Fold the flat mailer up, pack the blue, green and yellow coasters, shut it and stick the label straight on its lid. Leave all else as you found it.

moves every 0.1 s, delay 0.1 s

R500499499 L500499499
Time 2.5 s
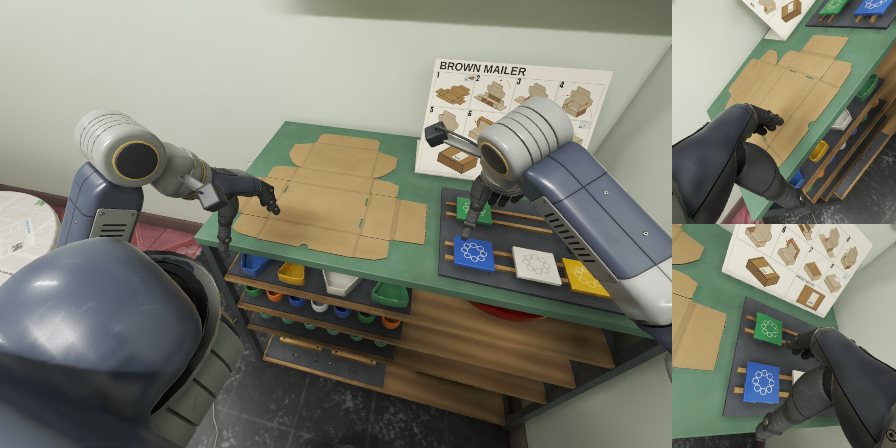C546 R566597346500600500559500581096t515488623i521606624m504606625r487607622l472604602e595575266 L464598340500600500441500419096t515512623i521394624m504394625r487393622l472396602e407605288 E536545

R500498499 L500498499
R500493498e500494500 L500493498e500494500
R501487498e500488500 L500487498e501488500
R501482498e500483500 L500482498e501483500
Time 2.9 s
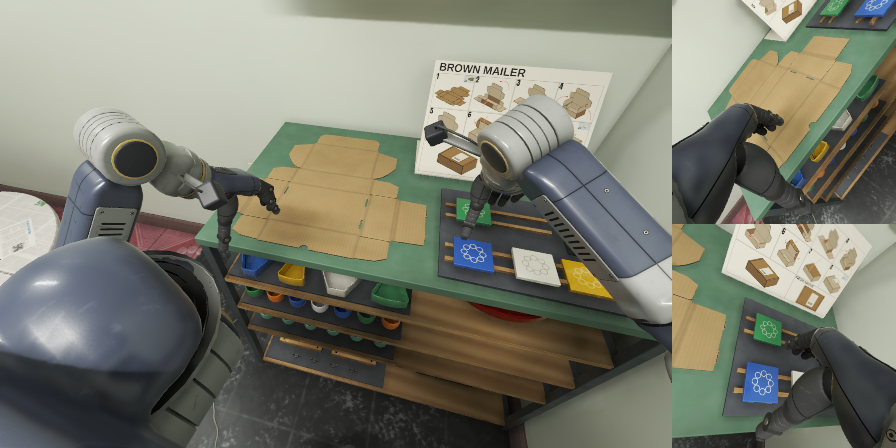C546 R566596346500600500559500581096t515488623i521606624m504606625r487607622l472604602e595576266 L463598339500600500441500419096t515512623i521394624m504394625r487393622l472396602e407605288 E536545

R500479498e500480500 L501478498e500479501
R500474499e499476501 L501474499e498475503
R500473499e499476501 L500474499e498474504
R500477499e499479501 L500477499e499478502
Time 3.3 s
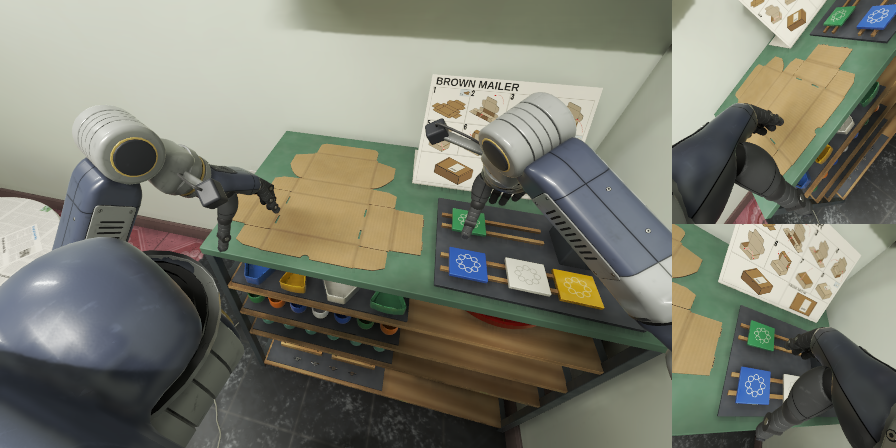C546 R566595346500600500559500581096t515488623i521606624m504606625r487607622l472604602e595576267 L464597340500600500441500419096t515512623i521394624m504394625r487393622l472396602e407605289 E536545

R500479498e500480500 L500479499e500480501
R500481498e500481500 L500480498e501481500
R501480498e500481500 L500480498e501481500
R501479499e500480500 L500479499e500480500
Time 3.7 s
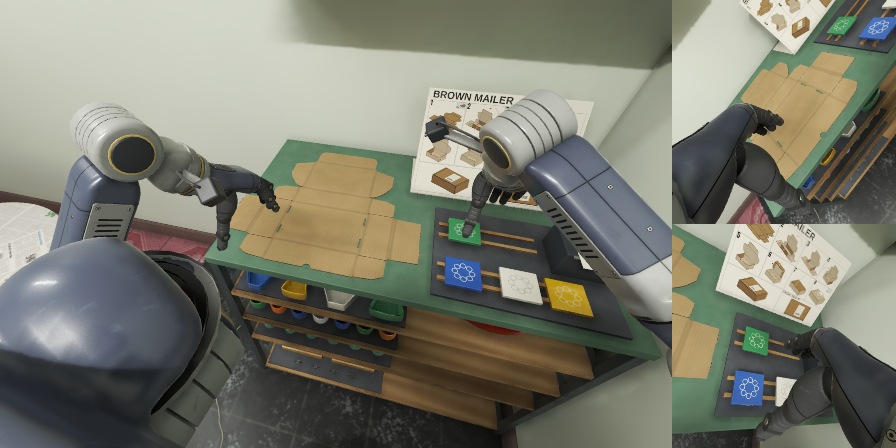C546 R566595346500600500559500581096t515488623i521606624m504606625r487607622l472604602e595576267 L464597339500600500441500419096t515512623i521394624m504394625r487393622l472396602e406604290 E536545

R500479499e500479500 L500479499e500479500
R500480498e500480500 L500479498e500480500
R500480498e500481500 L501480498e501481500
R500478498e499479500 L501478498e500479501
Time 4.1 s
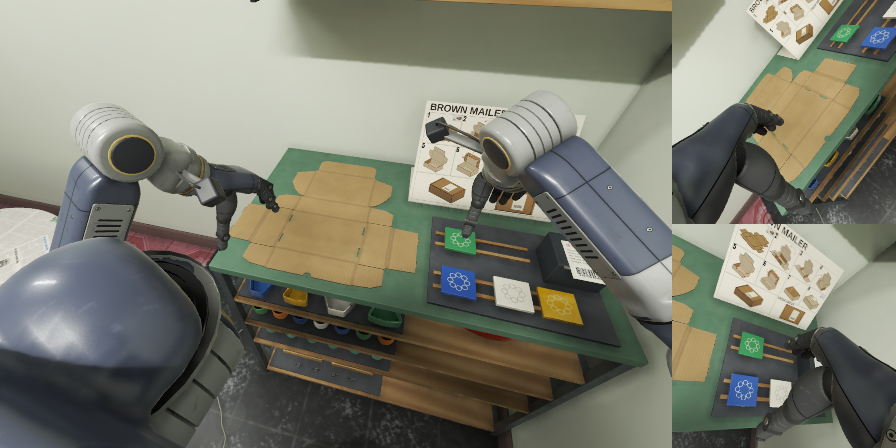C546 R566595346500600500559500581096t515488623i521606624m504606625r487607622l472604602e595576267 L463597340500600500441500419096t515512623i521394624m504394625r487393622l472396602e406604289 E536545

R500477499e499479501 L500478498e500479501
R500480499e500480500 L500480499e500481500
R500480498e500480500 L500480499e500480501
R501480498e500481500 L500480498e500481501
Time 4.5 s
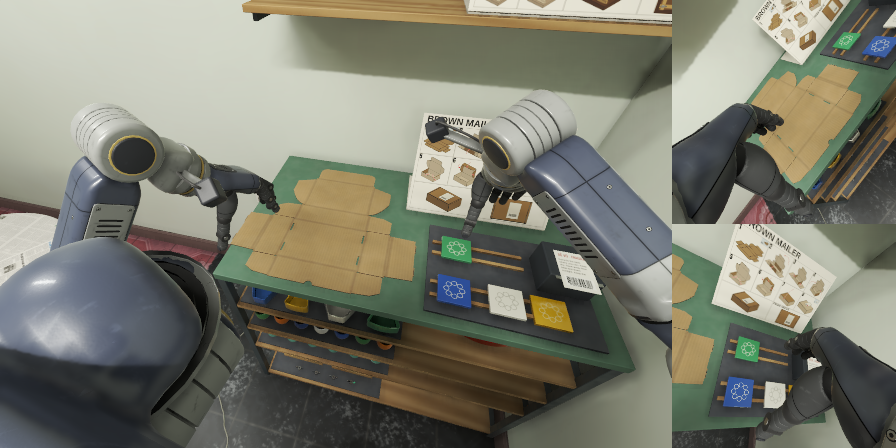C546 R566595346500600500559500581096t515488623i521606624m504606625r487607622l472604602e594576267 L464597340500600500441500419096t515512623i521394624m504394625r487393622l472396602e406604289 E536545

R501484498e500484499 L500484498e502485498
R500491498e500488499 L501490498e503491496
R500496499
L500499499
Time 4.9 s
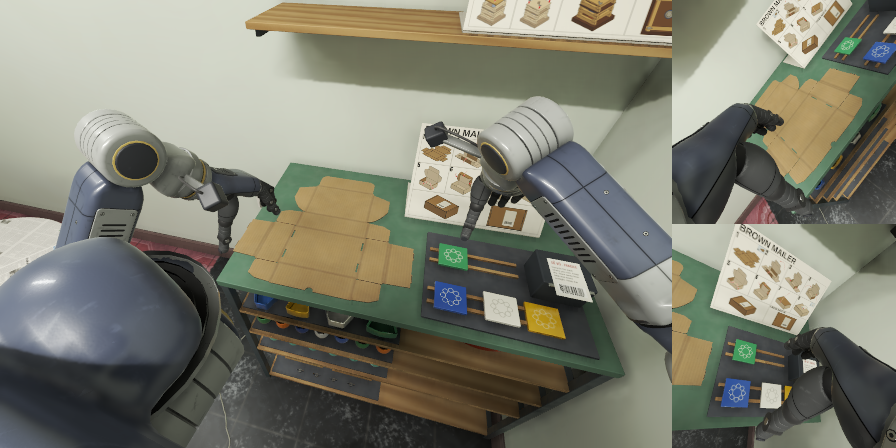C546 R566597346500600500559500581096t515488623i521606624m504606625r487607622l472604602e595576266 L464599339500600500441500419096t515512623i521394624m504394625r487393622l472396602e407605288 E536545

hold
hold
hold
Lt501500500i500499500
Lt520488503i501493497m500496500r500499500
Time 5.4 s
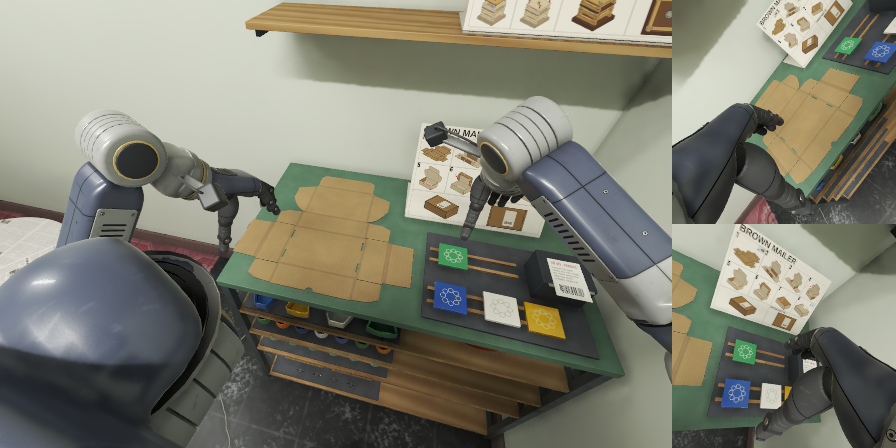C546 R566597346500600500559500581096t515488623i521606624m504606625r487607622l472604602e595575266 L464599340500600500441500419096t515512623i521394624m504394625r487393622l472396602e407605288 E536545

Lt550458495i502483492m500486497r499491497l499498499
Lt558429477i504469479m500466488r498484494l495492495
Lt532413458i505471478m500467485r496471483l491486489
Lt494425457m500473483l491486487
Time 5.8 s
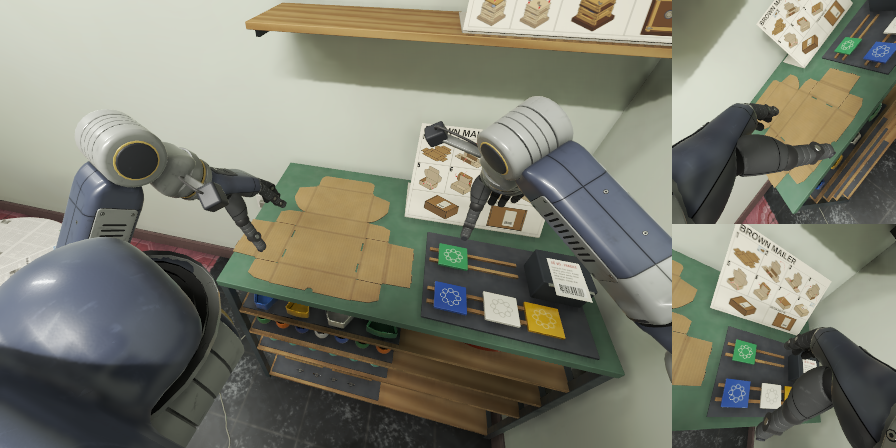C546 R566597346500600500559500581096t515488623i521606624m504606625r487607622l472604602e595575266 L464598340500600500441500419074t575459611i524372612m504368619r486380617l469391599e407605288 E536545

Lt479455473i502491491m500487489r498486489
Lt481480488i501495494m501492492r499491492l497496495
Lt490493497i500496495r499493493l498497496
Rt501500500i500501500 Lt495497499
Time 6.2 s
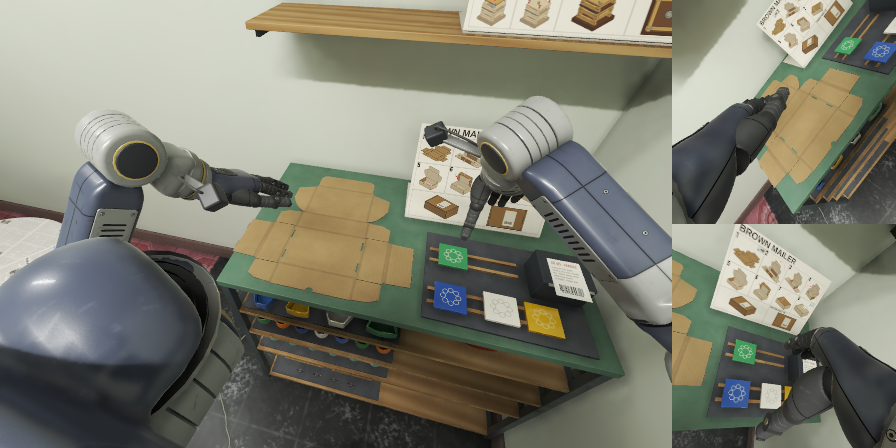C546 R566597346500600500559500581096t515488623i521606624m504606625r487607622l472604602e595575266 L464598340500600500441500419029t559398575i526361603m504348603r483357600l462381590e407605288 E536545

Rt520512503i501507497m500504500r500501500 Li500496496m500499499l499497496
Rt550542495i502517492m500514497r499509497l499502499 Li501495494r500501500
Rt558571477i504531479m500534488r498516493l495508495 Lt500500499
Rt532587458i504529478m500533485r496529483l491514489 Lr500501500
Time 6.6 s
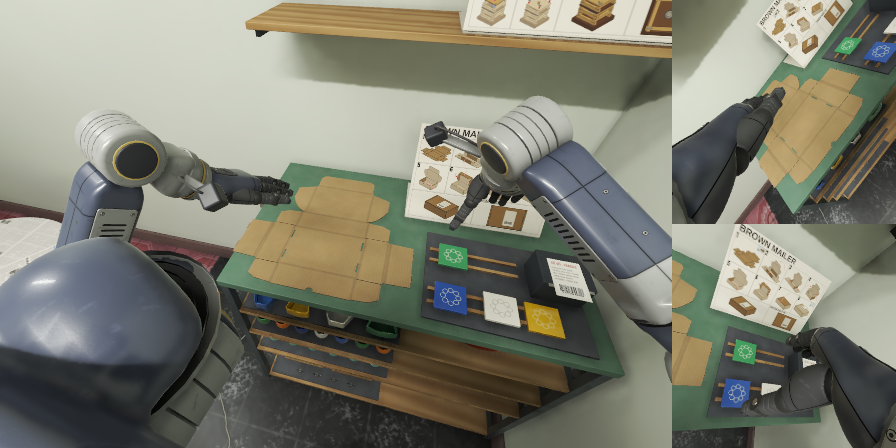C546 R566597346500600500559500581089t553513623i522616620m504617624r487612620l471606602e595575266 L464598340500600500441500419029t555396575i527359600m505346602r483358602l461381590e407605288 E536545

Rt492576457i503519484m501527483l491514486 Li500500499r499496495
Ri502509491m501514488r497519485l494509490
Rt482520489i501505495m500508492r499509491 Li499500500
Rt491506497i501503496r499505494l498503496 Li500496495
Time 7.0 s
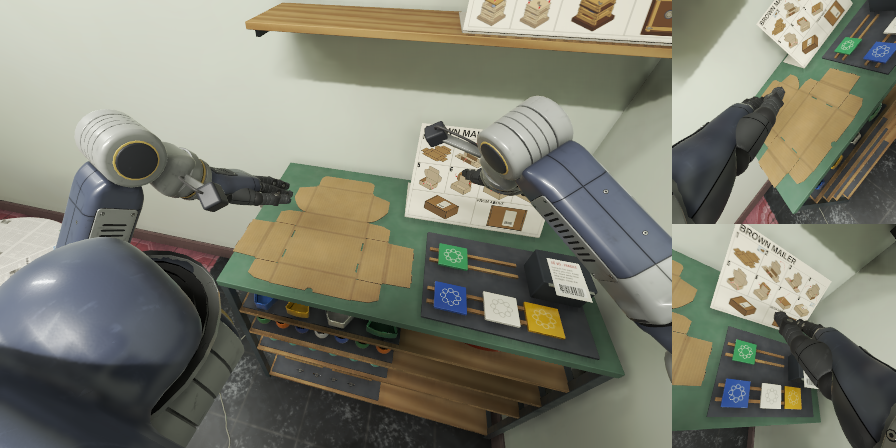C546 R566597346500600500559500581031t561600577i526640602m505651605r483642601l462619591e595575266 L464598340500600500441500419028t555396574i526361602m505346602r483359602l461380589e407605288 E536545

Ri500500499 B500501501
Rt498501499i500500499 B501506505
Ri500504495 B503516511
R498500500 B504527519
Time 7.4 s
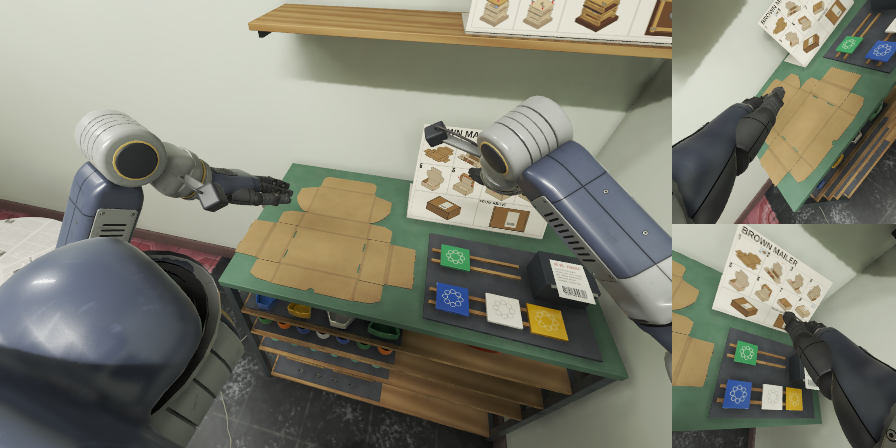C546 R565596346500600500559500581027t555604575i526638603m504653602r482645597l461619590e594575266 L463598340500600500441500419029t555396574i526359601m505346602r483358602l461380589e407605289 E536545

Ri501505494 B505537526
B506545532
B506551536
B506554538
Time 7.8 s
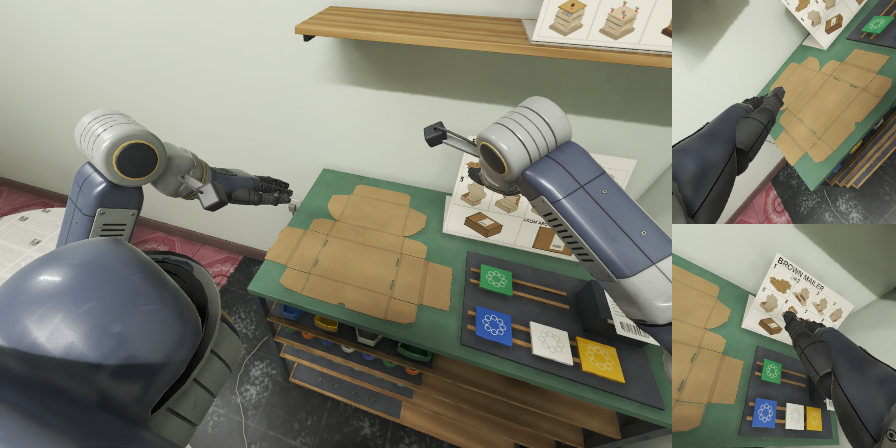C546 R565597346500600500559500581028t555604574i526641601m504653602r482645597l461619590e597575263 L463598340500600500441500419029t556396574i526359601m505346602r482358602l461380589e409605288 E536545

B507555539
B507555540
B506552538
B506547534
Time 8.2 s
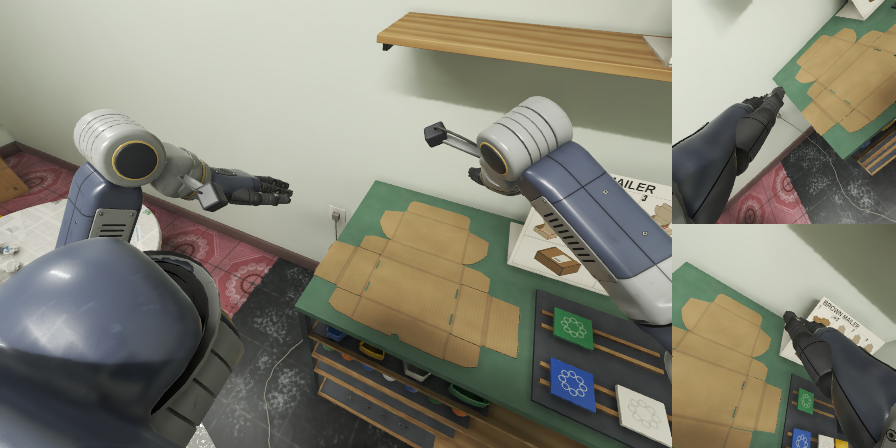C546 R566597346500600500559500581028t555604574i527641600m504653602r482645597l461619590e597575262 L463598339500600500441500419029t556396574i526359601m505346602r482358602l461380589e410605287 E536545

B505541529
B504533523
Rl499503497 B503522516
B502511508
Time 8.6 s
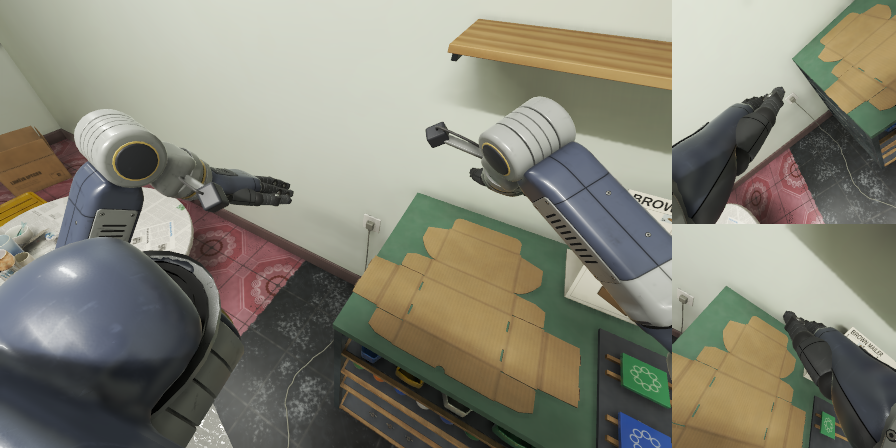C546 R566597345500600500559500581029t555604574i527641600m504653602r482645597l461620589e597575263 L464599339500600499441500419029t555396574i526359601m505346602r482358602l461380589e410605287 E536545

hold
Rl500502497
Rl500502497
hold
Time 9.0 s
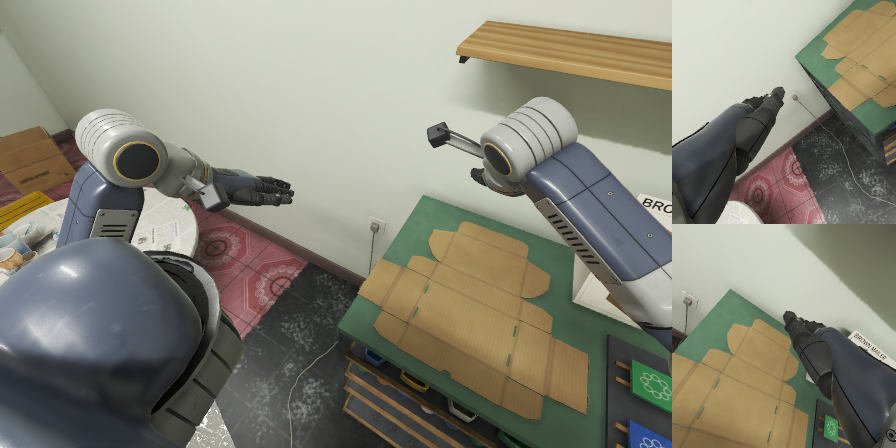C546 R566597345500600500559500581029t555604574i527641600m504653602r482645597l461622587e595576266 L464598339500600500441500419029t555396574i526359601m505346602r482358602l461380589e406605289 E536545

hold
hold
hold
Ll499498497
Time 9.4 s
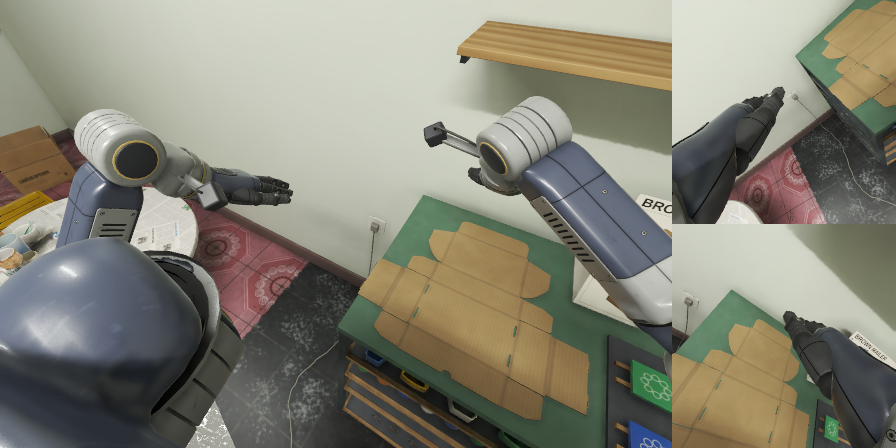C546 R566597346500600500559500581029t555604574i527641600m504653602r482645597l461621587e595575266 L464599340500600499441500419029t555396574i526359600m505346602r482358601l461380589e408605288 E536545

hold
hold
Ri500499500 E492502
E469507
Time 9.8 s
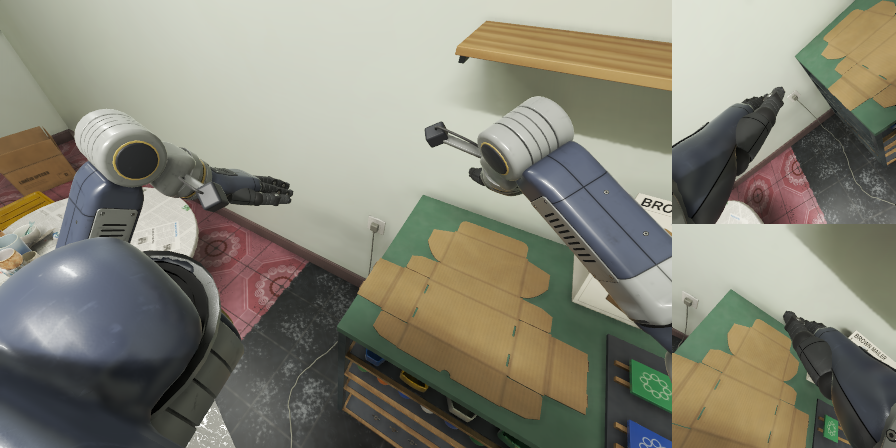C546 R565597346500600500559500581029t555604574i527641600m504653602r482645597l461621587e595575266 L463598340500600500441500419029t555396574i526359600m505346602r482358601l460380589e407605288 E536545

Ri500503496 E437514
E405520
E383525
E375527
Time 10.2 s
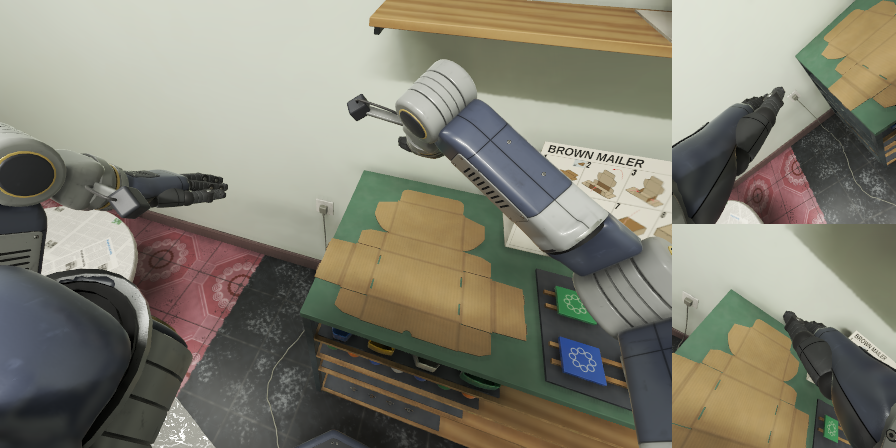C549 R529595360500600500533500594028t555604574i526640601m504653602r482645597l461621587e580574292 L433597324500600500467500406029t555396574i526359600m505346602r482358601l460380589e394603259 E520549

E384525
E408520
E443513
hold
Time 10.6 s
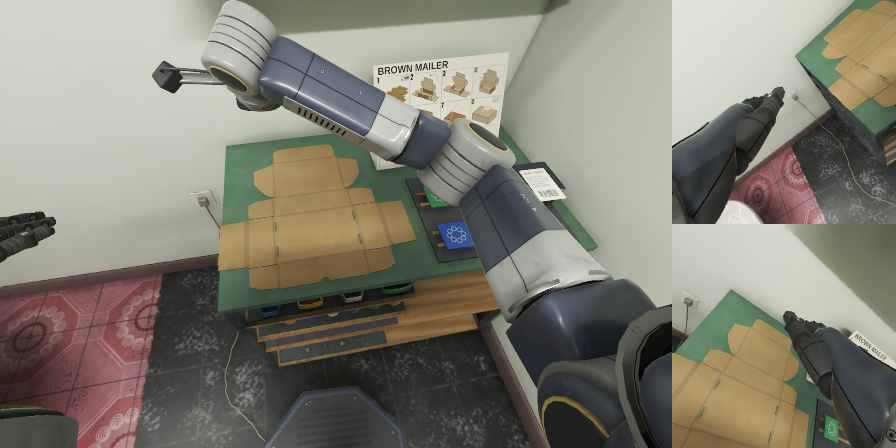C555 R465593358500600500486500599028t555604574i526640601m504653602r482645597l461622587e541572322 L396595283500600500514500401029t555396574i526359600m505346602r482358601l460380589e392601207 E492555

hold
hold
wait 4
L501500499r500501500
L501503498500499499500r500497496
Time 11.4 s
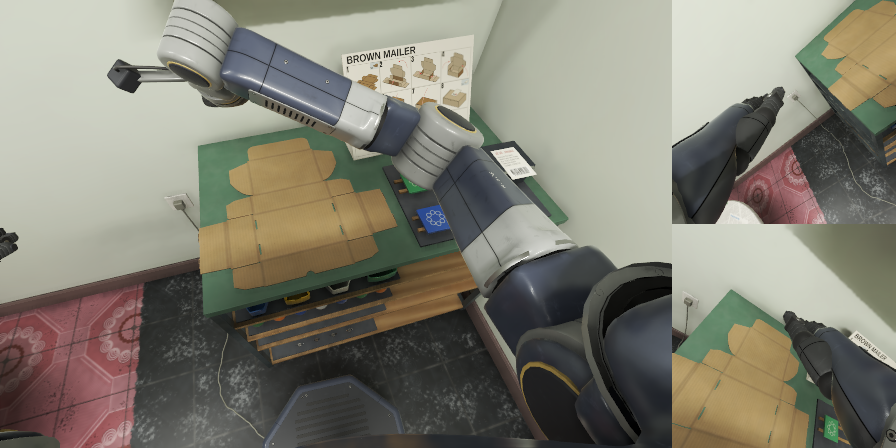C556 R457593356500600500480500598028t555604574i526640601m504653602r482645597l461622587e536571324 L393595276500600500520500402029t555396574i526359600m505346602r482358601l460380589e393601200 E489556

L500506497499498497500i500501500
Rl499502497 L499510495498498496500
L499514494497497495500
L499518493497496494500i501495494e511507493
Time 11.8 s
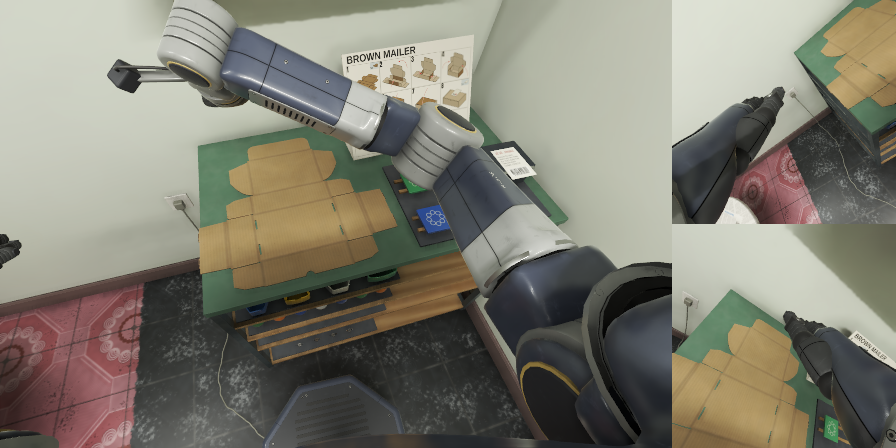C556 R457593356500600500480500598028t555604574i526640601m504653602r482645597l461622587e536571324 L393598275504600498522497403027t555396574i526362603m505346602r483358602l460380589e395603199 E489556

L499522492497495492500e514508491
L500526491496495491500e516511492
L502529490495495490500e518513493
L504532490495494489500e521514494
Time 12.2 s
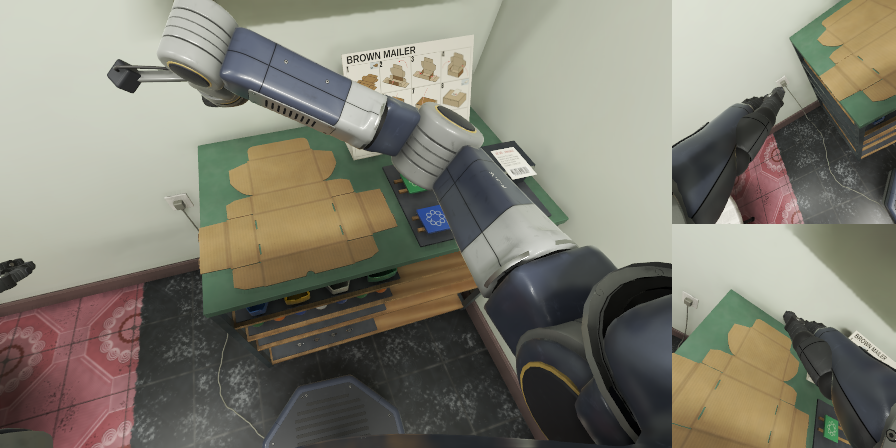C556 R457593356500600500480500598028t555604574i526640601m504653602r482645597l460622587e536571324 L392608272517598493528489405028t555396574i526360601m505346602r483358601l460380588e402607196 E489556

L507535490496494488500e525516494
L511538491496495487500e527517496
L515540492495495486500e528517498
L520541494496495485500l500498497e530517502
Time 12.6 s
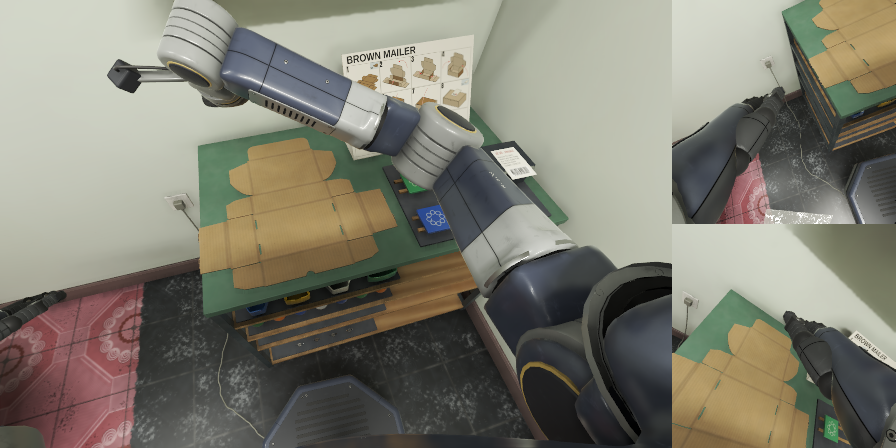C556 R457593356500600500480500598028t555604574i526640601m504653602r482645597l460622587e536571324 L396624268536592489533476409028t555396574i526360601m505346602r483358601l460379588e413615193 E489556

L524540497497496485500e531517503
L528539501497497485500
L533538506497498485500
L537535511499499486500e532517515
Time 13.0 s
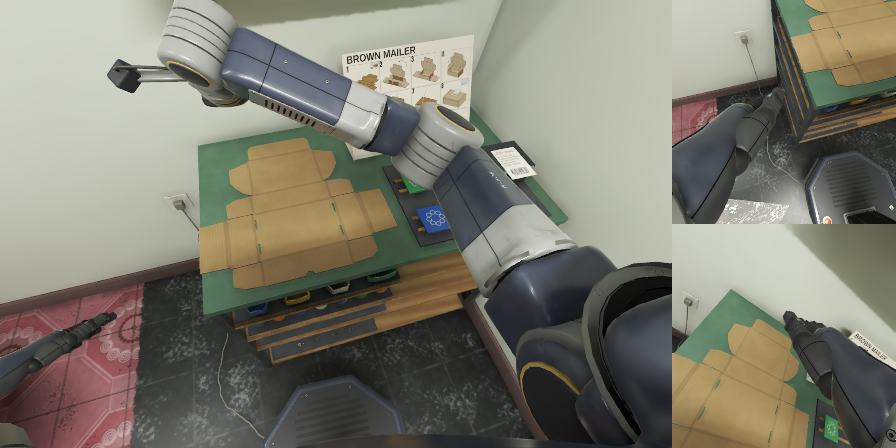C556 R457593356500600500480500598028t555604574i526641601m504653602r482645597l460622587e536571324 L407642267558580487531463412029t555396574i526360601m505346602r483358601l461380588e427622194 E489556

L538531516500499487500e532516519
L540526521500500488500e528514522
L541522526500502489500e524512525
L540517529500503490500r500501500e520510527
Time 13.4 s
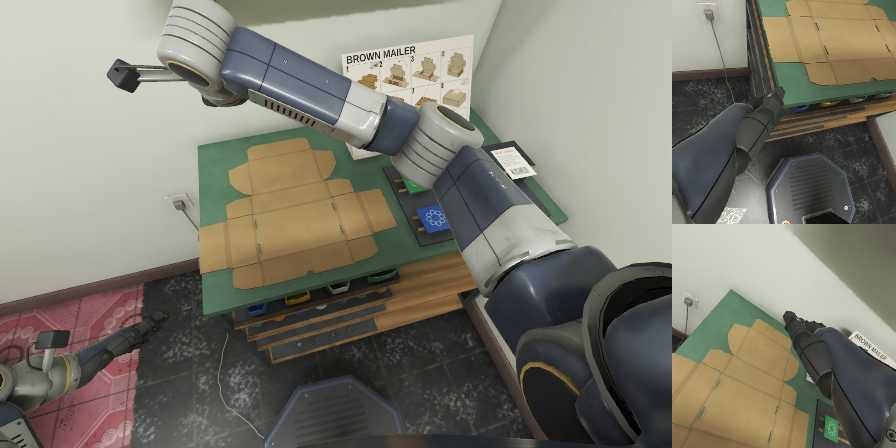C556 R457593356500600500480500598028t555604574i526641601m504653602r482645597l460622587e535571324 L424656274574565486523456413029t555396574i526360601m505346602r483358601l461380588e441629202 E489556

L539513531499503492500r500497496e517508527
L537509533499504495500e514508528
L538507535499506496500r499498497e510507529
L542508538499510494500r504504505e507507536
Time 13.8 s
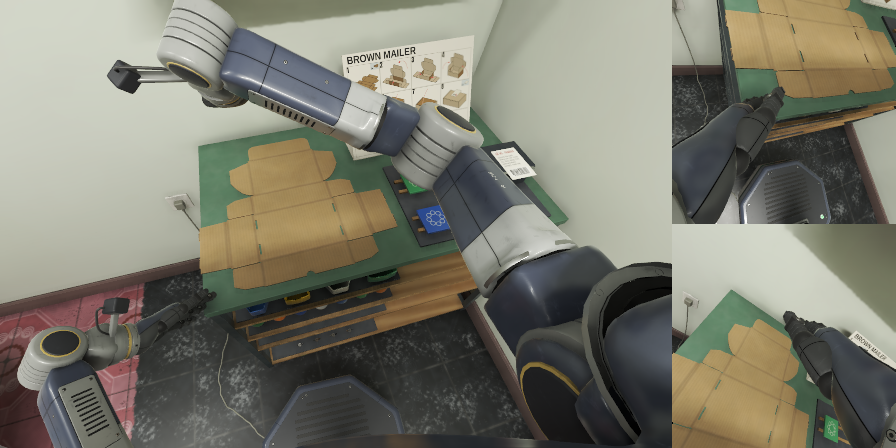C556 R457593356500600500480500598028t555604574i526641601m504653602r482645597l460622587e535572325 L439661289580558486518455413029t555396574i526360601m505346602r478352594l461380588e449633213 E489556

L534504539498509496500r500504504l499498498
L526501537498508499500r497500499l498498498
L521499534498508501500r496498496l497498497e499502538
L515497532499507503500r495497494e495500535
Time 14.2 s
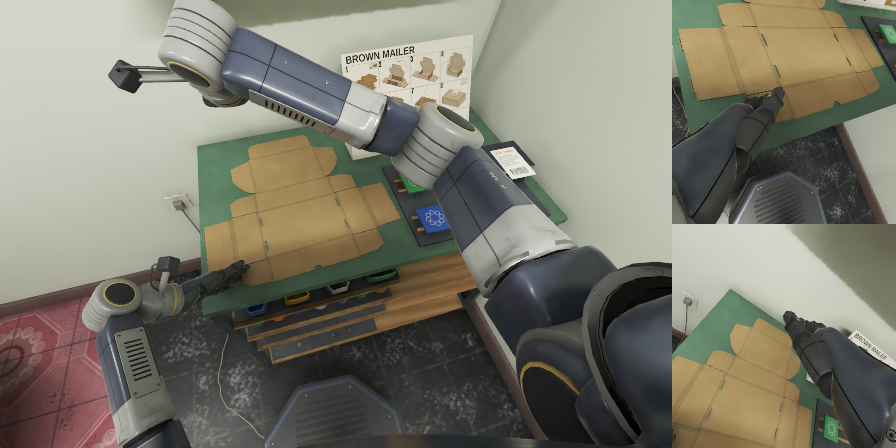C556 R457593356500600500480500598028t555604574i526641601m504653602r482645597l460622587e535572324 L453661305579558478507456411029t555396574i526359601m505346602r487359602l461378587e450635226 E489556

L511496533500507506500r497498495l499498497e491499534
Rl500501498 L508495532500507508500r500502500l500498497e488497533
Rl500502497 L500493530501505510500r501499500e486496529
L495493526501504511500r502501502e485494526
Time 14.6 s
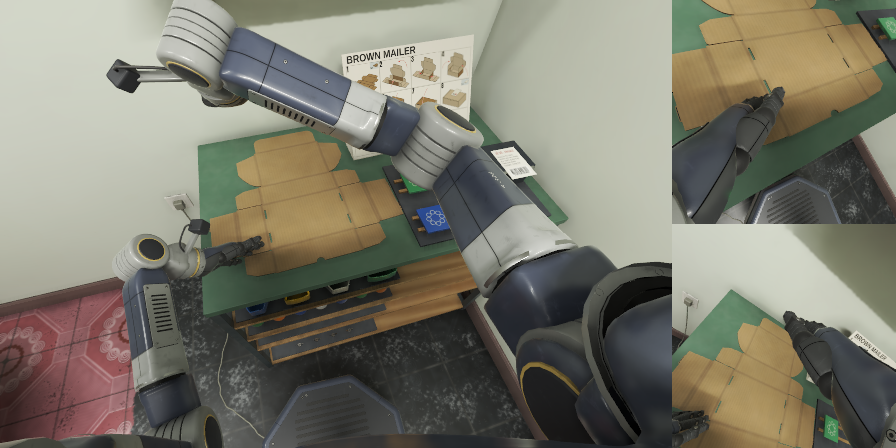C556 R457593356500600500480500598028t555604574i526641601m504653602r482645597l460622587e535571324 L457660320570565471504456410029t556396574i526359601m505346602r481356597l460378587e447635240 E489556

L490494523501503513500r501500501e483494523
L486495521501502514500e482493521
L483496518501502514500e481493518
L481497517501502514500e481492516
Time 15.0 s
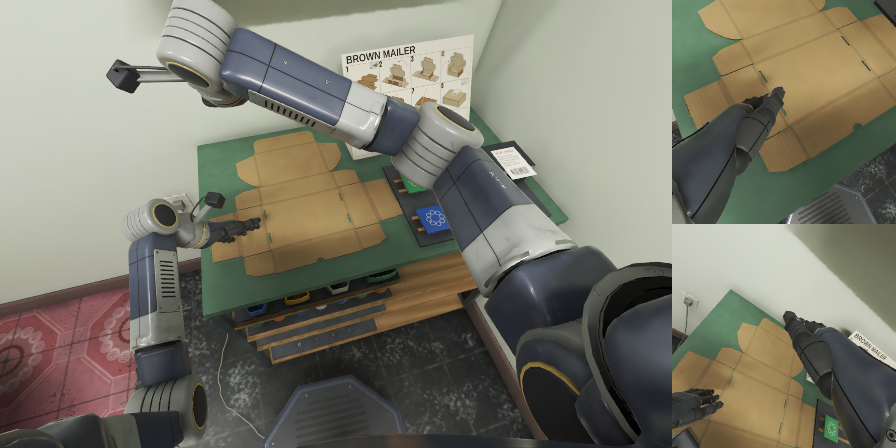C556 R457593356500600500480500598029t555604574i526641600m504653602r482645597l461622587e535571324 L452658331554578468508458410029t556396574i526359601m505346602r482355598l460378587e440632251 E489556

L479498515501501514500e481492514
L478497512501500514500e481491512
L478497509500500513500e482491510
L478498508500500513500e484491510
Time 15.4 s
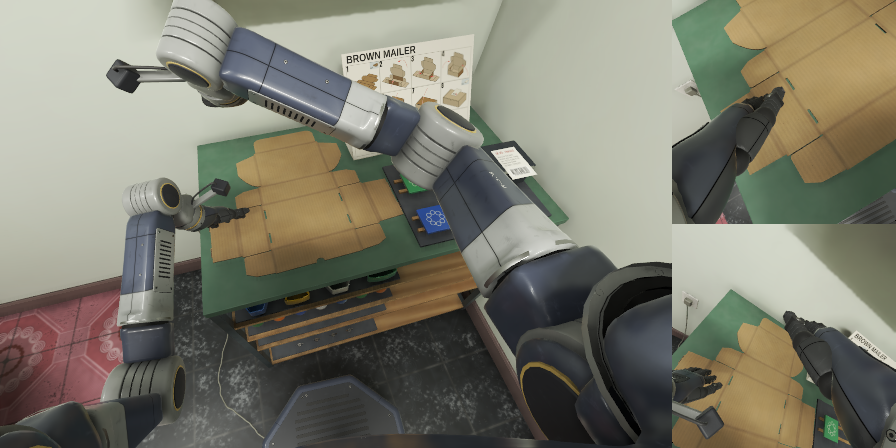C556 R457593356500600500480500598029t555604574i526641600m504653602r482645597l461622587e535571324 L442657338536588468515461409029t556396574i527359601m505346602r482355597l460378587e431628257 E489556

L479499507500499512500e485492508
L480498505500499510500e486493507
L482498503500500509500e488493505
L485498502500500508500e490494504
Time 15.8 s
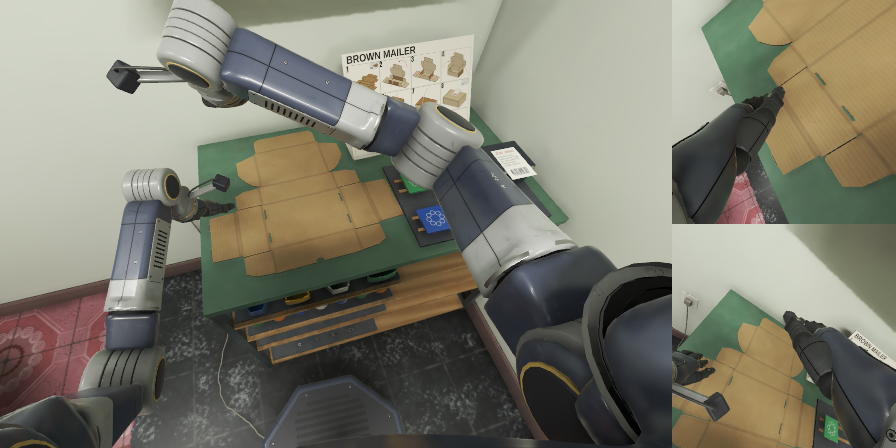C556 R457593356500600500480500598029t555604574i526641600m504653602r482645597l461622587e535571324 L431657341520593468522464409029t556396574i527359601m505346602r482355597l460378587e425625260 E489556

L487498501500500506500e491495504
Ri500499500 L491499500499500504500e493496504
L495499500500500503500e496497503
Ri500503496 L498499500
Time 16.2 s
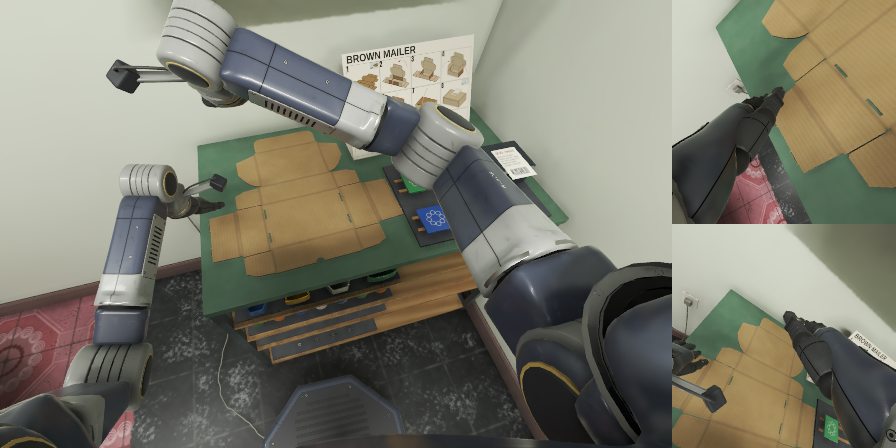C556 R457593356500600500480500598028t555604574i526640601m504653602r482645597l461622587e535571324 L425657342511594467526465410029t556396574i527359600m505346602r482355597l460378587e421623261 E489556

Ri501505494
hold
hold
Rl499501498
Ri500503496l499502497
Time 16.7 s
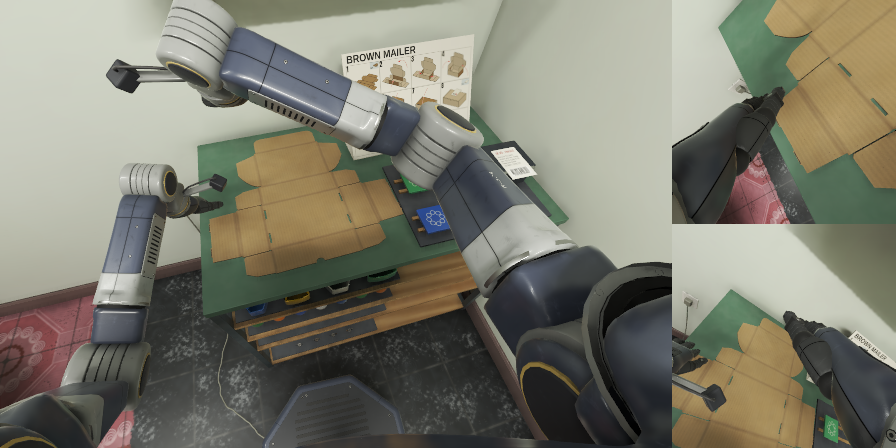C556 R457593356500600500480500598028t555604574i527640601m504653602r482645597l460622587e535571324 L424657342510594467526466410029t556396574i527359600m505346602r482355597l460378587e420623261 E489556

L501499498
hold
L501499498
hold
L501499499
R503501499 Ll500499498
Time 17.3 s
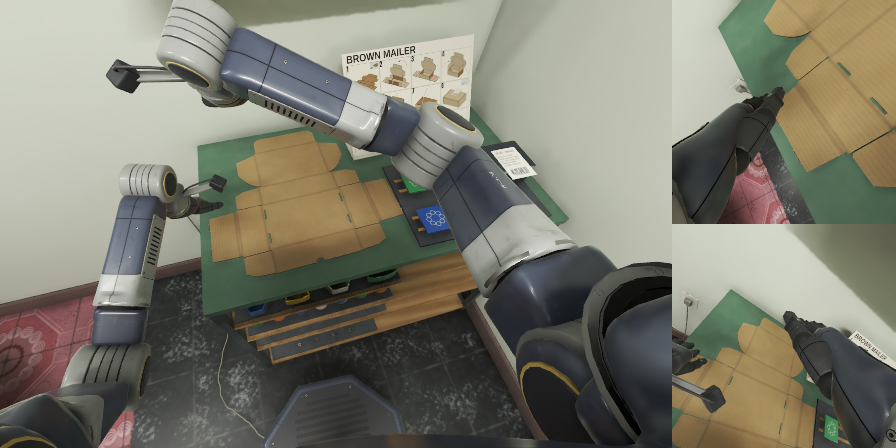C556 R457593356500600500480500598028t555604574i526640601m504653602r482645597l460622587e535571324 L424657342510594467526466410029t556396574i527359600m505346602r482355597l460378586e421623261 E489556

R515512502498500500500 Ll500498497
R528524506496499499500 Li500501500l500498498
R535530509495499499500
R537531509495499499500
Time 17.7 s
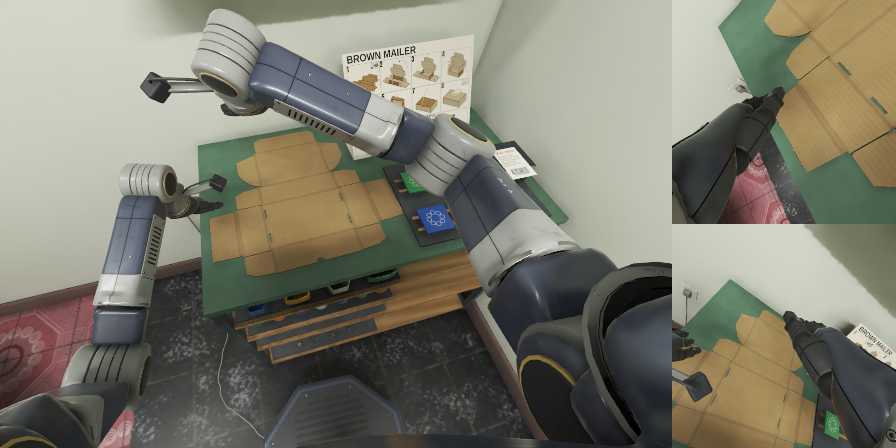C556 R465600358501600496479504598028t555604574i526640601m504653602r482645597l460622587e541576324 L424657342510594467526466410028t556396574i526361602m505346602r482355597l460377586e421623261 E489556

R536531507495499499500e533520495 Li500495494l499498497
R535531507496499499500e532517494
R535531507496498499500
R535531508495498499500 Li501496495
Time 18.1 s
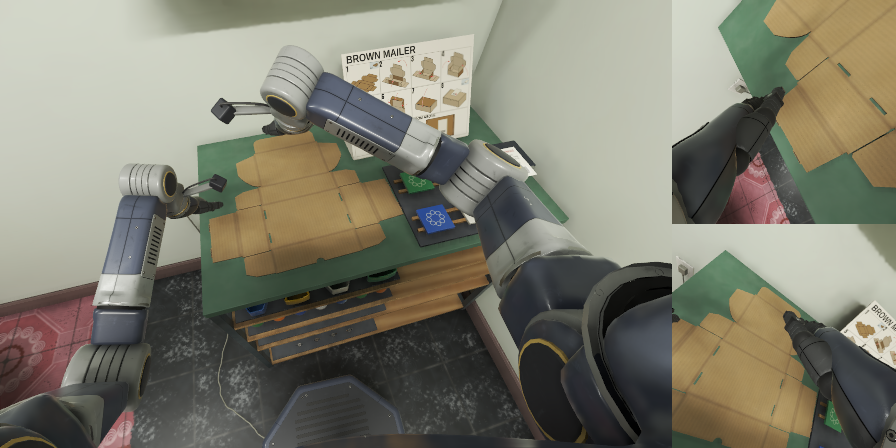C556 R481614361503599489478511597028t555604574i526640601m504653602r482645597l460622587e556585322 L424656342510594467526466410028t556396574i526360601m505346602r482355597l460376585e420623261 E489556

R535530508495499499500 Ll500499498
R535531508495499498500l500501498
R535531507495499498500l500502497e522512488
R535531508496499499500 Ll500499498
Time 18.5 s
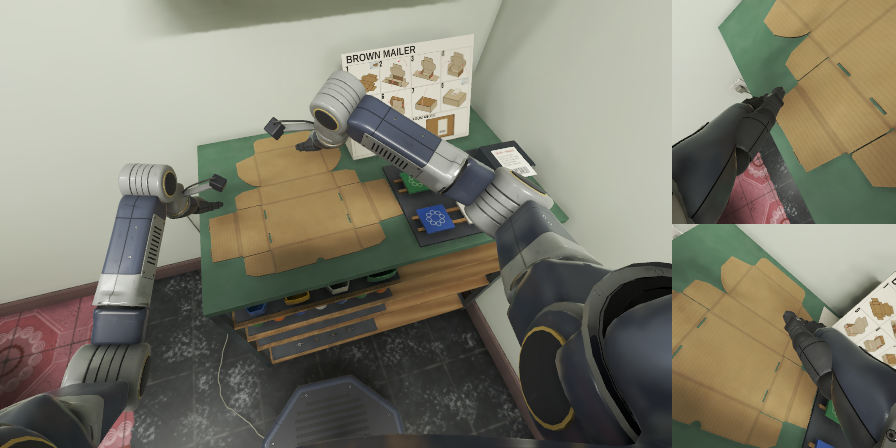C556 R496628365505598481476520595028t555604574i526640601m504653602r482645597l460622587e567594317 L424656342510594467526466410029t556396574i527359601m505346602r482355597l460377586e420623261 E489556

R535531508496499499500 Ll500499499
R535531507495499499500
R535531508495499499500 Ll499498498
R535531508496499499500 Ll499498497
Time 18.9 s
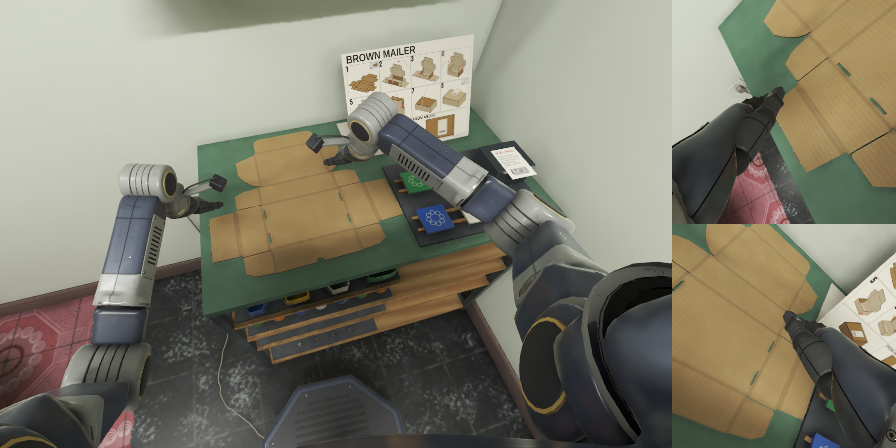C556 R512643369507596474474527593028t555604574i526640601m504653602r482645597l461622587e576599310 L424656342510594467526466410029t556396574i527359600m505346602r482355597l460377585e420623261 E489556

R534531508496499499500e510504492
R533529507496499498500
R521518504
R507505500499500500500
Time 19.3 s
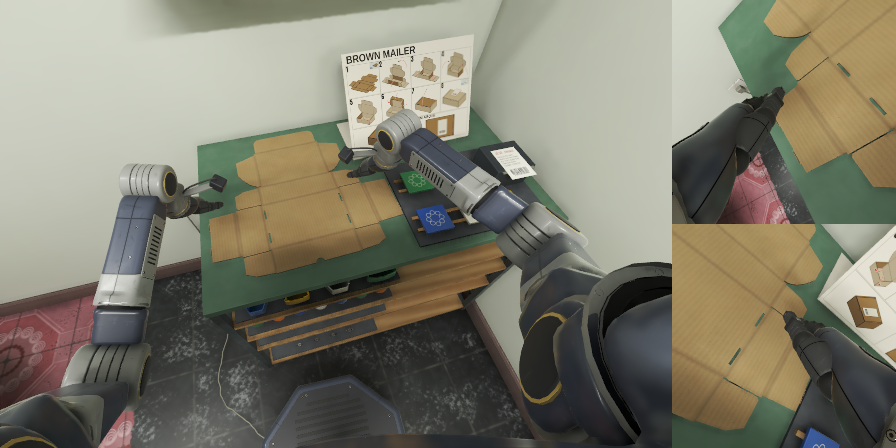C556 R527656372510594467474534590028t555604574i526640601m504653602r482645597l461622587e580602306 L424657342510594467526466410029t556396574i527359600m505346602r482355597l460377585e420623260 E489556

R500499499
hold
hold
Re494507498 Ll500499498
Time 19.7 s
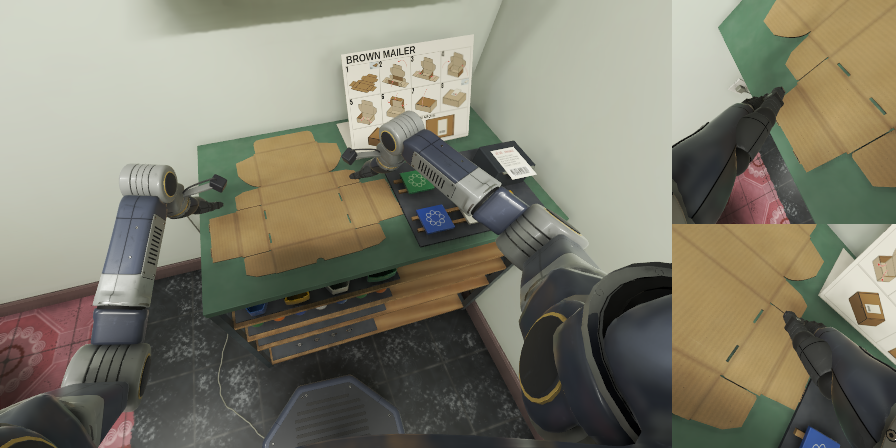C556 R527657372510594467473534590028t555604574i526641601m504653602r482645597l460622587e581603306 L424657342510594467526466410029t556396574i527359600m505346602r482355597l460376585e420623261 E489556

Re487516494
Re483519492
Re482518492 Ll500499498
Re481516493 Ll500499499
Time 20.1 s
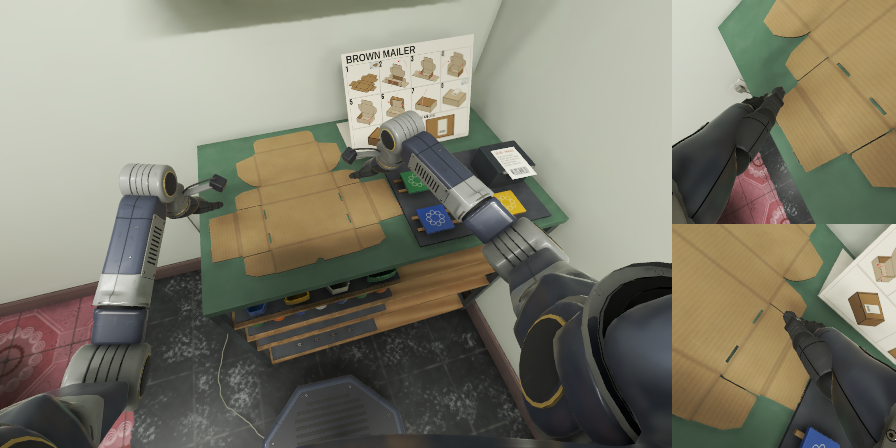C556 R527656372509594467473534590028t555604574i526641601m504653602r482645597l460622586e576608303 L424656342510594467526466410029t556396574i527359600m505346602r482355597l460378586e420623261 E489556

R500499499e481514493 Ll500498497
Re480512494 Ll500498498
Rl500501498e480511494 Ll500498498
Rl499502497e480510495
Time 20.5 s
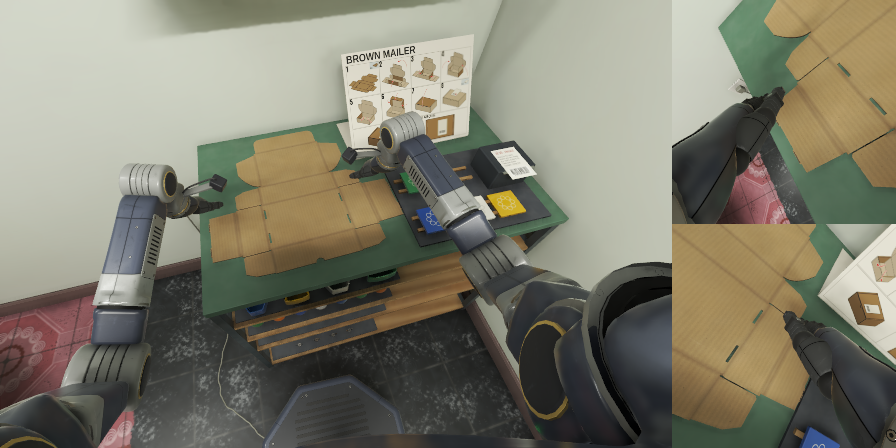C556 R527656372509594467474534590028t555604574i526641601m504653602r482645597l460622586e568615300 L424656342510594467526466410029t556396574i527359600m505346602r482355597l460377585e420623261 E489556

Rl499502498e481508495 Li500501500l499499498
hold
Li500497496
Rl500501499 Ll500499498
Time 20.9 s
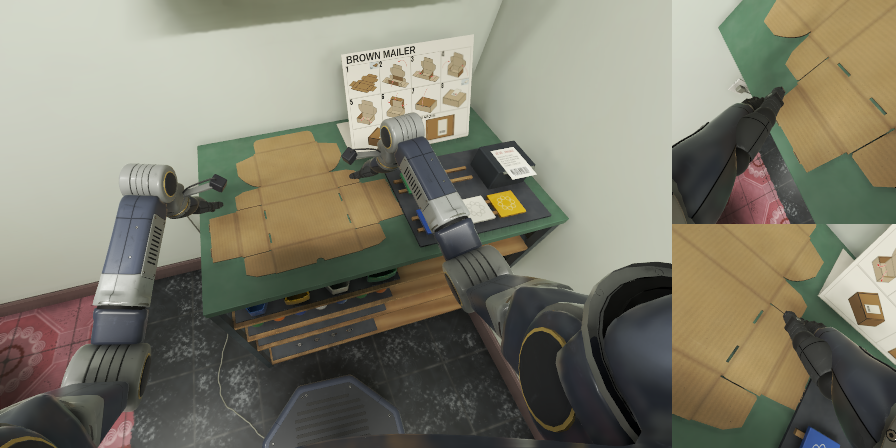C556 R527657372509594467473534590028t555604574i526641601m504653602r482645597l460623585e561619297 L424657342510594467526466410027t556396574i526362604m505346602r482355597l460377586e420623261 E489556

Ll500499499
hold
R501500500 L501500500
R507504510 L508504509500499501500l500498497
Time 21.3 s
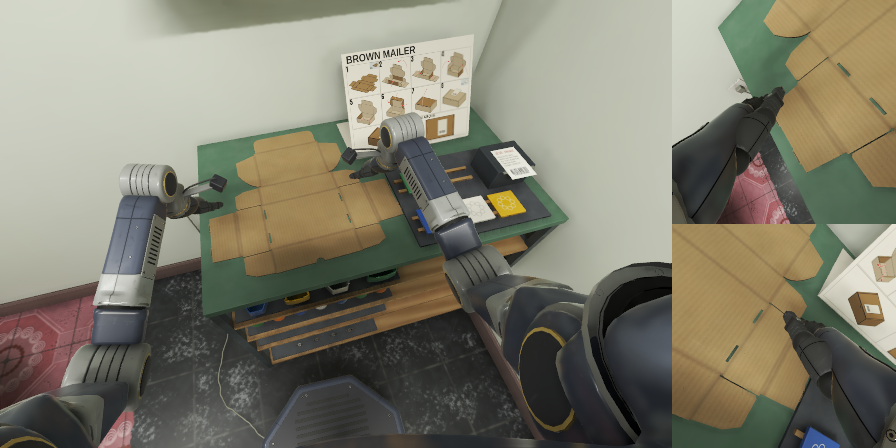C556 R527657372510594467473534590028t555604574i526641600m504653602r482645597l460624584e561619297 L424657342510594467526466410028t556396574i526360601m505346602r482355597l460377585e420623261 E489556

R513508521 L515509520
R514512522501499500500 L515512520500499500500
R511514516 L511514513500499500500l500499498
R506513507 L506514504
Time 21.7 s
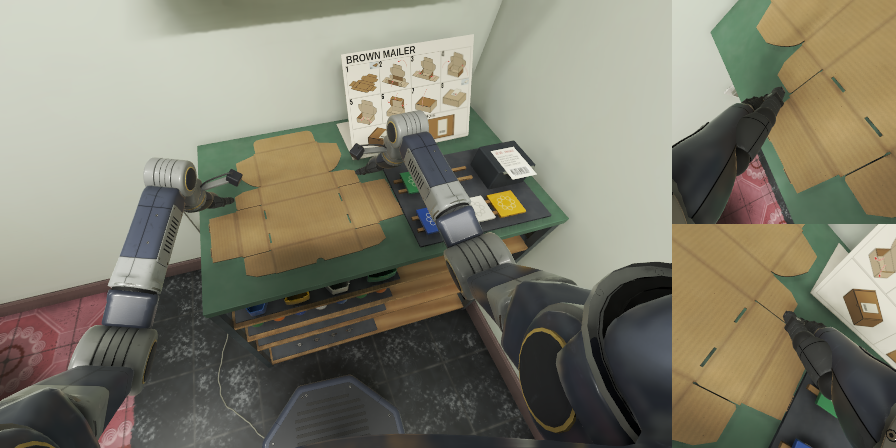C556 R532661380510594467473535590029t555604574i526641600m504653602r482645597l460624584e561615301 L429661349510594467528465410028t556396574i526360601m505346602r482355597l460377585e422621266 E489556

R502512499 L502513498l499499498
R500513496 L500512496
R500512496500500500500 L500510497
R500507498 L501506498
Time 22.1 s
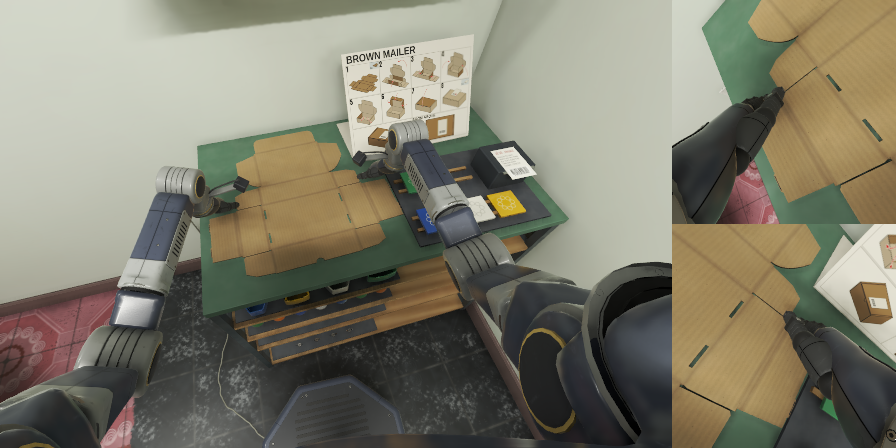C556 R533667381510594467473534590029t555604574i526641600m504653602r482645597l460624584e561615301 L430667350510594467528466410028t556396574i526360601m505346602r482355597l460378587e423621266 E489556

L501502499
L500500499500500500500
hold
Ri500499500
hold
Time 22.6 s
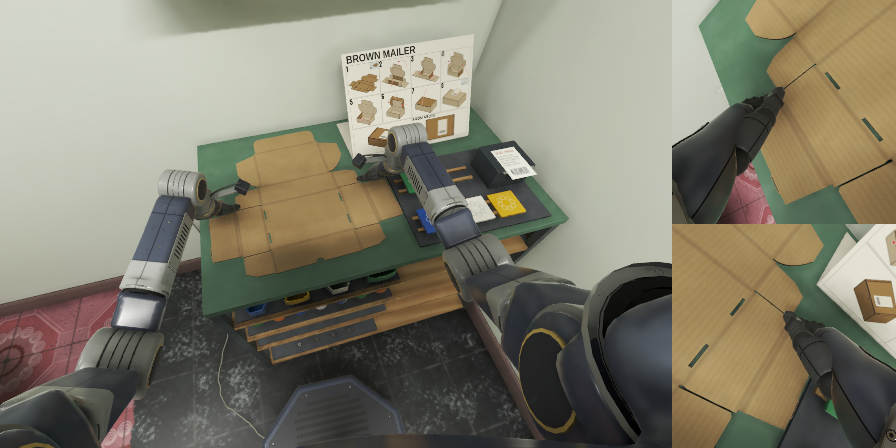C556 R533668381510594467473534590029t555604574i526641600m504653602r482645597l460624584e561616301 L430669349510594467528466410028t556396574i526360601m505346602r482355597l460378587e423622265 E489556

R500499498i500503496
R500498498i501505494 L499499499
hold
hold
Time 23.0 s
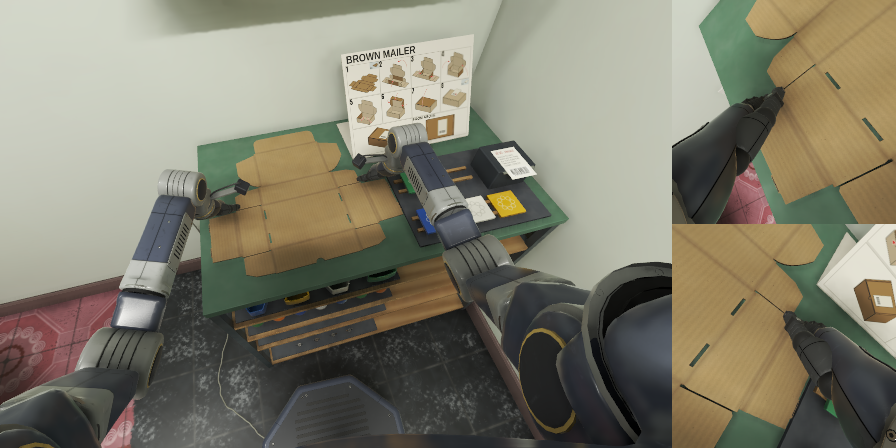C556 R533668381510594467473534590028t555604574i526640602m504653602r482645597l460624584e561616301 L430668349510594467528466410028t556396574i526360601m505346602r482355597l460378587e423622265 E489556

L500499499
Ri500503496
R500501499 L500500499
R500503499 L500502499
R500503498 L500504499
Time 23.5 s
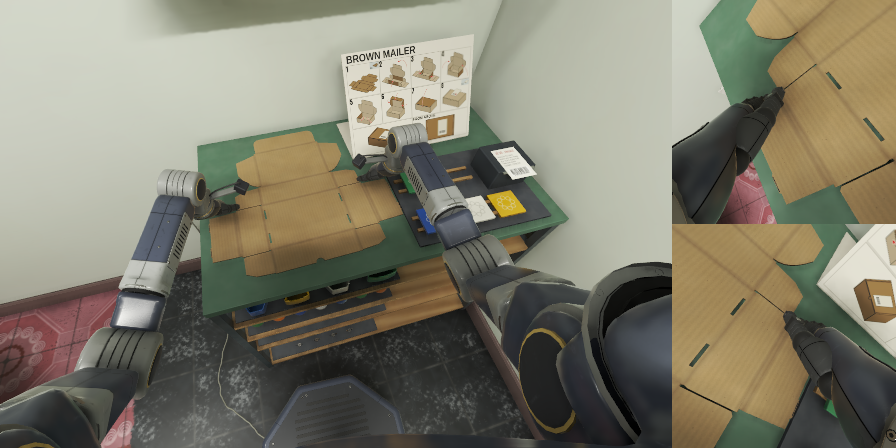C556 R533669381510594467473534590028t555604574i526640601m504653602r482645597l460624584e561616301 L430669349510594467528466410029t556396574i526360601m505346602r482355597l460378587e423622265 E489556

hold
hold
Lm500501501
Rm501499501
hold
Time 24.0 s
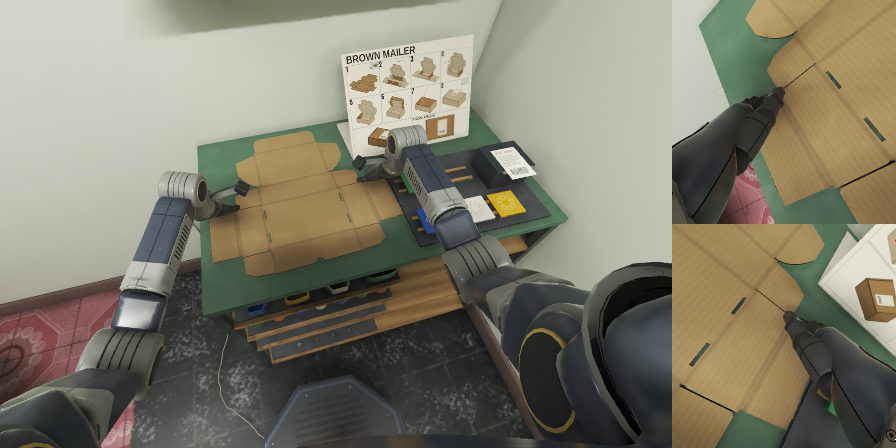C556 R533669381510594468473534590029t555604574i526640601m504654601r482645597l460624584e561616300 L430669350510594468528466410029t556396574i526359601m504346601r482355597l460378587e423622265 E489556

R500500498 L500500497l500498497
R502501488 L502501489
R503501477 L503501478
R504501470 L504501471m500502503
R504501467 L504501468m500503504
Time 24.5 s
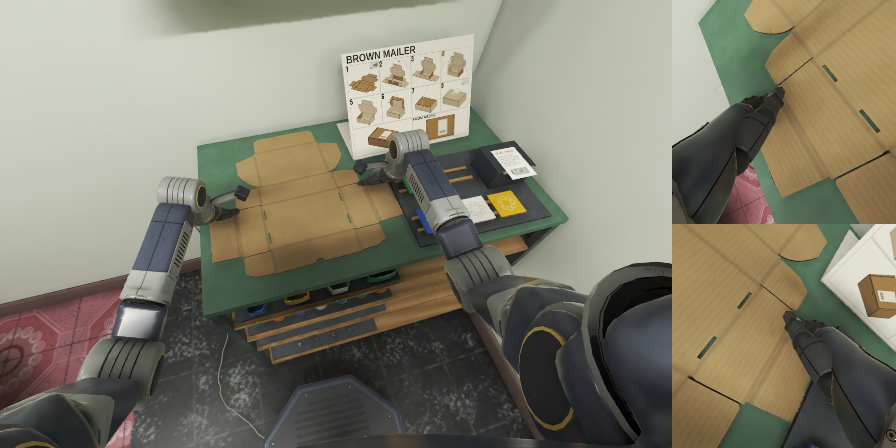C556 R534670376510594468473533590029t555604574i526640601m504655600r482645597l460624584e562620295 L431670345509594468528467410029t556396574i526359601m505345600r482355597l460378587e424625260 E489556

R504500467m500497503 L504501468
R504500468m500497504 L503501468m499502503
R504501468 L504501469498501500500m499503503
R504501468 L504500469m499502503
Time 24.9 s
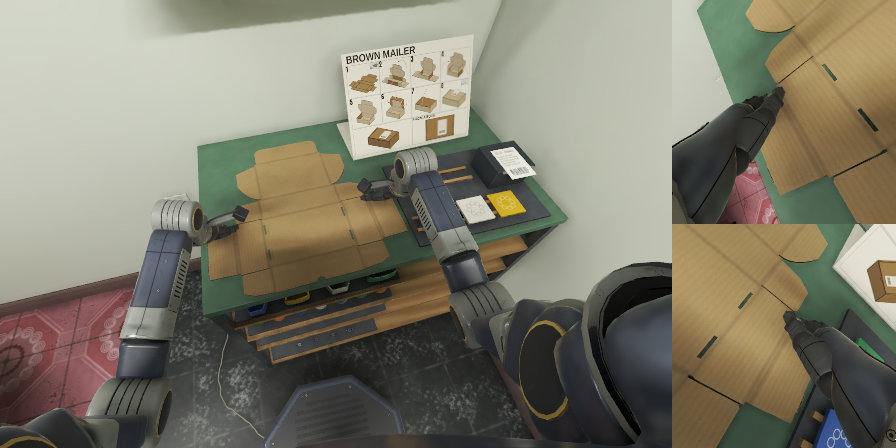C556 R536670363509594468473533590029t555604574i526640601m504654601r482645597l460624584e563627283 L432670332509594468528467410030t556396574i526359601m505345600r482355597l460378587e429631249 E489556

R504500467 L504500468m500503503
R504500467499501500500m500496504 L503501468m500503504
R504501467 L503501468499501499500m500503503
R504501468 L504501468m500504504
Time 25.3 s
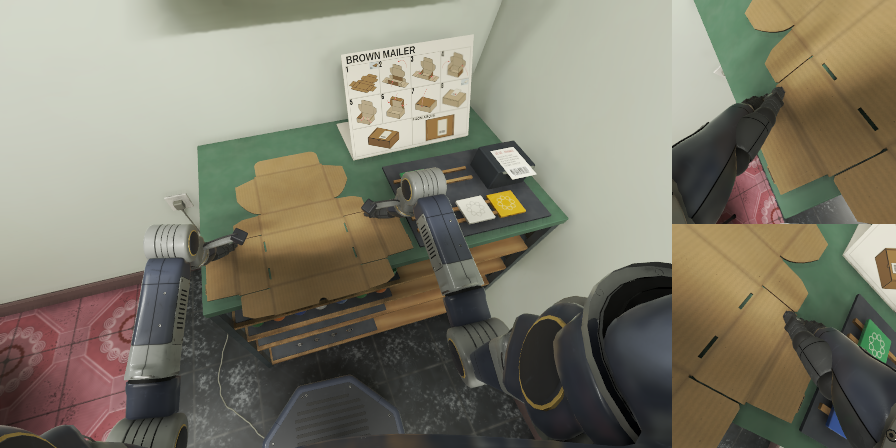C556 R537670349509595469473533591029t555604574i526640601m504654602r482645597l460624584e561632270 L434670319509594468528467410030t556396574i526359600m504345600r482355597l460378587e437634237 E489556

R504501471498500499500 L504501471
R504501474m501497503 L504500474m500505505
R505501478 L504501478m500505505
R505501482 L504501483m500505505
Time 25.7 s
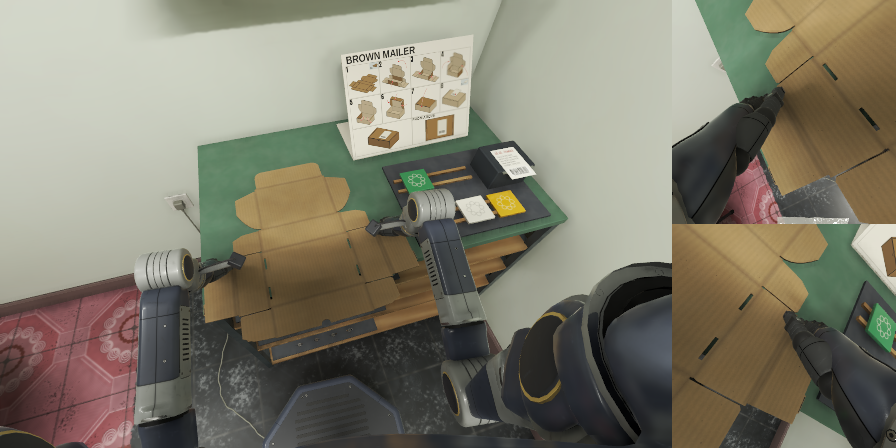C556 R539670337509594468474533591029t555604574i526640601m504654601r482645597l460624584e556635258 L435670307509594468527467409029t556396574i526359600m504346601r482355597l460378587e448635227 E489556

R503501489m500496505 L503501489m500505505
hold
hold
hold
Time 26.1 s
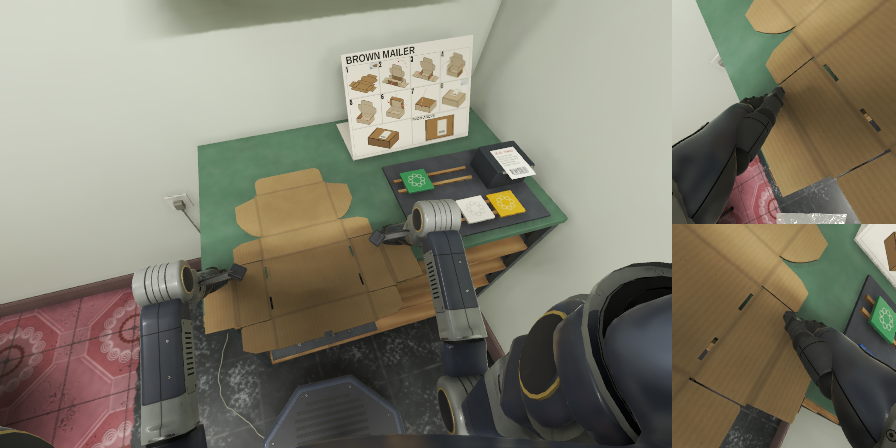C556 R540670332510594468474533591029t555604574i526640601m505654601r482645597l460624584e554635253 L436670303509594468527467409028t556396574i526359600m504348602r482355597l460378587e453635223 E489556

R498487496499499500500 L498488505500503500500
R494475492500498501500 L495477512501506500500
R486479481502495501500m500500499 L487483517504510500500m500499500
R478490468503492501500m500503497 L479495517508514500500m500496497
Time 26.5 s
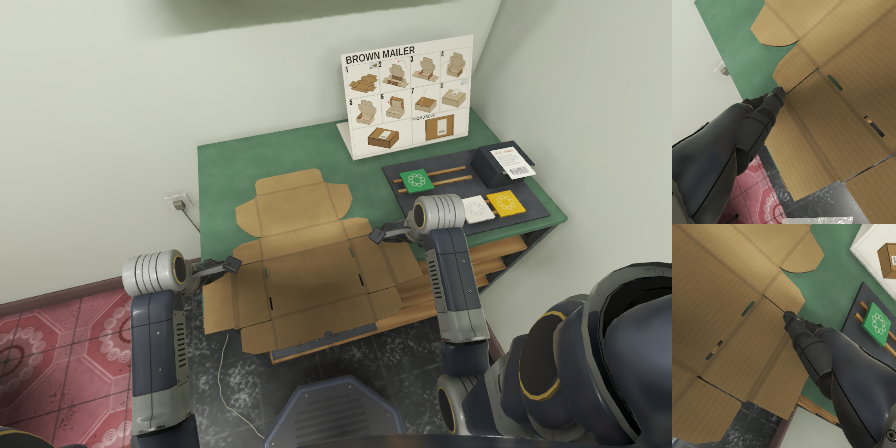C556 R538663330509595470471532590027t555604574i526641601m505650606r482645597l460624584e554635253 L434664306506595469521469407026t556396574i526359600m504351606r482355597l460378586e448635226 E489556

R475495463504491501500m500503496 L476501516509516500500m500496496
R475496462504491501500m500502498 L476502516509516501500l500499498
R475498463503491502500 L477504517509516501500
R476500465503491502500e484486457 L478505518509516500500i500501500l499498497
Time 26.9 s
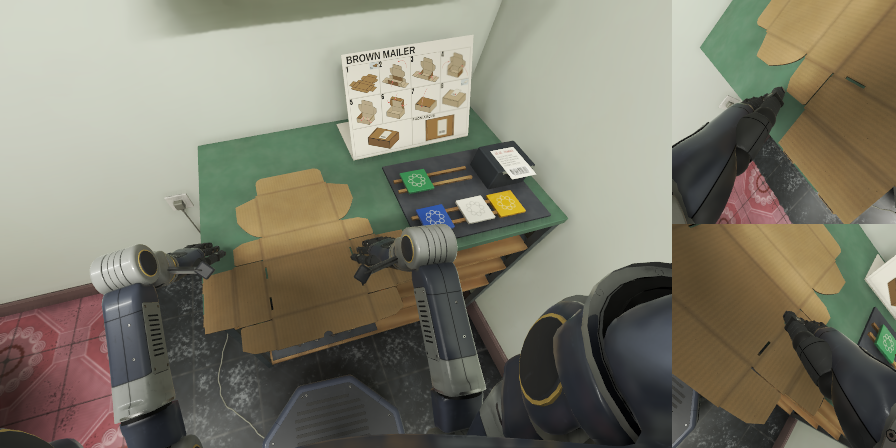C556 R527661314511597477458526587028t555604574i526641601m505653602r482645597l460624584e547634237 L424664315500598481497481402029t556396574i526359600m504347602r482355597l461378587e444635230 E489556

R477504466503491502500e486483456 L480508519510515498500e483498507
R478507466503491502500 L482511519510515497500i501497496
R479508466503490502500 L483513519509515497500
R479507467503490502500 L484513520509516497500
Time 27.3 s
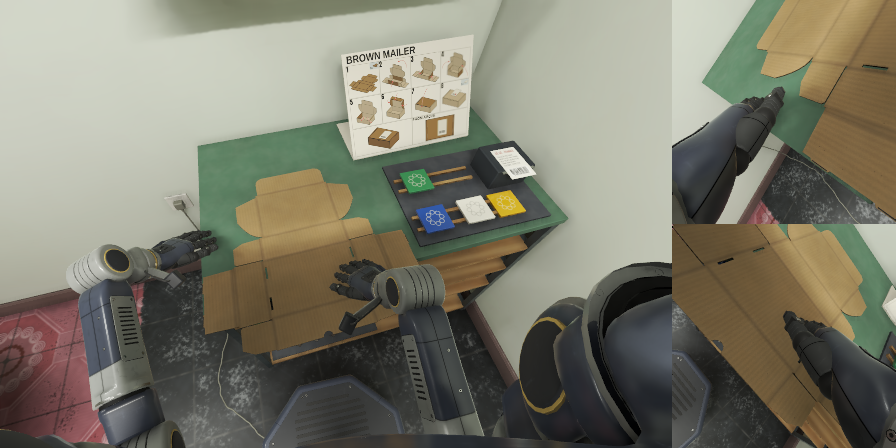C556 R517663299511598483445520581029t555604574i526641601m505653602r482645597l460624584e542626217 L415669324500600495473495404028t556396574i526361602m504347602r482355597l460378587e437634234 E489556

R479507467503491502500 L484513520510516497500i500496495
R480508468502491503500 L484513520510515497500
R483508473502492502500 L486512521510515497500
R487509480502494502500 L488511522511515498500
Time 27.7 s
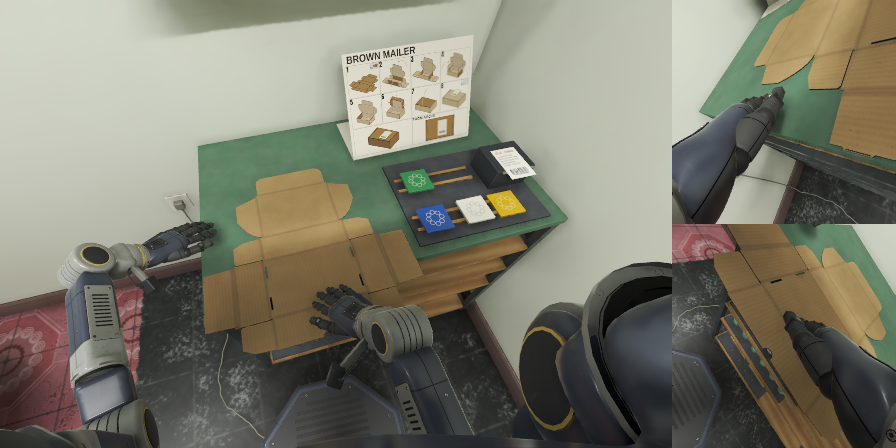C556 R507667285510599489434515573029t555604574i526641601m505653602r482645597l460624584e545616202 L408675334506599509451510414028t556396574i526359601m504347602r482355597l460378587e426631241 E489556

R492509486501497502500 L490510522512514499500
R496509491501498501500 L492510523512514499500
R497509493501499501500 L493510523511514499500
R497509493501499501500 L493510522511513500500
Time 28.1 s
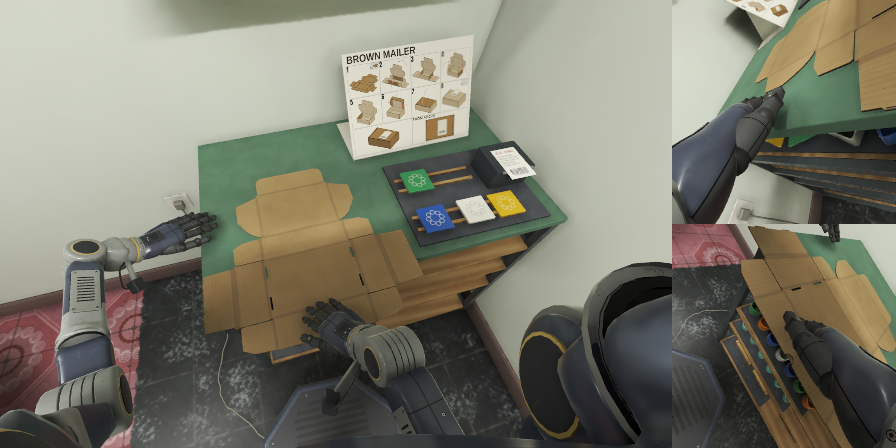C556 R504671280509599492430512570029t555604574i526641600m505653602r482645597l460624584e548611197 L403680346512596524433526430029t556396574i526359601m504347602r482355597l460378587e416625251 E489556

R497510494501499501500 L496509518509511500500
R498512495501499501500 L501507513507508500500
R500513497 L506505507504504500500
R501514499e498502502 L511504503
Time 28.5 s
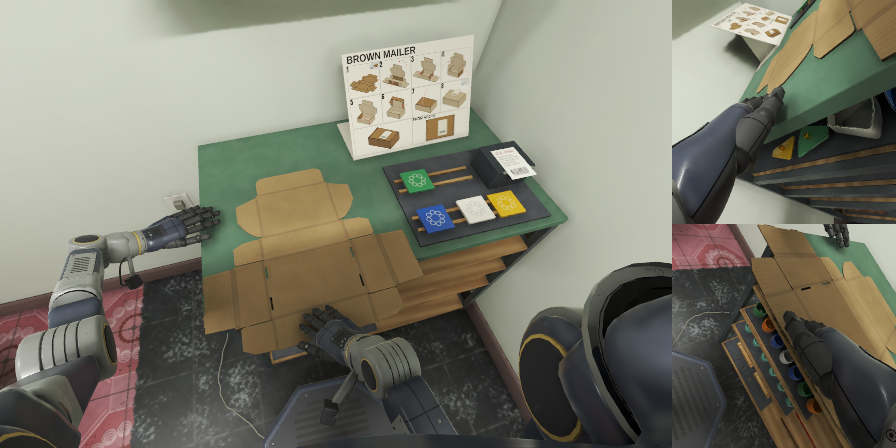C556 R502676278508599493429510569029t555604574i526641600m504654601r482645597l460624584e550610196 L402683354517593533424534444029t556396574i526359601m504347602r482355597l460378587e411614266 E489556

R501510499 L520502505
R501505499 L529501508l500498497
L536500508
L538499509
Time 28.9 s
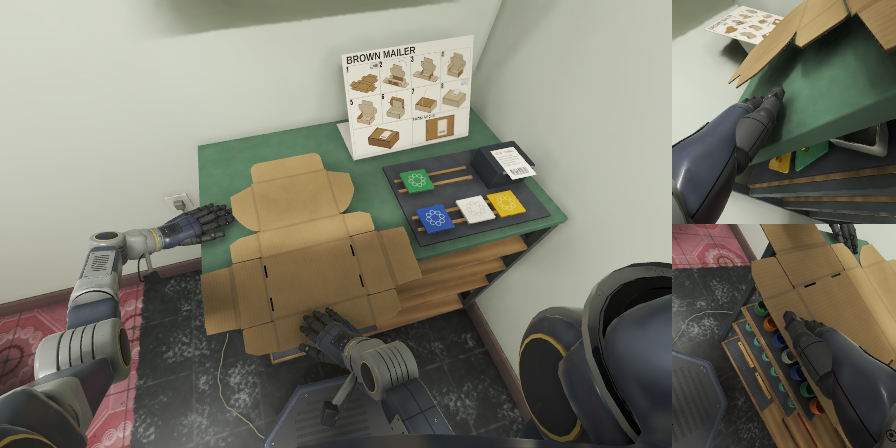C556 R502679278507599493429510569029t555604574i526641600m504654601r482645597l460624584e550610196 L412685357517593533424534444029t556396574i526359600m504347602r482355597l460378587e414617267 E489556

Ri500499500m500498502 L538499510
L536500509
Ri500503496 L524500505
hold
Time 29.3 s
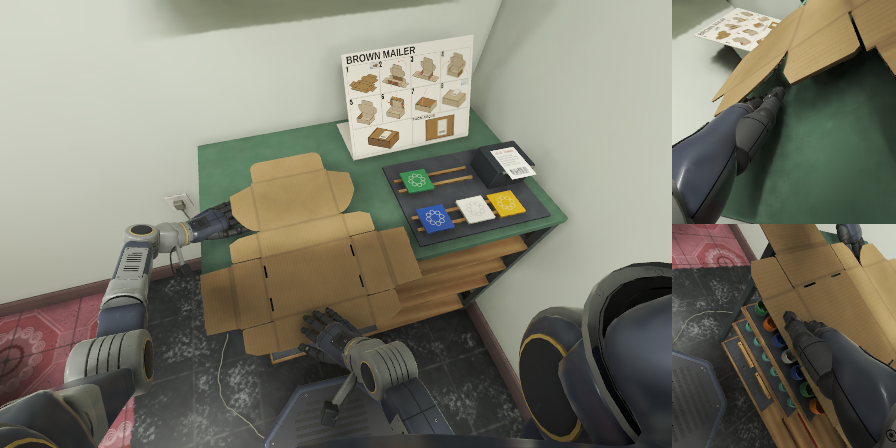C556 R502679278507599493429510569027t555604574i526638604m504653602r482645597l460624584e550610196 L428685361517593533424534444029t556396574i526359600m504347602r482355597l460378587e421622264 E489556

L501499499
Ri501504495
hold
hold
hold
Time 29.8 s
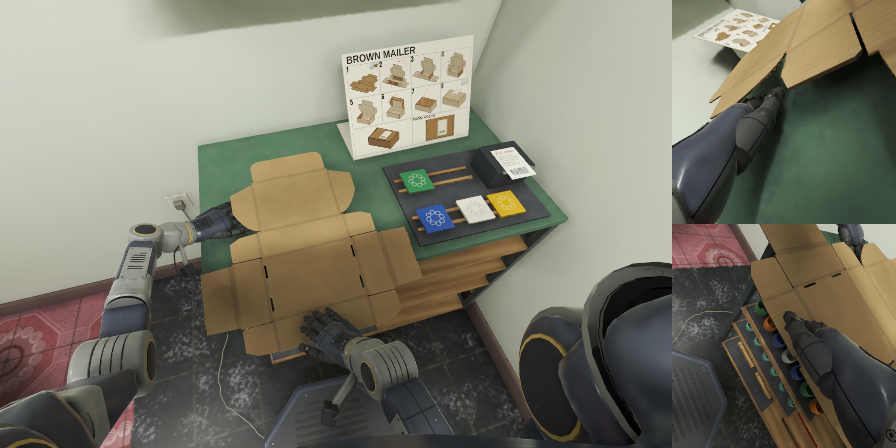C556 R502679278508599493429510569028t555604574i527641601m504653602r482645597l460624584e550611196 L429685361517593533424534444029t556396574i526359600m504347602r482355597l460378587e422622264 E489556

R502501500
hold
Li500501500
hold
Li501497496
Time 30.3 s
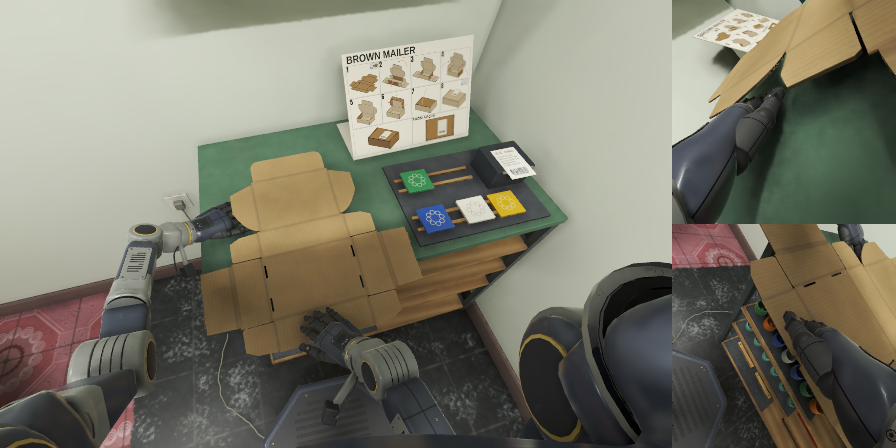C556 R502679278507599493428510569028t555604574i527641601m505653602r482645597l460624584e550611196 L429685361517593534424534444028t556396574i526360601m504347602r482355597l460378587e422622264 E489556

R501493500501500501500m499499502
R501479502503501503500
R501475511505502505500m499500500 Li500496495
R500484526507503507500m500501499
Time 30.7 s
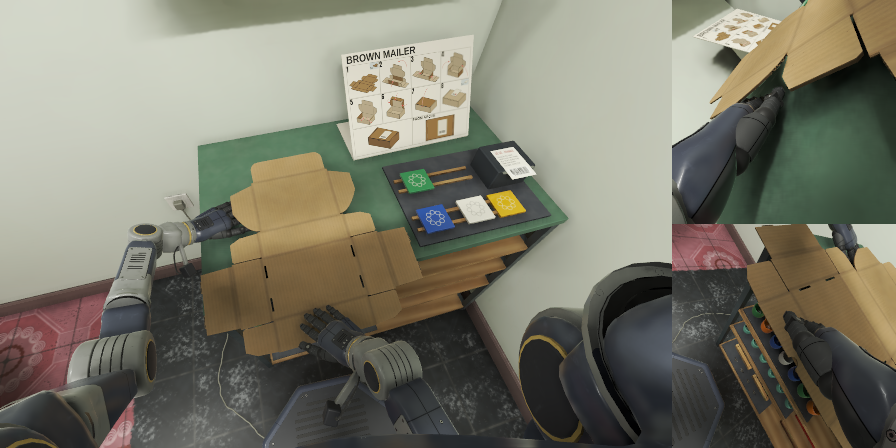C556 R502675279505600496429507570028t555604574i527641600m504653603r482645597l460624584e551609195 L429685361517593533424534444028t556396574i527360601m504347602r482355597l460378587e422622264 E489556

R499496539508504509500
R499505541509504509500
R500512540510503509500m500500499
R501518537511503509500m500501499
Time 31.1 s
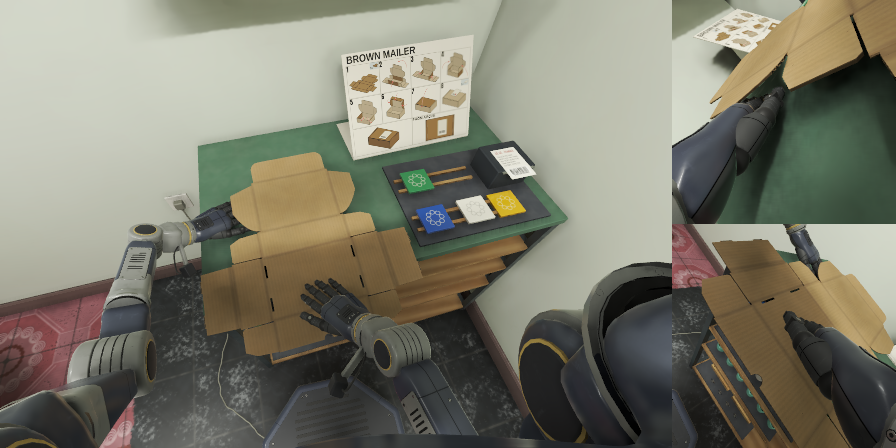C556 R501672294493599507433490573029t555604574i527641600m504654602r482645597l460624584e553616202 L429685361517593533424534444028t556396574i526359601m504347602r482355597l460378586e422622264 E489556

R502519529509502508500i500499500m501500500e510514519
R501517514505501504500m500499500e506508512 Le496499500
R501516503i500503496m500499500 Ll500499498
R500515499m500500499
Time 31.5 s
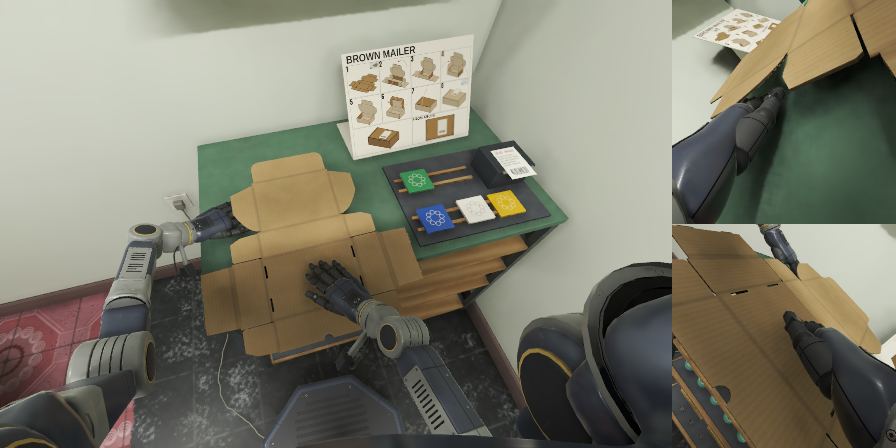C556 R501680307483597519437474573027t555604574i526638603m504653602r482645597l460624584e557622210 L429685361517593533424534444028t556396574i526359601m504347602r482355597l460378586e421622264 E489556

R500512499m500500501 Ll499498497
Ri501504495m500499502
hold
Ri501502496r500499501
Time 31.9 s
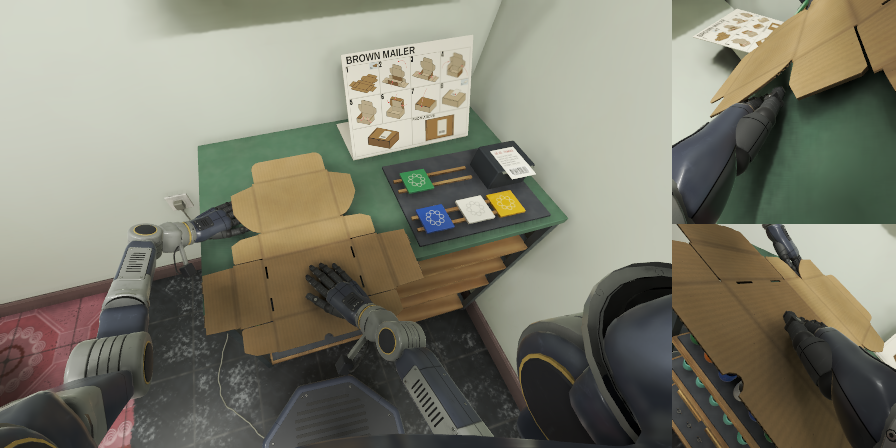C556 R501684308482596521437472573030t555604574i526642599m504655600r482645597l460624584e559623212 L428685361517593533424534444028t556396574i526359601m504347602r482355597l460378587e421622264 E489556

Ri501502496r500499502
R501503498m501497503 L502497499497501500500
Ri500502496m501497504 L506493497490504498500
Ri500502495m501496504r500499501 L511487497486506498500
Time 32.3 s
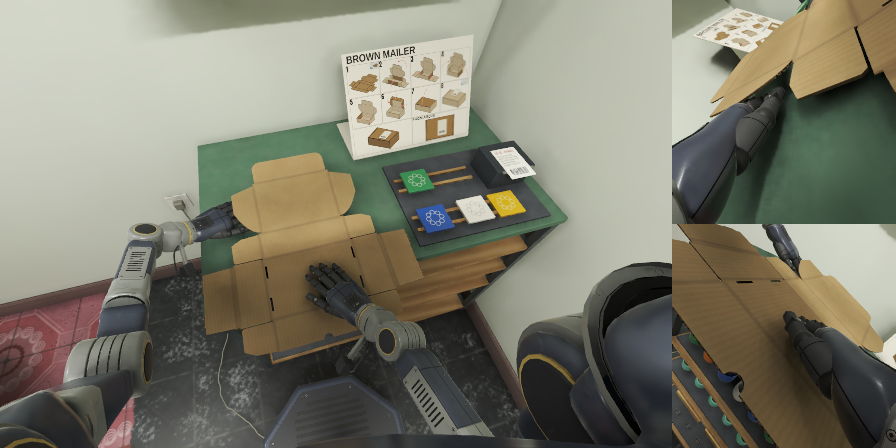C556 R501684308482596522437472573031t555604574i527643598m504655600r482646597l460624584e560623212 L429684361517593532424533444028t556396574i526359601m504347602r482355597l460378587e421622265 E489556

Rm501496505 L516478498488507500500m501500501
Ri500500498r501498502 L521471497492508502500
Ri500499501m501494507 L524465495496508503500i501497496
Ri500498504 L526464491498507504500i501497495m499499498
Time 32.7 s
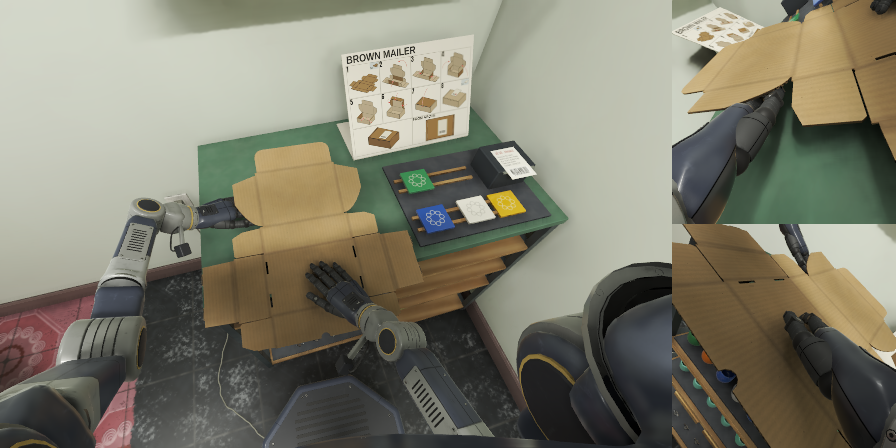C556 R501684308482596522438471573032t555604574i527644594m503657597r482647595l460624584e560623211 L436676359520597513418524447029t555396574i526359601m505346602r482355597l460378587e419618269 E489556

Rr501495506 L528465487498507504500t503500500i501496495
Ri500500501m503492510 L526467483497507504500i500500499
L520469476497504505500t503500499m500499498
Rm503490512r502494508 L514472469497502505500m500498497e498510480
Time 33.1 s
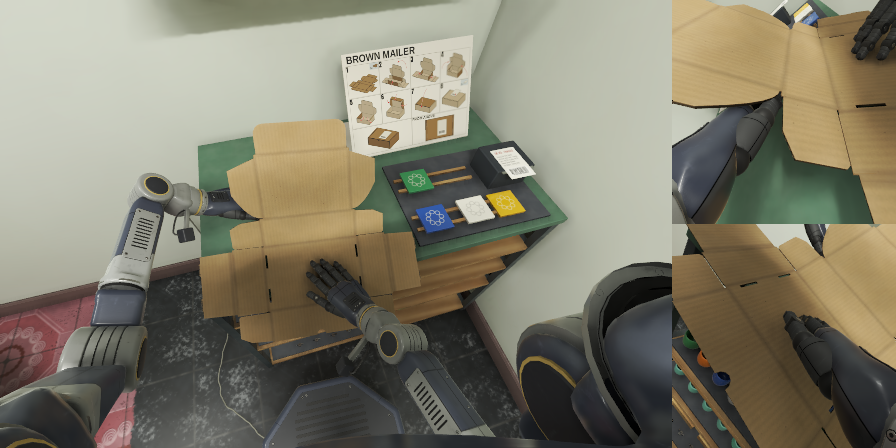C556 R501683309481595525439468573032t555604574i527643597m503659595r482649592l460624584e561622212 L446661354515599507412517456028t554396575i527359600m504348604r482355597l460378587e419620267 E489556

Rm502489513r501493508 L512476463497501505500i500496495l500498497e500511477
Rm501488513r500493508 L511482460497500506500t502500499m500497497e504512476
Rm500488512 L511489458497500506500
Rr499495505 L512496457497501505500m500497496
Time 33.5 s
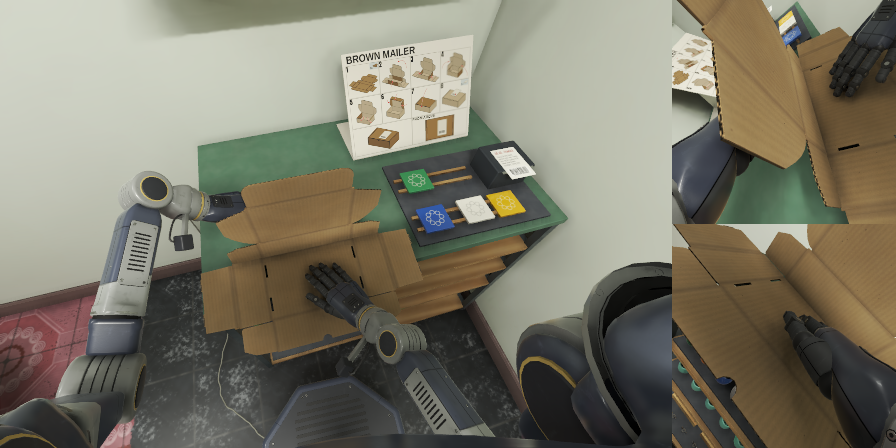C556 R501684308481595524438470572030t555604574i527643597m506654601r484644598l460624584e561623212 L451651338507600503411507456026t553395575i526360601m504348605r482355597l460378587e420625256 E489556

Rr499497503 L512503457497501505500t504501499m500498497
Rm499492508 L512509461498501505500t504501500m500500499
Rr499499501 L510512468498501504500t504502500m500501501
Rr498500500 L507513474498501503500t502501500
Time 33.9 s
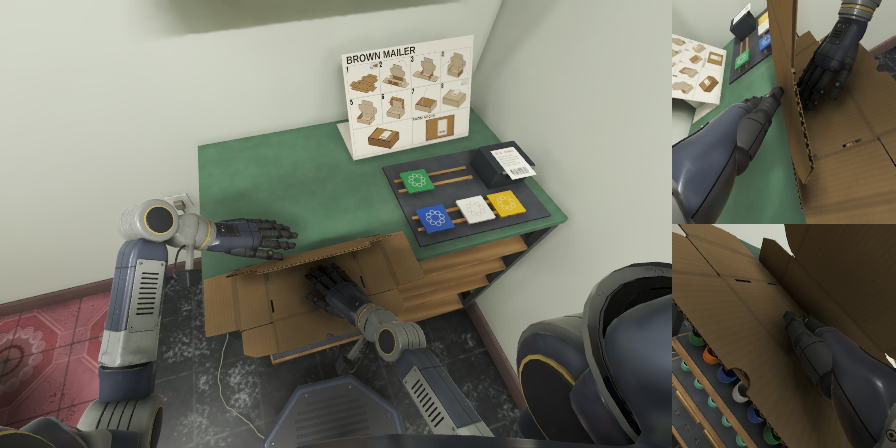C556 R501684308482596522437472573029t555604574i527643597m506650605r483641601l460624584e560623212 L456652320499600500410499456028t555395573i526360601m504346601r482355597l460378587e428632243 E489556

Rm498495506 L506513480t499500501
Rm498495505r499501499 L505510486499500501500t501501501
Rr499501498 L502505493t504502501
Rr500502497 Lt503502500
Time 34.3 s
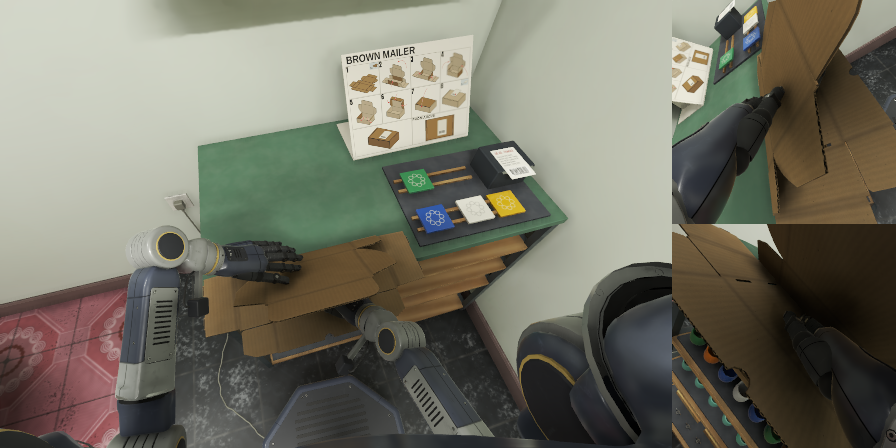C556 R501684308482596522437472572029t555604574i527643597m505651605r482642601l460624584e560623212 L459657311496600498410496456028t555396574i526360601m504347602r482355597l460378587e437634235 E489556

Rm498496504r500502497
Rr501502498 L501500499t503502500
Rm497496504 Lt501500501
Rm497496504 Lt501501501
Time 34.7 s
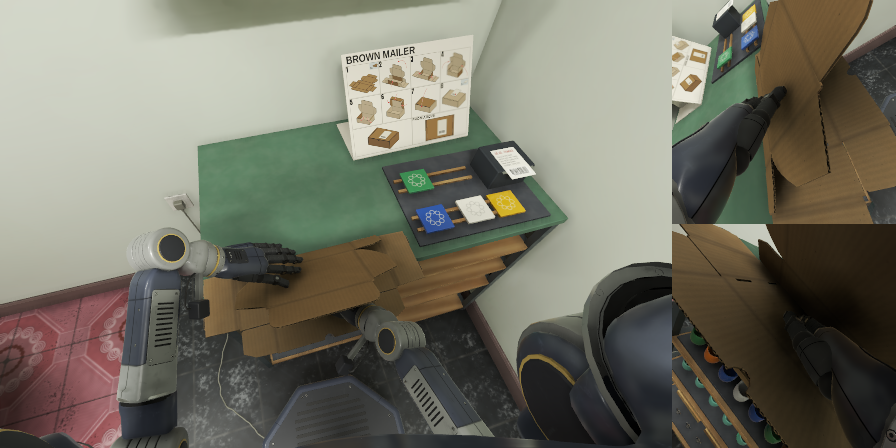C556 R501685308482596521437472572029t555604574i527643597m505652604r482644597l460624584e560623212 L458657311496600497410495456029t558397574i526360601m504347602r482355597l460378587e437634234 E489556

Rm497497503
Lt500501500
Lt501501500
Lt502501500
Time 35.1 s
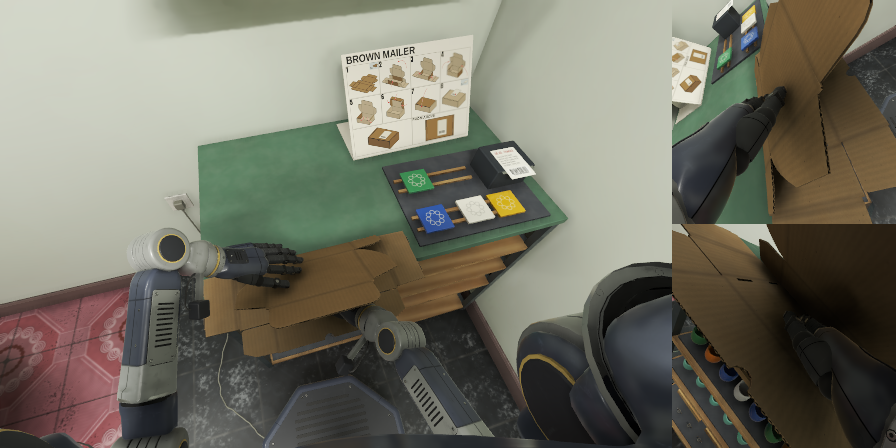C556 R501685308483596521437473572030t555604574i527643597m504653603r483645597l460624584e560623212 L459657311496600497410496456029t558397574i526360601m504347602r482355597l460378587e437634234 E489556

Rm498497503
hold
L500501500t501500500
L500502500
hold
Lt500500501
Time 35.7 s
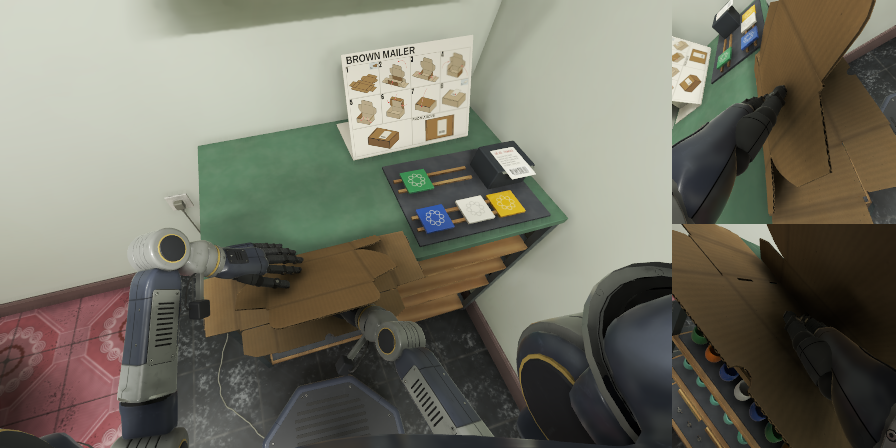C556 R501685308483596521437473572030t555604574i527643597m504653602r483645597l460624584e559623212 L459658311496600497410496456029t559397573i526359601m504347602r482355597l460378586e437634234 E489556

Lt498500501l500499498
Ll499498497
Rm498497503 Lt495499501l499498498
Lt497499501
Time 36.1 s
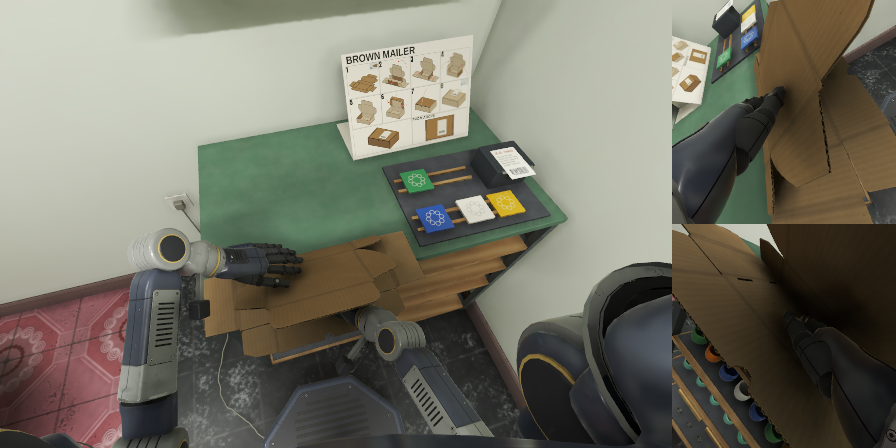C556 R501685308483596521437473572030t555604574i527643597m504653602r483645597l460624584e559623212 L459658311496600497410496456029t556397574i526359601m504347602r482355597l460378587e437634234 E489556

Lt495499501
Rm498497504 Lt497499501l500499499
Lt499500501
L500498502i501497496
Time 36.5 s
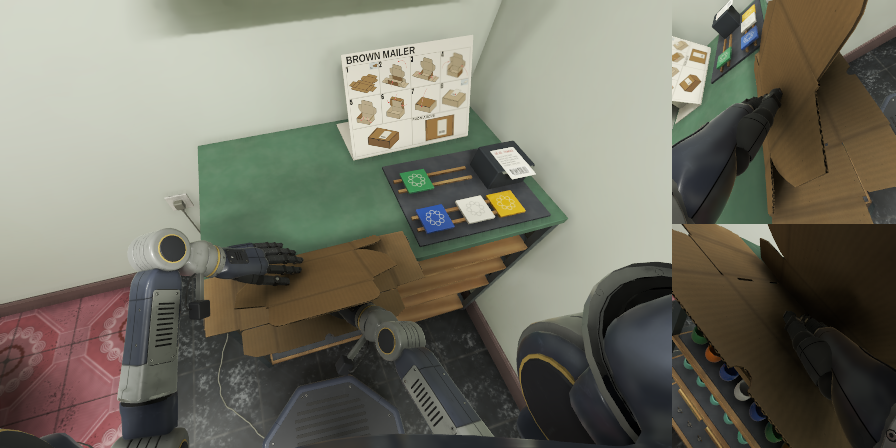C556 R501685308483596521437473572030t555604574i527643597m504653602r483645597l460624584e559623212 L459658311496600497410495456027t552395575i526359600m504347602r482355597l460376584e437634234 E489556

L496490514501500499500t502501500i501497495
Rm498497503 L492481529502500498500t503501500i501497496
L490482538502500497500t504501500i500501500
L489489541503500495500
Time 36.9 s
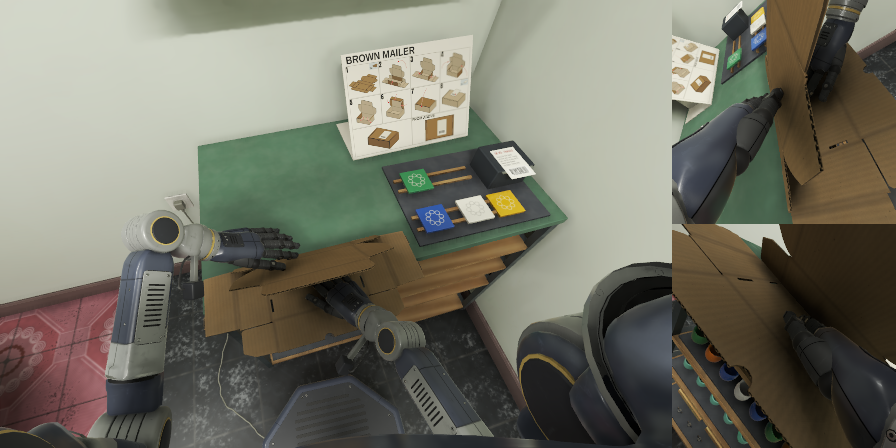C556 R501685308483596521437473572030t555604574i527643597m504653602r483645597l460624584e559623212 L456652320498600499410498456028t554396575i527359600m504347602r482355597l460376584e430632241 E489556

L489495541503500494500t503501500i500497496
L490500540503500495500t499500500
L490507540504500495500
L489513539504500494500t501500500
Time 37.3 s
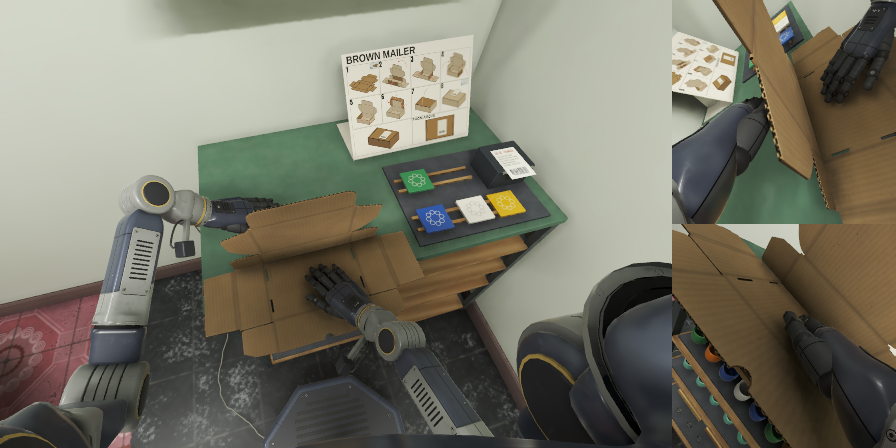C556 R501685308483596521437473573030t555604574i527643597m504653602r483645597l460624584e559623212 L452651338506600502410507457028t555396575i526360601m504347602r482355597l460376584e421626255 E489556

L488520536504499494500t501500500
L487526531504498495500
L478522517503499496500
L466514503502499498500t501500500e489494502
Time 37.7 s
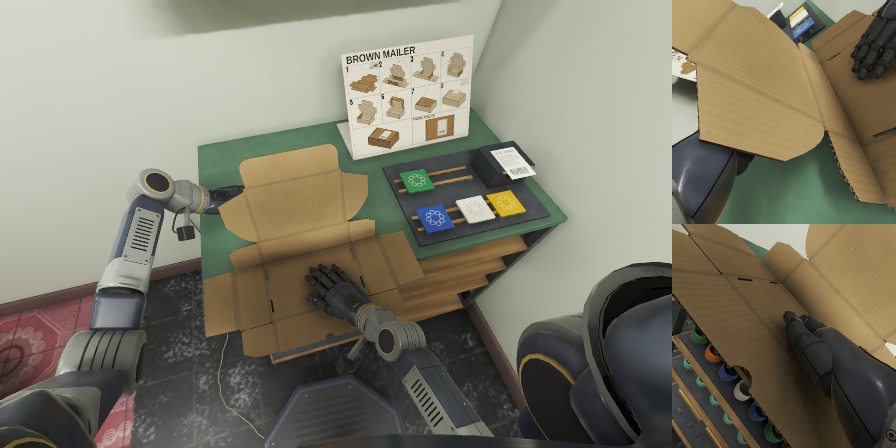C556 R501685308483596521437473573030t555604574i527643597m504653602r483645597l460624584e559623212 L446660353515599507412516456028t556396575i526360601m504347602r482355597l460376584e419620265 E489556

L459508494501498499500e486495496
Rm499497503 L457506491t499500500
L457505491501499500500t497499500
L458505491501499500500t496498500
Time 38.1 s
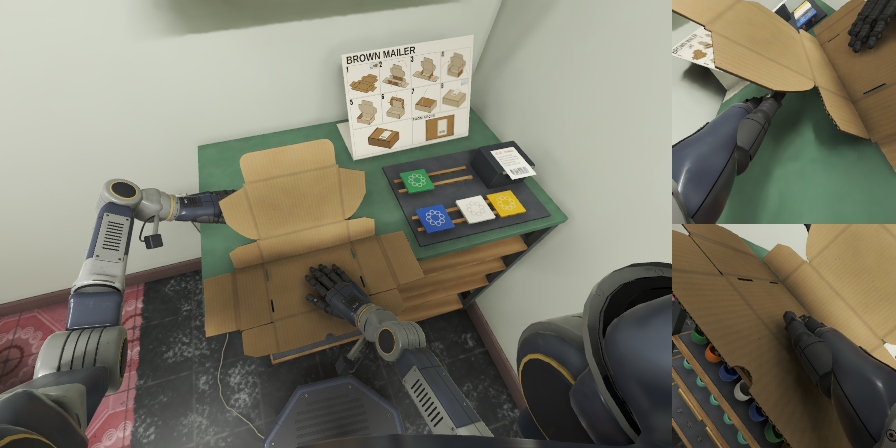C556 R501685308483596521437473573030t555604574i527643597m504653602r483645597l460624584e560623212 L428664352517598508413519455029t557397575i526360601m504347602r482355597l460376584e414618265 E489556

L458505491500499499500t499499500
L459504491500499500500
Rm499497504 L474502494500499500500
L492500497
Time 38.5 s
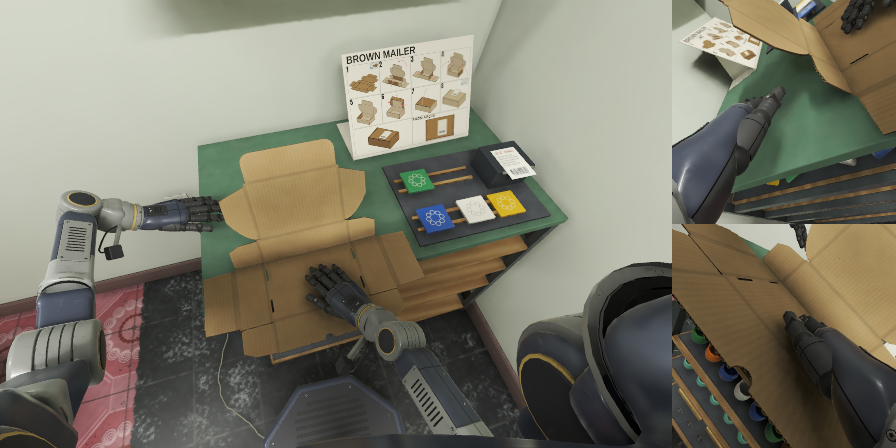C556 R501685308483596521437473573030t555604574i527643597m504653602r483645597l460624584e560623212 L410666348518598509414520453028t556396574i526360601m504347602r482355597l460376584e408613266 E489556

hold
hold
hold
Rm499498503
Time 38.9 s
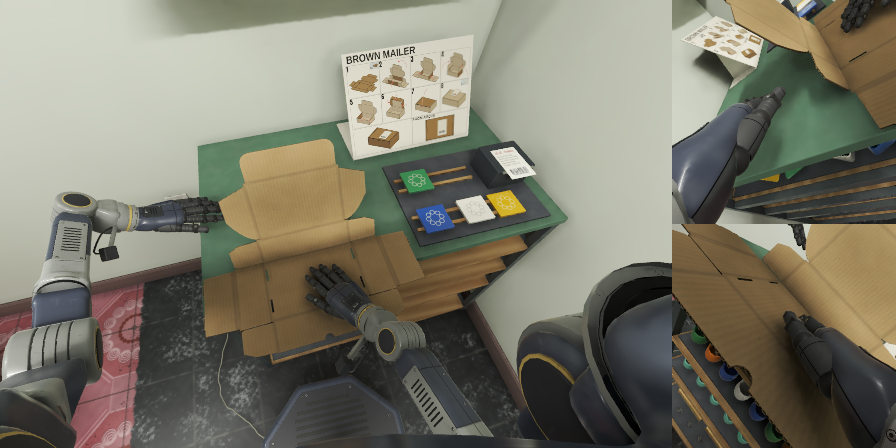C556 R501685308483596521437473573030t555604574i527643597m504654602r483645597l460624584e559623212 L409666348518598509414520453028t556396574i526360601m504347602r482355597l460376584e407613266 E489556

hold
Rm500497504
Rm500494506
hold
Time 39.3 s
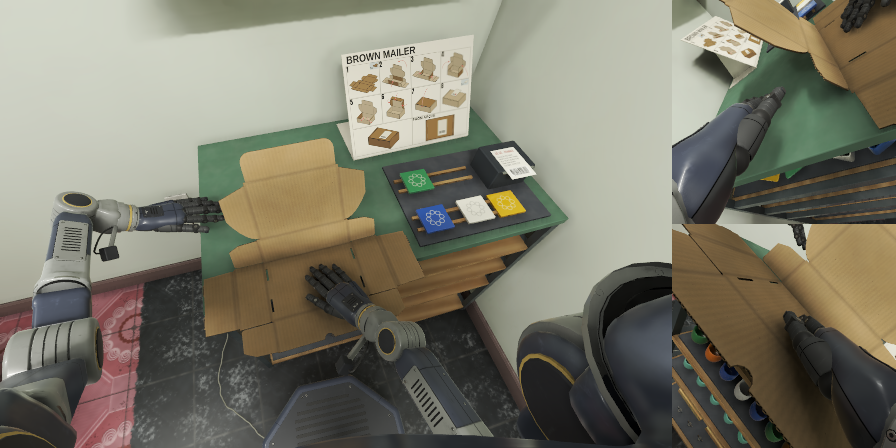C556 R501685308483596521437473573030t555604574i527643597m504654602r483645597l460624584e560623212 L409666348518598509414520453028t556396574i526360601m504347602r482355597l460376584e407613266 E489556

hold
Rm500498502
R502494498498499499500 L503500492501497500500
R503478499496497497500 L507500477501491499500
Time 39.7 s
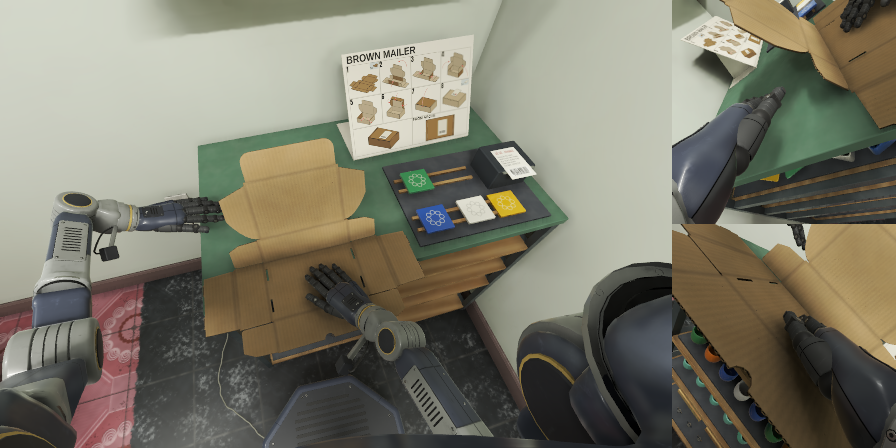C556 R501685308483596520437473573030t555604574i527643597m504653602r483645597l460624584e560623212 L409666347518598509414520453028t556396574i526360601m504347602r482355597l460376584e408613266 E489556

R504467501495495496500m500499500 L510500464502487498500
R502471506497490496500m500501498 L511500457503485498500
R498479511498485496500m500502498 L512500456503484498500
R496483514498483496500 L513500457503483497500
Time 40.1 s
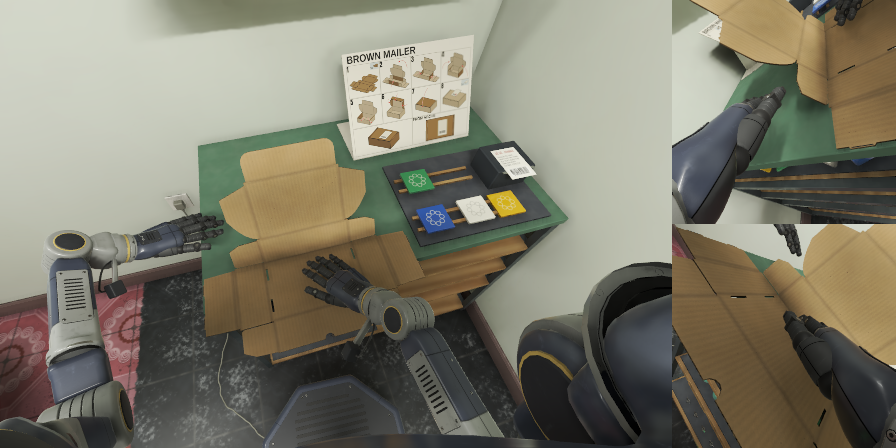C556 R502673310487598514427481565029t555604574i527643597m504652603r483645597l460624584e558625214 L413667332518597517426524437028t556396574i526360601m504347602r482355597l460376584e417627247 E489556

R496484515498483496500 L513501456503483497500
R495484514498483497500 L513501455502484498500
R495483513499483497500 L513501455502484498500
R496484513499483497500 L512501456502484497500
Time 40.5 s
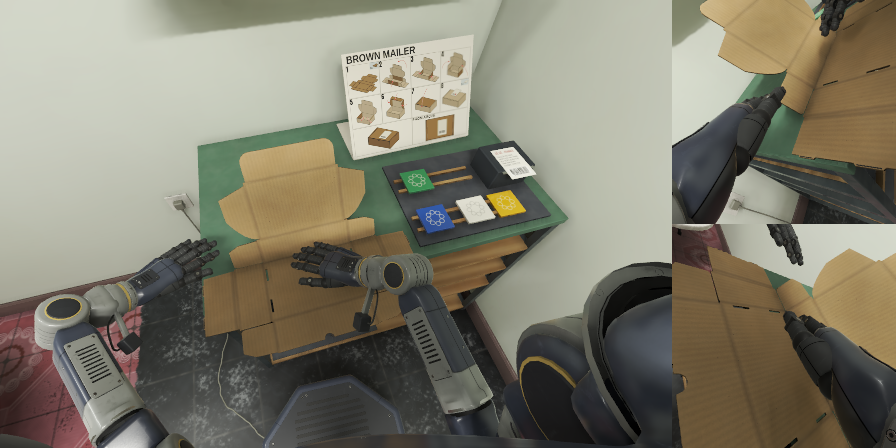C556 R499666316489599508411487544030t555604574i527643597m504653602r483645597l460624584e556632230 L419667312516595526447530421028t556396574i526360601m504347602r482355597l460376584e444635230 E489556

R495484514498483496500 L511501460502486498500
R495484514498483496500 L506501476501492499500e534493502
R495484514499484497500 L502501492
R494484514499484497500
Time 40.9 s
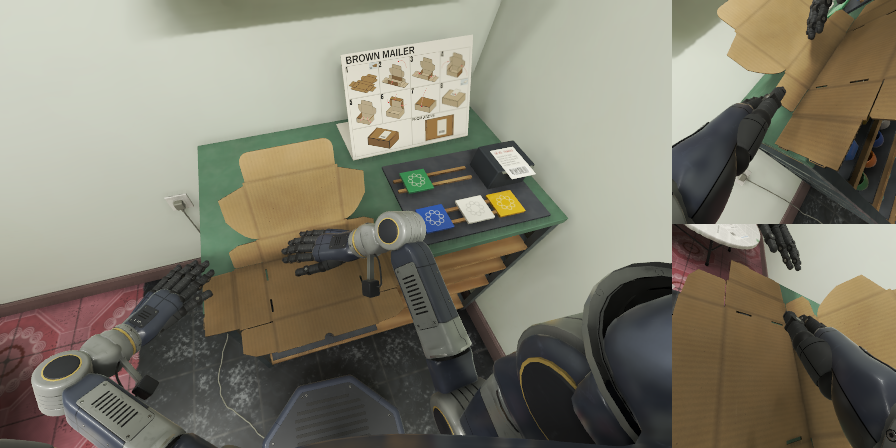C556 R497659322494600504402493519030t555604574i527643597m504653602r483645597l460624584e552635250 L422667299513594531462534414028t556396574i526360601m504347602r482355597l460376584e468632227 E489556

R494483513498483496500
R495483513498483496500 L500500499
R496485512499485497500
R498490507500491498500
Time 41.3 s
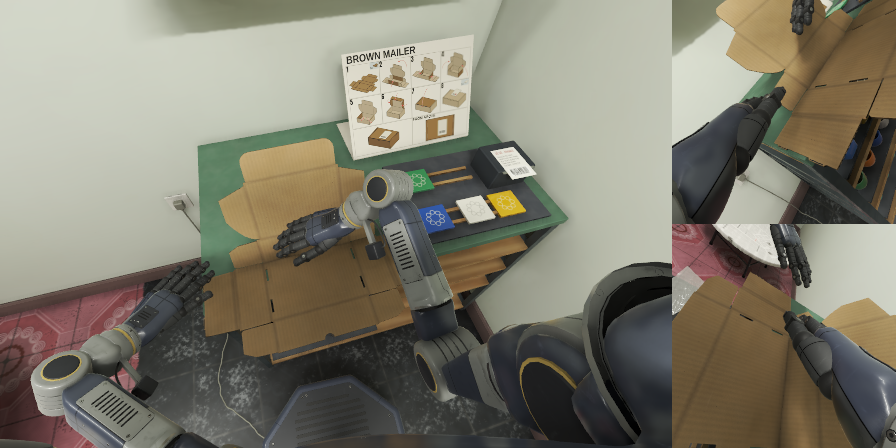C556 R495651328499600501400499493030t555604574i527643597m504653602r483645597l460624584e548633268 L422667299514594531462534414028t556396574i526360601m504347602r482355597l460376584e468632227 E489556

R500496501500497499500
hold
R500500499
hold
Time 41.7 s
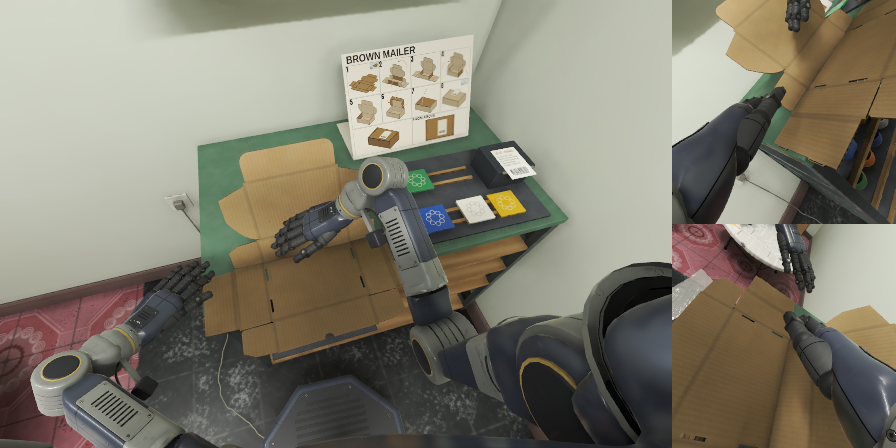C556 R495650329500600500401500488030t555604574i527643597m504653602r483645597l460624584e547632274 L422667299514594531462534414028t556396574i526360601m504347602r482355597l460376584e468632227 E489556

hold
hold
R500499499 L499500499
R500499499
L500499499
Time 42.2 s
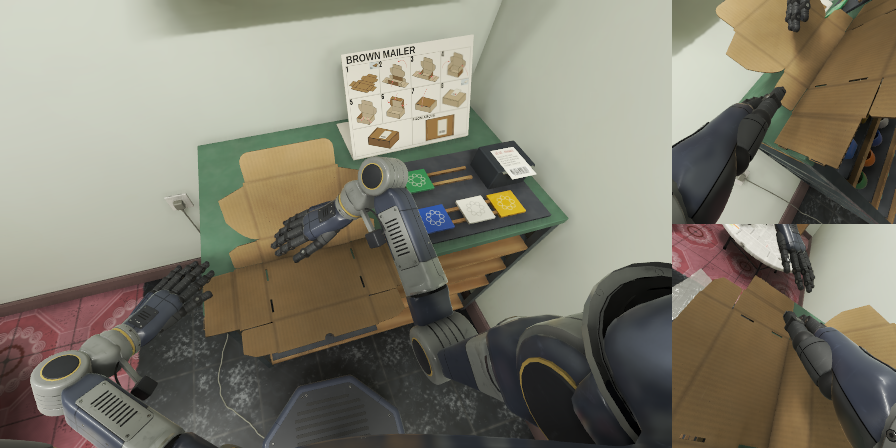C556 R494650330500600500401500488030t555604574i527643597m504653602r483645597l460624584e547632274 L422667299514594531462534414028t556396574i526360601m504347602r482355597l460376584e468632227 E489556

hold
hold
B497498501
B488492504
B475484509
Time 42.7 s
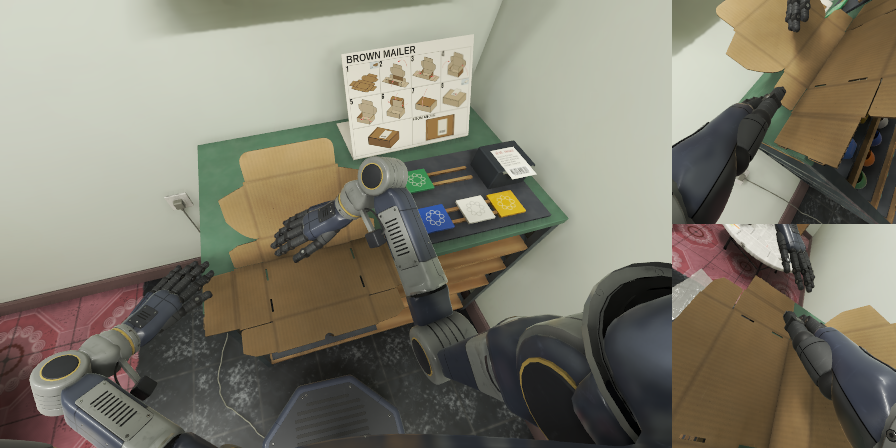C556 R495650329500600500401500488030t555604574i527643597m504653602r483645597l460624584e547632273 L422667299514594531462534414028t556396574i526360601m504347602r482355597l460376584e468632227 E489556

B464476512
B457471514
B454469515
B456471515
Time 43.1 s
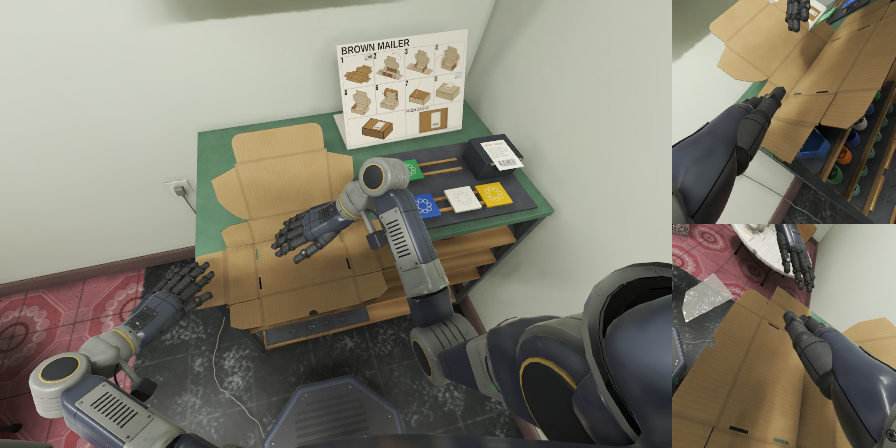C556 R495650329500600500401500488030t555604574i527643597m504653602r483645597l460624584e545632275 L422667299514594531462534414028t556396574i526360601m504347602r482355597l460376584e466632230 E489556

B463476513
B474482510
B486490505
hold
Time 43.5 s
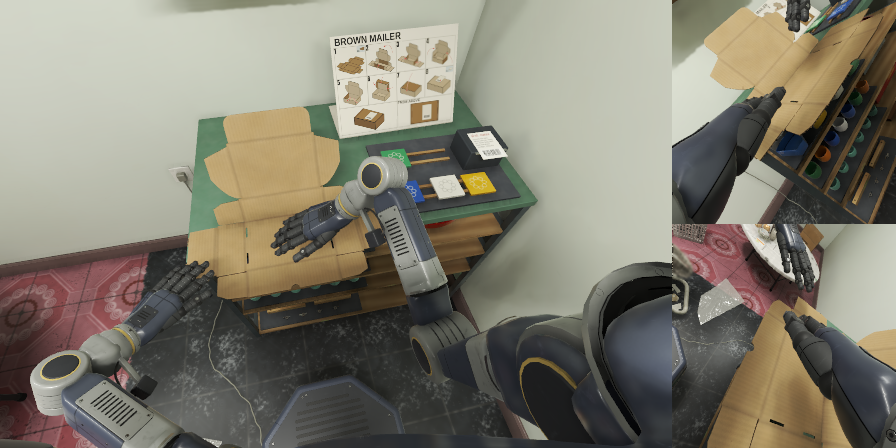C556 R494650330500600501401500488030t555604574i527643597m504653602r483645597l460624584e545632276 L421667300513594531461534414028t556396574i526360601m504347602r482355597l460376584e466633230 E489556

hold
hold
hold
hold
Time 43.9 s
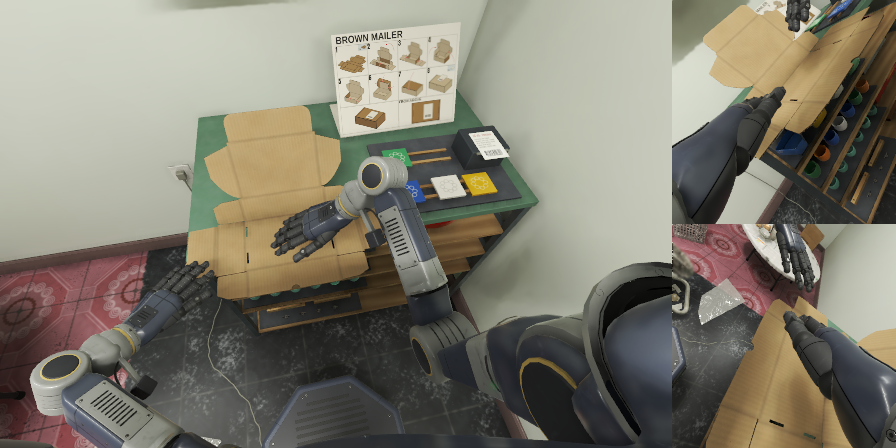C556 R495650329500600500401500488030t555604574i527643597m504653602r483645597l460624584e547632273 L422667299514594531462534414028t556396574i526360601m504347602r482355597l460376584e469632227 E489556

hold
hold
hold
hold
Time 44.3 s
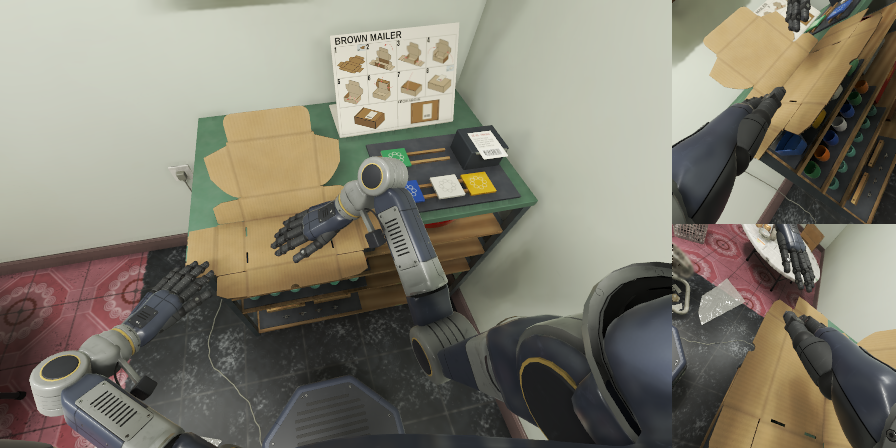C556 R494650330500600500401500488030t555604574i527643597m504653602r483645597l460624584e546632274 L422667299514594531462534414028t556396574i526360601m504347602r482355597l460376584e468633227 E489556

hold
Rt504498501i500498502l500500499
Rt519481511i498490510m500494506r500498503
Rt521453530i497482517m500483514r502489511l502497503
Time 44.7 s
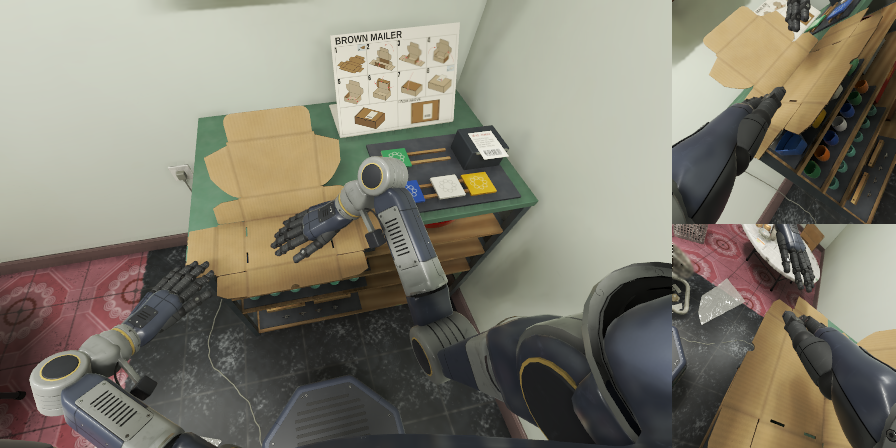C556 R494650330500600500401500488030t558602575i527642598m504653602r483645597l460623585e547632274 L422667299514594531462534414028t556396574i526360601m504347602r482355597l460376584e468633227 E489556

Rt499425543i496474520m500467520r503481516l505492509
Rt456411539i496475516m500467515r504474518l509488512
Rt442429520i497481510m500475508r503479511l509487511
Rt460460504i499490505m500485503r502482508l506491507
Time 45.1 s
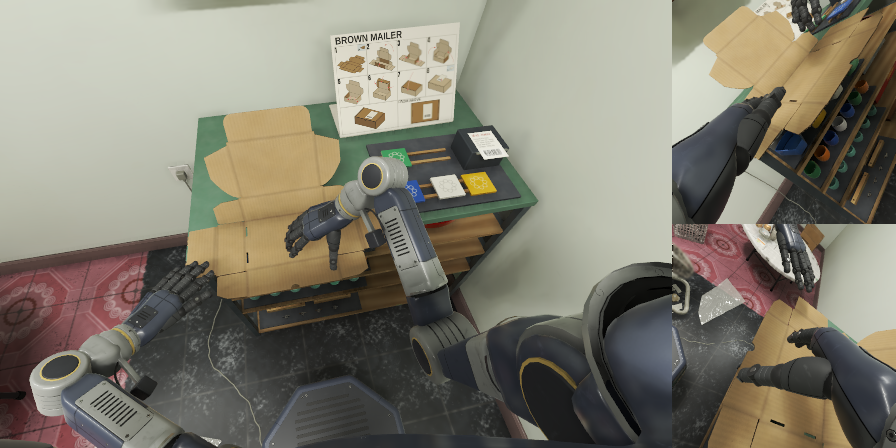C556 R494650330500600500401500488085t548515625i522613621m504617624r486621617l468612597e547632274 L422667299514594531462534414028t556396574i526360601m504347602r482355597l460376584e468633227 E489556

Rt484482497l503494504
Rt491494498
R493502507500501500500t493510500i500492501m500491500r500490500l501494504 L507504491500502500500
R480506521500502500500i500488501m500488500r500487500l501492504 L519512478501505500500
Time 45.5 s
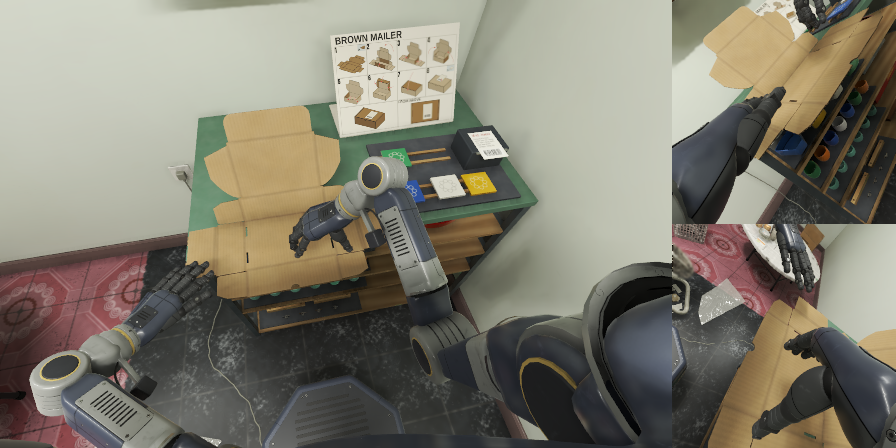C556 R494650330500600500401500488096t518488623i521604625m504606626r488607622l472604602e547632274 L422667299514594531461534414028t556396574i526360601m504347602r482355597l460376584e468633227 E489556

R471509531500503500500t499511501m500489500r500489500 L527517469501508499500
R468509534500503500500t500512500i500494499m500488500r500488500l500495503 L530518466501509499500
R468509534501503500500t500511500i500493499m500488500r500489500l500492503 L531518470501508499500
R468509534501503500500t500499500i500502500m499500500r500495500 L534518477500506499500
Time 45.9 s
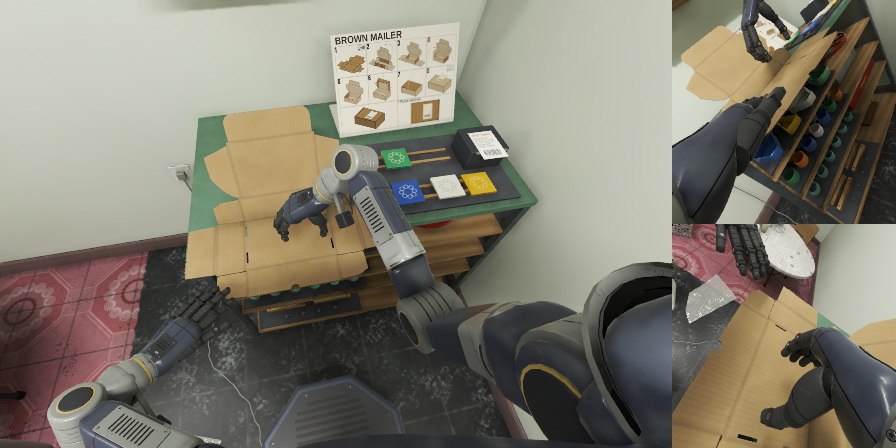C556 R481654344501600499400501492070t515506625i521591626m504590626r488590622l472596607e542627284 L434675286518593531452536420028t556396574i526360601m504347602r482355597l460376584e478629227 E489556

R473511528501503500500t501511500i500493500m500497500r500496500l500493501 L538518487499505500500e526486497
R482513519t500502500i500498500m500496500r500497500l499500500 L541518498e527483497
R491516510501501501500i500498499m500495499l499501499 L544517505e527481495
R497518504501501501500t500498500i500497500m500497500l499502499 L545517506e525481494
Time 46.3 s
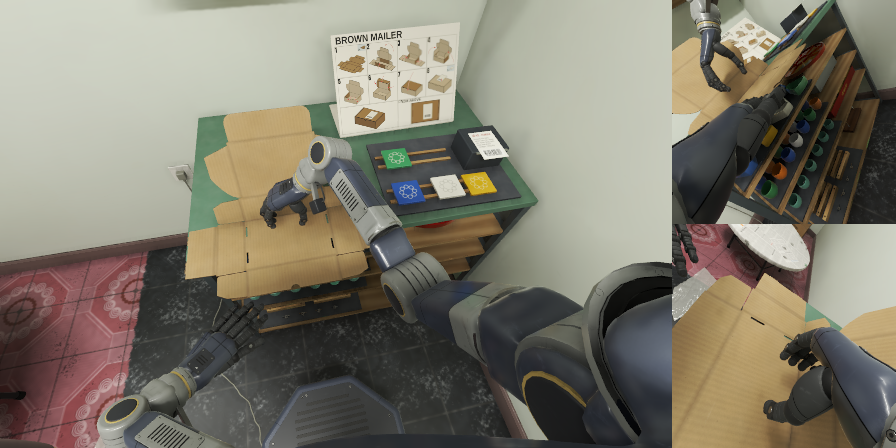C556 R471660355501600500400501495058t515512625i521586626m504584626r488584622l473584611e535620294 L451683282520593529448536422028t556396574i526360601m504347602r482355597l460376584e490622225 E489556

R500520500t501516498i500493500m500497499l500501499 L541517507e520484496
R500520499t500500499i500497500m500499500l500504498 L534516508
R500517499t500496500m500501500l500503499 L524515509
R500513499l499504499 L512512511
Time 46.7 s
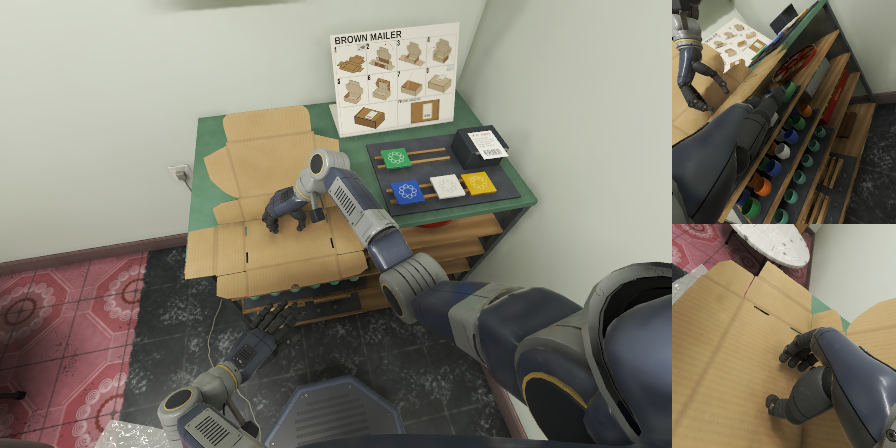C556 R470669355501600500400501496050t515517624i521582626m504582625r488583622l474582611e534620294 L468691286520594529448535422028t556396574i526360601m504347602r482355597l460376584e498615224 E489556

R500510499m500501500 L504508513
R500508499 L499502516
R501509498l499503499 L496499518e494506507
L495498519
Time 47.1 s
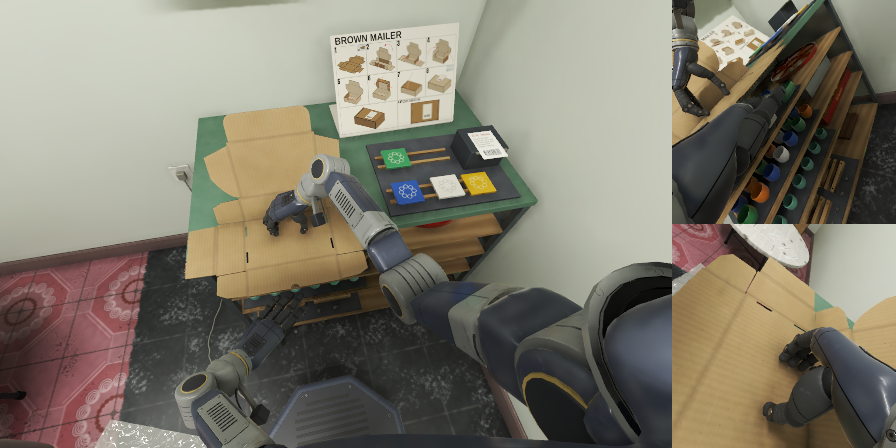C556 R470671356500600500400500496057t515510624i521582625m504583625r488583622l473583611e534620295 L469693293520594529448535423028t556396574i526360601m504347602r482355597l460376584e497617225 E489556

L496499515
Ri499502500 L498499507
Rt499501500i499503500
Rm500501501
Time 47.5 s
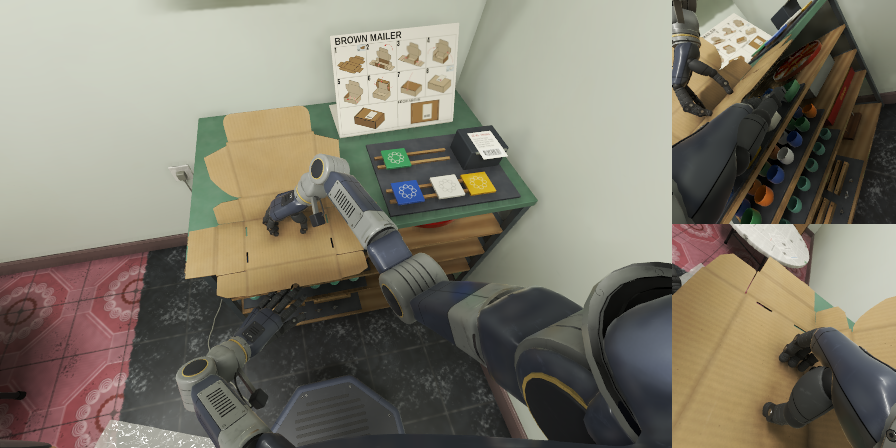C556 R470671356500600500400500496057t515510624i521581625m504583625r488583622l473582611e534620295 L468693298520594529448535422028t556396574i526360601m504347602r483356598l460376584e495619227 E489556

Lr500499499
L500491500499499501500
Ri499503501 L500476501495498503500
Rt499502500 L501465502491497505500t501500500e520482496
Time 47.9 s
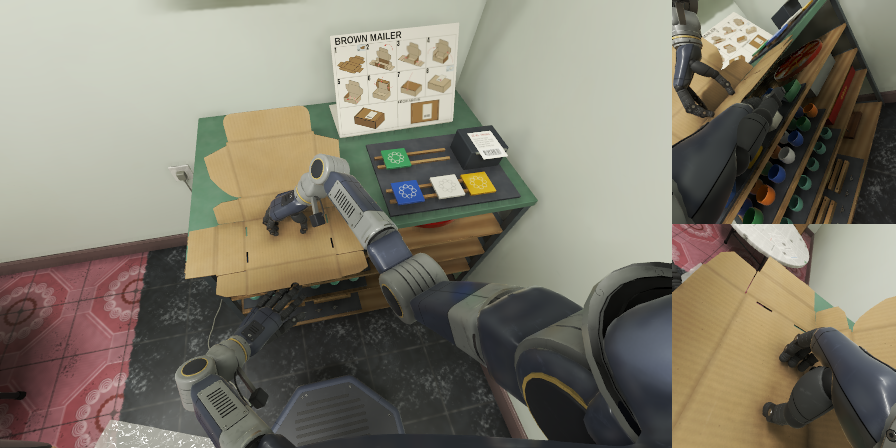C556 R470671356500600501400500496058t515510624i521582625m504583625r488583622l473582611e534620295 L468690298518594528448533421028t555396574i526360601m504347602r483356598l460376585e496618226 E489556

Ri499504501 L501461504489496507500t501500500l501500500e521479499
L501460508488495508500l500500499e518481501
Ri500504500 L500461514488495508500t501500500r499499498l500499498e514486506
R501509498 L498465521488496507500l500499498e508492516
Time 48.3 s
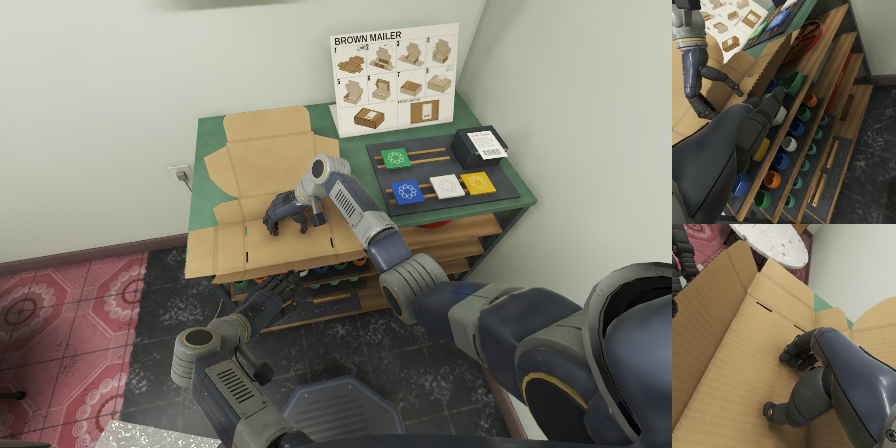C556 R470671356499600500400499496057t515511624i521582626m504583625r488583622l473582611e534620295 L468674300507599510451512414028t556396574i526360601m504347602r483356599l461381589e503610226 E489556

L496469528488497507500r499497497l499497496e502497527
Ri500504500 L495477531487498508500t498499500r499496496l499497496e498501533
Rt499501500 L495486531487499508500r497494494e496501537
L495492528489499507500r496495494
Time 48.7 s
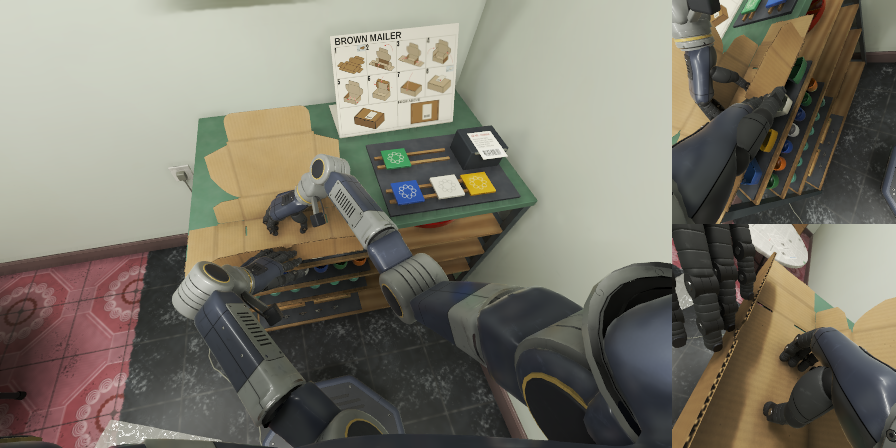C556 R470671357499600501400499496058t515511624i521583626m504583625r488583622l473582611e534620295 L466663310495599489455488412028t556396574i526359601m504347602r485359602l460378585e505608237 E489556

L496497523491499505500t501500500l500500501
L497500515494500503500r495496495
Ri500502499 Lt499500500r495495493l500500501
L499501502500500501500r495496495
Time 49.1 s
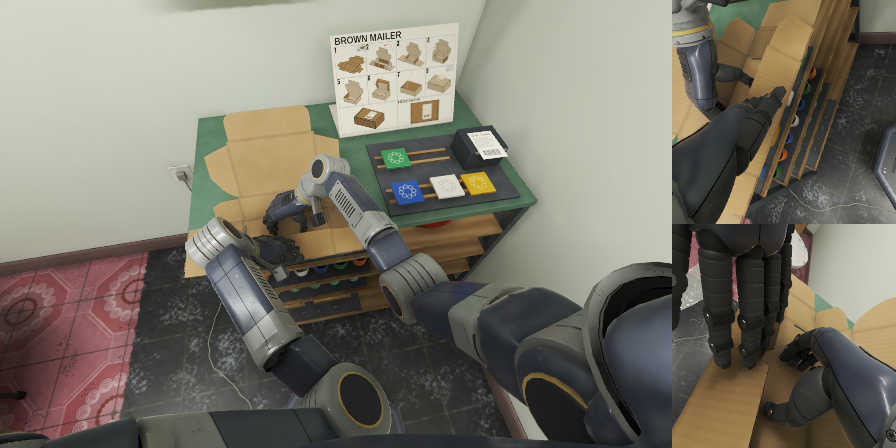C556 R470671356499600501400499496058t515511624i521584626m504583625r488583622l473582611e534620295 L464661318489597477456475414028t557396574i526359601m505347603r482354596l460377585e503608249 E489556

Lt499500500r499499499
Ri500499500m500500501 L500501500m498499499
Ri500498501 Lr501500500
Lm498499498
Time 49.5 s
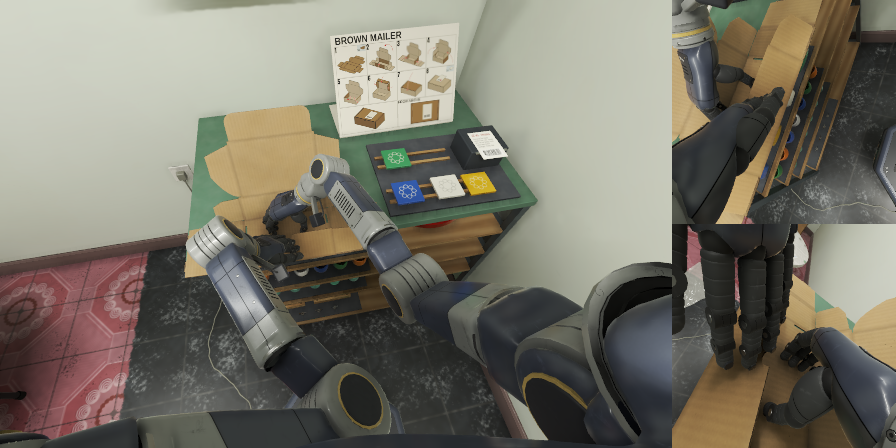C556 R470671356500600501400500496059t515510624i521585625m504583625r488583622l473582611e534620295 L464661318488597478456475414028t555396574i526359601m506347603r481353595l460377585e503608249 E489556

Ri500498500 Lm497499498
Lr500501501
Lm497499499
Ri501498500 Lm497498498r501502502
Rm500501501 Lm496498498r501502502
Rt498502500 L501503494502500498500m496499499r501502502
L503505482508500495500m496498498
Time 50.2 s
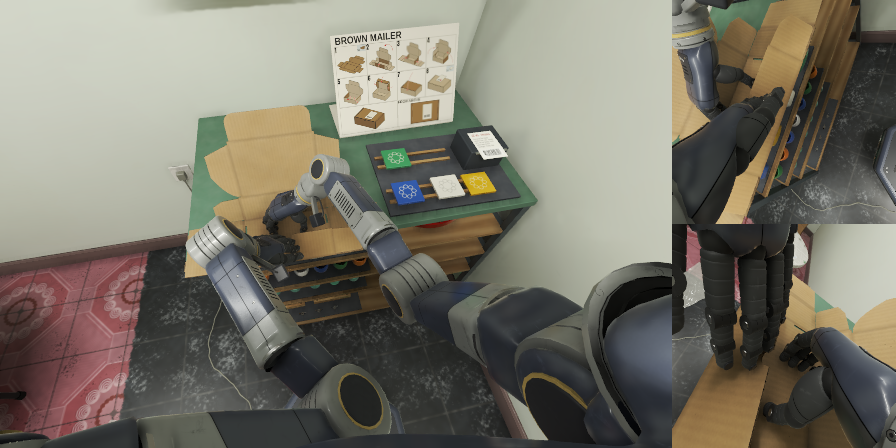C556 R470671356500600501400500496058t515510624i521583625m504583625r488583622l473583611e534620295 L464661318488597478456475414028t555396574i526359601m505347602r482355597l460377585e503608249 E489556

Rt498503500 L504507473512500493500
L504511469514500493500
L502517468513501493500m501501501r499501502e503499462
Ri500500501m500501501 L500522469512503493500m503501501e500499471
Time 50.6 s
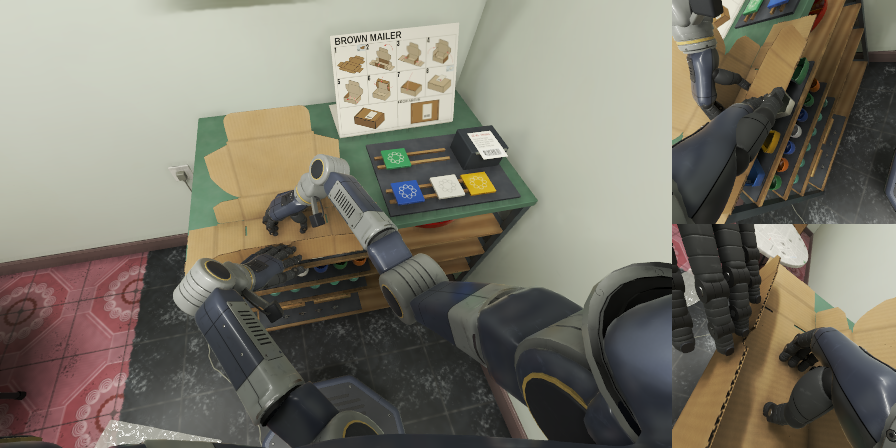C556 R470671356500600501400500497058t515510624i521583625m504583625r488583622l473583611e534620295 L467664309497600496454495411029t555396574i526359600m501345600r483354595l460377585e504610234 E489556

Rt499503501i499500501 L492522470510502494500r498503504e496502479
L481515469506501496500r498504505e493506489
L480508476502501498500
Rt499502500 L491503489r500501500
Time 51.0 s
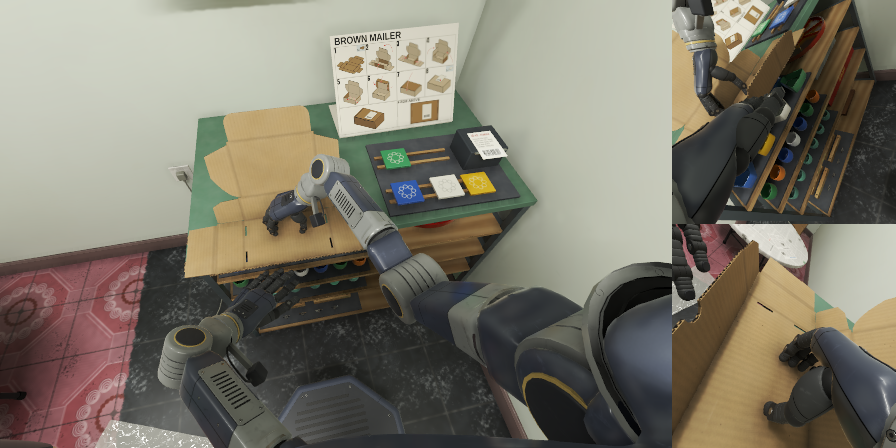C556 R469671356500600501400500497057t515511625i521583626m504583626r488583622l473583611e534620295 L463672296506599512452513414029t555396574i526359600m504346601r482355598l460377585e503610224 E489556

Lr500499499
Rt500504500i500498500m500499500l499503498
Rt501510499i500495499m500497499l499503498
R500500500500500500500t501515498i500492499m500496499l499503498 Lr500500499
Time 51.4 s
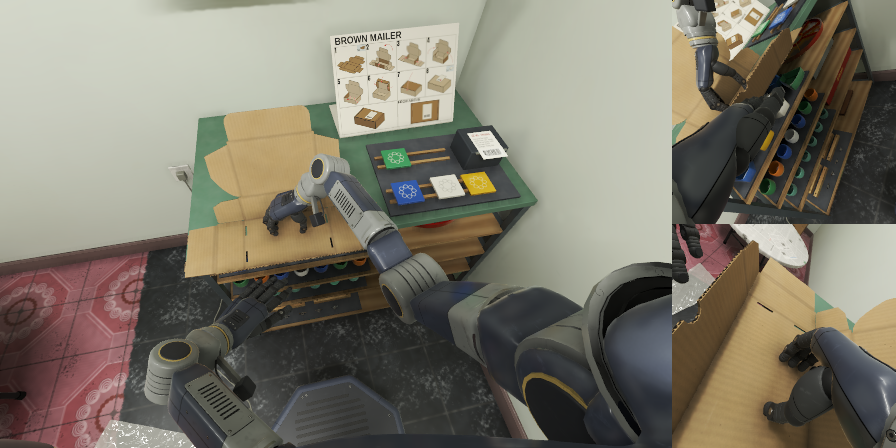C556 R470671356500600501400500496057t515511625i521582626m504583626r488583622l473583611e534620295 L461672293507599512451514414029t555396574i526359600m504346601r482355597l460377585e502611224 E489556

Rl499503498 Li500501500r500501500
Rt501510499l499503498
Rl499503498 L500499498i501497496
Rt500501500l499503498
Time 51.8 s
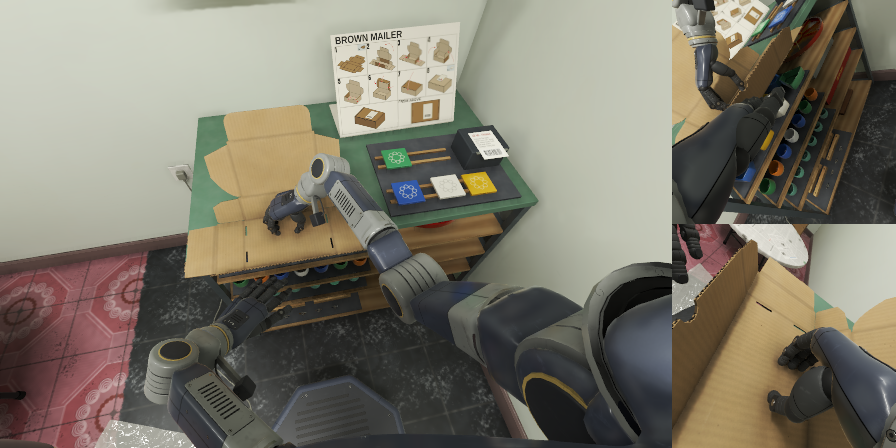C556 R470671356499600500400499496037t516525623i521575625m504579625r488583622l473582611e534620294 L462672293507599511451513414027t555396574i526362603m504346601r482356598l460377585e503611223 E489556

L496499497501499500500
Rt499495500i500503500m500502500r500501500l499504499 L481494492501498500500i500496495
R500497499t499487501i500508500m500504500r500502500l499505499 L466488487500497500500e486515509
R500487498500500499500t499483501i500510500m500506500 L460486484500497500500e481519513
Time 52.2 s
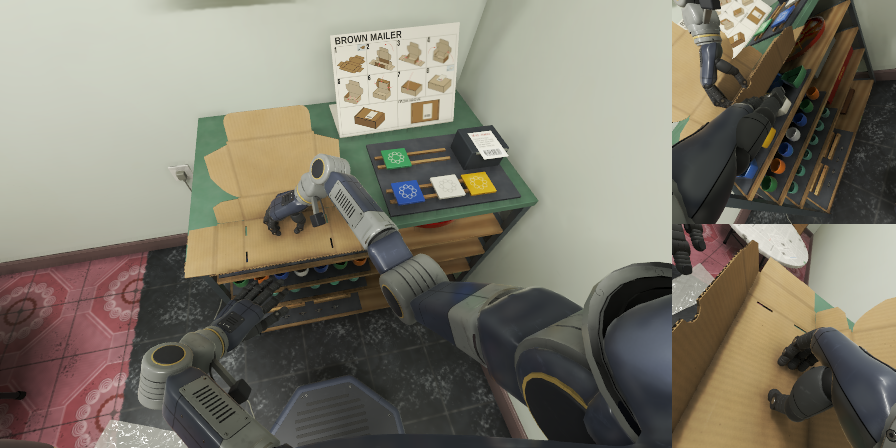C556 R470671356499600500400499496037t516525623i521575625m504579625r488584622l473582611e534620294 L458671291506599513452514413028t555396574i527360601m504346601r482356597l460377585e501613223 E489556

R501475497m500505501r500502500l500505499 L459487483500497500500e477520512
R501463498500500499500l500505498 L459487484500496500500e473521511
R503460496 L461487484500496499500e471521510
R513470489 L466488486499497500500e472518508
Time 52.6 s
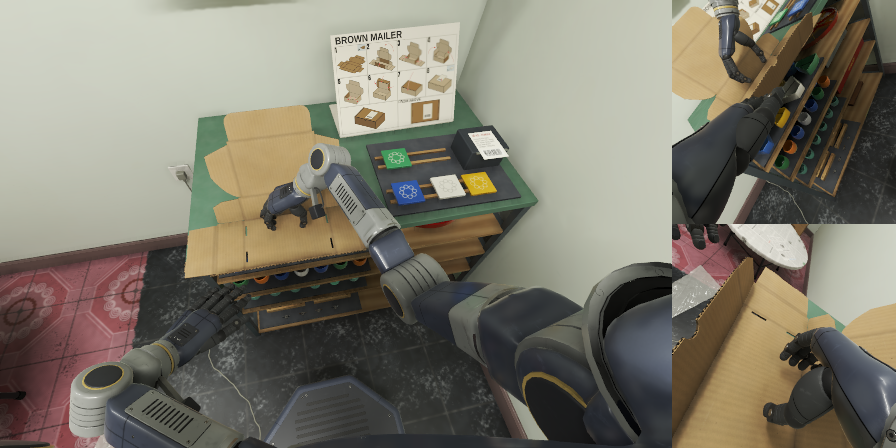C556 R470661355501600500400501496061t515509624i521585625m504586625r488586622l473587610e535620294 L440665284506599513457514411028t555396574i526359601m504346601r482356597l460377585e492621228 E489556

R523483480l499503499 L473490489499498500500
R531492474 L486495494
R535496471499499500500l499503499
R536498470
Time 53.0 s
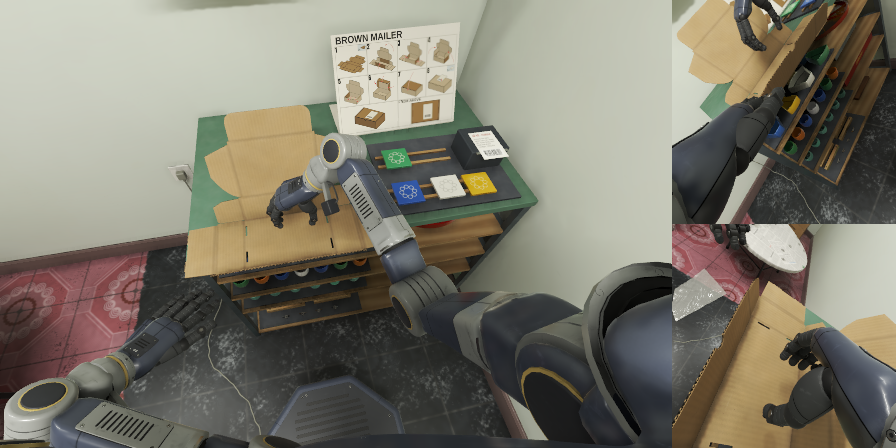C556 R479652348501600501400501497062t515509624i521585625m504586626r488586622l473587610e540625288 L428661280506599513460514409028t555396574i526359601m504346601r482356597l460377585e482627231 E489556

R532499473 L501500499
R519500484
R505500494
L500500500
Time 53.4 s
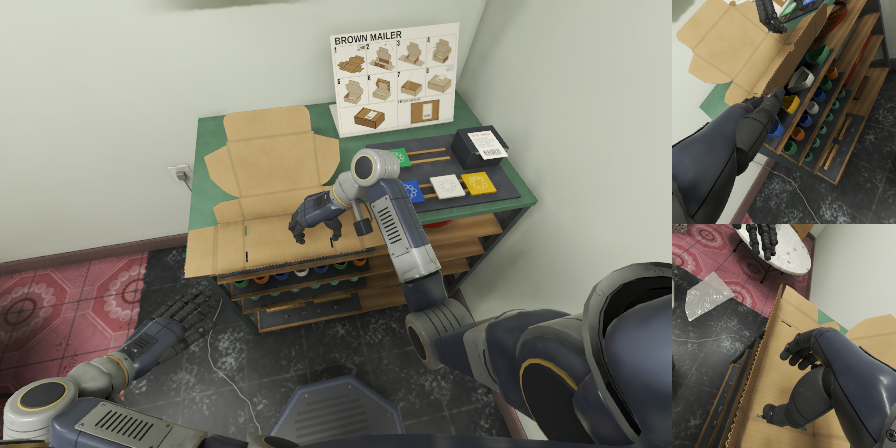C556 R492651338501600501400501496062t515508624i521585625m504586626r488586622l473587610e545630279 L428661280506599512460514410028t555396574i526359601m504346601r482356597l460377585e481627231 E489556

hold
B501501500
R501500499 B510504499
B523510499
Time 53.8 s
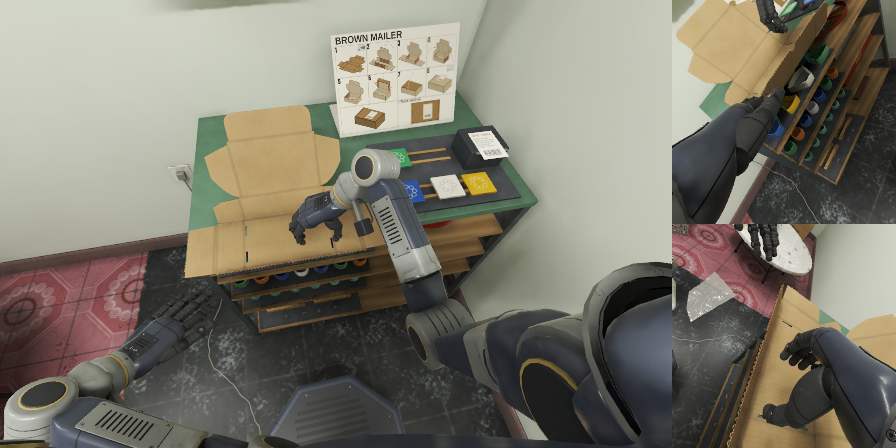C556 R492651337501600500400501496062t515508624i521585625m504586626r488586622l473587610e545630279 L428661280506599512460514410028t555396574i526359601m504346601r482356597l460377585e482627231 E489556

B534516498
B539518498
B536516498
B524511499
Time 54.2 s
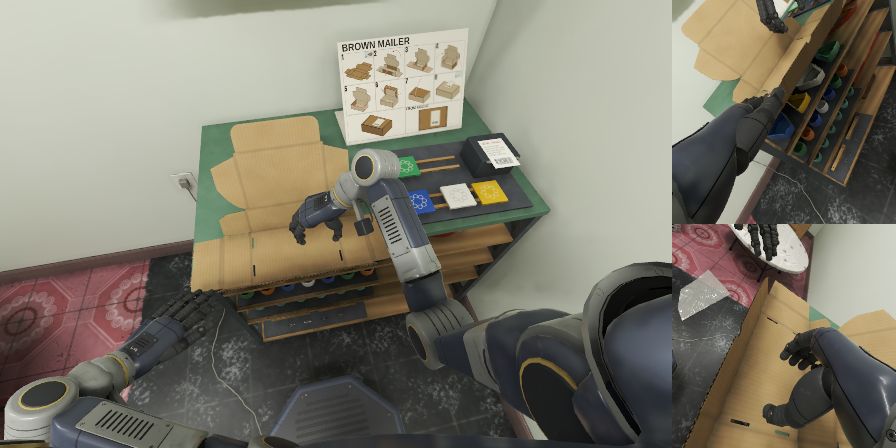C556 R492651338501600500400501496062t515508624i521585625m504586626r488586622l473587610e545630279 L428661280506599512460514410028t555396574i526359600m504346601r482356597l460377585e481627231 E489556

B509505499
hold
hold
hold
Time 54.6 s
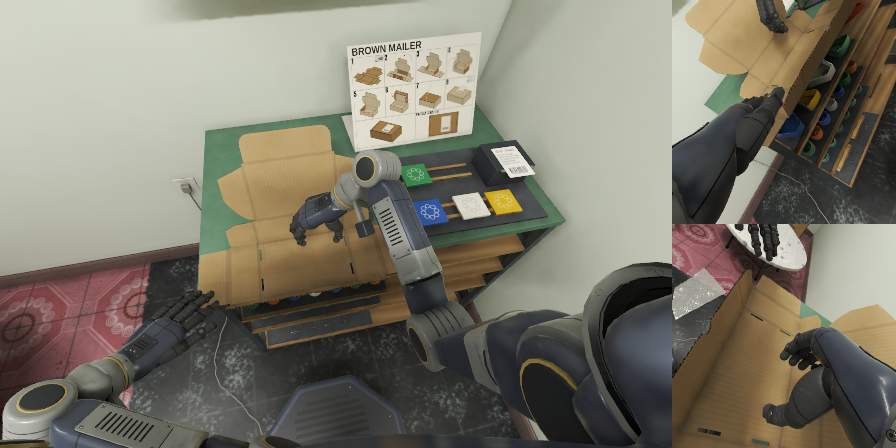C556 R492651336501600500400501496062t515508624i521585625m504586626r488586622l473587610e546630277 L429661279506599512460514410029t555396574i526359600m504346601r482356597l460377585e483627230 E489556

Li500501500
hold
Li501497496
hold
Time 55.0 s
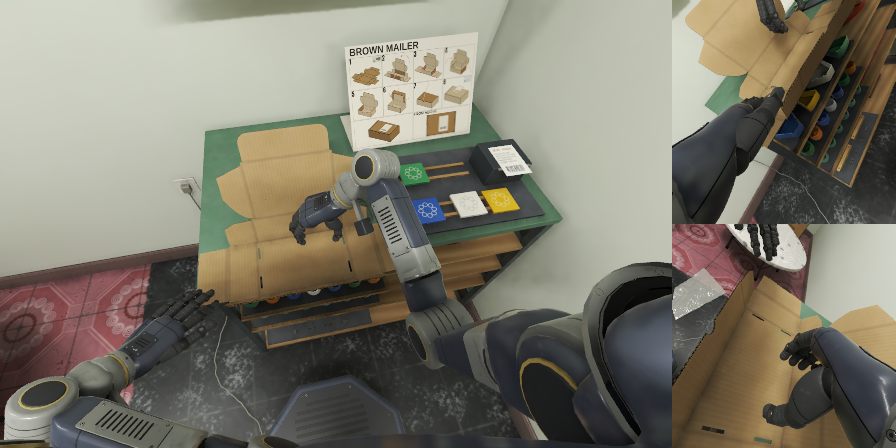C556 R492651337501600500400501496062t515508624i521585625m504586626r488586622l473587610e545630278 L428661280506599512460514409027t555396574i526362603m504346601r482356597l460377585e482627230 E489556

hold
Li500496495
Li499500500
Lt501504504i496509509m500510510r500502502
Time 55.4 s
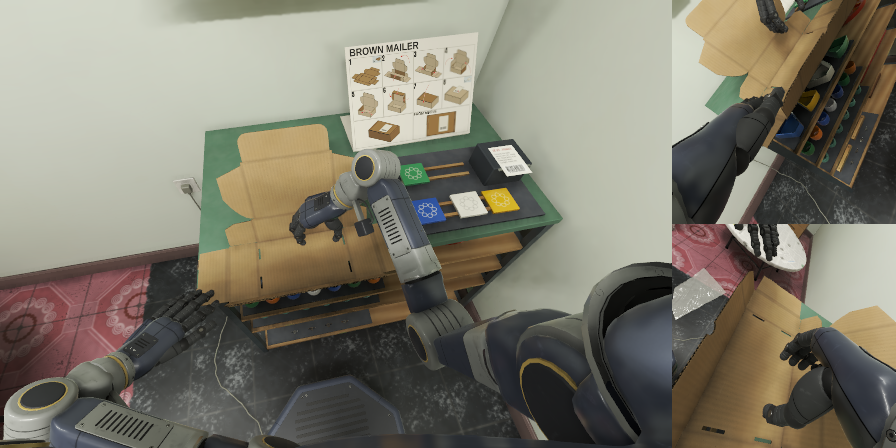C556 R492651337501600500400501496062t515508624i521585625m504586626r488586622l473587610e545630279 L428661280506599513460514410028t555396574i527360601m504346601r482356597l460377585e482627231 E489556

Lt500516511i491537523m499550525r501527519l501510509
Lt492530513i491569524m500594506r505577516l506547519
Lt480541507i496574512m502593464r507597478l514577497
Lt470543498i499546500m503554453r506569450l515567467
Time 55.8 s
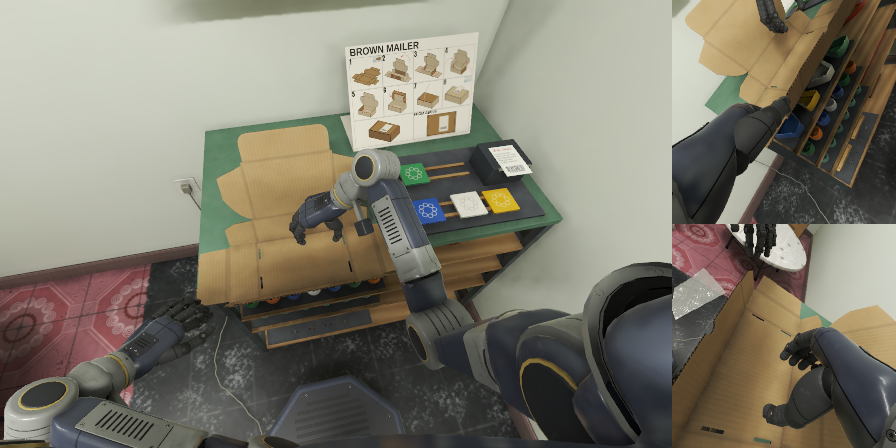C556 R492651337501600500400501496062t515508624i521585625m504586626r488586622l473587610e545630278 L428661280506599512460514409000t552411586i517401626m503402626r484391618l462394599e482627231 E489556

Lt477531493r503525455l519530457
Lt488515495i500508498m500503491l506505475
Lt494504496m500501494l500501493
R500503499t500501500i500499500r500497500l500499499 L499498503501501499500t498501499l500500498
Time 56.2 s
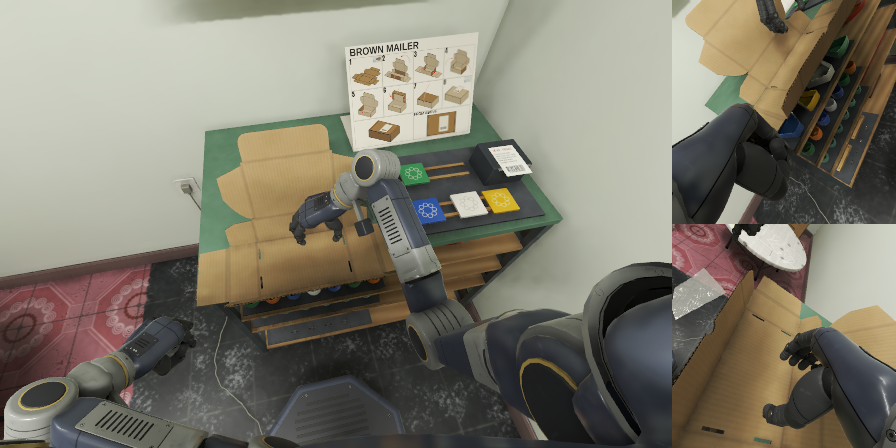C556 R492651337501600500400501496062t515508624i521585625m504586626r488586622l473587610e545630279 L428661280506599512460514409000t524454582i517449626m506457579r490460568l478461562e482627231 E489556

R501517500t501509500i500495501m500497500l500498499 L495494519505506497500t498501499r500500499
R501530501t500502500i500498500l500500499 L490490535509512495500l500500499
R500529501t500511499i500494500m500496499l499500499 L488488542510514493500t499501499i500501500
R500524500t500497500i500501500m500499500 L488487543510514493500
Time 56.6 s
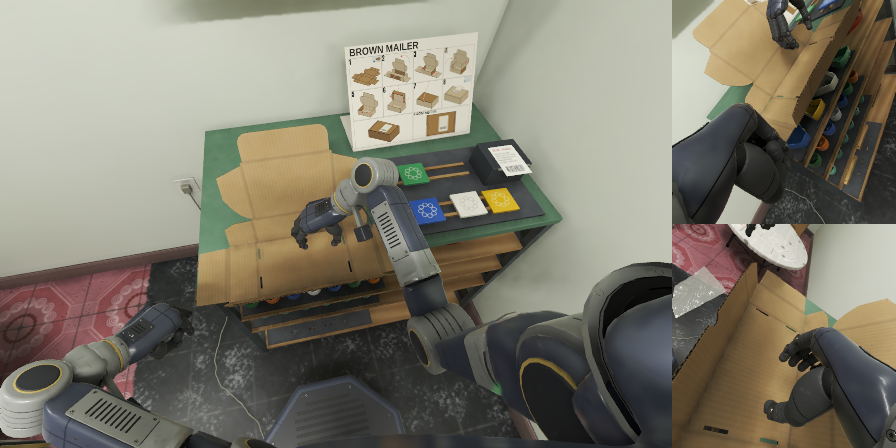C556 R492659338501600500400501496055t515513624i521582626m504584626r488583622l473585610e546631277 L426659289512598518452522415000t522455581i517451625m506457574r490460566l478461560e471632230 E489556

R500521499 L489487542511513493500
R501519499 L489489542511512493500
R501516499t500498500 L489496544510509494500
R501512499 L489504547508506494500
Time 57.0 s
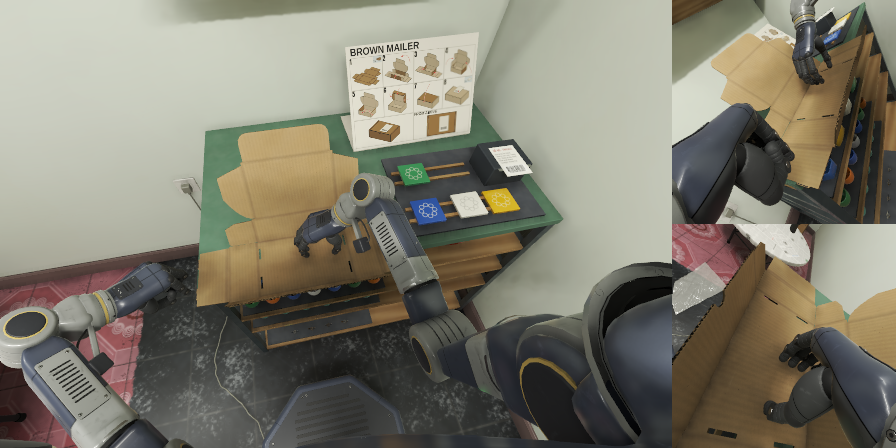C556 R492669338501600500400501496057t515511624i521582626m504583626r488583622l472585609e547632274 L422653308527592528439539431000t521456580i517453624m506457574r490460566l477461560e443635228 E489556

R501508499 L489509549507504494500
R501507499 L489511549507503494500e456485524
Rm500501500 L489512549507503494500
R502507499 L492513548507503495500
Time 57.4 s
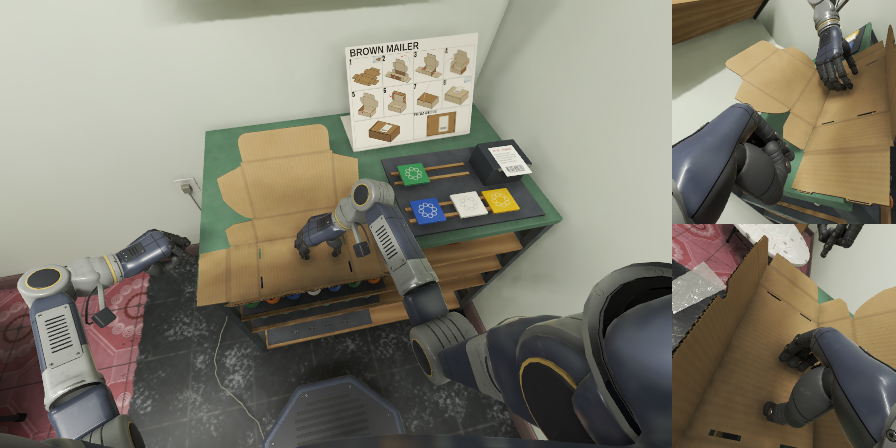C556 R492671339500600500400500496056t515511624i521582625m504582625r488583622l472585609e547632274 L417657330538586534438551441000t521456580i517453624m506457574r490460566l477461560e421630237 E489556

Ri500502500 L507517542506502496500
R502507499i499502500m500502500 L523520535504500497500
Rm500502501 L533521528503499498500
Rt499500500 L536518520
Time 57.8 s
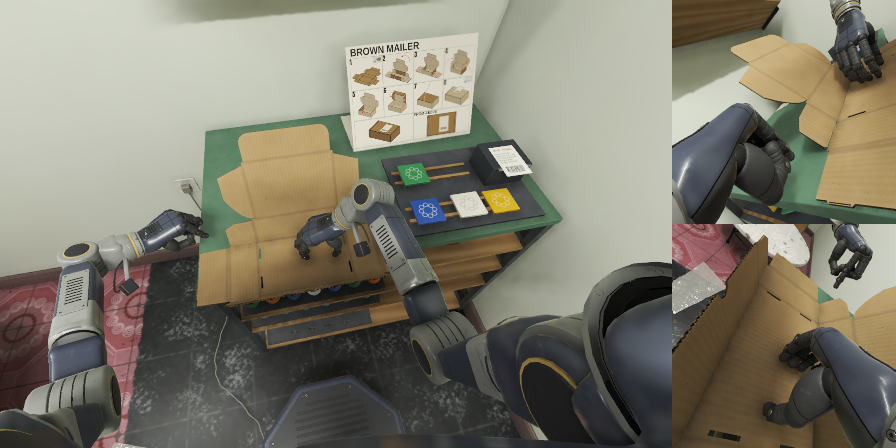C556 R492671338500600500400500496057t516510624i522582625m504582625r488583622l472585609e547632274 L420664349546580539440560447000t521456580i517453624m506457574r490460566l477461560e414623253 E489556

Ri499502500m500502501 L531508504501498500500
L522497489501497500500
L514491477500496501500
Ri499502500m500503501 L511489471499494501500
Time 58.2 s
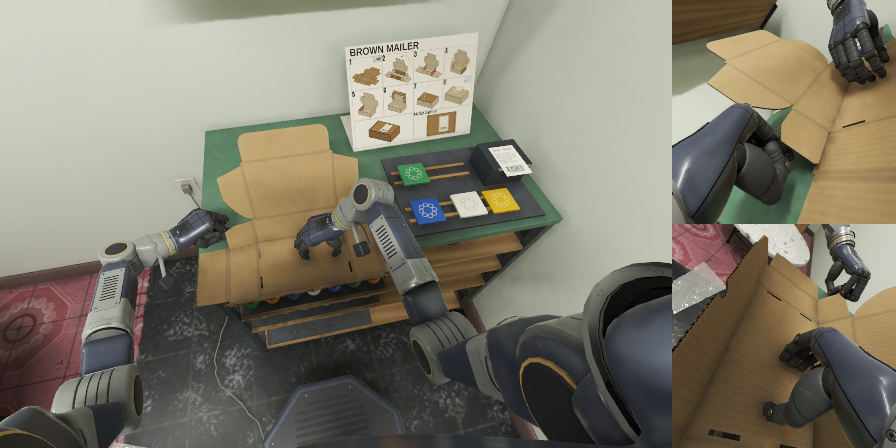C556 R492671338500600500400500495057t516511624i521582625m504582625r488583622l472585609e547632274 L432668351545579541442561447000t521456580i517453624m506457574r490460566l477461560e420627251 E489556

Rt498500501i499503501 L515490472499490501500i500498501
L519491477499485501500
L523492483499483501500
Rm500503501 L525493490499482501500
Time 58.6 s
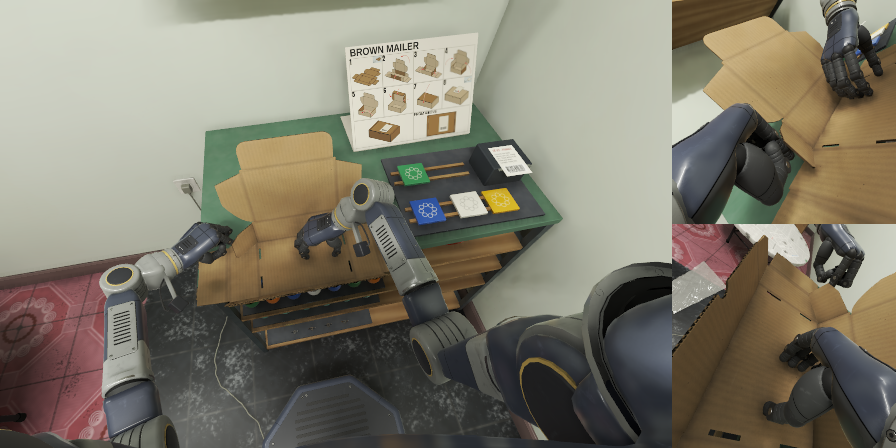C556 R492671339500600500400500496057t515511625i521582626m504583625r488583622l472585609e547632274 L438664340537580547450559437000t521456580i517452625m506457574r490460566l477461560e437634234 E489556

Rt498499500 L527494497499482501500
L528496502498482501500
Rt498498499m500502501 L528499506498482501500e532494482
L527503509498482501500i499500500e525494486
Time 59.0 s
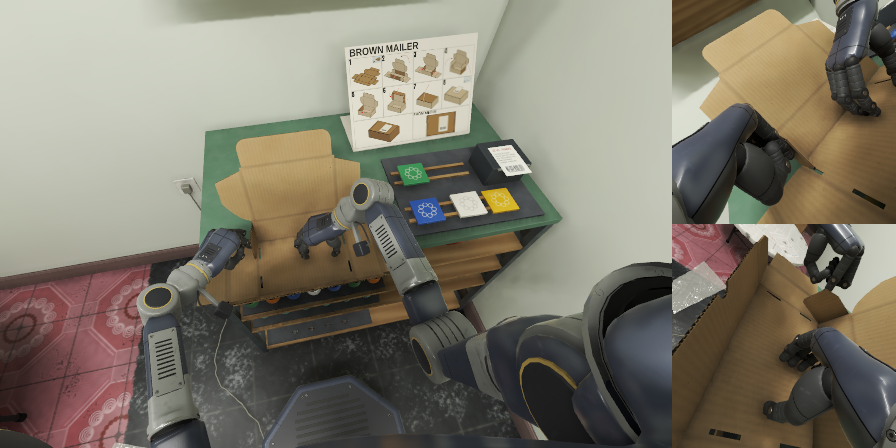C556 R492671339500600500400500496057t515512625i521583626m504583625r488583622l472585609e546632274 L449661338522582553469557424000t521456580i517452625m506457574r490460566l477461560e457634223 E489556

Ri500503500 L524507513498482501500e517495492
L522510514499483500500
L516511514500486500500
L511509512500489501500
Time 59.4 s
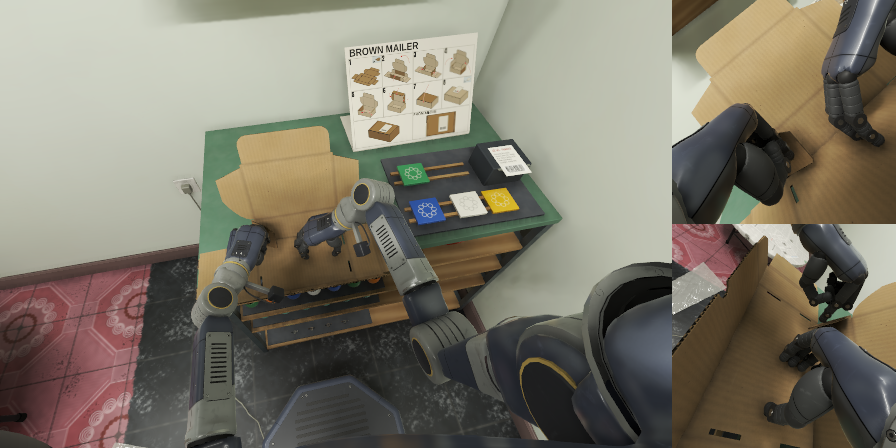C556 R492671339499600500400499496058t514511624i521583626m504583625r488583622l472585609e546632274 L459664343506584554491555417000t521456580i517452625m506457574r490460566l477461560e466632219 E489556

L505505507
hold
L500501500500500500500
hold
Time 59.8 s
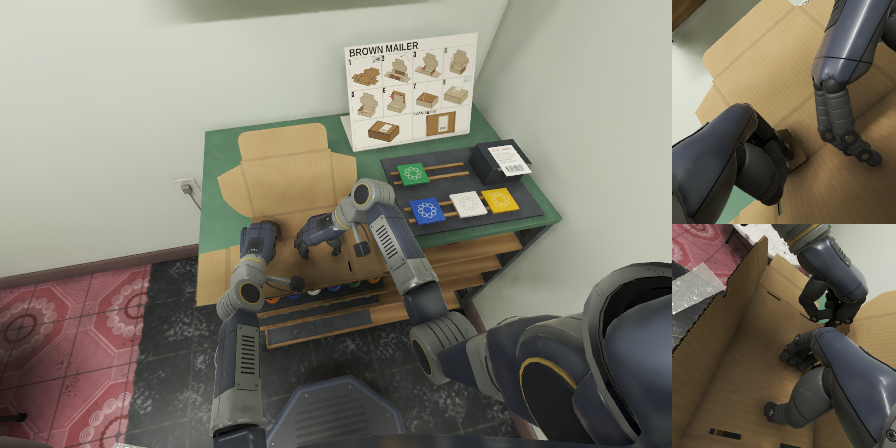C556 R491671339499600500400499496058t514511624i521583626m504584625r488583622l472585609e546632274 L461666347500584555499555416000t521456580i517452625m506457574r490460566l477461560e473630222 E489556

Rt500499501
hold
hold
Rt500499500i500502499m500501501
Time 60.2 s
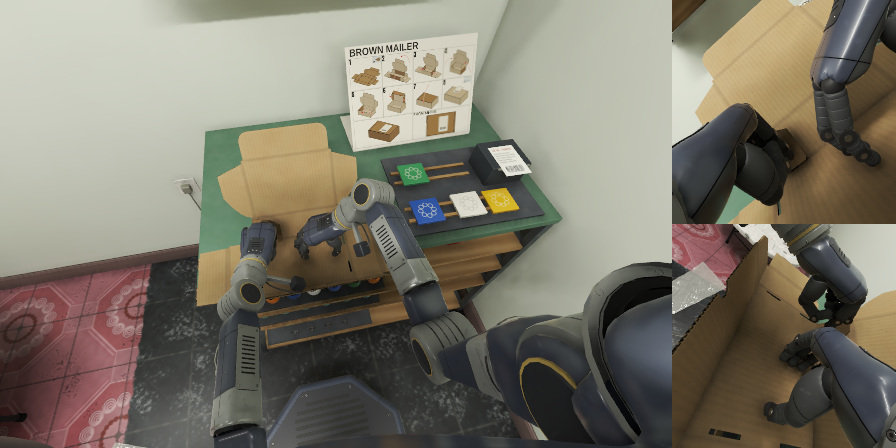C556 R492671339500600500400500496058t515511625i521583626m504583625r488583622l472585609e546632274 L462666347500584555499555416000t521456580i517452625m506457574r490460566l477461560e473630222 E489556

hold
Rm499501501
Ri500499500
Ri500498501m499502501 Le494502499
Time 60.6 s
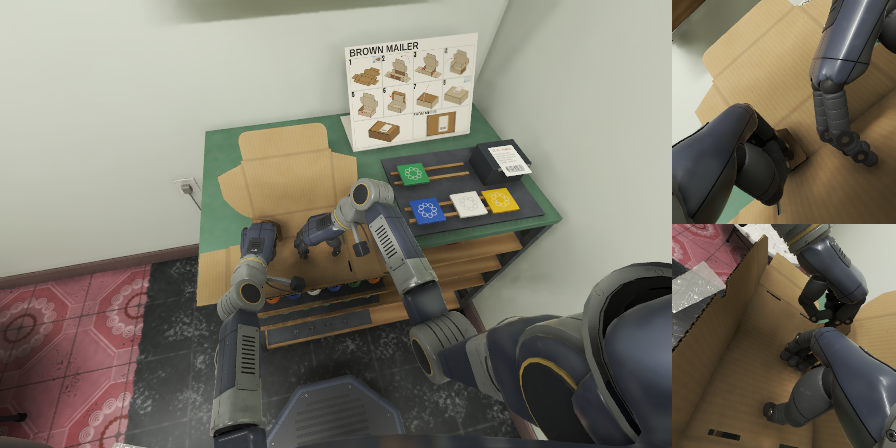C556 R492671339500600501400500496059t515510625i521585625m505583625r488583622l472585609e546632274 L462666347500584555499555416000t521456580i517452625m506457574r490460566l477461560e473630222 E489556

Le489504497
Le488504498
L499500499e487503497
Rt501500500i500498500 L496497495500503500500e478504494
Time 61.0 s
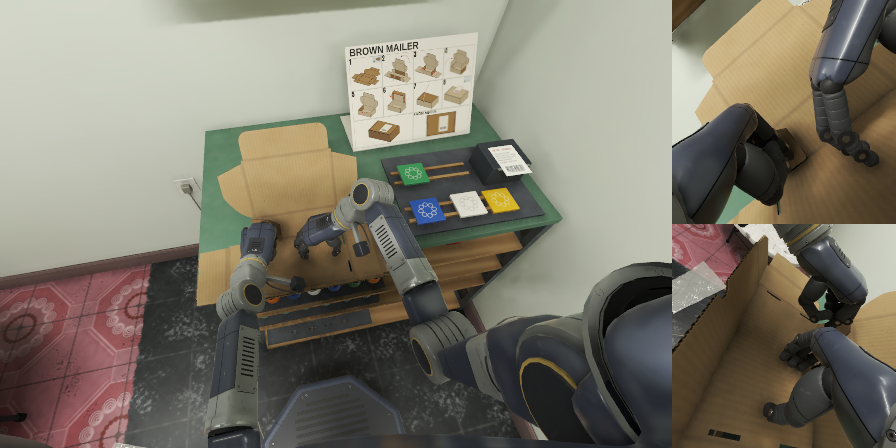C556 R492671339500600500400500495059t515510625i521584625m504583625r488583622l472585609e546632274 L462666347500584555499555416000t521456580i517452625m506457574r490460566l477461560e469631221 E489556

L494493492500507500500e472505491
L493490492501509500500
L493485492501509499500
Rt501501500i500498500 L494470491500507500500
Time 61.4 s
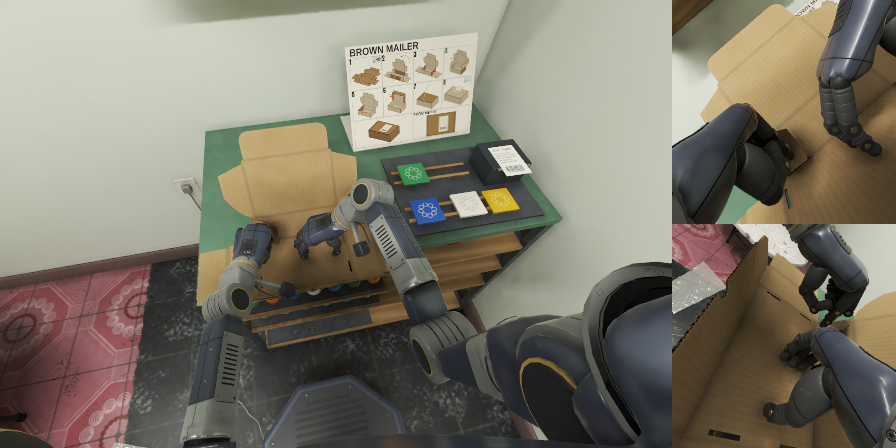C556 R492671339500600500400500495059t515510624i521584625m504582625r488583622l472585609e547632274 L460663344505583555492555417000t521456580i517452625m506457574r490460566l477461560e459633218 E489556

Rm499503501 L493460487500506500500
L490470476500505500500
Ri500497500 L488485464499505500500
Rt501502500 L486495456499505500500
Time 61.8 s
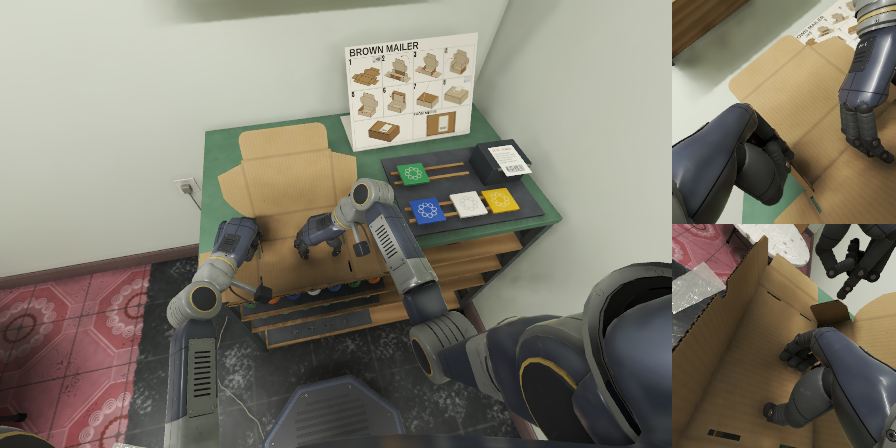C556 R492671339500600500400500495059t515510624i521584625m504583625r488583622l472585609e546632274 L456650337510583555484556419000t521456580i517452625m506457574r490460566l477461560e462632214 E489556

L485500453499505500500
Rm499503501 L485502452498506500500e515486476
Ri500496500 L486503452498505500500e504486472
L488507453498504500500e500485469
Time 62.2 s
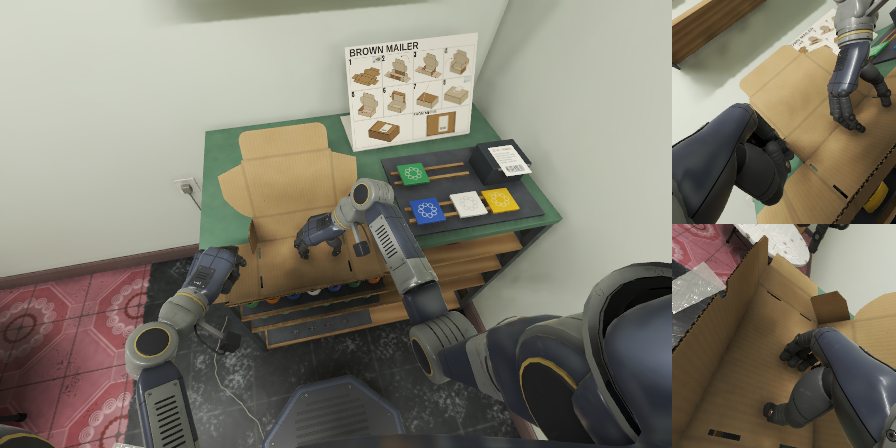C556 R492671339500600500400500495058t515510624i521584625m504583625r488583622l472585609e546632274 L450648317515584553477555419000t521456580i517452625m506457574r490460566l477461560e471626204 E489556

L492515457498504500500e503484473
L498527466e505485479
Ri501496500 L502538477
L500542491
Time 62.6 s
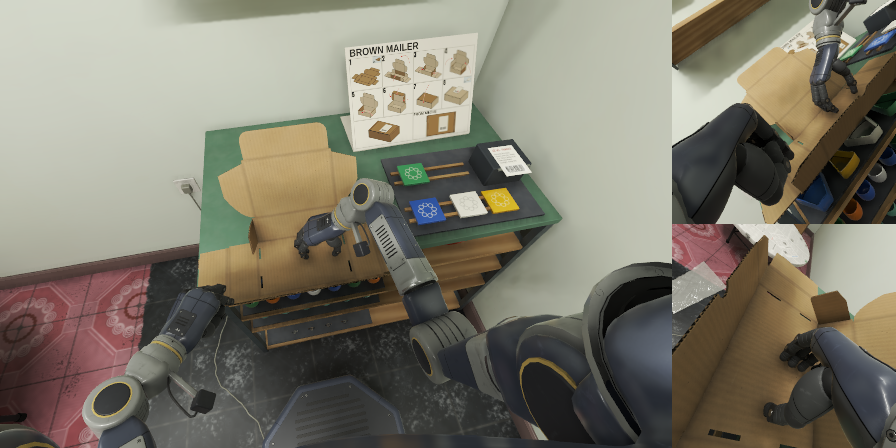C556 R492671339500600501400500495058t515510624i521584625m504583625r488583622l472585609e547632275 L447655298517585551473553420000t521456580i517452625m506457574r490460566l477461560e473619192 E489556

Rt502502500i501495500 L496537504
L491517516500501500500
Ri500496500m499503502 L487497525499503500500
Rt502503501 L490491530498507501500
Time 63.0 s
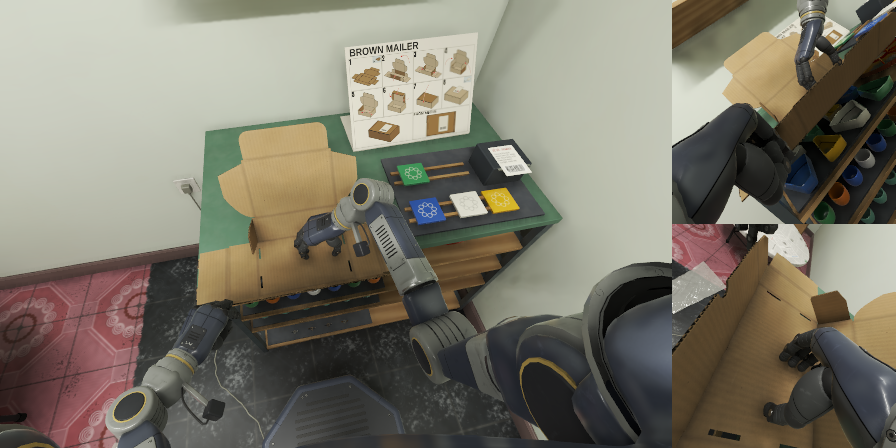C556 R492671339500600501400500495058t515510624i522583625m504583625r488583622l472585609e546632274 L445668299517584551473554420000t521456580i517452625m506457574r490460566l477461560e471622195 E489556

L497491531497511502500i500501500
Rt502503500 L504492531493512504500
Ri500502500 L511492529489511505500i500499500
Ri500503500m499504501 L520491523487509507500
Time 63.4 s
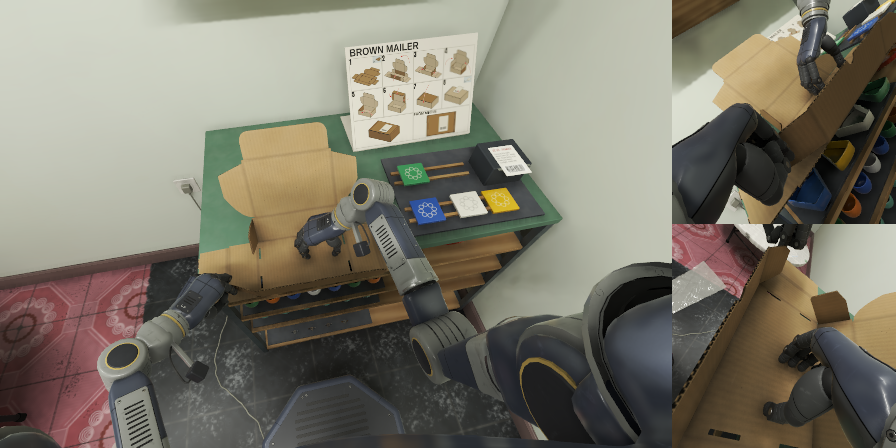C556 R492671339500600501400500495056t515511625i521579625m504583625r488583622l472585609e547632274 L443665312522588543459548422000t521456580i517454624m506457574r490460566l477461560e460631208 E489556

Rt501502500i499504500 L526490516487507508500i500499500
L530491508487504509500
Ri499503500 L533494502488501509500i500498501
Rt500501500 L533500495491499506500
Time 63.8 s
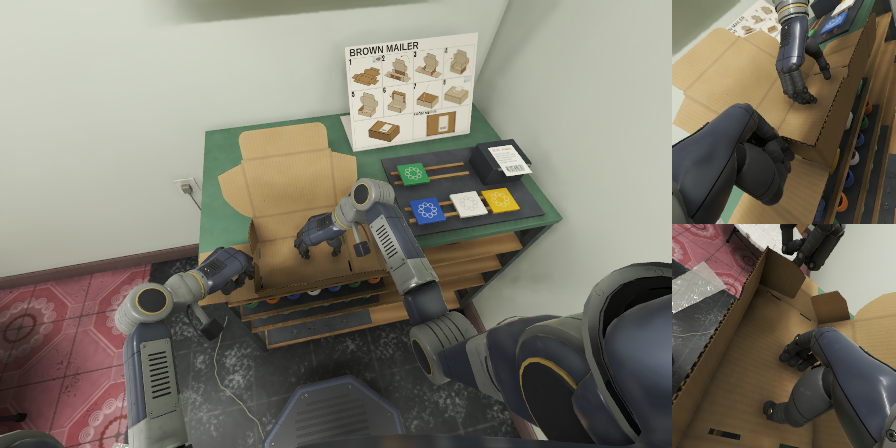C556 R492671339500600501400500495056t516512624i521582625m504583625r488583622l472585609e547632274 L454661319514597521446526420000t521456580i518454624m506457574r490460566l477461560e452634218 E489556

Ri500502500 L529505490494499504500
L522507488497500502500i500501500
Rt500500501 L514507490
Ri501501500m499503501 L507505494i499499500
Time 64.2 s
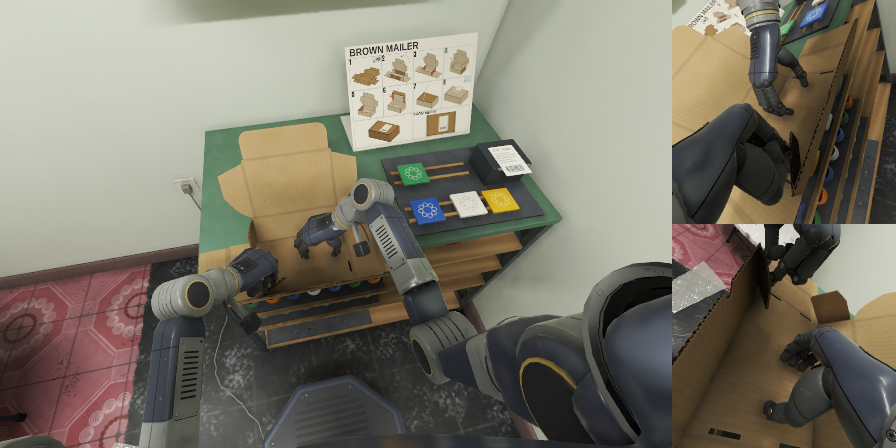C556 R492671339500600501400500495057t516512624i520583625m504584625r488583622l472585609e546632274 L466663315507599512445514417000t521456580i518452625m506457574r490460566l477461560e450633215 E489556

hold
Rt500499499i500499500
Rt500499499 Li499497501
Rm499503502
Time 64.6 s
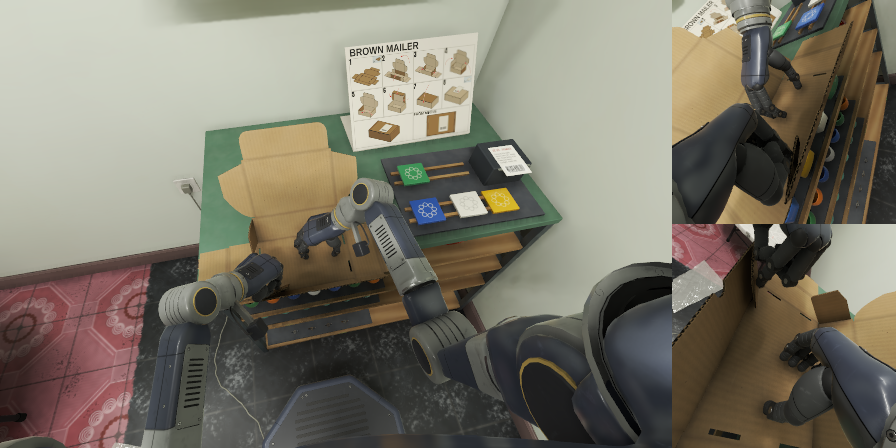C556 R492671339501600501400501495057t515512625i521584625m504583625r488583622l472585609e546632274 L468664314507599512445514417000t521456580i517454624m506457574r490460566l477461560e451633213 E489556

Rt500499500m499503502 L498497502i499496501
L490484509
Ri500499501 L483470515
L484460516i499498501
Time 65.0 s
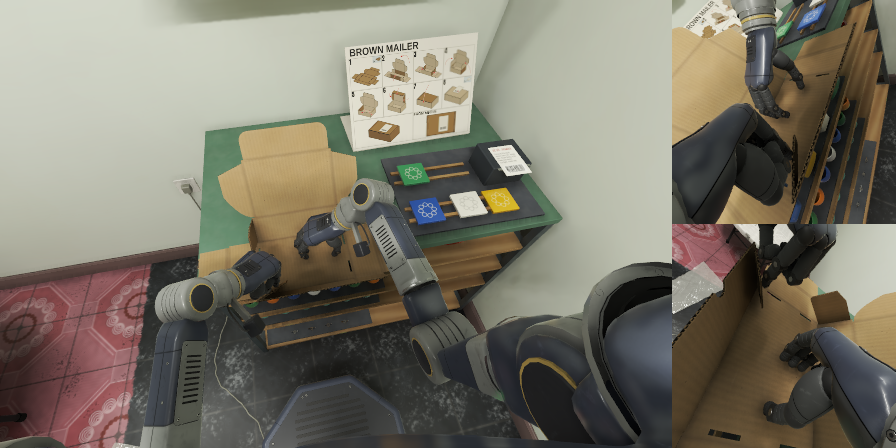C556 R492671339500600501400500495057t515511624i521583625m504583625r488583622l472585609e546632274 L465661315507599512445514417000t521456580i517452624m506457574r490460566l477461560e450634216 E489556

L488458513i500498501
Ri500499500 L494475506i500499500
Rt499499501 L498493501i500501500
L500499500
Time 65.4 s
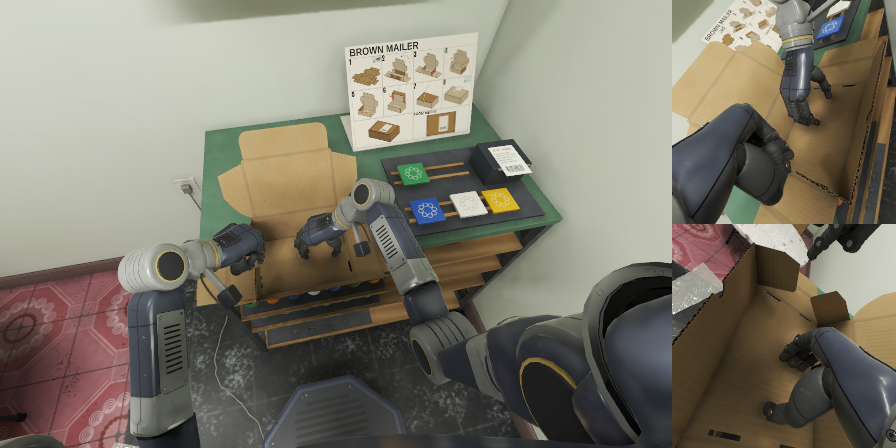C556 R492671339499600500400499495057t515511624i521583626m504582625r488583622l472585609e546632274 L460646320507599512445514417000t521456580i517452625m506457574r490460566l477461560e448635228 E489556

Rm500504501
hold
hold
Ri500499499
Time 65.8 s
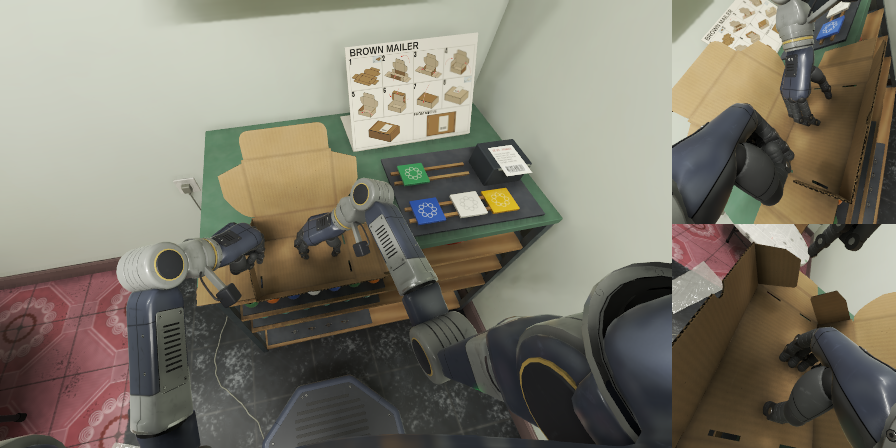C556 R492671339500600500400500496057t515511625i521583626m504583625r488583622l472585609e547632274 L460646321507599512445514417000t521456580i517452625m506457574r490460566l477461560e448635229 E489556

R500500500500500500500t499498499
hold
Rt500499500
Rt500501500i500501500
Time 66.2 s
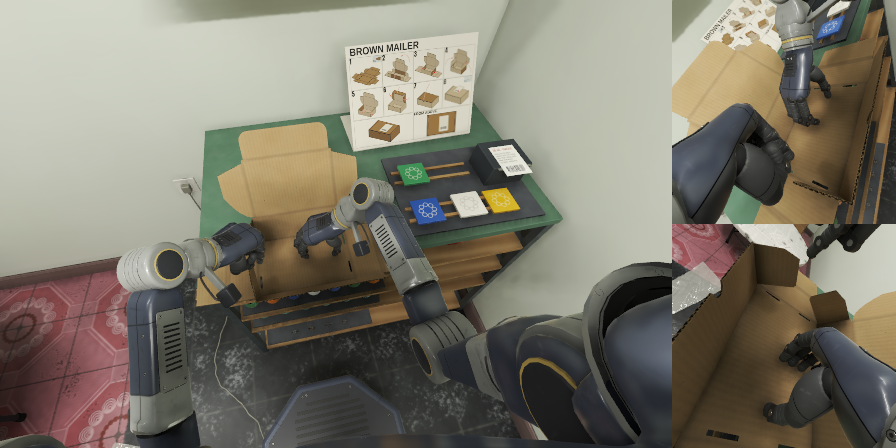C556 R491671338500600500400500496059t515510624i521582625m504584626r488583622l472585609e546632274 L460646320507599512445514417000t521456580i517452625m506457574r490460566l477461560e448635228 E489556

hold
R500499499500500500500i500501501
Rm500501500
hold
Rm500499499
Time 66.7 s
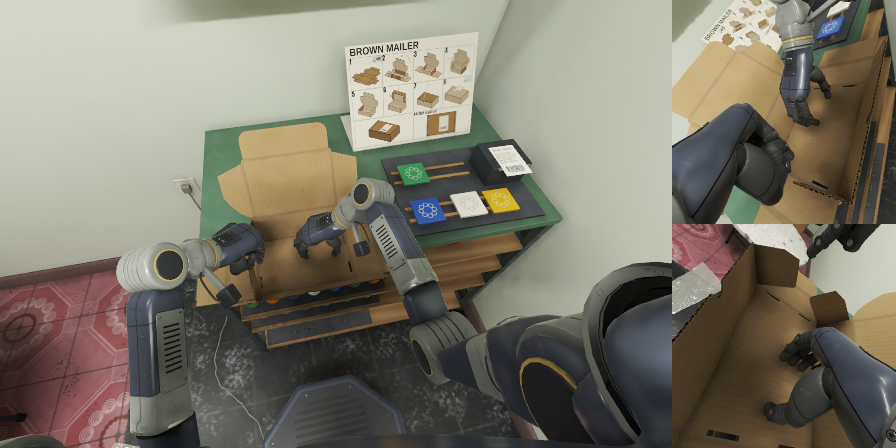C556 R491671338499600500400499496059t515511624i521583626m504586626r488583622l472585609e547632274 L460646320507599512445514417000t521456580i517452625m506457574r490460566l477461560e448635228 E489556

Rt500497500i500502500m500501499r500503500l501502500 L501498499500502500500
Rm500501500 L501492501499508501500
R500497499500500499500t500498500l500502500 L501486504498513502500
R501485499 L502483505498516502500
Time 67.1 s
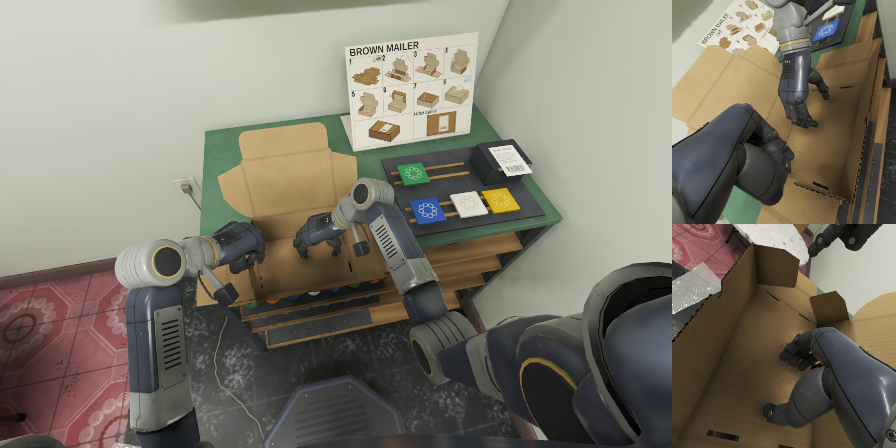C556 R491671338500600500400500496062t515509624i521585626m504586625r488585622l473587609e547632274 L460644321507599511441513421000t521456580i517452625m506457574r490460566l477461560e448635231 E489556

R502471498500500499500m500499500 L502483504497517502500
R502460498 L501483503497516502500
R502455498 L501485502498513502500
R504456499500501501500 L501492500499507501500
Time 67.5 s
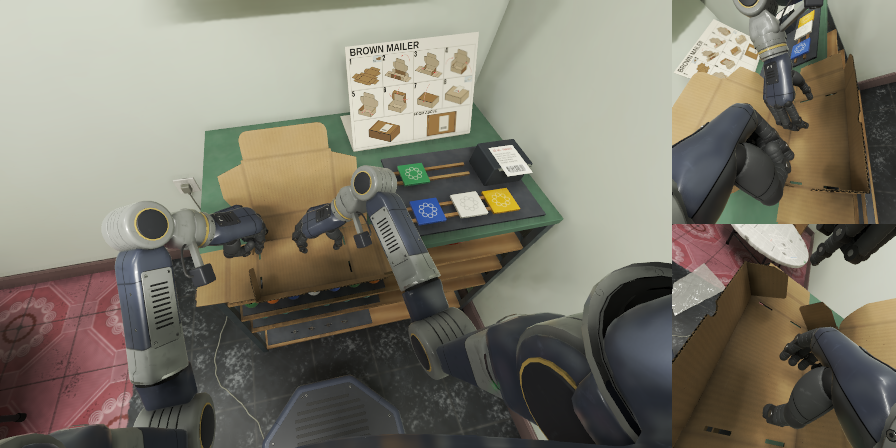C556 R492659338501600500400501496062t515508624i521585626m504586626r488586622l472588609e546631276 L461637322506600505423508437000t521456580i517452625m506457574r490460566l477461560e444634246 E489556

R510461499500504503500
R522472498500508507500 L501499499
R533483497501511509500
R537487497501513510500
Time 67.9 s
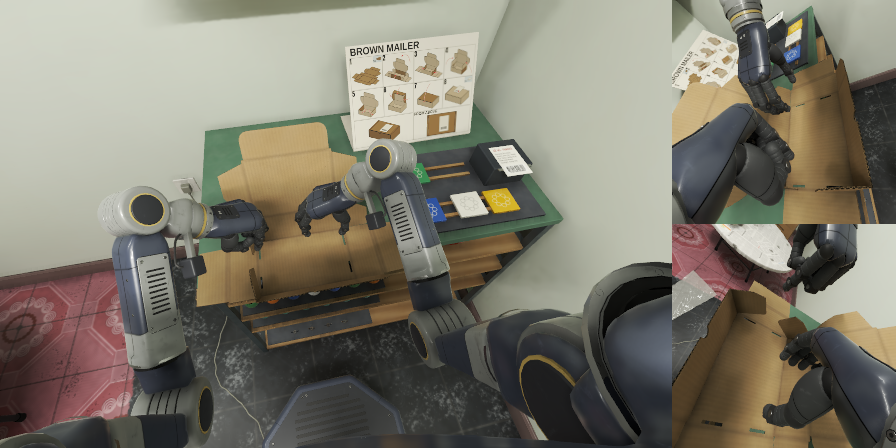C556 R497643338495600501400495502062t515508624i521585626m504586626r488586622l472588609e547630278 L461635323506600504419507442000t521456580i517452625m506457574r490460566l477461560e443633249 E489556

R536487497501513511500
R536487497501513511500
R532488497501511509500
R518493498500506505500
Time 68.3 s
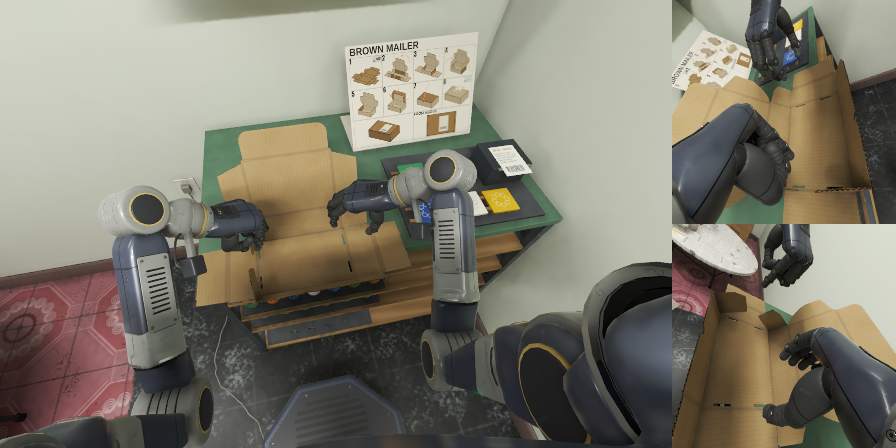C556 R513637337479598506405478522062t515508624i521585626m504586626r488586622l472588609e550633268 L461635323506600504419507442000t521456580i517452625m506457574r490460566l477461560e443633250 E489556

R505498499
R500500499
hold
hold
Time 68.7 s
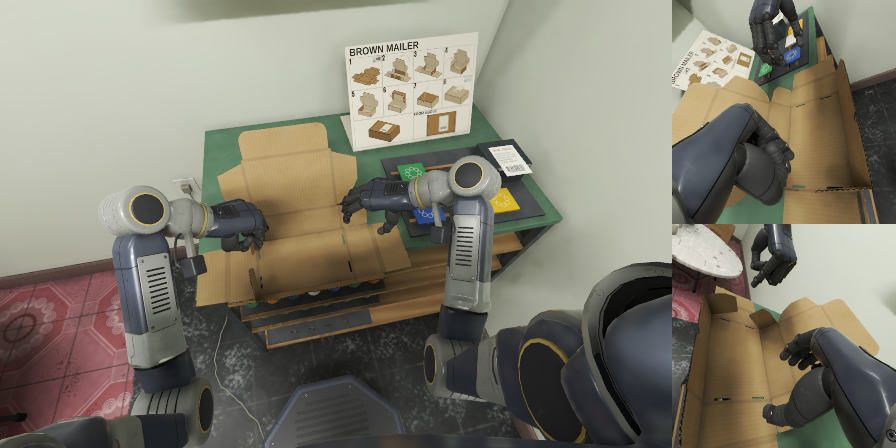C556 R517635337475597507407474527062t515508624i521585626m504585626r488586622l472588609e550634266 L461635323506600504419507442000t521456580i517452625m506457574r490460566l477461560e443633250 E489556

Lt500499509i499490503m500500505r500500501
Lt498508530i499474505m499493525r499501516l501502507
L500500499t495533542i500455502m498468545r498487542l500498529
Lt495551532i504456497m499443542r498457552l497472546
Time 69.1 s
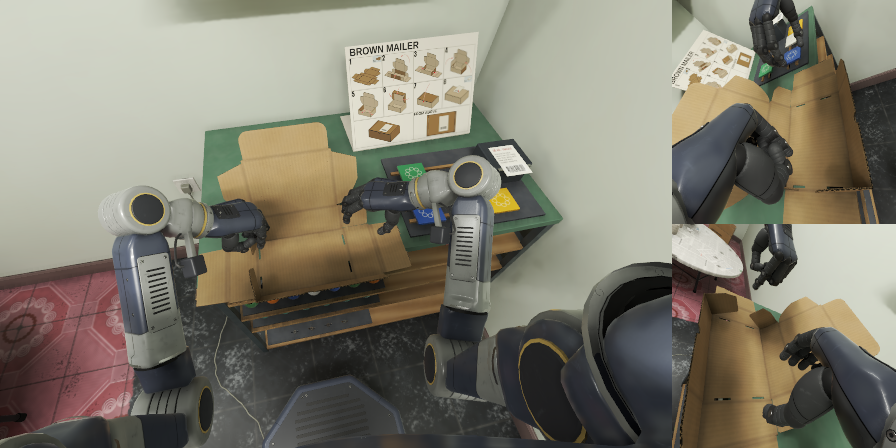C556 R517635337475597507407474527062t515508624i521585626m504585626r488586622l472588609e550634266 L461635323505600504419507442000t521456593i516440628m505457584r490461571l478462562e443633250 E489556

Lt497544513i503473497m502449524r498433535l492443536
Lt499526499i502486497m499468505r499453513l495445514
Lt499511497i502492497m499487499r500479500l499467497
Lm498494499r500491498l501486495
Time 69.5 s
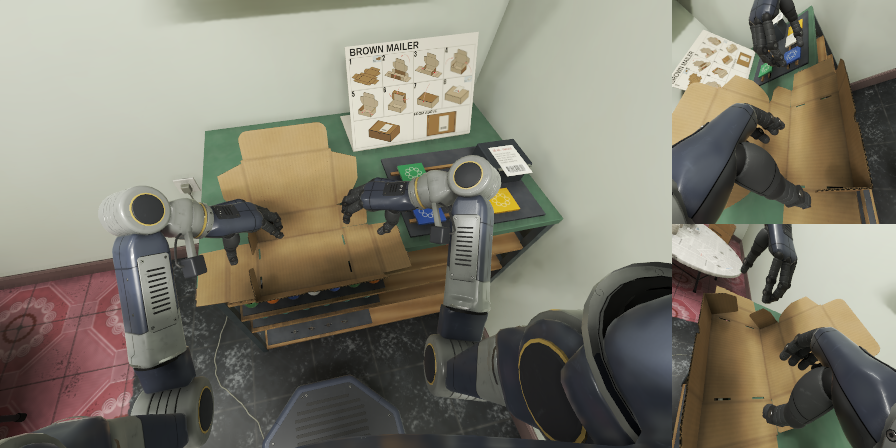C556 R517635337475597507407474527062t515508624i521585626m504585626r488586622l472588609e550634266 L461635323506600504419507442093t516507624i520399626m506400626r487402623l471412609e443633250 E489556

Ll500491495
Ll500494497
Lr500499500
hold
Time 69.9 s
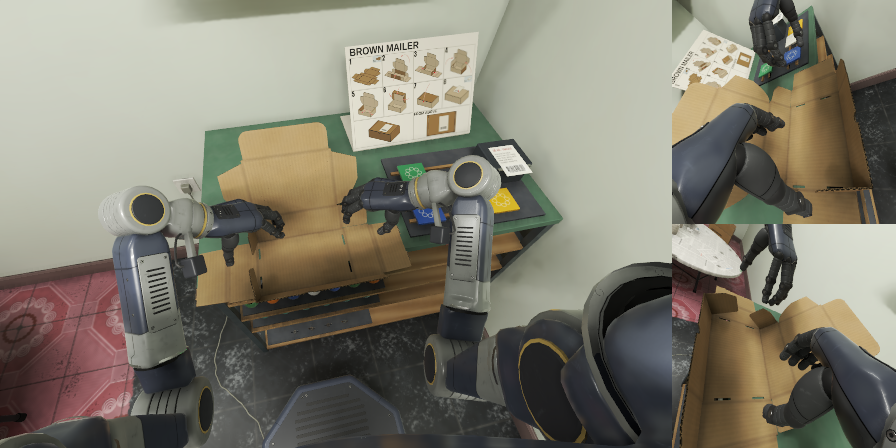C556 R517635337475597507407474527062t515508624i521585626m504585626r488586622l472588609e550634266 L461635323506600504419507442096t515512623i521399626m504394625r487393621l472398604e443633250 E489556

Rt505502501i500504499m500501500
Rt531519499i501518497m500511501r500504500l500501500
Rt551543486i503534491m500533498r499517500l498506498
Rt548564468i504543481m500553486r497535493l494516493
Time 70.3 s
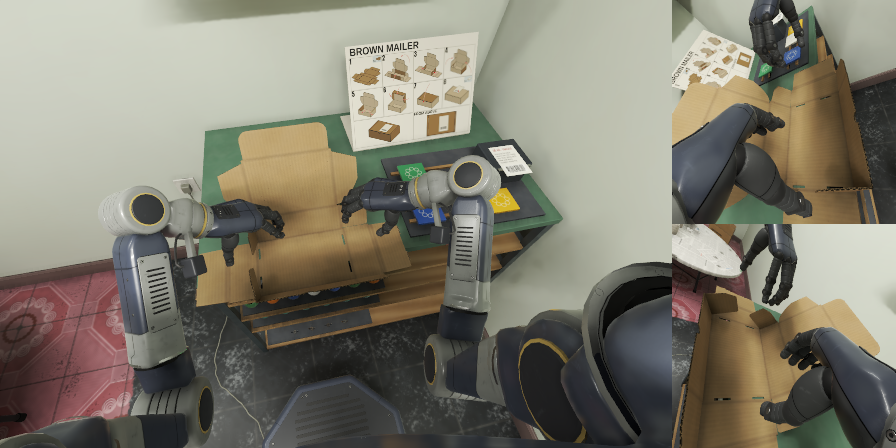C556 R517635337475597507407474527063t525513626i521592625m504589626r488587622l472588609e550634266 L461635323506600504419507442096t515513623i521399626m504394625r487393622l472396602e443633250 E489556

Rt517571456i504537476m501548481r495548480l490527483
Rt489557461m501528483r496539477l491525481
Rt484529480i502510490m500511491r498521483
Rt490507497i499500501m500502498
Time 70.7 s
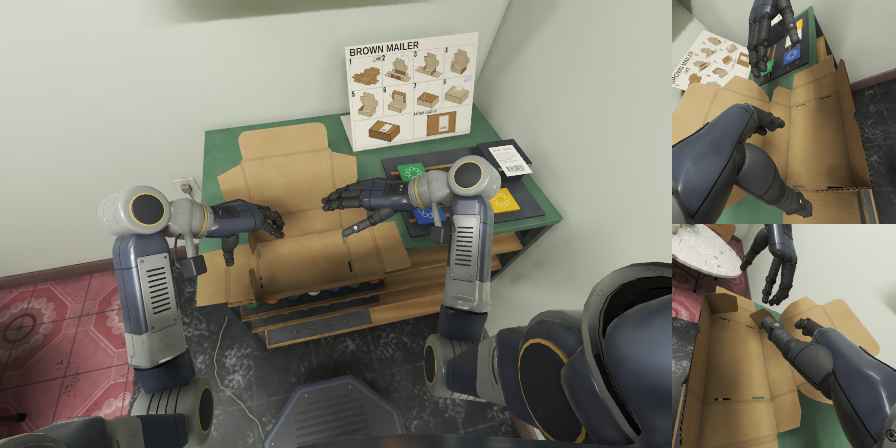C556 R517635337475597507407474527035t570593580i526639601m504646609r483638605l463614594e550634266 L461635323506600504419507442096t515513623i521399626m504394625r487393622l472396602e443633250 E489556

Rt498492508i493477519m499478514r500493506l499500500
Rt494478513i490445530m499430516r502451522l501484511
Rt483466511i493420521m501404482r506409502l509441512
Rt470458500i498435507m503425454r507412462l516423482
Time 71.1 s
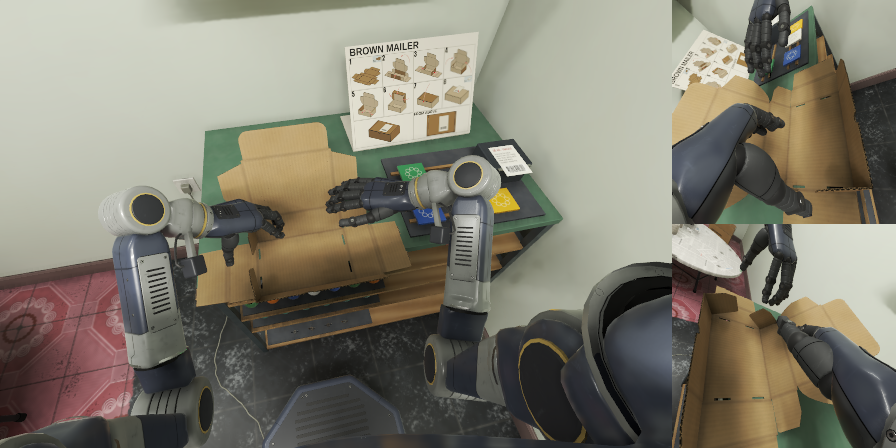C556 R517635337475597507407474527010t558592584i519617619m503618623r483628611l461615592e550634266 L461635323506600504419507442096t515513623i521399626m504394625r487393622l472396602e443633250 E489556

Rt472465493i500465498m502468456r504450451l514443459
Rt482477494i500493498l510479465
Rt492491497i500496499m500499493
Rt495497497i500497499r500500494l501500495
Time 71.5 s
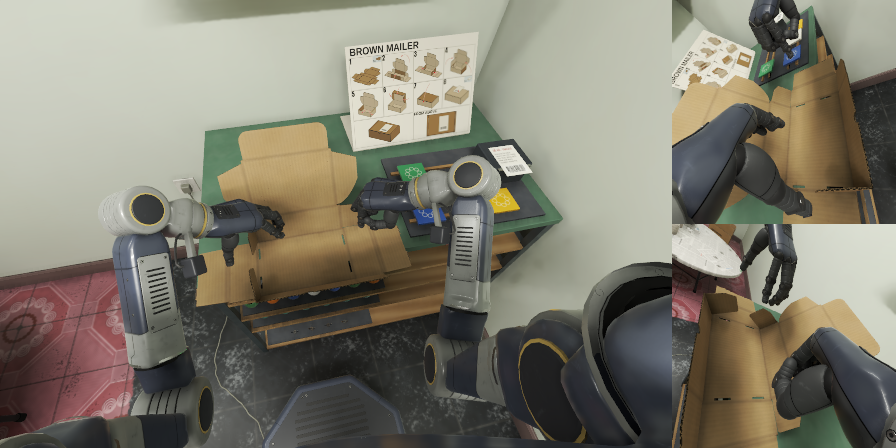C556 R517635337475597507407474527000t526548583i516553626m506544577r490540572l477538565e550634266 L461635323506600504419507442096t515513623i521399626m504394625r487393622l472396602e443633250 E489556

Rt497498498i500496499l500501496
hold
Ri500499500
hold
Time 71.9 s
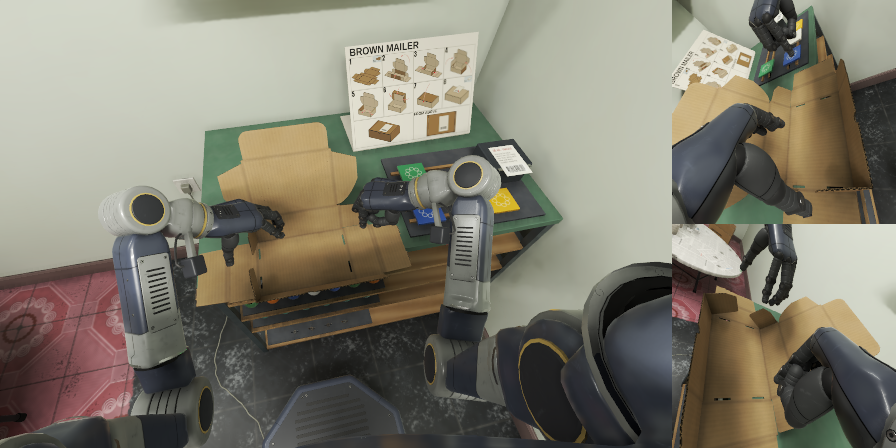C556 R517635337475597507407474527000t521545580i517548625m506543574r490540566l478539560e550634266 L461635323506600504419507442096t515513623i521399626m504394625r487393622l472396602e443633250 E489556

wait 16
R503501500501501501500 L502501501500501500500t500498501i500498499m500501500r500501500l500501500
R517506506501502504500 L512510511499508502500t500485502i500507500m500510500r500509500l500507504
R532513511502503506500 L522520521498515504500t500483502i500509500m500512500r500512500l500510505
R539516514503503507500 L526525525498516505500i500508499m500512500r500512500l500510504
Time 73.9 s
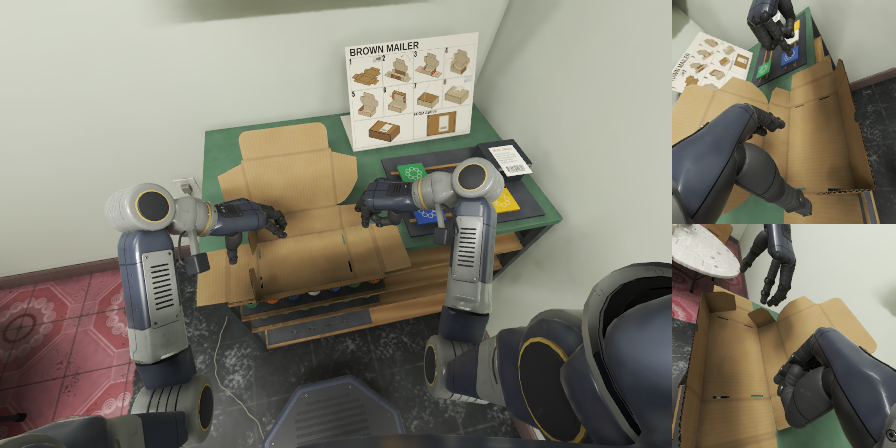C556 R520636338473596508408472528000t521545580i517548625m506543574r490540566l478539560e551634266 L463637325505600503416505446095t515508624i521401626m504397625r487396622l472400604e443632252 E489556

R540516515503503508500 L524528522498515504500t500501499i500498499m500501500r500506500l500503501
R535516516503503508500 L514536512500509502500t501489500i500505500m500505500r500506500l500503501
R527516517503502507500 L503541502t500498500i500504500r500503500
R514516520502500506500 L499530498m500505500r500503500
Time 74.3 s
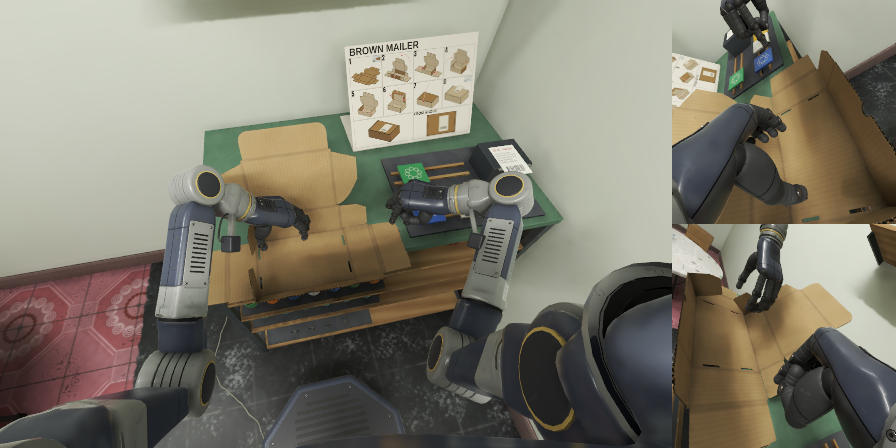C556 R536643345462591514414460531000t521545580i517548625m506543574r490540566l478539560e552633268 L472651334499600499406498465075t515496625i521407625m504406625r487408622l472408608e442629259 E489556

R504516524502499506500 L499515498t500489499i500506500m500504500
R500517527502499505500 L499513499t500501500i500501500m500501500
R499518527502499505500 L499519499500500500500
R499518527503499506500 L500522499t500507500
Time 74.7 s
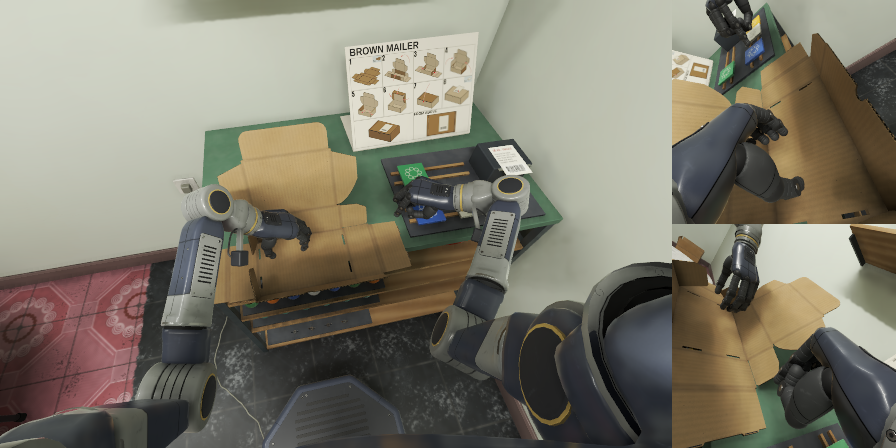C556 R540651356453587516418450529000t521545580i517548625m506543574r490540566l478539560e555631277 L472661334499600500406499465059t515487625i521414626m504412625r488411622l472409609e443631255 E489556

R499517526503500506500 L500520499i500499500
R492518523502500505500 L500516499
R482521520502500504500 L499513498
R470524517502500503500 L499510498
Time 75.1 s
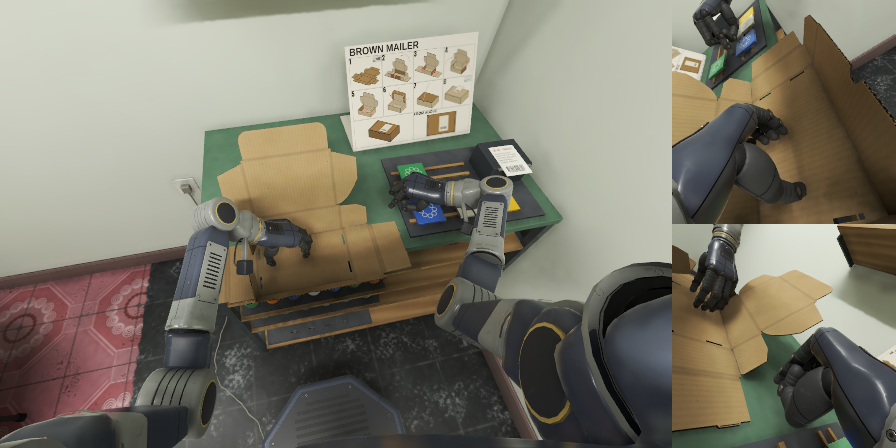C556 R538659368445581518423442526000t521545580i517548625m506543574r490540566l478539560e558626287 L472670334499600500406499465067t515494625i521412626m504412625r488411622l472409609e443632253 E489556

R462523512502500502500 L499508499
R462514499501501501500 Li500499500
R470504486500502500500
R487494476500503500500
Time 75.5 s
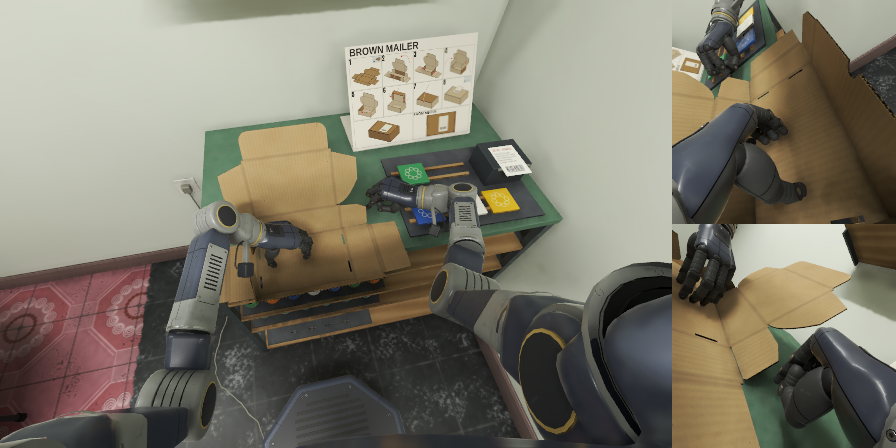C556 R523668373442579519425439525000t521545580i517548625m506543574r490540566l478539560e554624291 L472671335500600501406500465067t515494625i521413625m504412625r488411622l472409609e443632254 E489556

R500488470500505499500 Lm499499501
R501488468499509499500 Li499498500
R496490469499513499500 Lt499500500
R489492473499516498500i500499500
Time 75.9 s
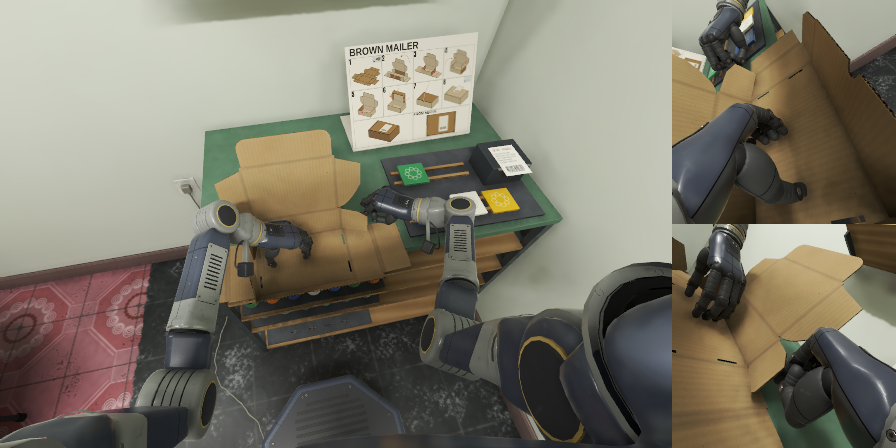C556 R521665362445580524427440532000t521545580i517548625m506543574r490540566l478539560e549633272 L472671335500600501406500465067t515495624i521413625m504412625r488411622l472409609e443632254 E489556

R483492478499518499500
R478493483499518499500 Li500497500
R474495488499518499500 Lm499498501
R472498493500519499500
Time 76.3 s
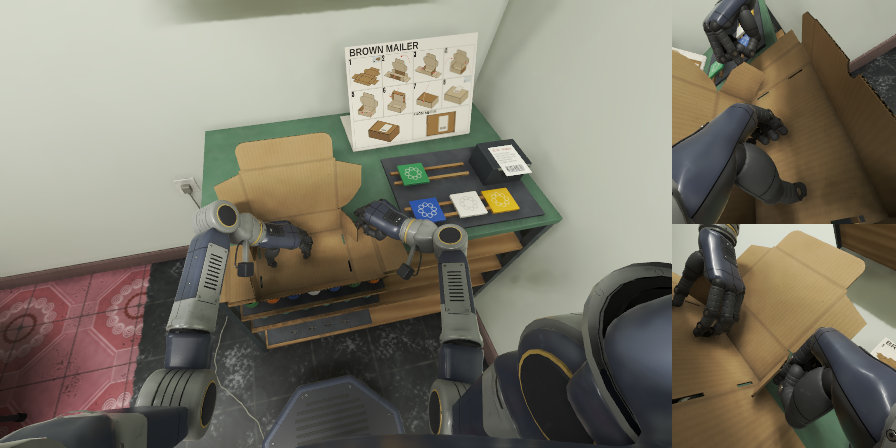C556 R514662352455582536436443551000t521544580i517547624m506543574r490540566l478539560e550635248 L472671335500600501406500465067t515495624i521413625m504412625r488411622l472409609e443632254 E489556

R472502497499519499500i500502501
R476504500499515499500
R480505502500512499500 Li500497500
R483506503500511499500
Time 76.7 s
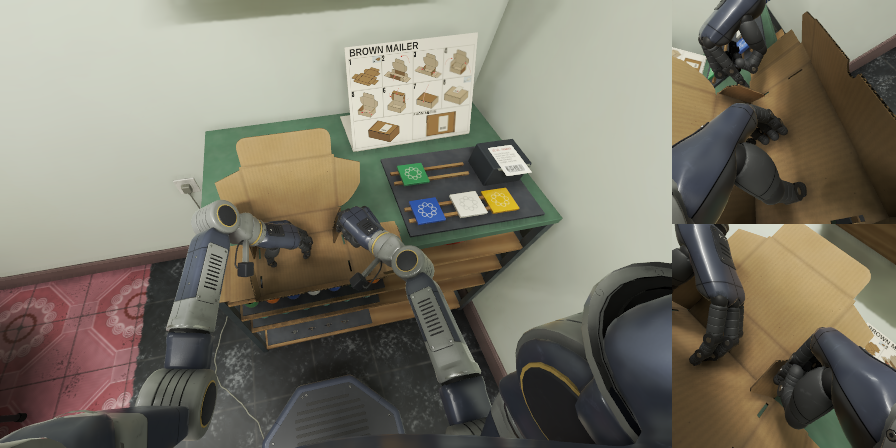C556 R503662351467583545451444567000t521544580i517547624m506543574r490540566l478539560e555634238 L472671335500600501406500465067t515494624i521413625m504412625r488411622l472409609e443632254 E489556

R485507504499510499500 Li500496500m499498502
R488507506499509500500i499501500e491501504
R490506506500509500500e489501503
R493504504500507500500i499500500 Li500501500
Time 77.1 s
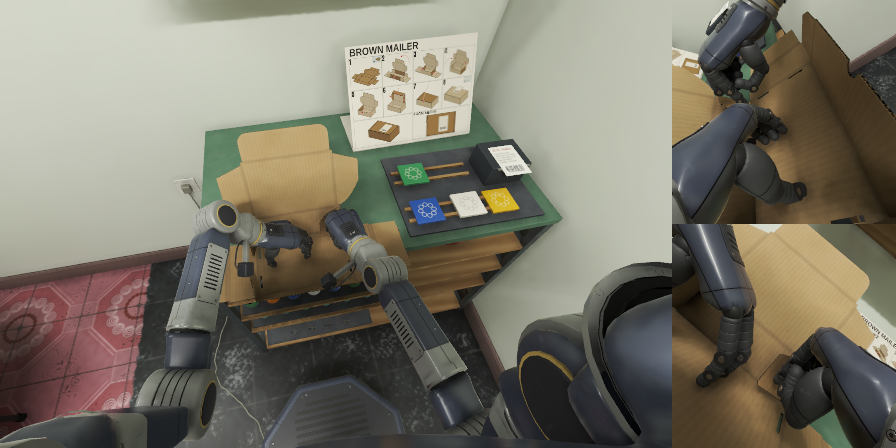C556 R497665353475584548462445575000t521544580i517548624m506543574r490540566l478539560e553634239 L472671335500600501406500465069t515495624i521410625m504412625r488411622l472409609e443632254 E489556

R496502502 Li500502500
Ri500499500 Li500503500m499497501
R500500500i500501500 Lt499500499
hold
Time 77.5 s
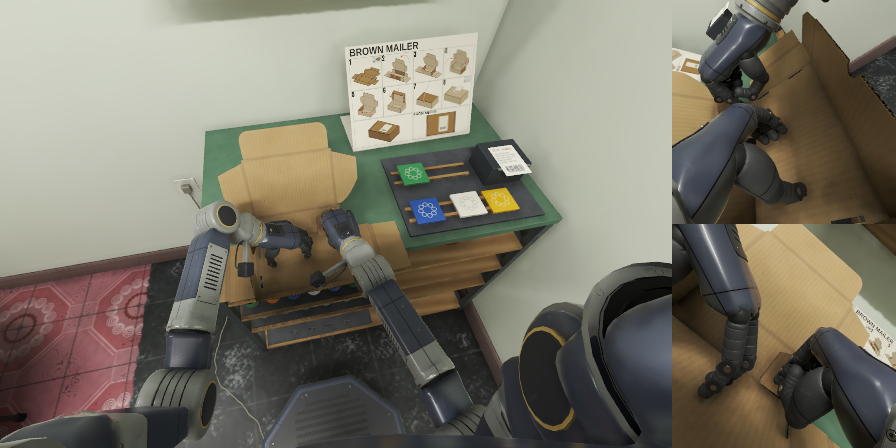C556 R495666354478584550466445577000t521544580i517548624m506543574r490540566l478539560e551634240 L472671335500600501406501465068t515495624i521411625m504413625r488411622l472409609e443632254 E489556

Lm498497502
Ri499503501 Lt499500500m498496502
hold
hold
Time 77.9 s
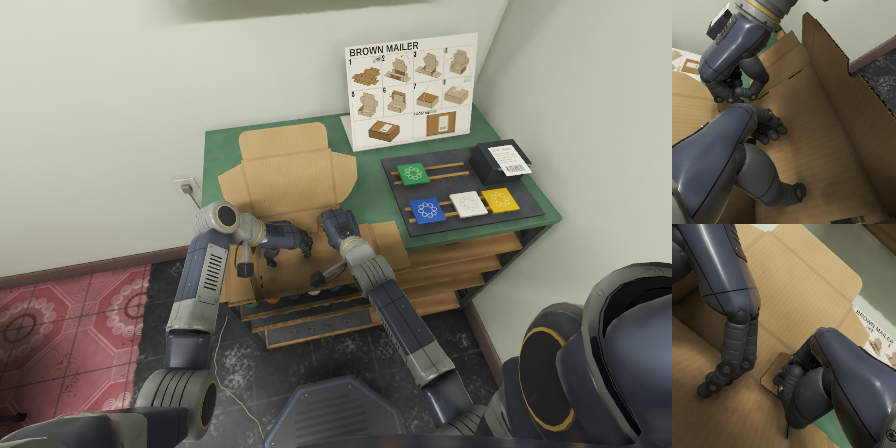C556 R495666354478584550466445577000t521544580i517546624m506543574r490540566l478539560e551634240 L473671335501600501406501465068t515495624i521412625m504413625r488411622l472409609e444632254 E489556

Ri499503501
Lt499499501
hold
Lm499495502
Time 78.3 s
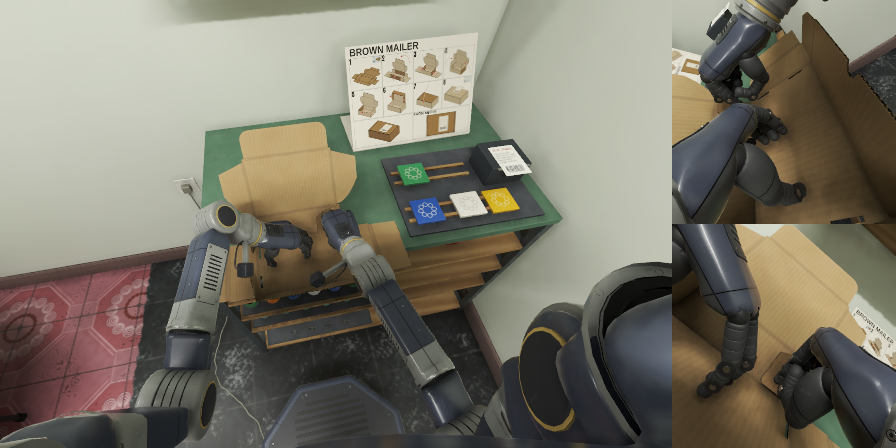C556 R495666354478584550466445577000t521544580i517549625m506543574r490540566l478539560e551634240 L472671335501600501406501465068t515495624i521412625m504412625r488411622l472409609e443632254 E489556

R501500499500499500500
R505496497500496500500
R508493496500493500500i499500500
R509492496500492500500i500499500 Lt500501500
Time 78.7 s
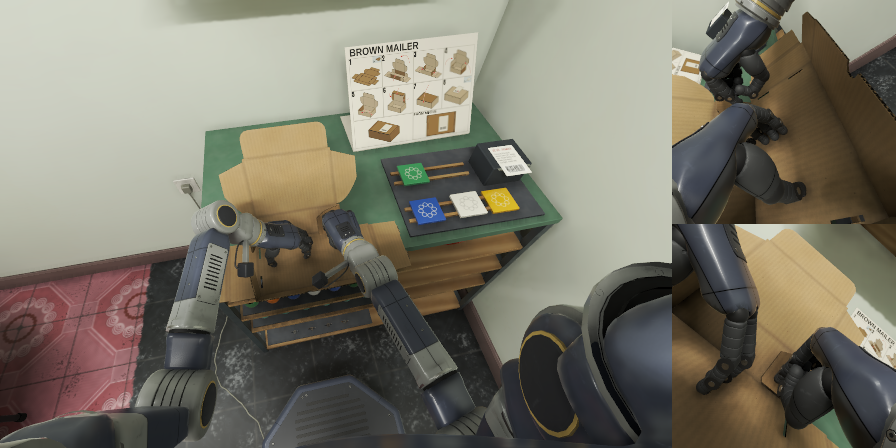C556 R496665353477584549464445576000t521544580i517549625m506543574r490540566l478539560e552634239 L472671335500600501406501465067t515494625i521412625m504412625r488411622l472409609e444632254 E489556

R510488495501492500500
R509472495501493501500
R510460492501494501500 Lm498495501
R517469483500494500500i500499500
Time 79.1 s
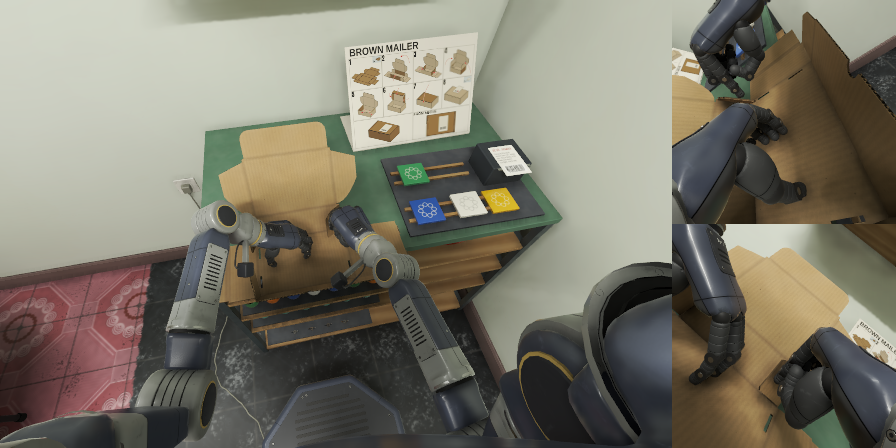C556 R500657351470583547456444571000t521544580i517548625m506543574r490540566l478539560e554634237 L472671335500600501406501465067t515494625i521412625m504412625r488411622l472409609e443632254 E489556

R525486472499495499500
R530496466499495499500i500499500
R533501463499495499500
R533503461499495499500 Lm498494502
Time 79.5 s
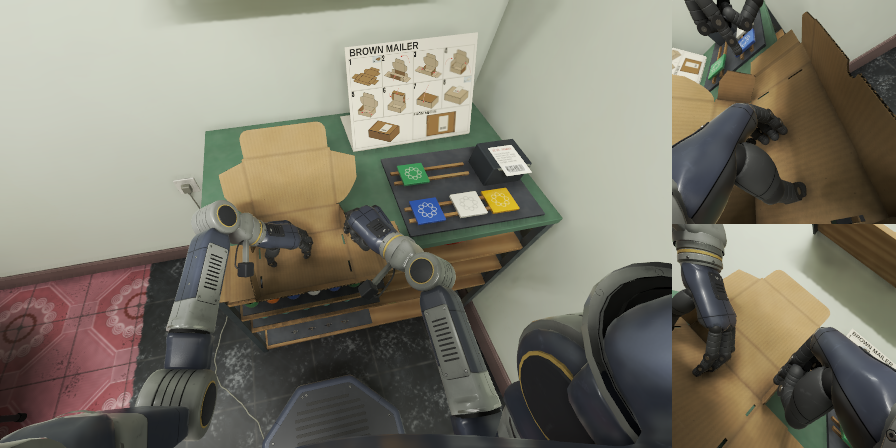C556 R511649340468584544450445567000t521544580i517547624m506543574r490540566l478539560e555630226 L472671335500600501406500465067t515494625i521412625m504412625r488411622l472409609e443632254 E489556

R532505461498495500500
R529509462498496500500
R525514464499497499500
R517527469499498499500 Lm498494501
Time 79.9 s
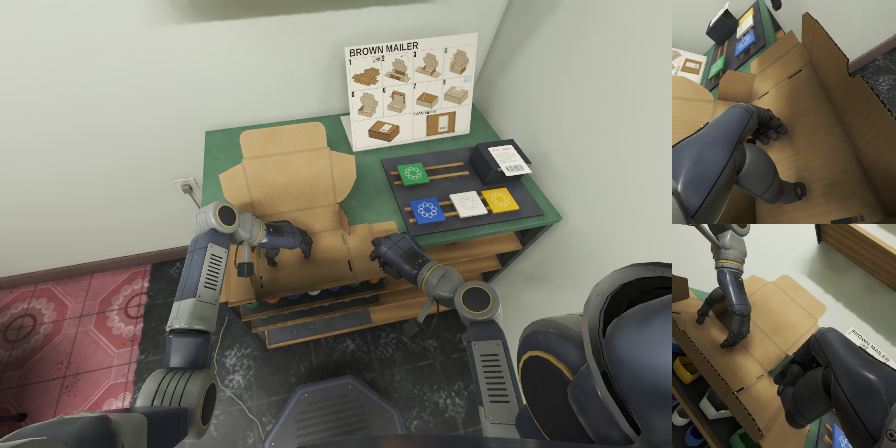C556 R524650322465584541445446564000t521544580i517547624m506543574r490540566l478539560e555622211 L472671335500600501406501465067t515494625i521412625m504412625r488411622l472409609e443632254 E489556

R508538477499499500500 Lt500501499
R504542490
R502538504
R502517517499499500500
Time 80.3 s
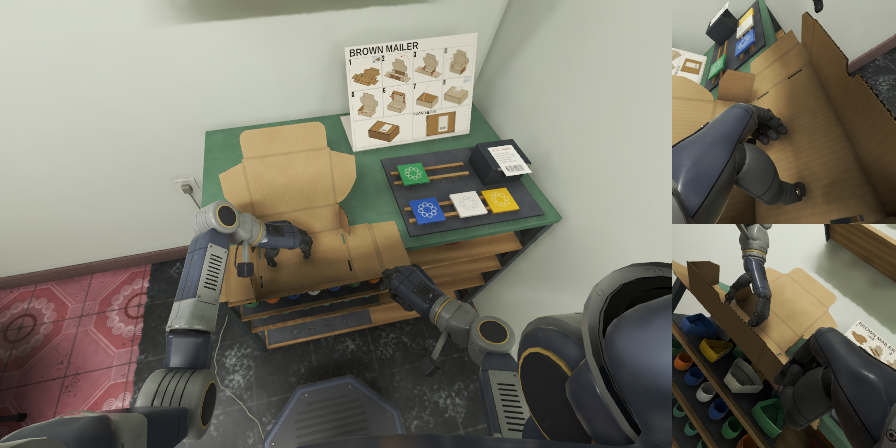C556 R530665312465585540444447563000t521544580i517547624m506543574r490540566l478539560e554618205 L472671335500600501406501465068t515494624i521412625m504412625r488411622l472409609e443632254 E489556

R502495526499497500500 Lt501501500
R498487530499493499500
R492488530498489497500 Lt501501501m499494502
R484489527495488494500
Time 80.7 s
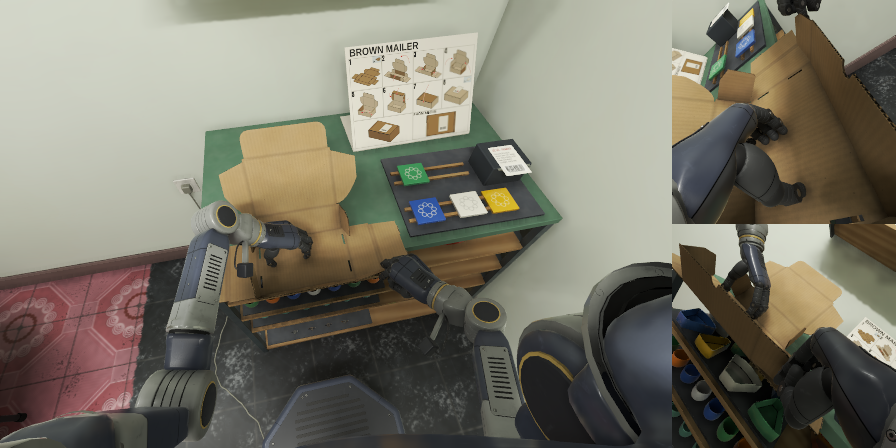C556 R530666322463585537440447560000t521544580i517547624m506543574r490540566l478539560e555625216 L472671335501600501406501465068t515495624i521412625m504412625r488411622l472409609e443632254 E489556

R478489522492488491500
R474488514491491489500
R471489505491494487500
R469492495491496486500
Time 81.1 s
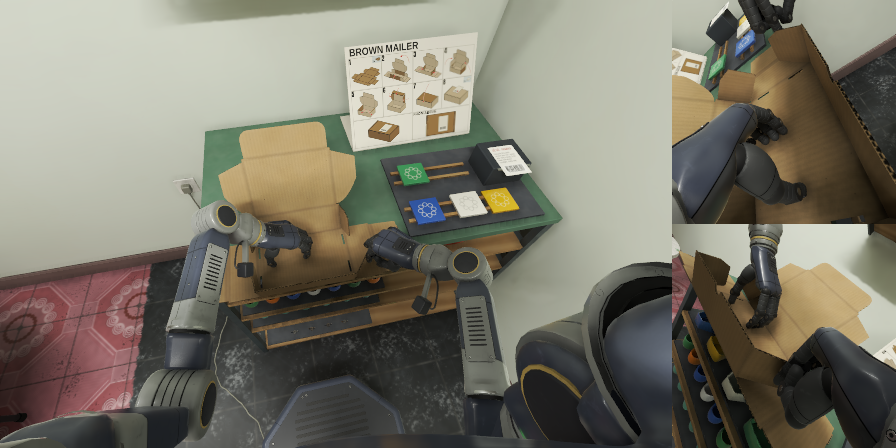C556 R521662331468592522424462553000t521544580i517547624m506543574r490540566l478539560e555633233 L472671335500600501406501465068t515495625i521412625m504412625r488411622l472409609e443632254 E489556

R469495488492499487500i500502501
R472501483494500490500
R476507481496500494500 Lm498493501
R483510482
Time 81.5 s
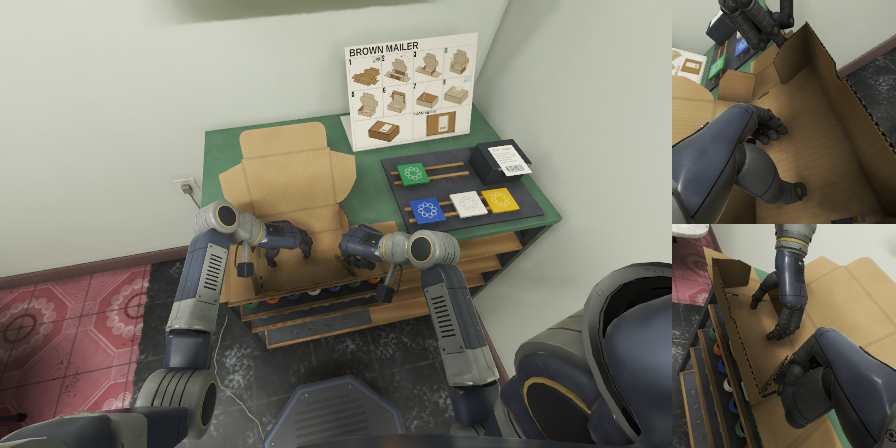C556 R508660326486599510417483554000t521544580i517547624m506543574r490540566l478539560e556634238 L472671335500600501406501465068t515495625i521412625m504412625r488411622l472409609e443632254 E489556

R491509486i499502501
R496505493500500500500 Lt500501500
R499502498
hold
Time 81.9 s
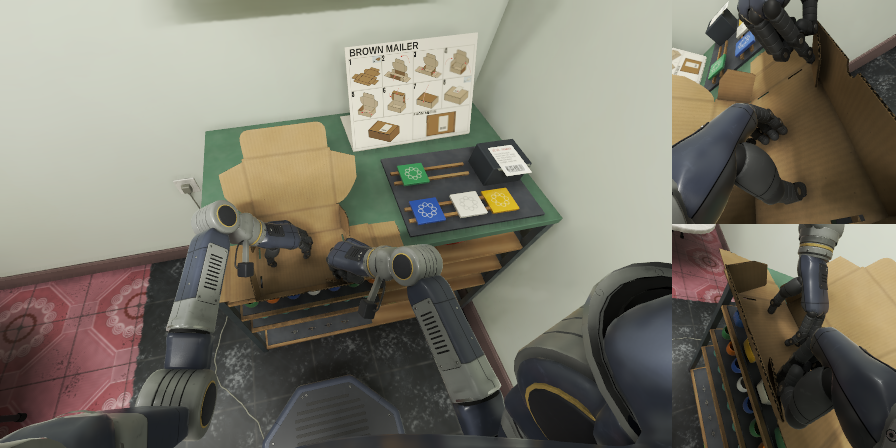C556 R503664320488599508417486554000t521544580i517549625m506543574r490540566l478539560e559633235 L472671335500600501406500465067t515494625i521412625m504412625r488411622l472409609e443632254 E489556

Ri500499500 Lm498493502
hold
hold
hold
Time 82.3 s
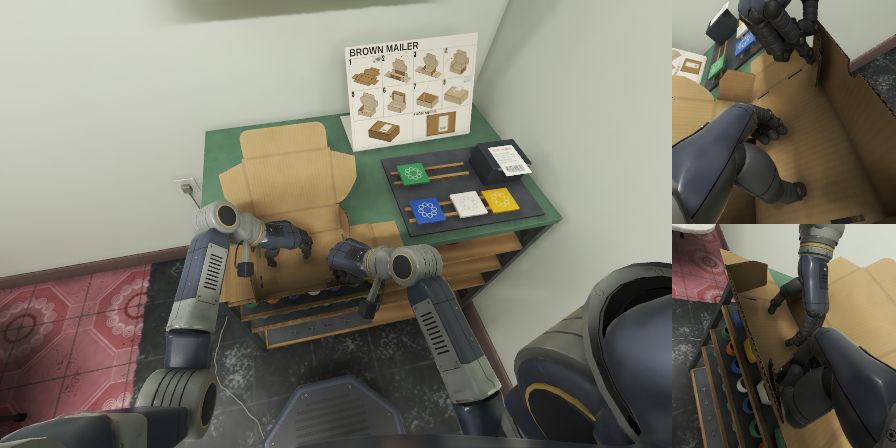C556 R503664320488599508417486554000t521544580i517548625m506543574r490540566l478539560e560633234 L472671335500600501406501465067t515494625i521412625m504412625r488411622l472409609e443632254 E489556

hold
hold
R500501501 Lt500501499
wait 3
R506486510
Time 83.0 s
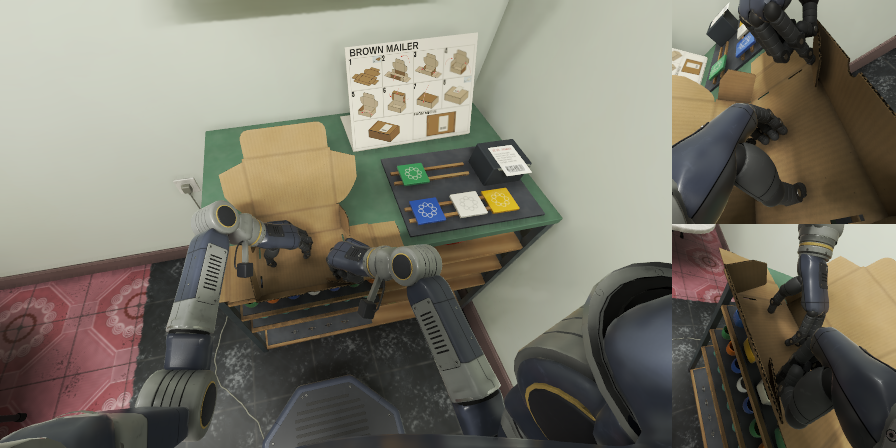C556 R504664320488599508417486554000t521544580i517548624m506543574r490540566l478539560e560633235 L472671335501600501406501465068t515495624i521412625m504412625r488411622l472409609e444632254 E489556

R510470519 Lt500500501
R509462519 Lm498493501
R509461514 Lt500499501
R520470506501501502500
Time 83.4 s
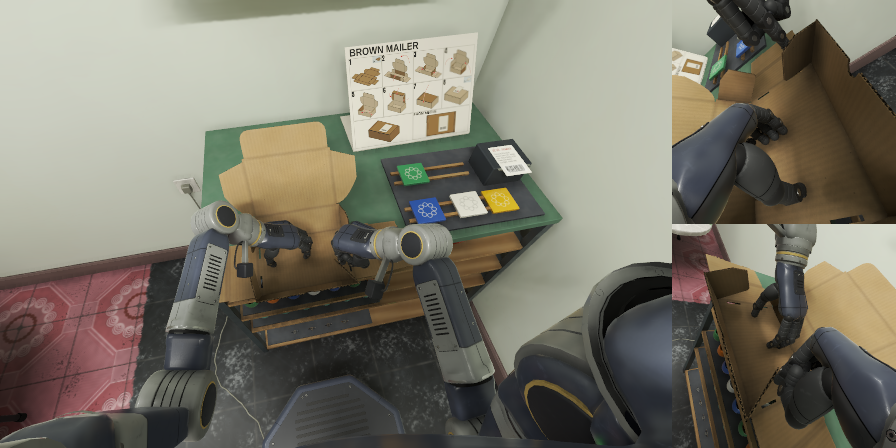C556 R506653326488599508417486554000t521544580i517547624m506543574r490540566l478539560e554635242 L472671335501600501406501465068t515495624i521412625m504412625r488411622l472409609e443632254 E489556

R532481498503502505500
R540488493505502507500
R544492491505502508500
R545493491505503508500
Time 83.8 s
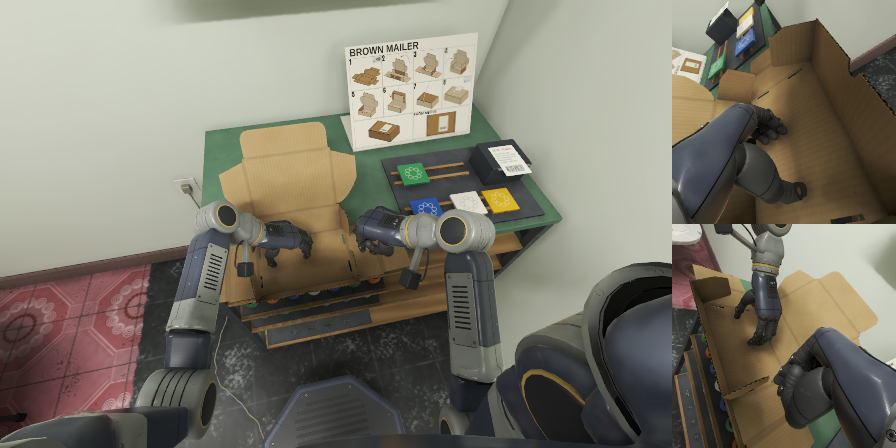C556 R519643327482597513420478555000t521544580i517547624m506543574r490540566l478539560e553634241 L472671335500600501406500465068t515494625i521412625m504411625r488411622l472409609e444632254 E489556

R541494491505502507500
R525497495503501504500
R508500499
Lm499494502
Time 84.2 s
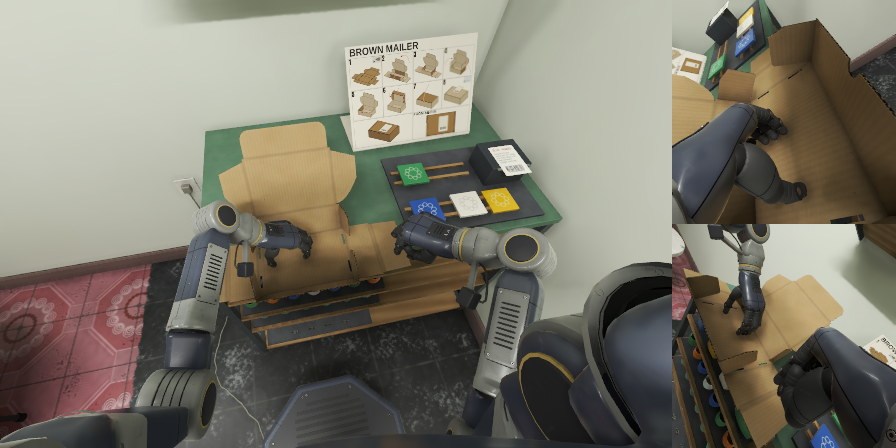C556 R535640323472594521424465555000t521544580i517547624m506543574r490540566l478539560e551633236 L472671335500600501406500465068t515495625i521412625m503411625r488411622l472409609e443632254 E489556

Li500499500m499495502
R499500500
Lt499500499
Rt502502502i500502501m500500501
Rt514514507i497529504m500499515r500500506l500500501
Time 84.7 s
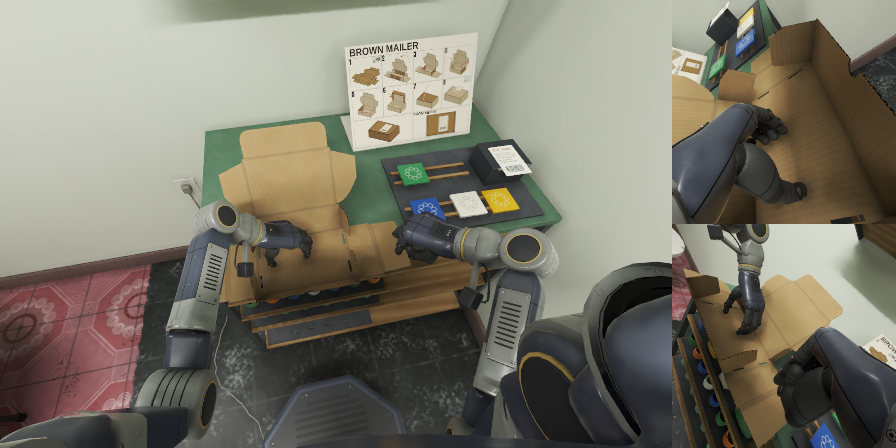C556 R535640323473594520424466556000t521544580i517547624m506543574r490540566l478539560e551634236 L472671335500600501406501465069t515495625i521411625m504411625r488411622l472409609e443632254 E489556

Rt526528508i500562498m498529545r499508533l499499513
Rt530539501i506582478m498582543r495549553l492521540
Rt522542490i510562471m499601512r493593531l483564536 Lm499495501
Rt508534482i509533476m501574485r494594495l480581508 Lt500499501
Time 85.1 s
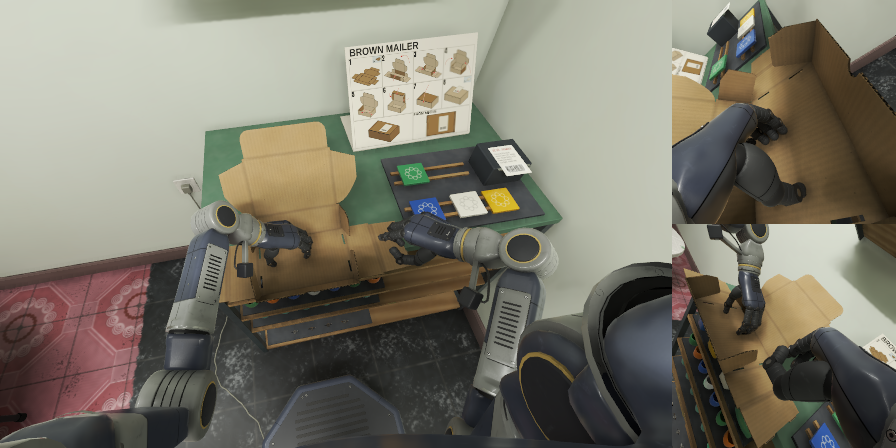C556 R535640323473594520424466556006t547571590i517609623m504574622r489550604l477539579e551634236 L472671335501600501406501465069t515495624i521411625m504411625r488411622l472409609e443632254 E489556

Rt500519487i505511489r497556476l489559486
Ri503505494m500510491l498524484 Lm500495502
Rt498502499i501504495m500507493l502507493
R506511497502501500500t498500501m500505495r500499500 Lm500496502
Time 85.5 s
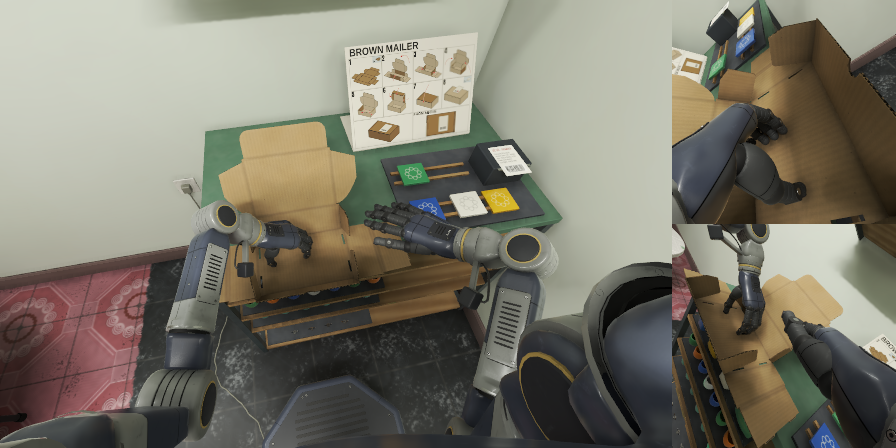C556 R535640323473594520424466556025t557603574i526638603m504649607r483642601l459620588e551634236 L472671335500600501406501465068t515494625i521411625m504411625r488411622l472409609e443632254 E489556

R517529491507503500500t499500501r500503496
R524541486510504500500 Lm499496501
R526545484510504499500i501504496
R526545485510504499500
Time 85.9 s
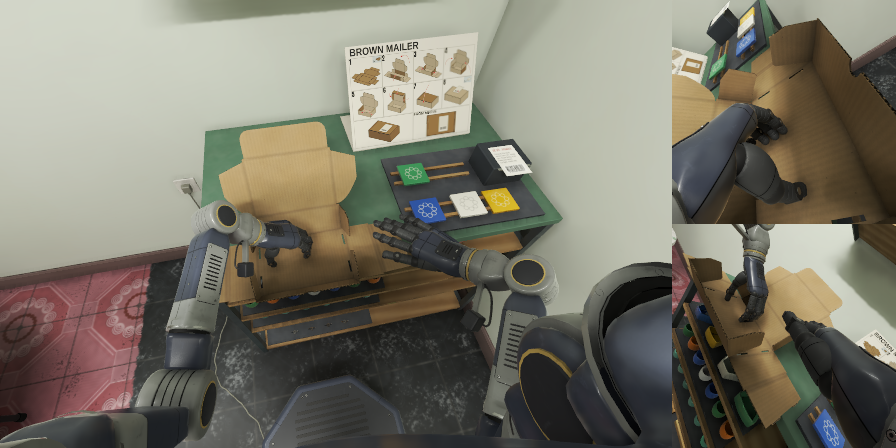C556 R542651320473592529426461555028t556604575i526639602m504653602r483641602l460623585e551630224 L472671335500600501406501465068t515494625i521411625m504411625r488411622l472409609e443632254 E489556

R526545486510504499500t501500500
R522545486509504499500i500503496
R517546485508503499500t499500500
R508546483506502499500t498501500
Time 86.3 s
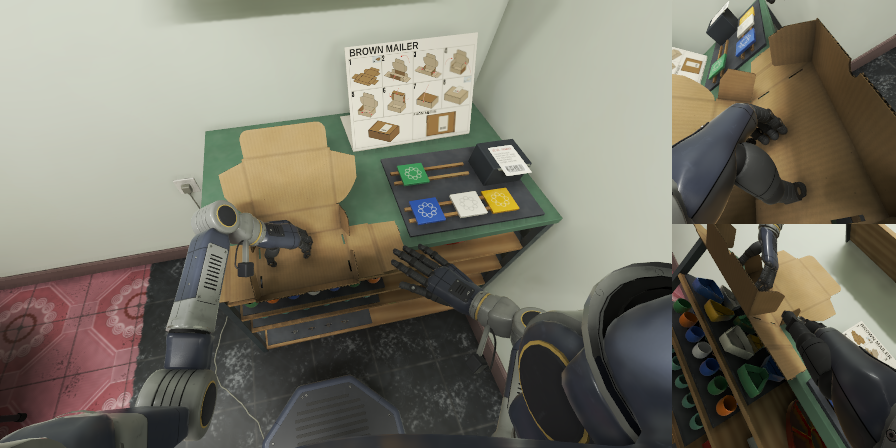C556 R553671314476587544429454553030t557603575i527642599m504653602r483642602l460623585e548626216 L472671335500600501406500465068t515494625i521411625m504411625r488411622l472409609e443632254 E489556

R496547483t499500500 Li500501500
R491544488i501503496 Lm499497502
R494536498 Lt500500499
R496528507
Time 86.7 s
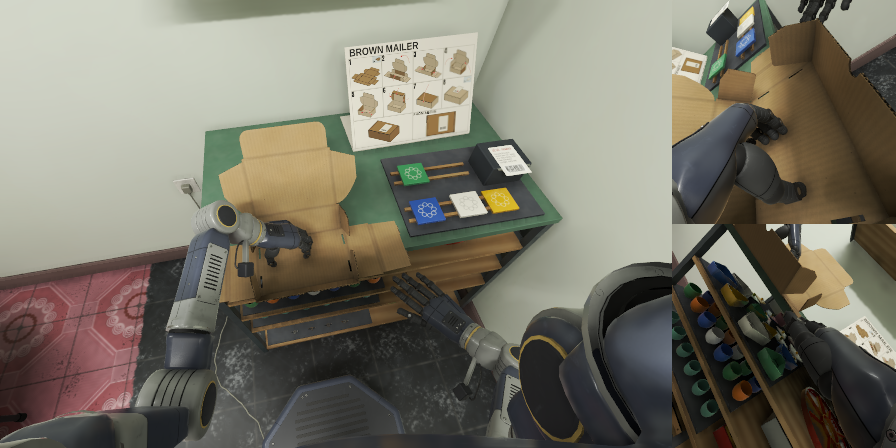C556 R553691308478584549430451552029t555604575i526642599m504653602r483642602l460623585e546626217 L472671335500600501406500465068t515494625i521412625m504411625r488411622l472409609e443632254 E489556

R496521513i500503496
R496513518i500502497
R496505523
R497494521 Lt500500501
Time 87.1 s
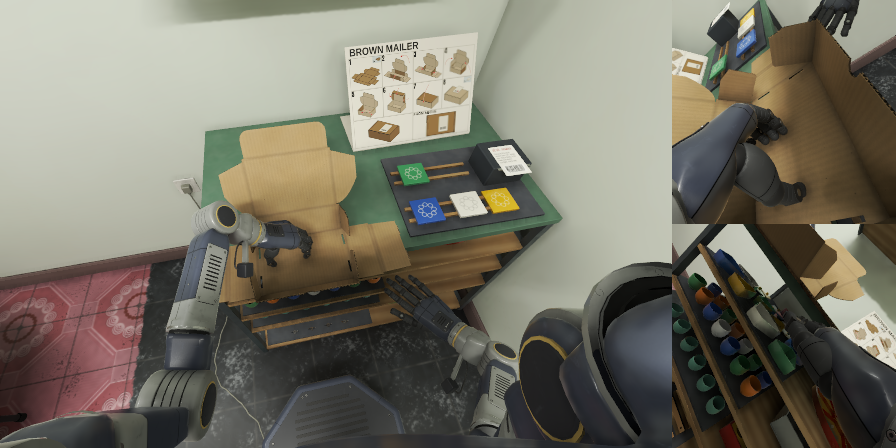C556 R552701313478584549430451552030t555604575i527643598m504653602r483642602l460623585e547630225 L472671335501600501406501465068t515495624i521412625m504412625r488411622l472409609e443632254 E489556

R501483513
R504474507500498499500i500503496
R505470504500495498500e505498494 Lm499496501
R504468505500492496500
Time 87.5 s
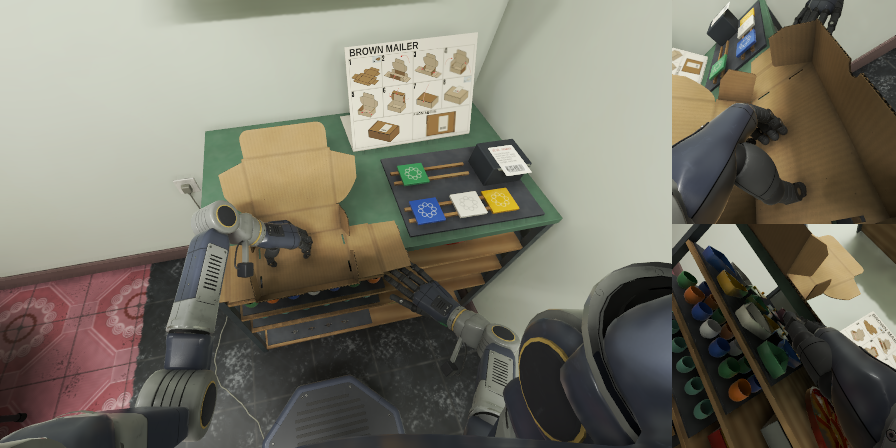C556 R552695319478585549429452551029t555604575i527642599m504653602r483642602l460623585e548631227 L472671335500600501406501465067t515494625i521412625m504412626r488411622l472409609e443632254 E489556

R501467507500489495500i500502497
R499467508499487494500 L499508498
R497467509498486491500i501503496
R493468509497486489500m499502497
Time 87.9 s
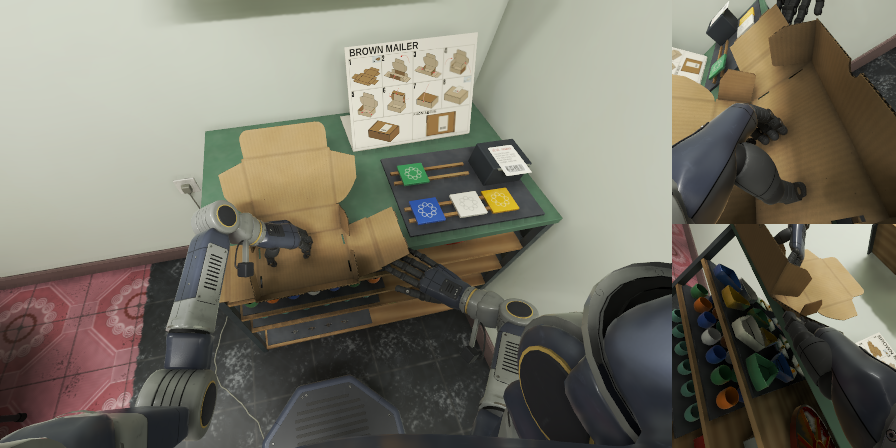C556 R553680322477587544418458539028t555604575i526642599m505652604r483642601l460623585e550631229 L472671335500600501406500465067t515494625i521412625m504412625r488411622l472409609e443632254 E489556

R490470509496486489500 Lt500501500
R486473509494487490500i500501498m499503496
R484476507490488492500m499502497
R482479505487489493500i499500500
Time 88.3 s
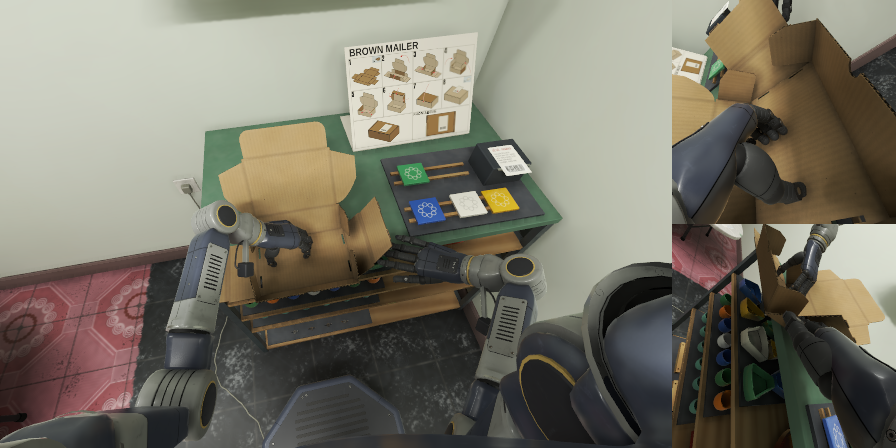C556 R549667325484592534406475522029t555604575i527642599m504652603r483642601l460623585e550634238 L472671335500600501406500465067t515494625i521412625m504412625r488411622l472409609e443632254 E489556

R480481504486491492500i500500499m500502498
R477486504488492493500i500500499m500502499
R474492503493491496500 Li500499500
R479497501497493498500i501504495m500503498
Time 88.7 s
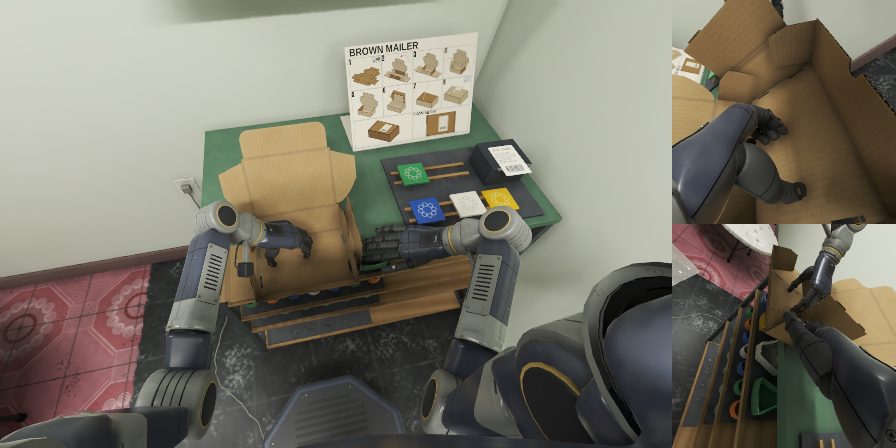C556 R541660326491599514401490511028t555604575i526639602m504653603r483642601l460623585e547635253 L472671335500600501406500465067t515494625i521412625m504412625r488411622l472409609e443632254 E489556

R489499500m501504496
R496500500500499501500
Rm502503496
R503501500501501501500i500503496m502504495
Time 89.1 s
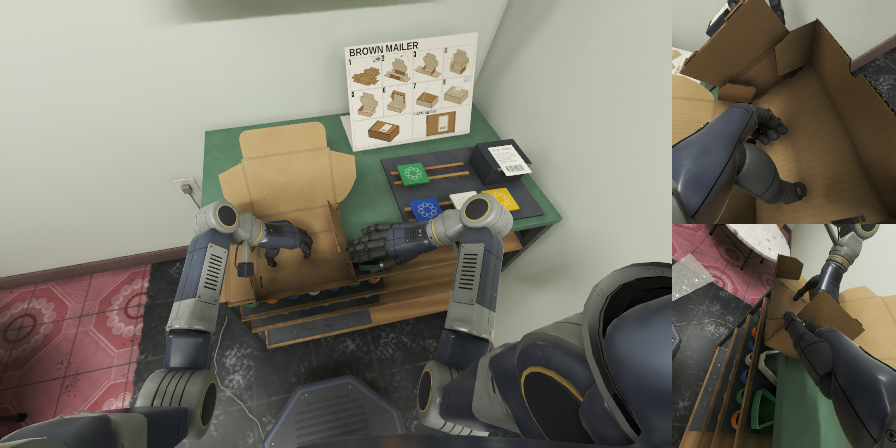C556 R535659327492599511401492505028t555604575i527640601m503653603r483642601l460623585e546635256 L472671335500600501406500465068t515494625i521412625m504412625r488411622l472409609e443632254 E489556

R510503499503503502500m502503496 Lt500501499
R518507497506507503500m502503496
R526511495509510506500
R527516494511511508500 Lt500501500i500501500
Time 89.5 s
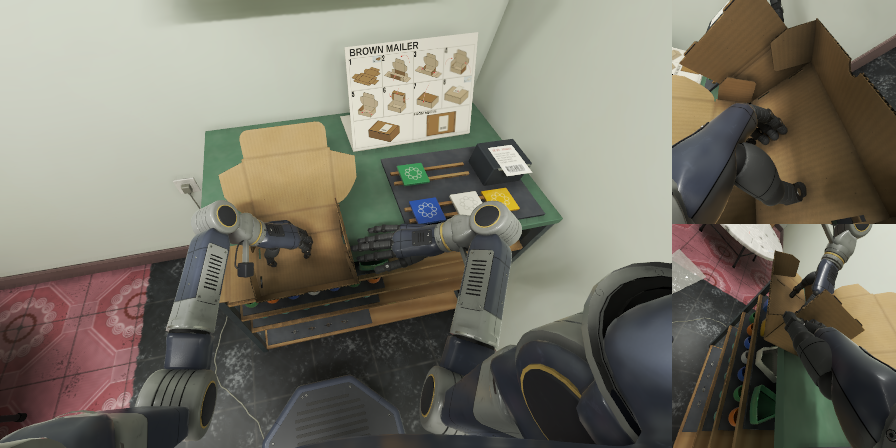C556 R539660326490598516401488511030t555604575i526640601m505657598r483642601l460623585e548635252 L472671335500600501406501465068t515494624i521411625m504412625r488411622l472409609e443632254 E489556

R522520494512512508500m501500500
R517524493511512508500m500499501
R514526492509513509500m499498502
R512527488506513509500m499497503 Lt500501501
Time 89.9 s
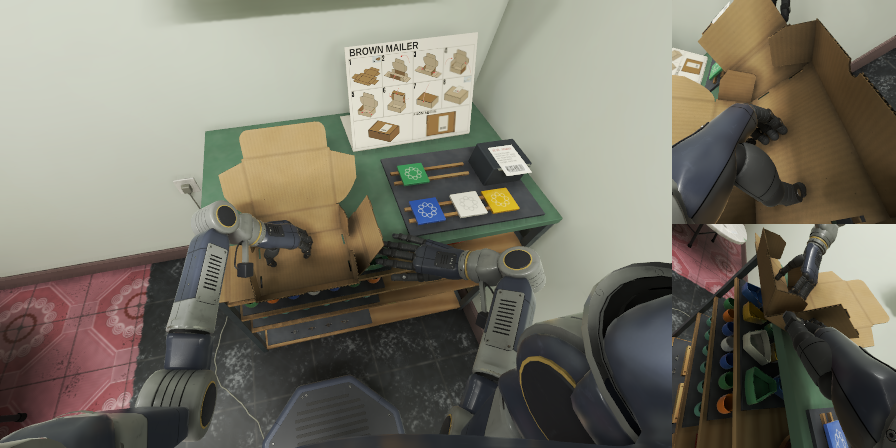C556 R549669325482592534407473525030t555604575i526640601m506657598r483642601l460623585e550634237 L472671335501600501406501465068t515495624i521412625m504412625r488411622l472409609e443632254 E489556

R510526482504512509500m499497503
R511521471502510508500 Lm499497502
R513515459501507505500
R510509463501504502500
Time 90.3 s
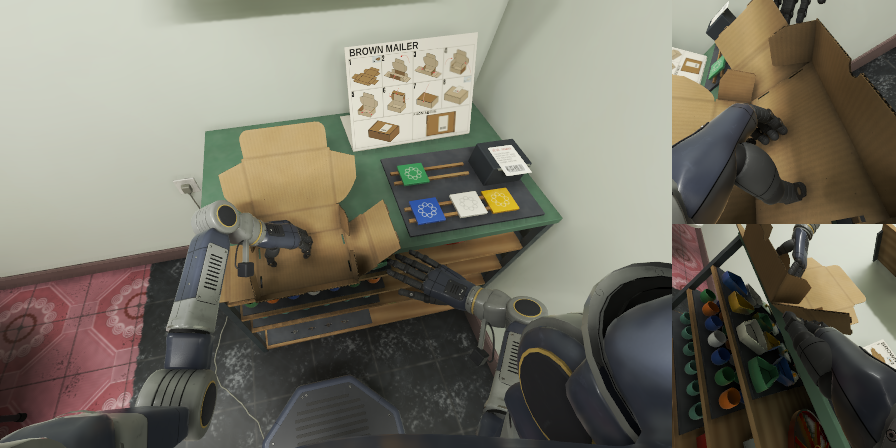C556 R554680316477587544418458539029t555604575i526640601m504653601r483642601l460623585e550630225 L472671335500600501406500465068t515494625i521412625m504412625r488411622l472409609e443632254 E489556

R504504482501501501500
hold
hold
hold
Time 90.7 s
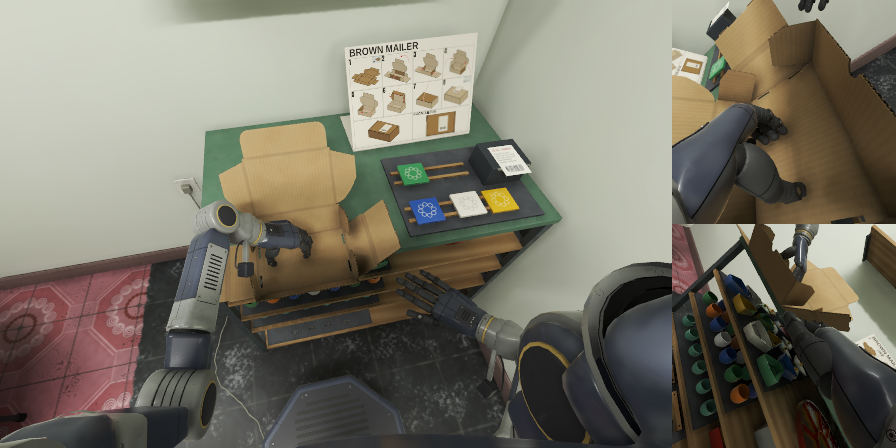C556 R557682307476585546420455541028t555604575i526640601m504653602r483642601l460623585e549627219 L472671335500600501406501465067t515494625i521412625m504412626r488411622l472409609e443632254 E489556

Lm499496501
L500500500500500500500t500501499
Rr500499500
Rr499503496 Lm500498500
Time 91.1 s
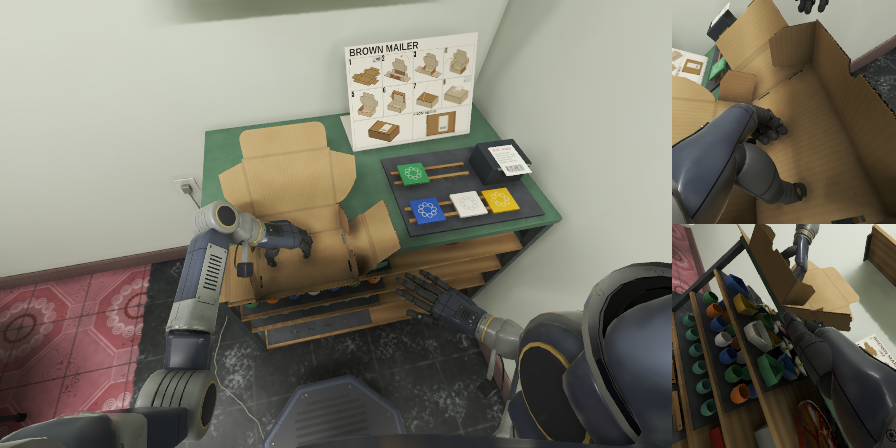C556 R557682307476586546420456541029t555604575i526640601m504653602r483642601l460623585e549627219 L472671335501600502406501465069t515495624i521412625m503409626r488411622l472409609e443632254 E489556

Lm500501500
Lt500499501
L500499499500500500500
Rr500503496 Lt500499500m501502499
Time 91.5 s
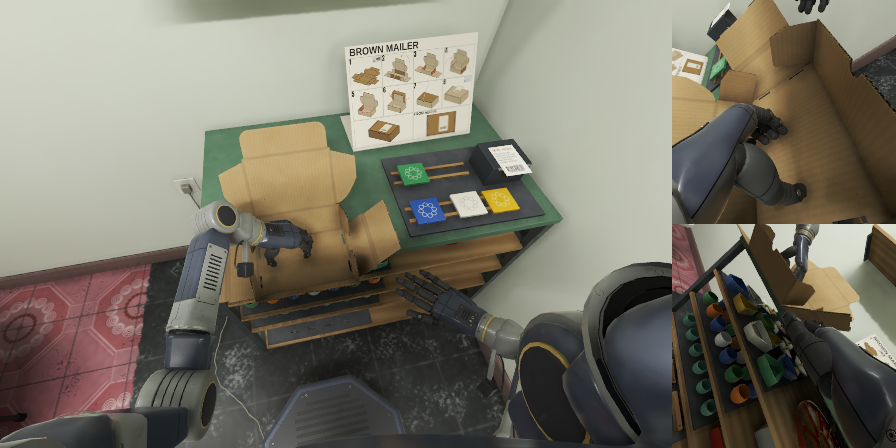C556 R557682307476586546420456541029t555604575i526640601m504653602r482642601l460623585e549627218 L473671335501600501406501465069t515495624i521412625m503410626r488411622l472409609e443632253 E489556

hold
hold
R506500477 Lt500503500i500497500m500498500r500497500l500498499
R510499456 L500496499
R503496456499499502500 L499481497498500502500r500498500l501499500
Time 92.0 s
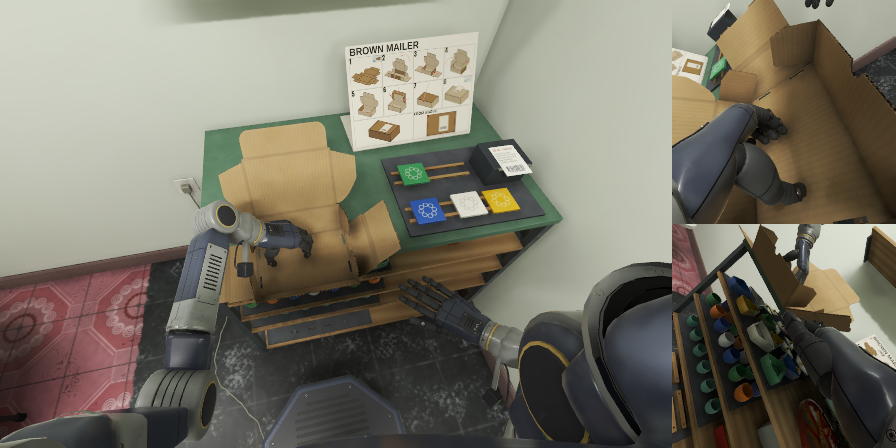C556 R559682300476586545420456541029t555604575i526641601m504653602r483642601l460623585e548626216 L473671335501600501406501465070t515496624i521411625m504411625r487410622l472409608e443632253 E489556

R490492468498497503500 L498463497l501501501
R473485484497495505500 L499453499l501500500
R459481496497494508500 L499450500l500499500
R453479501496493509500 L497454498500499497500
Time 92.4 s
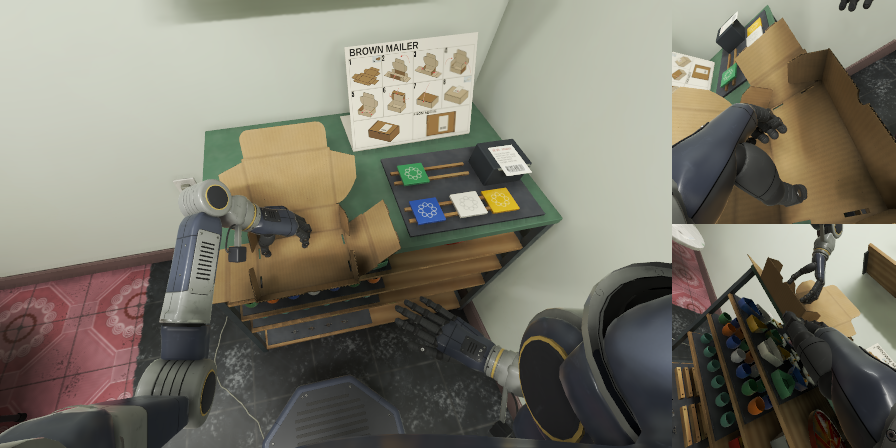C556 R551677289469585541421452538029t555604575i526641601m504653602r483642601l460623585e546620207 L472654335499600500406499465073t515497624i521409625m504410625r487409622l473408608e443630257 E489556

R452478501496493509500 L494463496499499494500
R453478500497493509500 L488480494499499488500
R453478500497493509500 L483494492499499483500
R452478500496493508500 L481501490499498481500
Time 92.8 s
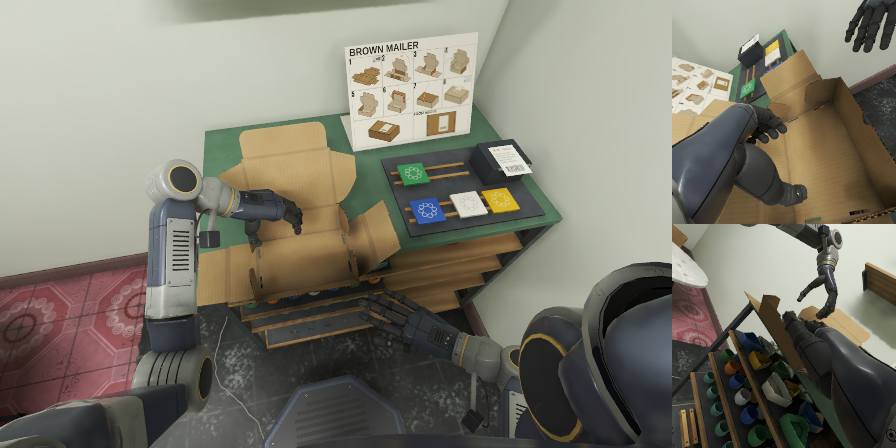C556 R529667289453582532424444533029t555604575i526641601m504653602r483642601l460623585e545616202 L469641333513599499408512464073t515497624i521409625m504410625r487409622l473408608e441629261 E489556

R453480501496494508500 L481502490499498481500
R452486505498496506500 L481501491498498482500
R451492509499497504500 L482501492498498482500
R453496511 L482502491499498481500
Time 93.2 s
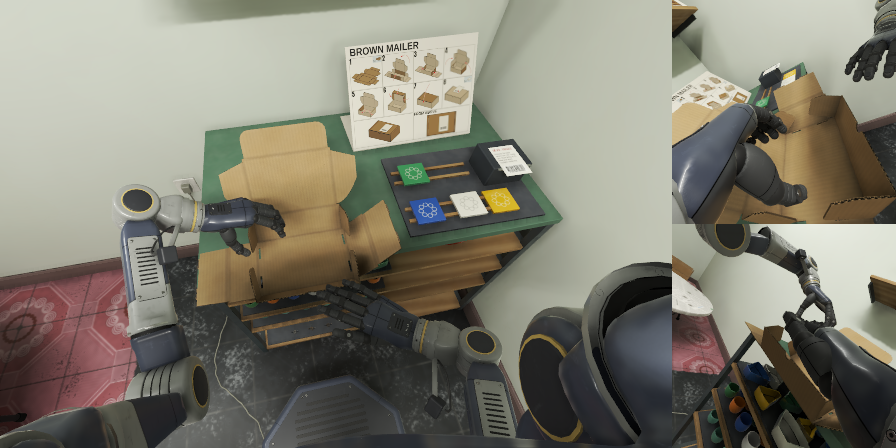C556 R507660290443579524427439530029t555604575i526641601m504653602r483642601l460623585e547615201 L461641329540591498416536460073t515497624i521409625m504410625r487409622l473408608e440631256 E489556

R458499510 L484502491499498483500
R475500506 L491501494499499490500
R493500501 L497500498500500497500
hold
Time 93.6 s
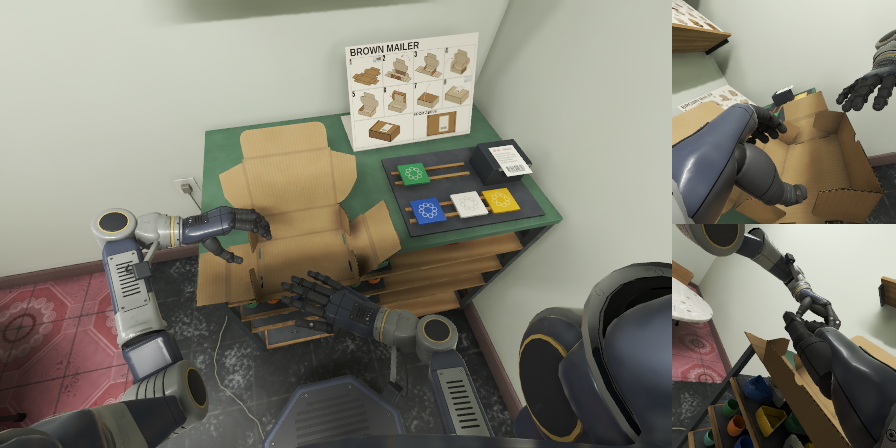C556 R493659294442578523427438530029t555604575i526641601m504653602r483642601l460623585e549618204 L457642326559581498426553458073t515497624i521409625m504410625r487409622l473408608e440631254 E489556

hold
L501499499
R500500500
R500500500 Lt505498501i500497500m500499500
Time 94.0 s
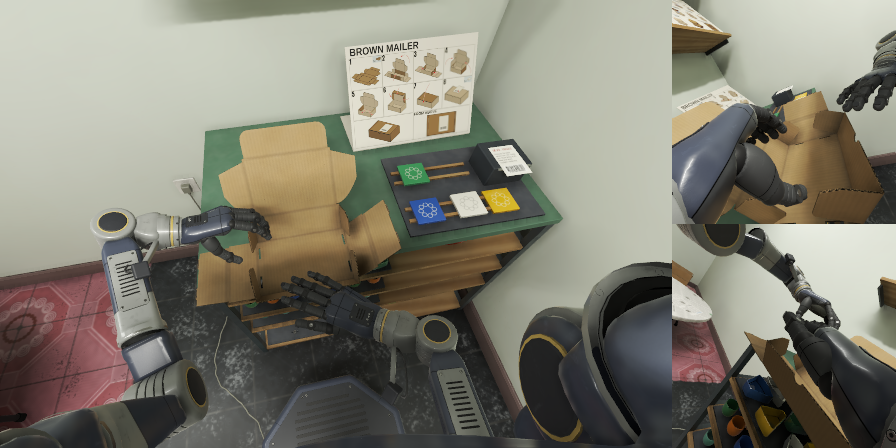C556 R492659294442578523428438530029t555604575i526641600m504653602r483642601l460623585e548618204 L456641326558581498426552458073t515497624i521409625m504410625r487409622l473408608e439631254 E489556

Lt530482500i501485497m500489501r500496500
Lt552456488i503471490m500469498r499481497l497493497
Lt550433469i505456476m500456489r497469493l493484492
Lt518424455i504463475m500457481r495456479l489474482
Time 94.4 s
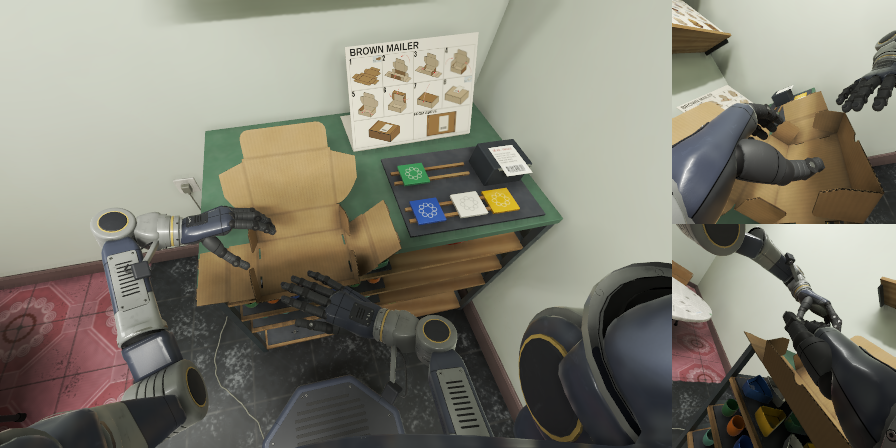C556 R492659294442578523428438530029t555604575i526641600m504653602r483642601l460623585e548618204 L456641326558581498426552458067t559469620i523386619m504387625r487396620l471405607e440631254 E489556

Lt490441461i503480483m500470480r496467480l490476480
Lt480466478i501493493m500485488
Lt490489493m500493493r499494493l498494493
Lt493497500i500499499r500498497l499497496
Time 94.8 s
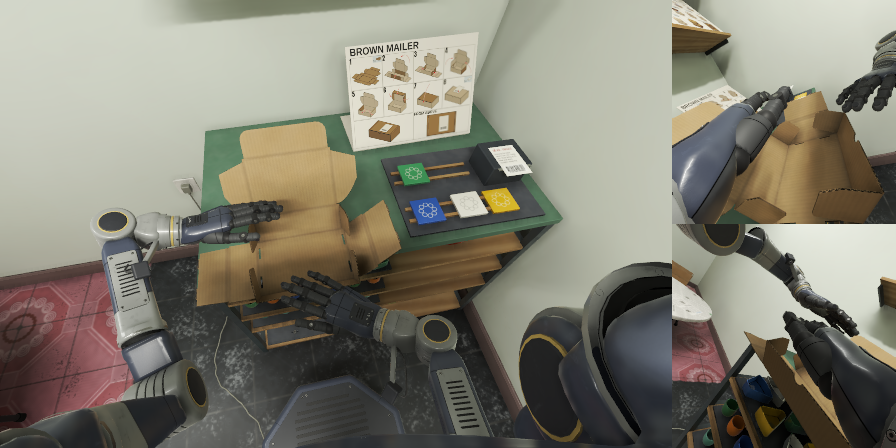C556 R492659294442578523428438530029t555604575i526641600m504653602r483642601l460623585e548618204 L456641326558581498426552458031t560398575i527357597m504349604r482357600l461381590e440631254 E489556

Rt501499501i499499501m500499502 Lt496498500
Rt502491506i494480516m499482515r500495504l500499502
Rt498478512i490449527m499428522r502453519l501483513
Rt487466511i493423520m501399489r505411500l509439515
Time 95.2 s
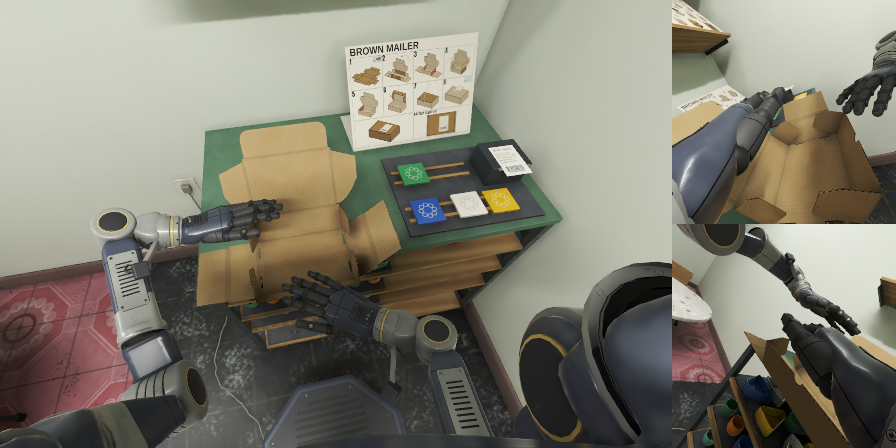C556 R492659294442578523428438530020t556598579i522626613m504641613r483637607l460622586e548618204 L456641326558581498426552458030t556396575i527357597m504347602r482355597l461381590e440631254 E489556

Rt474458503i497433506m503418458r507412460l516421484
Rt473463495m502464456r506452445l513442462
Rt481477494i501487497m501493480l510479465
Rt491489497i500496499m500499495r500499489
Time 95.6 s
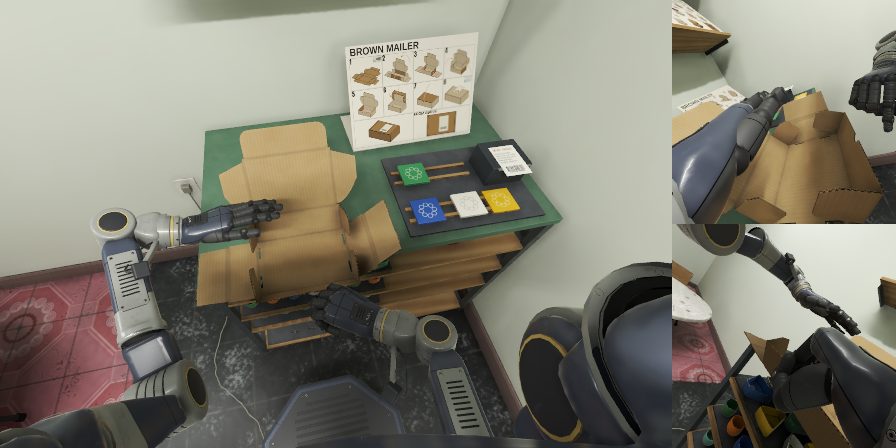C556 R492659294442578523428438530000t529552584i517551625m506544580r490541572l476540570e548618204 L456641326558581498426552458029t556396575i527357597m504347602r482355597l461381590e440631254 E489556

Rt496497497i501496499m500500495r500500497l501500494
R491503500t497497498i501495499r500500499l500500496 L499511505498500499500
R474508501500500499500t498498499i500498499 L495530515496500499500
R465512503500500498500 L492543520495500499500
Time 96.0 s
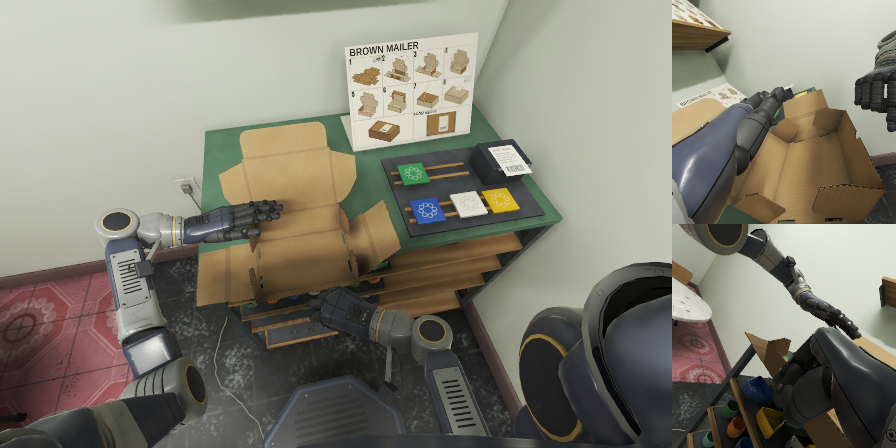C556 R489661294442578523427438530000t522545580i518547624m506544575r490540566l477539560e548618205 L456645328559581497426552457029t556396575i527357597m504347602r482355597l461381590e439631255 E489556

R466514506 L493547518496500499500
R475512510500501499500 L496541510
R488505514 L500530500500500501500
R496499514500500500500 L502519495
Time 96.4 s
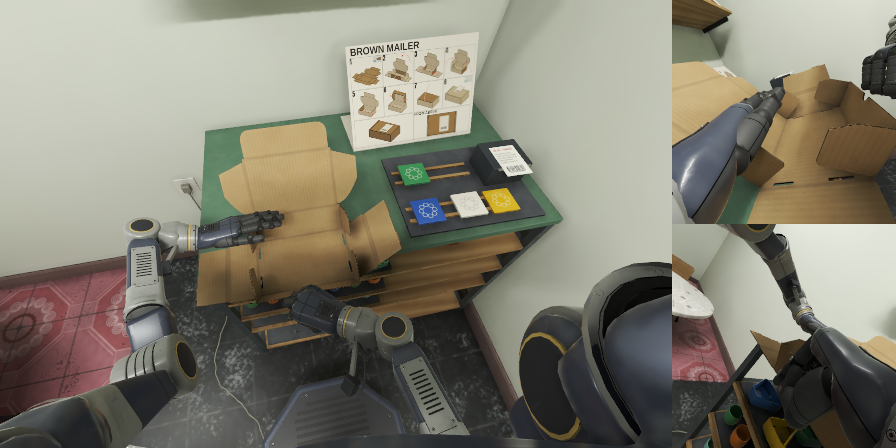C556 R476666298445580523426440531000t521544580i518546624m506543574r490540566l477539560e550623210 L454664334560579492427551455029t556396575i527357597m504347602r482355597l461381590e435627262 E489556

R498496513499500499500 L502512493
R498495512499500497500 L502507492
R497493512498500495500 L503506490l499498497
R496492513497500493500 L504506489l499498497
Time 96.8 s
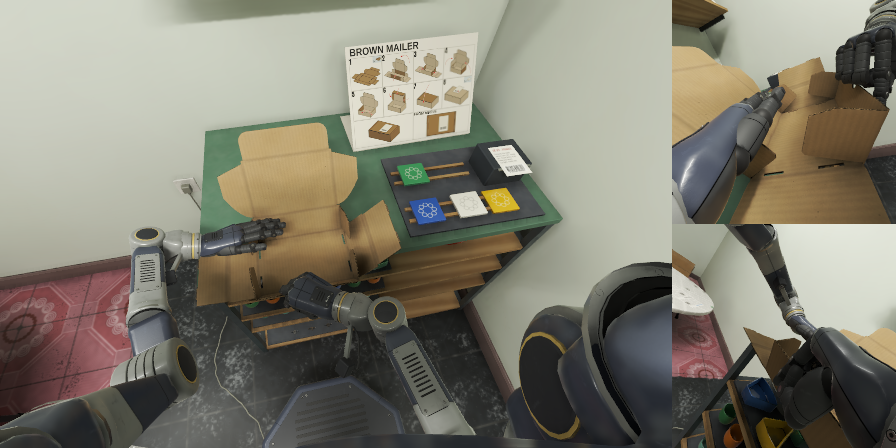C556 R475665304447582522424443531000t521544580i518545624m506543574r490540566l477539560e550626217 L454668332559580494426551456029t556396575i527357597m504347602r482355597l461379588e435628262 E489556

R496492514497500492500 L505507487l498498497
R497493513497500492500i500502501 L506508486l498498497
R497494512497500493500 L507509486l498499497
R498496510498500495500 L506510489499500500500l497499497
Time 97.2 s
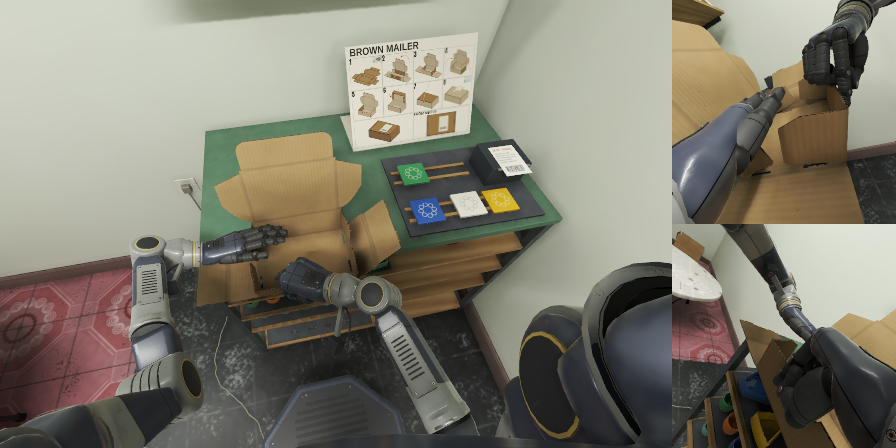C556 R473662310457589518418454534000t521544580i518546624m506543574r490540566l477539560e551630225 L455670328559581495426552457029t556396575i527357597m504347602r482355597l461376584e437630257 E489556

R499498506499500497500i499503501 L505511494503500501500l497500498
R500499503 L504512499507500501500l496500498
Ri499504501 L504512502509500502500l496500498
R501499498 L504509502508500502500l497499497
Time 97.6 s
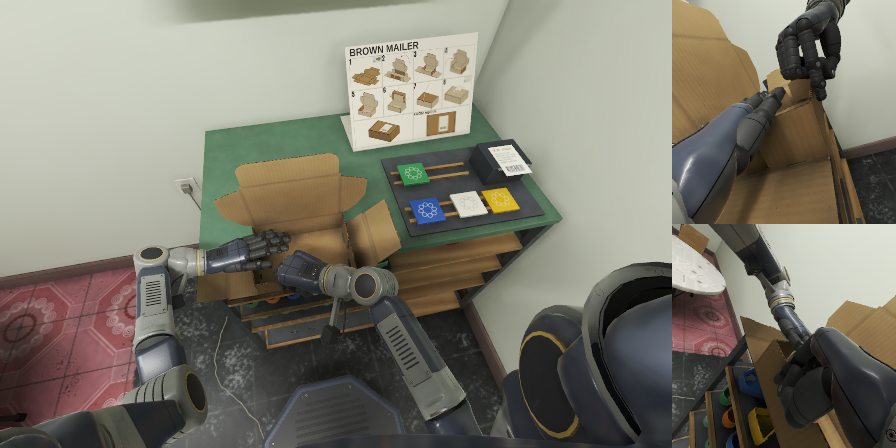C556 R473661312461591516416458534000t521544580i517548625m506543574r490540566l477539560e551632230 L457673327557582505425555463029t555396574i527357597m504347602r482355597l460376584e439632252 E489556

R503499494i500501500 Ll498499496
R506498488 Ll499498495
R509497483i500502501 Ll499498495
R513489481500501500500i500502501 Ll499498494
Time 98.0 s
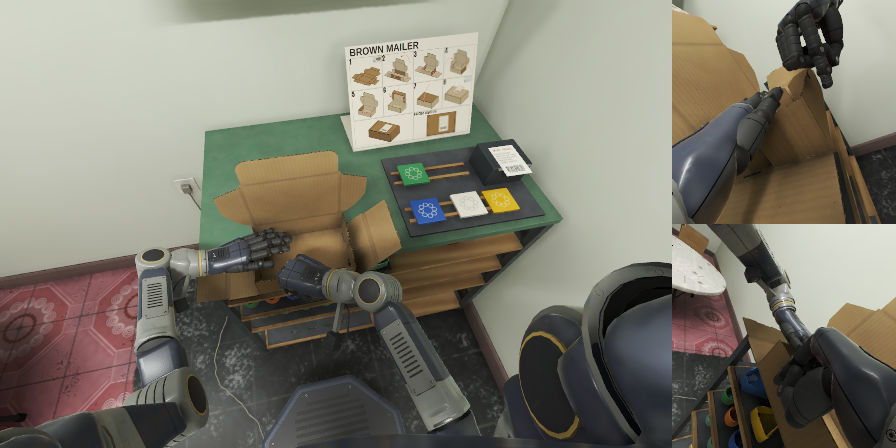C556 R475661309461591516416457534000t521544580i518546624m506543574r490540566l477539560e551631227 L457674328556582509424555465028t553395574i527357597m504347602r482355597l459375582e440632251 E489556

R516476482 Lt503502501l499498495
R519465484500502500500 L502505497l500498495
R521458485e495489480 Lt504503501l500501500
R517466488499502499500 Lt505503502l501505505
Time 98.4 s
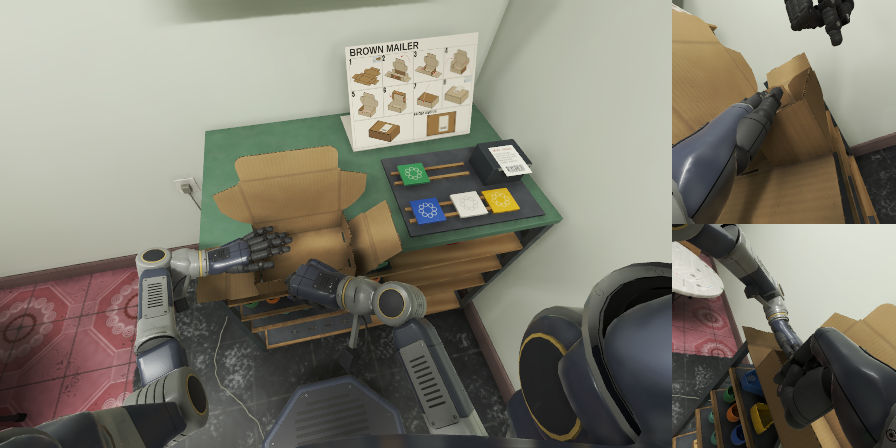C556 R483649301461590518417457536000t521544580i518548625m506543574r490540566l477539560e550626216 L457674328556582509424555465028t553395574i527357597m504347602r482355597l458372575e440632252 E489556

R509484495 Lt503502502l501503504
R502496499500500500500 Ll500502503
Lt503502501l500501503
hold
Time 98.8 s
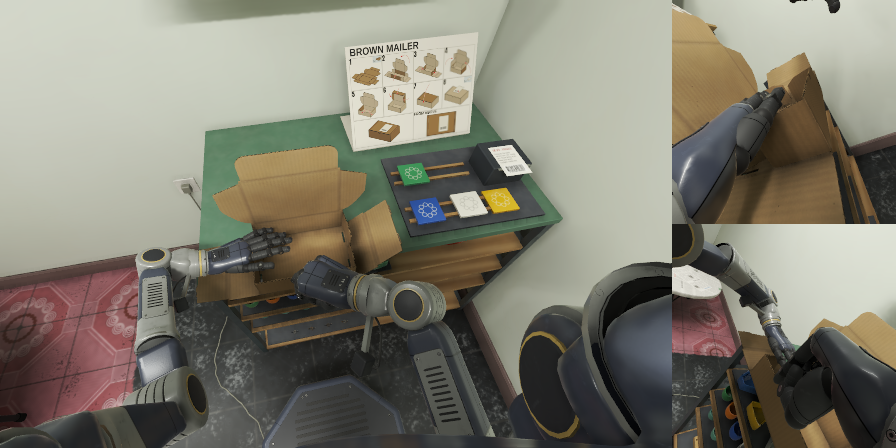C556 R486642300462591518417458538000t521544580i518548625m506543574r490540566l477539560e549624212 L457674328556582509424555465029t555396575i527357597m504347602r482355597l459375579e440632252 E489556

Ll500502504
hold
Lt503501501l500502503
Ll500502503
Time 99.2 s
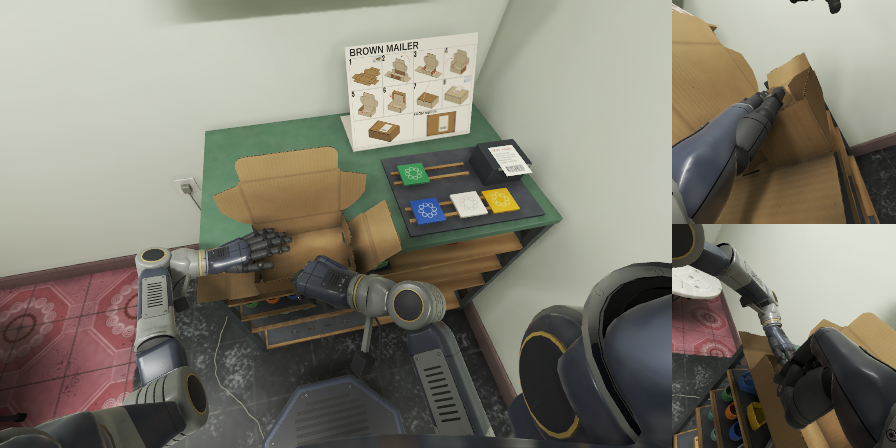C556 R486642300462591518417458537000t521544580i518548625m506543574r490540566l477539560e549624212 L457674328556582509424555465030t556396575i527357597m504347602r482355597l460376582e440632252 E489556

hold
Lt503502500l500501503
Lt503502500
Ll500502503
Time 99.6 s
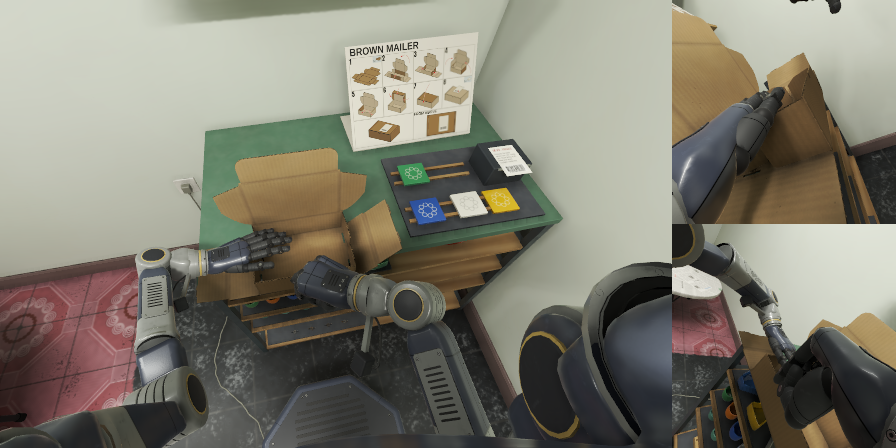C556 R486642300462591518417458537000t521544580i518548625m506543574r490540566l477539560e549624212 L457674328556582509424555465029t555396574i527357597m504347602r482355597l460376584e440632252 E489556

Lt502501501l500501501
Ll500502502
Lt503501501l499501501
R500500501
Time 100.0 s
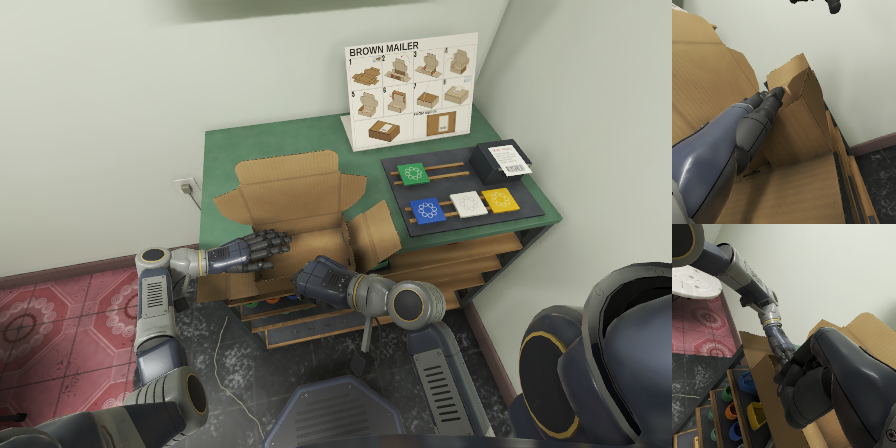C556 R486642300462591518417458537000t521544580i518548625m506543574r490540566l477539560e549624212 L457674328556583509424555465029t555396574i527357597m504347602r482355597l460377585e440632252 E489556

R499500504500499501500 Lt503502501l499502501
R497499507500498502500e496506511 Lt503502501l500501501
R496499512501498503500e493508515 Lt502502501l500501501
R496499516502497503500e494511520 Ll500501501
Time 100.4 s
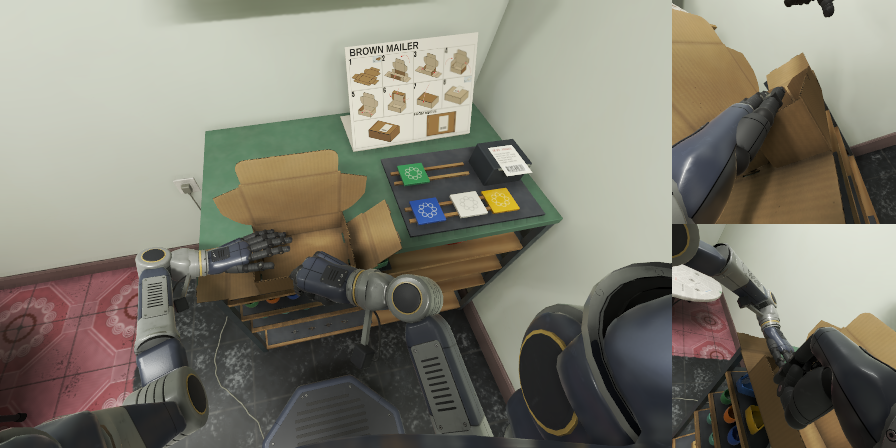C556 R485642302460590517418456536000t521544580i518548625m506543574r490540566l477539560e548625215 L457674328556582509424555465029t556396574i527357597m504347602r482355597l460377585e440632252 E489556

R497498520502495503500e496513527
R500497523502495503500e497513532 Lt504502501
R504498527502494503500e500512535 Lt505502501l499501502
R508498529503494503500e504511539
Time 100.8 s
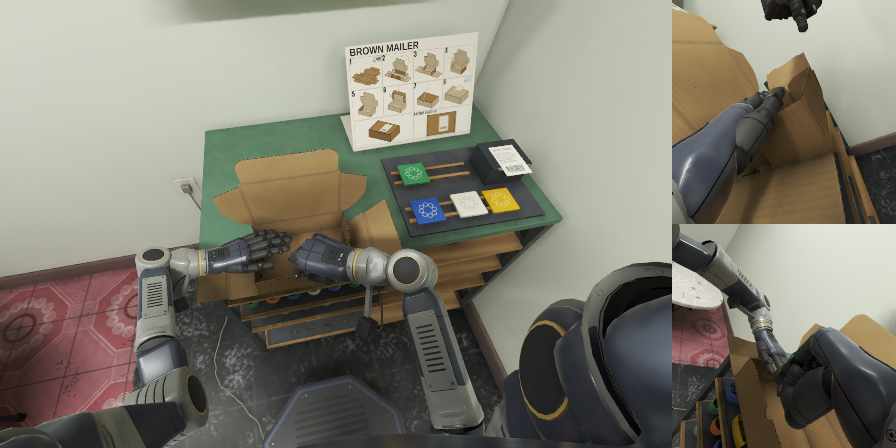C556 R484641312454587517417452529000t521544580i518548625m506543574r490540566l477539560e546630226 L457674328556582509424555465030t556396574i527357597m504347602r482355597l460378586e440632252 E489556

R514498531503493502500e509510541 Lt502501502l499501501
R521499532503493501500 Ll500502501
R529499532503493500500 Lt502502501l500501501
R536499531502493499500e526501541 Lt503502501l500500499
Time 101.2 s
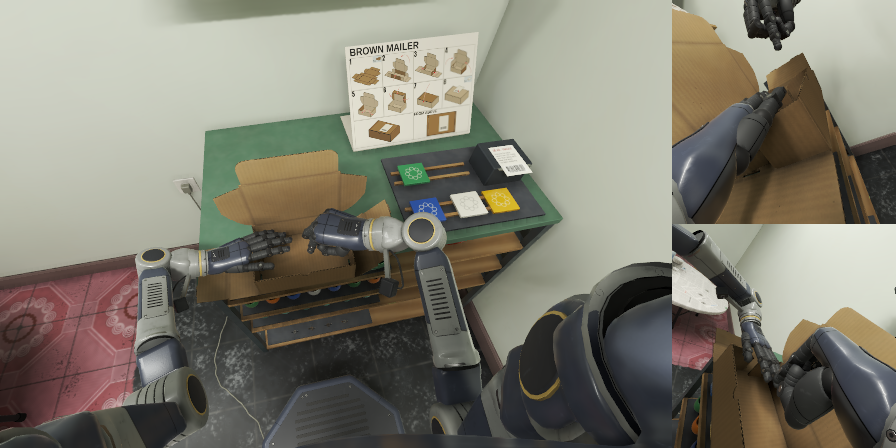C556 R491641326451586515416449517000t521544580i518548625m506543574r490540566l477539560e550635244 L457674328556583509424555465030t556396575i527357597m504347602r482355597l460379586e440632251 E489556

R542499528501494498500e533497538 Lt502501501l500500501
R550500525500495497500e537493532 Ll499500500
R554499521499496497500e538489528
R557498516499497496500e540487522 Lt503502501l499500500
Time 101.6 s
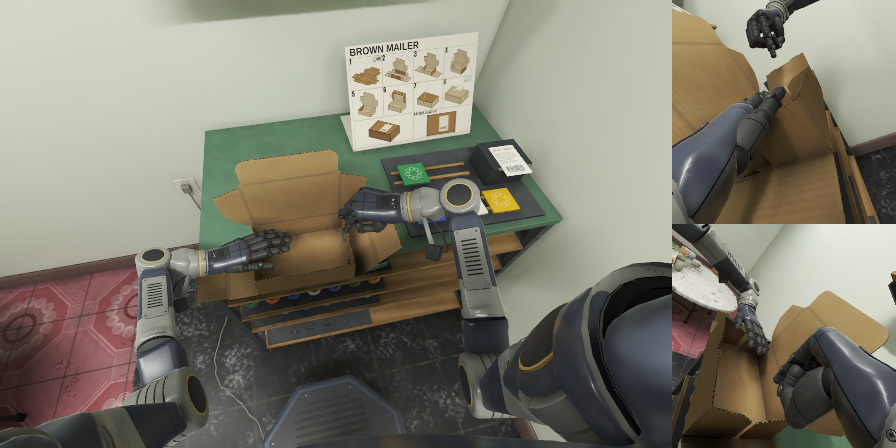C556 R511640338452587512413451509000t521544580i518548625m506543574r490540566l477539560e564634260 L457674328556583509424555465030t556396575i527357597m504347602r482355597l460377585e440632251 E489556

R558498511499497496500e540485516 Lt502501501l500501500
R557496507498498497500e539483512 Ll500501501
R554495504497499497500e536482507
R550495500497500497500e532482503 Ll500501502
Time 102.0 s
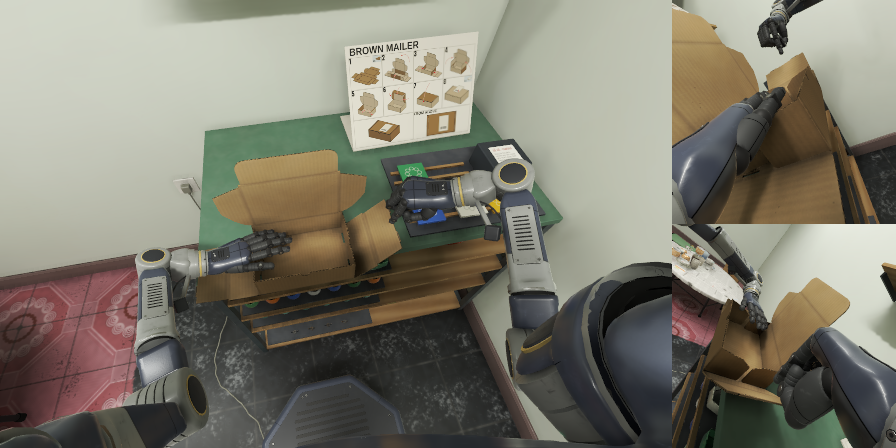C556 R537639343456590508411456507000t521544580i518548625m506543574r490540566l477539560e581627268 L457674327556583509424555465029t555396575i527357597m504347602r482355597l460377585e440632251 E489556

R543494498497501498500e527483500 Lt503502500l500501501
R536494497e521486499
R527495496499500499500e516489499
R518496497499500499500e511492499 Lt505502501l499501501
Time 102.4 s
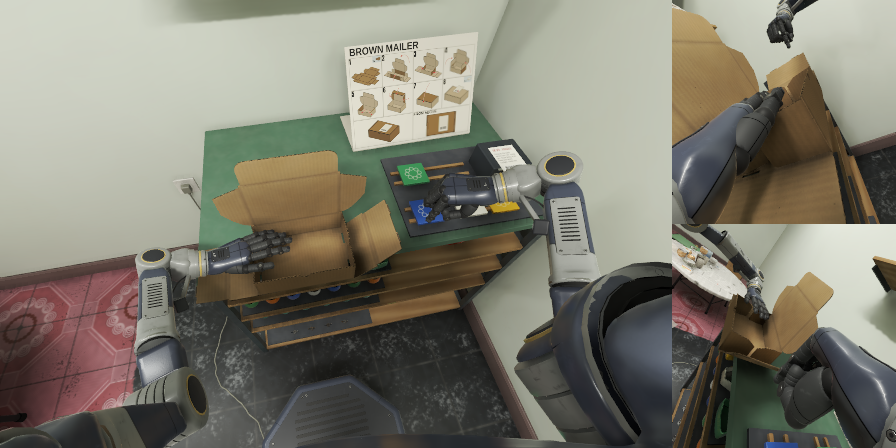C556 R556637342458591505410458509000t521544580i518548625m506543574r490540566l477539560e593620268 L457674328556582509424555465029t555396574i527357597m504347602r482355597l461377585e439632251 E489556

R509498498499501499500e506496500 Lt506503501
Lt504502501l499501502
Lt501501501
Lt502501501
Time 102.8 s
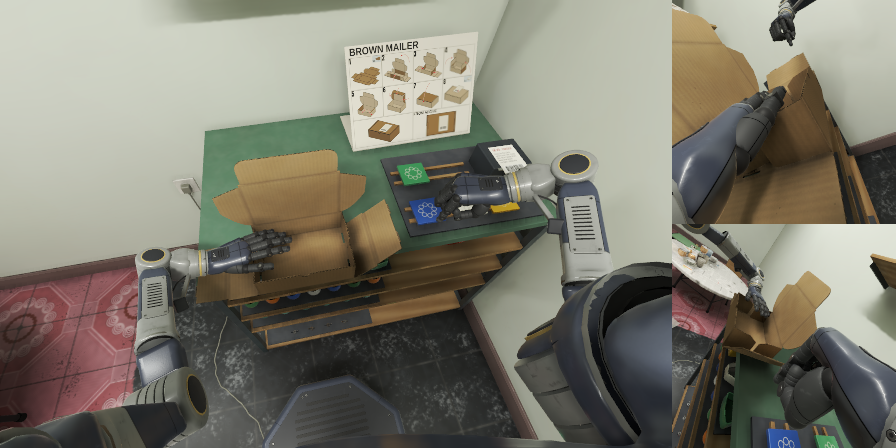C556 R560636342459591505409459511000t521544580i518548625m506543574r490540566l477539560e596618267 L457674328556583509424555465030t557397574i527357597m504347602r482355597l460377585e439632251 E489556

Lt501501501l500502502
Ll500503503
Lt501501501l500502502
R498499498 Ll499500500
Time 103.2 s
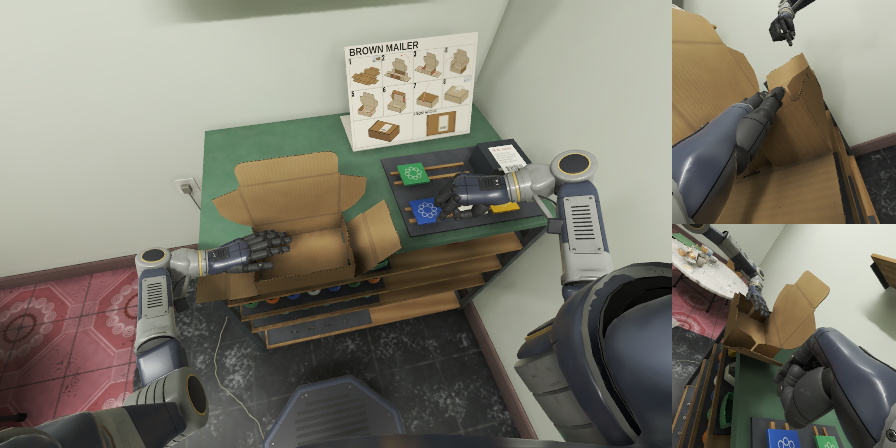C556 R560636342459591505409459511000t521544580i518548625m506543574r490540566l477539560e596618267 L457674328556583509424555465029t555396574i527357597m504347602r482355597l460379587e440632251 E489556

Ll499499499
hold
Ll499500499
hold
hold
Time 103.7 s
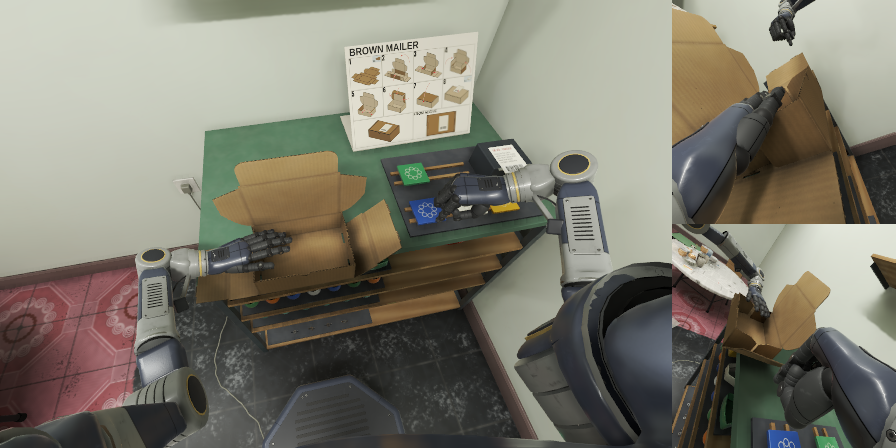C556 R559636341459591505409459511000t521544580i518548625m506543574r490540566l477539560e596618267 L457674328556583509424555465029t556396574i527357597m504347602r482355597l460377585e440632251 E489556

Ll500501500
Lt502502502l501500500
Rt500500504i499504501m500500502 Ll500499499
Rt498496522i499521504m500502515r500498508l501499502 Ll499498499
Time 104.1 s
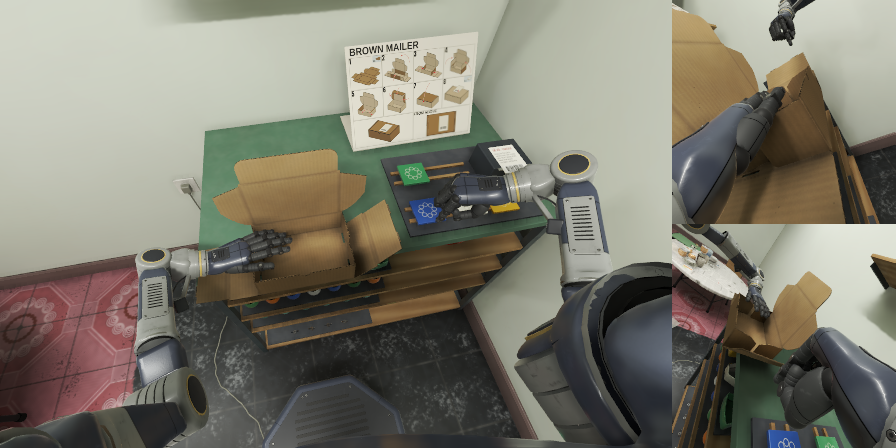C556 R559636341459591505409459511000t521544580i518548625m506543574r490540566l477539560e596618267 L457674327556583509424555465029t556396574i527357597m504347602r482355597l460377584e440632251 E489556

Rt496476540i500539503m498516536r499505532l501498519
Rt495452537i502546499m498548546r497536553l498516542 Ll500502503
R499499499t496450519i505535496m498557532r499565544l494551543 Lt502501500l500502503
Rt498469503i504520496m499537513r501558520l494562522
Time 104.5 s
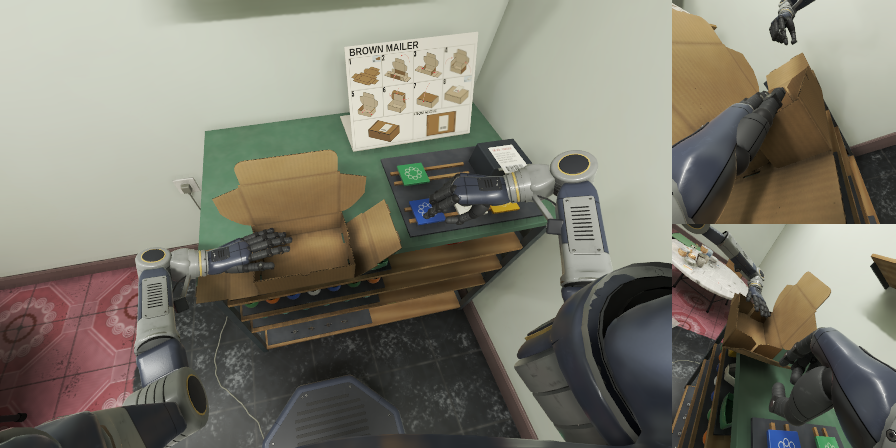C556 R559636341459591505409459511037t517522621i517586628m504561613r489547602l478538583e596618267 L457674328556583509424555465030t555396575i527357597m504347602r482355597l460375582e440632251 E489556

Rt499486498m501520501r498527502l497547499 Ll500502502
Rm501509500r499511498l500518494
Rl500508496
Ll500502502
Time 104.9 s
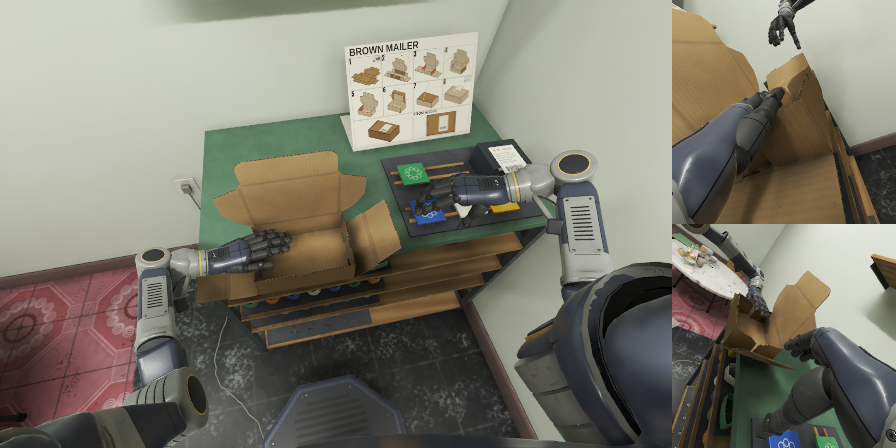C556 R559636341459591505409459511096t515488623i521605625m504604626r488603623l472601604e596618267 L457674328556583509424555465029t555396574i527357597m504347602r482355597l460377585e440632251 E489556

Rt500501501i500498501m500499500r500499500l500501500 Lt503501501
R499515502500498501500t500509502i500490501m500490500r500490500l500493504
R499537506500495502500t500513502i500488501m500488500r500488500l500492504 Lt503502501
R493547506500494503500t500513501i500489500m500489500r500489500l500492504 Lt504502500
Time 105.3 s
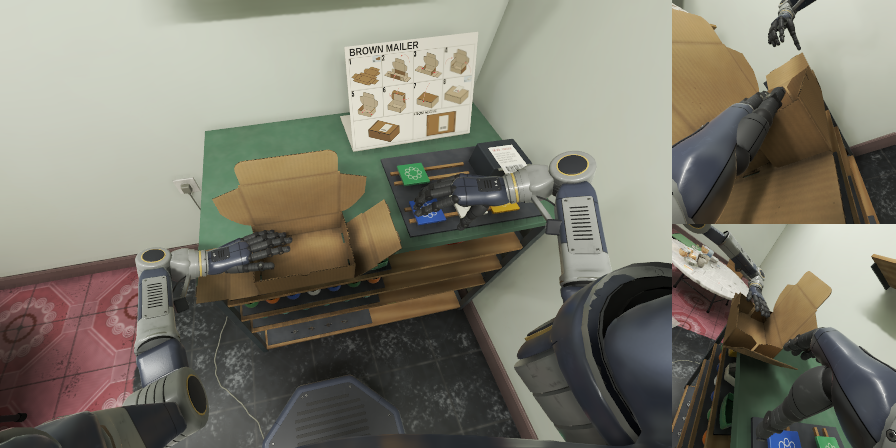C556 R559639342459591504409459509096t515490623i521600626m504603626r488603622l472602604e595619268 L457674328556583509424555465030t556396574i527357597m504347602r482355597l460378586e440632251 E489556

R485545504500494504500i500490500m500489500r500488500l501492503 Lt503502501l499501501
R474537502501496504500i500491500m500489500r500489500l501492503e489505509
R464528500501497505500i500497499m500495499r500496500l500492502e487507505 Lt502501501
R462511497t500502498i500497499m500496499r500497500e487508502
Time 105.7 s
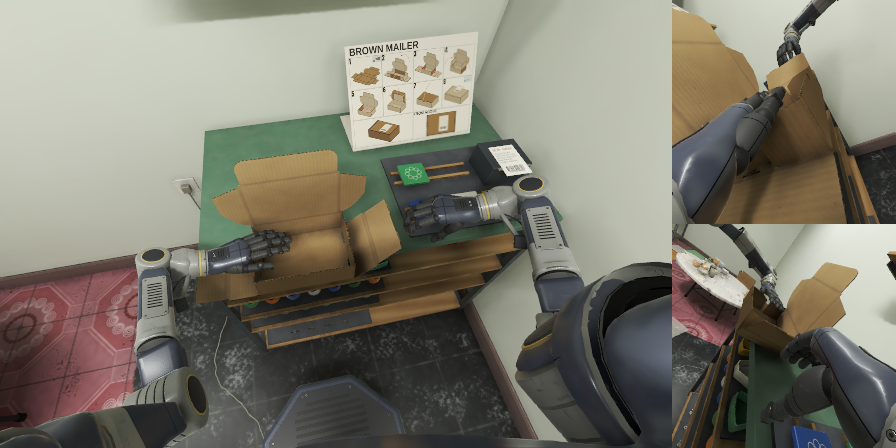C556 R552658344453588500412453502067t515504626i521586626m504587626r488587622l473591609e590620272 L457674327556583509424555465030t556396574i527357597m504347602r482355597l460378586e439632251 E489556

R465493496500498500500t500501500i500499500m500499500
R472482496501497498500t501512500i500491500m500494500
R477478496501497497500t502529497i500484499m500491499 Lt503502501
R478477496500496495500t503544489i500477495m500487497
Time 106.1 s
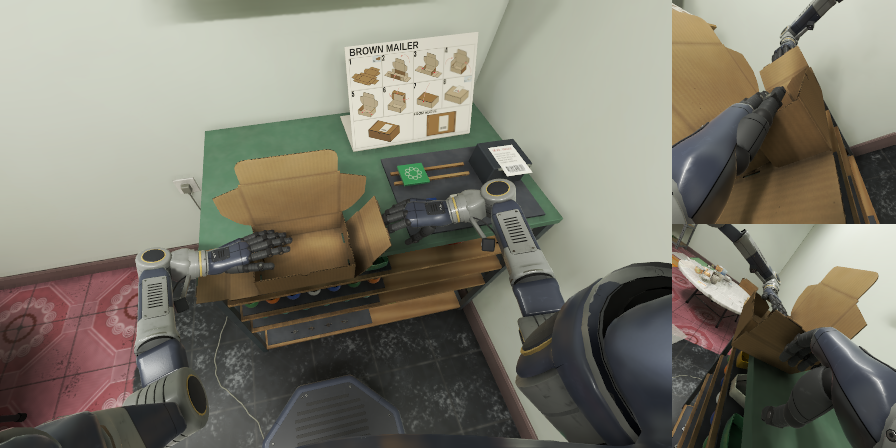C556 R538658343452588499412452498060t515507625i521581625m504583625r488584622l472585610e586623272 L457674327556583509424555465030t556396574i527357597m504347602r482355597l460378586e440632251 E489556

R477478496500496493500t499493500i500508501m500504501 Lt502501501
R475480496501496493500i500516502m499510502
R473483496501495493500m499513502
R471489495500494495500e501493517 Lt503502501l500500501
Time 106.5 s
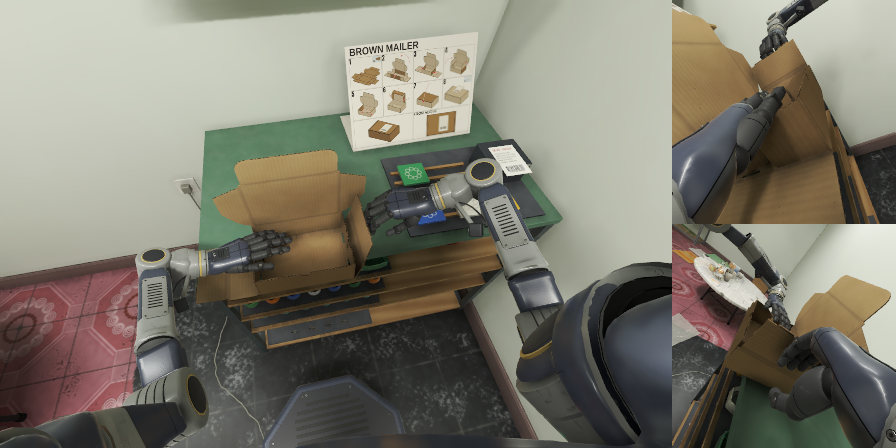C556 R528649342460592497409460492044t515520624i521578626m504580625r488584622l472585610e586622275 L457674327556583509424555465030t557396574i527357597m504347602r482355597l460378586e440632251 E489556

R471496496500492499500m500504500 Lt501501501l501500500
R472504496500493502500 Lt502501501
R473511495500496503500 Lt501501501l500503504
R477518495499498504500m501502500 Lt502501500l499500500
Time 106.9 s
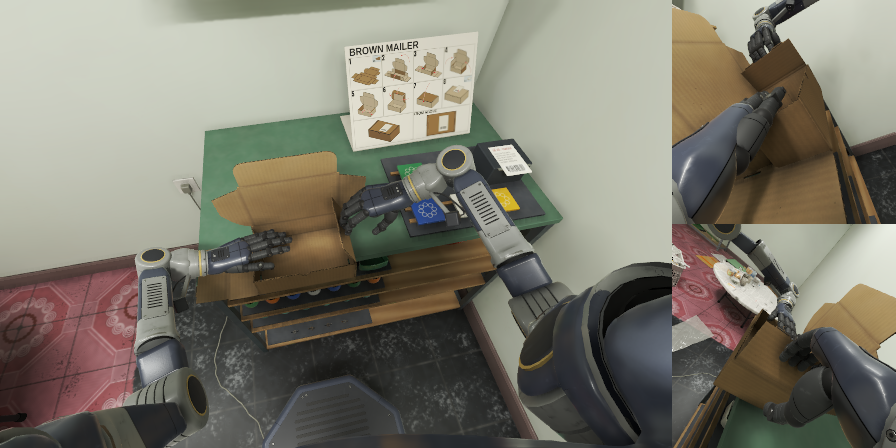C556 R515647340464593493409464482058t515510625i521583626m504584625r488584622l472585610e584620282 L457674328556583509424555466030t557397575i527357597m504347602r482355597l461377586e440632251 E489556

R481523495499499504500 Lt502501500
R487527496501500499500 Lt502501500l499500499
R494529498502500493500 Lt502501501l499503502
R498520499502500493500 Ll499501500
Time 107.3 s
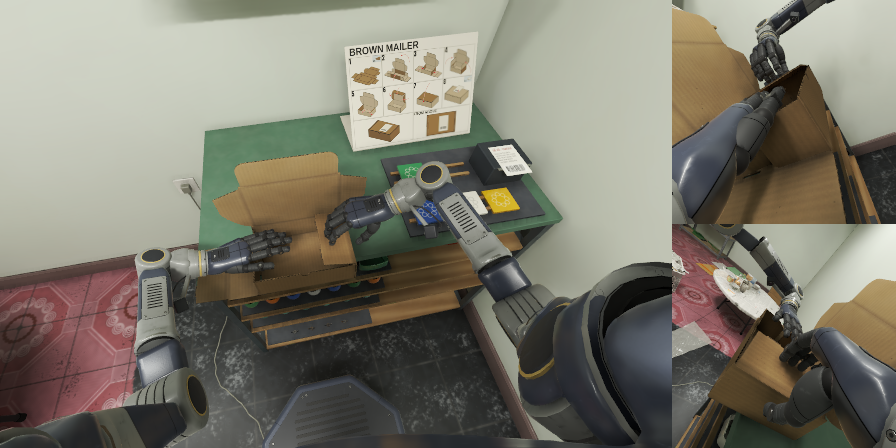C556 R507656338461592492410461481059t515510625i521583626m504585625r488584622l472585610e580623281 L457674327556583509424555465029t555396574i527357597m504347602r482355597l461377585e440632251 E489556

R499508499501500496500m500499500 Ll499500499
Rm500497500 Lt502502501l499500500
Ll499501500
Rt500501500r500498500 Lt501501501l499501500
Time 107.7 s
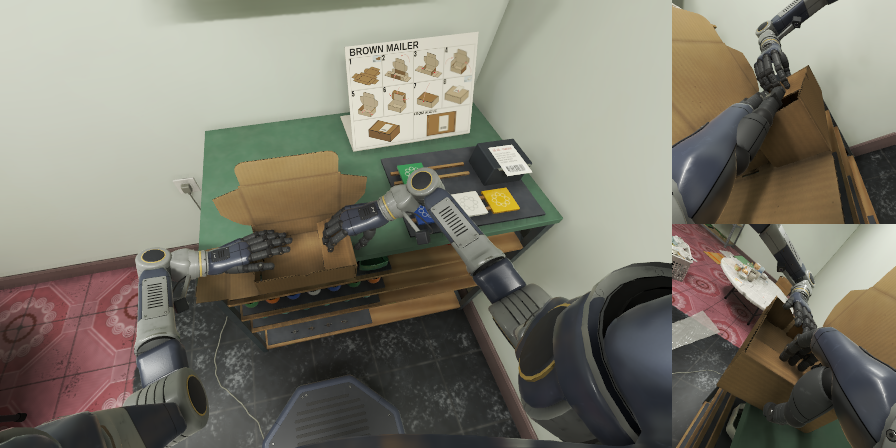C556 R507662338467594493408467480059t515510625i521583625m504585625r488584622l472585610e579623282 L457674327556583509424555465029t556396574i527357597m504347602r482355597l460378585e440632251 E489556

R505506501501500494500t500505500m499500500r500495500l500497500e505496503 Lt501501501l499500500
R511513502503500487500e507493506
R508514504504498484500t500504500r499500500l500497499 Lt502501501
R499513506504495484500t500504500i501500500l500497499 Lt502501501l500501502
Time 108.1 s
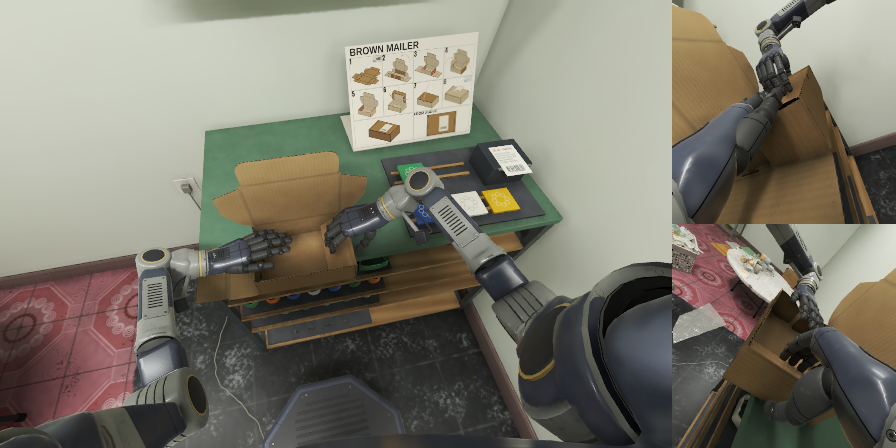C556 R509665339476597495405476479056t515514625i521584625m504585625r488582622l472583610e581622283 L457674327556583509424555465029t554396574i527357597m504347602r482355597l460377584e440632251 E489556

R494513506503494488500t500504500i500500499l500496500 Lt503502501l500500501
R495511504502496493500t500504500i499500500l500494500
R498508501501498497500t500504500i499499500l500494500
R500503500l500495500
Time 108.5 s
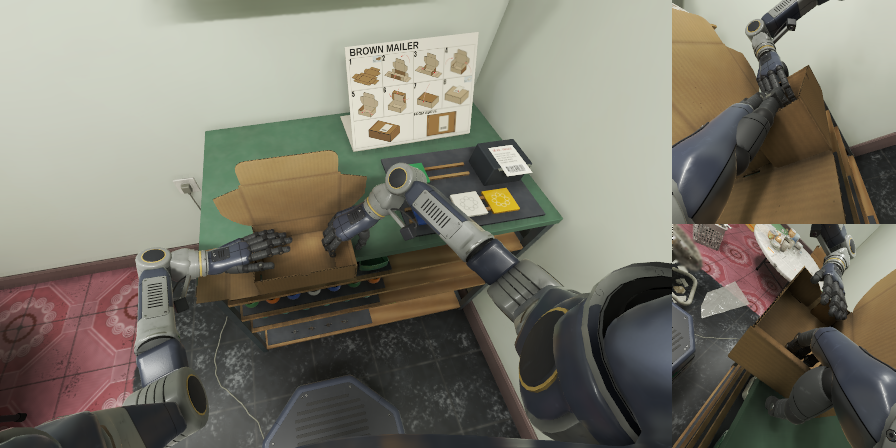C556 R509670341494600498404494472053t515518625i521586625m504585625r487582622l472578609e579618290 L457674327556582509424555465029t555396574i527357597m504347602r482355597l460377584e440632251 E489556

Rt500504500i500499500l500495500 Lt501501501l500501501
Rl500494500 Lt503502501
Rt500504500l501500500
Rt500504500 Ll500501501
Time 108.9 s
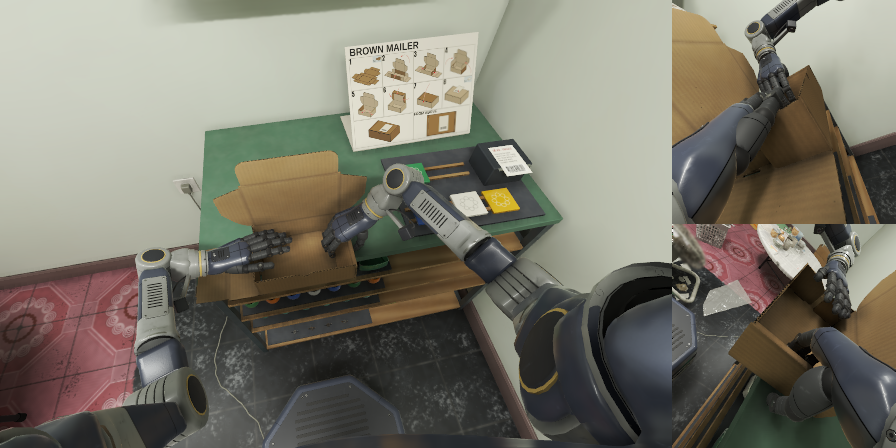C556 R509671341495600498404495471048t515522625i521586625m504585625r487582622l472572609e579618291 L457674327556583509424555465029t554396574i527357597m504347602r482355597l460377585e440632251 E489556

R502500500t500504500 Lt504502501
Rt500504500 Lt505502501
R502500499t500504500
R503500499t500504500 Lt502501501
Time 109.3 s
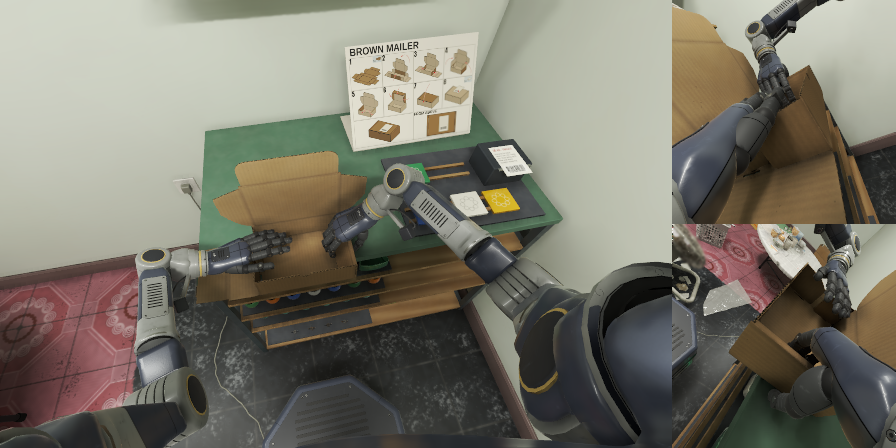C556 R509671341495600498404495471044t515527625i521586625m504585625r487582622l473574609e579618291 L457674327556582509424555465030t556396575i527357597m504347602r482355597l460377585e440632251 E489556

R503499500t500504500
R502499500 Lt501501501
Rt500503500l500499500 Lt500501501
R501500500t500503500l500499500
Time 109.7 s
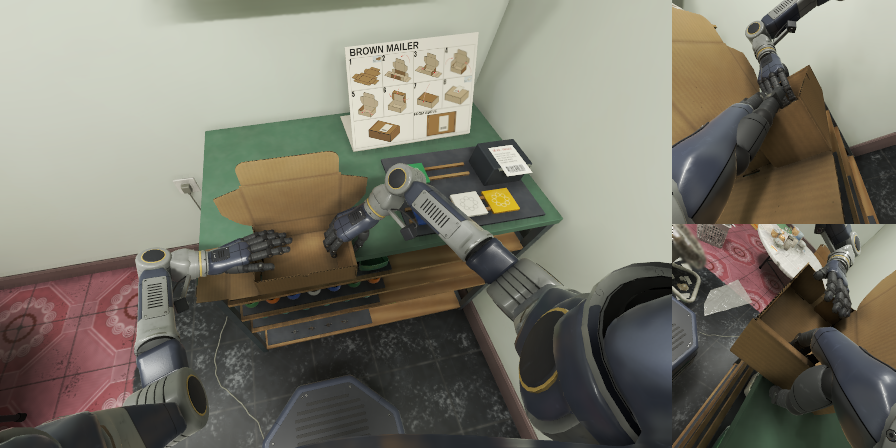C556 R510671341495600498404495471039t515532625i521586625m504585625r487582622l473574609e579618291 L457674327556583509424555465030t557397574i527357597m504347602r482355597l460377585e440632251 E489556

Rt500503500l500499500
Rt499504500l500499500 Lt502501501l500501501
Lt501501501
Rt500504500 Lt502501501
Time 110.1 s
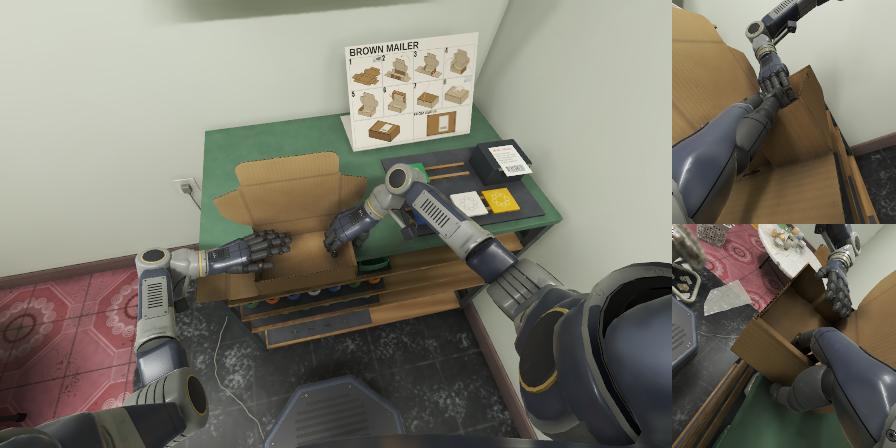C556 R510671342495600498404495471036t515535625i521586625m504585625r487582622l473575609e579618290 L457674327556583509424555465029t555396574i527357597m504347602r482355597l460377585e440632251 E489556

Rt500504500 Ll500501502
Rt500502499l500504500
Rt502518492i500489500m501494499r501497500l500507500 Lt502501501l500500501
Rt504532482i500479498m501489498r501495499
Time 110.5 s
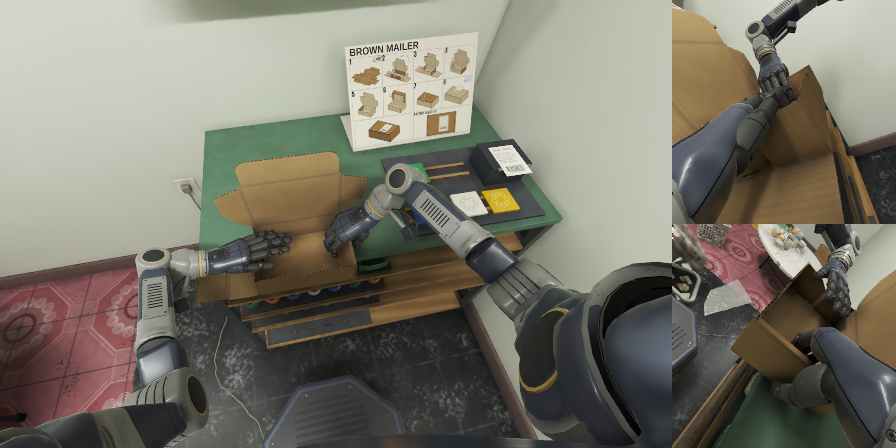C556 R510671342495600498404495471033t515538625i521586625m504585625r487582622l473575609e579618291 L457674327556583509424555465029t556396574i527357597m504347602r482355597l460377586e440632251 E489556

Rt506539475i500474496m500487497r501494499 Lt501501501l500502502
Rt505536477m500489498r500494499l500499500 Lt499500501l500503503
Rt505535478i499476495m500489498r500494500l500498500
Rl500497500 Ll499500500
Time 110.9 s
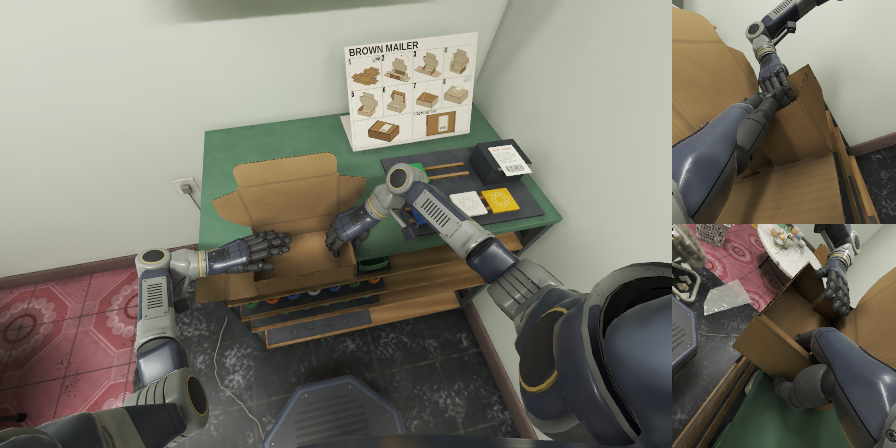C556 R510671342495600498404495471021t515544622i521581625m504579624r488578621l473581609e579618290 L457674327556583509424555465030t556396574i527357597m504347602r482355597l460378587e440632251 E489556

Rt506535479i499478496r500496500 Ll499499498
Rt506535479m500493499r500499500l500498500 Lt501501501l500499498
Lt503502501l500499499
R498499498t506534478i500479495m500492498r500495499l500498500 Lt502502501
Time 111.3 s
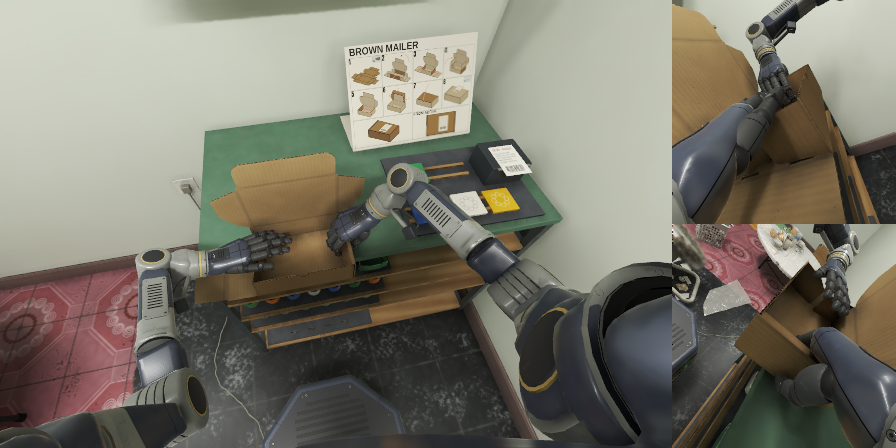C556 R511671342495600498404494471013t515547622i521576625m504575624r488574621l473578609e579618290 L457674327556583509424555465029t556396574i527357597m504347602r482355597l460378585e440632251 E489556

R499499498t507535479i500478495m500491498r500494499l500498500 Lt501501501
R499500499 Lt500501501
R500500499t505529482i499479494m500492498r500496500l500498500
R500499499
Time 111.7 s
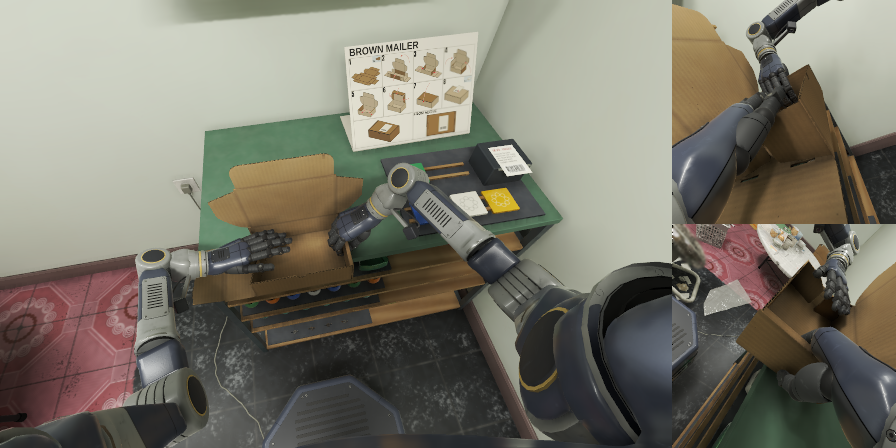C556 R511671342495600498404494471003t516554620i521573625m504572624r488571621l473576609e579618290 L457674327556583509424555465030t557397574i527357597m504347602r482355597l460376584e440632251 E489556

R501499499t504528482r500495499l500498500 Lt500501502
Rr500497499l500498500
hold
Rt504528482i500477493m501491497r501495499l500498500
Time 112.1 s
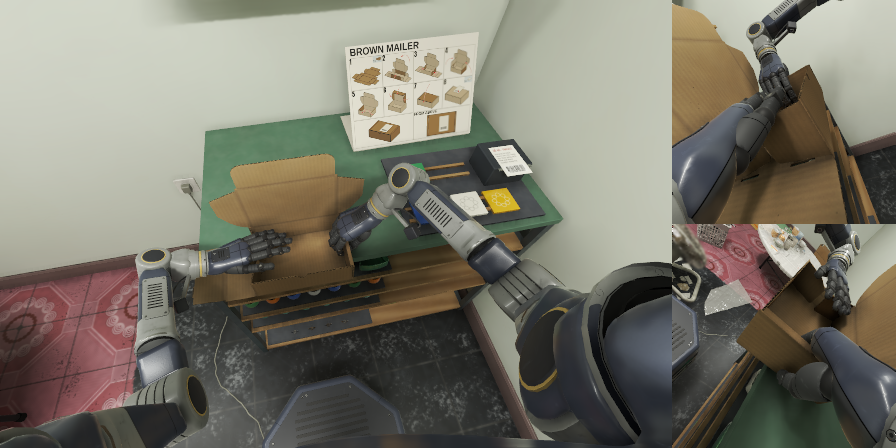C556 R512671342495600498404495471003t516555621i521573625m504572624r487571621l473574609e580618290 L457674327556583509424555465030t556396574i527357597m504347602r482355597l460376584e440632251 E489556

hold
Ll500501501
hold
Ll500501501
Rt504527483m500490497 Lt500500501l500501501
Rt503521489i499483496m500493498r500496499
Rt501507496i500494499m500498499r500499500
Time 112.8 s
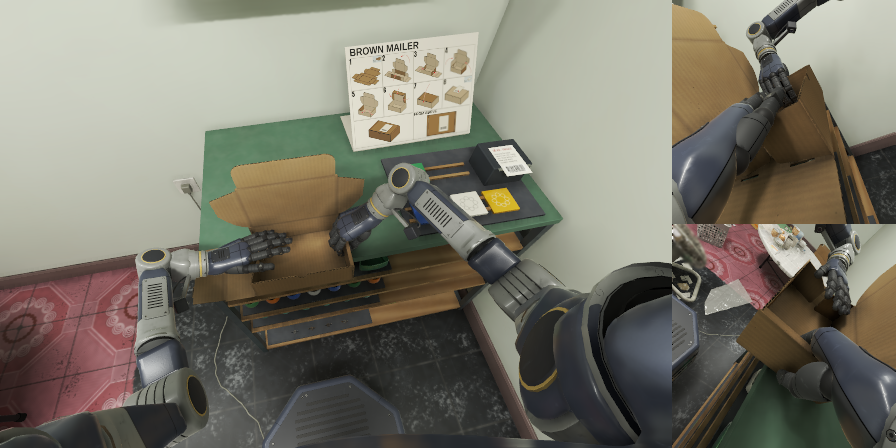C556 R512671342495600498404495471003t516555621i522573625m504572624r488571621l473572609e580618290 L457674327556583509424555465030t556396575i527357597m504347602r482355597l460377585e440632251 E489556

Rt500499500i500501500m500501500r500501500l500501500
Rt500498500i500502500m500502500r500502500l500503500 Lt500501501
Rt500497500i500503500m500503500r500503500l500504500 Lt499501501
Rt500496500i500503500m500504500r500504500l500505500
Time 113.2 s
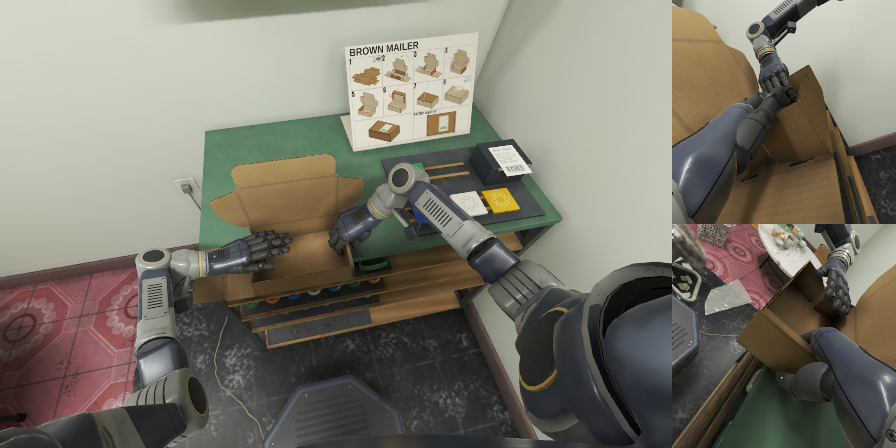C556 R512671342495600498404495471008t516553622i522576625m504574624r488572622l473573609e580618290 L457674327556582509424555465029t556396574i527357597m504347602r482355597l460378586e440632251 E489556

Rt499481502i500505500m500506500r500505500 Lt499500502
Rt499476503m500505501r500503500l499500500
Rt499479502i499502500m500501501r500499500l499496500 Lt499500502
Rt500488501i499498500m500496501r500496500l500495500 Lt501501501l500499500
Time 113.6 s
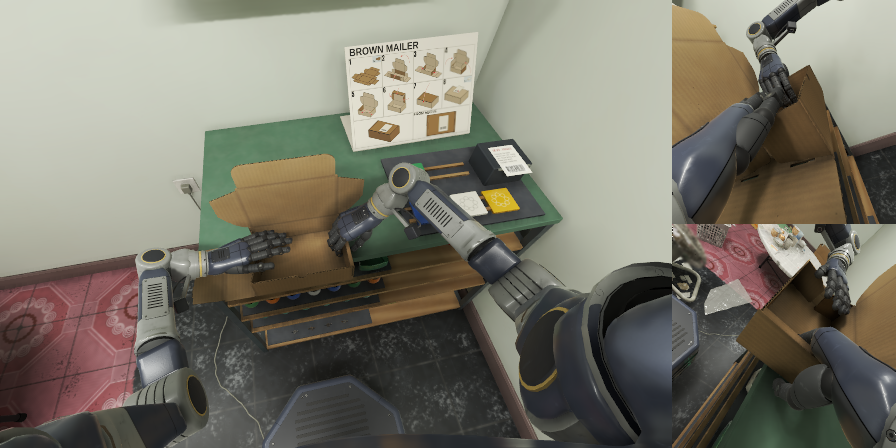C556 R512671342495600498404495471029t515537623i522581625m504580625r488577622l473578609e579618290 L457674327556583509424555465029t555396574i527357597m504347602r482355597l460378586e440632251 E489556

Ri500495500m500494500r500494500
Rt500497500i500494500m500494500r500495500l500498500 Lt501501501
Ri500494500m500494500
Ri500495500m500495500r500497500 Lt500501502l500501501
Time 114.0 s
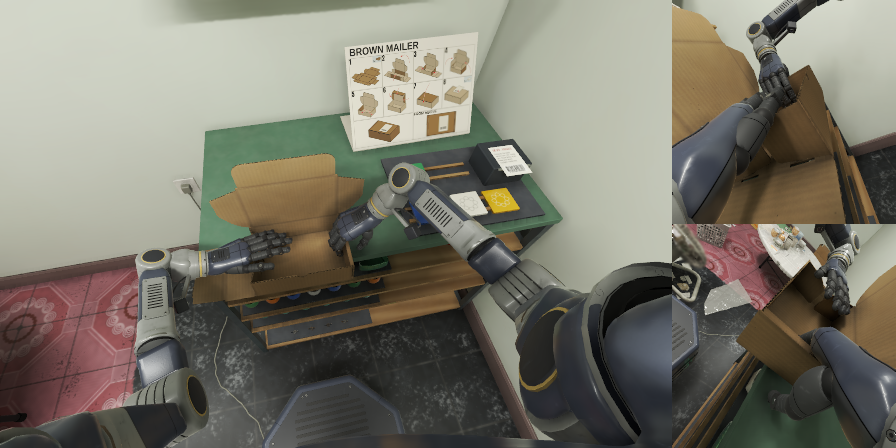C556 R512671342495600498404495471036t515525624i521577625m504575625r488573622l473573609e579618290 L457674327556583509424555465029t556396574i527357597m504347602r482355597l460376584e440632251 E489556

Ri500495500m500496500
Ri500495500m500496499
Ll499500499
R500498499i500496500m500496499
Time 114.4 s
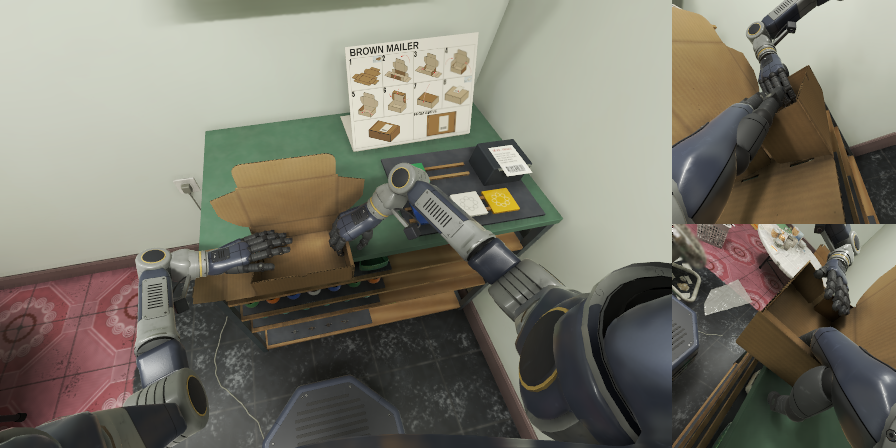C556 R512671342495600498404494471034t515524624i521573626m504572626r488571622l473572609e580618290 L457674327556583509424555465030t556396574i527357597m504347602r482355597l460377585e440632251 E489556

R498497498i500496499r499499499 Lt501501501
R496495497i500496499 Ll500501500
R495494496500499500500r500501500 L501503498
R494494496i500498500 L499496497
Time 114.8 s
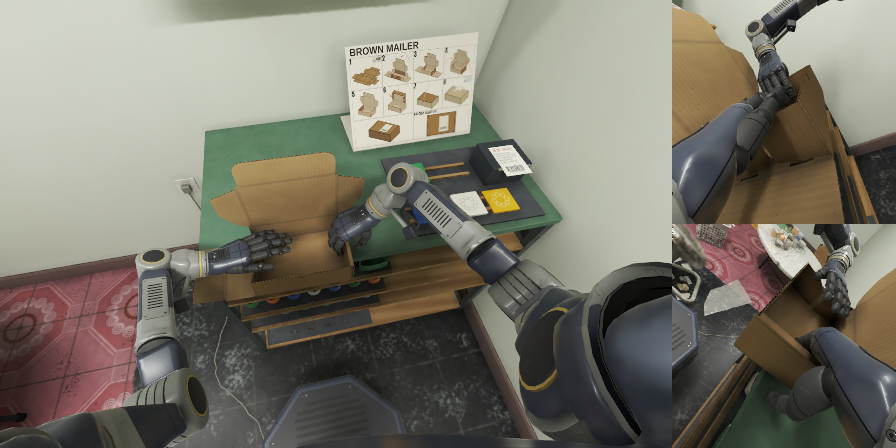C556 R510670341495600498404495471031t515524624i521570625m504569625r487569621l473572609e579618290 L457674327556583509424555465030t557397574i527357597m504347602r482355597l460377584e440632251 E489556

R494492496i500501500m500501500 L496488495499500499500l500500501
R495481497500502500500i500501500m500502500 L494480493499499499500t499500501l501501502
R498469497500504500500e508494503 L493477490499498500500t498499500l501500501
R504462497500505500500e512492502 L490476482501496501500t498499499l500499500
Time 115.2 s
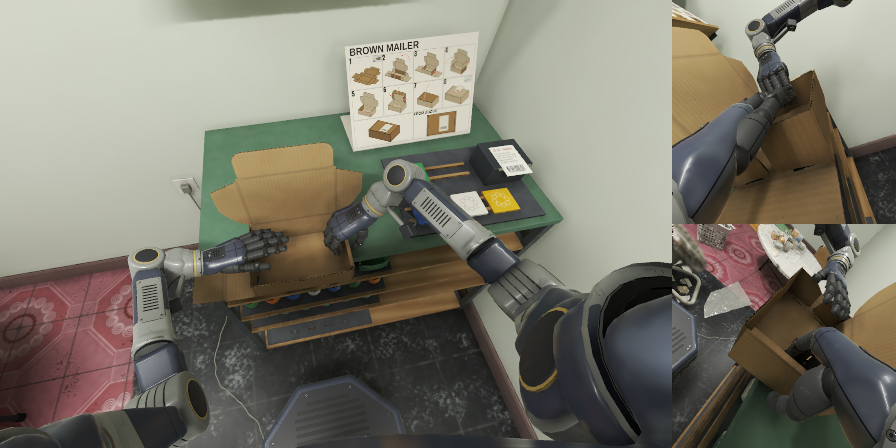C556 R508665340495600498404495471031t515524624i521570625m504569625r488570622l473572609e580618290 L456669325556582508425555464031t557397576i527357597m504347602r482355597l460378586e441633249 E489556

R510464497500505500500 L484477473503493502500t501500499
R512483497500504500500 L474485468503489503500t500500499
R512502497 L464494466503486505500
R506509498 L460498466503485505500l500500499
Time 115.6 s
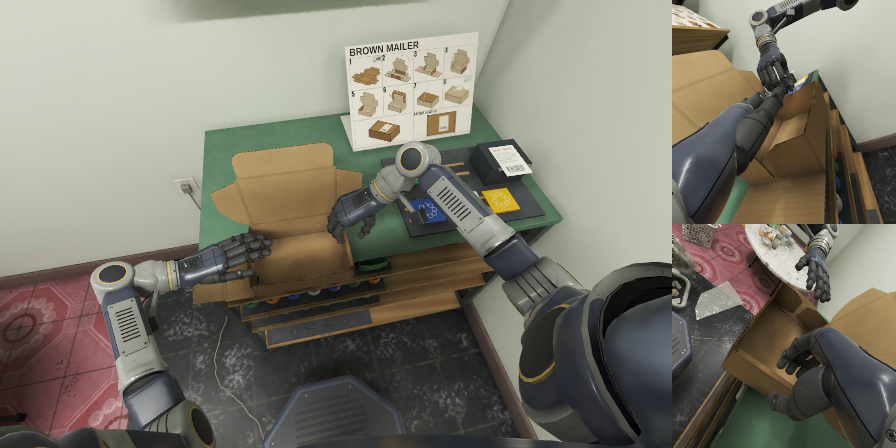C556 R511652339495600499403495478031t515524624i521570625m504570625r488570622l473572609e584616289 L447660315552584517427553457030t556397575i527357597m504347602r482355597l460377585e445635238 E489556

R500509499 L461499467503486505500l500499499
L466500471503488504500l500500499
R500504499m500502502 L474500478502490504500
R501501499i500501501 L487500489
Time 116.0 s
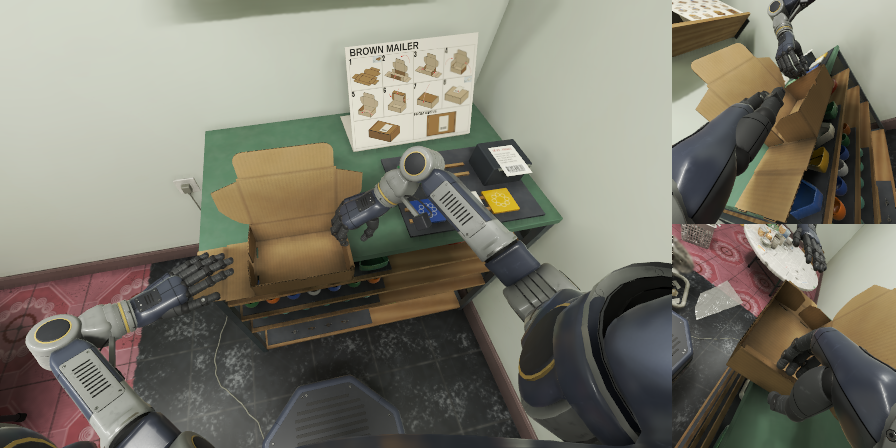C556 R513654339494600499403494479030t515524624i521569625m504568623r488570622l473572609e585617288 L430660302540586531434551445030t556397574i527357597m504347602r482355597l460377585e451635230 E489556

R501495500m499503503 L496500497
R501487500 L500500500500500500500
R497480498m500501501 L500500499
R479486493501504498500
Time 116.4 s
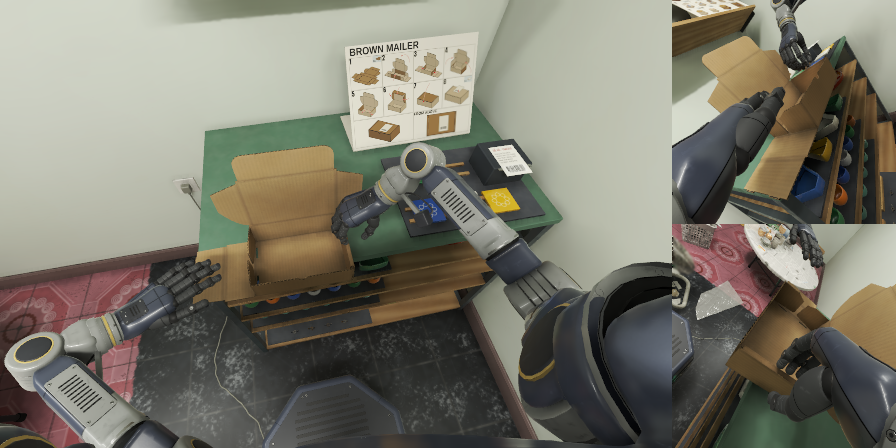C556 R513651339495600499402495479032t515524624i521570626m504571626r488570622l473572609e585616288 L427660299537587534436550442030t556397574i527357597m504347602r482355597l460377585e451635229 E489556

R458497488501508496500m500499499e487500511
R449502486500510496500m500499499
R451505489501510497500
R469522499501506498500
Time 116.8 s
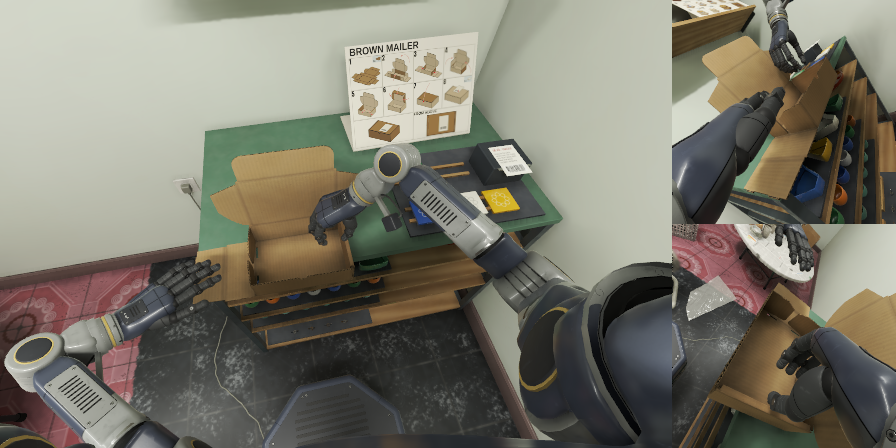C556 R498648335499600499401499489032t515524624i521570626m504570625r488570622l473572609e580616293 L427660299537587534436550442030t556397574i527357597m504347602r482355597l460377585e451635229 E489556

R488537508
R499528508
hold
hold
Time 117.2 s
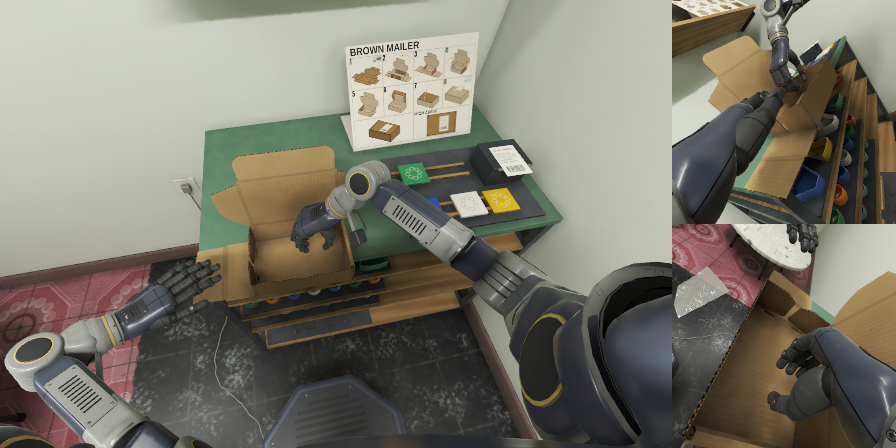C556 R490660337502600500400502494032t515524624i521570626m504570625r488571622l473572609e574618294 L427660299537587534436550442030t556397574i527357597m504347602r482355597l460377585e452635229 E489556

R500499499
Rt500496500i500504500m500504500r500504500l500504500 L499501498500499501500
Rt500487500i500512500m500513500r500513500l500513500 L496509491502493503500
L493518483504487506500
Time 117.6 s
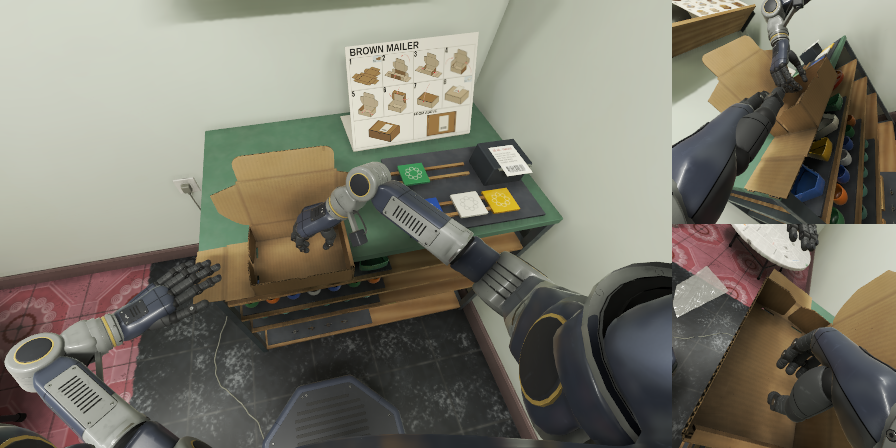C556 R490660337501600500400501494033t515523624i521571626m504571625r488571622l473573609e574618294 L427660299536587534436550441030t556397574i527357597m504347602r482355597l460377585e452635229 E489556

L491521480505484507500
L491521480506484507500
L491522480506484508500
L492523481505485507500
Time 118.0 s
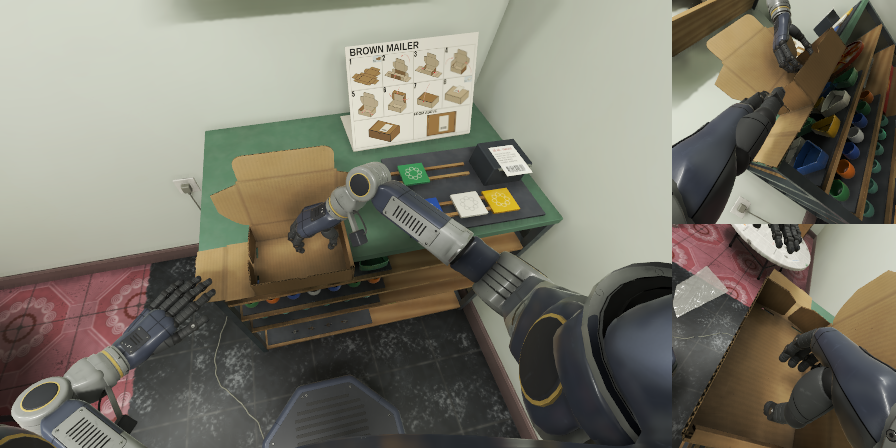C556 R490660337501600500400501494056t515511624i521582626m504583625r488583622l473585609e574618294 L422669292519586546446549432030t556397574i527357597m504347602r482355597l460377585e462633219 E489556

R500503500 L499529483504489505500
R500508500500501500500 L507536485502493504500
R500514500500502500500e500502497 L511540488
R501518500500502500500 L512540491
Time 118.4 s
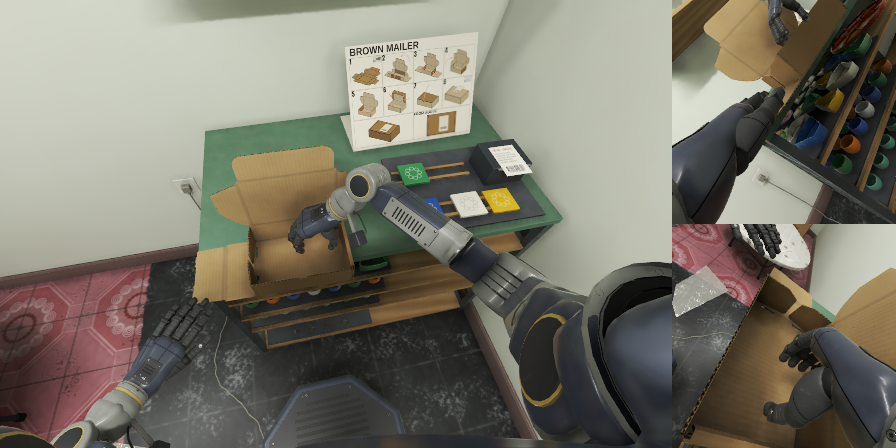C556 R489662337501600500400501494057t515511624i521582626m504583625r488583622l473585609e573619293 L421682284503585553454549426030t556397574i527357597m504347602r482355597l460377585e470629212 E489556

R501519500500502500500 L507536498
R500517500 L501529505
R500514500 L498519512500500500500
R500511499 L497511518
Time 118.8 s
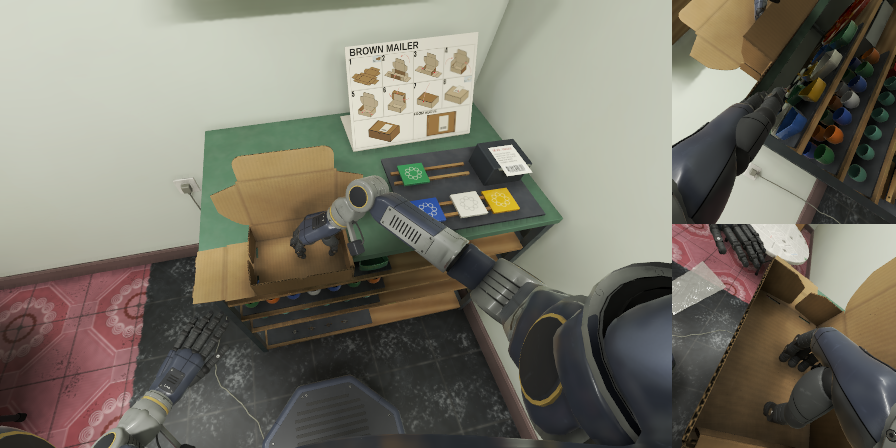C556 R490670338501600500400501497057t515511624i521582626m504583625r488583622l473585609e573620291 L424698284502584554454549425030t556397574i527357597m504347602r482355597l460377585e468631215 E489556

R501507499i500501500 L496504522
R501507499i500502500 L496498522
R501507499i500502500 L494486514
Ri500503500 L493474504500501501500
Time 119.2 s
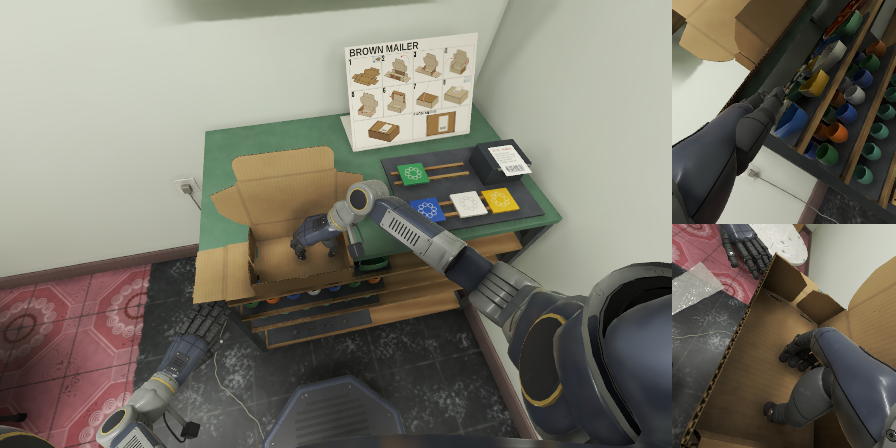C556 R489671338500600500400500497056t515511624i521581625m504582625r488583622l473585609e572621291 L422701293502584553455549425030t556397574i527357597m504347602r482355597l460377585e463633218 E489556

L494468500499504502500
Rm500501501 L495467501499508503500r500500501
Ri499504500m500501501 L496467505498511504500m500501501r500499500
L497468507497513505500m500499499
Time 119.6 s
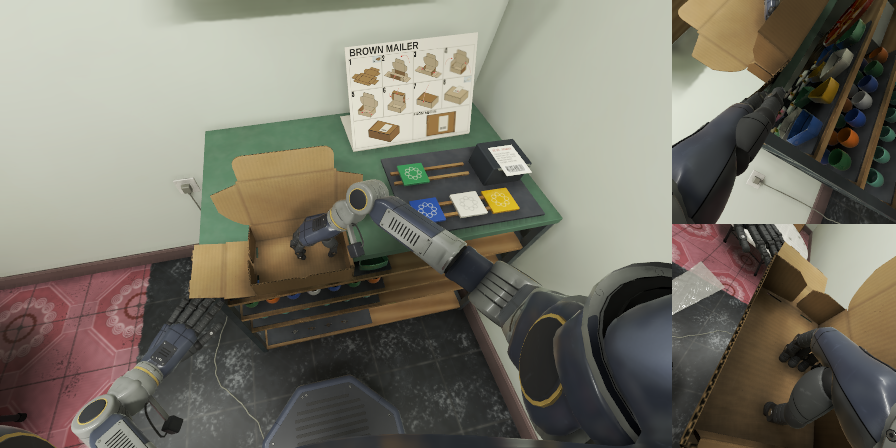C556 R489671338500600500400500497057t515511624i521581625m504582625r488583622l473585609e572621291 L419688295503585552448546428029t556397574i527357597m504348603r483355597l460377585e464632217 E489556

Rm500502501 L499468509496514507500
Ri500504500 L502468510494514508500m500497498r500499498
L505470511493513508500m500497498
Rt500500501i500504501 L508472512492513508500m500498497
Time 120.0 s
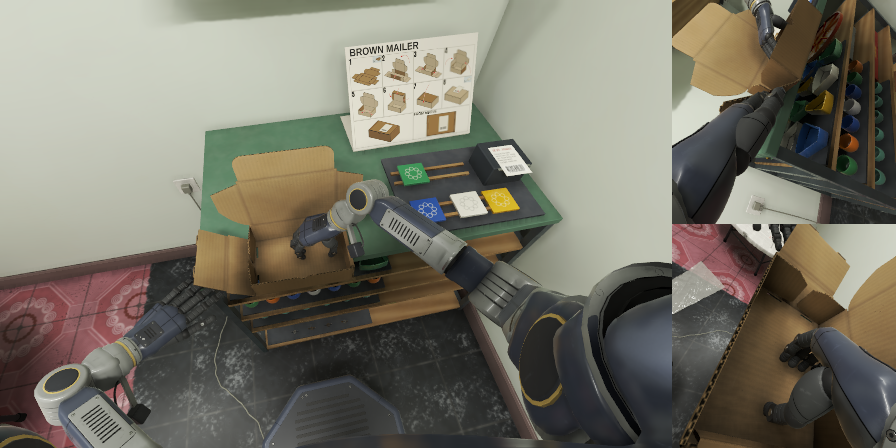C556 R489671338500600500400500497057t515511624i521582625m504582625r488583622l473585609e572621291 L419674298504589545430534438029t556397574i527357597m505348604r483355597l460377585e459634221 E489556

L511475512489512505500m499501501r500499498
L513478511487511502500m499497496r500499498
L515481511485509501500m500499498
Rm500502501 L516484511485508502500i500498498m500498497
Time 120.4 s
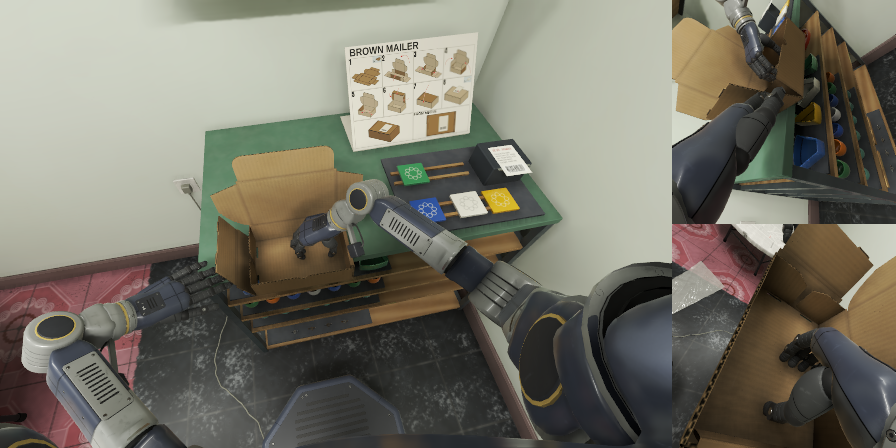C556 R489671338500600500400500497057t515511625i521583626m504583625r488583622l473585609e572621291 L423663302503596529417518448028t556397574i527358598m504350606r483357600l460377585e452635228 E489556

L510490506491505502500m500497496
Rt499500500m500503501 Li500498498
Ri500504500 Li500499499
Rt499499499 L500500500i500500499
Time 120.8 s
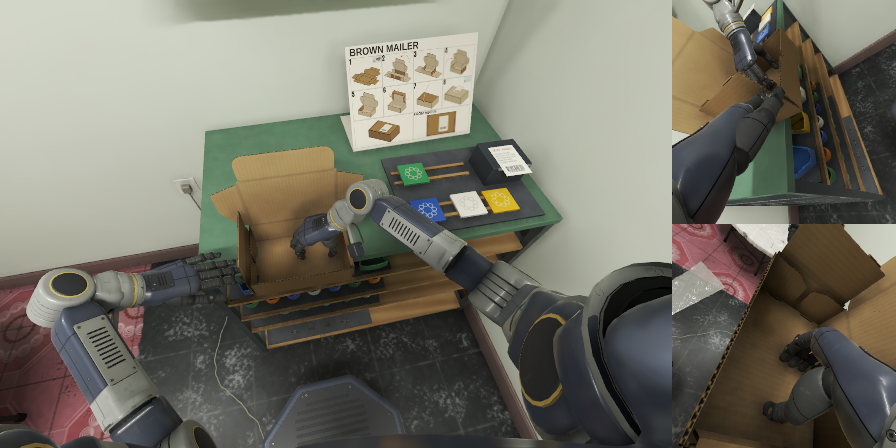C556 R489671338500600500400500497057t515511625i521583626m504582625r488583622l473585609e572621291 L427659304502599515412509453028t556397574i527357598m504350607r483358601l460377585e447635234 E489556

Li500499499m500496495r500499499
Lt511507504i499503504m500497496
Lt523532521i497515515m500507506r501505504l501501502
Lt513562538i496524520m500522514r502518513l503503505
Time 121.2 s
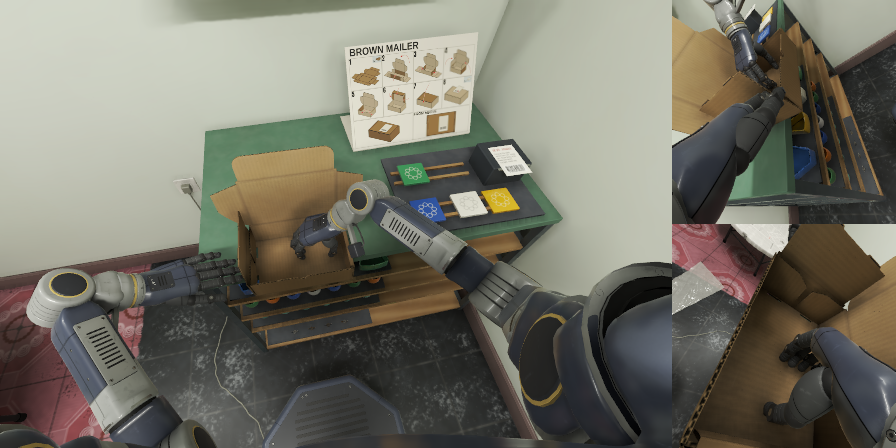C556 R489671338499600500400499497057t515511624i521583626m504583625r488583622l473585609e572621291 L427659305502599515412509453030t558398575i526357598m504350606r483357601l460377585e447635234 E489556

Rm499503501 Lt478584545i496532521m500536516r503524516l507509511
Lt442584529m500534510r503527513l510516515
Lt447554511i499513506r502518507l508512510
Lt468529498m500510501
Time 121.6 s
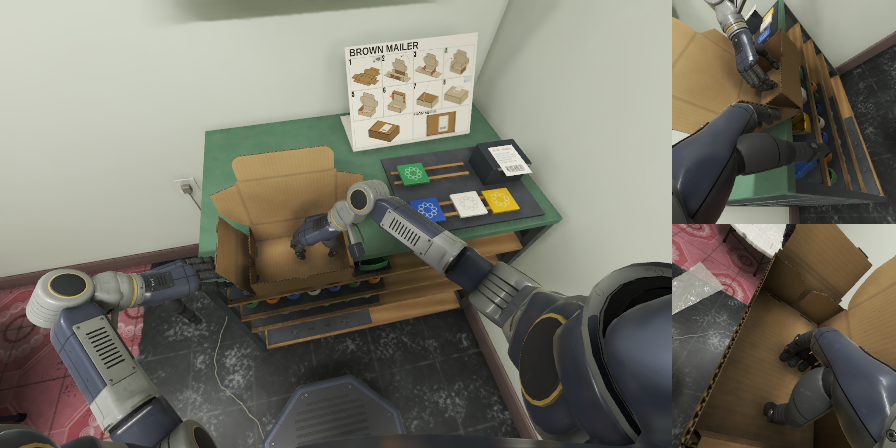C556 R489671338499600500400499497057t515511624i521583626m504583625r488583622l473585609e572621291 L427659305503599515413510453081t549484625i522390622m504386625r486383618l467387596e447635234 E489556

Lt488510497m500505500r501503501l502504503
Ri501504499
hold
Rm499504501 Lm501499499
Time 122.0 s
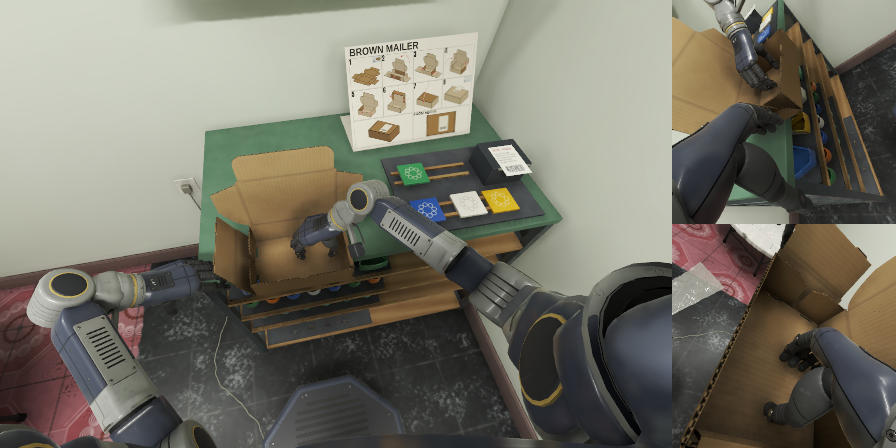C556 R489671338499600500400499497058t515511624i521583625m504583625r488583622l473585609e572621291 L427659305503599515412510453096t516511623i521394624m504397626r488393621l472395602e447635234 E489556

Rt500500501i500498501
Ri499497501 L502497504500501497500t500489501i500511501m500506499r500507500l500505503
Rt500501501i499496501 L504492515500505491500t500483501i500517501m500513500r500512500l500509505
Ri499499500m500503501 L505488524501508487500t500485501i500514501m500513501r500512500l500509504
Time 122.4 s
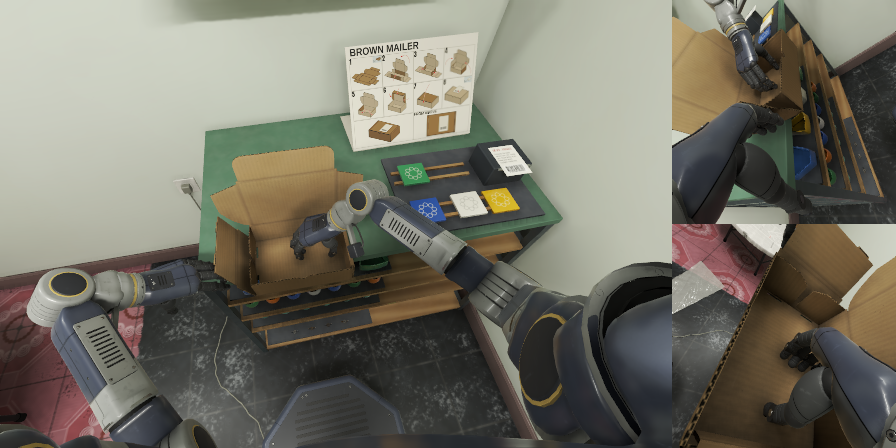C556 R489671338500600500400500497059t515510625i521586625m504582625r488583622l473585609e572621291 L428659305505599515412511453096t515509624i521397625m504398625r488395622l472397603e447635235 E489556

Rt501508499i500495500m501499500 L505487527501509485500t500488500i500512500m500513500r500512500l500510504
Rt502518498i500490500m501496500 L506486527501509485500t500490500i500506500m500503500r500512500l500510503
Rt502529495i499485499m500493499 L506486527501509486500t501475497i499514499m500506499r500509500
Rt502522496i499485499m500494499 L510486523501509489500t503460490i499522497m500511498
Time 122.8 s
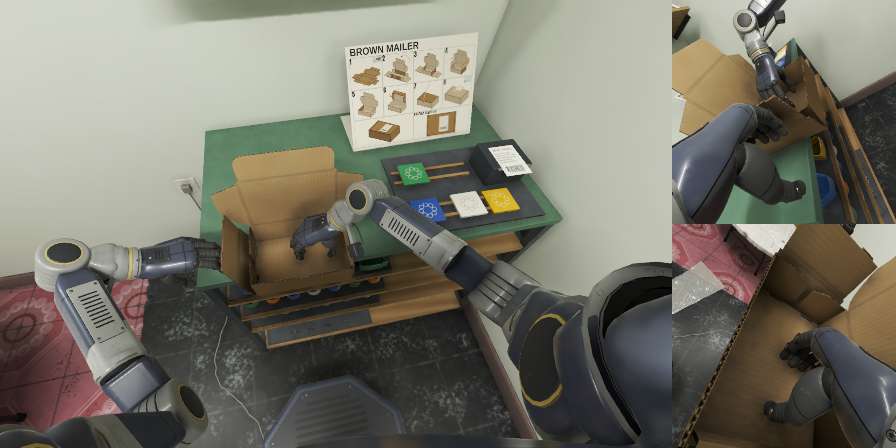C556 R489671338500600500400500497054t515515624i522586625m504582625r488583622l473585609e572621291 L431653317528595514412531465061t515491624i521415625m504415625r488412622l472410609e439633249 E489556

Rt499488501i500496500m500501500r500497500l500498500 L519485515500507497500t500505500i500499500m500502500
Rt498476503i500500501m500506501r500501500l500501500 L526487509499505504500
Rm500506501r500501500l500501500 L530493507499507504500
Rt499486501i500499500 L530499507500508500500m499496501
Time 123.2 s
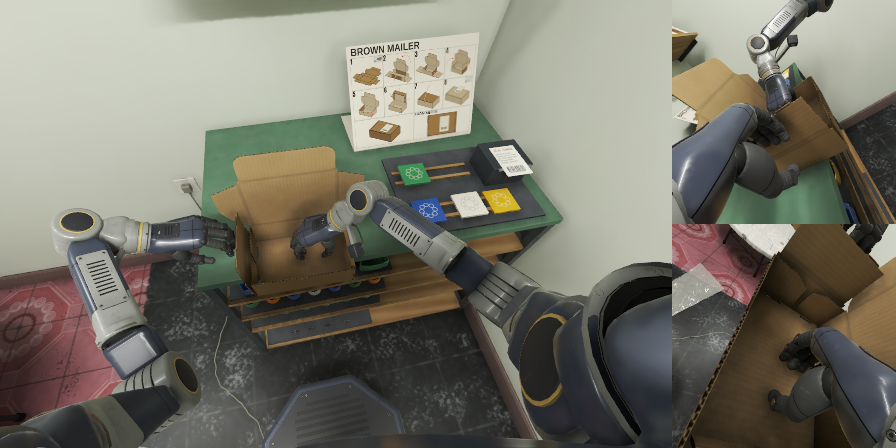C556 R489671338499600500400499497044t516523623i521583625m504580625r488582622l473584609e573621290 L439647324535593510410537475045t516480624i521421625m504419625r488416622l472414610e437630257 E489556

Rt500490501 L528507507500506497500
Rt500491500 L524515506501503496500
Rt500491501 L521522504501501496500
Rt500492500i499498500m500502501 L517526502500500499500i500497500m500497500
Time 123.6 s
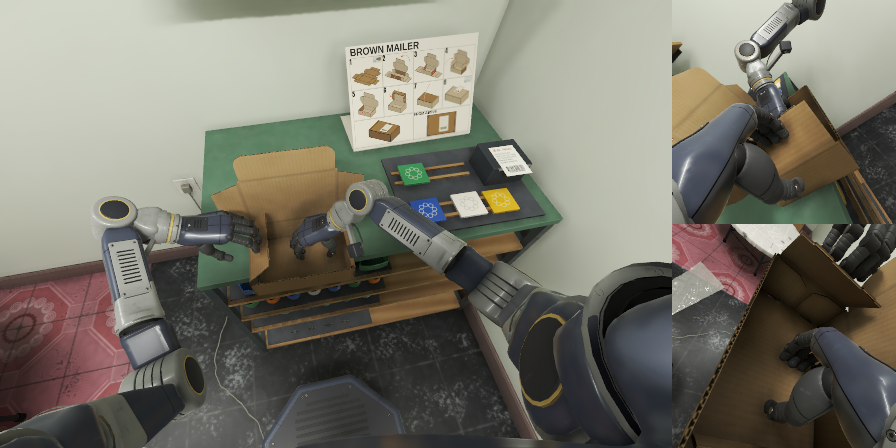C556 R489671338500600500400500497055t515513624i521584625m504582625r488584622l473586609e573621291 L451650327539592507410539484055t515489624i521419625m504418625r488416622l472414610e439630258 E489556

L510528501499500506500i500499500m500497501
Rt500496500i499497500m500502501 L504525500499500509500m500497501
L501514500m500499501
Rt500499500m500502501
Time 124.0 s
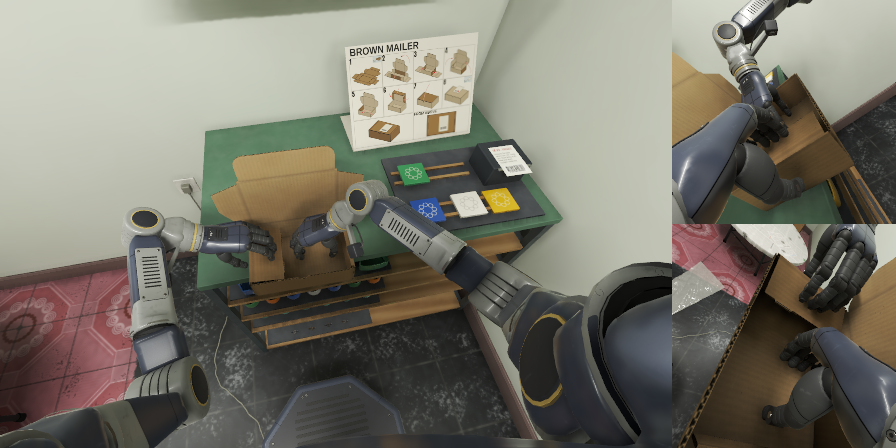C556 R489671338500600500400500497062t515507624i521584625m504582625r488584622l473586609e572621291 L455661328534594506408534484058t515489624i521417625m504414626r488416622l472414610e440631255 E489556

Rt500501500m500503501 Lm500502499
Ri500496500 Lm501503499
Rt500502500 L498503499500500503500t500495500m500500499r500505500l500504500
Rt500502500 L492509498498500510500
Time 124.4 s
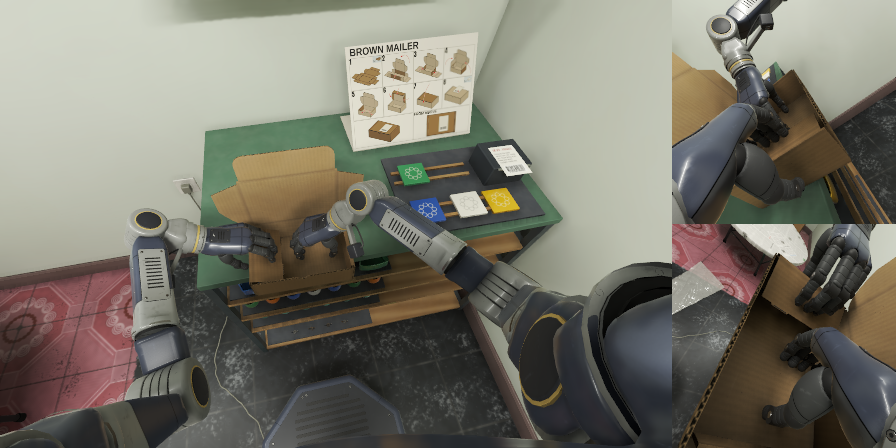C556 R489671338500600500400500497062t515507624i521584625m504583625r488584622l473586609e572621291 L455662328533594506407533484058t515489624i521417625m504415625r488416622l472414610e440631255 E489556

Rt500503500 L490514499497501516500t500495500r500505500l500503500
Ri500495500 L495514504498504517500t500496500r499500500l500503500
Rt500504500 L502513508498506514500i500501500r500499500l500503500
L503512507499505509500t500497500r500499500l500503500
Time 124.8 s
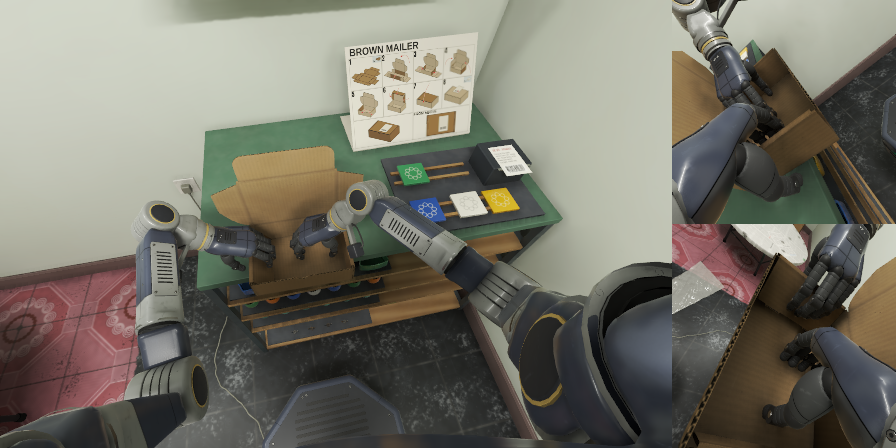C556 R489671338500600500400500497061t515508624i521584625m504583625r488584622l473586609e572621291 L452668329512599502402512487053t515483624i521416625m504414625r487419622l472419610e440631256 E489556

Rt500505500 L502509504500503505500t500497500l500503500
Rt500506500i500494500 L501505501i500501500l500504500
Rm500502502 Lt499497500
Ll500504500
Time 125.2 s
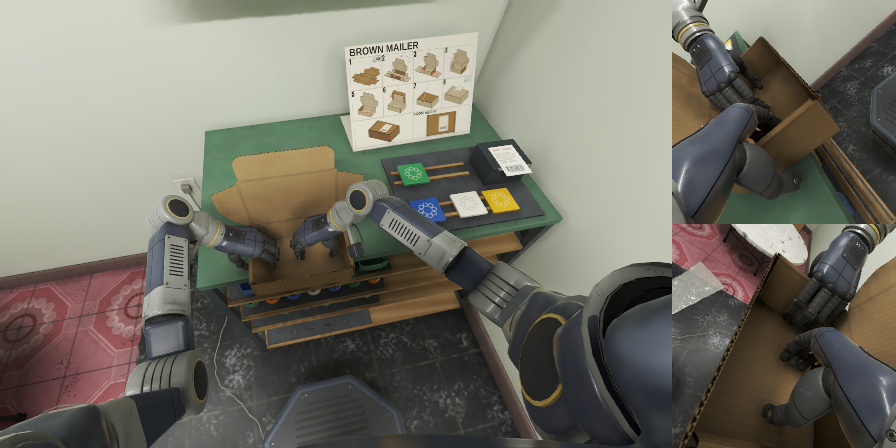C556 R489671338500600500400500497060t515509624i521583625m504583625r488584622l473586609e572621291 L452671330505600501401505491050t516480624i521415625m504414625r488418622l472424610e440630258 E489556

Rt500506501i500495501 Lt500498500l500504500
Rt500505500 Lt500498500l501504500
L499500500t500498500l501500500
Ri500499500 L497500500t500498500
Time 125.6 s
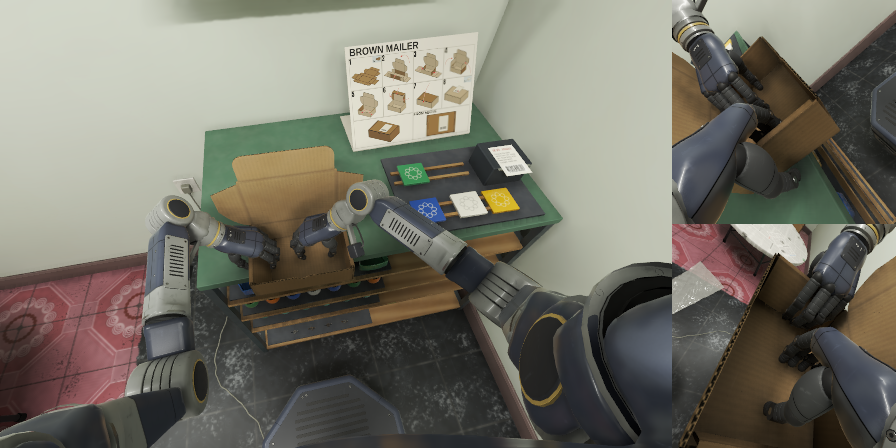C556 R489671338499600500400499497055t515512625i521580626m504583626r488584622l473586609e572621291 L452671330505600501401505491048t515477624i521415625m504414625r488418622l472427610e440630258 E489556

Rt500502500 L497500499t500498500
Rt500501500i500500499 L497500499t500498500l500499500
Rt499500500 L497500499t500498500
Ri500501500m500502501 Lt500495499i500505500m500502500r500501500l500493500
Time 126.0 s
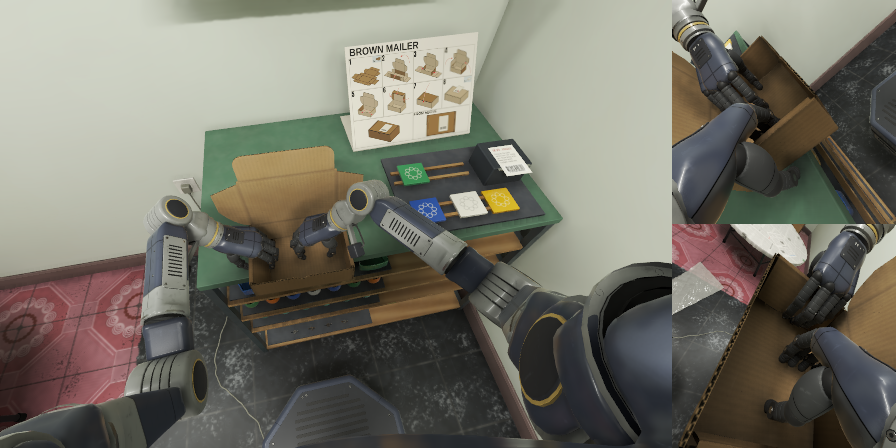C556 R489671338499600500400499497053t515514624i521580625m504583626r488584622l473586609e572621291 L451671330505600501401505491046t515475624i521414625m504414625r488418622l472425610e440630258 E489556

Rt500499500i500502500 L498500499t502481494i499514499m500506499r500503500
Rt500498500i500502500 Lt504467487i499522498m501511499r500505499
Ri500502500 Lt504466483i499524496m501511498r500506499l500501500
Ri500502500m499501501 Lt503475487r500505500l500501500
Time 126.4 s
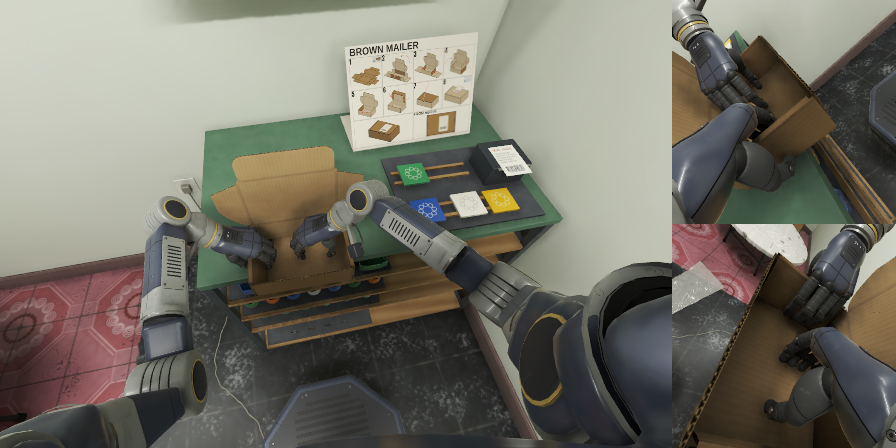C556 R489671338500600500400500497054t515513624i521581625m504583625r488584622l473586609e572621291 L451671330505600501401505491024t517460620i521421625m504421624r488422621l473419610e439630258 E489556

Rt499497500i500502500m499502501 Lt503472485i500526494m500511498r500505500
Ri500503500 Lm500511498r500505500
Lt504472484i500524494m500509498r500505499
Rt500497500 Lt504472484m500506499r500505499
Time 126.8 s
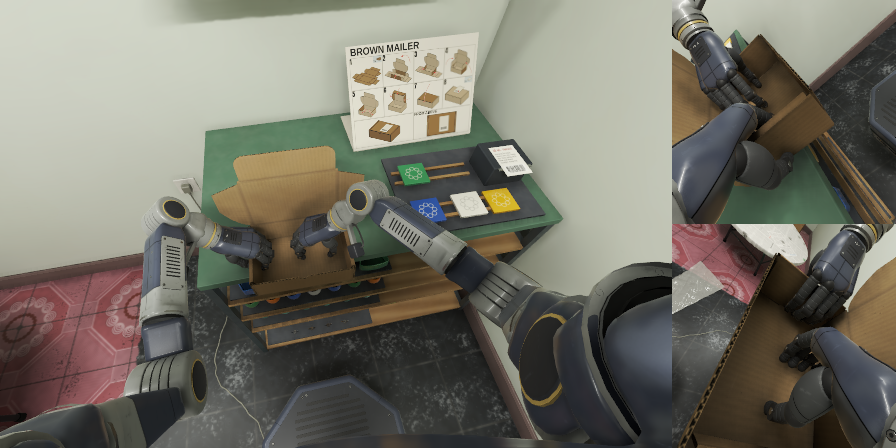C556 R489671338500600500400500497055t515511624i521581625m504581625r488584622l473586609e573621291 L450672330505600501401505490008t516454619i521432624m504431623r488428621l472420610e440630258 E489556

Ri500504500 Lt504474485i499516496m500506500r500504500
Rm500505501 Li499516495r500503500
Lt504473484i499518494m500506499r500503500
Rm500506501 Lt504472483i499519494m500506498r500504500
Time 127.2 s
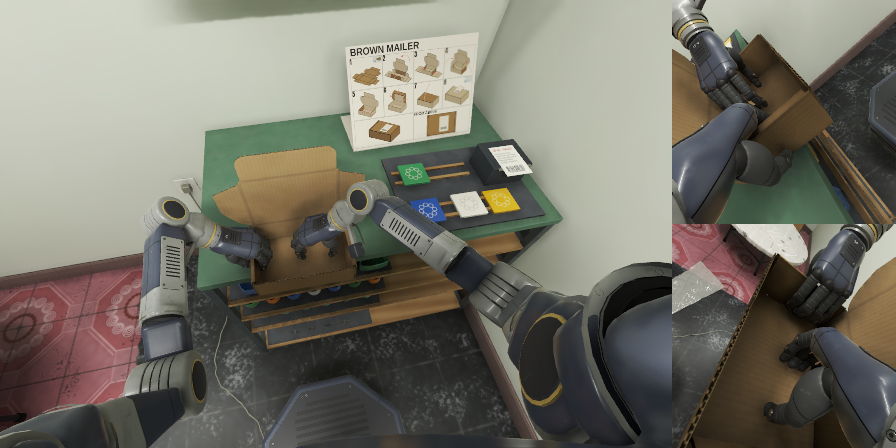C556 R490671338500600500400500497056t514511624i521582625m504581625r488584622l473586609e573621291 L450671330505600501401505490003t517452619i521434624m504434623r488433620l472420610e440630258 E489556

Ri500504501
Lt504471482m500507497r500503500
Rm500506502 L502499500r500503499
Rt501499501i501505501 L501499500i499519493r500504499
L500499500
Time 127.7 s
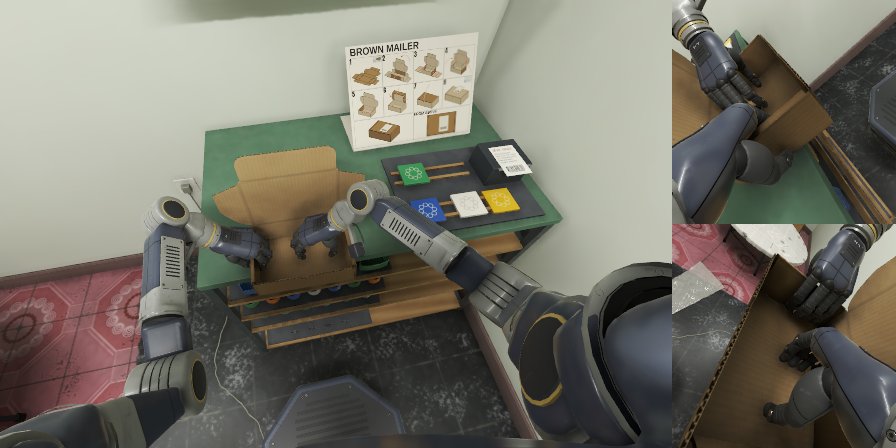C556 R490671338500600500400500497058t515510624i521582626m504583625r488584622l473586609e573621291 L450671330505600501401505490003t516452620i521434625m504435623r487435621l472420610e439630258 E489556

Ri500505500
L499500500
hold
hold
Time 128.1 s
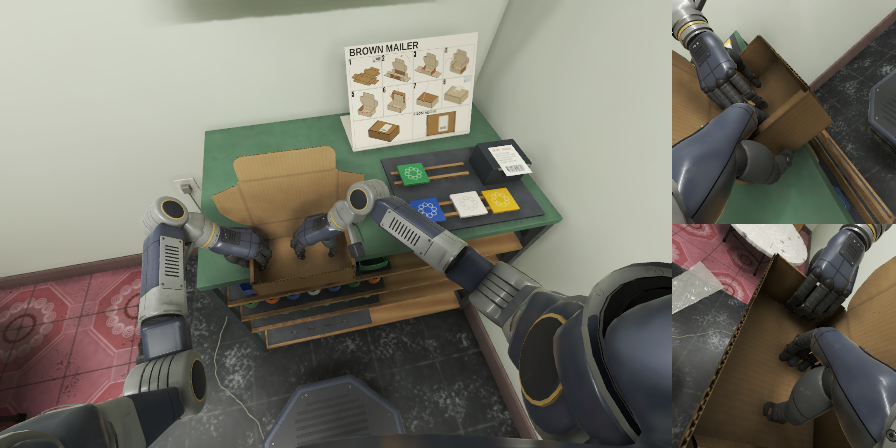C556 R489671338500600500400500497059t515511625i521585626m504584626r488584622l473586609e572621291 L450671330506600501401506491003t516452620i521433625m504434623r487435621l472420610e439630258 E489556

Ri500500499 Li499521493m501509497
Rt501499499i500499499m500504501
Ri500498500
Ri500497500
Rt501500500
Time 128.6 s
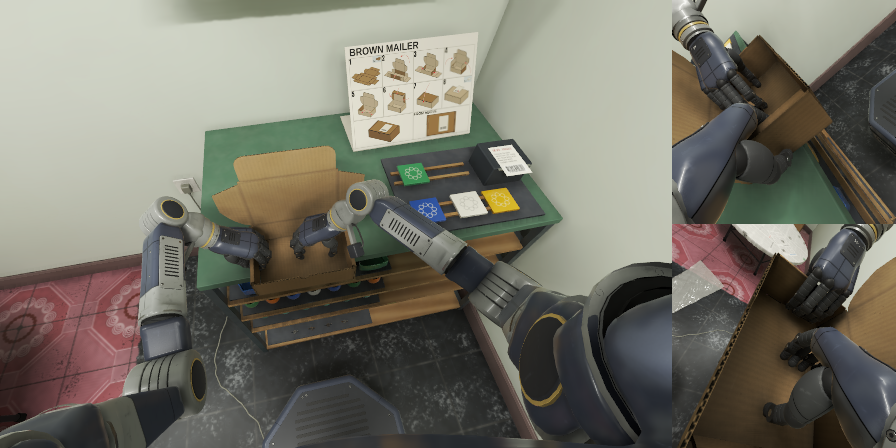C556 R489671338500600501400500497060t515510624i521585625m504583625r488584622l473586609e572621291 L450671329506600501401506491003t516451620i520433625m505434624r487435621l472420610e439630258 E489556

Ri500497500
Rt501501500i500497500
Rm499503501 L499500500t504473483m500510496r501505499
Ri500497500 L498500500500500497500
L498499500500499495500
Ri500497501m500503502 L498499500500499497500
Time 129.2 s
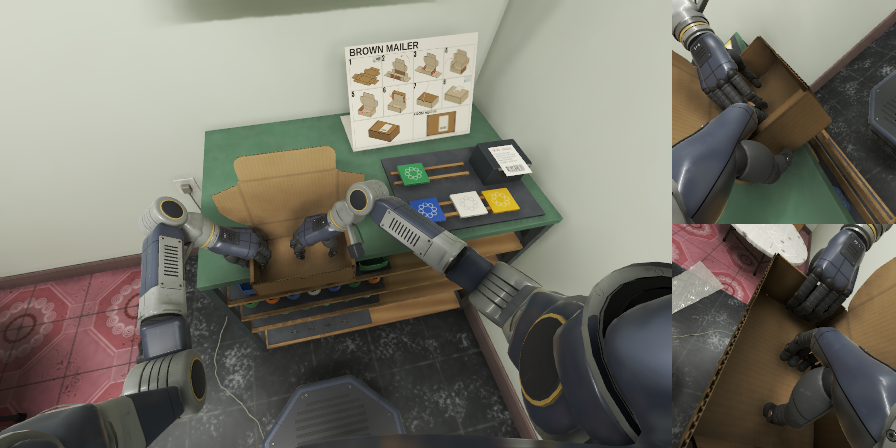C556 R489671338500600501400500497059t515510624i521584625m504583625r488584622l473586609e572621291 L449671330508600501401508492003t516451620i520433625m504434624r488435621l472420610e439629259 E489556

Rt501502501i500496501
hold
hold
hold
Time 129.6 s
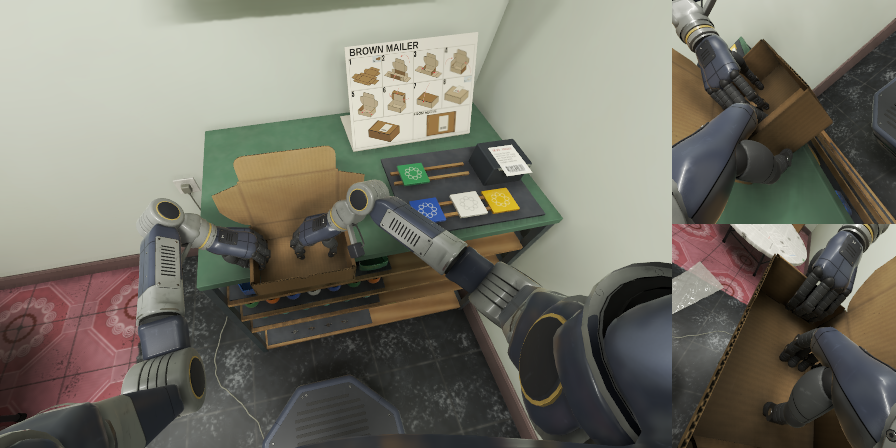C556 R489671338499600500400500497058t515510625i521583626m504583626r488584622l473586609e572621290 L449671330510599501401510491003t516451620i520433625m504434624r488435621l472420610e439629259 E489556

Lt502483491i500513496m500507497r500504499
Lt500497499i500502500m500501500r500501500
Lt500501500i500499500m500499500r500499500l500499500
Ri500496499 Lt500502500i500498500m500498500r500497500l500497500
Lt500503500i500497500m500497500r500496500
Rm500504501 Lt500510501i500495500m500495500r500495500l501497500
Rt500502499i500502500 Lt499517503i500495500m500494501l500497500
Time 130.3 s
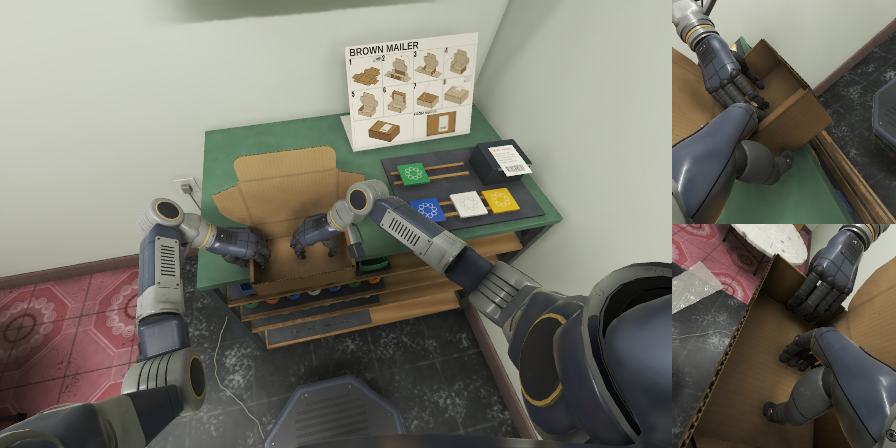C556 R489671338500600500400500497056t515510625i521580625m504583625r488584622l473586609e572621291 L449671330510599501401510491009t516454621i520429626m504430624r487432622l472417610e439629259 E489556

Lt499517503i501497500r500499500l500499500
Ri500503500 Lt499512502i501502500m500500501r500501500l500502500
Lt500507501i501505500m500503500l500504500
Ri500503500 L501500499i500505500m500505500l499503500
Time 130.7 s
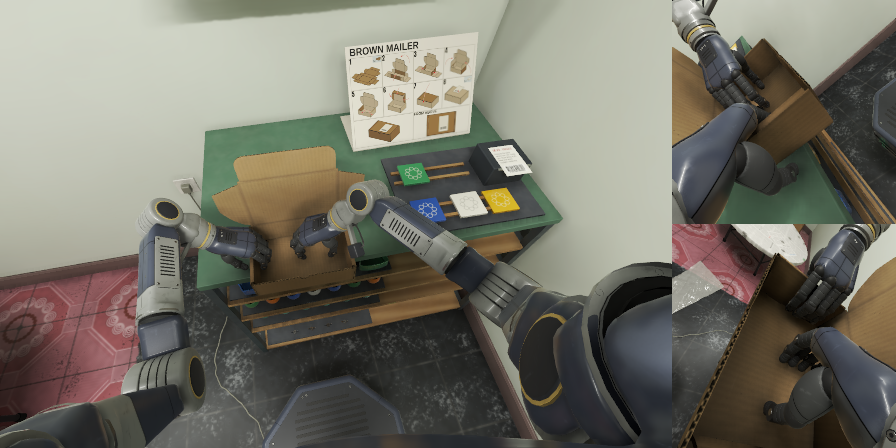C556 R489671338500600501400500497056t515511624i521580625m504584625r488584622l473586609e572621290 L449671330510599501401510491032t515472624i521425626m504425625r487429622l473416610e438629259 E489556

Ri500503500 L502498500500500501500l500506499
Rt499500501i500503501 L504496500t500501500l500507499
Rm500503502 L505494501500500502500t500501500l500507500
L505493501500500503500l500504500
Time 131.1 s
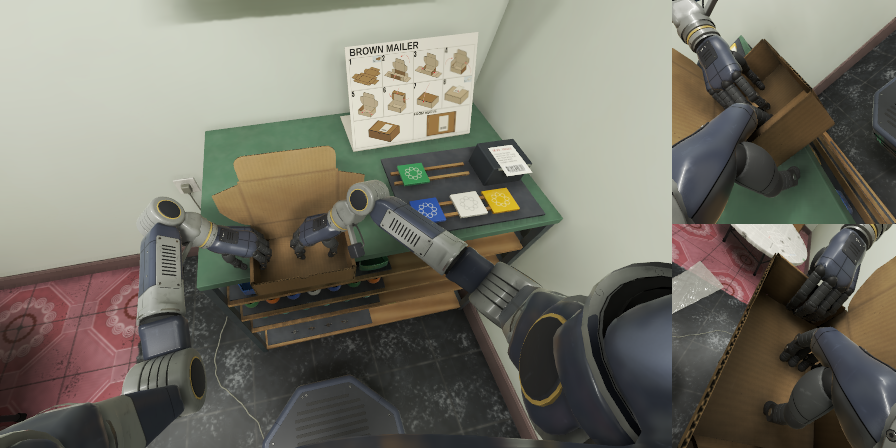C556 R489671338500600501400500497057t515511624i521583625m504584625r488584622l473586609e572621290 L450670330509600501401509491030t515475624i521430626m504430625r487430622l472424609e439629259 E489556

Rm500502501 L505492501500499503500
L505485501500498502500
Ri501502500 L502468500500495501500
Rt499499500 L497459498500494500500
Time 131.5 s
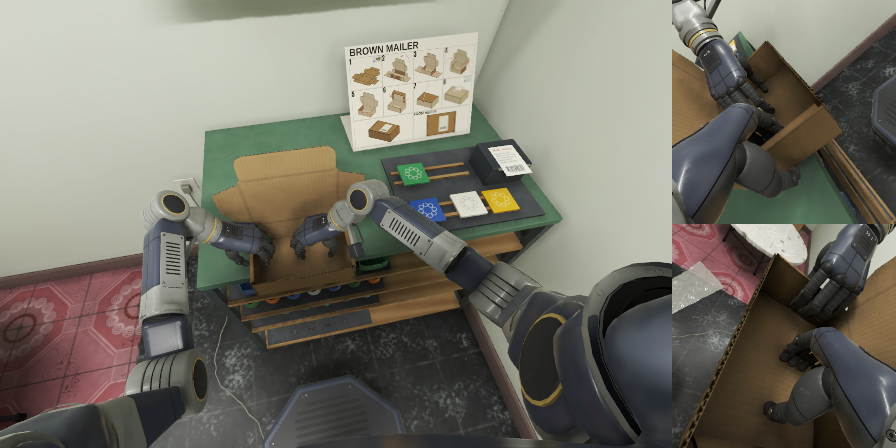C556 R489671338500600500400500497057t515512625i521583626m504583625r488584622l473586609e572621291 L452666330505600501401505489031t515476624i521430626m504430625r487430622l472428609e440629259 E489556

L487467492499495499500
L483483490499497499500
L491500494500499500500
L499509498
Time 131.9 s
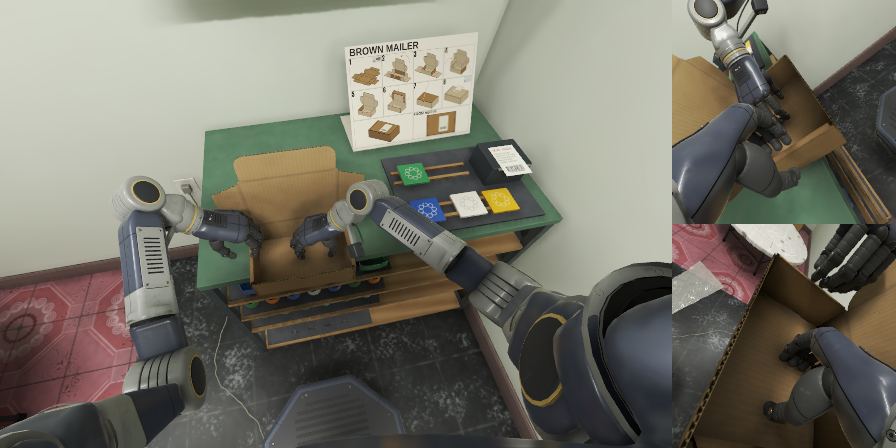C556 R489671338500600500400500497057t515511625i521583626m504583625r488584622l473586609e572621291 L448652328505600501402505482031t515476624i521430626m504430625r487430622l472428609e439629259 E489556

L502509500
L502507500
Rt499498500
Rt499498499i500501499 Li500498500
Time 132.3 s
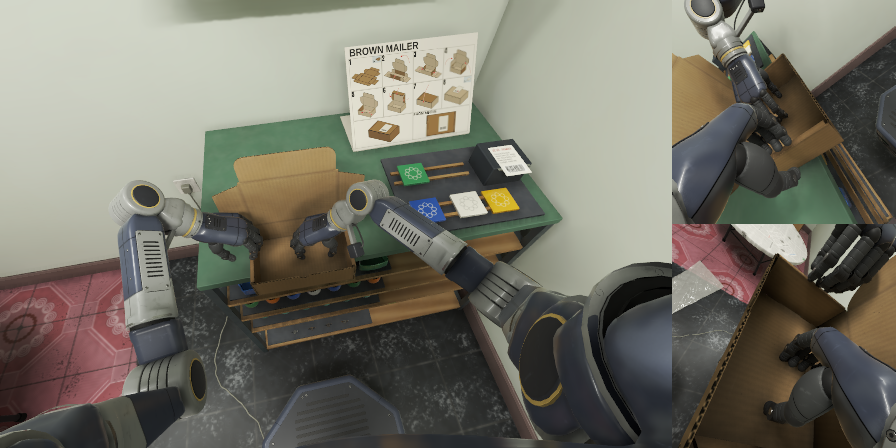C556 R489671339500600501400500498057t515512625i521583626m504584625r488584622l473586609e572621291 L448654328506600502402506482029t515476624i521432625m504432624r487430622l472428609e439630258 E489556

Lm500497502
Rm500501501 Li500497500
Li500497501m500496503
Ri500499501 Li500497501
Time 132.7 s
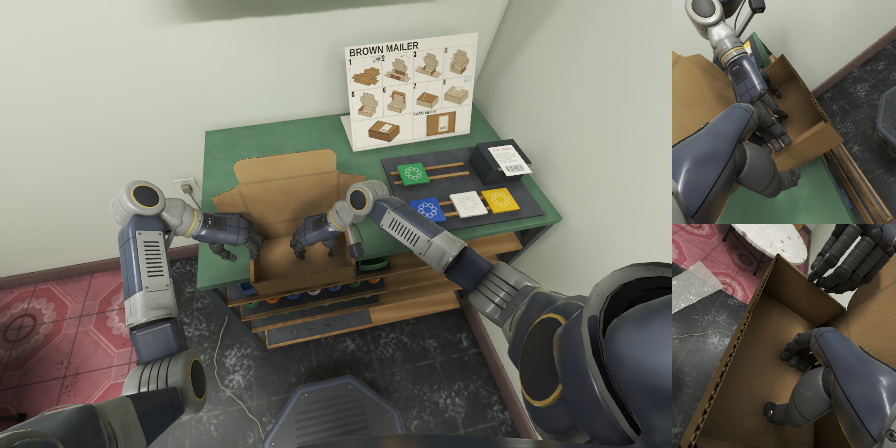C556 R489671339500600501400500497058t515511624i521584625m504583625r488584622l473586609e572621291 L448654328506600502402506482029t515476624i521431625m504432624r487430622l472428609e439630258 E489556

Rt499499501 Li500499500m500495503
R502507498499500498500 L499501500t500505500i500497500m500489503r500496500l500496500
L498489499499499501500m500488504
Ri500499500 L498477498500497500500m499488503
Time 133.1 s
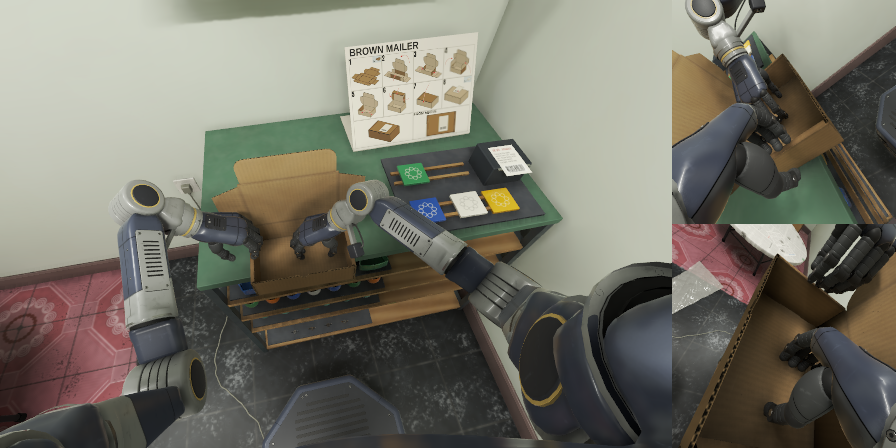C556 R489671338500600500400500498058t514510624i521584626m504583625r488584622l473586609e572621291 L448653328505600501402506481036t515478624i521427625m504428626r487427622l472425609e439630258 E489556

Ri500499500 L500472496501491498500t500501500m500499500
Rt500499500m501503501 L502472494501486496500m500504498
Ri500498500 L503473494502484496500m500505498
Rt500499500 L503474494502483496500
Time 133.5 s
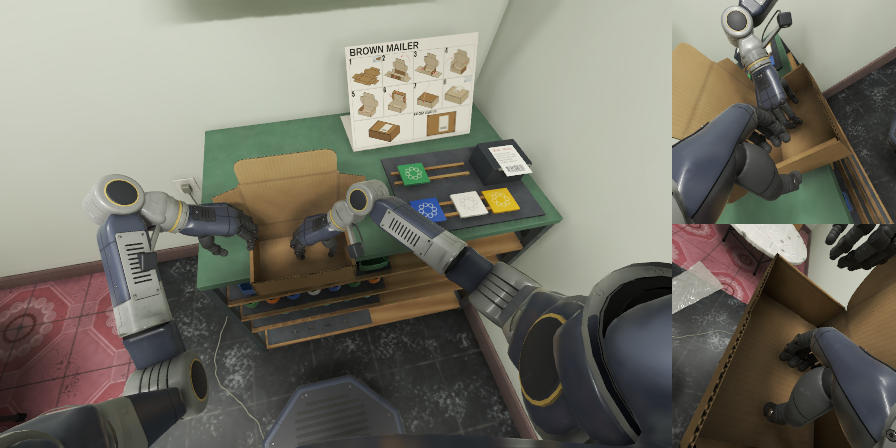C556 R489671338500600500400500498058t515510624i521584625m504583625r488584622l473586609e572621291 L448641326509600504406510466041t515481624i521426625m504424626r487426622l472424609e440630258 E489556

Ri499498500 L503474493502483495500
L503474493502483495500
L503474493502483495500
L502477496501484494500
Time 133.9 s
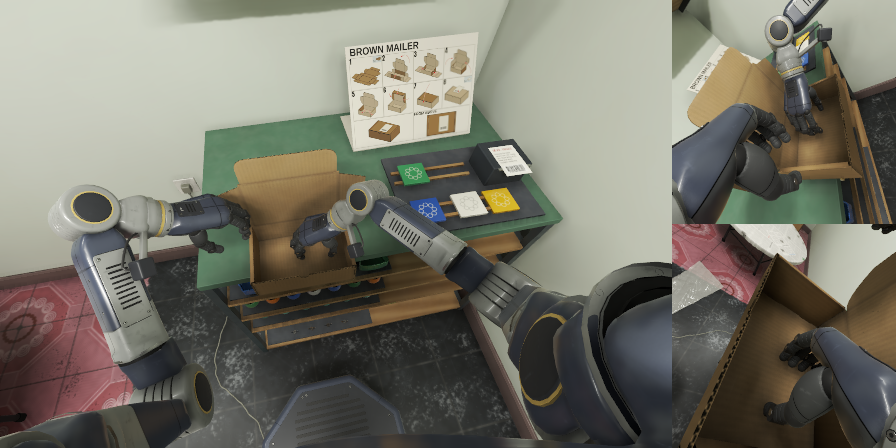C556 R489671338500600500400500498058t515511624i521584625m504583625r488584622l473586609e572621291 L450629323514598511420518443040t515480624i521426625m504425625r487426622l472424609e442632253 E489556

Ri500498500 L500482503499486490500
Rt500499500i500497500 L497486508498488487500
L496487509498489487500
Rm500502502 L496487510497489487500
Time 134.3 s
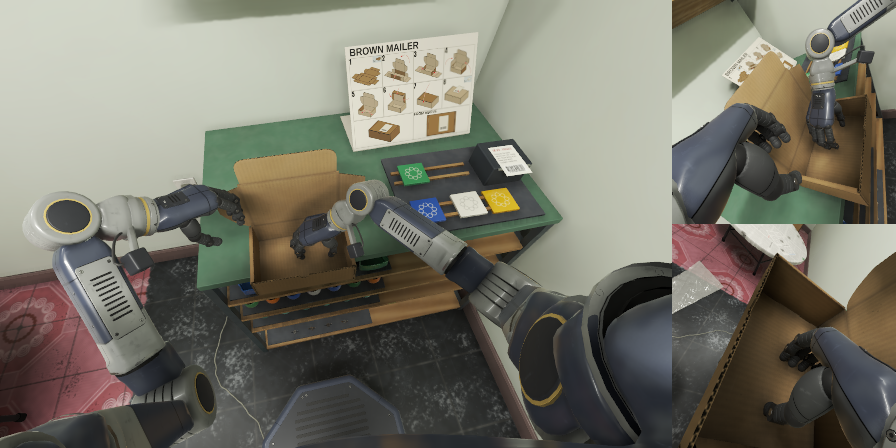C556 R489671338500600500400500498058t515510624i521583625m504583625r488584622l473586609e572621291 L450621325527595513437528427040t515480624i521426625m504425625r487426622l472424609e443632252 E489556

L496488509497489486500
Rm500503502 L496488509498489486500
L496488509497488486500
L497488509497488487500
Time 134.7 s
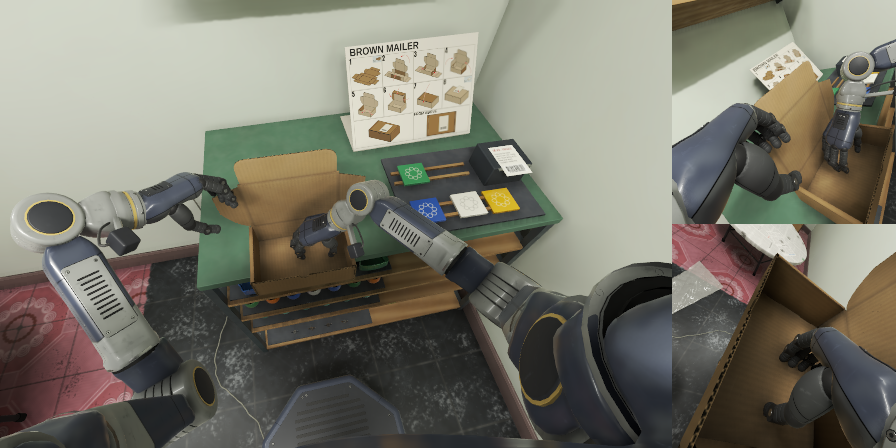C556 R489671338500600500400500498057t515510624i521582625m504583625r488584622l473586609e572621290 L448615329544588516458536417040t515480624i521426625m504425625r487426622l472424609e443631254 E489556

L497488509497489487500
L497488509498489486500
L497488509498489486500
Rt501500500i500499500 L497488508497489487500
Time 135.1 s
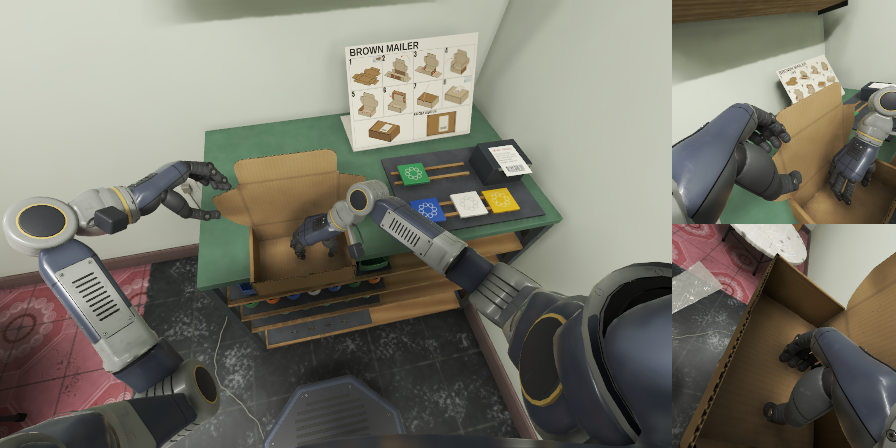C556 R489671338500600500400500498057t515510624i521582625m504583625r488584622l473586609e572621290 L447609334559578521481539410040t515480624i521426625m504426625r487426622l472424609e443631254 E489556

L497488508497488487500
L497488509497488486500
Ri499500500 L497488509498489486500
L501490511498490488500
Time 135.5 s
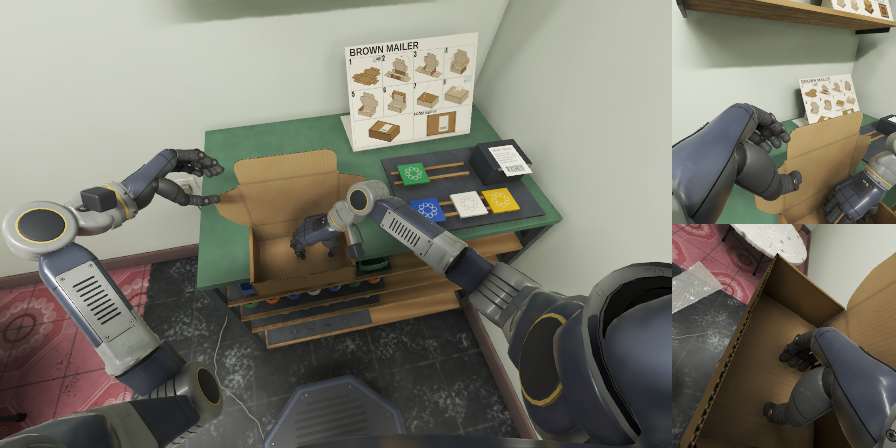C556 R489671338499600501400499498057t515510624i521582625m504583625r488584622l473586609e572621290 L446603338570565529506536407040t515480624i521426625m504426625r487426622l472424609e445632254 E489556

Rm500504501 L513495518498493492500
Ri500501500 L524501523499496496500
Ri501501500 L528507522
Rt501500500 L526513518
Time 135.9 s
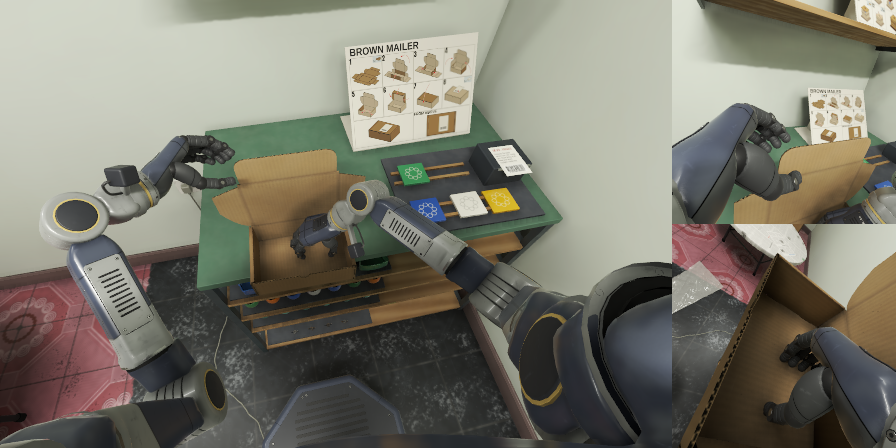C556 R489671338500600500400500498057t515511624i520582625m504583625r488584622l473586609e572621290 L453602347574558534518532407040t515480624i521426625m504426625r487426622l472424609e447632253 E489556

L524516513
L519514508
L509508504
Rm500502502
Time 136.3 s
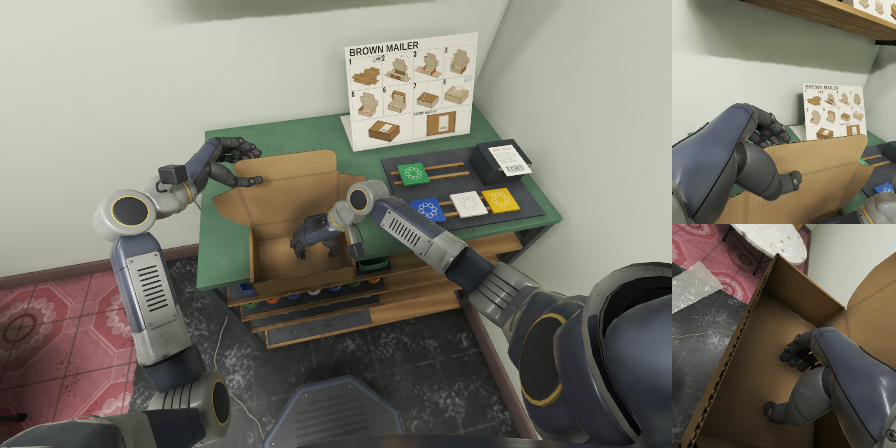C556 R489671338500600500400500498057t515511624i521583625m504584625r488584622l473586609e572621290 L462608352574558534518532407040t515480624i521426625m504426625r487426622l472424609e449633251 E489556

hold
Rt500499501
Lt500496500i500505500m500505500r500505500l500506500
hold
Lt500496500i500506500m500505500r500505500l500505500
Lt500496500i500506500m500505500r500505500l500505500
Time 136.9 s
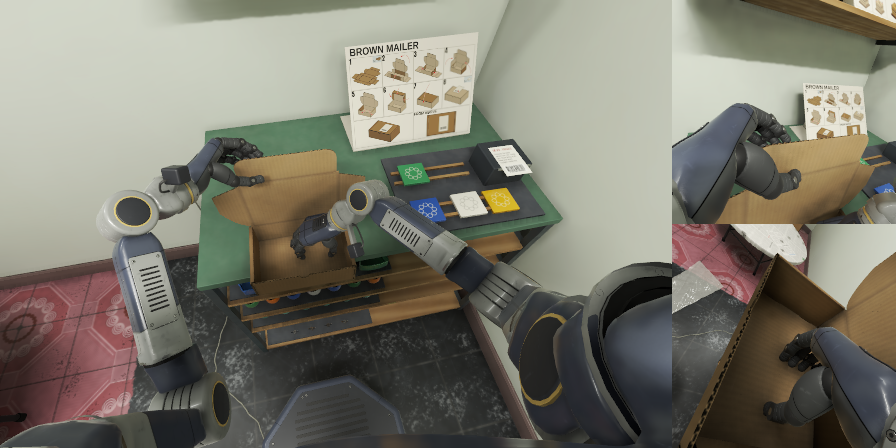C556 R489671338500600500400500498057t515511625i521583625m504583626r488584622l473586609e572621291 L462608353574558534518532407033t515478624i521430626m504429625r487429622l472428609e449633251 E489556

Rm500503501 Li500506500m500505500r500505500l500505500
Rt500499500 Lt500496500i500506500m500505500r500505500l500505500
Lt500496500i500506500m500505500r500505500l500505500
Rt501499499 Lt500496500i500506500m500505500r500505500l500505500
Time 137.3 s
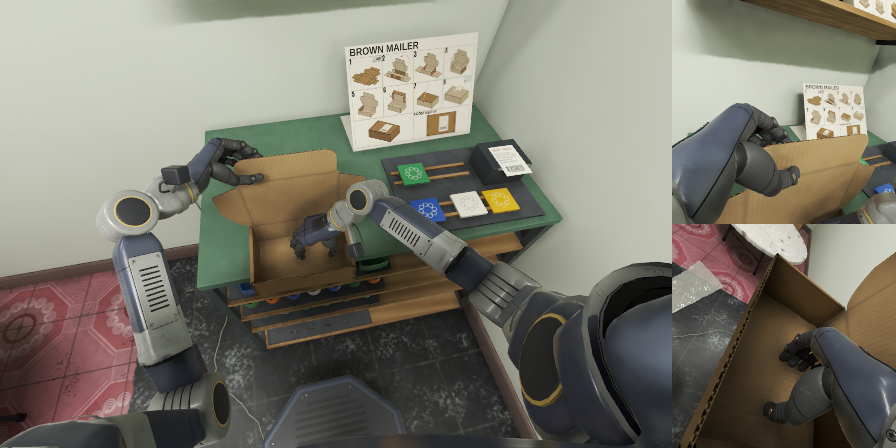C556 R489671338500600500400500498057t515511625i521583625m504583625r488584622l473586609e572621291 L462608352574558534518532407023t515474624i521437626m504435625r487435622l472434609e449633251 E489556

Lt500496500i500506500m500505500r500505500l500505500
Rm500502501 Lt500496500i500506500m500505500r500505500l501505500
Lt500496500i500506500m500505500r500506500l501505500
Lt500495500i500506499m500505500r500506500l500505500
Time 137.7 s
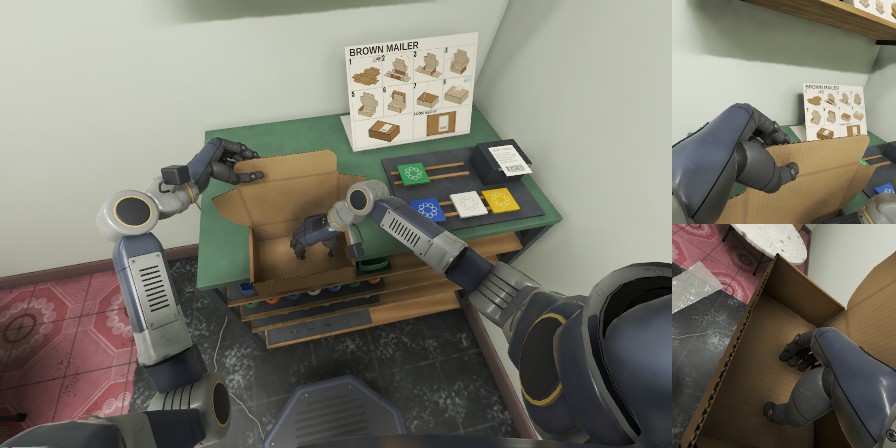C556 R489671338500600500400500498058t515511624i521583625m504583625r488584622l473586609e572621290 L462608352574558534518532407011t515469624i521444626m504442625r487442622l472441609e449633251 E489556

R501507498 L500500499t500495500i500504499m500505500r500506500l500505500
Lt500495500m500505500
Lt501488496i499508497m500503498r500505500l500505500
Lt503472487i498517492m501506496l500504500
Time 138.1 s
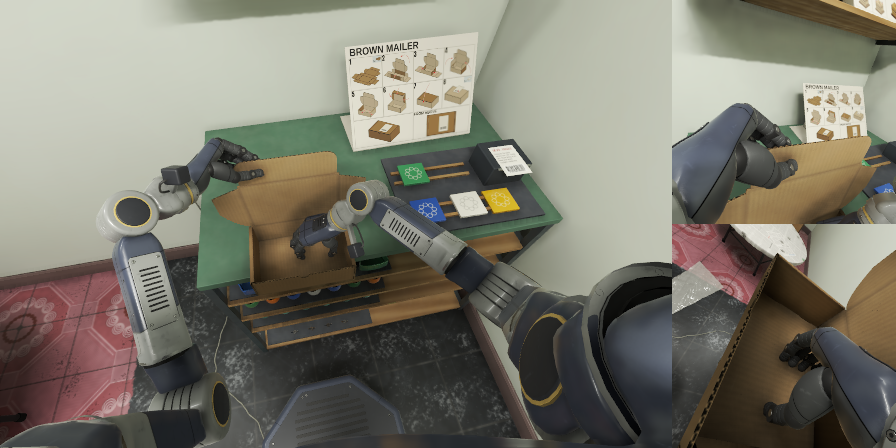C556 R489671338499600500400499498058t515510624i521583625m504583625r488584622l473586609e572621290 L462608352574558534518532407002t515465625i521448626m504448626r487449622l472447609e449633251 E489556

Rt500499501 Lt505460477i498525487m501509494
Lt505462477i496526486
Rt500500501 Lt504461477i494528485m500509495r500501500l500501500
Ri499500500 Li496529485
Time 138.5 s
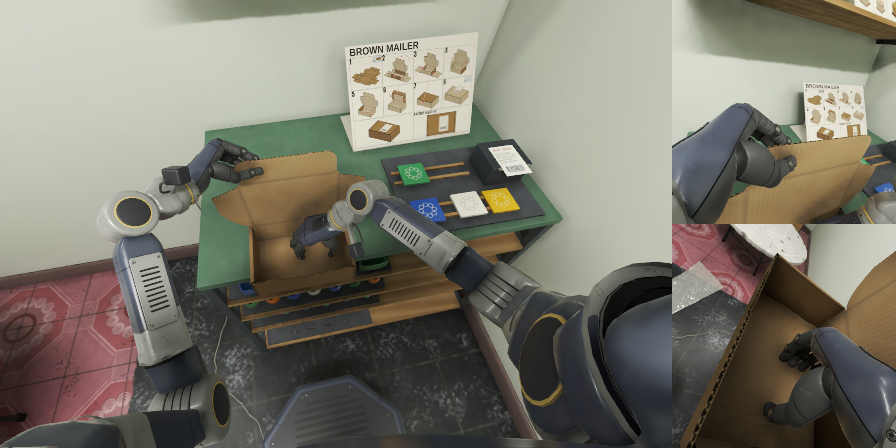C556 R489671338500600500400500498058t515510624i521583625m504583625r488584622l473586609e572621291 L463609352574558534518532407000t516460623i522448626m505450623r487452622l472450609e449633250 E489556

Lt505463478
Rm500502502
hold
L500499499503500501500
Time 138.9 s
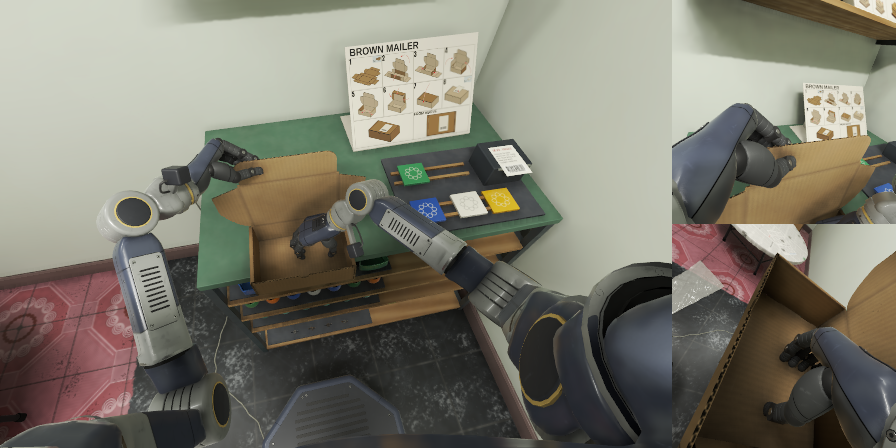C556 R489671338500600500400500498057t515511625i521583625m504583625r488584622l473586609e572621291 L463608352574558534518532407000t516461623i521448626m502451623r487453622l472451609e449633250 E489556

L500500498510500502500
Ri501500500 L501501496516500503500
Rt500500499m500503501 L501503495518500503500
L502505493518500503500
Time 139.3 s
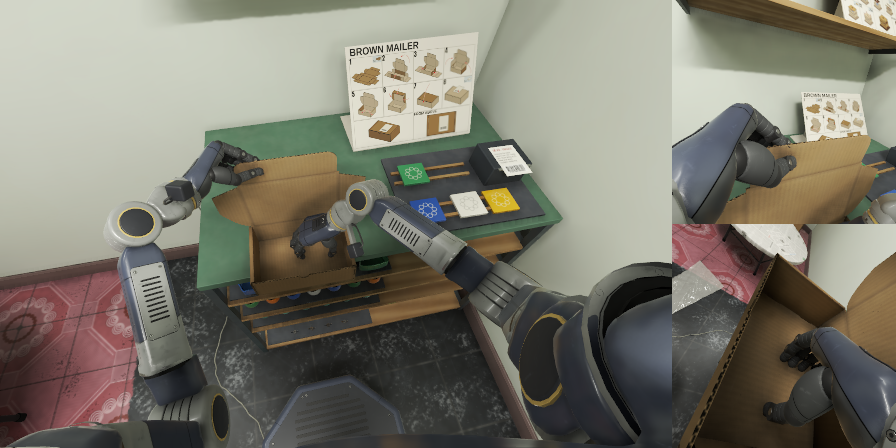C556 R489671338500600500400500498058t515510625i520583625m504583625r488584622l473586609e572621291 L463608352572555542517545412000t516461623i521448626m502452623r487453622l472451609e449634245 E489556

L502507490517500504500t504462477i496530484
L503509489517500504500
Rm500503502 L502512491517500504500
L502515493517500504500
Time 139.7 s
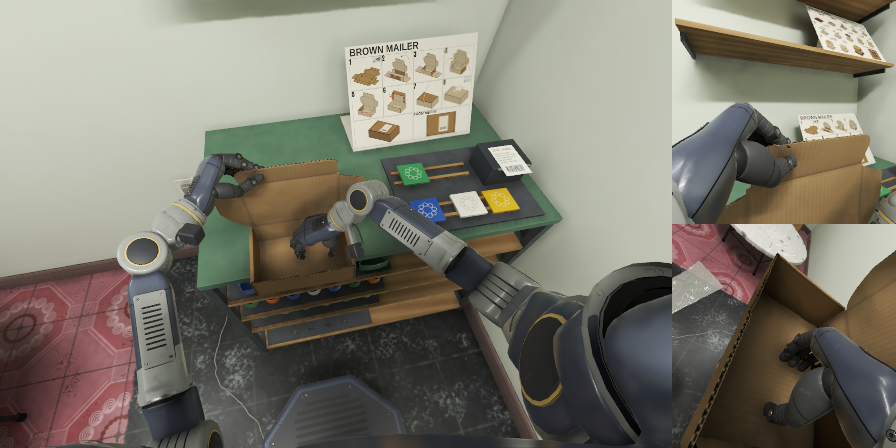C556 R489671339500600501400500498058t515510624i521583625m504583625r488584622l473586609e572621291 L463609348570545555514567427000t517460623i522447626m502452623r487453622l472451609e449635234 E489556

L502518495517500504500t502463478i496531483
L501520497517500504500m503510495r502506496
Rt501500501 L501521500516500504500
L500521503516500504500t503464479m503512493r502509495l501502499
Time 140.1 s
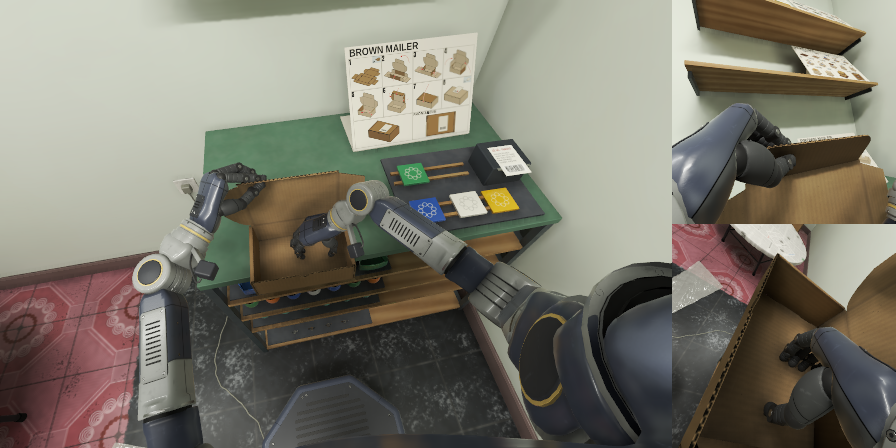C556 R489671339499600501400499498058t515511624i521583625m504583625r488584622l473586609e572621291 L464612346568532566510585449000t516459623i522447626m502450624r487451623l472451609e449635229 E489556

L500521503516500503500t505462477i497527486m503510495r501507496
L500521503515500503500
L500520504514500503500
L500520505514500503500
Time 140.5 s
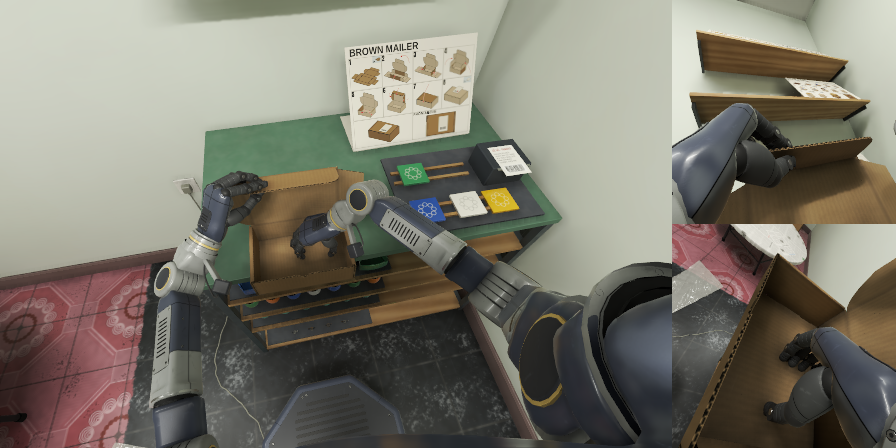C556 R489671339500600501400500498057t515511625i521583625m504583625r488584622l473586609e572621291 L463617347566516573505597474000t516460623i521449626m504449625r487449623l471449610e449635232 E489556

L499520505515500503500
L499520505514500503500
L499518504511500502500t507461476i497525487m502511494r502511495l503505498
L500516503508501501500
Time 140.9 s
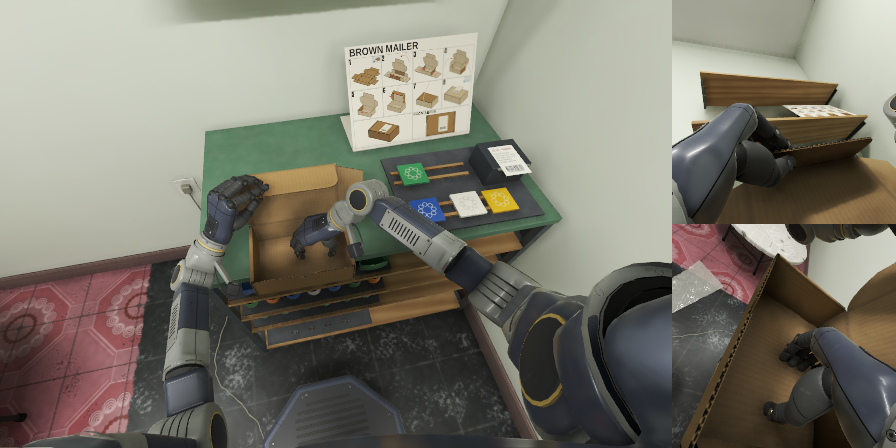C556 R489671339500600501400500498057t515511625i521583625m504583625r488584622l473586609e572621291 L463621349565500576499600501000t515460623i521449626m503448625r487448623l471448610e449635243 E489556

hold
Rt501499500
Lr504512494l504506498
Rm501502501 L500509499497501499500
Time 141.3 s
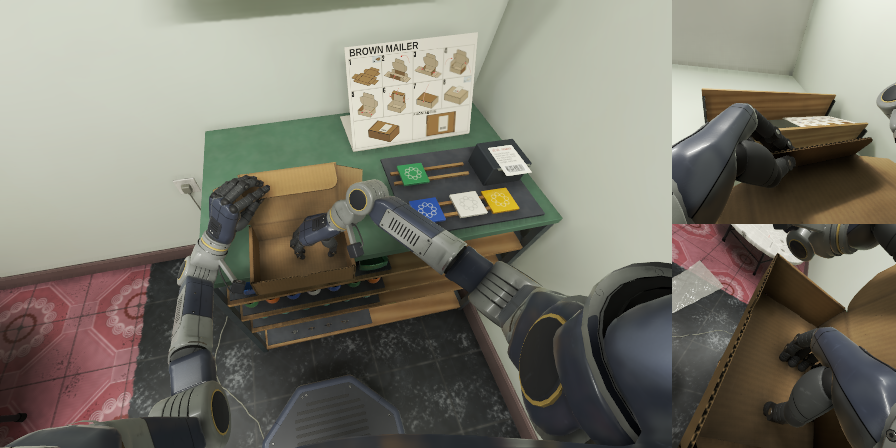C556 R489671339500600501400500498057t515511625i521583625m504583625r488584622l473586609e572621291 L463622350565493576498599511000t515461623i522449626m503448625r486448623l471448610e449634248 E489556

hold
hold
Rm500502501 Li497524488r501511494
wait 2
Rt501499499 L501504497488501498500t504474488i498515494m501507497r501507497l502504499
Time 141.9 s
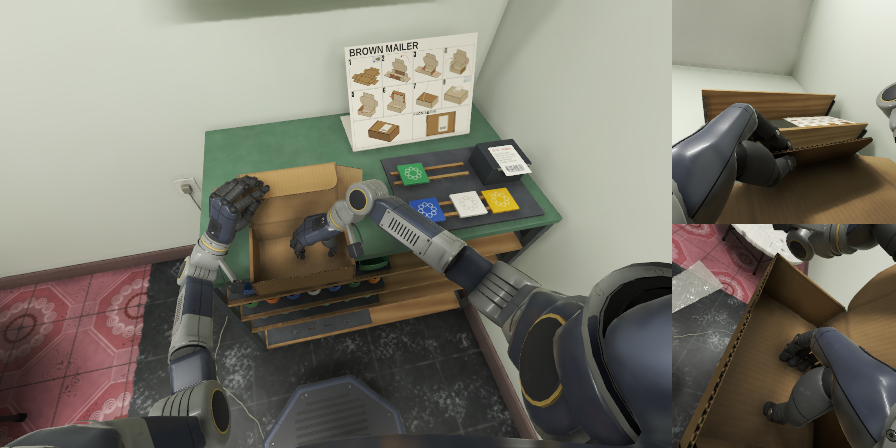C556 R489671339500600501400500498057t515511625i521583625m504583625r488584622l473586609e572621291 L463623350565493576497599512000t515461623i521449626m503448625r487447623l472448610e449633248 E489556

L501498495480501496500t501495498i500503499m500501499r501501500l500501500
L501495493479501495500t501501500i501499500m500499500r501499500l501499500
L501494493479501495500t501501500i503497501m500497500r501498500l500497500
Rt499500501 L499492493480501495500t501502499i501493501m500496500r500497499l500497500
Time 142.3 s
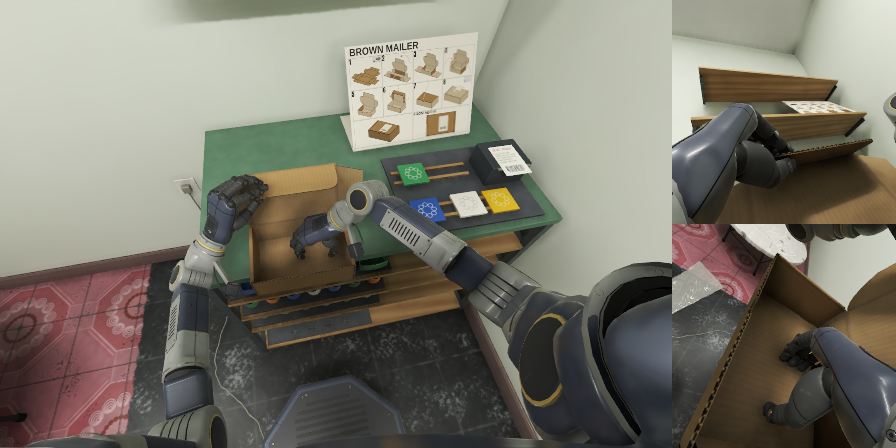C556 R489671339499600500400499498058t516510624i521583625m504583625r488584622l473586609e572621291 L463620348565506576501600491000t514464624i520450626m503447625r487445624l471446611e449635238 E489556

Ri499501501 L497490492483500496500t501504499i501490500m500494500r500491500l501493499
Rt499501501m500502502 L495488492484500496500t500513500i501480499m500486500r500484498l500482498
L493486490485500496500t500520501i500474496m501485500r501482499l501477498
Ri500501500 L486482486485500497500t500521501i500475498m501483501r501482499l498479499
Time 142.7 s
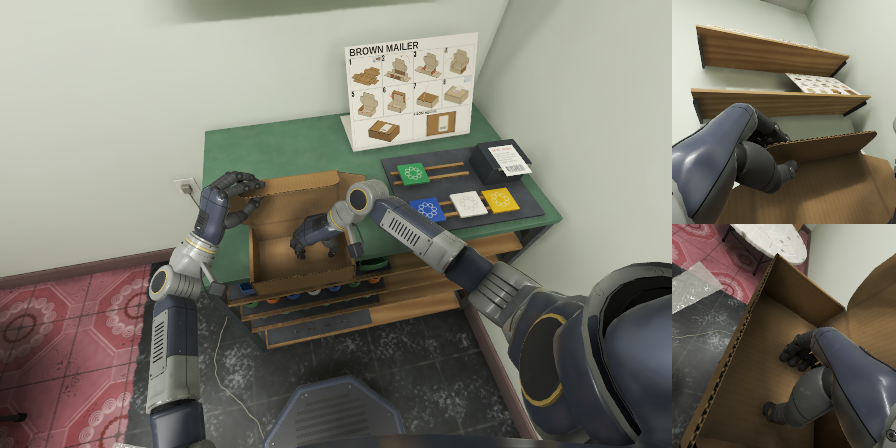C556 R489671338500600500400500498058t516510625i521582626m504583625r488584622l473586609e572621291 L462616345566522572507593465015t515469623i521439626m503439625r487436623l472437610e449635229 E489556

L479479483484500497500t500513501i500487500m500485501r500487499l500487499
L475483484483500496500t500506500i500496501m500489500
L474490487482501496500l501498500
Rm500502501 L476500494482501495500
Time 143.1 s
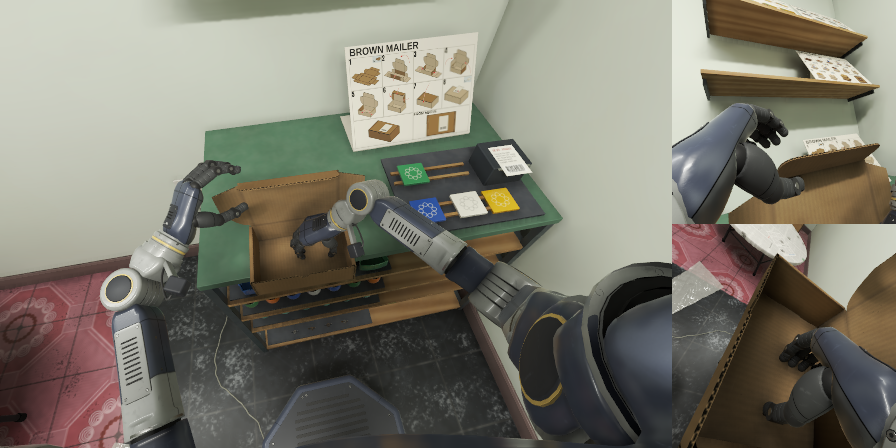C556 R489671338500600500400500498057t516510625i521582626m504583626r488584622l473586609e572621291 L454609338567536565511582443056t515489625i521416625m504419626r488417621l472415609e450635225 E489556

Rt499501500 L479509500482500495500
Rt498501500 L480512502481500495500
Ri500502500 L480512502481501495500
L481513501482501496500
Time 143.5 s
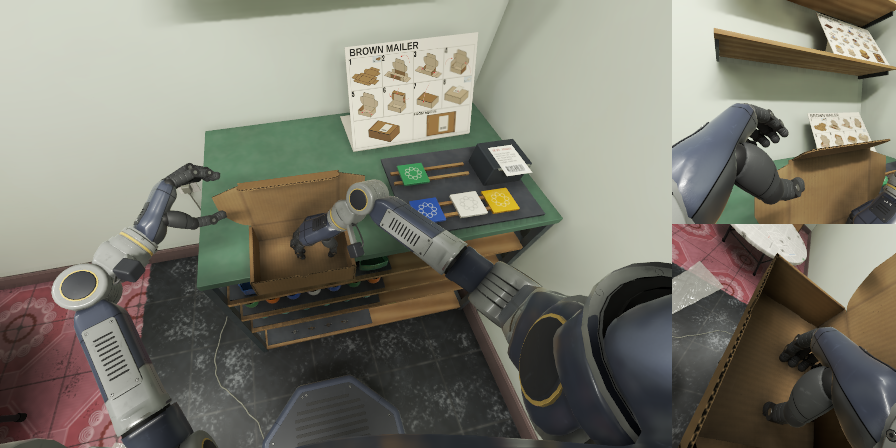C556 R489671338500600500400500498057t515510625i521582626m504583625r488584622l473586609e572621291 L444612337571547552516561423057t515489624i521417625m504417625r488416621l472414609e450635232 E489556

L481513501482501496500
L480512502482500496500
Rt498501499i500502499 L480512503482500496500
L481513502482501496500
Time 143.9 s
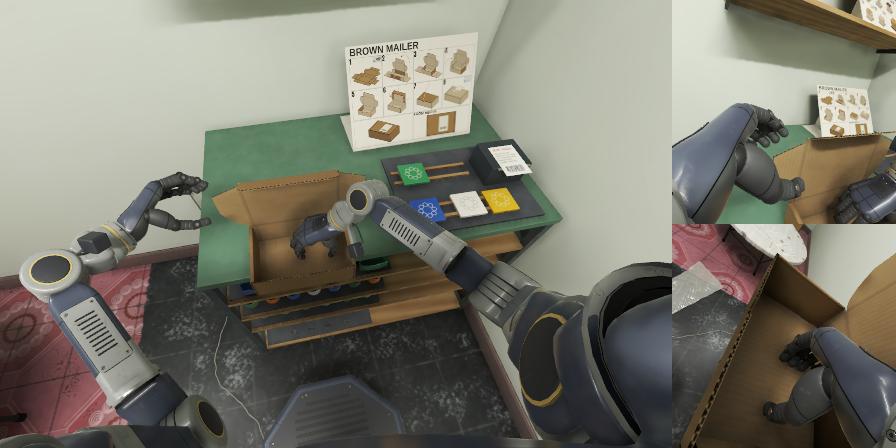C556 R489671338500600500400500498058t515511625i521583626m504583625r488584622l473586609e572621291 L435618337575555537519536409057t515489624i521417625m504417625r487416621l472414609e447634244 E489556

L481514502482501496500
Ri500499500 L482515503483500496500
L483517506485500497500
L488528514491500498500
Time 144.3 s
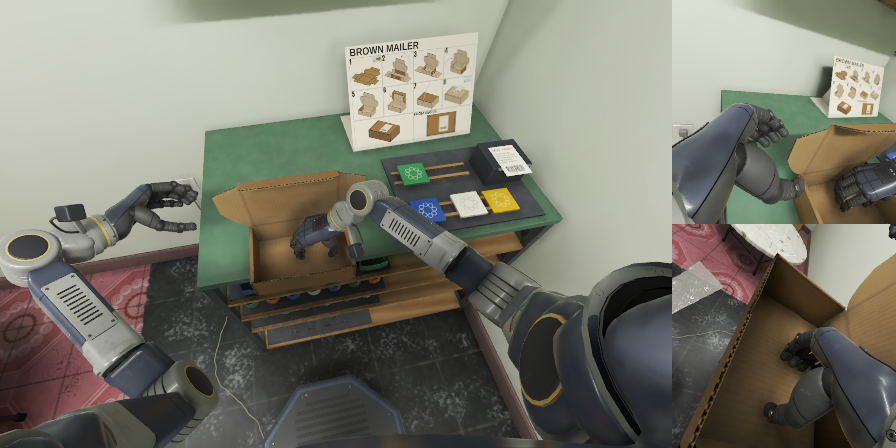C556 R489671338500600500400500498058t515510624i521584625m504583625r488584622l473586609e572621290 L427625337579557521519509402057t515489624i521417625m504417625r487416621l472414609e442631254 E489556

L494538524497500500500
Rt499501501i500500501 L501534535
L508523542
L515515540
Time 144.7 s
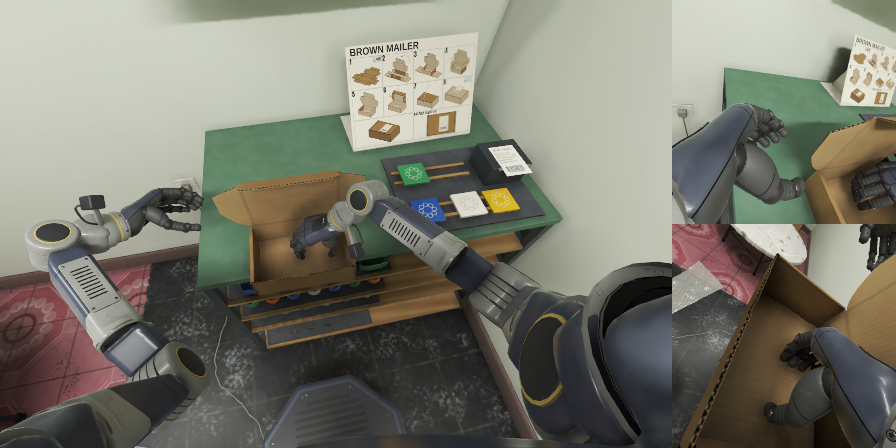C556 R489671338500600500400500498058t514510624i521583625m504583625r488584622l473586609e572621290 L424638348581557515519500402057t515489624i521417625m504417625r487416621l472414609e439628261 E489556

L521510532
L528504519
Rt500501500m501503501 L530500507
L519500489
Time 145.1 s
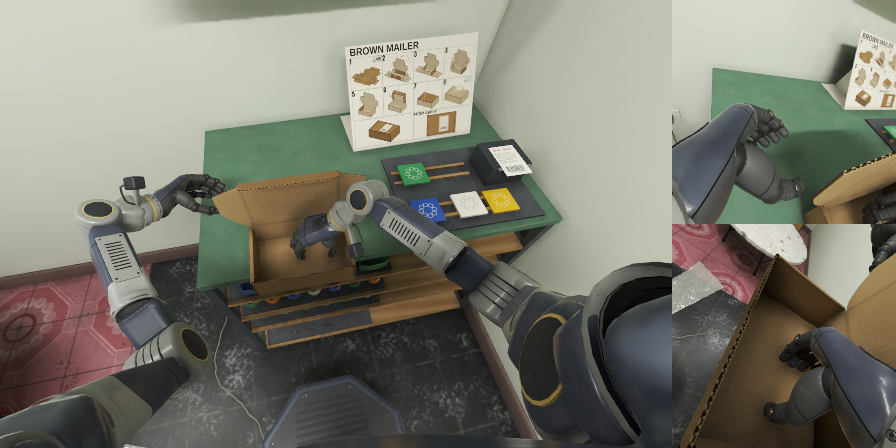C556 R489671338500600500400500498057t515511625i521583626m504583625r488584622l473586609e572621290 L432643361580557515519500402057t515489624i521417625m504417625r487416621l472414609e440626266 E489556

L507500473
Ri500499500 L504500467
Rm500502501 L508499468
L515495474t500503500
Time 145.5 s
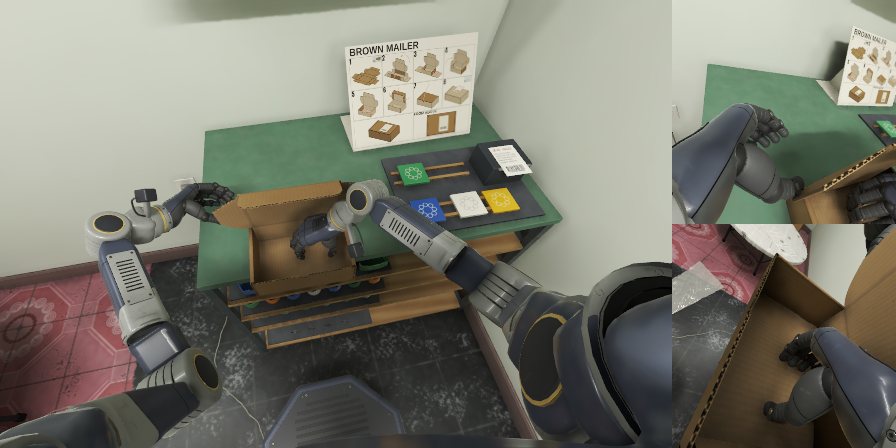C556 R489671338500600500400500498057t515511625i521583626m505583625r488584622l473586609e572621290 L438643352580558516520500402055t515487624i521417625m504417625r487416621l472414609e444631256 E489556

L523491482t500506500
L528490494t502508500
L531490506t503509500
Rm499503501 L530491514t504507501
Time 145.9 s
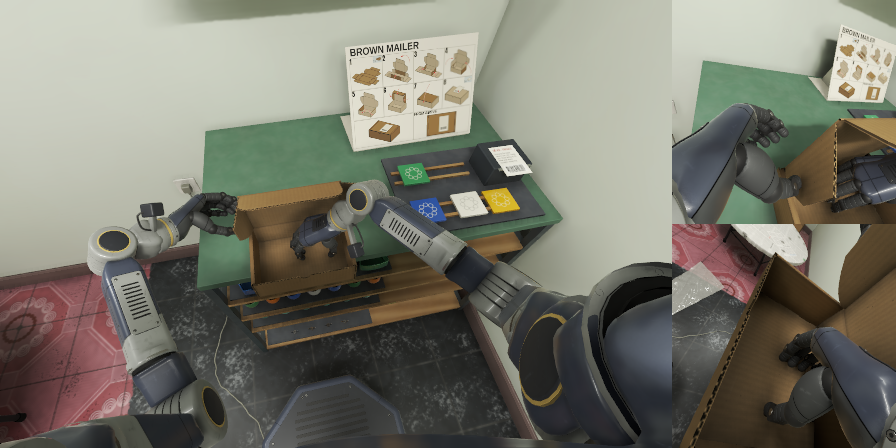C556 R489671338500600500400500497057t514511625i522583626m505583625r488584622l473586609e573621291 L446640345580558516520500402055t513486624i521417625m504417625r487416621l472414609e448634247 E489556

Ri499500499 L526493518t504505501
Rt501501499 L516496512t504502501
L507499504t504499500
Lt503497500
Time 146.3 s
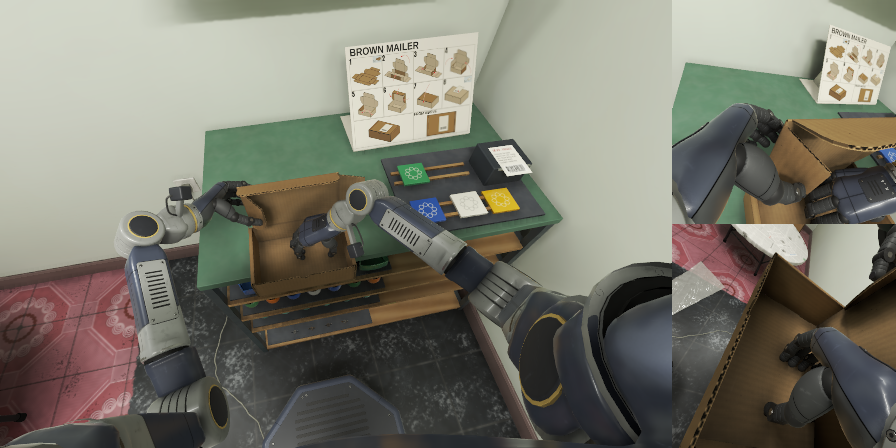C556 R489671338500600500400500497057t514511624i521583625m504583625r488584622l473586609e572621291 L457637350580558516519500402063t514495624i521417625m504417625r487416621l472414609e448633249 E489556

Rt501501500i500500501m499503502 Lt503496500
Lt503496500
L501500501t501500500i500505500m500504500r500504500l500504500
Rt501501501 L506499502t500501500i500506500m500505500r500505500l500505500
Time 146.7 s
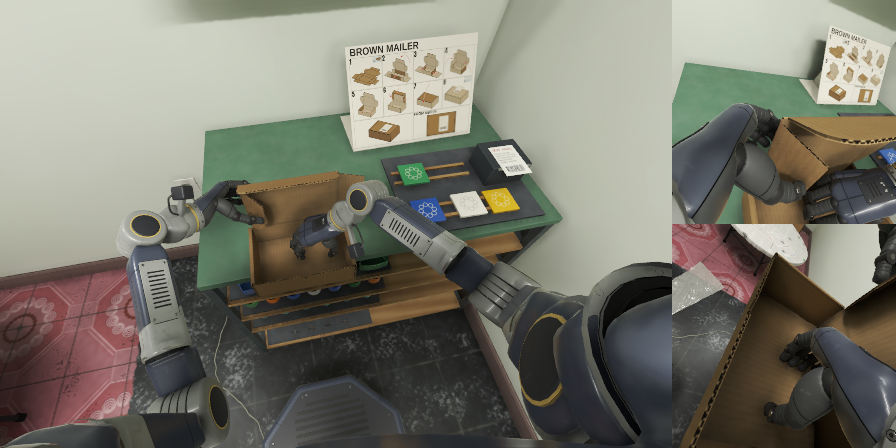C556 R489671338500600500400500497057t515511624i521582625m504583625r488584622l473586609e572621291 L457637351580558516519500402061t515492624i521417625m504417625r487416621l472414609e448633249 E489556

L510499503t500501500m500505500r500505500l500505500
Ri501501500 L508500503i500505500m500505500r500505500l500505500
Rm498503502 Li500505500m500505500r500505500l500505500
Rt501500500 Lm500505500r500505500l500505500
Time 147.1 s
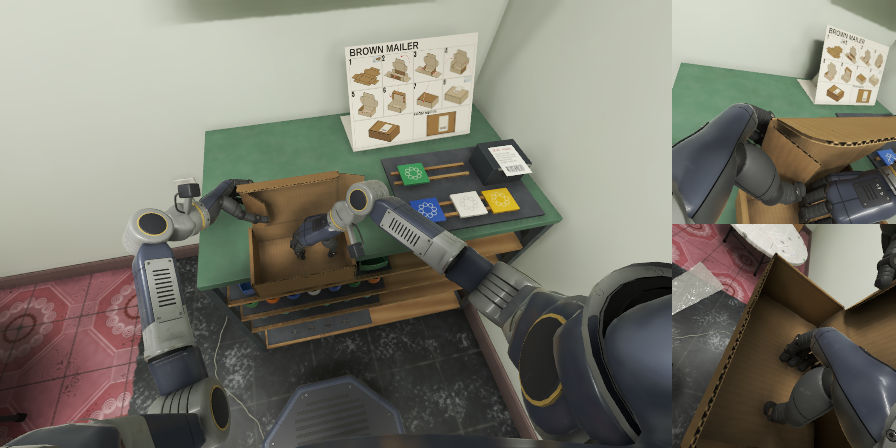C556 R489671338500600500400500497057t515511624i521582625m504583625r488584622l473586609e572621291 L460637352580558516519500402056t514494624i521423625m504423625r488422621l473421609e449633249 E489556

Li500504500m500505500r500505500l500505500
Li500504500m500505500r500505500l500505500
Li500504500m500505500r500504500l500505500
Li500504500m500505500r500504500l500505500
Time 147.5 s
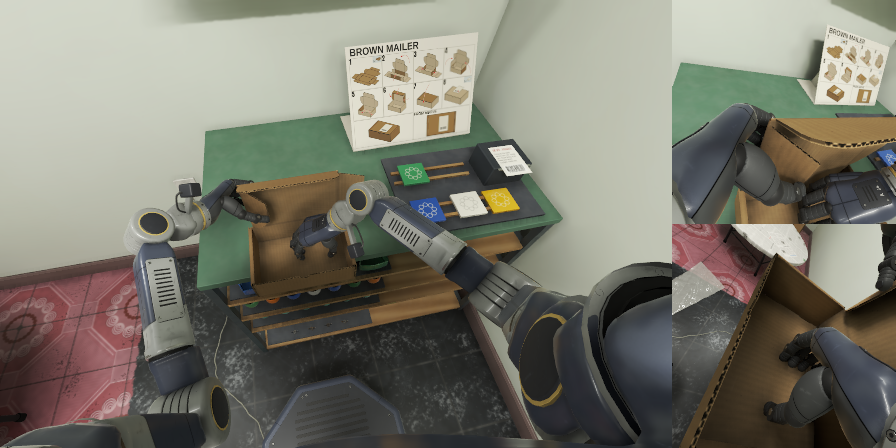C556 R489671338500600500400500497057t515511624i521583625m504583625r488584622l473586609e572621291 L460637352580558516519500402050t515494624i521429625m504429625r488429621l473427609e449633249 E489556

Li500504500m500505500r500504500l500505500
Rt502500501 Li500504500m500505500r500504500l500505500
Li500504500m500505500r500504500l500505500
Li500504500m500505500r500504500l500505500
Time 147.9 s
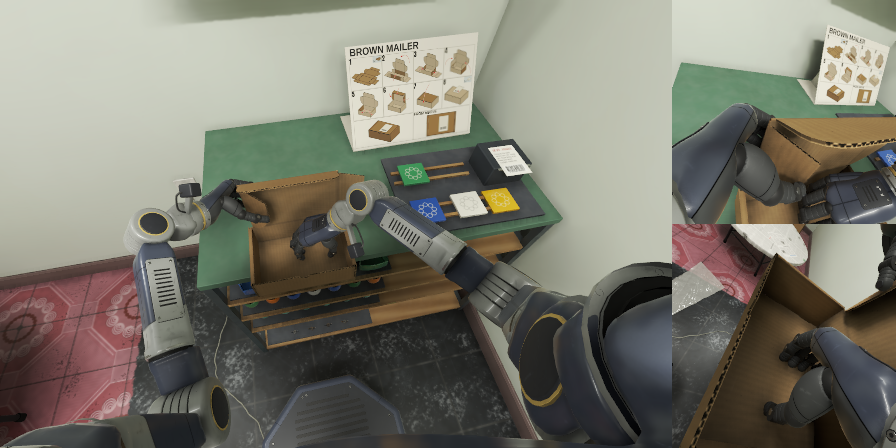C556 R489671338500600500400500497057t515511624i521583625m504583625r488584622l473586609e572621291 L460637352580558516519500402044t515494624i521434625m504436625r488434621l473434609e449633249 E489556

Rt502499500 Li500504500m500505500r500504500l500505500
Rm499504501 Li500504500m500505500r500504500l500505500
Lt500499500i500504500m500505500r500504500l500505500
Li500504500m500505500r500504500l500505500
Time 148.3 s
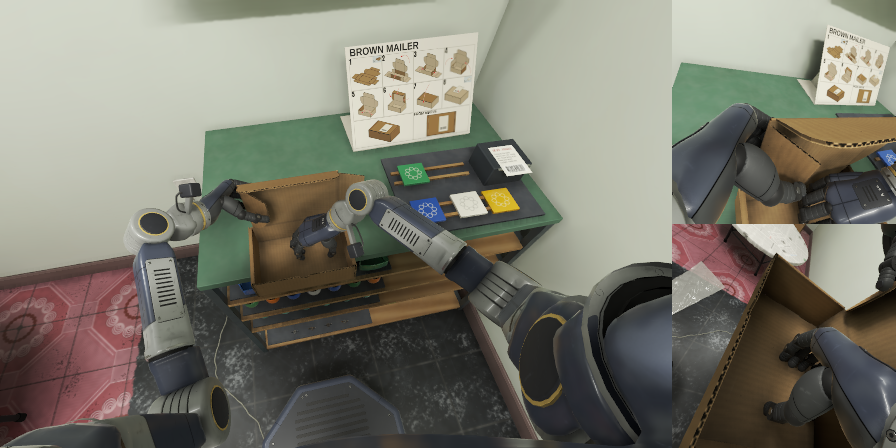C556 R489671338500600500400500497057t515511625i522583625m504582625r488584622l473586609e572621291 L460637352580558516519500402039t515494624i521439625m504442625r488439621l473440609e449633249 E489556

Ri499500500 Li500504500m500505500r500504500l500505500
Rt502499499 Li500504500m500505500r500504500l500504500
Li500505500m500501499r500504500
Rm499504502 Li500505500r500505500
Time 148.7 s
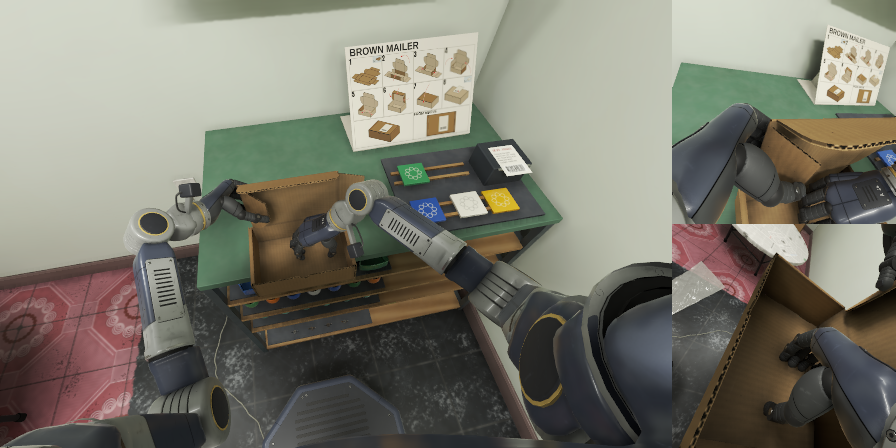C556 R489671338500600500400500497057t515511624i521583625m504583625r488584622l473586609e572621291 L460637352580558516519500402034t514494624i521444625m504447626r488444621l473446609e449633249 E489556

Rt500499500 Lt501490500i500502500m500502499r500506500l500502500
Rt499500501i500499500m499505502 Lt502474498i499507497m500507498r500506500l500503500
Lt503458491i498515492m501511495r501504498
Lt504453484i498522487m501514492r502508496
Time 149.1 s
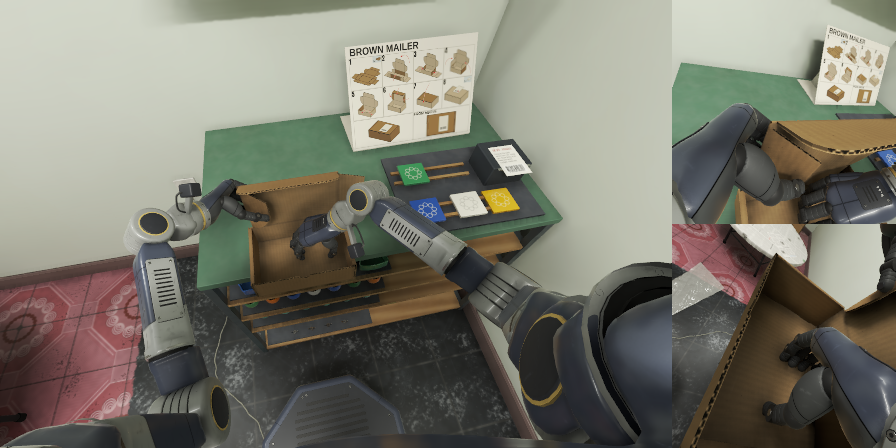C556 R489671338499600500400499497058t516510624i521583625m504583625r488584622l473586609e572621291 L460637352580558516519500402023t515486624i521448625m504449625r487449622l473449609e449633249 E489556

Rt498500500 L500500500t502472489i500516490m501511493r501505498
Lt502476492i500518493m501514494r500501499l500501500
Rt498499500 Lt502470488i499521491m500515493r500502499
Lt503465484i498523488m501516491r500503498
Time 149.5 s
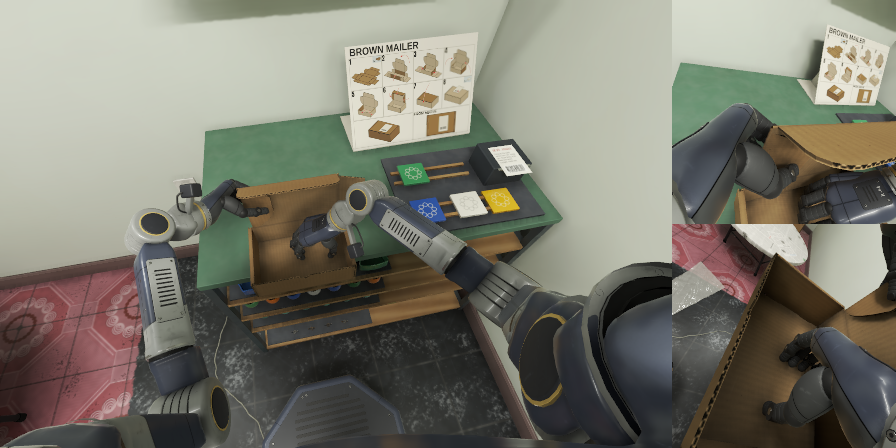C556 R489671338500600500400500497057t516511625i521582625m504583625r488584622l473586609e572621291 L460637352580558516519500402004t516471623i520453623m505453624r488452621l473450609e449633249 E489556

Rt497499500i500501500
Lt504459482i497523486
hold
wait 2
R504496501t497497499i500502500m499507501r500502500l500502500
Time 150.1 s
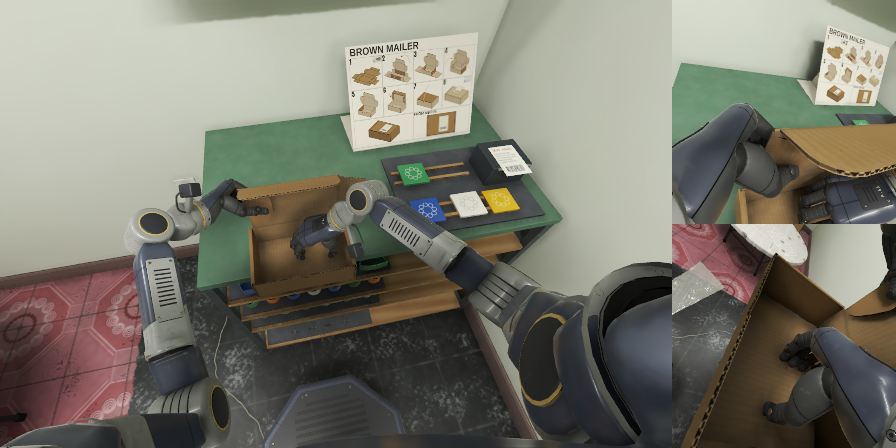C556 R489671338500600500400500497058t516511625i521583625m504583625r488584622l473586609e572621291 L460637352580557516519500402003t515472624i521455624m504454625r488453620l473451609e449633249 E489556

R505485502500499498500m499508501
R504471498t500498500m500503500 L501502499500499500500
R504463491t502500500m501497499e510493505 L501504498500497500500
R506460486500501500500m501495499e512494502 L501507497500494500500t503459480m502515490
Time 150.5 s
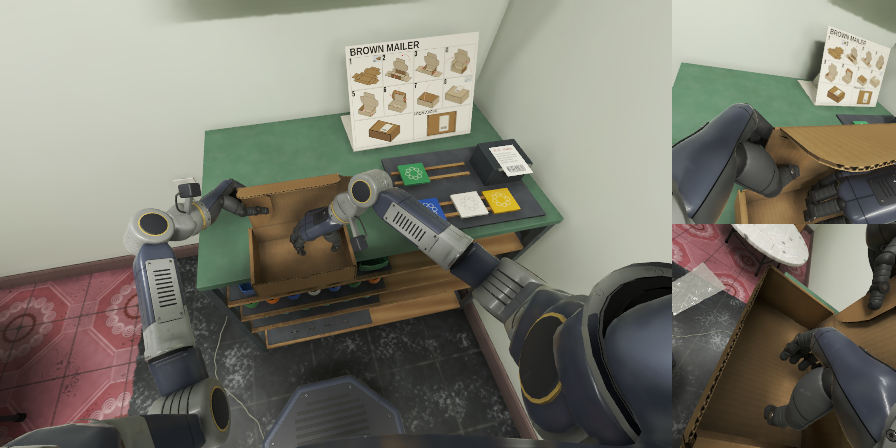C556 R491662337501600500400501497065t513508624i521585625m503590626r487585622l473588609e574620291 L460637352580557517520500402003t516472624i521455624m504454625r488453620l473451609e449633248 E489556

R508463484500503501500t501501500e511497496 L501511497499492501500
R513475490500509502500 L502514498499492501500
R517487496501515503500 L502516498499494501500r501503499l500502499
R519493498501518503500 L502516498498496501500t505458479i497521487m501512493
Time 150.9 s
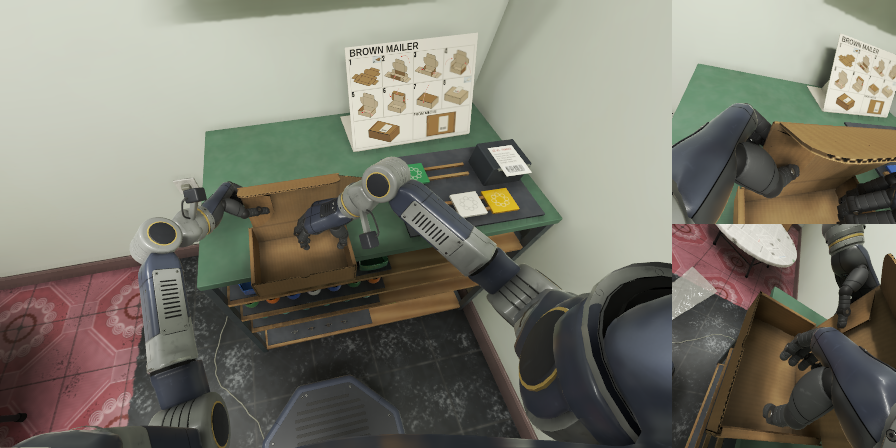C556 R495649333499600501400499507062t515509624i521585625m504585625r487585622l473588609e579619289 L460638353578556526530502405003t516472623i521455624m504454625r487452620l473450610e449634244 E489556

R520494499501518503500
R520493499501517503500
R519493498501517503500
R519493498501518503500
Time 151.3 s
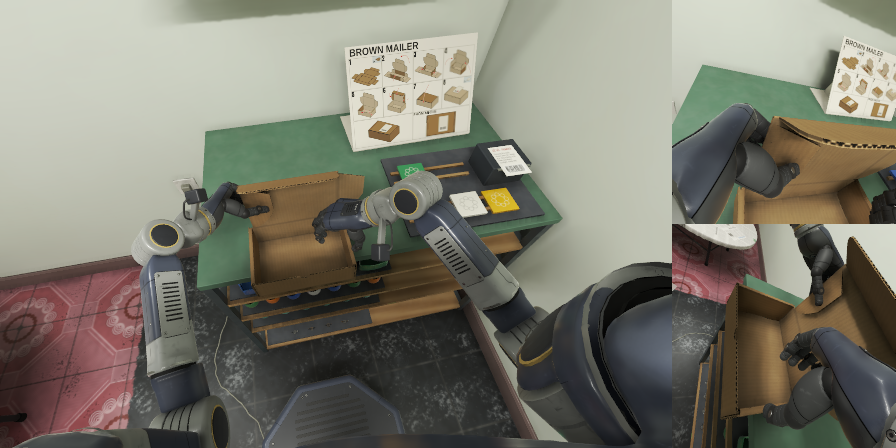C556 R504646332494600504406493534061t515509624i521585625m504585625r487585622l473588609e580626274 L459638353578556528532502405003t517471623i521454624m505453626r488451621l473450609e449634243 E489556

R519493498501518503500e487512464
R520493498502517503500e481511465
R520493498502517503500e477510466
R519492498501518503500e491503473
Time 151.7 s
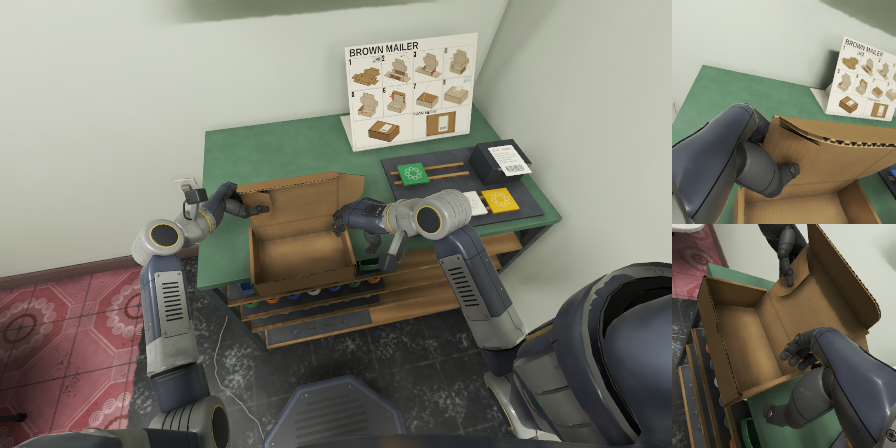C556 R513642332490599509420487558061t515509624i521585625m504585625r487585622l473588609e573632257 L459637353578556528532502405003t517471623i521453624m505453626r488451621l473450609e449634243 E489556

R518493499500517503500e514495482
R516496505497514506500e517494493
R513497511493510510500e502500502
R509498516491508512500e489504508
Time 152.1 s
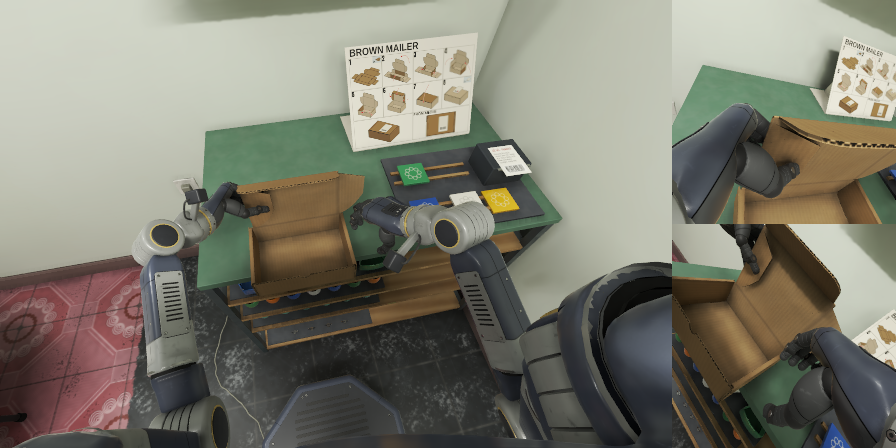C556 R520640333484598510437482576061t515509624i521585625m504585625r487585622l473588609e575631249 L459638353578556528532502405003t517471623i521454624m505453626r488451621l473450609e449634244 E489556

R507500518490507513500e492503512
R507500518490507513500e505499513
R508499518491507514500e512496513
R509499518491507514500
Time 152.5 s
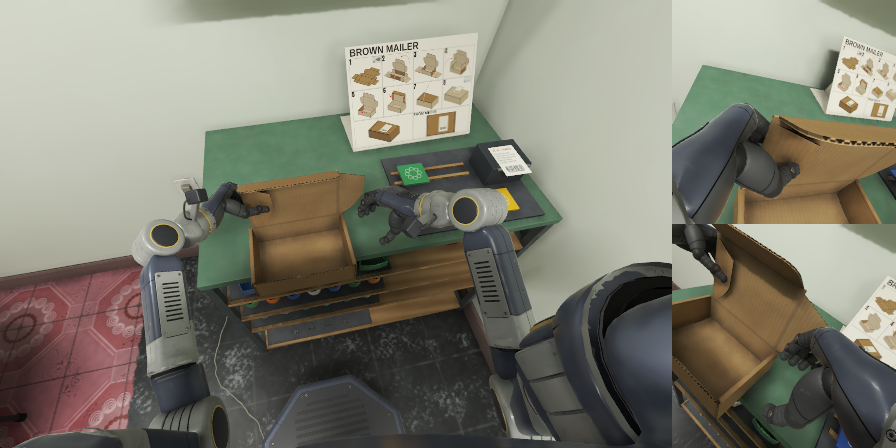C556 R523639340465594498450483585061t515509624i521585625m504585625r487585622l473588609e573632253 L459638353578556528532502405003t517471623i521453624m505453626r488451621l473450609e450634243 E489556

R508499516491507513500
R504499510494504508500
hold
hold
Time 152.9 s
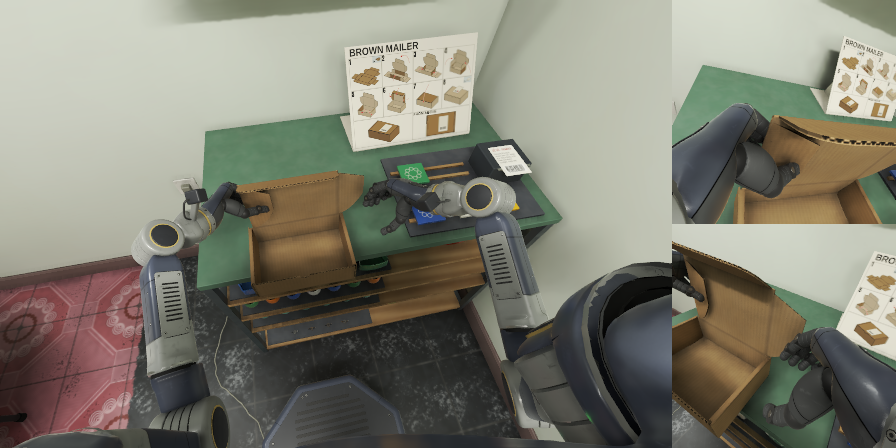C556 R525638345451586491458486590061t515509624i521585625m504585625r487585622l473588609e578630258 L459638353578556528532502405003t517471623i521453624m505453626r488451621l473450609e449634243 E489556

hold
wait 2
R500501501
hold
hold
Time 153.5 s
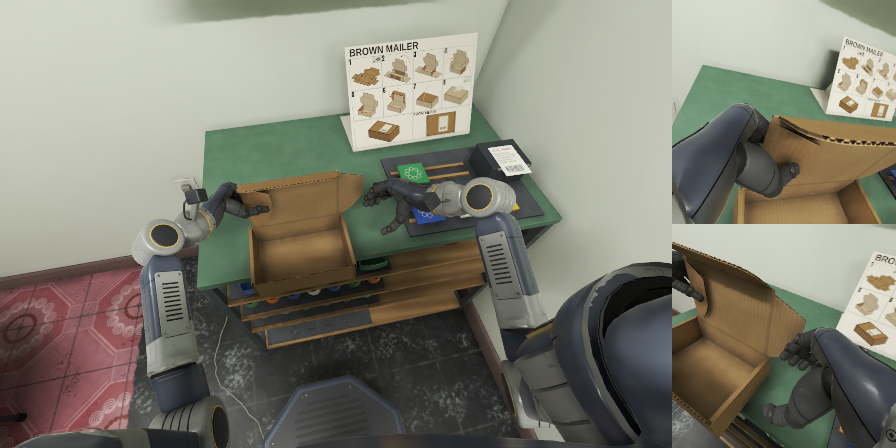C556 R525639345451587491458485590061t515509624i521585625m504585625r487585622l473588609e578630258 L459638353578556528532502405003t517471623i521453624m505453626r488451621l473450609e449634243 E489556

hold
R504500508496504506500
R507500515492507512500
R507500517490507514500
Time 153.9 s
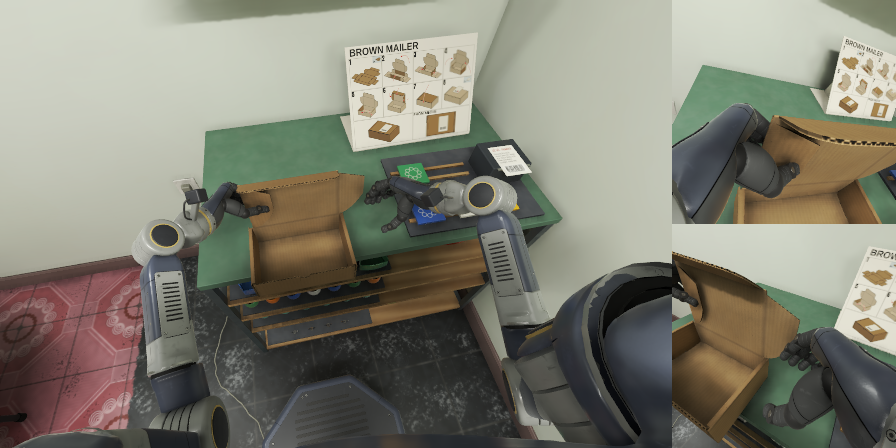C556 R526638347445583490463487592061t515509624i521585625m504585625r487585622l473588609e578630259 L459638353578556528532502405003t517471623i521453624m505453626r488451621l473450609e450634243 E489556

R507500517490507513500
R507500517490507513500
R507500518491507514500
R504500522492506512500
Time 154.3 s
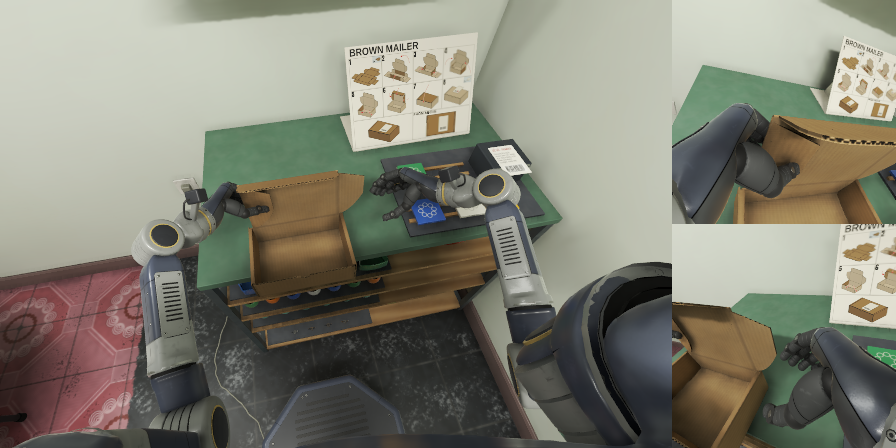C556 R528638355428567484475495597061t515509624i521585625m504585625r487585622l473588609e581628264 L459638353578556528532502405003t517471623i521453624m505453626r488451621l473450609e449634243 E489556

R499501527494504509500
R492501537497503505500e511486533
R486501544
R481500539
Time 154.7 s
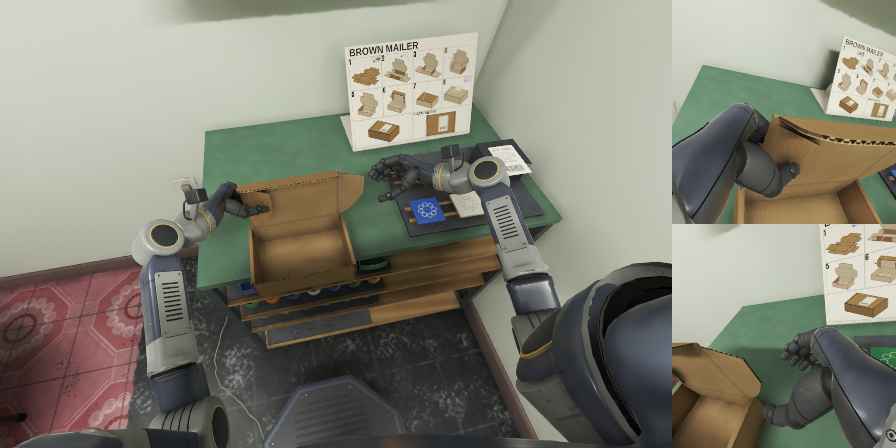C556 R526637369420557484480500598061t515509624i521585625m504585625r487585622l473588609e584624274 L459637353578556528532502405003t517471623i521453624m505453626r488451621l473450609e449634243 E489556

R476500528
R472500512
R471500497
R485500483
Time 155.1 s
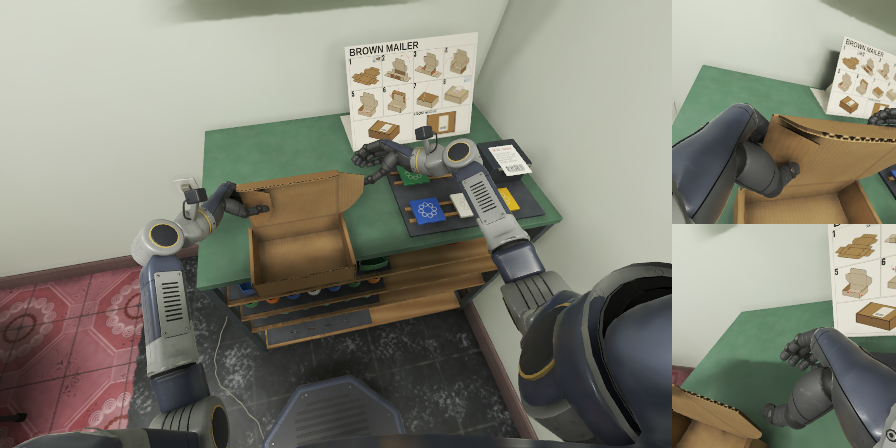C556 R515637378420557484480500598061t515509624i521585625m504585625r487585622l473588609e583619287 L459637353578556528533502405003t517470623i521453624m505453626r488451621l473450609e449634243 E489556

R502500474e503510477
R506500470500500500500
R501500469
R492500471t500496500
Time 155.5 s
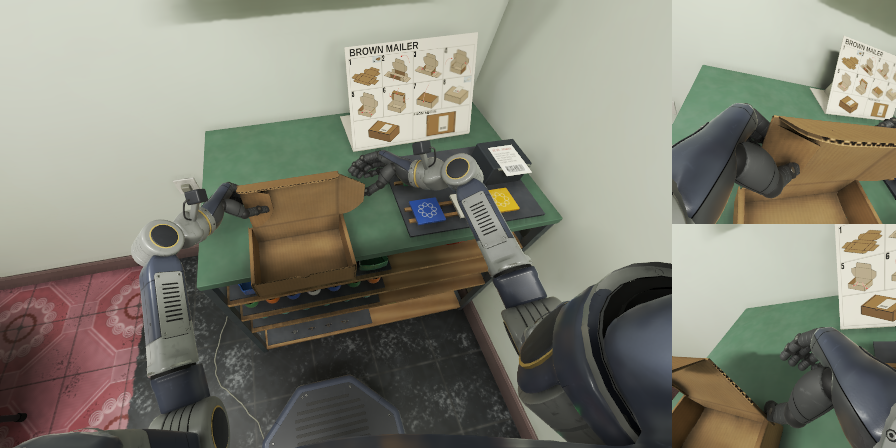C556 R515637368420557485481500598057t515513624i521585625m504585625r487585622l473588609e582623278 L459638353578556528532502405003t517471623i521453624m505453626r488451621l473450609e449634243 E489556

R483500475t500494501
R475501482t501493501
R470501490t501493500
R468501498t502495500
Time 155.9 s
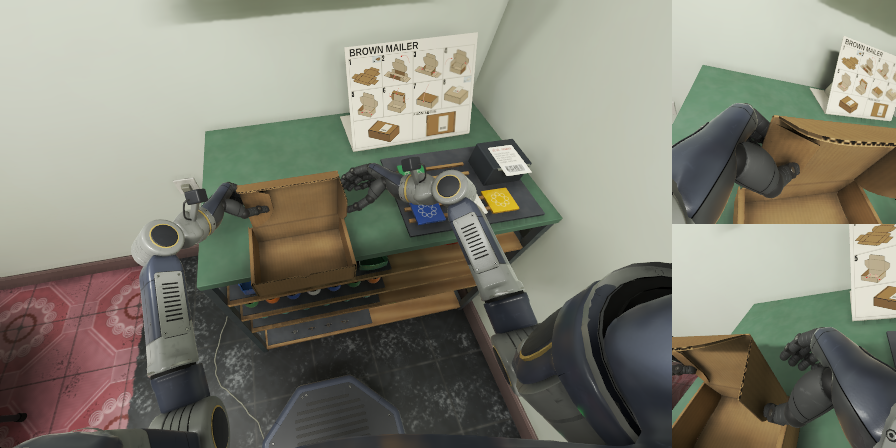C556 R507637358420557484481500598061t514509625i521585625m504585625r487585622l473588609e577628269 L459638353578556528532502405003t517471623i521453624m505453626r488451621l473450609e449634243 E489556

R470500504
R481500504e502496511
Rt503500500e503498504
Rt503501500
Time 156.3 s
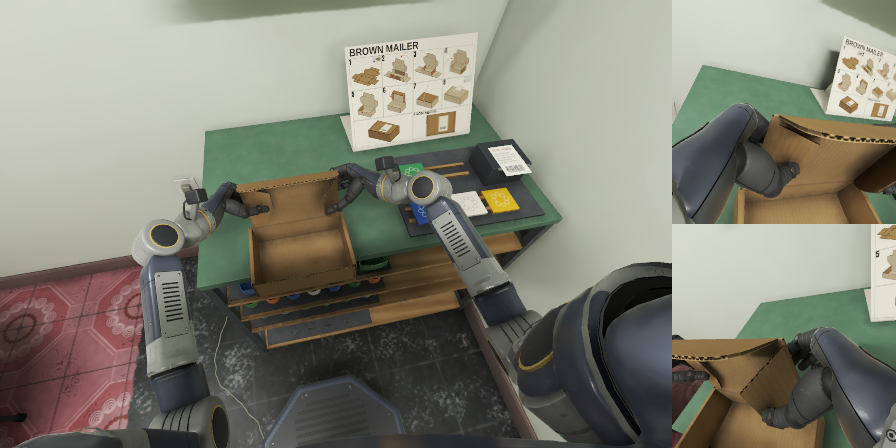C556 R497638359420558484480500598065t514505624i521585625m504585625r487585622l473588609e576628273 L459638353578556528532502405003t517470623i521453624m505453626r488451621l473450609e450634243 E489556

Rt502502500
R499500500t501499500i500495500m500496500r500496500l500496500
R494500500t501500500m500495500r500495500l500495500
R490499499i500495500m500495500r500495500l500496500
R492499498t501501500i500495500m500495500r500495500l500496500
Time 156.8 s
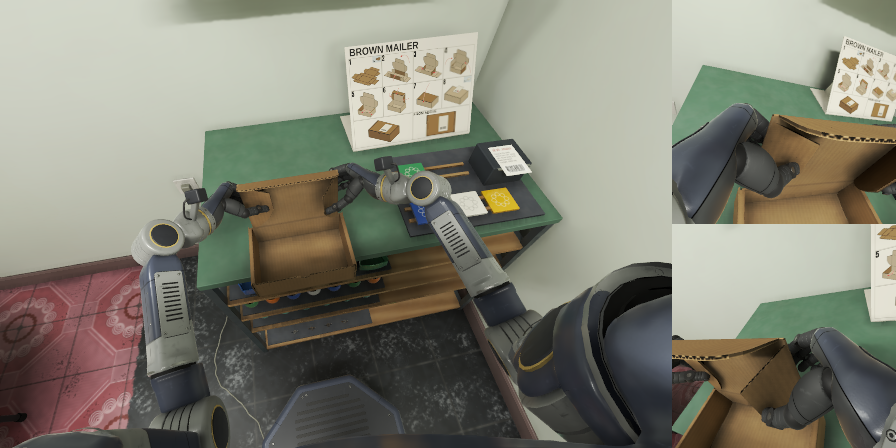C556 R496637359420557484480500598062t514504624i521581625m504582625r488582622l473584609e576628273 L459638353578556528533502405003t517470623i521453624m505453626r488451621l473450609e449634243 E489556

Ri500495500m500495500r500495500l500495500
Ri500495500m500495500r500495500
Ri500495500m500495500r500495500l500496500
Ri500495500m500495500r500495500l500496500
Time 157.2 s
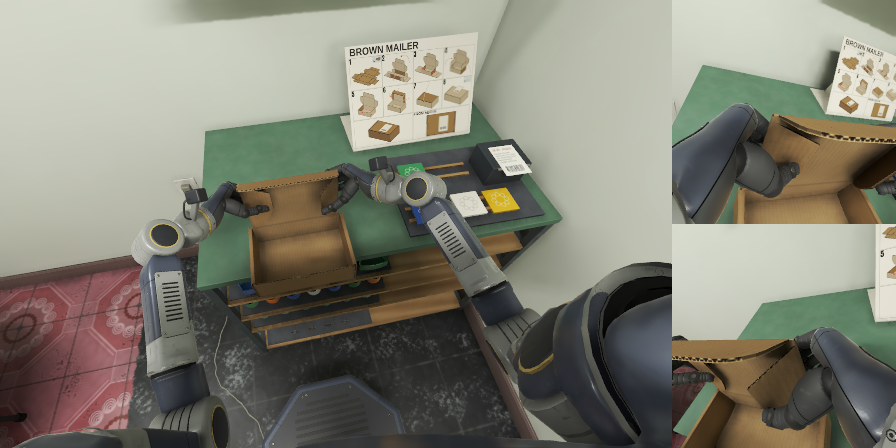C556 R494637359420557484480500598056t514505624i521575625m504576625r488576622l473578609e576628274 L459638353578556528533502405003t517470623i521453624m505453626r488451621l473450609e449634243 E489556

Ri500495500m500495500r500495500l500495500
Ri500495500m500495500r500495500l499495500
Ri500495500m500495500r500495500l499496500
Ri500495500m500495500r500495500l500495500
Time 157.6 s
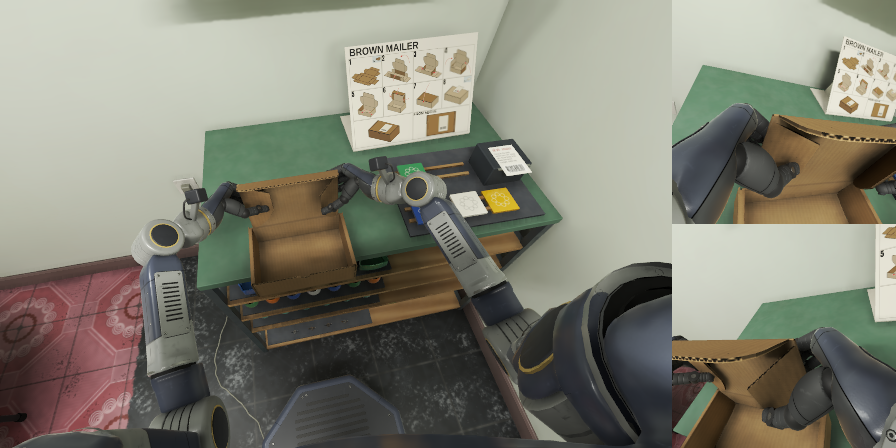C556 R494637359420557484480500598050t514505624i521569625m504569625r488570622l473573609e576628274 L459638353578556528533502405003t517470623i521453624m505453626r488451621l473450609e449634243 E489556

Ri500495500m500495500r500495500l500495500
Ri500495500m500495500r500495500l500495500
Ri500495500m500495500r500495500l500495500
Ri500495500m500495500r500495500l500495500
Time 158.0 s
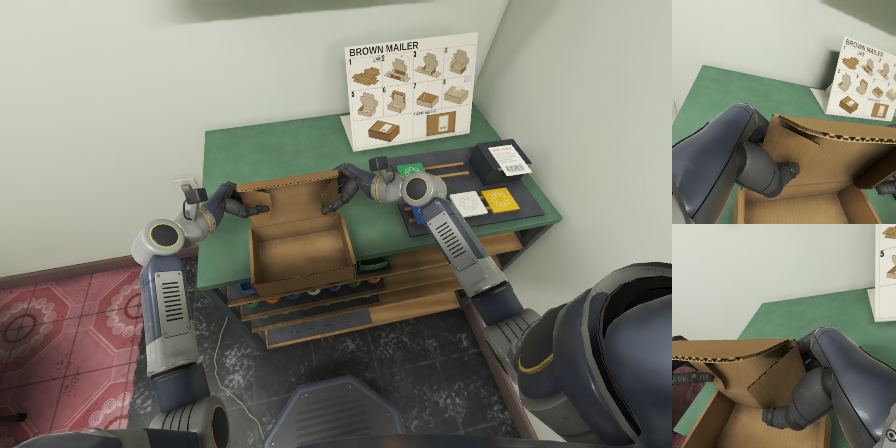C556 R494637359420557484480500598043t514505624i521563625m504563625r488563622l472567609e576628274 L459638353578556528533502405003t517470623i521453624m505453626r488451621l473450609e449634243 E489556

Ri500495500m500495500r500495500l500495500
Ri500495500m500495500r500495500l500495500
Ri500494500m500495500r500495500l500495500
Rt501507500i500498499m500499499r500494500l500493500
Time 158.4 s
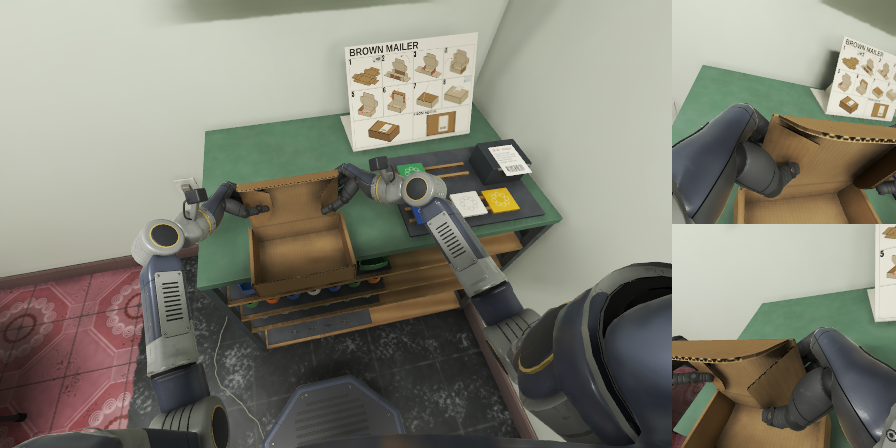C556 R494637359420557484480500598038t514505624i521557626m504557626r488557622l472560609e576628274 L459638353578556528533502405003t517470623i521453624m505453626r488451621l473450609e449634243 E489556

Rt502525498i499491496m500496497l500494500
Rt503542492i499483492m500492495r501495498
Rt504547485i498476487m501487493r501491496
Rt503532488i498478488r501491496l501496499
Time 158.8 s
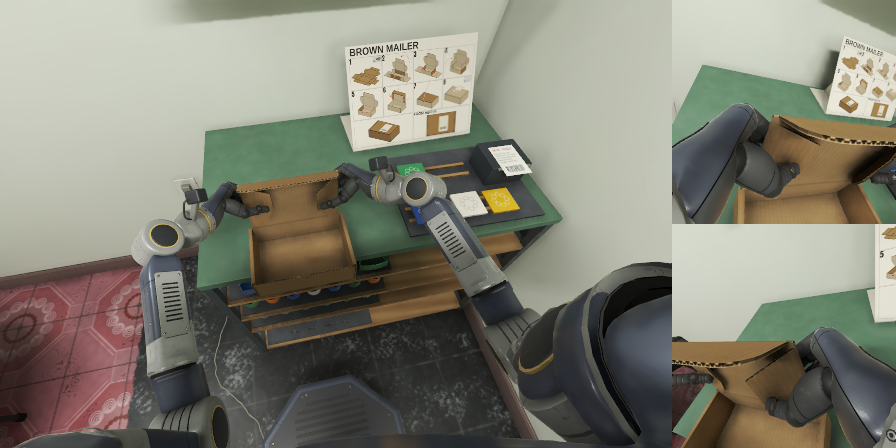C556 R494637359420558484481500598015t515524623i521554625m504554624r487553622l472554609e576628274 L459638353578556528532502405003t517471623i521453624m505453626r488451621l473450609e450634243 E489556

Rt503527488i496471486m501482493r500497499l501498499
Ri496471486m501482493r501497499l500498499
Rt503529487i496470484m501481492r501496498l500499500 L502514498497501501500
Rt503531486i496471483 L502508499497506501500
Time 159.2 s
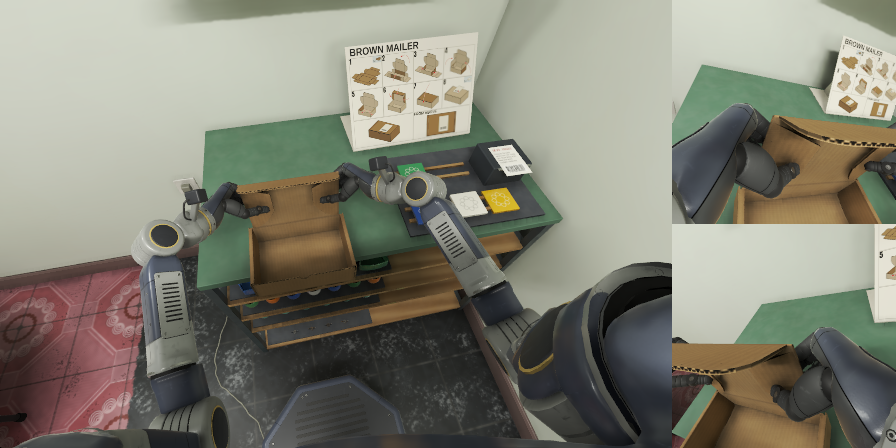C556 R494637359420557485481499598002t516532622i521549625m505549625r488550621l473551608e576628274 L459638352578556528532502405003t517471623i521454624m505453626r488451621l473450609e450634243 E489556

R500501499 L503502502497511501500
R505501507 L507500509498509500500e502495522
R511501515 L513499515e505495518
R515501519i496474484m502486491l500499500 L518499519
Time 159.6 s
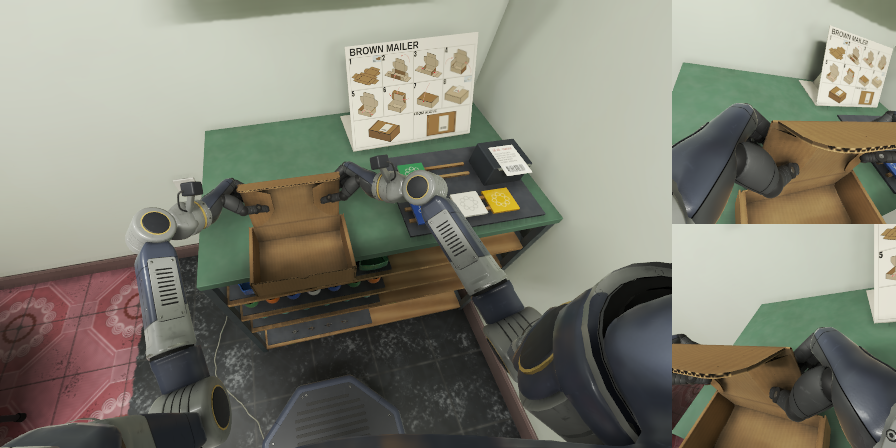C556 R495637360420557484481500598002t516530623i521547624m504546625r488547620l473550609e577627275 L461637354580557516520500402003t517471623i521453624m505453625r488452621l473452609e450633250 E489556

R515500520500499500500 L518499520t504460480i497525486
R515500521 L517498520
R514500521 L517499520
R514500521 L517499520501499500500
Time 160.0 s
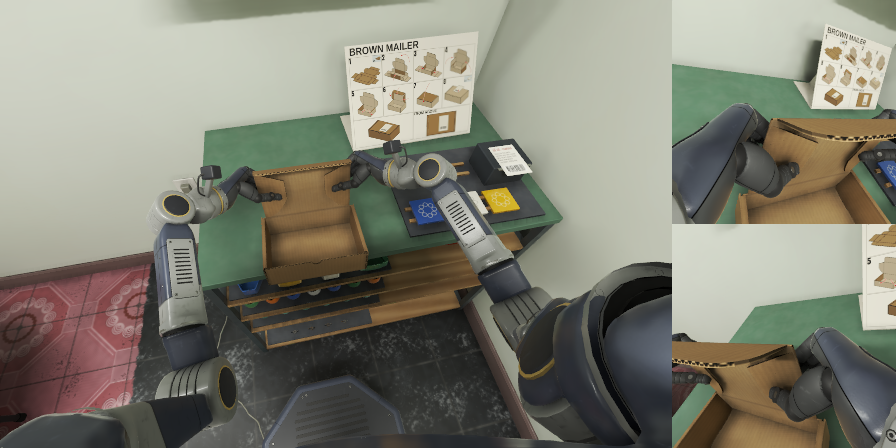C556 R502637369420557483479500598002t516530623i521547625m504546625r488547619l473549609e579623281 L467637362581557516519499402002t517470623i521453625m505453625r488453620l473453608e451631256 E489556

R514499520500500500500t501533485r500499500l500499500 L516498520
R514499520 L517498520
R513500520 L516499520
R510501516501500500500 L513501516500499500500
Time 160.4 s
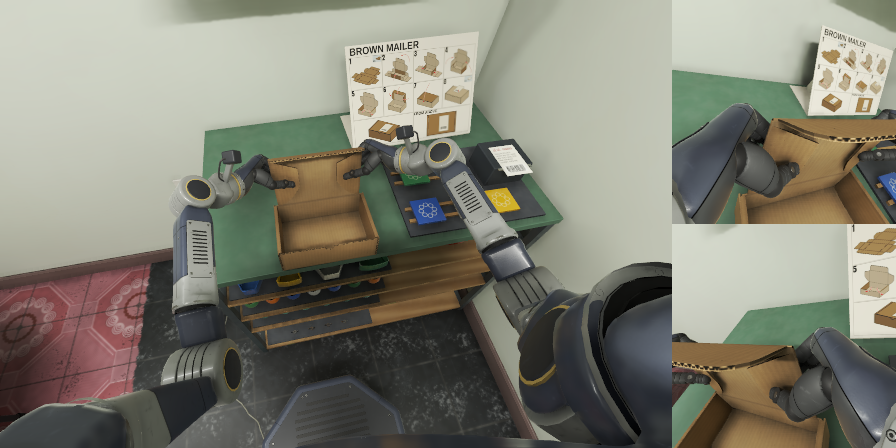C556 R509637379420557482479501598002t516530623i521547624m504546625r488546619l473548609e580618289 L474637371580557516520500402002t517470623i521453625m505453625r488453620l473453608e452628263 E489556

R507502510 L510502510
R503501504 L506500505r500501500
R500501500
hold
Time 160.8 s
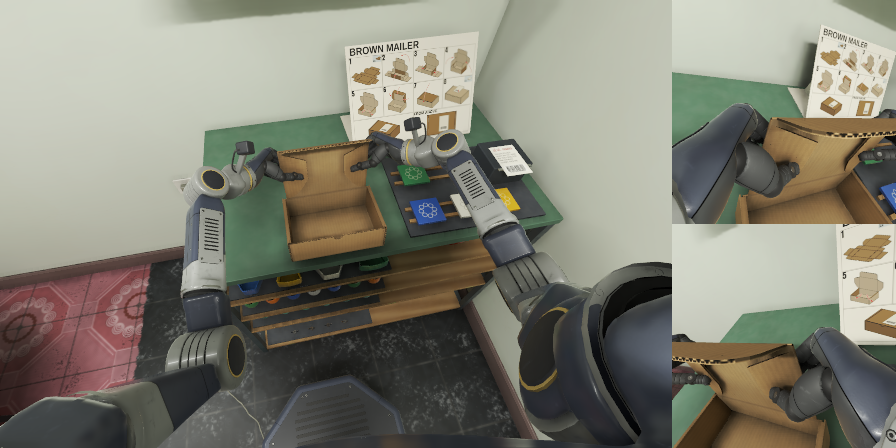C556 R512637384420557482479500598002t516530623i521547624m504546625r488546619l473548609e580616293 L478637377580557517521500402002t517470623i521453625m505453625r488453620l473453608e454626267 E489556

hold
R501501498t500518494i498486493m501493496 L499500497t501478493i498513494m500506497
R504501498t500499500i500499500m500499500 L497500496t499500500i500499500m500501500r500499500
R507501498t500499500i500501500m500502500r500502500l500502500 L494500496t500501500m500499500r500498500l500498500
R509501498t499498500i500503501m500503500r500503500l500503500 L492500495t499502499i498498500m500497499r500497500l500497500
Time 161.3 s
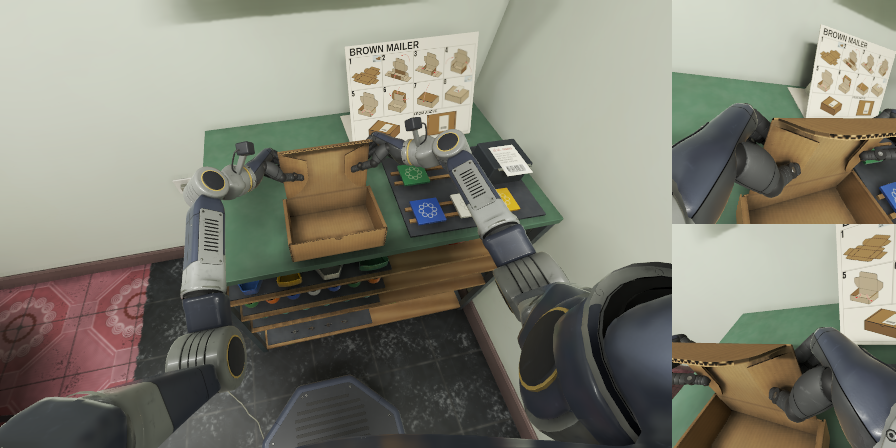C556 R513637384420557482478500598004t516528623i521547625m503546625r488546619l473548609e580616292 L478637376580557517521500402004t518472623i523452625m505453626r488453621l473453608e453626266 E489556

R508500498t499498499i500507501m500504499r500505500l499504500 L492500495t499502499i500497500m500496499r500496500l499496500
R507499497t499495500i501515501m500512500r500509500l498511500 L494499495t499505500i500488500m501488500r500489500l499488501
R507499497t499487500i501521498m500527502r499520502l498520501e505497500 L493499495t498512501i500479500m501477500r500478501l499479501
R506500498t499478500i500529497m499535500r500522502l499525501 L493499495t498522501i500469498m500470499r500476501l500474501
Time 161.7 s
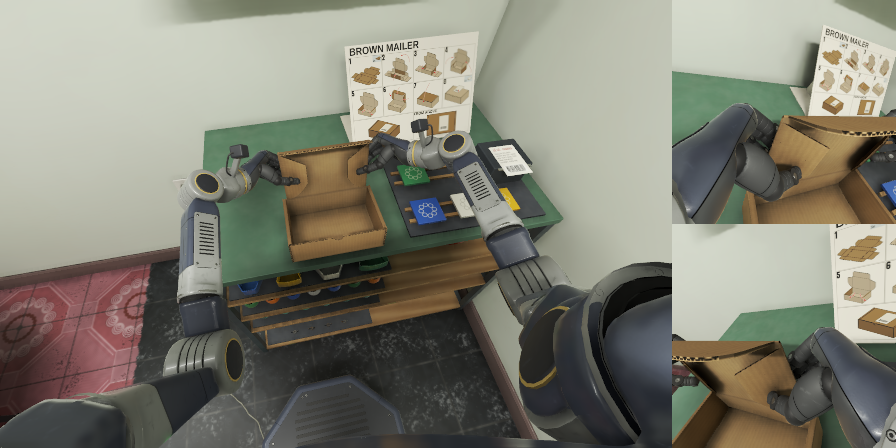C556 R516638383420557483479500598016t516523623i521554627m503553625r488552619l472554609e581616291 L475638375580557517521500402016t517477623i522446625m505446625r488447620l472447609e453627265 E489556

R505500498t499476499i499524499m501520499r500524502l500519501 L494499495t498525499i499475499m499481499r500483501l500478500
R506500497t499481499i499513501m501509499r500516501l500515499 L494500495t498519498i499488500m499489500r500487500l501487499
R506499497t500490499l501508499 L494500495t499511498i500498501r500491500l501493499
R506499498t501503501l501505499 L494500495t502496501i500502501m499498500
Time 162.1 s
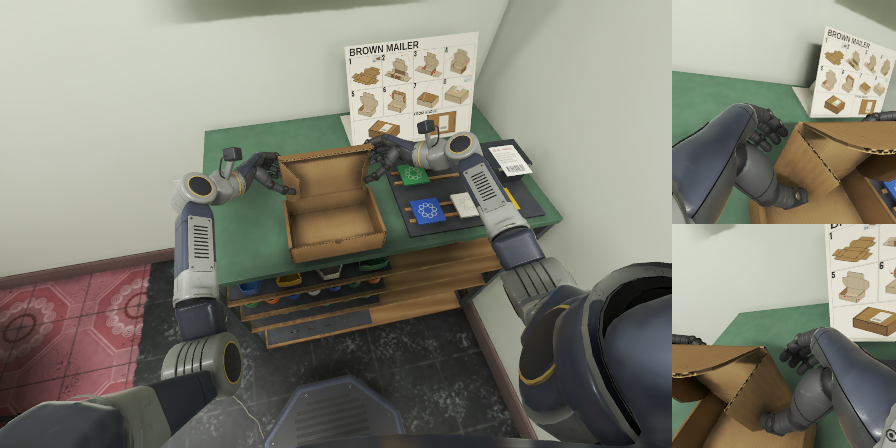C556 R519638383420557483479500598071t514497623i521583625m504582625r488580622l471581610e583616290 L472638373580557517521500402071t514503623i521415624m505419625r488422622l472418610e452627264 E489556

R505499498t501509502i500499500 L494499495t503491502l500498500
R506499497 L494499496
R506499497t500505501 L494499496t499495500
R506500498 L494500495
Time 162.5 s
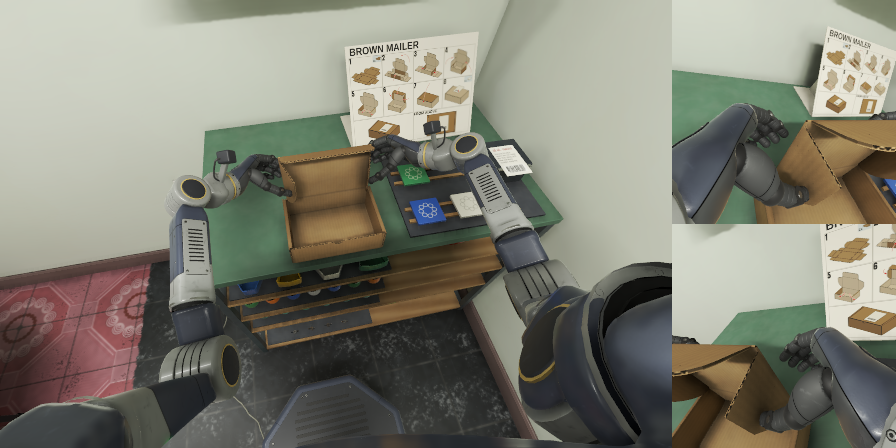C556 R522638382420557483479500598067t515501624i521583625m504583625r488583622l472585609e584616289 L470638371580557517521500402066t516498624i521417625m504417625r488416622l473415609e451628263 E489556

R506500498t500503500 L494500495t499498500
R506499498t500504500 L494500495t500497500
R507499498t500506500 L492499494t500495500
R511498498t500506500 L489499494t500494500
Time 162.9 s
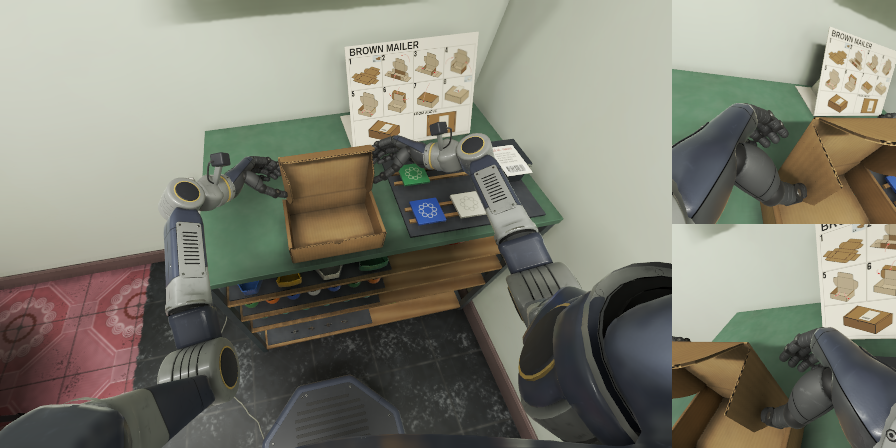C556 R525638382420557483479500598063t515505625i521583625m504583625r488583622l472585609e584616289 L467638370580557517521500402063t515495624i521417625m504417625r488416622l473415609e451628262 E489556

R519497500 L481498493
R526496502 L473497491
R526496500500500498500 L470497487501501502500
R522495495501499495500 L469497483502502505500
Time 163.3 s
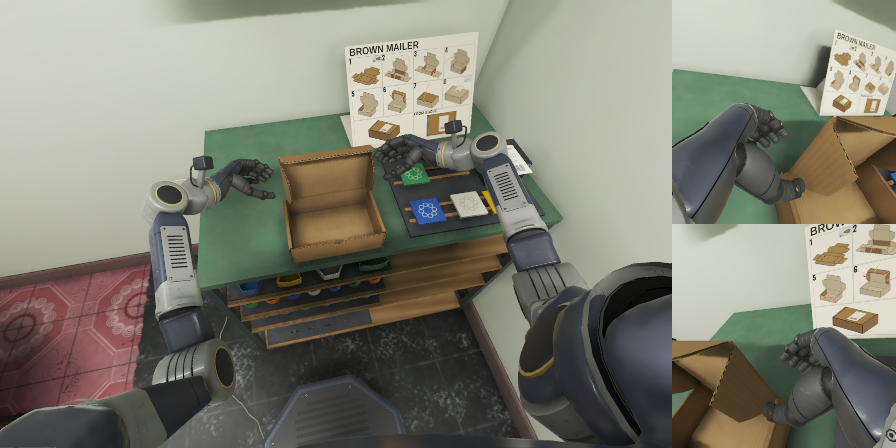C556 R533637383420557483479500598058t515510625i521583625m504583625r488583622l472585609e586615288 L459637367580557517521500402057t515490624i521417625m504417625r488416622l473415609e449629261 E489556

R514492486503499491500e513498490 L467498474503504510500
R505491478505499486500e514502482 L465499466504506514500
R500490474506500484500e511504480 L464499463505506516500
R499490474506500484500e509503481 L464500462505507517500
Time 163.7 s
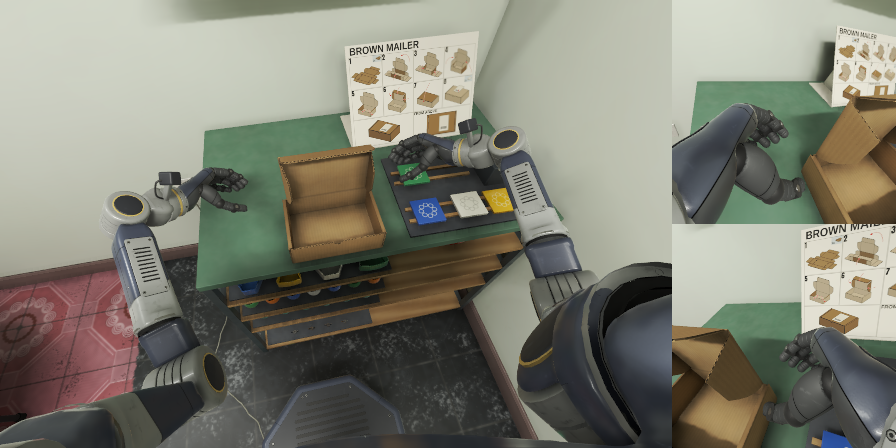C556 R541635377429569485478499598058t515511625i521583625m504583625r488583622l472585609e591614283 L444637356572568516515507401057t515489624i521417625m504417625r488416622l473415609e445630257 E489556

R500491474506499484500 L464501463505507517500
R500491474505499484500 L465502463505507517500
R500491475505499484500 L465502463505507517500
R500492474505498484500 L465501463505507516500
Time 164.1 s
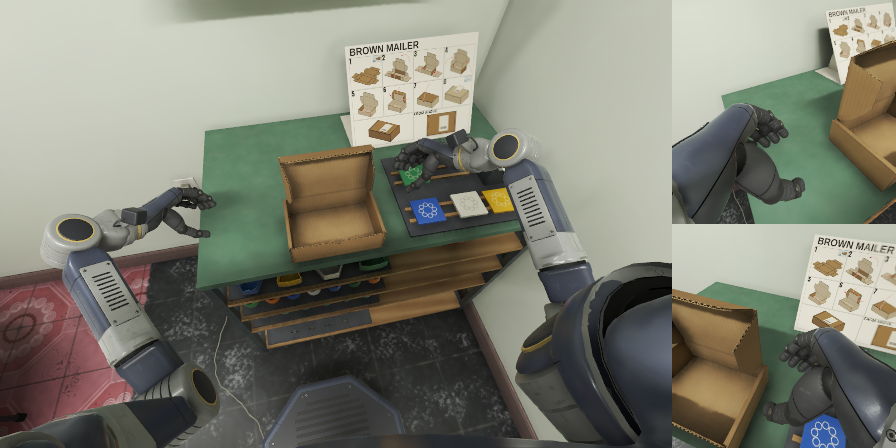C556 R542631367448585492477495597058t515511625i521583625m504583625r488583622l472585609e595616275 L428638340554583516502518402057t515489624i521417625m504417625r488416622l473415609e443632251 E489556

R500492474505499484500 L465500463505507516500
R501491474505499484500e507498490 L465501463505507517500
R501492474505499484500e507496492 L465502462505507517500
R500492474505499483500 L466501462505507516500
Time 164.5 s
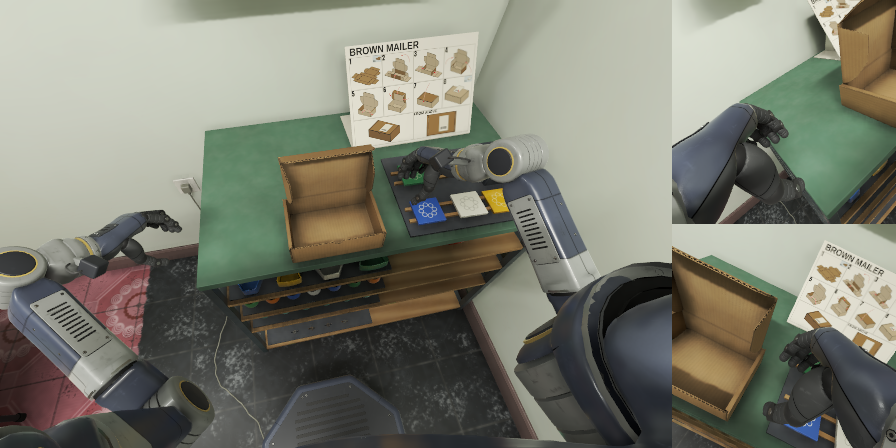C556 R543628356471596499475493596058t515511625i521583625m504583625r488583622l472585609e597617269 L412639324532593519487524404057t515489624i521417625m504417625r488416622l473415609e441633247 E489556

R500492474505499484500 L466501463505507516500
R500493476505499485500 L468502466504506516500
R500496485503500491500 L480502478502504510500
hold
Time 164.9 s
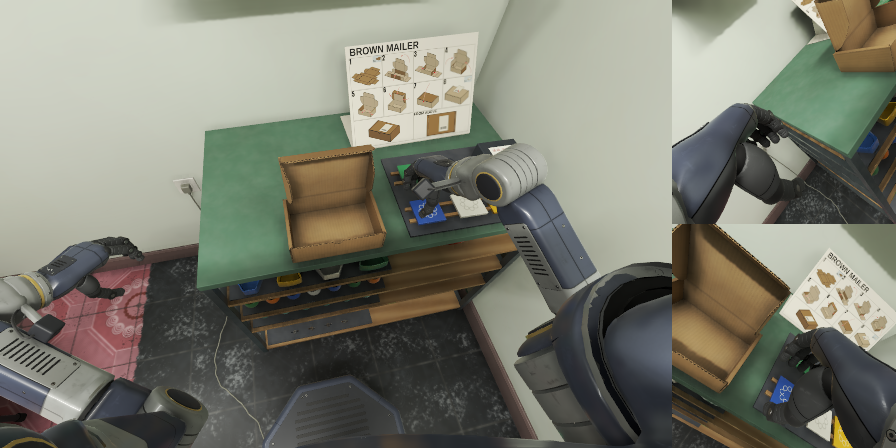C556 R544625346495600508472491596058t515511625i521583625m504583625r488583622l472585609e599616266 L396640308510596524471526408057t515489624i521417625m504417625r488416622l473415609e440633245 E489556

hold
hold
hold
hold
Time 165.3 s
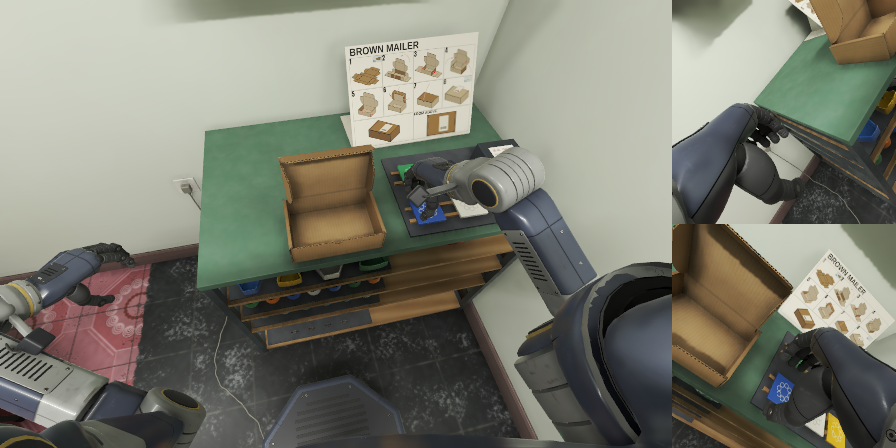C556 R544625344498600508472491596058t515511625i521583625m504583625r488583622l472585609e599616266 L394640306508597524469526409057t515489624i521417625m504417625r488416622l473415609e439633245 E489556

R500498498 L500499498
R500498497 L500499498
hold
L500499499
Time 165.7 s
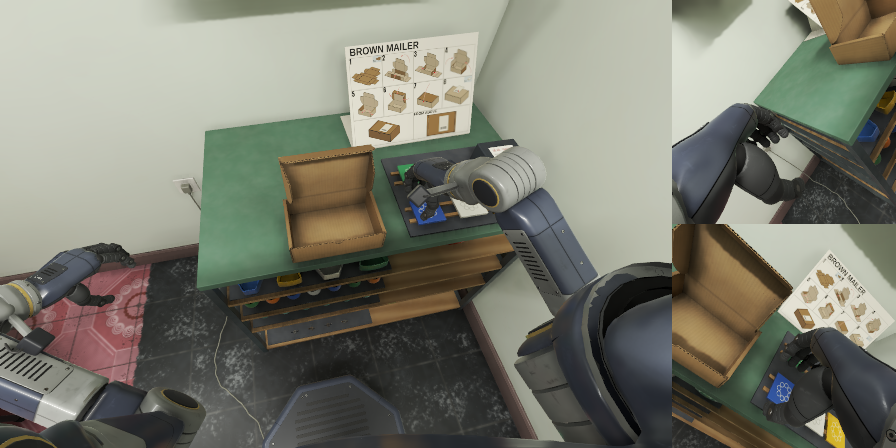C556 R544625344498600508472491596058t515511625i521583625m504583625r488583622l472585609e599616266 L394640306508597524469526409057t515489624i521417625m504417625r488416622l473415609e439633245 E489556

hold
hold
B501497500
B506490500
R502500500 B512480500
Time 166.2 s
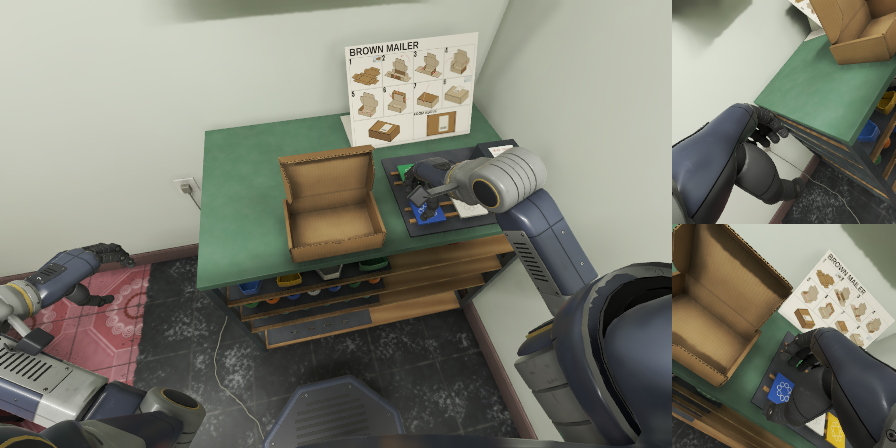C556 R544625344498600508472491596058t515511625i521583625m504583625r488583622l472585609e599616266 L394640306508597524469526409057t515489624i521417625m504417625r488416622l473415609e439633245 E489556

B517469500
B521460500
B526453501
B528448501
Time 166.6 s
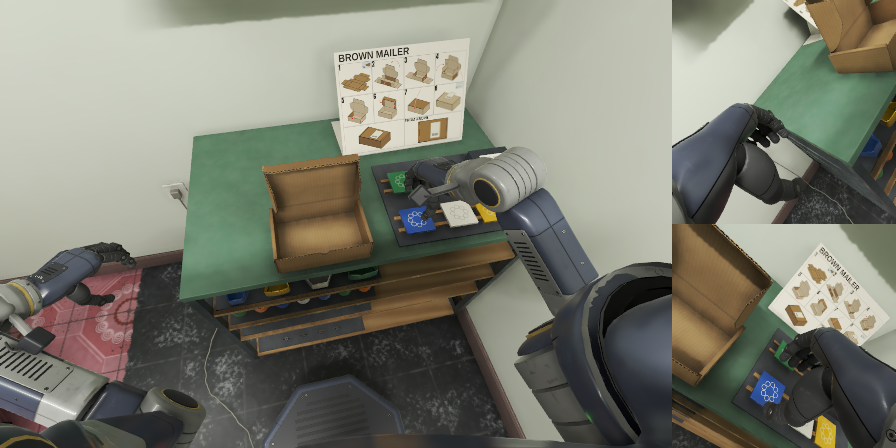C556 R545625345498600508472491596058t515511625i521583625m504583625r488583622l472585609e600616266 L395640307509597524469526409057t515489624i521417625m504417625r488416622l473415609e440633246 E489556

B529446500
B530446500
B529448500
B526452501
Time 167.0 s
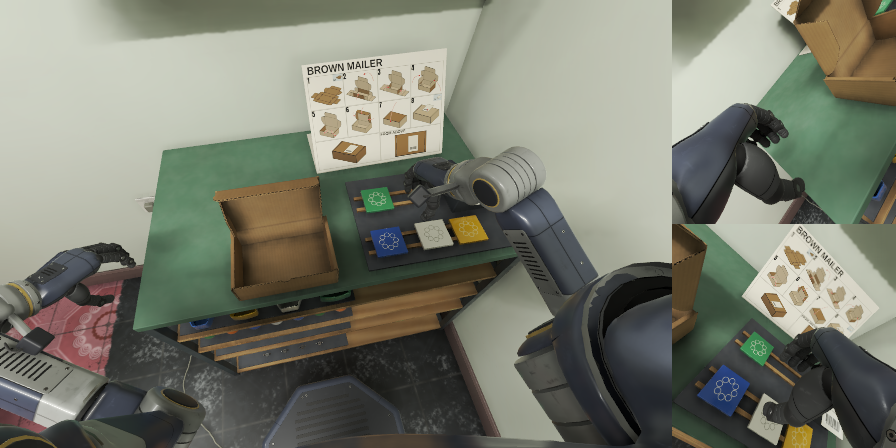C556 R544625344497600508472491596058t515511625i521583625m504583625r488583622l472585609e599616266 L394640306508597524469526409057t515489624i521417625m504417625r488416622l473415609e439633245 E489556

B522459501
B518467500
B513476500
B507487500
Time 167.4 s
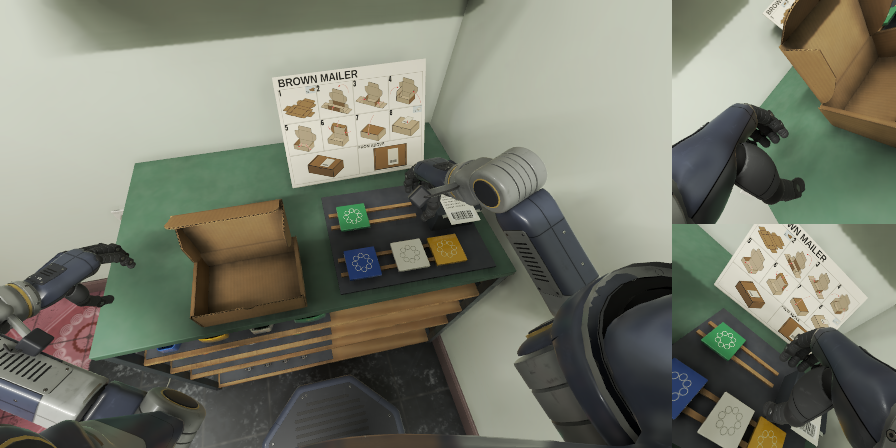C556 R544625344497600508472492596058t515511625i521583625m504583625r488583622l472585609e598616265 L394640305508597524469525408057t515489624i521417625m504417625r488416622l473415609e438633244 E489556

hold
L497500497
hold
hold
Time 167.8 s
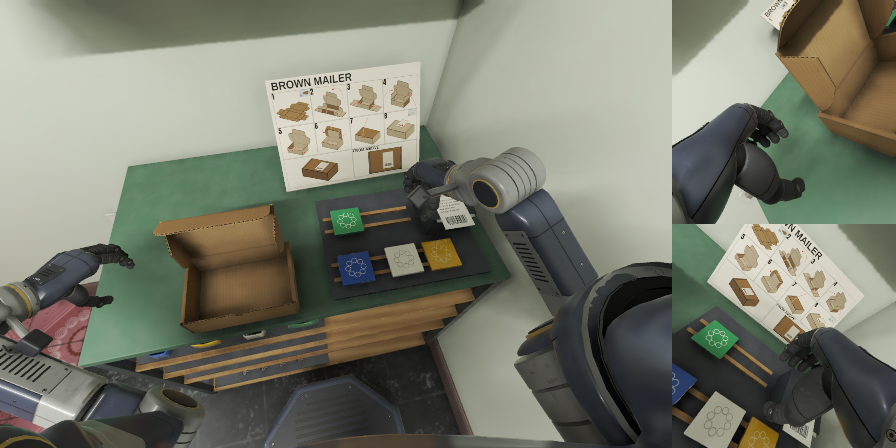C556 R544625344497600508472491596058t515511625i521583625m504583625r488583622l472585609e599616266 L394640306508597524469526408057t515489624i521417625m504417625r488416622l473415609e439633245 E489556

R502501501500500500500
hold
hold
hold
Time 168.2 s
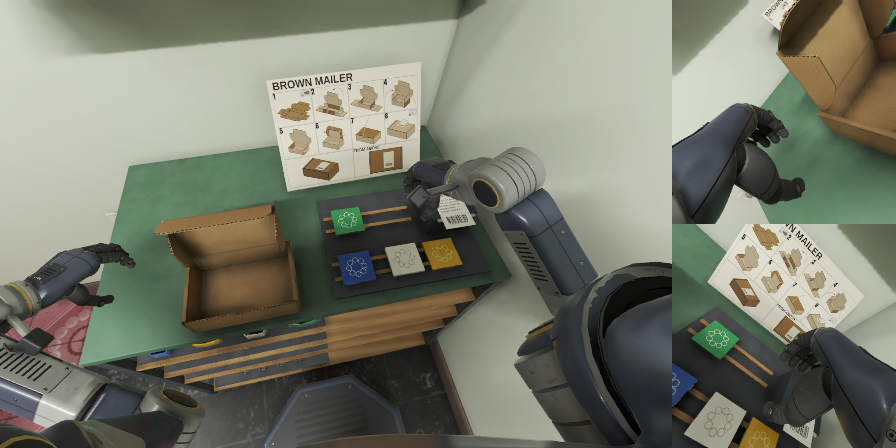C556 R544625344497600508472491596058t515511625i521583625m504583625r488583622l472585609e599616266 L394640306508597524469526408057t515489624i521417625m504417625r488416622l473415609e439633245 E489556

hold
hold
hold
R498498501501500500500
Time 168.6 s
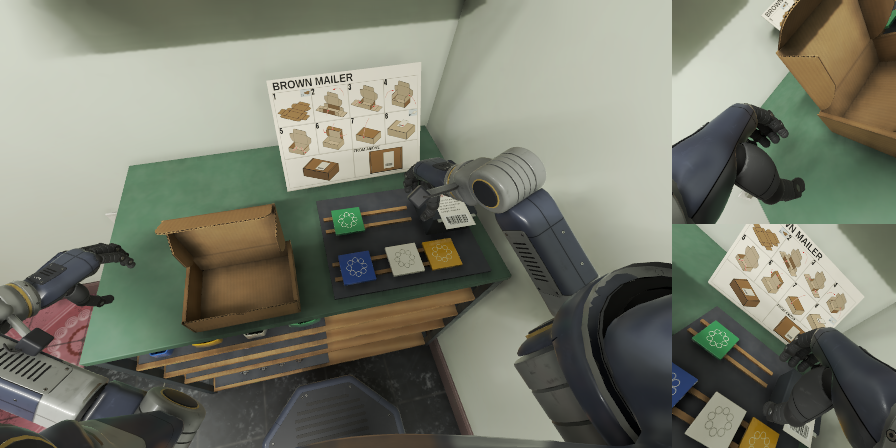C556 R544625344498600508472491596058t515511625i521583625m504583625r488583622l472585609e599616266 L394640306508597524469526409057t515489624i521417625m504417625r488416622l473415609e439633245 E489556

R494496503502500501500e494504505
R489494505503499502500e489508507
R484492506504499503500e485510509
R480491507505499503500e480511510
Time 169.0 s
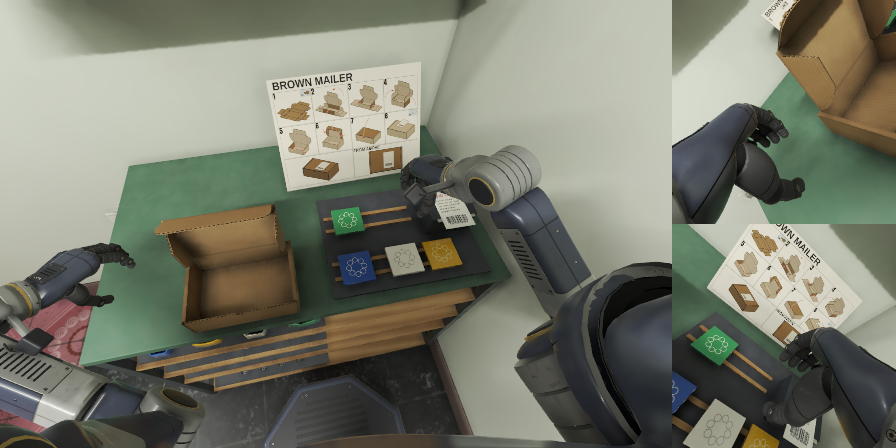C556 R541623346496599511471488595058t515511625i521583625m504583625r488583622l472585609e596618268 L394640306508597524469526408057t515489624i521417625m504417625r488416622l473415609e439633245 E489556

R477490508506500504500e475513509
R475491507505500505500e471515508
R474493505504500505500e468516506
R473496502504501505500e465516502
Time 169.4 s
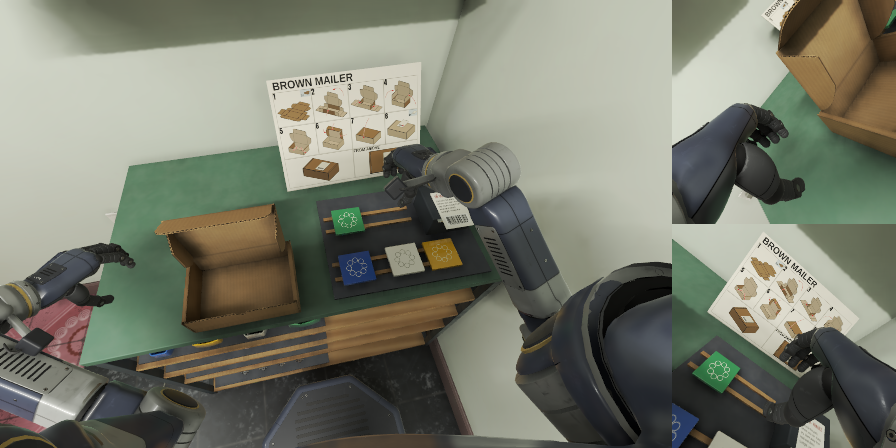C556 R531619350490598518472480594058t515511625i521583625m504583625r488583622l472585609e586623272 L394640306508597524469526408057t515489624i521417625m504417625r488416622l473415609e439633245 E489556

R473499499503502505500e464515497
R475504496501502504500e464514493
R478509493499502503500e465513487
R480515489497503502500e468511483
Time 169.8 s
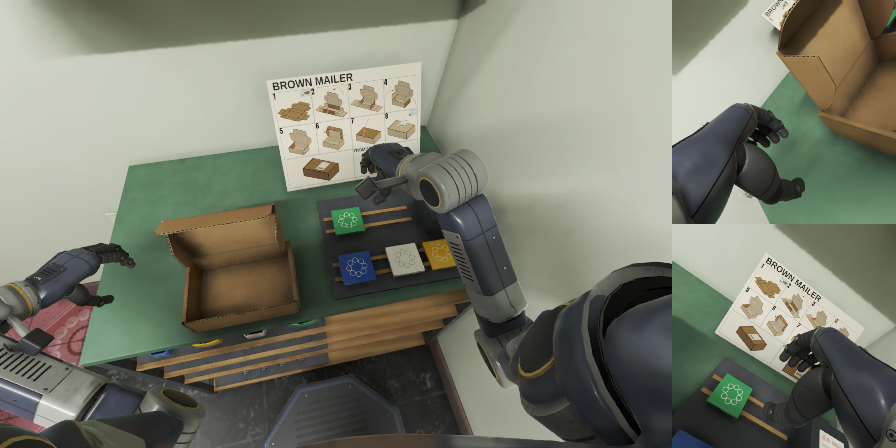C556 R519619350483596521475475594058t515511625i521583625m504583625r488583622l472585609e571630271 L394640306508597524469526408057t515489624i521417625m504417625r488416622l473415609e439633245 E489556

R483520486496503501500e472509479
R488523483495503499500e476507475
R492525480494502497500e481505474
R495527478494502496500e487503474
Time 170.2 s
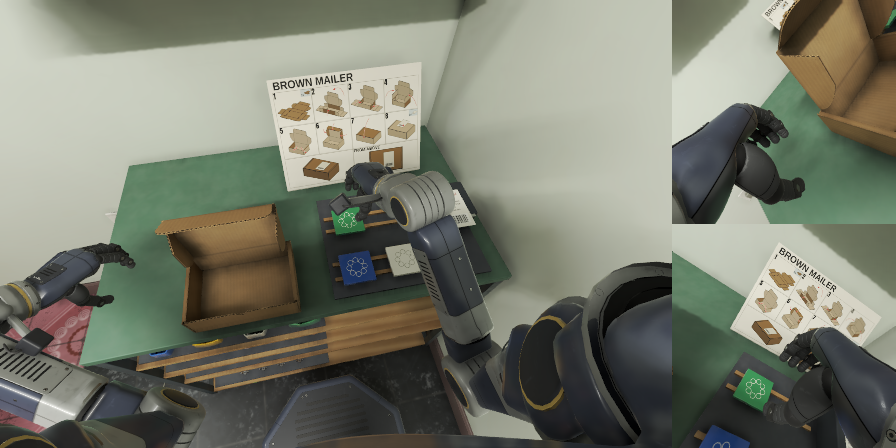C556 R511628344483597516480481596058t515511625i521583625m504583625r488583622l472585609e558634262 L394640306508597524469526408057t515489624i521417625m504417625r488416622l473415609e439633245 E489556

R499527478494502495500e492502476
R502524479494501494500e495501478
R504522481495501494500
R504519483496501494500
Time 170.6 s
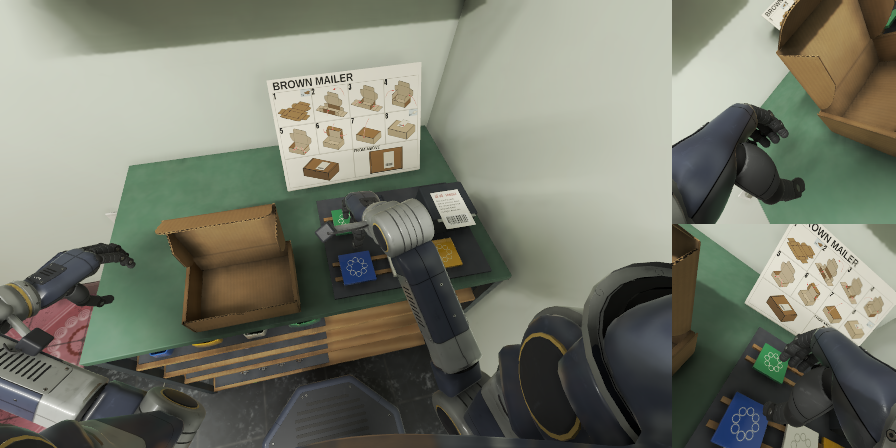C556 R511640335491599507481491598058t515511625i521583625m504583625r488583622l472585609e553635250 L394640306508597524469526408057t515489624i521417625m504417625r488416622l473415609e439633245 E489556

R505515486497500495500
R504510490498500496500
R503506494
R502502497499500499500
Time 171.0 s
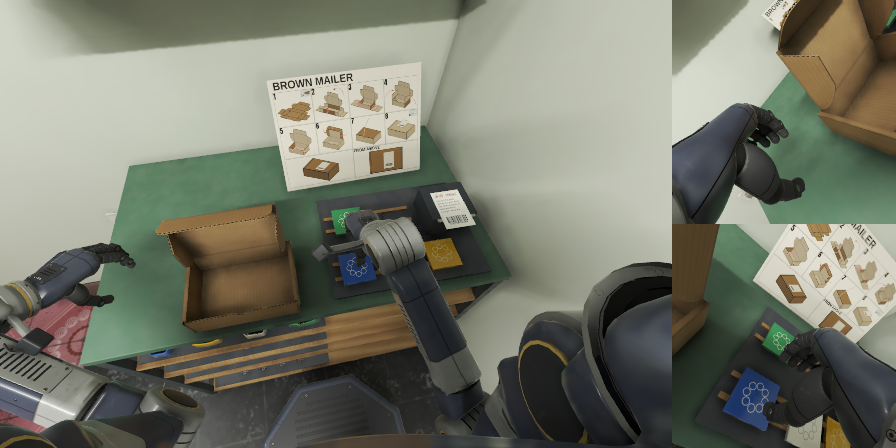C556 R513647329499600502482497598058t515511625i521583625m504583625r488583622l472585609e554635244 L394640306508597524469526408057t515489624i521417625m504417625r488416622l473415609e439633245 E489556

hold
hold
hold
hold
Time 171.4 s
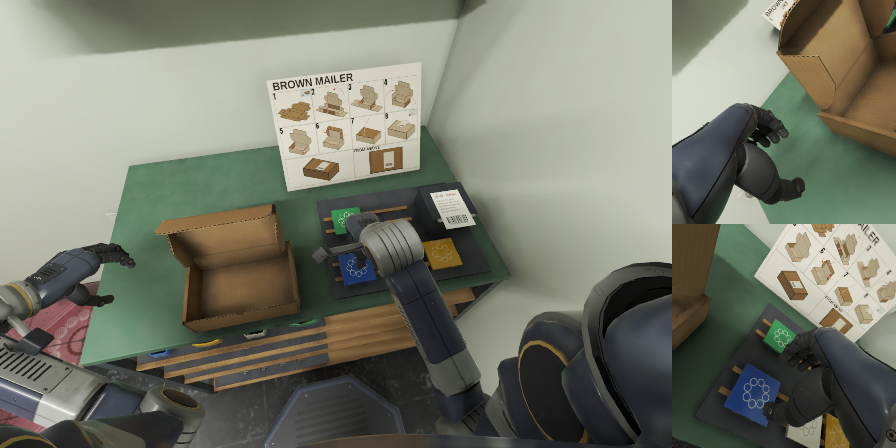C556 R513647328500600501481499598058t515511625i521583625m504583625r488583622l472585609e554635244 L394640306508597524469526408057t515489624i521417625m504417625r488416622l473415609e439633245 E489556

hold
R501500500
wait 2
Rt500497500i500503500m500503500r500504500l500503500
Rt500489500i500511500m500511500r500512500l501507499
Rt500481499i500519500m500519500r500519500l500513496
Rt500483499i500514500m500516500r500514499l500511496
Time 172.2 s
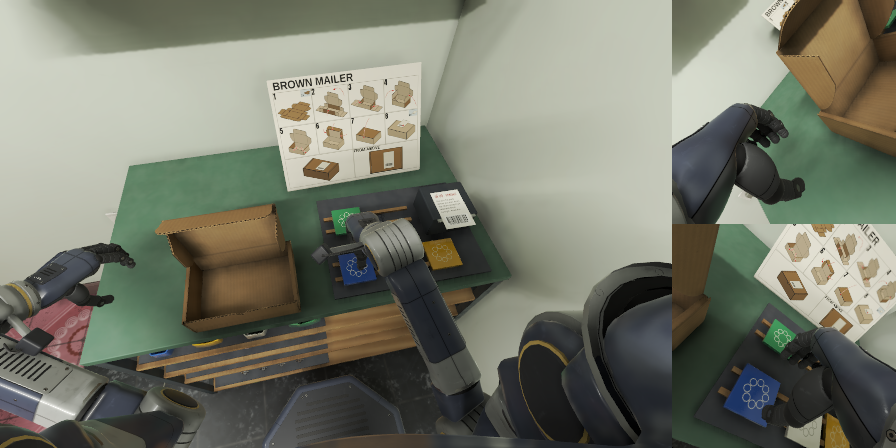C556 R513647328500600501482499598072t515504625i521591626m504591626r488591622l473592608e554635244 L394640306508597524469526408057t515489624i521417625m504417625r488416622l473415609e439633245 E489556

Rr500509499l499509496
Ri500503500
hold
hold
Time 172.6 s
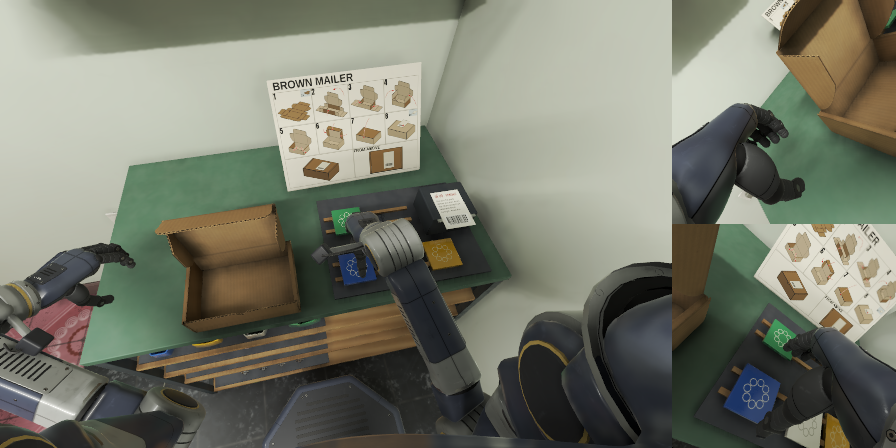C556 R513647328500600501482499598096t515490624i521603625m504603625r487604622l472602603e554635244 L394640306508597524469526408057t515489624i521417625m504417625r488416622l473415609e439633245 E489556

hold
hold
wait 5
R501507499
R501516498
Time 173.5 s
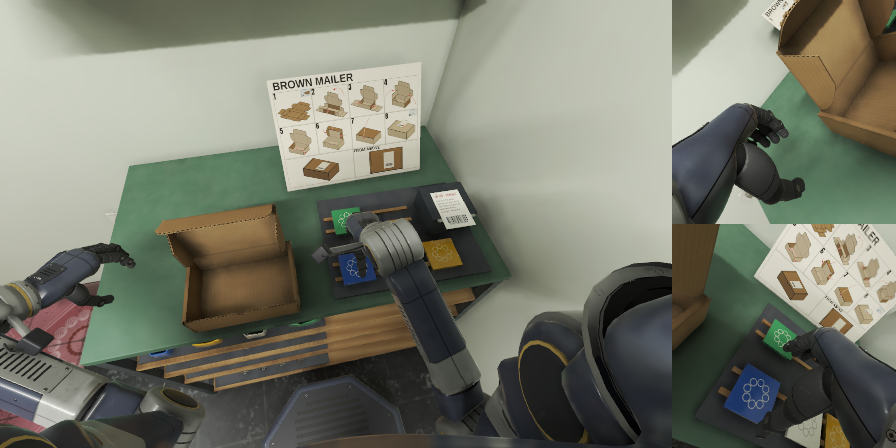C556 R513648328500600502481498598096t515490624i521602626m504603625r487604621l472603603e554635244 L394640306508597524469526408057t515489624i521417625m504417625r488416622l473415609e439633245 E489556

R501525498501499501500
R501532499e503497482
R501531499e504497487
R501526499e501497491
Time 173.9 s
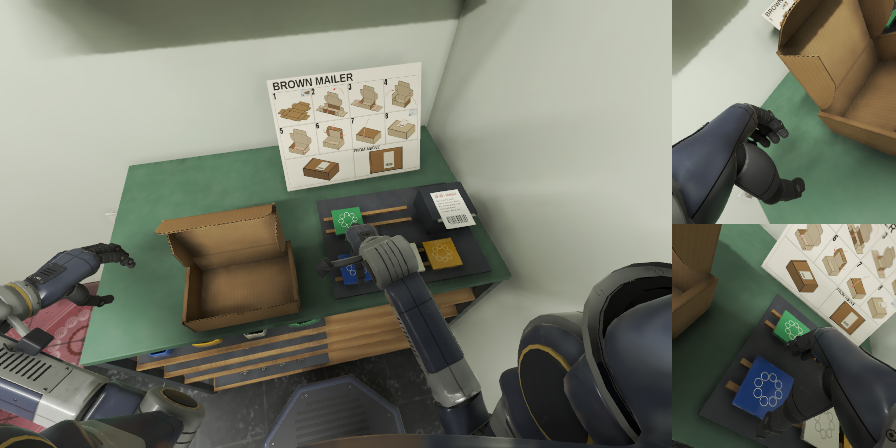C556 R513660328499600502480498598096t515490624i521602626m504603625r487604621l472603603e554634237 L394640306508597524469526408057t515489624i521417625m504417625r488416622l473415609e439633245 E489556

R501521499500501500500
R500516499
R500508499
R501502499
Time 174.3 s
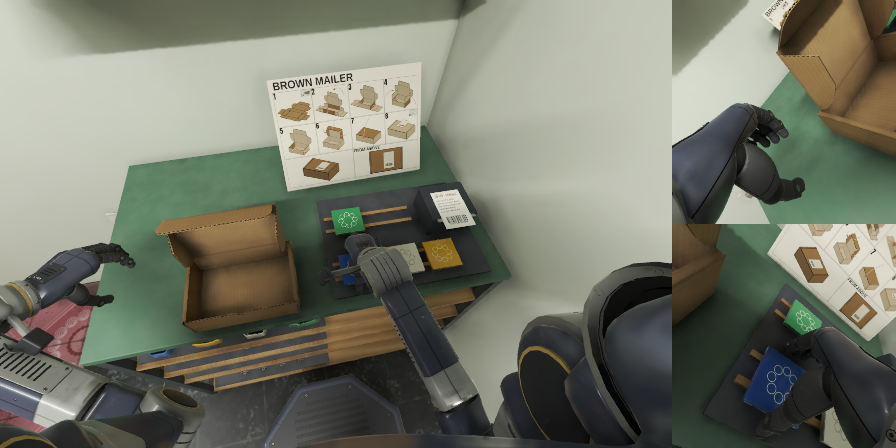C556 R513669328499600502481498598096t515490624i521602626m504603625r487604621l472603603e555633233 L394640306508597524469526408057t515489624i521417625m504417625r488416622l473415609e439633245 E489556

hold
hold
Rt500509501i500496500m500494500r500493500l501495502
Rt500514501i500491500m500488500r500488500l501491504
Rt500512500m500488500r500488500l500493503
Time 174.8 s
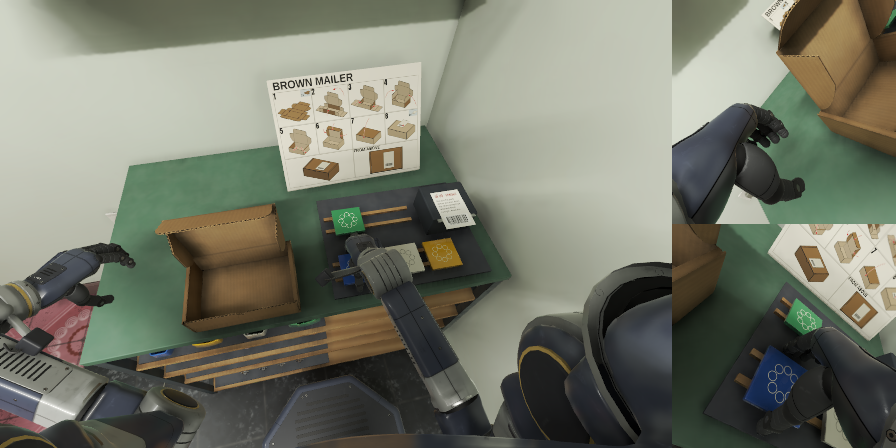C556 R513669328499600502481498598089t515495625i521598627m504600625r488600622l472599605e555633233 L394640306508597524469526408057t515489624i521417625m504417625r488416622l473415609e439633245 E489556

Rt500509500i500495499m500490500r500495500l500494503
Rt500501500i500504499m501500500r500499500
Rt499508501i500501501m500499500r500499500l500498501
Rt500516501i500497501m500497500r500498500
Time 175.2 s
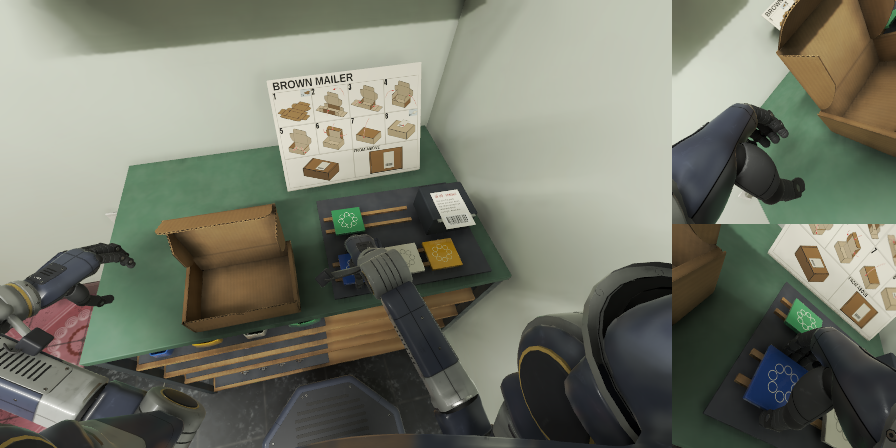C556 R513669328499600502481498598079t516500624i521595626m504593626r487592621l473592608e555633233 L394640306508597524469526408057t515489624i521417625m504417625r488416622l473415609e439633245 E489556

Rt500519500i500493501m500495499
Rt499516500m500494500r500497500
Rt499516500m500493500
Ri500494501
Rr501496501
hold
R500496499
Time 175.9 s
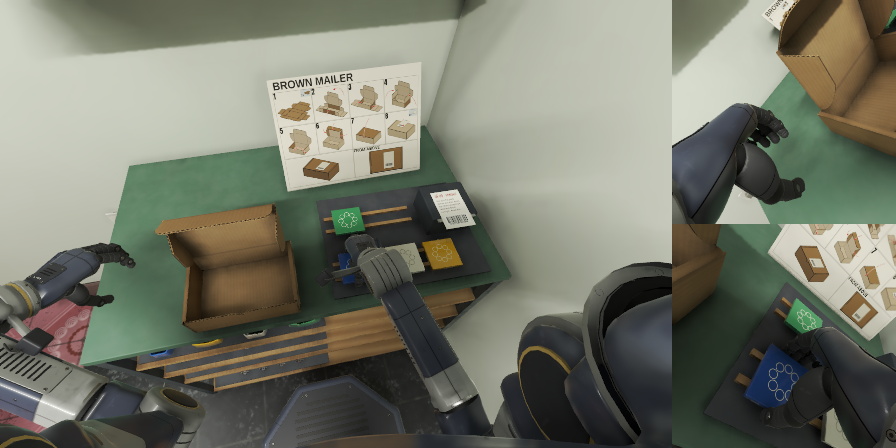C556 R513669328499600502481498598076t516503625i521594626m503593625r487593622l472592608e555633233 L394640306508597524469526408057t515489624i521417625m504417625r488416622l473415609e439633245 E489556

R499486498t498516500r500497500
R495475494
R486467485500499500500
R477466476
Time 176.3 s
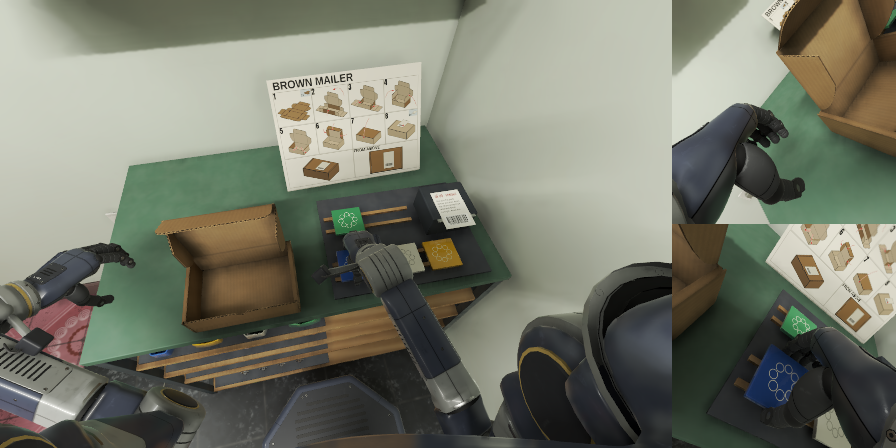C556 R511661326499600502481498598076t515503625i521594626m503593626r487593622l472592608e555633234 L394640306508597524469526408057t515489624i521417625m504417625r488416622l473415609e439633245 E489556

R471471470501499500500
R467476466
R466477465
R464480469
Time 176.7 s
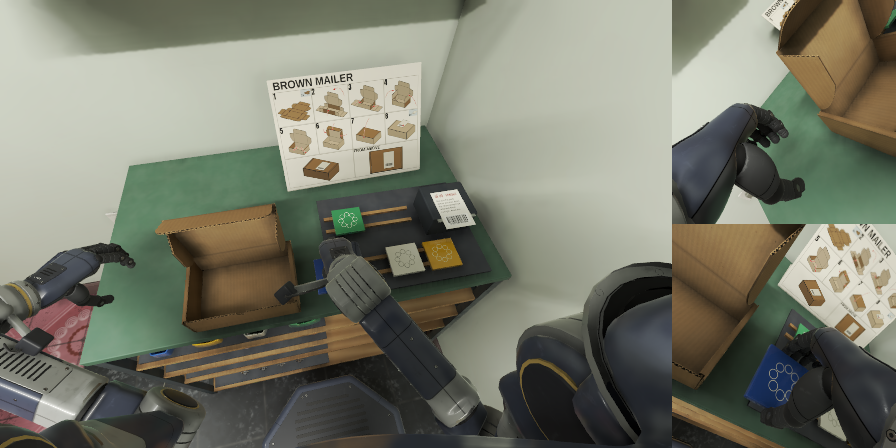C556 R497649313499600503480497598076t515503625i521594626m503593626r487593622l472592608e557634239 L394640306508597524469526408057t515489624i521417625m504417625r488416622l473415609e439633245 E489556

R459487478500499500500
R453494487
R449499493
R450502498
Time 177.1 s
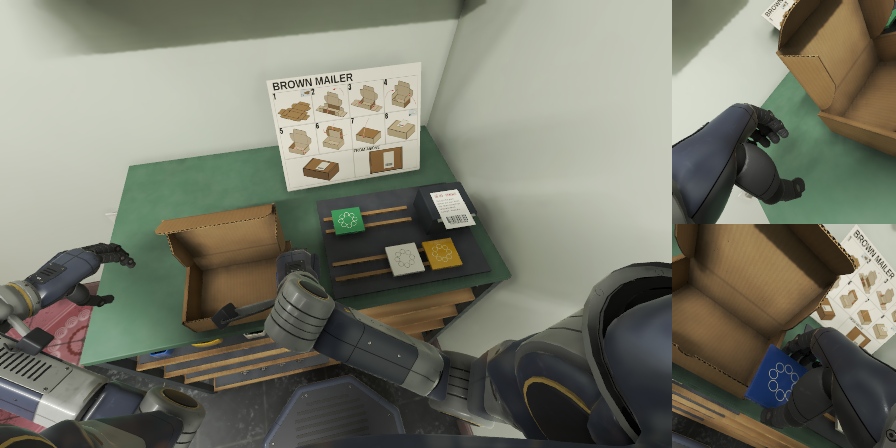C556 R478644304499600504479496598076t515503625i521594626m503593626r487593622l472592608e552635259 L394640306508597524469526408057t515489624i521417625m504417625r488416622l473415609e439633245 E489556

R455504504
R460506510500500501500
R465508515
R471511518
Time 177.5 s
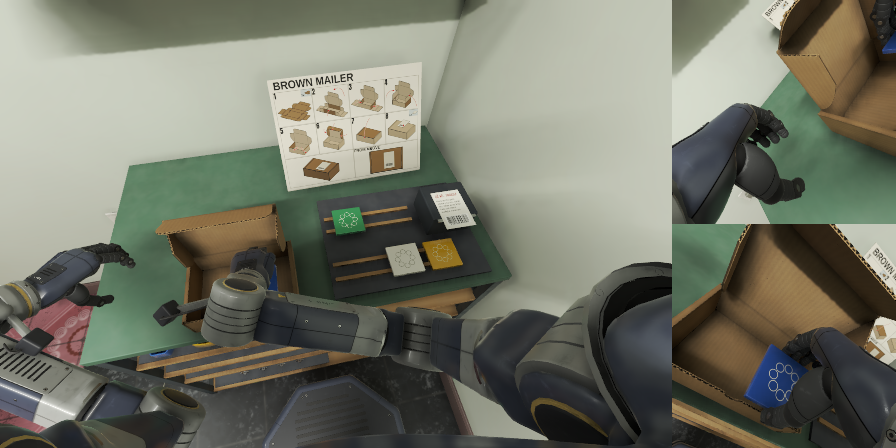C556 R458647307500600504479496598076t515503625i521594626m503593626r487593622l472592608e537630277 L394640306508597524469526408057t515489624i521417625m504417625r488416622l473415609e440633245 E489556

R477516516
R484522511
R492527506
R498531504
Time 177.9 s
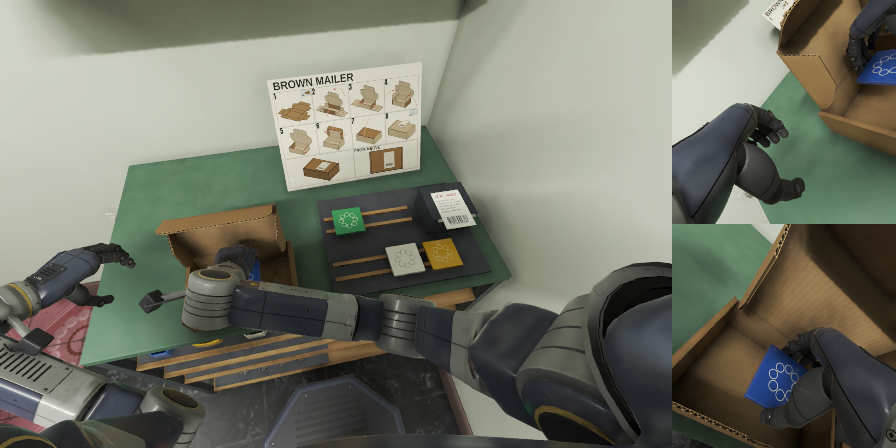C556 R448655313500600503479497598076t515503625i521594626m503593626r487593622l472592608e531626281 L394640306508597524469526408057t515489624i521417625m504417625r488416622l473415609e440633245 E489556

R500534503
R501531502
R501522501e504501500
R501513499
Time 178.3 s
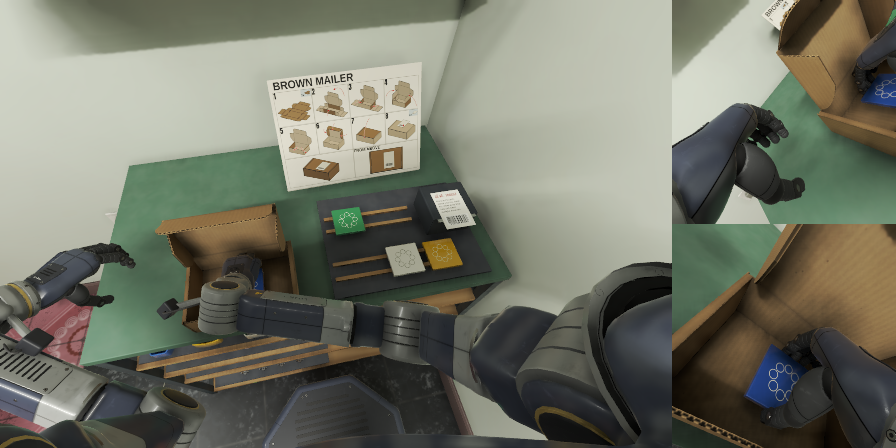C556 R448669314499600503479496598076t515503625i521594626m503593626r487593622l472592608e532628279 L394640306508597524469526408057t515489624i521417625m504417625r488416622l473415609e440633245 E489556

hold
R502502499
hold
hold
R501499499500500500500
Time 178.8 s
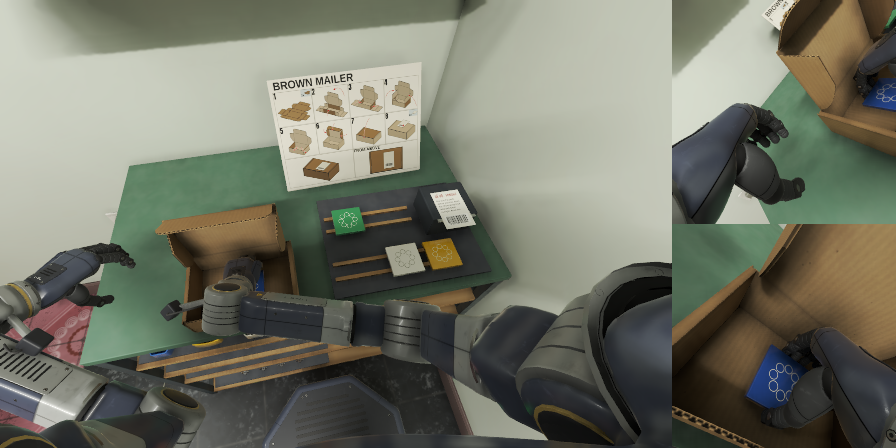C556 R447671315499600503479497598076t514503625i521594627m503593626r487593622l472592608e533628279 L394640306508597524469526409057t515489624i521417625m504417625r488416622l473415609e439633245 E489556

hold
hold
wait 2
Rt500508500i500497500m501497500r500498500
Rt499500500i500499500m500499500r500500501
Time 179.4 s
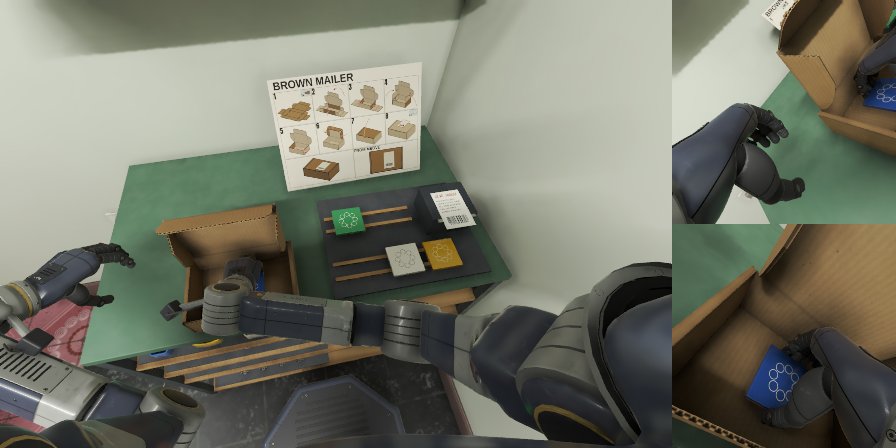C556 R447671314499600503479497598076t515503625i521594627m503593626r487593622l472592608e533628279 L394640306508597524469526409057t515489624i521417625m504417625r488416622l473415609e439633245 E489556

Rt500499500i500502500m500502500r500502500l500501499
R501499500t500498500m500503500r500503500l500503499
Rt500497500i500502500m500504500r500504500l500504498
Ri500502500r500504500l499505498
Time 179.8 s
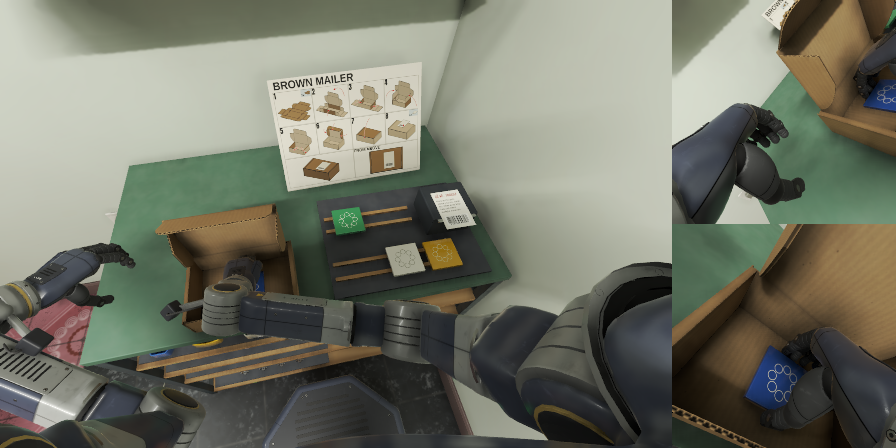C556 R447671314499600503479497598080t514501625i521596626m504595626r487595622l473592608e533628279 L394640306508597524469526408057t515489624i521417625m504417625r488416622l473415609e440633245 E489556

Rt500496500i500501500m500503500r500504500l499506497
Rt500496500i500501500l499507497
Ri500502499m500502500
Rt501498500
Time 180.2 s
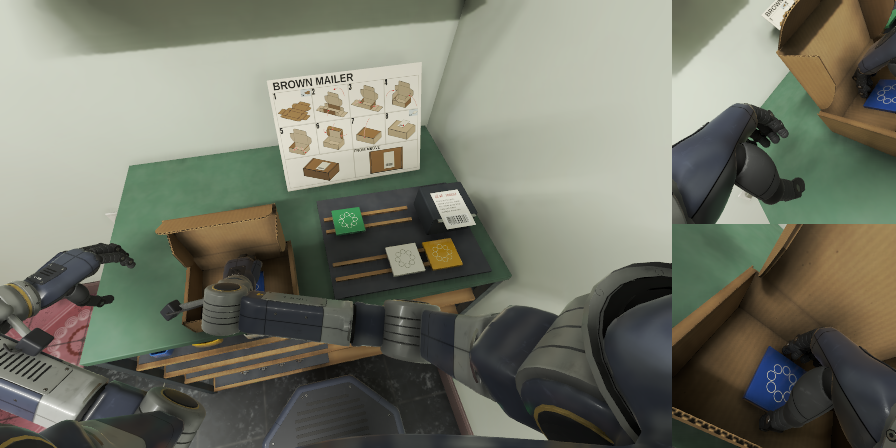C556 R447671315499600503479497598088t514496625i521597626m504599626r487600622l472597606e533628279 L394640306508597524469526408057t515489624i521417625m504417625r488416622l473415609e440633245 E489556

hold
Ri500501500
R501497499
R502492499501500500500
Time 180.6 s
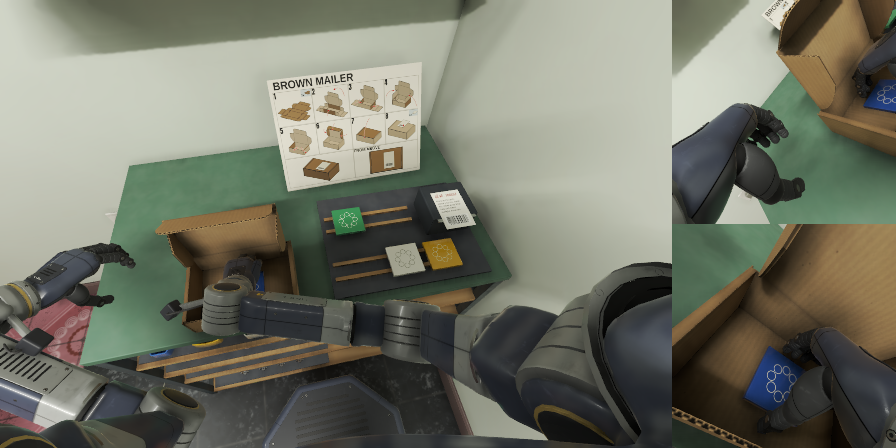C556 R447671315499600503479497598091t515494625i521600625m504600626r487600622l472600605e533628279 L394640306508597524469526408057t515489624i521417625m504417625r488416622l473415609e440633245 E489556

R503480498
R502464497
R504456495
R509459493
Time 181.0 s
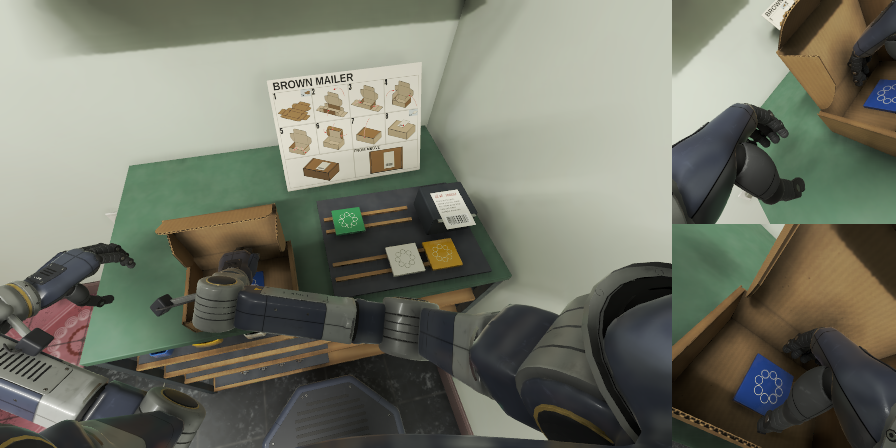C556 R448659314499600504479496598091t515494625i521600626m504600626r487600622l472600604e532627280 L394640306508597524469526408057t515489624i521417625m504417625r488416622l473415609e439633245 E489556

R519468487
R533478479
R543486477
R547491482
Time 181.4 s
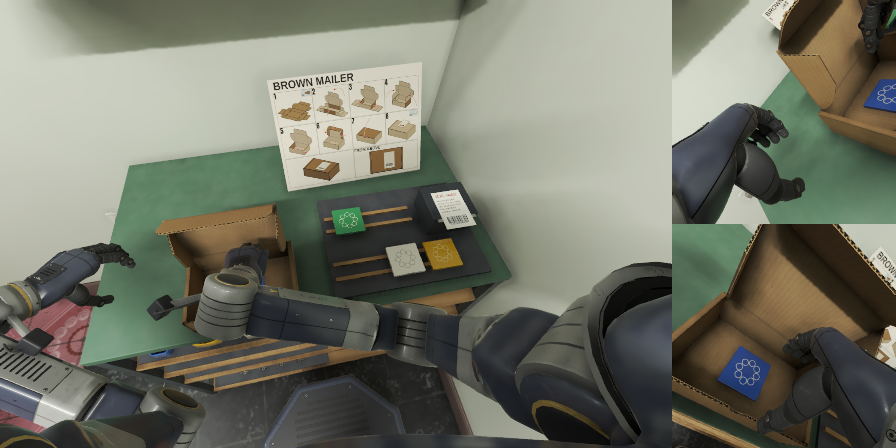C556 R459646307498600504479496598091t515494625i521600626m504600626r487600622l472600604e535629278 L394640306509597524469526409057t515489624i521417625m504417625r488416622l473415609e440633245 E489556

R549494490
R551496497
R549499506
R544501514
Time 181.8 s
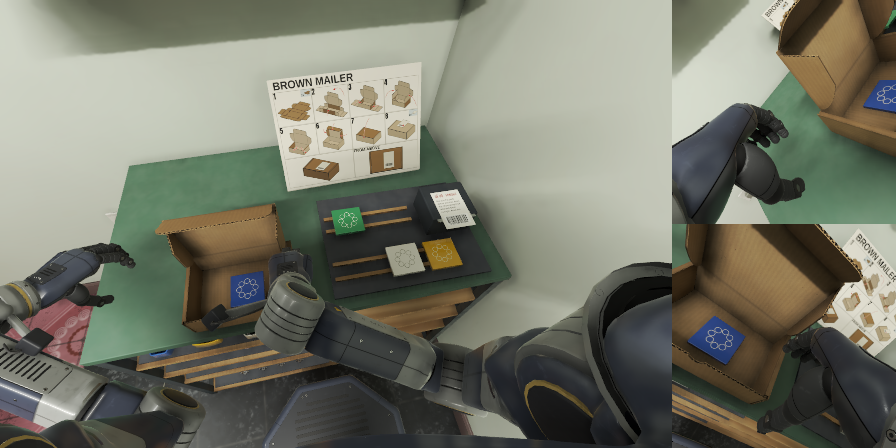C556 R480644304498600504479496598091t515494625i521600626m504600626r487600622l472600604e550635263 L394640306509597524469526409057t515489624i521417625m504417625r488416622l473415609e439633245 E489556

R535503525500501499500
R525506538
R518508546500501500500
R516508548500501500500
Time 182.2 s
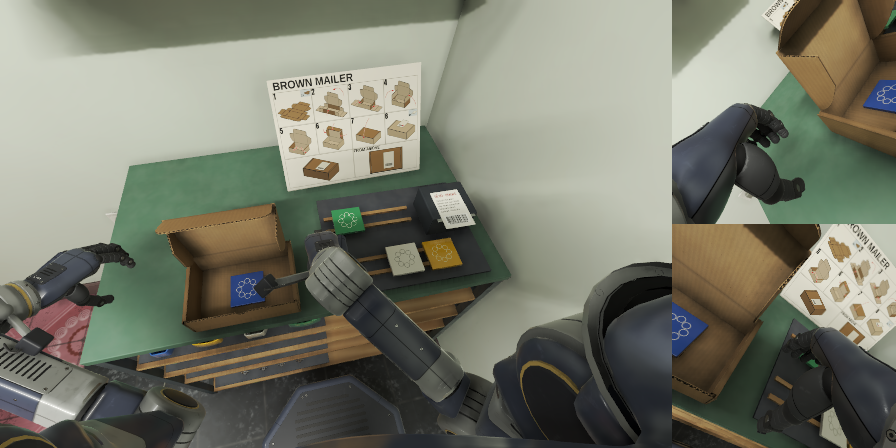C556 R494646318499600503480497598091t515494625i521600626m504600626r487600622l472600604e555635250 L394640306508597524469526408057t515489624i521417625m504417625r488416622l473415609e439633246 E489556

R516507548500501500500
R517507548500502500500
R517507547
R516508547500501500500e502495529
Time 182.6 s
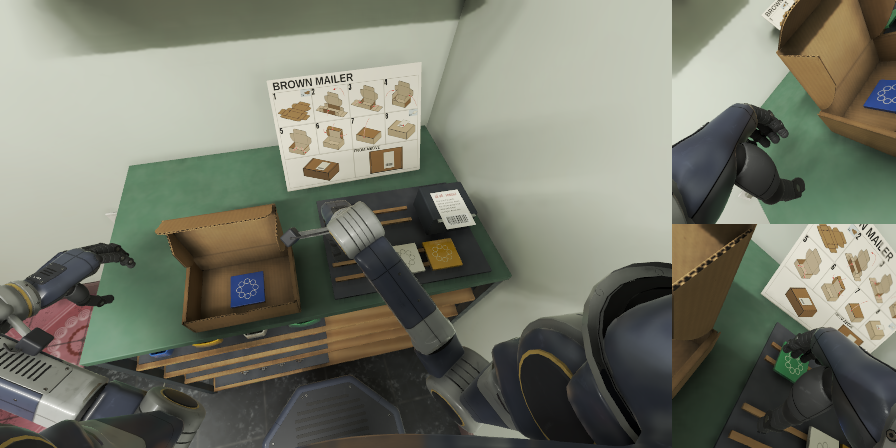C556 R501649340500600502482498598091t515494625i521600626m504600626r487600622l472600604e553635259 L394640306508597524469526409057t515489624i521417625m504417625r488416622l473415609e439633245 E489556

R516508548500501500500
R517507548
R513505536501501500500
R506502516
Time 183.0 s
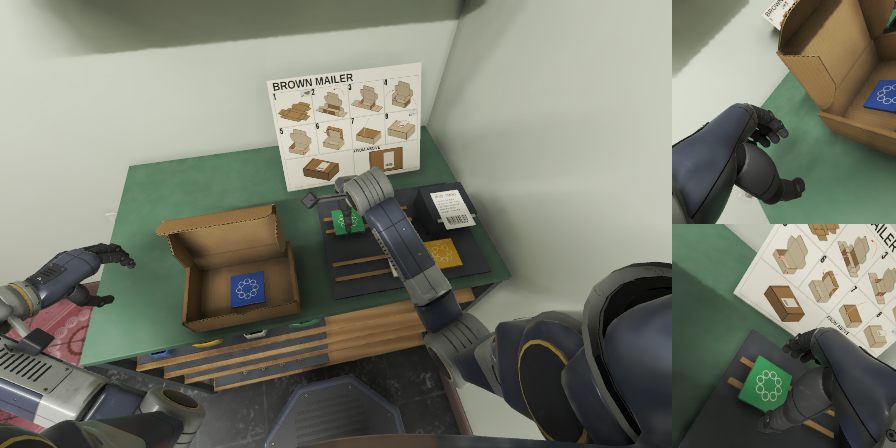C556 R508653361500600502483498599091t515494625i521600626m504600626r487600622l472600604e553632273 L394640306508597524469526408057t515489624i521417625m504417625r488416622l473415609e439633245 E489556

hold
hold
hold
hold
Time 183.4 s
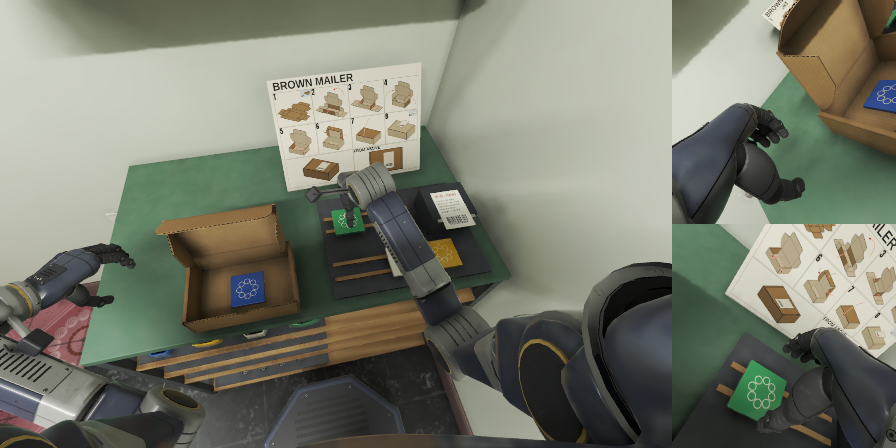C556 R508653363500600502483498599091t515494625i521600626m504600626r487600622l472600604e553631275 L394640306508597524469526409057t515489624i521417625m504417625r488416622l473415609e439633245 E489556

hold
R500500499
R500500499
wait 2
R501511498t500496499i500504499m500504499r500504500l500502499
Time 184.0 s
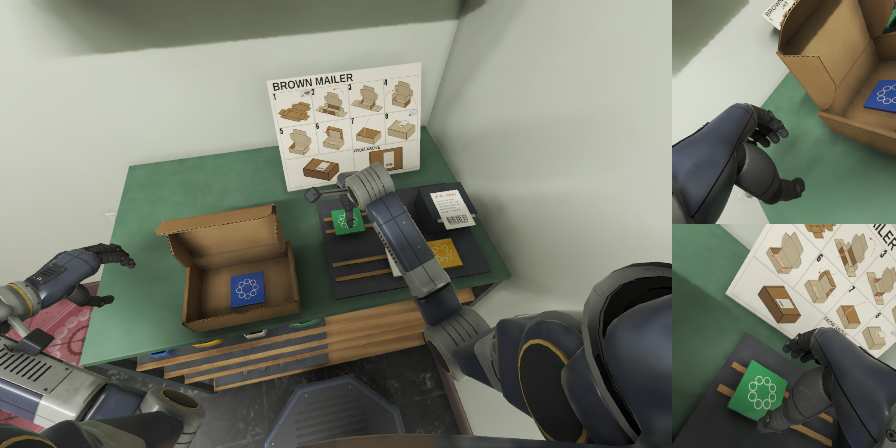C556 R508654363500600502483498599091t515494625i521600626m504600626r487600622l472600604e553632275 L394640306508597524469526408057t515489624i521417625m504417625r488416622l473415609e439633245 E489556

R501523497500499500500
R501527498m500503500l500502499
R501525499
R501520499
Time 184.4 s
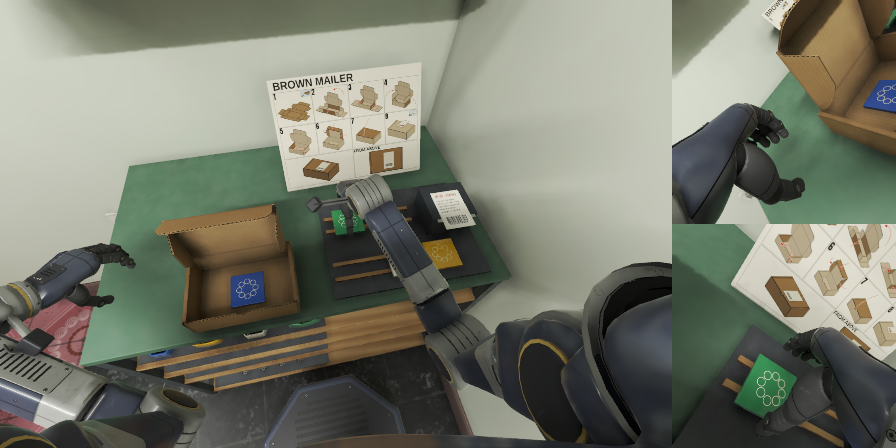C556 R508662363500600502482498598096t515490624i521603625m504604625r487604622l472602603e553633272 L394640306508597524469526408057t515489624i521417625m504417625r488416622l473415609e439633245 E489556

R500515499
R500508499
R501502499
hold
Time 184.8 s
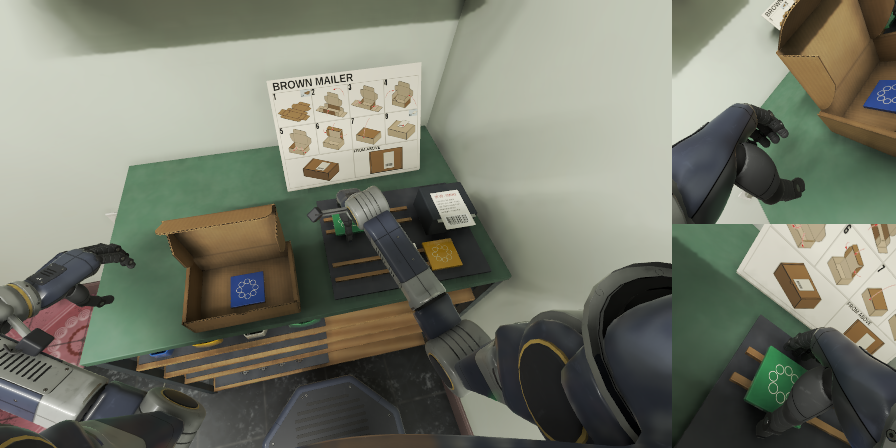C556 R508669363500600502483498598096t515490624i521604625m504604625r487604622l472603603e553633270 L394640306508597524469526408057t515489624i521417625m504417625r488416622l473415609e439633245 E489556

hold
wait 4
R501498499
hold
hold
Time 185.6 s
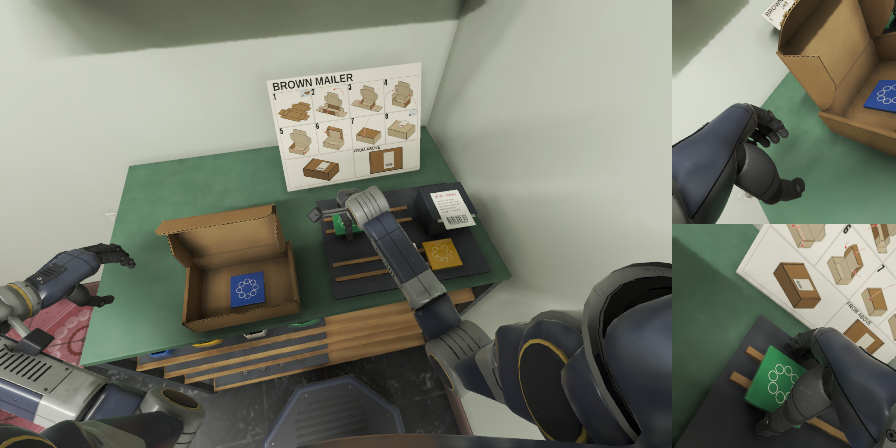C556 R508669363500600502482498598096t515490624i521604625m504604625r487604622l472603603e553633270 L394640306508597524469526408057t515489624i521417625m504417625r488416622l473415609e439633245 E489556

hold
Rt500511501i500489501m500492500r500493500l500494503
Rt500514501i500486501m500488500r500489500l501491504
Rt500512500i500488500m500488500r500489500l500492504
Rt500503500i500502500m500499500
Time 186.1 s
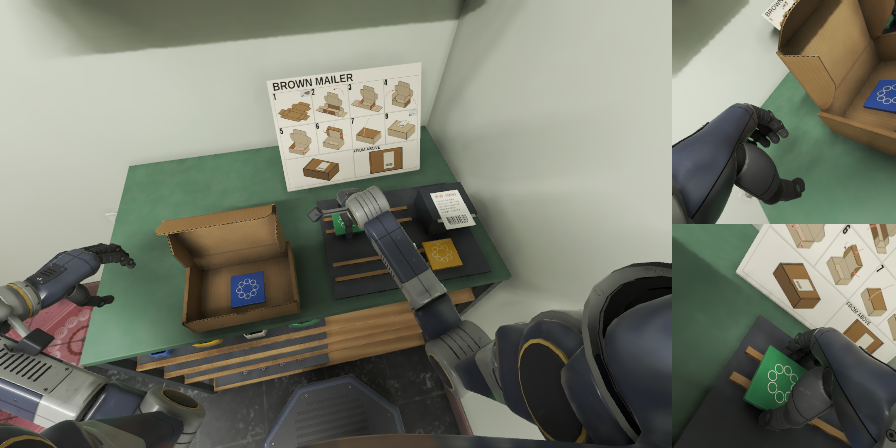C556 R508669363500600502483498598078t515500625i521592626m504595625r487596622l472596607e553633270 L394640306508597524469526408057t515489624i521417625m504417625r488416622l473415609e439633245 E489556

Rt500504501i500500501l500498501
Rt500511502i500495501m500501500
Rt500516501i500492501m501497500
hold
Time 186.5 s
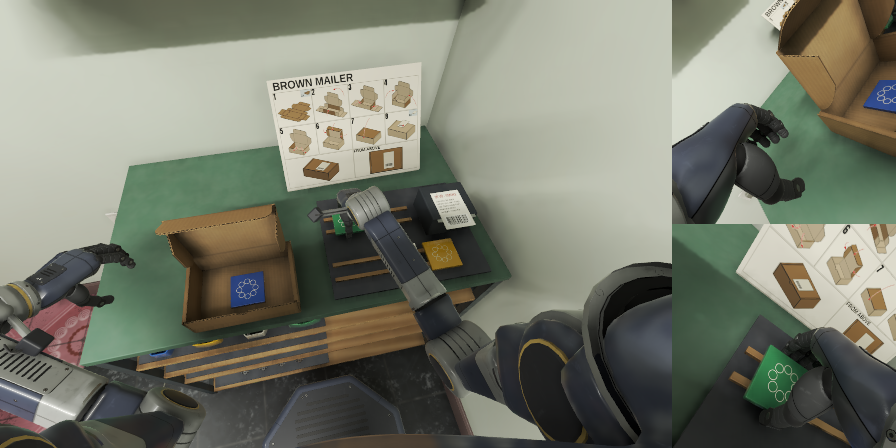C556 R508669363500600502483498598077t516502625i521593626m504595625r487593622l472593608e553633270 L394640306508597524469526408057t515489624i521417625m504417625r488416622l473415609e439633245 E489556

Rt500515500i500492500m500497500r501498500l500499500
Ri499491500r501497500
Rm500497500
Rr500497500
Ri500491501
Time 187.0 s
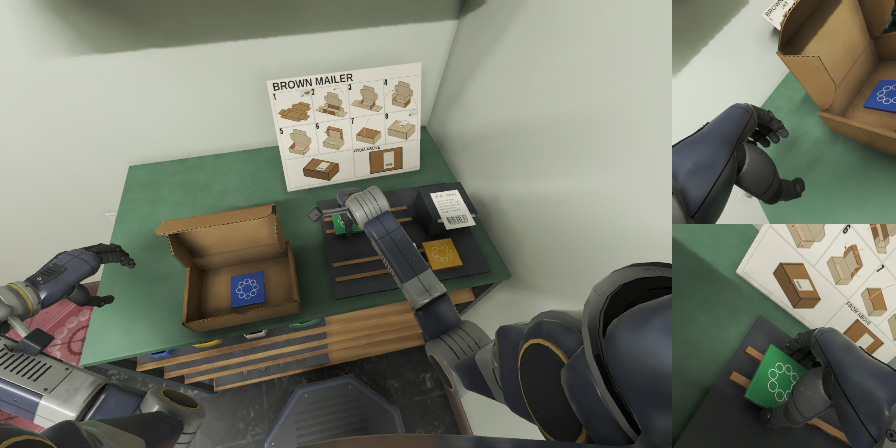C556 R508669363500600502483498598076t516503625i521593626m504594625r488593622l473592608e553633270 L394640306508597524469526408057t515489624i521417625m504417625r488416622l473415609e439633245 E489556

R500494498
R500485496
R497476488
R492469474500499501500
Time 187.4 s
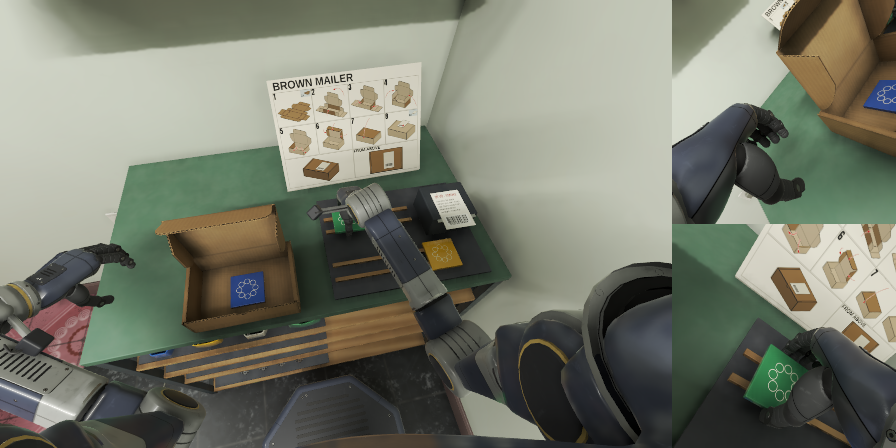C556 R508664361500600502483498598076t516503625i521593626m504594625r487593622l473592608e553633270 L394640306508597524469526408057t515489624i521417625m504417625r488416622l473415609e439633245 E489556

R488472461
R486480454
R485485451500499499500
R484487450
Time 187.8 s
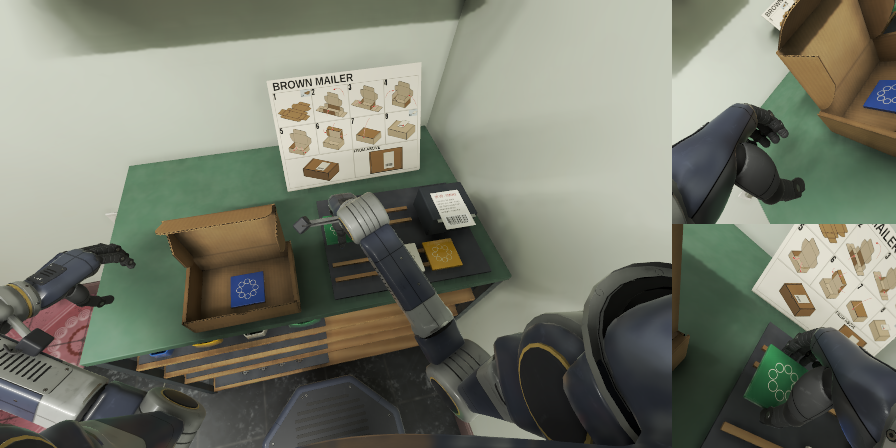C556 R502654344499600503482497598076t516503625i521593626m504594625r487593622l473592608e553635262 L394640306508597524469526409057t515489624i521417625m504417625r488416622l473415609e439633245 E489556

R484488450500499500500
R484488450
R485487450500499500500
R485487450
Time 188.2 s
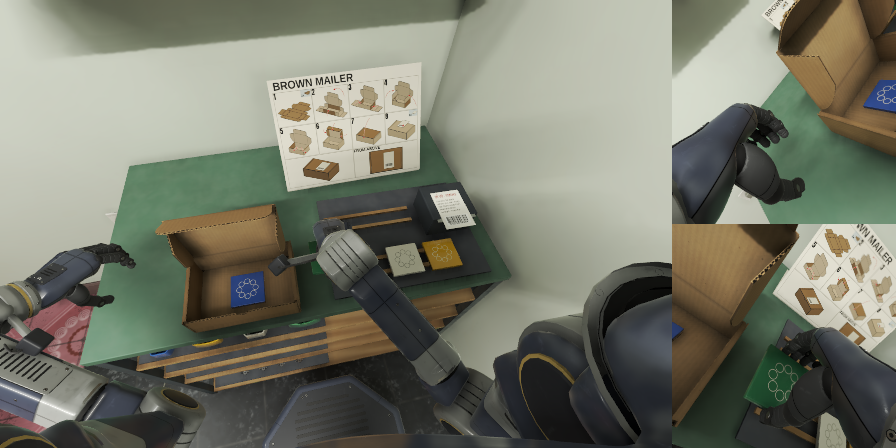C556 R495648323499600504480496598076t516503625i521593626m504594625r487593622l473592608e554635252 L394640306508597524469526408057t515489624i521417625m504417625r488416622l473415609e439633245 E489556

R480489456
R472493465
R463496478500499500500
R454500489
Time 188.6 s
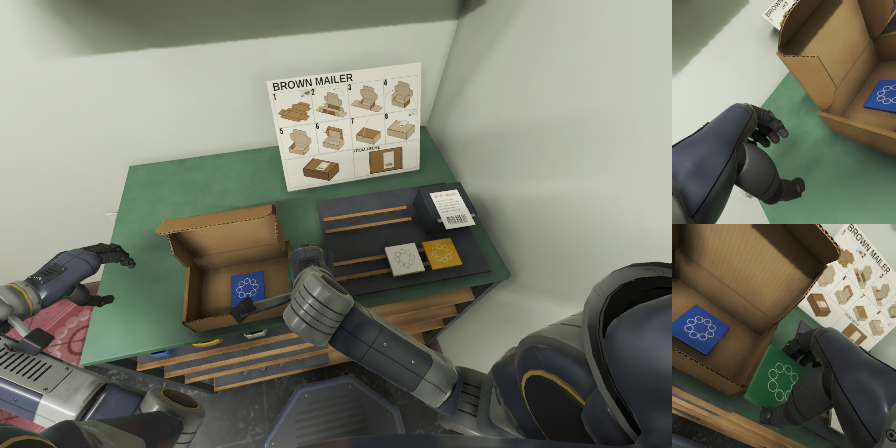C556 R484644305499600504480496598076t516503625i521593626m504594625r487593622l472592608e554635253 L394640306508597524469526408057t515489624i521417625m504417625r488416622l473415609e439633246 E489556

R450503497
R453504502e466487545
R459505507
R465507514
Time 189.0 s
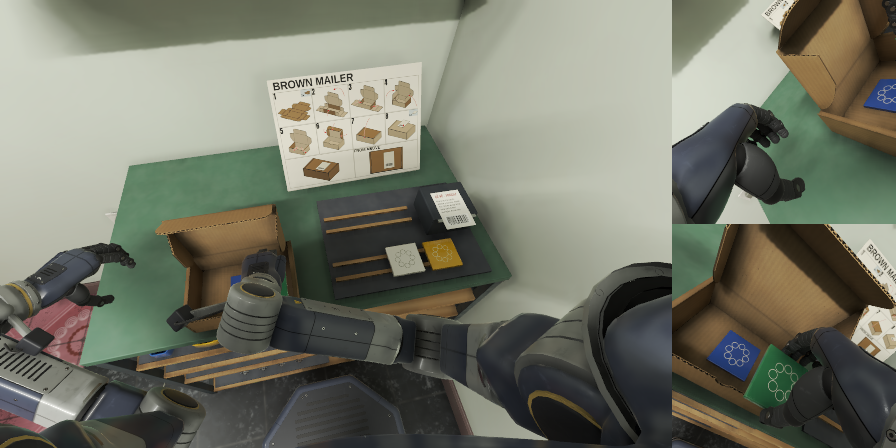C556 R463646305500600504479496598076t516503625i521593626m504594625r487593622l473592608e542631274 L394640306508597524469526408057t515489624i521417625m504417625r488416622l473415609e440633245 E489556

R470510518
R475513518
R482519513
R490526507
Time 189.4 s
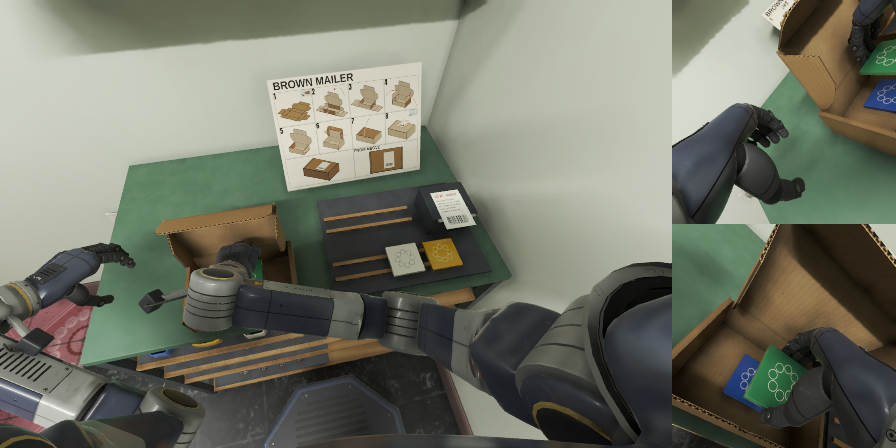C556 R450651312499600504479496598076t516503625i521593626m504594625r487593622l473592608e532626282 L394640306508597524469526408057t515489624i521417625m504417625r488416622l473415609e440633245 E489556

R496530504
R500532503
R501529502
R501521500
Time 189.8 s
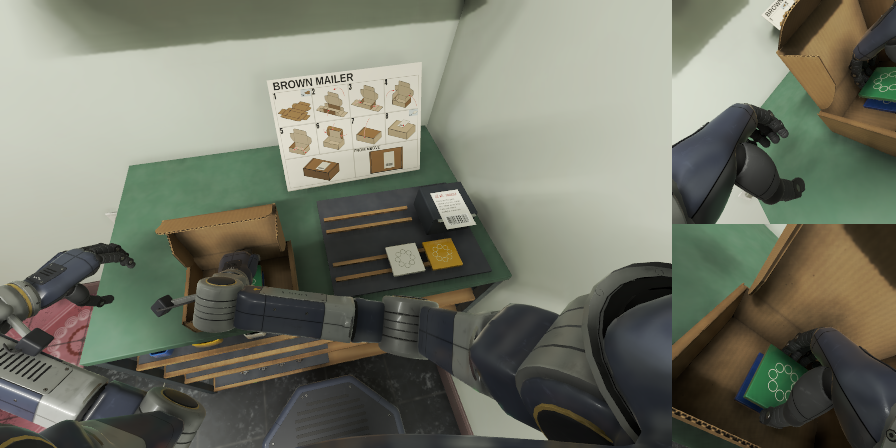C556 R448665314499600504479496598076t516503625i521593626m504594625r487593622l472592608e532627281 L394640306508597524469526408057t515489624i521417625m504417625r488416622l473415609e440633245 E489556

R501510499
R501503499
hold
hold
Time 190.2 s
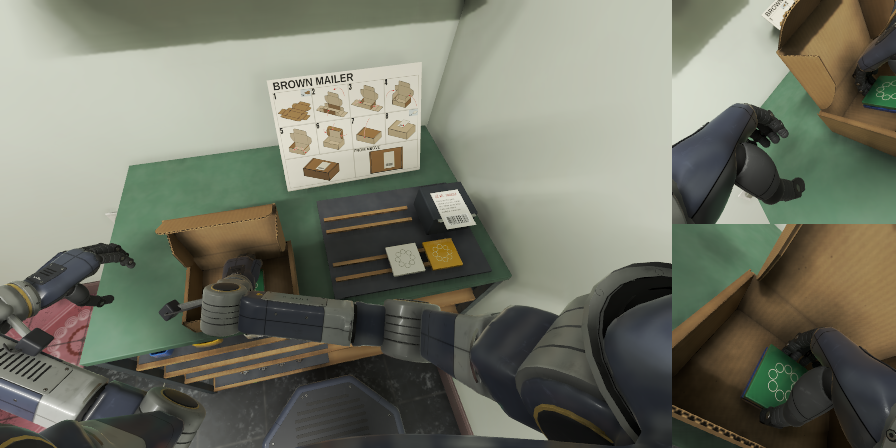C556 R448669314499600504479496598076t516503625i521593626m504594625r487593622l472592608e533627279 L394640306508597524469526408057t515489624i521417625m504417625r488416622l473415609e440633245 E489556

hold
Rt500507500i500495500m500498500r500498500
Rt499500500i500499500m500499500r500500501
Rt500499500i500502500m500502500r500502500l500502500
Rt500498500i500503500m500503500r500503500l500503499
Rt500497500i500504500m500505500r500504500l500504499
Rr500504500
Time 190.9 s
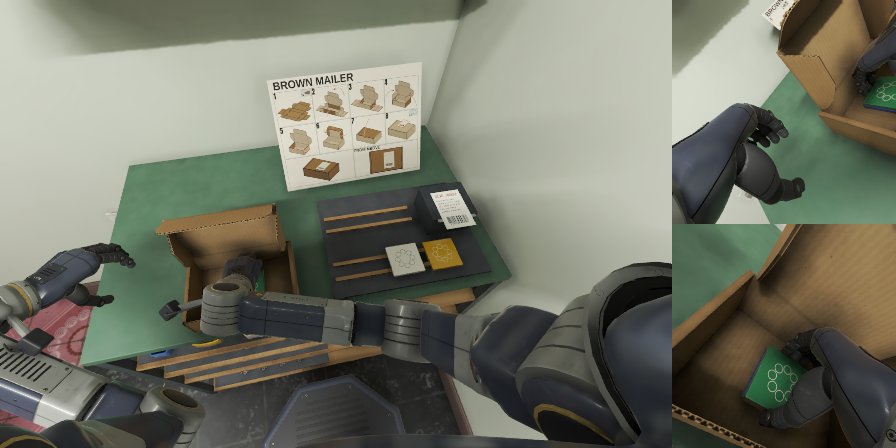C556 R448669314499600504479496598080t516500625i521595626m504595625r487595622l472594607e533627279 L394640306508597524469526408057t515489624i521417625m504417625r488416622l473415609e439633245 E489556

Rt500497500i500502500m500503500r500504500l500505498
Rt500497500i500502500l500506497
Rt500497500l499505498
hold
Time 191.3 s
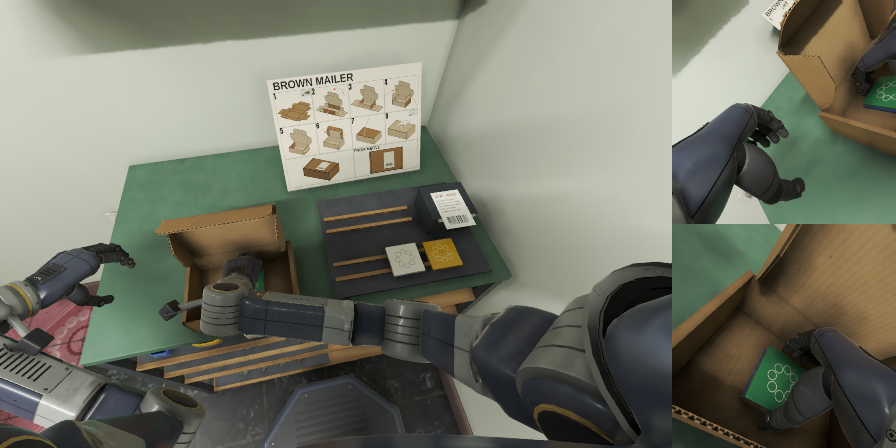C556 R448669314499600504479496598088t516496625i521599626m504599625r487600622l473599605e533627280 L394640306508597524469526408057t515489624i521417625m504417625r488416622l473415609e439633245 E489556

R501496499t500499500
R501489499
R502476499
R503461497l500499500
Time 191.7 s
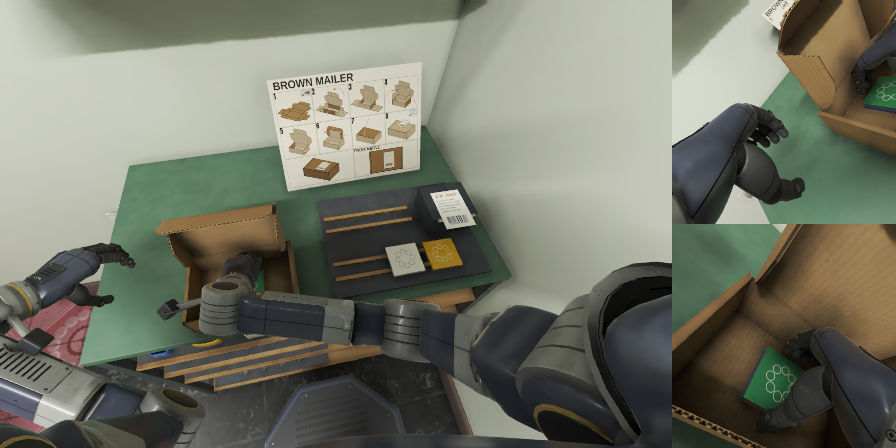C556 R448667314499600504479496598091t515494625i521600626m504600625r487600622l472601604e532627280 L394640306508597524469526408057t515489624i521417625m504417625r488416622l473415609e439633245 E489556

R509457492e497495508
R518464487
R529474482
R538481475
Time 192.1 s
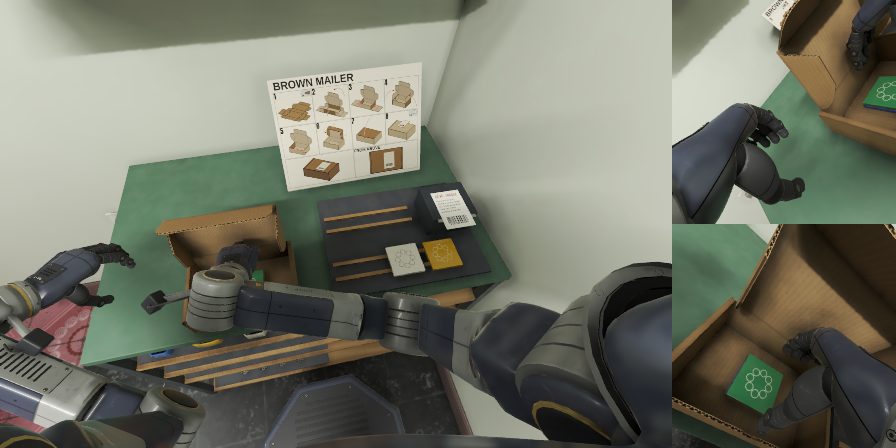C556 R452650311498600504479496598091t515494625i521600626m504600625r487600622l472600604e533627282 L394640306509597524469526409057t515489624i521417625m504417625r488416622l473415609e440633245 E489556

R546487478
R551493490
R553497499
R554498502
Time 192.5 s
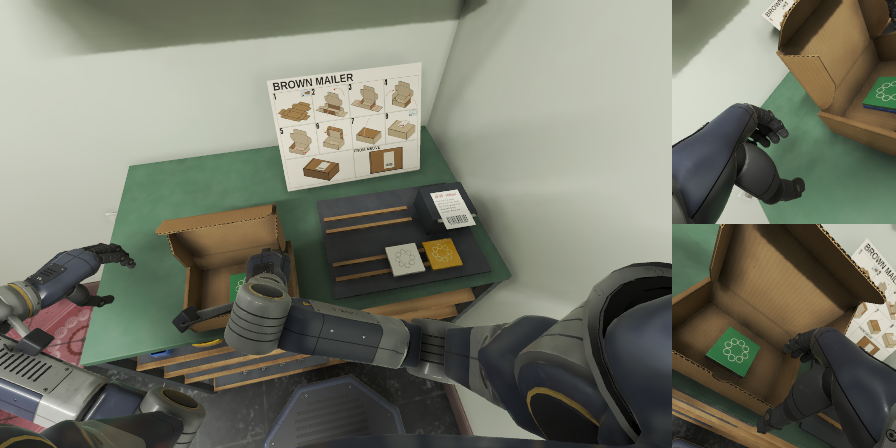C556 R471644304498600504479496598091t515494625i521600626m504600625r487600622l472600604e546633270 L394640306509597524469526409057t515489624i521417625m504417625r488416622l473415609e439633245 E489556

R551499503500504499500
R544500506500510500500
R538502509500515500500
R536502511500518500500
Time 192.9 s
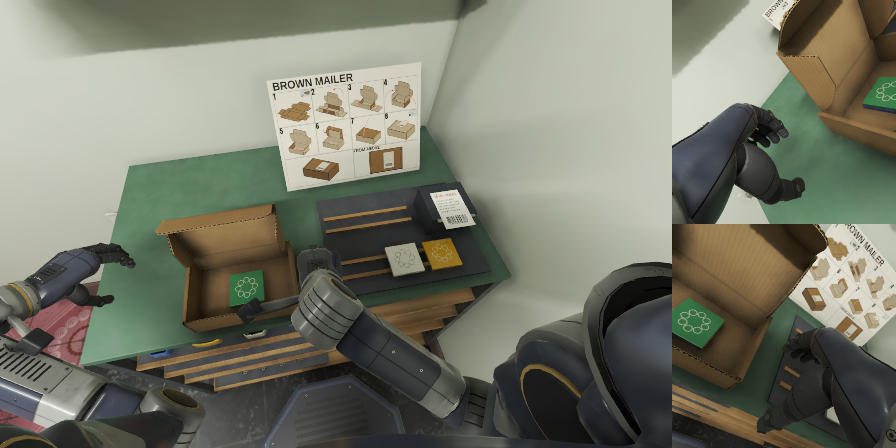C556 R492644306498600504486496599091t515494625i521600626m504600625r487600622l472600604e556635247 L394640306508597524469526409057t515489624i521417625m504417625r488416622l473415609e439633245 E489556

R535502511500519500500
R534502510500519500500
R534502510500519500500
R535502510500519500500
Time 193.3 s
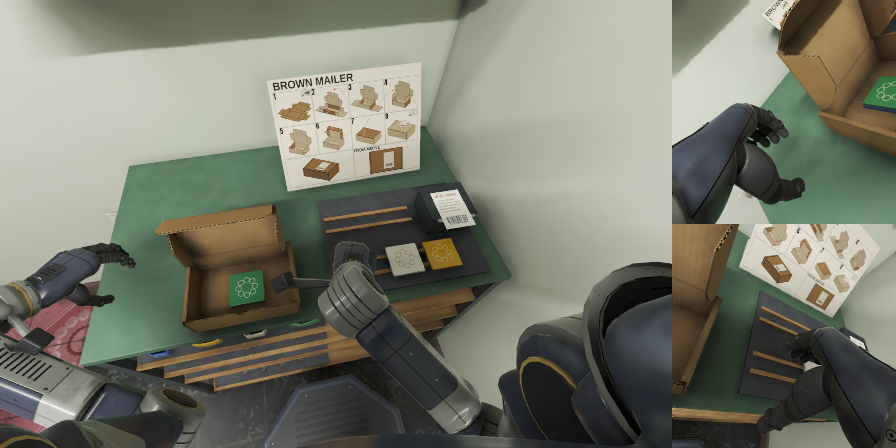C556 R508645311499600504514497599091t515494625i521600626m504600625r487600622l472600604e557634239 L394640306508597524469526408057t515489624i521417625m504417625r488416622l473415609e439633245 E489556

R535502511501519500500
R534502511501519500500
R534502510500519500500
R534502510500518500500
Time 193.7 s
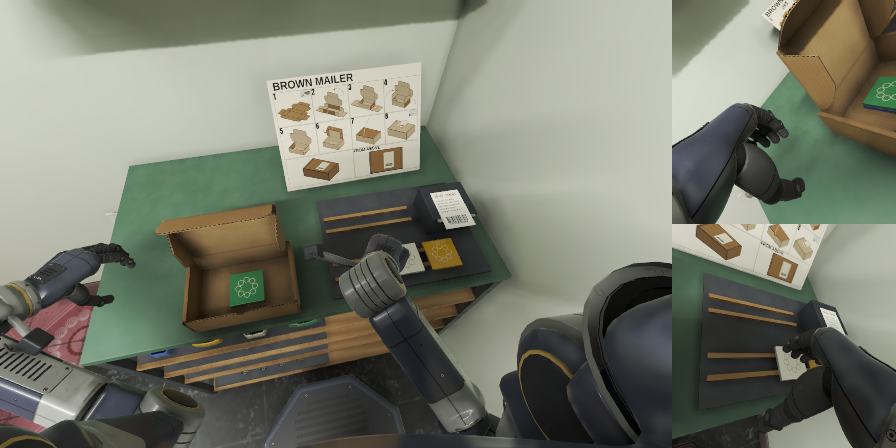C556 R523646316499600504543496590091t515494625i521600626m504600625r487600622l472600604e556633236 L394640306508597524469526409057t515489624i521417625m504417625r488416622l473415609e439633245 E489556

R534502510500518500500
R534502511500519500500
R534502511500519501500
R534503510500519501500
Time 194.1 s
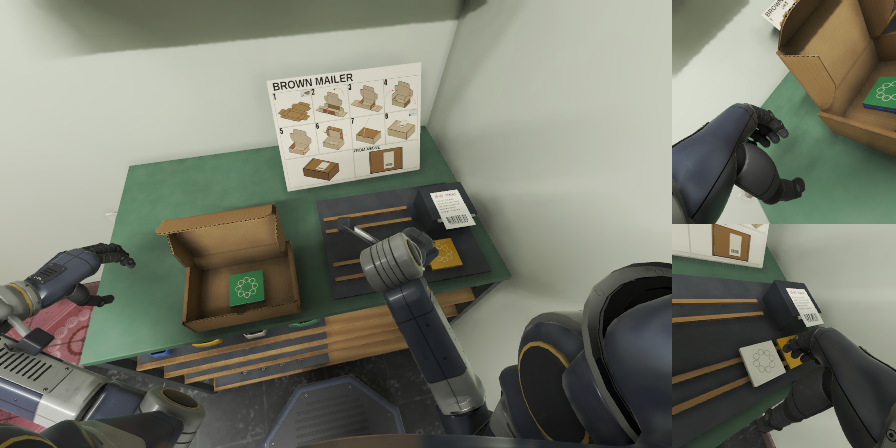C556 R538647321500600504567497574091t515494625i521600626m504600625r487600622l472600604e554634239 L394640306508597524469526409057t515489624i521417625m504417625r488416622l473415609e439633245 E489556

R534505510500519500500
R534507510500518500500
R534507511501518500500
R534508511501519500500
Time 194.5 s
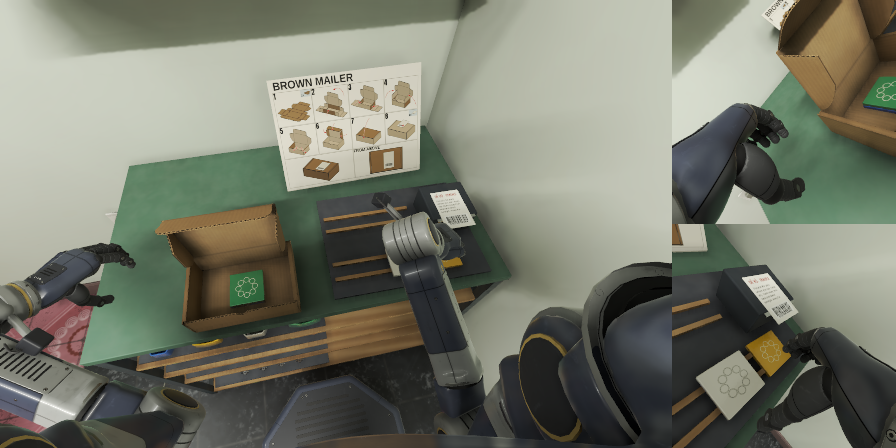C556 R553649326500600504585498552091t515494625i521600626m504600625r487600622l472600604e552635244 L394640306508597524469526408057t515489624i521417625m504417625r488416622l473415609e439633245 E489556

R534508510500519500500
R534508510500519500500
R526506508500514500500
R512502503500506500500
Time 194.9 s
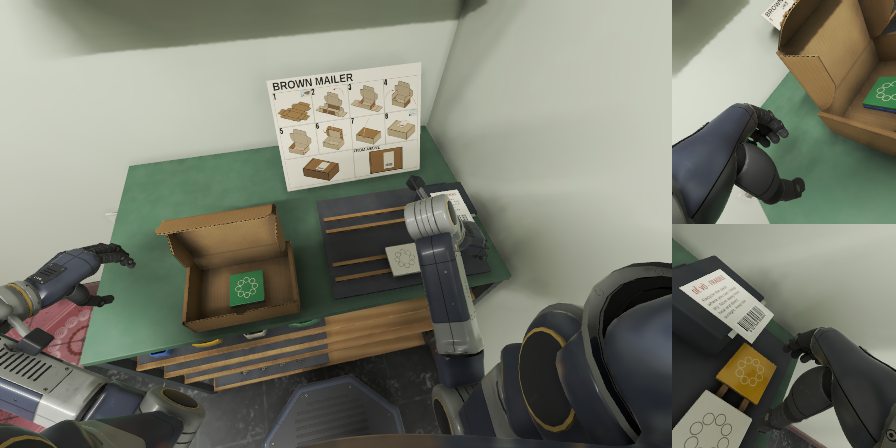C556 R568653331501600504597499525091t515494625i521600626m504600625r487600622l472600604e553635252 L394640306508597524469526408057t515489624i521417625m504417625r488416622l473415609e439633245 E489556

R503500500
hold
hold
hold
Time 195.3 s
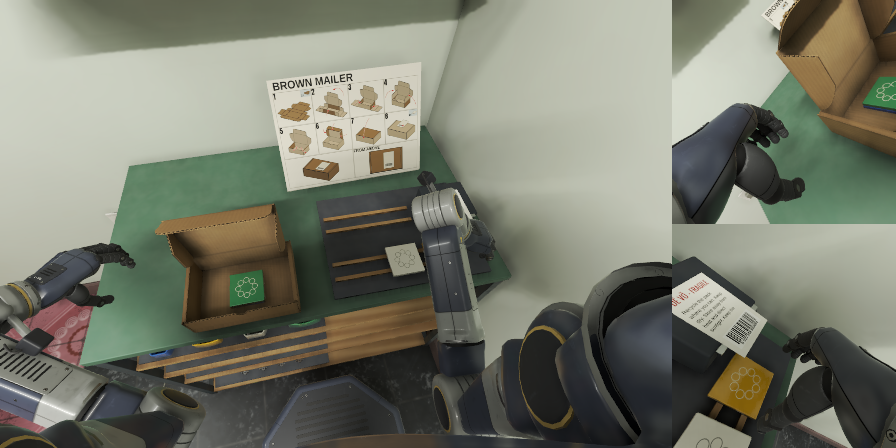C556 R571654332501600504598499519091t515494625i521600626m504600625r487600622l472600604e553635254 L394640306508597524469526409057t515489624i521417625m504417625r488416622l473415609e439633245 E489556

hold
R500500499
hold
R500500499
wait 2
R500511505
R499522511500501500500
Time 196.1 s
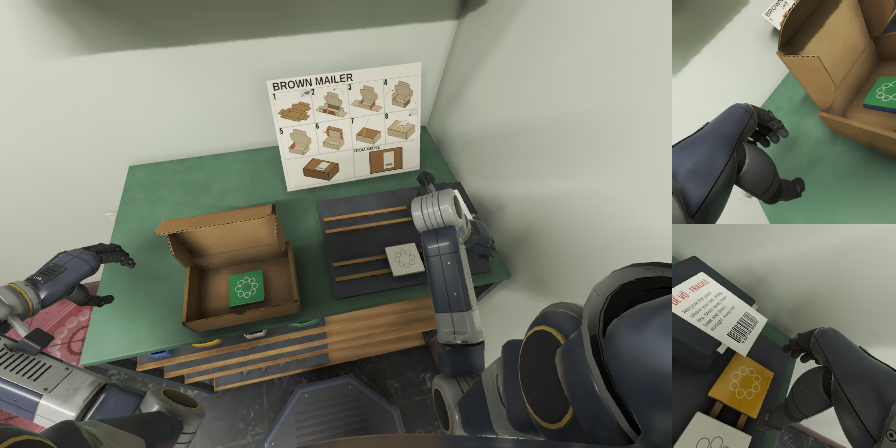C556 R571654332501600504598498520091t515494625i521600626m504600625r487600622l472600604e553635253 L394640306508597524469526408057t515489624i521417625m504417625r488416622l473415609e439633245 E489556

R498522513
R498518513
R499515509
R499513504
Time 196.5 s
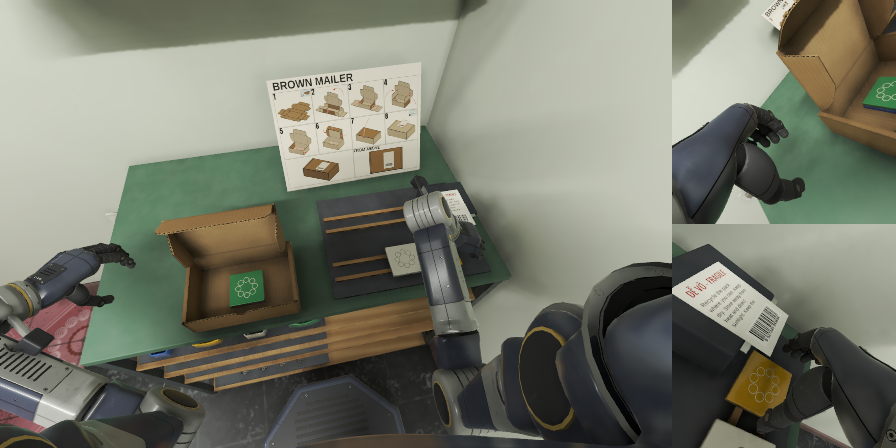C556 R570663338501600503598498519091t515494625i521600626m504600625r487600622l472600604e553635256 L394640306508597524469526408057t515489624i521417625m504417625r488416622l473415609e439633245 E489556

R500512501
R500510499
R500509499
R500508499
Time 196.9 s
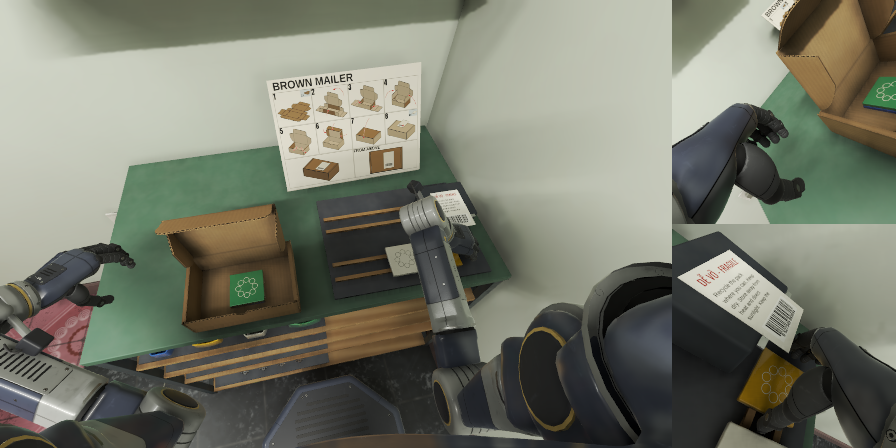C556 R570669339501600504598498519091t515494625i521600626m504600625r487600622l472600604e553635256 L394640306508597524469526408057t515489624i521417625m504417625r488416622l473415609e439633245 E489556

R501505499
hold
hold
Rt499500499m500501500
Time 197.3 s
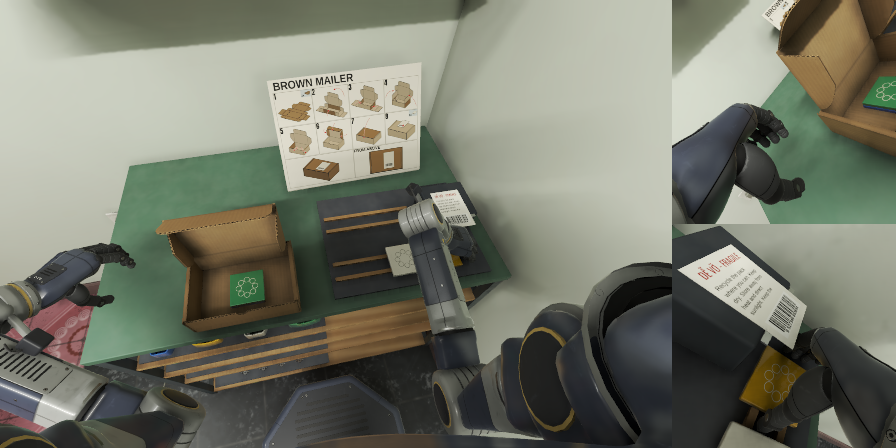C556 R570670340502600504598498519091t515494625i521600626m504600625r487600622l472600604e553635256 L394640306508597524469526409057t515489624i521417625m504417625r488416622l473415609e439633246 E489556

Rt499502500i500496500m500495501r500497500l501489505
R500503499498500501500t500511500i500489500m500487501r500489500
R500503499497500500500t500513500i500489499
R500503499t500512500i500497500r500491499
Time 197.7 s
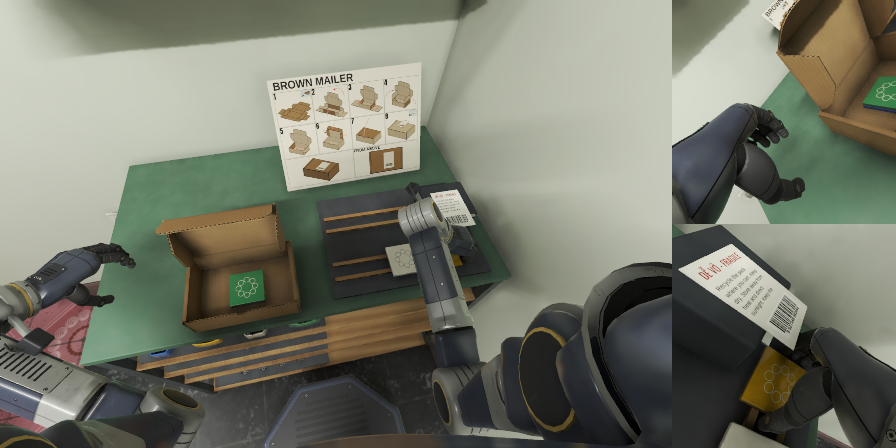C556 R570670340502600503598498519082t515497624i521592626m504595625r487593622l473590609e553635256 L394640306508597524469526409057t515489624i521417625m504417625r488416622l473415609e439633245 E489556

R501503499499500501500t500501500i500502500m500495500
Rt500506501i500496501m500499500r501500500l500498500
R500503498t500513501i500492500m500498500r501499500
Rt500521501i499489500m501496500r500498500
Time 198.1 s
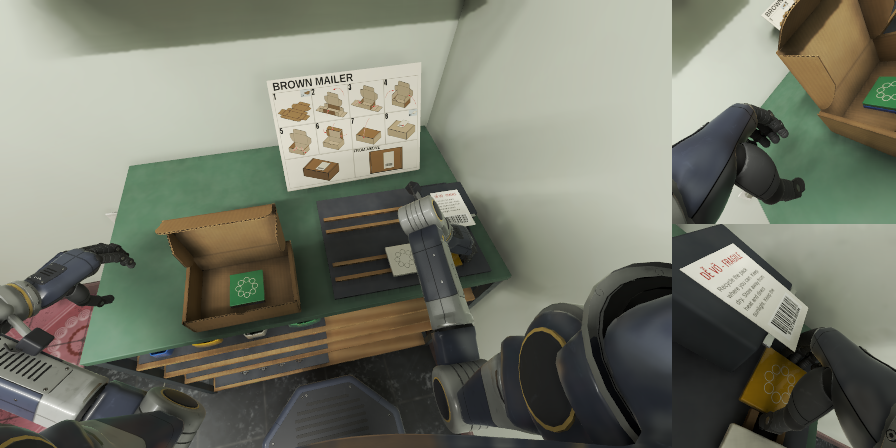C556 R570670340502600502598498519078t515498624i521590626m504591625r488590621l473587609e553635257 L394640306508597524469526409057t515489624i521417625m504417625r488416622l473415609e439633245 E489556

Rt500522501
Rm500495500r500497500
Rt500520500i500490500
Rm500495500
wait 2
R501498498
R501492498
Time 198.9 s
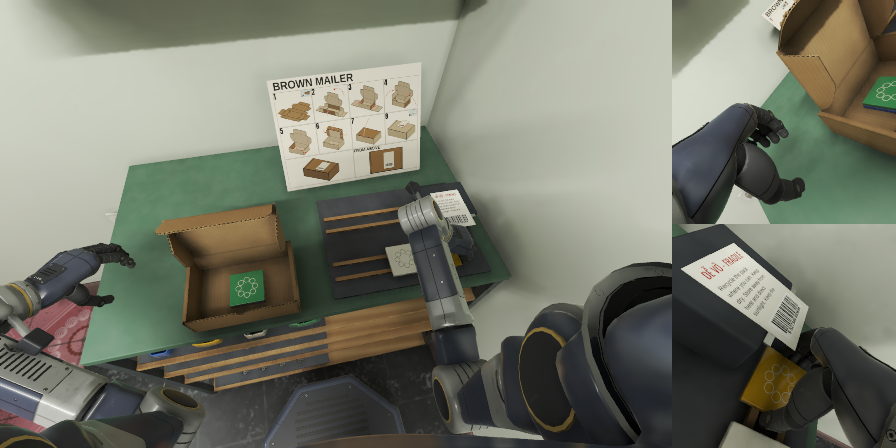C556 R570670340501600501598499519075t515500624i521590625m504591625r487589621l473587609e553635257 L394640306508597524469526408057t515489624i521417625m504417625r488416622l473415609e439633245 E489556

R502486496
R502483493
R502481487
R502478484500499500500
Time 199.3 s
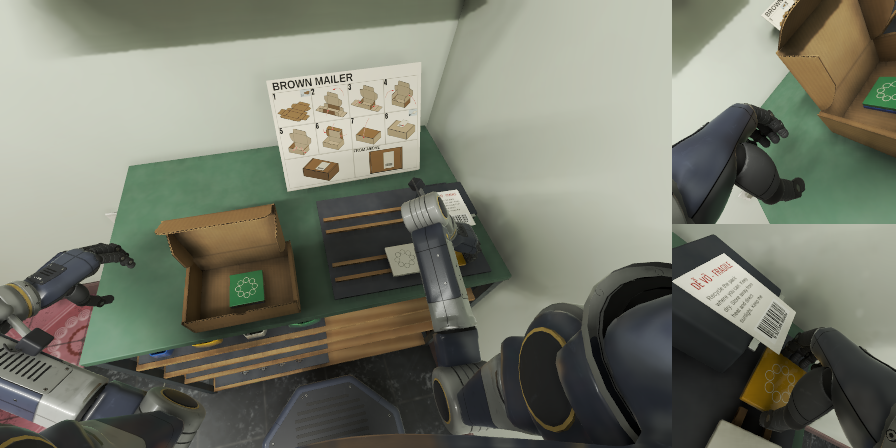C556 R570664337501600501598499519075t515500624i521590625m504591625r487589621l473587609e553635256 L394640306508597524469526408057t515489624i521417625m504417625r488416622l473415609e439633245 E489556

R497474485500496500500
R489472487500493500500
R478479488500488500500
R470487488500483499500
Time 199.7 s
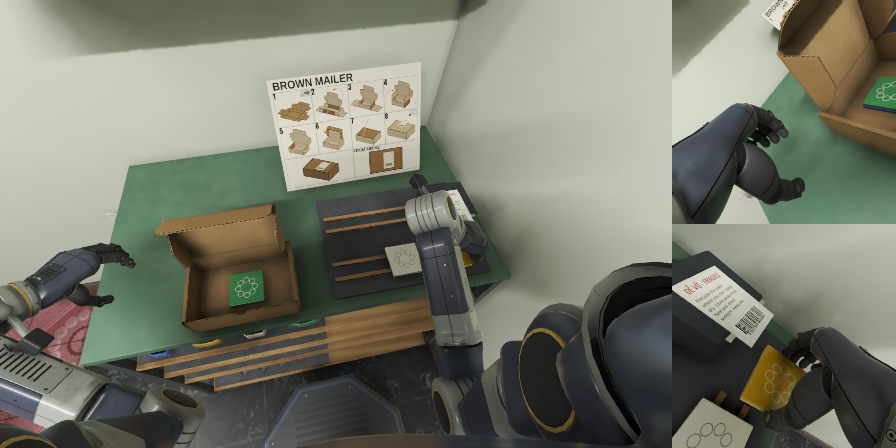C556 R567653331501600502596498527075t515500624i521590625m504591625r487589621l473587609e553635253 L394640306508597524469526408057t515489624i521417625m504417625r488416622l473415609e439633245 E489556

R468491488500482499500
R468491488500482500500
R468491488500482500500
R468492488500482500500
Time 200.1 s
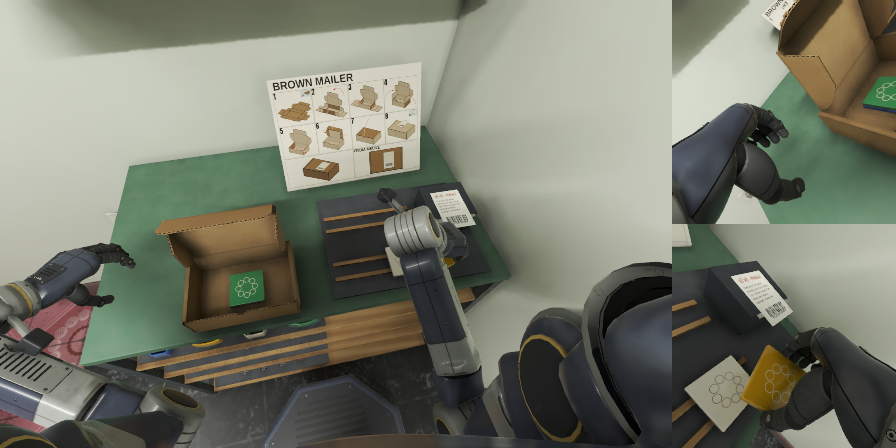C556 R553649326502600502585497552075t515500624i521590625m504591625r487589621l473587609e553635246 L394640306508597524469526408057t515489624i521417625m504417625r488416622l473415609e439633245 E489556

R468495489500482501500
R468497489500482501500
R468498488500481500500
R468497488500481500500
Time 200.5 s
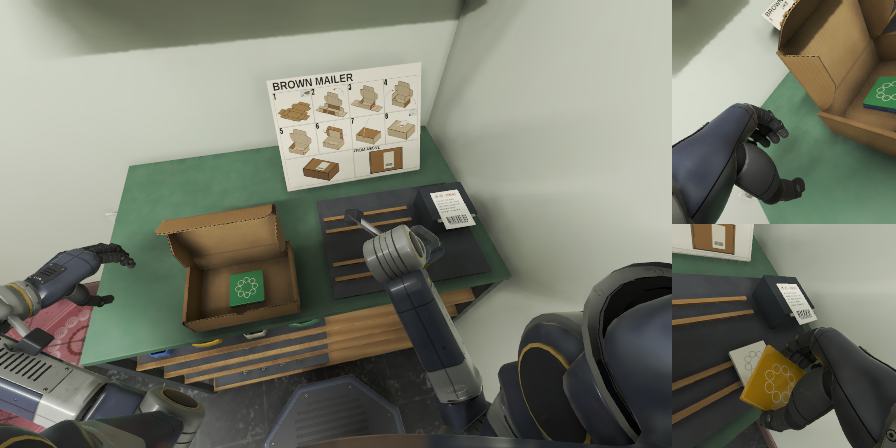C556 R538647321501600503567497574075t515500624i521590625m504591625r487589621l473587609e554634241 L394640306508597524469526408057t515489624i521417625m504417625r488416622l473415609e439633245 E489556

R468497488500482500500
R468497488501482500500e501499495
R468498488500482500500
R469497489500482501500
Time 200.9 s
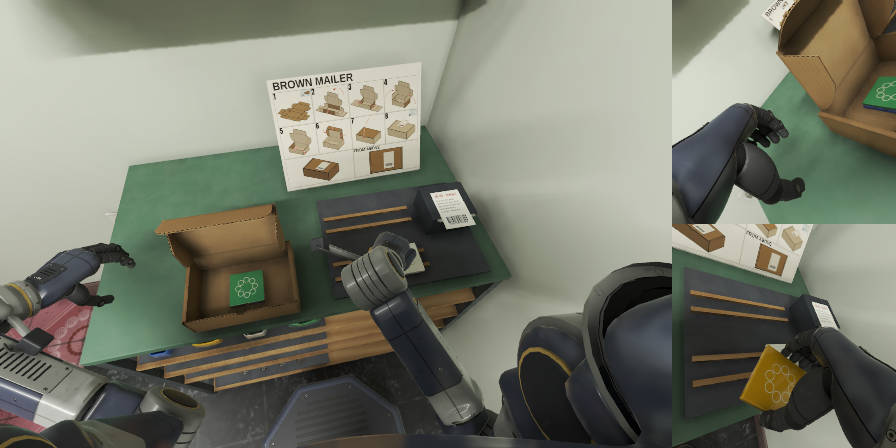C556 R523646316501600503543497590075t515500624i521590625m504591625r487589621l473587609e555634238 L394640306508597524469526408057t515489624i521417625m504417625r488416622l473415609e439633245 E489556

R468497489500482501500
R468497488500482500500
R468497488500482500500
R468498488500482500500
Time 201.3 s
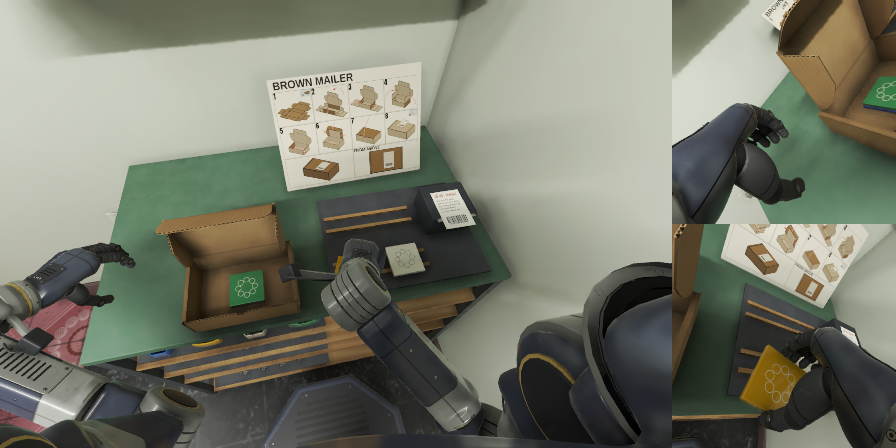C556 R508645311500600503516497599075t515500624i521590625m504591625r487589621l473587609e557634240 L394640306508597524469526408057t515489624i521417625m504417625r488416622l473415609e439633245 E489556

R469498488500482500500
R469497489500482500500
R466497489500484501500
R463498490500487501500
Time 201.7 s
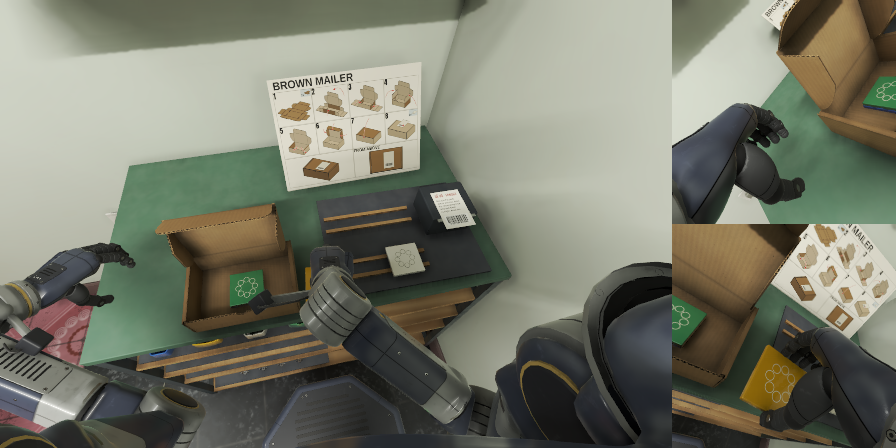C556 R494644306500600504489497599075t515500624i521590625m504591625r487589621l473587609e556635246 L394640306508597524469526408057t515489624i521417625m504417625r488416622l473415609e439633245 E489556

R457500493500493500500
R452501496
R450502498500499501500
R452503500
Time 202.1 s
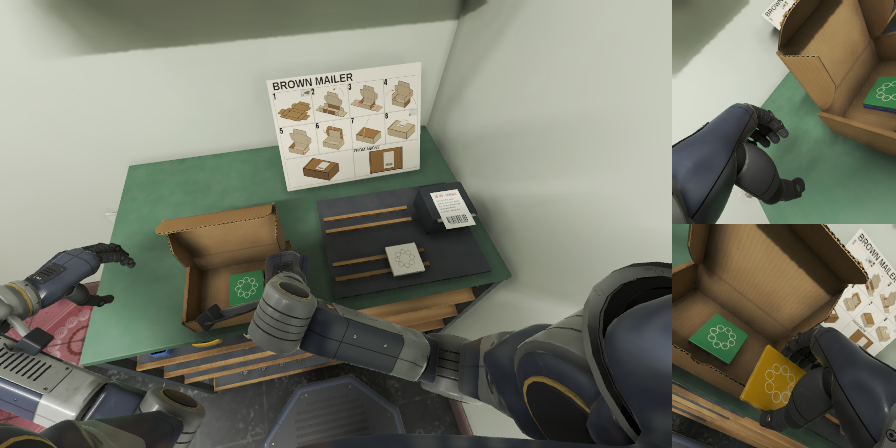C556 R473644304500600504479496598075t515500624i521590625m504591625r487589621l473587609e549634266 L394640306508597524469526408057t515489624i521417625m504417625r488416622l473415609e439633245 E489556

R460505507
R467507516
R470509520
R473511519
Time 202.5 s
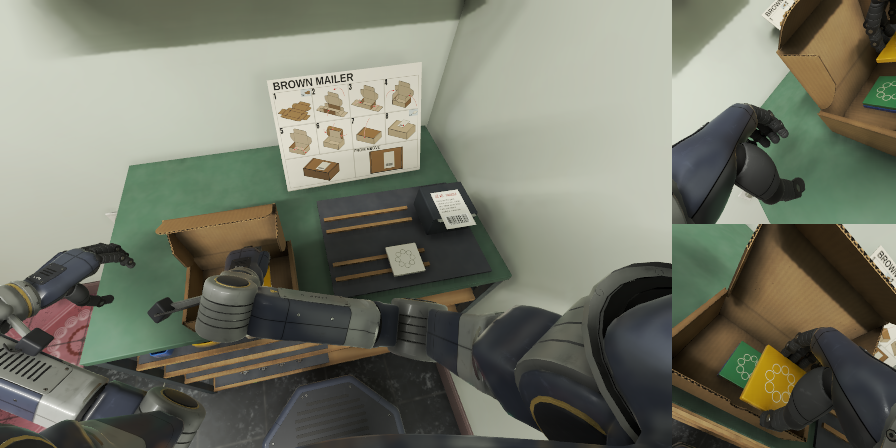C556 R456648309500600504479496598075t515500624i521590625m504591625r487589621l473587609e536628280 L394640306508597524469526408057t515489624i521417625m504417625r488416622l473415609e440633245 E489556

R484518513
R495525507
R501530504
R502531504
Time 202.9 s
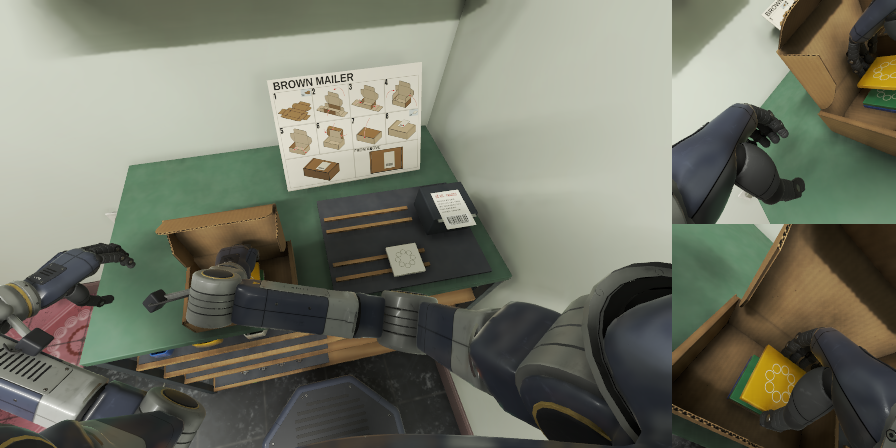C556 R449657314499600503479497598075t515500624i521590625m504591625r487589621l473587609e532626282 L394640306508597524469526408057t515489624i521417625m504417625r488416622l473415609e440633245 E489556

R502524502
R501515500e503500501
R501507500
hold
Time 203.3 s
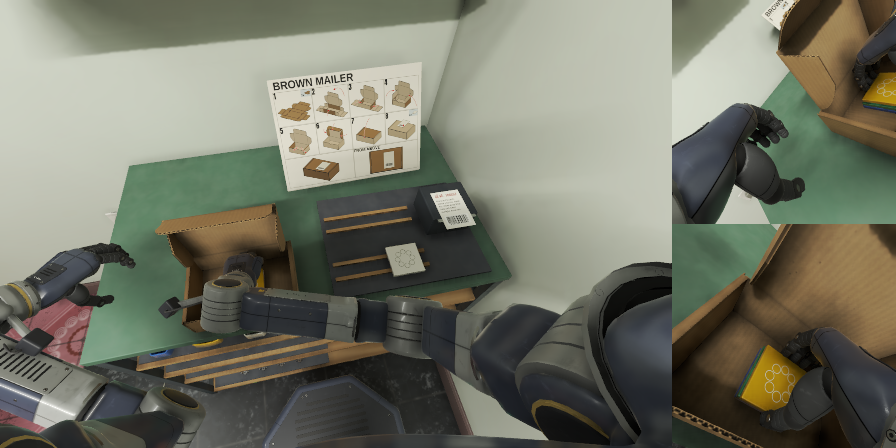C556 R449667315499600503479496598075t515500624i521590625m504591625r488589621l473587609e534627281 L394640306508597524469526408057t515489624i521417625m504417625r488416622l473415609e440633245 E489556

hold
hold
L502499502500501500500
L503497506501503500500
L504495512503506500500e493498504
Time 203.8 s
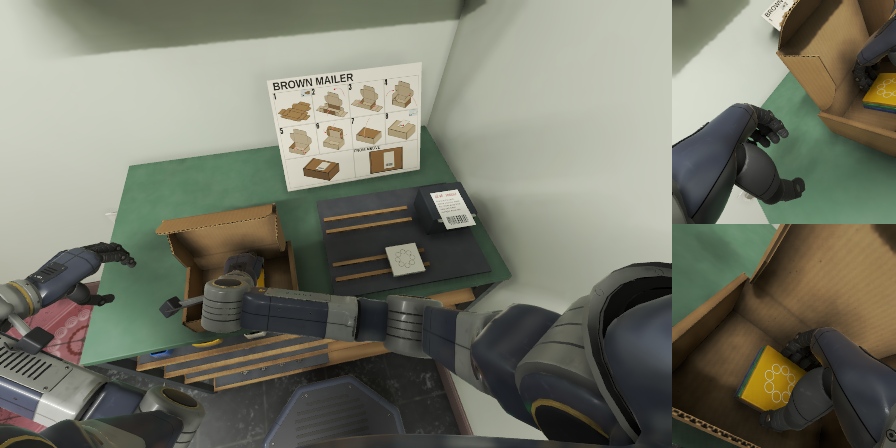C556 R449667315499600503479497598075t515500624i521590625m504591625r488589621l473587609e534627281 L394640307509597524468526409057t515489624i521417625m504417625r488416622l473415609e439633245 E489556

L505493518504509501500e488497505
L506491523505511501500e485496507
L508491526505513501500e481495508
R501499499 L508491526504514501500e478493507
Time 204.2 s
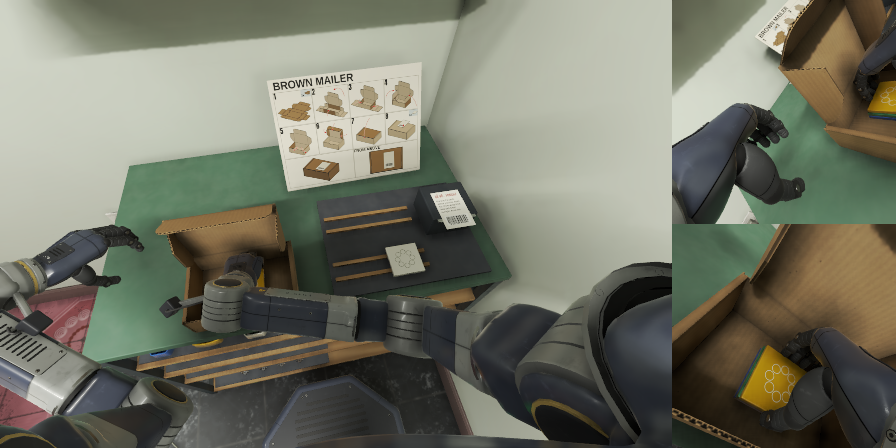C556 R449667315499600503479497598075t515500624i521590625m504591625r488589621l473587609e534627281 L397637316512595529454531417057t515489624i521417625m504417625r488416622l473415609e434632248 E489556

L508492524504515502500e475491506
L507494522503515502500e473490505
Rt499518500i500489500r499497501 L505497518501515502500e471488504
L502500513499514502500e470487502
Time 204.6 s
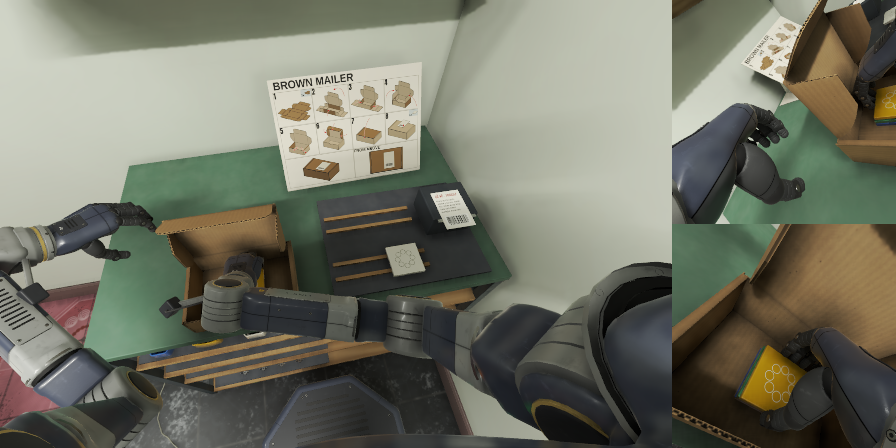C556 R449667315499600503479497598075t515500624i521590625m504591625r487589621l473587609e534627281 L400634327517594529436533431057t515489624i521417625m504417625r488416622l473415609e424628250 E489556

L499504508498512502500e471486500
L496507503496510502500e473485498
L493509499495508502500e474485497
L491510496495506502500e477486495
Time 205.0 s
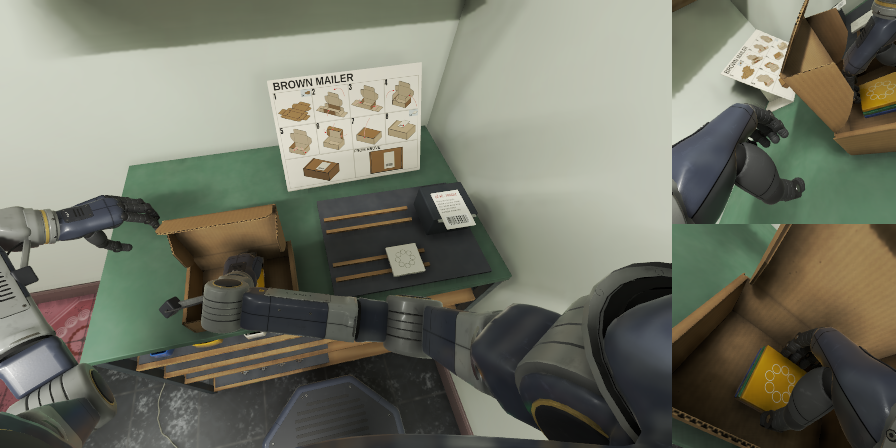C556 R449667315499600503479497598075t515500624i521590625m504591625r487589622l473587609e534627281 L398637330518596521423527442057t515489624i521417625m504417625r488416622l473415609e411622250 E489556

L490510493496505501500e481488495
L491508493496503501500e485490496
L493506494496502501500e489492497
L496503496e493494498
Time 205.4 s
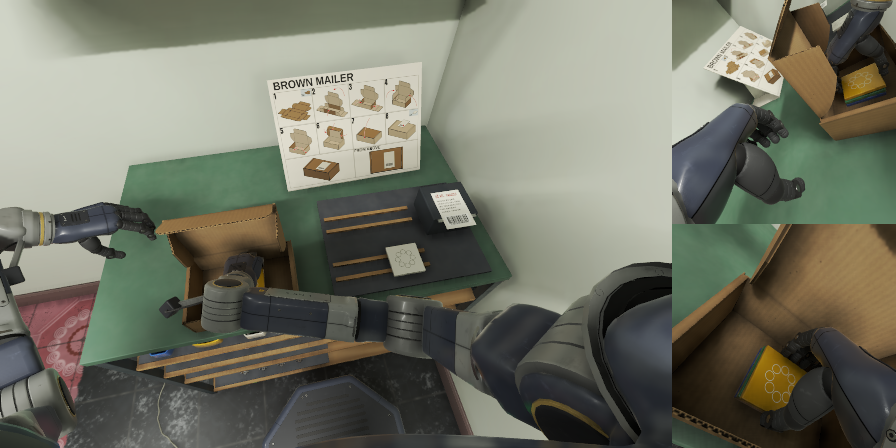C556 R449667315499600503479497598075t515500624i521590625m504591625r487589622l473587609e534627281 L394642327518598513419522446057t515489624i521417625m504417625r488416622l473415609e402617248 E489556

L499501497
hold
hold
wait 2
L502499500
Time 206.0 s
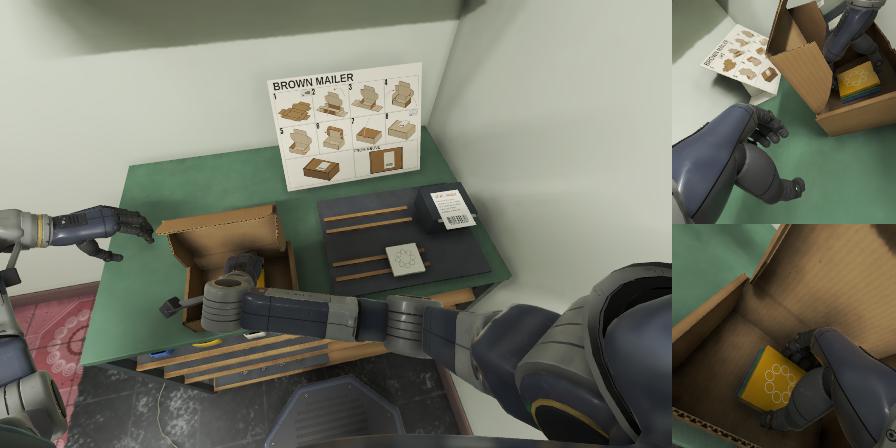C556 R449667315499600503479497598075t515500624i521590625m504591625r487589622l473587609e534627281 L393643326518598512419521446057t515489624i521417625m504417625r488416622l473415609e401615247 E489556

L503498500
hold
hold
Rt500516501i500490500r500498500 L509506507498508500500t500502500i500498500m500498500r500499500l500498500
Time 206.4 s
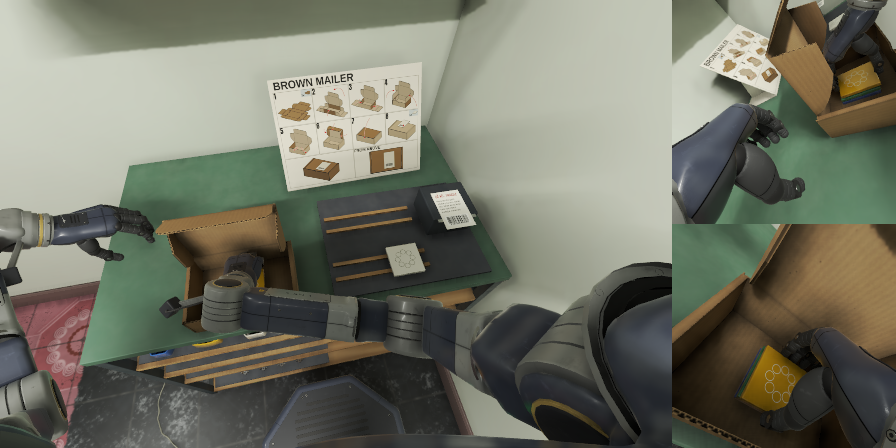C556 R449667315499600503479497598075t515500624i521590625m504591625r487589622l473587609e534627281 L393642326518598512419521446057t515489624i521417625m504417625r488416622l473415609e401616248 E489556

R501500499t500507501i500496500m500498500r500499500 L516513514496515499500t500510500i500490500m500490500r500490500l500494499
Rt500499500i500501500m500501500r500501500 L519516517496518499500t500518500i500482500m500482500r500482500l500488496
R501499500t500499500i500502500m500502500r500502500l500501500 L519515517496518499500t500518499i500483499m500482500l500488495
R501493499t500498500i500503500m500503500r500503500 L519515517496518499500t500511499i500491499m500489500r500490500
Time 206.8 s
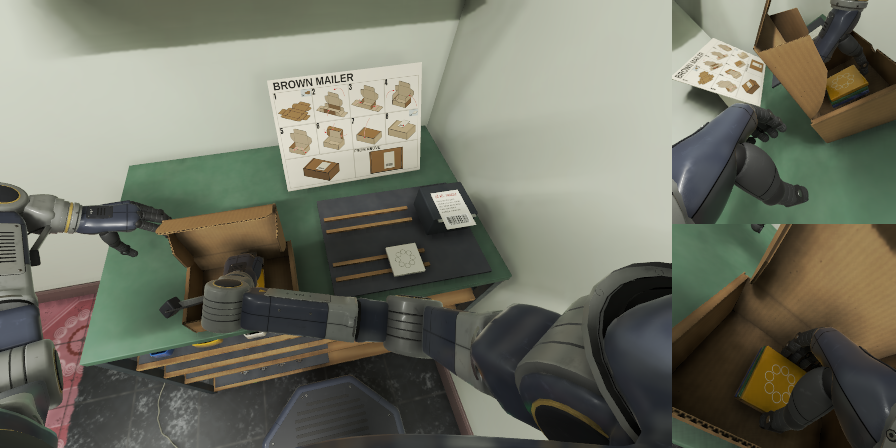C556 R449667315499600503479497598078t515498624i521591625m504591625r487590622l473587609e534627281 L400648332521598502409520464085t515503625i521402626m504403625r488402622l473405607e399610257 E489556

R501485499t500497500i500504500m500504500r500504500l501502500 L521515515497517499500i500496499
R502471497t500494500i500508500m500508500r500509500l500509497 L531514512498511499500r500498500
R504461493t500497500l499511496 L541513509499505500500i500499500
R510462484502497500500l499509496 L547513506
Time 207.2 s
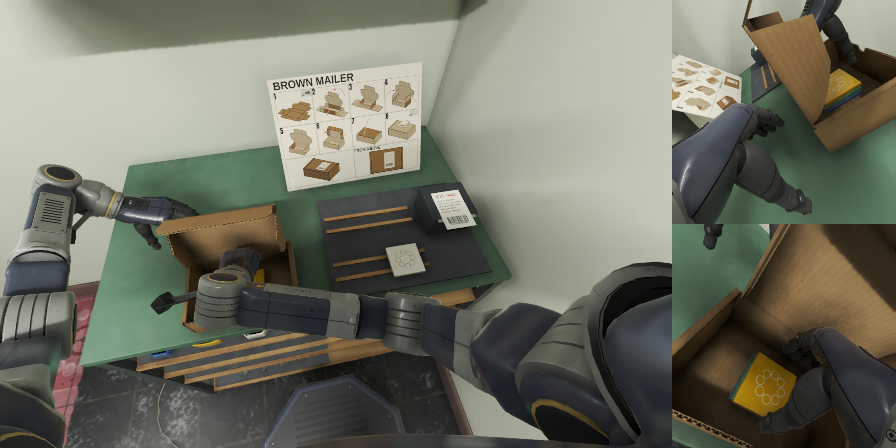C556 R449657314499600504479496598091t514493624i521598625m504598626r487597622l473594607e533626281 L411655338522597493404521483096t515510623i521396625m504396625r488396622l473400604e403602272 E489556

R516469475504493501500r501502500 L548513505
R524475468506490502500 L540511504e512512498
R527479466507488502500 L529507502
R518488478505492501500 L516503501
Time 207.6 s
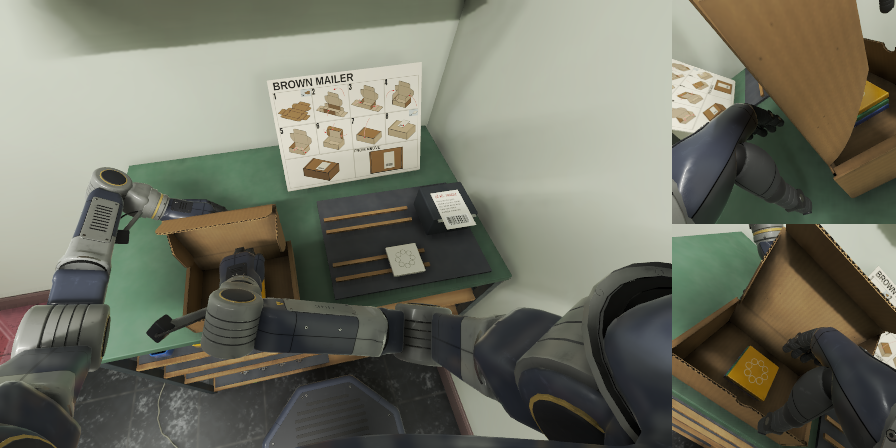C556 R457644303495599510468489594092t514493624i521600625m504600625r488601622l473599605e538629278 L429661341521597492403520484096t515510623i521396625m504396625r488396622l473400604e409610271 E489556

R506497492
L500500500
hold
hold
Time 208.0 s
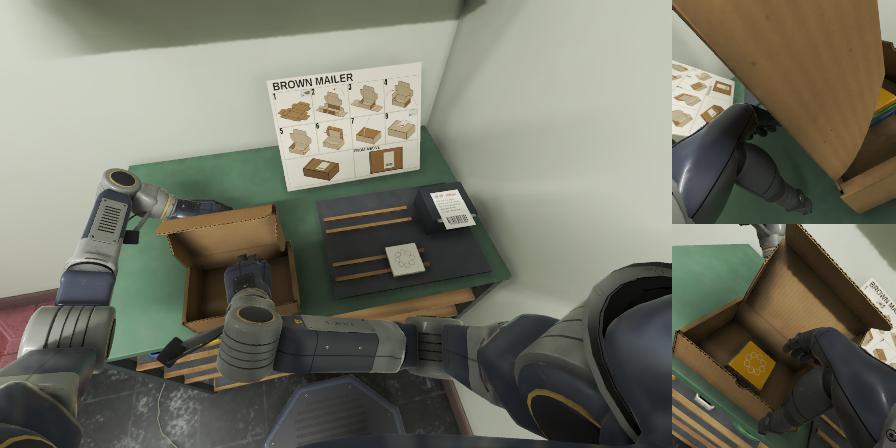C556 R460642299494599513464486592092t514493624i521600625m504600625r488601622l473599605e542631274 L432662342522597493403520484096t515510623i521396625m504396625r488396622l473400604e411611271 E489556

R502499499
R503499498
R503499499
hold
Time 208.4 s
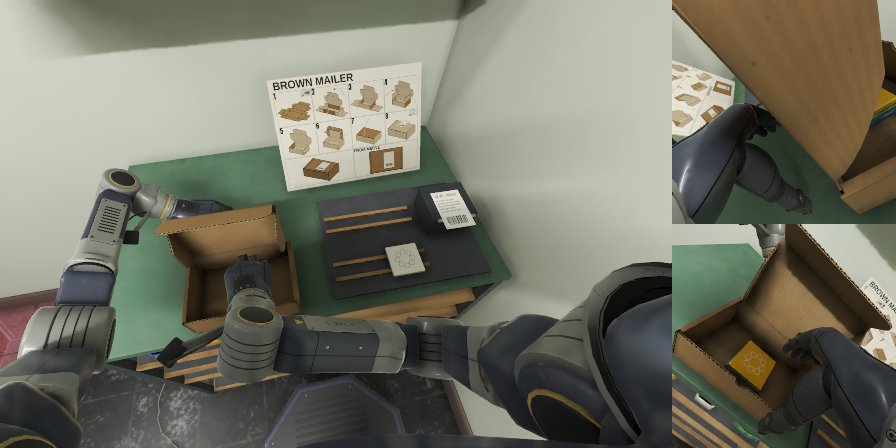C556 R460642299494599513464486592092t514493624i521600625m504600625r488601622l473599605e542631274 L432662342522597493403520484096t515510623i521396625m504396625r488396622l473400604e410611271 E489556

R501500499
L501499499
hold
R501487500502498501500t501509500i500491500m500492500r500493500l500492503 L502500496
R501466501504494502500t501513500i500488500m500488500r500489500l500489504 L504500493
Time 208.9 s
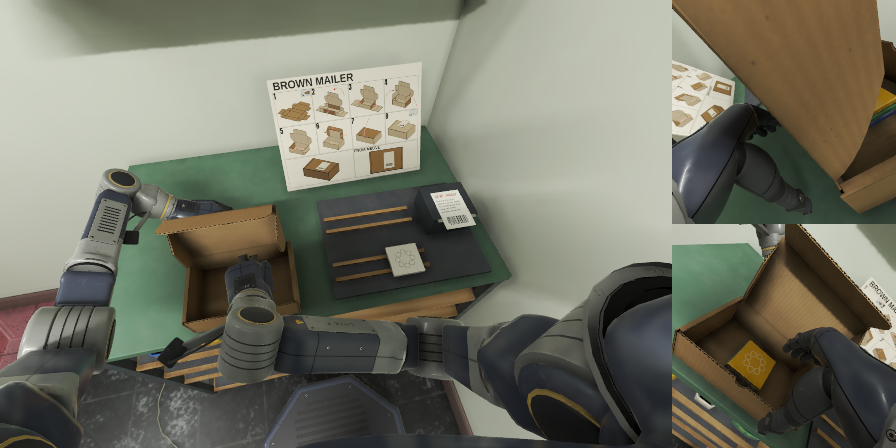C556 R460642299494599513463486592091t515494624i521600625m504600625r488600622l473598605e543631273 L432662341522597493403520484096t515510623i521396625m504396625r488396622l473400604e411611271 E489556

R500451501506491503500t500512500i500489500m500488500r500489500l499488503e488491521 L505501490
R499447501507491503500t500512500i500489500m500488500r500489500l499497500e485488525 L506501489
R500448502507491503500t500504500i500498500m500499500l499501499e482485525 L505501489
R500448501506491503500t500509500i500496500m500498500r500493500l499500498 L505500490500499500500
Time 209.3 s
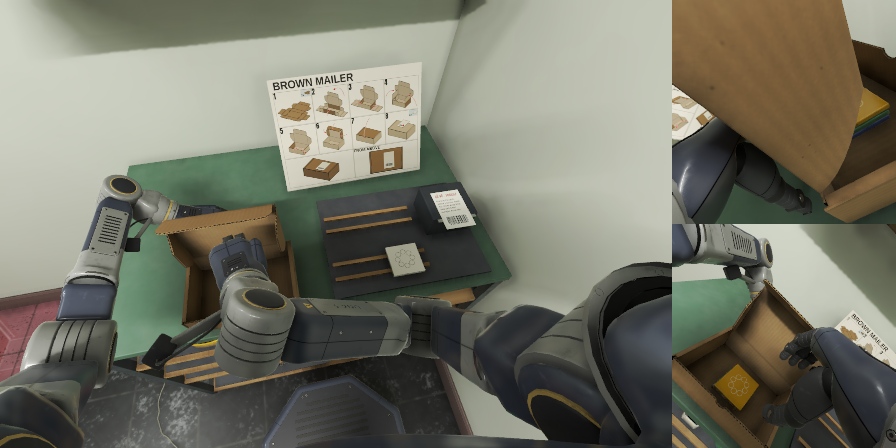C556 R459620300488597521453475585059t515510624i521584626m504584625r488586622l473582611e538628281 L434662338522597493404520483096t515510623i521396625m504396625r488396622l473400604e411614267 E489556

R494455510505493503500t499500500i500499500m500499500l499502498 L504500493
R483469524504496503500t500506500i500495500m500496500l499500498
R476480536t500499500i500497500
R474483541502500501500t500504500
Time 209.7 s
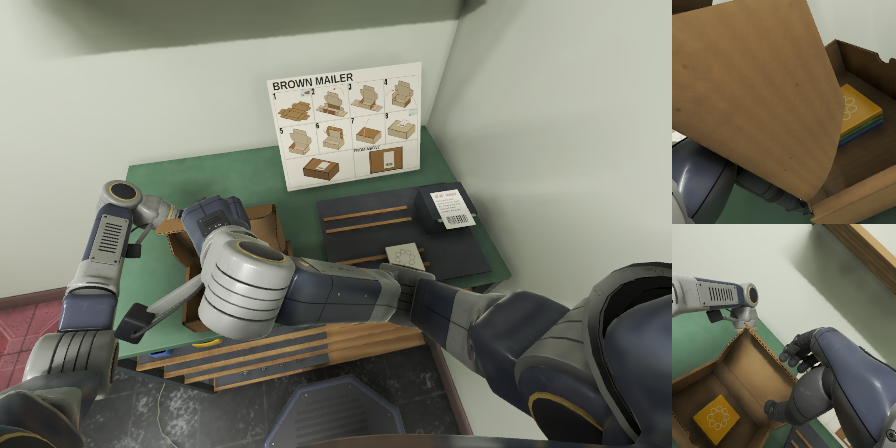C556 R454603308482595527447468578053t515514624i521581626m504583626r488581622l472583609e529620292 L434662335522597493404520483096t515510623i521396625m504396625r488396622l473400604e411617264 E489556

R478491539t500499500m500498500
R484504535501500502500t500499500
R492513525e510502502
R498519509e512507497
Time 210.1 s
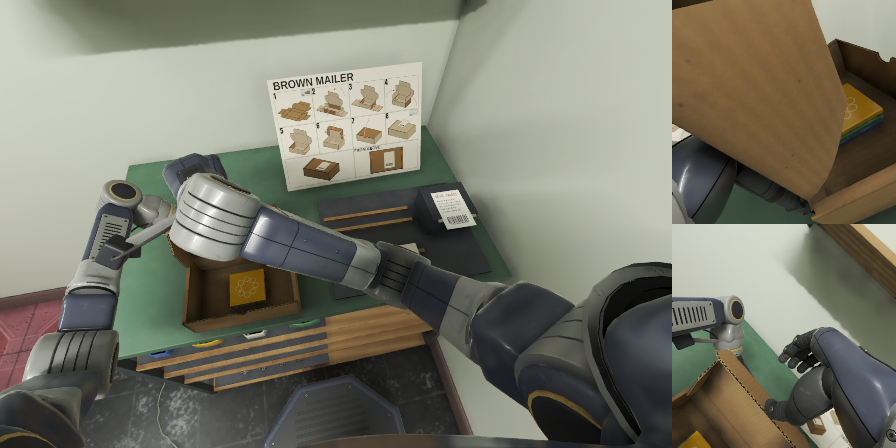C556 R445602325481594528447466578051t515514624i521580626m504581626r488581622l472583609e526614297 L435663335522597493404520483096t515510623i521396625m504396625r488396622l473400604e412617263 E489556

R502520496 L502499499
R504519486499500499500
R505519481498500499500t500499500
R505519480498500499500
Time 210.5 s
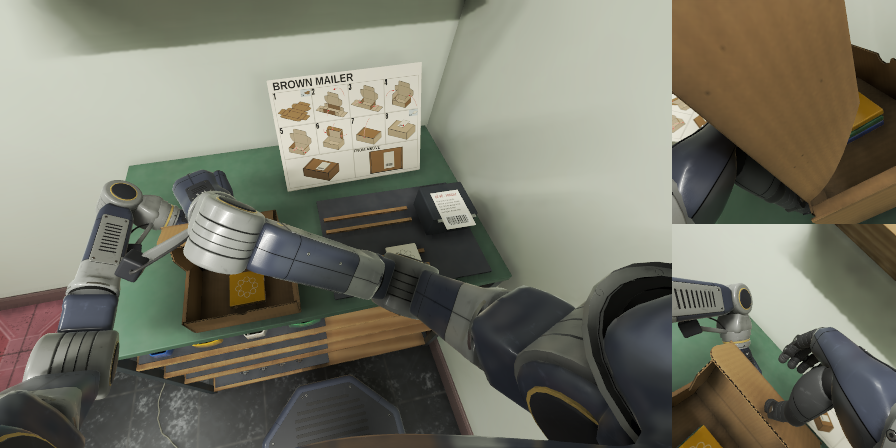C556 R445610322481594527447467578051t515514624i521580626m504580626r488581622l472583609e530618294 L435663335522597493404520483096t515510623i521396625m504396625r488396622l473400604e412617263 E489556

R505521480498500498500
R505522481498500498500t500498500
R504523483498500499500
R503524485498500499500
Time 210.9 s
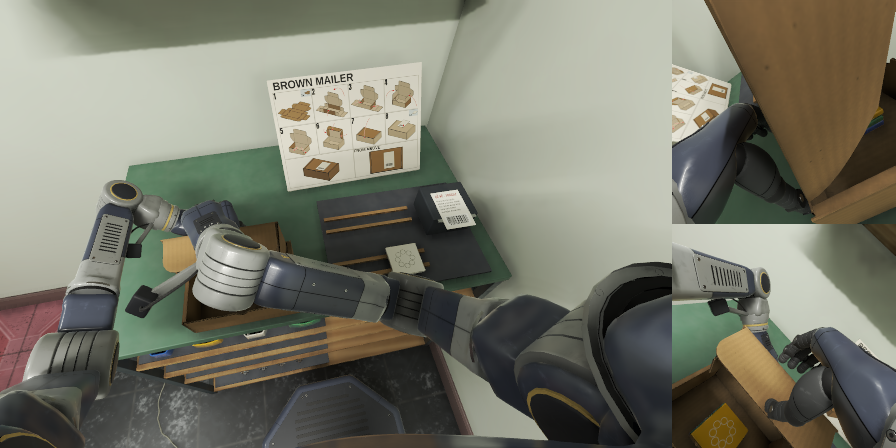C556 R447620314483596524446471579051t515514624i521580626m504580626r488581622l472583609e533623289 L435663335522597493404520483096t515510623i521396625m504396625r488396622l473400604e412617264 E489556

R503528488t500498500
R503537492497501497500t501499500i500501500
R502543498m500503502
R500535501i499502500 Li502500500
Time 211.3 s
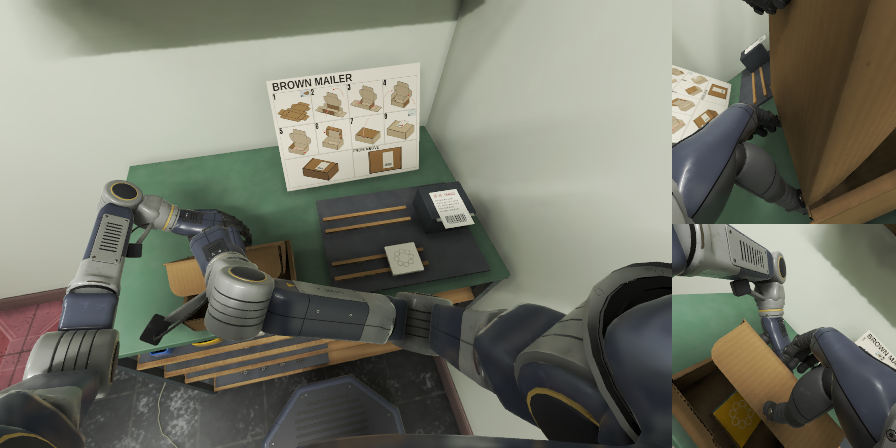C556 R447631310484596523446472580054t516511624i521580625m504580625r488581622l472583609e537627283 L434663336522597493404520482096t515510623i520396625m504396625r488396622l473400604e411616265 E489556

R501527497t500502500i500501500 Li501500500
R502522495
R503519495i500498500m500499499r500498500l500497500e509504493
R503518496t499510500i500495500m500497499r500495500l500494500 Li501499500
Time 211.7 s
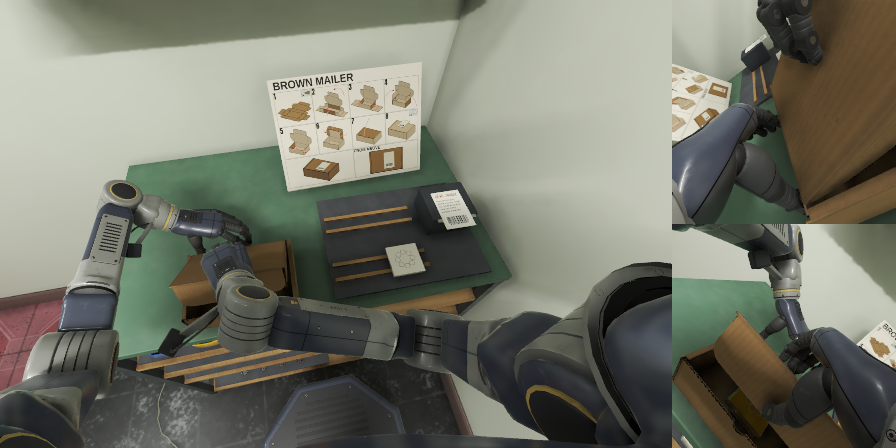C556 R448642308485596522446473580058t517509624i521583625m504581626r488580622l472583609e542631276 L435662336522597493404520482096t515510623i520397625m504396625r488396622l473400604e411617264 E489556

R502518497
R502516497m500498500 Li502499500
R502511498499500499500t498510499
R502506501 Li503499500
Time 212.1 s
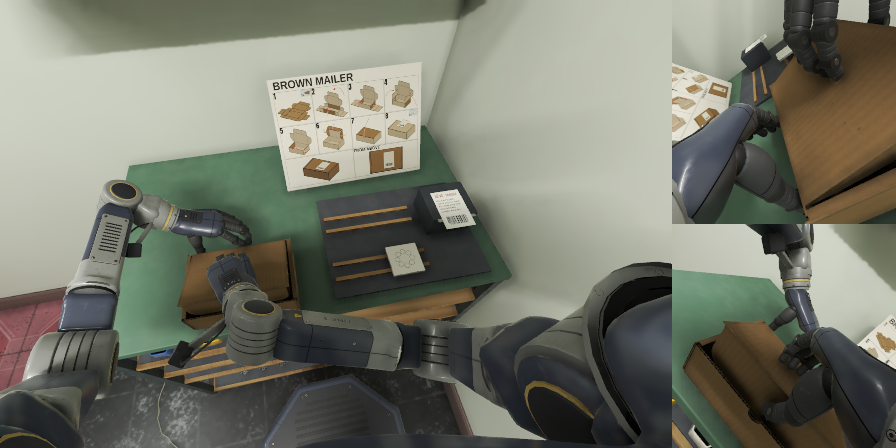C556 R448649306484596522446473580055t517510625i521580625m504579624r488576622l472577609e545632273 L435662336522597493404520482096t515510623i520397625m504396625r488396622l473400604e411617264 E489556

hold
hold
Li503499500
R503501501t498507500i500499500m500501501r500501500l500502500
R505502500t498501500i500504500m500506501r500508500l500507501 Li504499500
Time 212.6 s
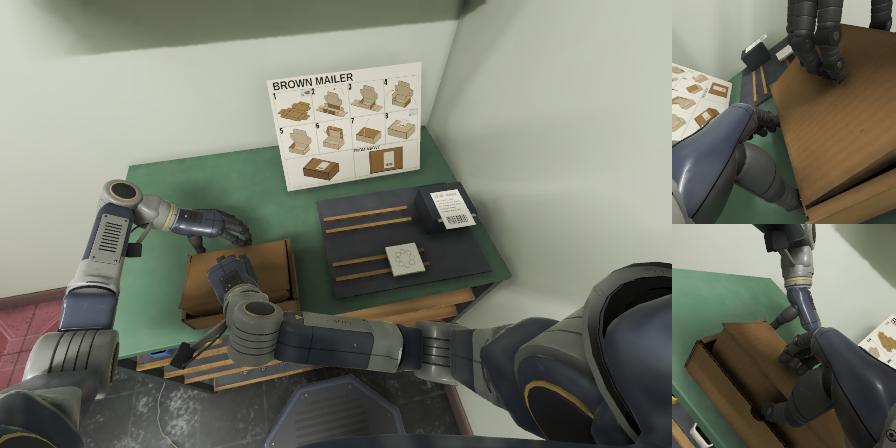C556 R448649305484596522446473580055t517510624i521580625m504579624r488576622l472577609e546632272 L434662336522597493404520482096t515510623i520397625m504396625r488396622l473400604e411617264 E489556

R507502499t498493500i500510500m500512501r500515500l500514499
R508501498t497491499i500511500m500512500r500516499l500514498
R507499497t497491500i500510500m500509500r500510499 Li503499500
R506498496t498494500i500504500m500504500l500504499
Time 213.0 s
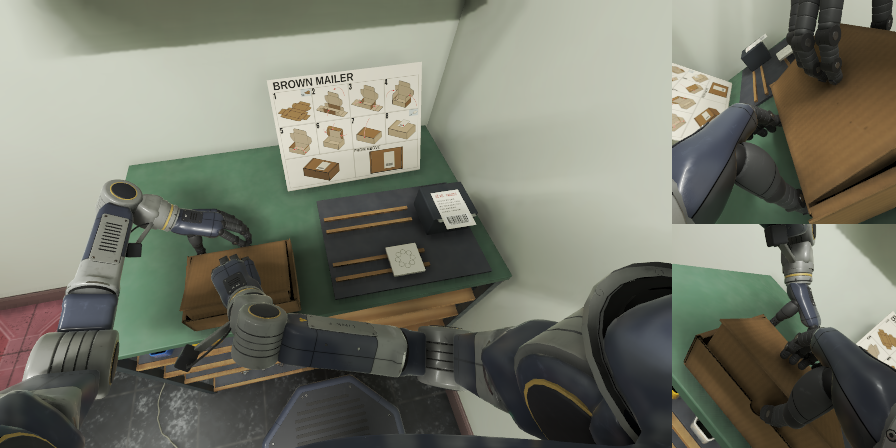C556 R450650304485597522446474580071t516504624i521590625m504590625r488590622l472591608e547633269 L435662336522597493404520482096t515510623i523396625m504396625r488396622l473400604e412617264 E489556

R506499495t499498500m500501500 Li501499500
R506499495t500501500 Li500499500
R506499495
R507500496
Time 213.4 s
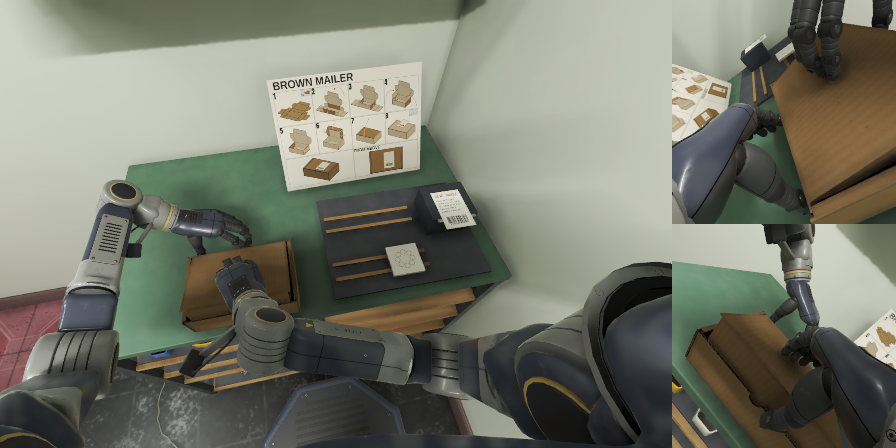C556 R452650303485597521446474580080t514499624i521594625m504593625r488594621l472595607e549634266 L435662335522597493404520482096t515510623i523396625m504396625r488396622l473400604e412617264 E489556

R507500496 Li500499500
R506499496 Li499499500
R505500494
R504501493
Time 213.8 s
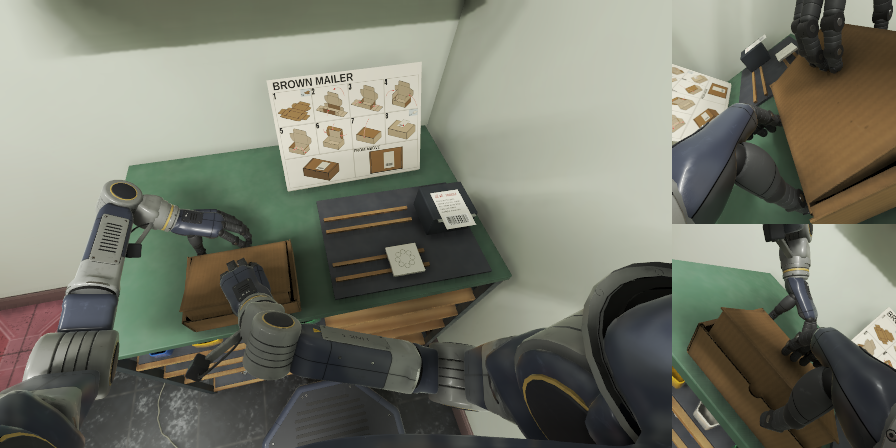C556 R455650301485597521446474580079t515500624i521594625m504593625r488594621l472595607e551634263 L435662335522597493404520482096t515510623i522396625m504396625r488396622l473400604e411617264 E489556

R503501491i500498500
R503502490 Li500499500
R503505490i500496501
R502509492m500498500
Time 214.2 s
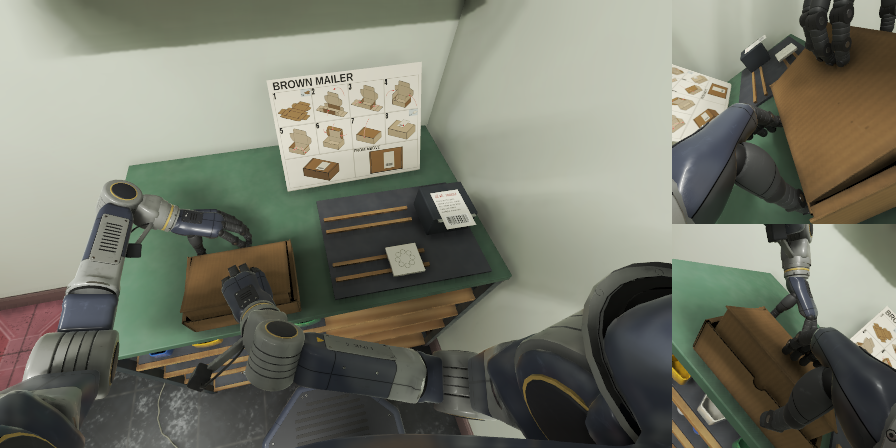C556 R456650298485596522446474580081t515500624i521595625m504595625r488594621l472595607e552635260 L435662335522597493404520483096t515510624i521397625m504396625r488396622l473400604e411617264 E489556

R502511494i499496501m500497501
R502511496
R501510498i500497500
R501509499m501497500
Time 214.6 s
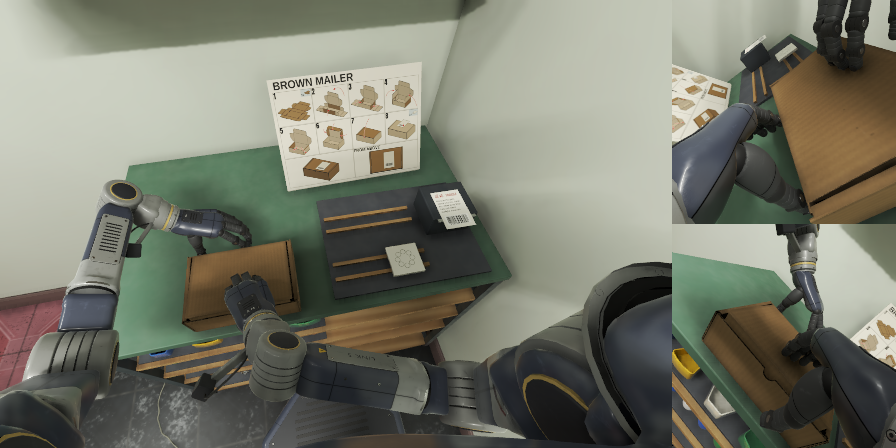C556 R456655296485597522446474580079t515500624i520593626m504594626r488594621l472595607e554635256 L435662335522597493404520483096t515510624i521396625m504396625r488396622l473400604e411617264 E489556

R501507499i500501500
Ri500502500
hold
hold
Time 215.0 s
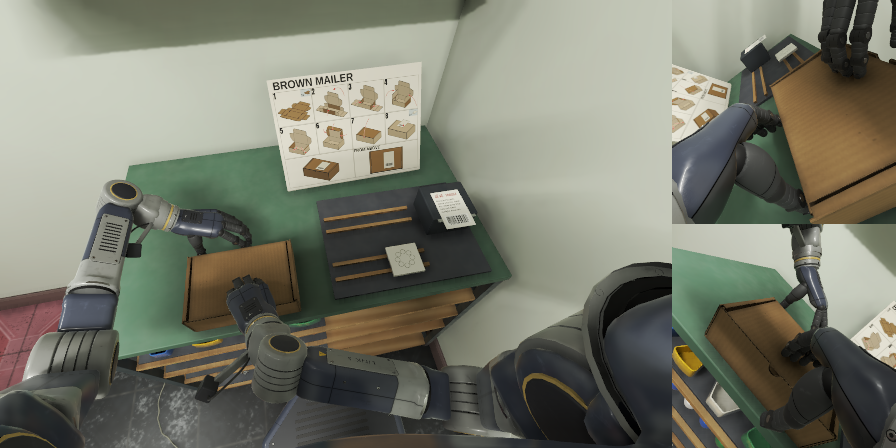C556 R456657296485596522446474580078t515500624i521593626m504594625r488594621l472595607e555635255 L435662336522597493404520483096t515510623i521396625m504396625r488396622l473400604e411617264 E489556

R503490500t500508500i500493500m500491500r500491500l500492502 L495497506t500489501i500510501m500508500r500507500l500522505
R506478503t500512500i500490500m500488500r500487500l500489502 L489493512t500485501i500513501m500512500r500511500l500525505
R511466511t500511500i500490500m500488500r500487500l500489501 L485484510t500487500i500511500m500512500r500511500l500521503
R518461518t500511500i500490500m500488500r500488500l500488500 L483475505t500489500i500509499m500512500r500511500l500514501
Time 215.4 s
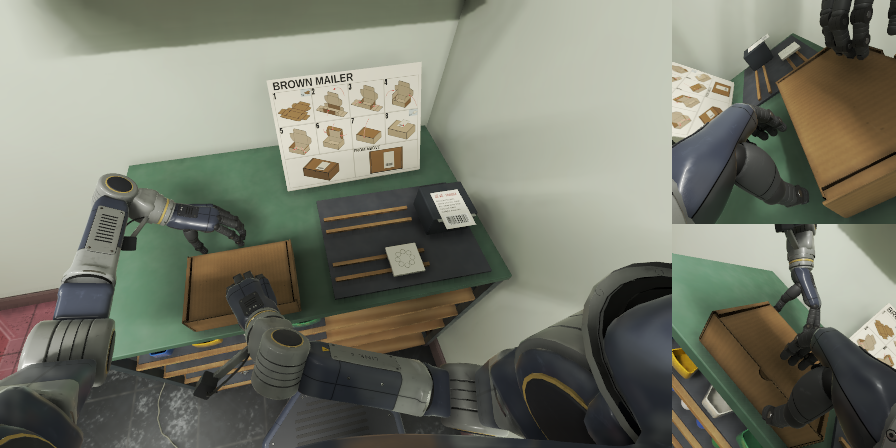C556 R458651297485597521446474580061t515509624i521585626m504584626r488583621l472585609e554635256 L431660339522597493404521483076t515498625i521408626m504406625r488405622l473421609e410614267 E489556

R525467524503502502500t500510500i500489500m500488500r500489500l500489500 L480465499500500500500t500488500i500510500m500512500r500511500l500513500
R530477528507503504500t500510500i500489500m500494500r500495500l500495500 L478459494t500487500i500511500m500512500r500511500l500511500
R533485531509504505500t500503500i500494500m500496500r500496500l500497500 L475466486500495501500t500489500i500512500m500512500r500511500l500505500
R534488533509505505500t500503500i500497500 L472478479501489502500t500490500i500512500m500512500r500512500l500503500e486505475
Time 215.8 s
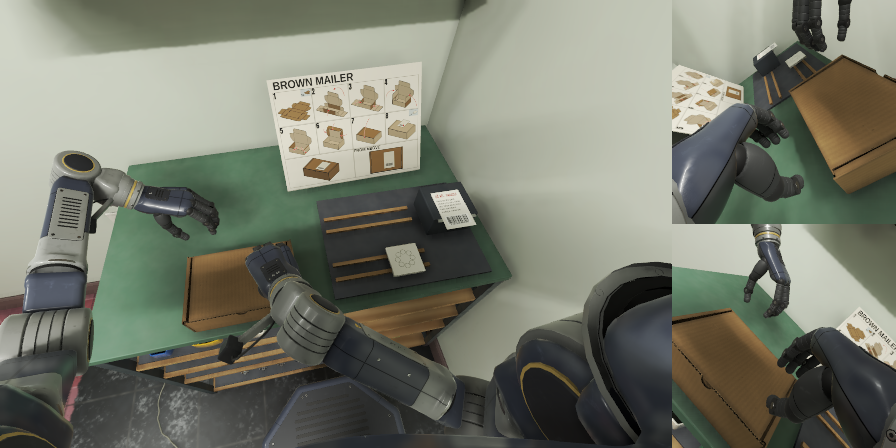C556 R469638309482594528449467580036t515521625i521572626m504572626r488572621l472574609e556635249 L421645338522597494404520482048t515484625i521420626m504421625r488419622l472436609e405609269 E489556

R534490534509506505500i500498499 L468487474501485502500t500490500i500513500m500512500r500512500l500501500
R532491532510505505500t501508499i500495499m500497499 L466491472500483502500t500490500i500513500m500512500r500513500
R525493524508504504500t500502500i501500500m499500500 L467493472500483502500t500489500i500507500m500507500r500512500
R516495515504503503500 L468494472501483502500t500495500i500506500m500506500r500506500
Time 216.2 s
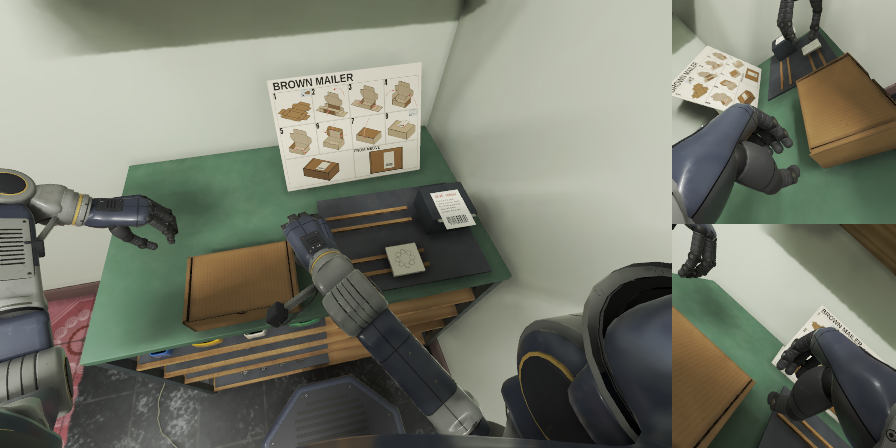C556 R483634324478588542458453578028t515525624i521567625m504569625r488570621l473573609e557633234 L407640327520598500410518460021t515472625i521437626m504436626r488434622l472438609e401613255 E489556

R508497507502501502500i500502500m500501500 L467493471501483502500t500496500r500503499
R503499501 L467492471500483503500t500491497i500507498m500504499
L467492471500483503500t500498500i500501500m500501500r500501500
L468493471501483502500i500499500
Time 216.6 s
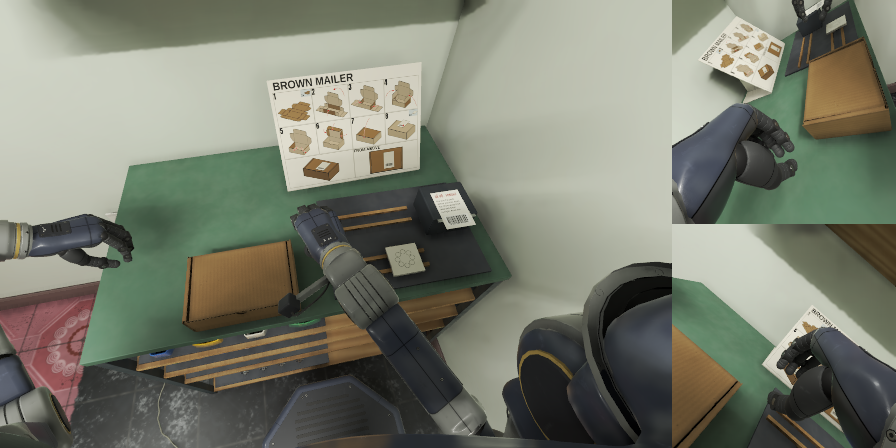C556 R486633327477586545461450577031t515524625i521569625m504570625r488570621l473573609e557632231 L391637315515599506424515437006t515463623i521443625m504441625r488439621l472438609e402618243 E489556

L468493472501482502500
L468493472500483503500e500502480
L467492471500483503500
L469492473501484502500
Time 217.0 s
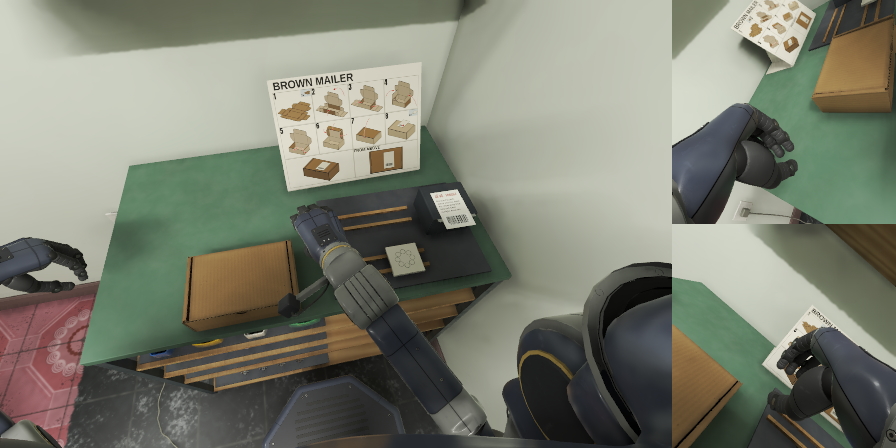C556 R486633327477586545461450577031t515524625i521569625m504570625r488570621l473573609e557632231 L376634302509599510443514419010t515466625i521441625m504441625r488440622l472438609e403620234 E489556

L482496484501490501500
L496498495500497501500
hold
hold
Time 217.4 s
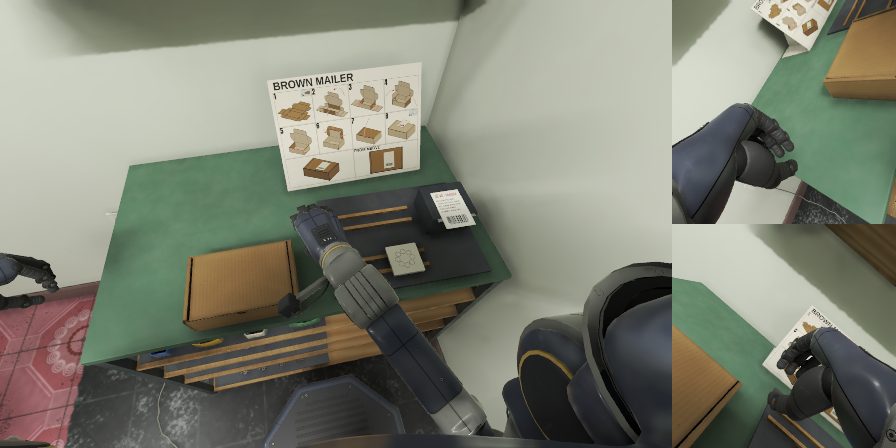C556 R486633328477586545461450577031t515524625i521569625m504570625r488570621l473573609e557632232 L369632297507599512453514413010t515466625i521441625m504441625r488440622l472438609e404621230 E489556

hold
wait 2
R500500499
hold
hold
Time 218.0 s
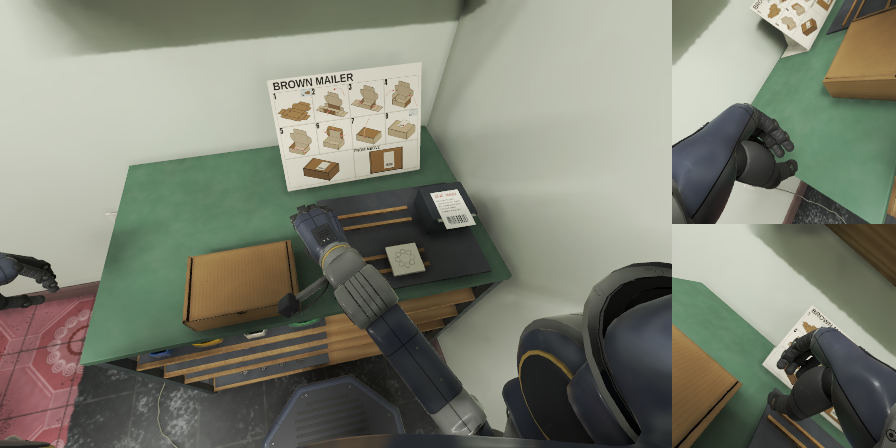C556 R486633328477586545461450577031t515524625i521569625m504570625r488570621l473573609e557632232 L369632297507599512453514413010t515466625i521441625m504441625r488440622l472438609e404620230 E489556

hold
R501499499 B498500496
B491502484
B481504467
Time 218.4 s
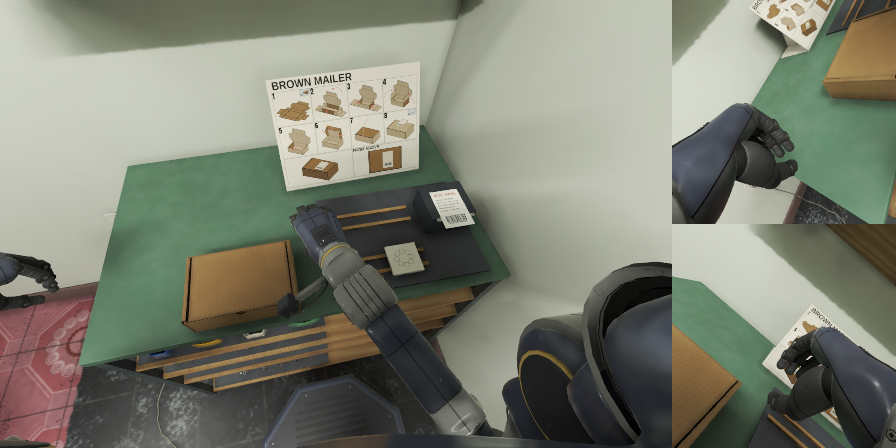C556 R485633327477587544461450577031t515524625i521569625m504570625r488570621l473573609e557632232 L369632297507599512453514413010t515466625i521441625m504441625r488440622l472438609e404620229 E489556

B473505452
B467506442
B464507437
B464507437
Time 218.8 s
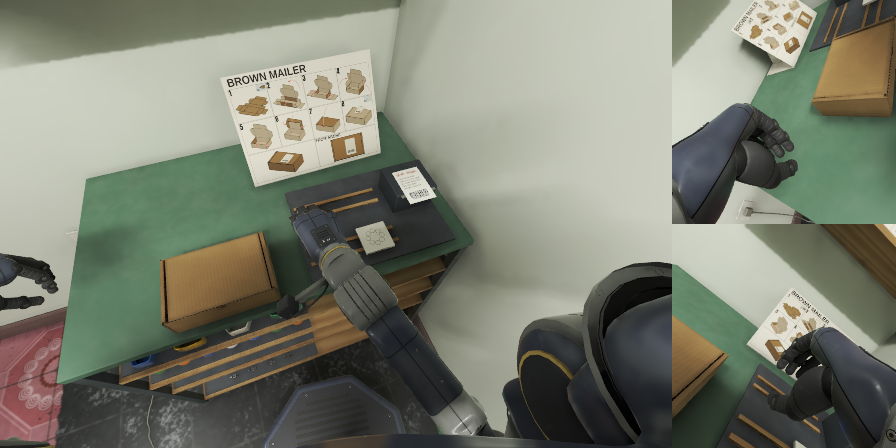C556 R485632327477586545461450577031t515524625i521569625m504570625r488570621l473573609e557632234 L369632296507599512453514413010t515466625i521441625m504441625r488440622l472438609e403621229 E489556

B468507442
B474506452
B482504467
B491501484
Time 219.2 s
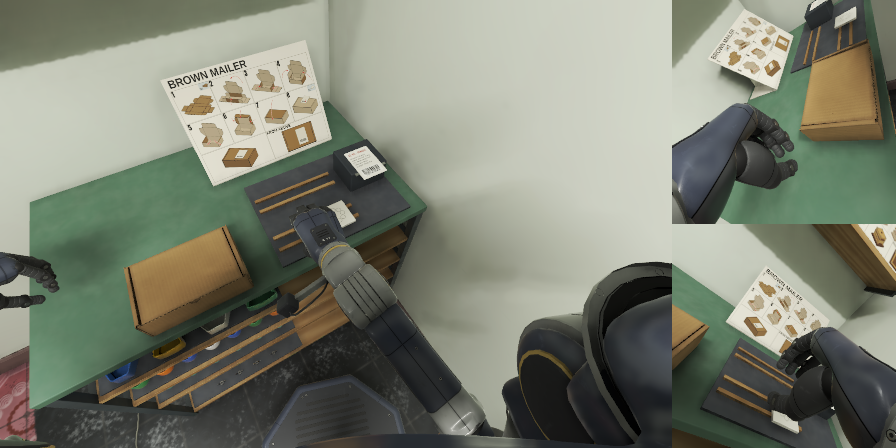C556 R485632328477586545461449577031t515524625i521569625m504570625r488570621l473573609e557632235 L369632297507599512453514413010t515466625i521441625m504441625r488440622l472438609e403620231 E489556

hold
L501500502
hold
hold
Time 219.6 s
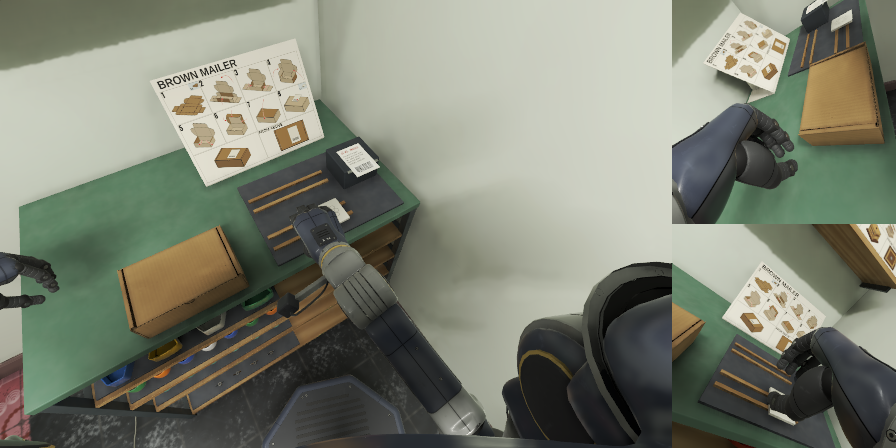C556 R485633327477586545461450577031t515524625i521569625m504570625r488570621l473573609e557632231 L369632297507599512453514413010t515466625i521441625m504441625r488440622l472438609e403620230 E489556

hold
hold
hold
hold
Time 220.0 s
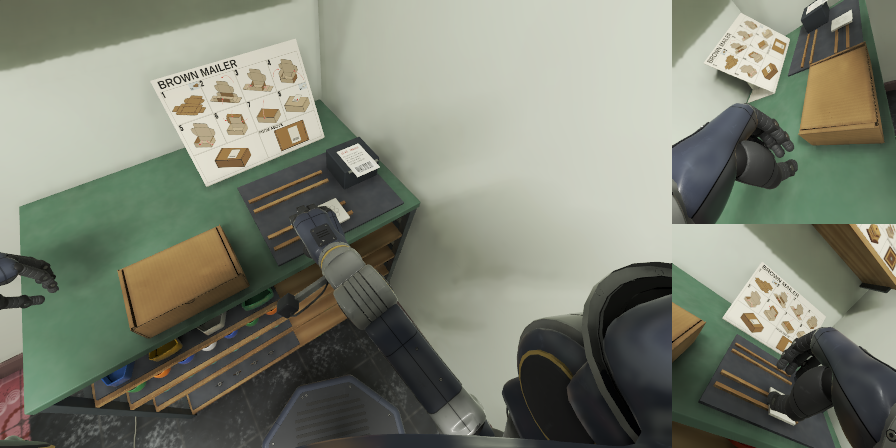C556 R485633328477586545461450577031t515524625i521569625m504570625r488570621l473573609e557632232 L369632297507599512453514413010t515466625i521441625m504441625r488440622l472438609e404620230 E489556

hold
R499499499 L501499499
R493496500501498502500
R484493503503495505500
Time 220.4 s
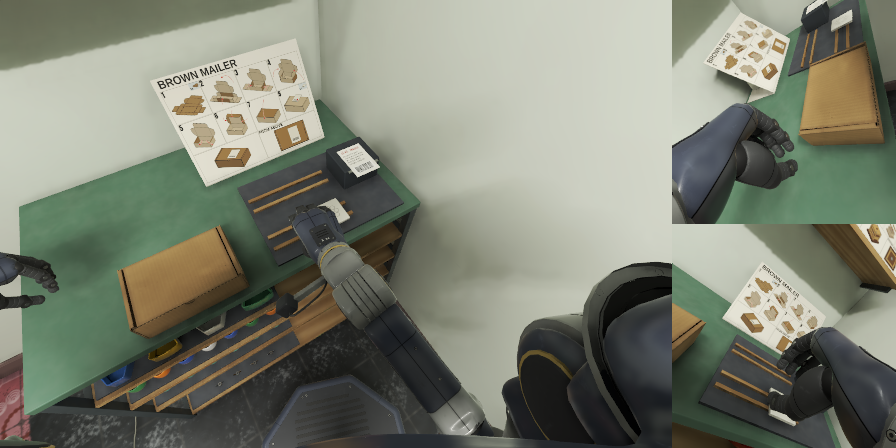C556 R484632328476586545460449577031t515524625i521569625m504570625r488570621l473573609e557632232 L369632297507599512453514413010t515466625i521441625m504441625r488440622l472438609e403620230 E489556

R475489505505492508500e495503512
R467485507507490510500e493504517
R462482508509488512500e495505524
R460479508510486513500e498504530
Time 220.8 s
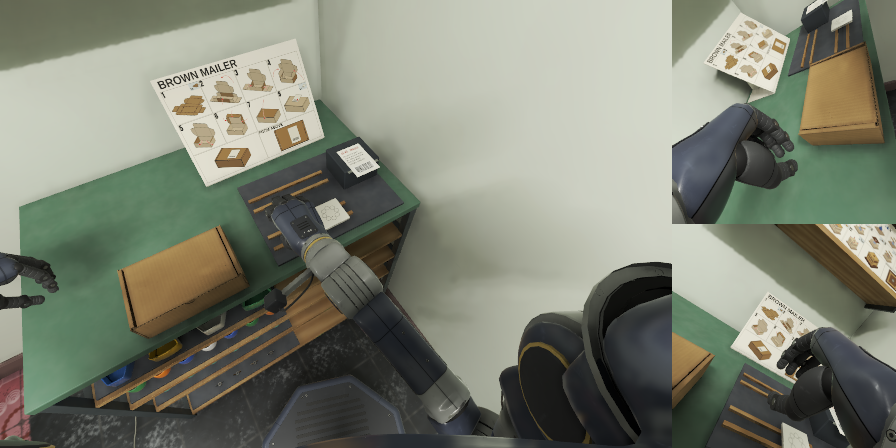C556 R471627331460578548458438566031t515524625i521569625m504570625r488570621l473573609e555634238 L369632297507599512453514413010t515466625i521441625m504441625r488440622l472438609e403620230 E489556

R463478509510486514500e501503534
R469481511511487514500e505501537
R476487513511488514500e511499540
R488495518510490513500
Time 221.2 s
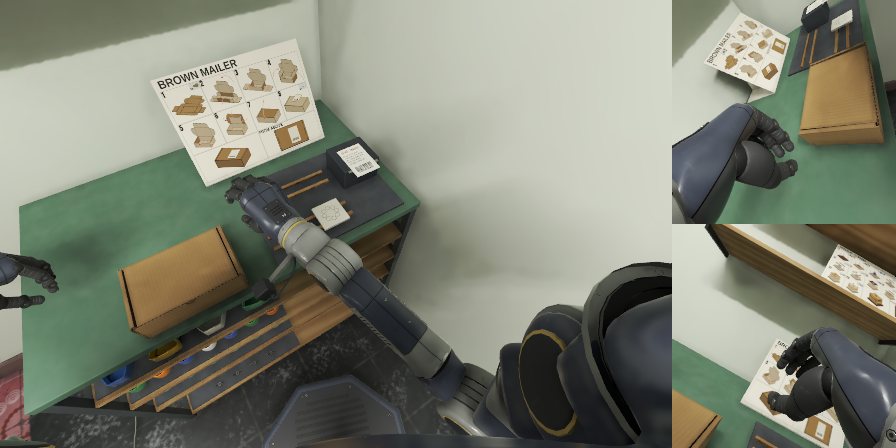C556 R454618335436560548461421546031t515524625i521570625m504570625r488570621l473573609e556635253 L369632297507599512453514413010t515466625i521441625m504441625r488440622l472438609e404620230 E489556

R501503522508492511500
R517512529506496509500e530487538
R533521536505501507500e534484532
R548528541504505504500e537481527
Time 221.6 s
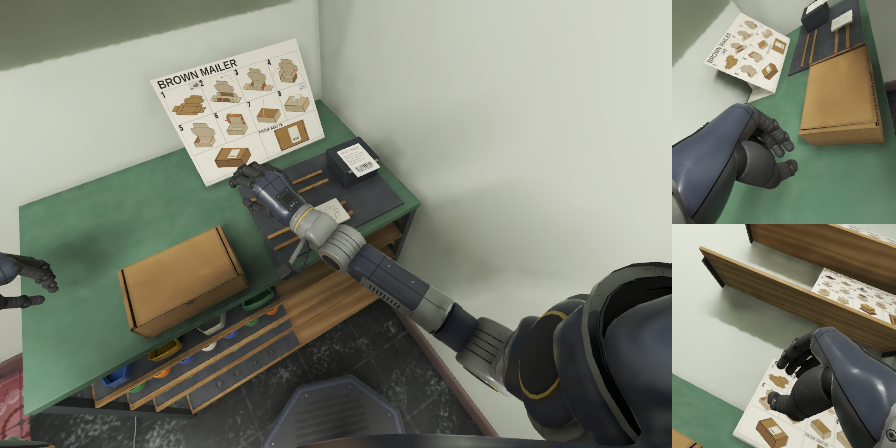C556 R456620347424544547470411534031t515524625i521570625m504570625r488570621l473573609e566631270 L369632297507599512453514413010t515466625i521441625m504441625r488440622l472438609e404620230 E489556

R562531543503509502500e538479522
R573531543503512501500e538477516
R581529540503514499500e536477510
R585526534503515498500e533478505
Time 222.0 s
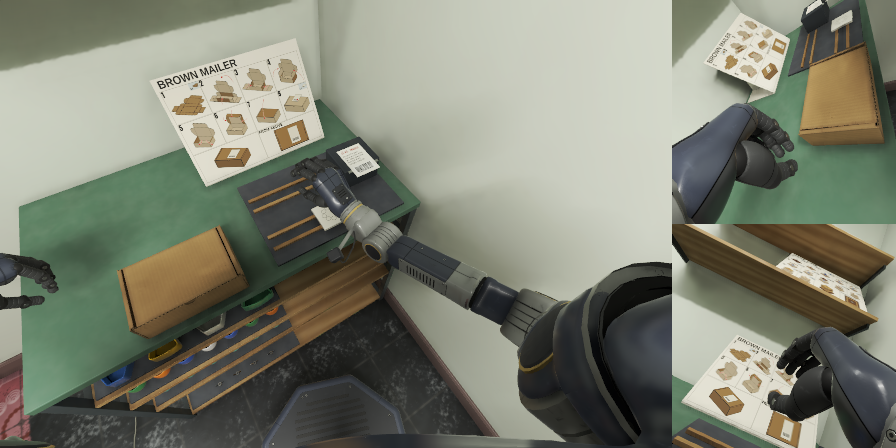C556 R486634367431539561478408533031t515524625i521570625m504570625r488570621l472573609e583622280 L369632297507599512453514413010t515466625i521441625m504441625r488440622l472438609e403620230 E489556

R582521527503515497500e528479502
R574515520503514497500e523482500
R561510513503511497500e517486499
R544506508503508497500e512491498
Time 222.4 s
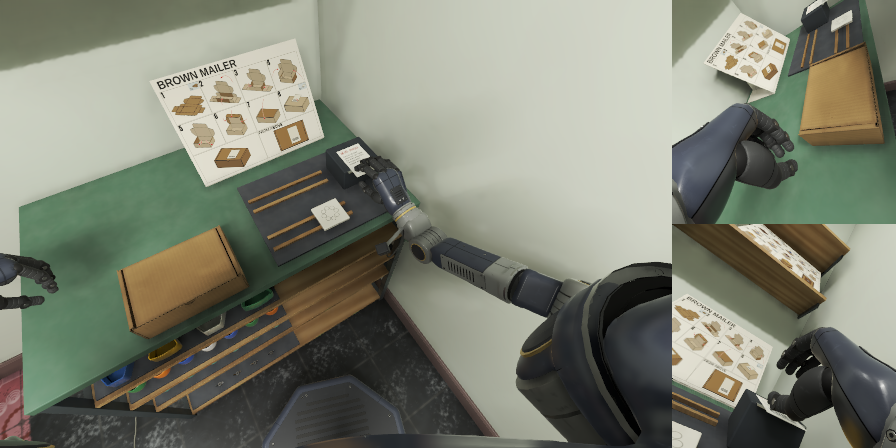C556 R522643379448538576481408533031t515524625i521569625m504570625r488570621l472573609e596613280 L369632297507599512453514413010t515466625i521441625m504441625r488440622l472438609e403620230 E489556

R525502504501505498500e506495499
R509500501
R500499499500500500500
hold
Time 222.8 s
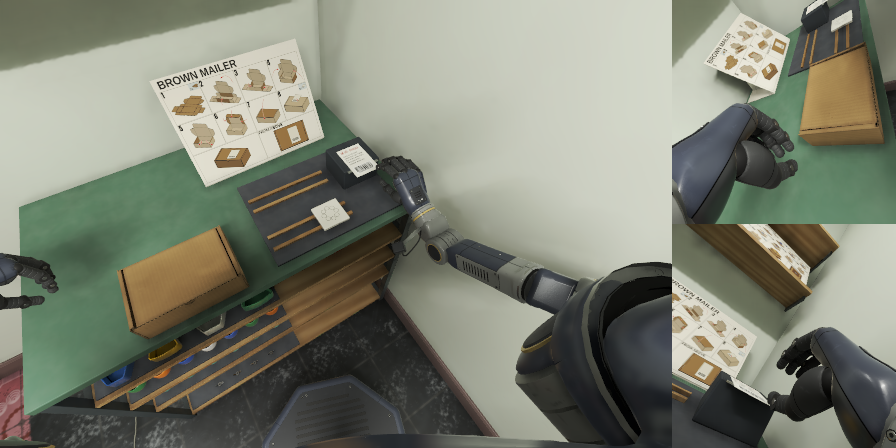C556 R532644381453538580481407533031t515524625i521569625m504570625r488570621l472573609e600610279 L369632297507599512453514413010t515466625i521441625m504441625r488440622l472438609e403620230 E489556

hold
hold
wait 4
R496512505
R493524511
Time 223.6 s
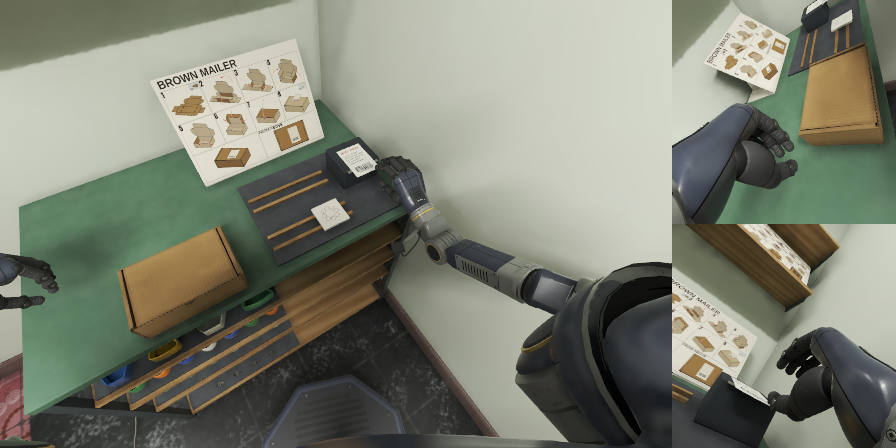C556 R531644381453538580481407533031t515524625i521570625m504570625r488570621l473573609e600610279 L369632297507599512453514413010t515466625i521441625m504441625r488440622l472438609e403620230 E489556

R491523515
R490517517
R490509516
R491502514
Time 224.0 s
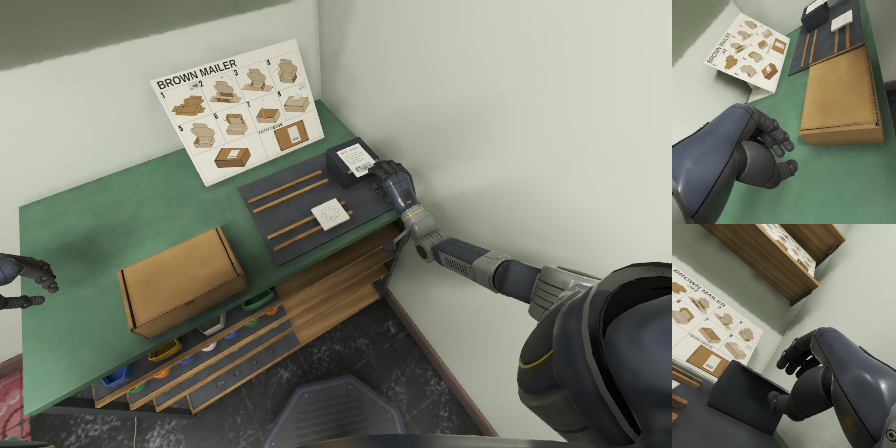C556 R527654387453538580481407532031t515524625i521570625m504570625r488570621l472573609e590614287 L369632297507599512453514413010t515466625i521441625m504441625r488440622l472438609e403620229 E489556

R492499514
R493498514
R496499508
R499499502
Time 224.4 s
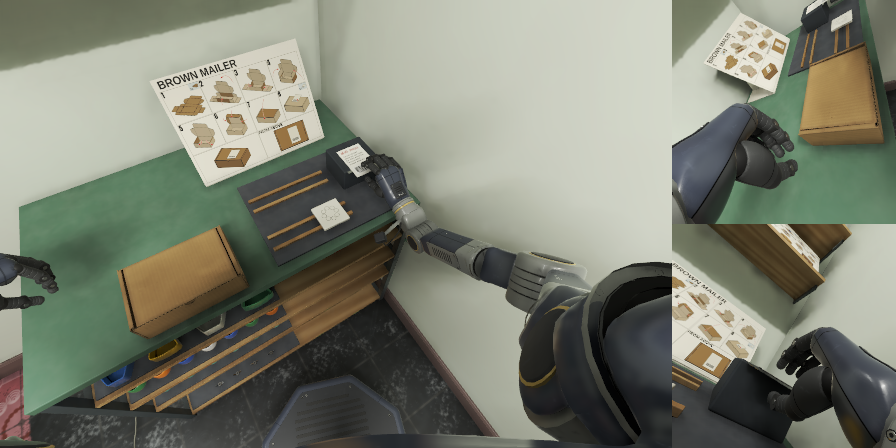C556 R523654394453538580481407532031t515524625i521570625m504570625r488570621l472573609e583613294 L369632297507599512453514413010t515466625i521441625m504441625r488440622l472438609e403620230 E489556

hold
hold
hold
hold
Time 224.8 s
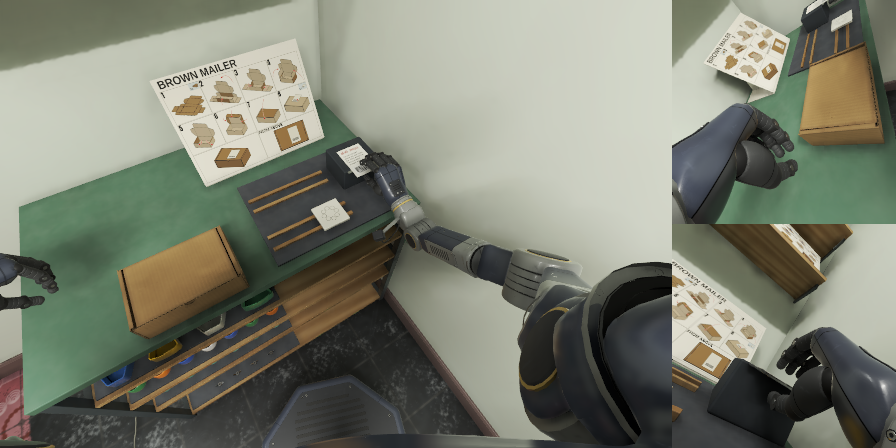C556 R523654395453538580481407532031t515524625i521570625m504570625r488570621l472573609e583613294 L369632297507599512453514413010t515466625i521441625m504441625r488440622l472438609e403620229 E489556

R501500499
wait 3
Rt500506500i500496500m500495500r500495500l500495500
hold
Rt500506500i500496500m500495500r500495500l500495500
Rt500505500i500496500m500495500r500495500l500495500
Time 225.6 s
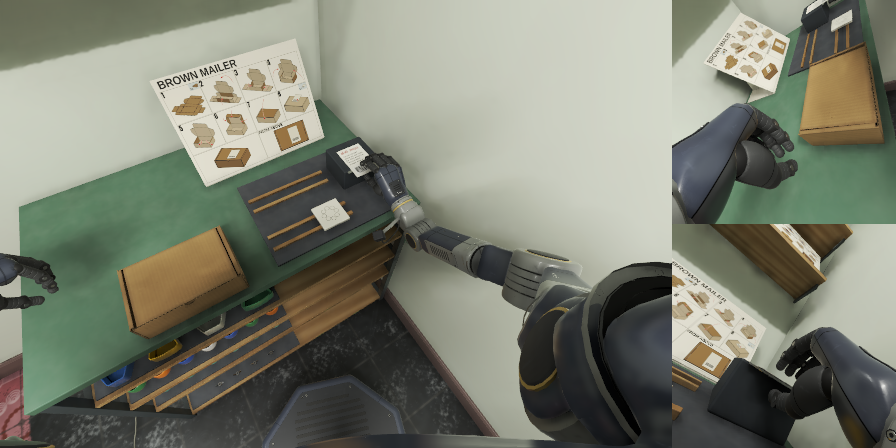C556 R523654395453538580481407533024t515528625i521567625m504566625r488567621l472569609e583613294 L369632297507599512453514413010t515466625i521441625m504441625r488440622l472438609e403620229 E489556

Rt500504500i500496500m500495500r500495500l500495500
Rt500505500i500496500m500495500r500495500l500495500
Rt500505500i500496500m500495500r500495500l500495500
Rt500505500i500496500m500495500r500495500l500495500
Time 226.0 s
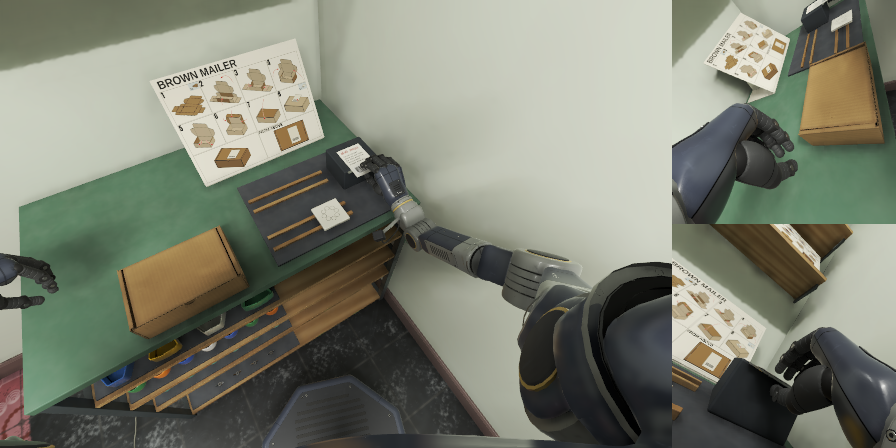C556 R523654395453538580481407533013t515533625i521562625m504560625r488561621l473563609e583613294 L369632297507599512453514413010t515466625i521441625m504441625r488440622l472438609e403620229 E489556

Rt500505500i500496500m500495500r500495500l500495500
Rt500505500i500496500m500495500r500495500l500495500
Rt500505500i500495500m500499500r500495500l500495500
Rt500502499i500495500m500500499l500496500
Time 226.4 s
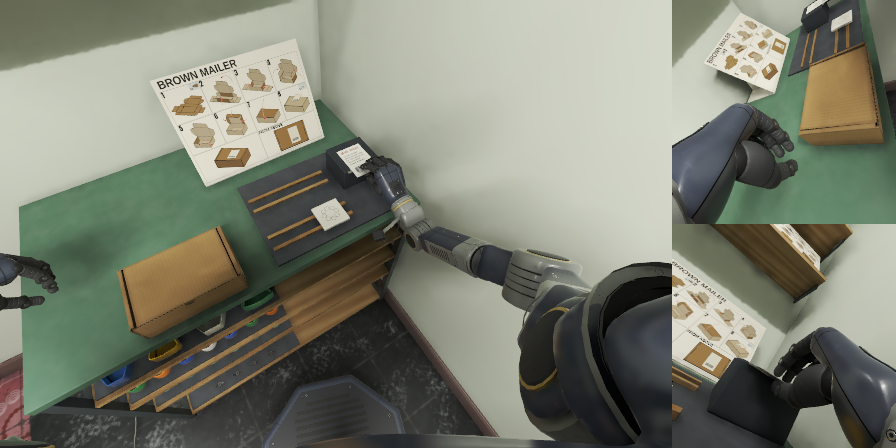C556 R523654395453538580481407532002t515539625i521557625m504555626r488554622l472557609e583613294 L369632297507599512453514413010t515466625i521441625m504441625r488440622l472438609e403620229 E489556

Ri500495500r500500499
Rt500506498i500498499m500497499r500498499l500497500
Rt501511497i500497498m500496499
Rt501514495i500495497m500495498r500499500
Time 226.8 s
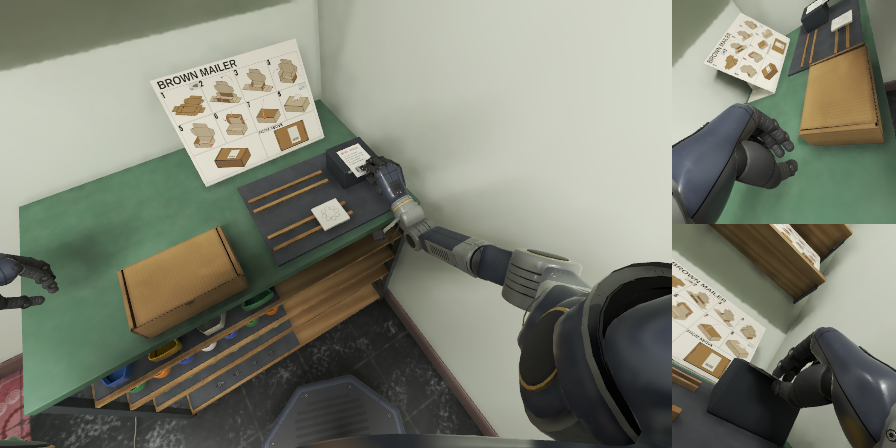C556 R523654395453538580481407532000t515540625i521554626m504555625r487553621l472553609e583613294 L369632297507599512453514413010t515466625i521441625m504441625r488440622l472438609e403620230 E489556

Rm500495498r500498499
R501496500t501512496r501497499
R500489500t501511496i499494498e507495502
R500484501
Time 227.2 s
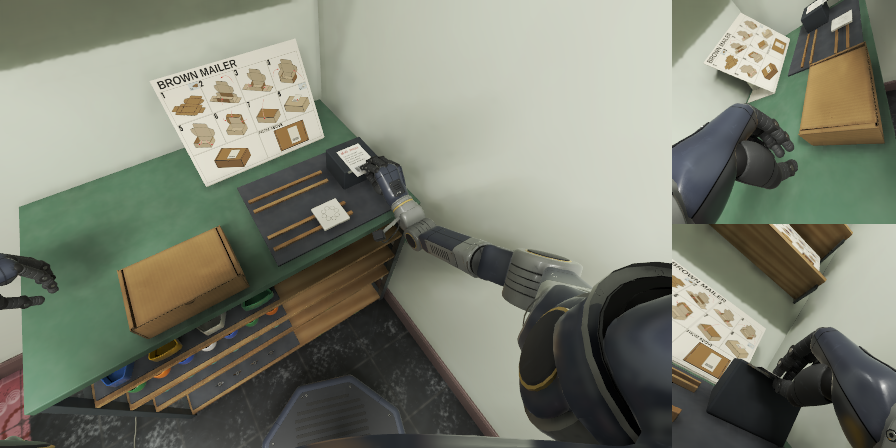C556 R523654395453538580481407532000t515542624i522554625m504554625r487553622l472551609e583613294 L369632297507599512453514413010t515466625i521441625m504441625r488440622l472438609e403620230 E489556

R500481502
R499480503
R498478504
R497473504
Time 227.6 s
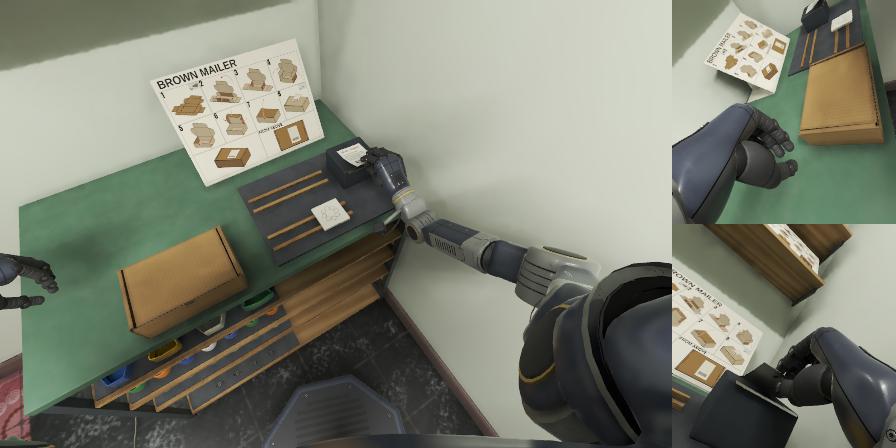C556 R522646396453538580481407533000t515543624i521554625m504554625r488551621l472551609e588611294 L369632297507599512453514413010t515466625i521441625m504441625r488440622l472438609e403620229 E489556

R498466504e512490500
R491470495e510495496
R477483481e502508488
R467493471501500501500e494518483
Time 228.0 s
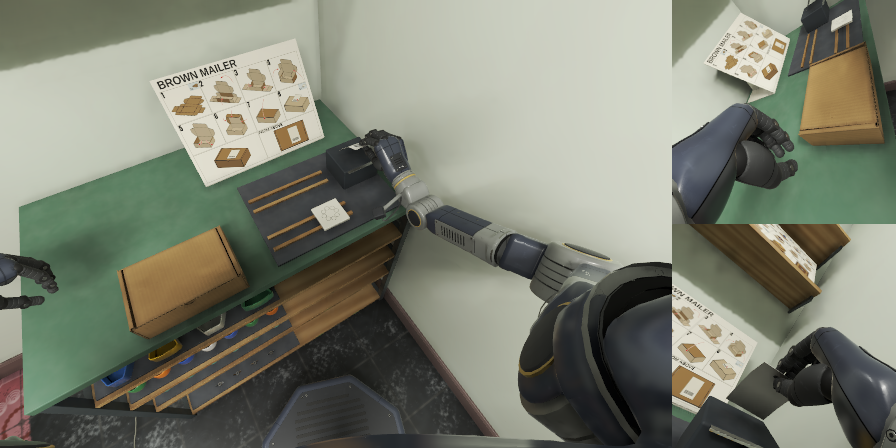C556 R519634397453538580481408533000t515543624i521554625m504554625r488551621l472551609e592608293 L369632297507599512453514413010t515466625i521441625m504441625r488440622l472438609e403620229 E489556

R462497467t501509497m500495498e488522482
R461499467e485523482
R461499467500499500500e482522482
R461499467e480521482
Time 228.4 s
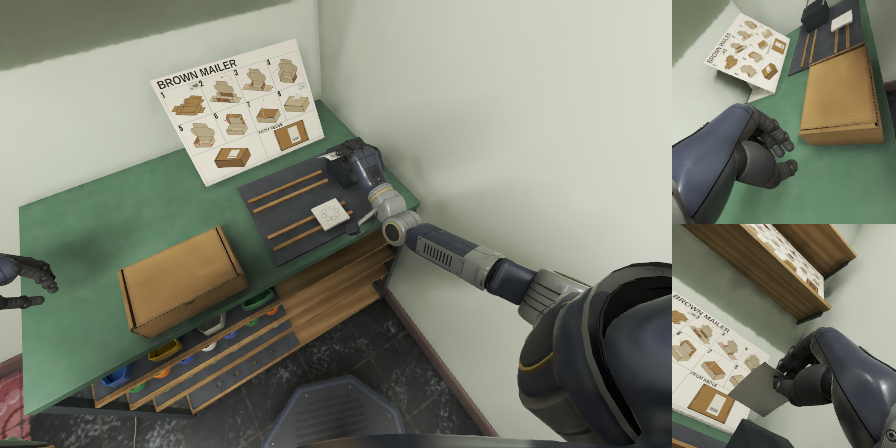C556 R503632383453537580481407532000t515543624i521554625m503553625r488551621l472551609e588617284 L369632297507599512453514413010t515466625i521441625m504441625r488440622l472438609e403620230 E489556

R461500467e478519482
R462500466e476518482
R462499467e475516483
R461500467e474514484
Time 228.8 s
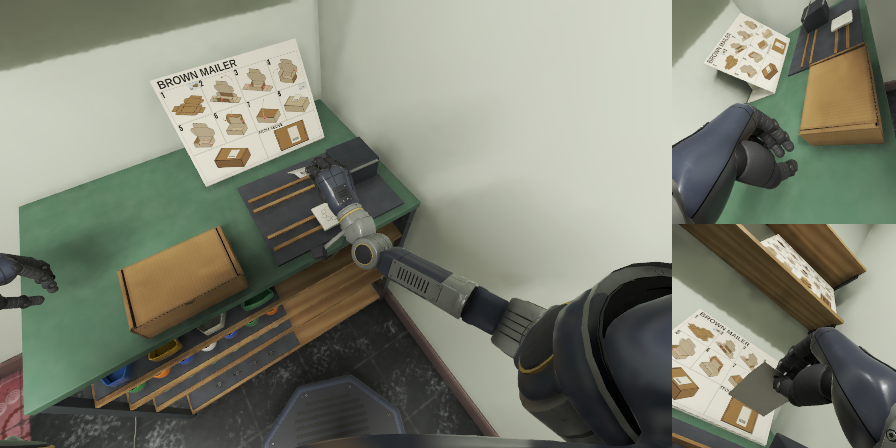C556 R486632369453537580481407532000t515543624i521554625m503553625r488551621l472551609e578626275 L369632297507599512453514413010t515466625i521441625m504441625r488440622l472438609e403620230 E489556

R462500467500499500500e474512486
R462500467e475510488 L506500503500501500500
R462499467e475507493 L515501510500503501500
R462499467e477504500 L526502518499505501500
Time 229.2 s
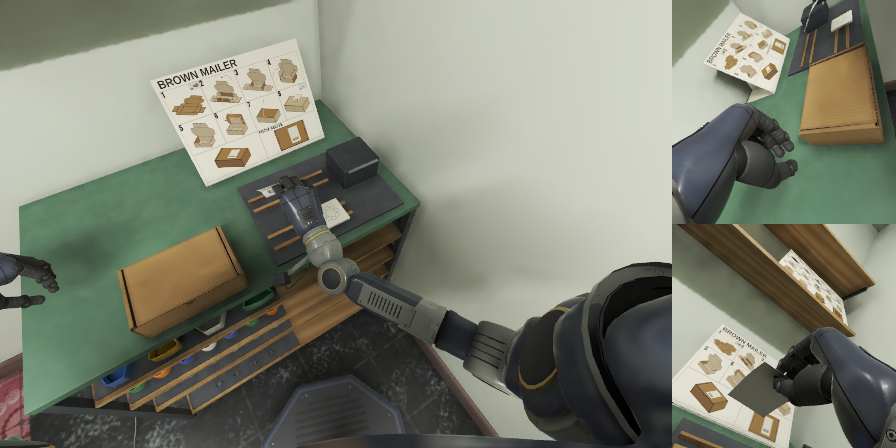C556 R468632355452538579481407532000t515543624i521554625m503553625r488551621l472551609e567632269 L370632297507599512452514413010t515466625i521441625m504441625r488440622l472438609e404621230 E489556

R463500467e479501509 L536503525498508501500
R462500467500499501500e478498516 L541503529498509502500
R461499467e475495521 L542503530499509502500
R461499466501499500500e470494522 L542504530499509501500
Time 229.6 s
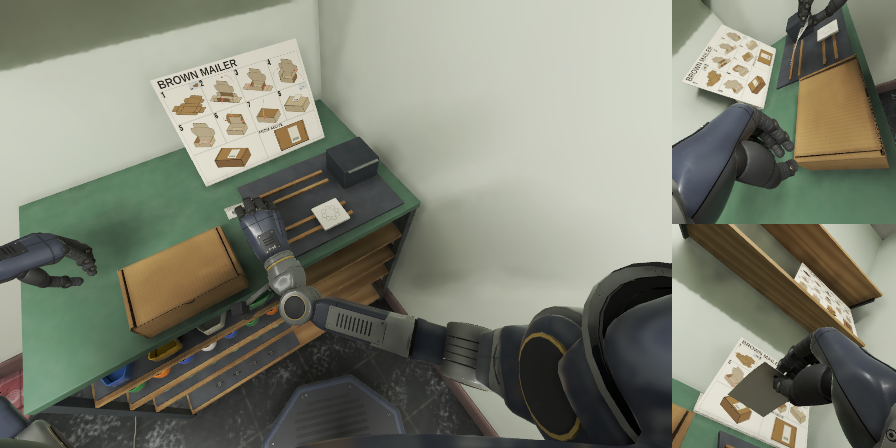C556 R450632340452537579481407532000t515543624i521554625m503553625r488551621l472551609e556632272 L384634308506599509443510419010t515466625i521441625m504441625r488440622l472438609e406622234 E489556

R461499466e466492519 L542504530498509501500
R461499466500499500500t501508497i499493497m501495497e461491515 L542504529498509501500
R461499465e458489511 L542503530499509501500
R467502470 L535503525499507501500
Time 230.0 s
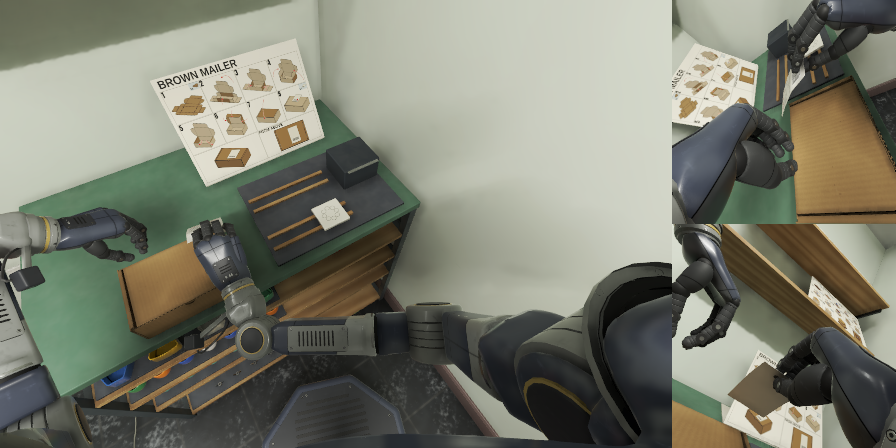C556 R433632326451537579481407532000t515543624i521554625m504553625r488551621l472551609e541629280 L402636321505600505432507427010t515466625i521441625m504441625r488440622l472438609e408622242 E489556

R477507479 L523502516500505501500
R488513487 L513500507
R496517494
R501517497 L502499499500500500500
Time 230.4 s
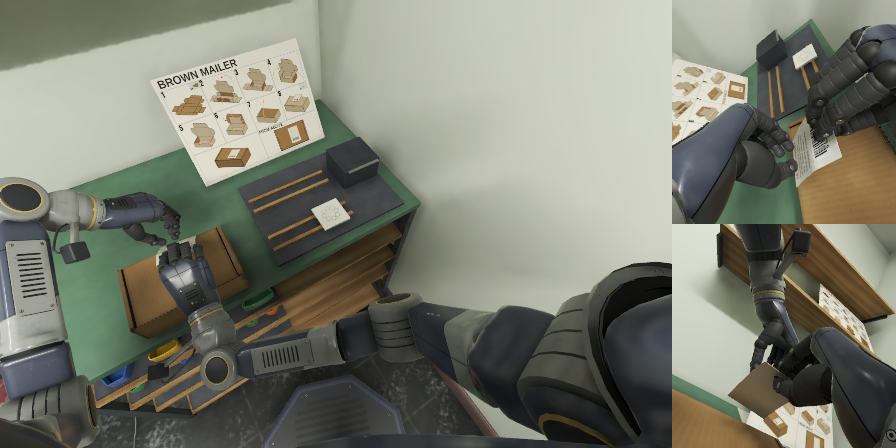C556 R422636316451537579481407532000t515542624i520554625m504553625r488551621l472551609e528626280 L413637330504600503426505433010t515466625i521441625m504441625r488440622l472438609e408621247 E489556

R503513496
R504511495
R505511494
R505510493
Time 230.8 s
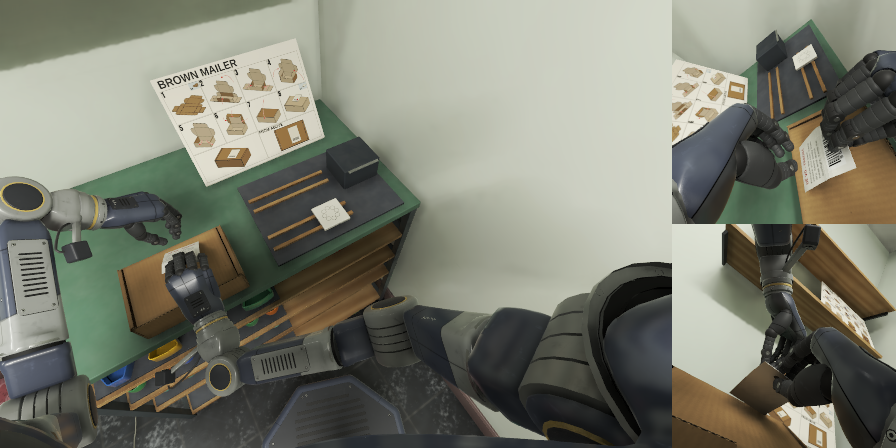C556 R422642315451537579481407531000t515542624i520554625m504553625r488550621l472551609e527626279 L413637330504600503426505433010t515466625i521441625m504441625r488440622l472438609e408621247 E489556

R505510493
R504510494
R504509494
R503507496
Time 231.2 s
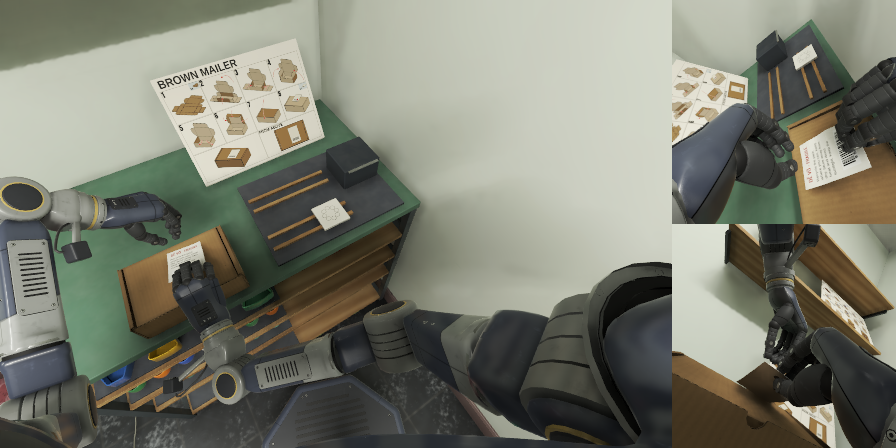C556 R424647312451537579481407532000t515542624i520554625m504553625r488550621l472551609e527627277 L413637330504600503426505433010t515466625i521441625m504441625r488440622l472438609e408621247 E489556

hold
hold
hold
R503499500500498500500 L505509495497505502500
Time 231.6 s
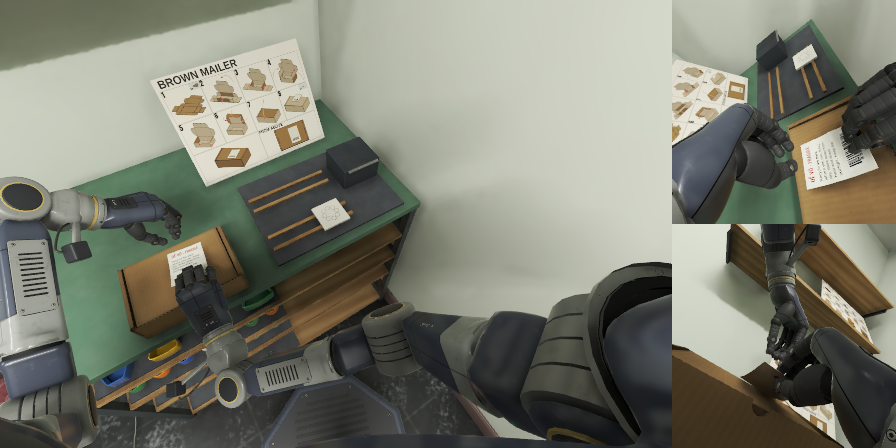C556 R424649312451537579481407532000t515542624i520554625m504553625r488550621l472551609e527627276 L413637330504600503426505433010t515466625i521441625m504441625r488440622l472438609e408621247 E489556

R505499501500495500500e512502507 L508518491494511503500
R507500502500494500500 L508520490494512504500
R506499503500495500500 L507517491495510504500
R504499501 L505510494497506502500
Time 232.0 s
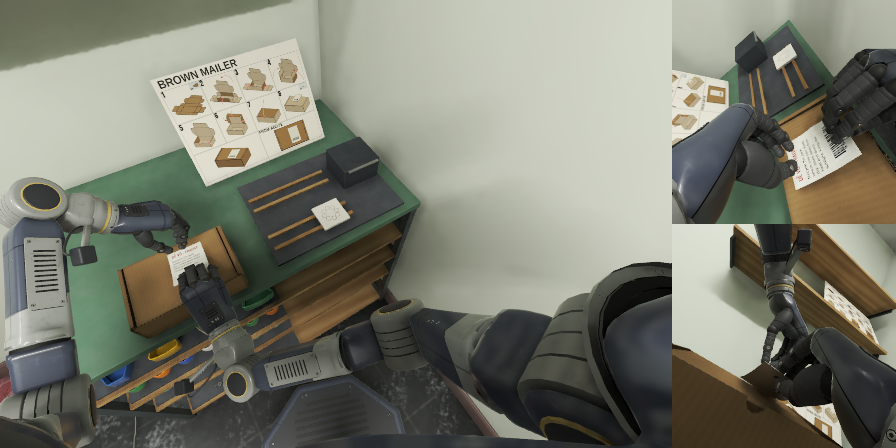C556 R425649312446537576478407530000t515542624i520554625m504553625r488551621l472551609e531628278 L415644326500600496418498443010t515466625i521441625m504441625r488440622l472438609e408621248 E489556

hold
hold
hold
hold
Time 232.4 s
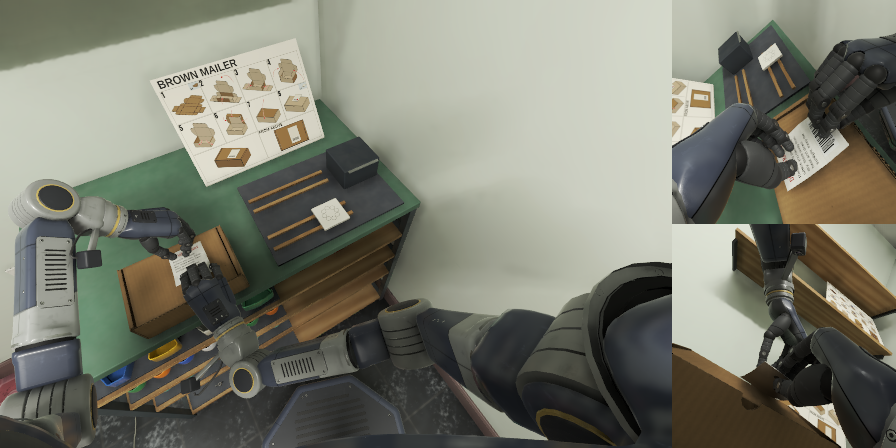C556 R426649312445537575478407530000t515542624i520554625m504553625r488551621l472551609e533628278 L416647325498600494415495447010t515466625i521441625m504441625r488440622l472438609e408621248 E489556

hold
hold
R502499500
hold
hold
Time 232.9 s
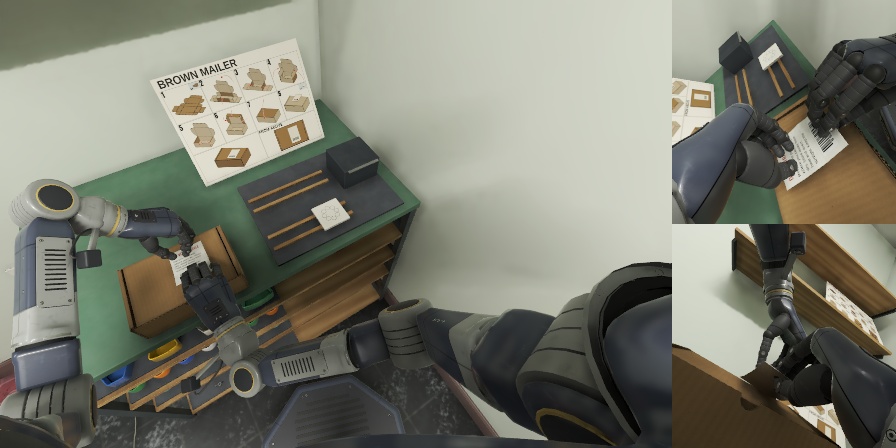C556 R426649313445537575478407530000t515542624i520554625m504553625r488551621l472551609e533628278 L416646325498600494415495447010t515466625i521441625m504441625r488440622l472438609e408621248 E489556

hold
L505506499
L508513499
R500499501 L507514499
R499499502 L503511499
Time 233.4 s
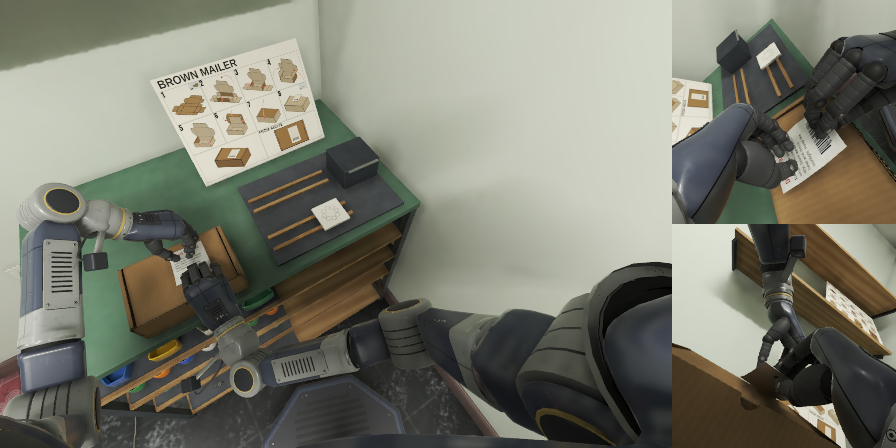C556 R426649313445537575478407530000t515542624i520554625m504553625r488550621l472551609e533628278 L417649325498600494415495447010t515466625i521441625m504441625r488440622l472438609e410622247 E489556

R499499502 L502510498
R500500502 L502510498
R500498501 L501508498
Rt499510497i500494498 Li500497501
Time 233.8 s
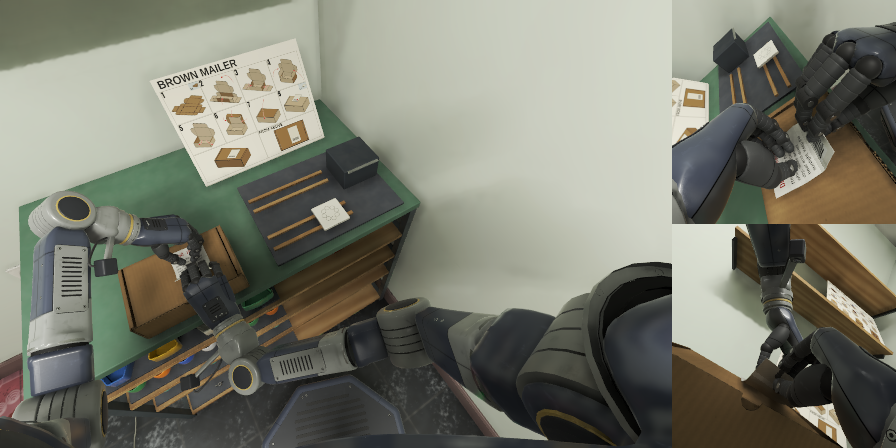C556 R425649314445538574478407530000t515541624i520554625m504553625r488551621l472551609e532628279 L418653325498600494415496447010t515466625i521443625m504441625r488440622l472438609e411623247 E489556

hold
Li500496502
R501500500500500500500 Lt500500499
Li500495502
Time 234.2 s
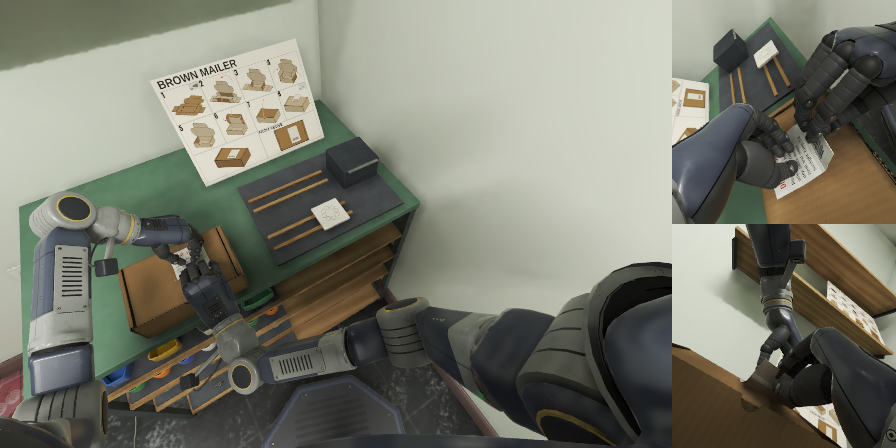C556 R425649314445538574478407530000t515540625i520554625m504553625r488551621l472551609e532628279 L418653325499600494415496447010t515466625i521443624m504441625r488440622l472438609e411623247 E489556

R500499500 L500507498499500501500
Lt499499500i500494502
Rt499509497i500495498 Li500493502
Rt500504499i500498499m500498499
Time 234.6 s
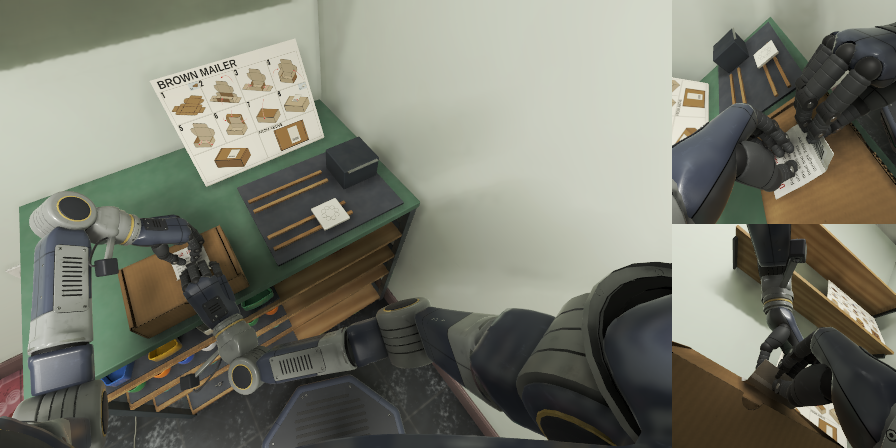C556 R425650314445538574477408531000t515540625i520554625m504552625r488551621l472551609e532628279 L418653325499600494415496447009t515466624i521443625m504441625r488440622l472438609e411623247 E489556

Rt500499500i500501500m500501500r500501500 Li501492502
Rt500499500i500502500m500502500r500502500l500502500 Li501492502
Rt500499499i500503500m500504500r500504500l500504500 Li501492502
Rt500498499i500504500m500504500r500505500l500505500 Lt501501500i501491502
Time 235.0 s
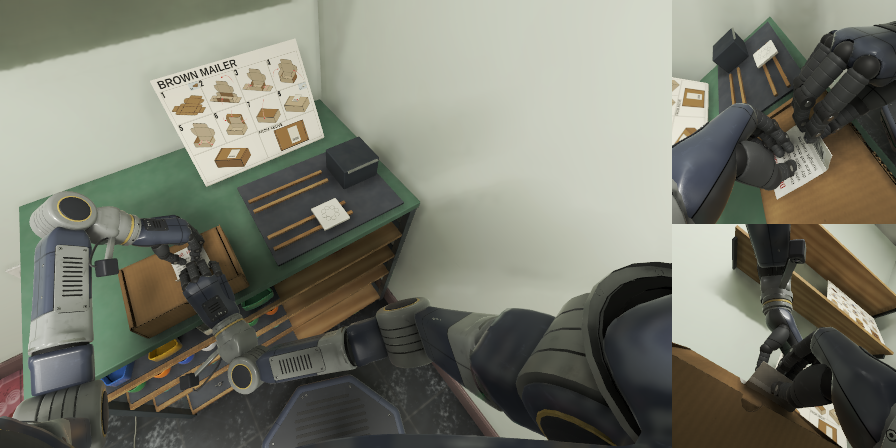C556 R425649314445538574478407530003t515536626i521555625m504554625r488551621l473551609e532628279 L418653325499600494415496447009t514465624i521443625m504441625r488440622l472438609e411623247 E489556

Rt500494499i500507500m500507500r500509500l500511500
Rt500494499i500504500r500508501l500509500
Rt500494499l500507500 Li500491503m500499501
Rr499502500 Li500491503
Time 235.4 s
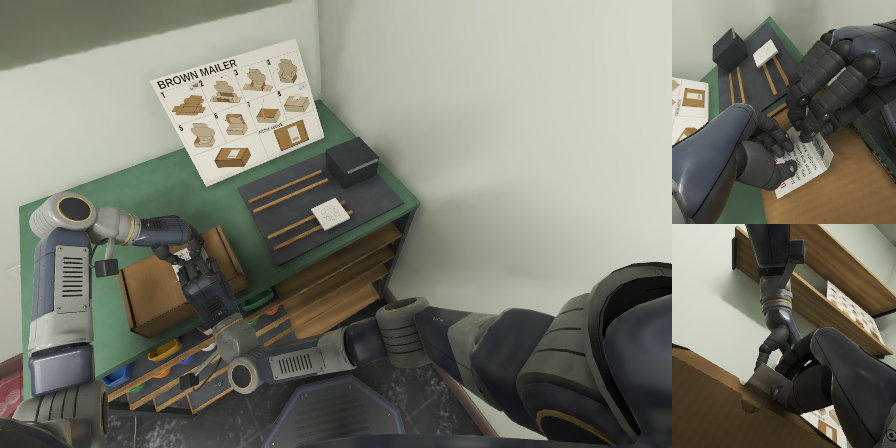C556 R425649314445538575478407530015t515532624i521562625m504560625r488560621l473562609e532628279 L418653325498600494415496447010t515466624i521441625m504441625r488440622l472438609e411623247 E489556

hold
Rt500502500
Rt500503500i500501500
Rt500504500 Lm500498501
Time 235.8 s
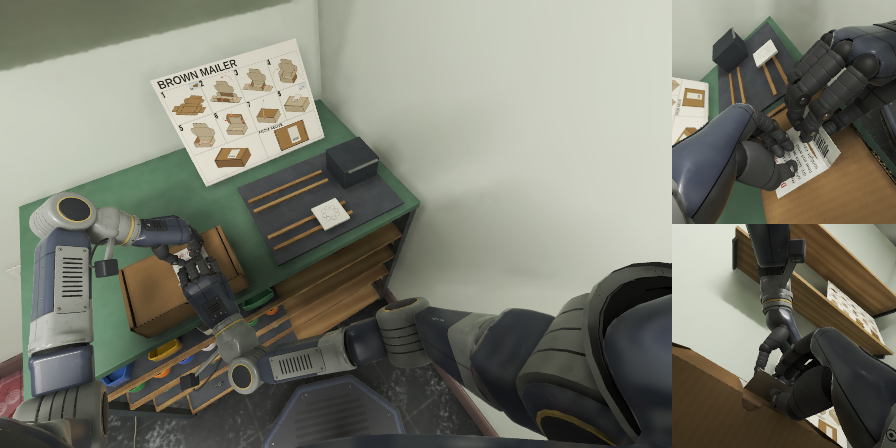C556 R425649314445538574478407530019t515527624i521561625m504562625r487562621l473564609e532628279 L418653325498600494415496447011t515466624i521440626m504441625r488440622l472438609e411623247 E489556

Rt500504500
Rt500504500
Rt500501500
R501499500
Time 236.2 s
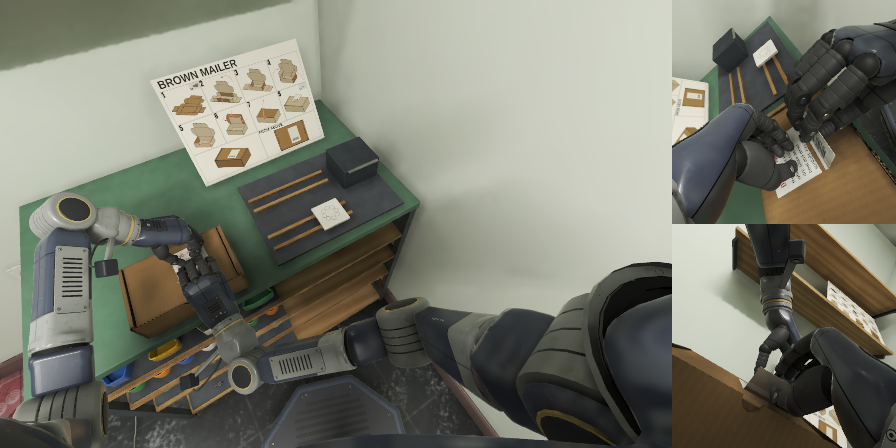C556 R425649314445538574478407530016t515531624i521562625m504562625r487562621l473564609e532628279 L418653325498600494415496447011t515466624i521440626m504441625r488440622l472438609e411623247 E489556

R501498500 Lm500498501
R502498500 Li500492501m500498502
R502498500
R502498498
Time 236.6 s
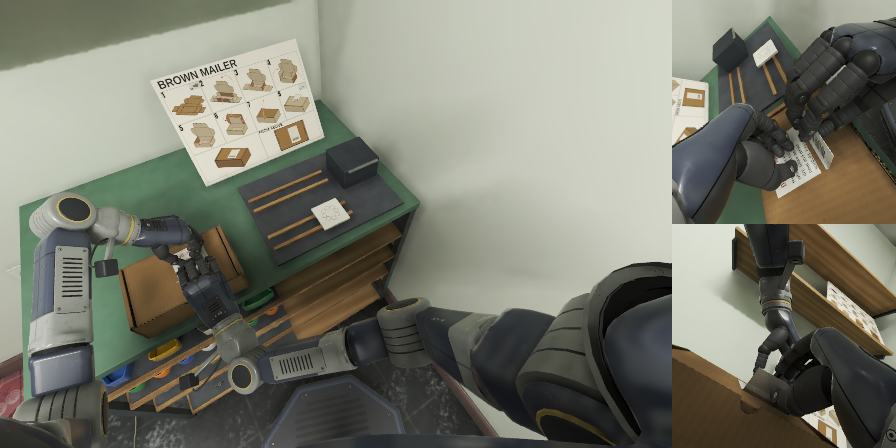C556 R425649314445538574478407530016t515531624i521562625m504562625r487562621l473564609e533628279 L418653325498600494415496447011t515466624i521440626m504441625r488440622l472438609e411623247 E489556

R503499495
R505499492 Li500495501m500497502
R506499491
R506500491 Li501495502m500496503
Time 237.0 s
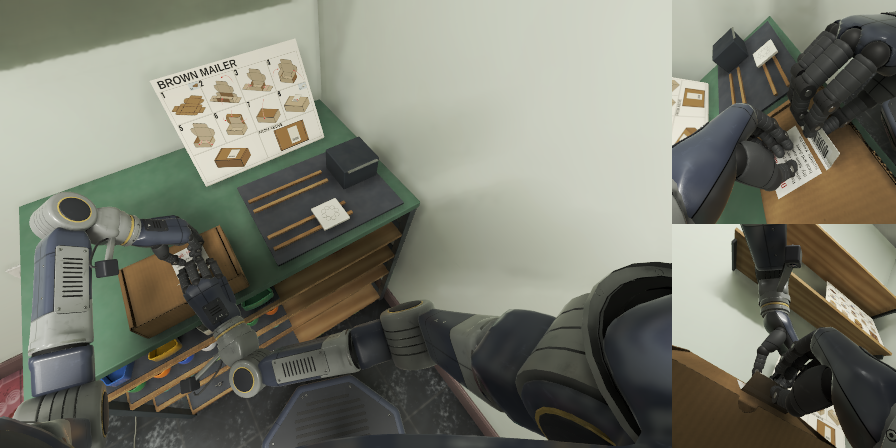C556 R427648312445538574477407530016t515531624i521562625m504562625r487562621l473564609e534629278 L418653325498600494415496447011t515466624i521439625m504442625r488440622l472438609e411624247 E489556

R506500492 Li501496502
R504499495
Li501496501m500495502
Li501497501
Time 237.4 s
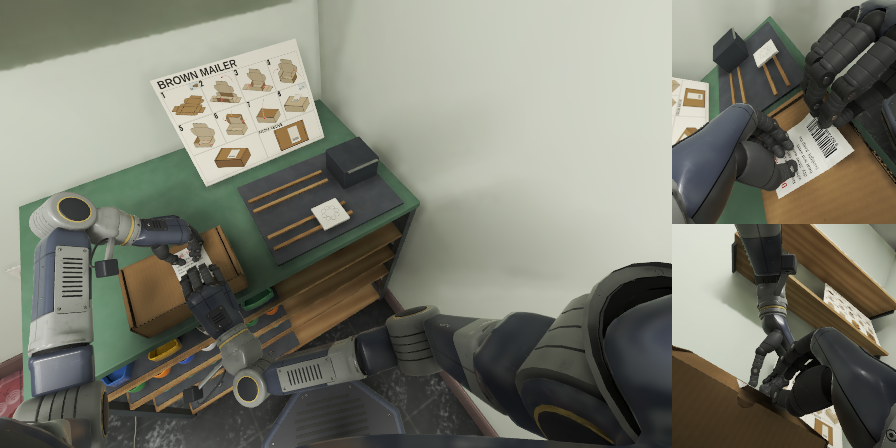C556 R428648309445538574478407530016t515531624i521562625m504562625r487562621l473564609e536630277 L418653325498600495415496447011t515466624i521439626m504442625r488440622l472438609e411624247 E489556

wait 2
Lm499495502
Li500498500
R500501499 Lm499494502
hold
Li500499501m500494503
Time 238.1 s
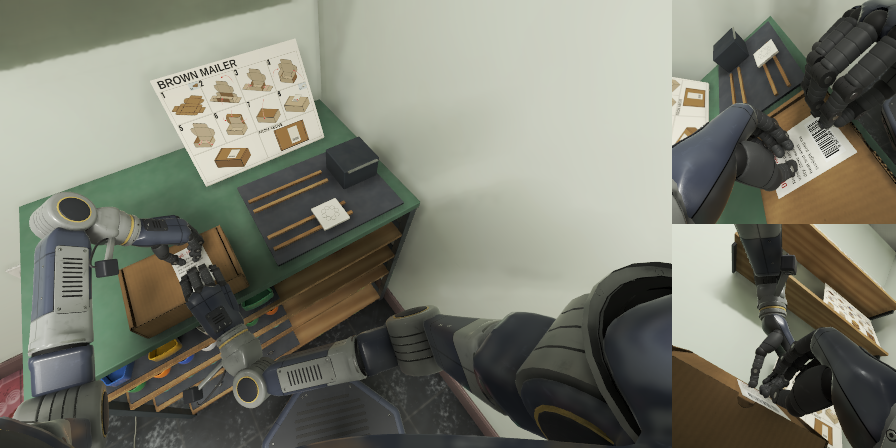C556 R428648309445538574477407530016t515531624i521562625m504562625r487562621l473564609e536630277 L418653325498600495415496447011t515466624i521439626m504441625r488440622l472438609e411624247 E489556

hold
hold
R505500494 Li500499500
R509500487 Li501500500
R511500484 Li501500500
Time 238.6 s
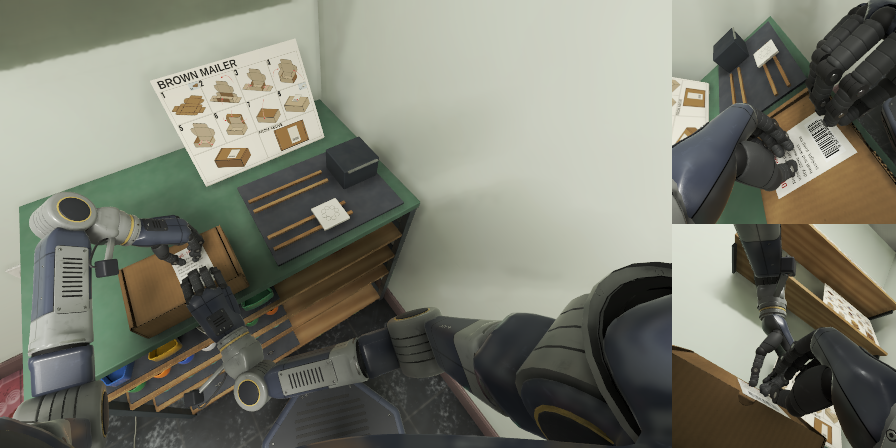C556 R430649307445538574477407530016t515531624i521562625m504562625r487562621l473564609e537630276 L418653325498600495415496447011t515466624i521439626m504441625r488440622l472438609e411623247 E489556

R511500483 Li500501500m500494503
R513499479e511504492
R516498474e514504489
R517499473 Lm500493503
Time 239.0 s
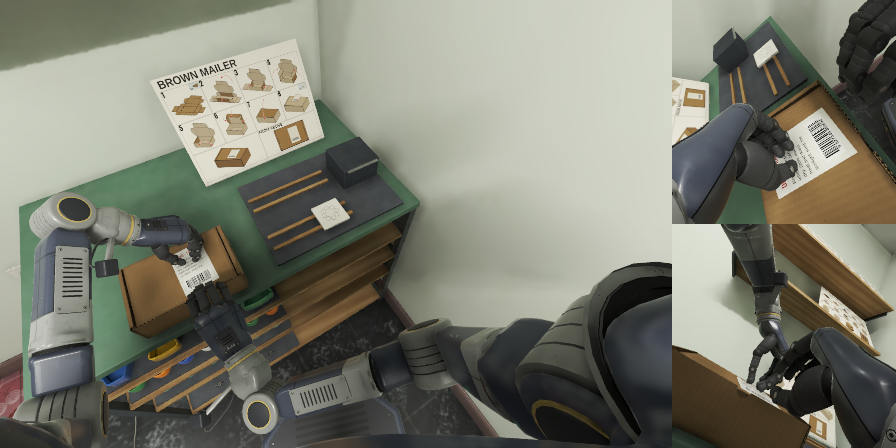C556 R435648298445538574478407530016t515531624i521562625m504562625r487562621l473564609e542632272 L418653325498600495415496447011t515466624i521440626m504441625r488440622l472438609e411624247 E489556

R516499475
R510499484
hold
Li500501499
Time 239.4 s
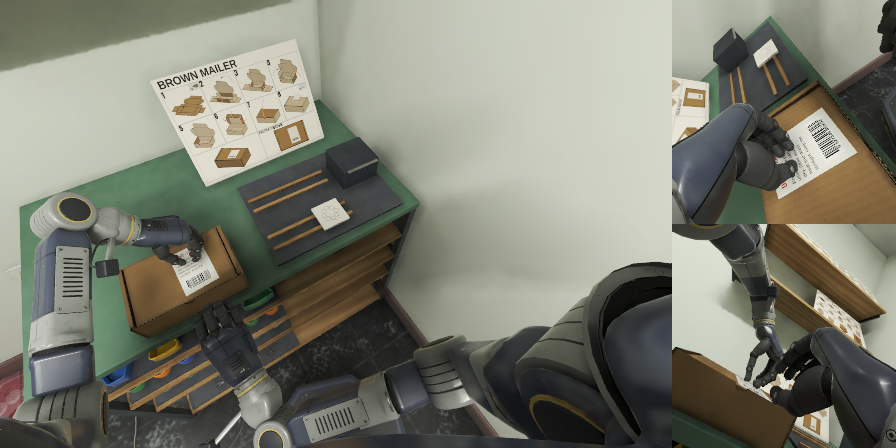C556 R440648290445538574478407530016t515531624i521562625m504562625r487562621l473564609e547634266 L418653326498600495415496447011t515466624i521440626m504441625r488440622l472438609e411624247 E489556

hold
L500505498i499502499
L500505498499502500500m499492504
L500505498499504500500i500500501
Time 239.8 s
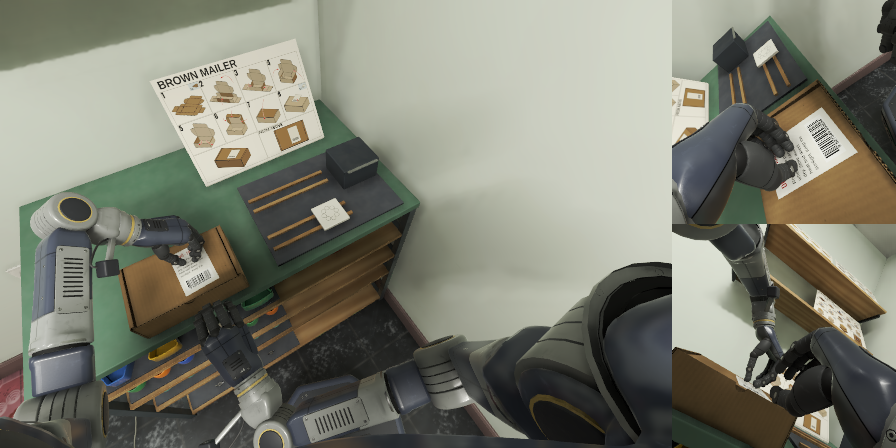C556 R440648290445538574478407530016t515531624i521562625m504562625r487562621l473564609e547634266 L418654325498600495415496447010t515466624i521441625m504441625r488440622l472438609e411624247 E489556

L500505499498504500500
L500505499498503500500
L500505499499502501500
hold
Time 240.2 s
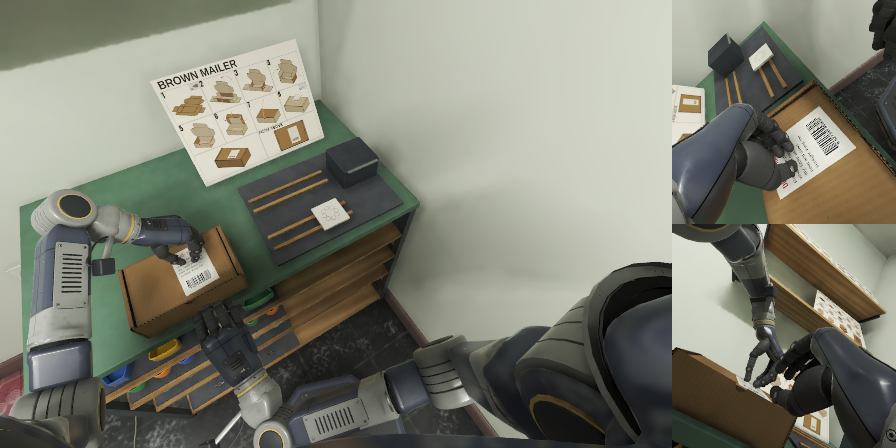C556 R440648290445538574478407530016t515531624i521562625m504562625r487562621l473564609e547634266 L418654325498600494412496452010t515466624i521441626m504441625r488440622l472438609e410623248 E489556

Li500499500m500492504
hold
R501499499t500495500i500505500m500506500r500506500l500505500 L500504499
R504494493500504501500t500487500i500513500m500514500r500512500l500514500 L499498503499497500500m500491504
R507491488500508501500t500483500i500517500m500517500r500517500l500515500 L499493507499494500500
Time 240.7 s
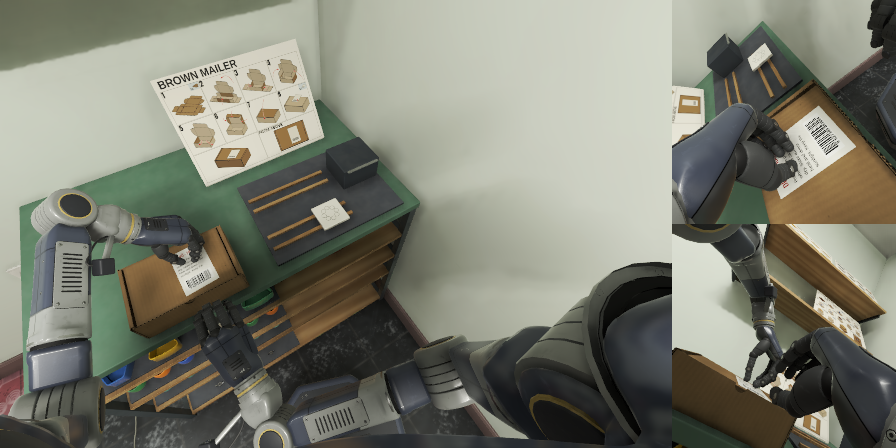C556 R441648289446538575478407531022t515529624i521565625m504565625r487566621l473568609e548634266 L417653326497600494413495452011t515466624i521441626m504440625r488440622l472438609e410622248 E489556

R505493491500506500500l500512500 L499498506
L500505502500498500500m500501500
L500508499m500505498
L500508499m499505498
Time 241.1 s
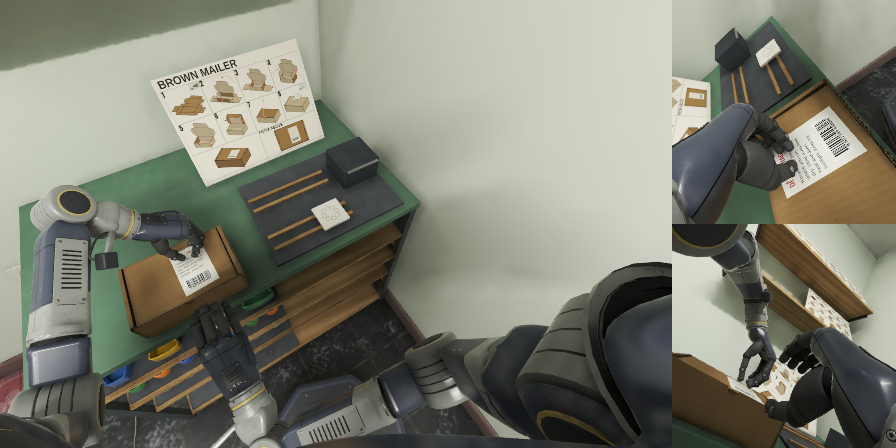C556 R442645286451537578481407532051t515514624i521580625m504580625r487580621l473582610e544634266 L417653328498600494415496447014t515466624i521440626m504435627r488440622l472438609e410622249 E489556

Lm500506499
L498504498m500504500
L500498495m500502501
L503493490
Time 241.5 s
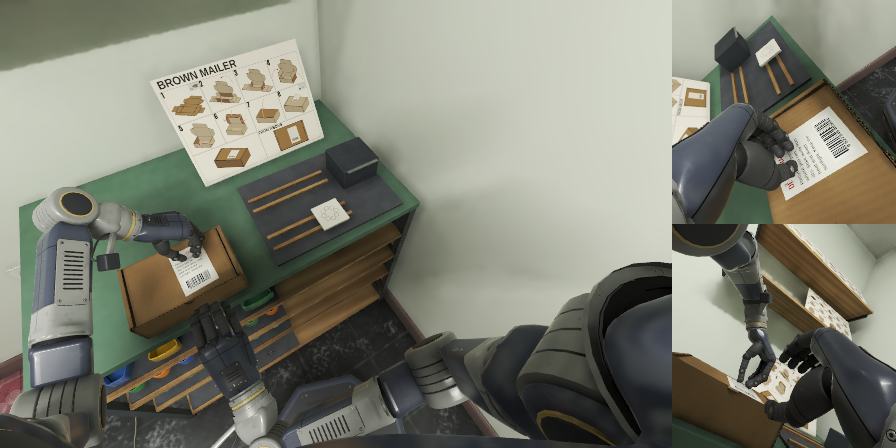C556 R442645286451537578481407532052t515513624i521580625m504580625r487580621l473582610e544634266 L417653328498600494415495447011t515466624i521440626m504441625r488440622l472438609e410622249 E489556

L511492482
L517495474m500499500
L519498471
L518500473
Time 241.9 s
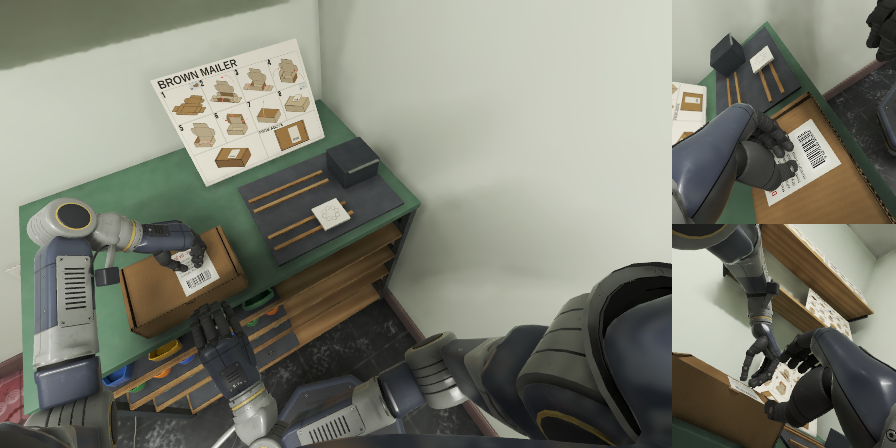C556 R443645286450537578480407532052t515513624i521580625m504580625r487580621l473582610e545634266 L423651319498600494415495447011t515466624i521440626m504441626r488440622l472438609e414626243 E489556

L511505483
L505509493
L502508498
L501505499
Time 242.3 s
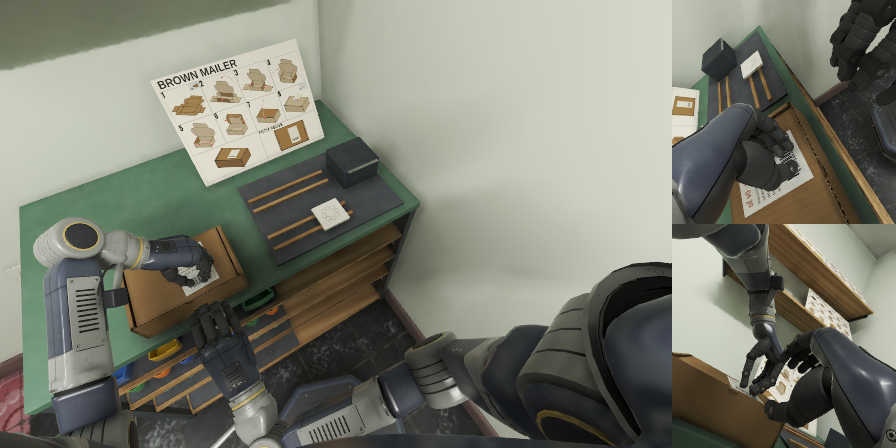C556 R442645286451537578480407532052t515513624i521580625m504580625r487580621l473582610e544634266 L426654313498600494415495447011t515466624i521440626m504441625r488440622l472438609e421630238 E489556

L500504499
hold
Lm500498501
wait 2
L500500500500500500500m500497501
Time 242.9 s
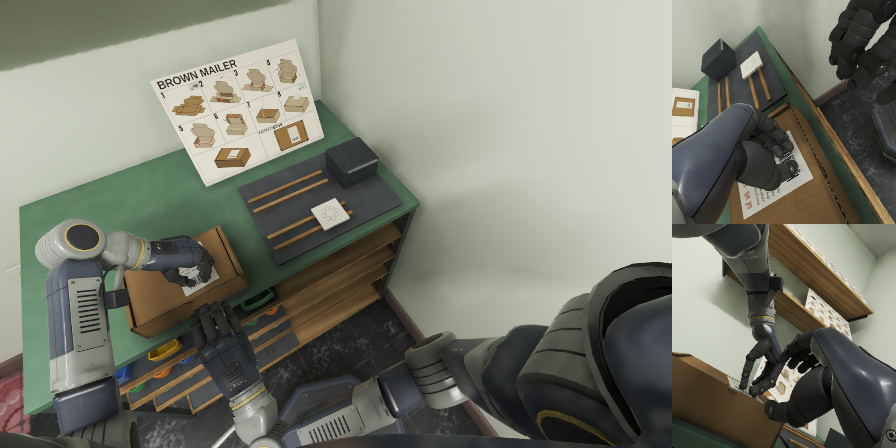C556 R442645287450537578481407532052t515513624i521580625m504580625r487580621l473582610e544634266 L426654313498600494415496447010t515466624i521441625m504442625r488440622l472438609e421630238 E489556

Li501500500
L501500499
Lm500498502
L501499499
Li499500500
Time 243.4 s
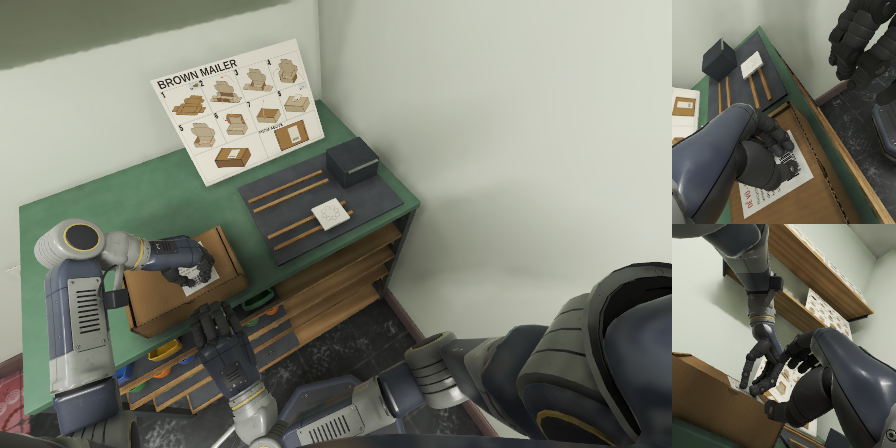C556 R442645286451537578480407532052t515513624i521580625m504580625r487580621l473582610e544634266 L426654313498600495415496447011t515466624i522441625m504440625r488440622l472438609e422630237 E489556

Lm500498501
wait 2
Lt500508500i500491500m500488500r500491500l500491500
Lt500517500i500483500m500478500r500483500l501487500
Lt500519500i500481500m500478499r500486500l500484500
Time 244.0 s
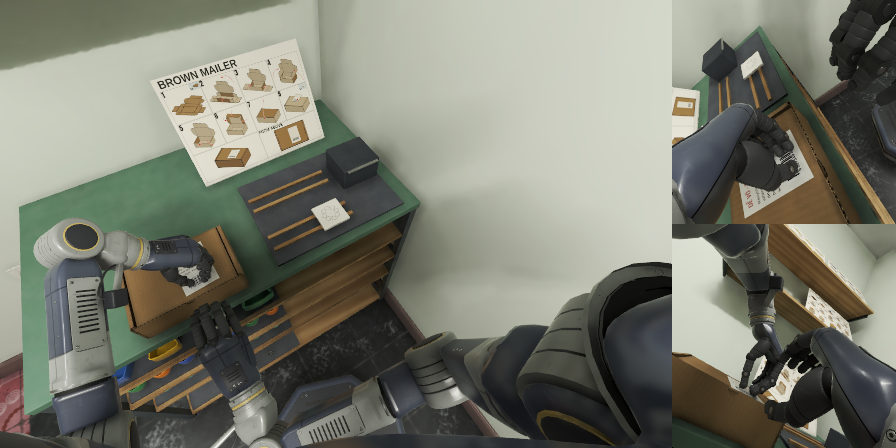C556 R442645286451537578480407532052t515513624i521580625m504580625r487580621l473582610e544634266 L426654313498600494415496447014t515468624i521439625m504438625r488438622l472436609e422630237 E489556

Lm500478499r500488500l500487500
Lm500484499
hold
Lm500496500
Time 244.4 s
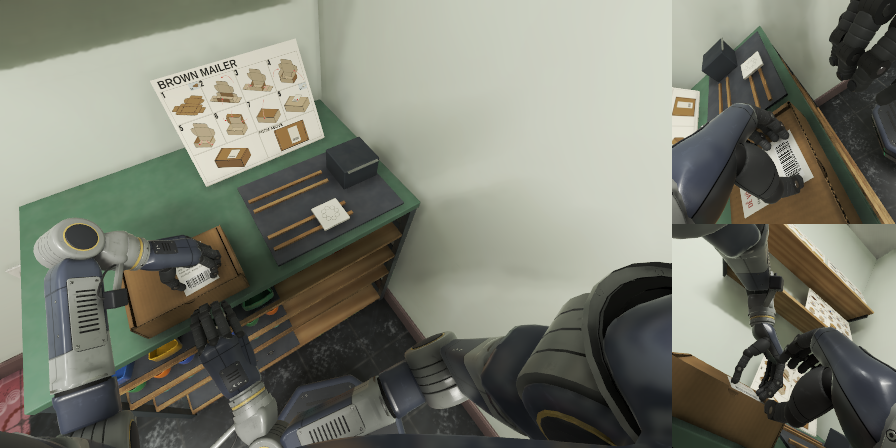C556 R442645286451537578480407532052t515513624i521580625m504580625r487580621l473582610e544634266 L426654313498600494415496447055t515486624i521420625m504412624r488421622l473418609e422630237 E489556

Lm500505501
L501496499m500508501
L501489499499500501500m500509501
L500478501m500506501
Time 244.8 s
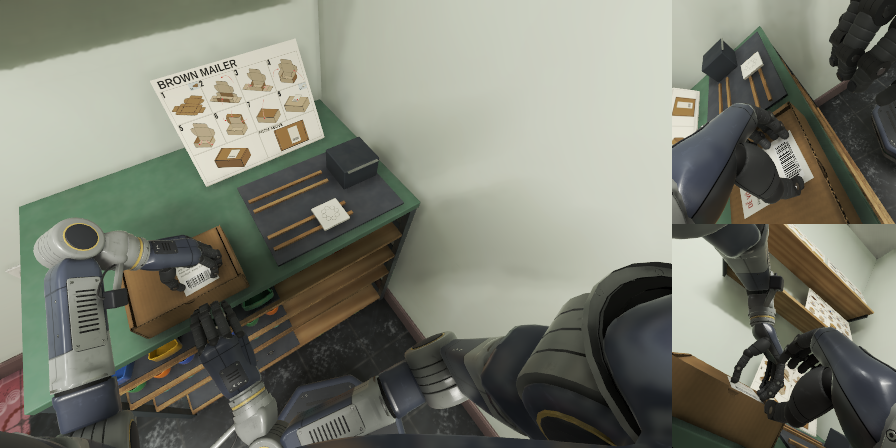C556 R442645286451537578480407532052t515513624i521580625m504580625r487580621l473582610e544634266 L426653313499600494415496447056t515487624i521420625m504413624r488419622l473417609e421630238 E489556

L497466504
L494460505m500502500
L491460505e473483517
L482469497e470481504
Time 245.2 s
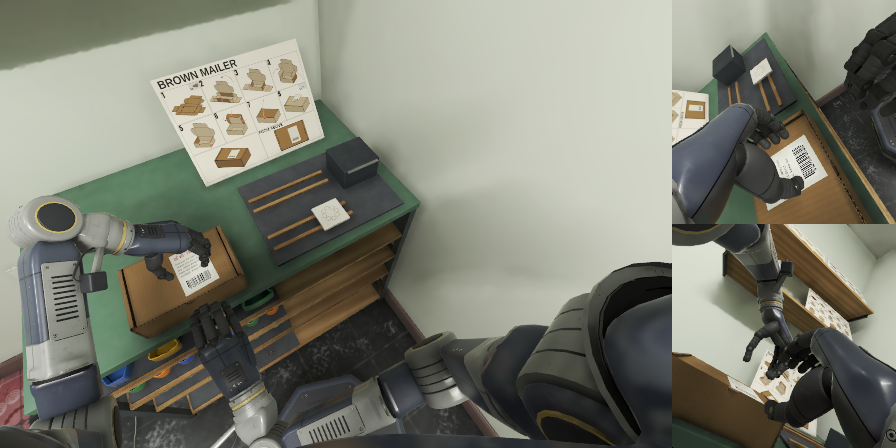C556 R442645286451537578480407532052t515513624i521580625m504580625r487580621l473582610e544634266 L425640314498600494415495447053t515487624i521420625m504419625r488419622l473417609e414626243 E489556

L469484484e470483485
L461494475e472484472
L459496472e473482469
L460496473e474478468
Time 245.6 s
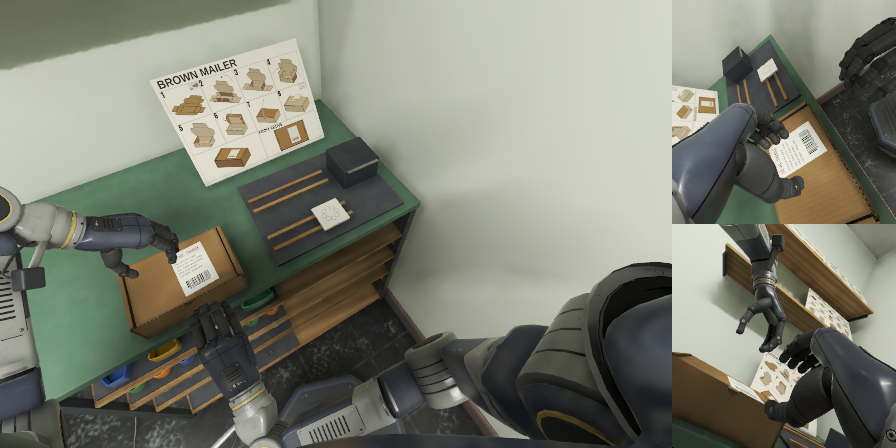C556 R442645286450537578480407532052t515513624i521580625m504580625r487580621l473582610e544634266 L412631309498600494415495447052t515487624i521420625m504419625r488419622l473417609e401618238 E489556

L460496474e475474468
L470496480e482478476
L487498490e492489489
hold
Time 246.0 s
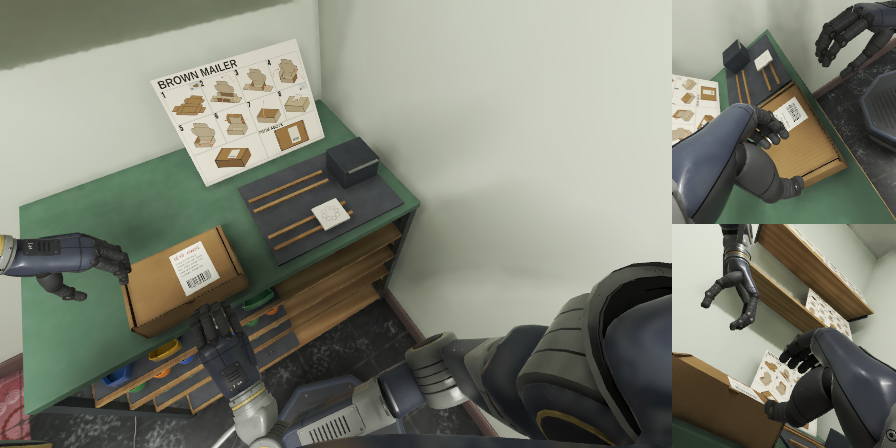C556 R443645286450537578480407532052t515513624i521580625m504580625r487580621l473582610e545634266 L395630298498600494415495447052t515487624i521420625m504419625r488419622l473417609e392609225 E489556

hold
hold
hold
hold
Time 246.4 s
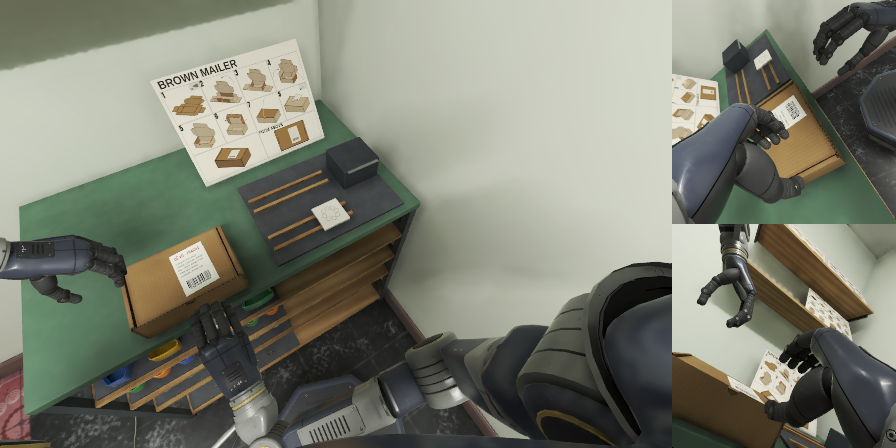C556 R443645286451537578480407532052t515513624i521580625m504580625r487580621l473582610e545634266 L394630298498600493415495447052t515487624i521420625m504419625r488419622l473417609e391608224 E489556

hold
hold
hold
hold
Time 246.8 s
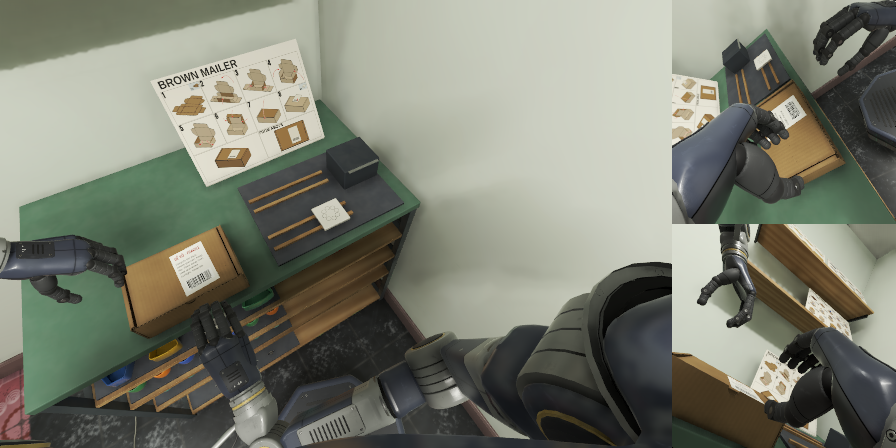C556 R443645286451537578480407532052t515513624i521580625m504580625r487580621l473582610e545634266 L395630298498600493415495447052t515487624i521420625m504419625r488419622l473417609e391608224 E489556

hold
L501499499
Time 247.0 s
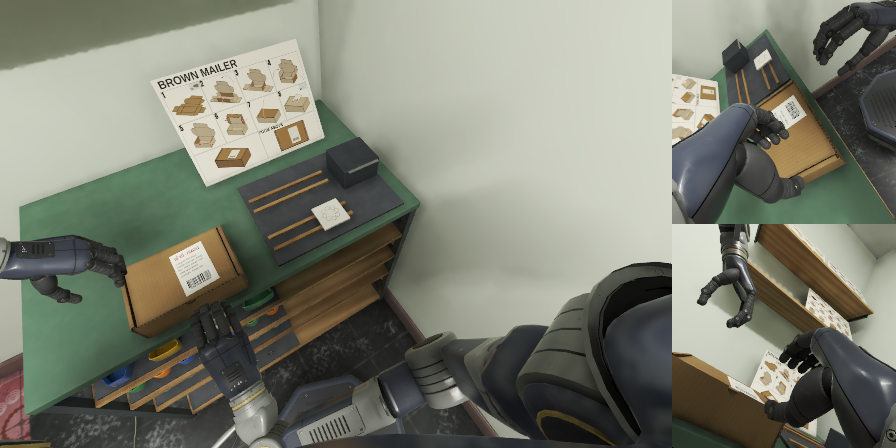C556 R443645286451537578480407532052t515513624i521580625m504580625r487580621l473582610e545634266 L395630298498600493415495447052t515487624i521420625m504419625r488419622l473417609e391608224 E489556

done
